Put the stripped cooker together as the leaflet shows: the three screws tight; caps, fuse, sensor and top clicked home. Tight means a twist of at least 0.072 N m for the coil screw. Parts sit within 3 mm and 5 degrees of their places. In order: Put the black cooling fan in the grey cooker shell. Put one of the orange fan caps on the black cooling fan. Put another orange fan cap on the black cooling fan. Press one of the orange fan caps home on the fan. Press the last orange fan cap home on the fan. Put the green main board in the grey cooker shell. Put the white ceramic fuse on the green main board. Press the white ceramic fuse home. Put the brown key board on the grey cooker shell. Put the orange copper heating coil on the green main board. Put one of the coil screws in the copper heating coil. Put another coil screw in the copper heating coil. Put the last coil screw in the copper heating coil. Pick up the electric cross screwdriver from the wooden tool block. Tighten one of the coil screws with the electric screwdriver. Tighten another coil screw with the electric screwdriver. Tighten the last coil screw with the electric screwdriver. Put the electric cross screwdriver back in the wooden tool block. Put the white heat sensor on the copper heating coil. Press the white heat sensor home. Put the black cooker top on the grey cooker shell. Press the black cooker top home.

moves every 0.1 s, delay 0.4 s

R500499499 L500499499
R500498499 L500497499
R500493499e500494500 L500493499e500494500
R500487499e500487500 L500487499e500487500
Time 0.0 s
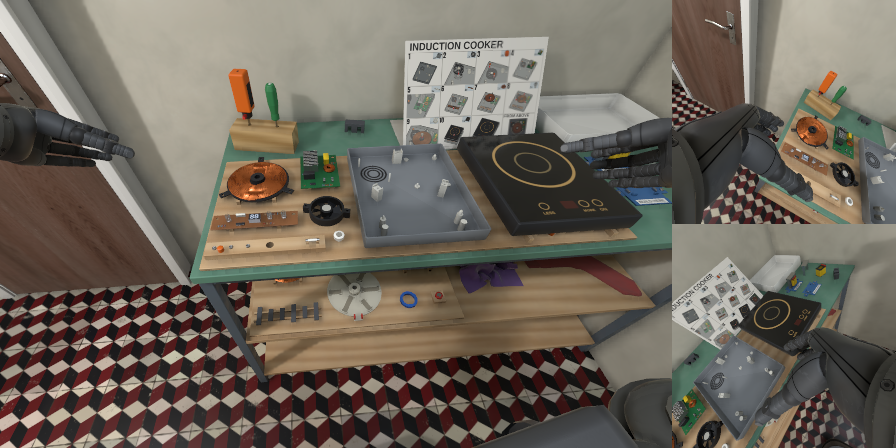C548 R579556329444560557583540538081t513490603i518589604m503590605r489590602l476588586e619524228 L429557334566563540568472432081t513510603i518411604m503411605r489410602l476412586e375548241 E485547

R500480499e500480500 L500480499e500480500
R500473498e500477500 L500473498e500476501
R500470498e500475500 L500470498e500475501
R500471499e500475501 L500471499e500474501
R500474499e500476501 L500474499e500475501
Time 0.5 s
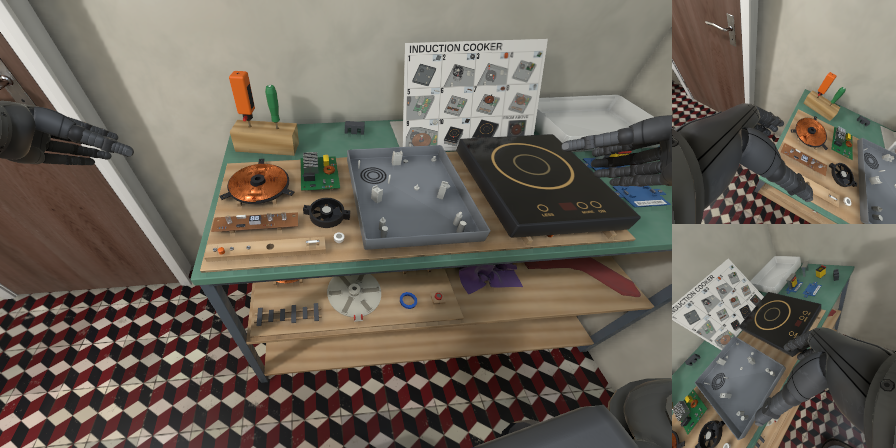C548 R579556329444560557583540538081t513490603i518589604m503590605r489590602l476588586e618525228 L429557334566563540568472432081t513510603i518411604m503411605r489410602l476412586e375549241 E485547

R500476499e500477501 L500476499e500477500
R500477499e500477500 L500477499e500478500
R500477499e500477500 L500478499e500478500
R500478499e500477500 L500478499e500478500
R500478499e501478500 L500477498e500478500
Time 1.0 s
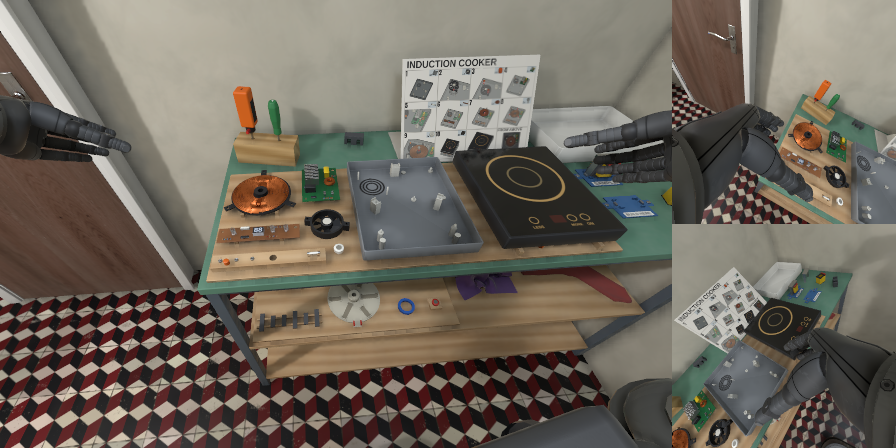C548 R579554329444560557583540538081t513490603i518589604m503590605r489590602l476588586e618525229 L429555334566563540568472432081t513510603i518411604m503411605r489410602l476412586e375548242 E485547

R500476499e501477500 L500476498e500477500
R500476498e501477500 L500477499e500477500
R500475498e500475500 L500475499e500475500
R500476498e500475500 L500475499e500475500
R500474499e500475500 L500474498e500475500
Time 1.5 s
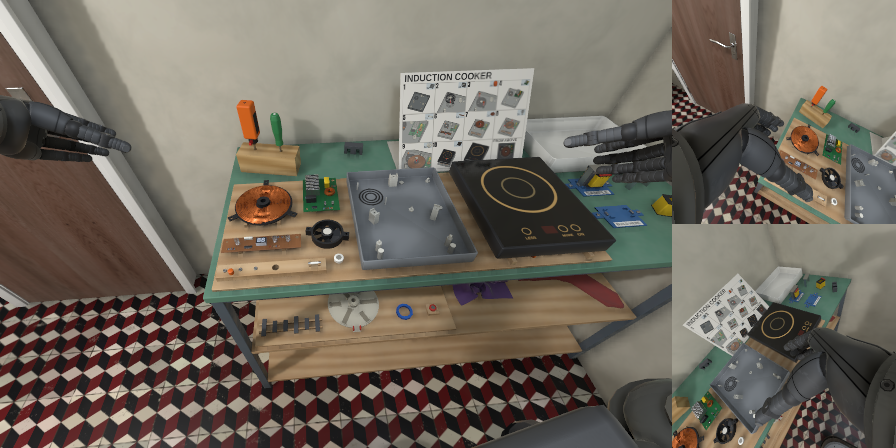C548 R579554329444560557583540538081t513490603i518589604m503590605r489590602l476588586e618525229 L429555334566563540568472432081t513510603i518411604m503411605r489410602l476412586e375549242 E485547

R500476499e500476501 L500476499e500476500
R500476499e500476501 L500476499e500477500
R500478499e501476500 L500478499e500477500
R500483499e501477500 L500483498e499479499
R500490498 L500490498
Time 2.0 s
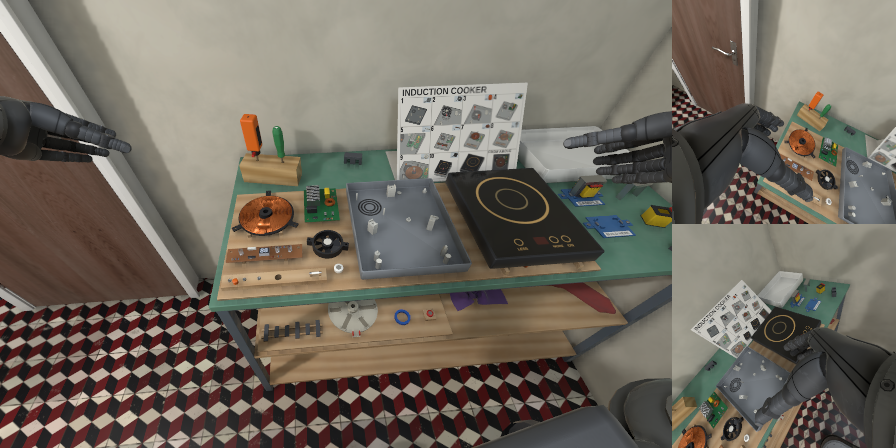C548 R578554329444560557583540538081t513490603i518589604m503590605r489590602l476588586e618525228 L429555334566563540568472432081t513510603i518411604m503411605r489410602l476412586e375549242 E485547

hold
L500498499
R500498499
hold
hold
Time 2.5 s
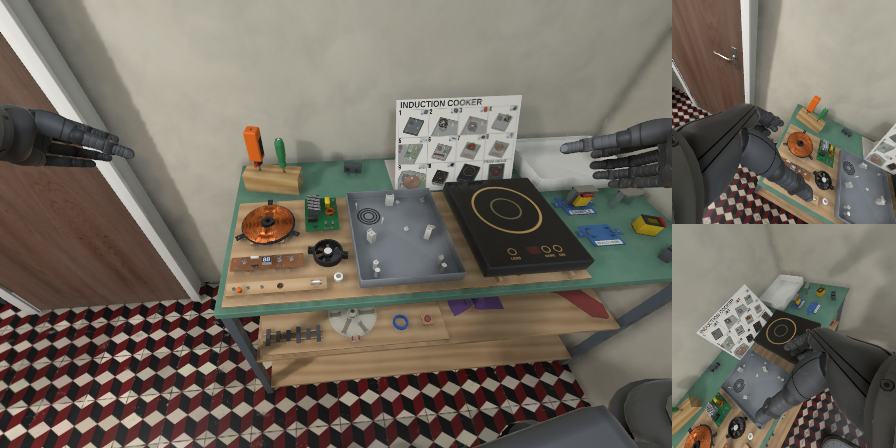C548 R579557329444560557583540538081t513490603i518589604m503590605r489590602l476588586e618524228 L429557334566563540568472432081t513510603i518411604m503411605r489410602l476412586e375549241 E485547

hold
B501499500
B505493498
B510485494
B517475490
B523467488
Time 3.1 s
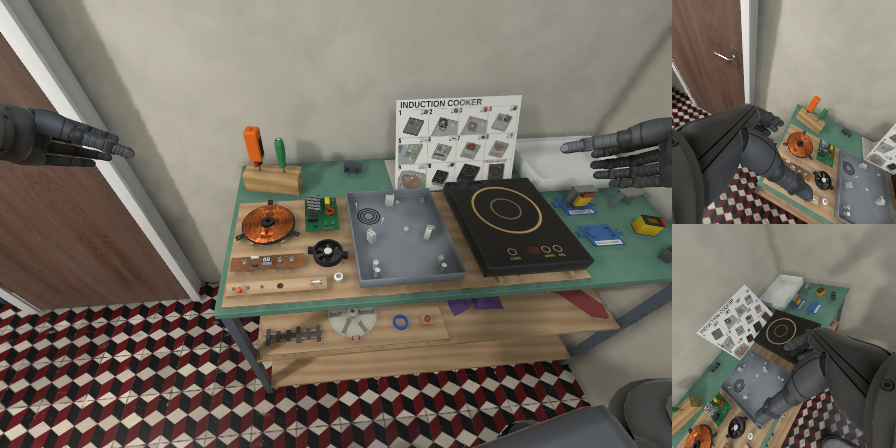C548 R579556329444560557583540538081t513490603i518589604m503590605r489590602l476588586e618524228 L429557334566563540568472432081t513510603i518411604m503411605r489410602l476412586e375548241 E485547

B527460486
B531454483
B534449481
B536447480
B536446480
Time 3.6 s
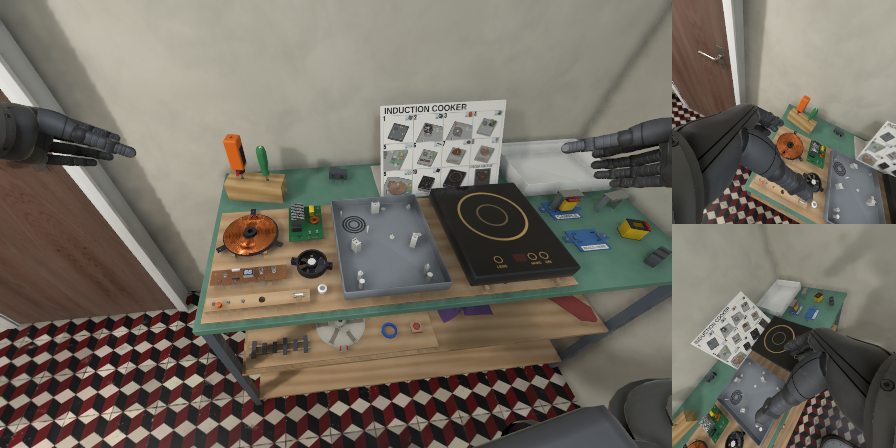C548 R579556330444560557583540538081t513490603i518589604m503590605r489590602l476588586e618525228 L430557334566563541568472432081t513510603i518411604m503411605r489410602l476412586e374548240 E485547

B536445480
B535447480
B533451482
B530456484
B526461486
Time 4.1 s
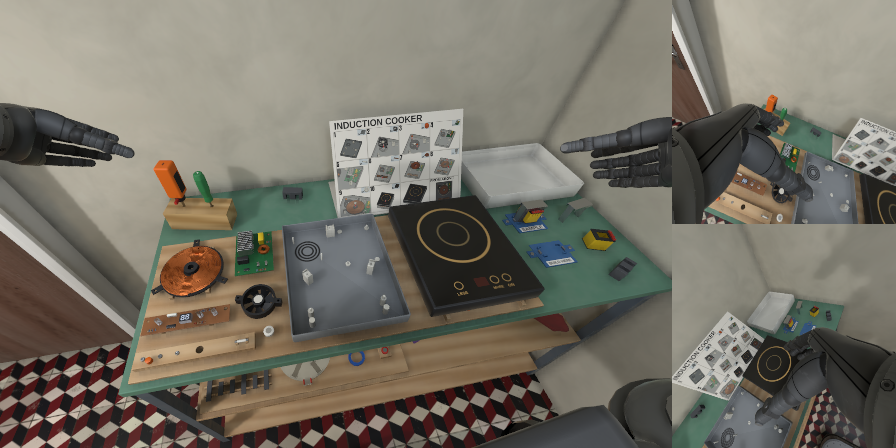C548 R579556329444560557583540538081t513490603i518589604m503590605r489590602l476588586e616524226 L429557334566563540568472432081t513510603i518411604m503411605r489410602l476412586e373548237 E485547

B521469488
B516477491
B510486495
hold
hold
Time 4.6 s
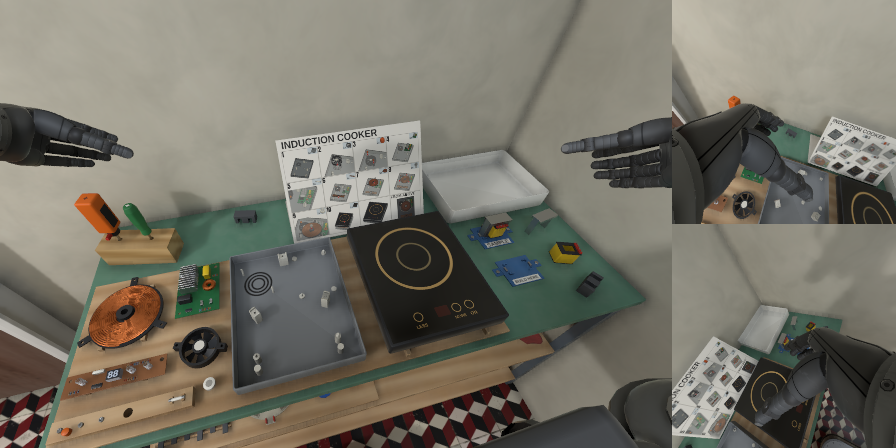C548 R578556329444560557583541538081t513490603i518589604m503590605r489590602l476588586e616524226 L429557333566563540568472432081t513510603i518411604m503411605r489410602l476412586e373548238 E485547

hold
hold
hold
hold
E509507
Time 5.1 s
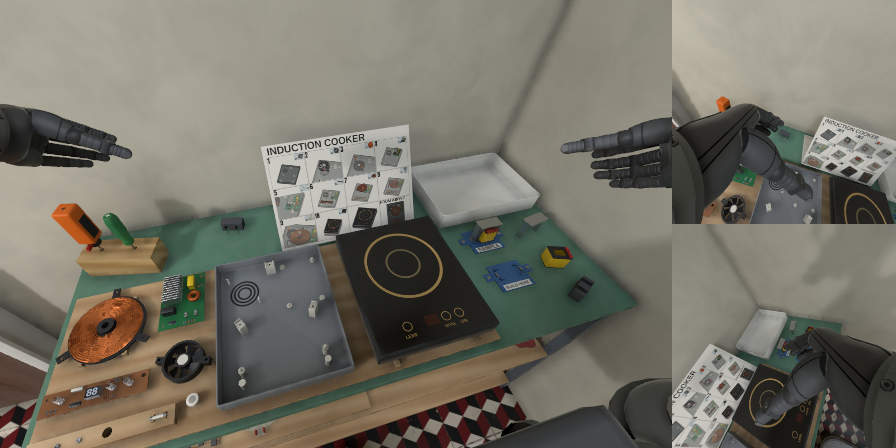C548 R578556329444560557583540538081t513490603i518589604m503590605r489590602l476588586e618524228 L429557333566563540568472432081t513510603i518411604m503411605r489410602l476412586e375548241 E485547

E531521
E553536
E561542
E547532
hold
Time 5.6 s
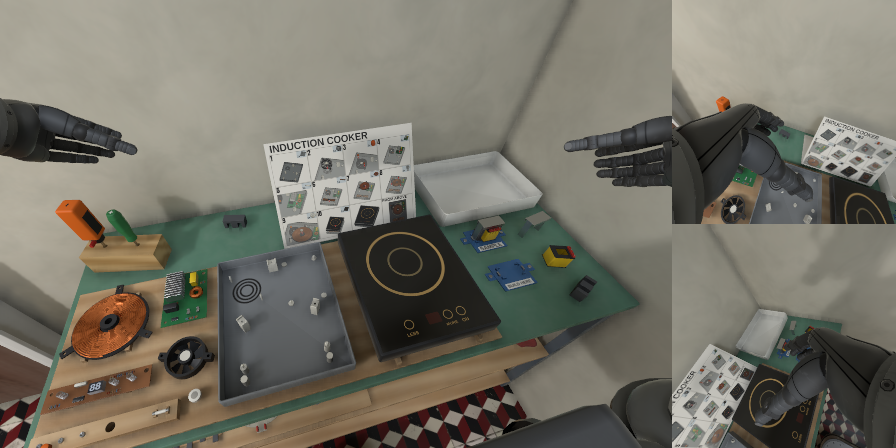C549 R580556328445560558584541537081t513490603i518589604m503590605r489590602l476588586e618524226 L431557335567563539567472431081t513510603i518411604m503411605r489410602l476412586e375548244 E486548

hold
hold
hold
hold
hold
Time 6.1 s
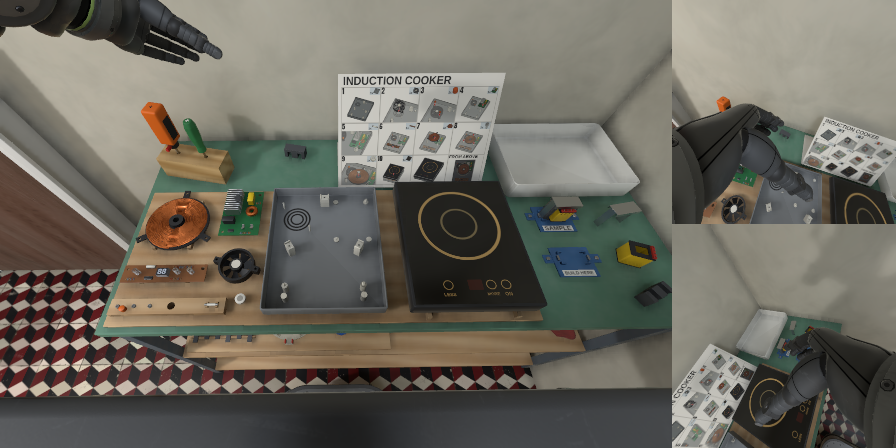C558 R602553308461560570590540516081t513490603i518589604m503590605r489590602l476588586e614521201 L458554351574563522548472417081t513510603i518411604m503411605r489410602l476412586e382545275 E500558

hold
R499500501500499499500
R495503505499494498500
R489507514497487496500
R481513523496478493500
R474520532496469491500e522508543
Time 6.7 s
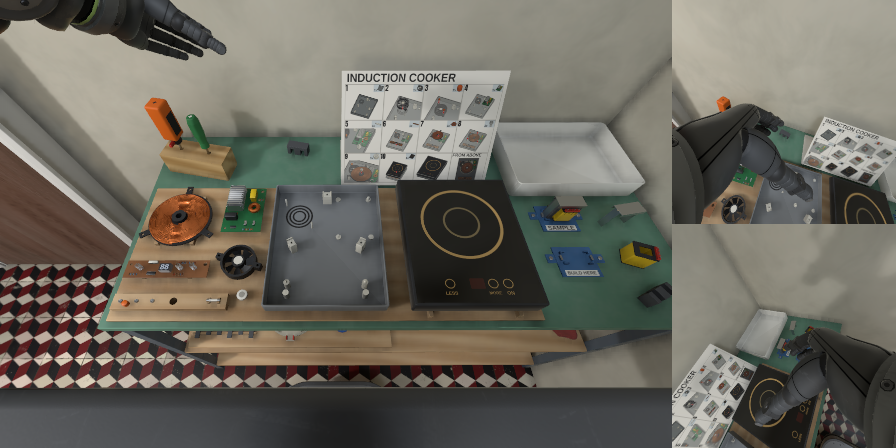C558 R602553308461560570590540515081t513490603i518589604m503590605r489590602l476588586e614521200 L459553351574563522548472417081t513510603i518411604m503411605r489410602l476412586e383545276 E500558

R466529538496462490500e525514553
R459537542498456490500e526525562
R452546542500452491500e526540567
R448554539504450492500e521553567
R447562534508451495500e514568563
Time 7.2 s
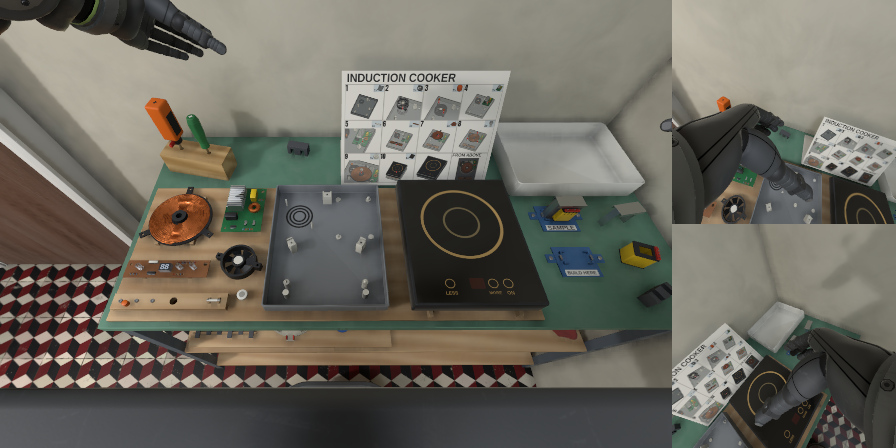C558 R595558316449568553586534539081t513490603i518589604m503590605r489590602l476588586e620522210 L459553351574563522548472417081t513510603i518411604m503411605r489410602l476412586e383545276 E500558

R448568528512454497500e504580554
R451573522515458500500e496591541
R455576515517465501500e486595528
R462578507518473502500e477595510
R468579500518480502500e470591495
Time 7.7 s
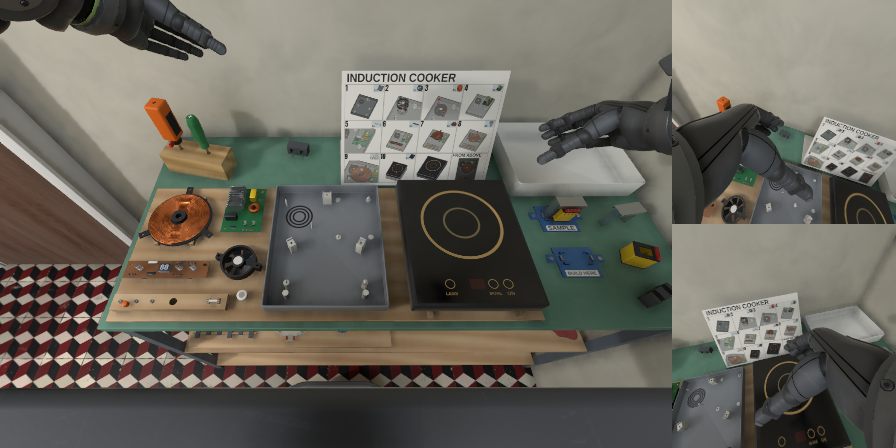C559 R571584333433574509536521591081t513490603i518589604m503590605r489590602l476588586e630547242 L459553351574563522548472417081t513510603i518411604m503411605r489410602l476412586e383545276 E500558

R474577493517487501500e465582484
R480572488515492500500e463570476
R485563485512496499500e465557473
R489553485509498498500e468544475
R492541487507500497500e475531479
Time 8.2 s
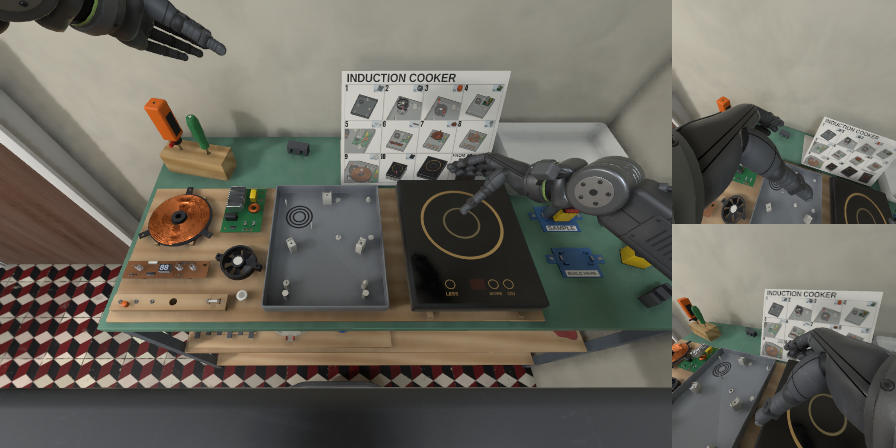C559 R555614337431572498496499600081t513490603i518589604m503590605r489590602l476588586e624579248 L459554351574563522548472417081t513510603i518411604m503411605r489410602l476412586e382545275 E500558

R495527490e483519486
R498514494e491509493
hold
hold
hold
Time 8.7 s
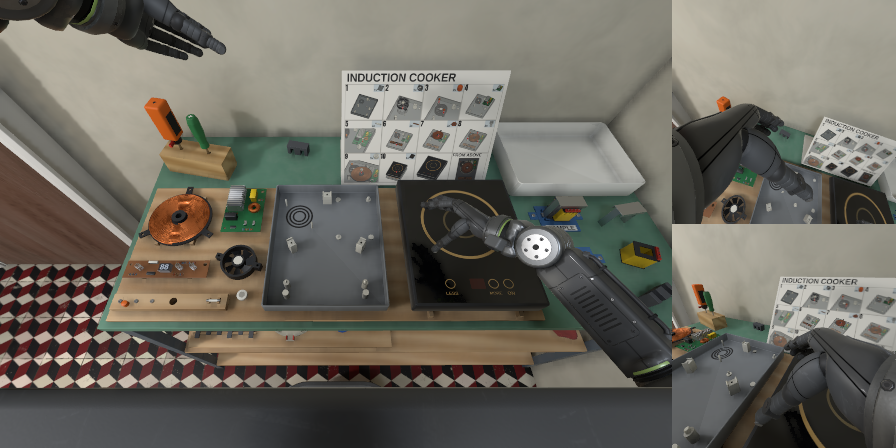C559 R550638332432573506491484598081t513490603i518589604m503590605r489590602l476588586e610603238 L459553351574563522548472417081t513510603i518411604m503411605r489410602l476412586e383545276 E500558

hold
hold
R499499498
R499498498
hold
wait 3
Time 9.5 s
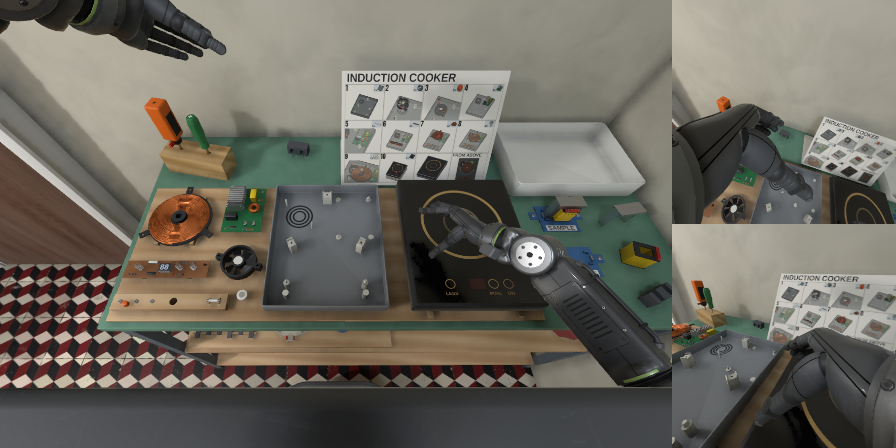C559 R550640331432573507491483598081t513490603i518589604m503590605r489590602l476588586e607605236 L459553351574563522548472417081t513510603i518411604m503411605r489410602l476412586e383545276 E500558

L500500498500501500500
L502503498500503501500
L504508499500506502500e501507503
L506514499501510503500e502515505
L508521498501514504500e502520506
L509527497502517505500e504525505
L509532497502521506500e504531505
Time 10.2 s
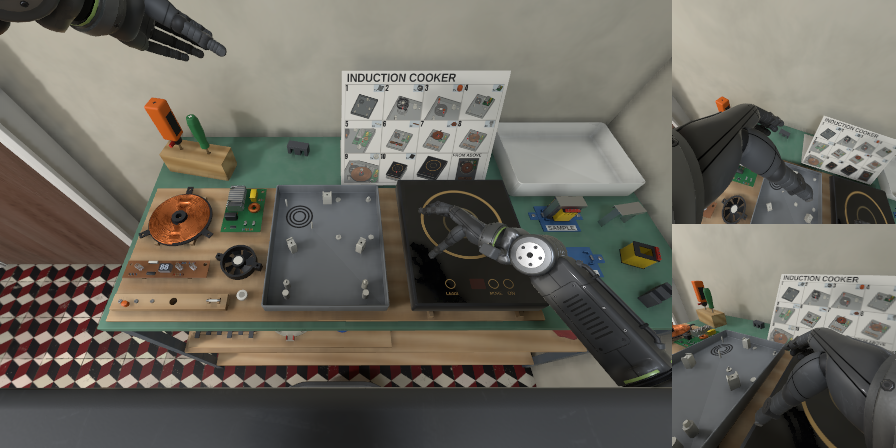C559 R549640331432573507491483598081t513490603i518589604m503590605r489590602l476588586e608605236 L460554351574564520546472416081t513510603i518411604m503411605r489410602l476412586e383545276 E500558

L508537496504523506500e505537503
L507542495505525505500e505541500
L504546494507525504500e506547495
L500550492508525503500e506549490
L495554491510524503500e506551483
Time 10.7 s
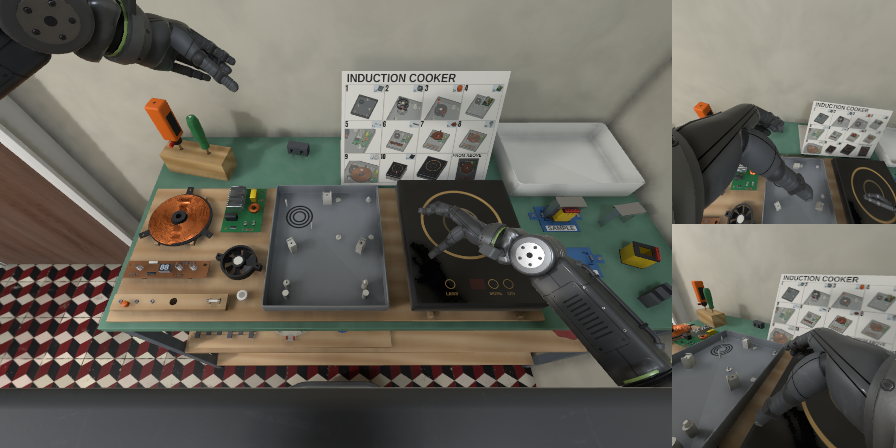C559 R549640331432573507491483598081t513490603i518589604m503590605r489590602l476588586e607605236 L463565350572569503526477406081t513510603i518411604m503411605r489410602l476412586e384554278 E500558

L489557489512522503500e505551476
L484559487513519502500e506549470
L478561485513517503500e505546464
L474563483513514504500e506542460
L470563480514511505500e506537457
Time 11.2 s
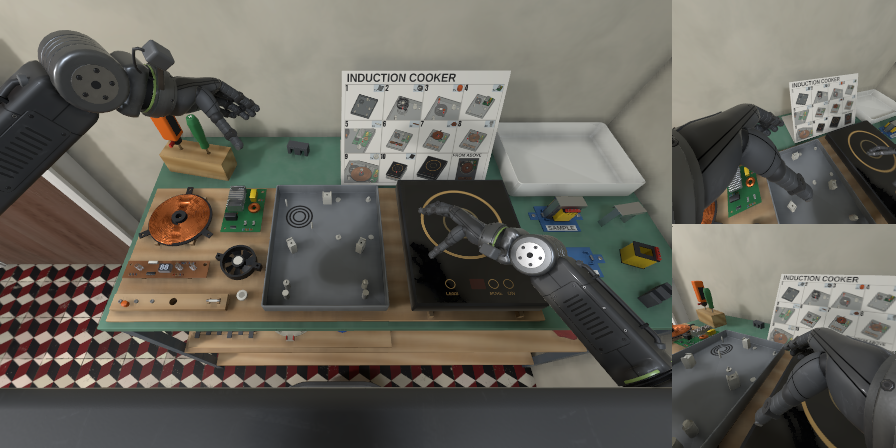C559 R549640331432573507491483598081t513490603i518589604m503590605r489590602l476588586e608605236 L463586347566574486491489401081t513510603i518411604m503411605r489410602l476412586e386573275 E500558

L467561477513509506500e505531455
L466557475512507507500e505525455
L466552474510506508500e504518458
L467546474509504509500e504513462
L470539476507503509500e503509467
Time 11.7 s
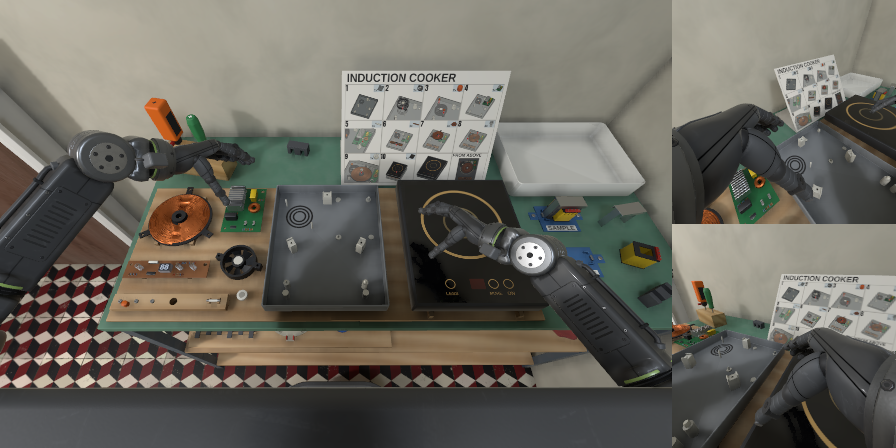C559 R549640331432573506491483598081t513490603i518589604m503590605r489590602l476588586e608605236 L453613340559580487469508405081t513510603i518411604m503411605r489410602l476412586e388593259 E500558

L475531479505502508500e502506473
L481522483503502506500e501503480
L488514488502501504500
L494507493501501502500
L498502497
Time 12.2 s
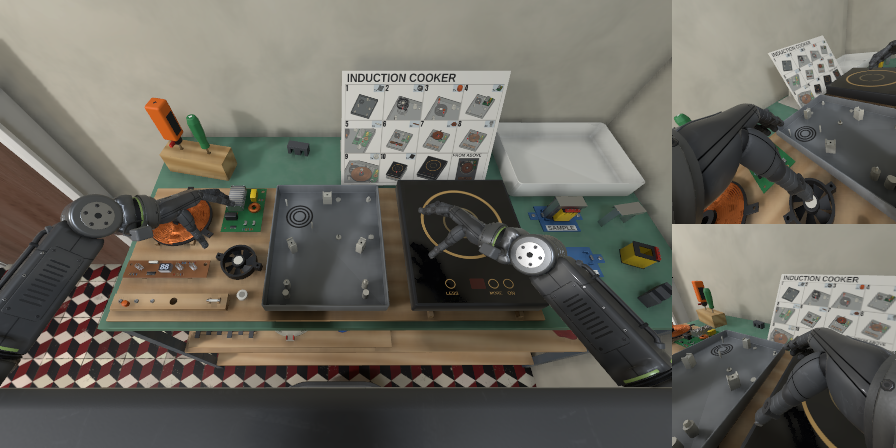C558 R549640331432573507491483598081t513490603i518589604m503590605r489590602l476588586e608605236 L438634331549587495461517409081t513510603i518411604m503411605r489410602l476412586e390601241 E500558

hold
hold
hold
hold
L500499498
hold
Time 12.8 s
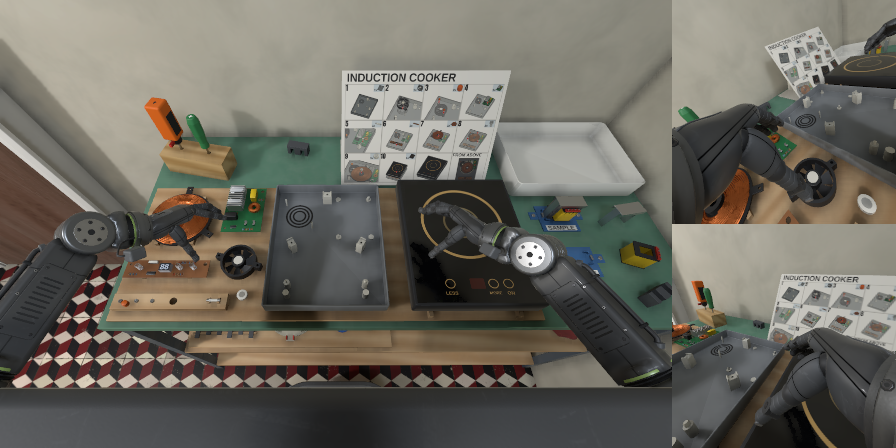C558 R549640331432573507491483598081t513490603i518589604m503590605r489590602l476588586e608605236 L434639327545589496459517410081t513510603i518411604m503411605r489410602l476412586e390601235 E500558

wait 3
Lr500506501l500501500
Li501500500m501500500r500528499l501515506
Li502500500r501552479l504541500
Lm502500500r502548457l506553479
Lr500528459l504538462
Lr500505475l501515465
Lr501500493l500500483
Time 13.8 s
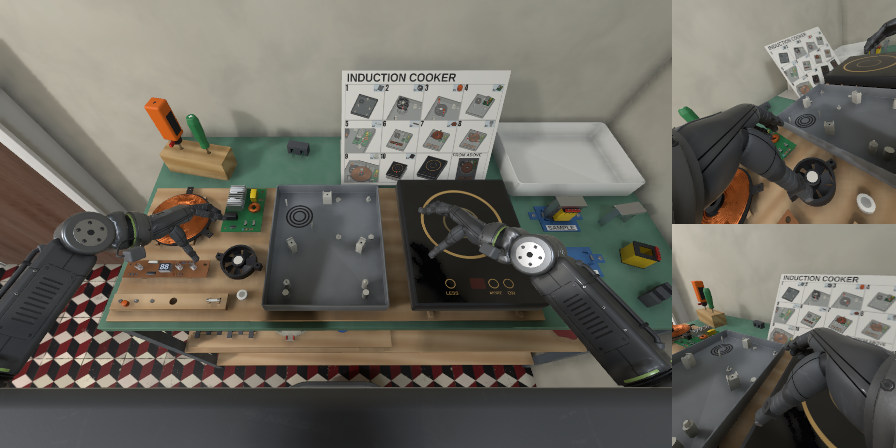C558 R549640331432573507491483598081t513490603i518589604m503590605r489590602l476588586e608605236 L434639327545589496459517410081t513510603i518411604m504411605r490428603l477421589e390601235 E500558

Ll501500497
L506500500501501505500r501500498l501500498
L516501501502502515500r500500497l501500497
L523504501503503525500l500500498
L521511501503503530500l500500499
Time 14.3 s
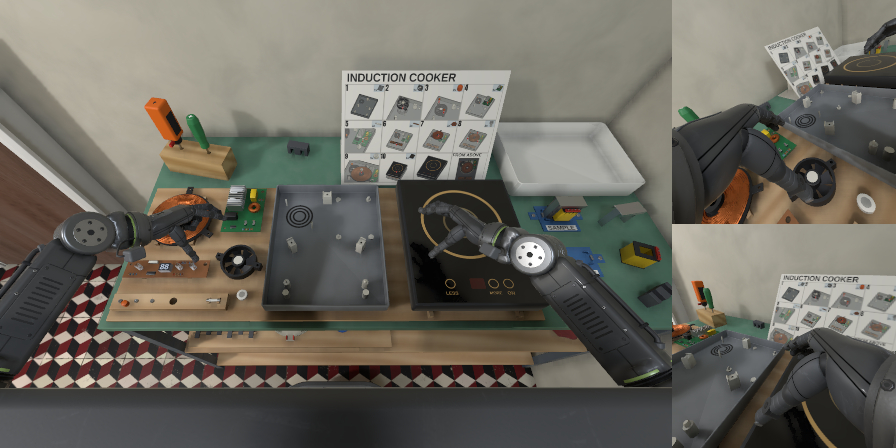C558 R549640331432573507491483598081t513490603i518589604m503590605r489590602l476588586e608605236 L434639327545589496459517410081t513511603i520411604m505411605r491466559l481467553e390601235 E500558

L515520501504502529500
L508532501503502523500
L504539500502501515500
L501540499501501508500
L500537498
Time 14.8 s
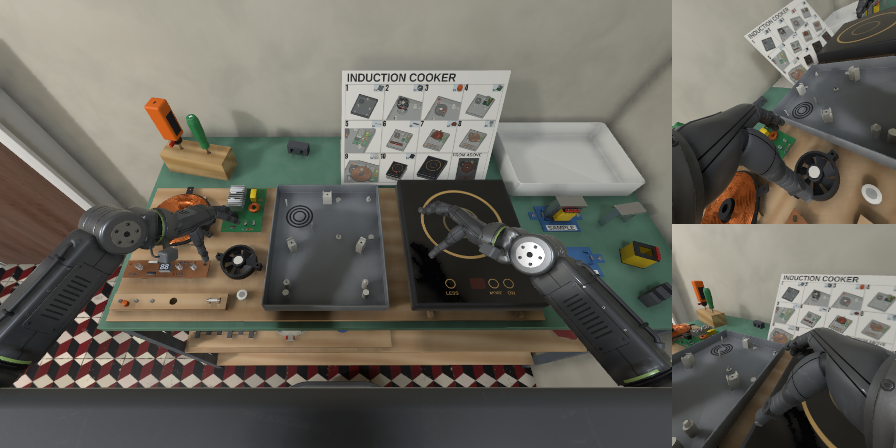C558 R549640331432573507491483598081t513490603i518589604m503590605r489590602l476588586e608605236 L440642327518598498452506412081t513511603i520411604m505411605r491466556l482467550e390601240 E500558

L500534498
L500528499
L500517499
hold
hold
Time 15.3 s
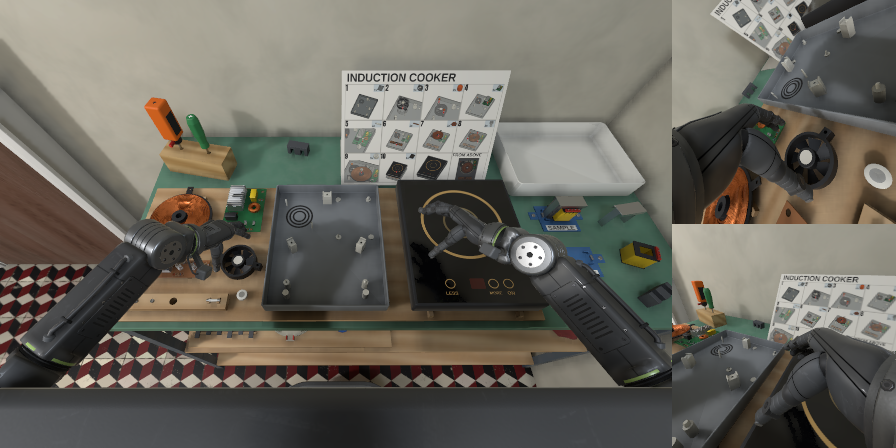C558 R549640331432573507491483598081t513490603i518589604m503590605r489590602l476588586e608605236 L441658327500600499450500413081t513511603i520411604m505411605r491466556l482467550e396607242 E500558

hold
L499507500
L499514500501500500500
L499517500
L500514500
L500508499
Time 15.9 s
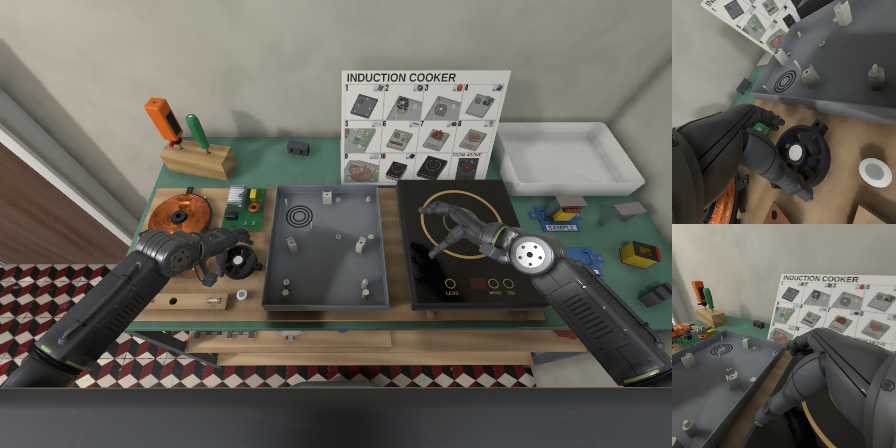C558 R549640331432573507491483598081t513490603i518589604m503590605r489590602l476588586e608605236 L441664327500600500450500413081t513511603i520411604m505411605r491466556l482467550e398609241 E500558

hold
L500501499
hold
hold
hold
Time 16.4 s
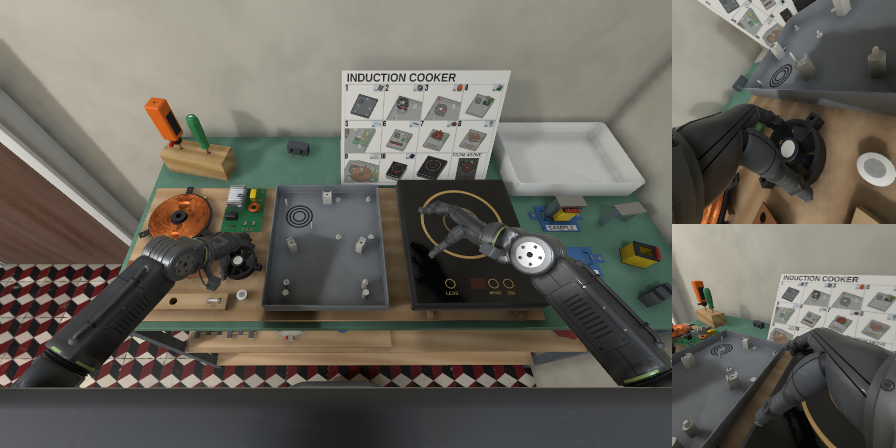C558 R549640331432573507491483598081t513490603i518589604m503590605r489590602l476588586e608605236 L440670328500600500450500413081t513511603i520411604m505411605r491466556l482467550e400610241 E500558

hold
Li500503501m500503500
Lm500505500
Lm500505500
Lm500505500
Lt500494501i500505501m500502500
Lt500482504i500510503m500507501r500500498l500500498
Lt501470504i499515503m500513500l501500498
Lt501467503i499517503m500516500r500500497
Lt501466503i499519503m500518499l501500498
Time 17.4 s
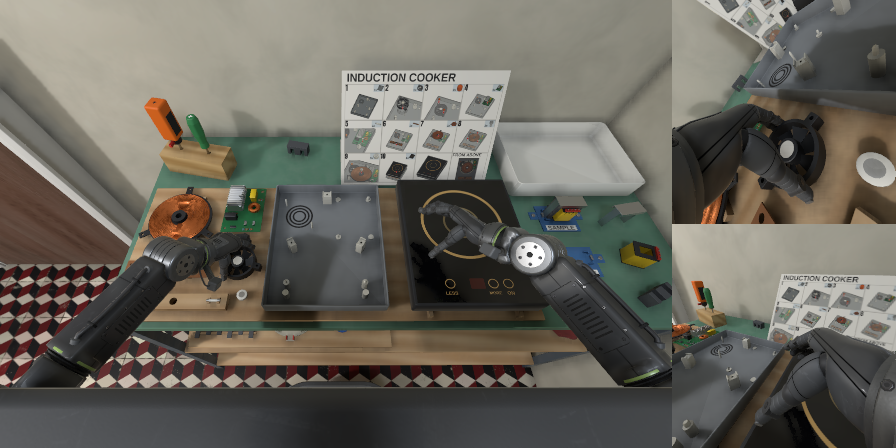C558 R549640331432573507491483598081t513490603i518589604m503590605r489590602l476588586e607605236 L440670328500600500450500413081t513511603i520413605m505415605r491466556l482467550e400610241 E500558

Li499519502r500500498
L500499499r500500498l500500498
L500491499r500500498l500500498
L500482499
L500474499r500500498l500499498
L501470500
L508469508500503500500r500500498l500499498
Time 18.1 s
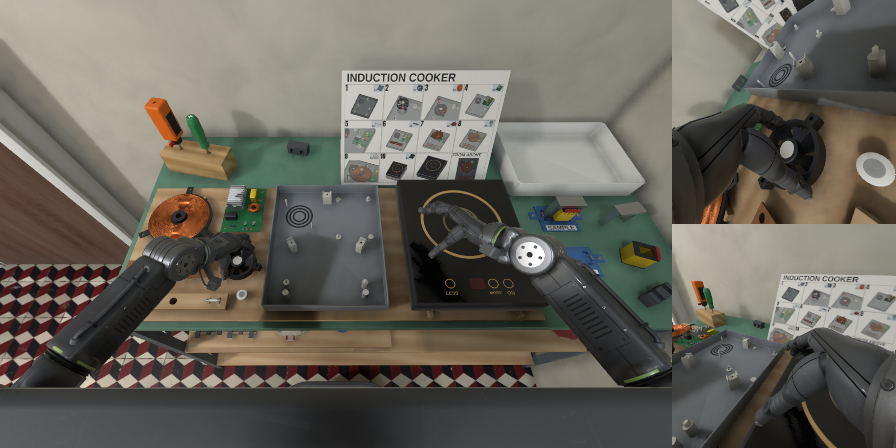C558 R549640331432573507491483598081t513490603i518589604m503590605r489590602l476588586e607605236 L440670328500600500450500413081t512509604i521416605m505416605r492467552l483467547e400610241 E500558

L519472518500507500500
L530480529500512500500
L538489536500516500500t502465503i498516502r500499499l500499499
L542495540500519500500
L543498540500521499500
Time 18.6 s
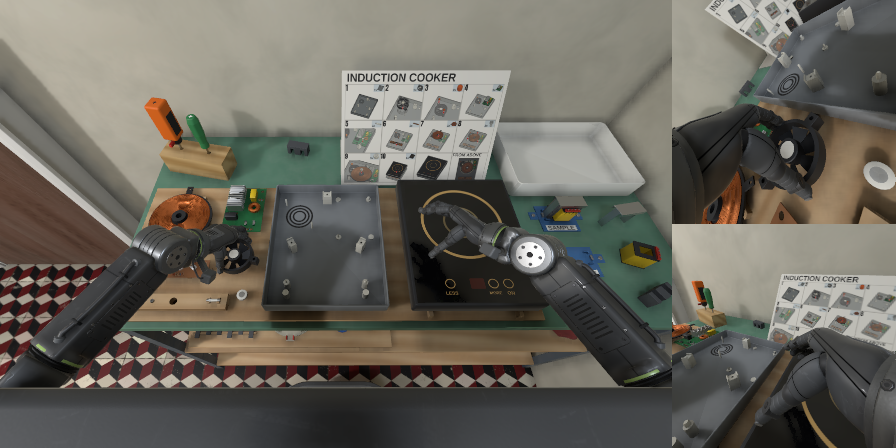C558 R549640331432573507491483598081t513490603i518589604m503590605r489590602l476588586e608605236 L441660329500600500450500414081t512509604i521416605m505416605r492467549l482466544e397608242 E500558

L544498540500521499500
R500499498 L544498540501520499500i498517502r500499499
L542499538501518500500
L537501534501515500500
L526508525501510500500
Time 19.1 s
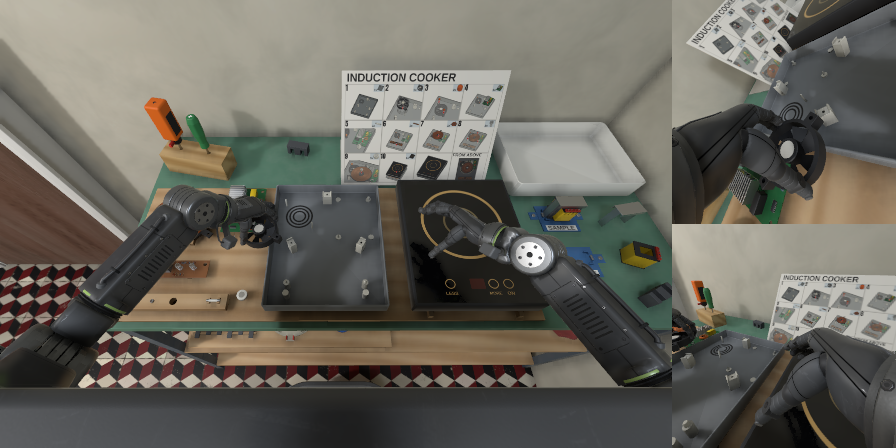C559 R549640331432573507491483598081t513490603i518589604m503590605r489590602l476588586e607605236 L457656343500600500431499428081t513509604i520415605m505416605r492466548l482465543e406610262 E500558

L516514514r499499500
L507513505500502500500
hold
hold
L499500499
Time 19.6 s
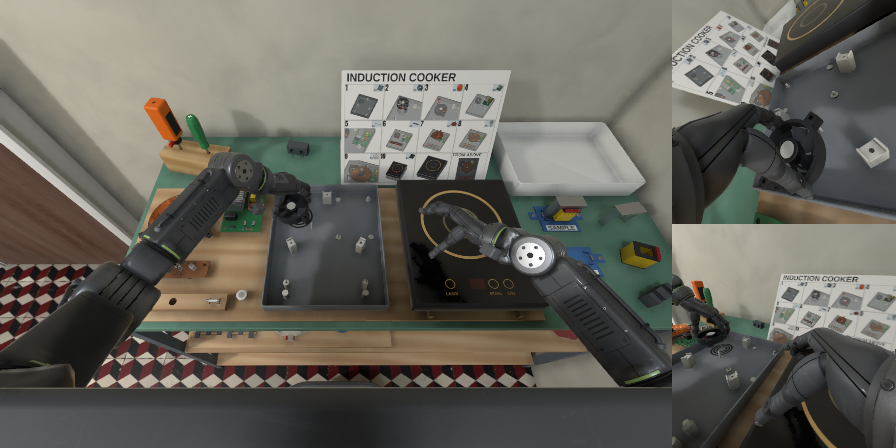C559 R549640331432573507491483598081t513490603i518589604m503590605r489590602l476588586e607605235 L473656359500600500415500448081t513509604i520415605m505416605r492465547l482465543e423607282 E500558

hold
Lt500466503
L500499499501500501500
L500500500502501502500
L500500501502501502500
hold
L500499500
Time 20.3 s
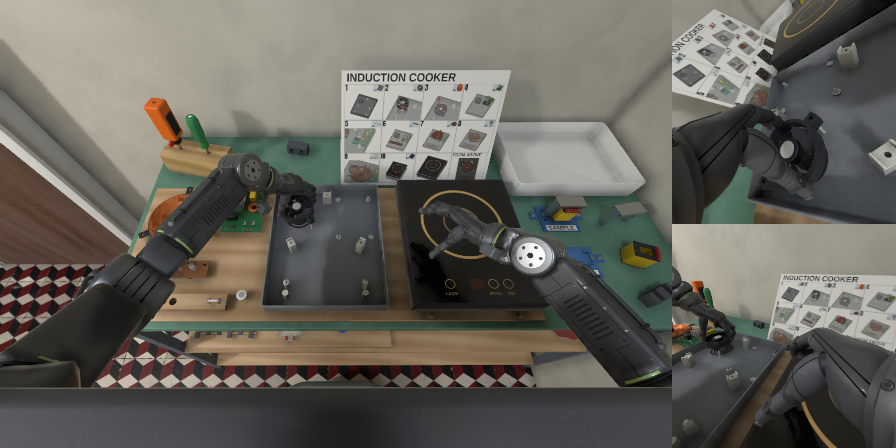C559 R549640331432573506491483598081t513490603i518589604m503590605r489590602l476588586e607605235 L475660361500600500414500449081t513509604i520415605m505416605r491464547l482465543e426607284 E500558

hold
hold
hold
hold
L499499499
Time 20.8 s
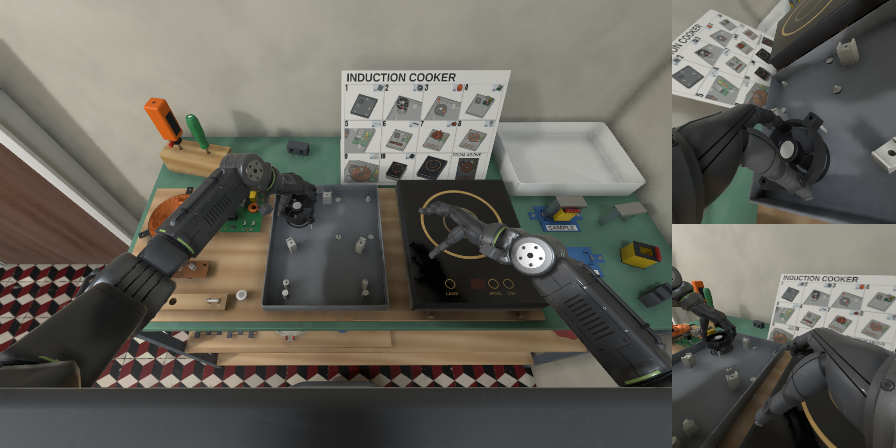C559 R549640331432573507491483598081t513490603i518589604m503590605r489590602l476588586e607605235 L475660362498600501413499450081t513509604i520415605m505416605r491464547l482465543e426606284 E500558

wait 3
L499499498500500501500
L499500498
L499501499
L500502499t499466503
L500504499
L500508499
L499513499
L499517499
L499517499
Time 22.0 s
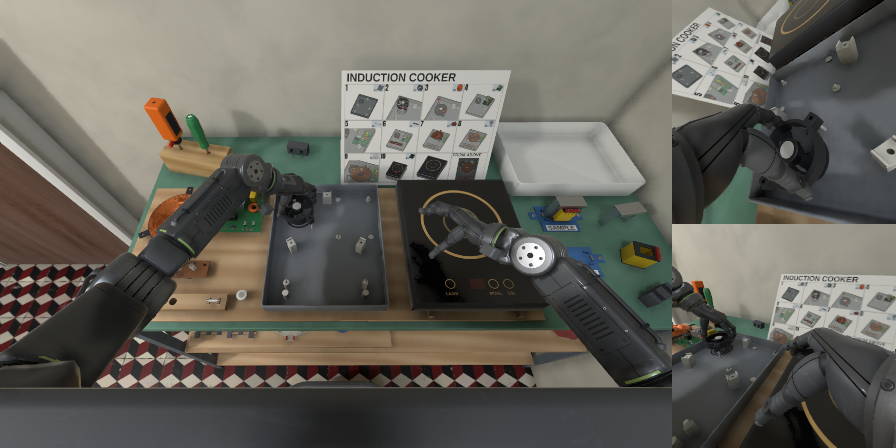C559 R549640331432573507491483598081t513490603i518589604m503590605r489590602l476588586e607605235 L475661362497600501413498450081t512509604i520415605m505416605r491464547l482465543e427606284 E500558

L499511499
L499505499
hold
hold
hold
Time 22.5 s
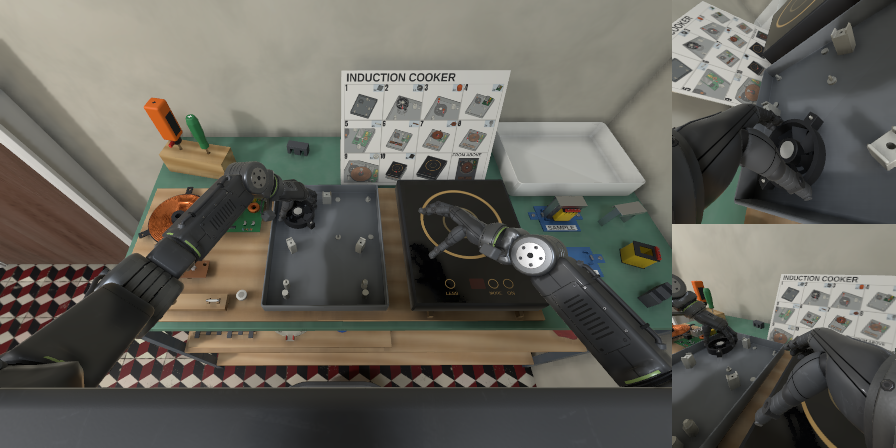C559 R549640331432573507491483598081t513490603i518589604m503590605r489590602l476588586e607605236 L475667362497600501413498450081t512509604i520415605m505416605r491464547l482465543e429607284 E500558

Lt500483503i499508501m501509500
Lt500501500i500501500m500501500
Li500499500m500499500
Lt500501499i500499500m500499500
Li500498500m500498500
Lm500498500
Lt499500500
hold
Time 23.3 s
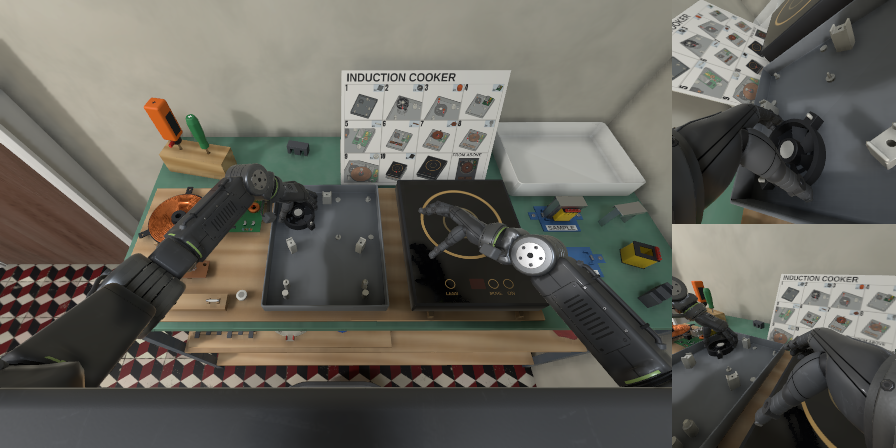C559 R549640331432573507491483598081t513490603i518589604m503590605r489590602l476588586e607605235 L475668362497600501413498450081t513511603i520414605m505415605r491464547l482465543e429607284 E500558

hold
hold
hold
hold
Li499501500
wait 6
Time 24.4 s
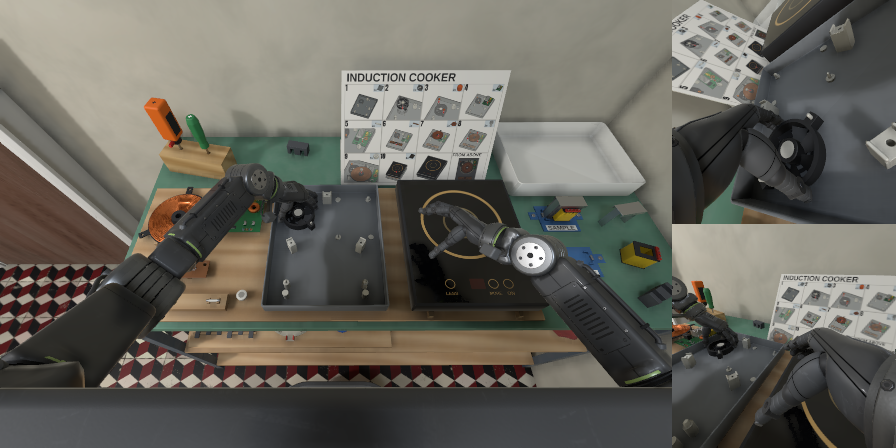C559 R549640331432573507491483598081t513490603i518589604m503590605r489590602l476588586e607605235 L475668362497600501413498450081t512511603i520412604m505413605r491464547l482465543e429607284 E500558

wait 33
L499488499
L499478499
L499479499t501500500i500499500m500499500r500500501l500500501
Lm500498500l500501503
Lr500501505l500501502
Lr500501503l501502504
Ll500500503
Lr501502503
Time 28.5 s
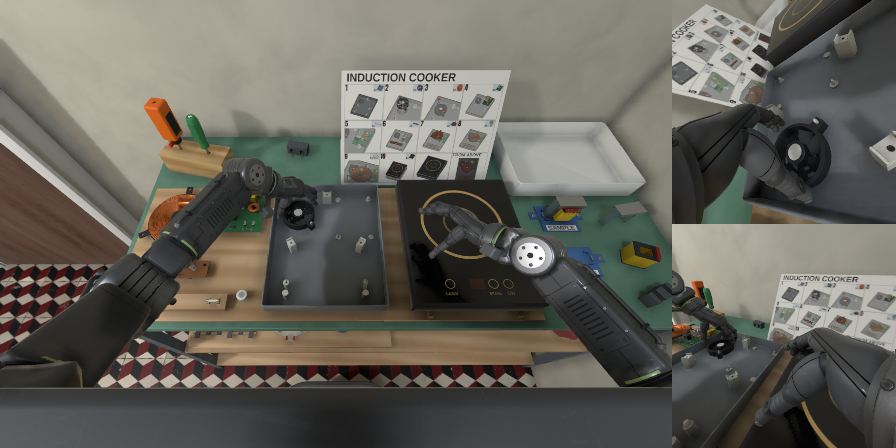C559 R549640331432573507491483598081t513490603i518589604m503590605r489590602l476588586e607605235 L475663362497600502413498450081t512511603i519412604m505413605r491464547l482465543e427607284 E500558

Ll500500502
hold
Lr500499502l501501502
hold
hold
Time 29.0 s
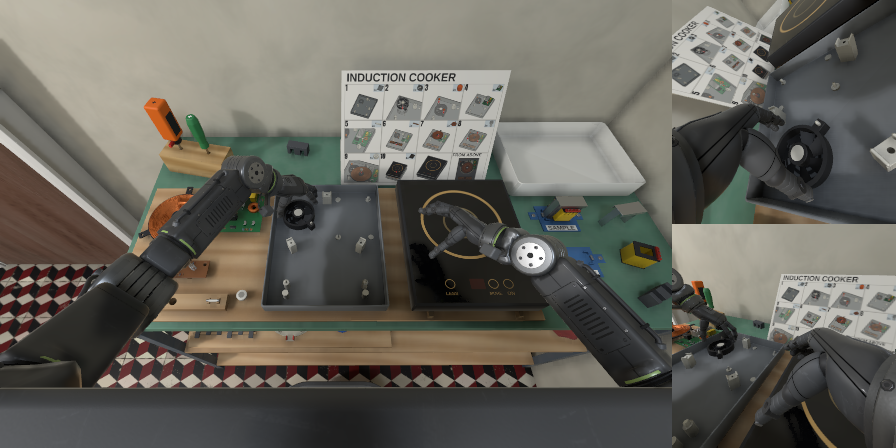C559 R549640331432573507491483598081t513490603i518589604m503590605r489590602l476588586e607605235 L475662362497600501413498450081t513511603i519411604m505411605r491466552l481466548e427607284 E500558

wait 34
L494486496498498496500t500489502i500508501m500506500
L486473491496496492500t500483502i500514501m500511500
L471468483494493486500t500483501i500513500m500512500
L457472475492492482500t500488500i501511500m500512500
L447480469490490479500t500489500i501512500m500512500
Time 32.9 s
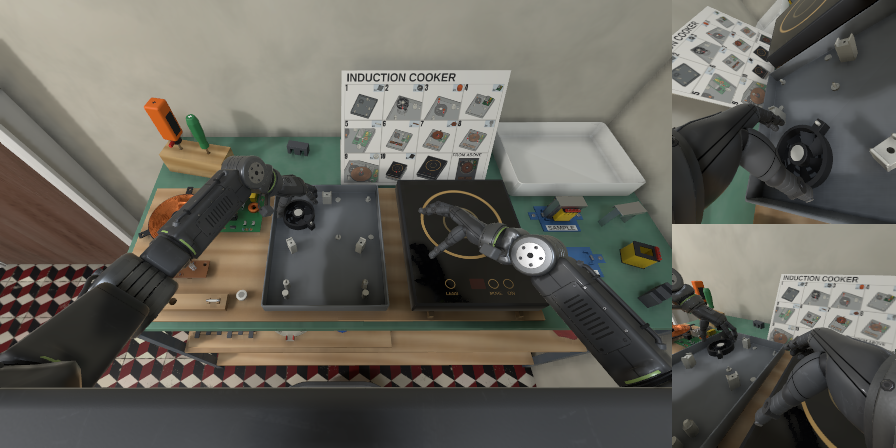C559 R549640331432573507491483598081t513490603i518589604m503590605r489590602l476588586e607605235 L475662362497600501413498450081t513511603i519411604m505411605r492466555l482467550e427607284 E500558

L442487466490488477500t500487500i500512500m500512500
L441493464491486476500t500488500i500512500m500512500
L441497463492485477500t500496500i500505500m500512500
L441499463494485479500t500497500i500505500m500505500
L441500463496484482500t500500499i500501500m500502500
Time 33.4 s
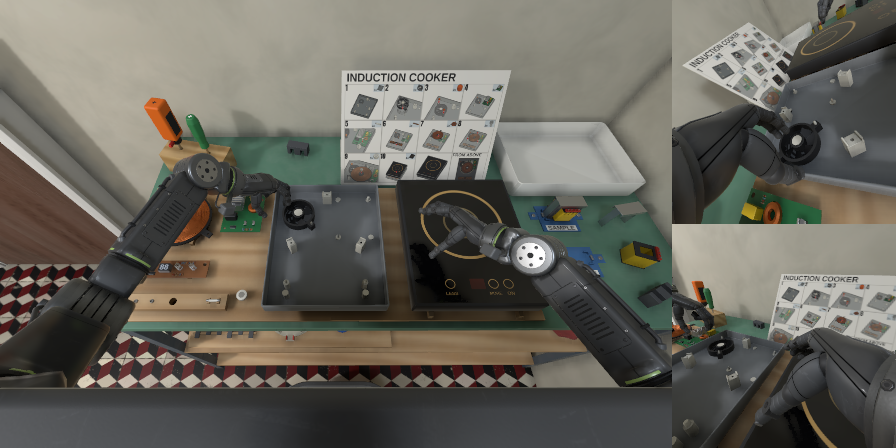C559 R549640331432573506491483598081t513490603i518589604m503590605r489590602l476588586e608605235 L461651353521598492421512440046t513489605i520432605m505429605r492466555l482467550e414607275 E500558

L441501463498484488500t500493498i499505499m500502499
L442501462499483494500t500499500i500502500m500502500
L444500462500483500500t500495499i500503499m500503499
L445499462500484506500t501485496i499508498m500508497r500500498l500500498
L446499462499484512500t500498500i500501500m500501500r499500500l501500500
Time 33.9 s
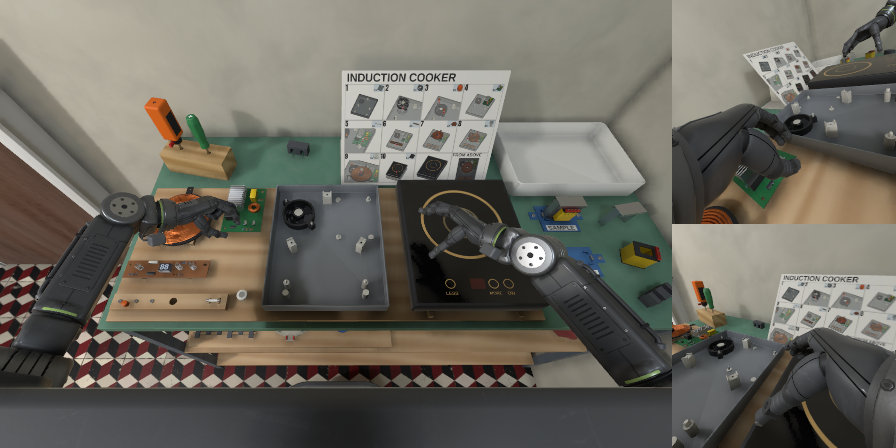C558 R550640331432573506491483598081t513490603i518589604m503590605r489590602l476588586e608605236 L437649337551585492443527423027t513480604i520441605m505441605r492466555l482467550e401608254 E500558

L447499462498484517500t500505501i500497501m500498501r500500501l500500501
L447499463497485521500l500500501
L448499463496486524500e485468459
L448500464495487524500t500502501
L449503465494488523500
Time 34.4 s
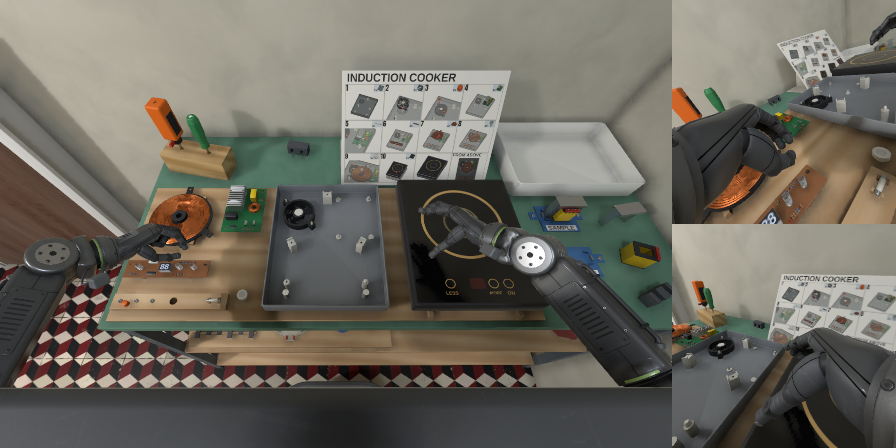C558 R550640331432573506491483598081t513490603i518589604m503590605r489590602l476588586e608605236 L413649322547588505462525411012t513471602i519447604m505446604r492466554l482467549e392603231 E500558

L454512469494490521500
L461522474494492518500
L475530482496494512500
L487531490497497507500
L496522496
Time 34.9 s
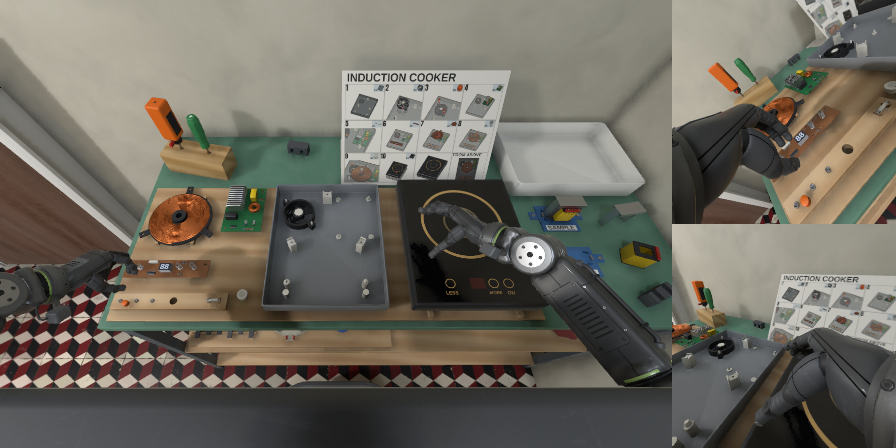C558 R550640331432573506491483598081t513490603i518589604m503590605r489590602l476588586e608605236 L389650307514599505476508403023t513479605i520443605m505443605r492466556l482467550e386590213 E500558

L499511499
hold
hold
hold
hold
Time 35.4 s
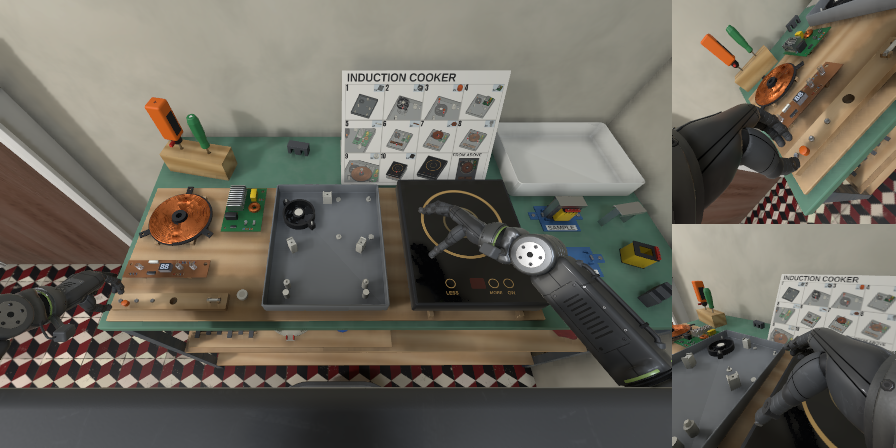C558 R550640331432573507491483598081t513490603i518589604m503590605r489590602l476588586e608605236 L380661301501600500481500402023t513479605i520443605m505443605r492466556l482467550e387590211 E500558

hold
L501499500
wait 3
L505506499500499500500
L508512499
L508515499
L504514499
L501508499
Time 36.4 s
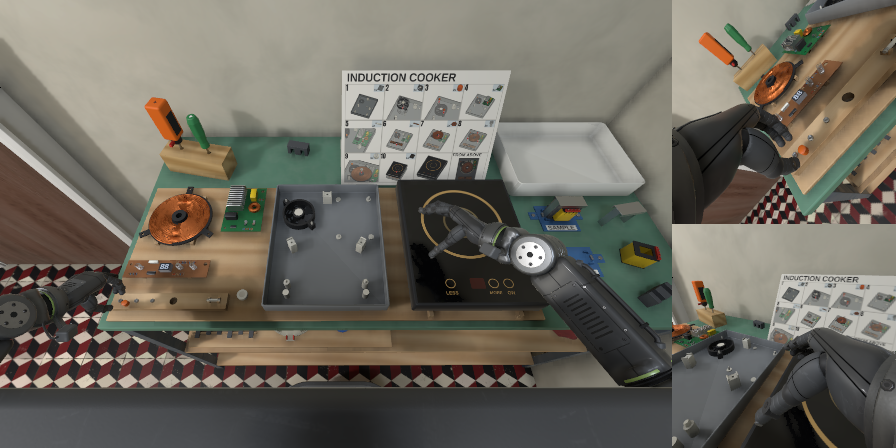C558 R550640331432573507491483598081t513490603i518589604m503590605r489590602l476588586e608605236 L380662301500600500481500402023t513479605i520443605m505443605r492466556l482467550e387590211 E500558

hold
hold
L501500499
hold
hold
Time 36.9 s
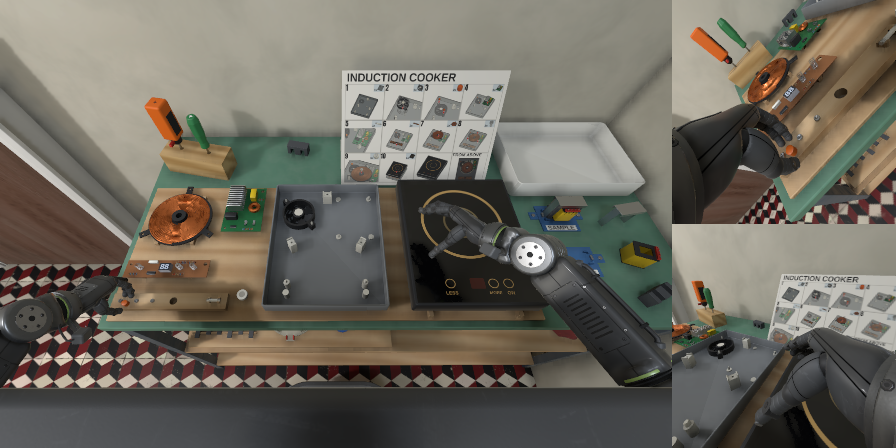C558 R550640331432573507491483598081t513490603i518589604m503590605r489590602l476588586e608605236 L382667301500600500482500402023t513479605i520443605m505443605r492466556l482467550e389593212 E500558

Lt500494500i500505500m500504500
hold
Li500505500m500504500
Lt500495500i500505500m500504500
Lt500495500i500505500m500504500
Lt500495500i500505500m500504500
Lt500499500i500501500m500505500
Lt500497499i500502499m500501500
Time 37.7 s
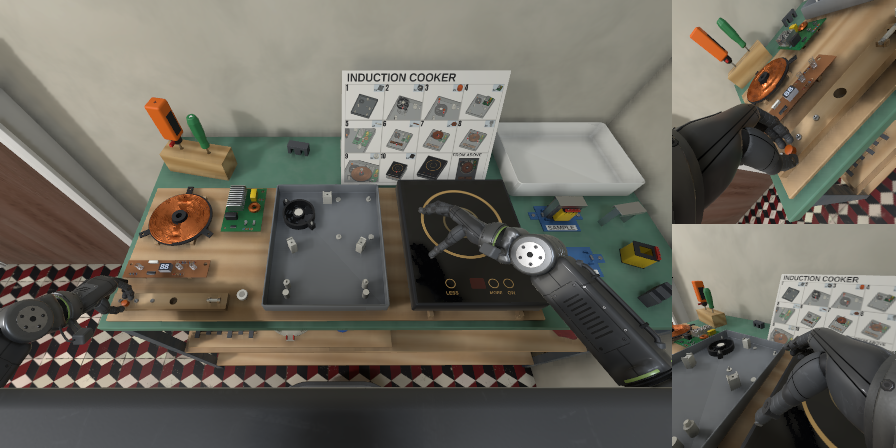C558 R550640331432573507491483598081t513490603i518589604m503590605r489590602l476588586e608605236 L382667301500600500482500402014t513473605i520447605m505447605r492466556l482467550e389593212 E500558

Lt501492497i499504498m500502498r500500499l500500499
Li499503499m500500499r500500497l500500498
Li499503499m500502499
Lt500494498l501500498
Lt500495499i500504499m500503499r500500498l501500498
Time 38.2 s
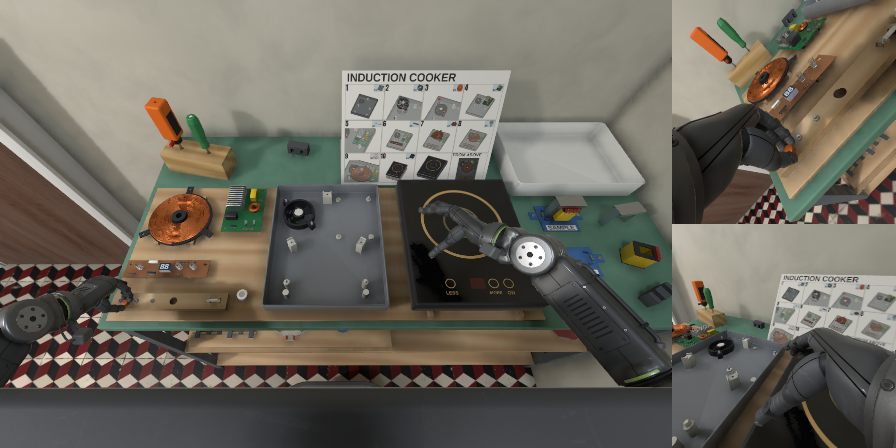C558 R550640331432573507491483598081t513490603i518589604m503590605r489590602l476588586e608605236 L382667301500600500482500402008t513471605i520451606m505451606r492466556l482467550e389593212 E500558

hold
L500497499
L500492499
L500490499t501494498r499499499l500499499
hold
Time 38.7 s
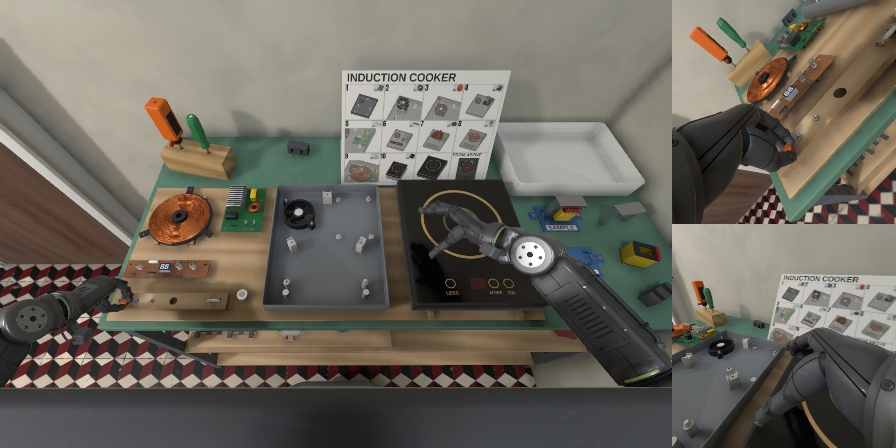C558 R550640331432573507491483598081t513490603i518589604m503590605r489590602l476588586e608605236 L382667301500600500482500402006t512469604i520451605m505450605r492466553l483467547e389593212 E500558

hold
hold
hold
L503491501
L506483504
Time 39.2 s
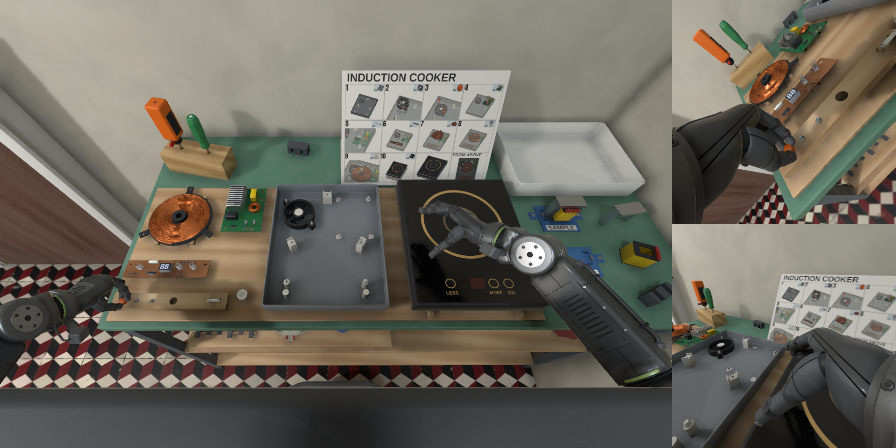C558 R550640331432573507491483598081t513490603i518589604m503590605r489590602l476588586e608605236 L382665301500600500482500402006t512469605i520452605m505450605r491466551l482466546e388592211 E500558

L514478511
L523479518
L534483527
L543488534
L548493539
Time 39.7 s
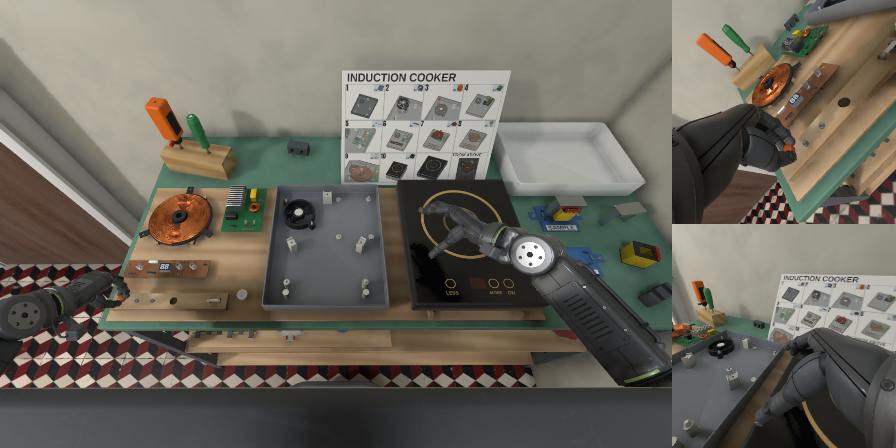C558 R550640331432573507491483598081t513490603i518589604m503590605r489590602l476588586e608605236 L384661302500600500482500402006t512469604i520452605m505450605r491466551l482466546e388591211 E500558

L550496540
L550498541t502493498i499504498m500504498r500499499l500500499
L551498540
L551498540t502492498i499505499r500499498
L550499540l500500499
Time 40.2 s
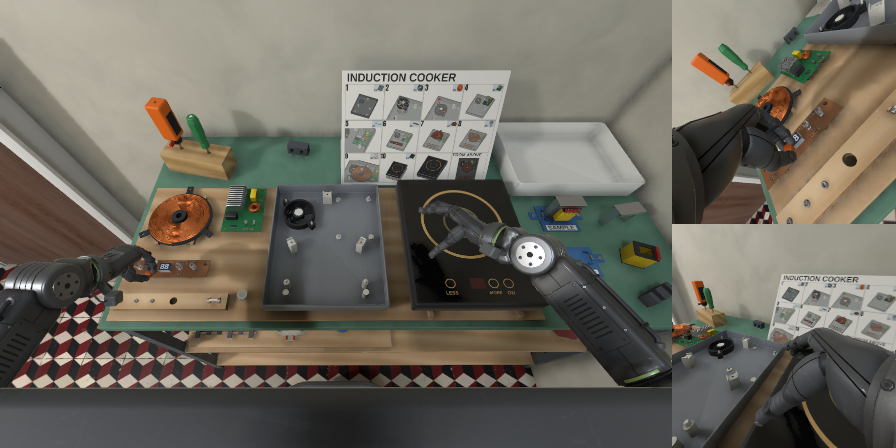C558 R550640331432573507491483598081t513490603i518589604m503590605r489590602l476588586e608605236 L400656315500600499482499402006t512469604i520452605m505450605r491466551l482466546e389596219 E500558

L550499541
L550499541
L551498540
L550498540
L550499540
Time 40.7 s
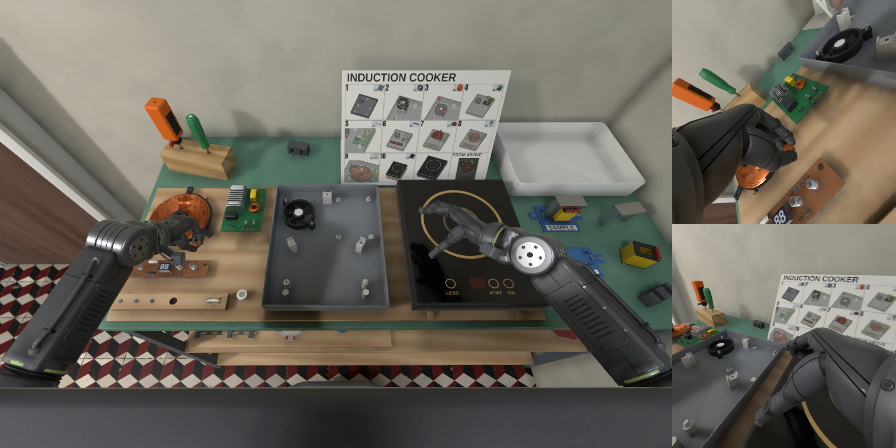C558 R549640331432573507491483598081t513490603i518589604m503590605r489590602l476588586e608605236 L421656333500600499482499402005t513469605i521452606m506451605r491464549l482466544e398609236 E500558

L550499540
L550499540
L549499539
L547499537
L542501533
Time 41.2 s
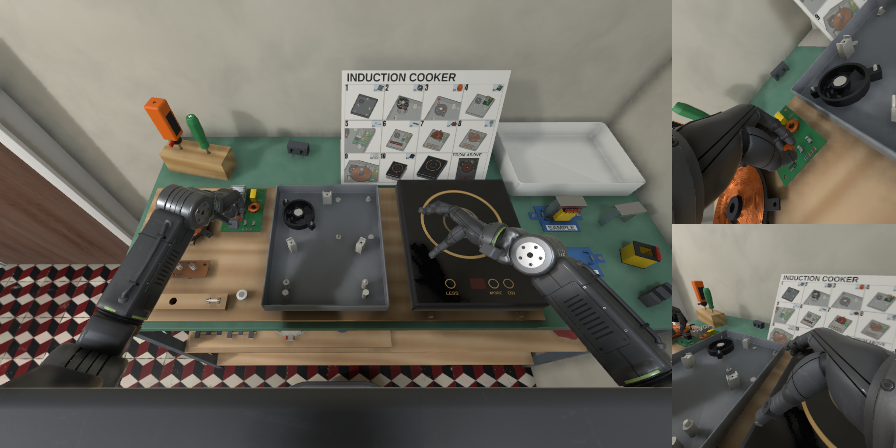C558 R549640331432573507491483598081t513490603i518589604m503590605r489590602l476588586e608605236 L443656351500600499482499402005t513469605i521452606m506451605r491464549l482466544e414616256 E500558

L530509523501501500500
L517516513e513492516
L507515505e503495508
L501508501e499497504
Lt500493498m499502499
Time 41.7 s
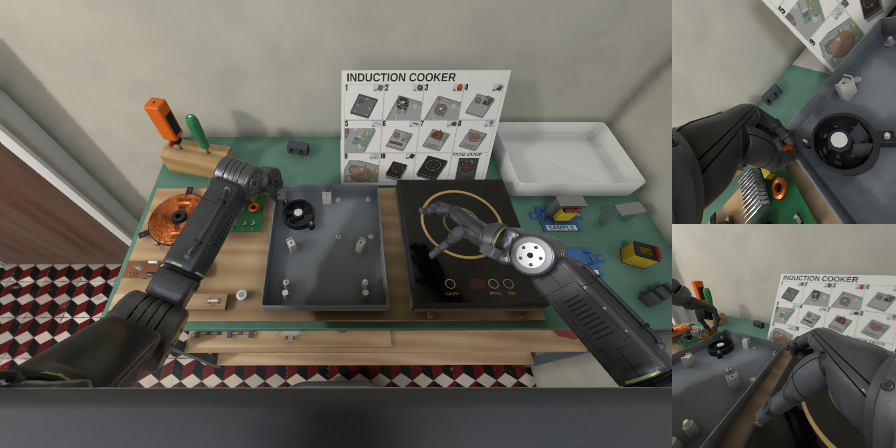C559 R549640331432573507491483598081t513490603i518589604m503590605r489590602l476588586e607605235 L463656368500600499482499402005t513469605i521452606m506451605r491464549l482466544e431615274 E500558

Lt500495498i498504498
Lr500500501l501500501
hold
Lt501494498m500501500
hold
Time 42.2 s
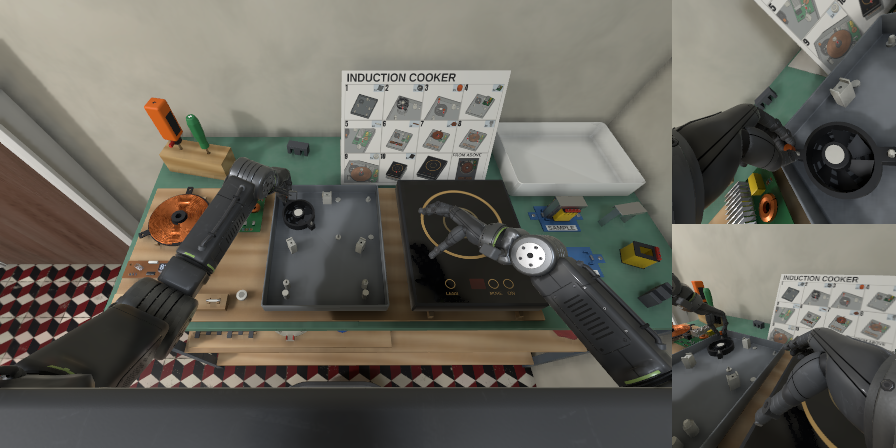C559 R549640331432573507491483598081t513490603i518589604m503590605r489590602l476588586e608605235 L466661370500600500481500402005t513469605i521452606m505451605r491464549l482466544e434613278 E500558

L498499499
hold
Li500504499m500503499
hold
Lt501494498
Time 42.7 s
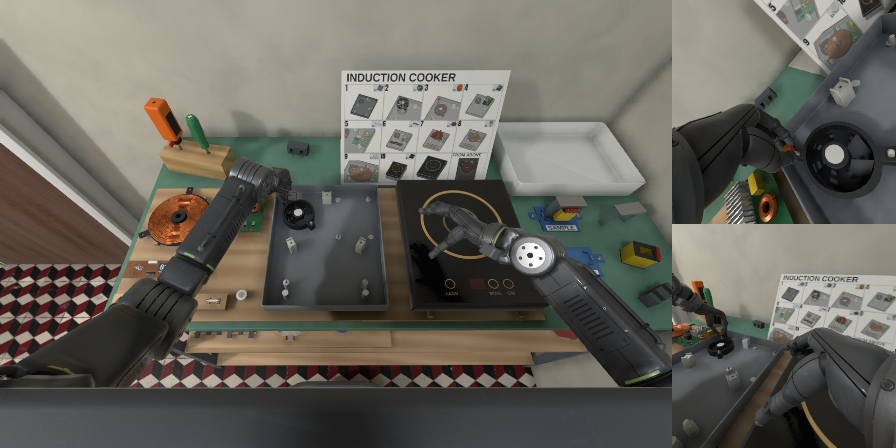C559 R549640331432573507491483598081t513490603i518589604m503590605r489590602l476588586e607605236 L466661370500600500481500402006t513470604i519452605m505450605r491465550l482466545e434613278 E500558

hold
hold
L500501499497500498500
L500502499495500496500
L500504499496500496500
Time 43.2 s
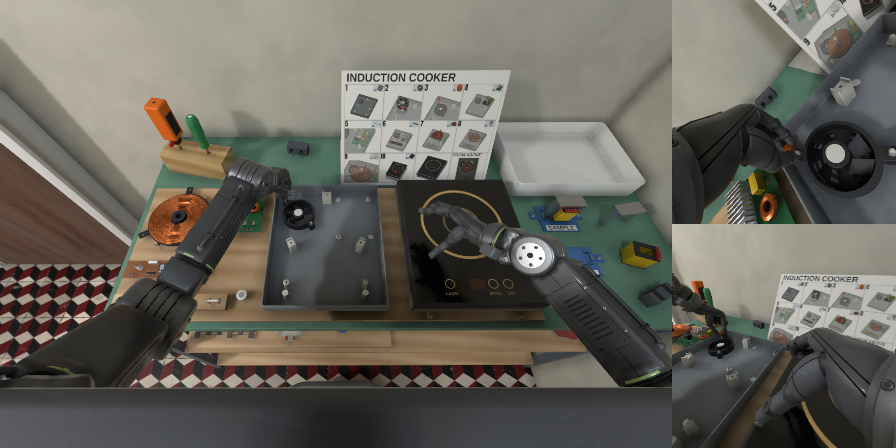C559 R549640331432573507491483598081t513490603i518589604m503590605r489590602l476588586e607605236 L466661370500600500481500402006t513469604i520452605m505451605r491465550l482466545e434613278 E500558

L500505499
L499505499
L499505499t500495499m501502499
L499504499
L500504499
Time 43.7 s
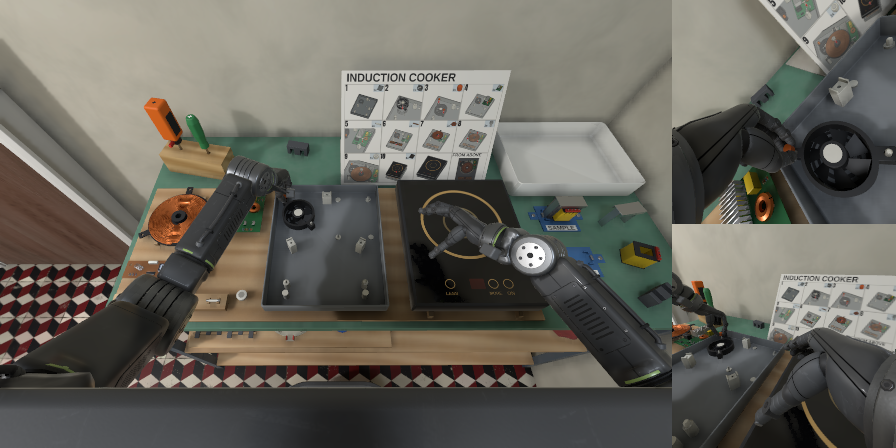C559 R549640331432573507491483598081t513490603i518589604m503590605r489590602l476588586e607605235 L466662370503600496481496402006t513469604i520452605m505451605r491465550l482466545e434613279 E500558

hold
hold
L499500499
hold
hold
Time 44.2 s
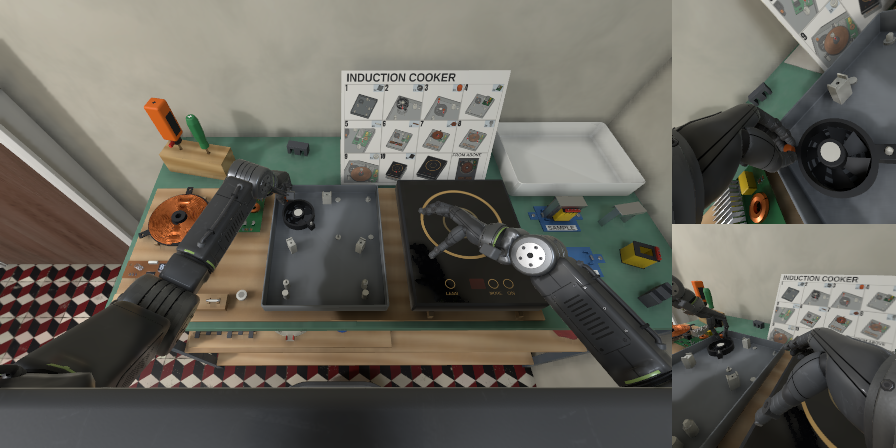C559 R549640331432573507491483598081t513490603i518589604m503590605r489590602l476588586e607605235 L466664370504600496481496402006t513470605i520452605m506451605r491465550l482466545e434613279 E500558

Lt501495499i499502499m500501500
Lt500498500i500501500
Lt500501500i500499500m500499500
Lt500501500i500499500m500499500
Lt500502500i500498500m500498500
Lt500503500i500497500m500497500
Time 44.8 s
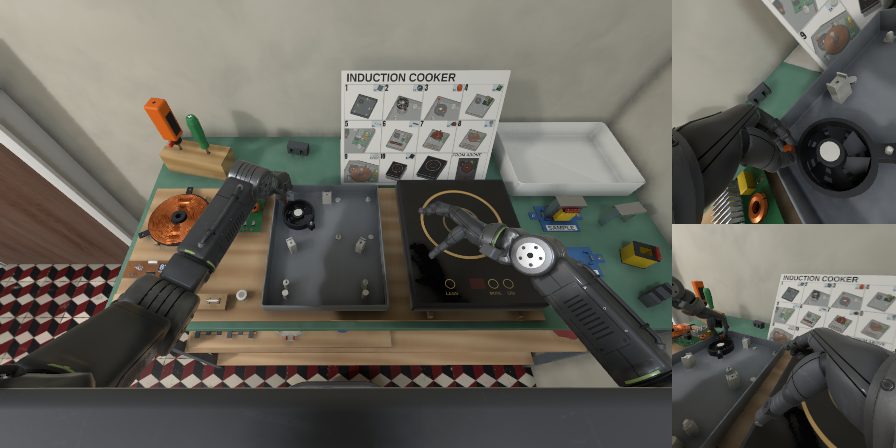C559 R549640331432573507491483598081t513490603i518589604m503590605r489590602l476588586e607605236 L466664370504600496481496402006t512470605i520452605m506451605r491465550l482466545e435613279 E500558

Lt500506500i500493500m500494500r500500501l500500501
Li500494500r500501502l500501502
Lm500498500r500502503l500501503
Li500499500r500501504l500501503
L499497499t500500499r500501503l500500503
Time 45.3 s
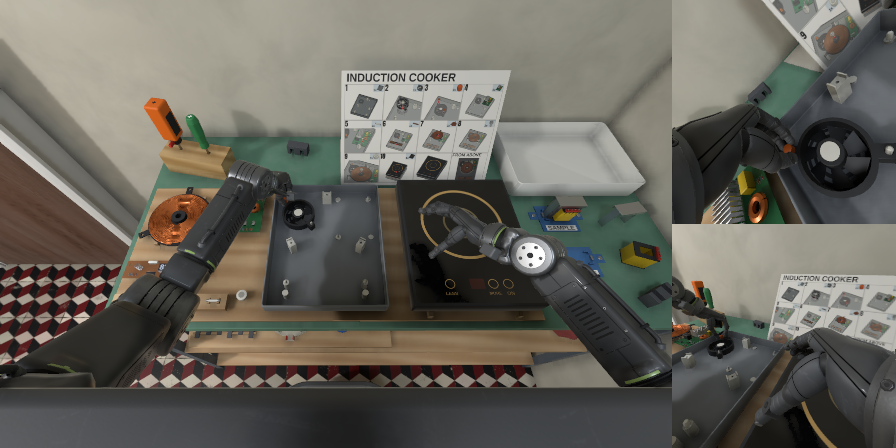C559 R549640331432573507491483598081t513490603i518589604m503590605r489590602l476588586e607605236 L466664370504600496481496402011t512472605i520450606m506448605r491465550l482466545e435613279 E500558

L499485499
L499473499r500500501
L500475499r500500501
hold
hold
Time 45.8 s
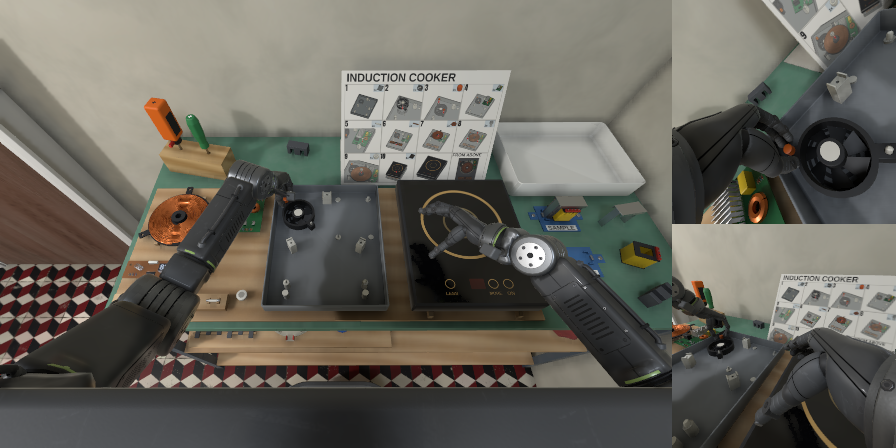C559 R549640331432573507491483598081t513490603i518589604m503590605r489590602l476588586e607605236 L466664370504600496481496402020t512477605i520444606m506445605r492466554l482467549e435613279 E500558

hold
hold
Rm500499500
Ri498500500m500487500r500493501l500499501
Ri497500500m500460488r500468497l501483506
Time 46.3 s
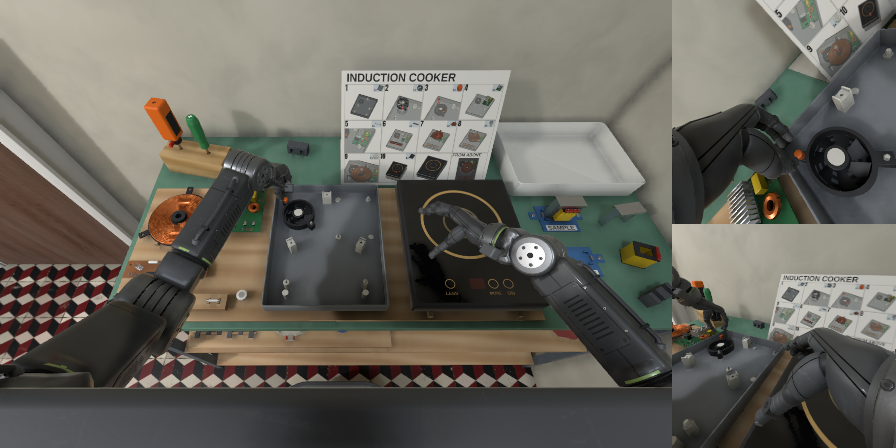C559 R549640331432573506491483598081t513490603i518589604m503590605r489590602l476588586e607605235 L466657370504600496481496402020t512477604i520444606m506445605r492466555l482467550e433612279 E500558

Ri496500500m501453471r501447476l505456499
Ri497500500m502464460r502454458l506447476
Rm502484469r501476461l504464460 L499499499
Ri499500500r500496477
Rm500499495r500499493l500501485
Rr501500498l500500496
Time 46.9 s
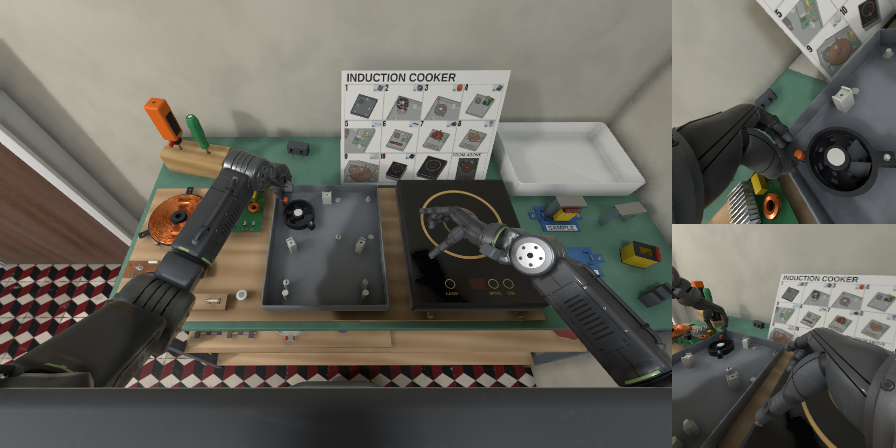C559 R549640331432573507491483598065t513490603i514589604m504545586r491546591l480557590e607605235 L466657370504600496481496402020t512477604i520444606m506445605r492466555l482467550e433612279 E500558

R501499495502499494500t500505501i500494501m500500499r501500497l501500497 L498492497499499495500
R503499488506497483500t500511501i500489501 L495480495499499486500
R504499482508495473500t500512501i500489501 L490472490499499478500
R504499480510495467500t500513500i500488500 L485471485499499472500
R504499480511496466500t500512500i500487500 L480476479498499469500
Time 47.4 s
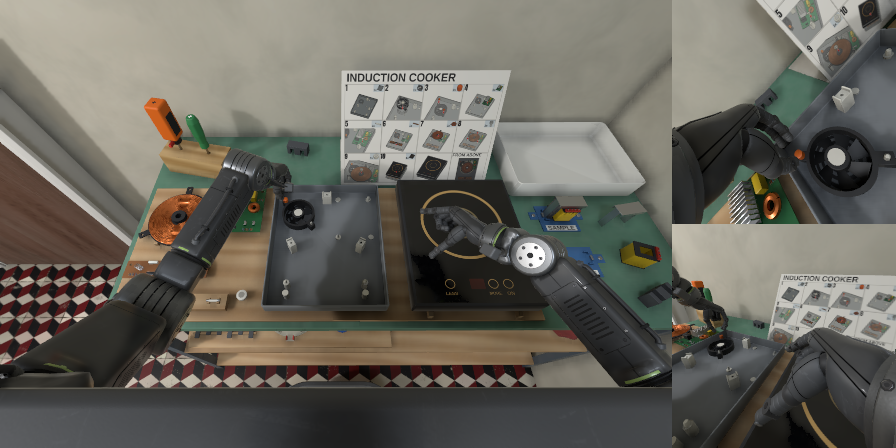C559 R549640331432573507491483598061t513489603i513589604m505537563r491533559l482533552e607605235 L466657370504600496481496402020t512477604i520444606m506445605r492466555l482467550e433612279 E500558

R503499482512497466500t500512500i500488500e486511481 L478482476498499468500
R503499483513498466500t500513500i500488500 L476487472499500468500
R503500484513499466500t500510500i500495500 L473491468500499468500
R503501484514499466500t500507500i500495500 L469494461502499471500
R503501484515499466500t500502499i500494499r500500499 L465496454504498477500
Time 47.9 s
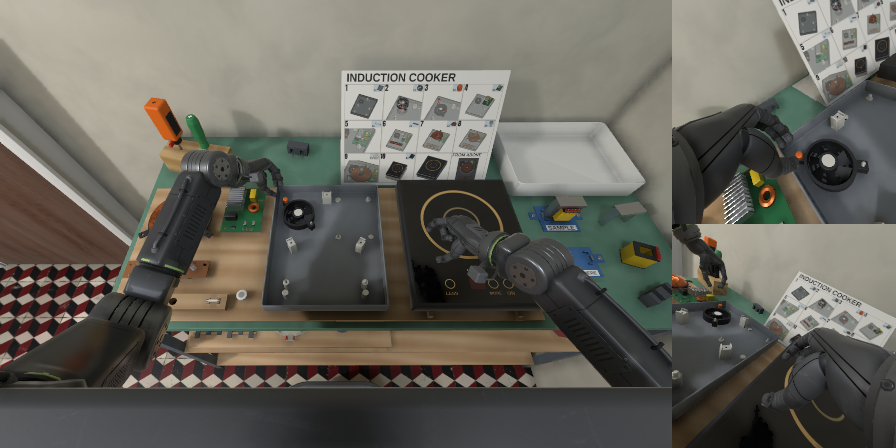C559 R552641324467593515476477594032t513508604i513569605m505537563r492534556l482533550e609604230 L462646365539592494483501402020t512477604i520444606m506445605r492466555l482467550e426614273 E500558

R504502483517500467500t502518495i503477493m500500498r500500498l500500499 L463497449506497487500
R504503482518500468500t500503499i500497499m500500499r500500499l500500501 L463498446507495498500
R504503482519500469500t502520494i502484494m500500498r500500499l500500499 L466498449506495505500
R505503482520499469500t499492502i498511503m500500501r500500501l500500501 L471498455505495507500
R506504483521498471500 L479499467503497506500
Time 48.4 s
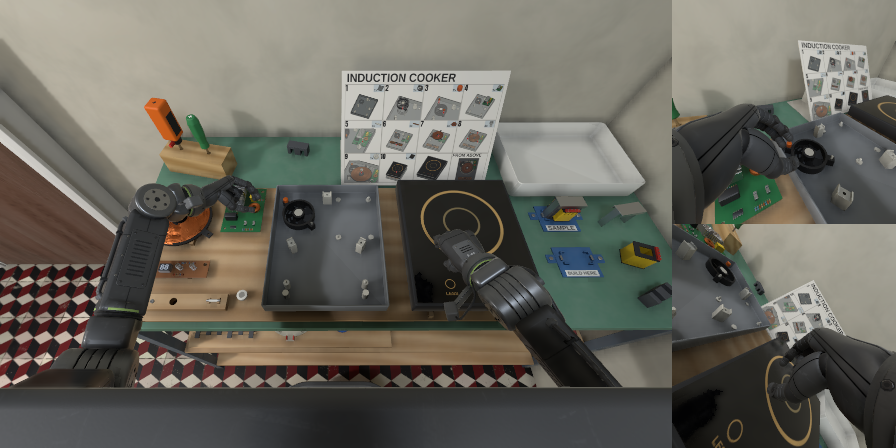C559 R556641318514593534462473588015t513520604i513558605m505537562r492534556l482533550e600610220 L451642349572569497486510401020t512477604i520444606m506445605r492466555l482467550e418618256 E500558

R507504483521497473500e448497454 L489500481
R507505482521496476500e444494457
R506507482517493479500e472490471 L499500498500500501500
R506509482515491482500e516487490
R507508483515489484500
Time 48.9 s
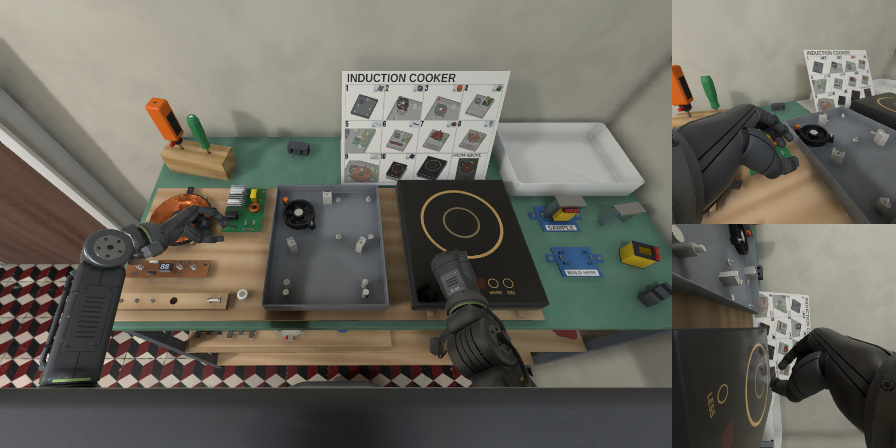C558 R559642312550564559448468579009t513524604i513555604m505537562r492534555l482533550e584613203 L438641331568573508492517402020t512477604i520444606m506445605r492466555l482467550e412618233 E500558

R511507481517484484500
R513508478516478483500
R515511476512472483500
R515513475507469484500
R516517477500468484500
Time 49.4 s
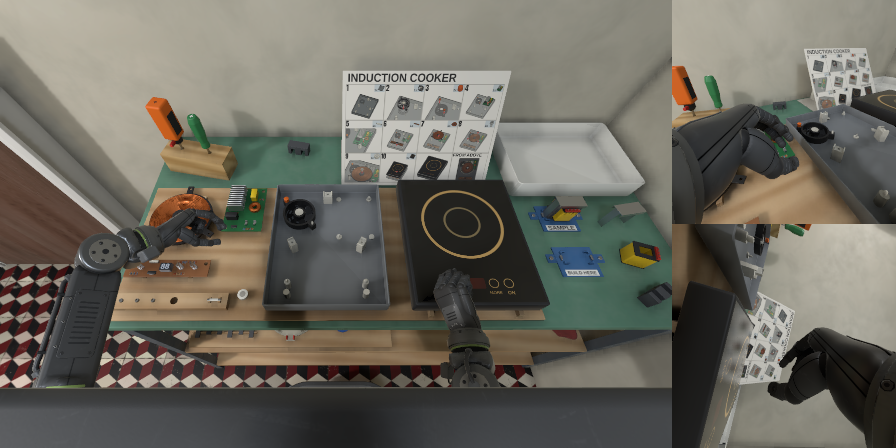C558 R563644305556530577430467564014t513520604i513557605m505537562r492534556l482533550e580608193 L437641330568573508492517402020t512477604i520444606m506445605r492466555l482467550e412618231 E500558

R515521479495469483500
R512527485492473483500
R509531490491477484500
R506524495493485488500
hold
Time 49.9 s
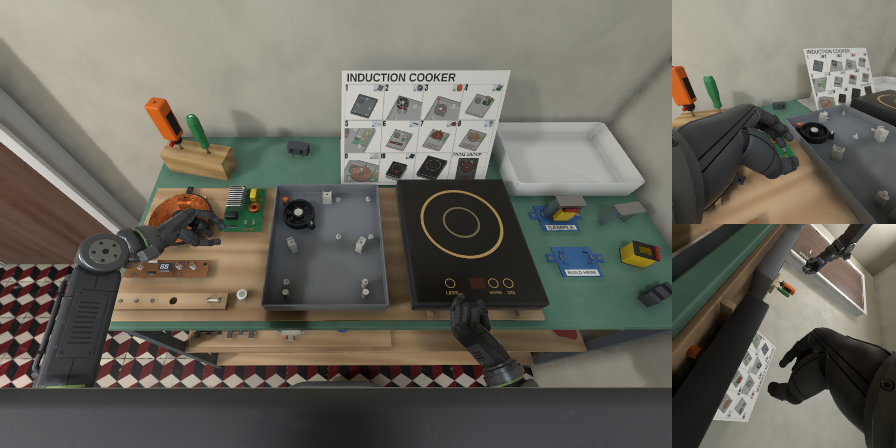C558 R567649295522510597405481524014t513520604i513557605m505537562r492534556l482533550e610593207 L437641330568573508492517402020t512477604i520444606m506445605r492466555l482467550e411618231 E500558

hold
R500500499
hold
hold
hold
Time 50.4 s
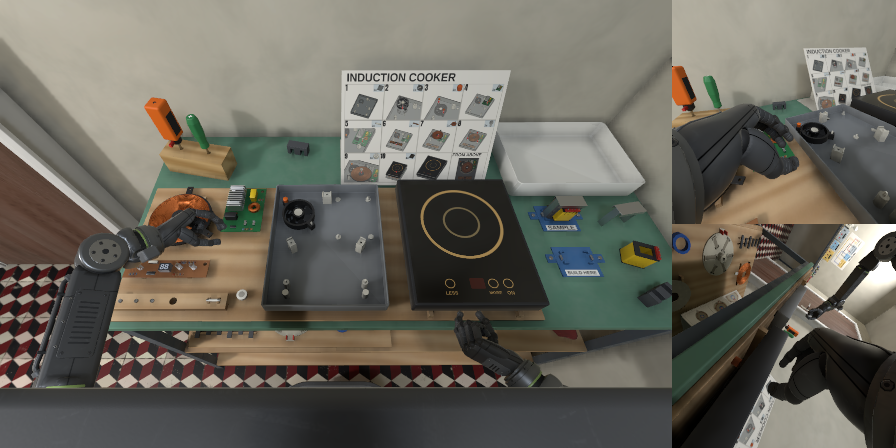C558 R569659292499517599400500499014t513520604i513557605m505537562r492534556l482533550e619586218 L437641330568573508492517402020t512477604i520444606m506445605r492466555l482467550e411618230 E500558

hold
L501500500
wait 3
R500511500
R499523500
R499531500
R499532501e487523511
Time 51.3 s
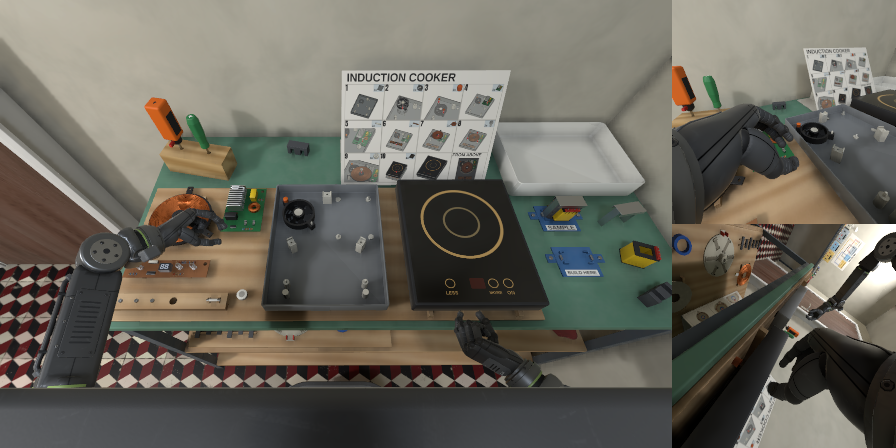C558 R569659292499517598400500499014t513520604i513557605m505537562r492534556l482533550e619586218 L438641330568573508492517402020t512477604i520444606m506445605r492466555l482467550e411618231 E500558

R499526504e491518514
R500518509e494513515
R500510511e497508512
R500504511e499503511
R500501510e501501510
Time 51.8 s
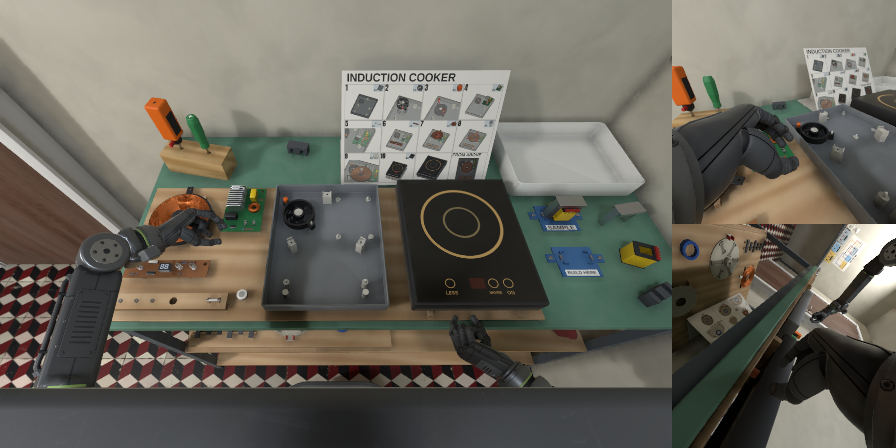C558 R569669292499517599400500499014t513520604i513557605m505537562r492534556l482533550e614595221 L438642330568573508492517402020t512477604i520444606m506445605r492466555l482467550e411618231 E500558

R500499510e502500510
R500499510
R500499510
hold
hold
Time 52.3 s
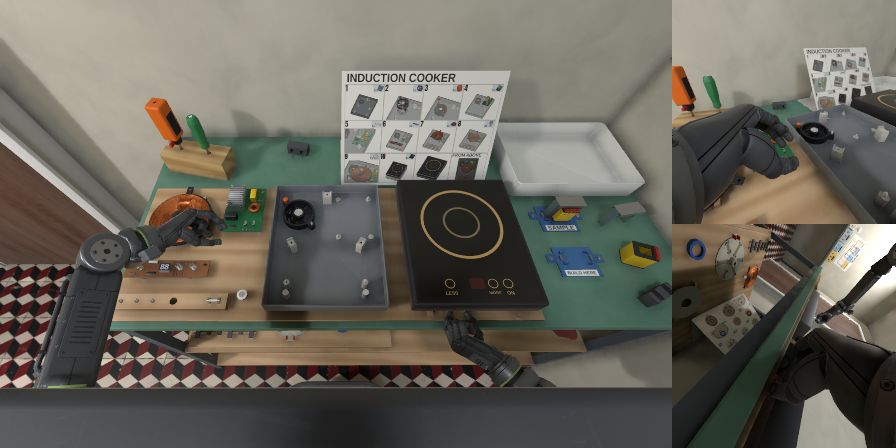C558 R569673296499517599400500499014t513520604i513557605m505537562r492534556l482533550e613597225 L438642330568573508492517402020t512477604i520444606m506445605r492466555l482467550e411618231 E500558

hold
hold
Rt500505500i500497500
hold
hold
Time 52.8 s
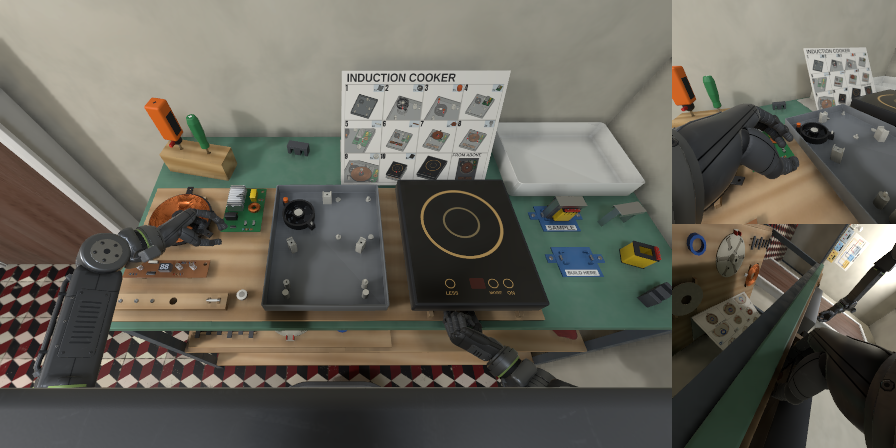C558 R569673300499517598400500499014t513520604i513557605m505537562r492534556l482533550e614598228 L438642330568573508492517402020t512477604i520444606m506445605r492466555l482467550e411618231 E500558

Rt500503500i500497500
Rt500503500
Rt500503500i500497500
Rt500503500i500497500
Rt500503500i500497500
Rt500503500i500497500
Rt500501500i500499500
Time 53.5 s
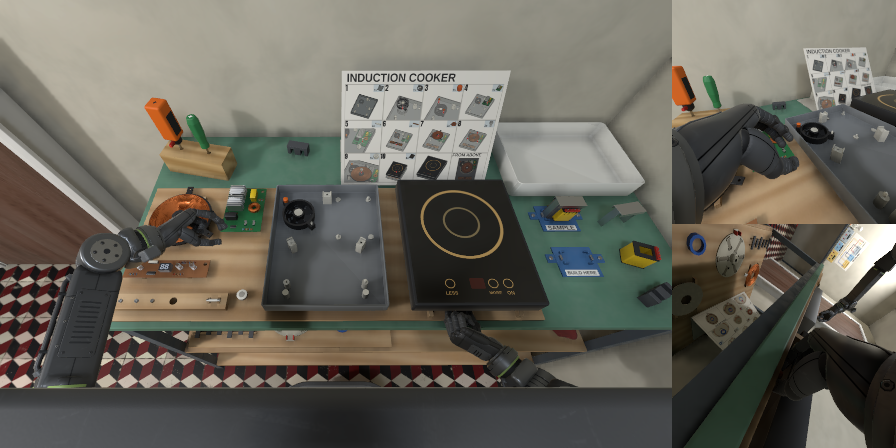C558 R569673300499517598400500499006t513526604i513553605m505537562r492534556l482533550e613598228 L438642330568573508492517402020t512477604i520444606m506445605r492466555l482467550e411618231 E500558

Rt500505498i501495498m500500498r500500498l500500499
Rm500500497l500500498
Rt500507498i501493498r500500497
Rm500500497l501500498
Rr500500498l501500498
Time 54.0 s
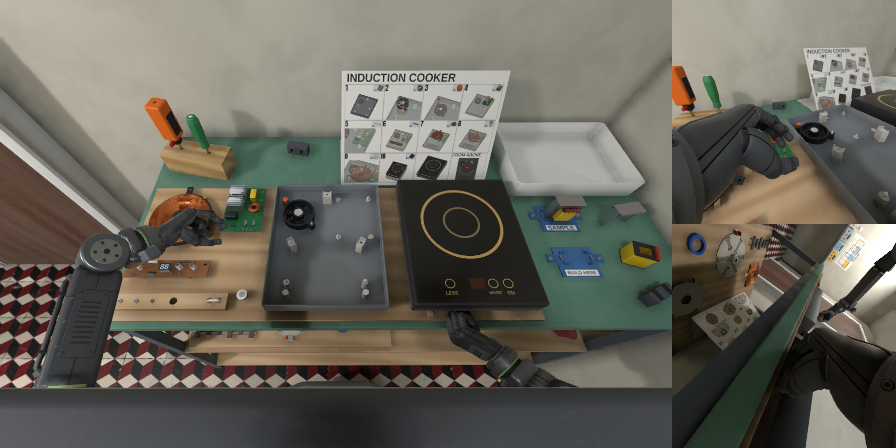C558 R569673300499517598400500499003t513529605i513551605m505537562r492534556l482533550e614598228 L438642330568573508492517402020t512477604i520444606m506445605r492466555l482467550e411618231 E500558

Rt501506498m500500497r500500498
R499500498r500500498l500500498
R499499495t501507498m500500497r500500498
R500499492l500501498
R500499489
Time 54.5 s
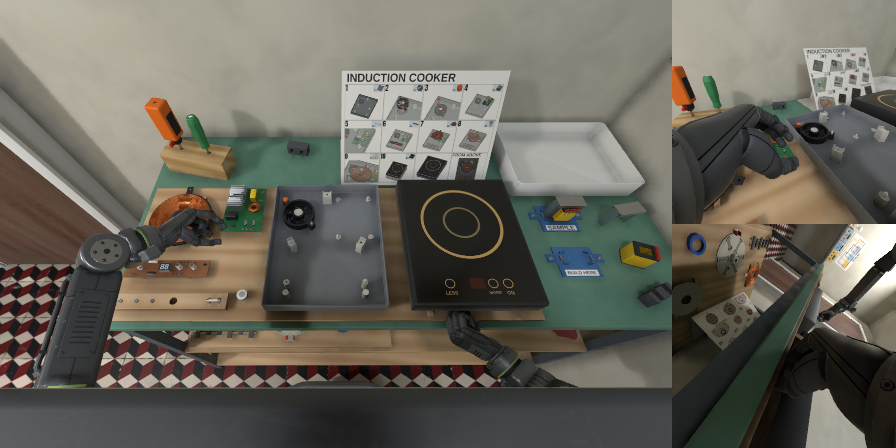C558 R569673300499517598400500499002t512529604i513550605m505537558r492534552l483533547e614598228 L438642330568573508492517402020t512477604i520444606m506445605r492466555l482467550e411618231 E500558

R500499487r499501499
R500498486
R500497489
hold
Rr500501499l500501499
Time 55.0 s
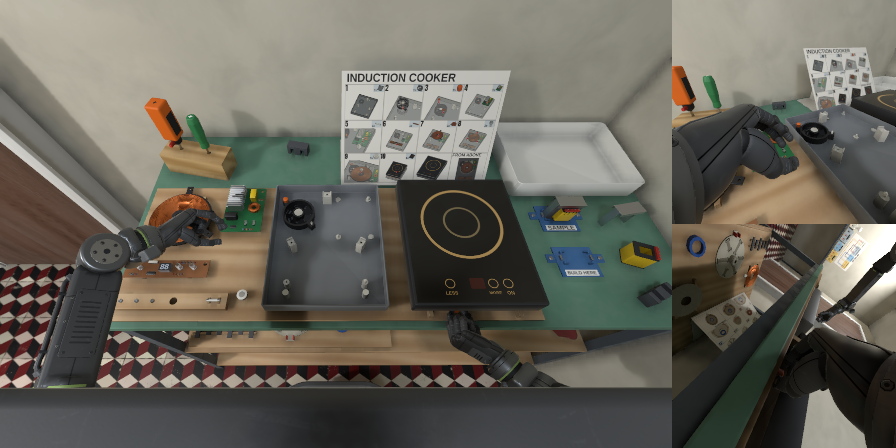C558 R569672298499517598400500499001t513530604i513550605m506537555r492534550l482534545e614597227 L438642330568573508492517402020t512477604i520444606m506445605r492466555l482467550e411618231 E500558

hold
hold
hold
R500487499
R500474498
R500462498
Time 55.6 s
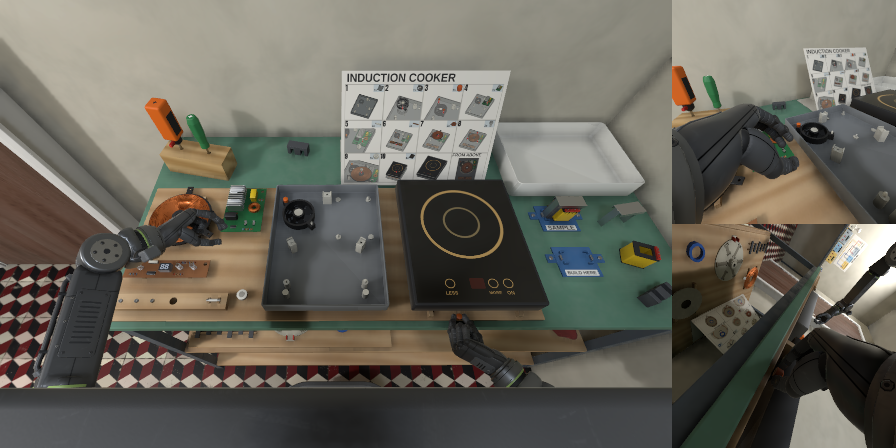C558 R569672294499517598400500499001t513530604i513550605m506537555r491535549l482535544e615596225 L438642330568573508492517402020t512477604i520444606m506445605r492466555l482467550e411618231 E500558

R500459501
R499467511
R499479521
R499492526
R500501524
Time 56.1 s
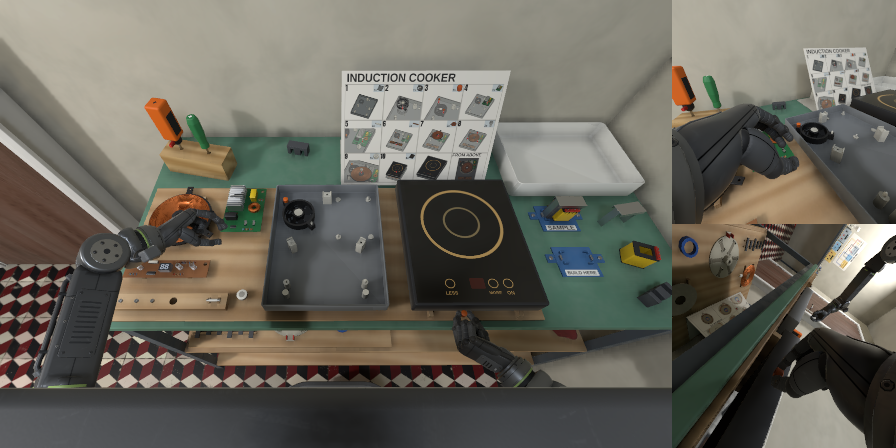C558 R569663294499518598400500499001t513530604i513550605m506537555r491535548l482535544e618590225 L438642330568573508492517402020t512477604i520444606m506445605r492466555l482467550e411618231 E500558

R500506515
R500508506
hold
hold
hold
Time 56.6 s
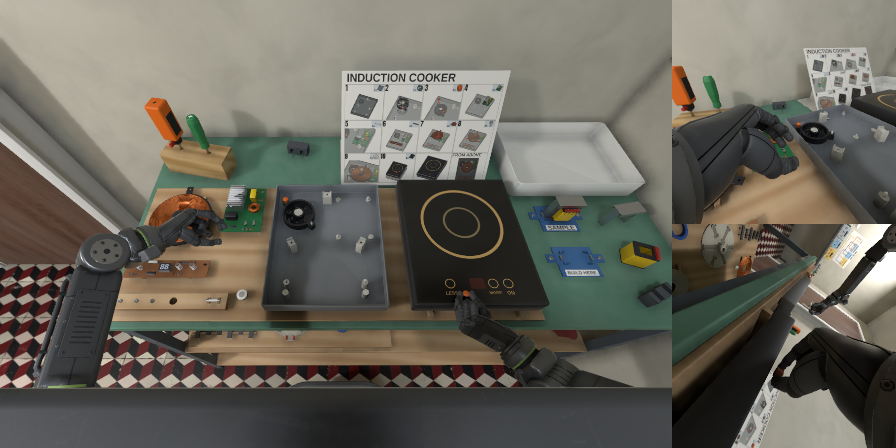C558 R569657302499517598400500499001t513530604i513550605m506537555r491535548l482535544e621585228 L438642330568573508492517402020t512477604i520444606m506445605r492466555l482467550e411618231 E500558

hold
Rt501503499i500497499
Rt500501500i500499500
Rt500499500i500501500
Rt500498500i500502500
Rt500498500i500502500
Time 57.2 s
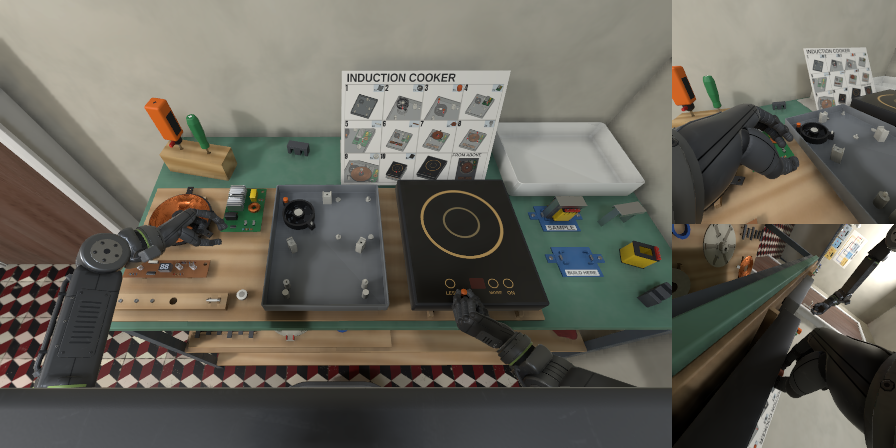C558 R569659303499517598400500499001t513530604i513550605m506537555r491535548l482535544e620588229 L438642330568573508492517402020t512477604i520444606m506445605r492466555l482467550e411618231 E500558

Rt500497500i500503500
Rt500495500i500504500m500500502r500500502l500500501
Rt500495500i500504500l501498503
Rt500496500m500498504r500499505
Rm500498504l500499502
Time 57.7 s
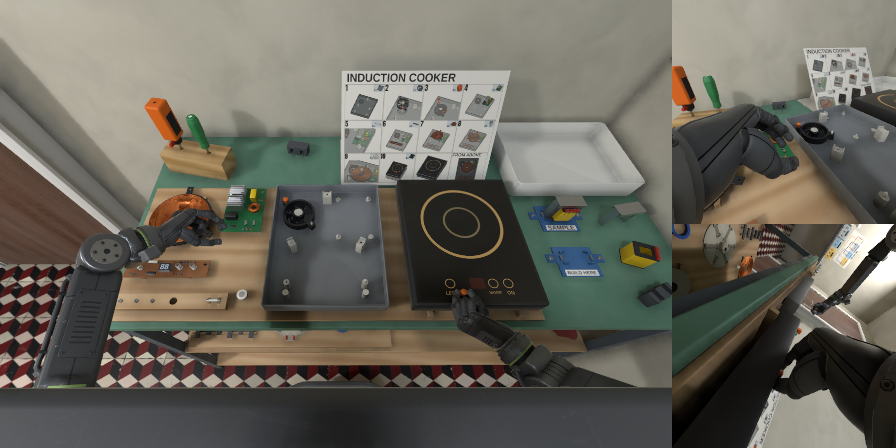C558 R569658303499517598400500499005t513527604i513553605m506537555r491535548l482535544e620588229 L438642330568573508492517402020t512477604i520444606m506445605r492466555l482467550e411618231 E500558

R500497500m500500505r500499504l500500501
R500493500r500500502l500500501
R500487499m500501501r500500502l500500501
R500482499m500501501l500500501e506487497
R499482499l500500501
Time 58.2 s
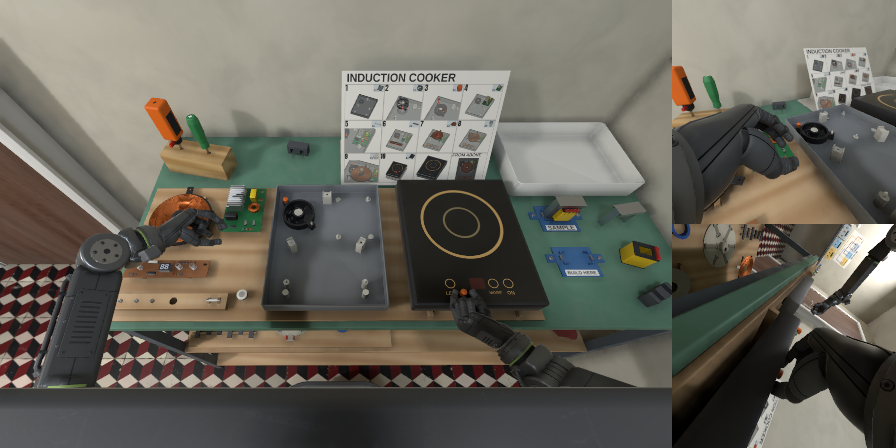C558 R569658303499517598400500499012t512522604i513557605m506535559r492534553l482533547e620588229 L438642330568573508492517402020t512477604i520444606m506445605r492466555l482467550e411618231 E500558

Rl500500501
Rl500500501
Rl500500501
hold
Rl501500501
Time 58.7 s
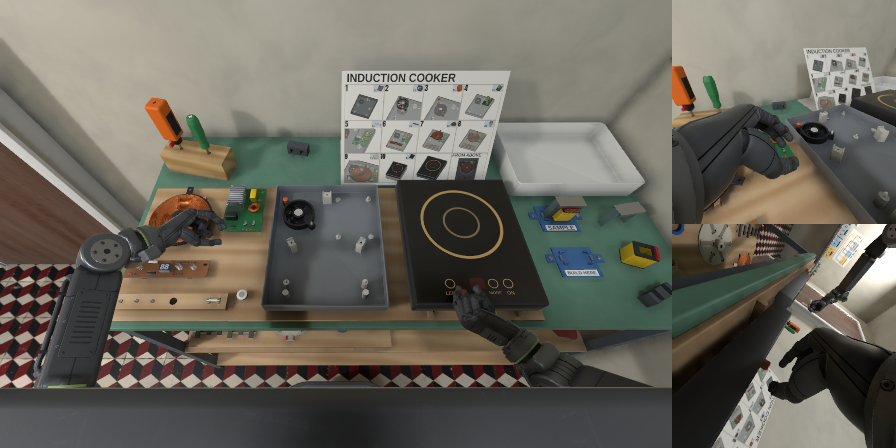C558 R569653303499518598400500499013t512522604i513557605m506537562r492534555l482533548e622584228 L438642330568573508492517402020t512477604i520444606m506445605r492466555l482467550e411618231 E500558

R500499499t500499500
Rt500496501i500505501m499500504
Rt500487502i500515502m499501518
Rt500476501i503523501m498523537
Rt500473498i506525498m499543538
Rt500480497i505518497m501544525
Ri504509497m502532506
Rm501517500
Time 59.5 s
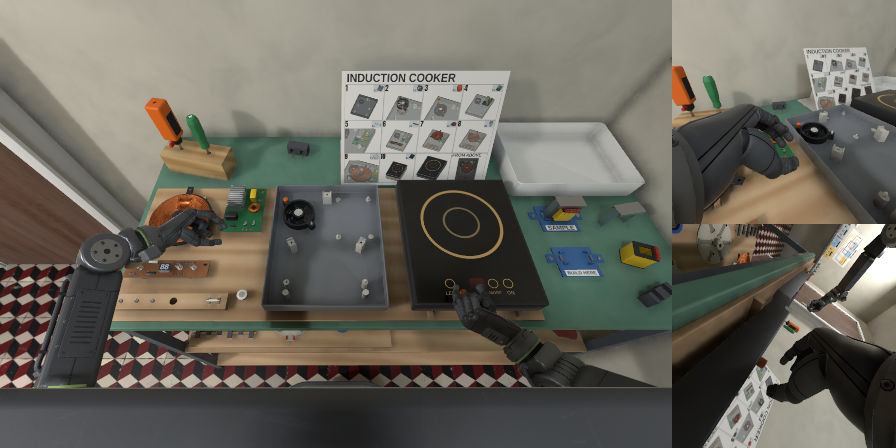C558 R569652303499517598400500499025t512514606i513567607m505536573r492534556l482533550e623583228 L438642330568573508492517402020t512477604i520444606m506445605r492466555l482467550e411618231 E500558

hold
Ri501501500
R500498499497503503500t500504501i500491501m500493500
R499496500490510508500t500510501i500485501m500489499
R499493500483516513500t500513501i500485501m500489500
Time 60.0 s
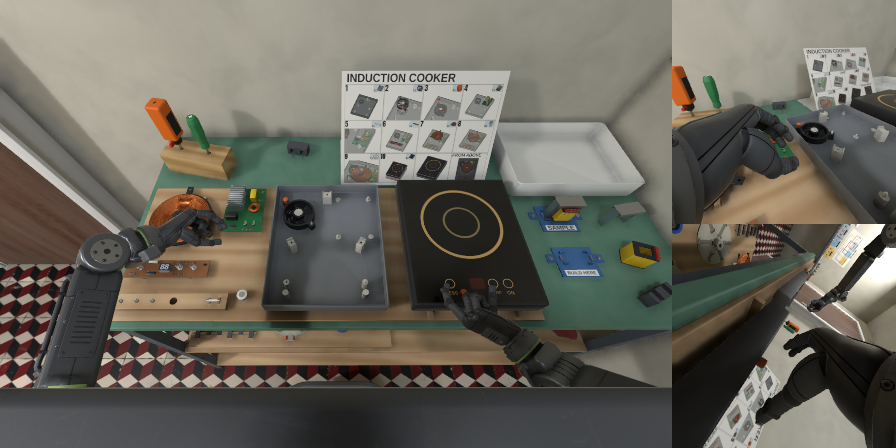C558 R569652303499517598400500499081t512490603i519589604m505587605r492534556l482533550e623583228 L438642330568573508492517402020t512477604i520444606m506445605r492466555l482467550e411618231 E500558

R498492500479519515500t500513500i500488500m500488500
R498493500478519516500t500511500i500487500m500488500
R498493501478520517500t500512500i500488500m500488500
R499494501478520517500t500513500i500489500m500488500
R499494501478520517500t500511500i500495500m500490500
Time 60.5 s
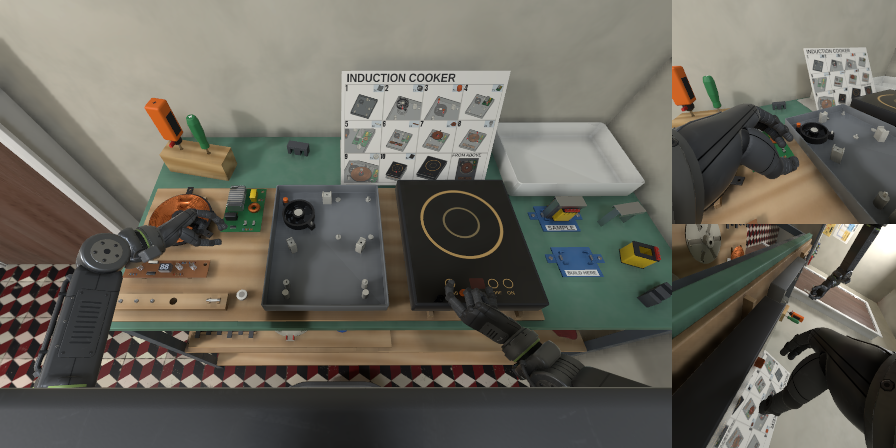C558 R569651304509531595401491512063t512501605i520574605m505578605r492534556l482533550e623582227 L438642330568573508492517402020t512477604i520444606m506445605r492466555l482467550e411618231 E500558

R499494502478520517500t500508500i500496500m500495500
R500494503478520517500t500503500m500496500
R501496503478520517500m500499500
R502497503478520517500t501506499i500496499m500495499r500500498l500500499
R503498503478520517500t500501500i501500500m500499500r500499500l500500501
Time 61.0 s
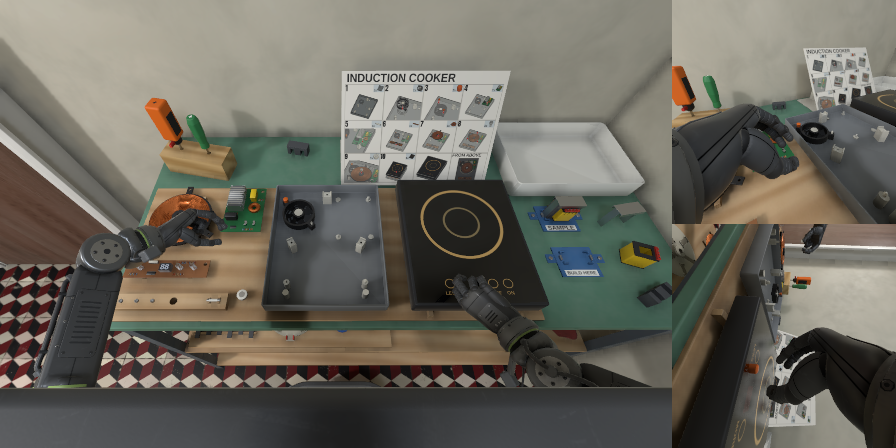C558 R570650304523563574414477546029t512518605i520559605m505560605r492534556l482533550e624579224 L438642330568573508492517402020t512477604i520444606m506445605r492466555l482467550e411618231 E500558

R503500502478520517500i500501500r500499500
R502501502478520517500r500500501l500500501
R502501502477521517500
R502503503478520516500
R502505502479519515500
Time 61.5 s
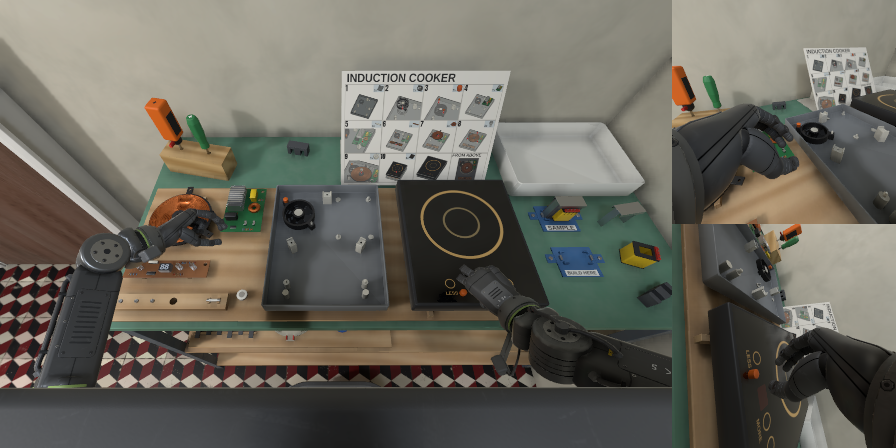C558 R570649305521589541439479576021t513522604i520556605m505556605r492533555l482533550e626575230 L438642330568573508492517402020t512477604i520444606m506445605r492466555l482467550e411618231 E500558

R501506501483515513500
hold
hold
R500500499499501501500
hold
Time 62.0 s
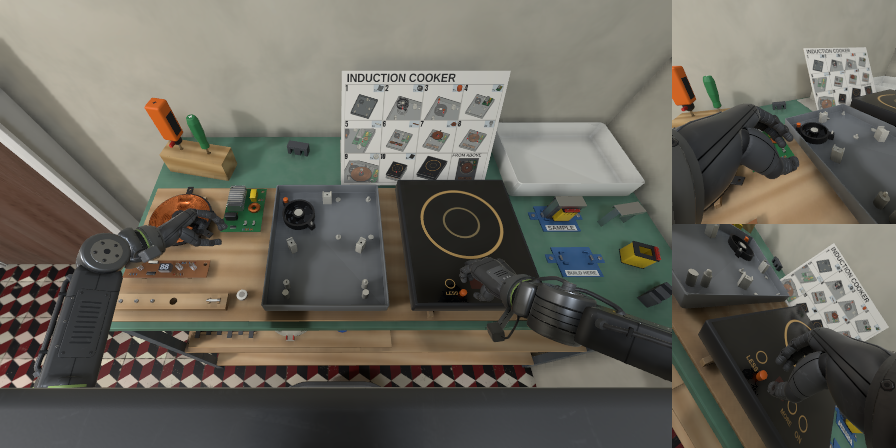C558 R571651305505600506468496595024t512521605i520558605m505557605r492534556l482533550e627573236 L438642330568573508492517402020t512477604i520444606m506445605r492466555l482467550e411618231 E500558

hold
R496506498
R492512497
R493515497
R496513498
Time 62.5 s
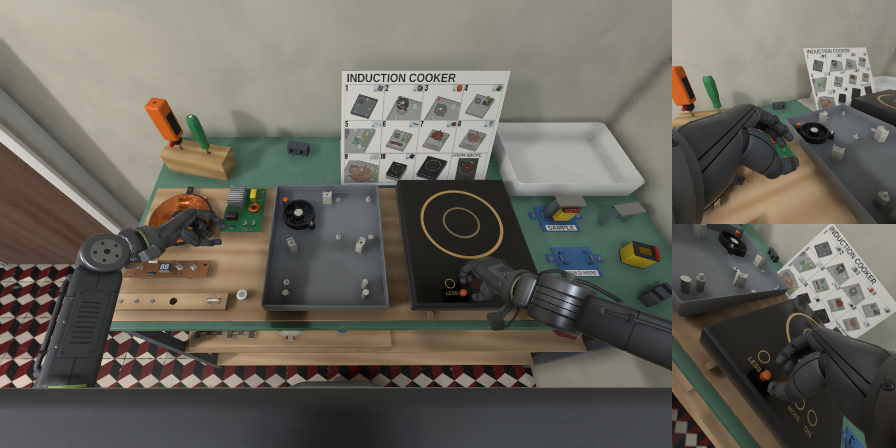C558 R571652305500600500473500596024t512521605i520558605m505557605r492534556l482533550e627573237 L438642330568573508492517402020t512477604i520444606m506445605r492466555l482467550e411618231 E500558

R499509498
hold
R500501499500500499500
hold
hold
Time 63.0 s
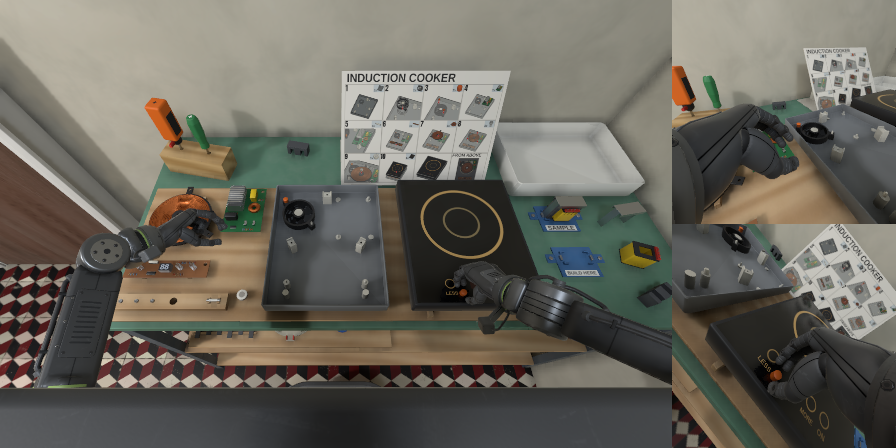C558 R569657304500600500473500596024t512521605i520558605m505557605r492534556l482533550e625579236 L438642330568573508492517402020t512477604i520444606m506445605r492466555l482467550e411618231 E500558

hold
Rt500506500i500496500m500495500
hold
Rt500506500i500495500m500495500
Rt500506500i500495500m500495500
Rt500505500i500495500m500495500
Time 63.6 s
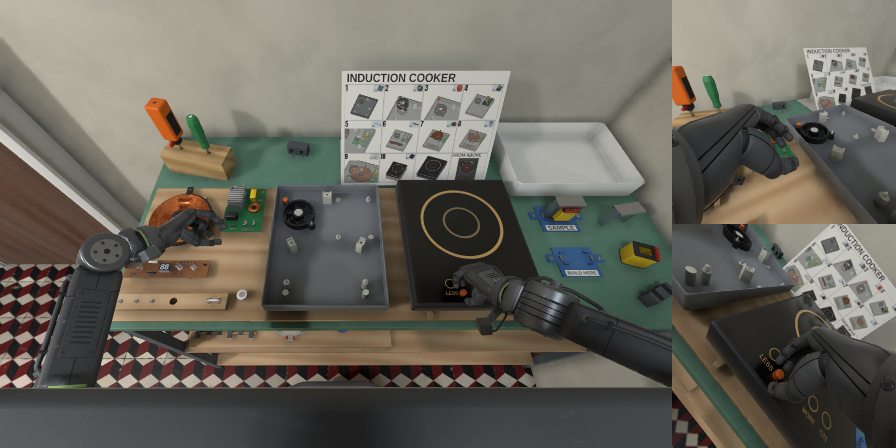C558 R569657304501600500473500596024t512521605i520558605m505557605r492534556l482533550e624580236 L438642330568573508492517402020t512477604i520444606m506445605r492466555l482467550e411618231 E500558

Rt500505500i500495500m500495500
Rt500501500i500495500m501500500
Rt500501499i500495500
Rt500505499i500499500m500497499
Rt501510497i499498499m499494498r500500498l500500498
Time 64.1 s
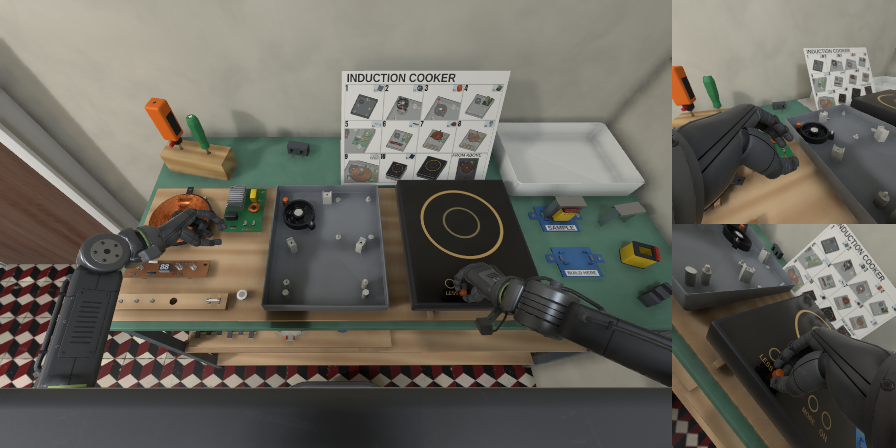C558 R569657304500600500473500596009t513529605i520550605m505550606r492534556l482533550e624580236 L438642330568573508492517402020t512477604i520444606m506445605r492466555l482467550e411618231 E500558

Rt501509498i499499499
Rr500500497
Ri500497499m500496499l500500498
Rr500500498
R499497499
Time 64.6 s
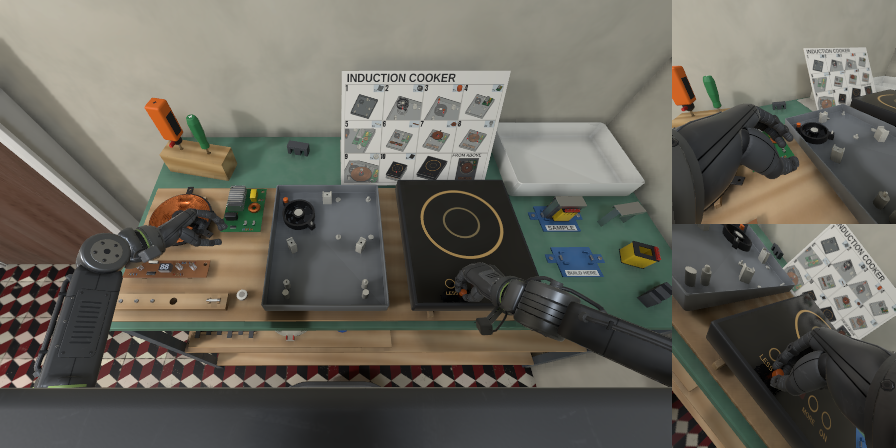C558 R569657304500600500473500596006t513530605i520548606m505548606r492534555l482533550e624580236 L438642330568573508492517402020t512477604i520444606m506445605r492466555l482467550e411618231 E500558

R499493499m500496498r500501498l501501498
R499491499
R500493499
Rr500501499l500500499
Ri499496498r500501499
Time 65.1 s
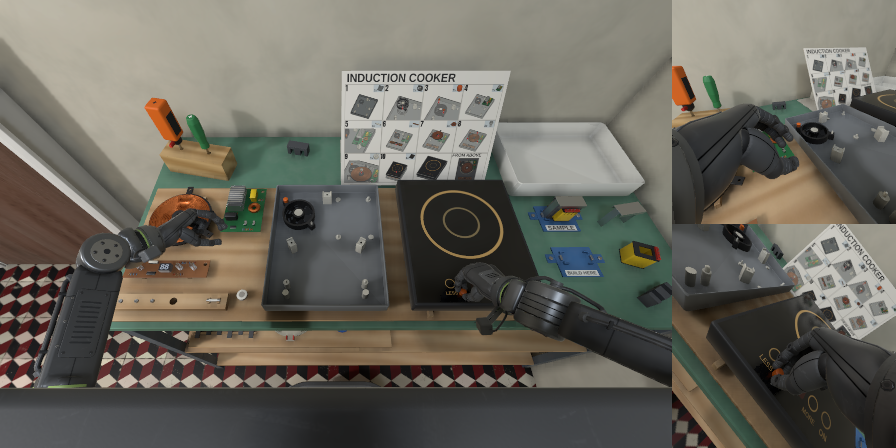C558 R569657304500600500473500596005t513530605i521548606m505548606r492534552l482533547e624580236 L438642330568573508492517402020t512477604i520444606m506445605r492466555l482467550e411618231 E500558

Rt500508497
hold
R499499499i499497499r500500499
R494498502
R487498507
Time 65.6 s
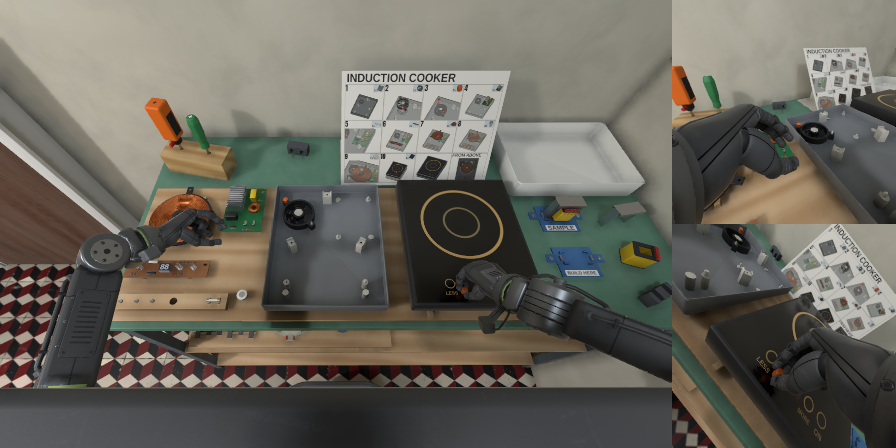C558 R569655304500600500473500596005t513530605i520548605m505548606r492535550l482534545e625578236 L438642330568573508492517402020t512477604i520444606m506445605r492466555l482467550e411618231 E500558

R477498512
R469499517
R460500522
R452500526
R447500529
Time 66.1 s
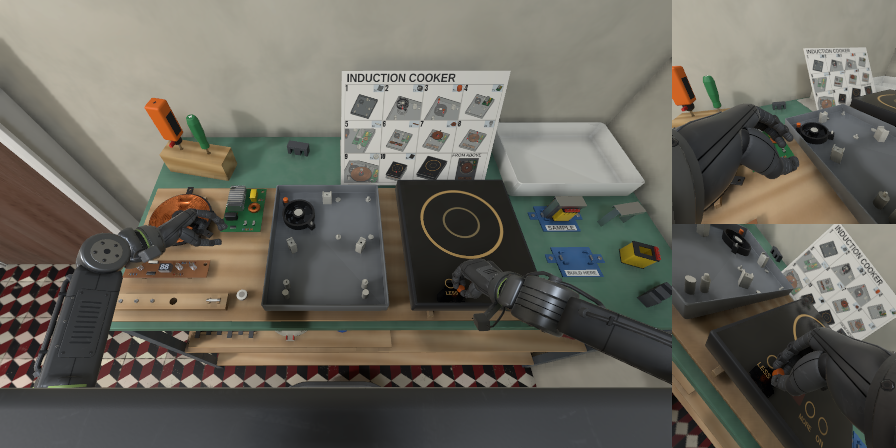C558 R566655306501600500473500596005t513531604i520548605m505548606r492535549l482534545e624580236 L438642330568573508492517402020t512477604i520444606m506445605r492466555l482467550e411618231 E500558

R445499530t501508498i499496499m500495498l500501499
R445499531e454538535
R445499531e453532536
R446500530e451526536
R446500530
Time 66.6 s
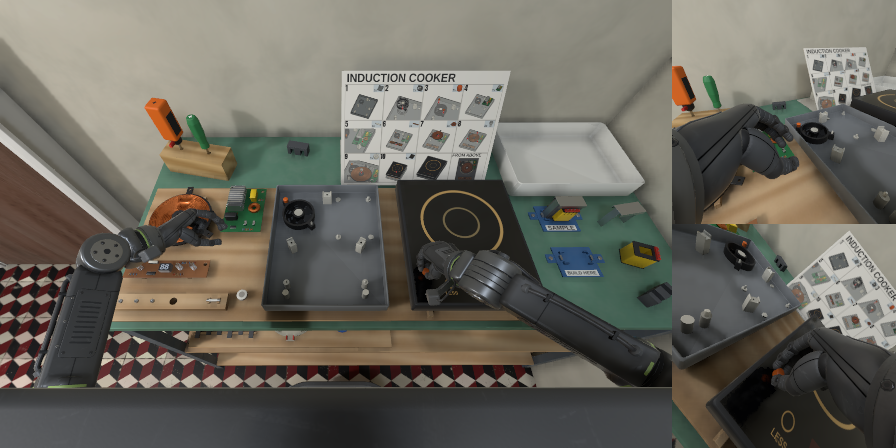C558 R547655317501600500473501596005t513531604i520548605m505548606r492535549l482534545e612600243 L438642330567573508492517402020t512477604i520444606m506445605r492466555l482467550e411618231 E500558

R446499530
R446499530
R446500530
R446500530
R446500530501500501500
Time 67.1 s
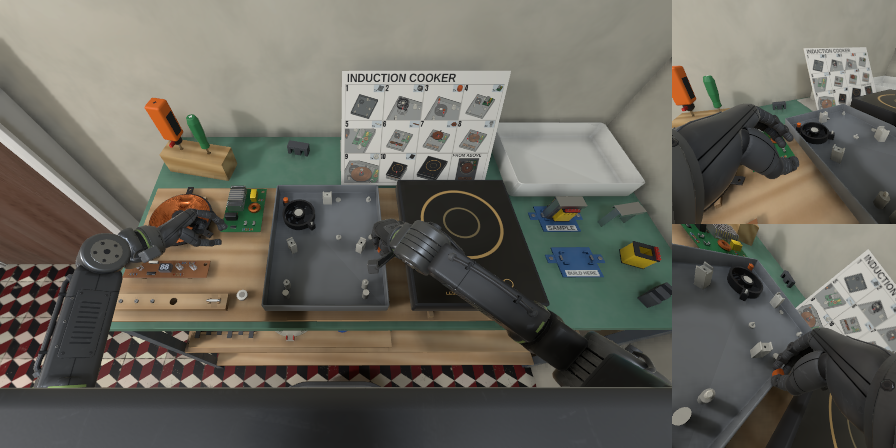C558 R524656330501600499473501596005t513530605i520548605m505548606r492535549l482535544e591614258 L438642330568573508492517402020t512477604i520444606m506445605r492466555l482467550e411618230 E500558

R447500530
R450501528
R456503525
R469510517
R483516510
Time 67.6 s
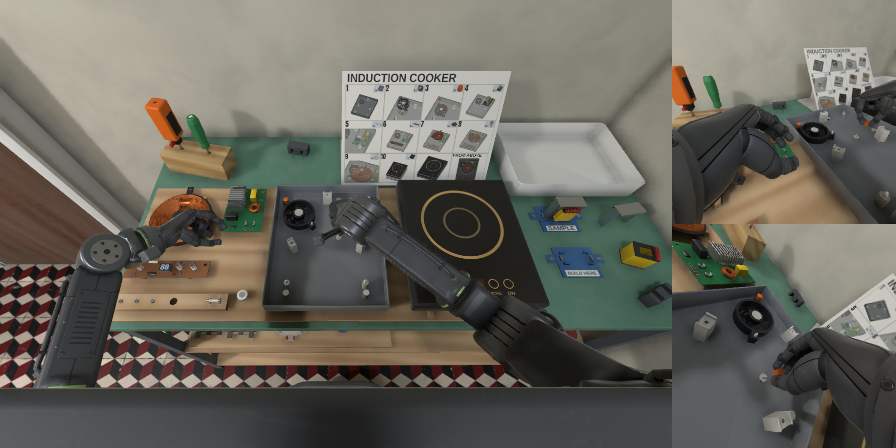C559 R500656343501600499473501596005t513530605i520548605m505548606r492535549l482535544e567617272 L438642330568573508492517402020t512477604i520444606m506445605r492466555l482467550e412618230 E500558

R494514503
Re499499503
R502502499 L501499499
hold
hold
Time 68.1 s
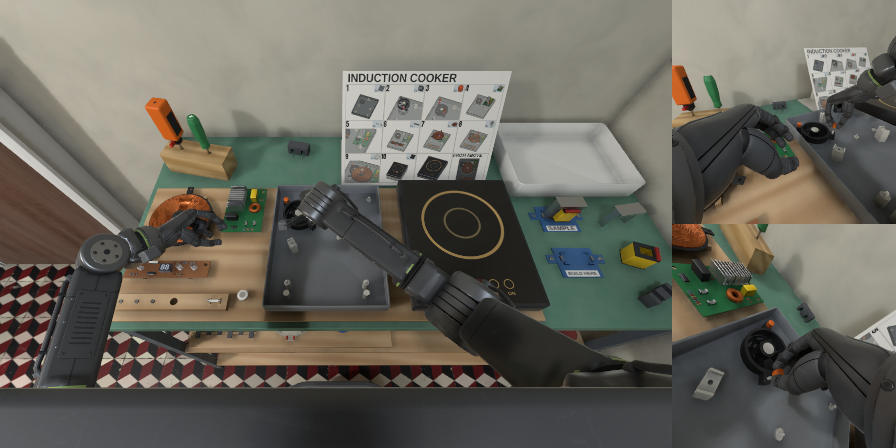C559 R485660352501600500473501596005t513530605i520548605m505548606r492535549l482535544e549613280 L438642330568573508492517402020t512477604i520444606m506445605r492466555l482467550e412618230 E500558

R501500499
R502500499501500501500
R503501499503500502500
R503503499504500503500
R502504499
R502504499
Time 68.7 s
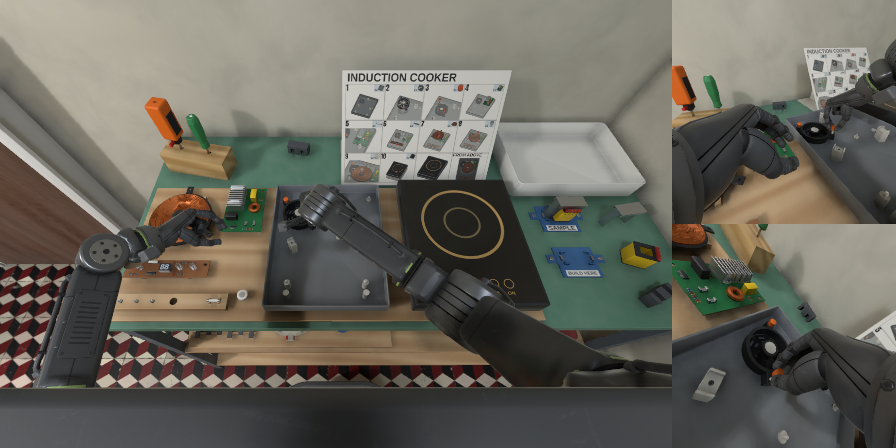C559 R485661352500600500473500596005t513530605i520548605m505548606r492535549l482535544e549613281 L438642330568573508492517402020t512477604i520444606m506445605r492466555l482467550e412618230 E500558

R501504499
R501505499
R501505499
R501504499
hold
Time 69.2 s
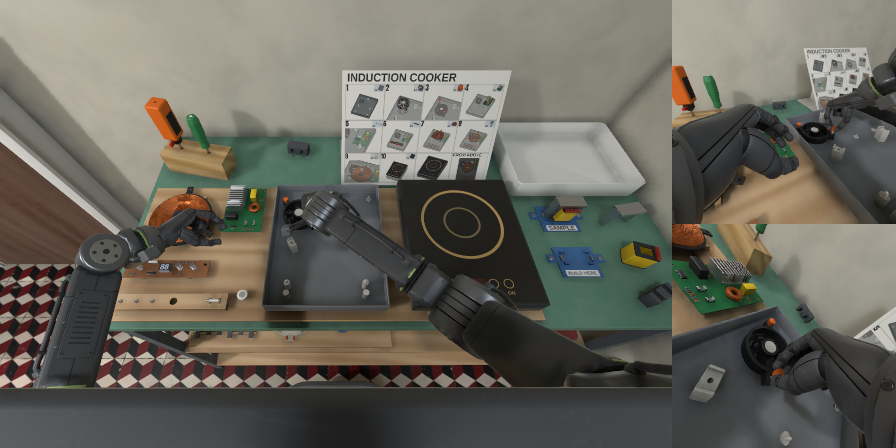C559 R485662352497600504473496596005t513530605i520548605m505548606r492535549l482535544e550614279 L438642330568573508492517402020t512477604i520444606m506445605r492466555l482467550e412618230 E500558

hold
hold
Rt501506498m500496498
Rt500502500i500499500m500499500
Rt500499500i500501500m500501500
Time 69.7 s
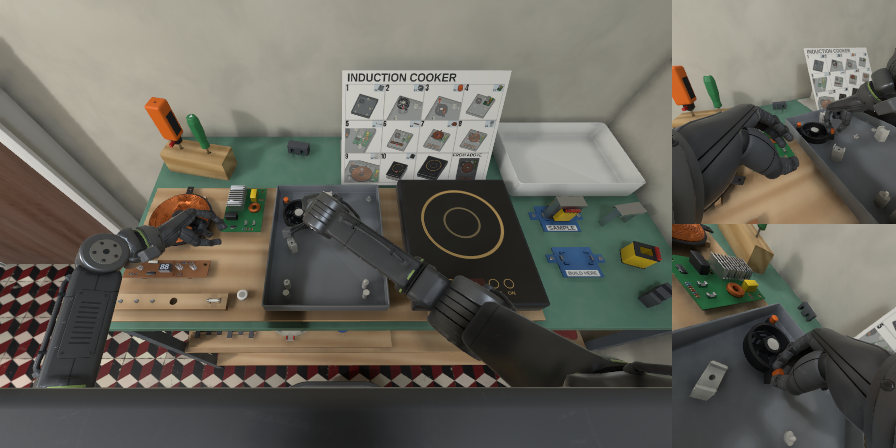C559 R485664352497600504473496596005t513530605i520548605m505548606r492535549l482535544e550614279 L438642330568573508492517402020t512477604i520444606m506445605r492466555l482467550e412618230 E500558

Rt500499500i500502500m500502500
Rt500499500i500502500m500502500
Rt500498500i500503500m500503500
Rt500494500i500506500m500506500r500500501l500500501
Rr500498502
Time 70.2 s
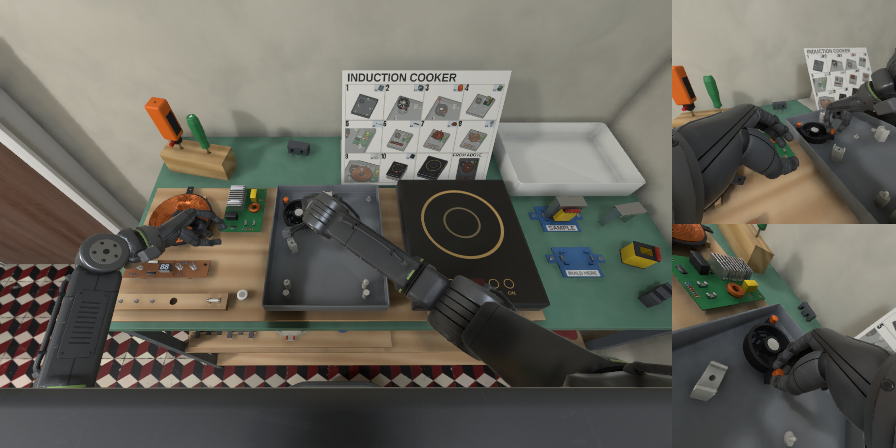C559 R485664352497600504473496596008t513529605i520549605m505549606r492535549l482535544e550614279 L438642330568573508492517402020t512477604i520444606m506445605r492466555l482467550e412618230 E500558

Rt500496499r500498503l501498503
Rr500498503
Rr500500502l500500503
Rr500500502l500500503
R501498499m500500499
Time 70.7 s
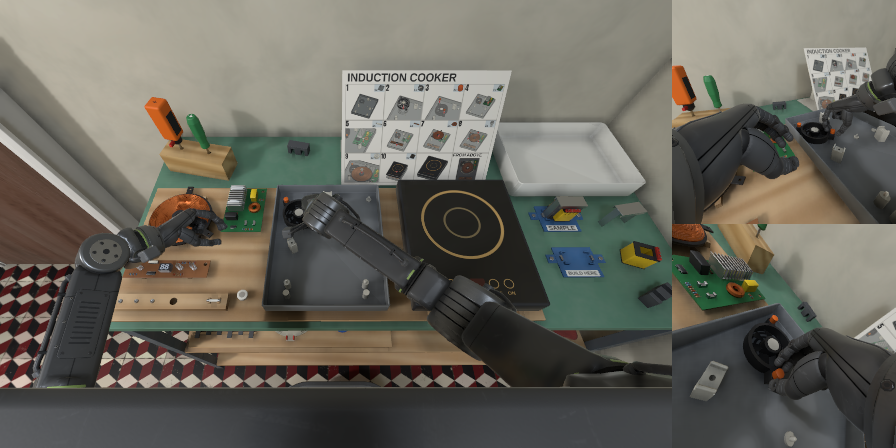C559 R485664352497600504473496596019t512523605i520555605m505555606r492534550l482535545e550614279 L438642330568573508492517402020t512477604i520444606m506445605r492466555l482467550e412618230 E500558

R501488499r500500502
R501478499
R501480499
Rr500501501
R501496499
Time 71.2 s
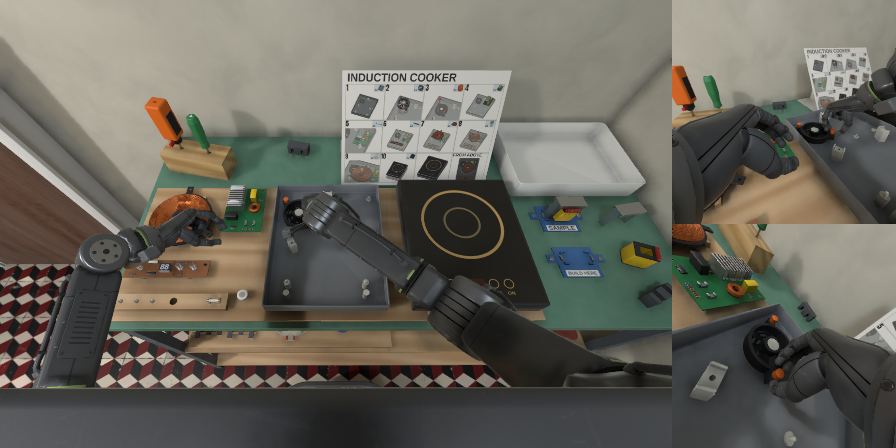C559 R485664352497600504473496596020t513523604i520556605m505556605r492533554l482533549e550614279 L438642330568573508492517402020t512477604i520444606m506445605r492466555l482467550e412618230 E500558

hold
hold
hold
hold
hold
R502500499
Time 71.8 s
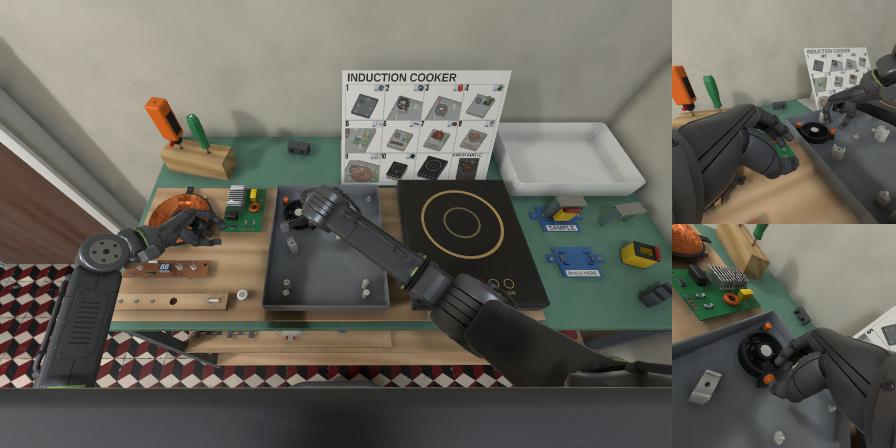C559 R485658352497600504473496596020t513523604i520556605m505556605r492534555l482533550e551614280 L438642330568573508492517402020t512477604i520444606m506445605r492466555l482467550e412618230 E500558

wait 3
R501499499
Rt512504500i501511501m500504502r500500501
Rt533520493i502531498m501519504r499500514l500498504
Rt542536481i502551487m500548499r496522541l497505524
Rt531548468i501551477m499558487r494566539l489533537
Rt503550462i500531482m498547482r494583514l482565521
Rt489534474i500514489m498525484r497564490l485564499
Rt491515488i500505495l495537489
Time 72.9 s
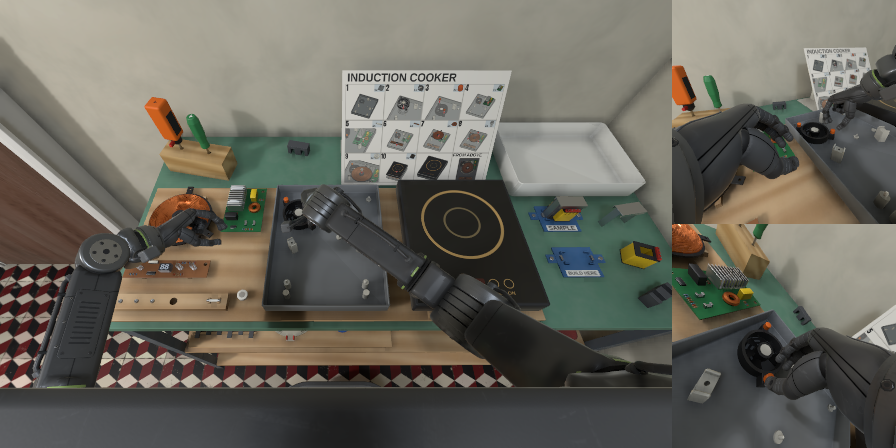C559 R485658352497600504473496596025t526527604i521567606m505561607r492533559l482533550e551614280 L438642330568573508492517402020t512477604i520444606m506445605r492466555l482467550e412618230 E500558

Rt498500501i497494506m499500500r500508493l500508495
Rt499488508i492469520m499465515r500486508l500496503
Rt491477511i492441523m500426502r503442511l506466511
Rt481467507i495435513m502421471r506420483l514440493
Rt473462498i499451501m503449461r506436462l514443472
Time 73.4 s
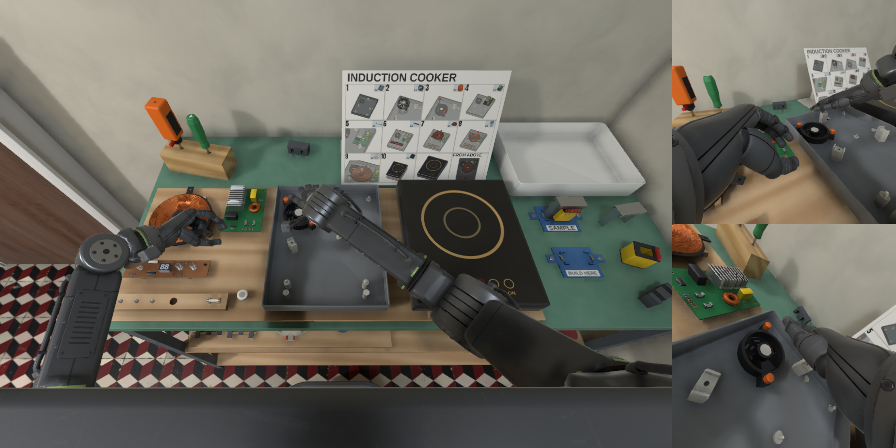C559 R485658352497600504473496596022t549586563i522618585m503623591r486616588l465598577e551614280 L438642330568573508492517402020t512477604i520444606m506445605r492466555l482467550e412618230 E500558

Rt479473494r504472460l516471464
Rt486484495l507494479
Rt495495498i501495498m500499495r500500493l501499493
R501499499502500501500t497497498i500497499m500500495r500500497l501500496 L501500501501501500500t500503501i500497500m499496501
R502499498510500504500l500500497 L499501511506507503500t500509501i500491500m499491501
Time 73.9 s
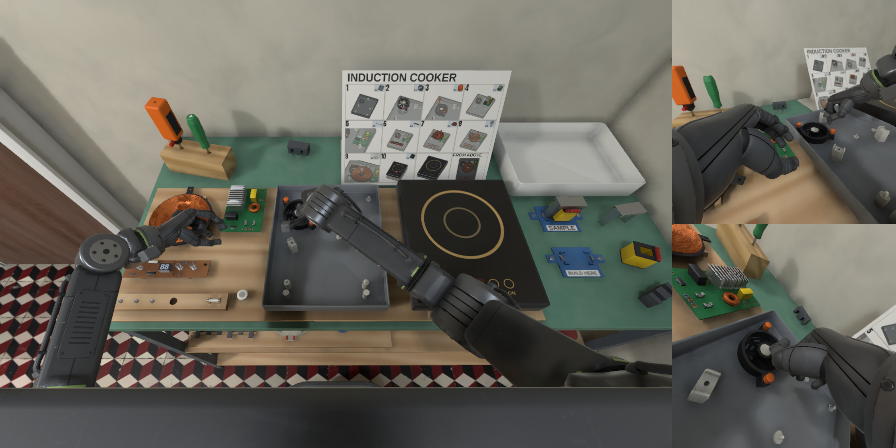C559 R485658352497600504473496596000t532554573i514550607m505539575r491538577l475538574e551614280 L438642330568573508492517402020t512477604i520444606m506445605r492466555l482467550e412618230 E500558

R502500497519500508500i500499500 L498503523511514506500t500514500i500486500m500486500
R502504496522500509500 L497504530515519509500m500488500
R502510496520499508500i500501500 L497504531516522511500
R501511496513499505500 L497504529517523512500
R501510497507499503500 L498503526517523514500
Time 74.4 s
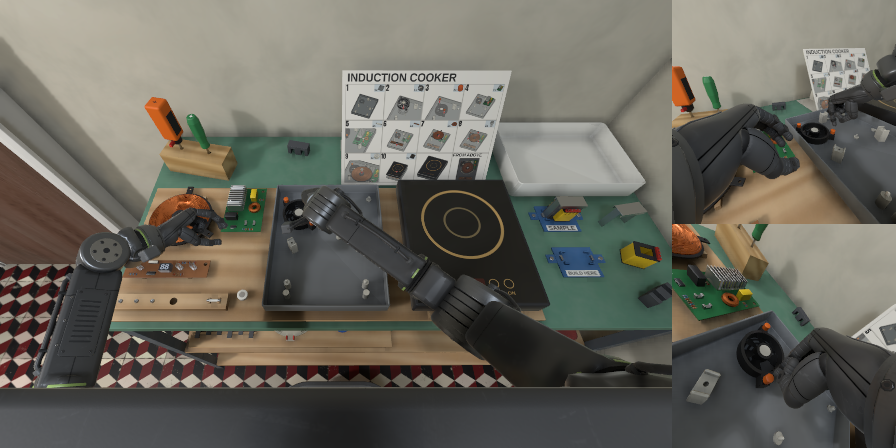C558 R486658353496600507473492596000t518538568i515539604m505537563r492534556l482532550e552615279 L438642331567574507490519402026t512480605i520441606m505441606r492466555l482467550e412618232 E500558

R501509498i500501501 L498503524517522516500
R501508498 L499502522517521518500
R501508498i499503501 L499502520517519519500
R501511498i499500500 L500502519517518520500
R501514499i500499500 L500503519518516520500
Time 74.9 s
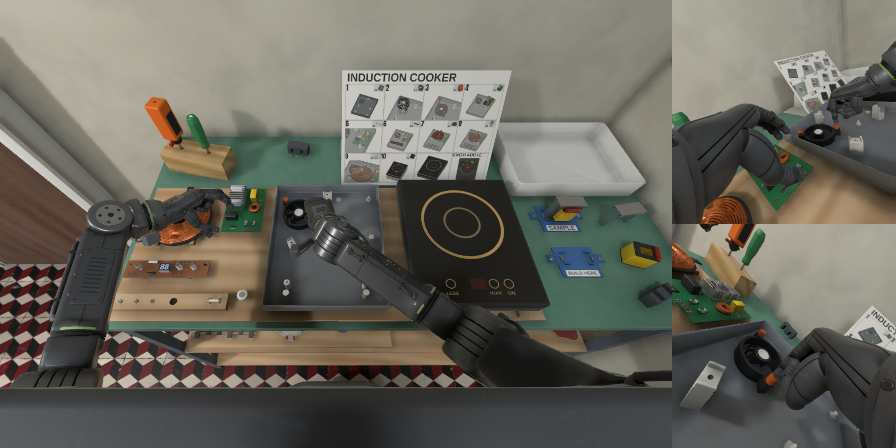C559 R485661352486594531474467591000t517537567i515540604m505537562r492534556l482532550e556620269 L436645344557582505456536418049t512491604i520430606m505429606r492466555l482467550e410615251 E500558

R501516499 L500504518519516520500
R501519500 L500505518520515520500
R501521500i500497499 L499505518520514520500
R502522500 L499507519521513520500
L498509519521513519500
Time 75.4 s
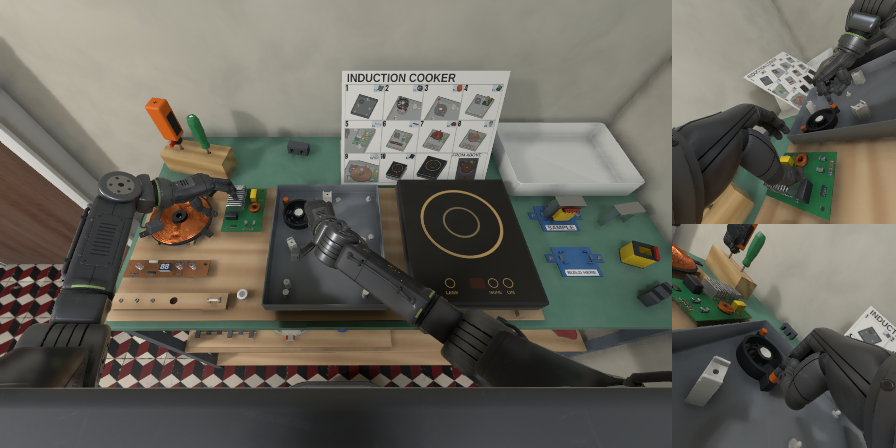C558 R485663353485593533475464590000t517537567i514542605m505537562r492534556l482532550e555621269 L434646354535593515425537445049t512491604i520430606m505429606r492466555l482467550e410611265 E500558

R502521501 L498511519522512519500
R499502504499500500500 L500500498493496494500
hold
R499502504i501494498
Ri501495498
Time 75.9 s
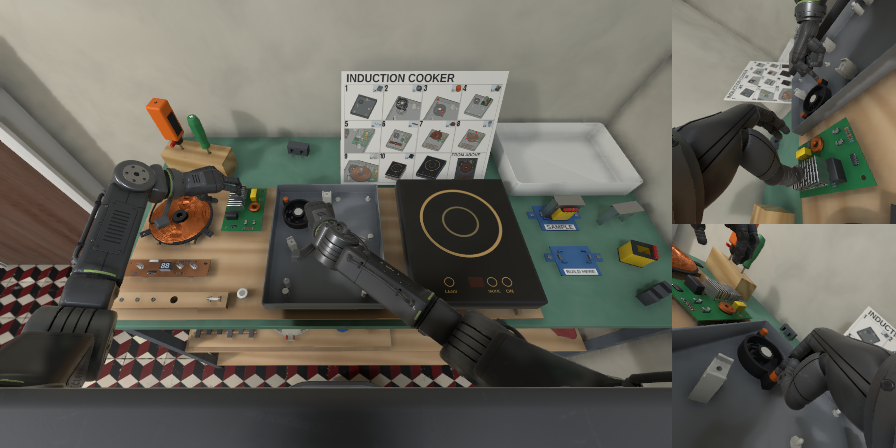C558 R485663353484593534475463589000t517537567i514544606m505537562r492534556l482532550e554621270 L433649363513591539407524473049t512491604i520430606m505429606r492466555l482467550e411610271 E500558

Ri500498499
R500502498i501497499
hold
R501500499
Ri500498499
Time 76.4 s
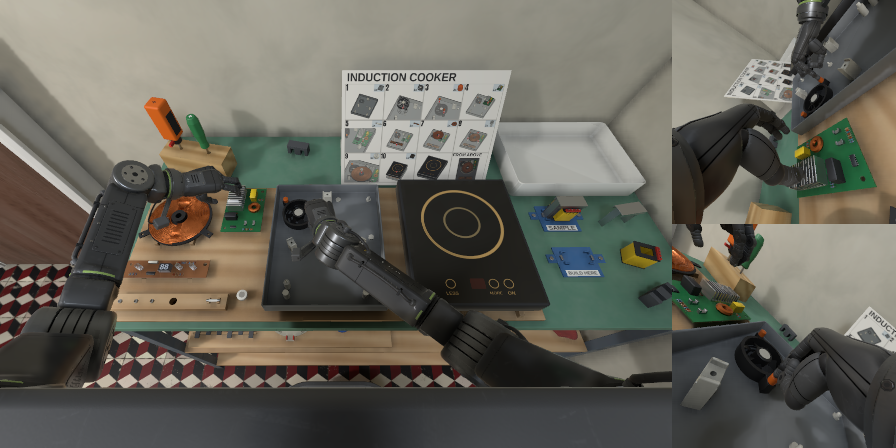C559 R485662353484593534475463589000t517537567i515539604m505537562r492534556l482532550e555621268 L433649360516593533409527469049t512491604i520430606m505429606r492466555l482467550e411610268 E500558

R501499499
R501495499i500499500
R501490499i500498499
R501484499i500501500
R502482499
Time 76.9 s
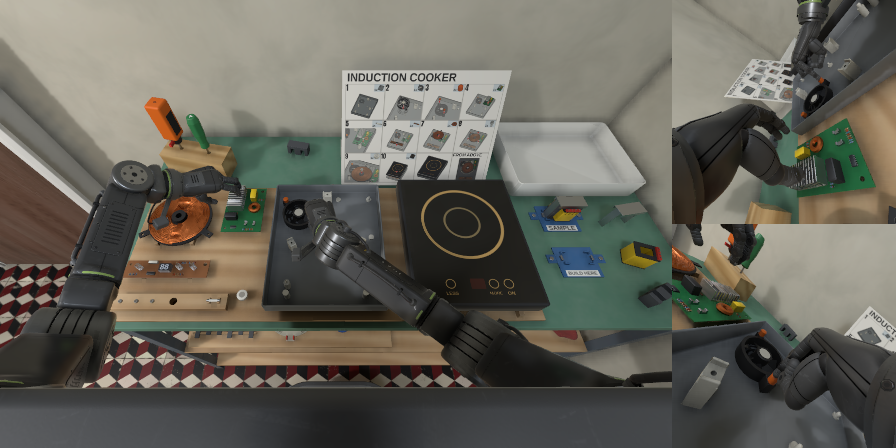C559 R485662352484593534475463590000t517537567i515538604m505537562r492534556l482532550e555621268 L433648360516593533409527468049t512491604i520430606m505429606r492466555l482467550e411610267 E500558

R501485499i499504501 L501499499
Ri499503501
hold
hold
R489497511500496500500
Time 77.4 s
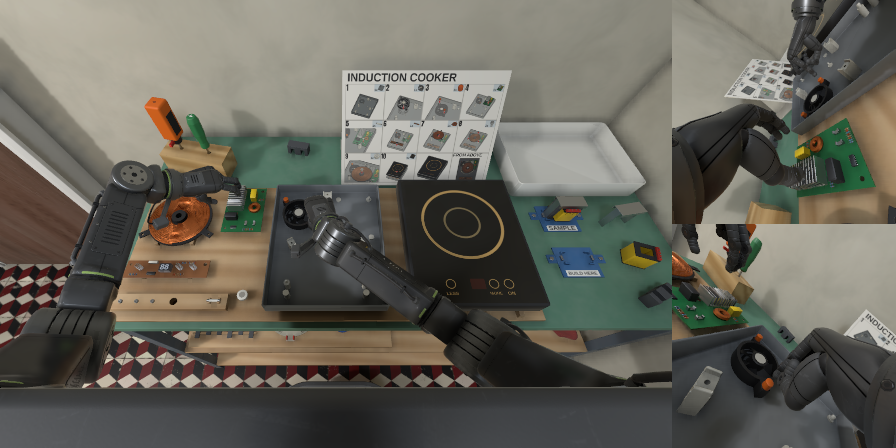C559 R485658352484593533475464590000t517537568i515537603m505537562r492534556l482532550e557620268 L433648360516593533409527468049t512491604i520430606m505429606r492466555l482467550e411610267 E500558

R477496523500491499500
R467496534499486499500
R463498537499484499500
R466502534499485500500e471463546
R473506528499488500500e472463539
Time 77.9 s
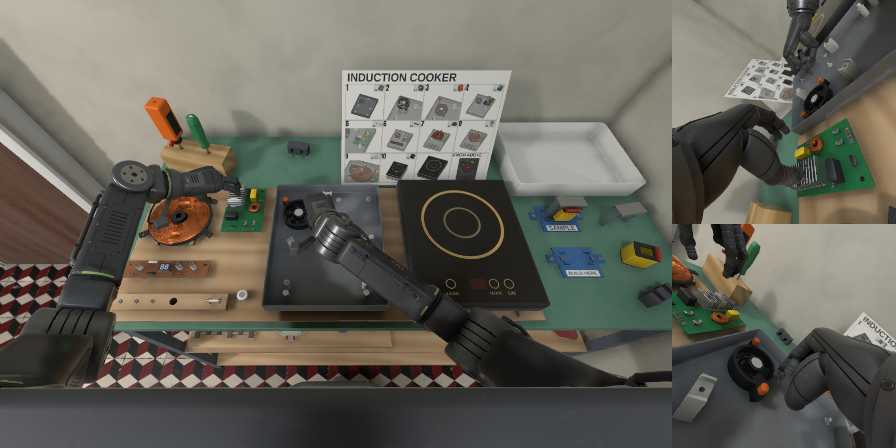C559 R484656353484593533474464589000t517537567i515539604m505537562r492534556l482532550e556620270 L433648360516593533409527468049t512491604i520430606m505429606r492466555l482467550e411610267 E500558

R485510518500492500500e477470528
R494513510e482480517
R499512503500498500500e488488508
R500510500e491494504
R501508499e492496502
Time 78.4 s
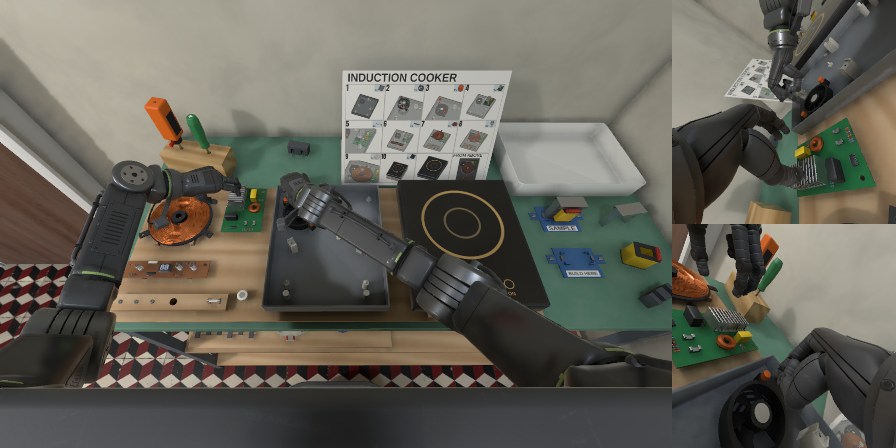C559 R470657367479594528455466583000t517537567i515539604m505537562r492534556l482532550e545607287 L433649360516593533409527468049t512491604i520430606m505429606r492466555l482467550e411610267 E500558

R501508498e492496501
R501509498e491496501
R502511498e491497500
R502511498i500502501
Ri500502501
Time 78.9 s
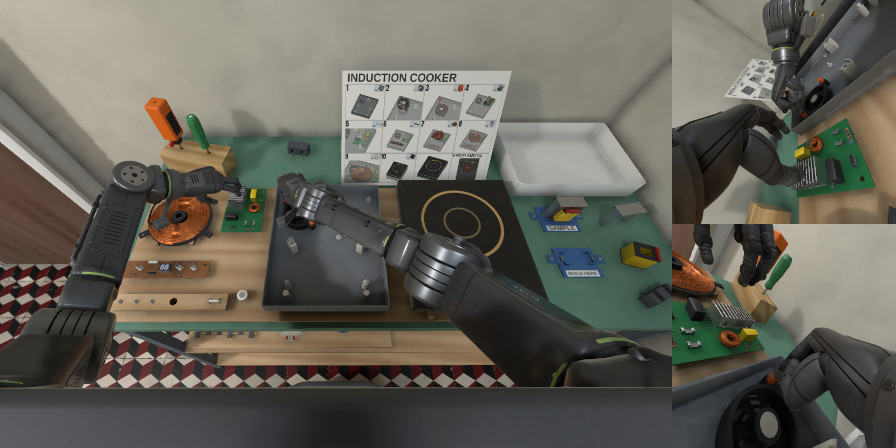C559 R467662370478594527452466581000t517537567i515539604m505537562r492534556l482532550e540602291 L433649360516593533409527468049t512491604i520430606m505429606r492466555l482467550e411610267 E500558

hold
Ri500499500
hold
hold
R501512500
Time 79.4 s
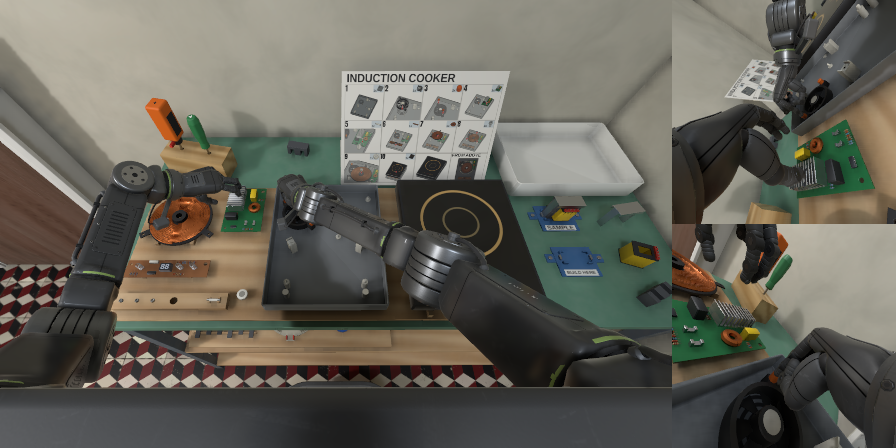C558 R467663371478593528452465580000t517537567i514541605m505537562r492534556l482532550e538601293 L433648361516593534409527468049t512491604i520430606m505429606r492466555l482467550e411610269 E500558

R502513500
hold
R502514499i500499500
hold
Ri500498499
Ri500499500
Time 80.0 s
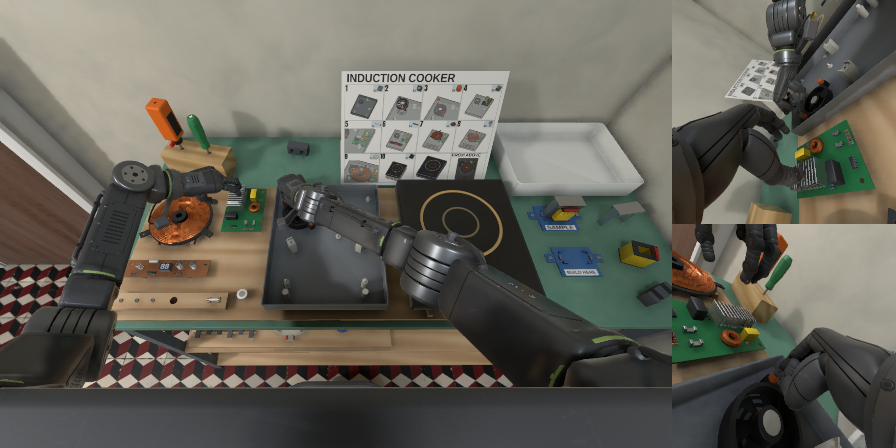C558 R467663371477593528452464580000t517537567i514541605m505537562r492534556l482532550e537601293 L433648361516593534409527469049t512491604i520430606m505429606r492466555l482467550e411610269 E500558

Ri500501500
Ri500501500
hold
R502515499e491497500
Re491497500
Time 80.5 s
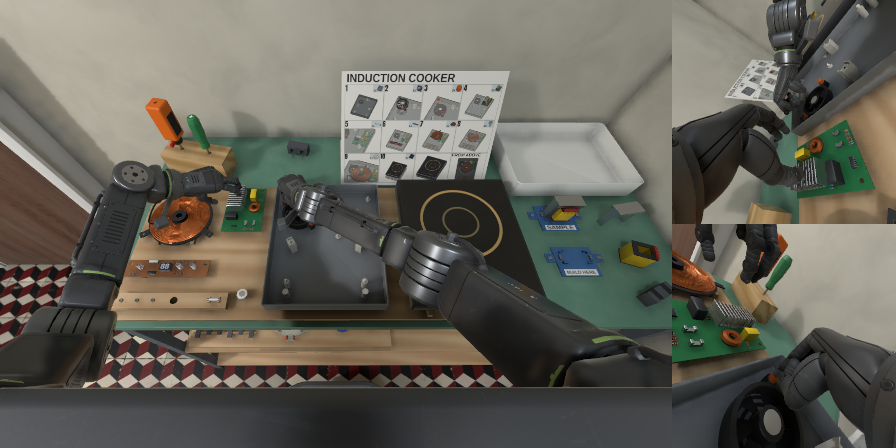C558 R467663371477593528452464580000t517537567i514540604m505537562r492534556l482532550e537601293 L433648361516593534409527469049t512491604i520430606m505429606r492466555l482467550e411610269 E500558

hold
hold
hold
R502516499
R502517499
hold
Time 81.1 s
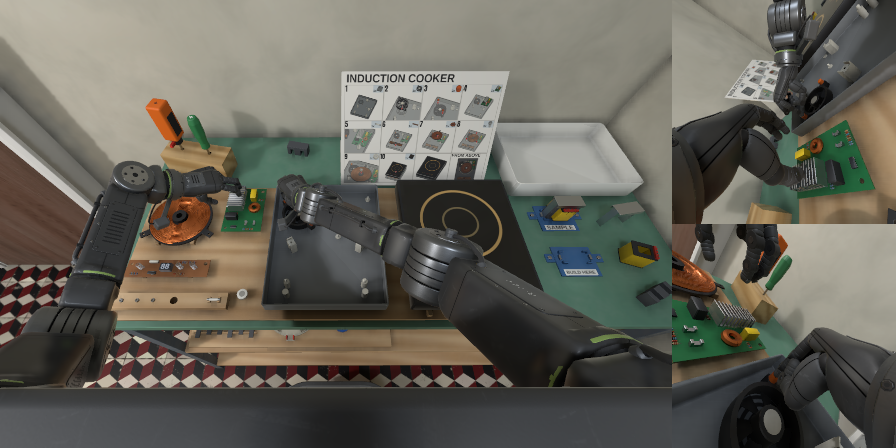C558 R467663371477593528452464580000t517537567i514540604m505537562r492534556l482532550e537600294 L433648361516593534409527469049t512491604i520430606m505429606r492466555l482467550e411610269 E500558

Ri500502500
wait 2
R502519499
R502520499i500502500
Ri500503500e488499498
hold
Ri500503500
R501520501
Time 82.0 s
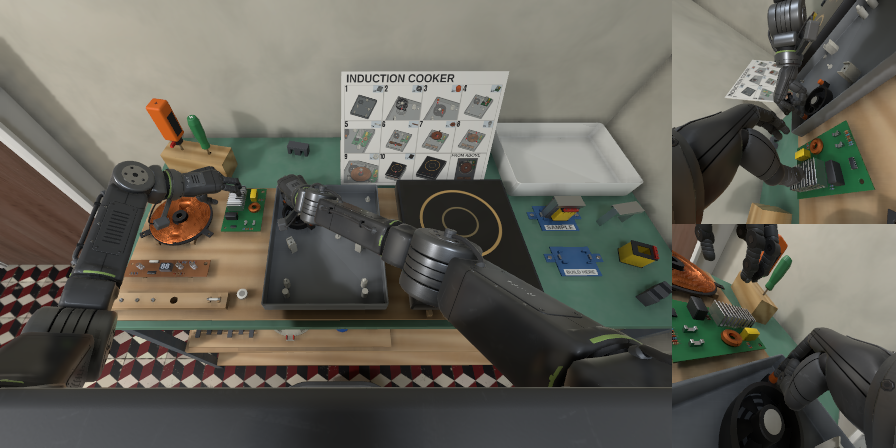C558 R467663372477593528452464580000t517537567i514540604m505537562r492534556l482532550e536600295 L433648361516593534409527469049t512491604i520430606m505429606r492466555l482467550e410610270 E500558

Ri500503501
hold
Ri499504501
hold
R501522501i499504501
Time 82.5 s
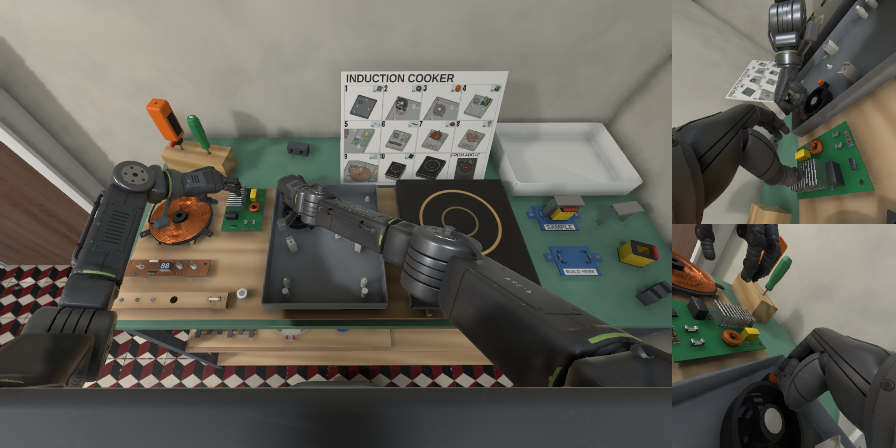C558 R466663372476593528452464580000t517537567i514541605m505537562r492534556l482532550e536600296 L433648361516593534409527469049t512491604i520430606m505429606r492466555l482467550e410610270 E500558

Ri499505501
hold
R498503504499500500500i499506501
hold
Ri499506501
Ri499507502
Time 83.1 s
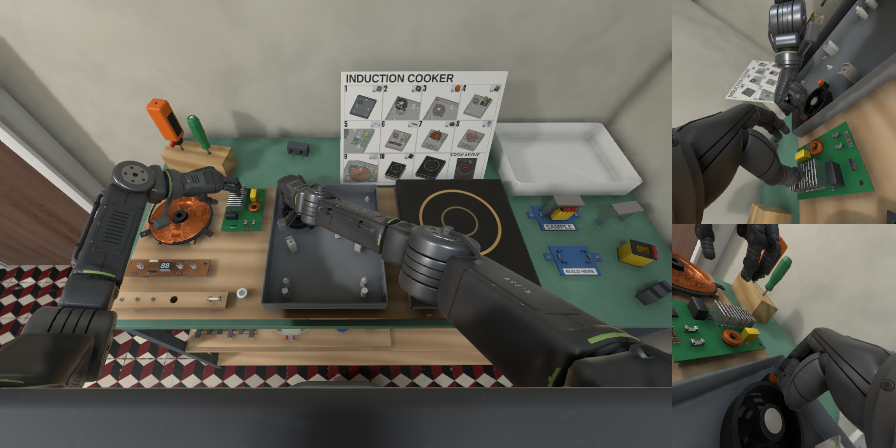C558 R466663372476593529452463580000t517537567i514541605m505537562r492534556l482532550e536600296 L433648362516593534409527469049t512491604i520430606m505429606r492466555l482467550e410610271 E500558

Ri499508502
R503499497500500499500
R503492496499501498500i499509502
R504482496499501497500i499509502
R503473496i499505501
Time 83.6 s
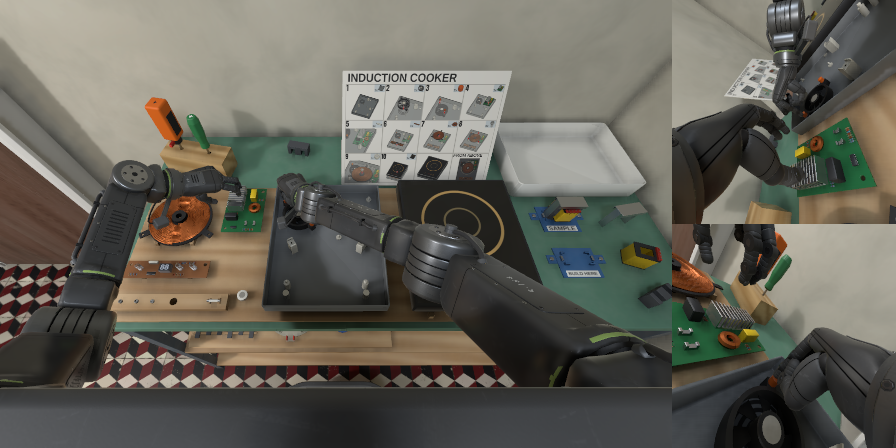C559 R467663371476593528452464580000t517537567i515538604m505537562r492534556l482532550e538599294 L433648360516593533409527468049t512491604i520430606m505429606r492466555l482467550e411610268 E500558

R503473496i500499500
Ri500497499
R501493498
R500498499
hold
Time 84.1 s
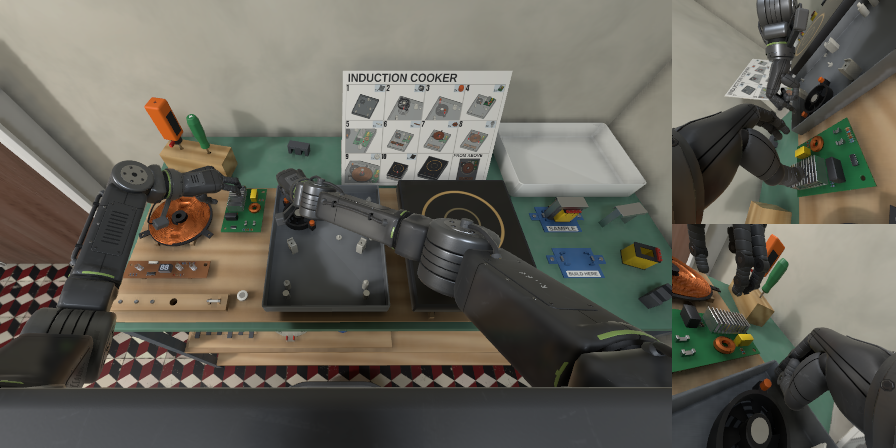C559 R468657370479594527452466581000t517537567i514543606m505537562r492534556l482532550e544598295 L434649360516593533409527468049t512491604i520430606m505429606r492466555l482467550e411610267 E500558

hold
hold
Re497505496
Re494512490
Re491517484
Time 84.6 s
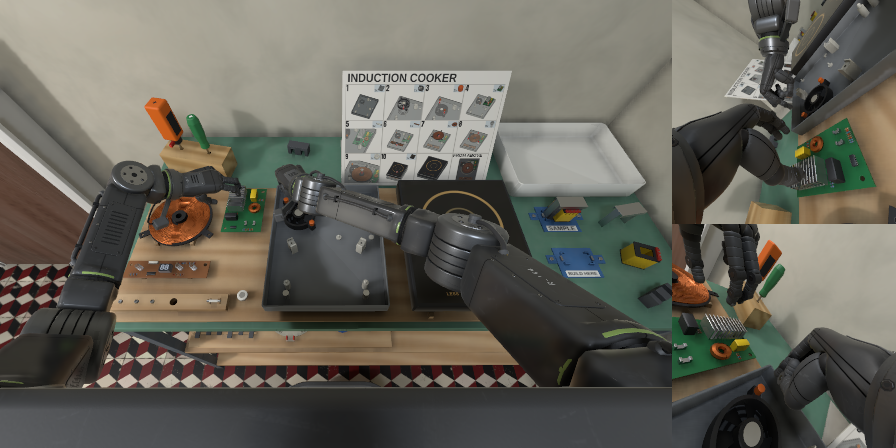C559 R468654370479594527452466581000t517537567i514541605m505537562r492534556l482532550e546597297 L433649360516593533409527468049t512491604i520430606m505429606r492466555l482467550e411610267 E500558

Re489518482
Re487517481
Re485516481
Re486512485
hold
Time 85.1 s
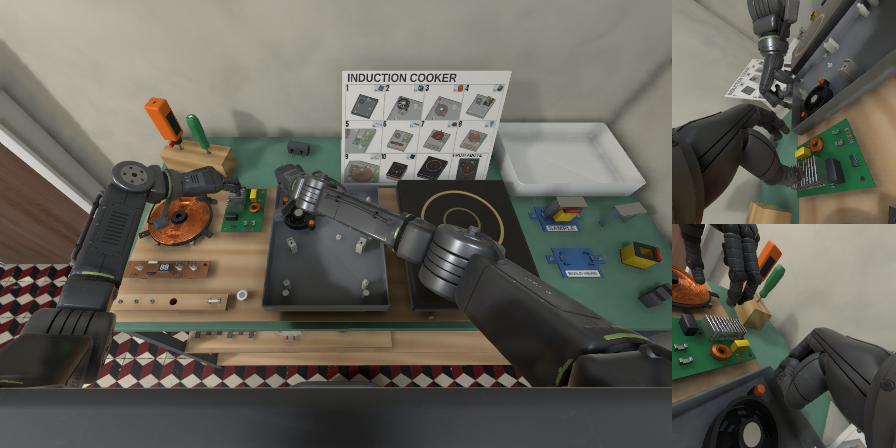C559 R467654370479594527452466581000t517537567i514541605m505537562r492534556l482532550e545601294 L433649360516593533409527468049t512491604i520430606m505429606r492466555l482467550e411610267 E500558

hold
hold
hold
R509486497494499506500e520495510 L500500508508504506500
R518475494487497512500e539491516 L499500516516508512500
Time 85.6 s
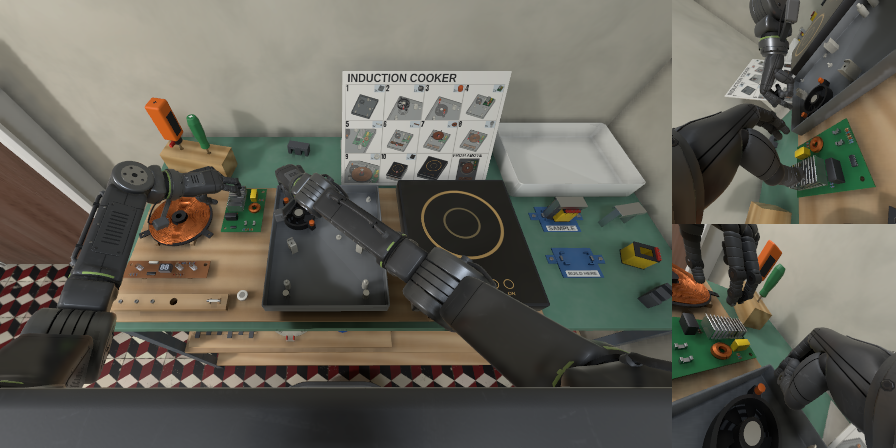C559 R468654370479594527452466581000t517537567i514541605m505537562r492534556l482532550e541607287 L433649360516593533409527468049t512491604i520430606m505429606r492466555l482467550e411610267 E500558

R530473489480495518500 L500503519521511516500
R538479485477493521500 L501506518523512518500
R542485483476492523500 L501514512524512519500
R543490483476493524500e543496498 L500520507524512518500
R543494483476493525500e532502491 L500527502518509514500
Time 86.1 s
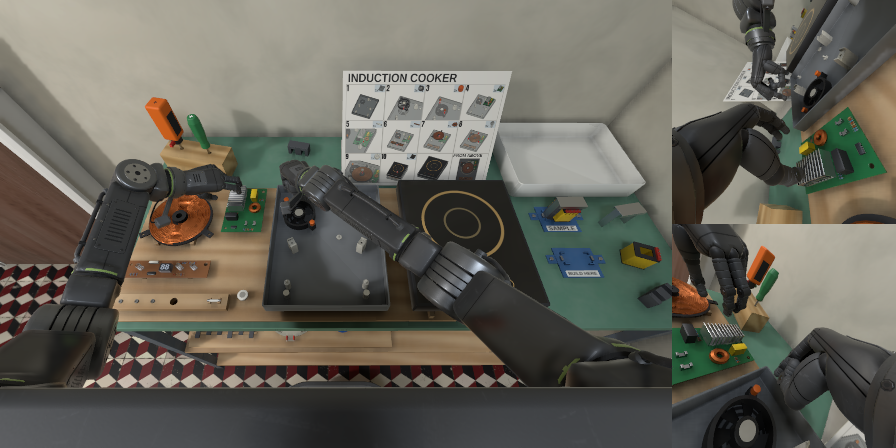C559 R471649369471594518453469583000t517537567i514541605m505537562r492534556l482532550e547606289 L433649364511590543405523477049t512491604i520430606m505429606r492466555l482467550e412609268 E500558

R543497482476493526500 L500529500512506509500
R546498481477494527500 L501521499
R551499478479495527500 L501511499
R557500475482498525500 L501503499501500501500
R561500471486502521500
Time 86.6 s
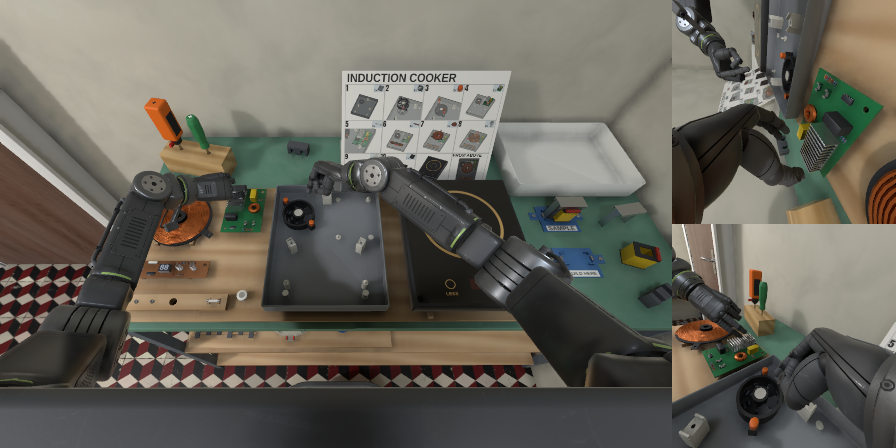C559 R487644361441579483452484586000t517537567i514541605m505537562r492534556l482532550e567604290 L432657369500573568400503497049t512491604i520430606m505429606r492466555l482467550e414611268 E500558

R564499469493508512500
R565499467499513503500
R565498466505517493500e562495441
R564497465508520486500
R562495465510521481500
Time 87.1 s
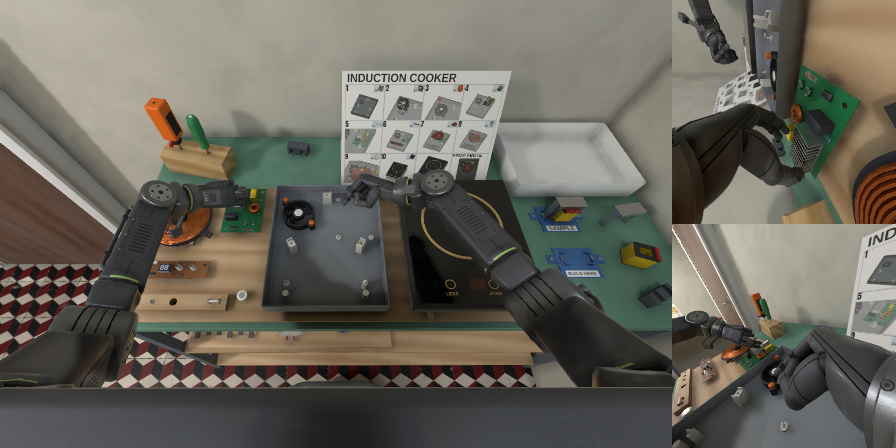C559 R509643350420547463454491589000t517537567i514541605m505537562r492534556l482532550e577609279 L432661369499571571400500499049t512491604i520430606m505429606r492466555l482467550e416612268 E500558

R559495466510520479500
R551495469508516482500
R542495474506512486500
R526496483504507492500
hold
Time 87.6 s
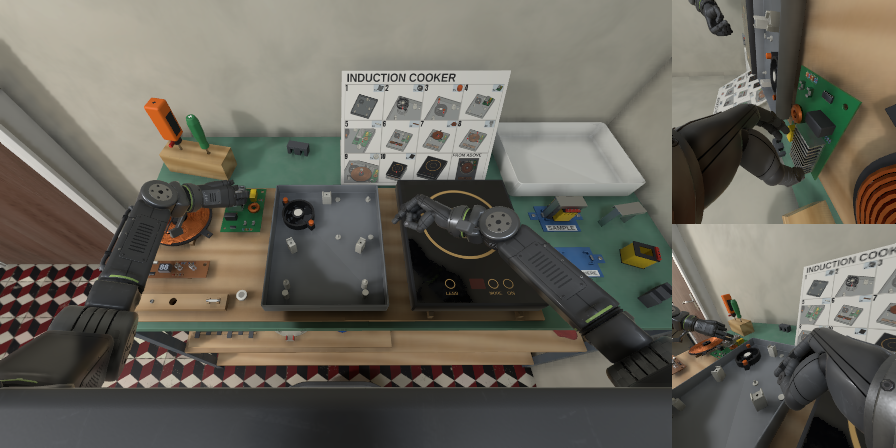C559 R540643337424564494482487597000t517537567i514541605m505537562r492534556l482532550e608602251 L432661370499571571400500499049t512491604i520430606m505429606r492466555l482467550e416612269 E500558

hold
L499499499
hold
hold
hold
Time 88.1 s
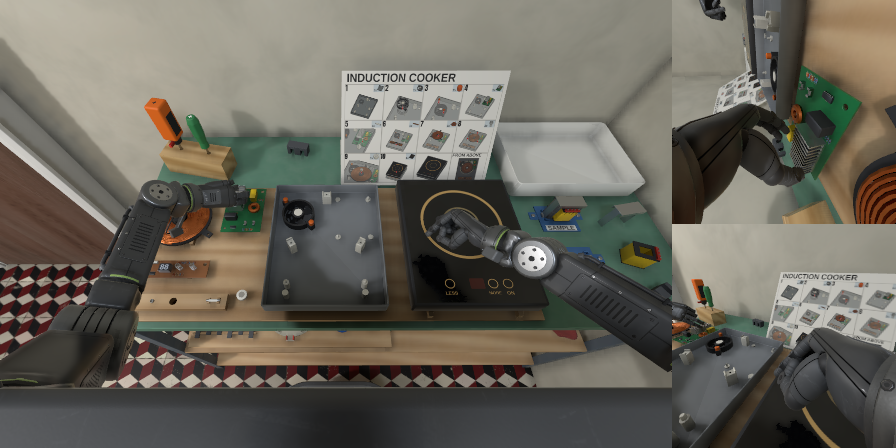C558 R551642330432573507491483598000t517537567i514541605m505537562r492534556l482532550e618591244 L432661370499571571400500499049t512491604i520430606m505429606r492466555l482467550e416612269 E500558

hold
hold
R499500499
hold
R499499499
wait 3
L500507499
L500514500500501499500
L501516500
L500513500
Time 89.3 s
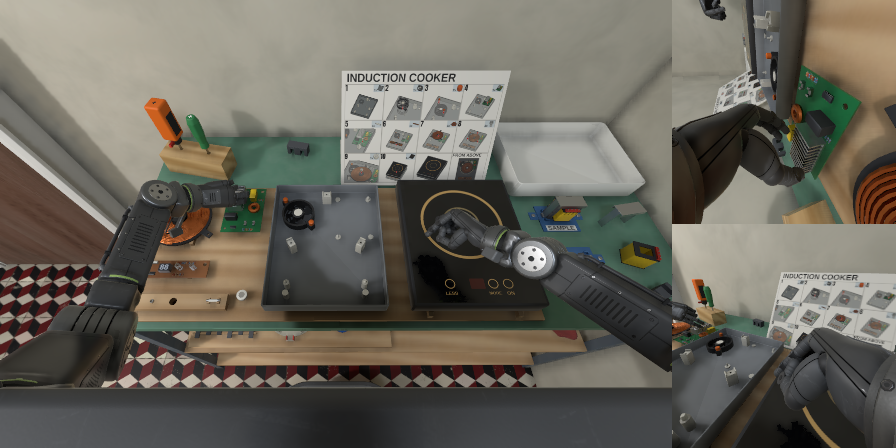C559 R551642330432573506490483598000t517537567i514541605m505537562r492534556l482532550e618591243 L432661370499571571400500499049t512491604i520430606m505429606r492466555l482467550e416612269 E500558

L500508499
hold
L500501498i500499500
hold
hold
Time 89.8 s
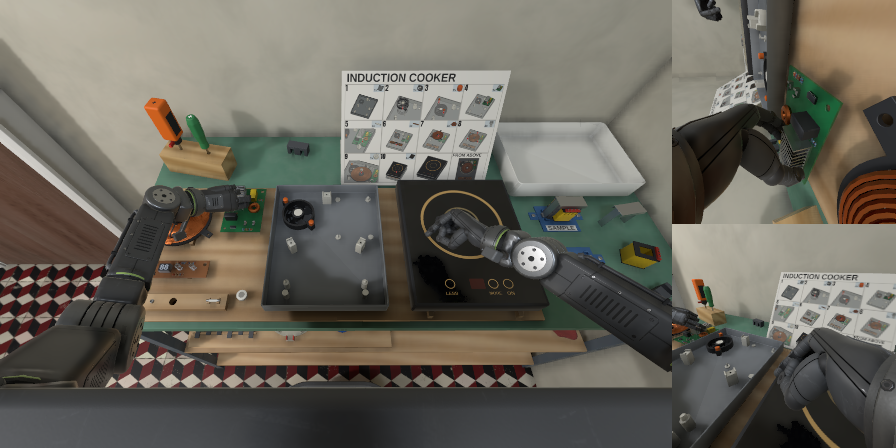C559 R551642330432573506490483598000t517537567i514541605m505537562r492534556l482532550e618591243 L432666370500571571400501500049t512491604i520430606m505429606r492466555l482467550e418612271 E500558

Li500498500
Lt500494501i500504500m500505500
hold
Lt500495500m500506500
Lt500496500i501500500m500506500
Lt500496500i500499500m500501500
Lt500496500
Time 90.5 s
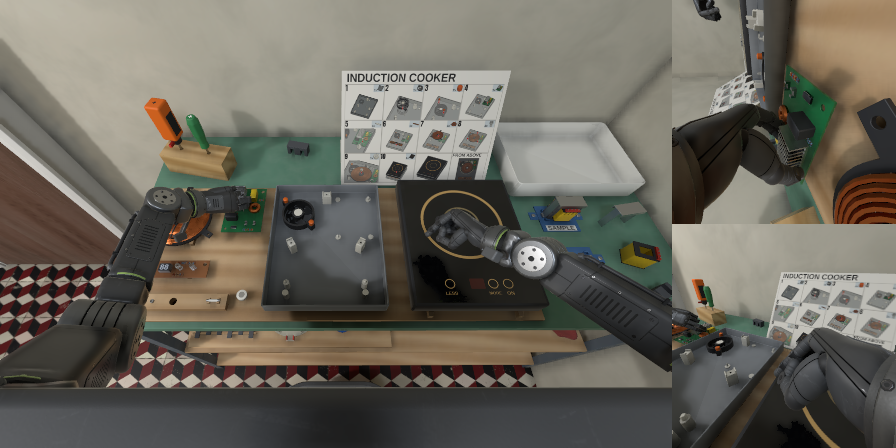C559 R551642330432573506490483598000t517537567i514541605m505537562r492534556l482532550e618591244 L432667370500571571400501500045t512489605i520432606m505431606r492466555l482467550e419612271 E500558

Lt500495499i500503499m500504498
Lt501485497i500510499m500511497r500500498l501500498
Lt502476492i499515497m500516495
Lt502480495i499511499m500512497r500500497
Lt502479494i499511498m499513497l500500498
Lr500500498
L500494499m499512497r500500498l500500498
L500486499
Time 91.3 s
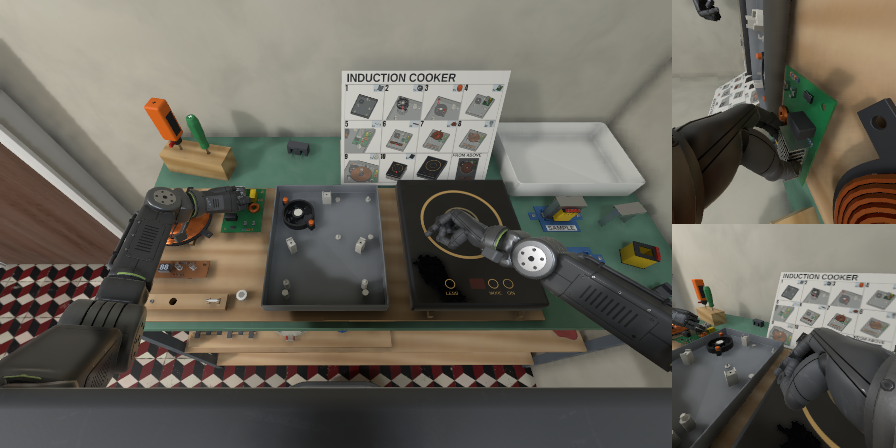C559 R551642330432573506490483598000t517537567i514541605m505537562r492534556l482532550e618591243 L432667370500571571400501500035t513483604i520436605m506436605r492466554l482467548e419612271 E500558

L502476499t501477494i499511498m500513496r500500498l501499498
L505468498t501479494i499510498m500512496r500500498
L517468497t501477494i499511498r500500498l500499498
L535475496t502474493i499513498m499514496r500499498
L550486495t502472491i499514497m499515495
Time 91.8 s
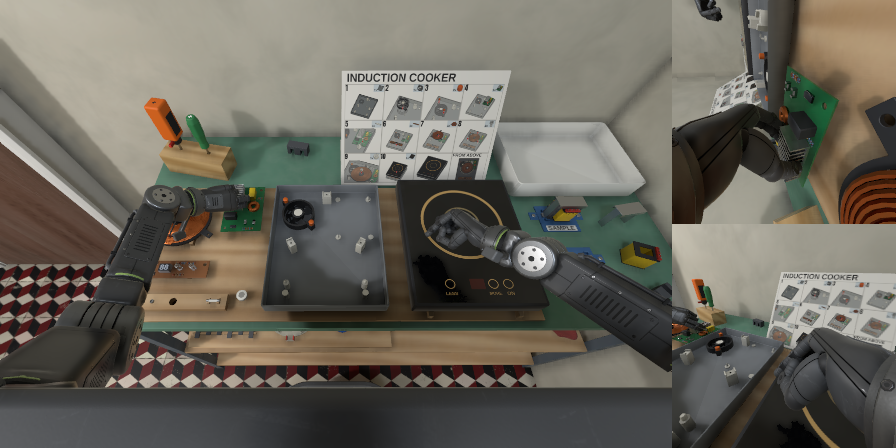C559 R551642330432573506490483598000t517537567i514541605m505537562r492534556l482532550e618591243 L432664370500571571400500500035t513483604i520436605m505436606r492467551l482467546e418612270 E500558

L559493494t502470490m499516495l500499499
L562497494i498514497r500499499
L563498493
L562498493
L562498493500500500500
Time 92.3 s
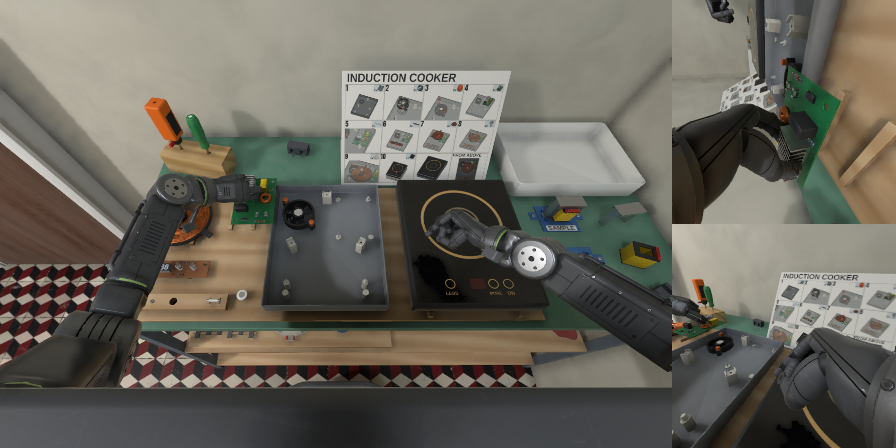C559 R551642330432573506490483598000t517537567i514541605m505537562r492534556l482532550e618591243 L445654369500571571400500499034t513483604i520436605m505437605r492466548l482466544e417614267 E500558

L562498493r499499499
L563498494e527503507
L562498494e520498512
L562498493e515494517
L558500493e514493518
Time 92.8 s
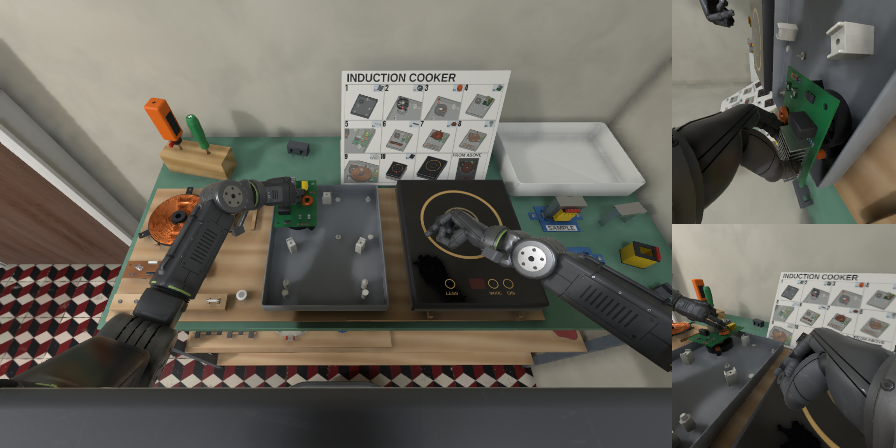C559 R551642330432573506490483598000t517537567i514541605m505537562r492534556l482532550e618591243 L472654366499571570400500499034t513483604i520436605m505437605r492465547l482465543e428618266 E500558

L551503493e519495515
L537509495
L521517496
L507518498
L500512498
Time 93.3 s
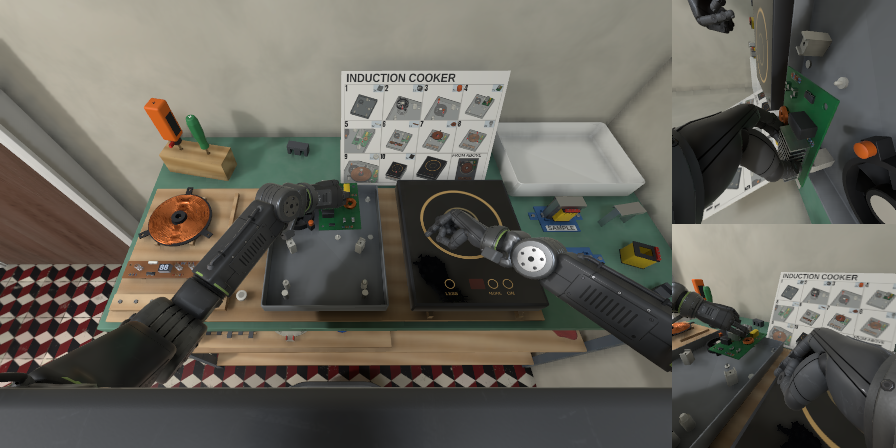C559 R551642330432573506490483598000t517537567i514541605m505537562r492534556l482532550e618591243 L498655365499571570400499499034t513483604i520436605m505437605r491464547l482465543e437618271 E500558

hold
hold
hold
hold
hold
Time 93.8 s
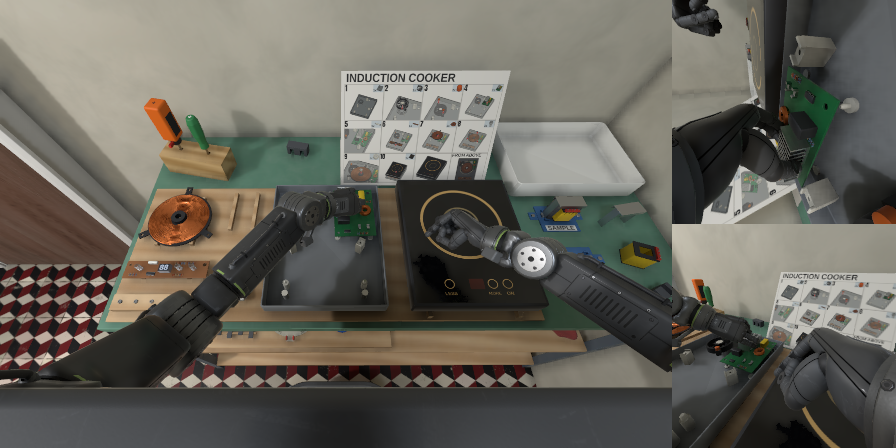C559 R551642330432573506490483598000t517537567i514541605m505537562r492534556l482532550e618591243 L506661364499571571400500499034t513483604i520436605m505437605r491464547l482465543e442617273 E500558

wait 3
L500499499500502500500
L500501500499503501500
L500505500
L499508499
L499508499
L499507498t501471490
L499506499
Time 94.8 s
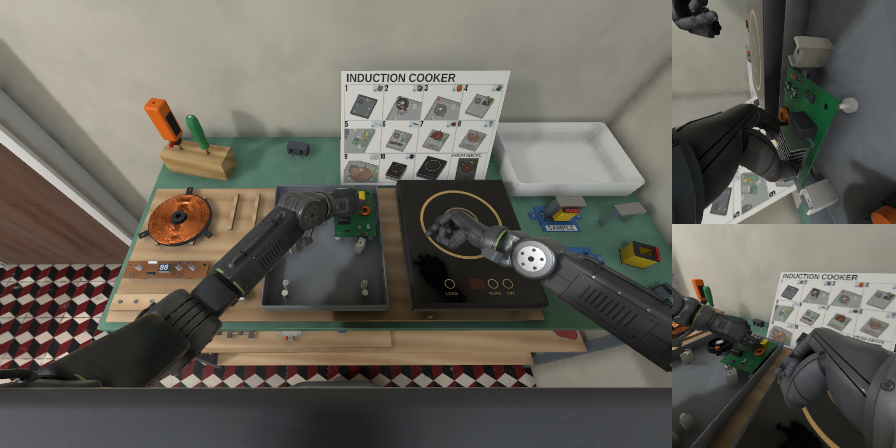C559 R551642330432573506490483598000t517537567i514541605m505537562r492534556l482532550e618591243 L506661364500571570400499501034t513483604i520436605m505437605r491464547l482465543e442617274 E500558

L499507498
L499505499
hold
hold
hold
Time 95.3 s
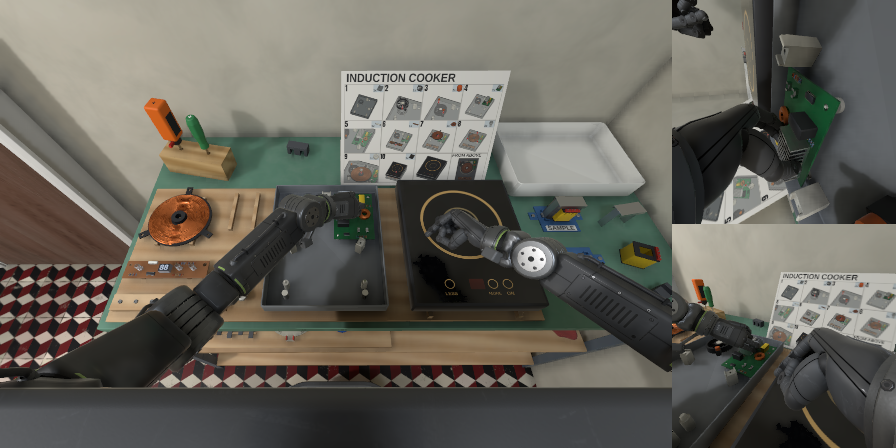C559 R551642330432573506490483598000t517537567i514541605m505537562r492534556l482532550e618591243 L506665364500572570400499502034t512483604i520436605m505436606r491464547l482465543e443616275 E500558

Lt501485497i500507499m500508498
Lt501500500i500501500m500501500
Lt500501500i500499500m500499500
Lt499501500i500498500m500498500
Lt499501500i500498500m500498500
L499500499t499502500i500497500m500497500
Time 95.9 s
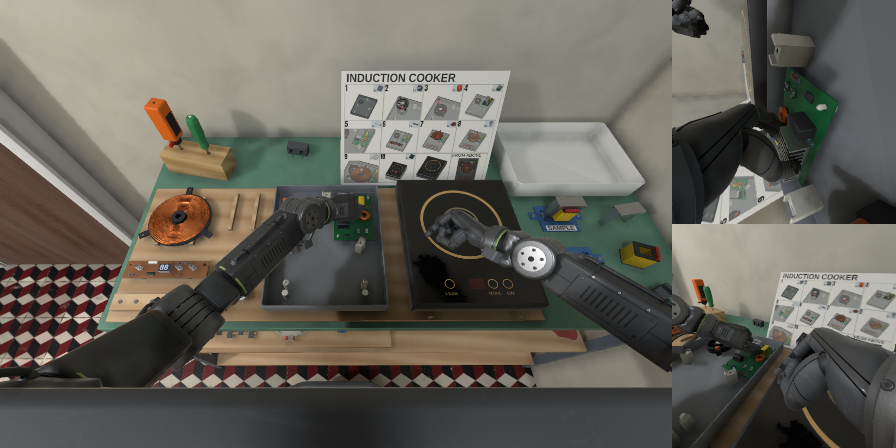C559 R551642330432573506490483598000t517537567i514541605m505537562r492534556l482532550e618591243 L506667364501572570400499502035t512483604i519436605m505436606r491464547l482465543e443616275 E500558

Lt500508500i500493500m500494500r500500502l500502502
Lt500506500m500496500r500501503l500501502
Lt500504500i500494500r500502506l501502505
Li501494500r500501503l500501503
L500493499t500499500
L501482499i501494499r500500502l500500501
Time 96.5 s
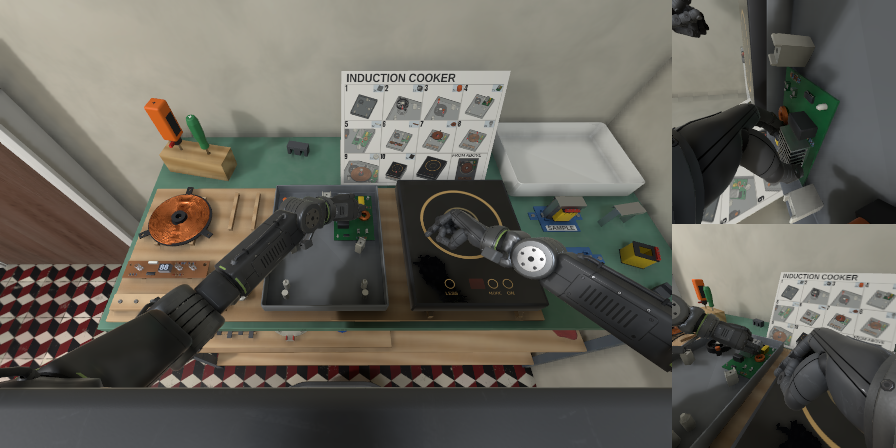C559 R551642330432573506490483598000t517537567i514541605m505537562r492534556l482532550e618591244 L506667364501572570400499502047t512490605i519432606m505431606r491464548l482466544e443616276 E500558

L500478499l501500501
L499484499i500501500
L498492499i500504500r500500502l501500501
Ll500500501
Li500503500l500500502
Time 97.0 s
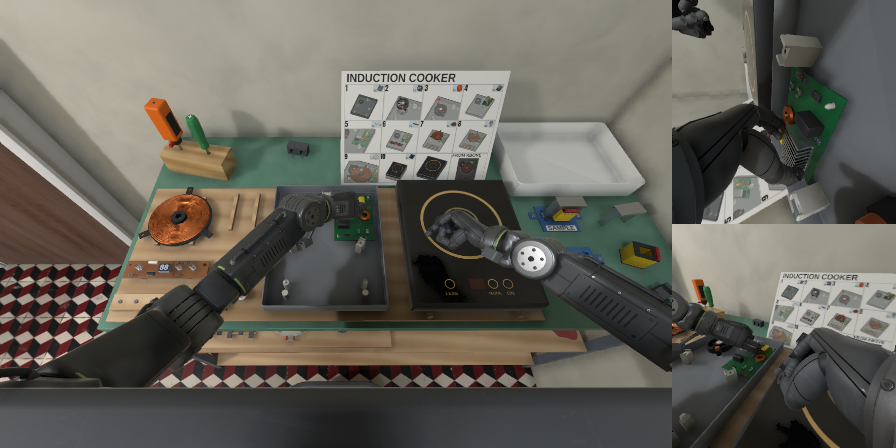C559 R551642330432573506490483598000t517537567i514541605m505537562r492534556l482532550e618591243 L506663364501572570400499502051t512492605i520426605m505430606r491466552l481467548e443616275 E500558

Lr500500501
hold
Lt500502500i499497501m500504498
Lt500508500i497491501m499516490
Lt500514500i494485500m499531473
Lt500516499i494485498m500528466
Lt501512498m501516468
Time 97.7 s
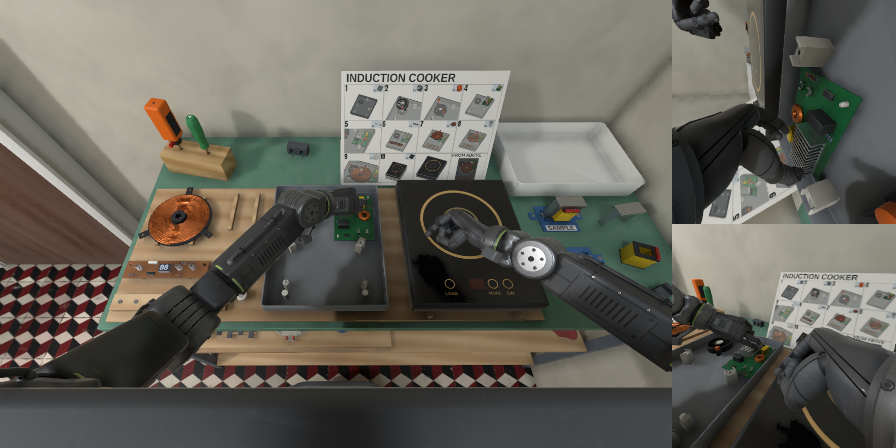C559 R551642330432573506490483598000t517537567i514541605m505537562r492534556l482532550e618591243 L506661364501572570400499502049t512491605i520430605m505430606r491466555l482467550e442616275 E500558

hold
hold
hold
Lm500500499
L497493497496500500500t500491501i500505501
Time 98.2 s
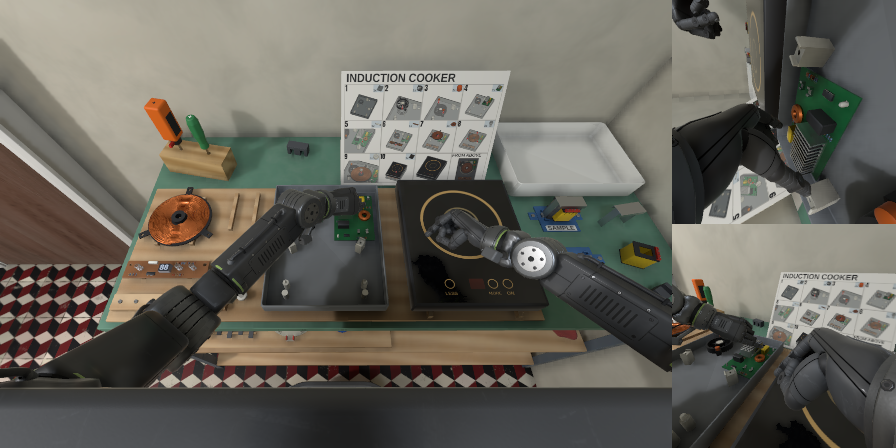C559 R551642330432573506490483598000t517537567i514541605m505537562r492534556l482532550e618591243 L506661364501572570400499502058t512508604i514412604m505463571r491466555l482467550e442616275 E500558

L491480493488499500500t500485501i500511501
L483471488479499501500t500485501i500512501e481488515
L474471483471498501500t500487500i500509499e475484519
L468478479467498500500t499487500i499509499e475483518
L465485477465498498500t499486500i499511500
L465489476465499495500t500488500i500513500
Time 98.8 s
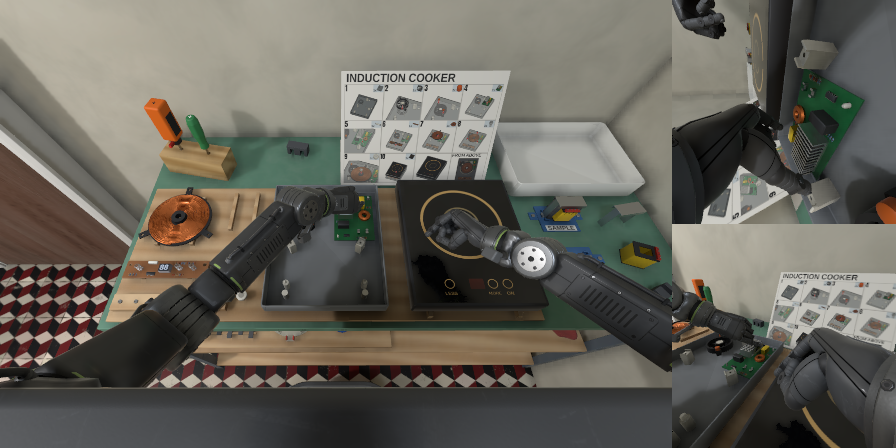C559 R551642330432573506490483598000t517537567i514541605m505537562r492534556l482532550e618591243 L505658363500575566400499502050t513503604i513418606m505463562r491466555l482467550e440616276 E500558

L465493476465499493500t500491500i500512500e479483512
L464495476466498491500i500509500e474481512
L463498476467496489500t501495499i501508499m500500499r500500499l500500499e472481509
L461499475469494486500t500501500i500502500m499500500r501500500l501500500e470485501
L458500473471490484500t500499500i500502500m500500501e466489492
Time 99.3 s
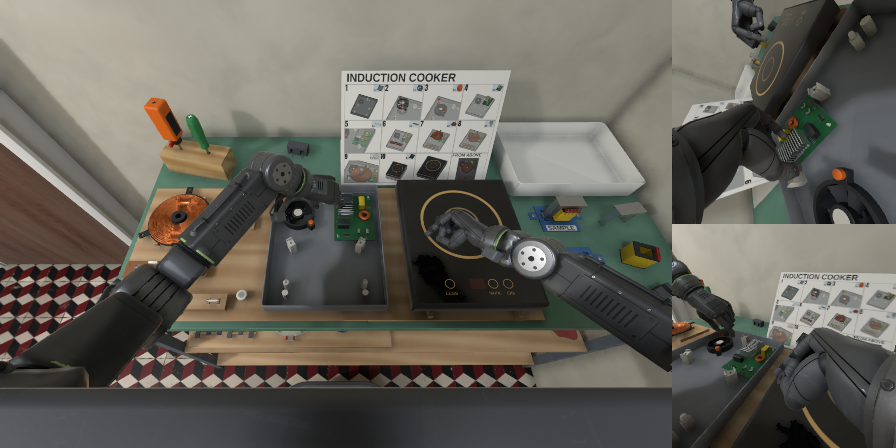C559 R551642330432573506490483598000t517537567i514541605m505537562r492534556l482532550e618591243 L493650354501597526400501499021t512482605i512435605m505463562r491466555l482467550e431610282 E500558

L456500471474485482500t501489497i501511497m500500499r500500499l500500499e462495480
L454500468479480483500t500499500i500501500m501500500r499500500l499500500
L455501467484475485500t500496499i500504499l499500500
L457501466489471489500t501489496i502510496m500500498r500500499l501500499
L459501468493468494500t500499500i500501500m499500500r500500501l501500500
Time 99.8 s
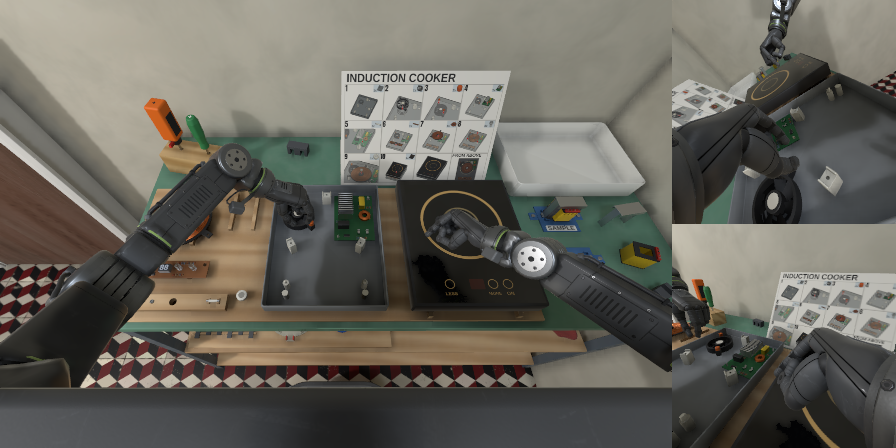C559 R551642330432573506490483598000t517537567i514541605m505537562r492534556l482532550e618591243 L478650341518596480402516489011t513477604i513444605m505463562r492466555l482467550e418603283 E500558

L462500469495466499500t500505502i499495502
L465500471496466503500i498491503m500500502r500500501
L468499472497466506500e460468447
L470499473497467508500e461457458
L471499473496467510500e463447471
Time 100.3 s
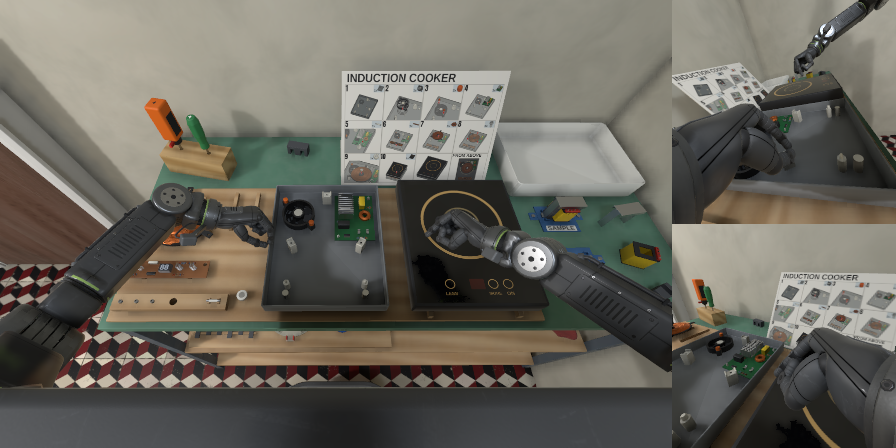C559 R551642330432573506490483598000t517537567i514541605m505537562r492534556l482532550e618591243 L460650328547584472419528449000t514467602i515455602m505463561r492466555l482467549e399604261 E500558

L472499473495469511500e471450477
L475497473495472510500e483467472
L476496474495474510500
L472497473494473513500
L467501474493473514500
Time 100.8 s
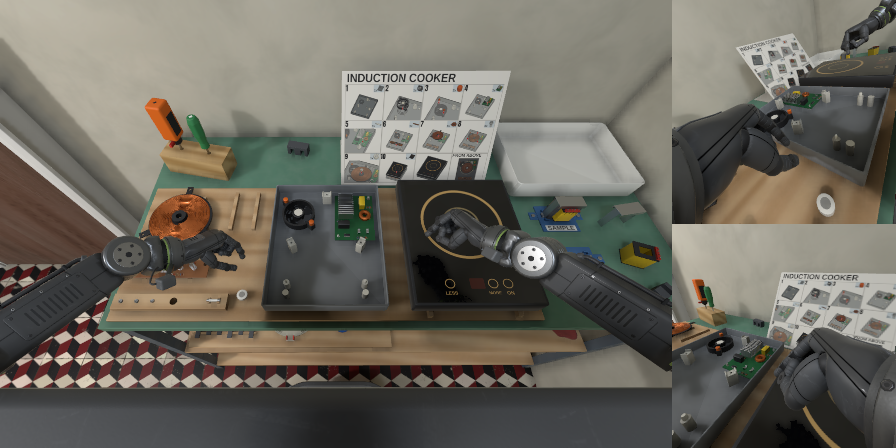C558 R551642331432573506490483598000t517537567i514541605m505537562r492534556l482532550e618591244 L446650317547588492453518414008t513475605i513447605m505463563r492466556l482467550e382590240 E500558

L470511479494478512500
L479519486495486508500
L489517493497493504500
hold
hold
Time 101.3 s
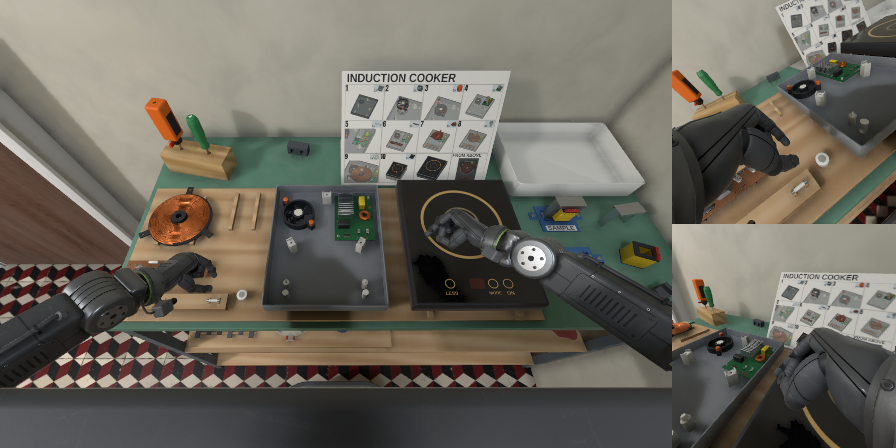C558 R551642331432573506490483598000t517537567i514541605m505537562r492534556l482532550e618591244 L434649306533595500488504401008t513475605i513447605m505463563r492466556l482467550e380583223 E500558

L500501499
hold
hold
L502504499
L505511500
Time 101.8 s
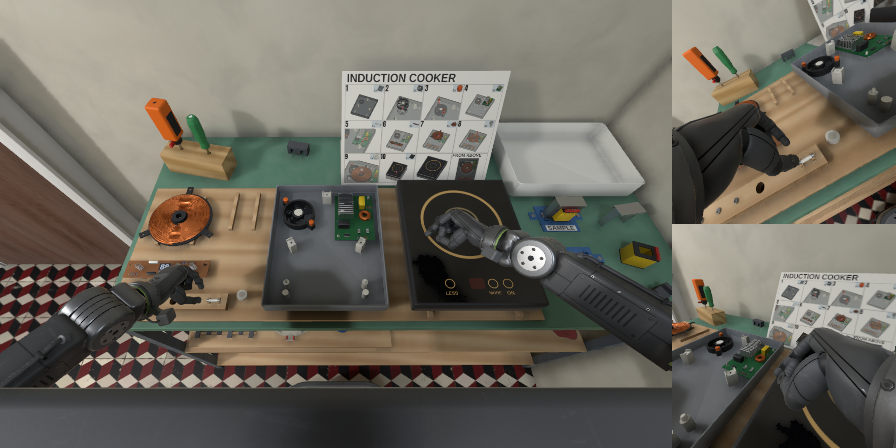C558 R551642331432573506490483598000t517537567i514541605m505537562r492534556l482532550e618591244 L428655302526597500501500400008t513475605i513447605m505463563r492466556l482467550e384587216 E500558

L507517500
L506519500
L504519499
L502519499
L501518499
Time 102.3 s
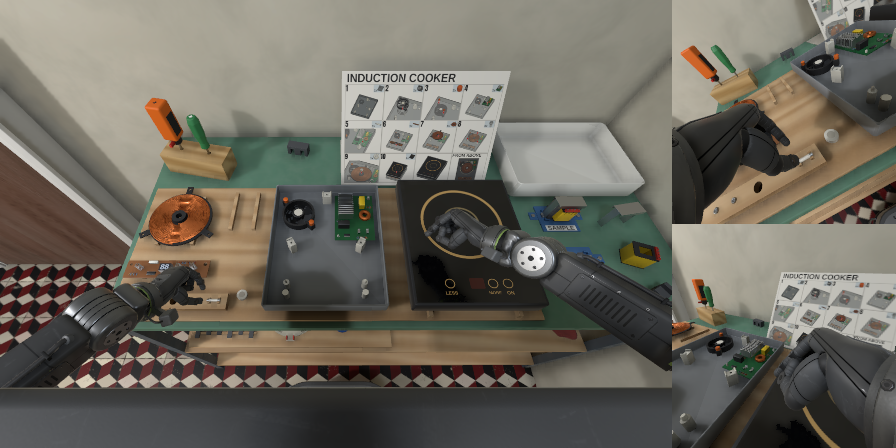C558 R551642331432573506490483598000t517537567i514541605m505537562r492534556l482532550e618591244 L429656302526597500501500400008t513475605i513447605m505463563r492466556l482467550e385589216 E500558

L500515499
L500511499
hold
hold
hold
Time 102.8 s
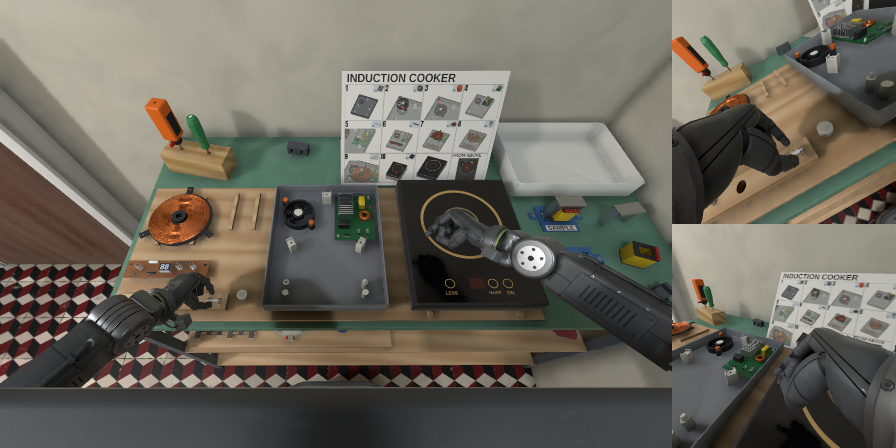C558 R551642331432573506490483598000t517537567i514541605m505537562r492534556l482532550e618591244 L431665303526597500501500400008t513475605i513447605m505463563r492466556l482467550e388595217 E500558

Lt499500500
hold
hold
L500501499
Lt499500499
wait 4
Lt500499500i500502500
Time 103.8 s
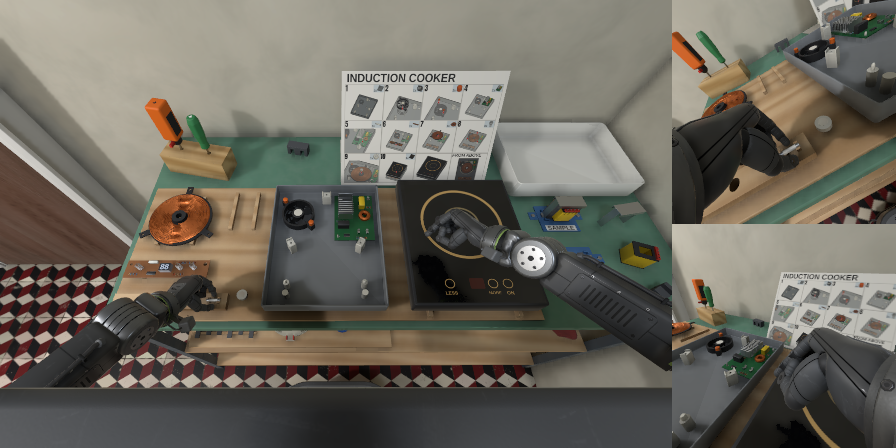C558 R551642331432573506490483598000t517537567i514541605m505537562r492534556l482532550e618591244 L431668303526597500501500400007t513475604i513447605m505463563r492466556l482467550e389597217 E500558

Lt500497500i500504500
Lt500497501
Lt500497501i500505500
Lt500497500i500505500
Lt500495500i500505500
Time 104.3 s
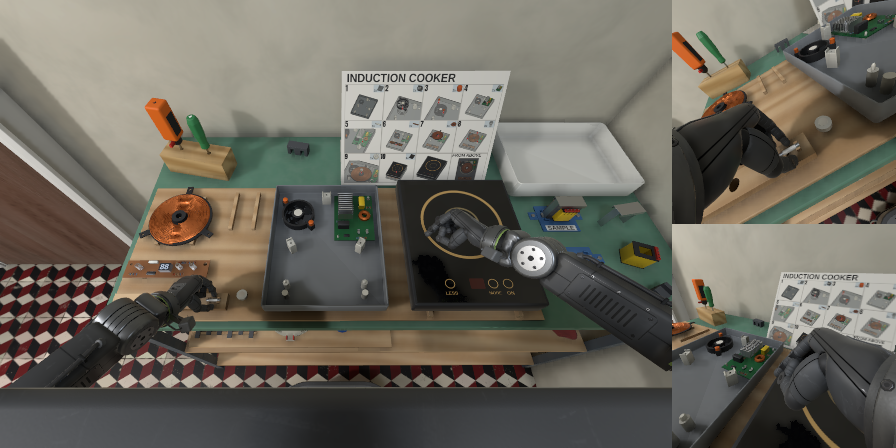C558 R551642331432573506490483598000t517537567i514541605m505537562r492534556l482532550e618591244 L431668303526597500501500400007t512475604i513447605m505463563r492466556l482467550e389597217 E500558

Lt500495500i500502500
Lt500495500i500500499
hold
Lt500496498i501508498m500500499
Lt501493497i502512497m500500497r500500497l500500498
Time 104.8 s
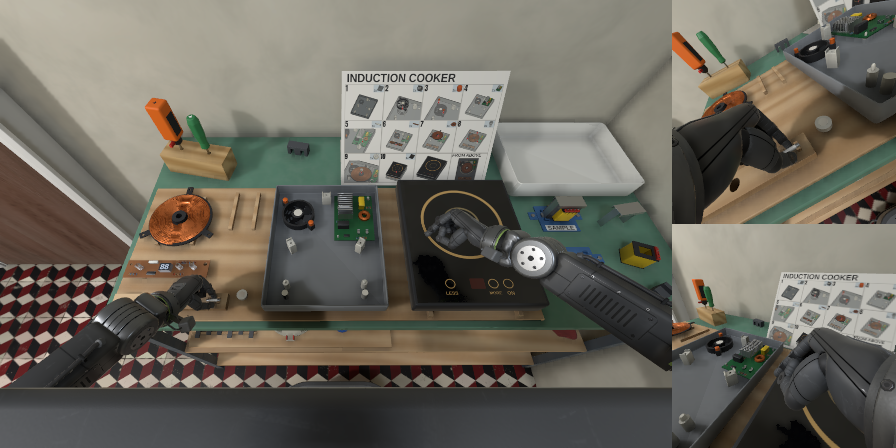C558 R551642331432573506490483598000t517537567i514541605m505537562r492534556l482532550e618591244 L431668303526597500501500400000t513470605i513453606m505463563r492466556l482467550e389597217 E500558

hold
Li502510497m500500497l501500498
Lm500500497r500500498l501500498
L500500499i501508497r500500498
L500495499
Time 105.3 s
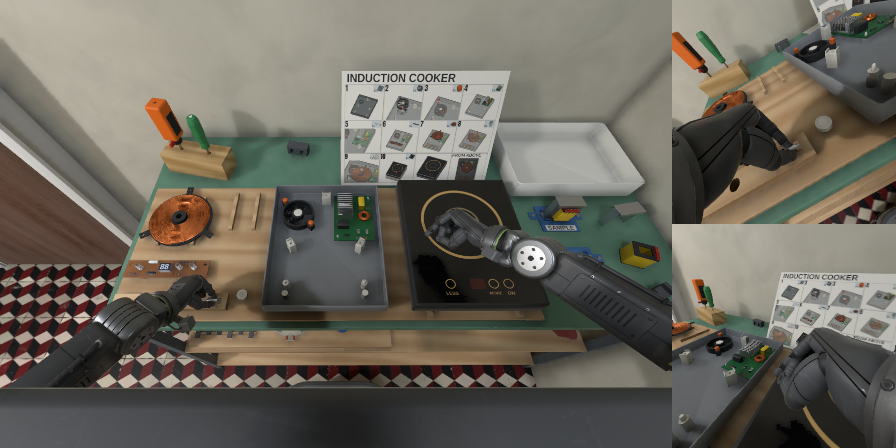C558 R551642331432573506490483598000t517537567i514541605m505537562r492534556l482532550e618591244 L431668303526597500501500400000t513468604i514454606m505463561r492466554l482467549e389597217 E500558

L500491499m500500497r500500498l500500498
L500491499t500495498i501506498
L500494499t500495499i501505499m500500499r500499499l500499499
hold
Li501505498m500500501l500499501
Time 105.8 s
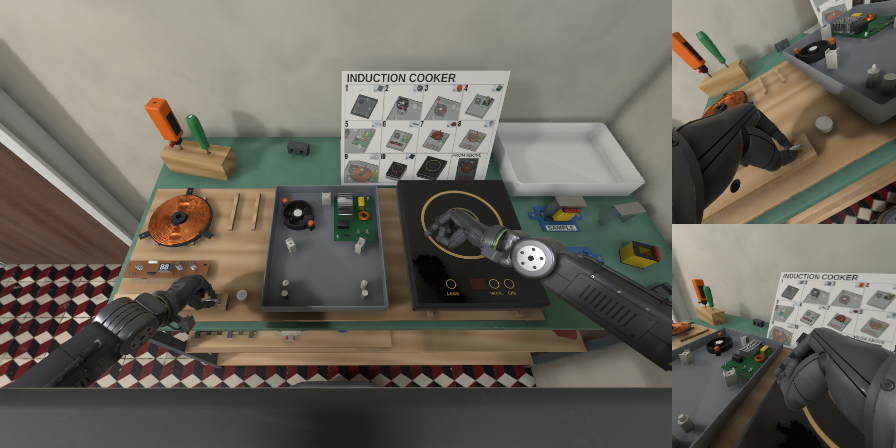C558 R551642331432573506490483598000t517537567i514541605m505537562r492534556l482532550e618591244 L431667303526597500501500400000t513469604i514455606m505463557r492466551l483467546e389597217 E500558

Lm500500501l500500501
hold
L502495500
L505488502
L514482507
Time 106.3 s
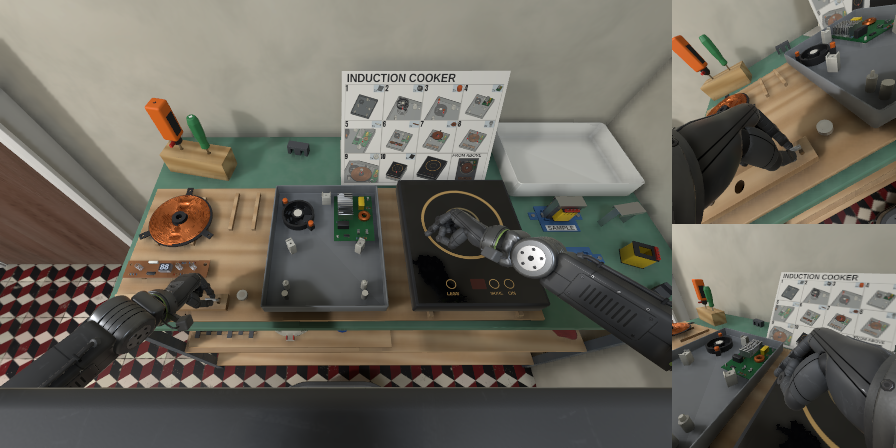C558 R551642331432573506490483598000t517537567i514541605m505537562r492534556l482532550e618591244 L431665303526597500501500400000t512469605i514455606m505463556r492466550l482466546e389595217 E500558

L525481513
L538483519
L548488524
L554493528
L558496530
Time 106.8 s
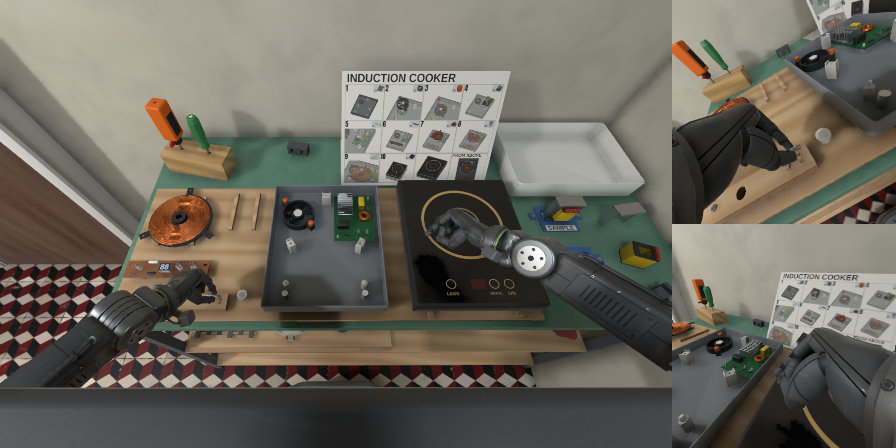C558 R551642331432573506490483598000t517537567i514541605m505537562r492534556l482532550e618591244 L434661304526597500501500400000t512469605i514454606m505463557r492466550l482466546e389596217 E500558

L558498530t502493498i501506498
L558499529i501507498
L558499529t502492497m500500499r500499499l500500499
L558499529i501508497m500500498
L558498530t501492497l500499498
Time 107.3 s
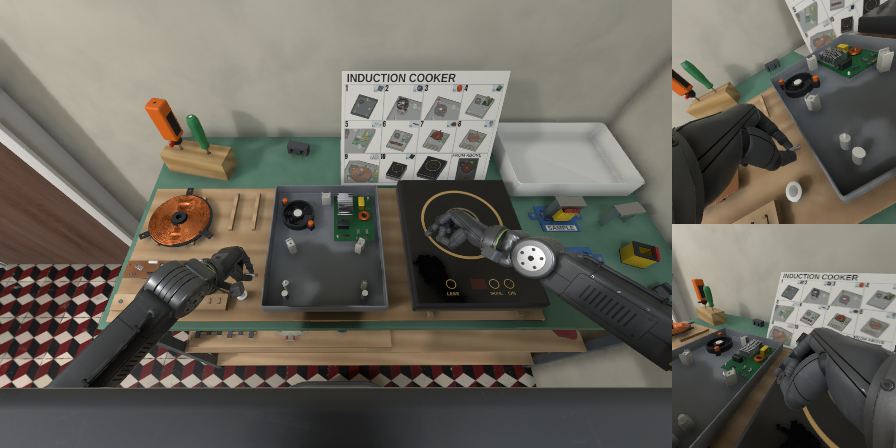C558 R551642331432573506490483598000t517537567i514541605m505537562r492534556l482532550e618591244 L458658317526597500501499400000t512469605i514454606m505463557r492466550l482466546e406614230 E500558

L558498530r500500499
L558498530e548506539
L558499529e539498545
L558499529e529491552
L557499529e527485555
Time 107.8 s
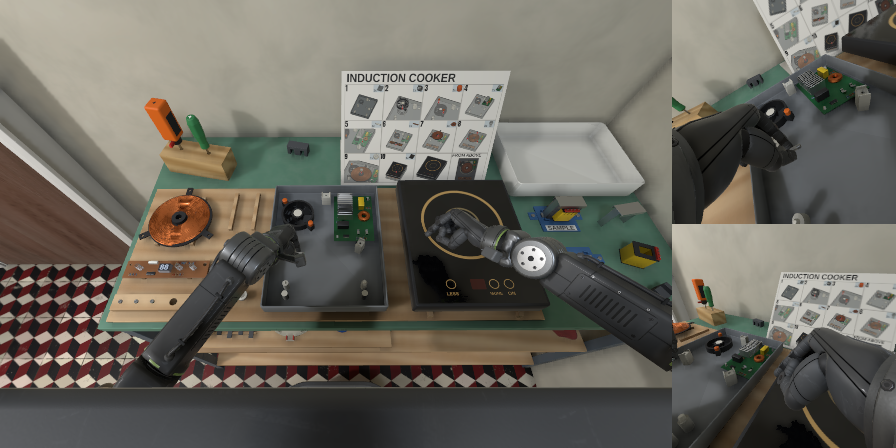C558 R551642331432573506490483598000t517537567i514541605m505537562r492534556l482532550e618591244 L480658329526597500501499400000t513469604i514455605m505463555r492465549l482466544e423623243 E500558

L552501528e531484547
L546504525e536486535
L534510518e532490521
L519519509e521495509
L506520502e510498502
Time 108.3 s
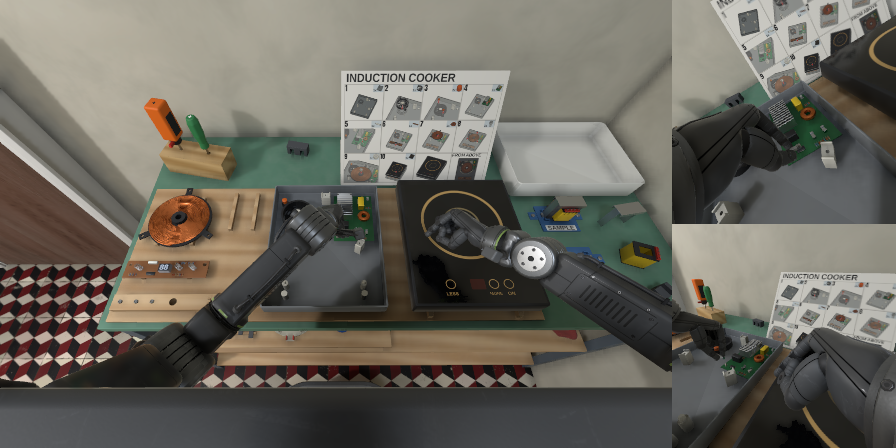C559 R551642331432573506490483598000t517537567i514541605m505537562r492534556l482532550e618591244 L506658342525597500501499400000t513468604i514455605m505463555r492465549l482465544e440622263 E500558

hold
L498505499t501493498i501507498
L498502499t501495499i501505499l501500501
Lm500500501r500500501l501501501
Lm500500502l500501502
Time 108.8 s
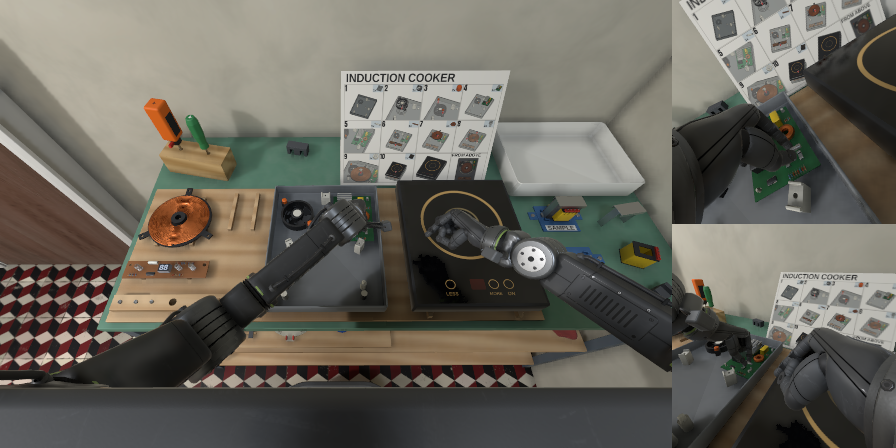C559 R551642330432573506490483598000t517537567i514541605m505537562r492534556l482532550e618591244 L517664348526597500501500400000t513468604i514455605m505463555r492465549l482465544e451618272 E500558

L499499499r500500502
hold
hold
L498498499
hold
hold
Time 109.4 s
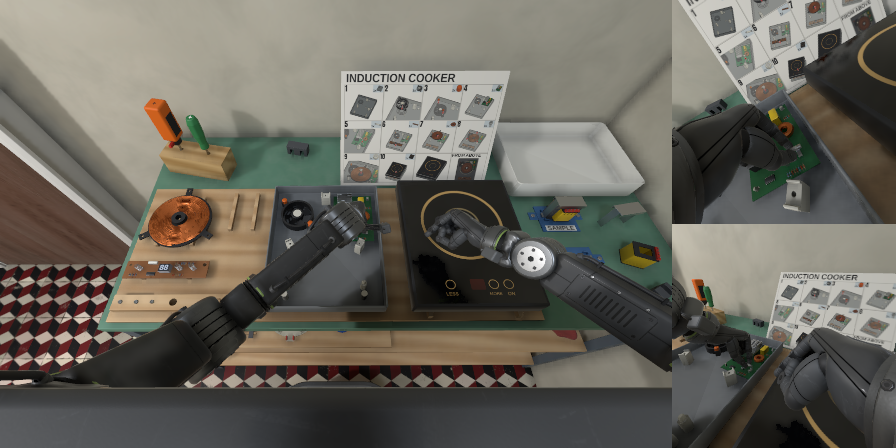C559 R551642330432573506490483598000t517537567i514541605m505537562r492534556l482532550e618591244 L517665348526597500501500400000t513469605i514454606m505463556r492465550l482466546e451618272 E500558

hold
L498502499500496499500
L496504498500492497500
L497504498
hold
hold
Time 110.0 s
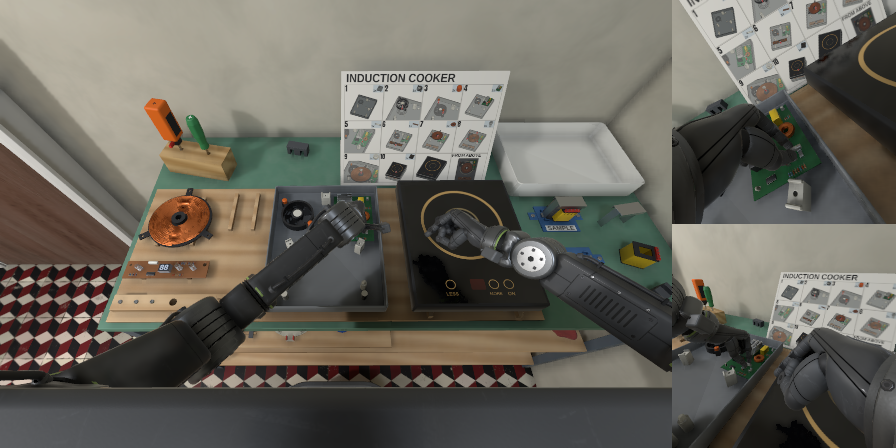C559 R551642330432573506490483598000t517537567i514541605m505537562r492534556l482532550e618591244 L517664348526597500501500400000t513469605i514454606m505463557r492465551l482466546e451618272 E500558

hold
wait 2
L499500499
L499501499
L499503499
L499503499
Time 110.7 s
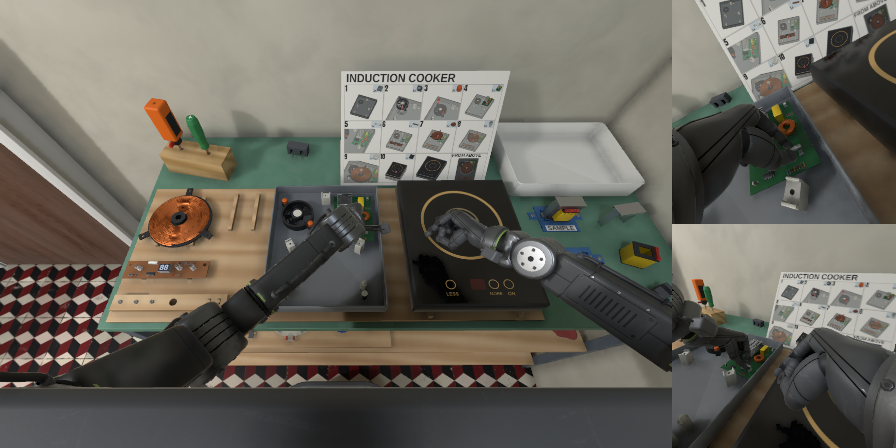C559 R551642330432573506490483598000t517537567i514541605m505537562r492534556l482532550e618591244 L516666348528596502508500400000t513469605i514454606m505463557r492465551l482466546e452619270 E500558

L499503499
hold
hold
hold
hold
hold
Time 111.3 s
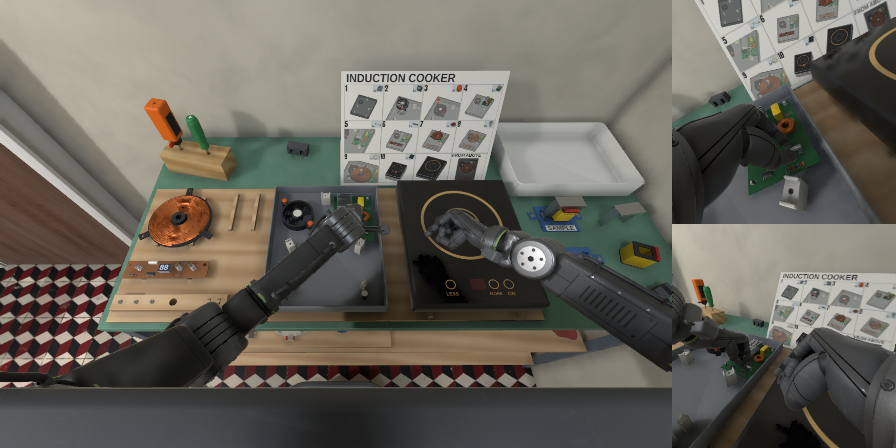C559 R551642330432573506490483598000t517537567i514541605m505537562r492534556l482532550e618591244 L516667348528596502508500400000t513469605i514454606m505463557r492465551l482466546e452619270 E500558

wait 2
L499501500t501497499i500502499
Lt499500500i500501500
Lt500501500i500499500
Lt500501500i500498500
Lt500502500i500498500
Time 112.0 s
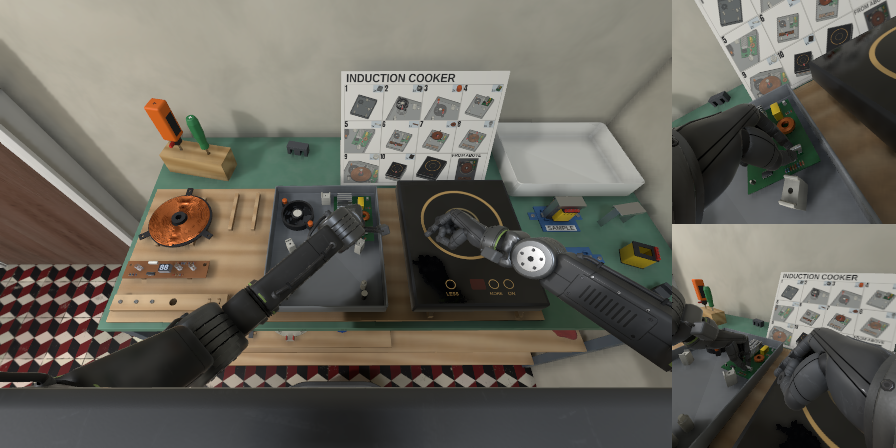C558 R551642331432573506490483598000t517537567i514541605m505537562r492534556l482532550e618591244 L516667348528596502508500400000t513469605i514454606m505463557r492465551l482466546e452619270 E500558

Lt500503500i499495500
Lt500504499i499493499
Lt500503500i499491499
Lt500500499i500495499m500500502r500500501l500500501
Lt500498500i500498500r500501502
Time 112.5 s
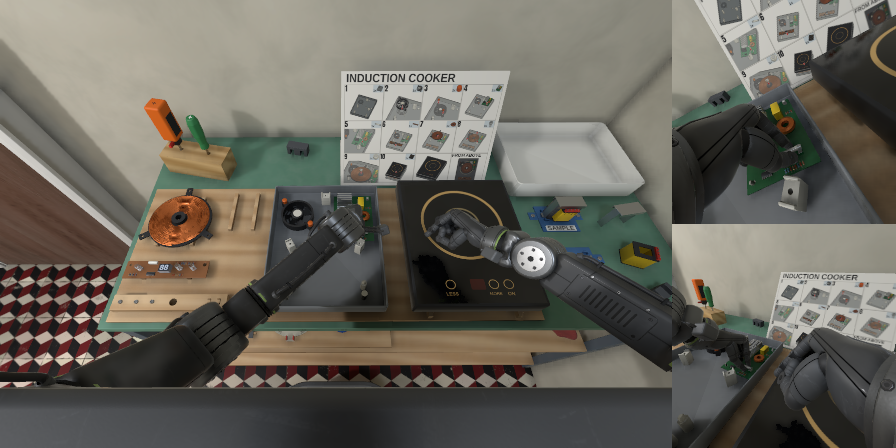C559 R551642330432573506490483598000t517537567i514541605m505537562r492534556l482532550e618591244 L516667349528596502508500400000t513472605i514455606m505463557r492465551l482466546e452619270 E500558

L499495499m500499503r500502503l500500501
L499487499m500500502l500500501
L499478499m500500502r500500503l501501503
L499470499m500500502
L499472499
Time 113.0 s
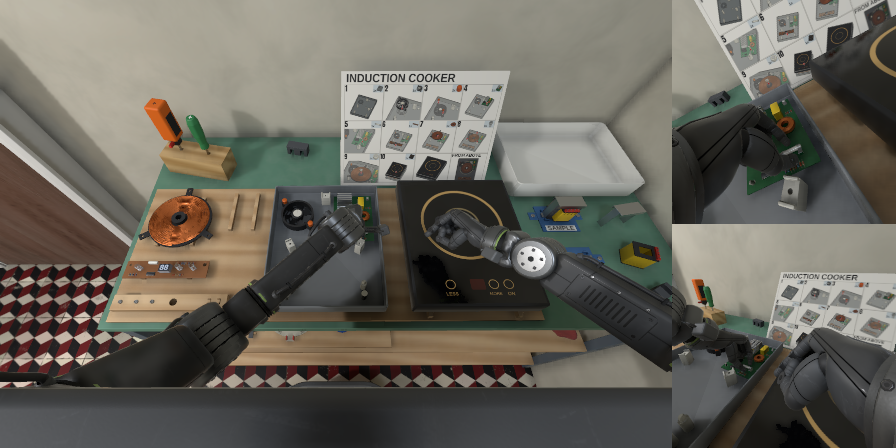C559 R551642330432573506490483598000t517537567i514541605m505537562r492534556l482532550e618591244 L516667348528596502508500400006t513473604i513447606m506463558r492465552l482466547e452619270 E500558

L499482499
Lm500500501
hold
hold
hold
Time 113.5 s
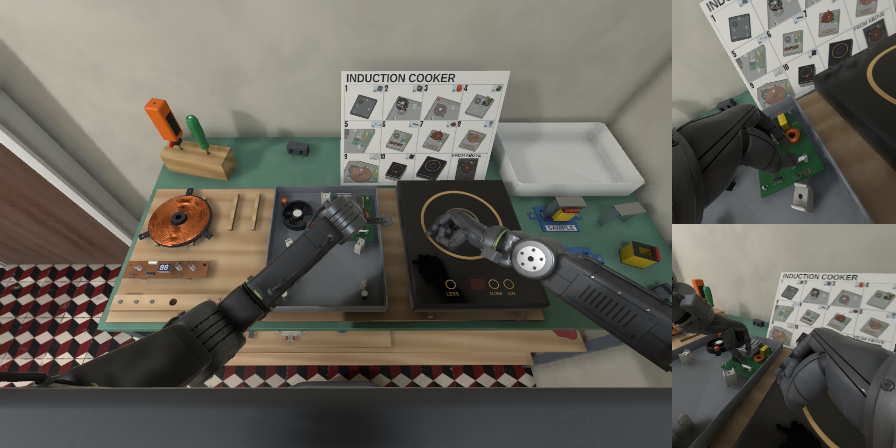C559 R551642330432573506490483598000t517537567i514541605m505537562r492534556l482532550e618591244 L516658348528596502508500400005t513473605i513448606m506463561r492466555l482467550e451619270 E500558

Lt500504501i499495501m499501504
Lt499515502i501482502m499496519
Lt499528501i503472501m498479536
Lt500532498i506469498m499459538
Lt501525497m499452524
Li504490497m502467507
Lm502482500
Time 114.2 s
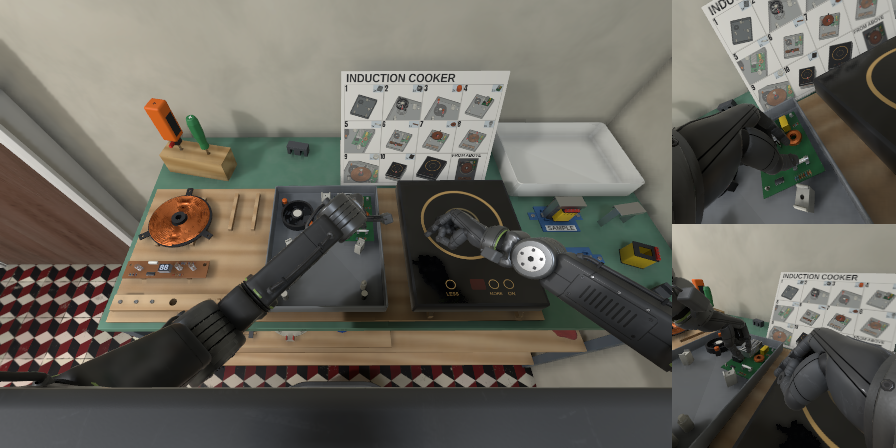C559 R551642330432573506490483598000t517537567i514541605m505537562r492534556l482532550e618591244 L516657348528596502508500400012t513477606i513442607m505464568r492466556l482467550e451619271 E500558

hold
Lm501497500
R495501501501499500500 L497496498500500498500t500492501i500501500m500504500
R482507508503495504500 L487487497499501494500t499486501i500507500m500510500
R466514517505491506500 L473480495497502488500t499484501i500509500m500512500e463501499
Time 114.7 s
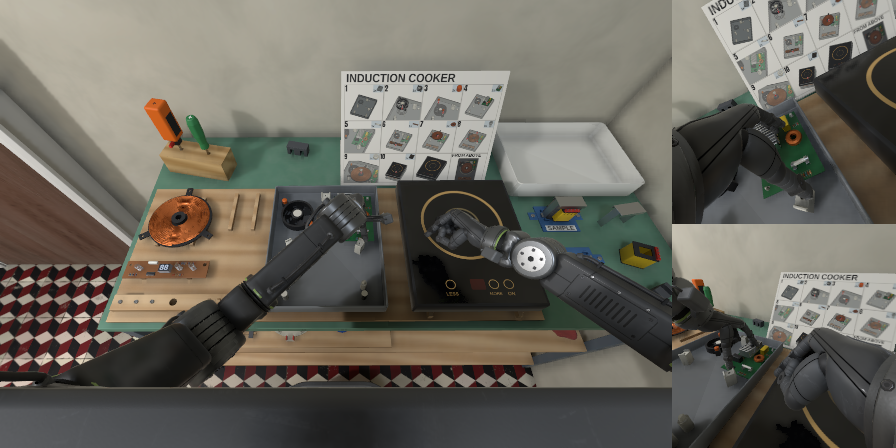C559 R551642330432573506490483598000t517537567i514541605m505537562r492534556l482532550e618591244 L516657348528596502508500400081t513510603i519414605m505413605r492466556l482467550e451619271 E500558

R452518525508486504500 L455481491494503481500t500487500m500511500e444500492
R446519527511484497500 L440488488491504475500t500487500i501507499m500512500e432498484
R449517524513486486500 L431495486490504471500t500488500i501509499m500512500e428494476
R456516518515490477500 L428498486489505469500t500493500i500510500m500512500e429488475
R464514514516495472500 L428499485490504470500t500496500i500511500m500505500
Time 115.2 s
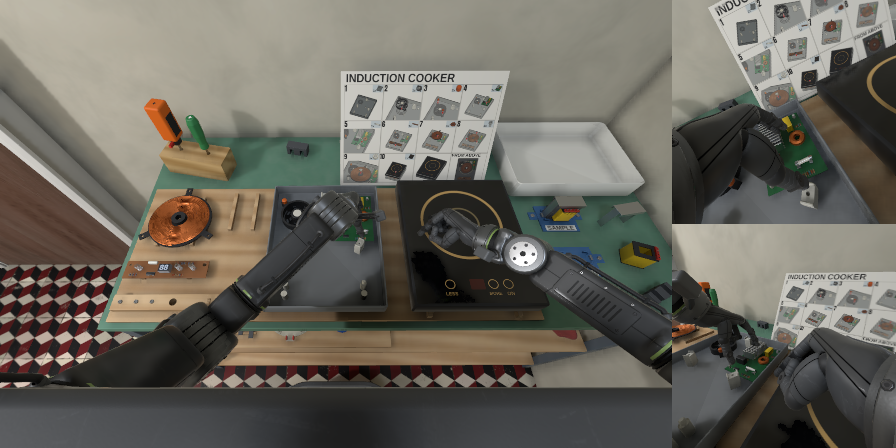C558 R545645333429571505486480597000t517537567i514541605m505537562r492534556l482532550e613597246 L513653348534594500507498400065t513498604i519422606m505419605r492466556l482467550e446620270 E500558

R470515511517498471500 L428499486490503471500t500498500i500505500m500505500
R473518510517501471500 L428500486491503476500t500501500i500501500m500501500
R478521509516502473500 L429500486493502481500t500496499i500501499m500504499r500500499
R486523506512503479500 L430499486496502489500t500499500i500502500m500502500r499500500
R493522502508502486500 L432498486499501496500t500497500m500502500
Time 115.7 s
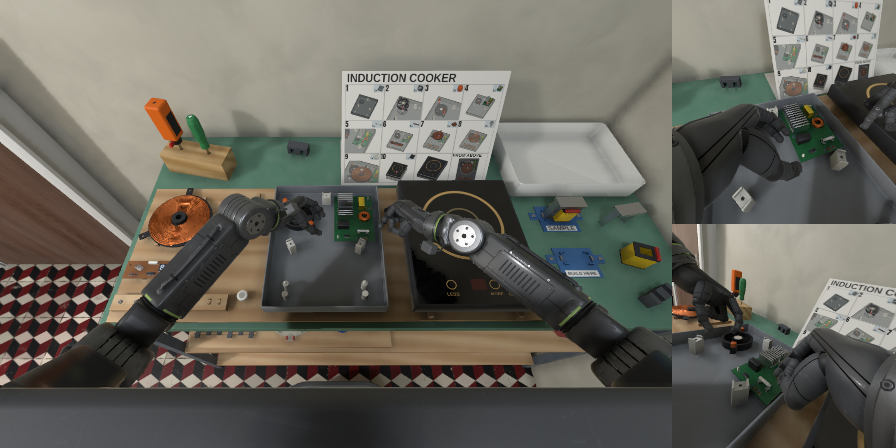C559 R526653343444583506463469587000t517537567i514541605m505537562r492534556l482532550e599608259 L487650341568572485496483402036t513484604i520435606m505436606r492466556l482467550e417616260 E500558

R498517499504501492500 L434498485501501505500t500494499i500504500m500503499r500500498l500500498
R501513498 L435497484503501513500t500501500i500501500m500501500r501500500l500500501
R502508499 L436497483506500522500t500502500l500500501
R501506499 L437496483508500527500m500499501r500500501
R501506499i500499500 L439497483510499531500i500499500m500499500
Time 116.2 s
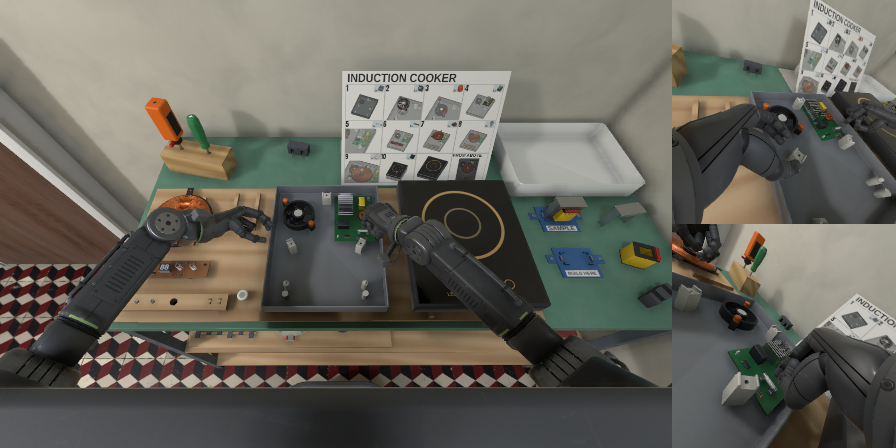C559 R519662347476594525453466581000t517537567i514541605m505537562r492534556l482532550e584618257 L457650335582552477488476404030t513482604i520439605m505439605r491466555l482467550e401609251 E500558

R501507499 L441497485511499532500
R501509499500500500500 L442498485511499532500
R501509499 L444502485510500531500
R502511498 L448510486510500529500
R502512498 L455519488509500525500
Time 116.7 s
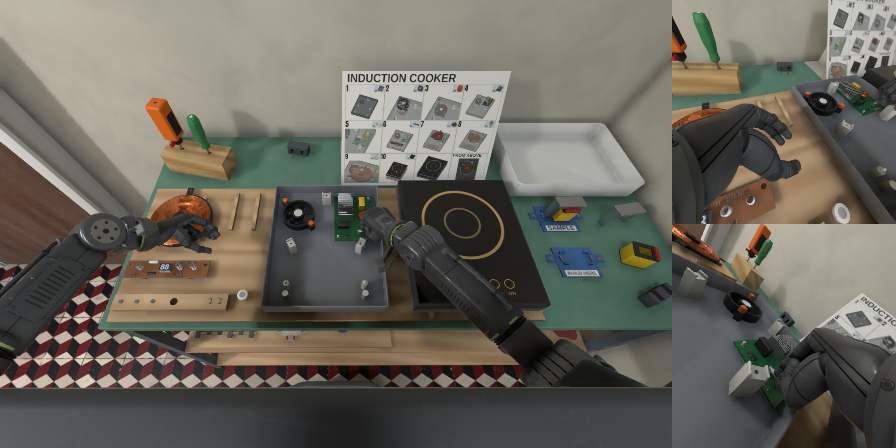C558 R519666347479594527452466581000t517537567i514541605m505537562r492534556l482532550e582619257 L428650329562576483495482402030t513482604i520440605m505440605r492466555l482467550e387596242 E500558

R502512498 L470528493506500518500
L485532497503499510500
Ri501497499 L496524500
R502509499i501496499
R501505499i501495499 L501503501500500501500
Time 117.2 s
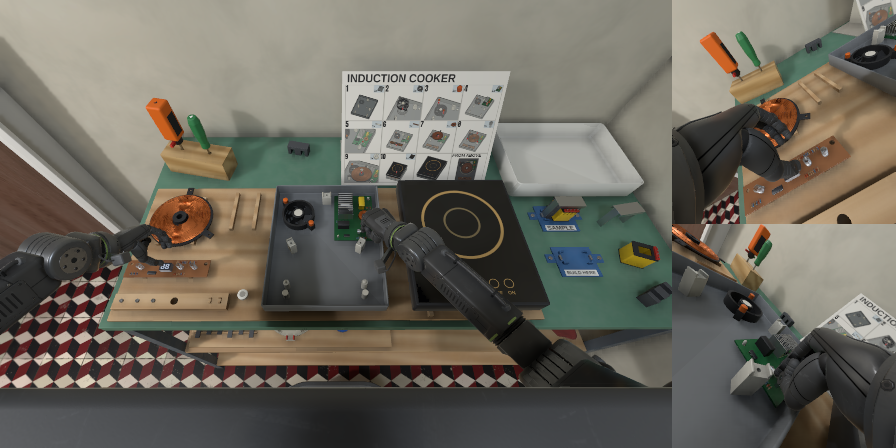C558 R519667348478593528452465580000t517537567i514542605m505537562r492534556l482532550e581619258 L402653324523597498501497400030t513482604i520439605m505439605r492466555l482467550e379583234 E500558

R500499500
R500491501i501494498
R500482501
R500472500i500498499
R501470498i499502501
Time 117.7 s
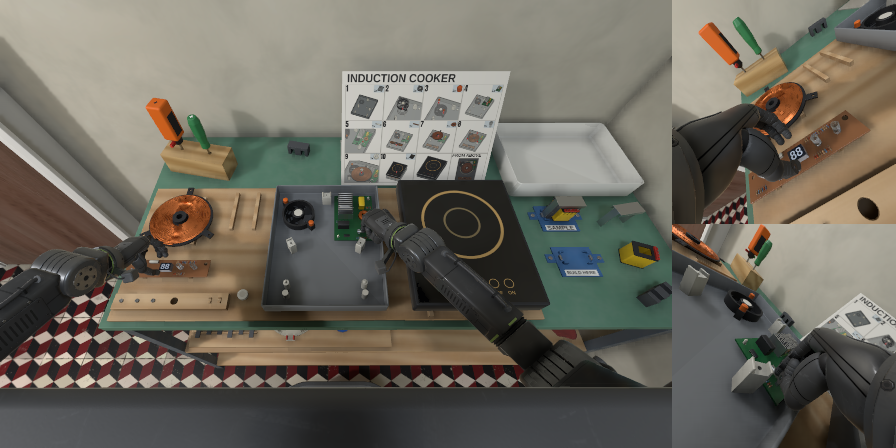C558 R519667348478594528452465581000t517537567i514543606m505537562r492534556l482532550e582619257 L398662323514599501502500400030t513482604i520439605m505439605r492466555l482467550e381588233 E500558

R501478498 L501499498
hold
hold
hold
hold
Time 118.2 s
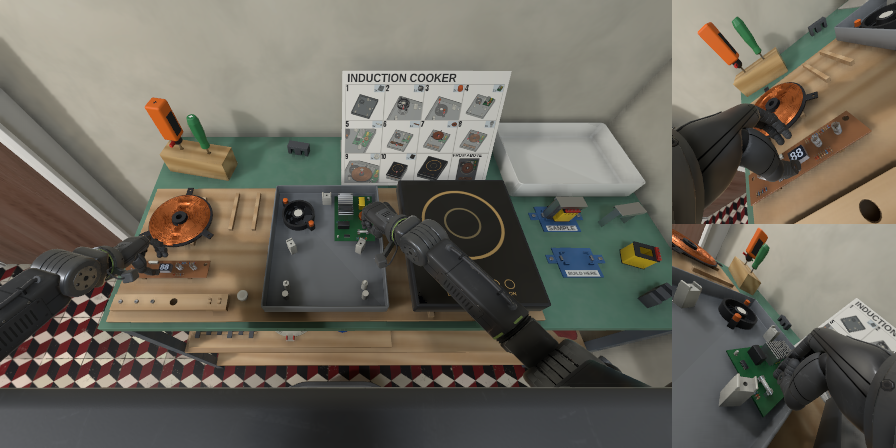C558 R519659347479594527452466581000t517537567i515538604m505537562r492534556l482532550e583619257 L398662322514599500502500400030t513482604i520439605m505439605r492466555l482467550e381587232 E500558

hold
hold
hold
R502500500 L502499499
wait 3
L500506499
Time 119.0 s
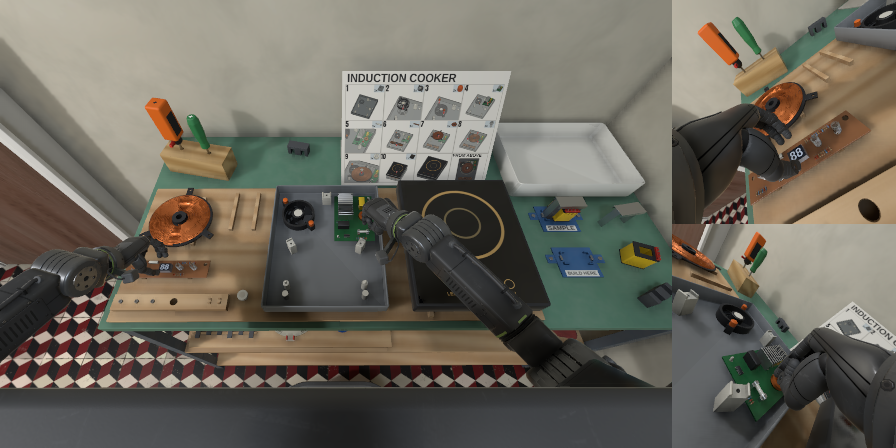C558 R519657347479594527452466581000t517537567i514540605m505537562r492534556l482532550e584618257 L398662322514599500502500400030t513482604i520439605m505439605r492466555l482467550e381588232 E500558

L500513500500501500500
L500516500
L500514500
L501508499
hold
hold
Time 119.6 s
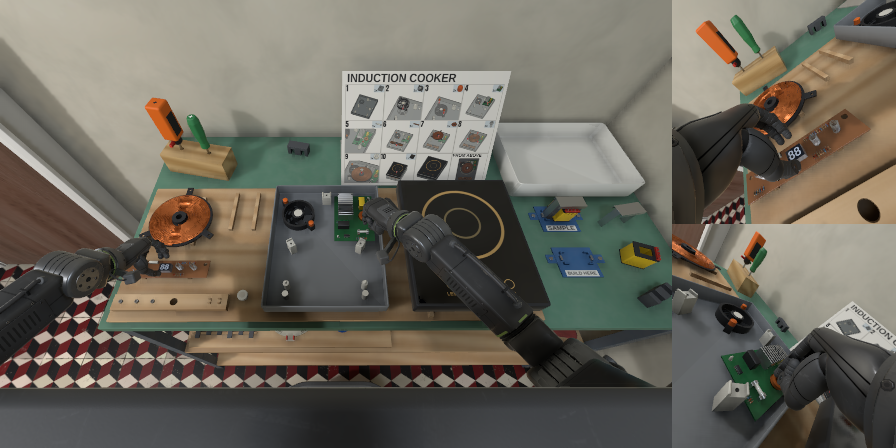C558 R519657347479594527452466581000t517537567i514540605m505537562r492534556l482532550e584618257 L398664322514599500501500400030t513482604i520439605m505439605r492466555l482467550e382589232 E500558

hold
hold
Lt500496500i500505500m500505500
hold
Lt500496500i500505500m500505500
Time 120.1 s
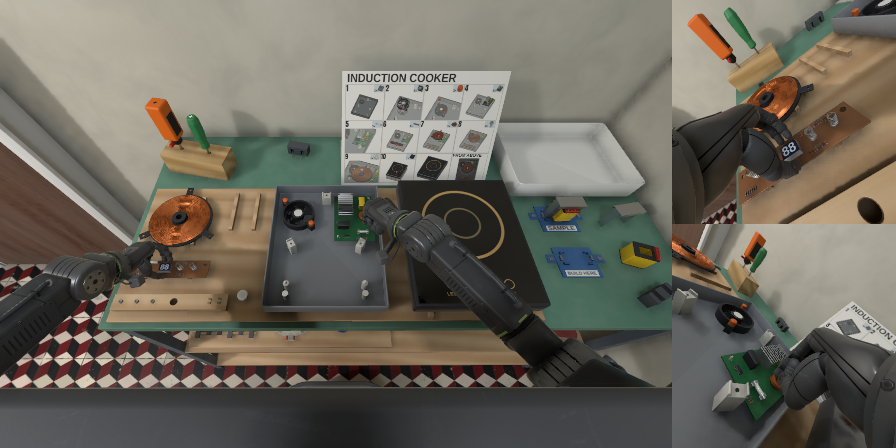C558 R519657347479594527452466581000t517537567i514540605m505537562r492534556l482532550e584618257 L398668322514599500501500400030t513482604i520439605m505439605r492466555l482467550e383591233 E500558

Lt500496500i500505500m500505500
Li500505500m500505500
Lt500497500i500505500m500505500
Lt500501500i500505500m500503500
Lt500494499i499502499m500502499l500500499
Lt501487496i499504498m500504497r500500498l500500498
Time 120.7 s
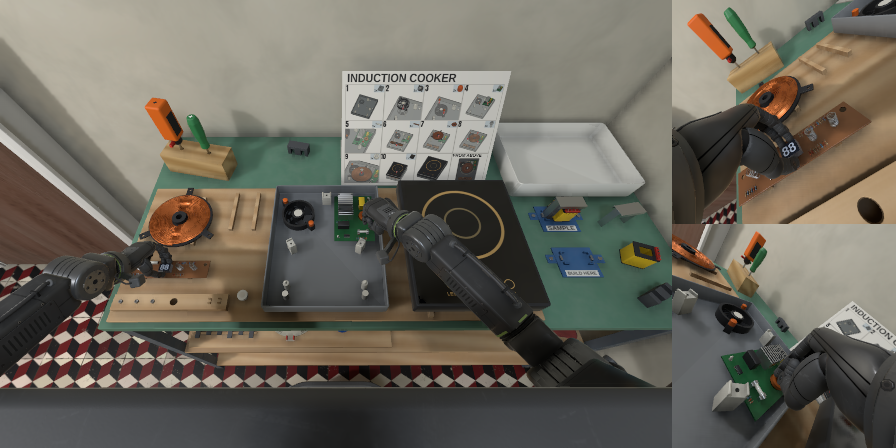C558 R519657347479594527452466581000t517537567i514540605m505537562r492534556l482532550e584618257 L398668322514599500501500400019t513477604i520446605m505446605r492466555l482467550e383591233 E500558

Lt502480493i498506497m500506496l501500498
Lt502482494i499507497r500500497l501500498
Li499509497m499509497l501500498
R503492498499502502500 L501494499t501485495r500500498
R507479497496506507500 L502484499r500500498l500500498
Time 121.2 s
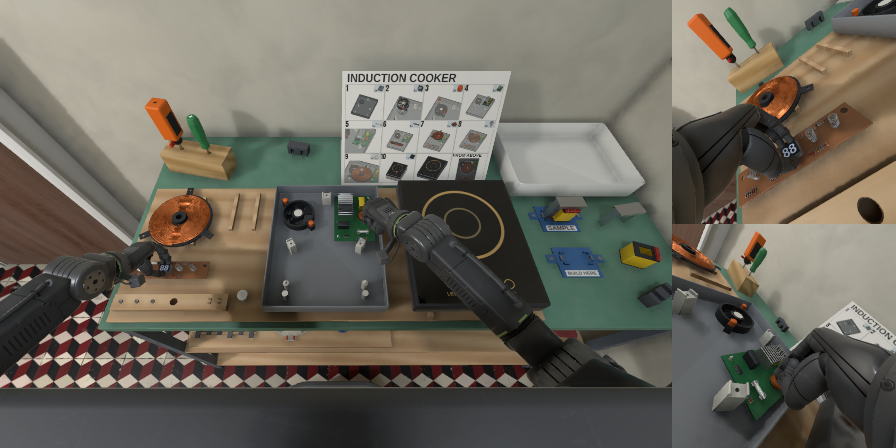C558 R519657347479594527452466581000t517537567i514540605m505537562r492534556l482532550e584618257 L398668322514599500501500400015t513476604i520448605m505448605r492466554l482467549e383591233 E500558

R515469493492510512500 L508474498r500500498l500500498
R524467487488513517500 L520469496
R535473482485514521500 L536472494t502484495r500500498l500499498
R543481479484514524500 L549478492
R549489476485511525500 L558486491
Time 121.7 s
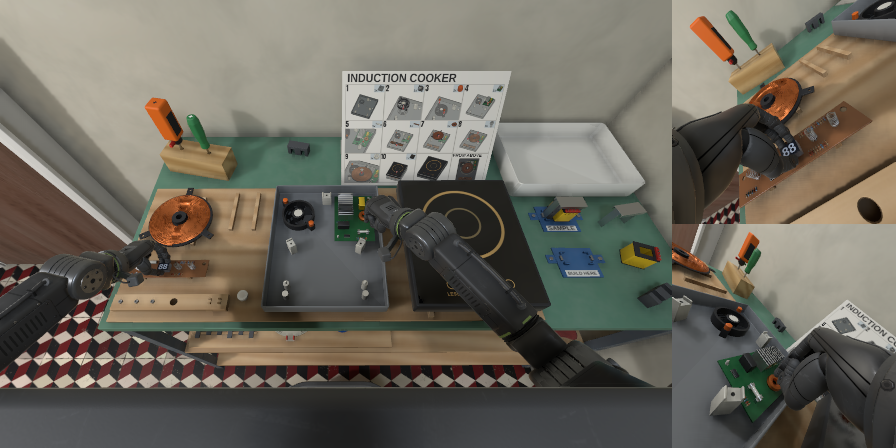C559 R520653347476594525457466584000t517537567i514540605m505537562r492534556l482532550e585618256 L398665322514599500501500400014t513475604i520448605m505448605r492466551l482467546e382590232 E500558

R553495473487507525500 L562493490r500499499l500499499
R553497473490504522500 L563497491
R549498475493502518500 L563498491
R536498482496502512500 L562499491r499499499l500499499
R520499490498501507500 L562499490
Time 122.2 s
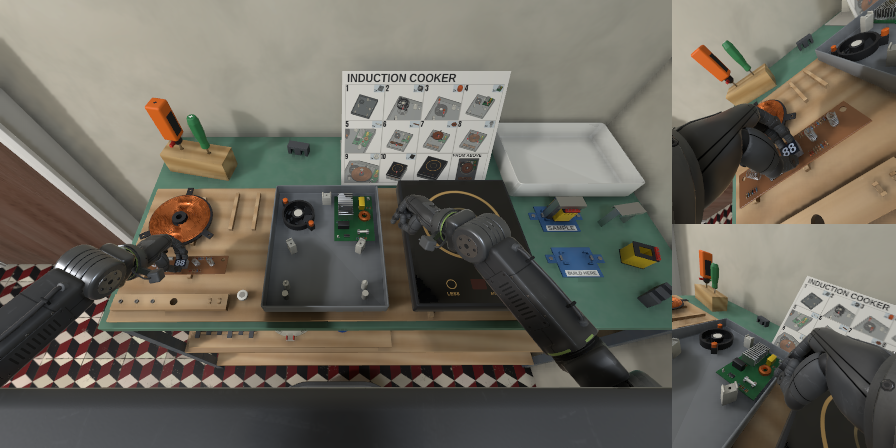C558 R535643338449585512483477596000t517537567i514540605m505537562r492534556l482532550e596614247 L416656320514599500501500400014t513475604i520448605m505449605r492466549l482466544e384592228 E500558

L562499490
L562499490
L562499491
L562499491
L562499490
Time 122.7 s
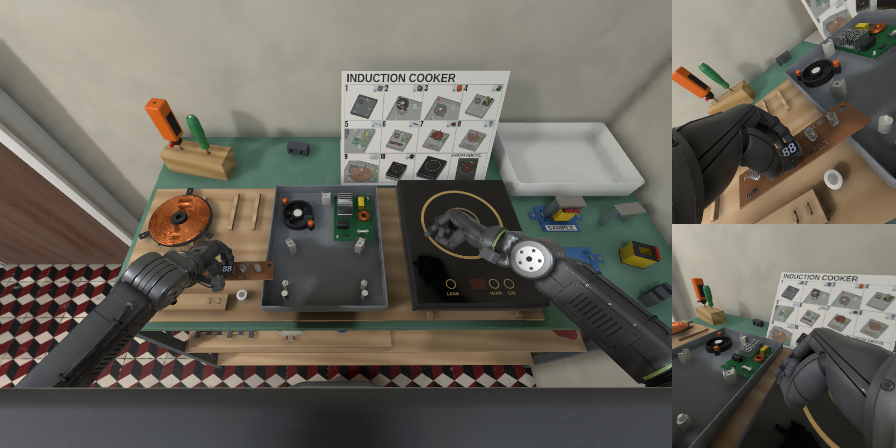C558 R551642331433574507491482598000t517537567i514540605m505537562r492534556l482532550e612600239 L443655316513599500501500400014t513475604i520448605m505449605r491465547l482465543e397608228 E500558

L562499490
L560499490
L558500490e544514506
L550502492
L539506493
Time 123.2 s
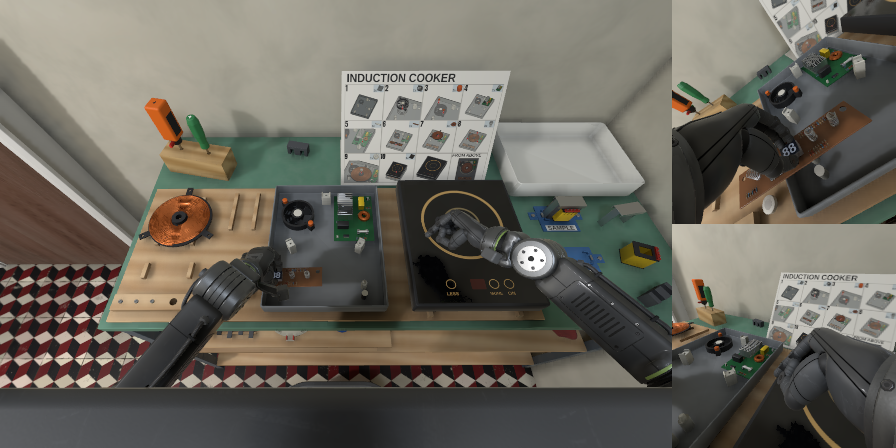C558 R551642330433573507491482598000t517537567i514540605m505537562r492534556l482532550e613599238 L470655312514599500501500400014t513475604i520449605m505449605r491465547l482465543e416620229 E500558

L525507495
L512505497
hold
hold
hold
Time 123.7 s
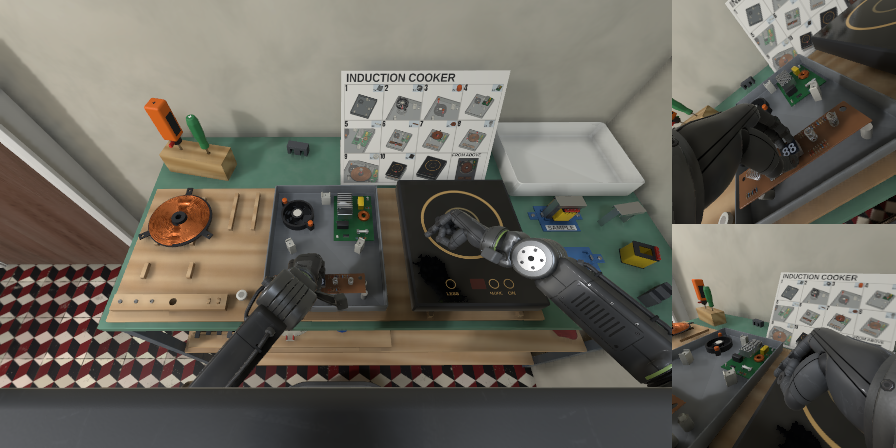C558 R551642330432573507491482598000t517537567i514540605m505537562r492534556l482532550e612599238 L493657309513599500501500400014t513475604i520449605m505449605r491465547l482465543e436626231 E500558

hold
hold
R498499498 L497500499
Lt500484495r500499499
R498499499
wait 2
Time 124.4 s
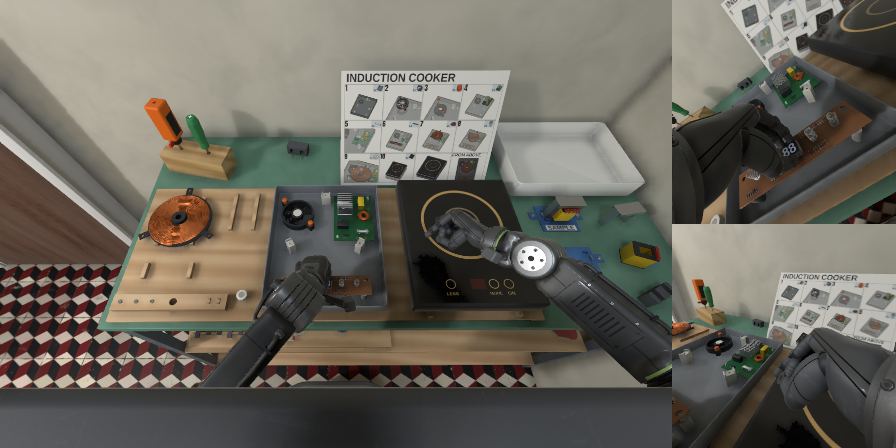C558 R551642330432573507491482598000t517537567i514540605m505537562r492534556l482532550e612599238 L494657309514599500501500400014t513475604i520449605m505449605r491465547l482465543e437627231 E500558

hold
L499501499501499501500
L499502500502498502500
hold
hold
Lt502483495
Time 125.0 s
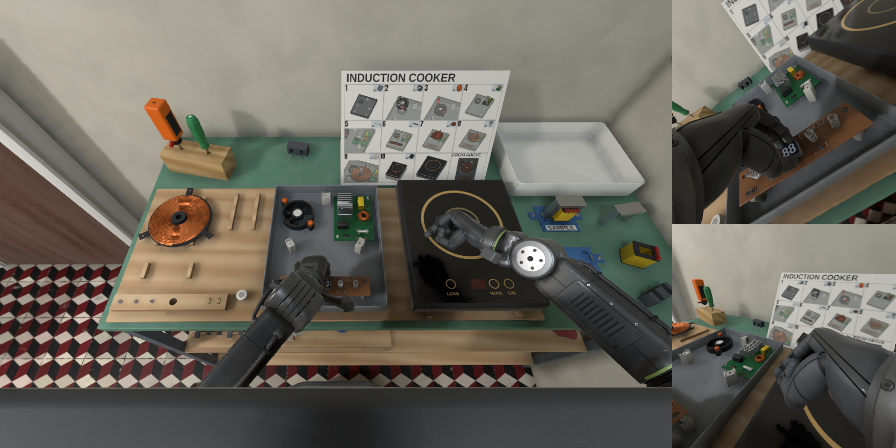C558 R550642330432573507491482598000t517537567i514540605m505537562r492534556l482532550e612600238 L494658309514599500501500400014t512475604i520449605m505449605r491464547l482465543e436626231 E500558

hold
hold
L498500499500499500500
hold
L499501499499499500500
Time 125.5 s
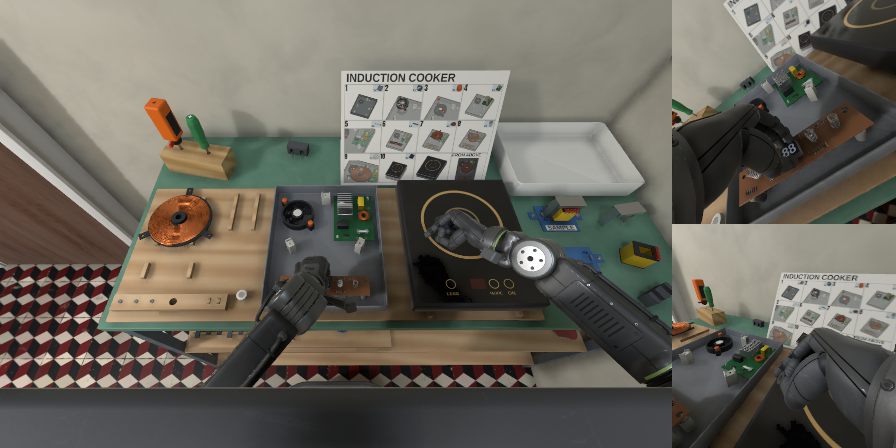C558 R550642330432573507491482598000t517537567i514540605m505537562r492534556l482532550e612600238 L494658309512599502503502400014t512475604i520449605m505449605r491464547l482465543e437627230 E500558

L499502499
L499503500
L499504499
L499505499
L499507499
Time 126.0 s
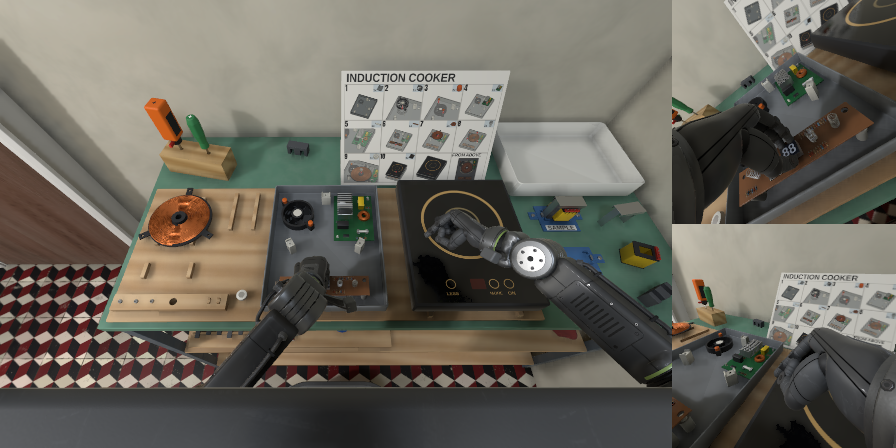C558 R550642330432573507491482598000t517537567i514540605m505537562r492534556l482532550e612600238 L493659309512599502504501400014t512475604i520449605m505449605r491464547l482465543e437627230 E500558

hold
L499503499
hold
hold
Lt502487496i499506498m500506497
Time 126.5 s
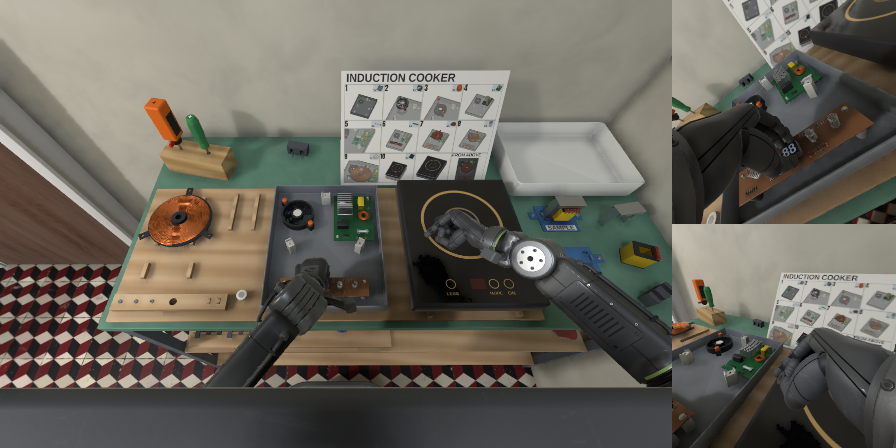C558 R550642330432573507491482598000t517537567i514540605m505537562r492534556l482532550e612600238 L493661309512599501504501400014t512475604i520449605m505449605r491464547l482465543e437627230 E500558

Lt501496499i499502499m500502499
Lt500501500i500499500m500499500
Lt500501500i500499500m500499500
Lt500502500i500498500m500498500
Lt500502500i500498500m500498500
Lt500505500i500495500m500494500r500501501l500501501
Lt500503500i500495500m500495500
Lr500502505l500502504
Lr500501504l500501503
L499498499l501501505
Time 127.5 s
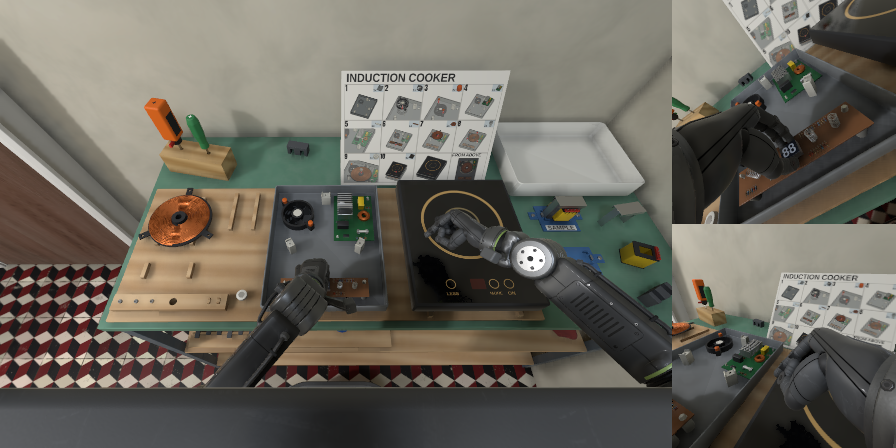C558 R550642330432573507491482598000t517537567i514540605m505537562r492534556l482532550e612600238 L493662309512599501504501400020t512478604i520446605m505445605r491464547l482465543e437627230 E500558

L499488499r500500502
L499479499l501501503
L499480499r500500502l500500502
hold
Lr500500502
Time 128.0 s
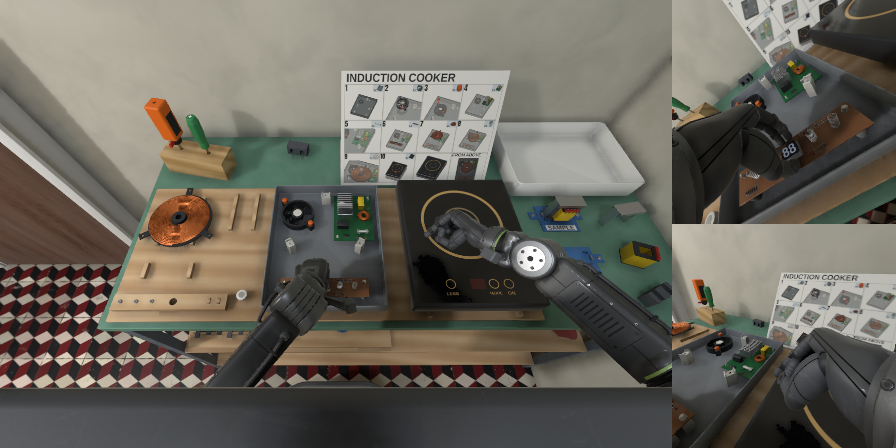C558 R550642330432573507491482598000t517537567i514540605m505537562r492534556l482532550e612600238 L493661309512599501504501400027t512481604i520441605m505441605r491466551l482467547e437627230 E500558

hold
hold
L499499499r500500501
R499498499e500504499 Le499504503
Re502507499 Le499510504
Re504510500 L499499499e501516504
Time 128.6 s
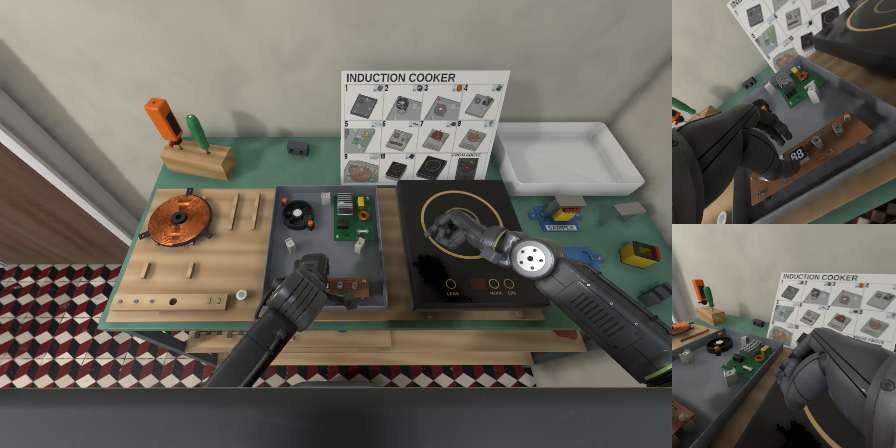C558 R550642330432573507491482598000t517537567i514540605m505537562r492534556l482532550e612600238 L493656309512599501504501400027t512481604i520441605m505441605r492466555l482467550e438627231 E500558

Re506512500 Le504520504
Re506513500 Le516522495
Re506513500 Le529521485
R499500498e505511501 L499500499e534517481
Re503508501 Le527512485
hold
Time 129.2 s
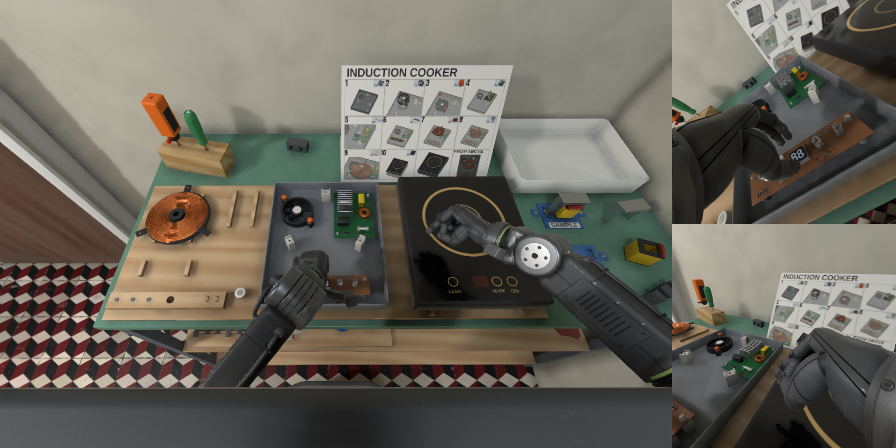C558 R550638330433574507491482598000t517537567i514540605m505537562r492534556l482532550e613598238 L493651309512599501504501400027t512481604i520441605m505441605r492466555l482467550e438627232 E500558

L499500499
hold
hold
hold
L498498500501500499500i500498500m500499500
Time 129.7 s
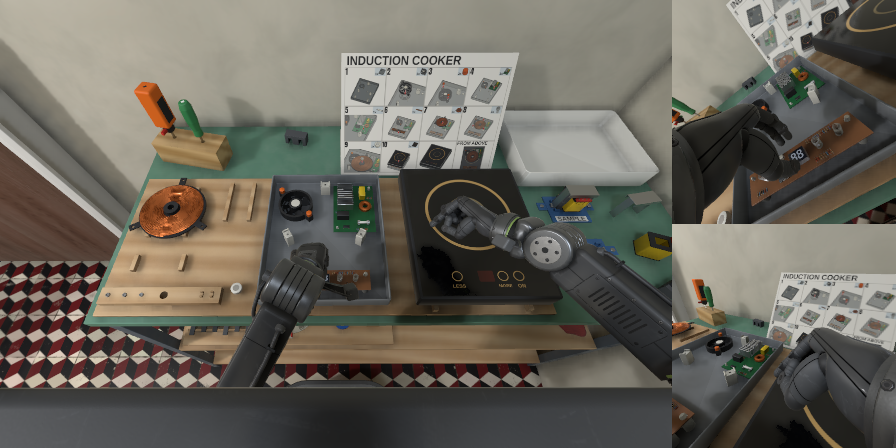C558 R550631330433573507491482598000t517537567i514540605m505537562r492534556l482532550e615596238 L493644310512599501504501400027t512481604i520441605m505441605r492466555l482467550e449627227 E500558

R499499499 L490490505503503496500t501506500i500493500m500493500
L479482511506506492500t501512500i500488500m500488500
L463483519508510487500t500516500i500484500m500484500e448497507
L451489526510513482500t500518500i500482500m500482500e428490507
L443495531511516478500t500516500i500485500m500485500e415481508
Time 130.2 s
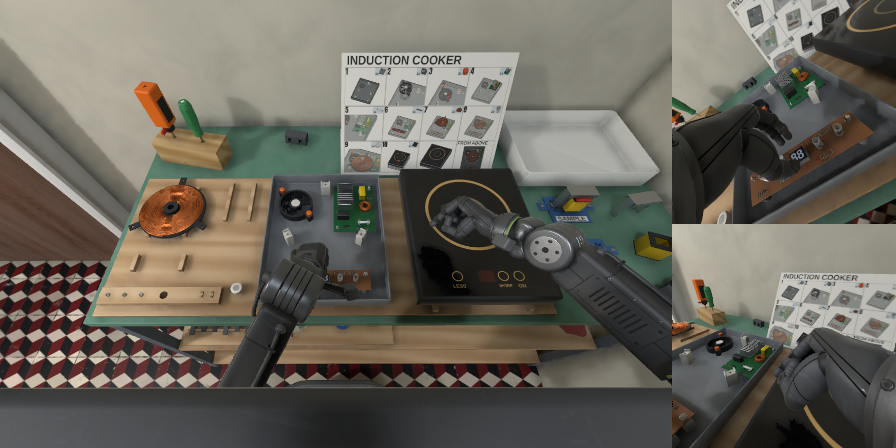C558 R550631330432573507491482598000t517537567i514540605m505537562r492534556l482532550e615596238 L493644310512599502503501400028t512481604i520440605m505440605r492466555l482467550e449627226 E500558

L441498533511517476500t500510500e411471511
L441498534509519476500e412461521
L440498535507519479500e420454531
L438498538505520484500e439456539
L436499540503520490500e465469544
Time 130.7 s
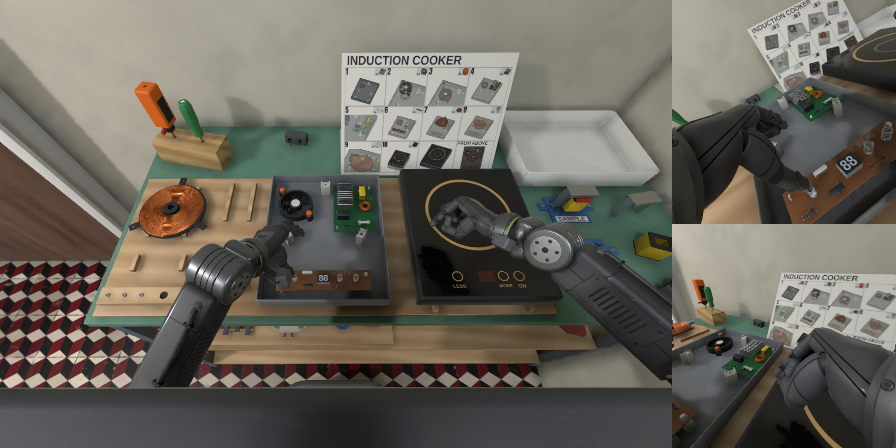C558 R550631330432573507491482598000t517537567i514540605m505537562r492534556l482532550e615596238 L477640320536593509487515402075t512505605i520416605m505417606r492466555l482467550e427624229 E500558

L439497540502522498500
L443496538502523505500
L448495535503524513500e498478558
L450496534504523519500e499473557
L451496532505521523500e500470553
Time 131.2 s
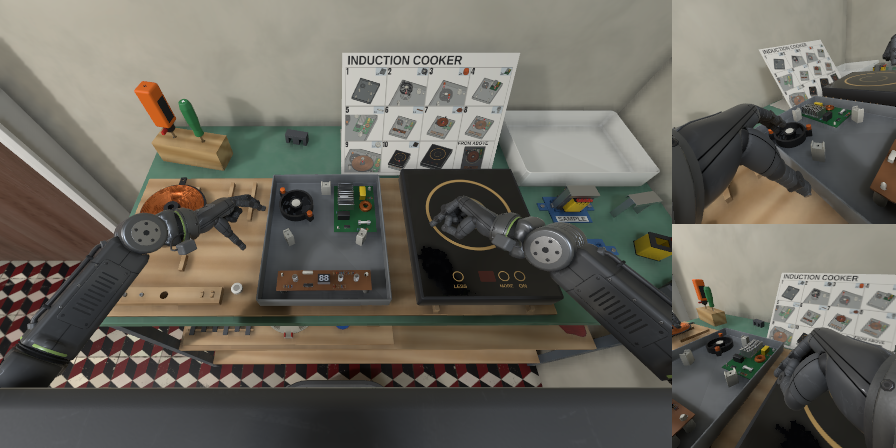C558 R551631330433574507491482598000t517537567i514540605m505537562r492534556l482532550e616596238 L452640335559581500463527411079t512506604i520415605m505415606r492466555l482467550e397608242 E500558

L452497531507519526500e500467548
L453499530509518527500e500464543
L452503530510516527500e505468539
L457513526510514524500e512478534
L465523522510512520500e518489529
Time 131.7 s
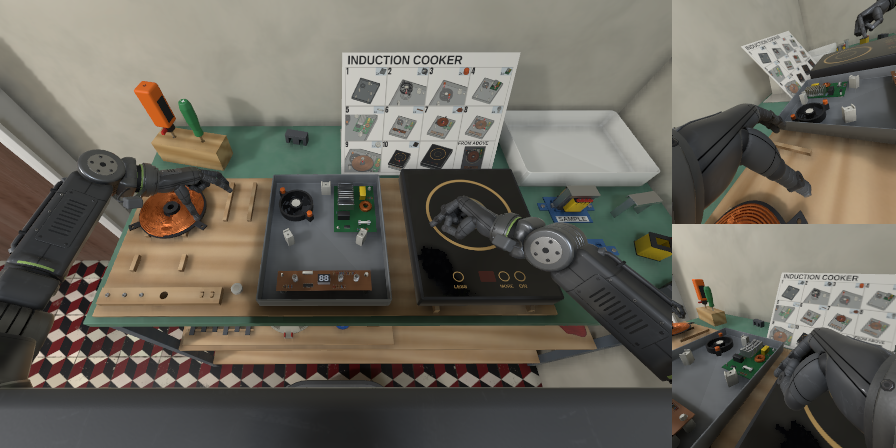C559 R550631330433574507491482598000t517537567i514540605m505537562r492534556l482532550e616596238 L429639350537592488430519431079t512506604i520415605m505415605r492466555l482467550e396598266 E500558

L479531513507508514500
L491533506
L498524501
L500513499
hold
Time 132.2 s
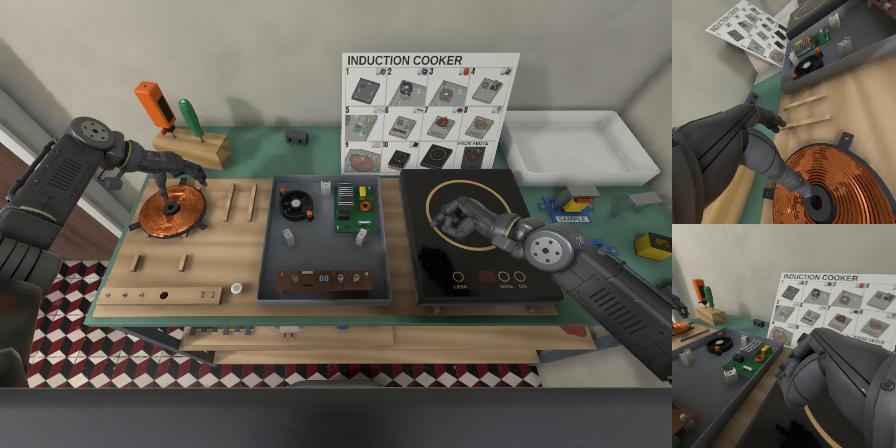C559 R550631330433574507491482598000t517537567i514540605m505537562r492534556l482532550e616596238 L409644362501600497413499450079t512506604i520415605m505415605r492466555l482467550e399587282 E500558

hold
hold
hold
hold
hold
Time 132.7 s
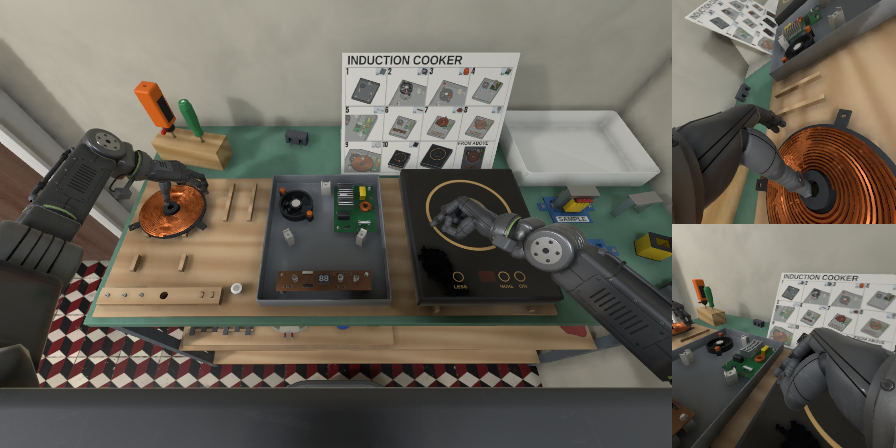C559 R550631330433574507491482598000t517537567i514540605m505537562r492534556l482532550e616596238 L407652363497600499412497452079t512506604i520415605m505415605r492466555l482467550e404588286 E500558

L502498499
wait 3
L500507499
L500514500
L500517500
L500514500
L500509499500501500500
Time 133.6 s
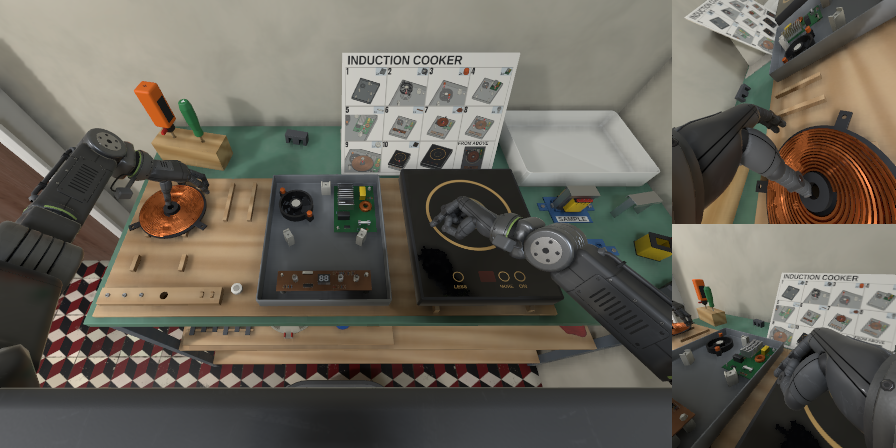C559 R550631330433573507491482598000t517537567i514540605m505537562r492534556l482532550e616596238 L408652363497600499412497452079t512506604i520415605m505415605r492466555l482467550e404588286 E500558

hold
hold
hold
hold
Li500506500m500504500
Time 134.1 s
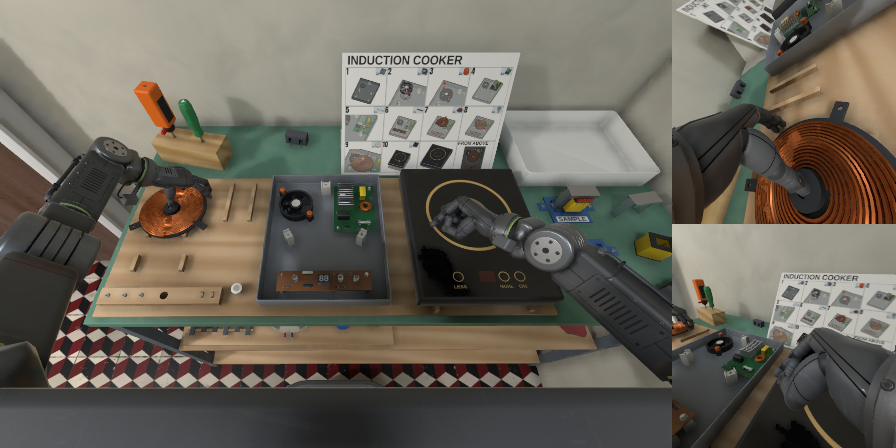C559 R550631330433573507491482598000t517537567i514540605m505537562r492534556l482532550e616596238 L407658364497600499412497452080t513507604i520415605m505415605r492466555l482467550e409588291 E500558

hold
Lm500504500
Li500505500m500505500
Li500505500
Li500505500m500505500
Lt500493502i499503501m500502500
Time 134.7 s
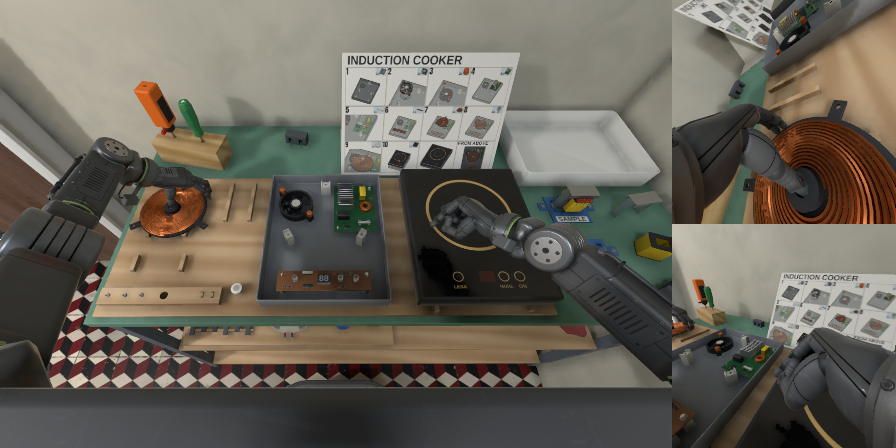C559 R550631330433573507491482598000t517537567i514540605m505537562r492534556l482532550e616596238 L407658364497600498412497453076t513507604i520420605m505418605r492466555l482467550e409588291 E500558

Lt500480503i499507501m500507500r500500498l501500498
Lt501467502i499513500m500512499
Lt501466501i499516499m500514498r500500497
Li499517500m500516498l500500498
Lt501471501i498518500r500500498
Lm500517498r500500498l500500498
Lr500500498l501499498
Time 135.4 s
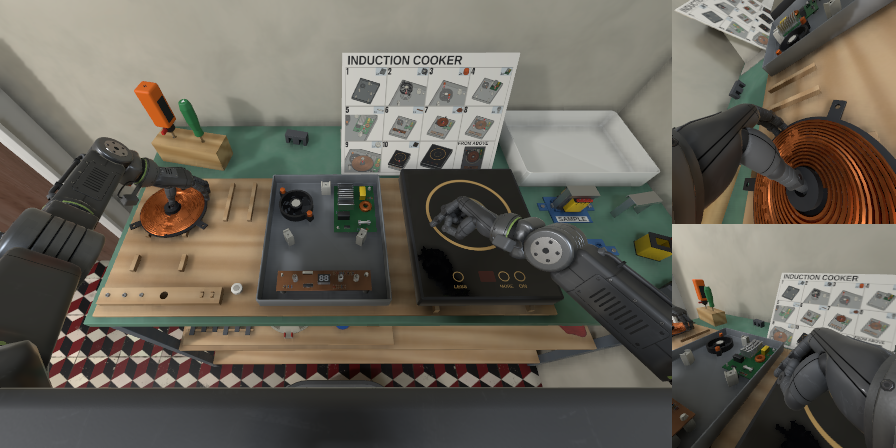C559 R550631330433574507491482598000t517537567i514540605m505537562r492534556l482532550e616596238 L407658364497600499412497453068t512503605i520422605m505421606r492466554l482467548e409588291 E500558

hold
Lr500500498l500500498
L500494498
L500485498
L502474498r500499498l500499499
L505463498
L517462496
L535465495
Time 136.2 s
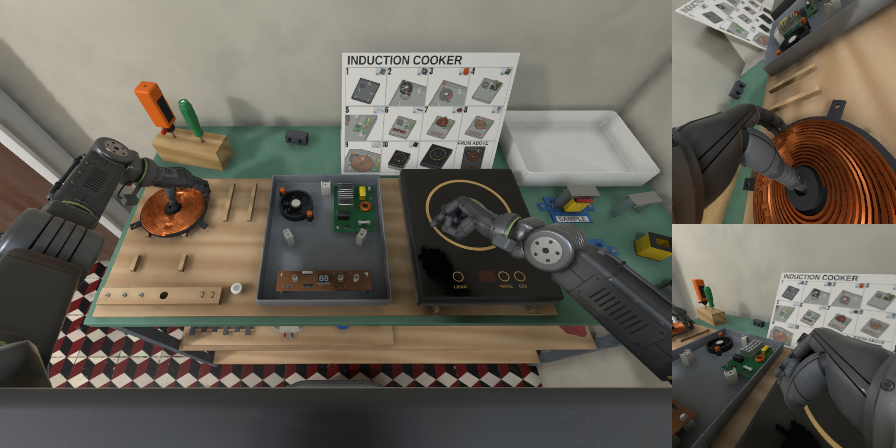C559 R550631330433573507491482598000t517537567i514540605m505537562r492534556l482532550e616596238 L407658364497600499412497453068t512502605i520422605m505421606r492466549l482466545e409588290 E500558

L552475493e490503487
L562485493e497506492
L567493492e504508497
L568496492e509510501
L568498491e513510504
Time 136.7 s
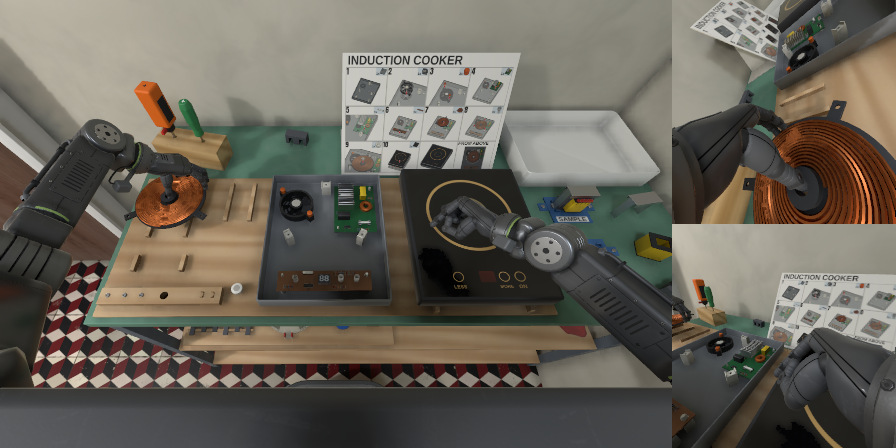C559 R551631330433574507491482598000t517537567i514540605m505537562r492534556l482532550e616595237 L413645363497600499412497453068t513502605i520422605m505421606r492465548l482465544e401588283 E500558

L567498491
L568498492
L567498492
L567498492
L567497492
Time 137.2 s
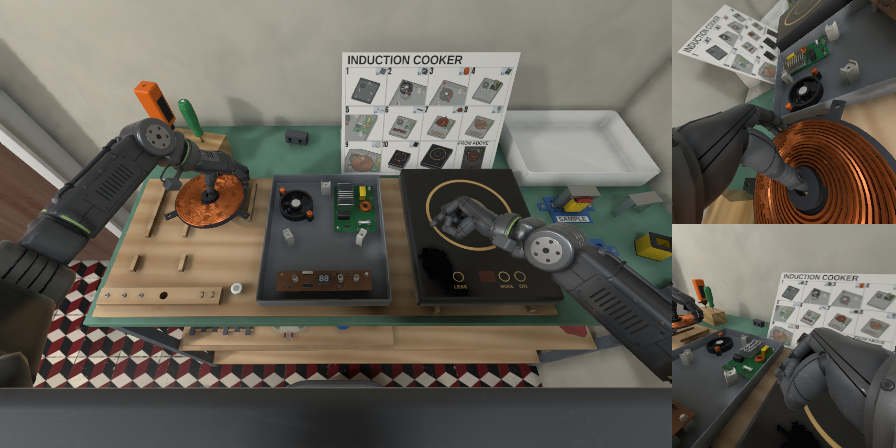C559 R550631330433573507491482598000t517537567i514540605m505537562r492534556l482532550e616595237 L440642360497600499412496452068t513502605i520422605m505421606r492465548l482465544e401592281 E500558

L567498492
L566498492
L565498492
L562498492t500472500r500499499l500499499
L554501493
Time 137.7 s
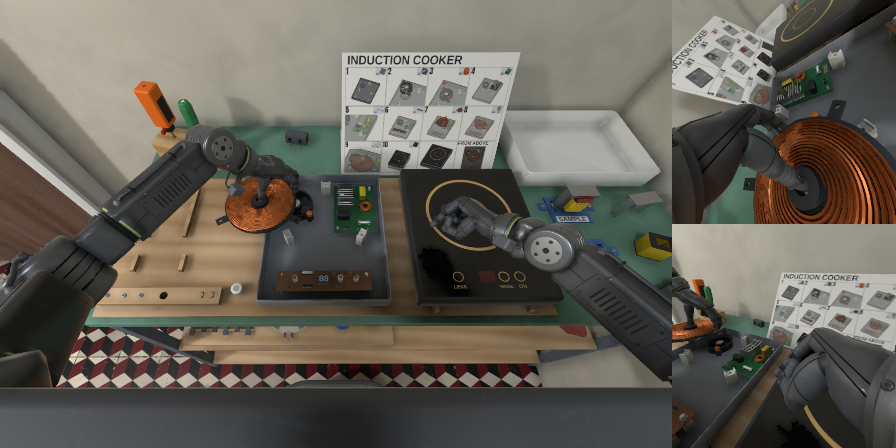C559 R550631330433574507491482598000t517537567i514540605m505537562r492534556l482532550e616595237 L469642357497600499412497453068t513502605i520422605m505421606r492465548l482465544e411596285 E500558

L541507494
L525509496
L512506497
L503502498
hold
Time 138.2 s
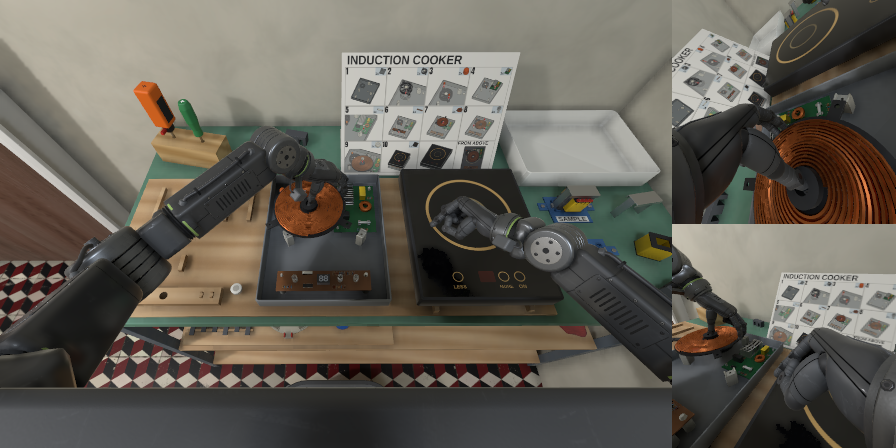C559 R550631330432573507491482598000t517537567i514540605m505537562r492534556l482532550e615595237 L497642355497600499412497453068t513502605i520422605m505421606r492465547l482465543e427600291 E500558

hold
hold
hold
hold
L498498499
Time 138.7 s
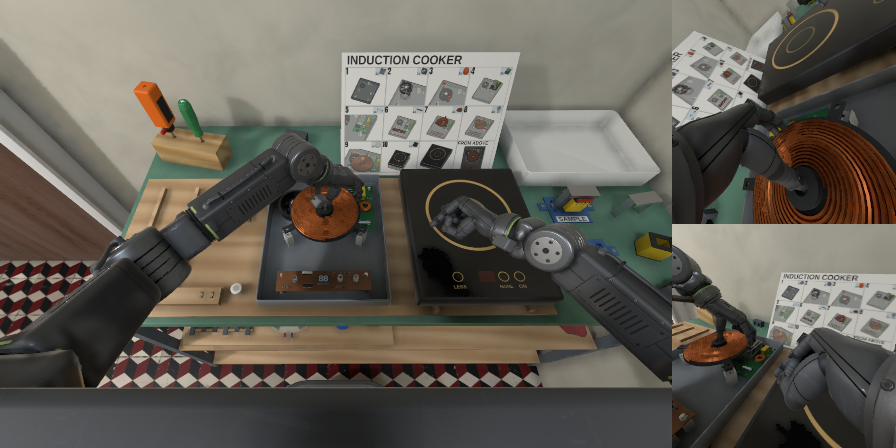C559 R550631330432573507491482598000t517537567i514540605m505537562r492534556l482532550e615595237 L504645354497600499412497453067t513502605i520423606m505421606r492465547l482464543e432601291 E500558

hold
L498498499
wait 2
L499499499499500501500
L499501498
L499505498
L499509498
L499509499
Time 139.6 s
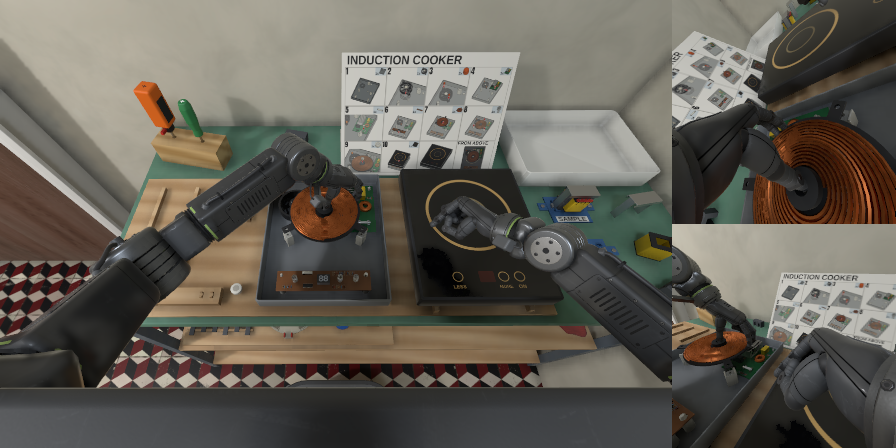C559 R550631330432573507491482598000t517537567i514540605m505537562r492534556l482532550e615595237 L503645354497600499412497453067t513502605i520423606m505421606r492465547l482464543e432601291 E500558

L499507499
L499504499
L499503499
L499502499
hold
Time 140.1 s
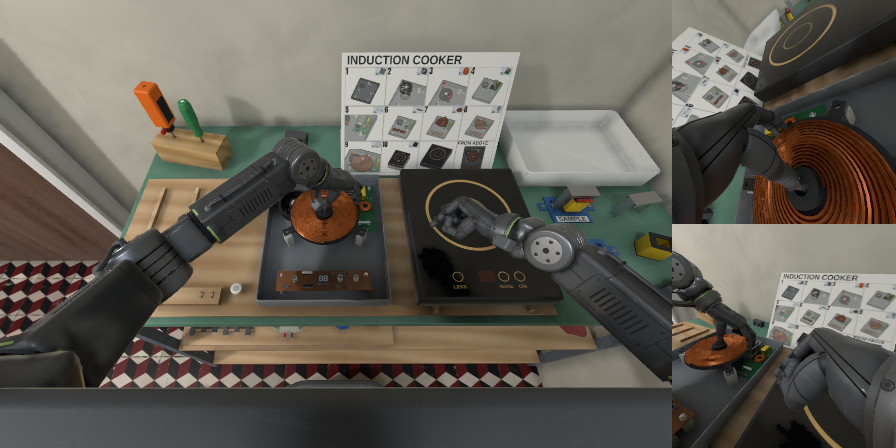C559 R550631330432573507491482598000t517537567i514540605m505537562r492534556l482532550e615595237 L503648354497600498412496453067t512502605i520423606m505421606r492465547l482464543e433602291 E500558

hold
hold
L499499499500500500500t500480501i499514500m501513499
Lt500493501i499505500m500504500
Lt500501500i500499500m500499500
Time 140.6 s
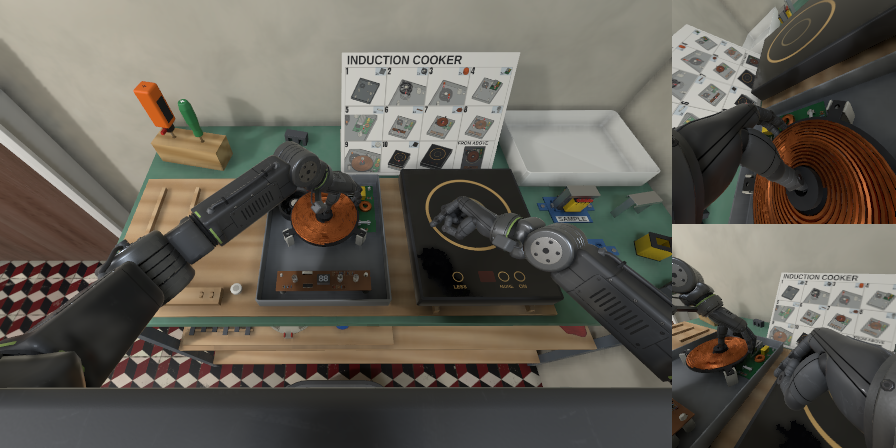C559 R550631330432573507491482598000t517537567i514540605m505537562r492534556l482532550e615595237 L503650354497600498412496453067t512502605i520423606m505421606r492465547l482464543e433602291 E500558

Li500498500
Lt500501500i500498500m500498500
Lt500501500i500498500m500498500
Lm500498500
hold
L499498499
L499488499
L499478499
L499480499i500499500
L499488499i500497500m500497500r500500501l500501502
Li500497500r500501503l500501503
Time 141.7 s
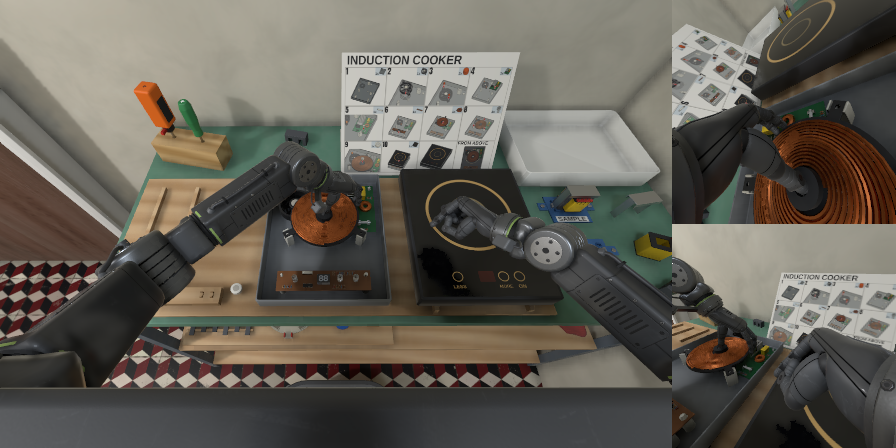C559 R550631330432573507491482598000t517537567i514540605m505537562r492534556l482532550e615596238 L503650354497600498412496453075t512506605i520419605m505418606r492465547l482464543e433602291 E500558

Lr500502506l500501503
Ll501502505
Lt500501500
Li499499500m500501500l501501502
Lt500501500i497498500m500514498
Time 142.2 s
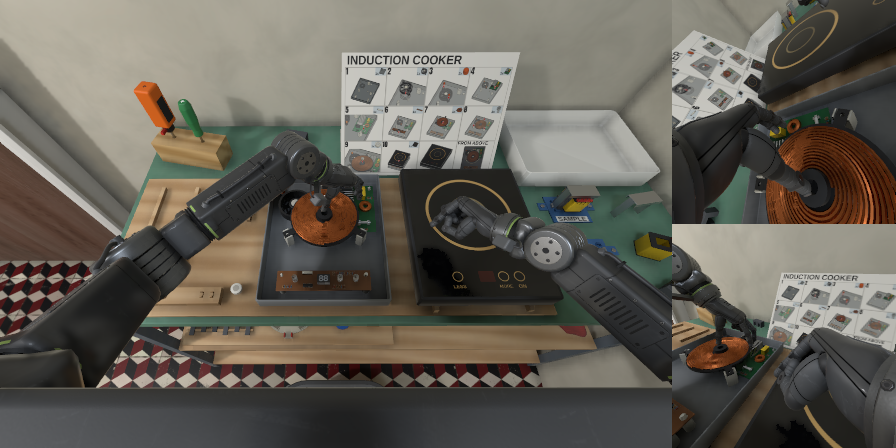C559 R550631330432573507491482598000t517537567i514540605m505537562r492534556l482532550e615596238 L503644354497600498412496453078t512506605i520416605m505416606r492465548l481465544e432601292 E500558

Lt500502499i495497499m499536486r500500501
Lt500504499i494497499m500544467l500500501
Li495498499m501532462r500500502
Lm501514471
Ll500500501
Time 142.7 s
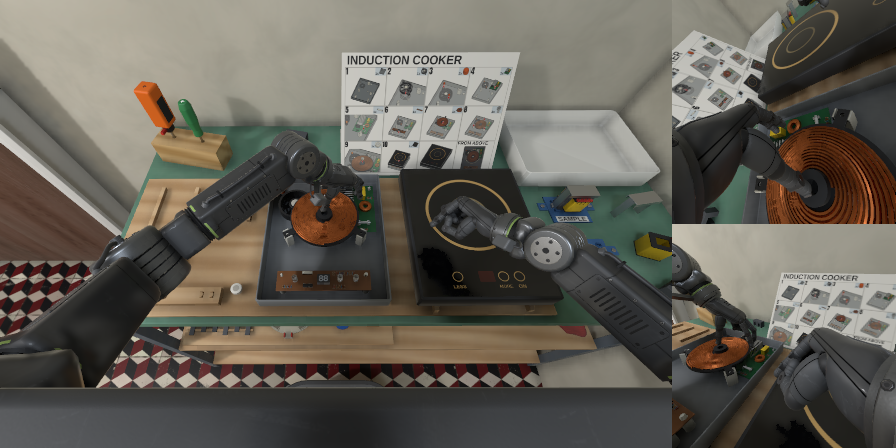C559 R550631330432573507491482598000t517537567i514540605m505537562r492534556l482532550e615596238 L503644354497600498412496453078t512507604i519414605m505418605r492467553l482467548e432601292 E500558

hold
hold
L489489495497498495500t500495501i500505501
L477480490493497490500t501491500i500510499
L460480484488495484500t500488496i500511496
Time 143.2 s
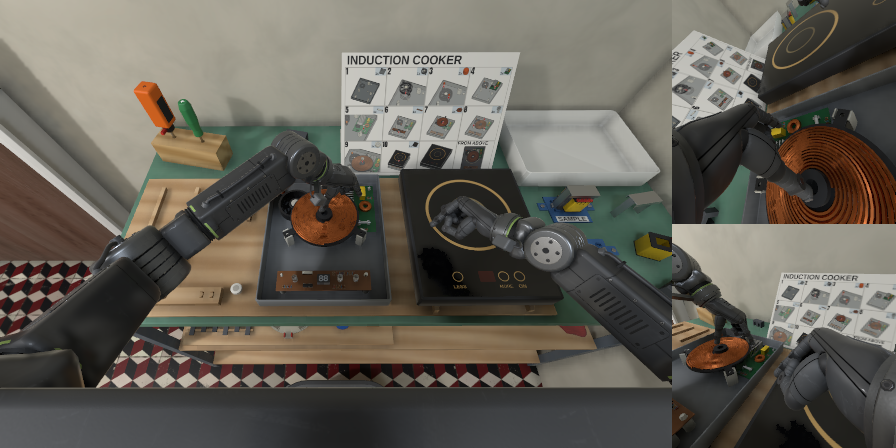C559 R550631330432573507491482598000t517537567i514540605m505537562r492534556l482532550e615596238 L503644354497600498412496453061t512510603i513411604m505463564r492467555l482467550e432601292 E500558

L448487479484494480500t500487489i500512489e453503474
L441494476482493476500t500489487i500511488
L439498475482492474500t500490490i500510491
L438500475482491473500t501489495i501510496
L438502474483491474500t501490498i501510499
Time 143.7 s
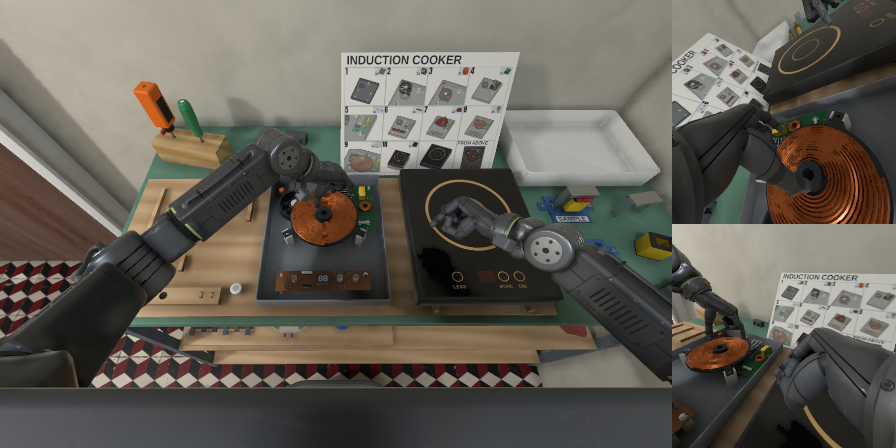C559 R550631330432573507491482598000t517537567i514540605m505537562r492534556l482532550e615596237 L497640351507599491413501450047t513501603i513421603m505463563r492467555l482467550e425601289 E500558

L437502473485490475500t501490500i501508500
L436502472488490478500t500497499i501503499m500500499l500500499
L436502471492489483500t499504500i500501500l501500500
L436501470495489489500t500502500i500503500l501500500
L437501469499489496500t500498501l500500501
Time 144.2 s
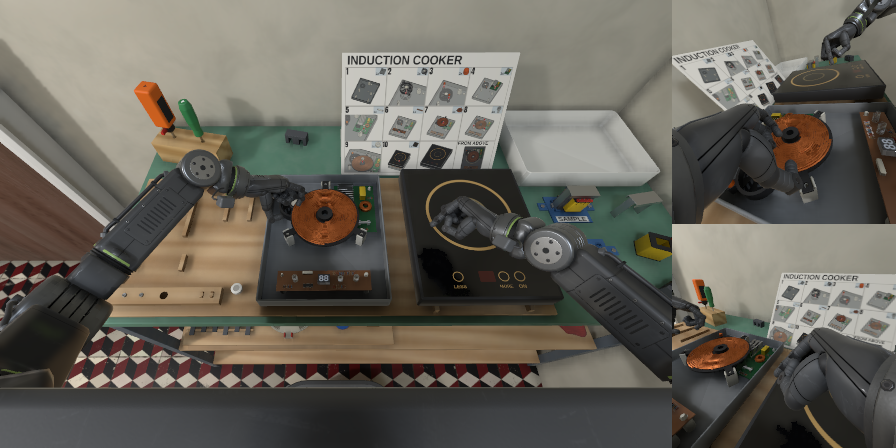C559 R550631330432573507491482598000t517537567i514540605m505537562r492534556l482532550e616596238 L473638340544585470424518438021t514484591i514438591m505463563r492467555l482467550e406604272 E500558

L438500469502490504500t501496500
L439499469505490512500t501495500e464468455
L441498469507491519500t500497499i500504499l500500499
L443498469508491525500t501491497i502510496m500500498r500499498l500500498
L445498470508492528500t500499500i500501500m500500501r500500501l501500500
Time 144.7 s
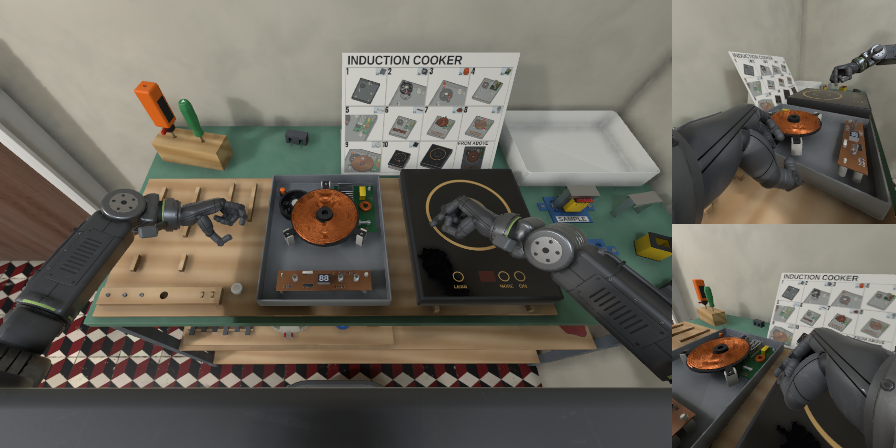C559 R550631330432573507491482598000t517537567i514540605m505537562r492534556l482532550e616596238 L447638328567569471440526424016t514482591i514444591m505464562r492467555l483467550e394603252 E500558

L447498471507492530500i499497501r500500501l500500501
L450499472507493531500l500500501
L450504473507494530500e497475462
L451511474506495529500e509501459
L460523479504495523500e514517468
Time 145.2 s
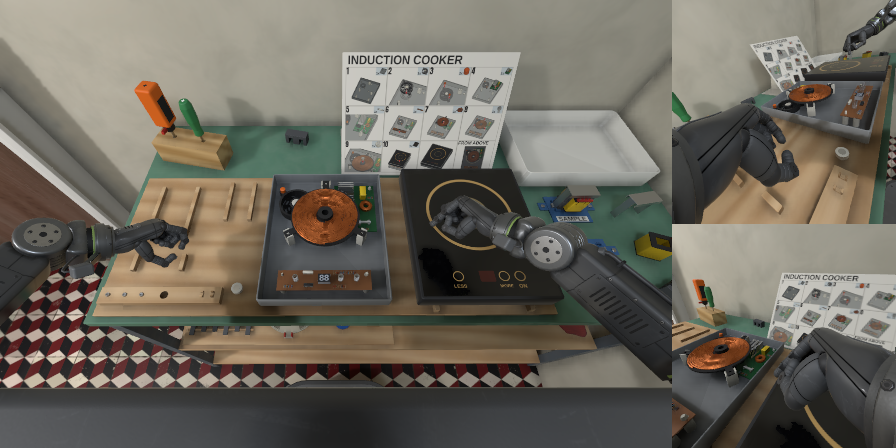C558 R551631330432573507491482598000t517537567i514540605m505537562r492534556l482532550e616596238 L420639316548587488446518418004t515474589i516450589m505464561r492466554l482467549e379585233 E500558

L473533485502496517500e511518484
L487537492
L495535497
L499523499
hold
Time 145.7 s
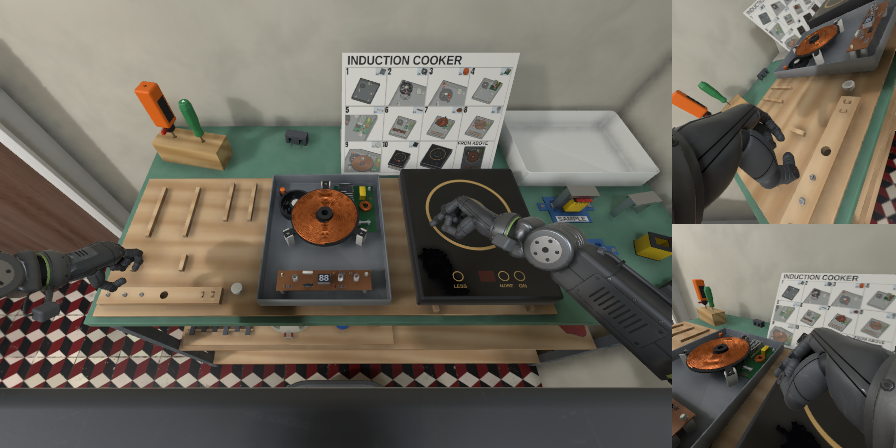C558 R550631330433573507491482598000t517537567i514540605m505537562r492534556l482532550e616596238 L398642305508600500449504414010t514477591i514445591m505464563r492466556l482467550e378576217 E500558

hold
hold
hold
hold
hold
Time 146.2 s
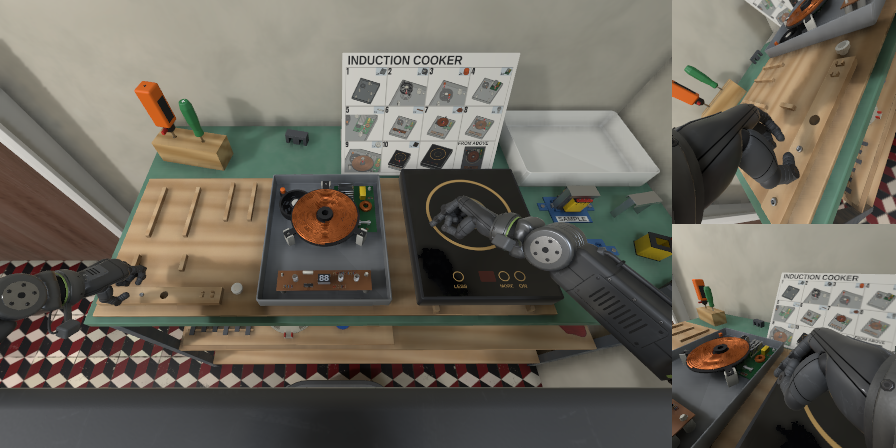C558 R551631330433574507491482598000t517537567i514540605m505537562r492534556l482532550e616596238 L395655303501600500451500413010t514477591i514445591m505464563r492466556l482467550e380581217 E500558

hold
L501500499
hold
hold
L501499500
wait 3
L503506497500500501500
L505512496
L505515496
L503513498
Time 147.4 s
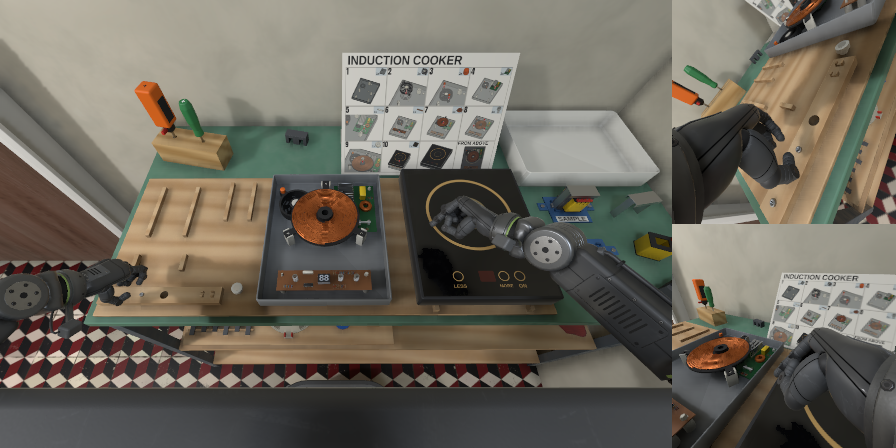C558 R550631330433574507491482598000t517537567i514540605m505537562r492534556l482532550e616596238 L395655304500600500451500413010t514477591i514445591m505464563r492466556l482467550e380581217 E500558

L501508499
hold
hold
L500501499
hold
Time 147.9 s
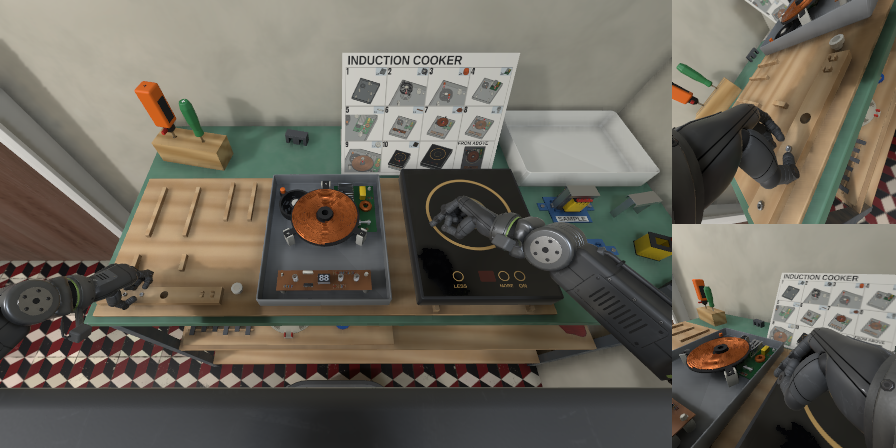C558 R550631330433574507491482598000t517537567i514540605m505537562r492534556l482532550e616596238 L396659303500600500451500413010t514477591i514445591m505464563r492466556l482467550e381583217 E500558

Li500499501
Lt500495500i500504501
hold
Li500504501
Li500505500
Lt500499500
Lt500499500i500504500
Lt500498500i500504501
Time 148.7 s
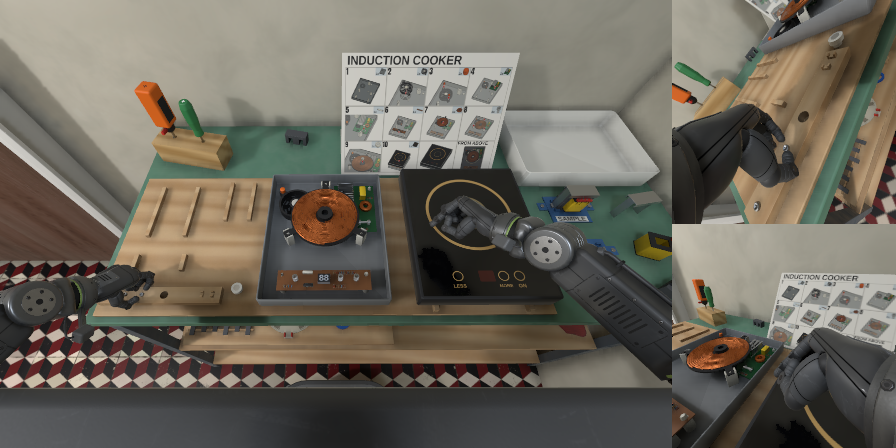C558 R550631330433573507491482598000t517537567i514540605m505537562r492534556l482532550e616596238 L396660303500600500451500413004t514473590i515448591m505464563r492466556l482467550e381584217 E500558

Lt500497500i500504501
Lt500500499i500501500
Lt501497498i501502498m500500498r500500498l500500499
Lm500500497l501500498
Lt501495499i501503499r500500497
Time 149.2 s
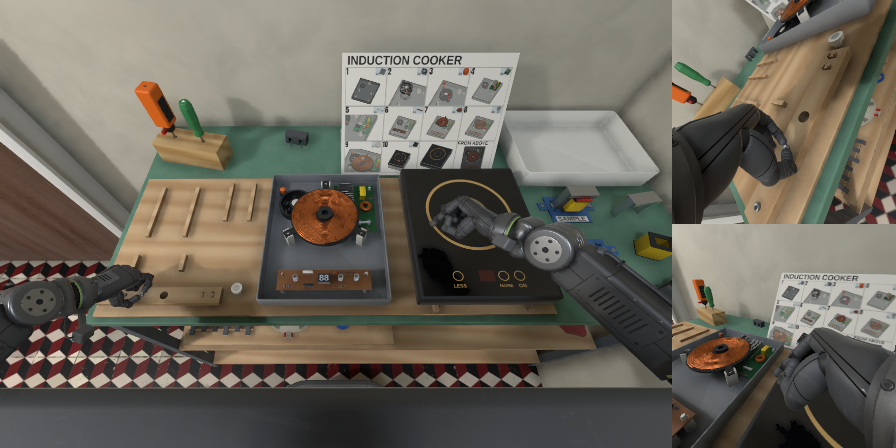C558 R550631330433573507491482598000t517537567i514540605m505537562r492534556l482532550e616596238 L396660303500600500451500413000t514471590i515452591m505464563r492466556l482467550e381584217 E500558

L500500499t500496499m500500497l501500498
Lm500500497r500500498l500500498
L500498499r500500498l500500498
L500493499i500504498m500500497r500500498l500500498
L501487500
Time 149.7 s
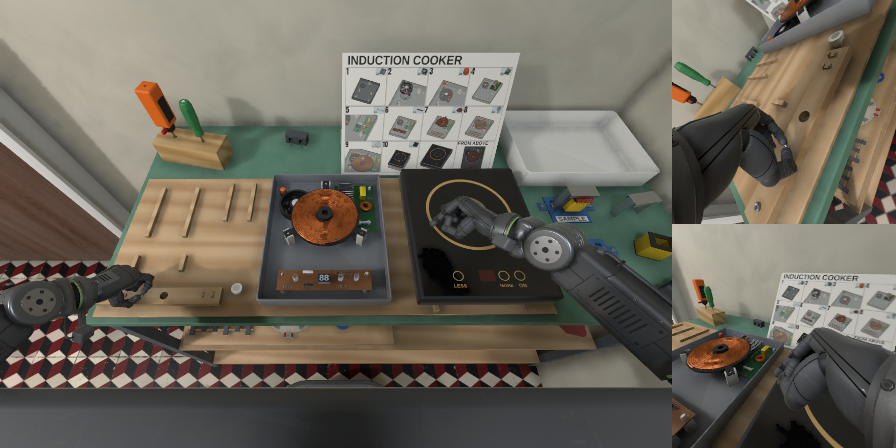C558 R550631330433574507491482598000t517537567i514540605m505537562r492534556l482532550e616596238 L396660303500600500451500413000t515471590i516453591m505464560r492466554l483467549e381584217 E500558

L501481500t501496498i500504498m500500498r500499498l500499498
L501482500500501500500
L501488500m500499499
hold
Lr499499499l500499499
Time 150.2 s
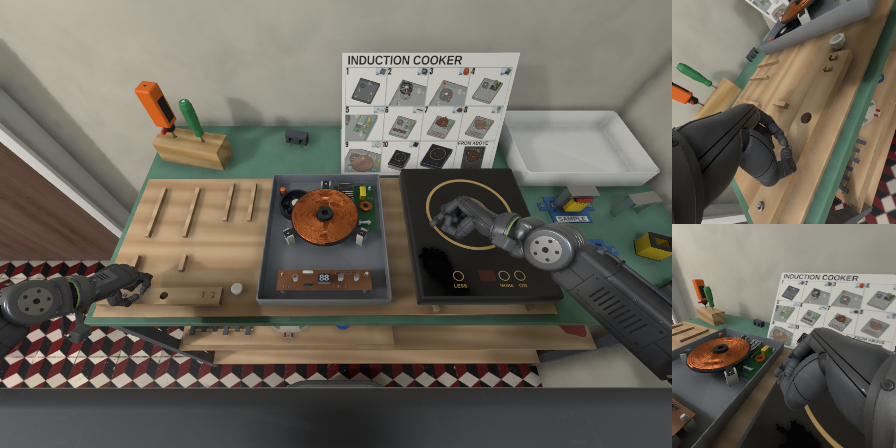C558 R551631330433574507491482598000t517537567i514540605m505537562r492534556l482532550e616596238 L396658303500600500451500413000t514470590i516454591m505464556r492467551l482467546e381583217 E500558

L501499499
hold
L502498500
L507489504500501500500
L516478511500502500500
L529474520500504500500
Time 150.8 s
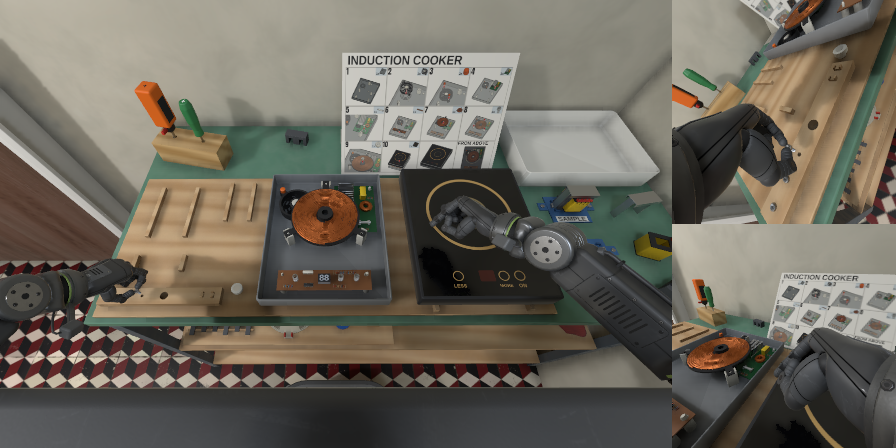C558 R551631330433574507491482598000t517537567i514540605m505537562r492534556l482532550e616596238 L396654303500600500450500413000t515470590i516454591m505463554r492465549l482465544e380580216 E500558

L541476528500506500500
L549482534500507500500
L551487537500507500500
L552492538501508500500
L554495538501508499500
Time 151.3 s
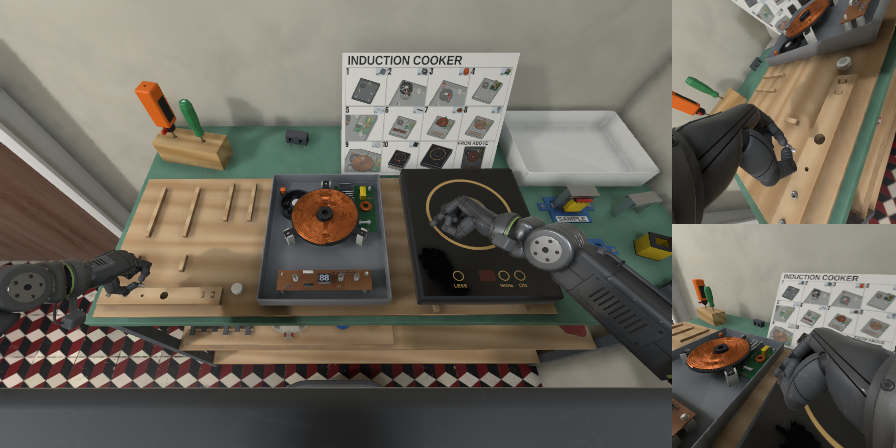C558 R551631330433574507491482598000t517537567i514540605m505537562r492534556l482532550e616596238 L401648307500600500448500414000t515470590i516454591m505463554r491465548l482465544e379579219 E500558

L555497539501509499500
L556498539501510499500
L556498539501510500500
L556498539500510500500
L555498539500510500500
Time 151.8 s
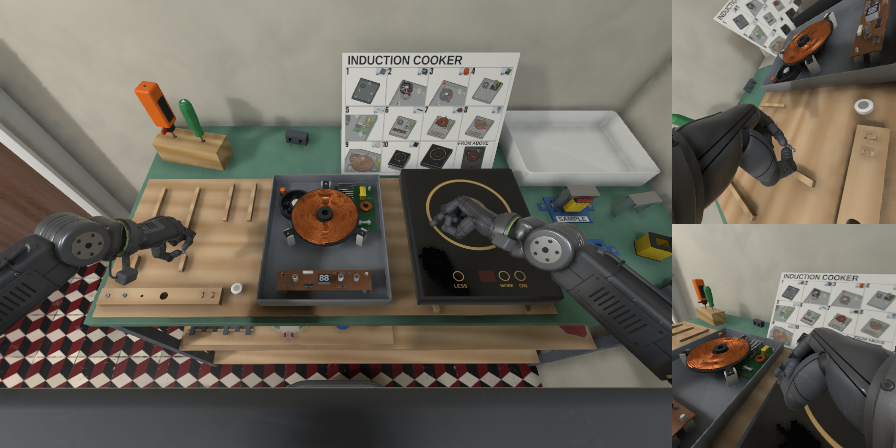C558 R550631330433574507491482598000t517537567i514540605m505537562r492534556l482532550e616596238 L423643322499600500439499420000t515470590i516454591m505463554r491465548l482465544e380586237 E500558

L555498538501510500500
L555498538501510499500
L554499538501509500500
L554499538501509500500
L554499537501508500500
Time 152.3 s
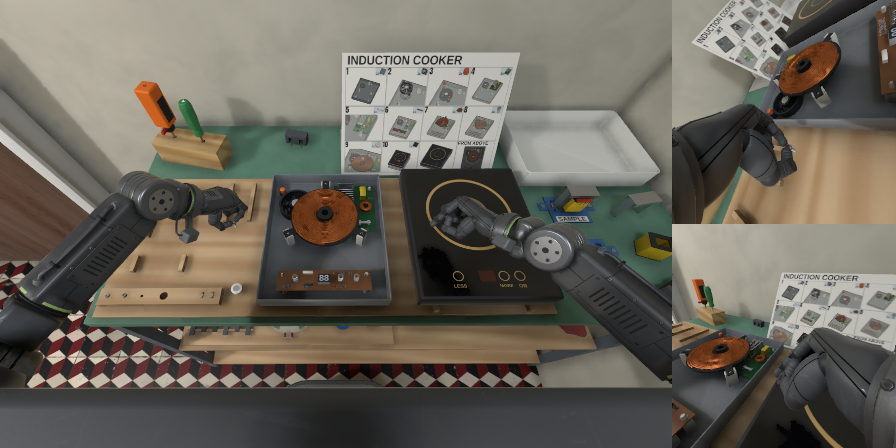C559 R550631330433574507491482598000t517537567i514540605m505537562r492534556l482532550e616596238 L446643340499600500428499430000t515470590i516454591m505463554r491465548l482465544e396602259 E500558

L554499538501508499500
L553499537501507499500
L550499536501506500500
L546501532501505500500
L535508524
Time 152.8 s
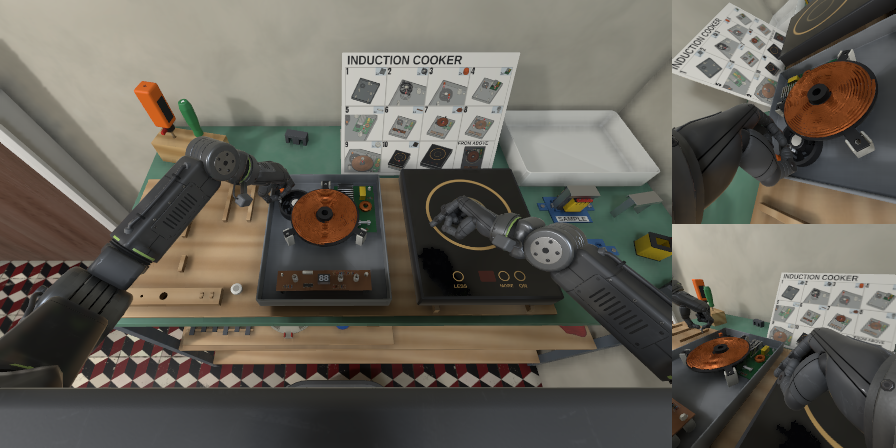C559 R550631330433574507491482598000t517537567i514540605m505537562r492534556l482532550e616596238 L470643357499600500419499441000t515470590i516454591m505463554r491465548l482465544e415605280 E500558

L522514515
L509513507
L502507502501500499500
hold
hold
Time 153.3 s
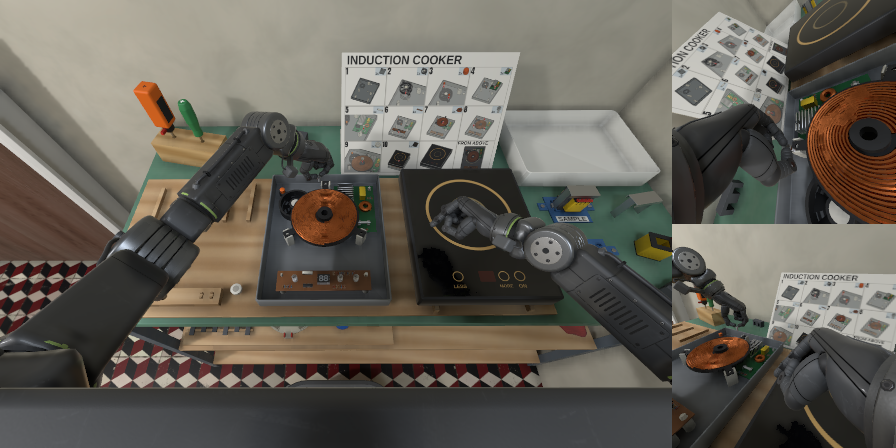C559 R550631330432573507491482598000t517537567i514540605m505537562r492534556l482532550e615595237 L491643372500600500414500449000t515470590i516454591m505463554r491465548l482465544e437598295 E500558

L499500499500500500500
hold
hold
hold
hold
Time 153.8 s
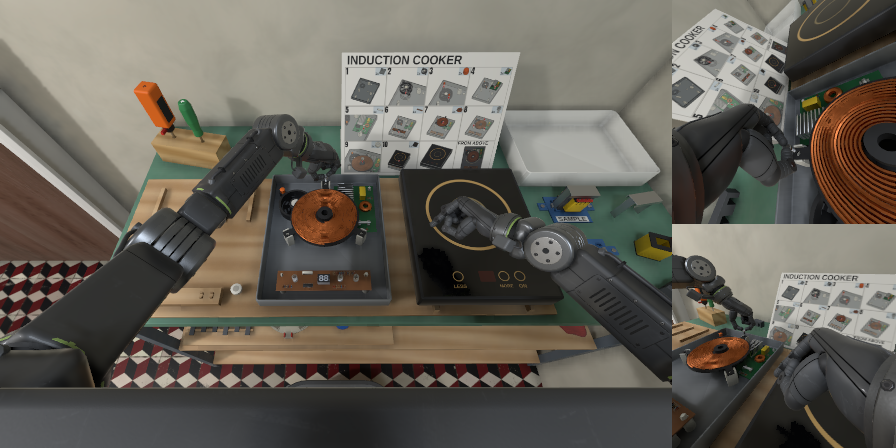C559 R550631330432573507491482598000t517537567i514540605m505537562r492534556l482532550e616596237 L494647374500600501414500449000t515470590i516454591m505463554r491465548l482465544e442597297 E500558

hold
L498499498
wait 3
L499501499
L499504499499500499500
L499505499
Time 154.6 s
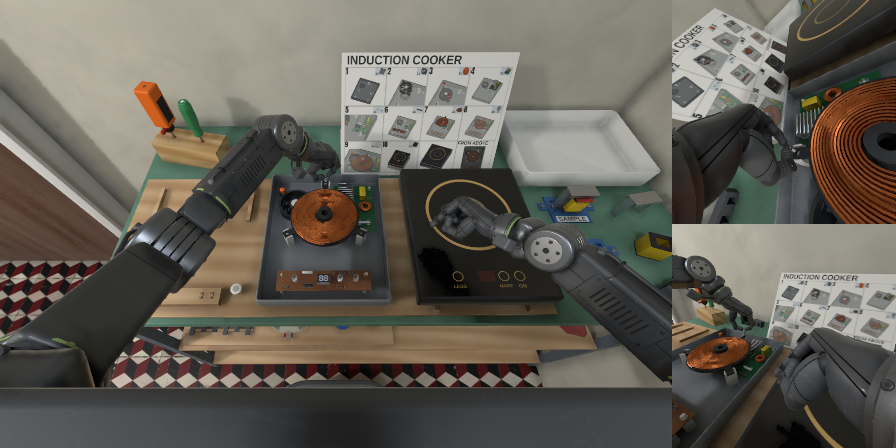C559 R550631330432573507491482598000t517537567i514540605m505537562r492534556l482532550e615596237 L493647374500600500414500449000t515470590i516454591m505463554r491465548l482465544e442597297 E500558

L499504499
L499503499
L499502499
hold
hold
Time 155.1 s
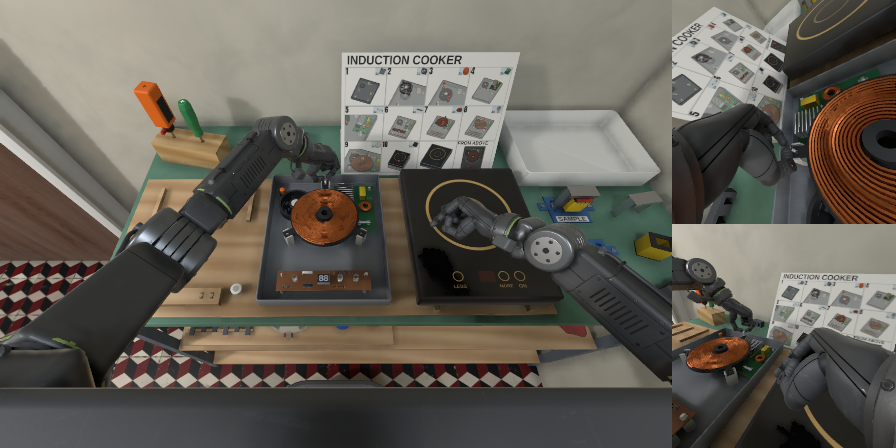C559 R550631330432573507491482598000t517537567i514540605m505537562r492534556l482532550e615596237 L493648374501600499414500449000t515470590i516454591m505463554r491465548l482465544e442597297 E500558

L499500499
hold
hold
hold
L499500498
L499501498t500496499i501505497
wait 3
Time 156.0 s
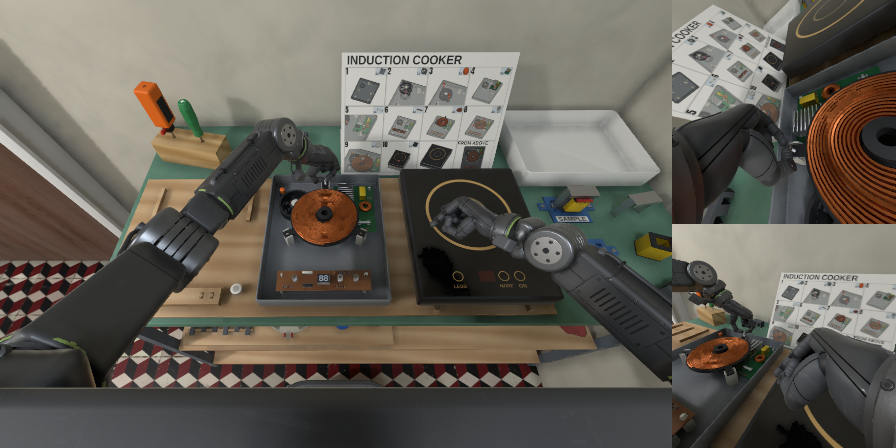C559 R550631330432573507491482598000t517537567i514540605m505537562r492534556l482532550e615596237 L493650374501600499414500449000t515470590i516454591m505463554r491465548l482465544e443597297 E500558

hold
L498499498
hold
hold
hold
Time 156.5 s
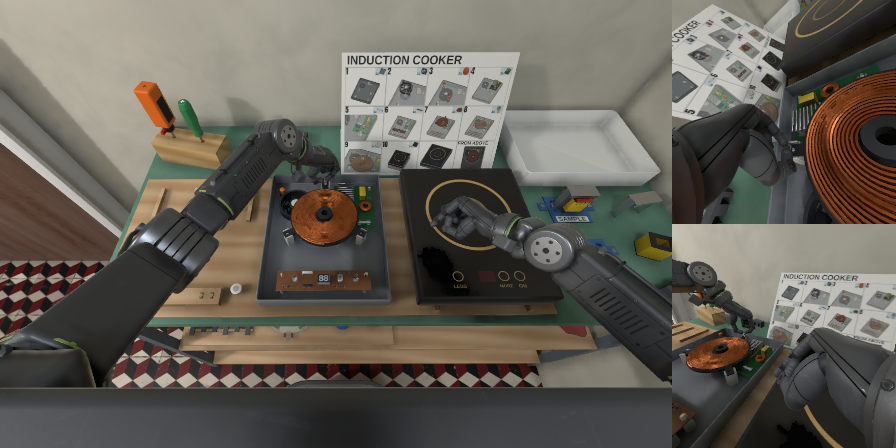C559 R550631330432573507491482598000t517537567i514540605m505537562r492534556l482532550e615596237 L493650374501600499414500449000t514471591i516454591m505463554r491465548l482465544e443597297 E500558

Li501503499
hold
hold
L499500499
hold
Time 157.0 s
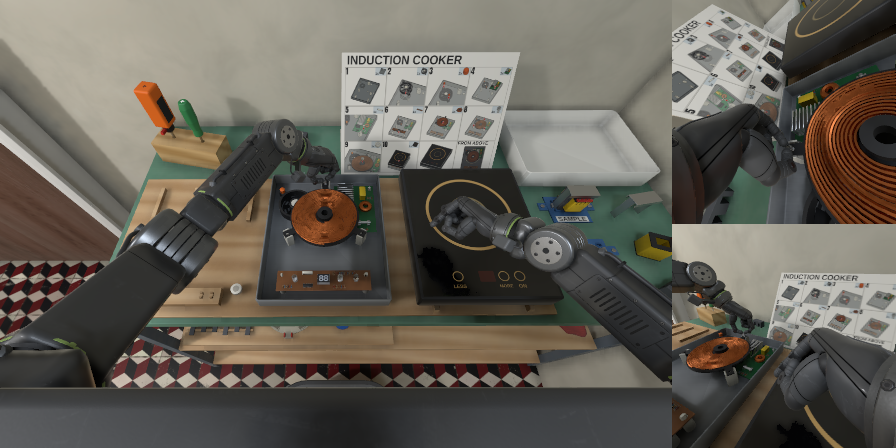C559 R550631330432573507491482598000t517537567i514540605m505537562r492534556l482532550e615596237 L493650374501600499414500449000t514471591i516455591m505463554r491465548l482465544e443597296 E500558

L499501499
hold
hold
hold
L499499499
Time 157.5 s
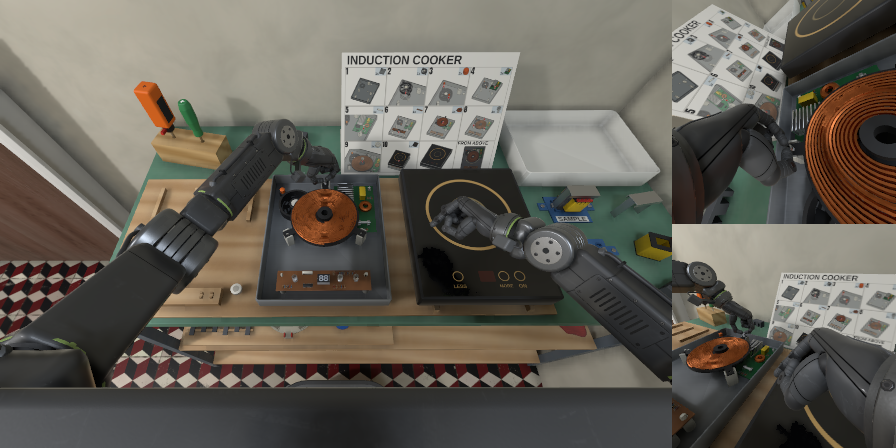C559 R550631330432573507491482598000t517537567i514540605m505537562r492534556l482532550e615595238 L493650374501600499414500449000t514470591i516454591m505463554r491465548l482465544e443597297 E500558

L499498499
L499497499
L499498499t501495497i500503498
L499499499
L499500499
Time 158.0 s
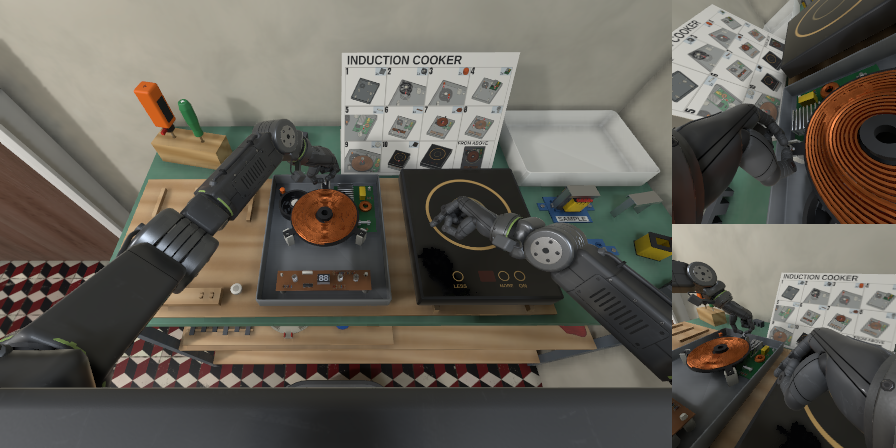C559 R550631330432573507491482598000t517537567i514540605m505537562r492534556l482532550e615596238 L493650374501600499414500449000t514470591i516454591m505463554r491465548l482465544e443597297 E500558

L499501499
hold
hold
hold
L499498499
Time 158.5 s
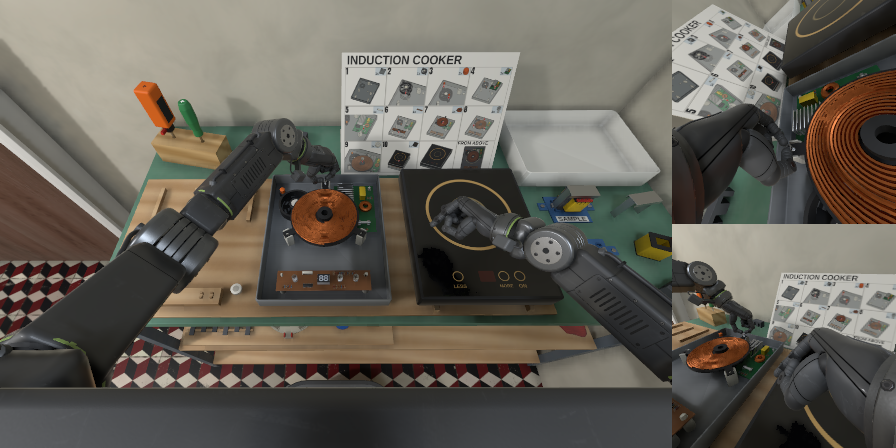C559 R550631330432573507491482598000t517537567i514540605m505537562r492534556l482532550e615595238 L493650374501600499414500449000t514470591i516454591m505463554r491465548l482465544e443597297 E500558

L499497499
hold
L500498498
L500500498
hold
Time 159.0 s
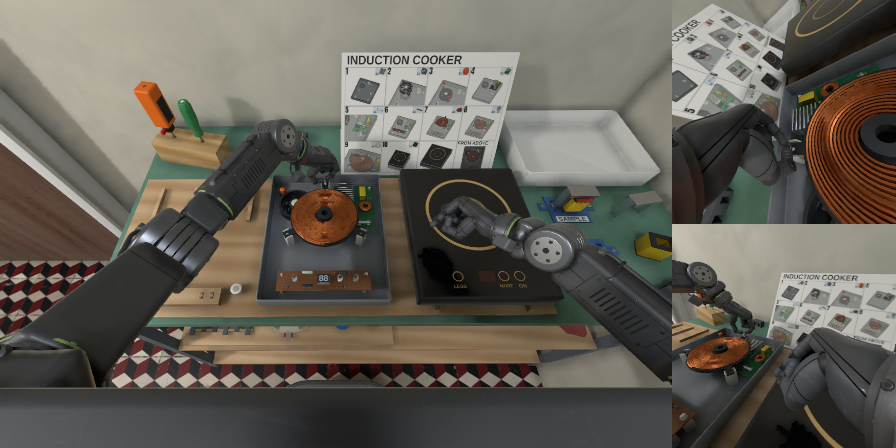C559 R550631330432573507491482598000t517537567i514540605m505537562r492534556l482532550e615596237 L493650374501600499414500449000t515470591i516454591m505463554r491465548l482465544e443597297 E500558

L499501498
L499501499
hold
hold
hold
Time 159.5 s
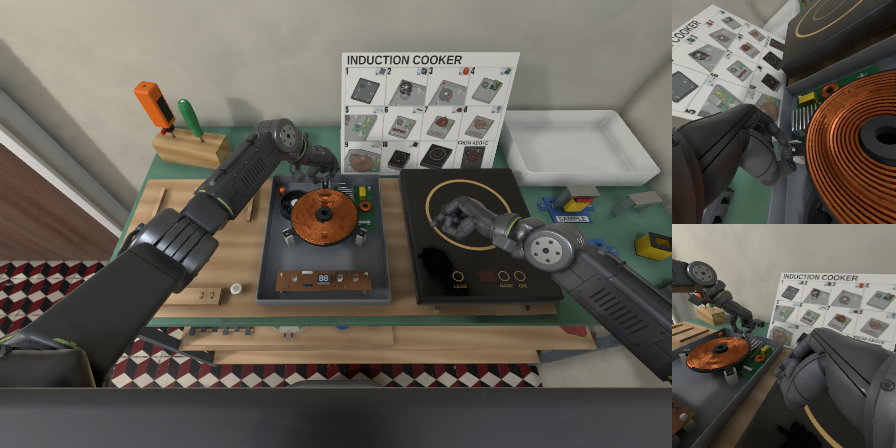C559 R550631330432573507491482598000t517537567i514540605m505537562r492534556l482532550e615596237 L493650374501600499414500449000t515470591i516454591m505463554r491465548l482465544e443597297 E500558

Lt501497498i500503499
Lt500499500i500501500
Lt500501500i500499500
Lt500502500i500498500
Lt500503500i500497500
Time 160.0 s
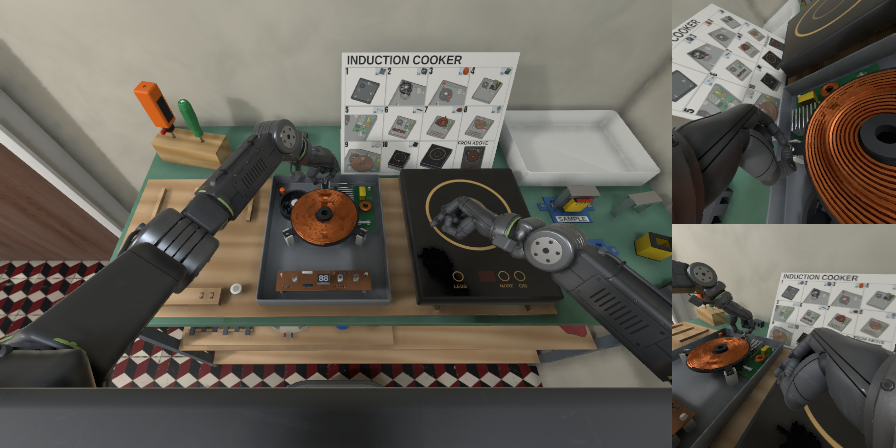C559 R550631330432573507491482598000t517537567i514540605m505537562r492534556l482532550e615596237 L493650374501600499414500449000t515470591i516454591m505463554r491465548l482465544e443597297 E500558

Lt500504500i500496500m500500501r500500501l500500501
Li499496500m500501504r500500503l500500502
Li499496500m500501506l500500503
Lm500500505l500502504
Li500499500m500500502r500500502
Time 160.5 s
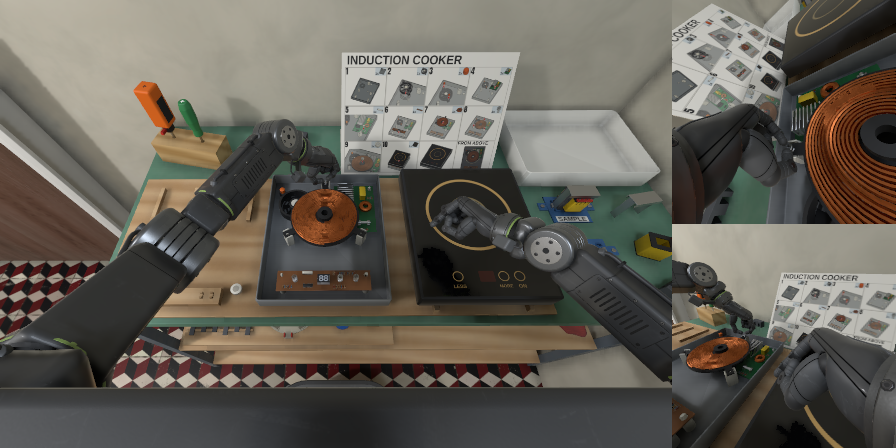C559 R550631330432573507491482598000t517537567i514540605m505537562r492534556l482532550e615596237 L493650374501600499414500449002t515472591i516452591m505463554r491465548l482465544e443597297 E500558

L499497498m500500502l500500502
L499488498t500499500m500500502r500500502l500500501
L499479498t500499500l501500501
L499480499r500500502l501501501
L499488499
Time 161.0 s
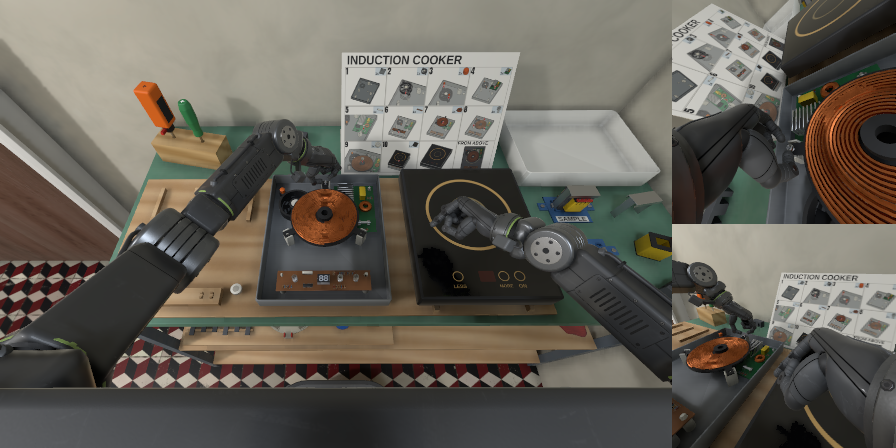C559 R550631330432573507491482598000t517537567i514540605m505537562r492534556l482532550e615596237 L493650374501600499414500449007t515475591i515447592m505464560r491465552l482467548e443597297 E500558

Ll500500501
Lr500501501
hold
hold
L490489492500499500500t500503500i500498500
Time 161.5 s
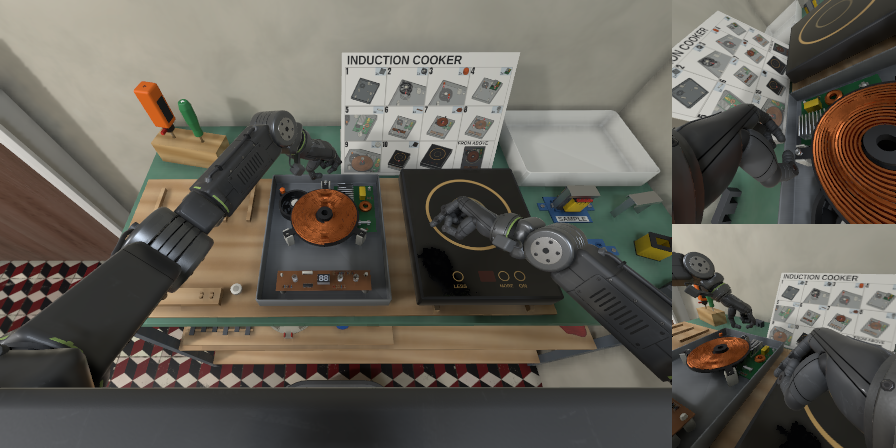C559 R550631330432573507491482598000t517537567i514540605m505537562r492534556l482532550e615596238 L493645374501600500414500449006t515474591i515447592m505464562r491465554l482467550e441597297 E500558

L479480485500498500500
L463479475500496500500
L451486468500495500500
L444493463500494500500
L441497461500493500500
L441499460500492500500
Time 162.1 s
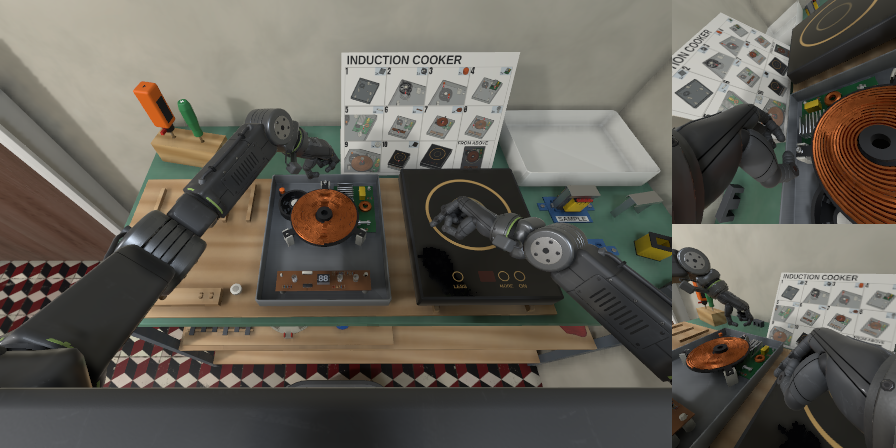C559 R550631330432573507491482598000t517537567i514540605m505537562r492534556l482532550e615595237 L490642372501600499414500448009t515476591i515446592m505464562r492466555l482467550e436598295 E500558

L441500460499492500500
L441500460499492500500
L441500460499491500500
L441500460500491500500
L441500460500491501500
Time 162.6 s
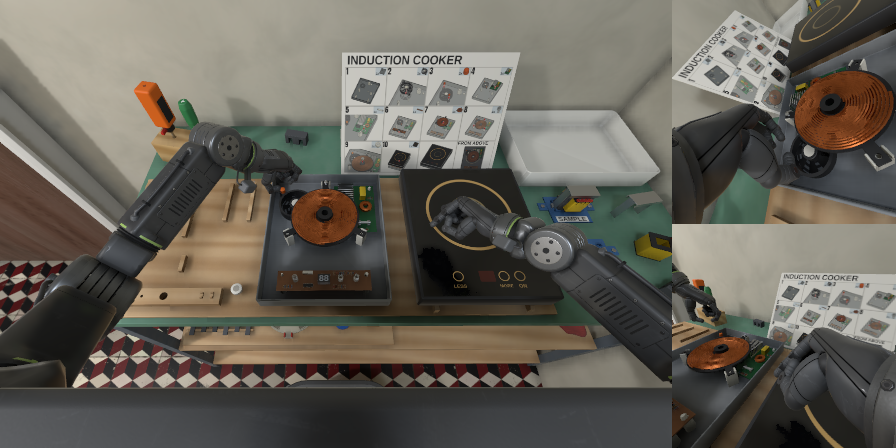C559 R550631330432573507491482598000t517537567i514540605m505537562r492534556l482532550e616595238 L468638357501600501420501440010t515477591i515445592m505463562r492466555l482467550e414604280 E500558

L441500461499490501500
L441501461499490500500
L441501461499490500500
L441500461500491500500e468456453
L442499461500491501500e472451456
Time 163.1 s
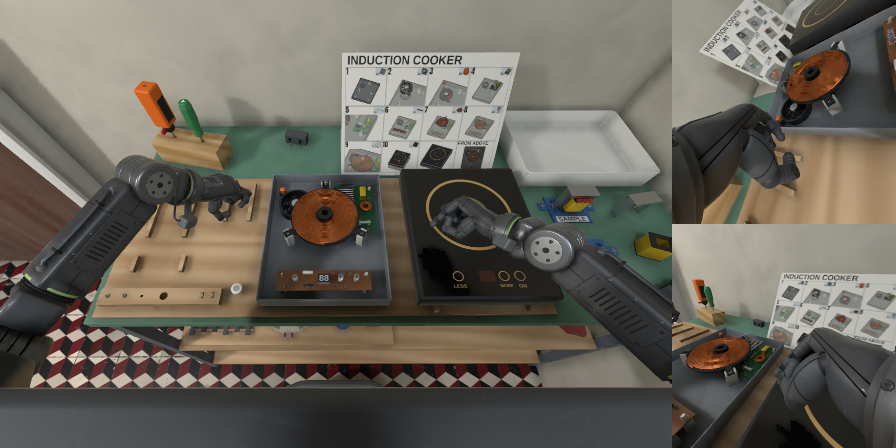C558 R550631330432573507491482598000t517537567i514540605m505537562r492534556l482532550e616596238 L440638339501600501430501429010t515477591i515445592m505463562r492466555l482467550e390598254 E500558

L443499461500492501500e480455458
L444500462500493501500e490469456
L444501462500493501500
L442505461499493501500
L444512462499493501500
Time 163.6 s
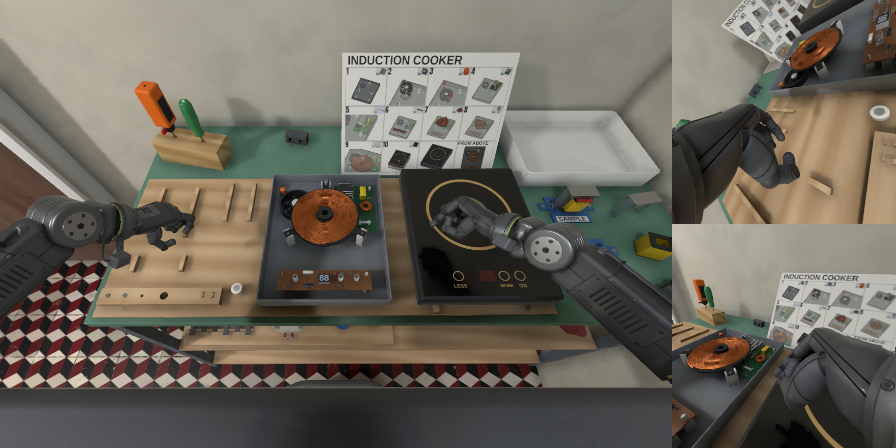C558 R550631330432573507491482598000t517537567i514540605m505537562r492534556l482532550e616596238 L417638324501600501440501420010t515477591i515445592m505463562r492466555l482467550e378583237 E500558

L456524470
L471534479500496501500
L485539489
L494536495
L499524498
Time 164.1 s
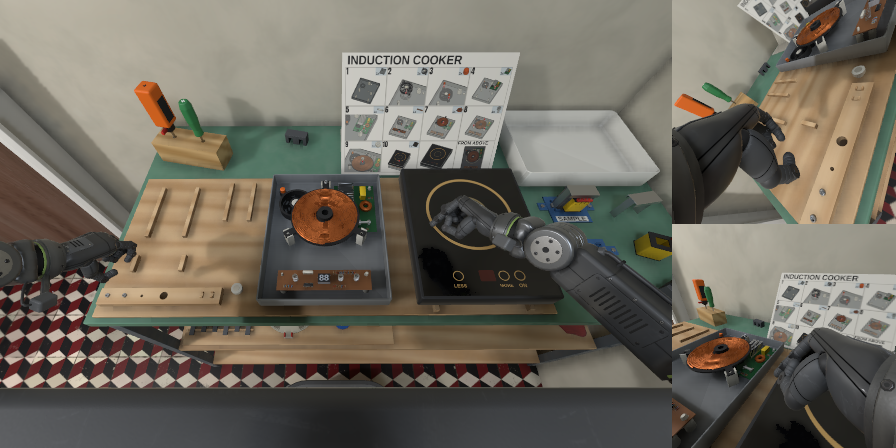C558 R550631330432573507491482598000t517537567i514540605m505537562r492534556l482532550e616596238 L393640308500600501448501414010t515477591i515445592m505463562r492466555l482467550e379578217 E500558

hold
L501502499500500500500
hold
hold
hold
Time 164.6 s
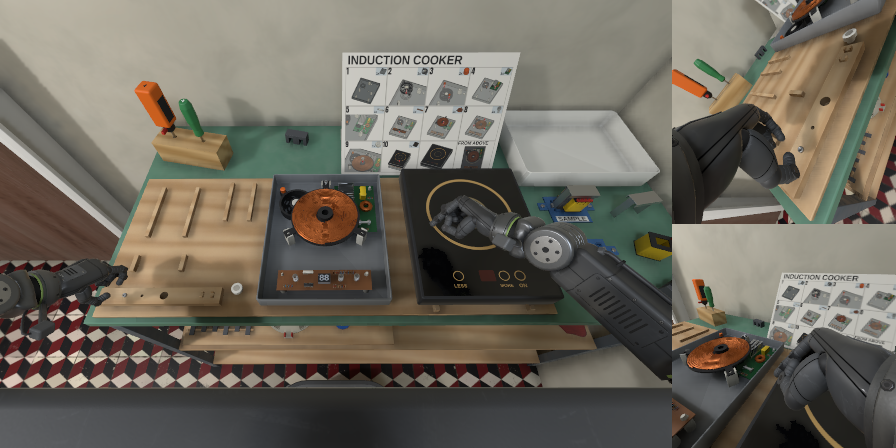C558 R551631330433574507491482598000t517537567i514540605m505537562r492534556l482532550e616596238 L386654303500600501451501413010t515477591i515445592m505463562r492466555l482467550e382584215 E500558

hold
hold
L501500499
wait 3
L503506499499500500500
L505512498e500502504
L505514499
L503512499
L502508499
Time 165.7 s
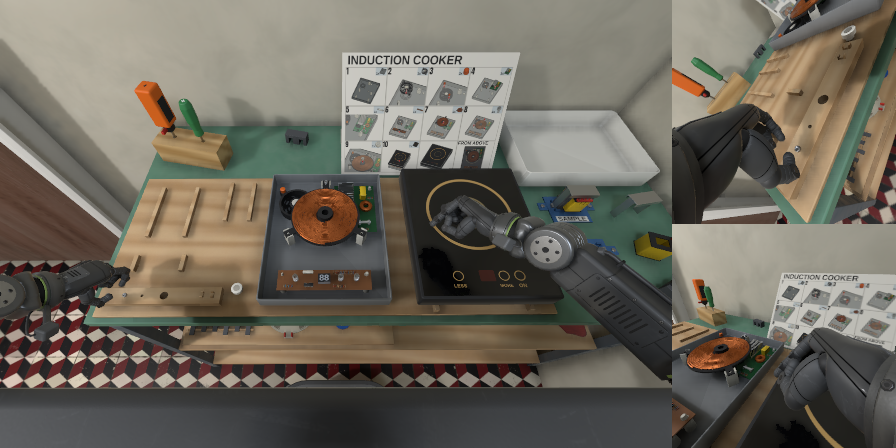C558 R551631330433574507491482598000t517537567i514540605m505537562r492534556l482532550e616596238 L386655303500600501451501413010t515477591i515445592m505463562r492466555l482467550e382585215 E500558

hold
hold
Li499499500
hold
hold
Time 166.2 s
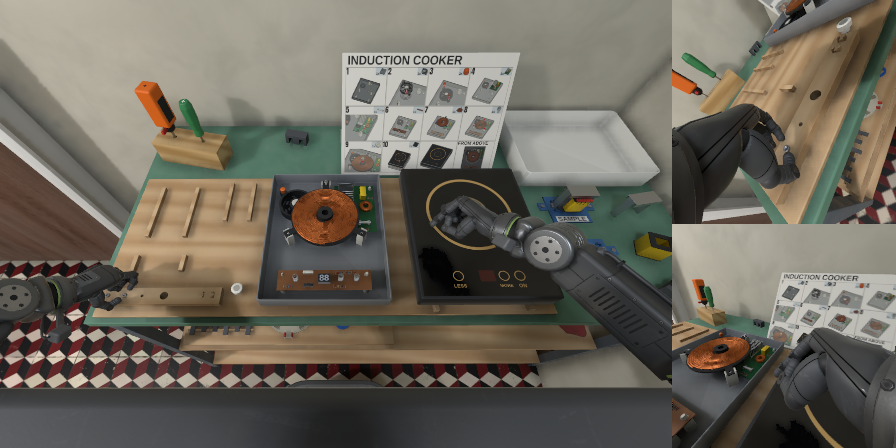C558 R551631330433574507491482598000t517537567i514540605m505537562r492534556l482532550e616596238 L387660303500600500451500413010t515477591i515445591m505463562r492466555l482467550e383586217 E500558

Lt500498500i500501501
L499500499t500495500i500504501
hold
Li501505500
Li501505500
Lt500499500i501505500
Lt500499500i500504501
Lt500504500i500504500
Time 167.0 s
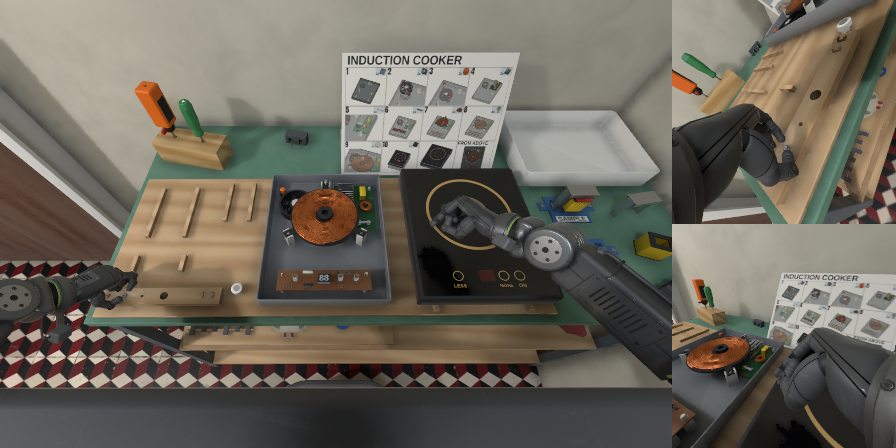C558 R550631330433573507491482598000t517537567i514540605m505537562r492534556l482532550e616596238 L387660303500600500451500413005t515473590i515448591m505464562r492466555l482467550e383586217 E500558

Lt500500499i500501500
Lt500497498i500502498m500500499r500500499l501500498
Lt500495498i500502498m500500497r500500497
L500500499i500503499
Lm500500497l500500498
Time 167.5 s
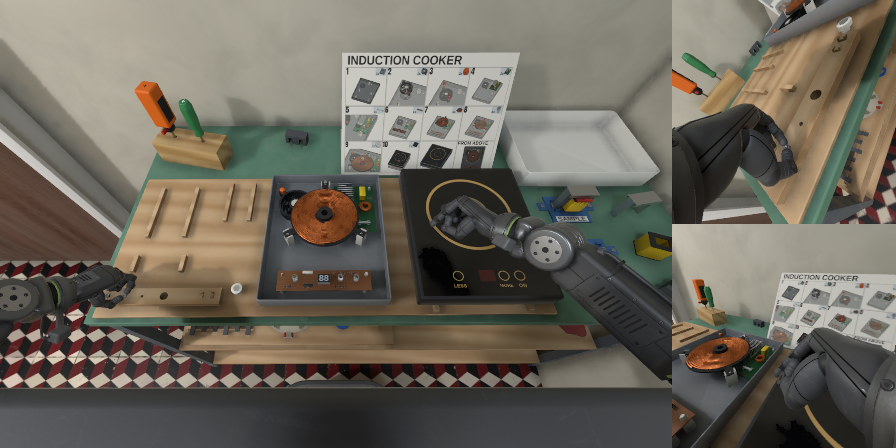C558 R550631330433573507491482598000t517537567i514540605m505537562r492534556l482532550e616596238 L387660303500600500451500413001t515472591i516454592m505464562r492466555l482467550e383586217 E500558

Lm500500497r500500498l500500498
Lt501496499i501504498r500500498
L500496499m500500497r500500498l500500498
L500490499
L501484499r500499498l500499498
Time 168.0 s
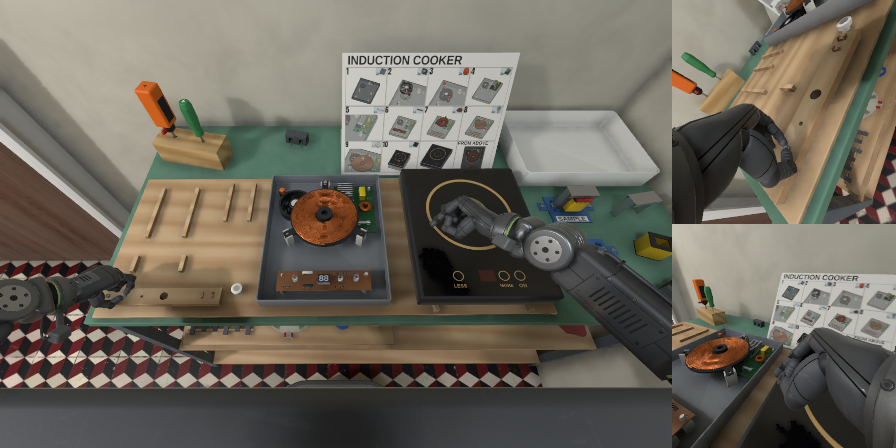C558 R550631330433574507491482598000t517537567i514540605m505537562r492534556l482532550e616596238 L387660303500600500451500413000t514471589i516454591m505463559r492466553l482467548e383586217 E500558

L502480500500501500500
L502484500
hold
Lm500499499r500499499
hold
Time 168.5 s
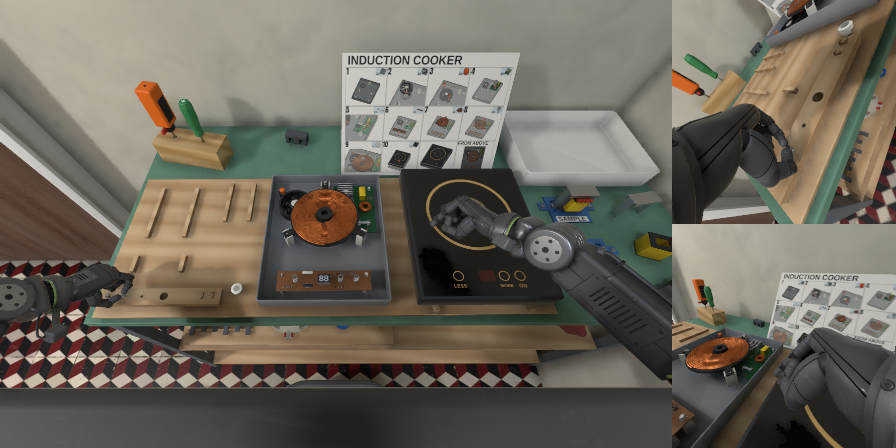C558 R551631330433574507491482598000t517537567i514540605m505537562r492534556l482532550e616596238 L387658302500600500451500413000t515471590i516455591m505463555r492466550l482467545e382585216 E500558

L501499499
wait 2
L509488501500501500500
L520478504500502500500
L536473509500504500500
L549476512500505500500
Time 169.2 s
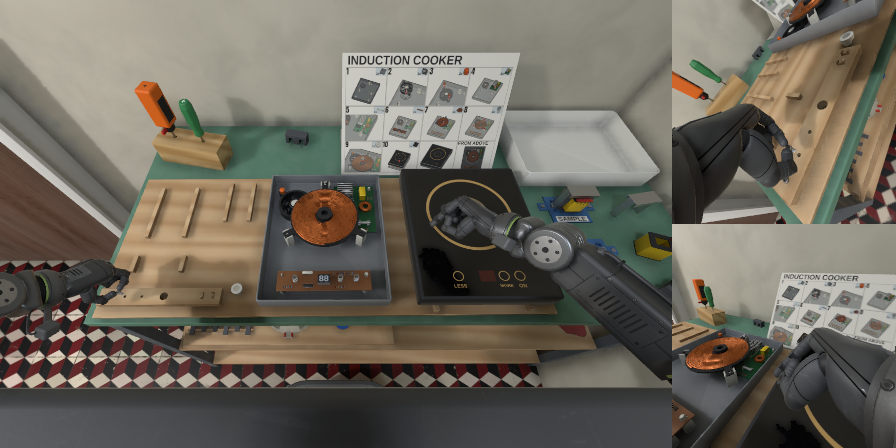C558 R551631330433574507491482598000t517537567i514540605m505537562r492534556l482532550e616596238 L388654303500600500451500413000t515471590i516455591m505462554r492464548l482466544e382583215 E500558

L558482515500506500500
L562488516501506499500
L564493517501507499500
L565496517501508499500
L565498516500508499500
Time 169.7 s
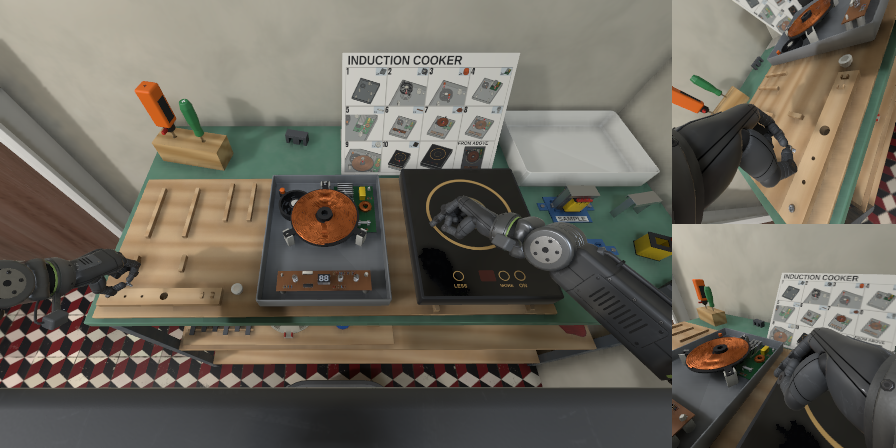C558 R551631330433574507491482598000t517537567i514540605m505537562r492534556l482532550e616596238 L398646305500600499447499415000t515471590i516455591m505462554r492464548l482466544e380580217 E500558

L565499516500509499500
L565499517501509499500
L566498518501509500500
L566498518501509500500
L566498517501509500500
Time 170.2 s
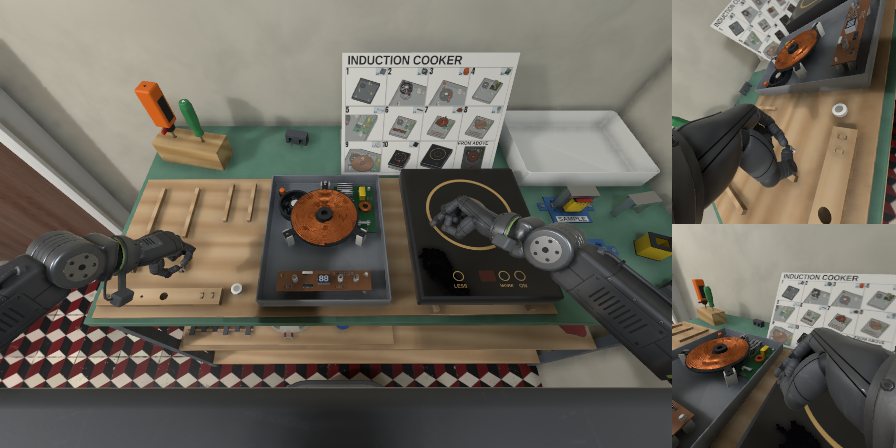C558 R550631330433574507491482598000t517537567i514540605m505537562r492534556l482532550e616596238 L425643313500600499439499421000t515471590i516455591m505462554r492464548l482466544e379584230 E500558

L565499517501510499500
L565499517500509499500
L564499517500509499500e548526538
L564498516500508500500
L564498516501508500500
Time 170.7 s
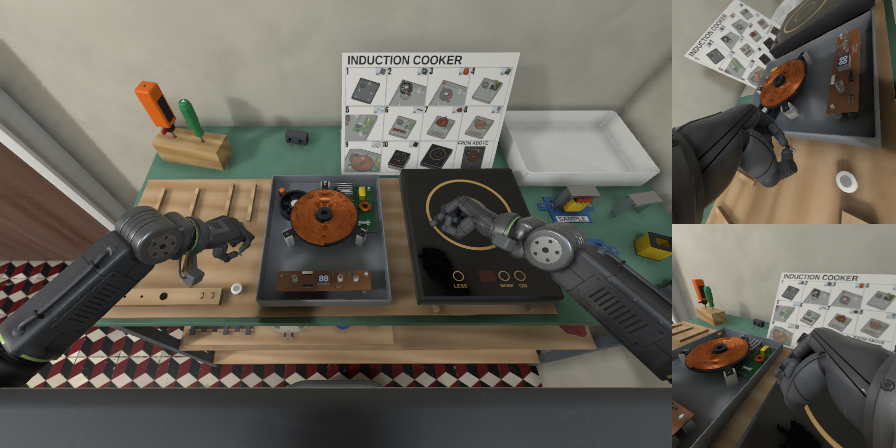C558 R550631330433574507491482598000t517537567i514540605m505537562r492534556l482532550e616596238 L453643321499600500429499430000t515471590i516455591m505462554r492464548l482466544e393603245 E500558

L565498516501508499500
L565498516501507499500e543500540
L563499516501507499500e542496539
L559499515501506500500
L554501514
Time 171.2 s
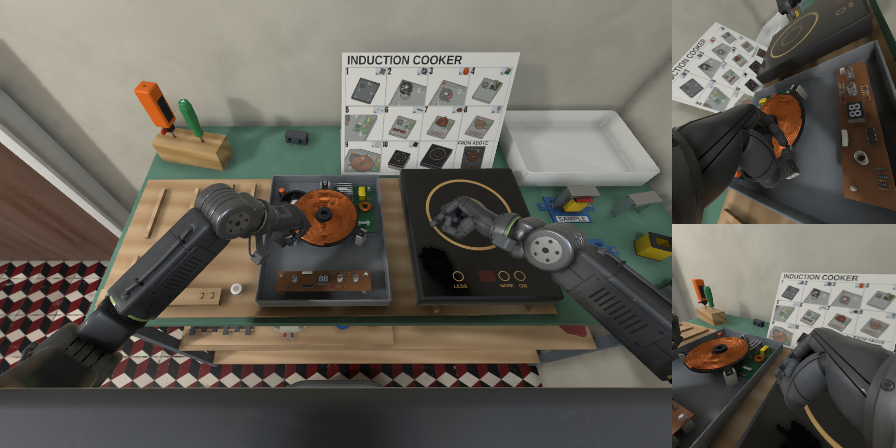C558 R550631330433574507491482598000t517537567i514540605m505537562r492534556l482532550e616596238 L481643328499600500420499440000t515471590i516455591m505462554r492464548l482466544e413614262 E500558

L541507510501503499500e532494520
L527514506e517493514
L511513503e505495508
L503507501500500499500
hold
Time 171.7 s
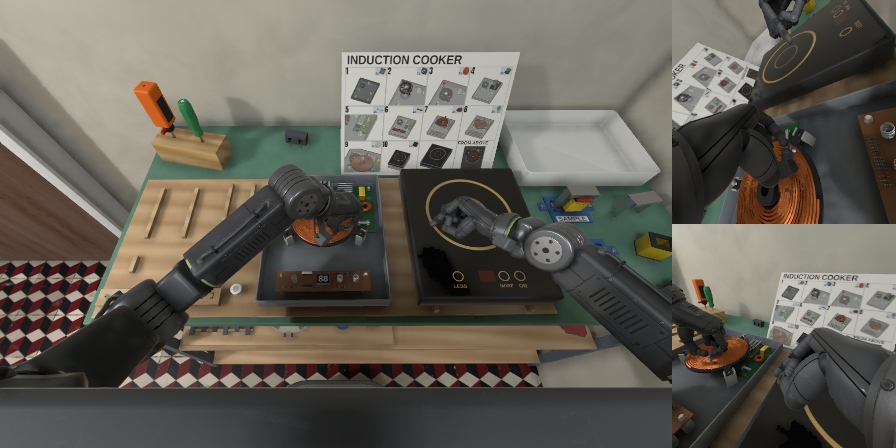C559 R550631330433573507491482598000t517537567i514540605m505537562r492534556l482532550e615596238 L508643336499600500415499448000t515471590i516455591m505462554r492464548l482466544e432613277 E500558

L499500499
hold
hold
hold
hold
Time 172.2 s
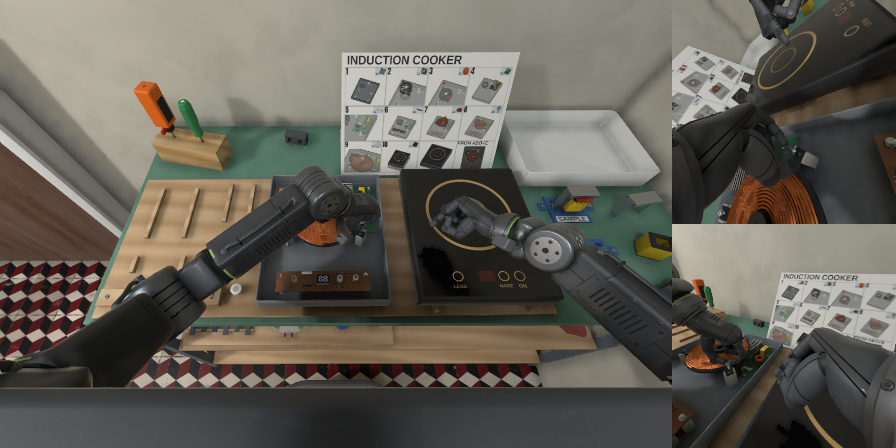C559 R550631330432573507491482598000t517537567i514540605m505537562r492534556l482532550e615596238 L515647338500600500414500449000t515471590i516455591m505462554r492464548l482466544e436612281 E500558

L498500499
hold
L498499499
L498499499
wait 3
L499502499499500502500
L499505499498500504500
L499506499
L499505499
L499503499
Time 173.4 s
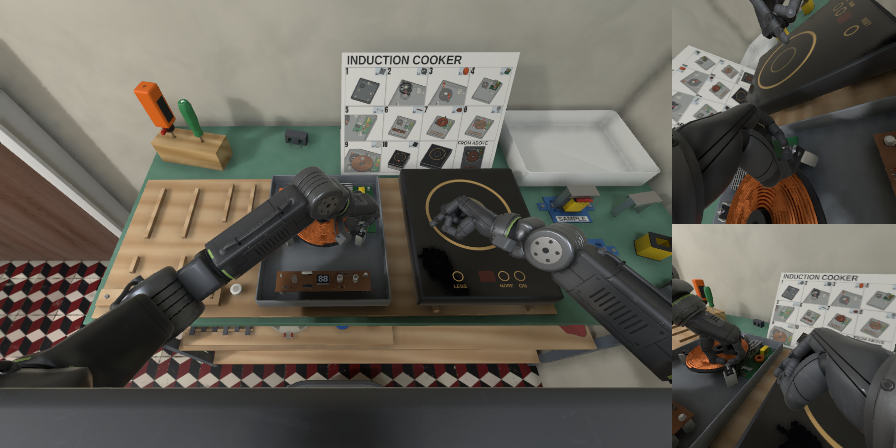C559 R550631330432573507491482598000t517537567i514540605m505537562r492534556l482532550e615596238 L515647338500600500414500449000t515471590i516455591m505462554r492464548l482466544e436612281 E500558

L499502499
L499501499
L499501499
hold
hold
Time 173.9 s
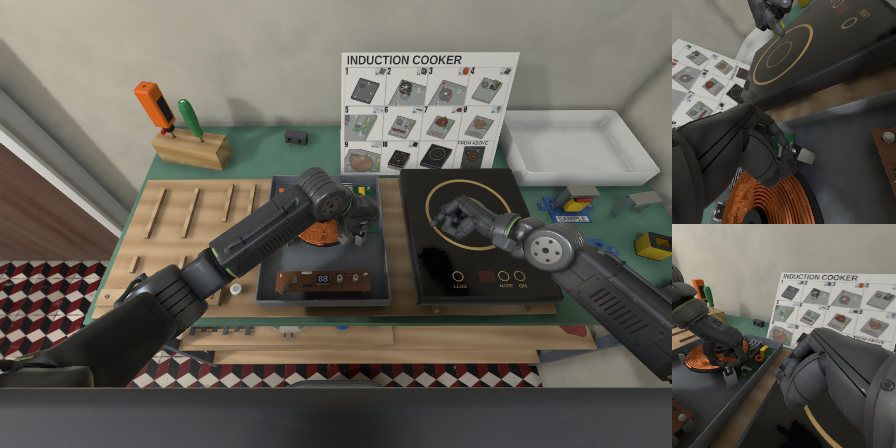C559 R550631330432573507491482598000t517537567i514540605m505537562r492534556l482532550e615596238 L514649338497600498414496449000t515471590i516455591m505462554r492464548l482466544e437611282 E500558

hold
hold
L500500499
hold
hold
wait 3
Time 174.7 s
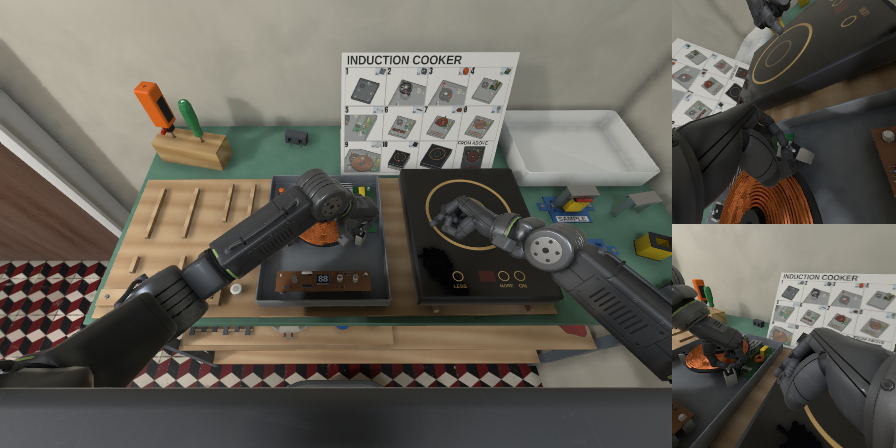C559 R550631330432573507491482598000t517537567i514540605m505537562r492534556l482532550e615596238 L514650338497600498414496449000t515471590i516455591m505462554r492464548l482466544e437611282 E500558

hold
hold
L499500500
L499501500
L499501499
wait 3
Lt500498499i500502499
Lt501500500i500501500
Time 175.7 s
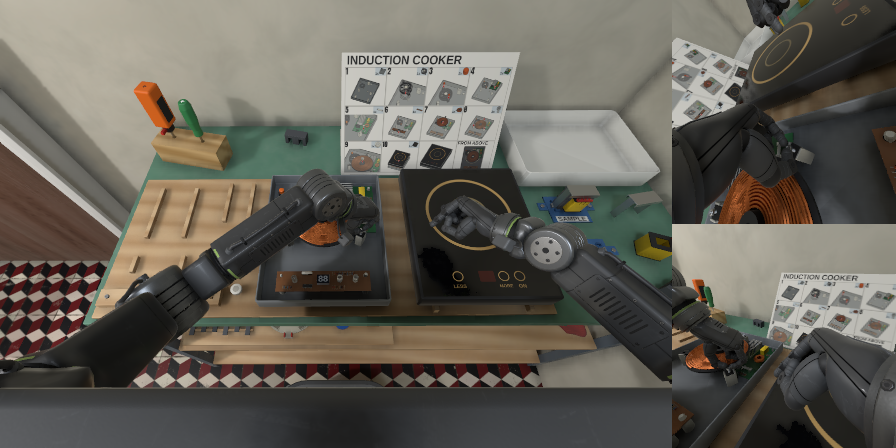C559 R550631330432573507491482598000t517537567i514540605m505537562r492534556l482532550e615596238 L515651338497600498414496449000t515471590i516455591m505462554r492464548l482466544e437612281 E500558

Lt500501500i500499500
Lt500502500i500498500
Lt500503500i500497500
Li499494500m500501504r500502502l500500501
Lt500501500i499494500m500500505r500502503
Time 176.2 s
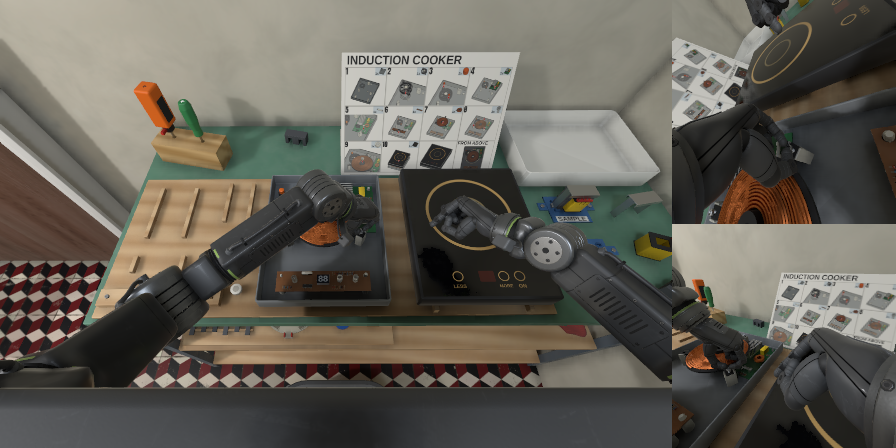C559 R550631330432573507491482598000t517537567i514540605m505537562r492534556l482532550e615596238 L515651338497600498414496449000t515471590i516455591m505462554r492464548l482466544e437612281 E500558

Lm500500505r500501505l500501505
L499493499m500500504r500500504
L499482499m500501503r500500503
L499478499m500500502r500500502
L499484499l501500501
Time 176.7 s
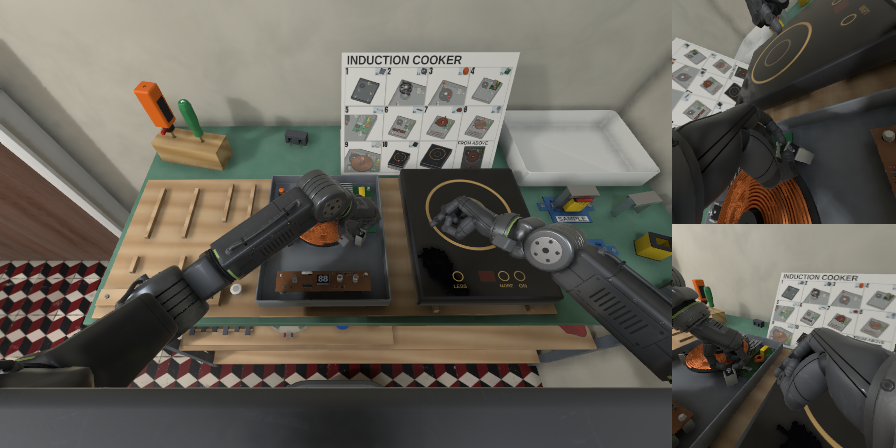C559 R550631330432573507491482598000t517537567i514540605m505537562r492534556l482532550e615596238 L515651338497600498414496449006t515474590i515448591m505463559r492466551l482466546e437612281 E500558

Lm500500501r500500501
hold
hold
hold
hold
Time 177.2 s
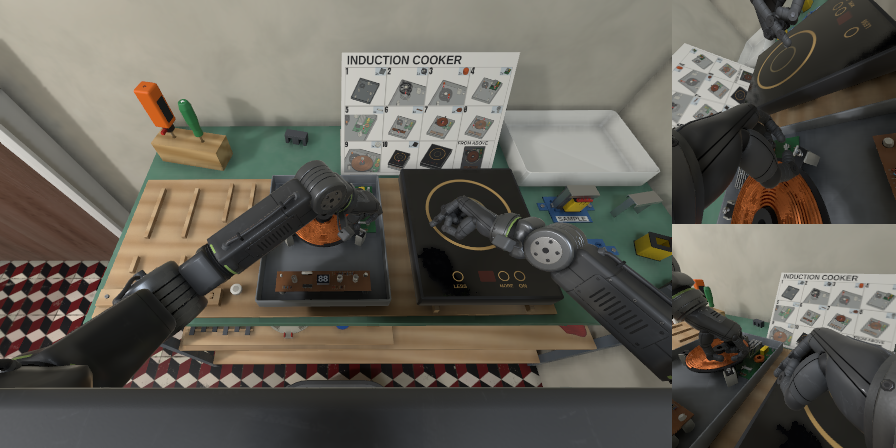C559 R550631330432573507491482598000t517537567i514540605m505537562r492534556l482532550e615596238 L515645338497600499414496449006t515474590i515447591m505463562r492466555l482467550e437610283 E500558

L489489496501500499500t499503500i499498500
L477480493502500497500
L459480489503500494500
L445486486504500492500
L436493483505500491500
L433497482505500491500
L432499482505500491500
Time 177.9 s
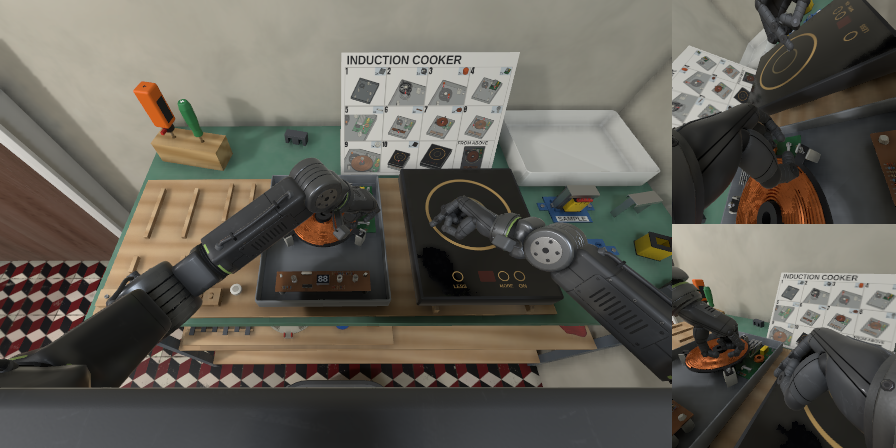C559 R550631330432573507491482598000t517537567i514540605m505537562r492534556l482532550e615596238 L512642337498600500414498449009t514476590i515446591m505464562r492466555l482467550e433610282 E500558

L433500482505500490500
L433500482505500490500
L433501482505500491500
L433501483505500493500
L433501483504500494500
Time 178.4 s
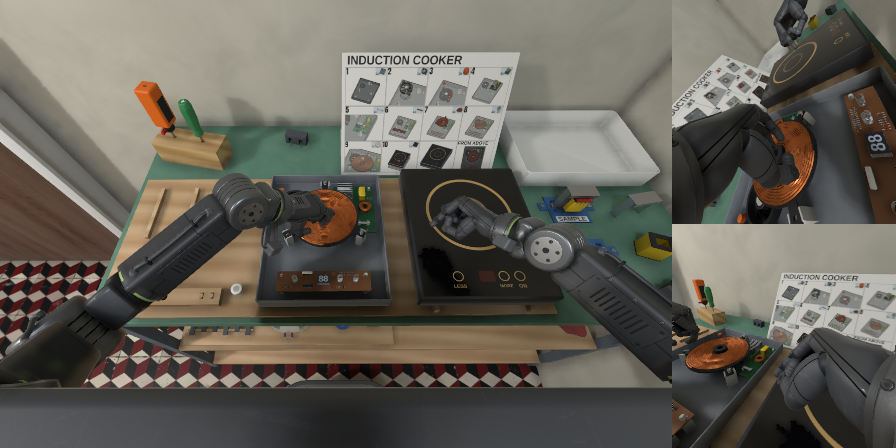C558 R550631330432573507491482598000t517537567i514540605m505537562r492534556l482532550e616596238 L487638331511599507415513449010t514477590i514445591m505464562r492466555l482467550e408609267 E500558

L433500483
L434500484
L435499484500500501500
L435500484499500502500
L435500483497500504500
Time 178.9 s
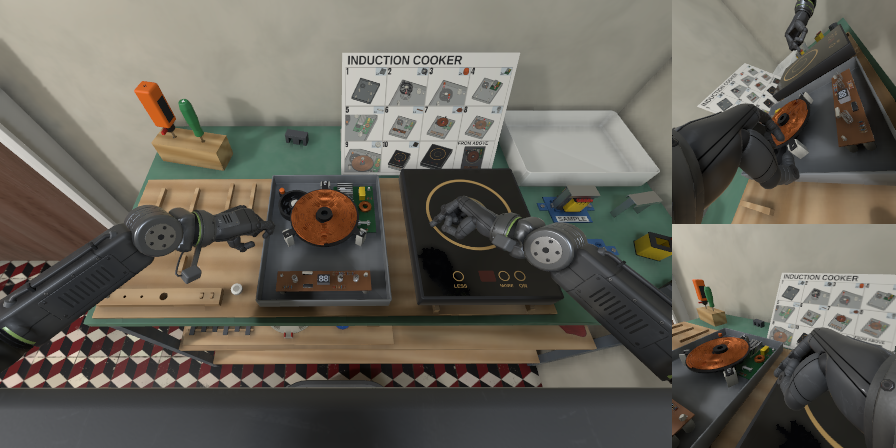C558 R550631330432573507491482598000t517537567i514540605m505537562r492534556l482532550e616596238 L459638323523596514417527451010t514477590i514445591m505464562r492466555l482467550e385593248 E500558

L435500483496500506500
L436500483495500508500e490461491
L437499484495500509500e494472490
L438499483494500509500e498488484
L437499483494500509500e500497483
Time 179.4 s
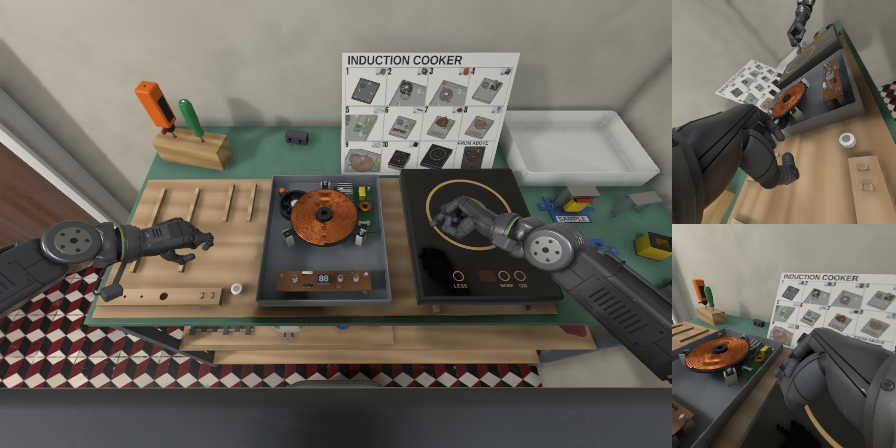C558 R550631330432573507491482598000t517537567i514540605m505537562r492534556l482532550e616596238 L427638316522597514417526451010t514477590i514445591m505464562r492466555l482467550e374571236 E500558

L435500482494500509500e502505483
L436502482494500509500e503509486
L441509483495499508500e502508494
L451517486496499507500
L468527490
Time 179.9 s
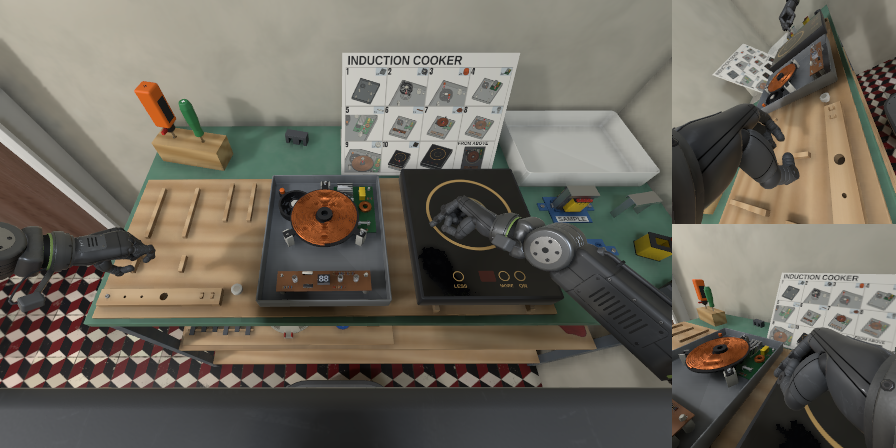C558 R550631330432573507491482598000t517537567i514540605m505537562r492534556l482532550e616596238 L399638309510599507415512450010t514477590i514445591m505464562r492466555l482467550e373565230 E500558

L484533494498500503500
L495534497
L499532499
L501522499
hold
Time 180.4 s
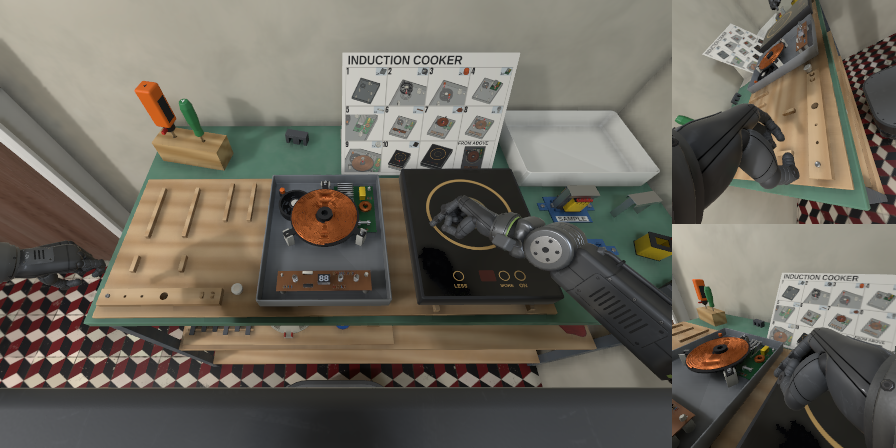C558 R551631330433574507491482598000t517537567i514540605m505537562r492534556l482532550e616596238 L379643304502600502414502449010t514477590i514445591m505464562r492466555l482467550e373567230 E500558

hold
hold
hold
hold
hold
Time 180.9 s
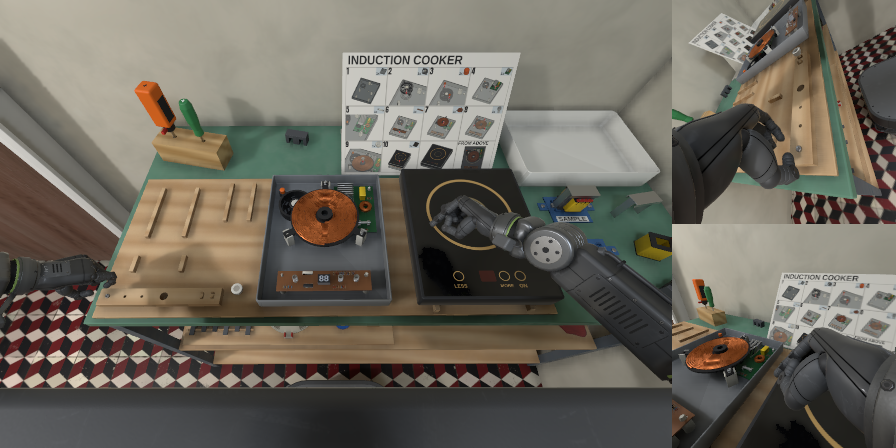C558 R551631330433574507491482598000t517537567i514540605m505537562r492534556l482532550e616596238 L378655303500600501414501449010t514477590i514445591m505464562r492466555l482467550e375574233 E500558

L502499499
hold
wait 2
L502505497
L503511494499500500500
L503514495
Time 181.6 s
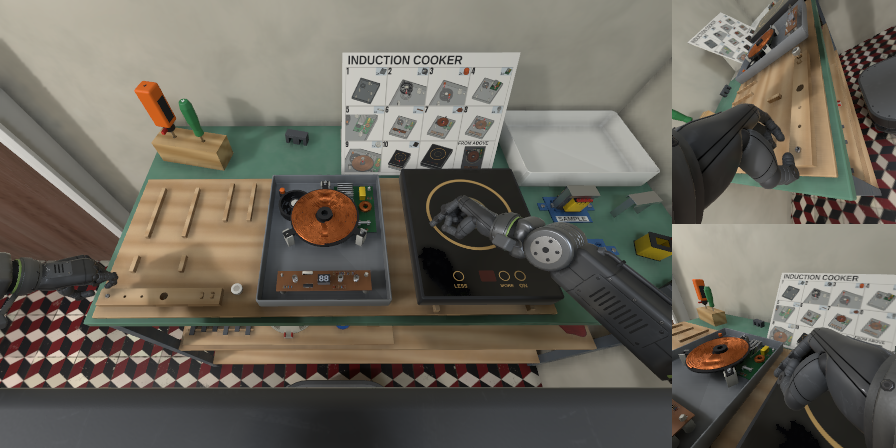C558 R551631330433574507491482598000t517537567i514540605m505537562r492534556l482532550e616596238 L378655303500600501414500449010t514477590i514445591m505464562r492466555l482467550e375574233 E500558

L501512497
L501508498
hold
hold
hold
hold
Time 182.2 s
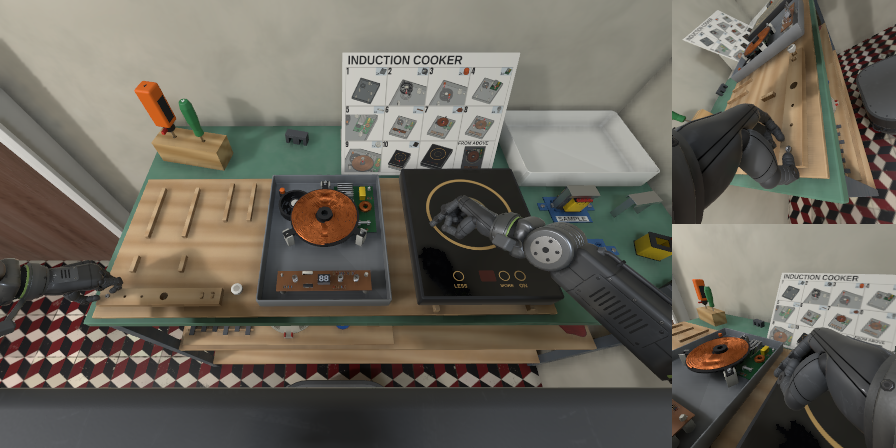C558 R551631330433574507491482598000t517537567i514540605m505537562r492534556l482532550e616596238 L379659302500600500414500449010t514477590i514445591m505464562r492466555l482467550e376577233 E500558

Lt501496500i501504500
hold
Li500504500
Lt500497500i500504500
Li500504500
Li501504500
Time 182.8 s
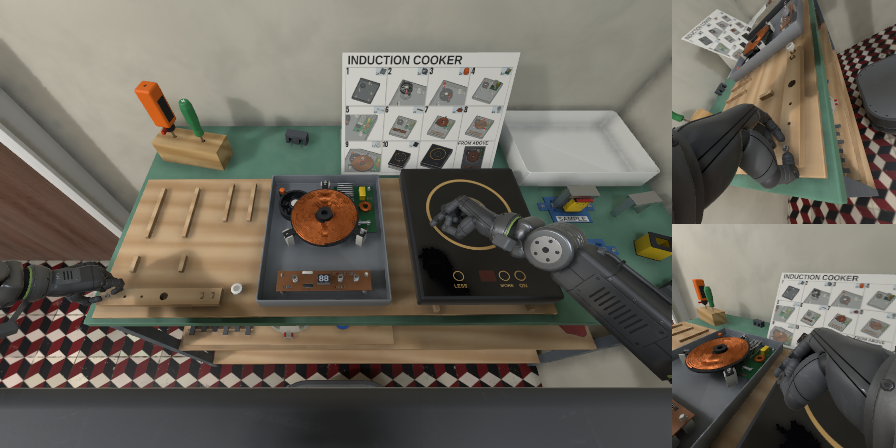C558 R551631330433574507491482598000t517537567i514540605m505537562r492534556l482532550e616596238 L379660302500600500414500449008t514475590i515447591m505464562r492466555l482467550e376578233 E500558

Lt500498500i501504500
Lt500497500i500504500
Lt500501500i499500500
Lt500498498i500502498m500500499r500500499l500500499
Lt501497498i501503498m500500497r500500497l500500498
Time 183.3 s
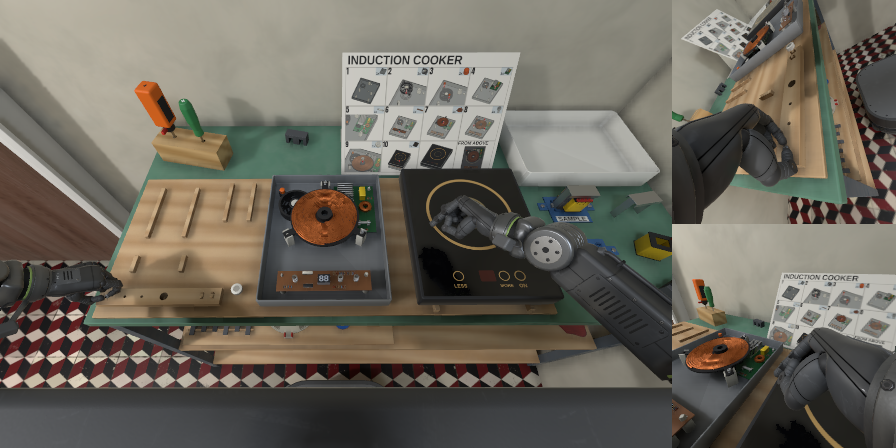C558 R551631330433574507491482598000t517537567i514540605m505537562r492534556l482532550e616596238 L379660302500600500414500449001t515472590i516452591m505464562r492466555l482467550e376578233 E500558

Lt501495498i501504498
Lt500496499m500500497l500500498
L500500499m500500497r500500498l500500498
L500498499r500500498
L500494499m500500497r500500498l500500498
L500488500
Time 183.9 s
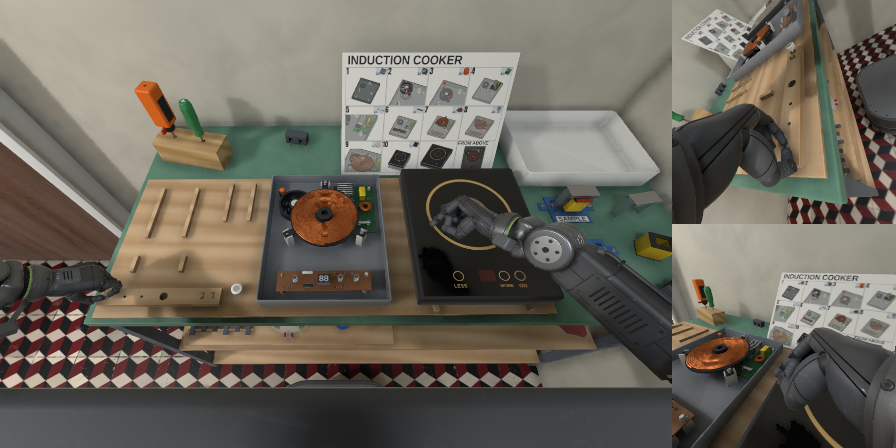C558 R550631330433574507491482598000t517537567i514540605m505537562r492534556l482532550e616596238 L379660302500600500414500449000t515471590i516453591m505464560r492466553l482467548e376578233 E500558

L501483500m500500498r500499498l500499498e494481500
L501482500
Lm500499499
L501494499t501498499i500502499m500499500r499499500
L501498499m500500501l500500501
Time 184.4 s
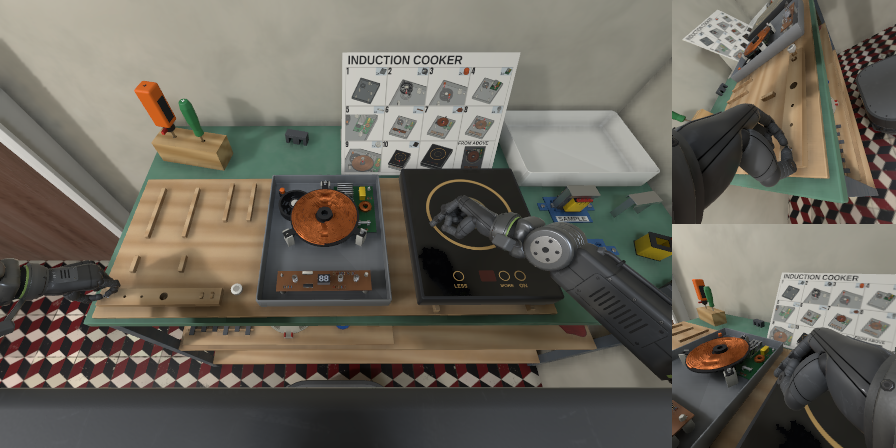C558 R551631330433574507491482598000t517537567i514540605m505537562r492534556l482532550e616596238 L379658302500600500414500449000t514471590i516454591m505463556r492466550l482467546e376576233 E500558

Lm500500502r500500501
hold
L501498499
L506490501
L513480504
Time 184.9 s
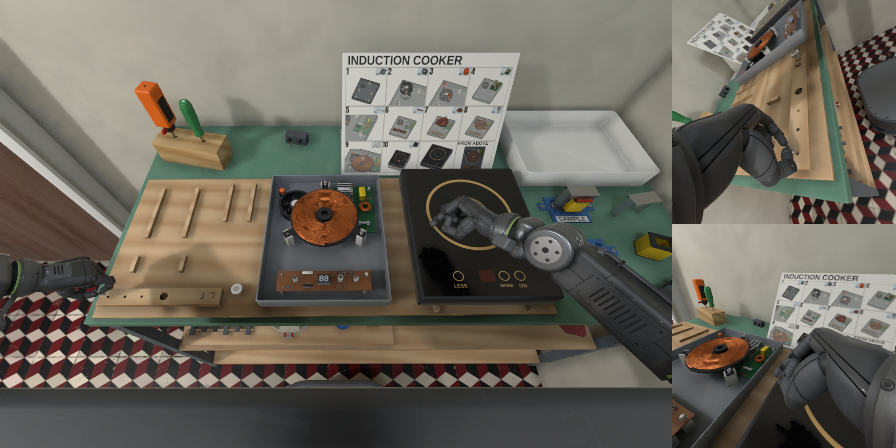C558 R551631330433574507491482598000t517537567i514540605m505537562r492534556l482532550e616596238 L379654302500600500414500449000t515471590i516454591m505463555r491465549l482466545e374571233 E500558

L527475508
L539475513
L550480517
L556485519e498488515
L558490520e501507512
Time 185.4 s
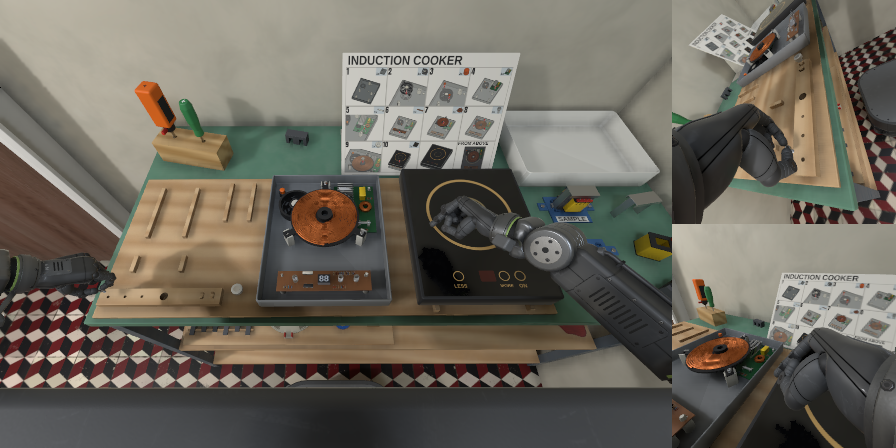C558 R551631330433574507491482598000t517537567i514540605m505537562r492534556l482532550e616596238 L381650303500600500414500449000t515471590i516454591m505463556r492465550l482466545e374569233 E500558

L558494520t500497499i501503499
L559496521501500499500
L560498522t500496498i501504498m500500499
L560498523t500495498r500499499l500500499
L560498523i500504498m500500498
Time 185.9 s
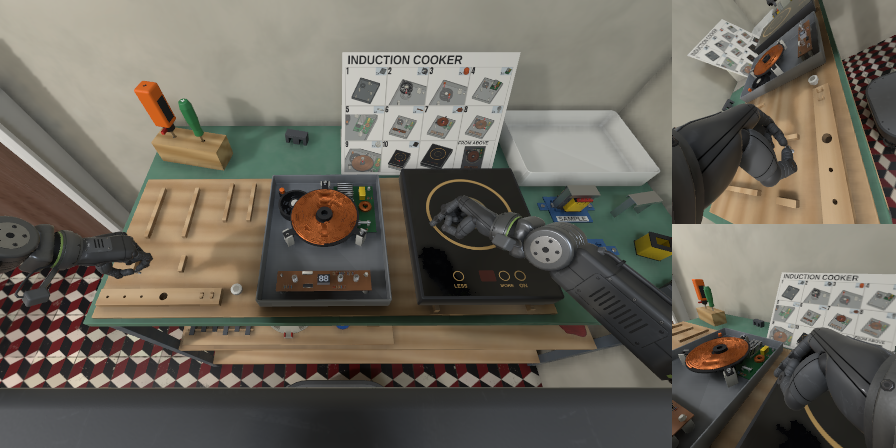C558 R550631330433574507491482598000t517537567i514540605m505537562r492534556l482532550e616596238 L403643311499600499414499449000t515471590i516454591m505463556r492465550l482466545e372562237 E500558

L560498522
L560498521r500500499
L559499520
L559499520
L559499521
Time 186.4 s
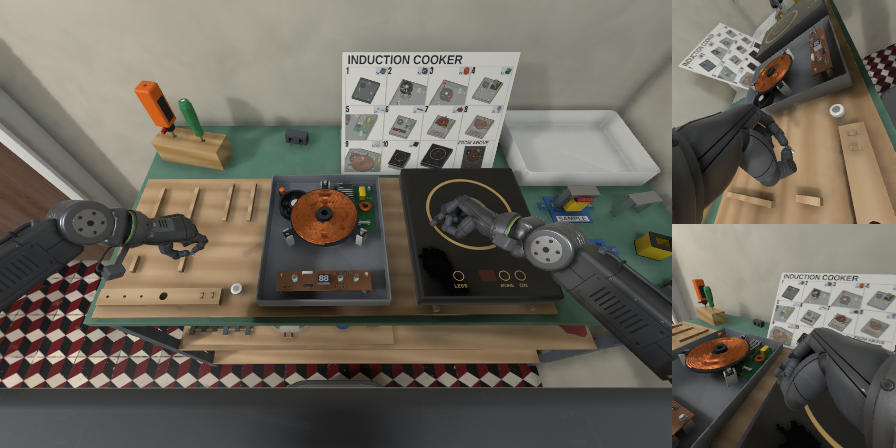C558 R551631330433574507491482598000t517537567i514540605m505537562r492534556l482532550e616595238 L429643321500600499414500449000t514471590i516454592m505463555r492465549l482466545e378581243 E500558

L558499521
L556499520501500500500
L551500517
L538506513
L525513508
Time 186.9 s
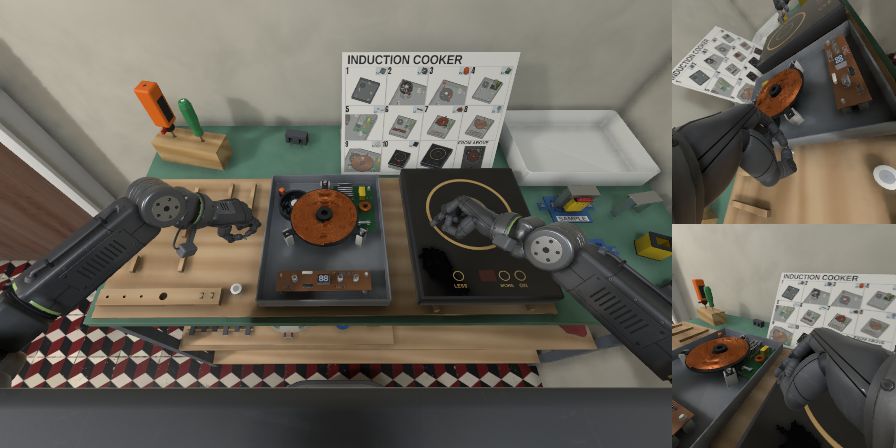C558 R550631330433574507491482598000t517537567i514540605m505537562r492534556l482532550e616595238 L454643330500600499414500449000t514470591i516454592m505463554r492465548l482466544e391598257 E500558

L512513503
R499499499 Lt501496498
Lt501497499i501503499m500500501
Lr500500501l501500501
Lm500500502
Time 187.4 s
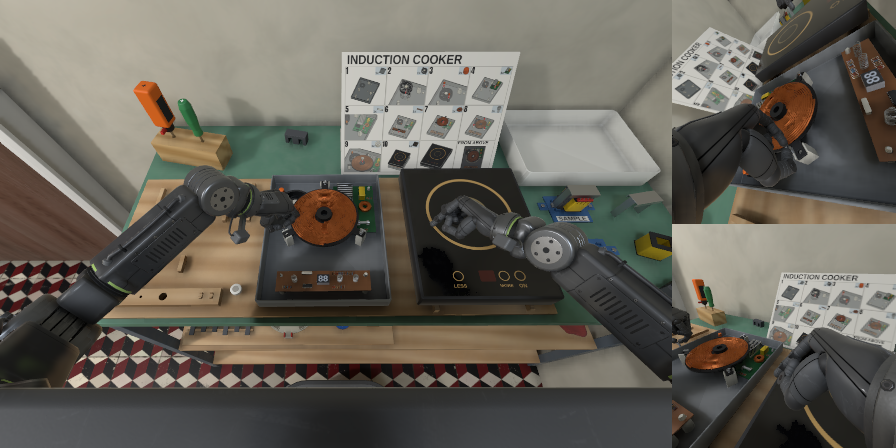C559 R550631330432573507491482598000t517537567i514540605m505537562r492534556l482532550e616595238 L472645337500600500414500449000t514470591i516454592m505463554r492465548l482466544e405606268 E500558

Lr500500502
hold
hold
L499500499
hold
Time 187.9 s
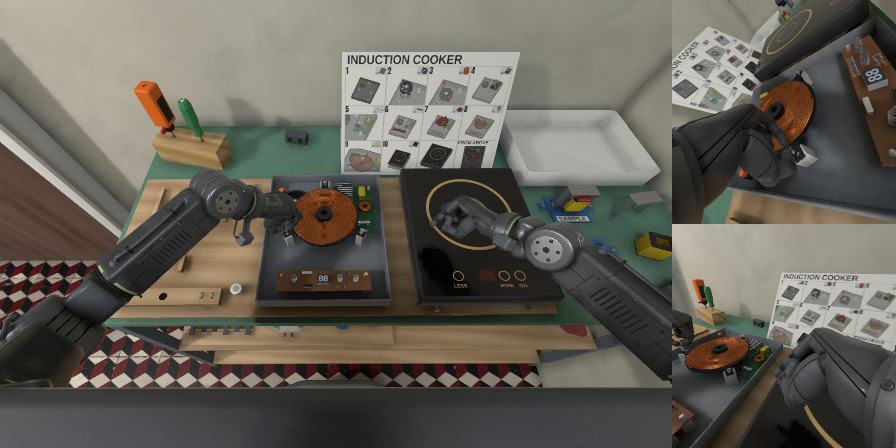C559 R550631330432573507491482598000t517537567i514540605m505537562r492534556l482532550e616595238 L472647337500600500414500449000t515471591i516454592m505463556r492465549l482466545e406606268 E500558

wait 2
L499501499499500498500
L499503499497500497500
L499504499497500497500
L500504499
L500503499
L500502499
L500502499
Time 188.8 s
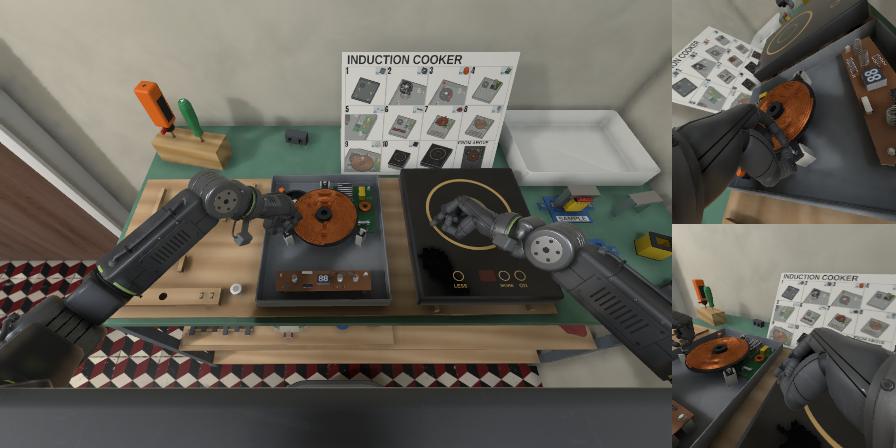C558 R550631330432573507491482598000t517537567i514540605m505537562r492534556l482532550e616595238 L472648337502600498414501449000t515471591i516454592m505463556r492465550l482466545e406607268 E500558

hold
hold
hold
L499500499
L499501499
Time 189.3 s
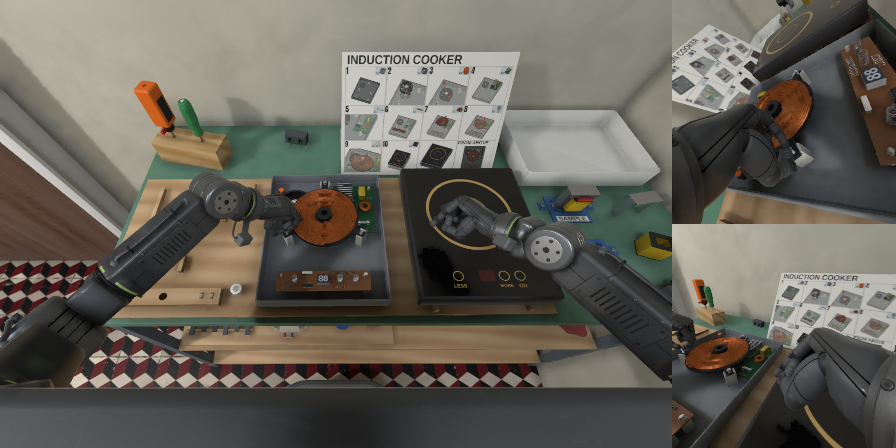C559 R550631330432573507491482598000t517537567i514540605m505537562r492534556l482532550e616595238 L472649337503600497414501449000t515471591i516454592m505463556r492465550l482466545e407607268 E500558

hold
L500501499
L500501499
L500502499
hold
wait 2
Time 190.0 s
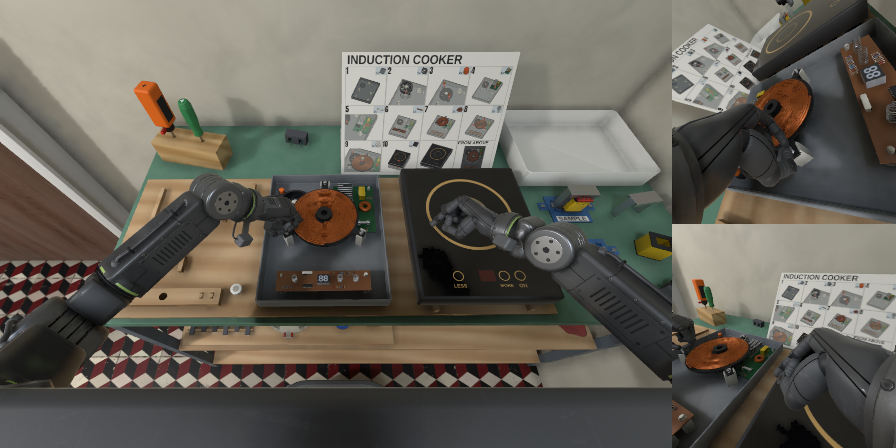C559 R550631330432573507491482598000t517537567i514540605m505537562r492534556l482532550e616595238 L472650337503600497414501449000t515471591i516454592m505463556r492465550l482466545e407607268 E500558

Lt500498499i500502499
Lt500499500i500501500
Lt500501500i500499500
Lt500502500i500498500
Lt500503500i500497500
Lt500504500i499494500m500500502r500500502l500500501
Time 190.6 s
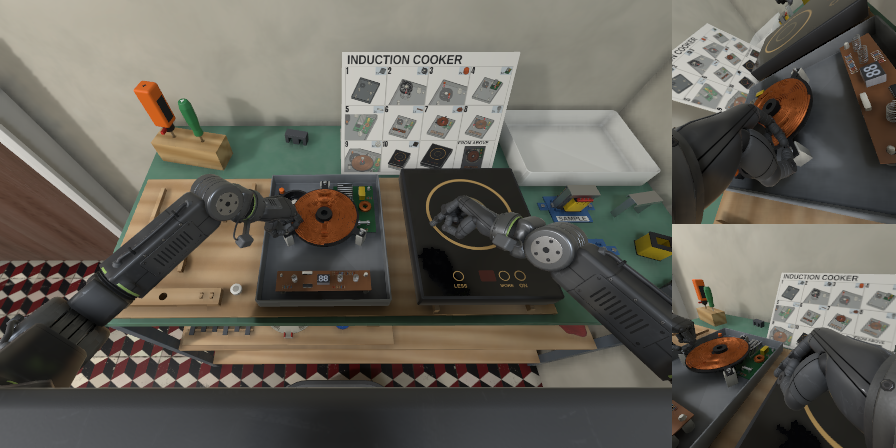C559 R550631330432573507491482598000t517537567i514540605m505537562r492534556l482532550e616595238 L472650337503600497414501449000t515471591i516454592m505463556r492465550l482466545e407607268 E500558

Lt500502500m500501504r500501503l500500502
Lm500500504r500502503l500500502
Lm500500504r500501503l500500502
hold
L499497499l500500501
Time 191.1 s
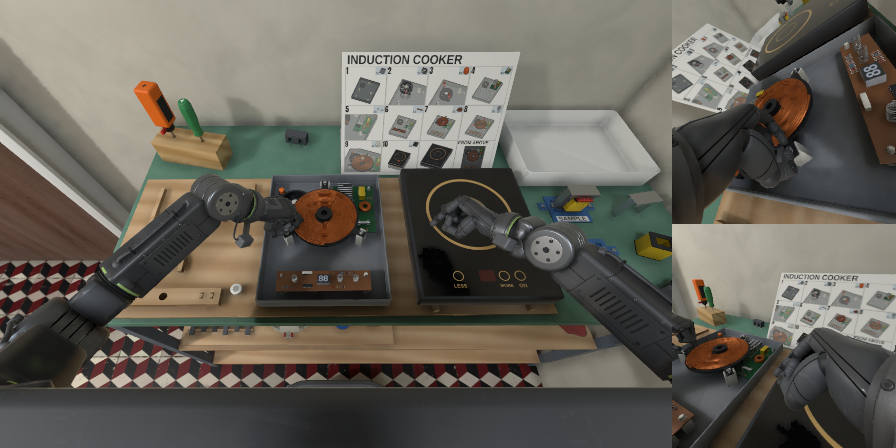C559 R550631330432573507491482598000t517537567i514540605m505537562r492534556l482532550e616595238 L472650337503600497414501449004t515473591i516451592m505463557r492465551l482466546e407607268 E500558

L499488499l500500501
L499478499
L500480499l500501502
hold
hold
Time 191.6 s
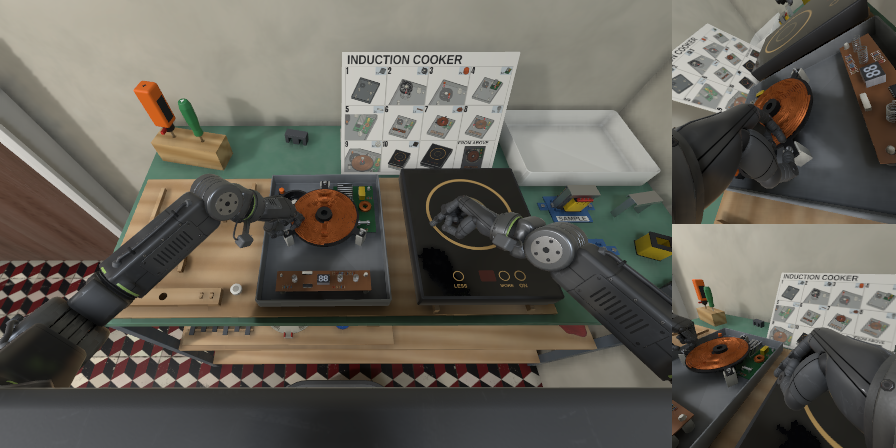C559 R550631330432573507491482598000t517537567i514540605m505537562r492534556l482532550e616595238 L472650337503600497414501449007t515474591i515447592m505463562r492466555l482466548e407607268 E500558

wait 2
Lt500500501i499499502m500500501
Lt500506507i499491508m499500510r500501505
Lt499519513i500478513m498489528r499500521l501502512
Lt500530512i502469510m497463540r498478542l499492532
Lt499530505i504473503m499451532r497454542l495464539
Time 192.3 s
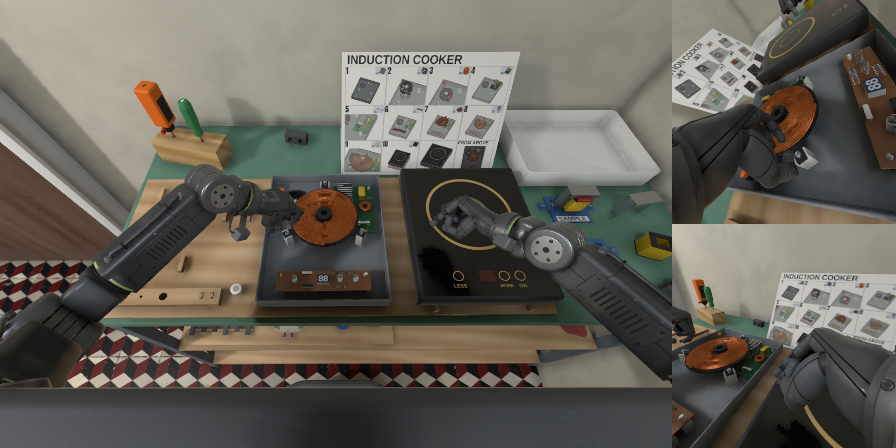C559 R550631330432573507491482598000t517537567i514540605m505537562r492534556l482532550e616595238 L472644337503600497414501449007t515474591i515447592m505463562r492466555l482467550e406606269 E500558

Lt499519500m500462515r498445525l493446524
Lm501479501r500466506l495456506
Lt499503499m500490499r500484498l499477495
Lm500494500r500493499l500491496
hold
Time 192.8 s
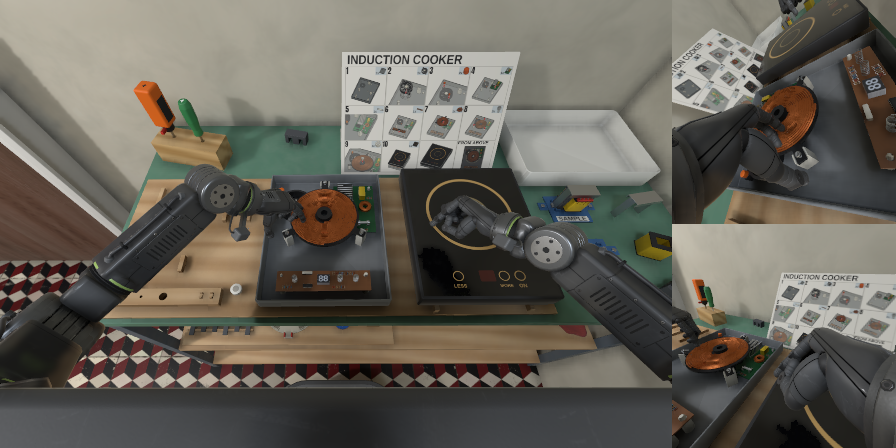C559 R550631330432573507491482598000t517537567i514540605m505537562r492534556l482532550e616595238 L472644337503600497414501449065t514502605i516415606m503434603r490449596l481460582e406606269 E500558

hold
hold
R499478499 L495482502501491496500t500495501i500503500m500505500r500505500l500503501
R499457500 L490466505502482492500i500503500
R498441500 L484457509502475489500
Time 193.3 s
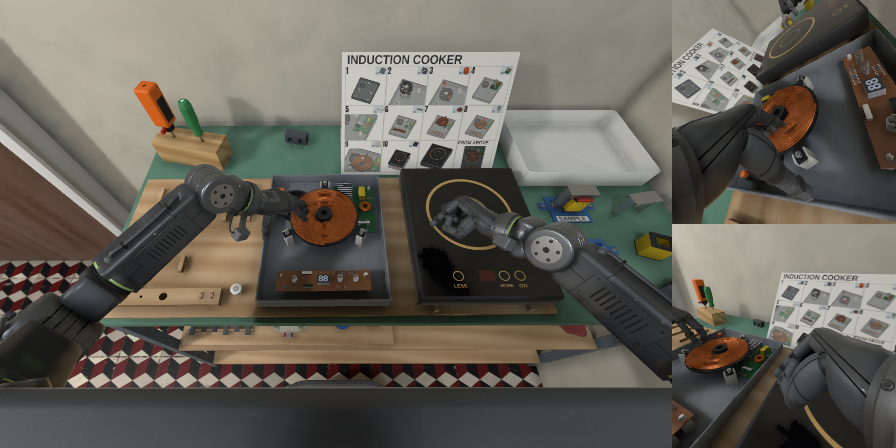C559 R550631330432573507491482598000t517537567i514540605m505537562r492534556l482532550e616595238 L472644337503600497414501449081t513510603i518414605m503410605r489410602l476414587e406606269 E500558

R498437499499499500500 L479459511502472487500t500495501i500497499m500499500r500502500
R498436499 L476465514501470486500t500491502i500498499m500501500
R498440500 L475470515501470486500t499500500i500500499m500502500
R498458499 L474474516501470486500
R499478499 L474477516501470485500t500505499i500495498
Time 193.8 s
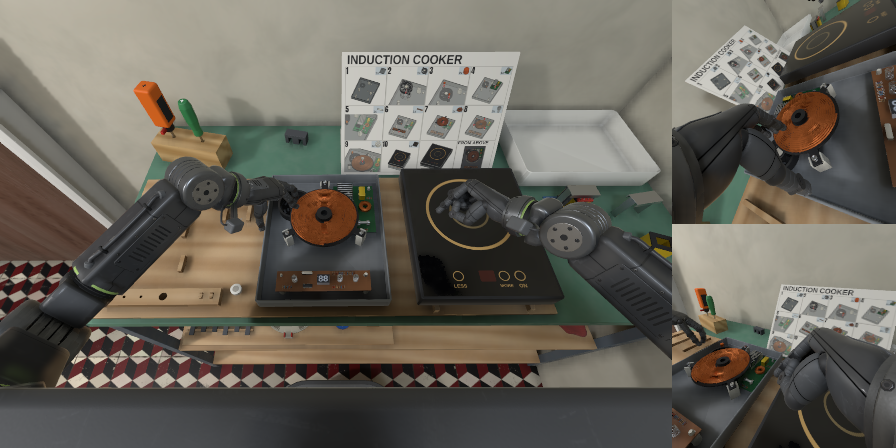C558 R550617330433574507491482598000t517537567i514540605m505537562r492534556l482532550e618591239 L469634339512599501427510432076t513506604i517420607m503415605r489415602l477419589e403605266 E500558

L474479516501471485500t500502500i500494498
L474481516500471484500
R500500499 L474482516500471484500i500500499e514514490
L474483516500471483500i500496499e518516491
L473484516501472483500i500500499
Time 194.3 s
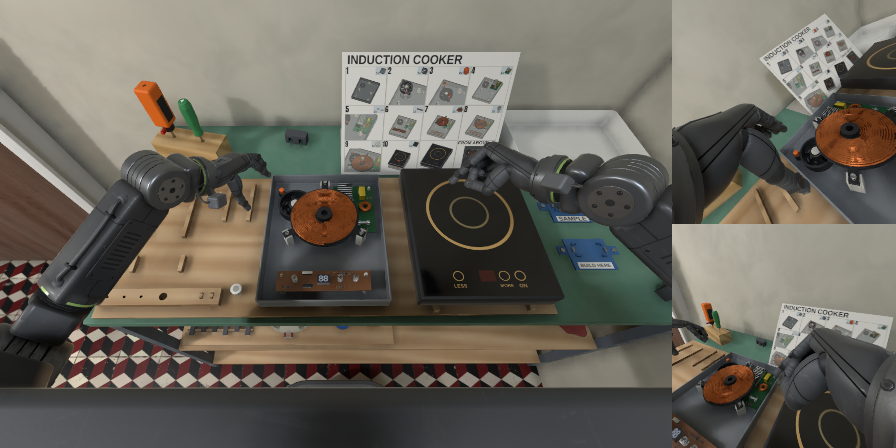C559 R550598330433574506490483598000t517537567i514540605m505537562r492534556l482532550e623583243 L459621347531594512468522408073t512505604i517422607m504416605r489415602l477419589e400606259 E500558

L473485516501472483500i501494498
L472486517501472482500
L472486518502472482500
L471486518503473481500i500500499
L470486519504473481500i500496499
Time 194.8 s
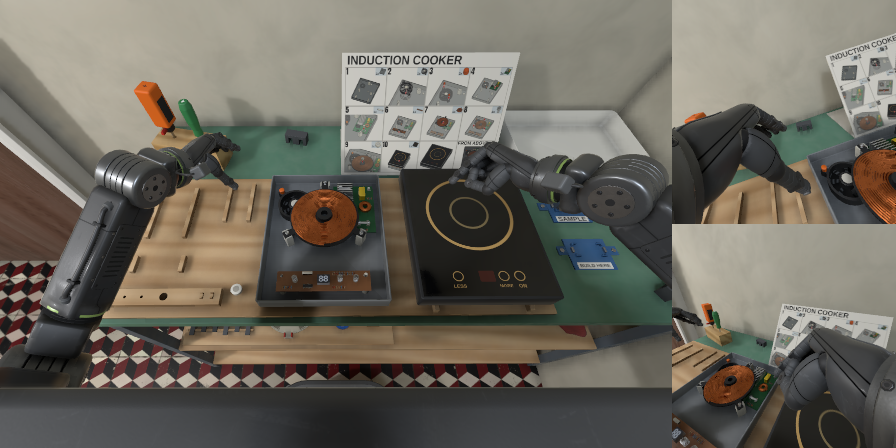C558 R550598331432574506490483598000t517537567i514540605m505537562r492534556l482532550e623583243 L448613355545584529515525404073t512505605i517422607m504416605r489415602l477419589e405611255 E500558

L469485520505473481500i500500499
L468485522506473481500i500495498
L467484523508474482500i500499499
L465483525509474483500i500495498
L462482527511473485500i500495498e527498525
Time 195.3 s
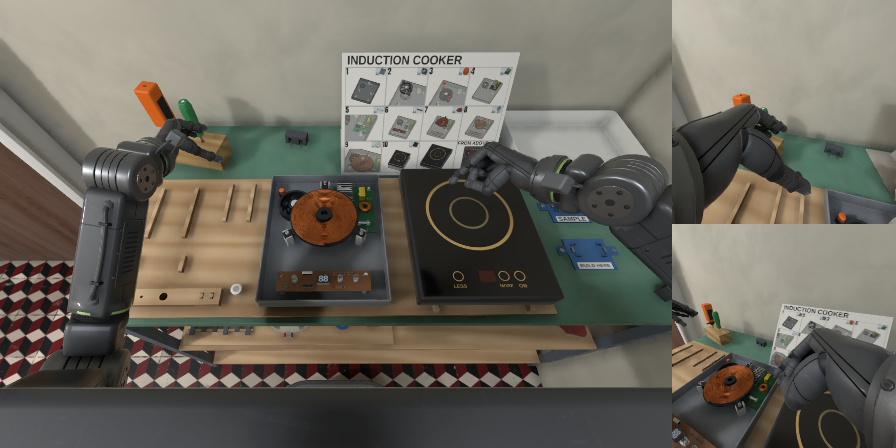C558 R550598331432574506490483598000t517537567i514540605m505537562r492534556l482532550e623583243 L435607363551569552558517420074t512505605i518421607m504416605r489415602l477418589e416617256 E500558

L460480530512472486500e513492527
L457478532513472489500i500500499e505487530
L455476534513473491500i500496499e501482534
L454475535512474494500i500500499e504478539
L454475536510476496500i500494498e499473541
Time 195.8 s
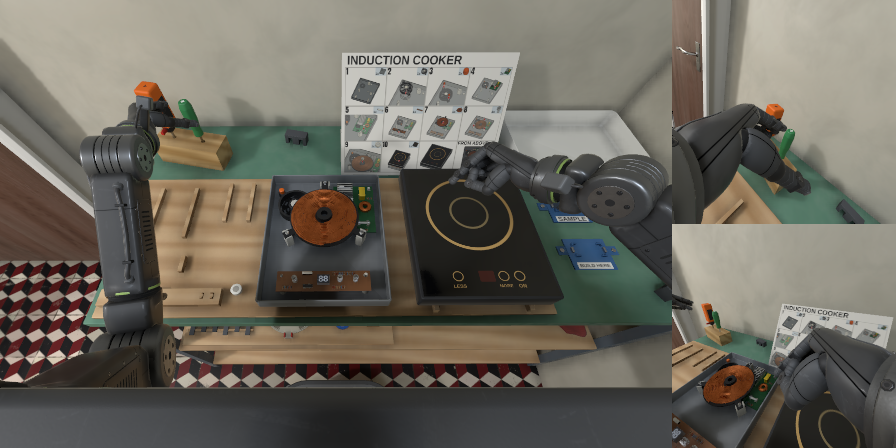C559 R550598330432574506490483598000t517537567i514540605m505537562r492534556l482532550e623583243 L419599375541548578587506451074t512505605i517421607m504416605r489415602l477418589e429620264 E500558

L454474536508479498500e498468543
L457475533506482499500e499465541
L470482522503488500500i500500499
L485490511i501496499
Li500500499
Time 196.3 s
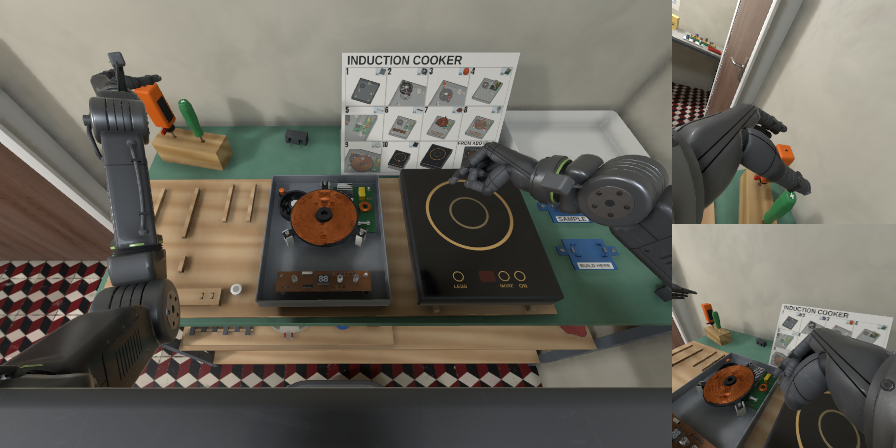C559 R550598330432574506490483598000t517537567i514540605m505537562r492534556l482532550e623583243 L398589391512529595599500488073t512505605i517422607m504416605r489415602l477418589e429612278 E500558

Li500494498
hold
hold
R500501499 L500501499i500500499
R500506499e499509501 L500506499i501496499e500506501
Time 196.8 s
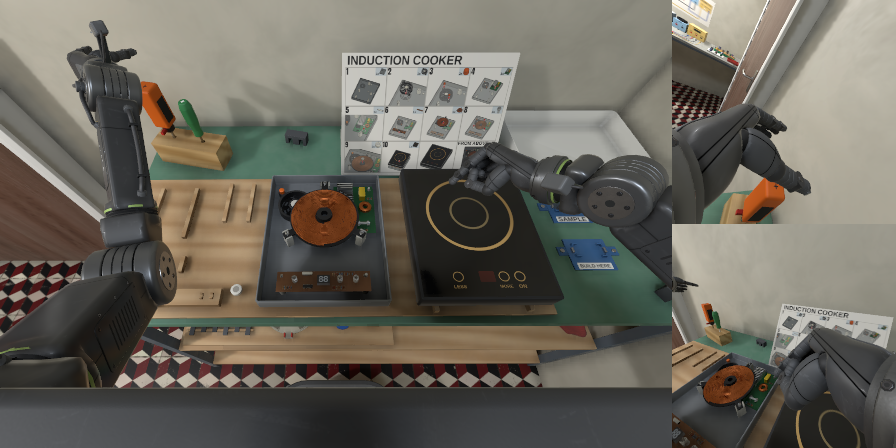C559 R550598330432574506490483598000t517537567i514540605m505537562r492534556l482532550e623583243 L388583398499526597600500501073t512505605i517422607m504416605r489415602l477417589e429603289 E500558

R500513498e499517501 L499513499i500500499e500514501
R499521498e499525501 L499521499i501494498e500522501
R499528499e499528500 L499528499i500496498e501526500
R499531499e498529500 L500531499e501527499
R500529499e499528500 L500529499e501526499
R500526499e499527500 L500526498i500500499e501525500
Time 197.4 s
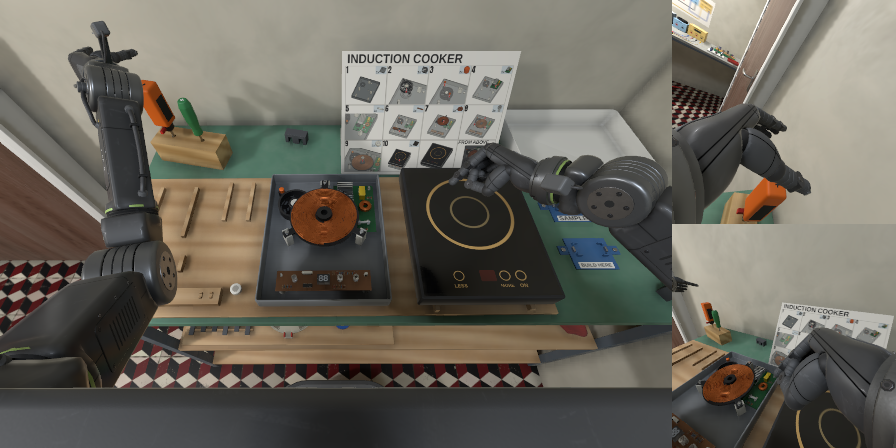C559 R550598330432574506490483598000t517537567i514540605m505537562r492534556l482532550e623583243 L388583398499526597600500501074t512505605i517421607m504416605r489415602l477417589e429603289 E500558

R500524499e500526501 L500524498i500496499e501524501
R500524499e500526501 L500524499i500499499e501524501
R499524499e500525501 L499524499i500494498e500524501
R499524499e500525501 L499524499e500524501
R499523499e500525501 L499523499e500524501
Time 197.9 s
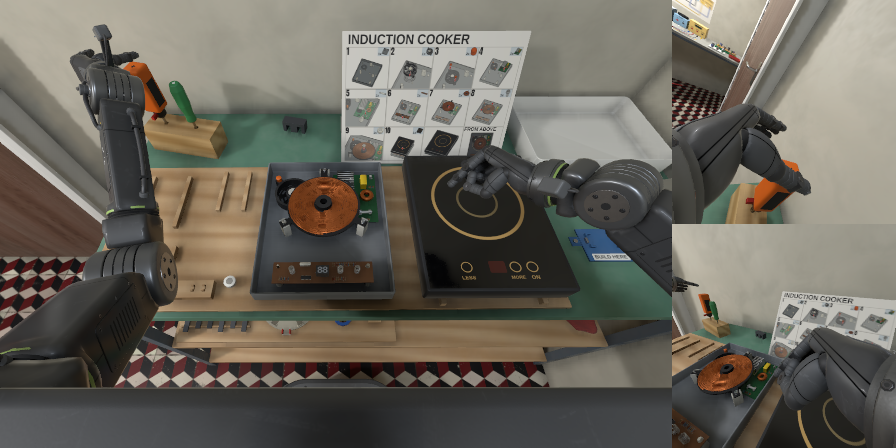C559 R550600330432574506490483598000t517537567i514540605m505537562r492534556l482532550e622585243 L388585398499526597600500501073t512505605i517422607m504416605r489415602l477417589e429604289 E500558

R500523498e500526500 L500523499i500500499e500525501
R500522498e500526501 L500522499i501496499e500525501
R500518499e501524502 L500518499e499523502
R500511499 L499511499
Li500499499
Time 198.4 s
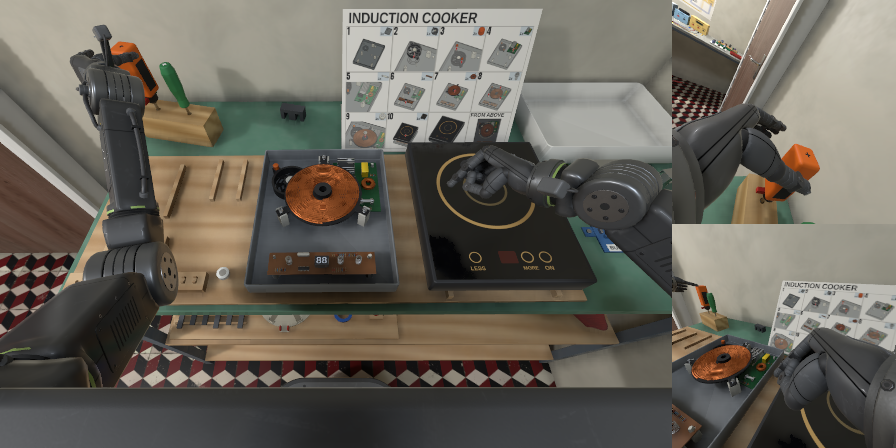C559 R550600330432574506490483598000t517537567i514540605m505537562r492534556l482532550e622584243 L388585398499526597600500501074t512505605i517420607m504416605r489415602l477417589e429603289 E500558

Li500499499
L500500498i500499499
Li500496499
Li500499499
Li500496499
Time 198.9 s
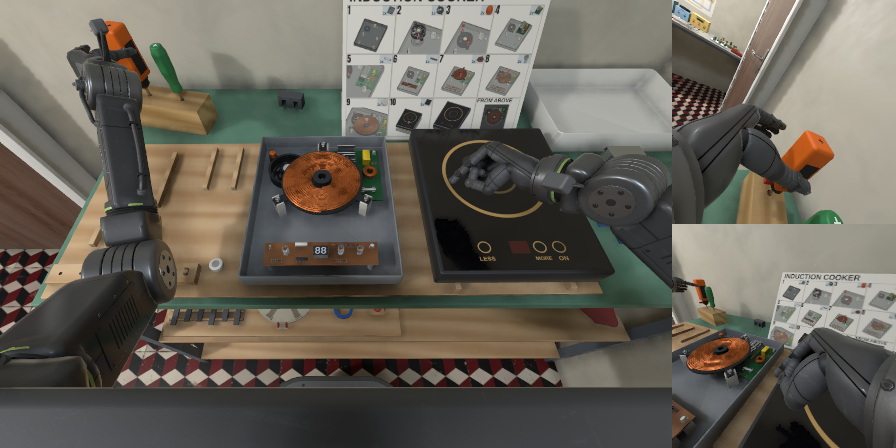C559 R550598330432574506490483598000t517537567i514540605m505537562r492534556l482532550e623583243 L388583398499526597600500501075t512505605i518419607m504416605r489415602l477417589e429602289 E500558

L499501504i500499499
L499506520i500495498
L499510536i500499499
L499514545i500499499
L500513544i500496498
L501510535i500494498
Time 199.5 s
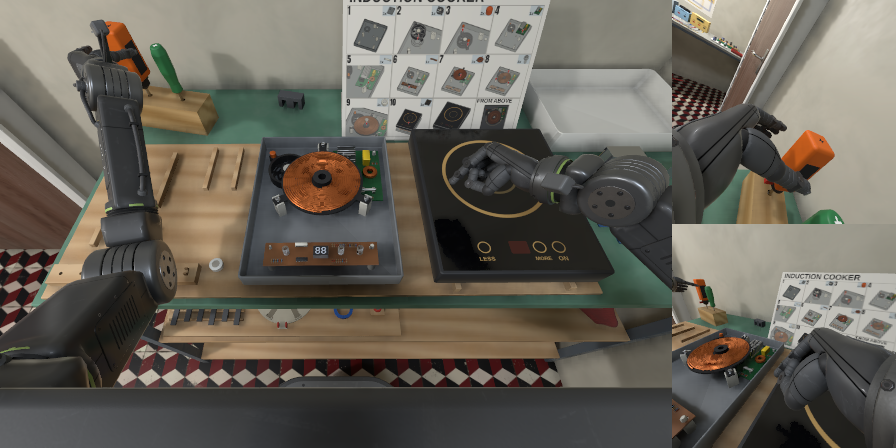C559 R550598330432574506490483598000t517537567i514540605m505537562r492534556l482532550e623583243 L388583399499526597600500501074t512505605i518420607m504416605r489415602l477417589e429602289 E500558

L501506524
L501503512i500499499
Li501496499
Lt500498500i500493498r500503500l500501500
Lt500493501i500495499m500502500r500504500l500502501
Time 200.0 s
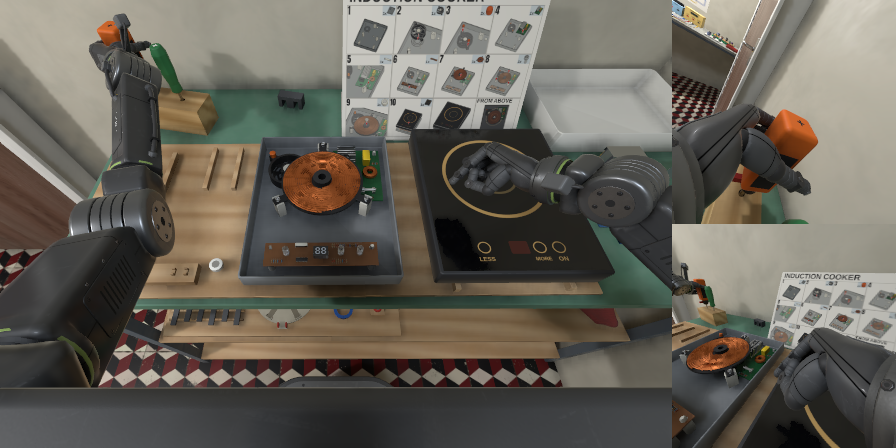C559 R550598330432574506490483598000t517537567i514540605m505537562r492534556l482532550e623583243 L388588416499525597600500501074t512505605i517421607m504416605r489415602l477417589e431586301 E500558

Li500499500
L500499499t500495501i500503501m500502500r500502500
Lt500490501i500508502m500504500
Lt501481500i500513502m500506500
Lt501480500i500513502m500506500
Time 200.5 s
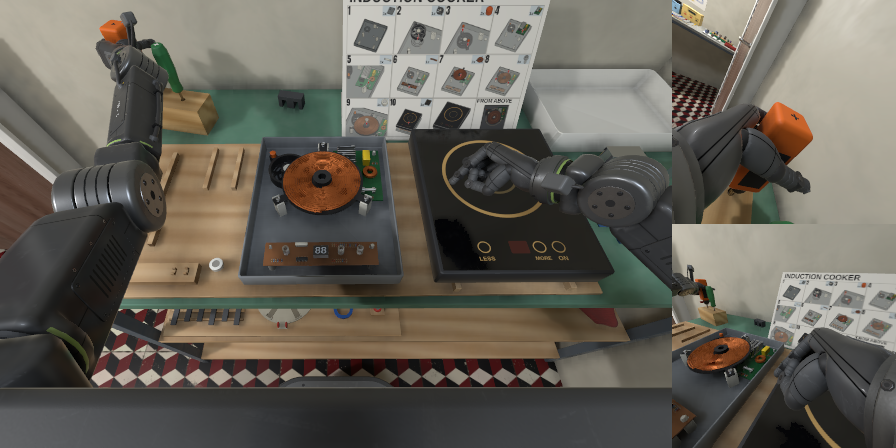C559 R550598330432574506490483598000t517537567i514540605m505537562r492534556l482532550e623583243 L388589419499526597600500501072t513501605i517417606m504417605r489419602l477420590e430579305 E500558

Lt501484498i500512500m500506500r500502500l500501501
L500495498t500486498i500511499m500506500r500505500l500503501
L500489498
L499476498t501483495i500511497m500509499r500507500l500506502
L499463498t502475492i500517495m500516498r500511500l500511501
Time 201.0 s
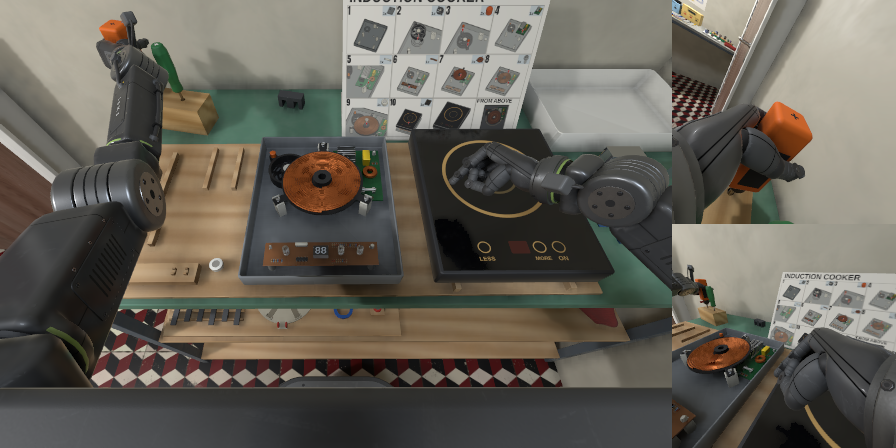C559 R550598330432574506490483598000t517537567i514540605m505537562r492534556l482532550e623583243 L388589420499526597600500501051t513488606i517426608m504423605r489420602l477420590e430579305 E500558

L500453497r500515500l500510502
L501449496i500510497l500502500
L503459486500502500500t501479494i500504500l500501500
L507474472500505500500e495532485
L512488457500510499500
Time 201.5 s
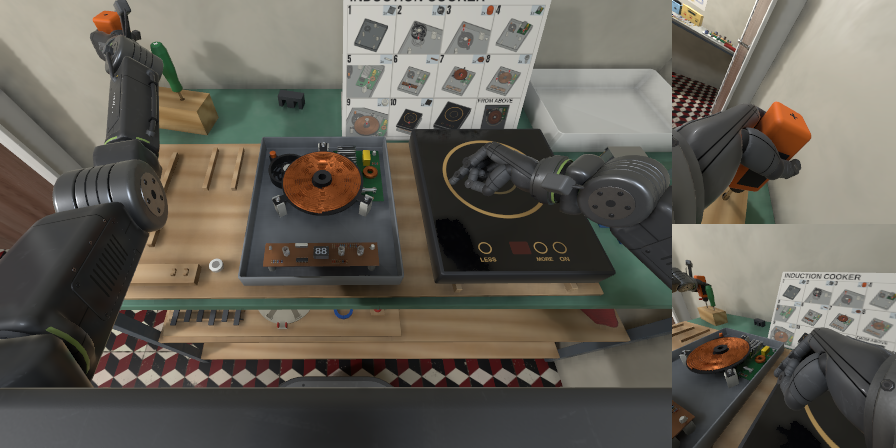C559 R550598330433574505490483598000t517537567i514540605m505537562r492534556l482532550e623583242 L388583419499525597600500501030t513480604i517440605m504435605r490429602l477426592e431579304 E500558

L517495446500514500500
L527498444500518500500
L538499447500520500500e487544461
L548499456500522500500e489533466
L556500465499524500500e492525472
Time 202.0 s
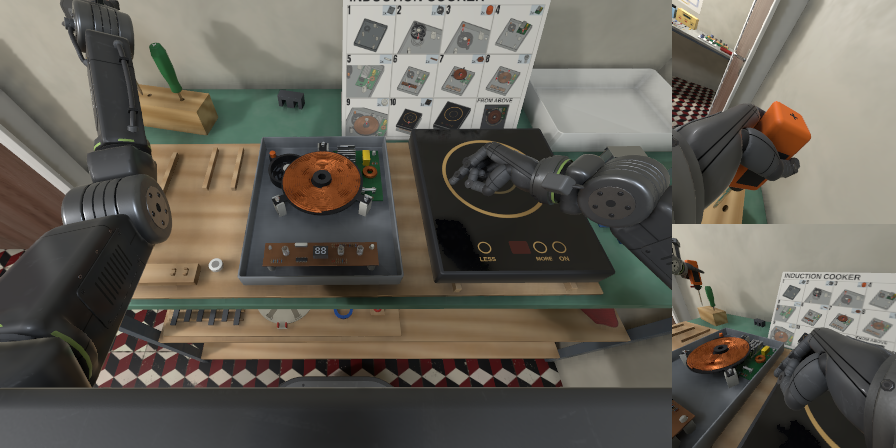C559 R550598330432574505490483598000t517537567i514540605m505537562r492534556l482532550e623583242 L390568412503525597600499497024t512479604i517442604m504444603r490440602l477430592e430586301 E500558

L559500474499525499500e495517478
L560500479499525499500e495512484
L559500483500525499500e490506487
L558500485500525499500e489504490
L558500488500525499500e491501494
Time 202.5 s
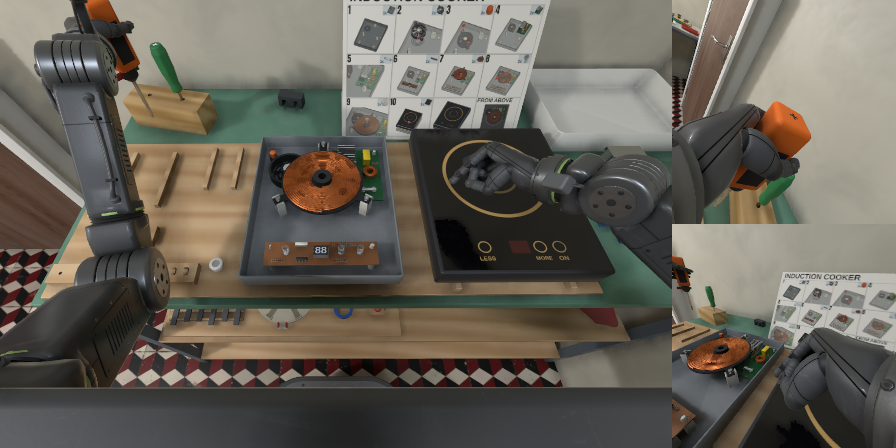C559 R550598330432574505490483598000t517537567i514540605m505537562r492534556l482532550e623583243 L407568392531525592595499469024t512479604i517442604m504444603r490440602l477430592e426605286 E500558

L558500489499524499500e495499499
L558500491499524499500
L558499491499524499500
L558499492500525499500i500504500l499501500
L560499492500525499500
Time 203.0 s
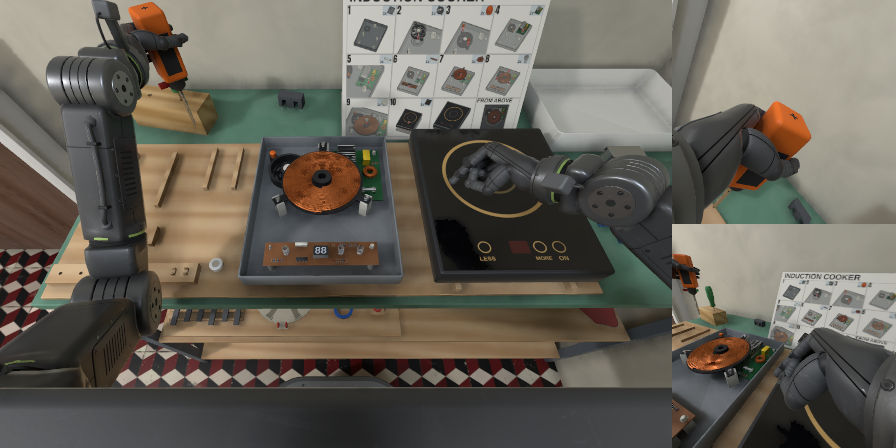C559 R550598330432574506490483598000t517537567i514540605m505537562r492534556l482532550e623583243 L434568384562525575578498437024t512479604i517442604m504444603r490440602l477430592e424608280 E500558

L561500492500524499500
L562499492499523499500
L563499492499522499500
L563499492499520499500
L559501493500517499500
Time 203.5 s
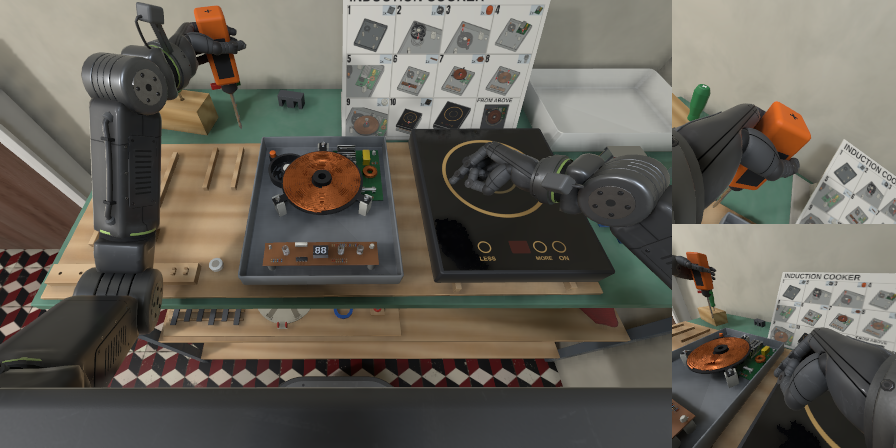C559 R550598330432574506490483598000t517537567i514540605m505537562r492534556l482532550e623583243 L461568380584524548550497414024t512479604i517441605m504444603r490440602l477430591e425607282 E500558

L554503494500515499500e511491513
L541509495500511499500e504493508
L526516497499507500500t504479494e500497503
L512515498
L504509499
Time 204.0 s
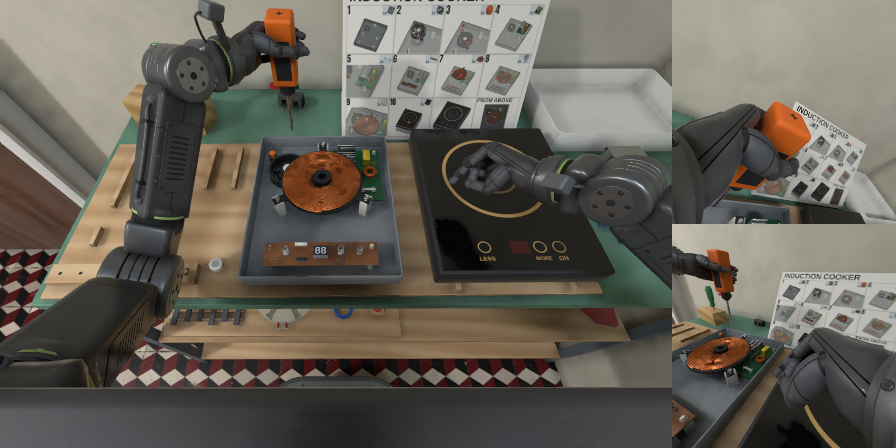C559 R550598330432574506490483598000t517537567i514540605m505537562r492534556l482532550e623583243 L488568376595523519521496402024t512479603i517440605m504444603r490440602l477430591e432604288 E500558

L501503499500501500500
hold
hold
hold
L498498496500500499500
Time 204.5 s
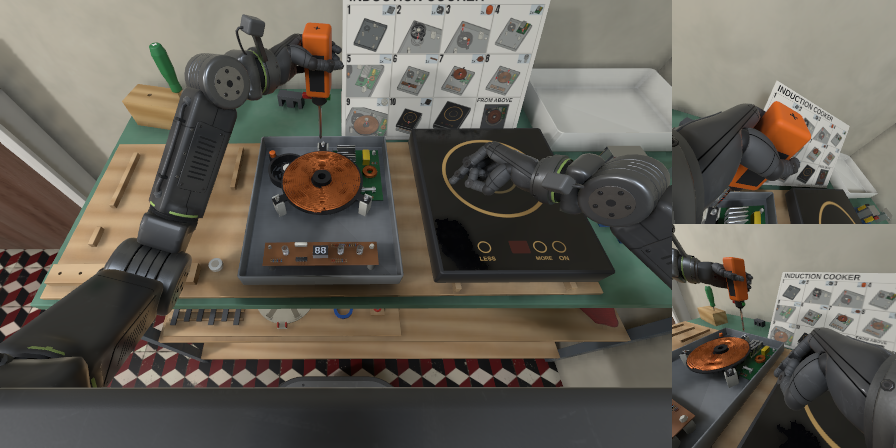C559 R550598330432574506490483598000t517537567i514540605m505537562r492534556l482532550e623583243 L500573375597523509510496401024t513479604i517440605m504444603r490440602l477430591e433603289 E500558

L499497494
L499498495
L499500497500500499500
L499500498
hold
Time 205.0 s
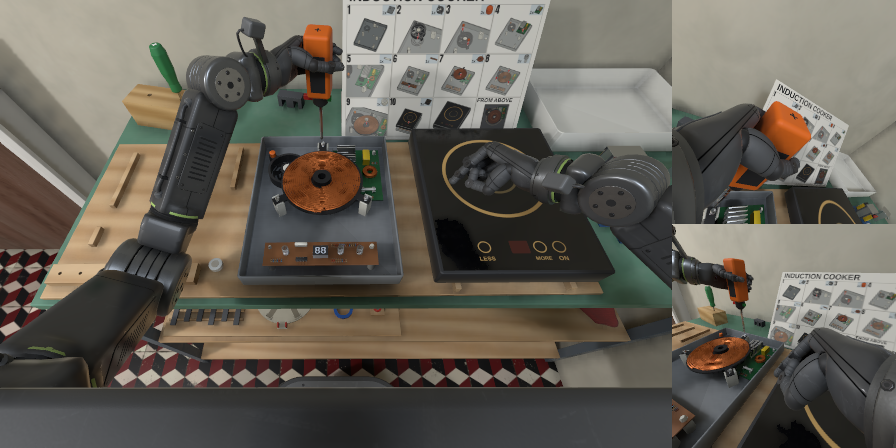C559 R550598330432574506490483598000t517537567i514540605m505537562r492534556l482532550e622583243 L500573374597522508509496401024t513479604i517440605m504444603r490440602l477430591e433604289 E500558

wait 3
L499499499501500501500
L499500499
L499501498
L499502498
L499503498
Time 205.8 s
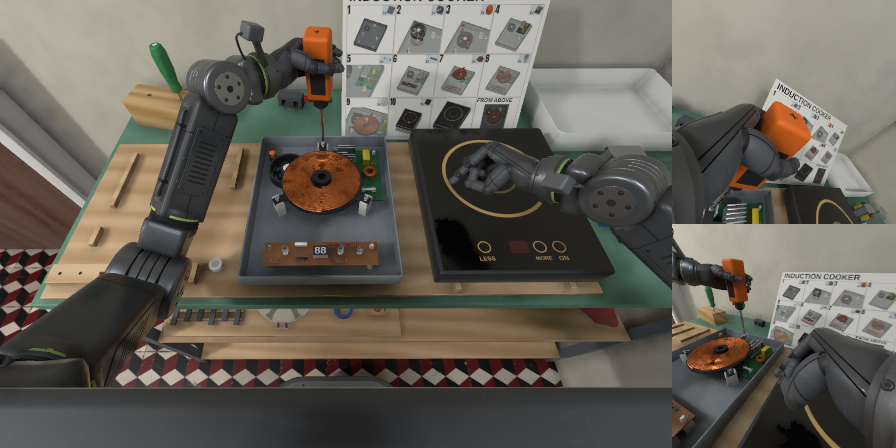C559 R550598330432573506490483598000t517537567i514540605m505537562r492534556l482532550e623583243 L500573373597521508509496401024t513479604i517440605m504444603r490440602l477430591e433604288 E500558

L499503499
L499504499
L499504499
L499504499
L499505499t501480494i500505500
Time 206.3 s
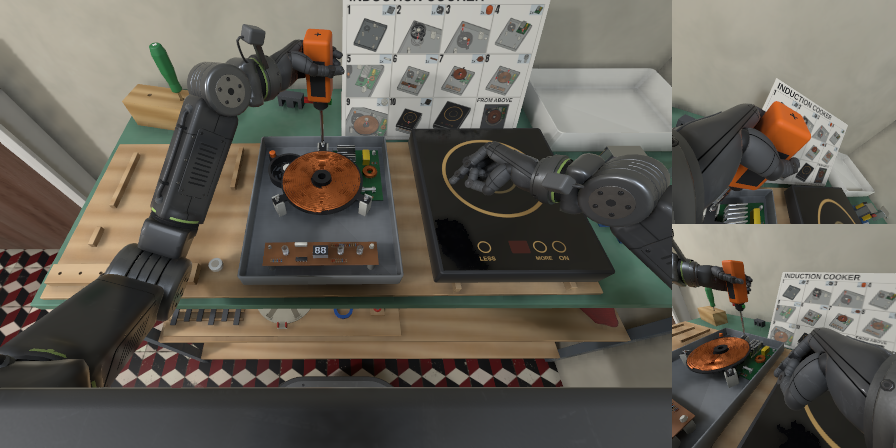C559 R550598330432574506490483598000t517537567i514540605m505537562r492534556l482532550e623583243 L500574373597521509510496401024t513479604i517440605m504444603r490440602l477430591e433605288 E500558

hold
hold
L500505500
hold
Lt499480494i500506499r500501500
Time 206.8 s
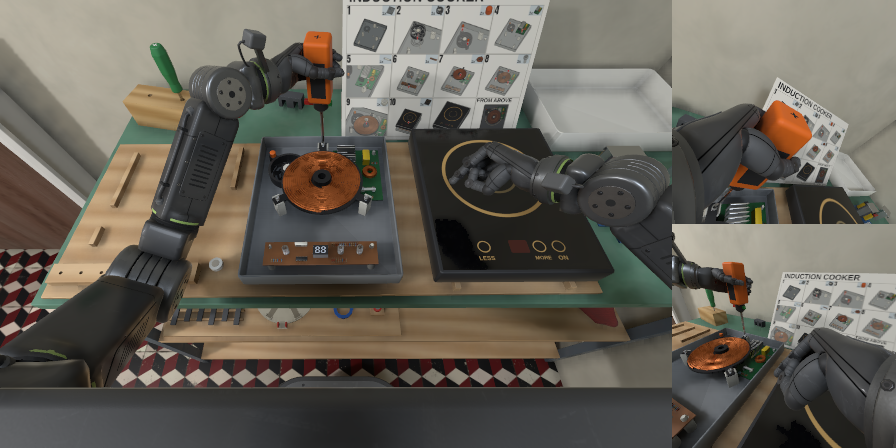C558 R550598330432573506490483598000t517537567i514540605m505537562r492534556l482532550e622583243 L500575374597522509510497400024t514479604i518440605m504444603r490440602l477430591e433605288 E500558

hold
hold
hold
L499505499t498481494l500501500
hold
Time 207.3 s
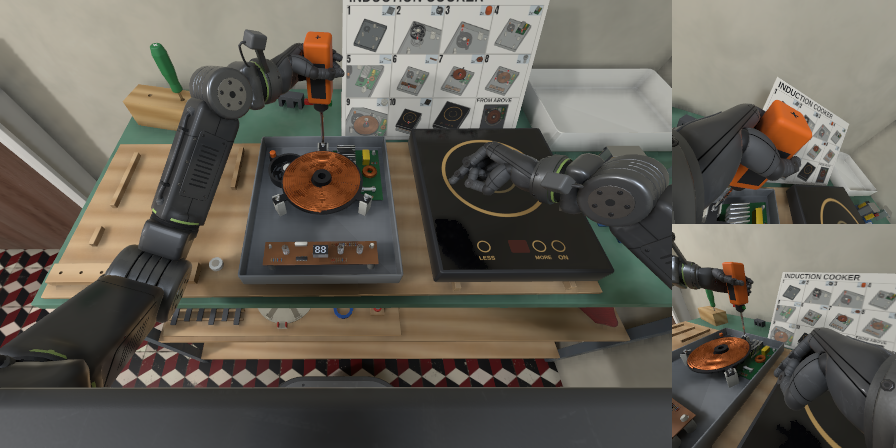C558 R550598331432574506490483598000t517537567i514540605m505537562r492534556l482532550e622583244 L500575374597522509510497400025t515479603i518439605m504444603r490440602l477430591e433605288 E500558

hold
hold
Lt497481495r500504499l500501500
hold
hold
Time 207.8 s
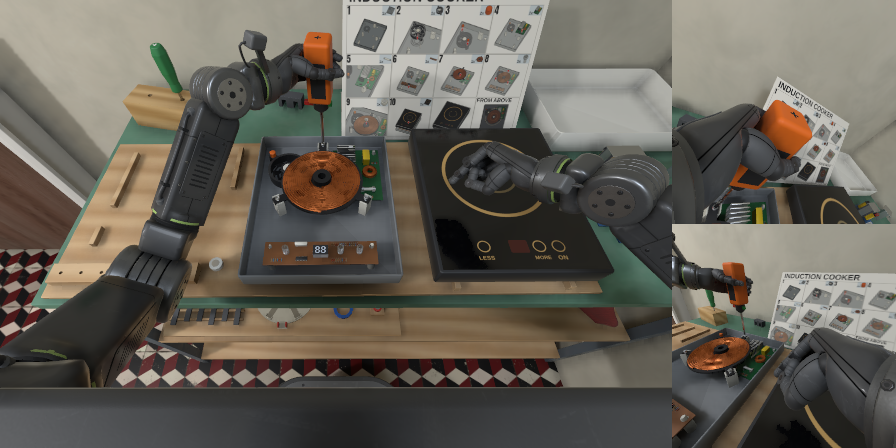C558 R550598331432573506490483598000t517537567i514540605m505537562r492534556l482532550e622583244 L500576374597522509510497400024t514479603i518440605m504444603r490440603l477430591e433605288 E500558

Lr500501499
L499505500
hold
Lr501503499l500501500
hold
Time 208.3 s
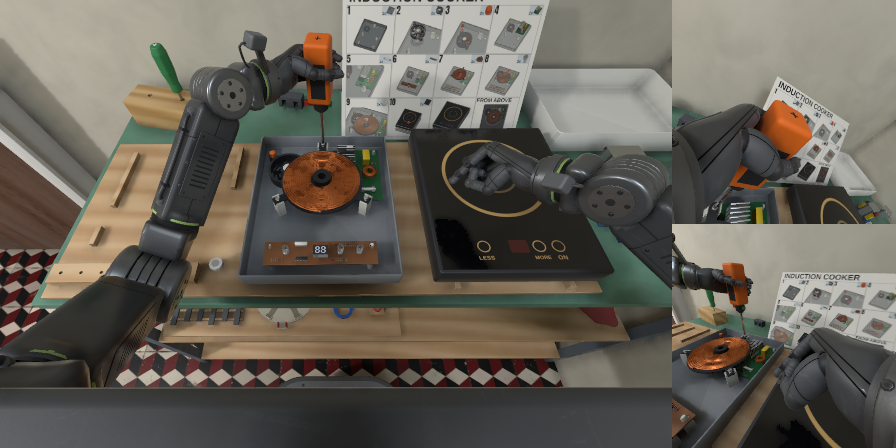C558 R550598331432573506490483598000t517537567i514540605m505537562r492534556l482532550e622583244 L500576374597522509510497401025t514479603i518440605m504444603r490441602l478431591e433605288 E500558

L499505499
hold
hold
L499505500
hold
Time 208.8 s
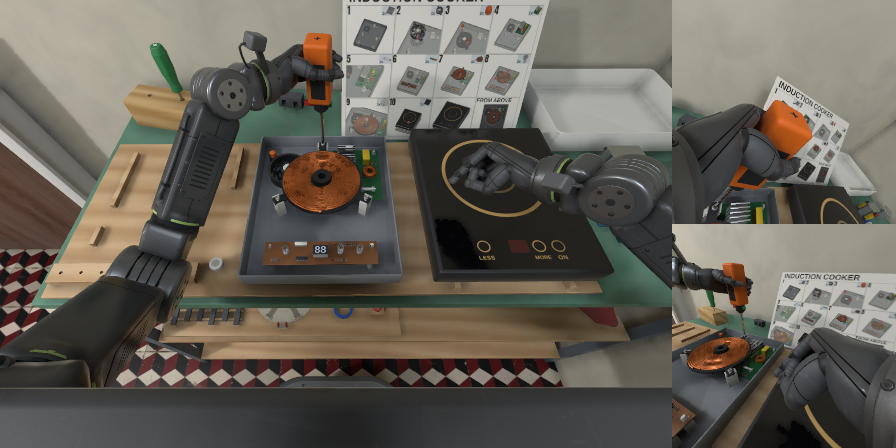C558 R550598331432573506490483598000t517537567i514540605m505537562r492534556l482532550e622583244 L500576374597522509510497401025t514479603i518440605m504444603r490441602l478431591e433605288 E500558

L500505500
hold
L499505499
hold
hold
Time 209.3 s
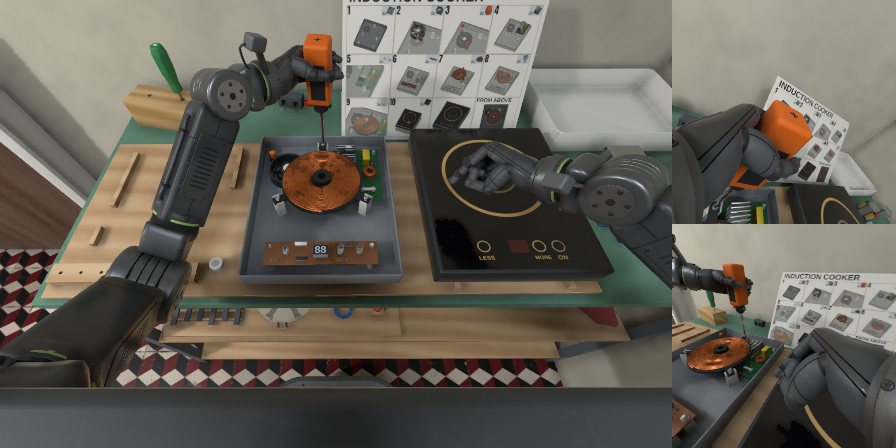C558 R550598331432573506490483598000t517537567i514540605m505537562r492534556l482532550e622583244 L500576374597522509510497401025t514479603i518440605m504444603r490441602l478431591e433606288 E500558

hold
hold
hold
hold
hold
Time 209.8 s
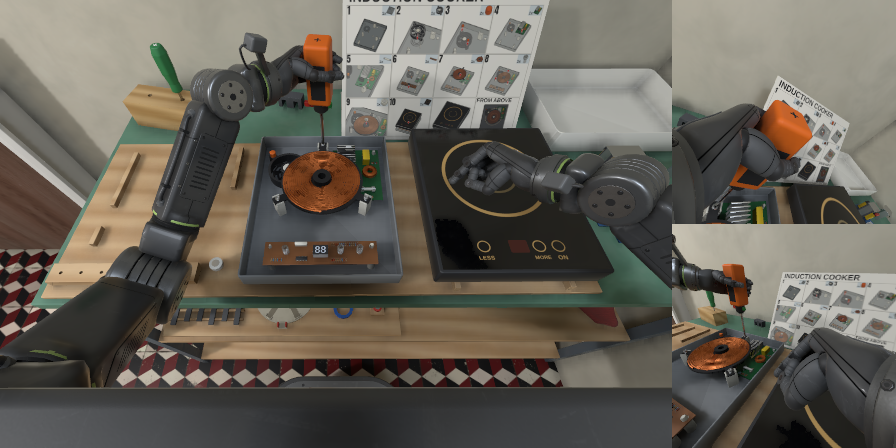C558 R550598331432573506490483598000t517537567i514540605m505537562r492534556l482532550e622583244 L500576374597522509510497401025t514479603i518440605m504444603r490441602l478431591e433606288 E500558

hold
hold
hold
L500504500500500499500
L500505500
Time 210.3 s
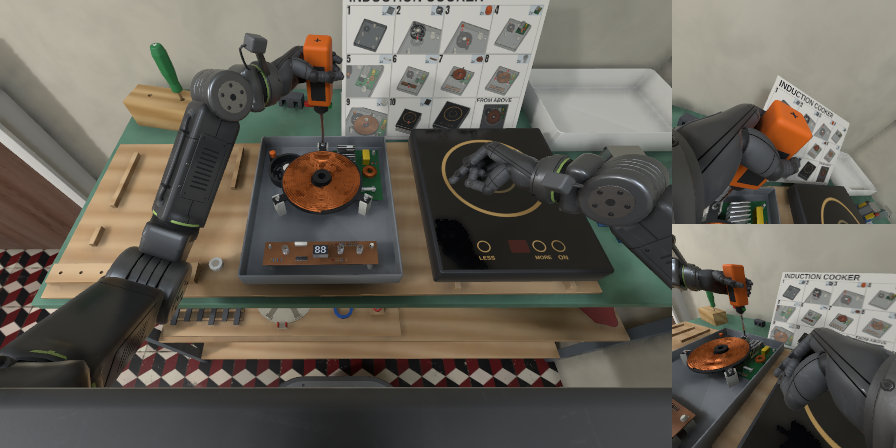C558 R550598331432573506490483598000t517537567i514540605m505537562r492534556l482532550e622583244 L500576374597522509510497401025t513479603i518440605m504444603r490441602l478431591e433606288 E500558

hold
Lt496482495l500501500
hold
Lt497485496i499511498m500504500r500504499l500503500
Li499513497l500503501
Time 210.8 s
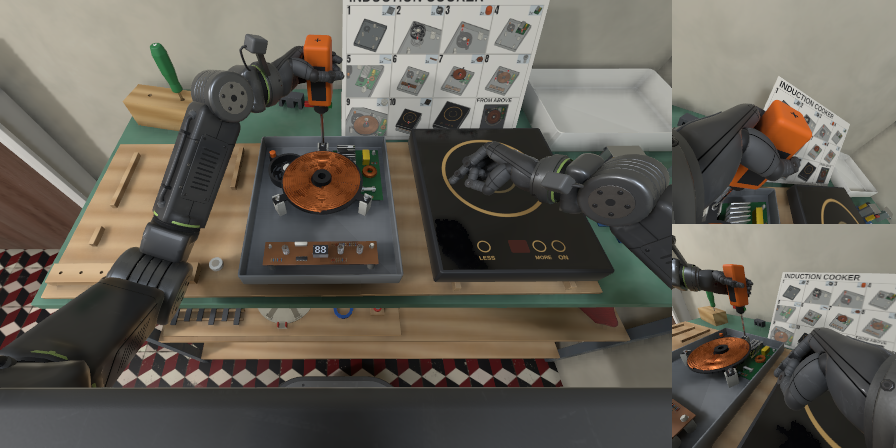C558 R550598331432574506490483598000t517537567i514540605m505537562r492534556l482532550e622583244 L500577374597521510510497401024t514479603i518440605m504444603r490441602l478431591e433606288 E500558

L498502498r500504499l500504501
Lt498488496
Li500512498l500503501
Lm500501499
L499501498499501499500
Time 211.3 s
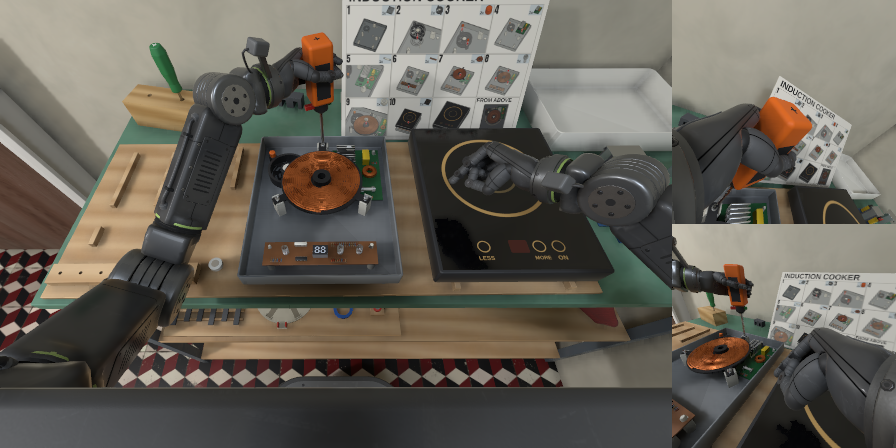C558 R550598331432573506490483598000t517537567i514540605m505537562r492534556l482532550e622583243 L500577374597522511512498401015t513471602i518440605m504446604r490441601l478429591e433606287 E500558

L499500499499499499500
L499500499499496499500l500502500e500501499
L499499500499494500500e498500499
L499499500499493500500e498500499
L499498500499494500500
L499498499
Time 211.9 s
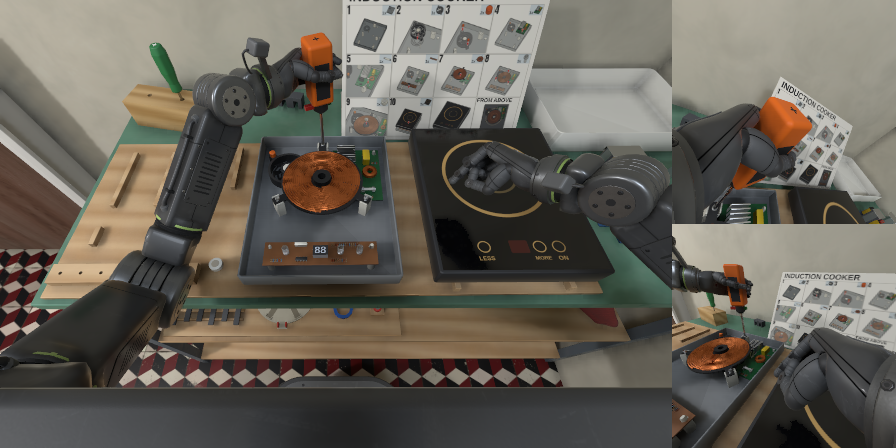C559 R550598330432574506490483598000t517537567i514540605m505537562r492534556l482532550e622583243 L500577374597521513513498401014t513471602i518441604m504447603r490441601l478429591e434607286 E500558

L499496498
L498494498
L498493498t500488497i499511498m500502499l500503501
hold
hold
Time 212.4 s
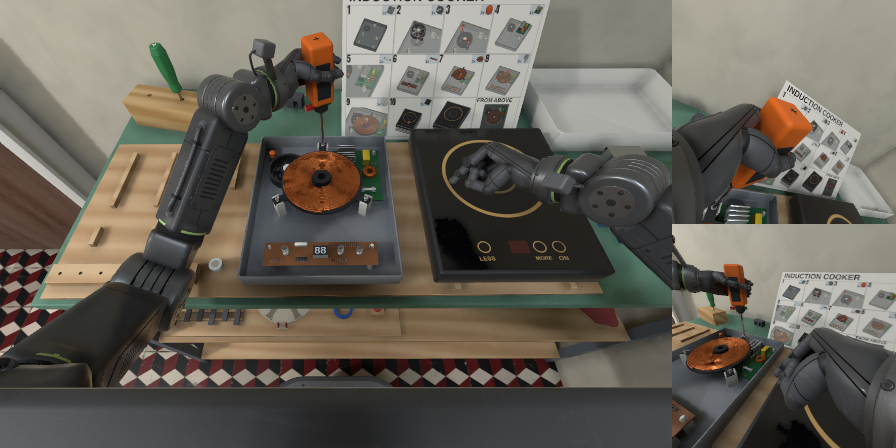C559 R550598330432573506490483598000t517537567i514540605m505537562r492534556l482532550e622583243 L500577374596521520522496402015t511471602i518441604m504447603r490441601l477429591e434607285 E500558

hold
Lt501487496m500501500l500501500
hold
L500497498
L503488493
L507479486501501500500
L514478472501502500500e501500500
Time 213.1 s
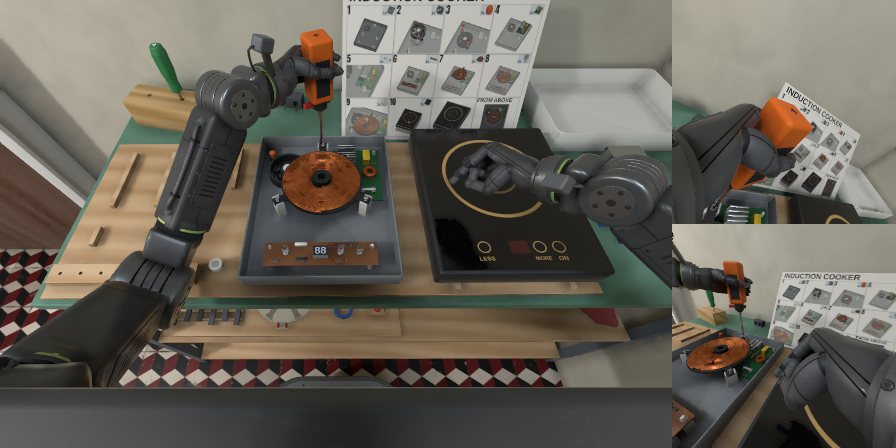C559 R550598330432574506490483598000t517537567i514540605m505537562r492534556l482532550e622583243 L500576374596521520522496402015t511472602i517441605m504448603r490441601l477429591e434607286 E500558

L521484460501503500500t502488497l500502500e494502496
L527491452501505500500e495506491
L529496449501506500500e501510488
L530498448501506500500e501510489
L529500448501505500500l500503500e500508490
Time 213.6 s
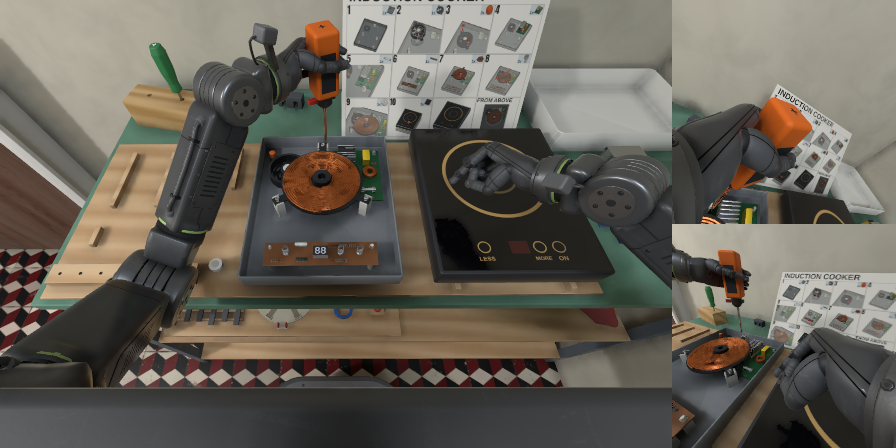C559 R550598330432573505490483598000t517537567i514540605m505537562r492534556l482532550e622583243 L505569366596521519520497402015t512472602i517441605m503448603r490441601l477429591e434607286 E500558

L527501452501505500500e502509490
L523504458501504500500e506510488
L516510469l501503500
L510514481500502500500
L504511490500502500500
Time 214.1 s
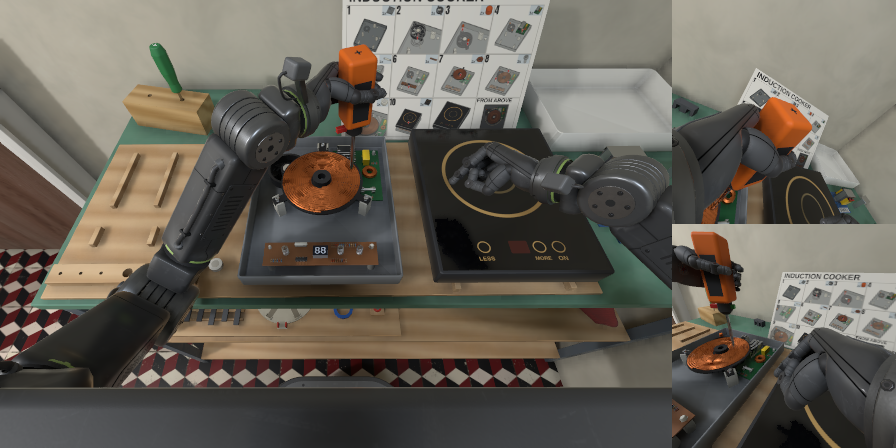C559 R550598330432573505490483598000t517537567i514540605m505537562r492534556l482532550e622583243 L517569347597520513514499401015t512472603i517441605m503448603r490441601l477430591e434611282 E500558

L501506496
Lm500502499r500503500l500504501
hold
hold
L498501498501500501500
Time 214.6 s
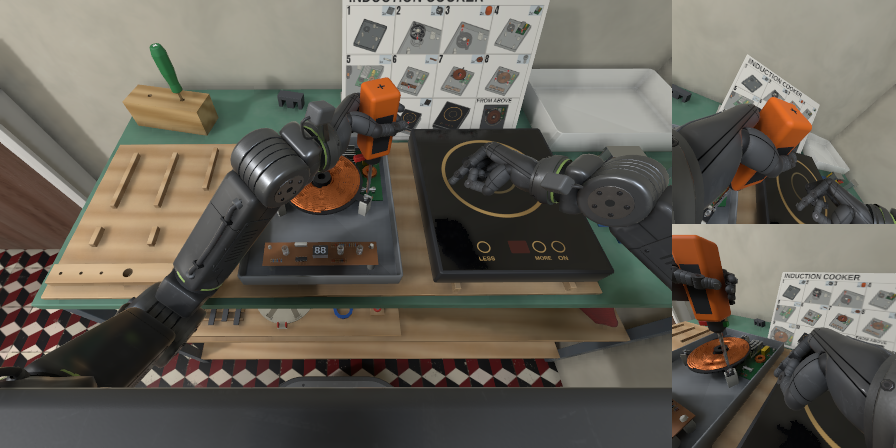C559 R550598330432573506490483598000t517537567i514540605m505537562r492534556l482532550e622583243 L523573337597520510510499401015t512472603i517441605m503448603r490442601l477431591e436615276 E500558

L498503498502500501500t501487496r500504499l501502500
L498504498
L498504499
L499503499
L499503499
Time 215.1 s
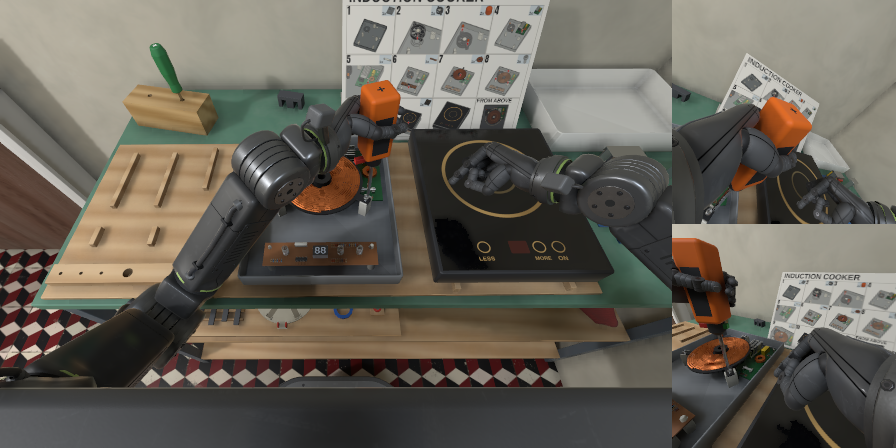C559 R550598330432573506490483598000t517537567i514540605m505537562r492534556l482532550e622583243 L523574337597520510510500400015t513472603i517441605m503448602r490442601l477431591e436615276 E500558

L499503498
L499504498
L499505499
hold
L499505500
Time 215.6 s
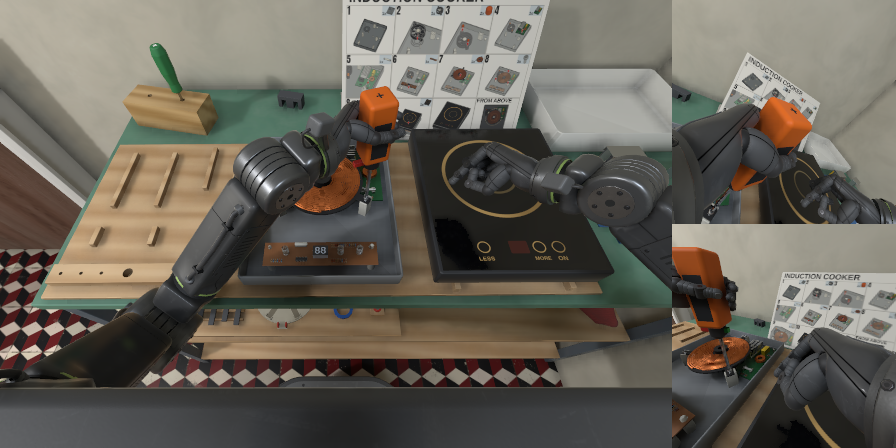C559 R550598330432573506490483598000t517537567i514540605m505537562r492534556l482532550e622583243 L522576337597520510510501400015t513472603i517441605m503448602r490442601l477431591e435616274 E500558

hold
L500505500
L500505500
Lt498488497i500512498
L499505500
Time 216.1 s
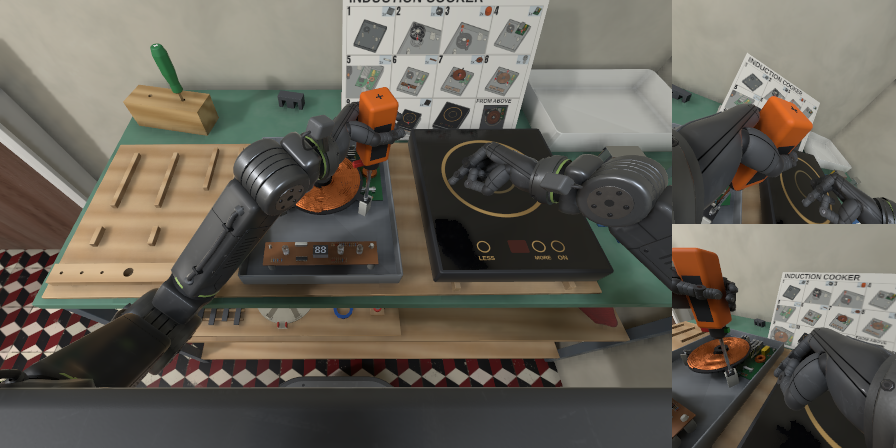C558 R550598331432574506490483598000t517537567i514540605m505537562r492534556l482532550e622583244 L522576337597521510510502400014t514472603i517441605m504448602r490442601l477431591e435616275 E500558

hold
L499505500
hold
L500505499
hold
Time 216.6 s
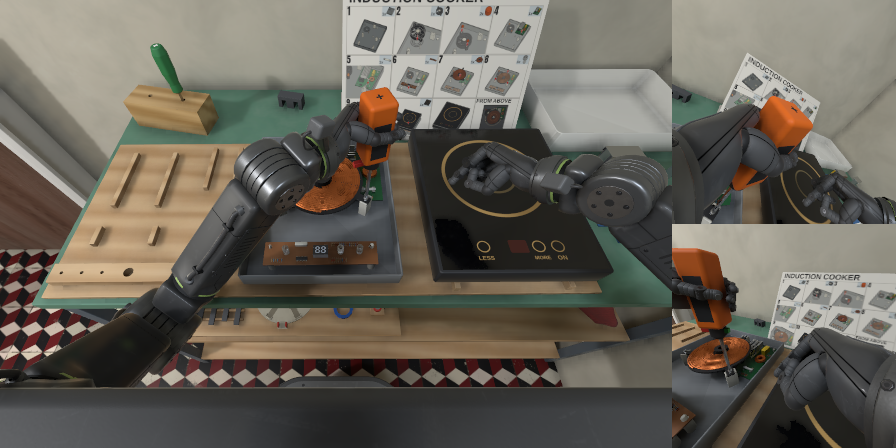C558 R550598331432574506490483598000t517537567i514540605m505537562r492534556l482532550e622583244 L522577337597521510510502400015t514472603i518441605m504448602r490442601l478431591e435616275 E500558

hold
L499505500
hold
Lt497487496
hold
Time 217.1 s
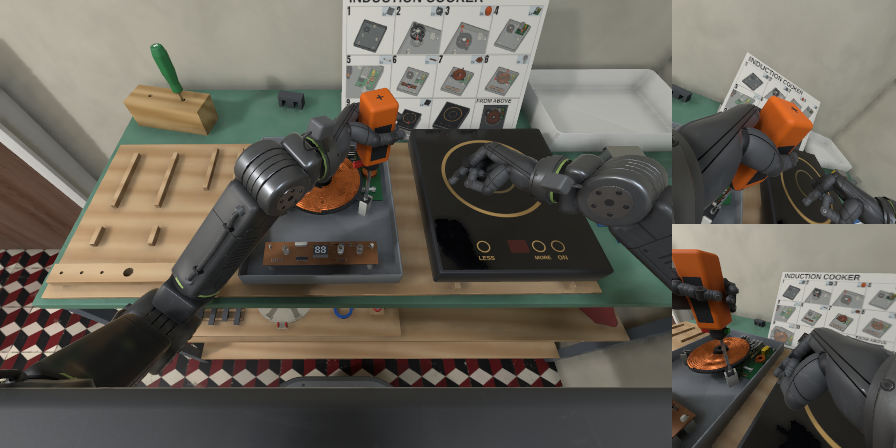C558 R550598331432573506490483598000t517537567i514540605m505537562r492534556l482532550e622583244 L522577337597521510510502400015t514472603i518441605m504448602r490442601l478431591e435616275 E500558

hold
L499505499
hold
hold
hold
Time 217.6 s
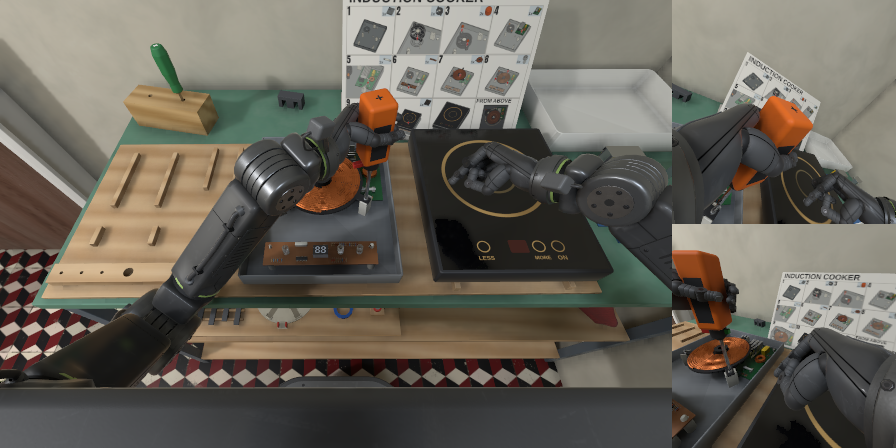C558 R550598331432573506490483598000t517537567i514540605m505537562r492534556l482532550e622583244 L522577337597521510510501400015t514472603i518441605m504448602r490442601l478431591e435616274 E500558

L500505500
hold
hold
hold
hold
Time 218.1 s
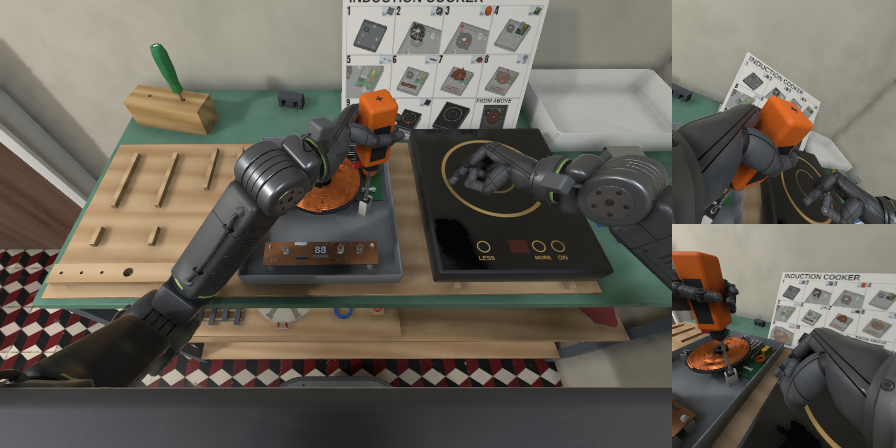C558 R550598331432573506490483598000t517537567i514540605m505537562r492534556l482532550e622583244 L522577337597521510510501400015t513472603i518441605m504448602r490442601l478431591e435616274 E500558

L499504499
hold
hold
hold
Li499511498r500503500
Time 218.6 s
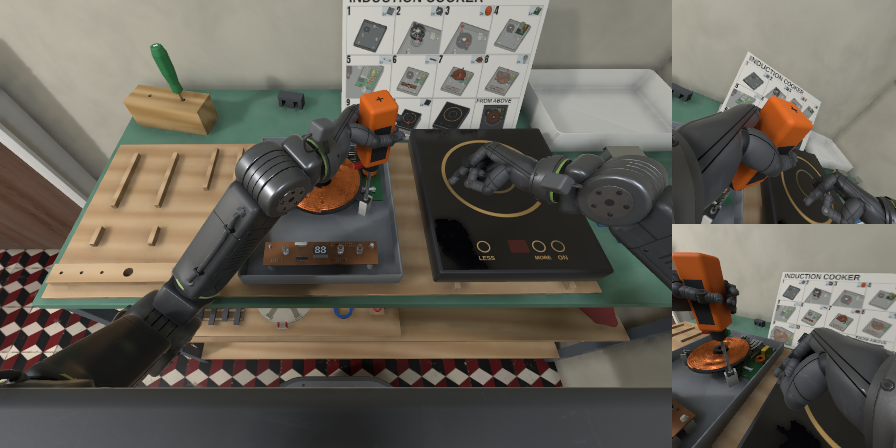C558 R550598331432573506490483598000t517537567i514540605m505537562r492534556l482532550e622583244 L522578337597521510510501401015t513472603i518441605m504448602r490442601l478431591e435616274 E500558

hold
hold
L500503499499501499500i499514497r500504499l499503501
L500501499499500499500
L500501500499498499500e502502499
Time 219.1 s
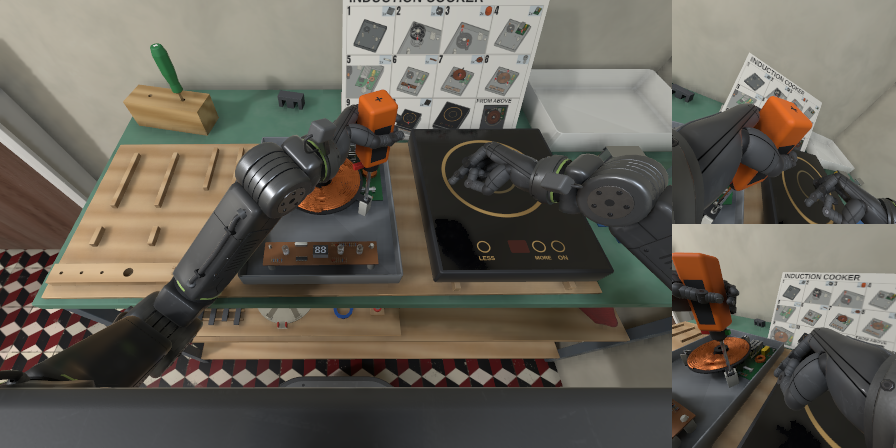C558 R550598331432573506490483598000t517537567i514540605m505537562r492534556l482532550e622583244 L522578337597522512511502401015t514471602i518440605m504448602r490441601l478430591e435617274 E500558

L500500500499495499500i500512498l500502500e503502499
L500500500499494499500e504501499
L499499500499493499500e504501499
L499499500e500499501
L499498499500497500500e496497505
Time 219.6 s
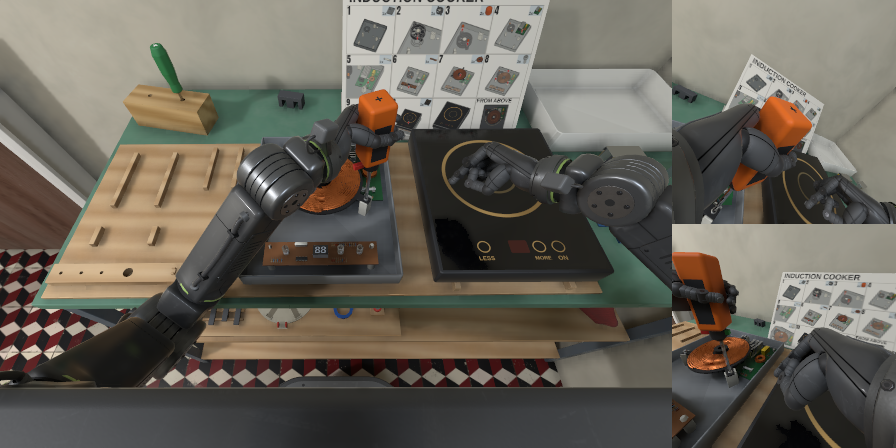C558 R550598331432574506490483598000t517537567i514540605m505537562r492534556l482532550e622583243 L522577337597521514514501401014t513471603i517441605m503448602r490442601l477430591e436617273 E500558

L499496499e493495508
L498494499e493494509
Le495495507
hold
hold
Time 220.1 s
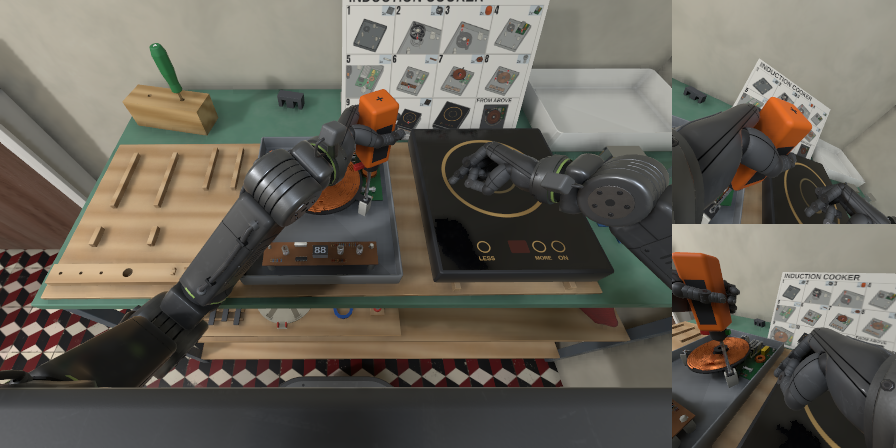C559 R550598330432573506490483598000t517537567i514540605m505537562r492534556l482532550e622583243 L522577338595521522522501402015t512472603i517441605m503448602r490442601l477430591e436616274 E500558

L499498499
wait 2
L493488498500501500500t501488496m501502499l500503500
L484479498500503500500
L469478497500506500500
L455484497500509500500e445480503
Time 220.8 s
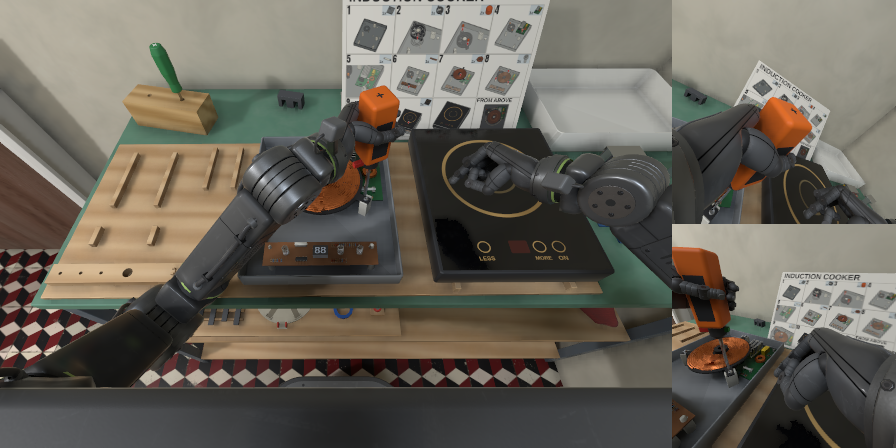C559 R550598330432574506490483598000t517537567i514540605m505537562r492534556l482532550e622583243 L522576338595521522522501402015t511472603i517441605m503448602r490442601l477430591e435615275 E500558

L446491497500511500500m500501500l500504501e431475494
L442495496500513500500e424469486
L441498496500513500500e424463479
L441499496500513500500t501487497l501502500
L445500497500511500500
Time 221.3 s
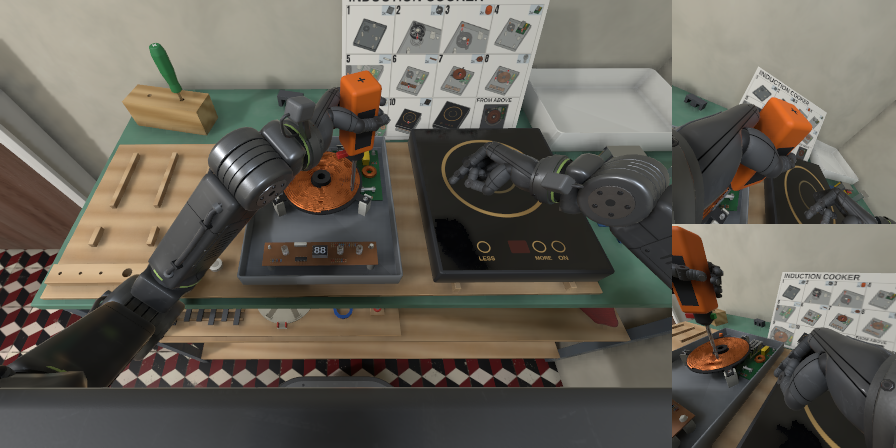C559 R550598330432573506490483598000t517537567i514540605m505537562r492534556l482532550e622583243 L514570337596521516516500401014t512472602i517441605m504449602r490442601l477431591e426611278 E500558

L452503498500508499500
L465508498501505499500
L478513499
L490511499500502500500
L496506500
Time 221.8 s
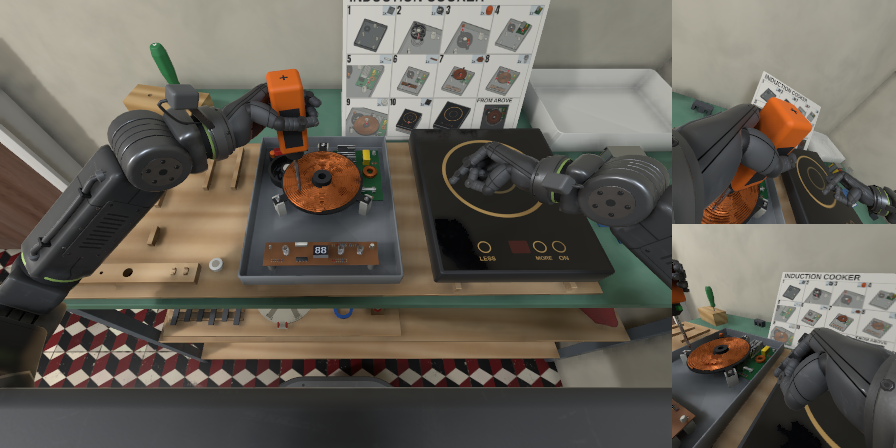C559 R550598330432573506490483598000t517537567i514540605m505537562r492534556l482532550e623583243 L490569335598521498498500400015t512472603i517441605m504449602r490442601l477431591e395596269 E500558

hold
hold
hold
L499501499t502486496
L499503499501500501500
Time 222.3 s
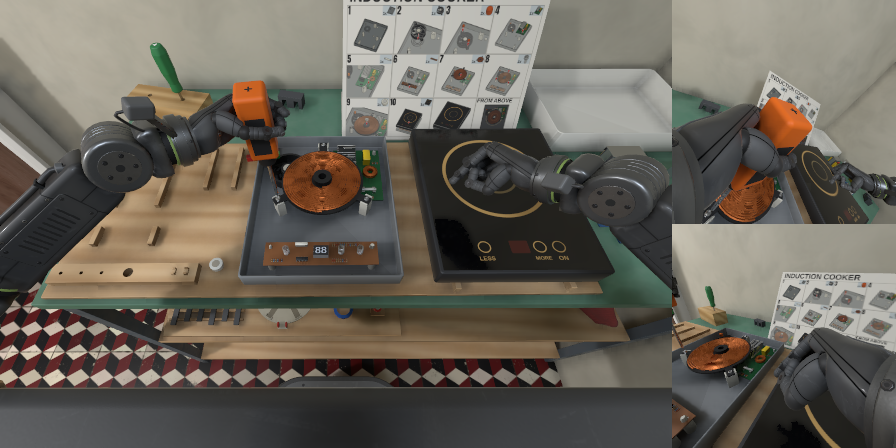C559 R550598330432574506490483598000t517537567i514540605m505537562r492534556l482532550e623583243 L480573335598519493492500400015t512472603i517441605m504449602r490442601l477431591e387590262 E500558

L499504499
L500504499
L500504499
L500504499
L500504499
L500504499
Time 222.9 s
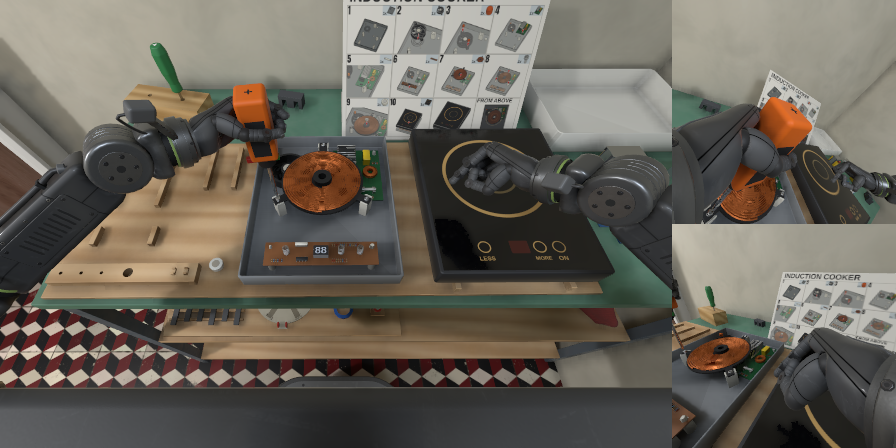C559 R550598330432574506490483598000t517537567i514540605m505537562r492534556l482532550e623583243 L480575335598520493492501400015t512472603i517441605m504449602r490442601l477431591e387590262 E500558

L500504498
L500504499
L499504499
L499505500
Lt499487496i499510498
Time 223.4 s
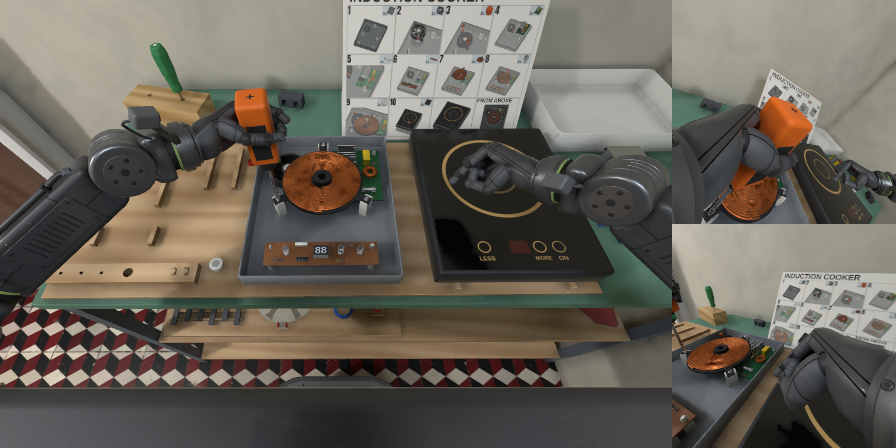C558 R550598330432574506490483598000t517537567i514540605m505537562r492534556l482532550e623583243 L480576335598520493492501400015t513472603i518441605m504449602r490442601l477431591e387590262 E500558

hold
Li499512497
hold
hold
L500504499
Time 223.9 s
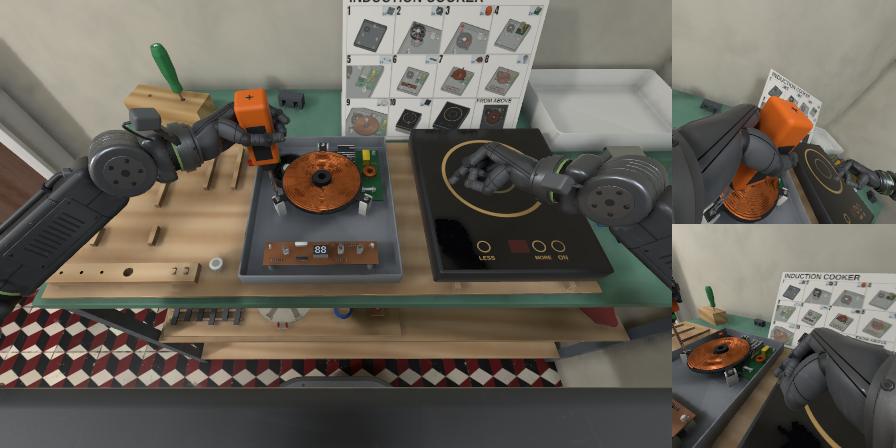C558 R550598331432574506490483598000t517537567i514540605m505537562r492534556l482532550e622583244 L480577335597521493492502400015t514472603i518441605m504449602r490442601l477431591e387590262 E500558

hold
L500504499
Lt498488496i500510498
L500504499
hold
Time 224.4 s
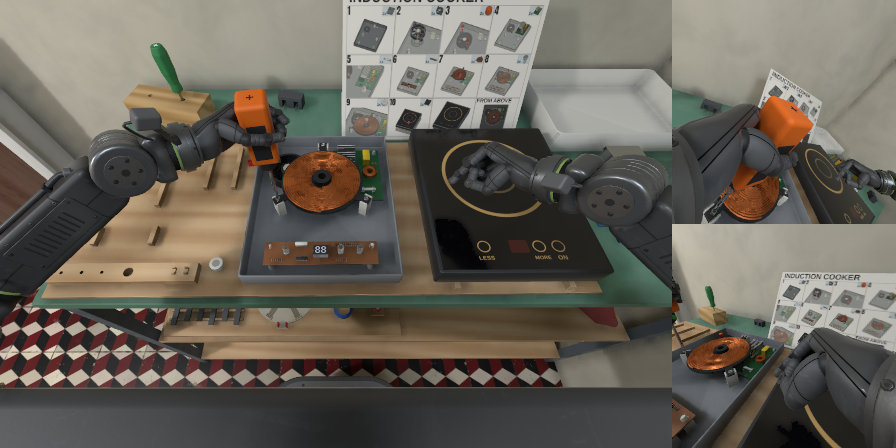C558 R550598331432574506490483598000t517537567i514540605m505537562r492534556l482532550e622583244 L480577335597521493492502400014t514472603i518442604m504449602r490442601l477431591e387590262 E500558

L500504499
hold
L500504499
hold
hold
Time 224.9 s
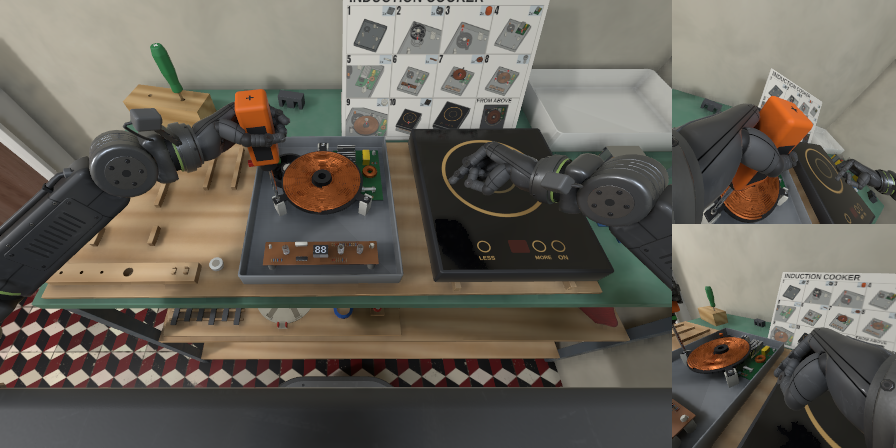C558 R550598331432574506490483598000t517537567i514540605m505537562r492534556l482532550e622583244 L480577335597521493492502400014t514472602i518442604m504449602r490442601l477431591e387591262 E500558

L500504499
hold
L500504499
hold
hold
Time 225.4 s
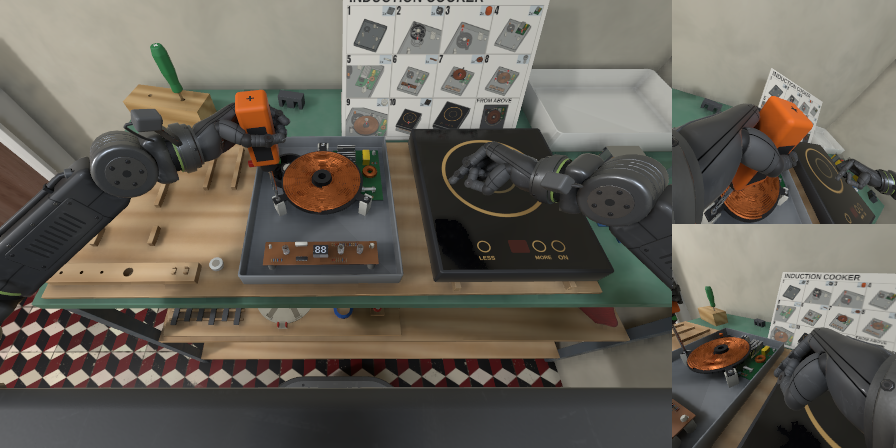C558 R550598331432574506490483598000t517537567i514540605m505537562r492534556l482532550e622583244 L480577335597521493492502400014t514472602i518442604m504449602r490442601l477431591e387591262 E500558

L500504499
hold
Lt497488496i499511498l500503500
hold
L500504498
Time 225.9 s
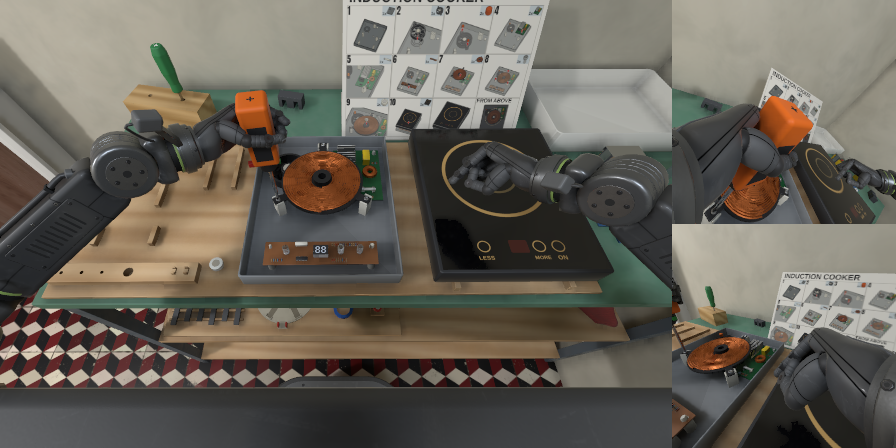C558 R550598331432574506490483598000t517537567i514540605m505537562r492534556l482532550e622583244 L480578335597521493492502400014t514472602i518442604m504449602r490442601l477431591e387591262 E500558

hold
hold
hold
hold
hold
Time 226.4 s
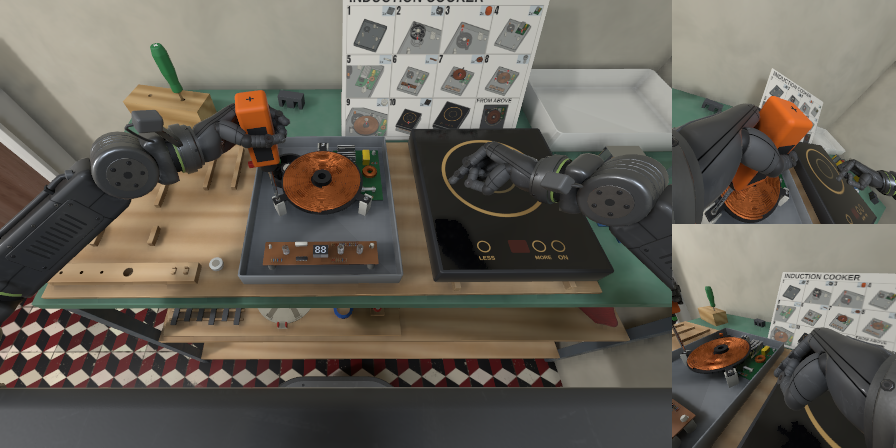C558 R550598331432574506490483598000t517537567i514540605m505537562r492534556l482532550e622583244 L480578336597521494493502400014t514471602i518441604m504449602r490442601l477431591e387591262 E500558

L501503498498501499500
L501501499498500499500
L501501499499497499500
L501500499499495499500
L501500499499494499500e503506497
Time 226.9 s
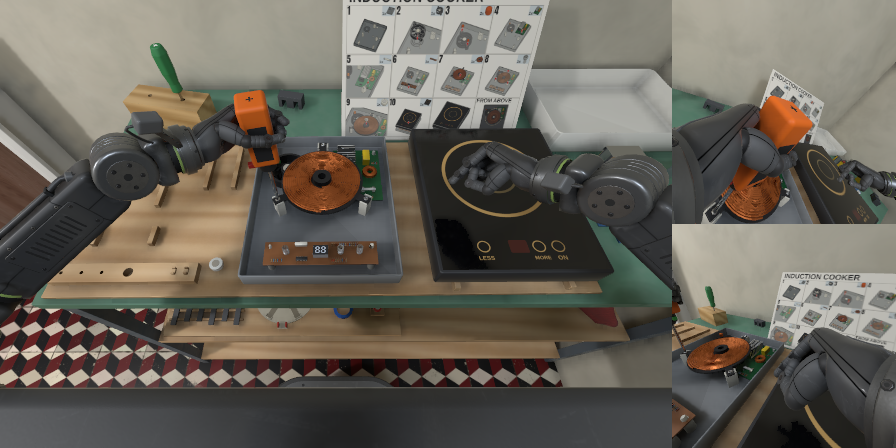C558 R550598331432573506490483598000t517537567i514540605m505537562r492534556l482532550e622583244 L480578336598522495494502400014t514471602i518441604m504448602r490442601l478431591e387591261 E500558

L501500500499493499500
L500499500
L500498499
L499496499500499500500
L499494499
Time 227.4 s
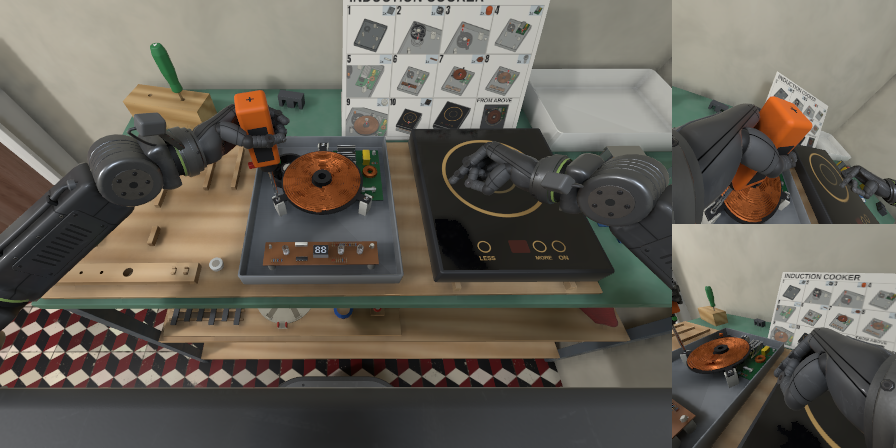C558 R550598331432574506490483598000t517537567i514540605m505537562r492534556l482532550e623583243 L480577336598521500500501400014t513471602i518442604m504449602r490442601l477431591e388592260 E500558

hold
hold
hold
hold
L495487502500498500500
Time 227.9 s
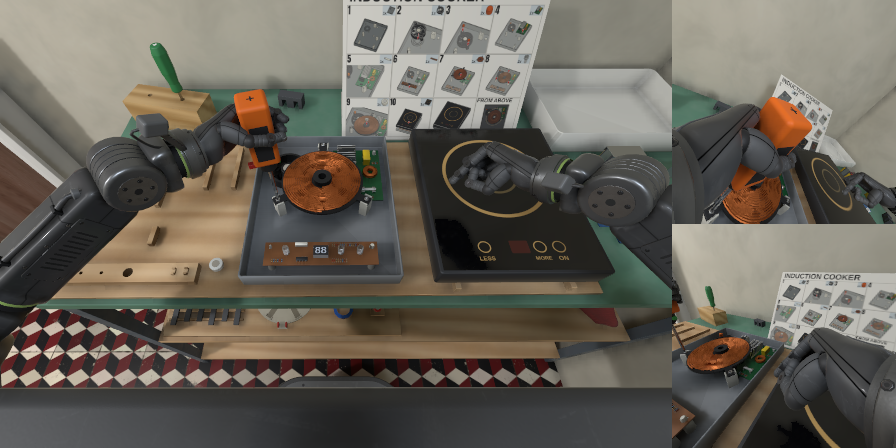C559 R550598330432574506490483598000t517537567i514540605m505537562r492534556l482532550e623583243 L480577336598520505505500400014t512472602i517442604m504449602r490442601l477431591e389594260 E500558

L487477506500496500500
L473476515500492500500
L460483523500489500500t501488497m500501499r501504499l501504501e486482495
L450491528500486500500
L446496530500484500500
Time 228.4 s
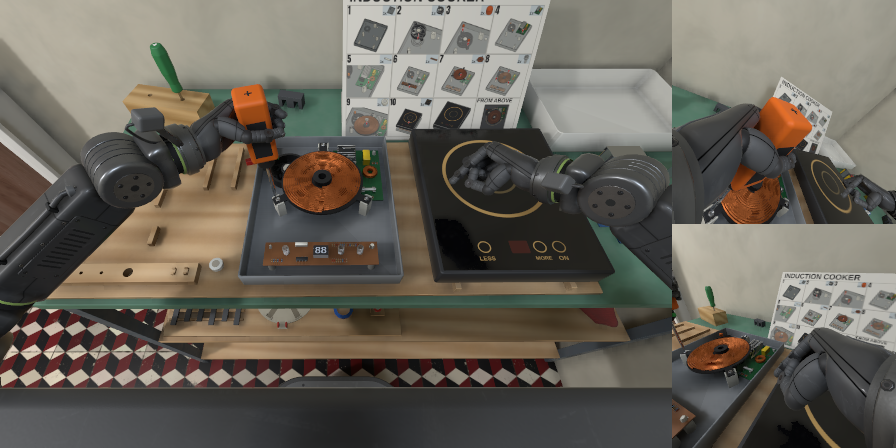C559 R550598330432574506490483598000t517537567i514540605m505537562r492534556l482532550e623583243 L479574337598520506506501400014t511472602i517442604m504449602r490442601l477431591e389594260 E500558

L446499531501482500500t501487496l500502500
L446499532501480500500
L446500532500479500500
L445500532500478500500
L446500532500477500500
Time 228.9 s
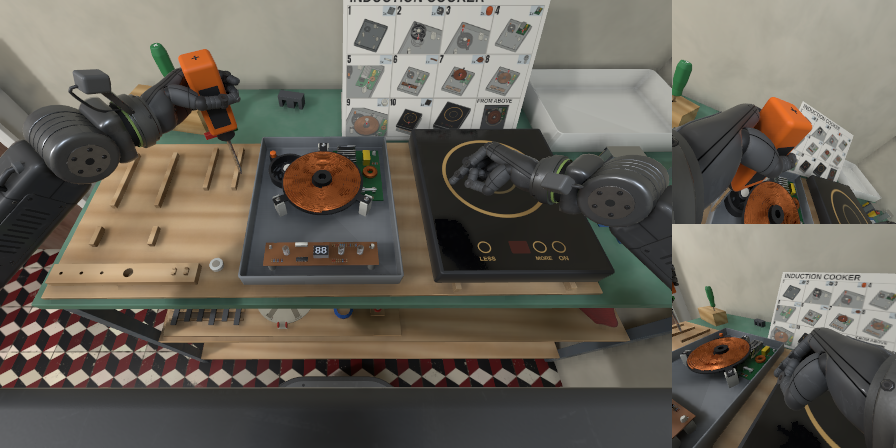C559 R550598330432574506490483598000t517537567i514540605m505537562r492534556l482532550e623583243 L461569348595520523524500403014t512472602i517442604m504449602r490443601l477431591e384587258 E500558

L446499531500477500500
L447499532500477500500
L448499532500477500500e515513517
L449499534500477500500e517512522
L449499535500477500500e519510526
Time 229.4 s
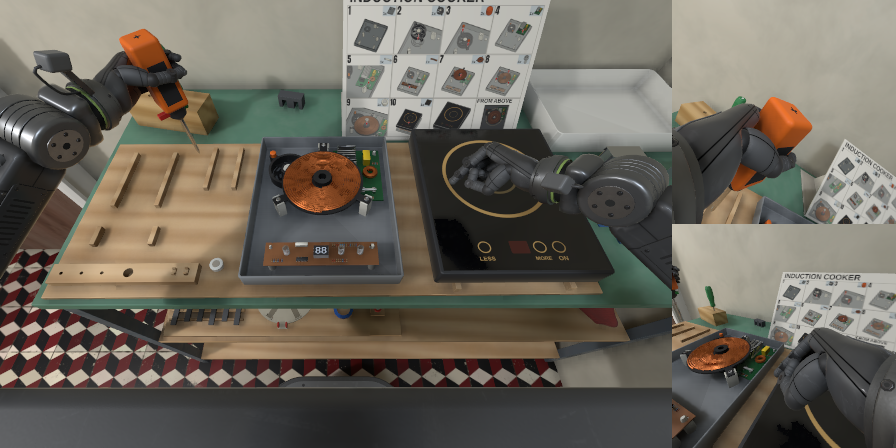C559 R550598330433574506490483598000t517537567i514540605m505537562r492534556l482532550e623583243 L437569363584519552552500415014t512472602i517442604m504449602r490443601l477431591e385589256 E500558

L450499537500477500500e522508531
L451500540499477500500e525504535
L455499543499478500500e528500541
L459499546500478500500e532495546
L467499551500480500500
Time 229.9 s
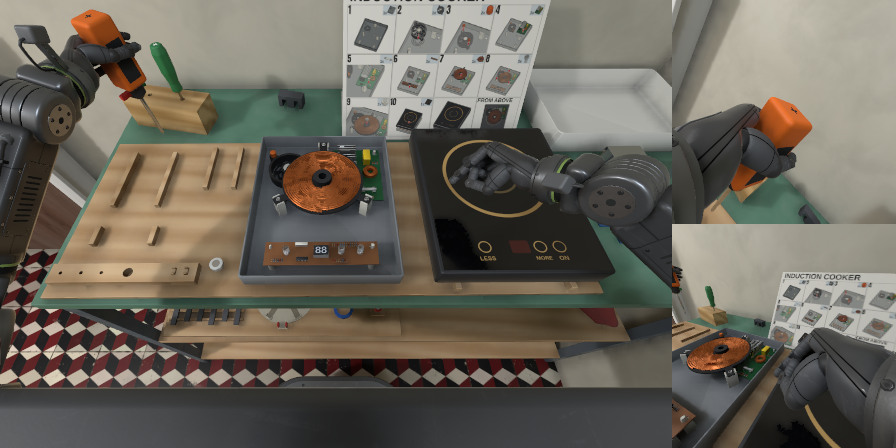C559 R550598330433574506490483598000t517537567i514540605m505537562r492534556l482532550e623583243 L413568379562519576577500436014t512472602i517442604m504449602r490443601l477431591e391594263 E500558

L476499554500482500500
L485499553499484500500
L492499549499487501500
L497501538499490501500
L500504527
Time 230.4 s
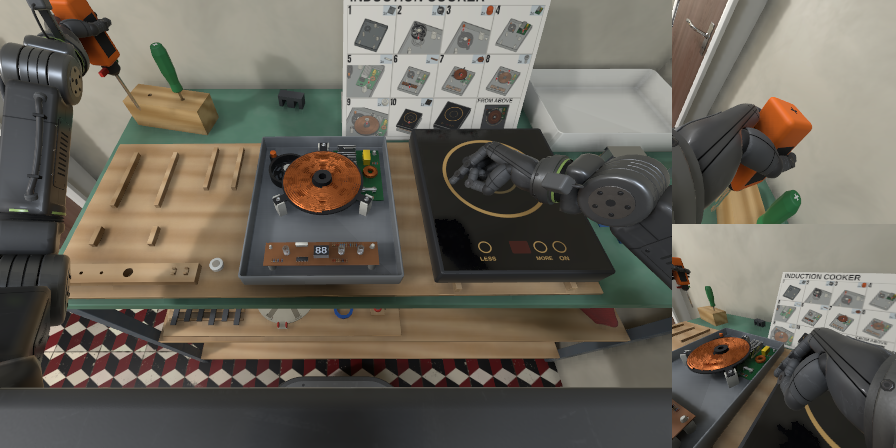C559 R550598330433574506490483598000t517537567i514540605m505537562r492534556l482532550e623583243 L393568400537518591593499463014t512472602i517442604m504449602r490443601l477431591e402593280 E500558

L501504515500496501500t502487497r500503500l501503500
hold
L502499501500499500500
hold
L501498498
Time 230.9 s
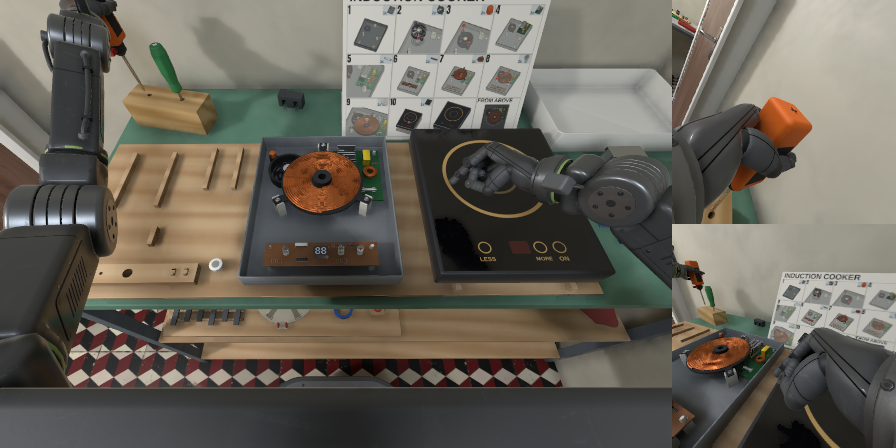C559 R550598330433574506490483598000t517537567i514540605m505537562r492534556l482532550e623583242 L389570418522519596597499477014t512472602i517442604m504449602r490443601l477431591e417581298 E500558

hold
L501499498499500501500t501487496i500510498r501504499l501503500
L503501498498500502500
L504503498498500503500
L503505498
L502508498
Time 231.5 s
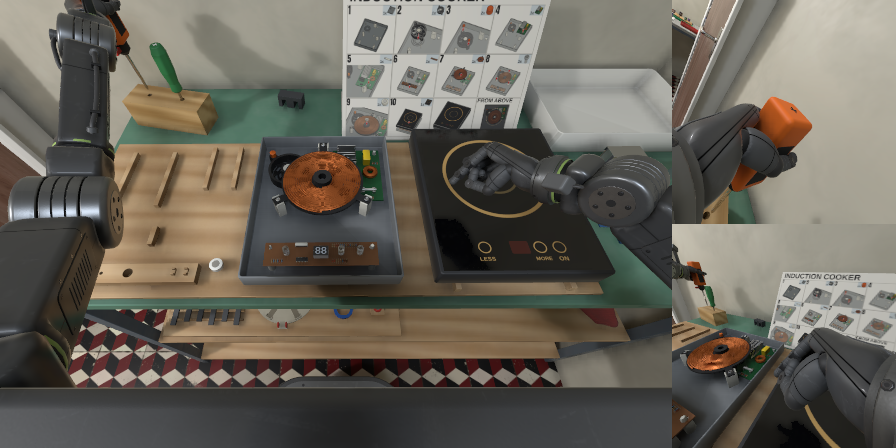C559 R550598330433574506490483598000t517537567i514540605m505537562r492534556l482532550e623583243 L389570419521519596598500478014t513472603i517442604m504449602r490442601l477431591e419580300 E500558

L501511498
L500516498
L500521498
L500526498
L501530498
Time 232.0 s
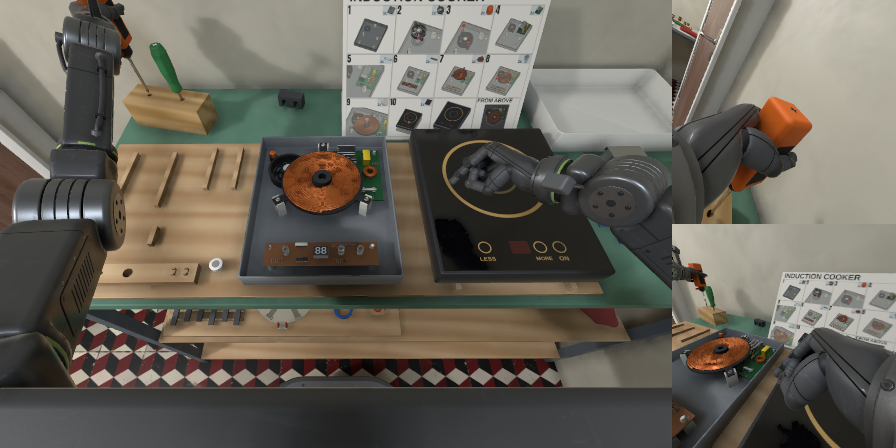C559 R550598330432574506490483598000t517537567i514540605m505537562r492534556l482532550e623583243 L390573419521521596598502478014t513472603i517442604m504449602r490442601l477431591e419581300 E500558

L501527498
L501522498499500500500
L501514498
Li500511498r500504499
Lm500500501
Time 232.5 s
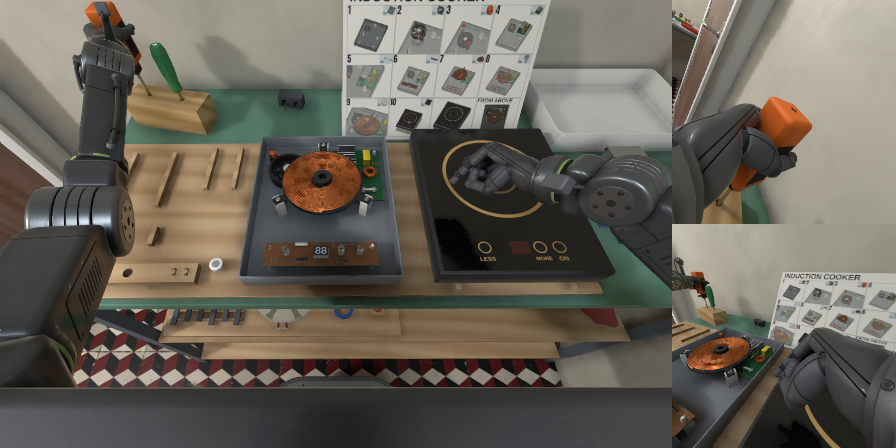C559 R550598330433574506490483598000t517537567i514540605m505537562r492534556l482532550e623583243 L390583419521521596598502478014t513472603i517442604m504449602r490442601l477431591e421584299 E500558

hold
hold
hold
hold
L500497498
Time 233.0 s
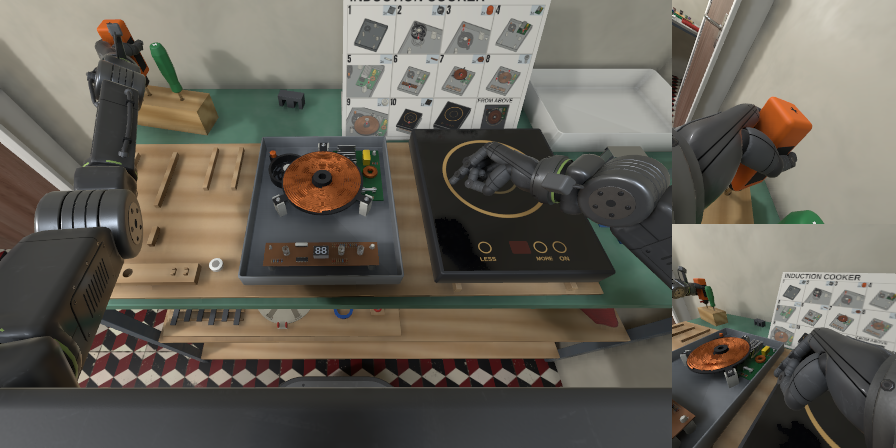C559 R550598330433574506490483598000t517537567i514540605m505537562r492534556l482532550e623583243 L390589419521521595598502478014t513472603i518442605m504448603r490442601l477431591e423585299 E500558

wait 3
Lt501491497i500508498m500501499r500503499
Lt500497500i500503500r500501500l500501500
Lt500501500i500499500m500499500r500499500l500499500
L501498498500500500500t500501500i500499500m500498501r500499500l500498500
Lt500501500i500499500m500497501r500498500l500498500
Lt500501500i500499500m500497500r500498500l500498500
Lt500507501i500495501m500492501r500494500l500495500
Lt500516501i500488500m500486501r500488500l501495500
L500499498t501526501i500480500m500481502r500483500l500493499
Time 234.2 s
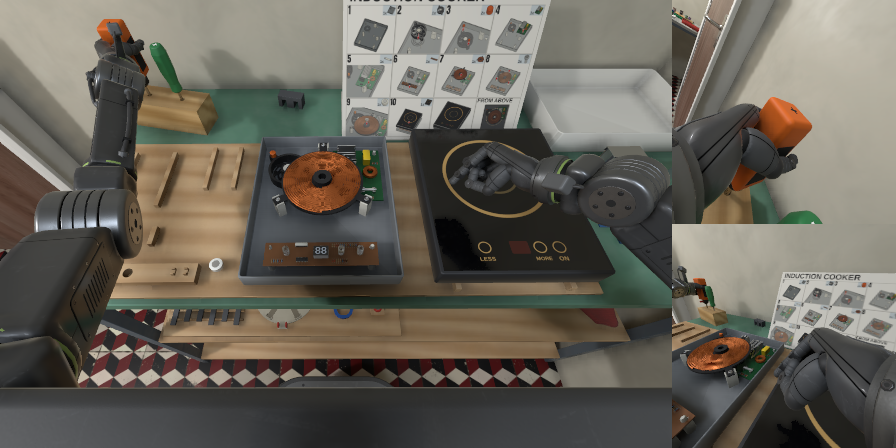C559 R550598330432574506490483598000t517537567i514540605m505537562r492534556l482532550e623583243 L390589419521521595598502478020t513475603i518439605m504446603r490440601l477429591e423585299 E500558

Lt500525500i500480499m499480501r500482501l500491497
Lt500517500i500487500m499484501r500487500l499490496
Lt500507500i500497500l499494497
Li500502500r500498500l500498499
Li500503500l500501500
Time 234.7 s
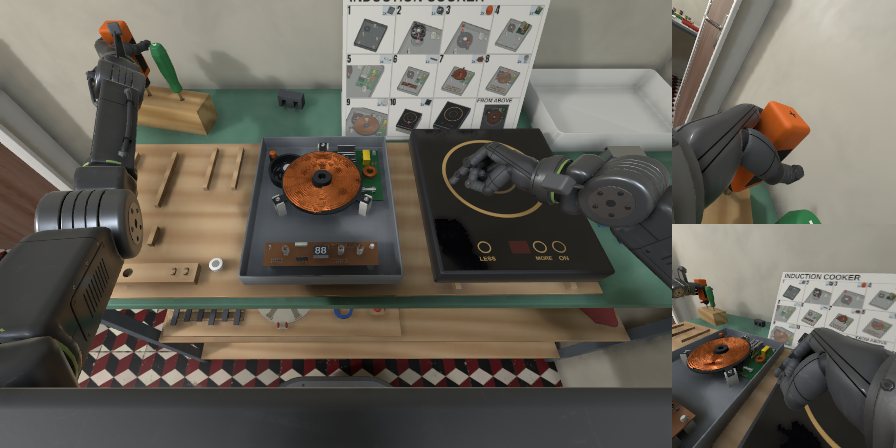C559 R550598330432574506490483598000t517537567i514540605m505537562r492534556l482532550e623583243 L390589419521521595598502478056t513494605i518422606m504429605r490425602l477421590e422585299 E500558

L499499497i500501500l500501501
L497497490e491508492
L495495481l500501501e485517483
L493492470e478526473
L492491461e475529466
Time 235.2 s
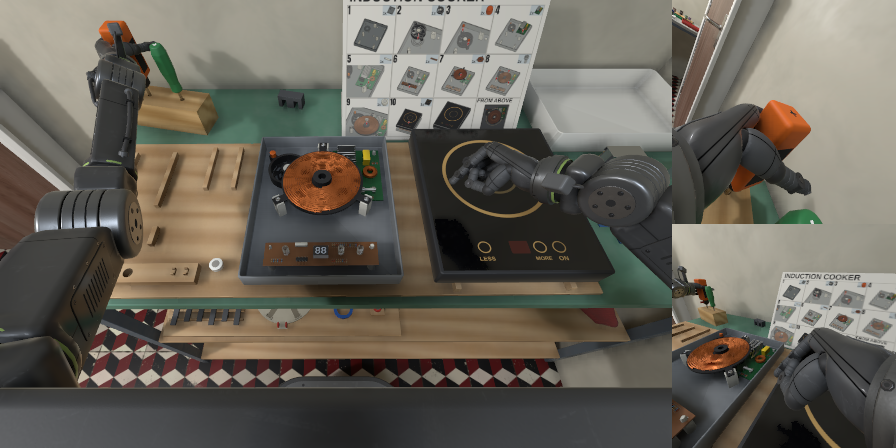C559 R550598330432574506490483598000t517537567i514540605m505537562r492534556l482532550e623583243 L390589419521521595598502478076t513505604i518417605m503417606r490416602l477416588e422585299 E500558

L491490455e472527461
L491489455l500499500e473522462
L494492468e481513473
L497495483
hold
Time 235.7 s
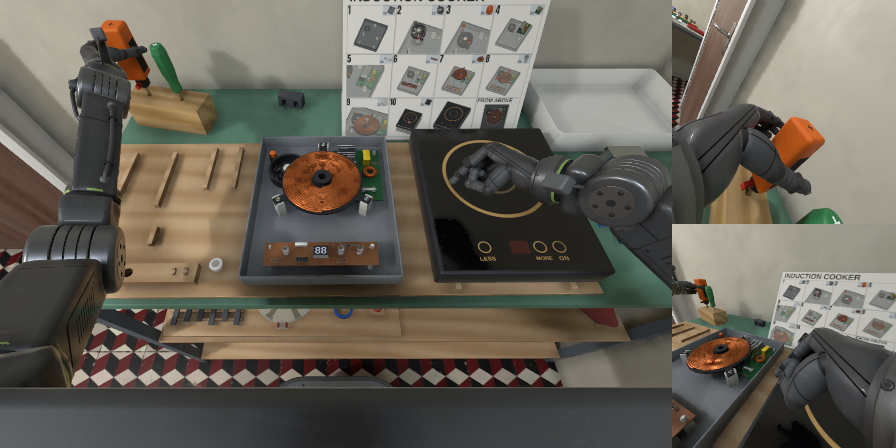C559 R550598330432574505490483598000t517537567i514540605m505537562r492534556l482532550e623583243 L388587408520522595598502479076t513505604i518416605m503417606r490416602l477417588e416593291 E500558

hold
hold
hold
hold
hold
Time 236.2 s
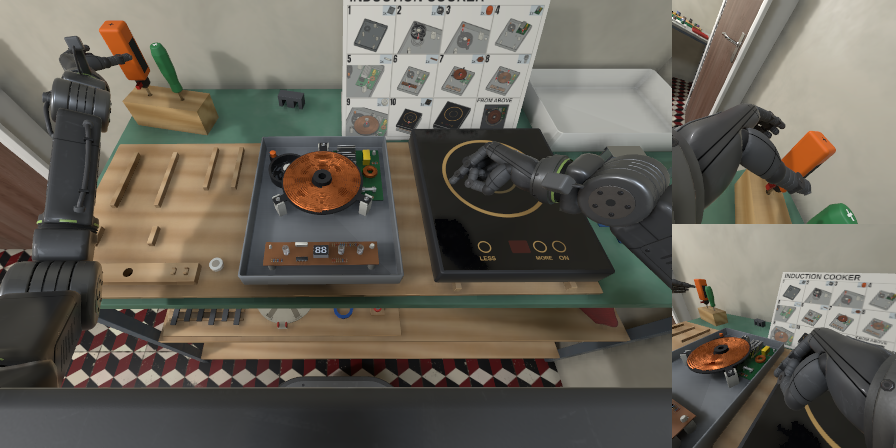C559 R550598330432574506490483598000t517537567i514540605m505537562r492534556l482532550e623583243 L386584399521522595598502478076t513505604i518416605m503417606r490416602l477417589e408599281 E500558

L499500499
hold
hold
L500500499
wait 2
R500498499 L500498499
R500494499e499495501 L500493499e501494501
R500487499e499488501 L500487499e501487501
R500480499e499481500 L500479499e501479501
R500474499e500476501 L500473499e501475501
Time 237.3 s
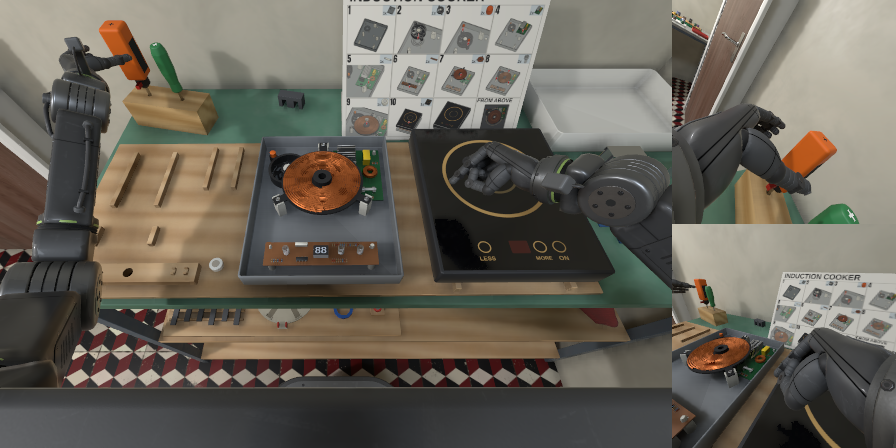C559 R550598330432574506490483598000t517537567i514540605m505537562r492534556l482532550e623583243 L386584399521522595598502478076t513505604i518416605m503417606r490416602l477417589e408599280 E500558

R500468499e501473502 L500468499e500472502
R500469499e501473502 L500469499e500473502
R500471499e500474501 L500471499e500474501
R500473499e500475500 L500473499e500474501
R500473498e500475500 L500473499e500474501
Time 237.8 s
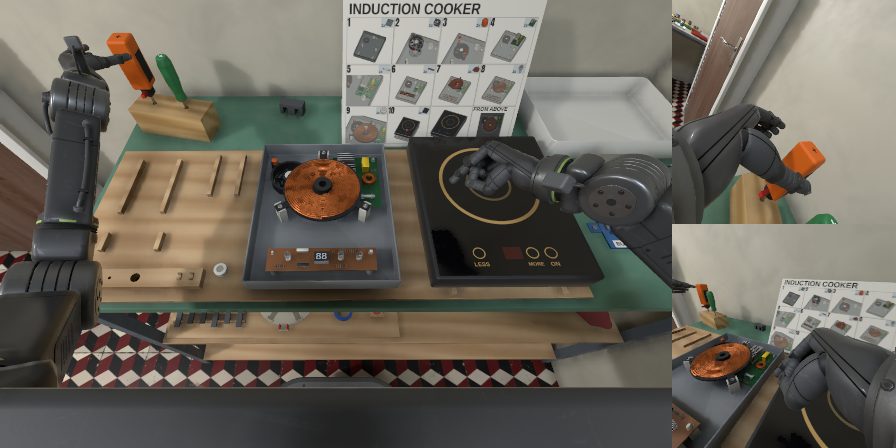C559 R550597330432574506490483598000t517537567i514540605m505537562r492534556l482532550e623584243 L386584399521521595598502478076t513505604i518416605m503417606r490416602l477417589e408600281 E500558

R500475498e499476500 L500474498e501475501
R500475499e499476500 L500474498e501475501
R499474499e499475501 L500474499e501474501
R500474499e499475501 L500474499e501473501
R500473499e500474500 L500473499e501473501
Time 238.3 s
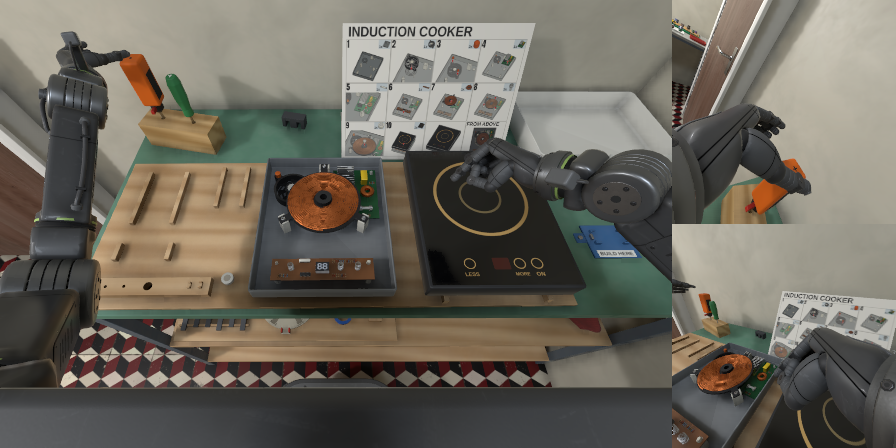C559 R550596330433574506490483598000t517537567i514540605m505537562r492534556l482532550e623583243 L386583399521522595598502478076t513505604i518416605m503417606r490416602l477417589e408599281 E500558

R500472499e500474501 L500472499e500473501
R500473499e500475501 L500473499e500474501
R500475498e500476500 L499475499e500475501
R500477498e499477500 L499476498e501476501
R500480499e499478499 L500479498e502476500
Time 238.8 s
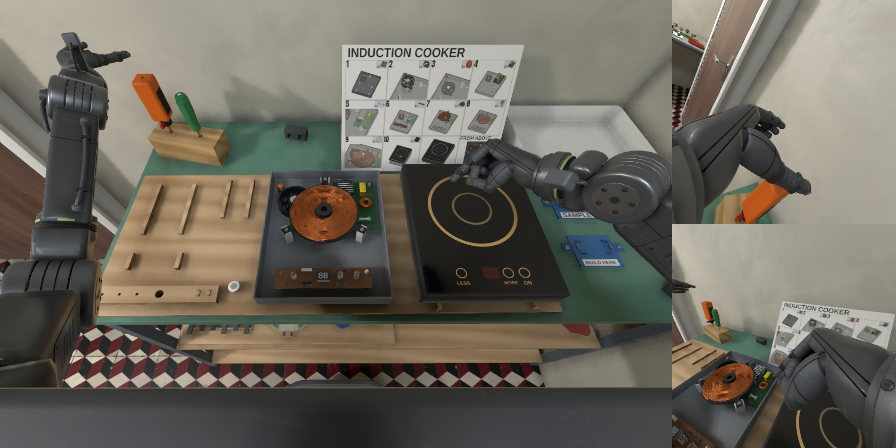C559 R550596330432574506490483598000t517537567i514540605m505537562r492534556l482532550e623584243 L386583399521522595598502478076t513505604i518416605m503417606r490416602l477417589e408600281 E500558

R500485499e498482499 L500485498e502480500
L500492499e502488500
Le501496501
hold
hold
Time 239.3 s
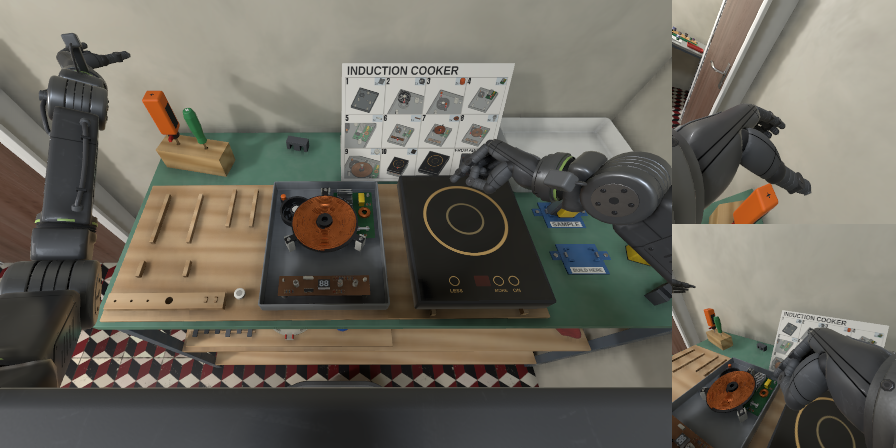C559 R550597330432574506490483598000t517537567i514540605m505537562r492534556l482532550e623584243 L386583399521521595598502478076t513505604i518416605m503417606r490416602l477417589e408600281 E500558

hold
hold
hold
Lt500501500i500499500m500499500r500502500
Lt500502500i501497500m501497500r500520498l500507503
Lt500504499i502496499m501495500r501543483l503531501
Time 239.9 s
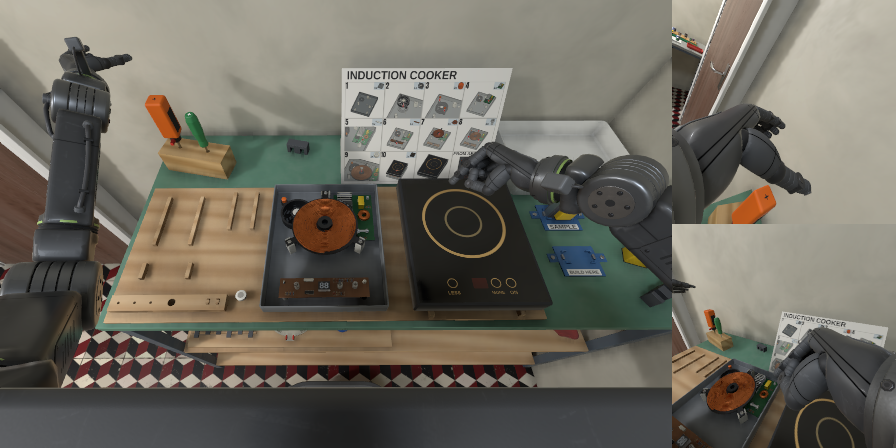C559 R550598330432574506490483598000t517537567i514540605m505537562r492534556l482532550e623583243 L386584399521522595598502478076t513505604i518416605m503417606r490416602l477417589e409599280 E500558

Lt500504499i502496499m502495500r502546462l506549483
Lr501529457l505541462
Lr501509470l502519462
Lm500499500l500502479
Ll500499492
R500502499500500502500 L502501496t500497501i500503501m500503500r500500499l500499497
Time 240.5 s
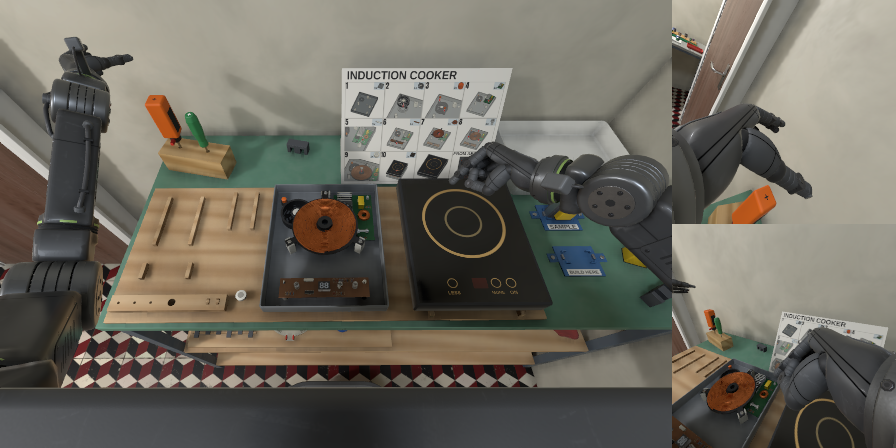C559 R550598330432574506490483598000t517537567i514540605m505537562r492534556l482532550e623583243 L386584399521522595598502478081t513509604i519414605m504412606r491457586l480449590e409599280 E500558

R501514499500499507500 L508508485498503500500t500492501i500509500m500509499
R501528498499498514500 L516516473496506501500t500489501i500512500m500511499
R502541498498497521500 L523523461493510503500t500488500i500510499m500511499
R502550498498497523500 L528529454490512504500t500489500i500509500m500513501e474510452
R502555499499498517500 L530532450488515506500t500489500i500512500m500513501
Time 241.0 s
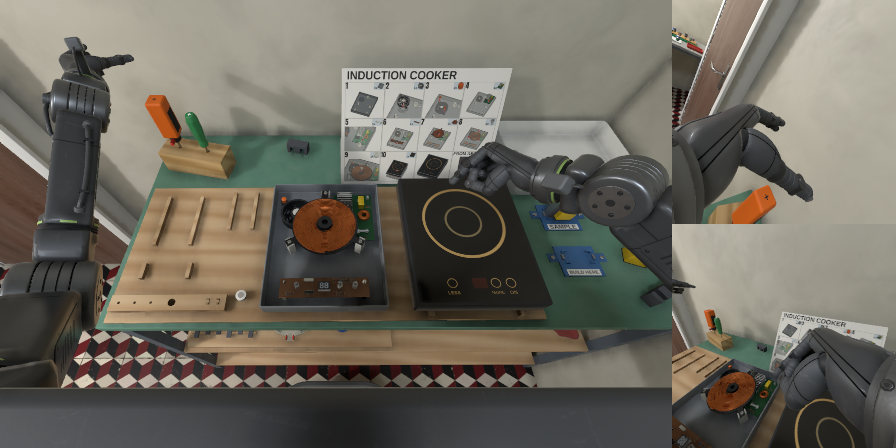C559 R550598330432573506490483598000t517537567i514540605m505537562r492534556l482532550e623583243 L386585398521522595598502478081t513510603i520413605m505411606r492466556l482468551e409599280 E500558

R500557499500500506500 L531533449486516508500t500488500i500511500m500512500
R498555498501502492500 L532533449484518511500t500494500i500502500m500501500r500500499l501500499
R498551498502504481500 L533533450483519514500t501485498i500505499m500504498r500500498l501500498
R498544498503504477500 L533532451483520518500t500498500i500502500m500502500r501500500l501500500e467472464
R499536498503503480500 L532531452484521521500t500496499i500504499m500505499r500500501
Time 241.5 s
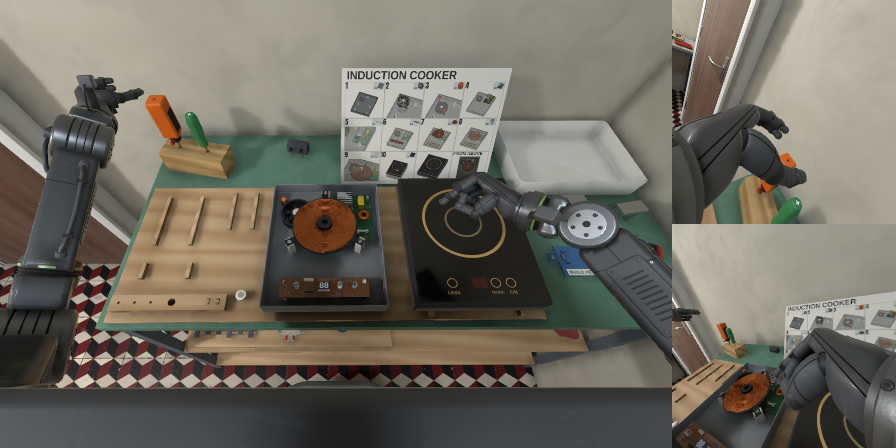C559 R550615330415553501490483598000t517537567i514540605m505537562r492534556l482532550e614598237 L396595383532533589594503465050t513493605i520430605m505430606r491466556l482467551e400604264 E500558

R500522498502502487500 L531530454486522523500t501488497i500508499m500509498r500500499l500500499
L529528457488523524500t500502500i500499500m500500501r499500500l499500500
L527525461491524524500m500498501
L526524463492525525500t499509502r500500501l500500501
L524522465494525524500
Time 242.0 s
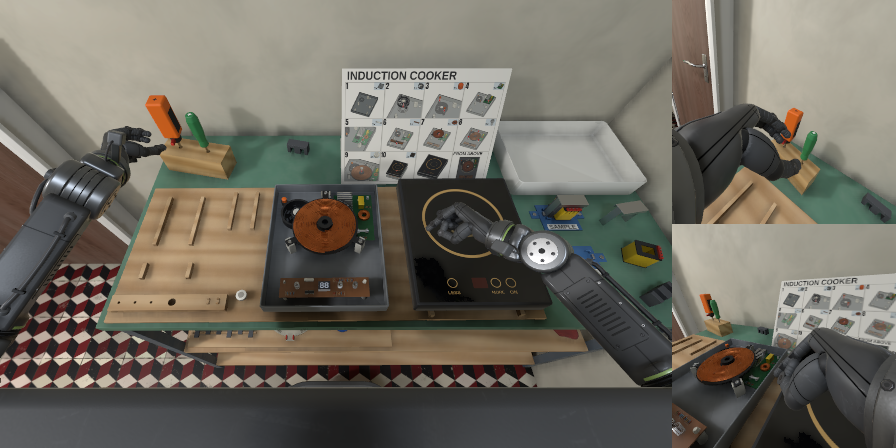C558 R550637330428569506491482598000t517537567i514540605m505537562r492534556l482532550e611602236 L410610361542560568579512440032t513482604i520438605m505437605r492466555l483467550e388597246 E500558

L523522466495525524500
L522521467496526523500
L522520468496526523500
L521520469496527522500
L522520469496527521500
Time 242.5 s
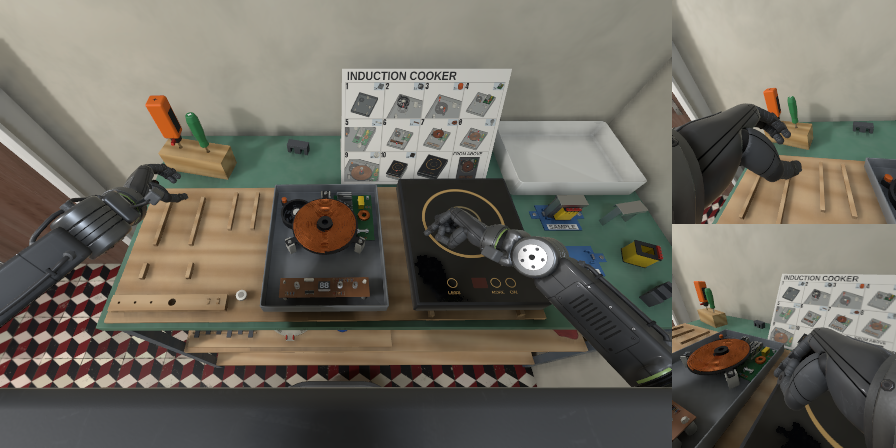C558 R550640330432573507491482598000t517537567i514540605m505537562r492534556l482532550e610602236 L421622344535583544547525416034t513484605i520437605m505438605r492466555l482467550e380585239 E500558

L521521469496528521500
L522521468496528520500
L522522467496528520500
L523523466495528519500
L524527465494528519500
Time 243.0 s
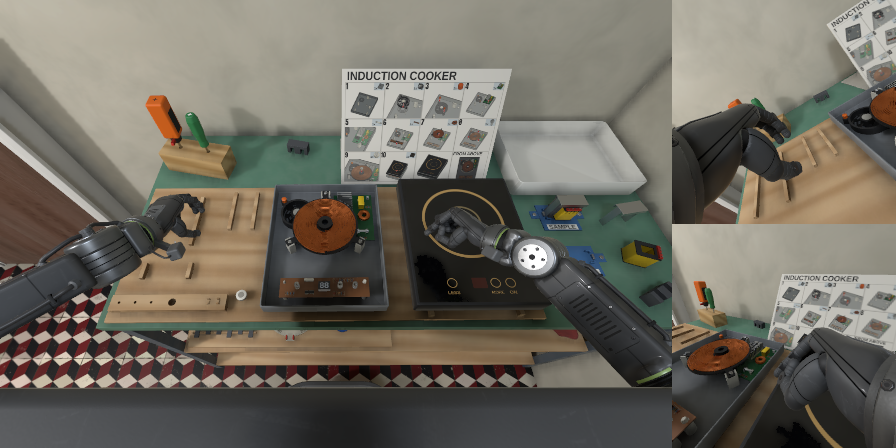C558 R550640330432573507491482598000t517537567i514540605m505537562r492534556l482532550e610602237 L430632330518594528502529404035t513484605i520437605m505437605r492466555l482467550e376578239 E500558

L524532466494528518500
L521539470494526516500
L516543477495522513500
L509542486497514508500
L504536493
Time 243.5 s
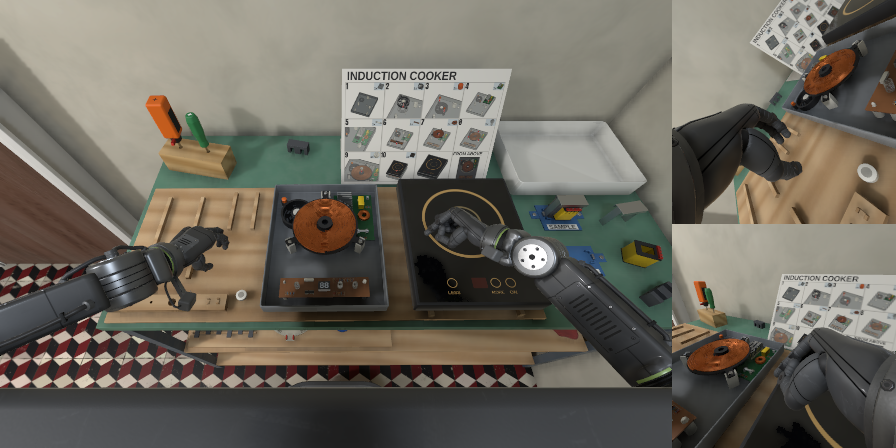C558 R550640330432573507491482598000t517537567i514540605m505537562r492534556l482532550e610602237 L440643316498598518455516412035t513484605i520437605m505437605r492466555l482467550e376577241 E500558

L501523497
hold
hold
hold
hold
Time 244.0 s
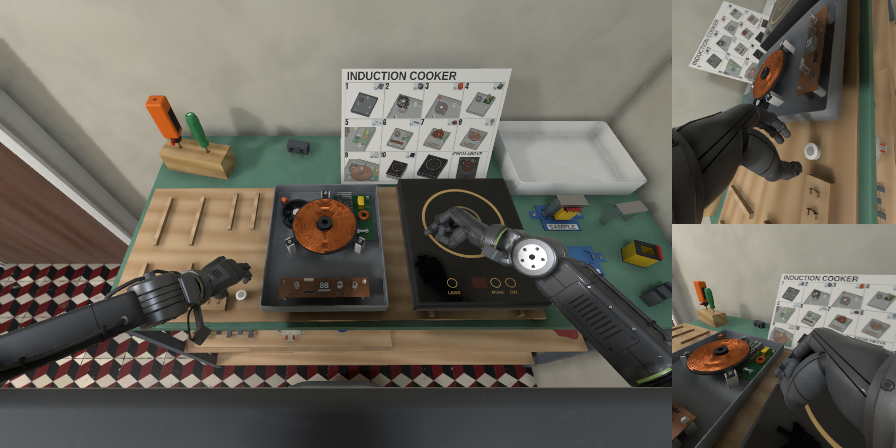C558 R550640330432573507491482598000t517537567i514540605m505537562r492534556l482532550e610602236 L445660307486598515431501428035t513484605i520437605m505437605r492466555l482467550e381587243 E500558

hold
hold
R500500499 L500500500
hold
L500500500
R501500500 L500499500
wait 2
L500500499
L501506496500500501500
L502512494
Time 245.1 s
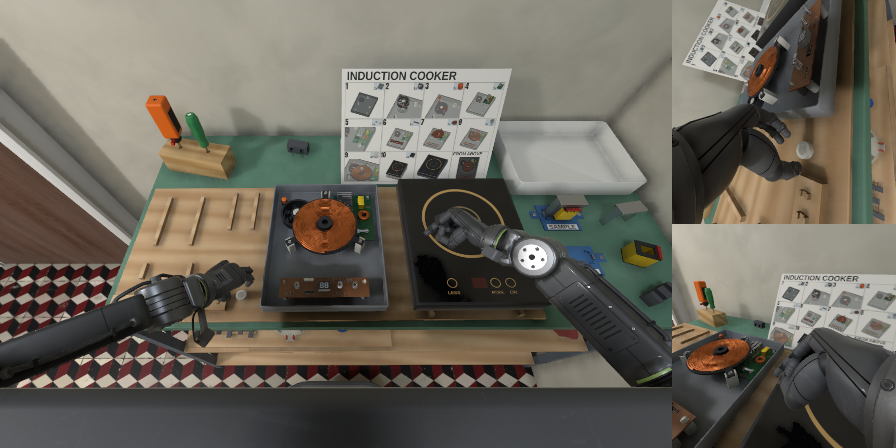C558 R550640330432573507491482598000t517537567i514540605m505537562r492534556l482532550e610602237 L446663307486598515431501428035t513484605i520437605m505437605r492466555l482467550e382589243 E500558

L502515494
L502514496
L501509498
hold
hold
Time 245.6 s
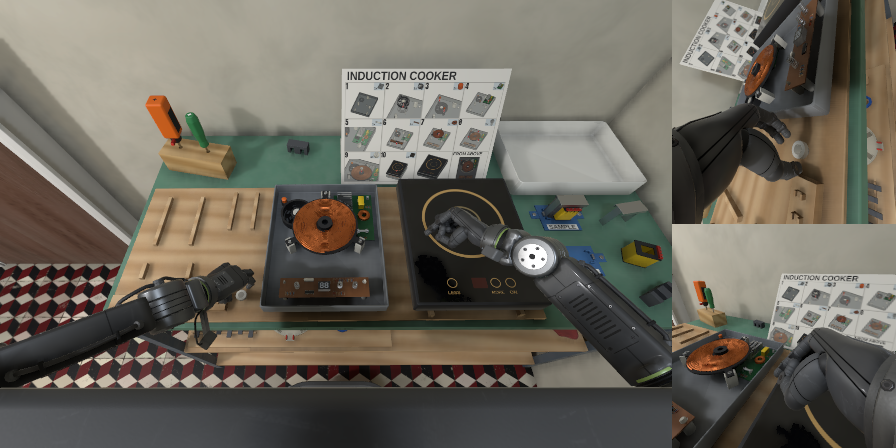C558 R550640331432573507491482598000t517537567i514540605m505537562r492534556l482532550e610602237 L446665306485598515431500428035t513484605i520437605m505437605r492466555l482467550e382590242 E500558

hold
Lt500496500i500502500m500503500
Lt500493500i500504500m500505500
hold
Lt500494500i500504500m500505500
Lt500495500i500504500m500505500
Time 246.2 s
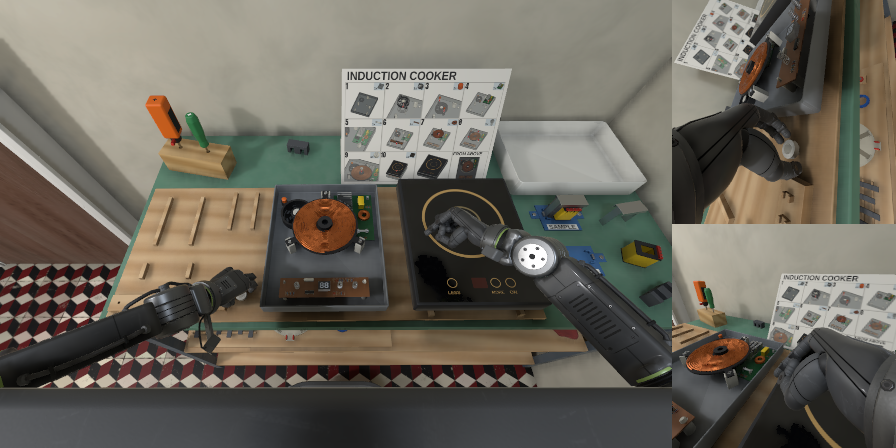C558 R550640331432573507491482598000t517537567i514540605m505537562r492534556l482532550e610602237 L446669306485598515431500428034t513484605i520437605m505438605r492466555l482467550e384592242 E500558

Lt500496500m500505500
Lt500500499i500504501m500501500
Lt500495499i500501500m500501499
Lt501489497i500502499m500504498r500500498l500500498
Lt501483495i499505498m500507497l501500498
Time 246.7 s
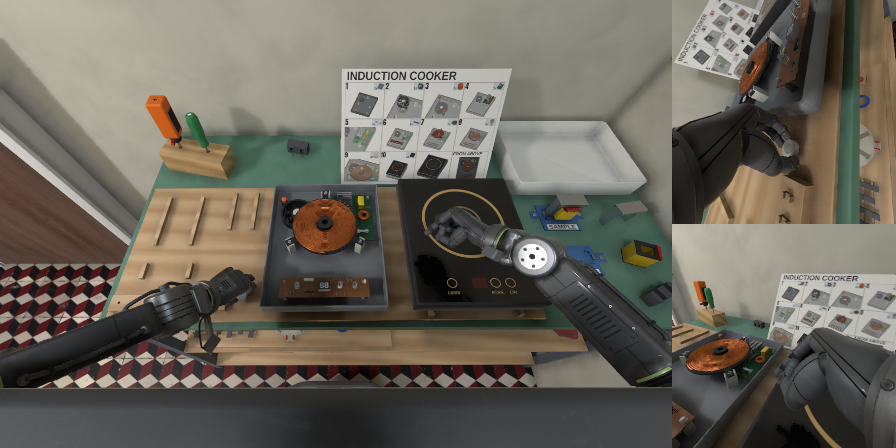C558 R550640331432573507491482598000t517537567i514540605m505537562r492534556l482532550e610602237 L446669306485598515431500428020t513476605i520443605m505444605r492466555l482467550e384592242 E500558

Li499506498r500500497
Li499508498m500508497l501500498
L500498499t501487496r500500498
L500490499r500500498l500500498
L500481499r500500498l500500498
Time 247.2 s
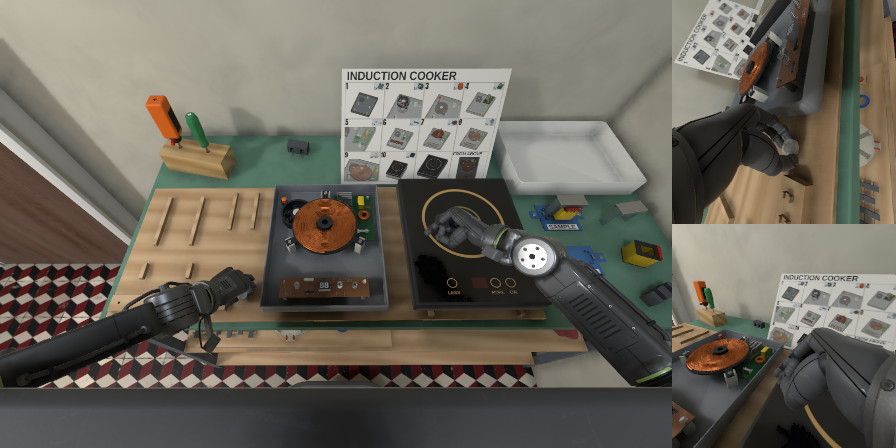C558 R550640331432573507491482598000t517537567i514540605m505537562r492534556l482532550e610602237 L446669306485598515431500428017t513474604i520443605m505445605r492466554l482467549e384592242 E500558

L500473499
L500469500r500500498l500499498
L505465504500501500500
L511464510500503500500
L524473521500505500500r500499498l500499499e507506524
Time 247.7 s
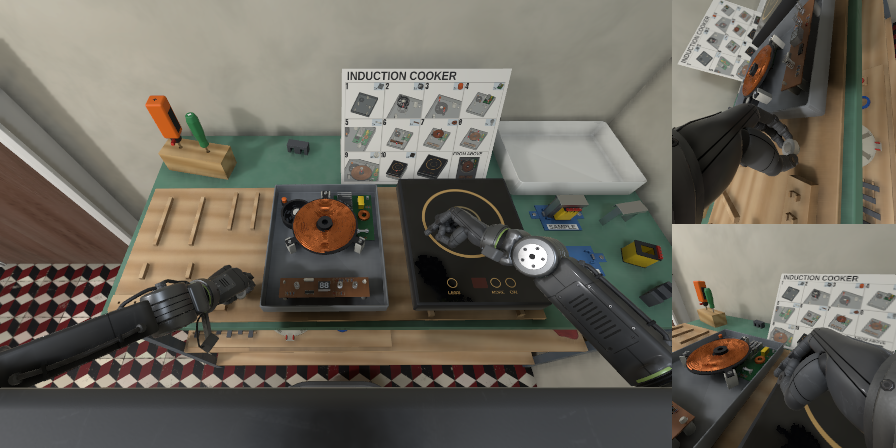C558 R550640331432573507491482598000t517537567i514540605m505537562r492534556l482532550e610602237 L446665306485598514431500428017t513474604i520443605m505445605r492467551l482467546e383591242 E500558

L536484532500507500500
L545493539500509500500
L548497542500511500500
L549498542500512500500
L549498542500512499500t502486496r499499499l500499499
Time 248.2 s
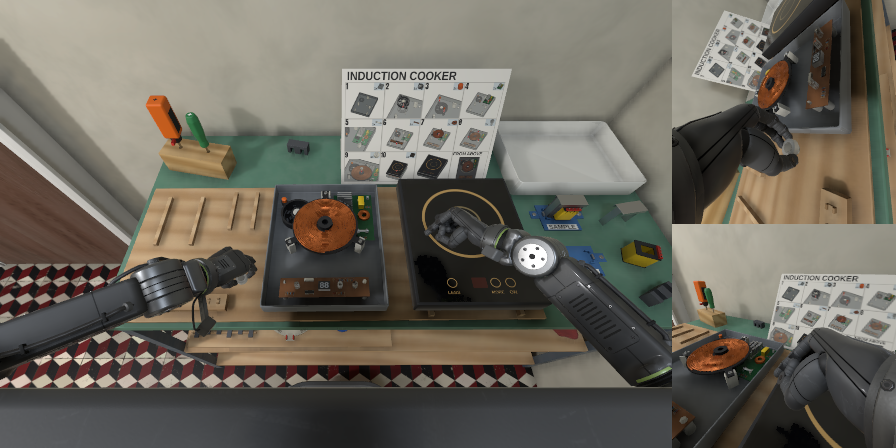C558 R550640331432573507491482598000t517537567i514540605m505537562r492534556l482532550e610602237 L451651311485598515428500431017t513474604i520443605m506445605r492466548l482466544e381586246 E500558

L549498542501512499500
L548498542501512499500
L546498541501510500500
L543499539501509500500
L536502532501506499500
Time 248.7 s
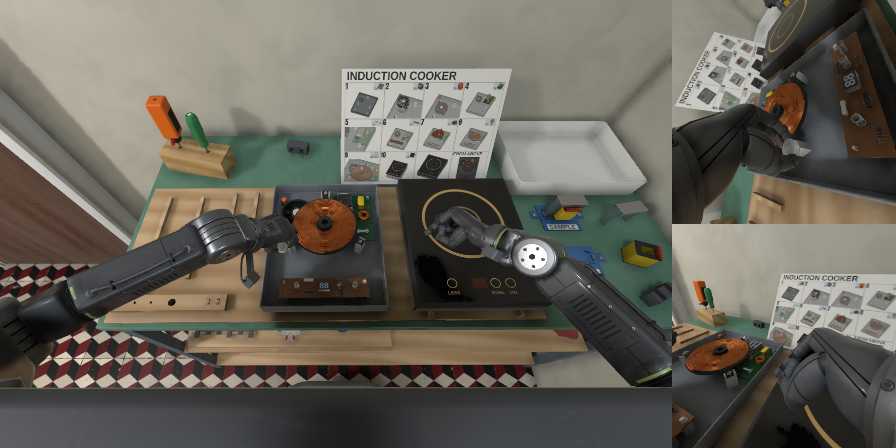C558 R550640330432573507491482598000t517537567i514540605m505537562r492534556l482532550e610602236 L472651329488598517418499443017t513474604i520443605m505446605r492465547l482465543e395599265 E500558

R499499498 L527505524501504499500
L515505513
hold
hold
L499500499500500500500
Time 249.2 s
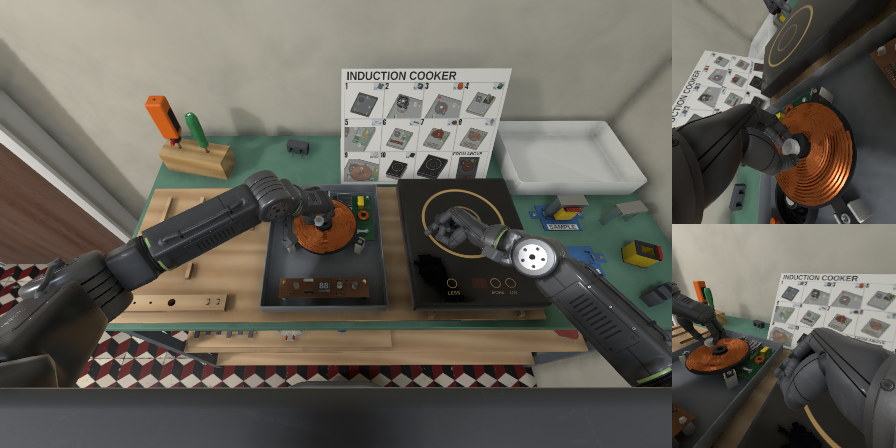C559 R550640330432573507491482598000t517537567i514540605m505537562r492534556l482532550e610602236 L491651346491598518411500455017t513474604i520443605m505446605r491465547l481464543e414601282 E500558

hold
hold
L498502500498500498500
L497504501497500496500
L496504501497500496500
hold
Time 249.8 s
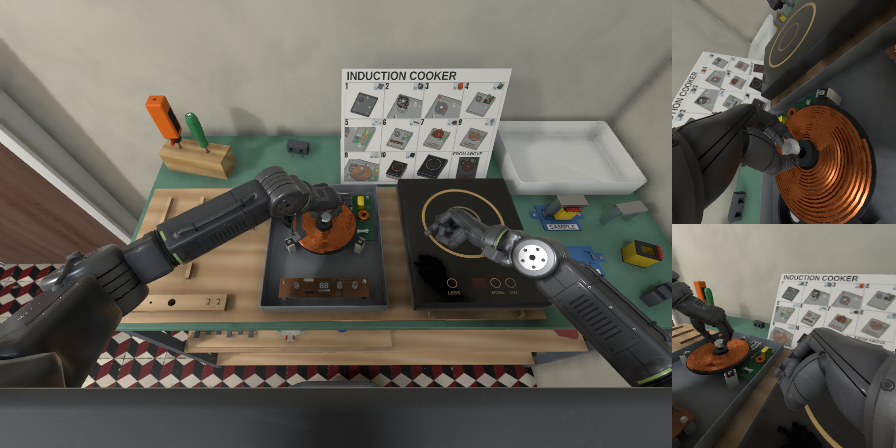C559 R550640330432573507491482598000t517537567i514540605m505537562r492534556l482532550e610602236 L493652349491598519410500456017t513474604i520443605m505446605r491465547l481464543e418602285 E500558

L499500499
hold
hold
hold
hold
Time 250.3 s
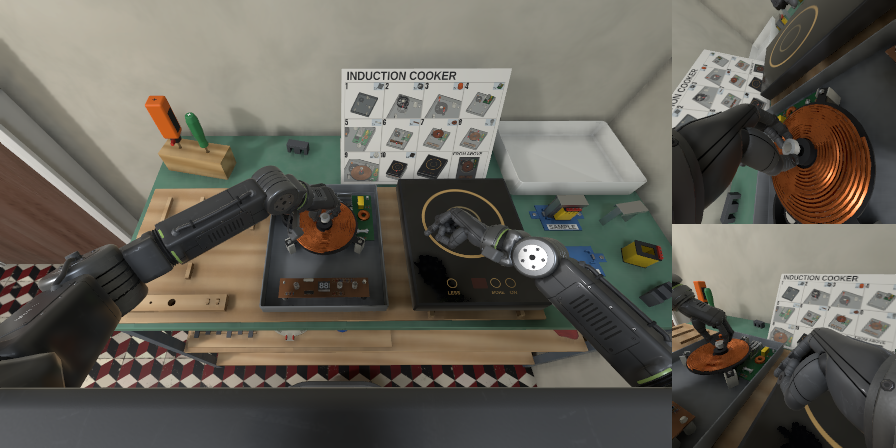C559 R550640330432573507491482598000t517537567i514540605m505537562r492534556l482532550e610602236 L493653349495599516410502456017t513474604i520443605m505446605r491465547l481464543e418602285 E500558

L499499498
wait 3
L499500499
hold
L499501499t500486496m499506498r500499500
L500501499
L500503499
L500504499
L499505499
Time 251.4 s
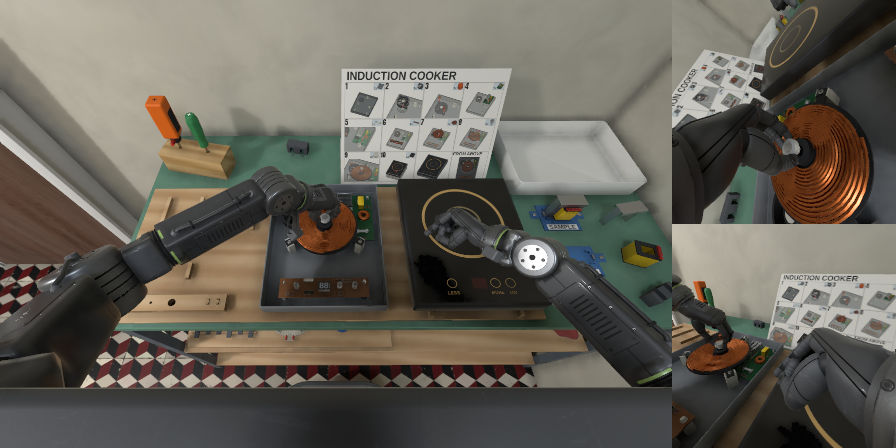C559 R550640330432573507491482598000t517537567i514540605m505537562r492534556l482532550e610602236 L493653349495599515410502456017t513474604i520443605m505446605r491465547l481464543e418602285 E500558

L499505499
L499505499
hold
hold
L499498500
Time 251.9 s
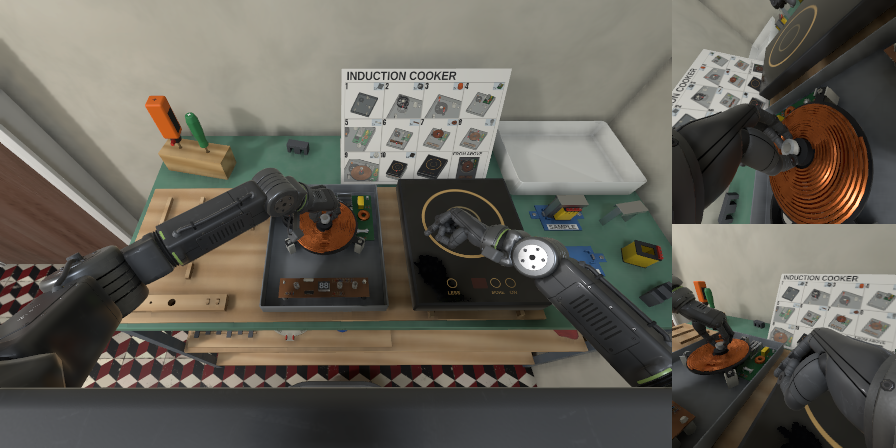C558 R550640330432573507491482598000t517537567i514540605m505537562r492534556l482532550e610602236 L493654349495599516410502456017t512474604i520443605m505446605r491464547l481464543e418602285 E500558

L499493500
L499493500
hold
hold
hold
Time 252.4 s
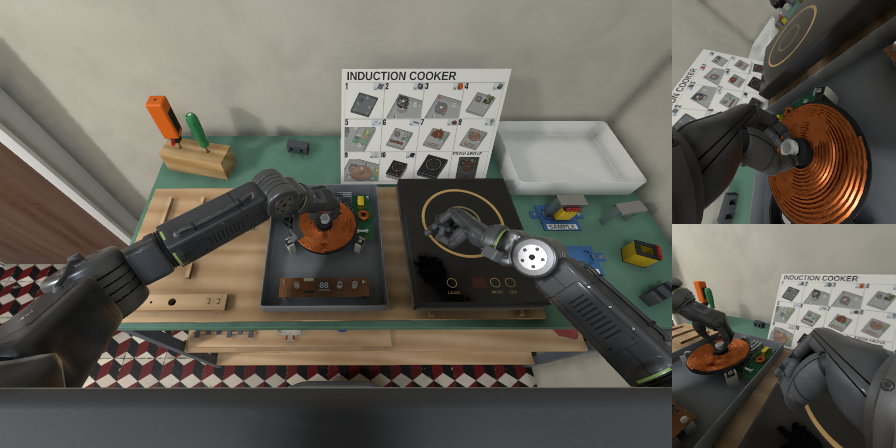C558 R550640330432573507491482598000t517537567i514540605m505537562r492534556l482532550e610602237 L493655349495599516410502456017t512474605i520444605m504446605r491464547l481464543e418602285 E500558

hold
hold
L500500499498500500500
L500501499496500500500
L500501499496500500500
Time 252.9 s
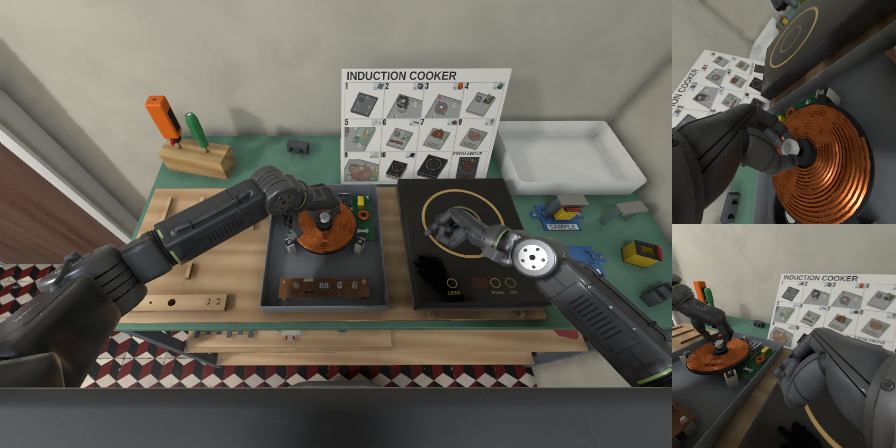C559 R550640330432573507491482598000t517537567i514540605m505537562r492534556l482532550e610602236 L493653349495599516410502456017t512474605i520444605m504446605r491464547l481464543e418602285 E500558

L499502499t502486495
L499503499
L499504499
L500505499
L500505499
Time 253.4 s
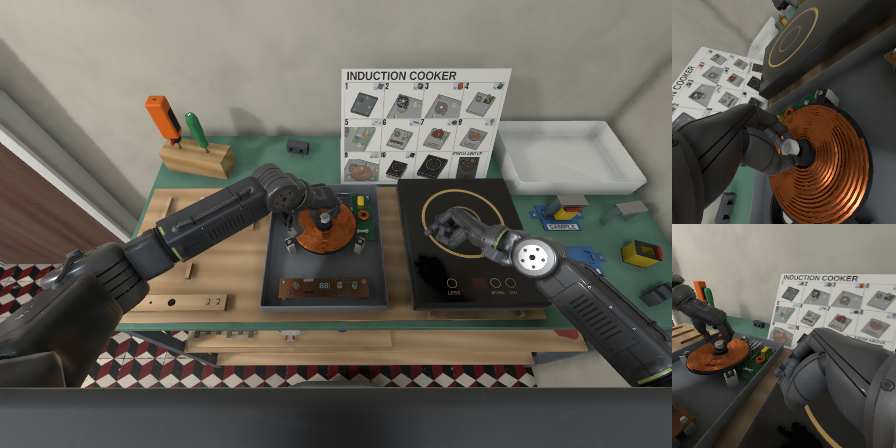C559 R550640330432573507491482598000t517537567i514540605m505537562r492534556l482532550e610602236 L493654349495599512410500456017t512474605i520444605m504446605r491464547l481464543e419601286 E500558

L499505499
hold
hold
hold
Lt502489497i499506498m501504499
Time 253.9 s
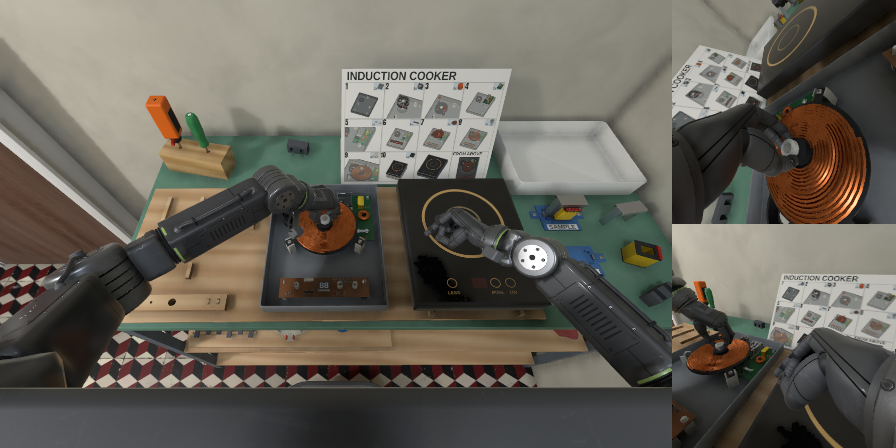C558 R550640330432573507491482598000t517537567i514540605m505537562r492534556l482532550e610602236 L493655349495599511410500456017t512475604i520444605m504447605r491464547l481464543e419602286 E500558

Lt501496499i500502499m500501499
Lt500501500i500499500m500499500
Lt500501500m499499500
Lt500501500i500497501m500498500
Lt500502500m500497500
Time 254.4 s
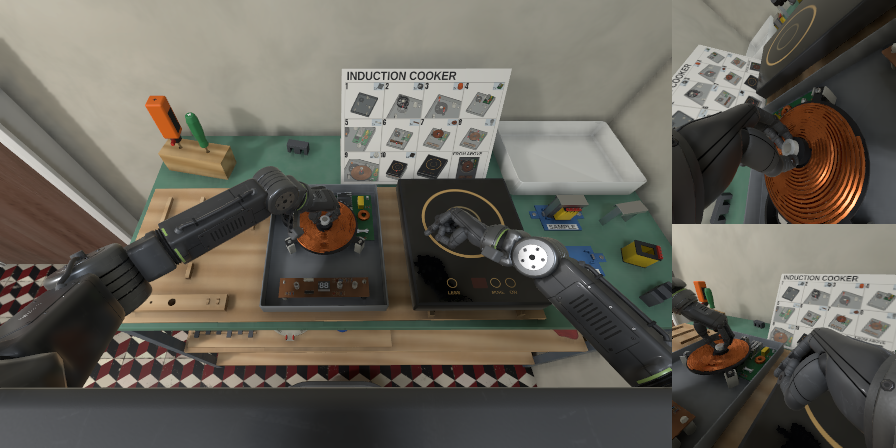C558 R550640330432573507491482598000t517537567i514540605m505537562r492534556l482532550e610602236 L493656349495599511410500456018t513475604i520444605m505446605r491464547l481464543e419602286 E500558

Lt500503500i500494501m500496500
Lt500504500i500496500m500496500
hold
Li500500499r500500501l500501501
L500497499t500501500i500502500r500502505l500502504
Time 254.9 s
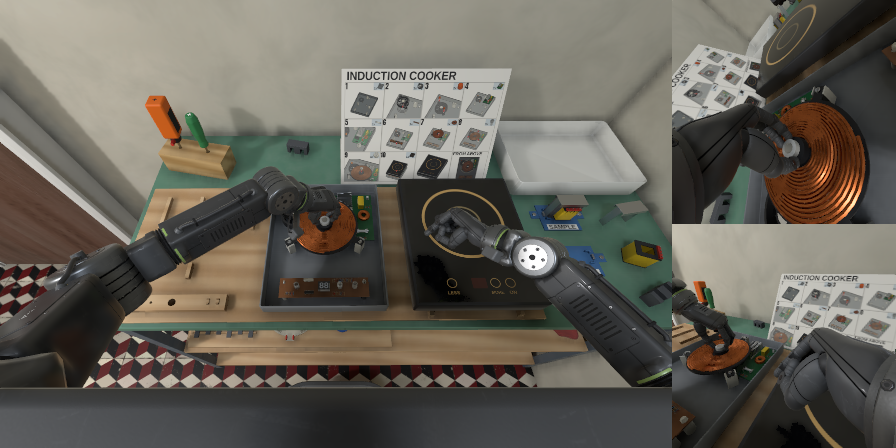C559 R550640330432573507491482598000t517537567i514540605m505537562r492534556l482532550e610602236 L493656349495599511410500456023t513478605i520442605m505443605r491464547l481464543e419602286 E500558

L500488499i500501500m501499500r500501504l501503504
L499478499l500501503
L499480499r500502503l500500503
Lr500502503
hold
Ll501500501
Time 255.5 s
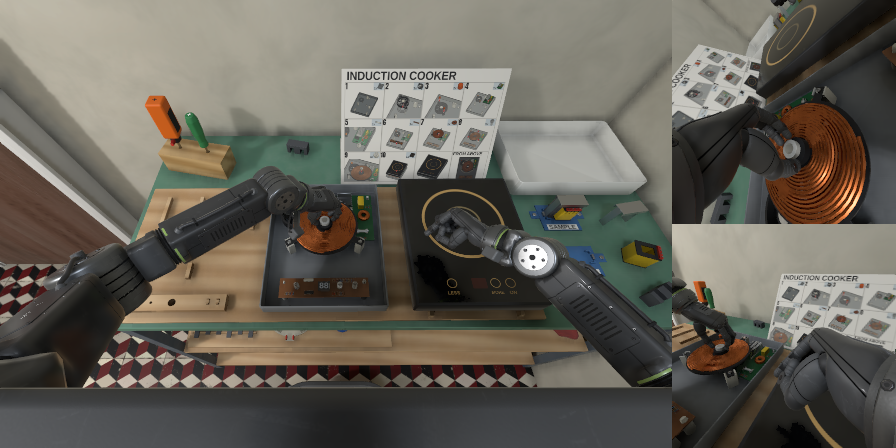C559 R550640330432573507491482598000t517537567i514540605m505537562r492534556l482532550e610602236 L493655349495599511410500456029t512481604i520440605m505440605r491466550l482466546e419602286 E500558

Lr500499501
hold
R491501502500498502500 L496493498497497497500r500499501l500500501
R475504508502496507500 L490484497491491492500
R459507514503492512500 L483478496486485486500
R448509518504488515500 L477480495483482483500
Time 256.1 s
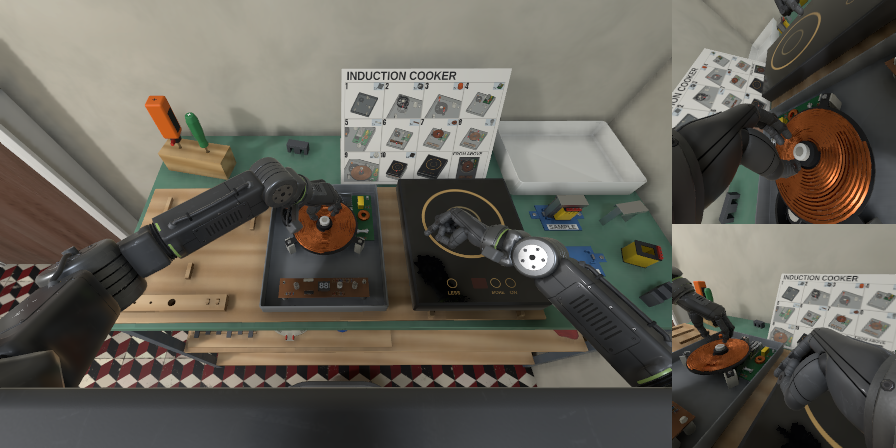C559 R550640330432573507491482598000t517537567i514540605m505537562r492534556l482532550e610602236 L493650349495599511410500456030t512481605i520439605m505439605r491467554l482467549e418600286 E500558

R442508519506486512500 L473486493482481481500l501501500
R439507519508485504500 L472491492481480481500
R440506518510488493500 L472494492482480480500
R445505516512492483500 L472496492482481480500
R452504513513496476500 L471498491483481479500e478501476
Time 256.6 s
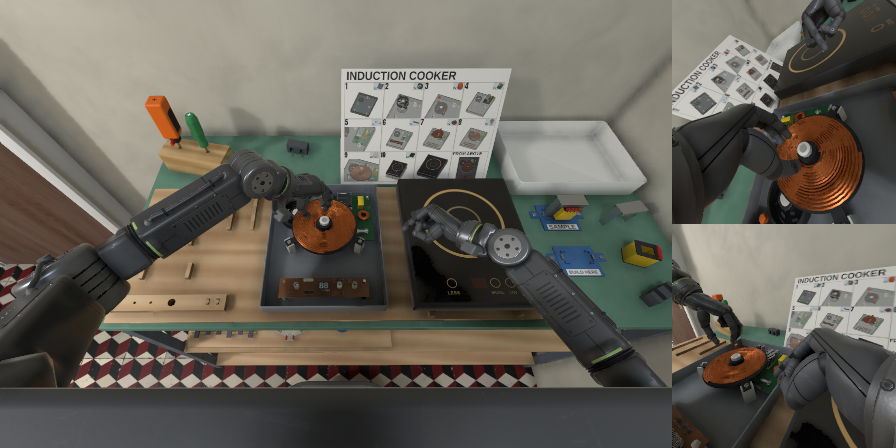C559 R536643335422562501483477596000t517537567i514540605m505537562r492534556l482532550e602610242 L488644347510599495420505441030t512481605i520439605m505439605r491466555l482467550e413599284 E500558

R458502510514499473500 L470498491484481479500
R462501509515501472500 L467499489486480479500
R464501509516503472500 L464500488487479478500
R465502509515504473500 L458501484491478480500
R466504509514504475500 L450501480496477483500
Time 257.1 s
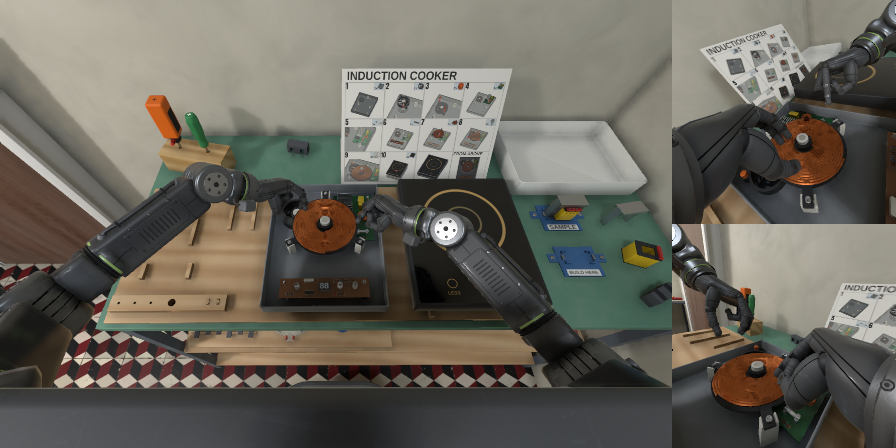C559 R512646342434575500464468588000t517537567i514540605m505537562r492534556l482532550e588616257 L477641343543587478443508418030t512481605i520439605m505439605r491466555l482467550e403600274 E500558

R471507507512504479500e461508505 L444500477502478490500
R481512504509503485500e475503504 L441498475507480499500
R490513501506502491500 L445498476509485506500
R498512500 L452497479508489509500
R500510499 L466498485506493508500
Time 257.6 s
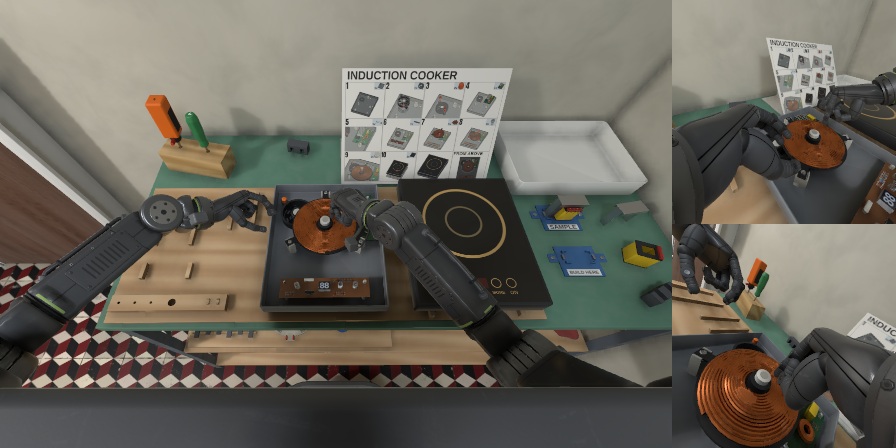C559 R498648347468592520454466582000t517537567i514540605m505537562r492534556l482532550e571621261 L460640337573567486474508404030t512481605i520439605m505439605r491466555l482467550e393600257 E500558

R502508499 L482499491
R501507499
R502506499
R502508499
R502510499
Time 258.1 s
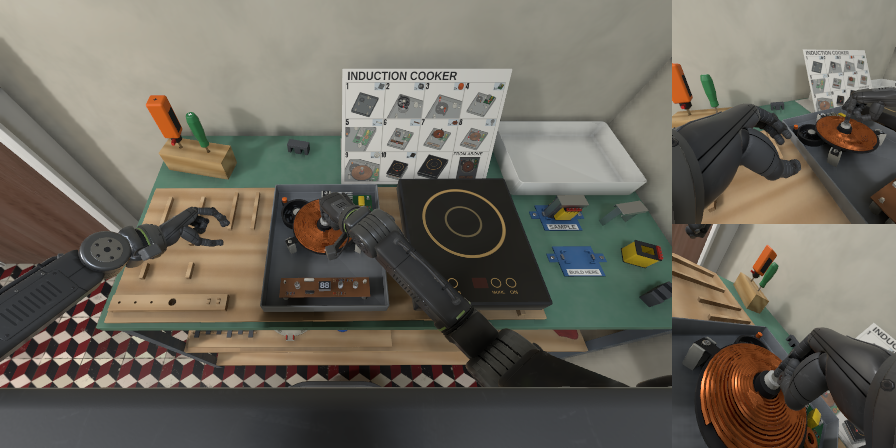C558 R494654348478594527452465581000t517537567i514540605m505537562r492534556l482532550e564623261 L438640330569572508493517402030t512481605i520439605m505439605r491466555l482467550e382589239 E500558

R502512499
R502514499
R502515499 L500500501
hold
L500500502
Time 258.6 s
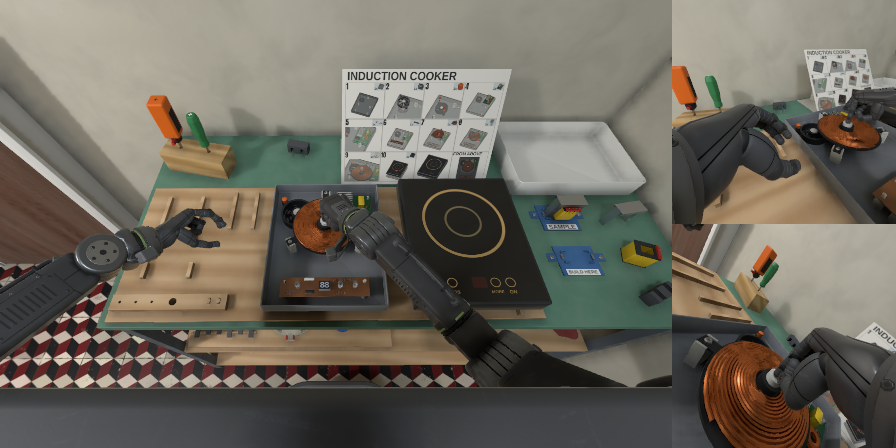C558 R494655349478593528453464581000t517537567i514540605m505537562r492534556l482532550e564623262 L438640330568573508493518402030t512481605i520439605m505439605r491466555l482467550e382589238 E500558

hold
R501511501i501497499
R501505501
R500497502i501496499
R500488502
R500478501i500496499
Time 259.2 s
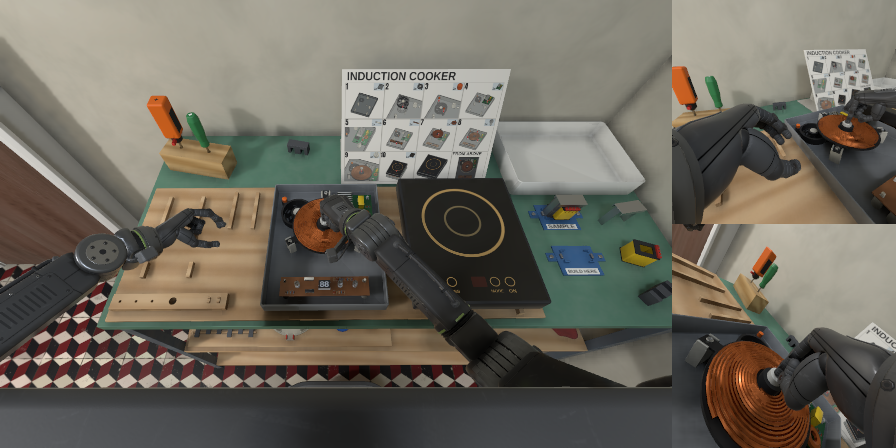C558 R494655349477593529453463580000t517537567i514542605m505537562r492534556l482532550e564623262 L437640330568573509493518402030t512481605i520439605m505439605r491466555l482467550e382589239 E500558

R501469499i500499500
R502471498i500501500
Ri500502501
Ri500501500
hold
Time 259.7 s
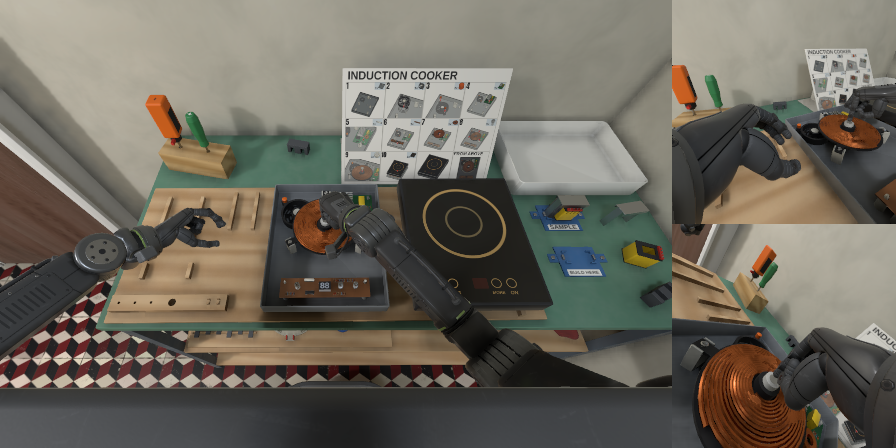C559 R494652348478594527453466581000t517537567i515539604m505537562r492534556l482532550e565622261 L437640329568573508493517402030t512481605i520439605m505439605r491466555l482467550e382588237 E500558

R500499499i499501500
hold
Ri499504501
hold
Ri500501501
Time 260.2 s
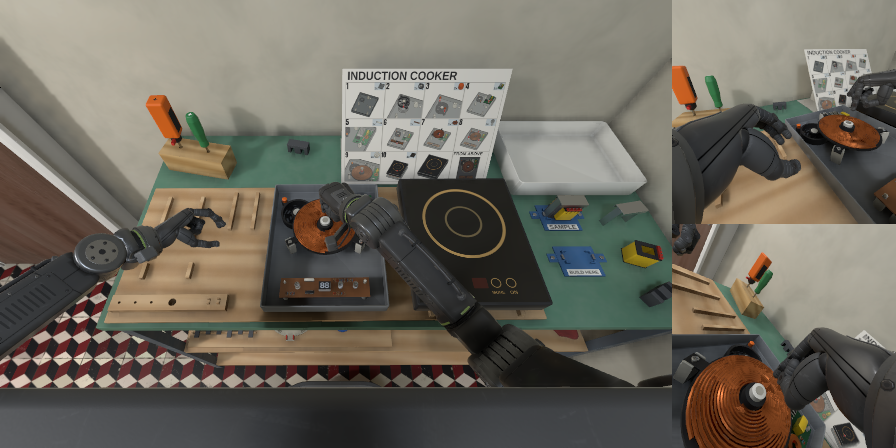C559 R494645348478594527452466581000t517537567i515538604m505537562r492534556l482532550e565622263 L437640329568573508493518402030t512481605i520439605m505439605r491466555l482467550e382588237 E500558

R502499499i500501501 L502500499
hold
Ri500501500
hold
hold
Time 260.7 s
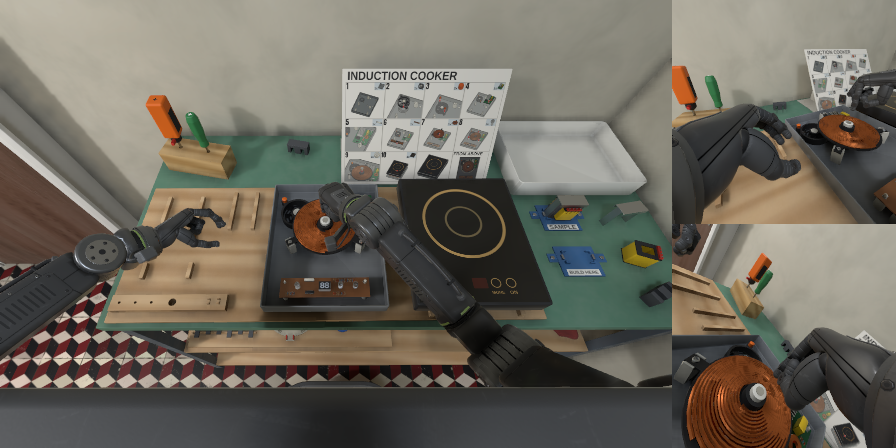C558 R494644348478594527452466581000t517537567i515539604m505537562r492534556l482532550e565622263 L437640329568573508493518402030t512481605i520439605m505439605r491466555l482467550e382588237 E500558

Lt504499500i500497501
Ri500501500 Lt524489498i501483500m500490502r500501504l500500501
Lt540471488i502462493m500465501r499493529l500500512
Ri500501500 Lt540455474i502450481m499448492r495458546l494482534
Ri500501500 Lt519447464i501461480m498450484r494420528l485447532
Lt497456467r495419498l484435512
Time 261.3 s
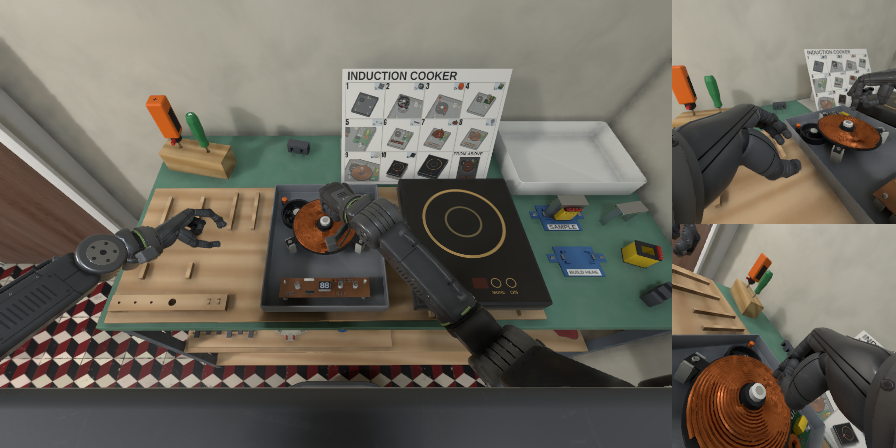C558 R495644348478594527452466581000t517537567i515538604m505537562r492534556l482532550e565622263 L438640329568573508493518402030t515481605i520438606m505439605r491466555l482467550e382589237 E500558

Ri500501500 Lt488473479i500492493m499486490l489446489
Lt493489491i500494494m500492492l495475485
Lt495496498i500496496m500493493r500494495l500492493
Rt501501501i499504501m500500501 Lt497498500r500498498l500497497
Rt511511506i498526505m499499513r500499505l500500501 Lm500498498
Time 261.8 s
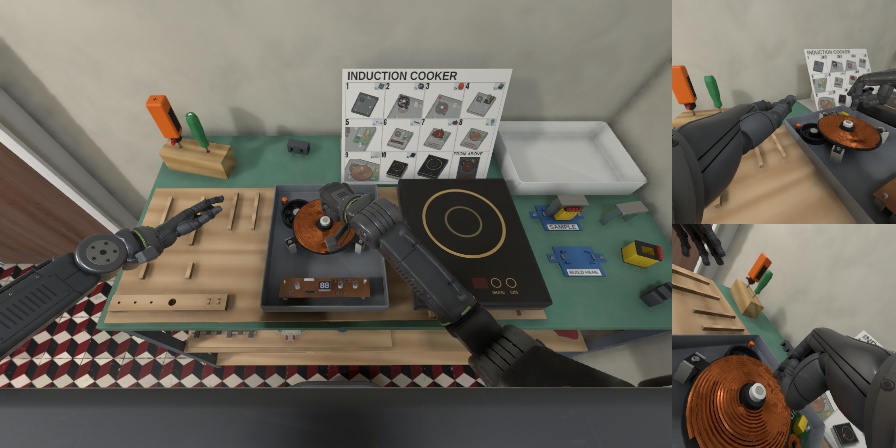C558 R495644348478594527452466581000t517537568i515537604m505537562r492534556l482532550e565622263 L438640329568573508493518402026t555420567i522384586m504379593r486389591l468413584e382589237 E500558

Rt522524507i499554500m498524538r498507528l499500512 Lt498499500i500500499
Rt527535502i503572483m498568537r495542545l493520534
Rt521537492i508560473m499586513r492579527l485555531 Lt501500500i500500499l500500499
Rt509531485i508533479m500567489r494581498l484566511
Rt502518488m501530484r499551481l490550492
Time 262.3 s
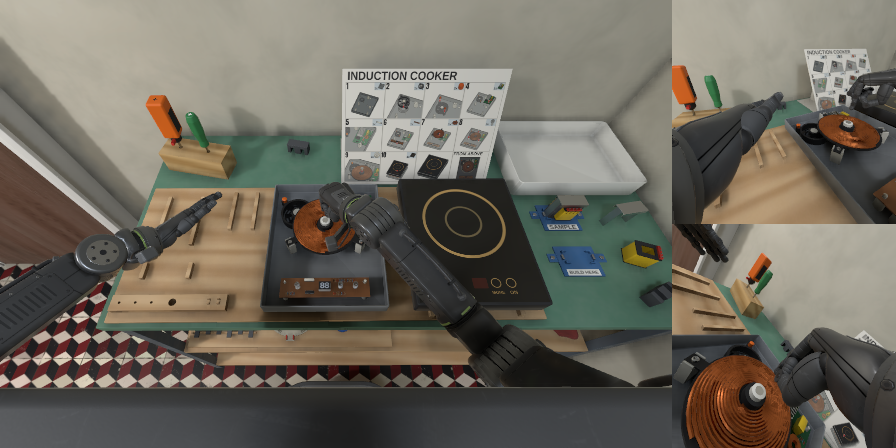C558 R495644348478594527452466581000t523541572i514550607m505535570r492533559l482532551e565622263 L438640329568573508493518402025t548413562i522379581m504371585r485379582l466397572e382589237 E500558

Ri502503497m501509492 Lt499500500i500500501
Rt497503497i501502497m500506494r501505495l501507494
R505492499497500505500t498501500l501504495 L507492500496499500500l500500501
R513478499493501512500i500500499l500504496 L518478501489496498500
R522467499488501519500i500499500 L530468500482493496500t498499500
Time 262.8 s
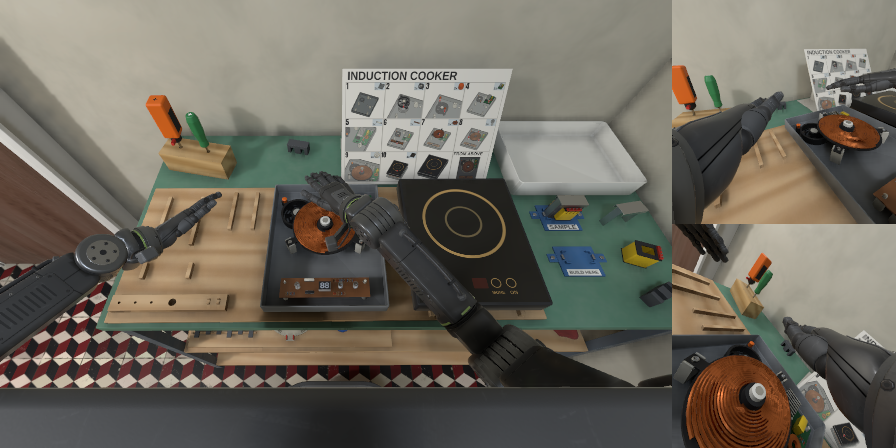C558 R495644348478594527452466581023t549586563i522619584m504624591r485619585l466597578e565622263 L438640329568573508493518402026t549413562i522379581m504371586r485379582l466397571e382589237 E500558

R533468498485502525500l500501499 L542469501477489493500
R540474496484502528500i501503496 L551477502473487492500t501500500
R544481495484503530500 L554486504471486491500t501500500
R545487495485503531500 L554492504470486491500
R544491495485504531500i500503496 L555497503470486489500t499500500
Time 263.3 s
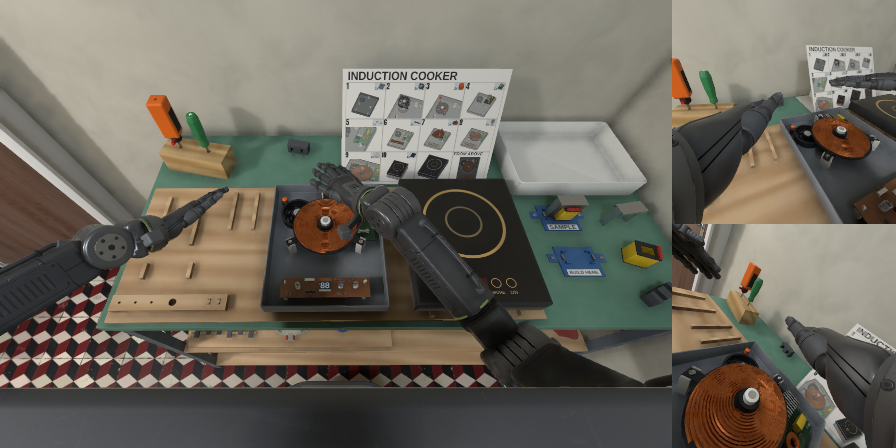C559 R499637348465592519458467585023t547587562i522617586m504628586r485621582l466604571e570621263 L445633329570571501498504400025t547413562i522379582m504371586r485379582l466397572e379581243 E500558

R544495495486505531500 L556499503470487488500t501500500
R543497495486506531500i500499500 L559500502471487487500t499500500
R543499495487507532500i500502497 L562500502473487486500
R544500494487509532500 L566501501477486486500t499500500e547529525
R545501493488510531500 L568501501481486486500
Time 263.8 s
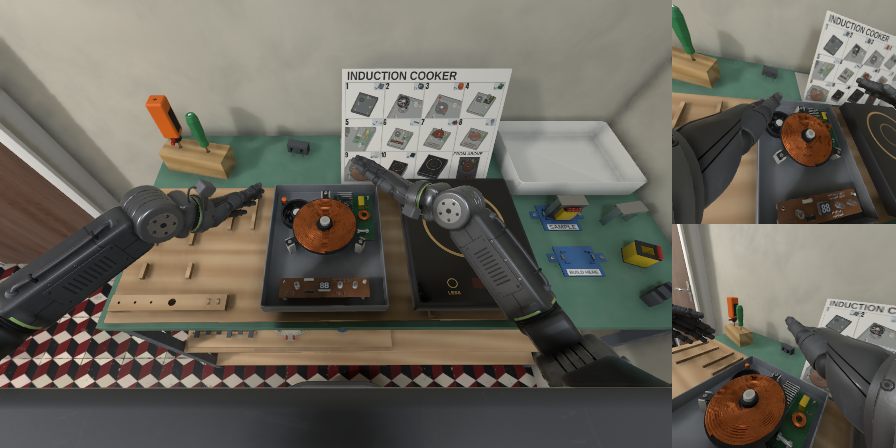C559 R516630346428570502476473593024t547587562i522618585m503629586r485621582l467603572e586617259 L468628331581557488515460410025t547413562i522379582m504371586r485379582l466397572e388594253 E500558

R546502492488512530500 L568501501488486488500
R548503491487513529500 L568501500493485490500
R552503490485516527500 L569500499499485493500
R557502489484518524500 L569500499503484495500
R562502488481519519500 L570500500507484498500
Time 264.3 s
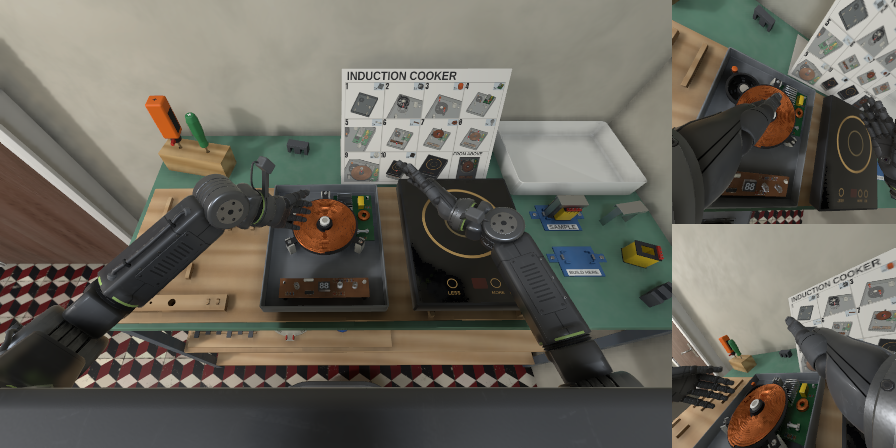C559 R534628344405530502498486599023t547587562i522618585m503629586r485621582l467603572e590617248 L496628332593534488519427434025t546413562i522379582m504371586r485379582l466397572e407608265 E500558

R565501487478518513500 L570501500509484501500e570516494
R567499487475515506500 L569504500510485503500e571510493
R567498489474512500500 L565510499510486504500e563502497
R567497490473508496500 L553521499508489504500e545497503
R566498491472505493500 L536529499506492503500e527495507
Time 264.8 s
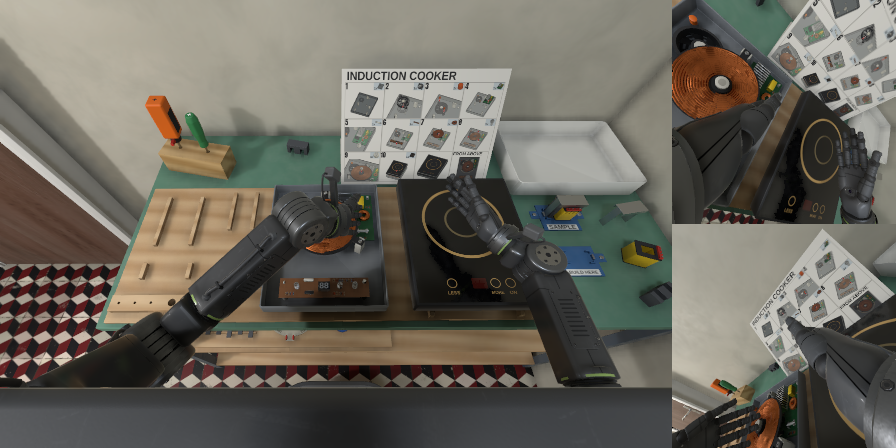C559 R559629340403499525524514596023t547587562i522618585m503629586r485621582l467603572e590618235 L526629334596526510526426439025t546413562i522379582m504371586r485379582l466397572e433620266 E500558

R565502492473501492500 L518523499504495502500e513496506
R562508493475499493500
R550519494479497495500
R536526495484497496500 L498501499
R519522496
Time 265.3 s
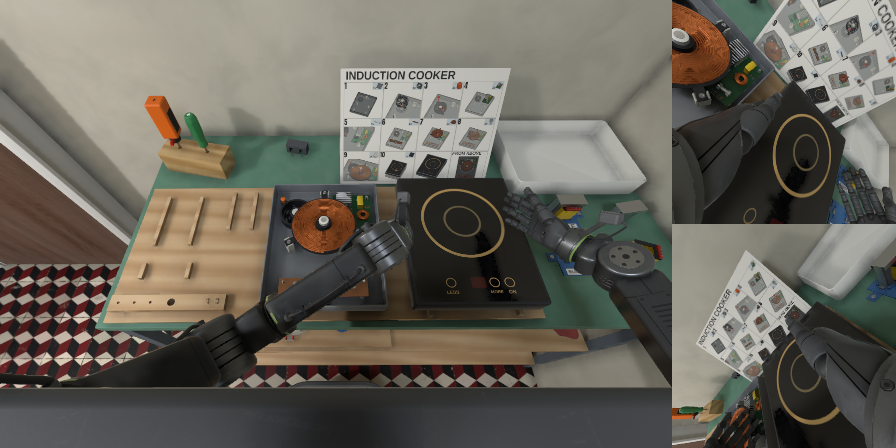C558 R588629337408514537539549578023t547587562i522618585m503629586r485621582l467603572e612599228 L549636335591528529540434436025t546413562i522380582m504371586r485379582l466397572e456621266 E500558

hold
hold
hold
hold
R499499499
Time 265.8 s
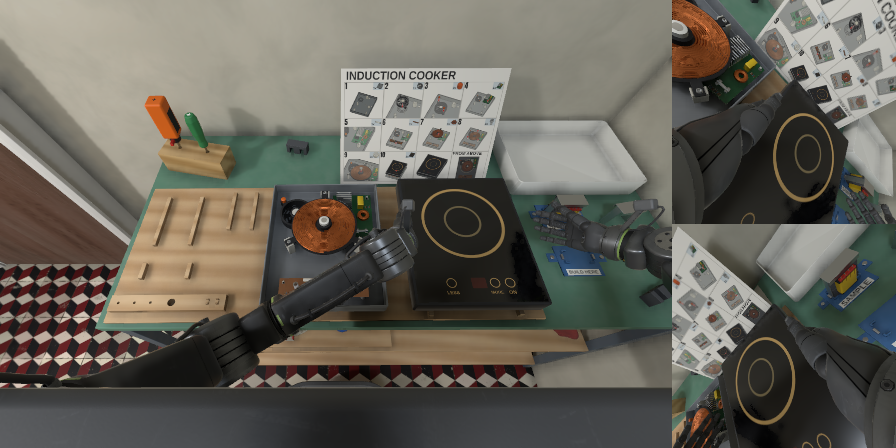C559 R606638335408528528540564565023t547587562i522618585m503629586r485621582l467603572e620588236 L550638334591529531542435436025t546413562i522380582m504371586r485379582l466397572e457620267 E500558

hold
R498499499 L498500500
hold
R498499499
L498499500
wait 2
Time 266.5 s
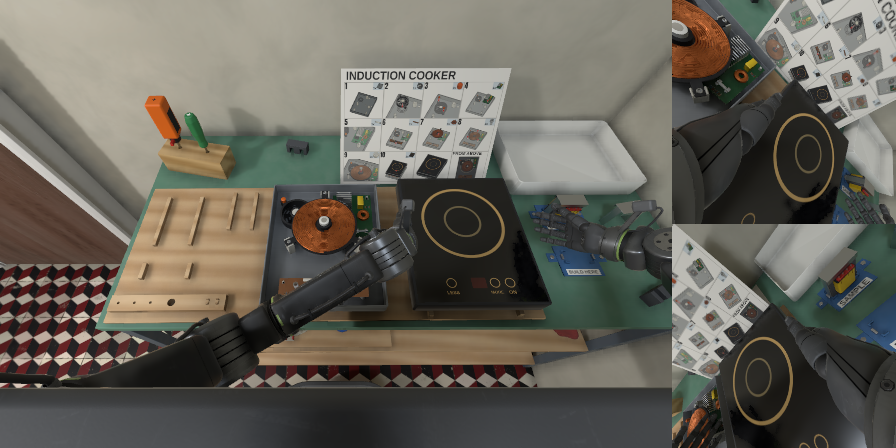C558 R606638335408528528540564565023t547587562i522618585m503629586r485621582l467603572e620588236 L550638335591529531542436436025t546413562i522380582m504371586r485379582l466397572e457620267 E500558

R499500499 L499501499
R499508499 L499508498e498499504
R498517499 L499517498e496498507
R498522499 L499522499e497498506
R499522499 L499523499
R499519499 L499519499
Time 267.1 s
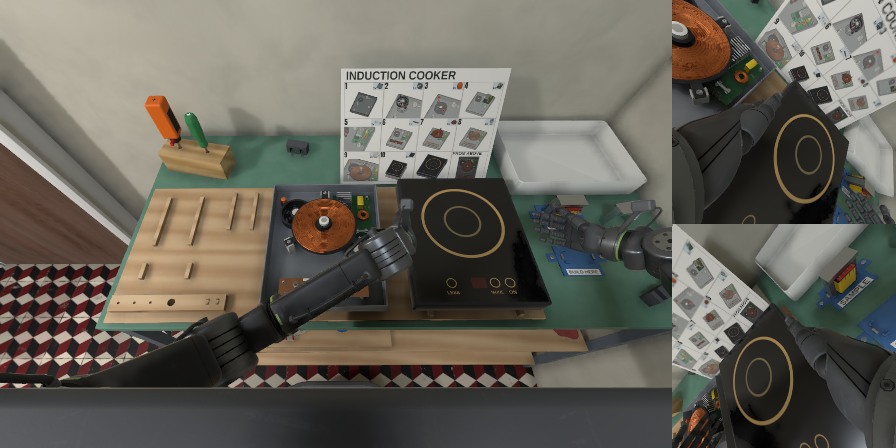C558 R606639335408528528540564565023t547587562i522618585m503629586r485621582l467603572e619589237 L550638335591529531542436436025t546413562i522380582m504371586r485379582l466397572e457620267 E500558

R498515499 L500514499
R494509499 L504509499e505498503
R490504499 L508504499e507496506
R488500499 L511501499e509494509
R487499499 L511500499e509494509
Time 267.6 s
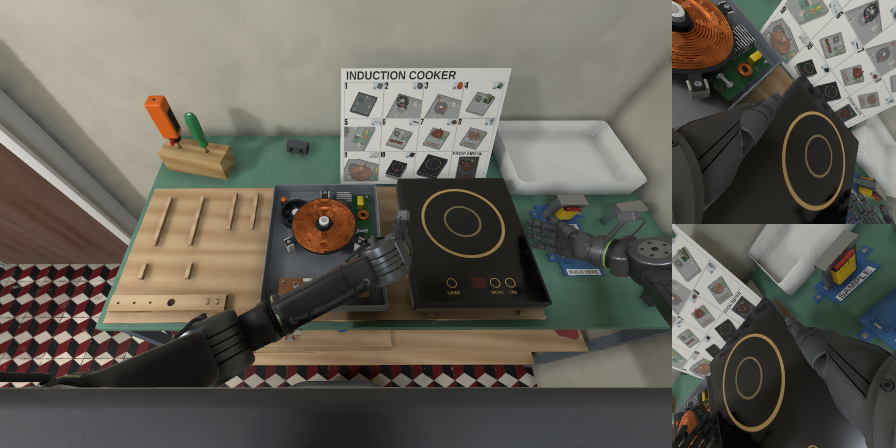C559 R606647335408528528540564565023t547587562i522618585m503629586r485621582l467603572e616594239 L550647335591528531542436436025t546413562i522380582m504371586r485379582l466397572e456620268 E500558

R487499499 L511499499e509494509
R486499499i501501498 L510499499i500501501r500501501e509494509
R487499499i501500499 L510498499i500501501r499501501l501502502e508494509
R488500499r500498502 L509499499r499501502l501502502e506494509
Ri501497503 Li500503504m499503504r499503504l500502502e505495506
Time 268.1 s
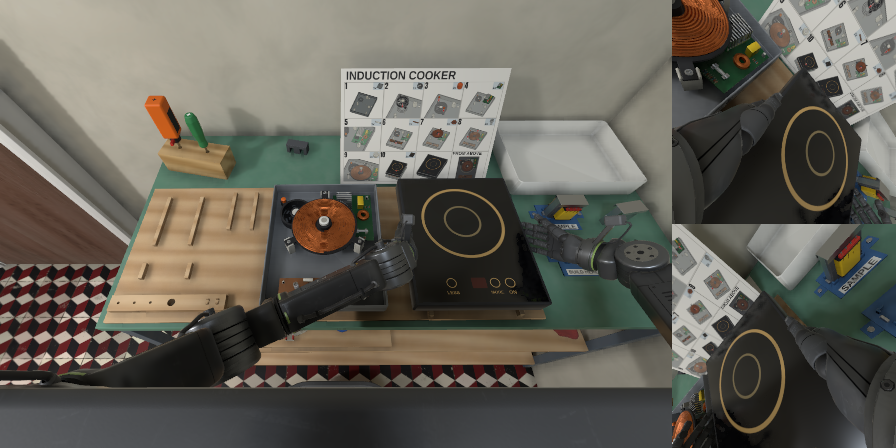C558 R603650335408529528540564565024t547587562i522620583m503629585r485622582l467603572e615596238 L553649335591529531542436436025t546413562i522379581m504371585r485378582l466397572e458619270 E500558

Ri501496503r500496504l500498503 L506498499i500504505r499504506
Ri501496504l500497504 Li500505506
Ri501495504m501496505r500497504l500496504 Li500506507m499505506r499506507
Rr500496505l500496504 Li500507507m499505507r499506507l500504504
Ri501495503m501495506 Li500506506m499506507r499507507l500504504
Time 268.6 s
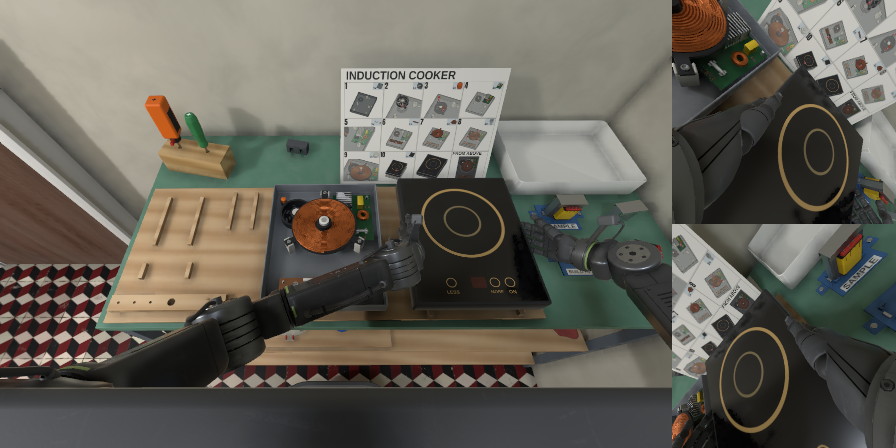C558 R601650335410531530543563565028t547587562i522623578m503632581r485625578l466605569e615595237 L555650335589531532545437437029t546413562i523376577m504367581r485375577l466394568e460616274 E500558

R492496499i501494505r499495506 L506495498i500506506m499507508r499507507l500504504
R492491499m500494507l500496505 L506490498i500507508m499506507r499507508e500497506
R492485498i501495507m501494508r500495507l500495506 L506484498i500509510m499507508r500507508l501504504e497494512
R491481498i501495507m501493508r500494508l501495506 L506479497i500509510m500508509e495491517
R491477498i501494508m502492510r501492509 L505475497l502504505e495488520
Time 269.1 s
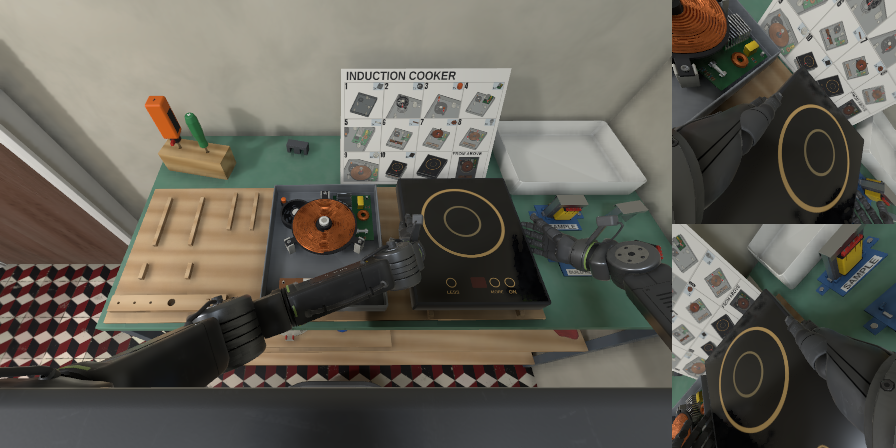C559 R601650335410531530543563565028t547587562i522623576m504632581r485625578l466605569e616595237 L555650335589532532545437437028t546413562i523377578m504368582r485376579l466395569e460617273 E500558

R490473498m502491510r501492509e509485500 L505471497i501508509m501509509r501507508e495487519
R483470499i502493508m502490511l502495506 L498468497i501507508l502504505e491493512
R471468499i502493508m502489512r501491510l502494507 L487466497m501509510r501508509l502504505e484502500
R457471498i502493508r501491510 L473469497i501508508m501509510l502504505e474508492
R446477498r501490510 L462476497i501508509r502508508e464507492
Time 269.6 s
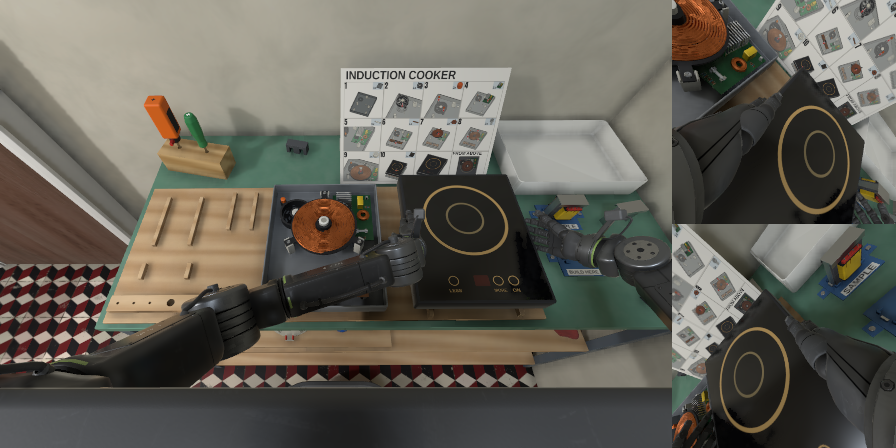C559 R601644334410531530543563564028t547587562i522623577m503632582r484625578l465605569e618591235 L555645335589532533546437437027t546413562i522378579m503369583r484377580l466396570e457614278 E500558

R439484497i501493508l502494506 L456483497e457503494
R436491497i501495506r501491509 L454489497i501508509m501510510l501504505e456504488
R436494498i501494507r501490510 L454493497r501508509e460508478
R435496498i501493507m502490510e492520511 L454496496i501509509e459506476
R434496498i501493508e486534507 L454496496r501509509l501505505
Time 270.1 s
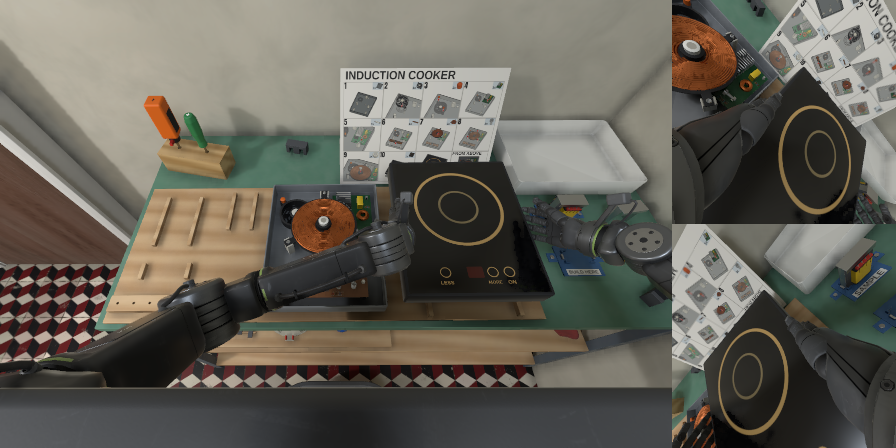C559 R591633335410532530544563564026t547587562i523621580m504630584r485623581l466603571e624579235 L545634335589532533546437438026t546413562i522378580m503370584r485377581l466397571e447615278 E500558

R433497497e479546504 L453496496m500510510l501505506
R432497497m501490510 L453496497m500510510
R432496498i501494507 L453497497l501504505
R433496498i501493507m501489510 L453497497l501503503
R433496498i501492508 L454497497m501510509l501503503e454478486
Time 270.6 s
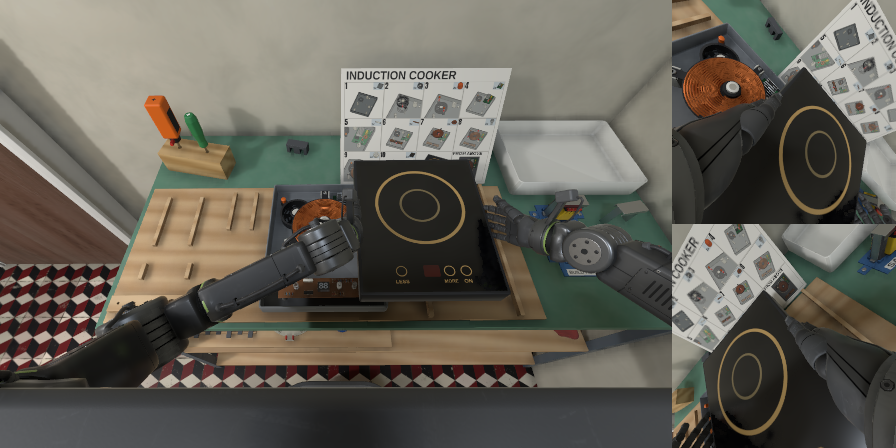C559 R569632334410532530544563564025t547587562i523621581m504629585r485622582l467602572e624579239 L522632334589533533546437438026t546413562i523379581m504371585r485378582l467397572e428616271 E500558

R433497497i500491508l501496505 L454496497501504495500
R433497497i501493507 L454496497l501503502
R433498497l501496504 L454497497l501502502
R435499497l501495505e458532516 L456498497m500511510r501507507l501502501
R443503498i500493507e462525514 L464503497i500508508l501502501
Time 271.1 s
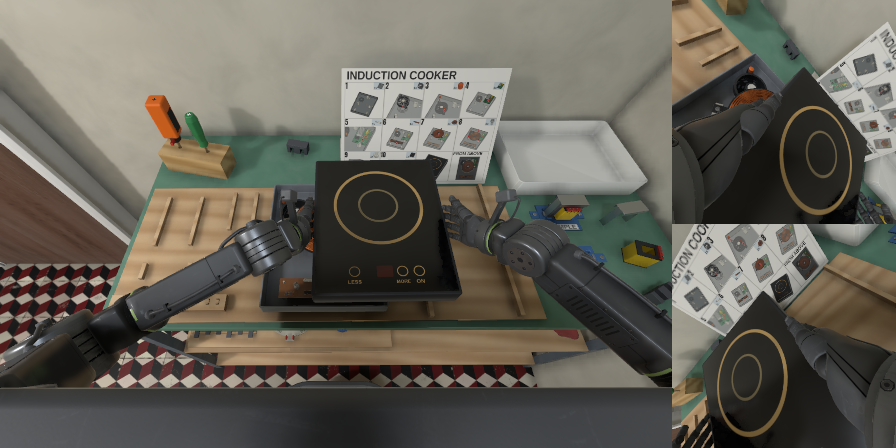C559 R545632334411532531545563564025t547587562i523621581m504629585r485622582l467602572e612600240 L498632334589533533546437438025t546413562i523379581m504371586r485379582l467398573e408610264 E500558

R455510498l501496504e470518509 L476510497l501502501
R469516498m501489511 L490516497l501502500
R480520497 L501519497
R487517497l501497504 L508516497m500511511l501501499
Rl501497503
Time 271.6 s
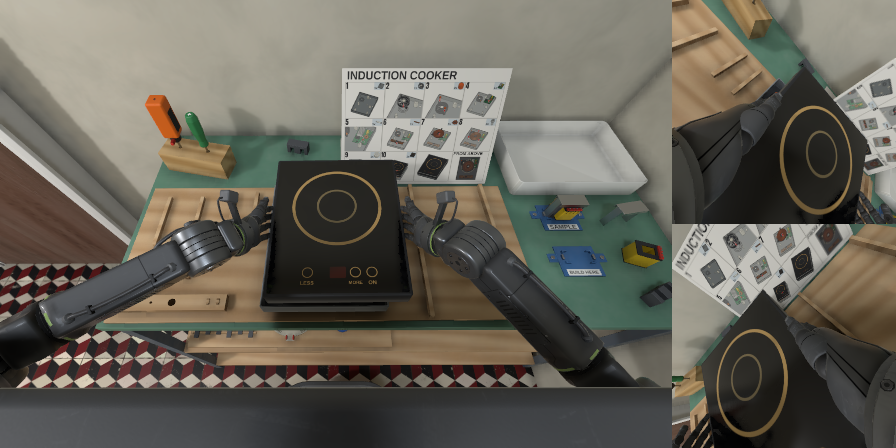C559 R523632334411533531545563564025t547587562i523621581m504629585r485622582l467603572e596614244 L475632334589533533546437438025t546413562i523379581m504372586r485379582l467398573e391597256 E500558

Ll500499498
Li501509509l500501501
Li501510509
hold
Rl501498502 Ll500501502
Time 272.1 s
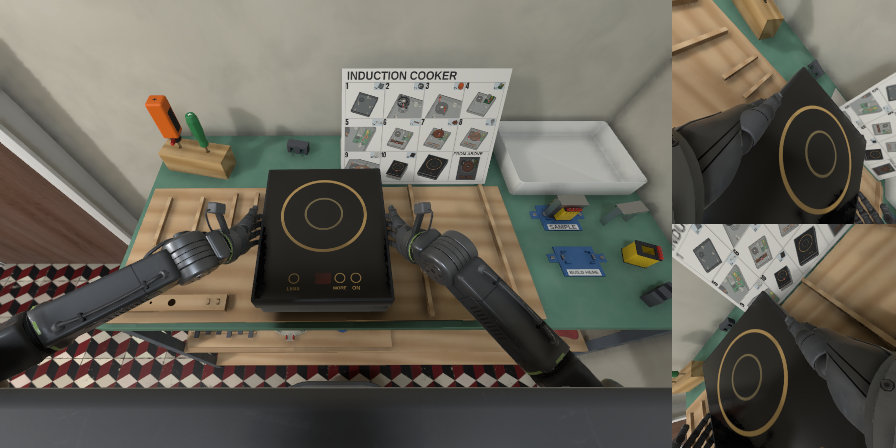C559 R517640333410532531545563564025t547587562i522621581m504629585r485622582l466603572e590618244 L470640333589532533546437438026t546413562i522379581m503371585r485378581l467397571e389597253 E500558

R491498499500497505500l501498501 L512498498500504496500i501510510r502509509l500501503
R492500500499497505500l501498501 L513499500499504496500i501509509m501513512
R493502501498497505500l502498501 L514500500498504496500m501513513l500502503
R493504501l502499500 L514502500i501511510
R492505500r501492508l501499499 L513504499
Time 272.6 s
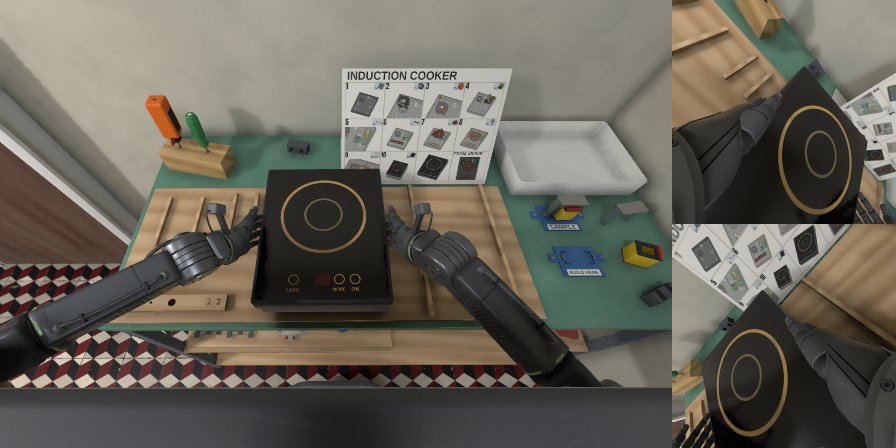C559 R517640333410532531545563564025t547587562i522620582m504629586r485621582l466602573e590618244 L470640333589532533546437438026t546413562i522379580m503370584r485378581l467397570e389597253 E500558

R491505498500497505500i501494506m501490510l501500498 L512504498i501511511r502510510
R490504498l501500498 L511503497m500514512
R490504498m501489510l501500498 L511503497i501511511
R491504498m501489510l500502497 L511503498m500513512
R491503498m501489511l500499501 L511503498i500510510
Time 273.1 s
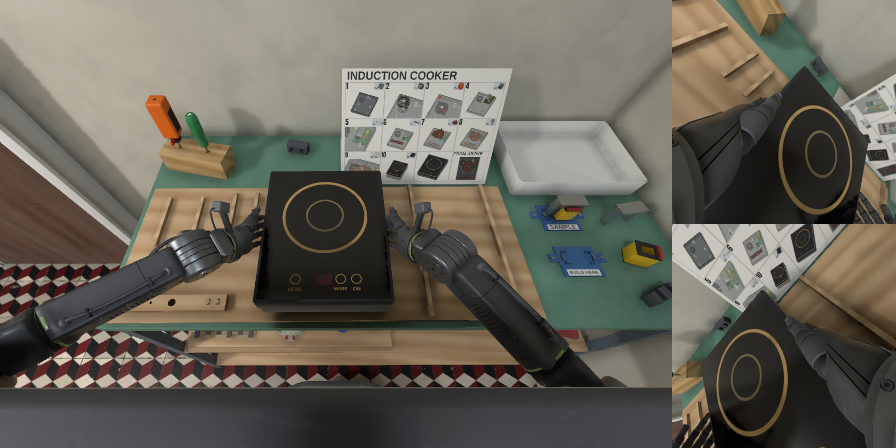C559 R518642334410533530544565562025t547587562i522620581m504629586r485622582l467603572e590618244 L471642334589534532546435439025t546413562i522379580m504370585r485378581l467397572e390598254 E500558

R491503498i501492508m501488511r501490510 L511502497
R491503499m501488512l499499503 L512503497l500501501
R492502499i501492509l499500501 L512502498e502500506
Rm501488512r502489510l499500501 Lr502508508
Rl500499501 Li500510509r501508508l499501500
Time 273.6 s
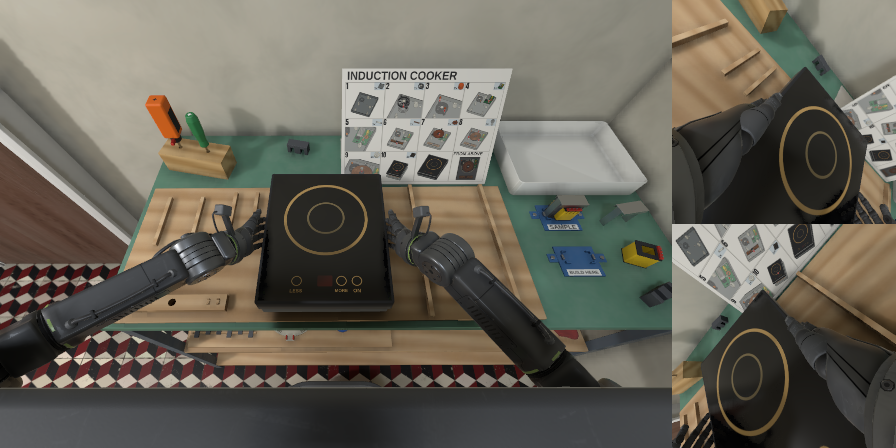C559 R518645334410532530544565562026t547587562i522621580m504630584r485623581l467604568e590618244 L471644334589534532547436439025t546413562i523380582m504372586r485379582l467398572e391599254 E500558

R491500499m500488512r501490510 Lm500512511
Ri500492508m500488511l500500501 Ll499501501
Ri499492508l500501500
Rr500490509l500500501
R495499499i499494506m499488511l500499500 L508499498
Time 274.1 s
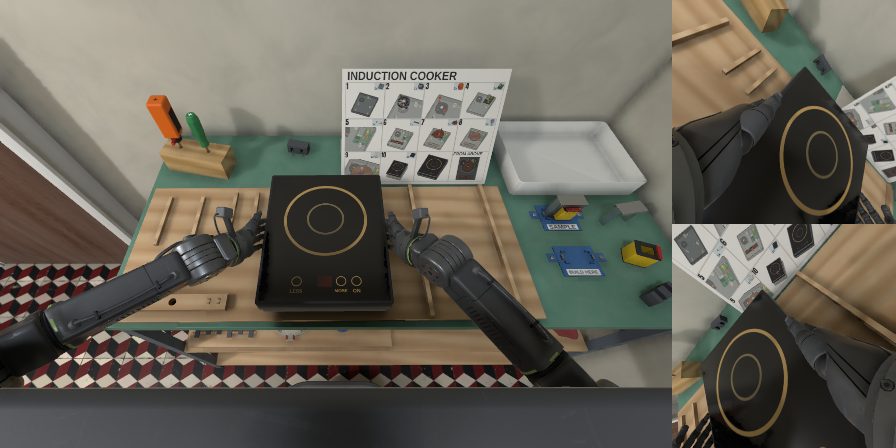C558 R518646335411533530545564562025t547587562i523621581m504629585r486622582l466603571e589618244 L471646335588534532547436439025t546413562i523380582m504371586r486379582l467398572e392599255 E500558

R501499499l500501499 L502498498i500509509l500500501
R507497499i499494506m499489510r500491508 L496496498m499511510r500507507
R511493499r500491508l500501499 L491492498l500499499
R511480498r500495505l500501499 L491480497i499506506r500505505l500499498
R510467498i501500500m500492506e519487507 L492466497i500506505m500508507r501504503
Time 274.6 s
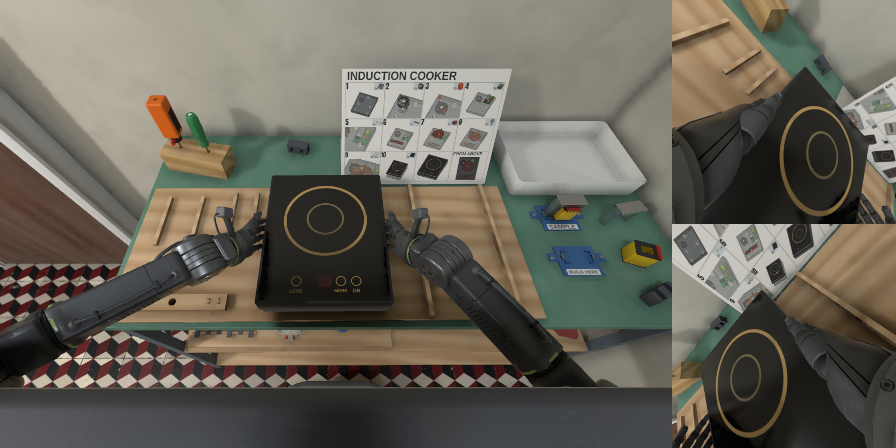C558 R518646335411533531545564562024t547587562i523620582m504628586r486621583l467603572e589618244 L470646335588534532547436439024t546413562i523380582m504372586r486379583l466398572e391599255 E500558

R502469499503496498500i501505495m501494504r500502499 L489470497497506497500i500497497m501507506r500499499
R494481501505494492500i500506494m501501499r500506494 L484483497493511496500i500492492m501504503r500495495
R487493503507492488500m501508494r500507493 L478497498490515495500i500491491m500490491r499493493e483453521
R484498504509490485500m500510492r500506494 L471501500490517496500m500488489r499494494
R483500504511488483500m500508493 L466502501491519500500m500490490
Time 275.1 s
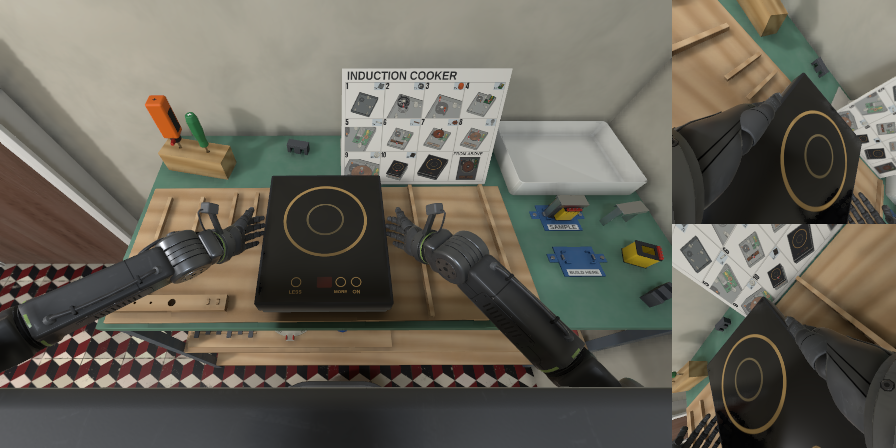C559 R522640334409530528541566563017t547587562i522614588m503619595r485613590l467604570e595615244 L467640334590531530543434438016t546413562i522389590m503380594r486386590l467398573e387593254 E500558

R483500503512486480500m500505494 L467500500495522503500i500499499m500495495
R483499502513485478500 L471498498503524508500m500498498
R483498502514485477500m500502498 L475497497512523513500
R483498503515484476500 L479498497519520516500
R483498503515484476500 L482499496524516516500
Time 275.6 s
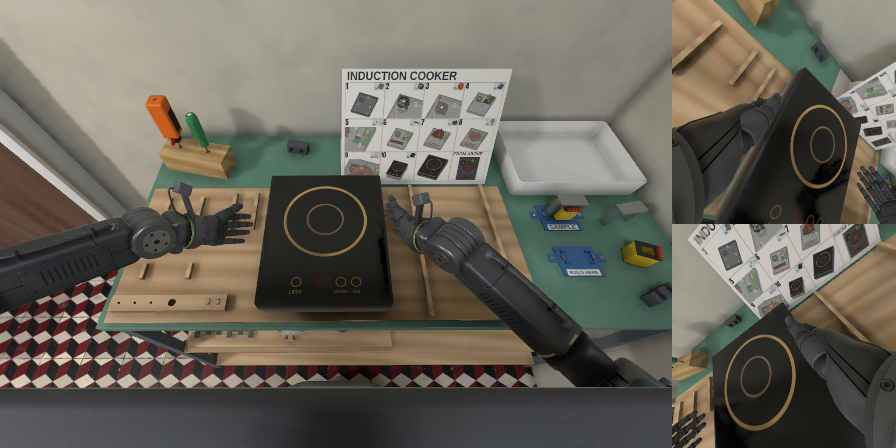C559 R517636335412543521543551575023t547587562i522620582m504626589r485622582l467605570e595614250 L457638333595529507527425440024t546413562i522380582m503373588r485378582l467398573e380576261 E500558

R483499502515484476500 L485499496527514514500
R484499502515484476500e492496523 L486499496529513513500
R483499501515484476500e491495524 L487499495529513512500
R483500502514484475500 L487499495529512510500
R483500502514484476500 L487500495530512509500
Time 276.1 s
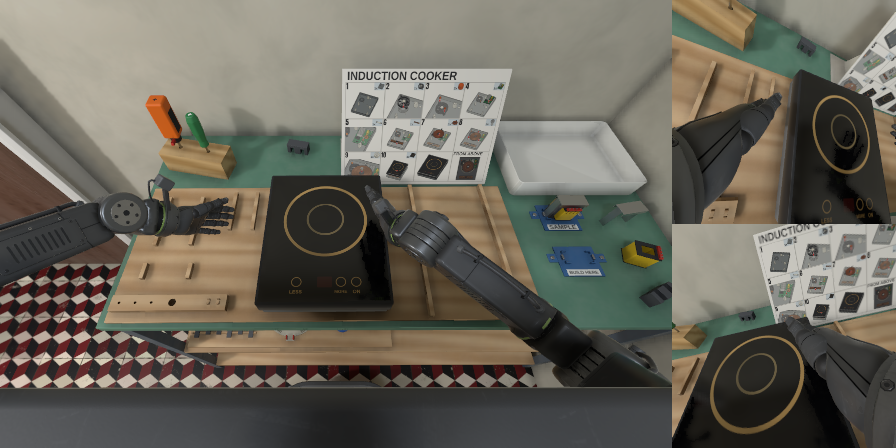C559 R510637337427567514536519591025t547587562i522620582m504629585r485622582l467605570e591614259 L446638331587547484518441422025t546413562i522379581m503371586r485378582l467398573e379573259 E500558

R482500501515484476500 L487501495530513508500l500499499
R482501501515484476500 L486503496530513508500
R481503501514484476500 L486505496528512508500
R481508501514484476500 L488505496520508506500l500499498
R482512501513485478500
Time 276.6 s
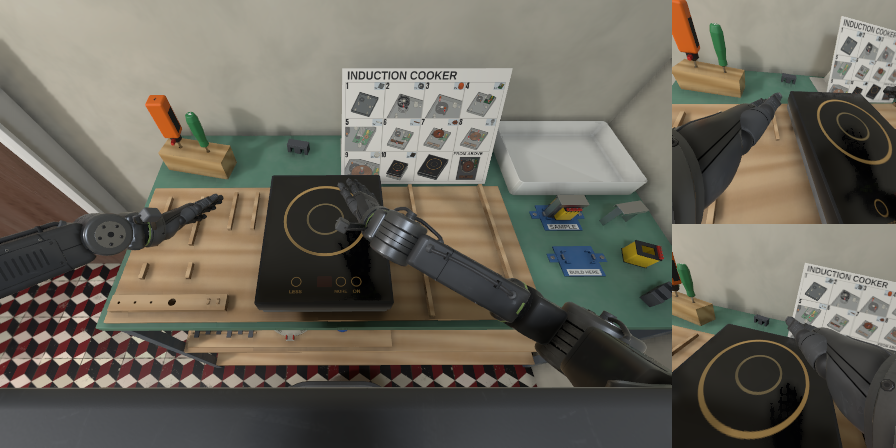C559 R503637338453587516513489598025t547587562i522620582m504629585r485622582l467605570e586612269 L439638330575566494508483402025t546413562i522379581m503371586r485378582l466397573e376570253 E500558

R488510501510489485500
Ll500499499
hold
R501500498500500499500
Ll499499498
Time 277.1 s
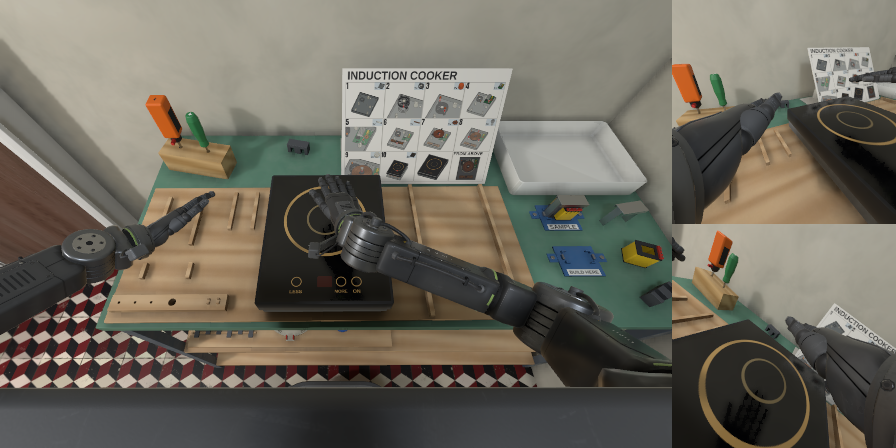C558 R496640339481594528482468593025t547587562i522620582m504629586r485622582l467605570e580611277 L434640329568573508493517402025t546413562i522379581m503371586r485378582l467397572e377579242 E500558

R500499498500500500500 L500499499
Rt500499501i499497503m500499501
R501499499t501493505i495480517m499481515r500493507l500499501 Ll500499499
Rt498482510i492454525m499441518r502458519l501482514
Rt490471510i493431519m501415492r505423503l508447514 Ll500499499
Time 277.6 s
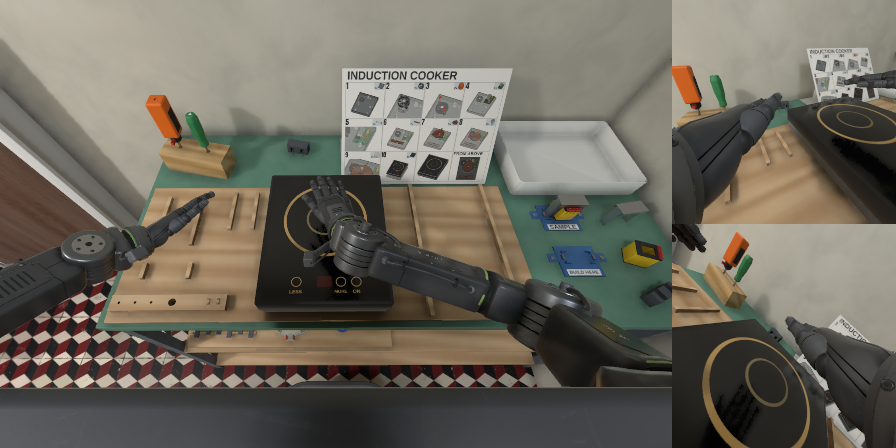C559 R494642339486594532475466591025t547587562i522620582m504629586r485622582l467605570e578611277 L434640329568573508493518402025t546413562i522379581m503371586r485378582l467396571e377579242 E500558

R501500499t479464504i497443508m502431465r506423470l514432488 Ll500499498
Rt476466498i500465499m504465459r504453459l512448467 L501499499
Rt481477494i501488498m502492477r502486468l509479466
Rt491489496i500495499m500498492 Ll500499499
Rt496496497r500500494l501500495 Ll500499499
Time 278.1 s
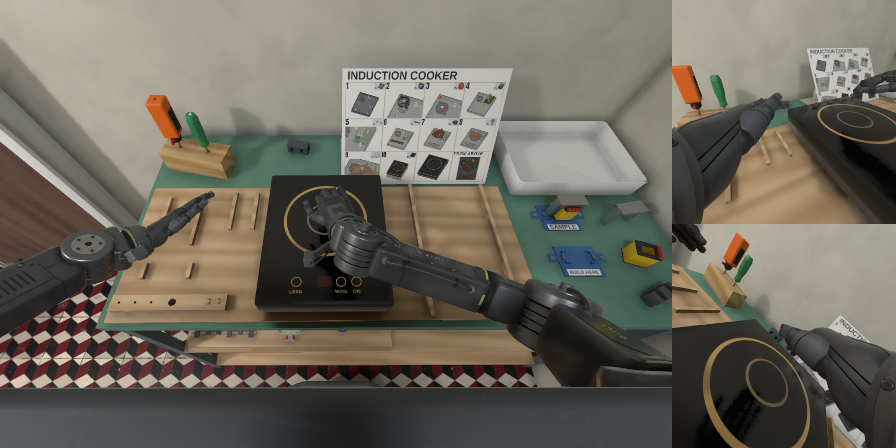C559 R494642339486594532475466590000t543572572i514578607m502572604r488580601l469584585e578611277 L433640329568573508493517402025t546413562i522379581m503371586r485378582l466396571e377579242 E500558

R501505499i500496499
R501515499t498499499e499501499 Ll500499498
R501522499
R501522499
R501518499 Ll500499499
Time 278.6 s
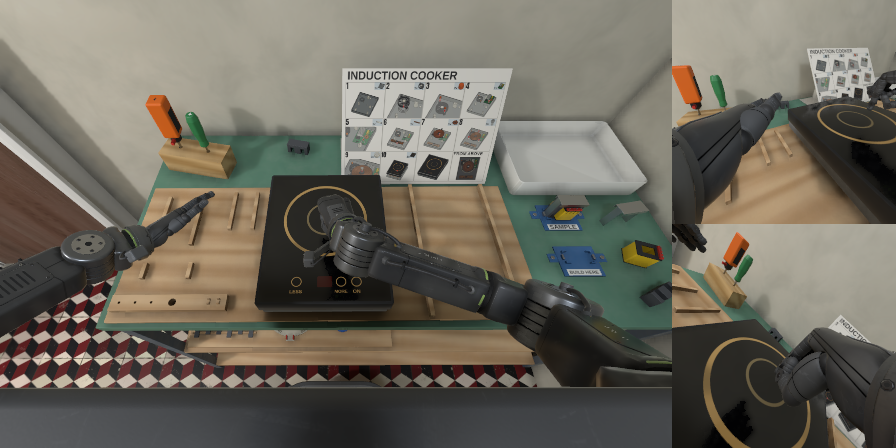C559 R494642339486594532475466590000t520539569i514543606m505537563r492533557l481532551e578611277 L434640329568573508493517402025t546413562i522379581m503371586r485378582l467397572e377579242 E500558

R501513499 Ll500499499
R501510498
R501508498 Ll499499498
R501507499
R501506499
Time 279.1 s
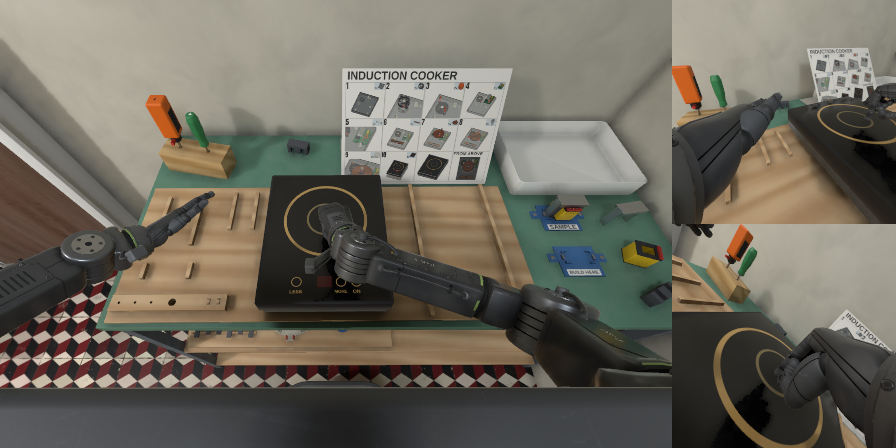C559 R494650339486594532475466590000t518538568i514541605m505537563r491534555l481532550e577612276 L434640329568573508493517402025t546413562i522379581m503371586r485378582l467397572e377579242 E500558

R501509499 Ll500499499
R501511499 Ll500499499
R501514499i500499500
R501516500 Ll500499498
R501517500
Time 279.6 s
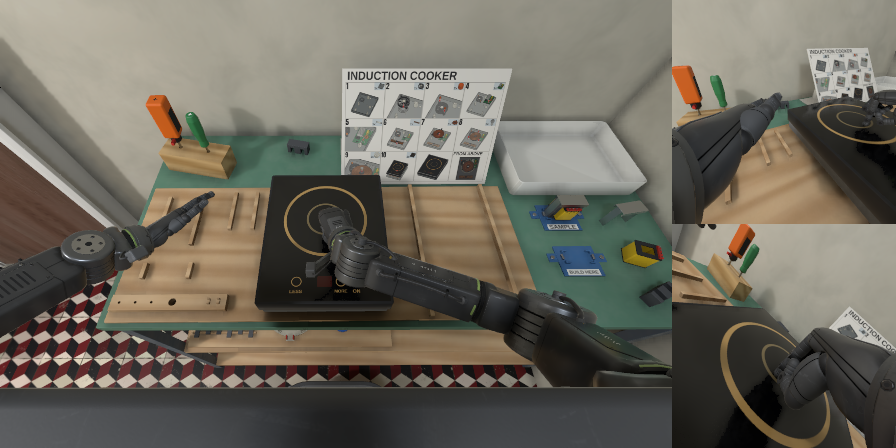C558 R494653340485594532475465590000t518538568i514541605m505537563r491534555l481532550e577613275 L433640330568573508493518402025t546413562i522379581m503371586r485378582l466397572e377579242 E500558

R501516500i500497499
Ll500499499
R501516500i501496499 Ll500499499
R501512501
R501505502 Ll500499498
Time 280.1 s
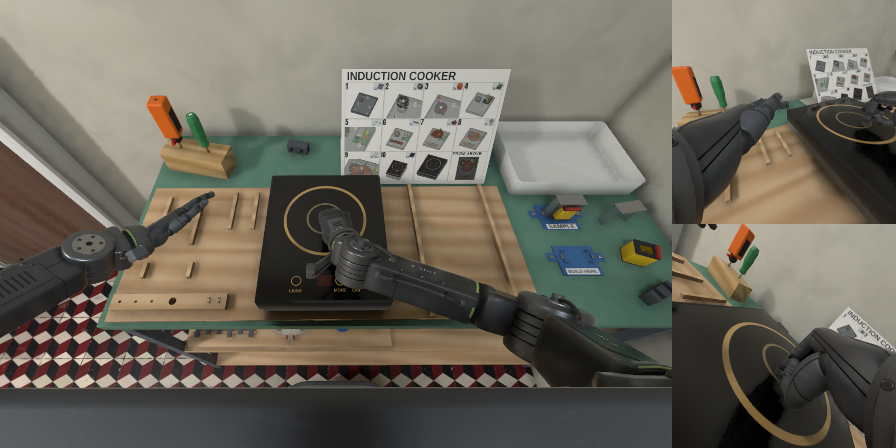C558 R494653340485593534475464590000t518538568i514542605m505537563r491534555l481532550e576614275 L433640330568573508493518402025t546413562i522379581m503371586r485378582l467397572e377580244 E500558

R501496503i501494498
R500488503i501495498e502494508
R501478501i501495498e504492510 Ll499499499
R501469499i500499500e505491511 Ll499499499
R502471497e504493508
R501482498i499502501 Ll500499499
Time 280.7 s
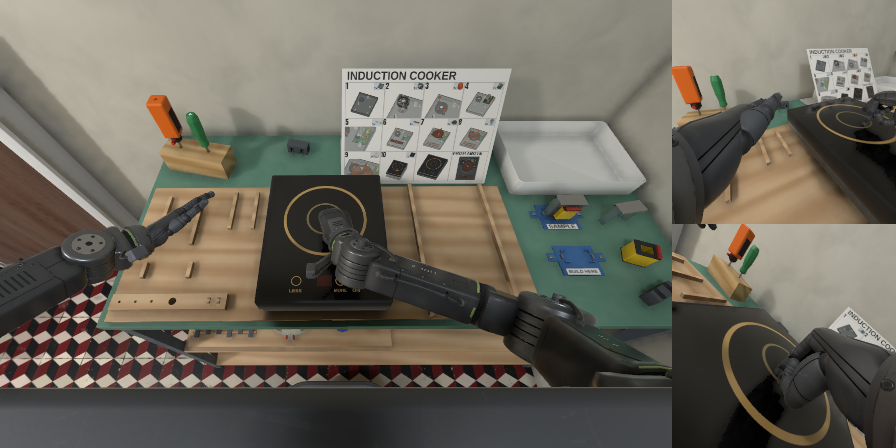C558 R494653340485593533475465590000t518538568i514542605m505537563r491534555l481532550e576614275 L433640330568573508493518402025t546413562i522379581m503371586r485378582l467397572e377579243 E500558

hold
Ri500502501
Ri500501500
hold
hold
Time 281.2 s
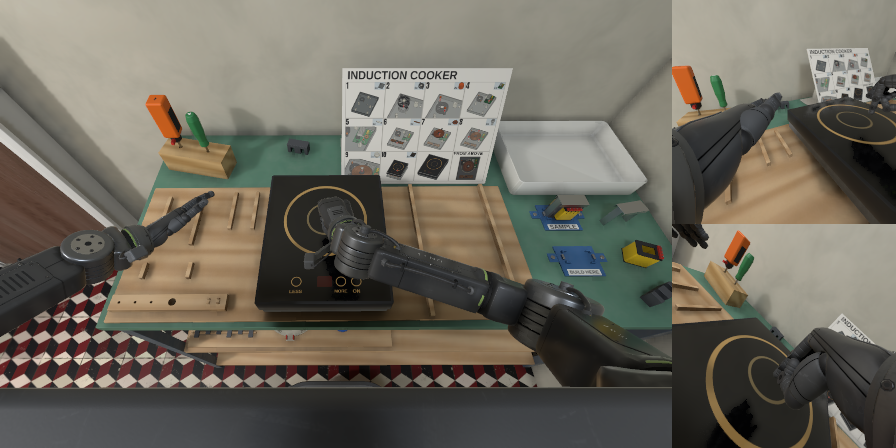C558 R494643339486594532475465590000t518537568i515539604m505537563r491534555l481532550e578611278 L434640329568573508493518402025t546413562i522379581m503371586r485378582l466396571e377579242 E500558

hold
R502500499
hold
R502499499
R502499499
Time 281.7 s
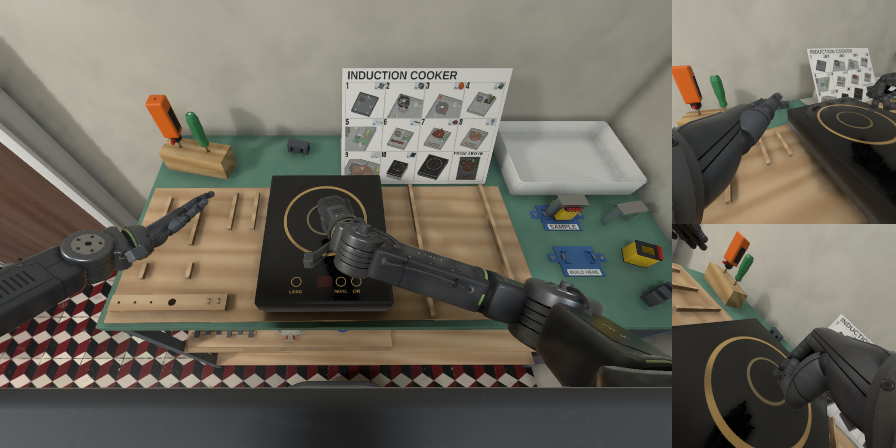C558 R494643339486594532475466590000t518537568i515538604m505537563r491534555l481532550e578611278 L433640329568573508493517402025t546413562i522379581m503371586r485378582l466396571e377579242 E500558

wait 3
R512491496497498509500
R523484492494495519500
R533483489492493526500
R537488488492493528500
R542493486491494528500
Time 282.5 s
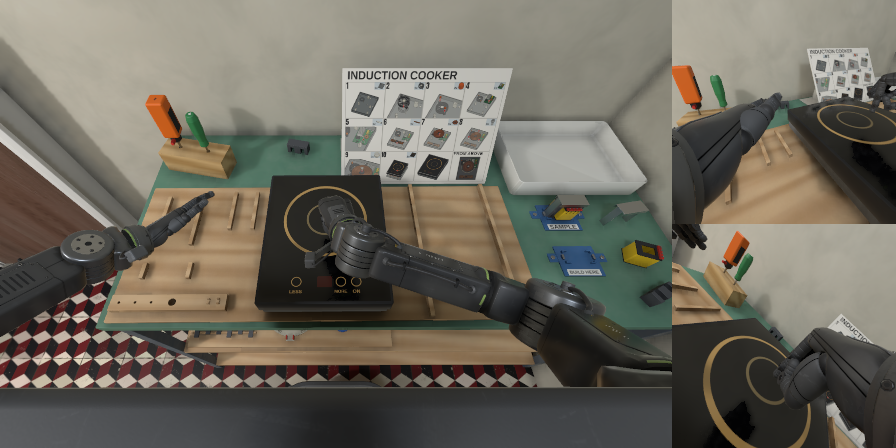C559 R495643339485594532475466590000t518537568i515538604m505537563r491534555l481532550e579611277 L434640329568573508493517402025t546413562i522379581m503371586r485378582l466396571e377579242 E500558

R547495483491496525500e551472469
R551494480493500515500e547469469
R554494478495504504500e541468470
R551494478497506494500
R545494480498506490500
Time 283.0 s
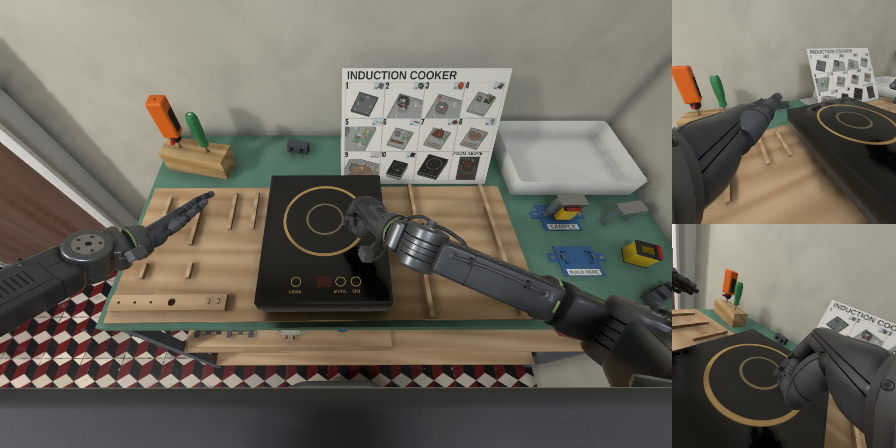C558 R508637334449584518479468593000t518537568i515538604m505537563r491534555l481532550e598604269 L433640329568573508493517402025t546413562i522379581m503371586r485378582l466396571e377579242 E500558

R530496486499504491500
R515498493
hold
hold
hold
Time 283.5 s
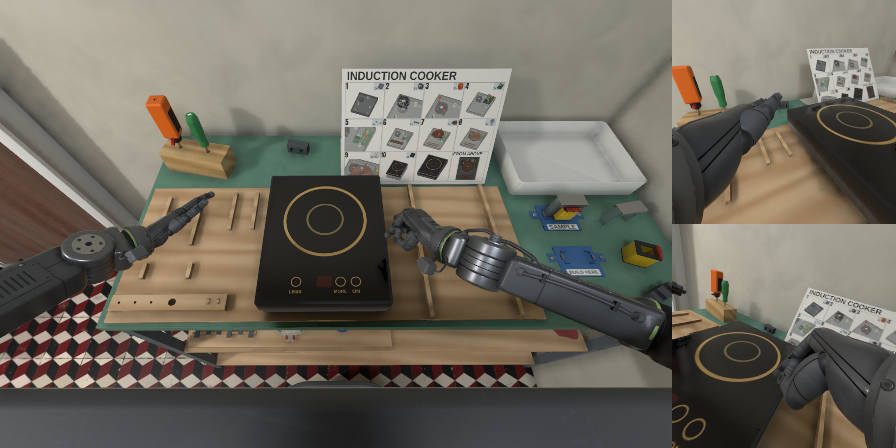C558 R529635326449585516485474595000t518537568i515538604m505537563r491534555l481532550e616591256 L433640330568573508493517402025t546413562i522379581m503371586r485378582l466396571e377579242 E500558

hold
Rt500500501i499504501
Rt499498515i499516504m500501510r500499504l500500501
Rt497484532i499532504m499512529r500501521l500498512
Rt496464535i502543500m498531539r498523542l499509532
Rt496456521i503532498m499548531r498546543l496536539
Rt498469507i502524496m500537515r497554525l495553524
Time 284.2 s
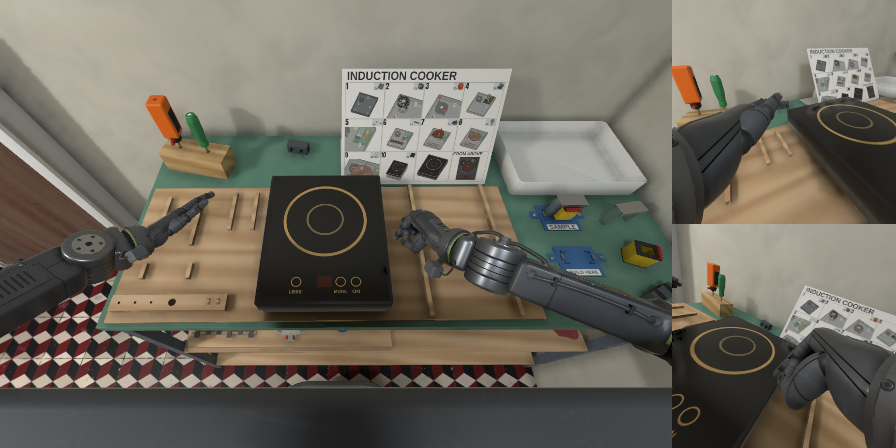C558 R532635325452586516486474596000t518537568i515539604m505537563r491533555l481532550e618589255 L433640330568573508493517402025t546413562i522379581m503371586r485378582l466396571e377579242 E500558

Rt499483499i502513497m500523502r500534506l497542506
Rt500493499m500511500r500518498l499523495
Rt500496499l500510496
Rl499506497
hold
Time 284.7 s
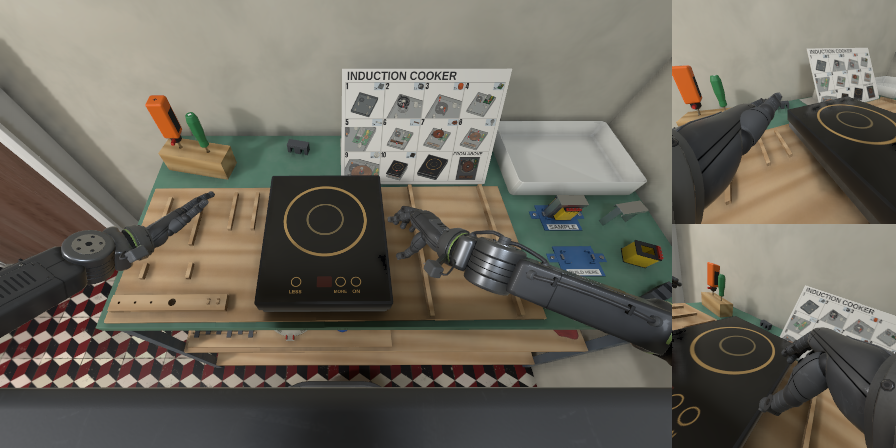C558 R532635325452586516486474596070t513497605i516581607m504578606r489572604l478562592e618589255 L433640330568573508493517402025t546413562i522379581m503371586r485378582l466396571e377579242 E500558

hold
Rl500502499
hold
hold
hold
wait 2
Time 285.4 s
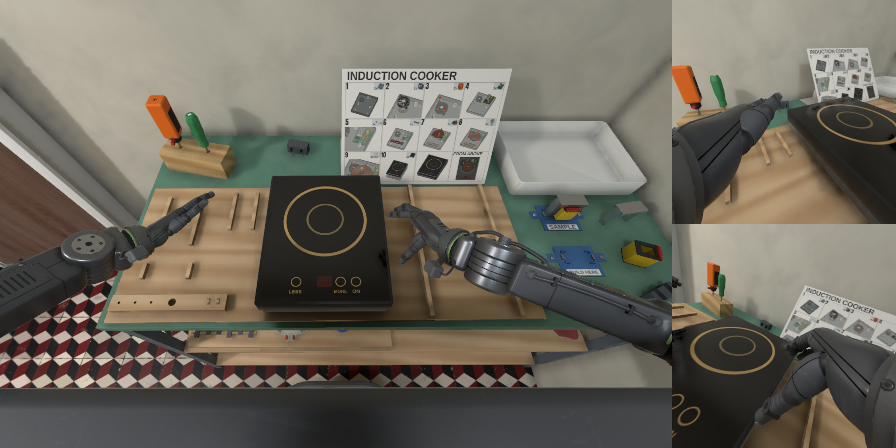C558 R532635325452586516486474596081t513489603i517589604m504589606r489590602l476587586e618589255 L433640330568573508493517402025t546413562i522379581m503371586r485378582l466396571e377579242 E500558

hold
hold
hold
hold
hold
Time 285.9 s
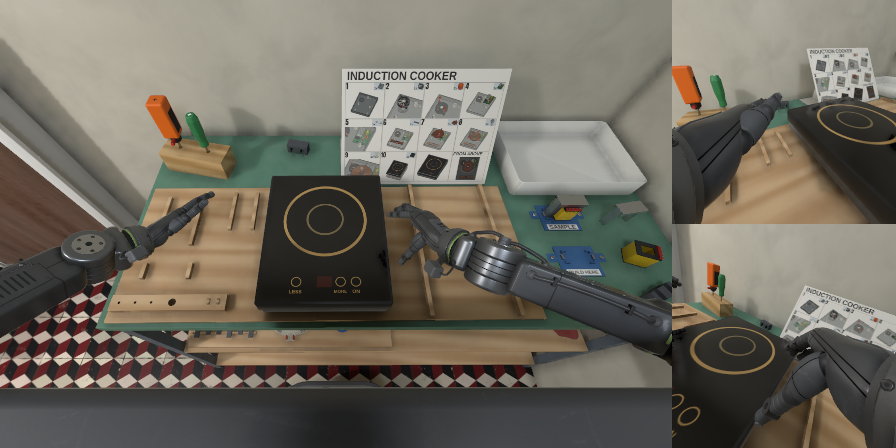C558 R532635325452586516486474596081t513489603i517589604m504589606r489590602l476588586e618589255 L433640330568573508493517402025t546413562i522379581m503371586r485378582l466396571e377579242 E500558

hold
hold
hold
hold
hold
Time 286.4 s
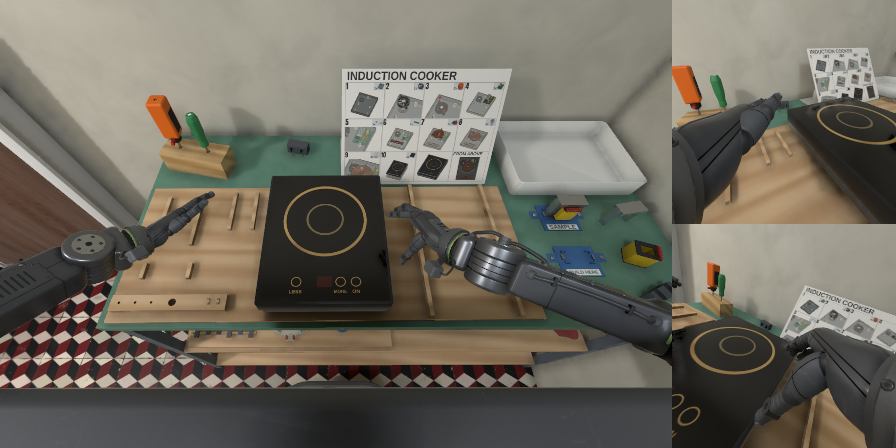C558 R532635325452586516486474596081t513489603i517589604m504589606r489590602l476588586e618589255 L433640330568573508493517402025t546413562i522379581m503371586r485378582l466396571e377579242 E500558

done
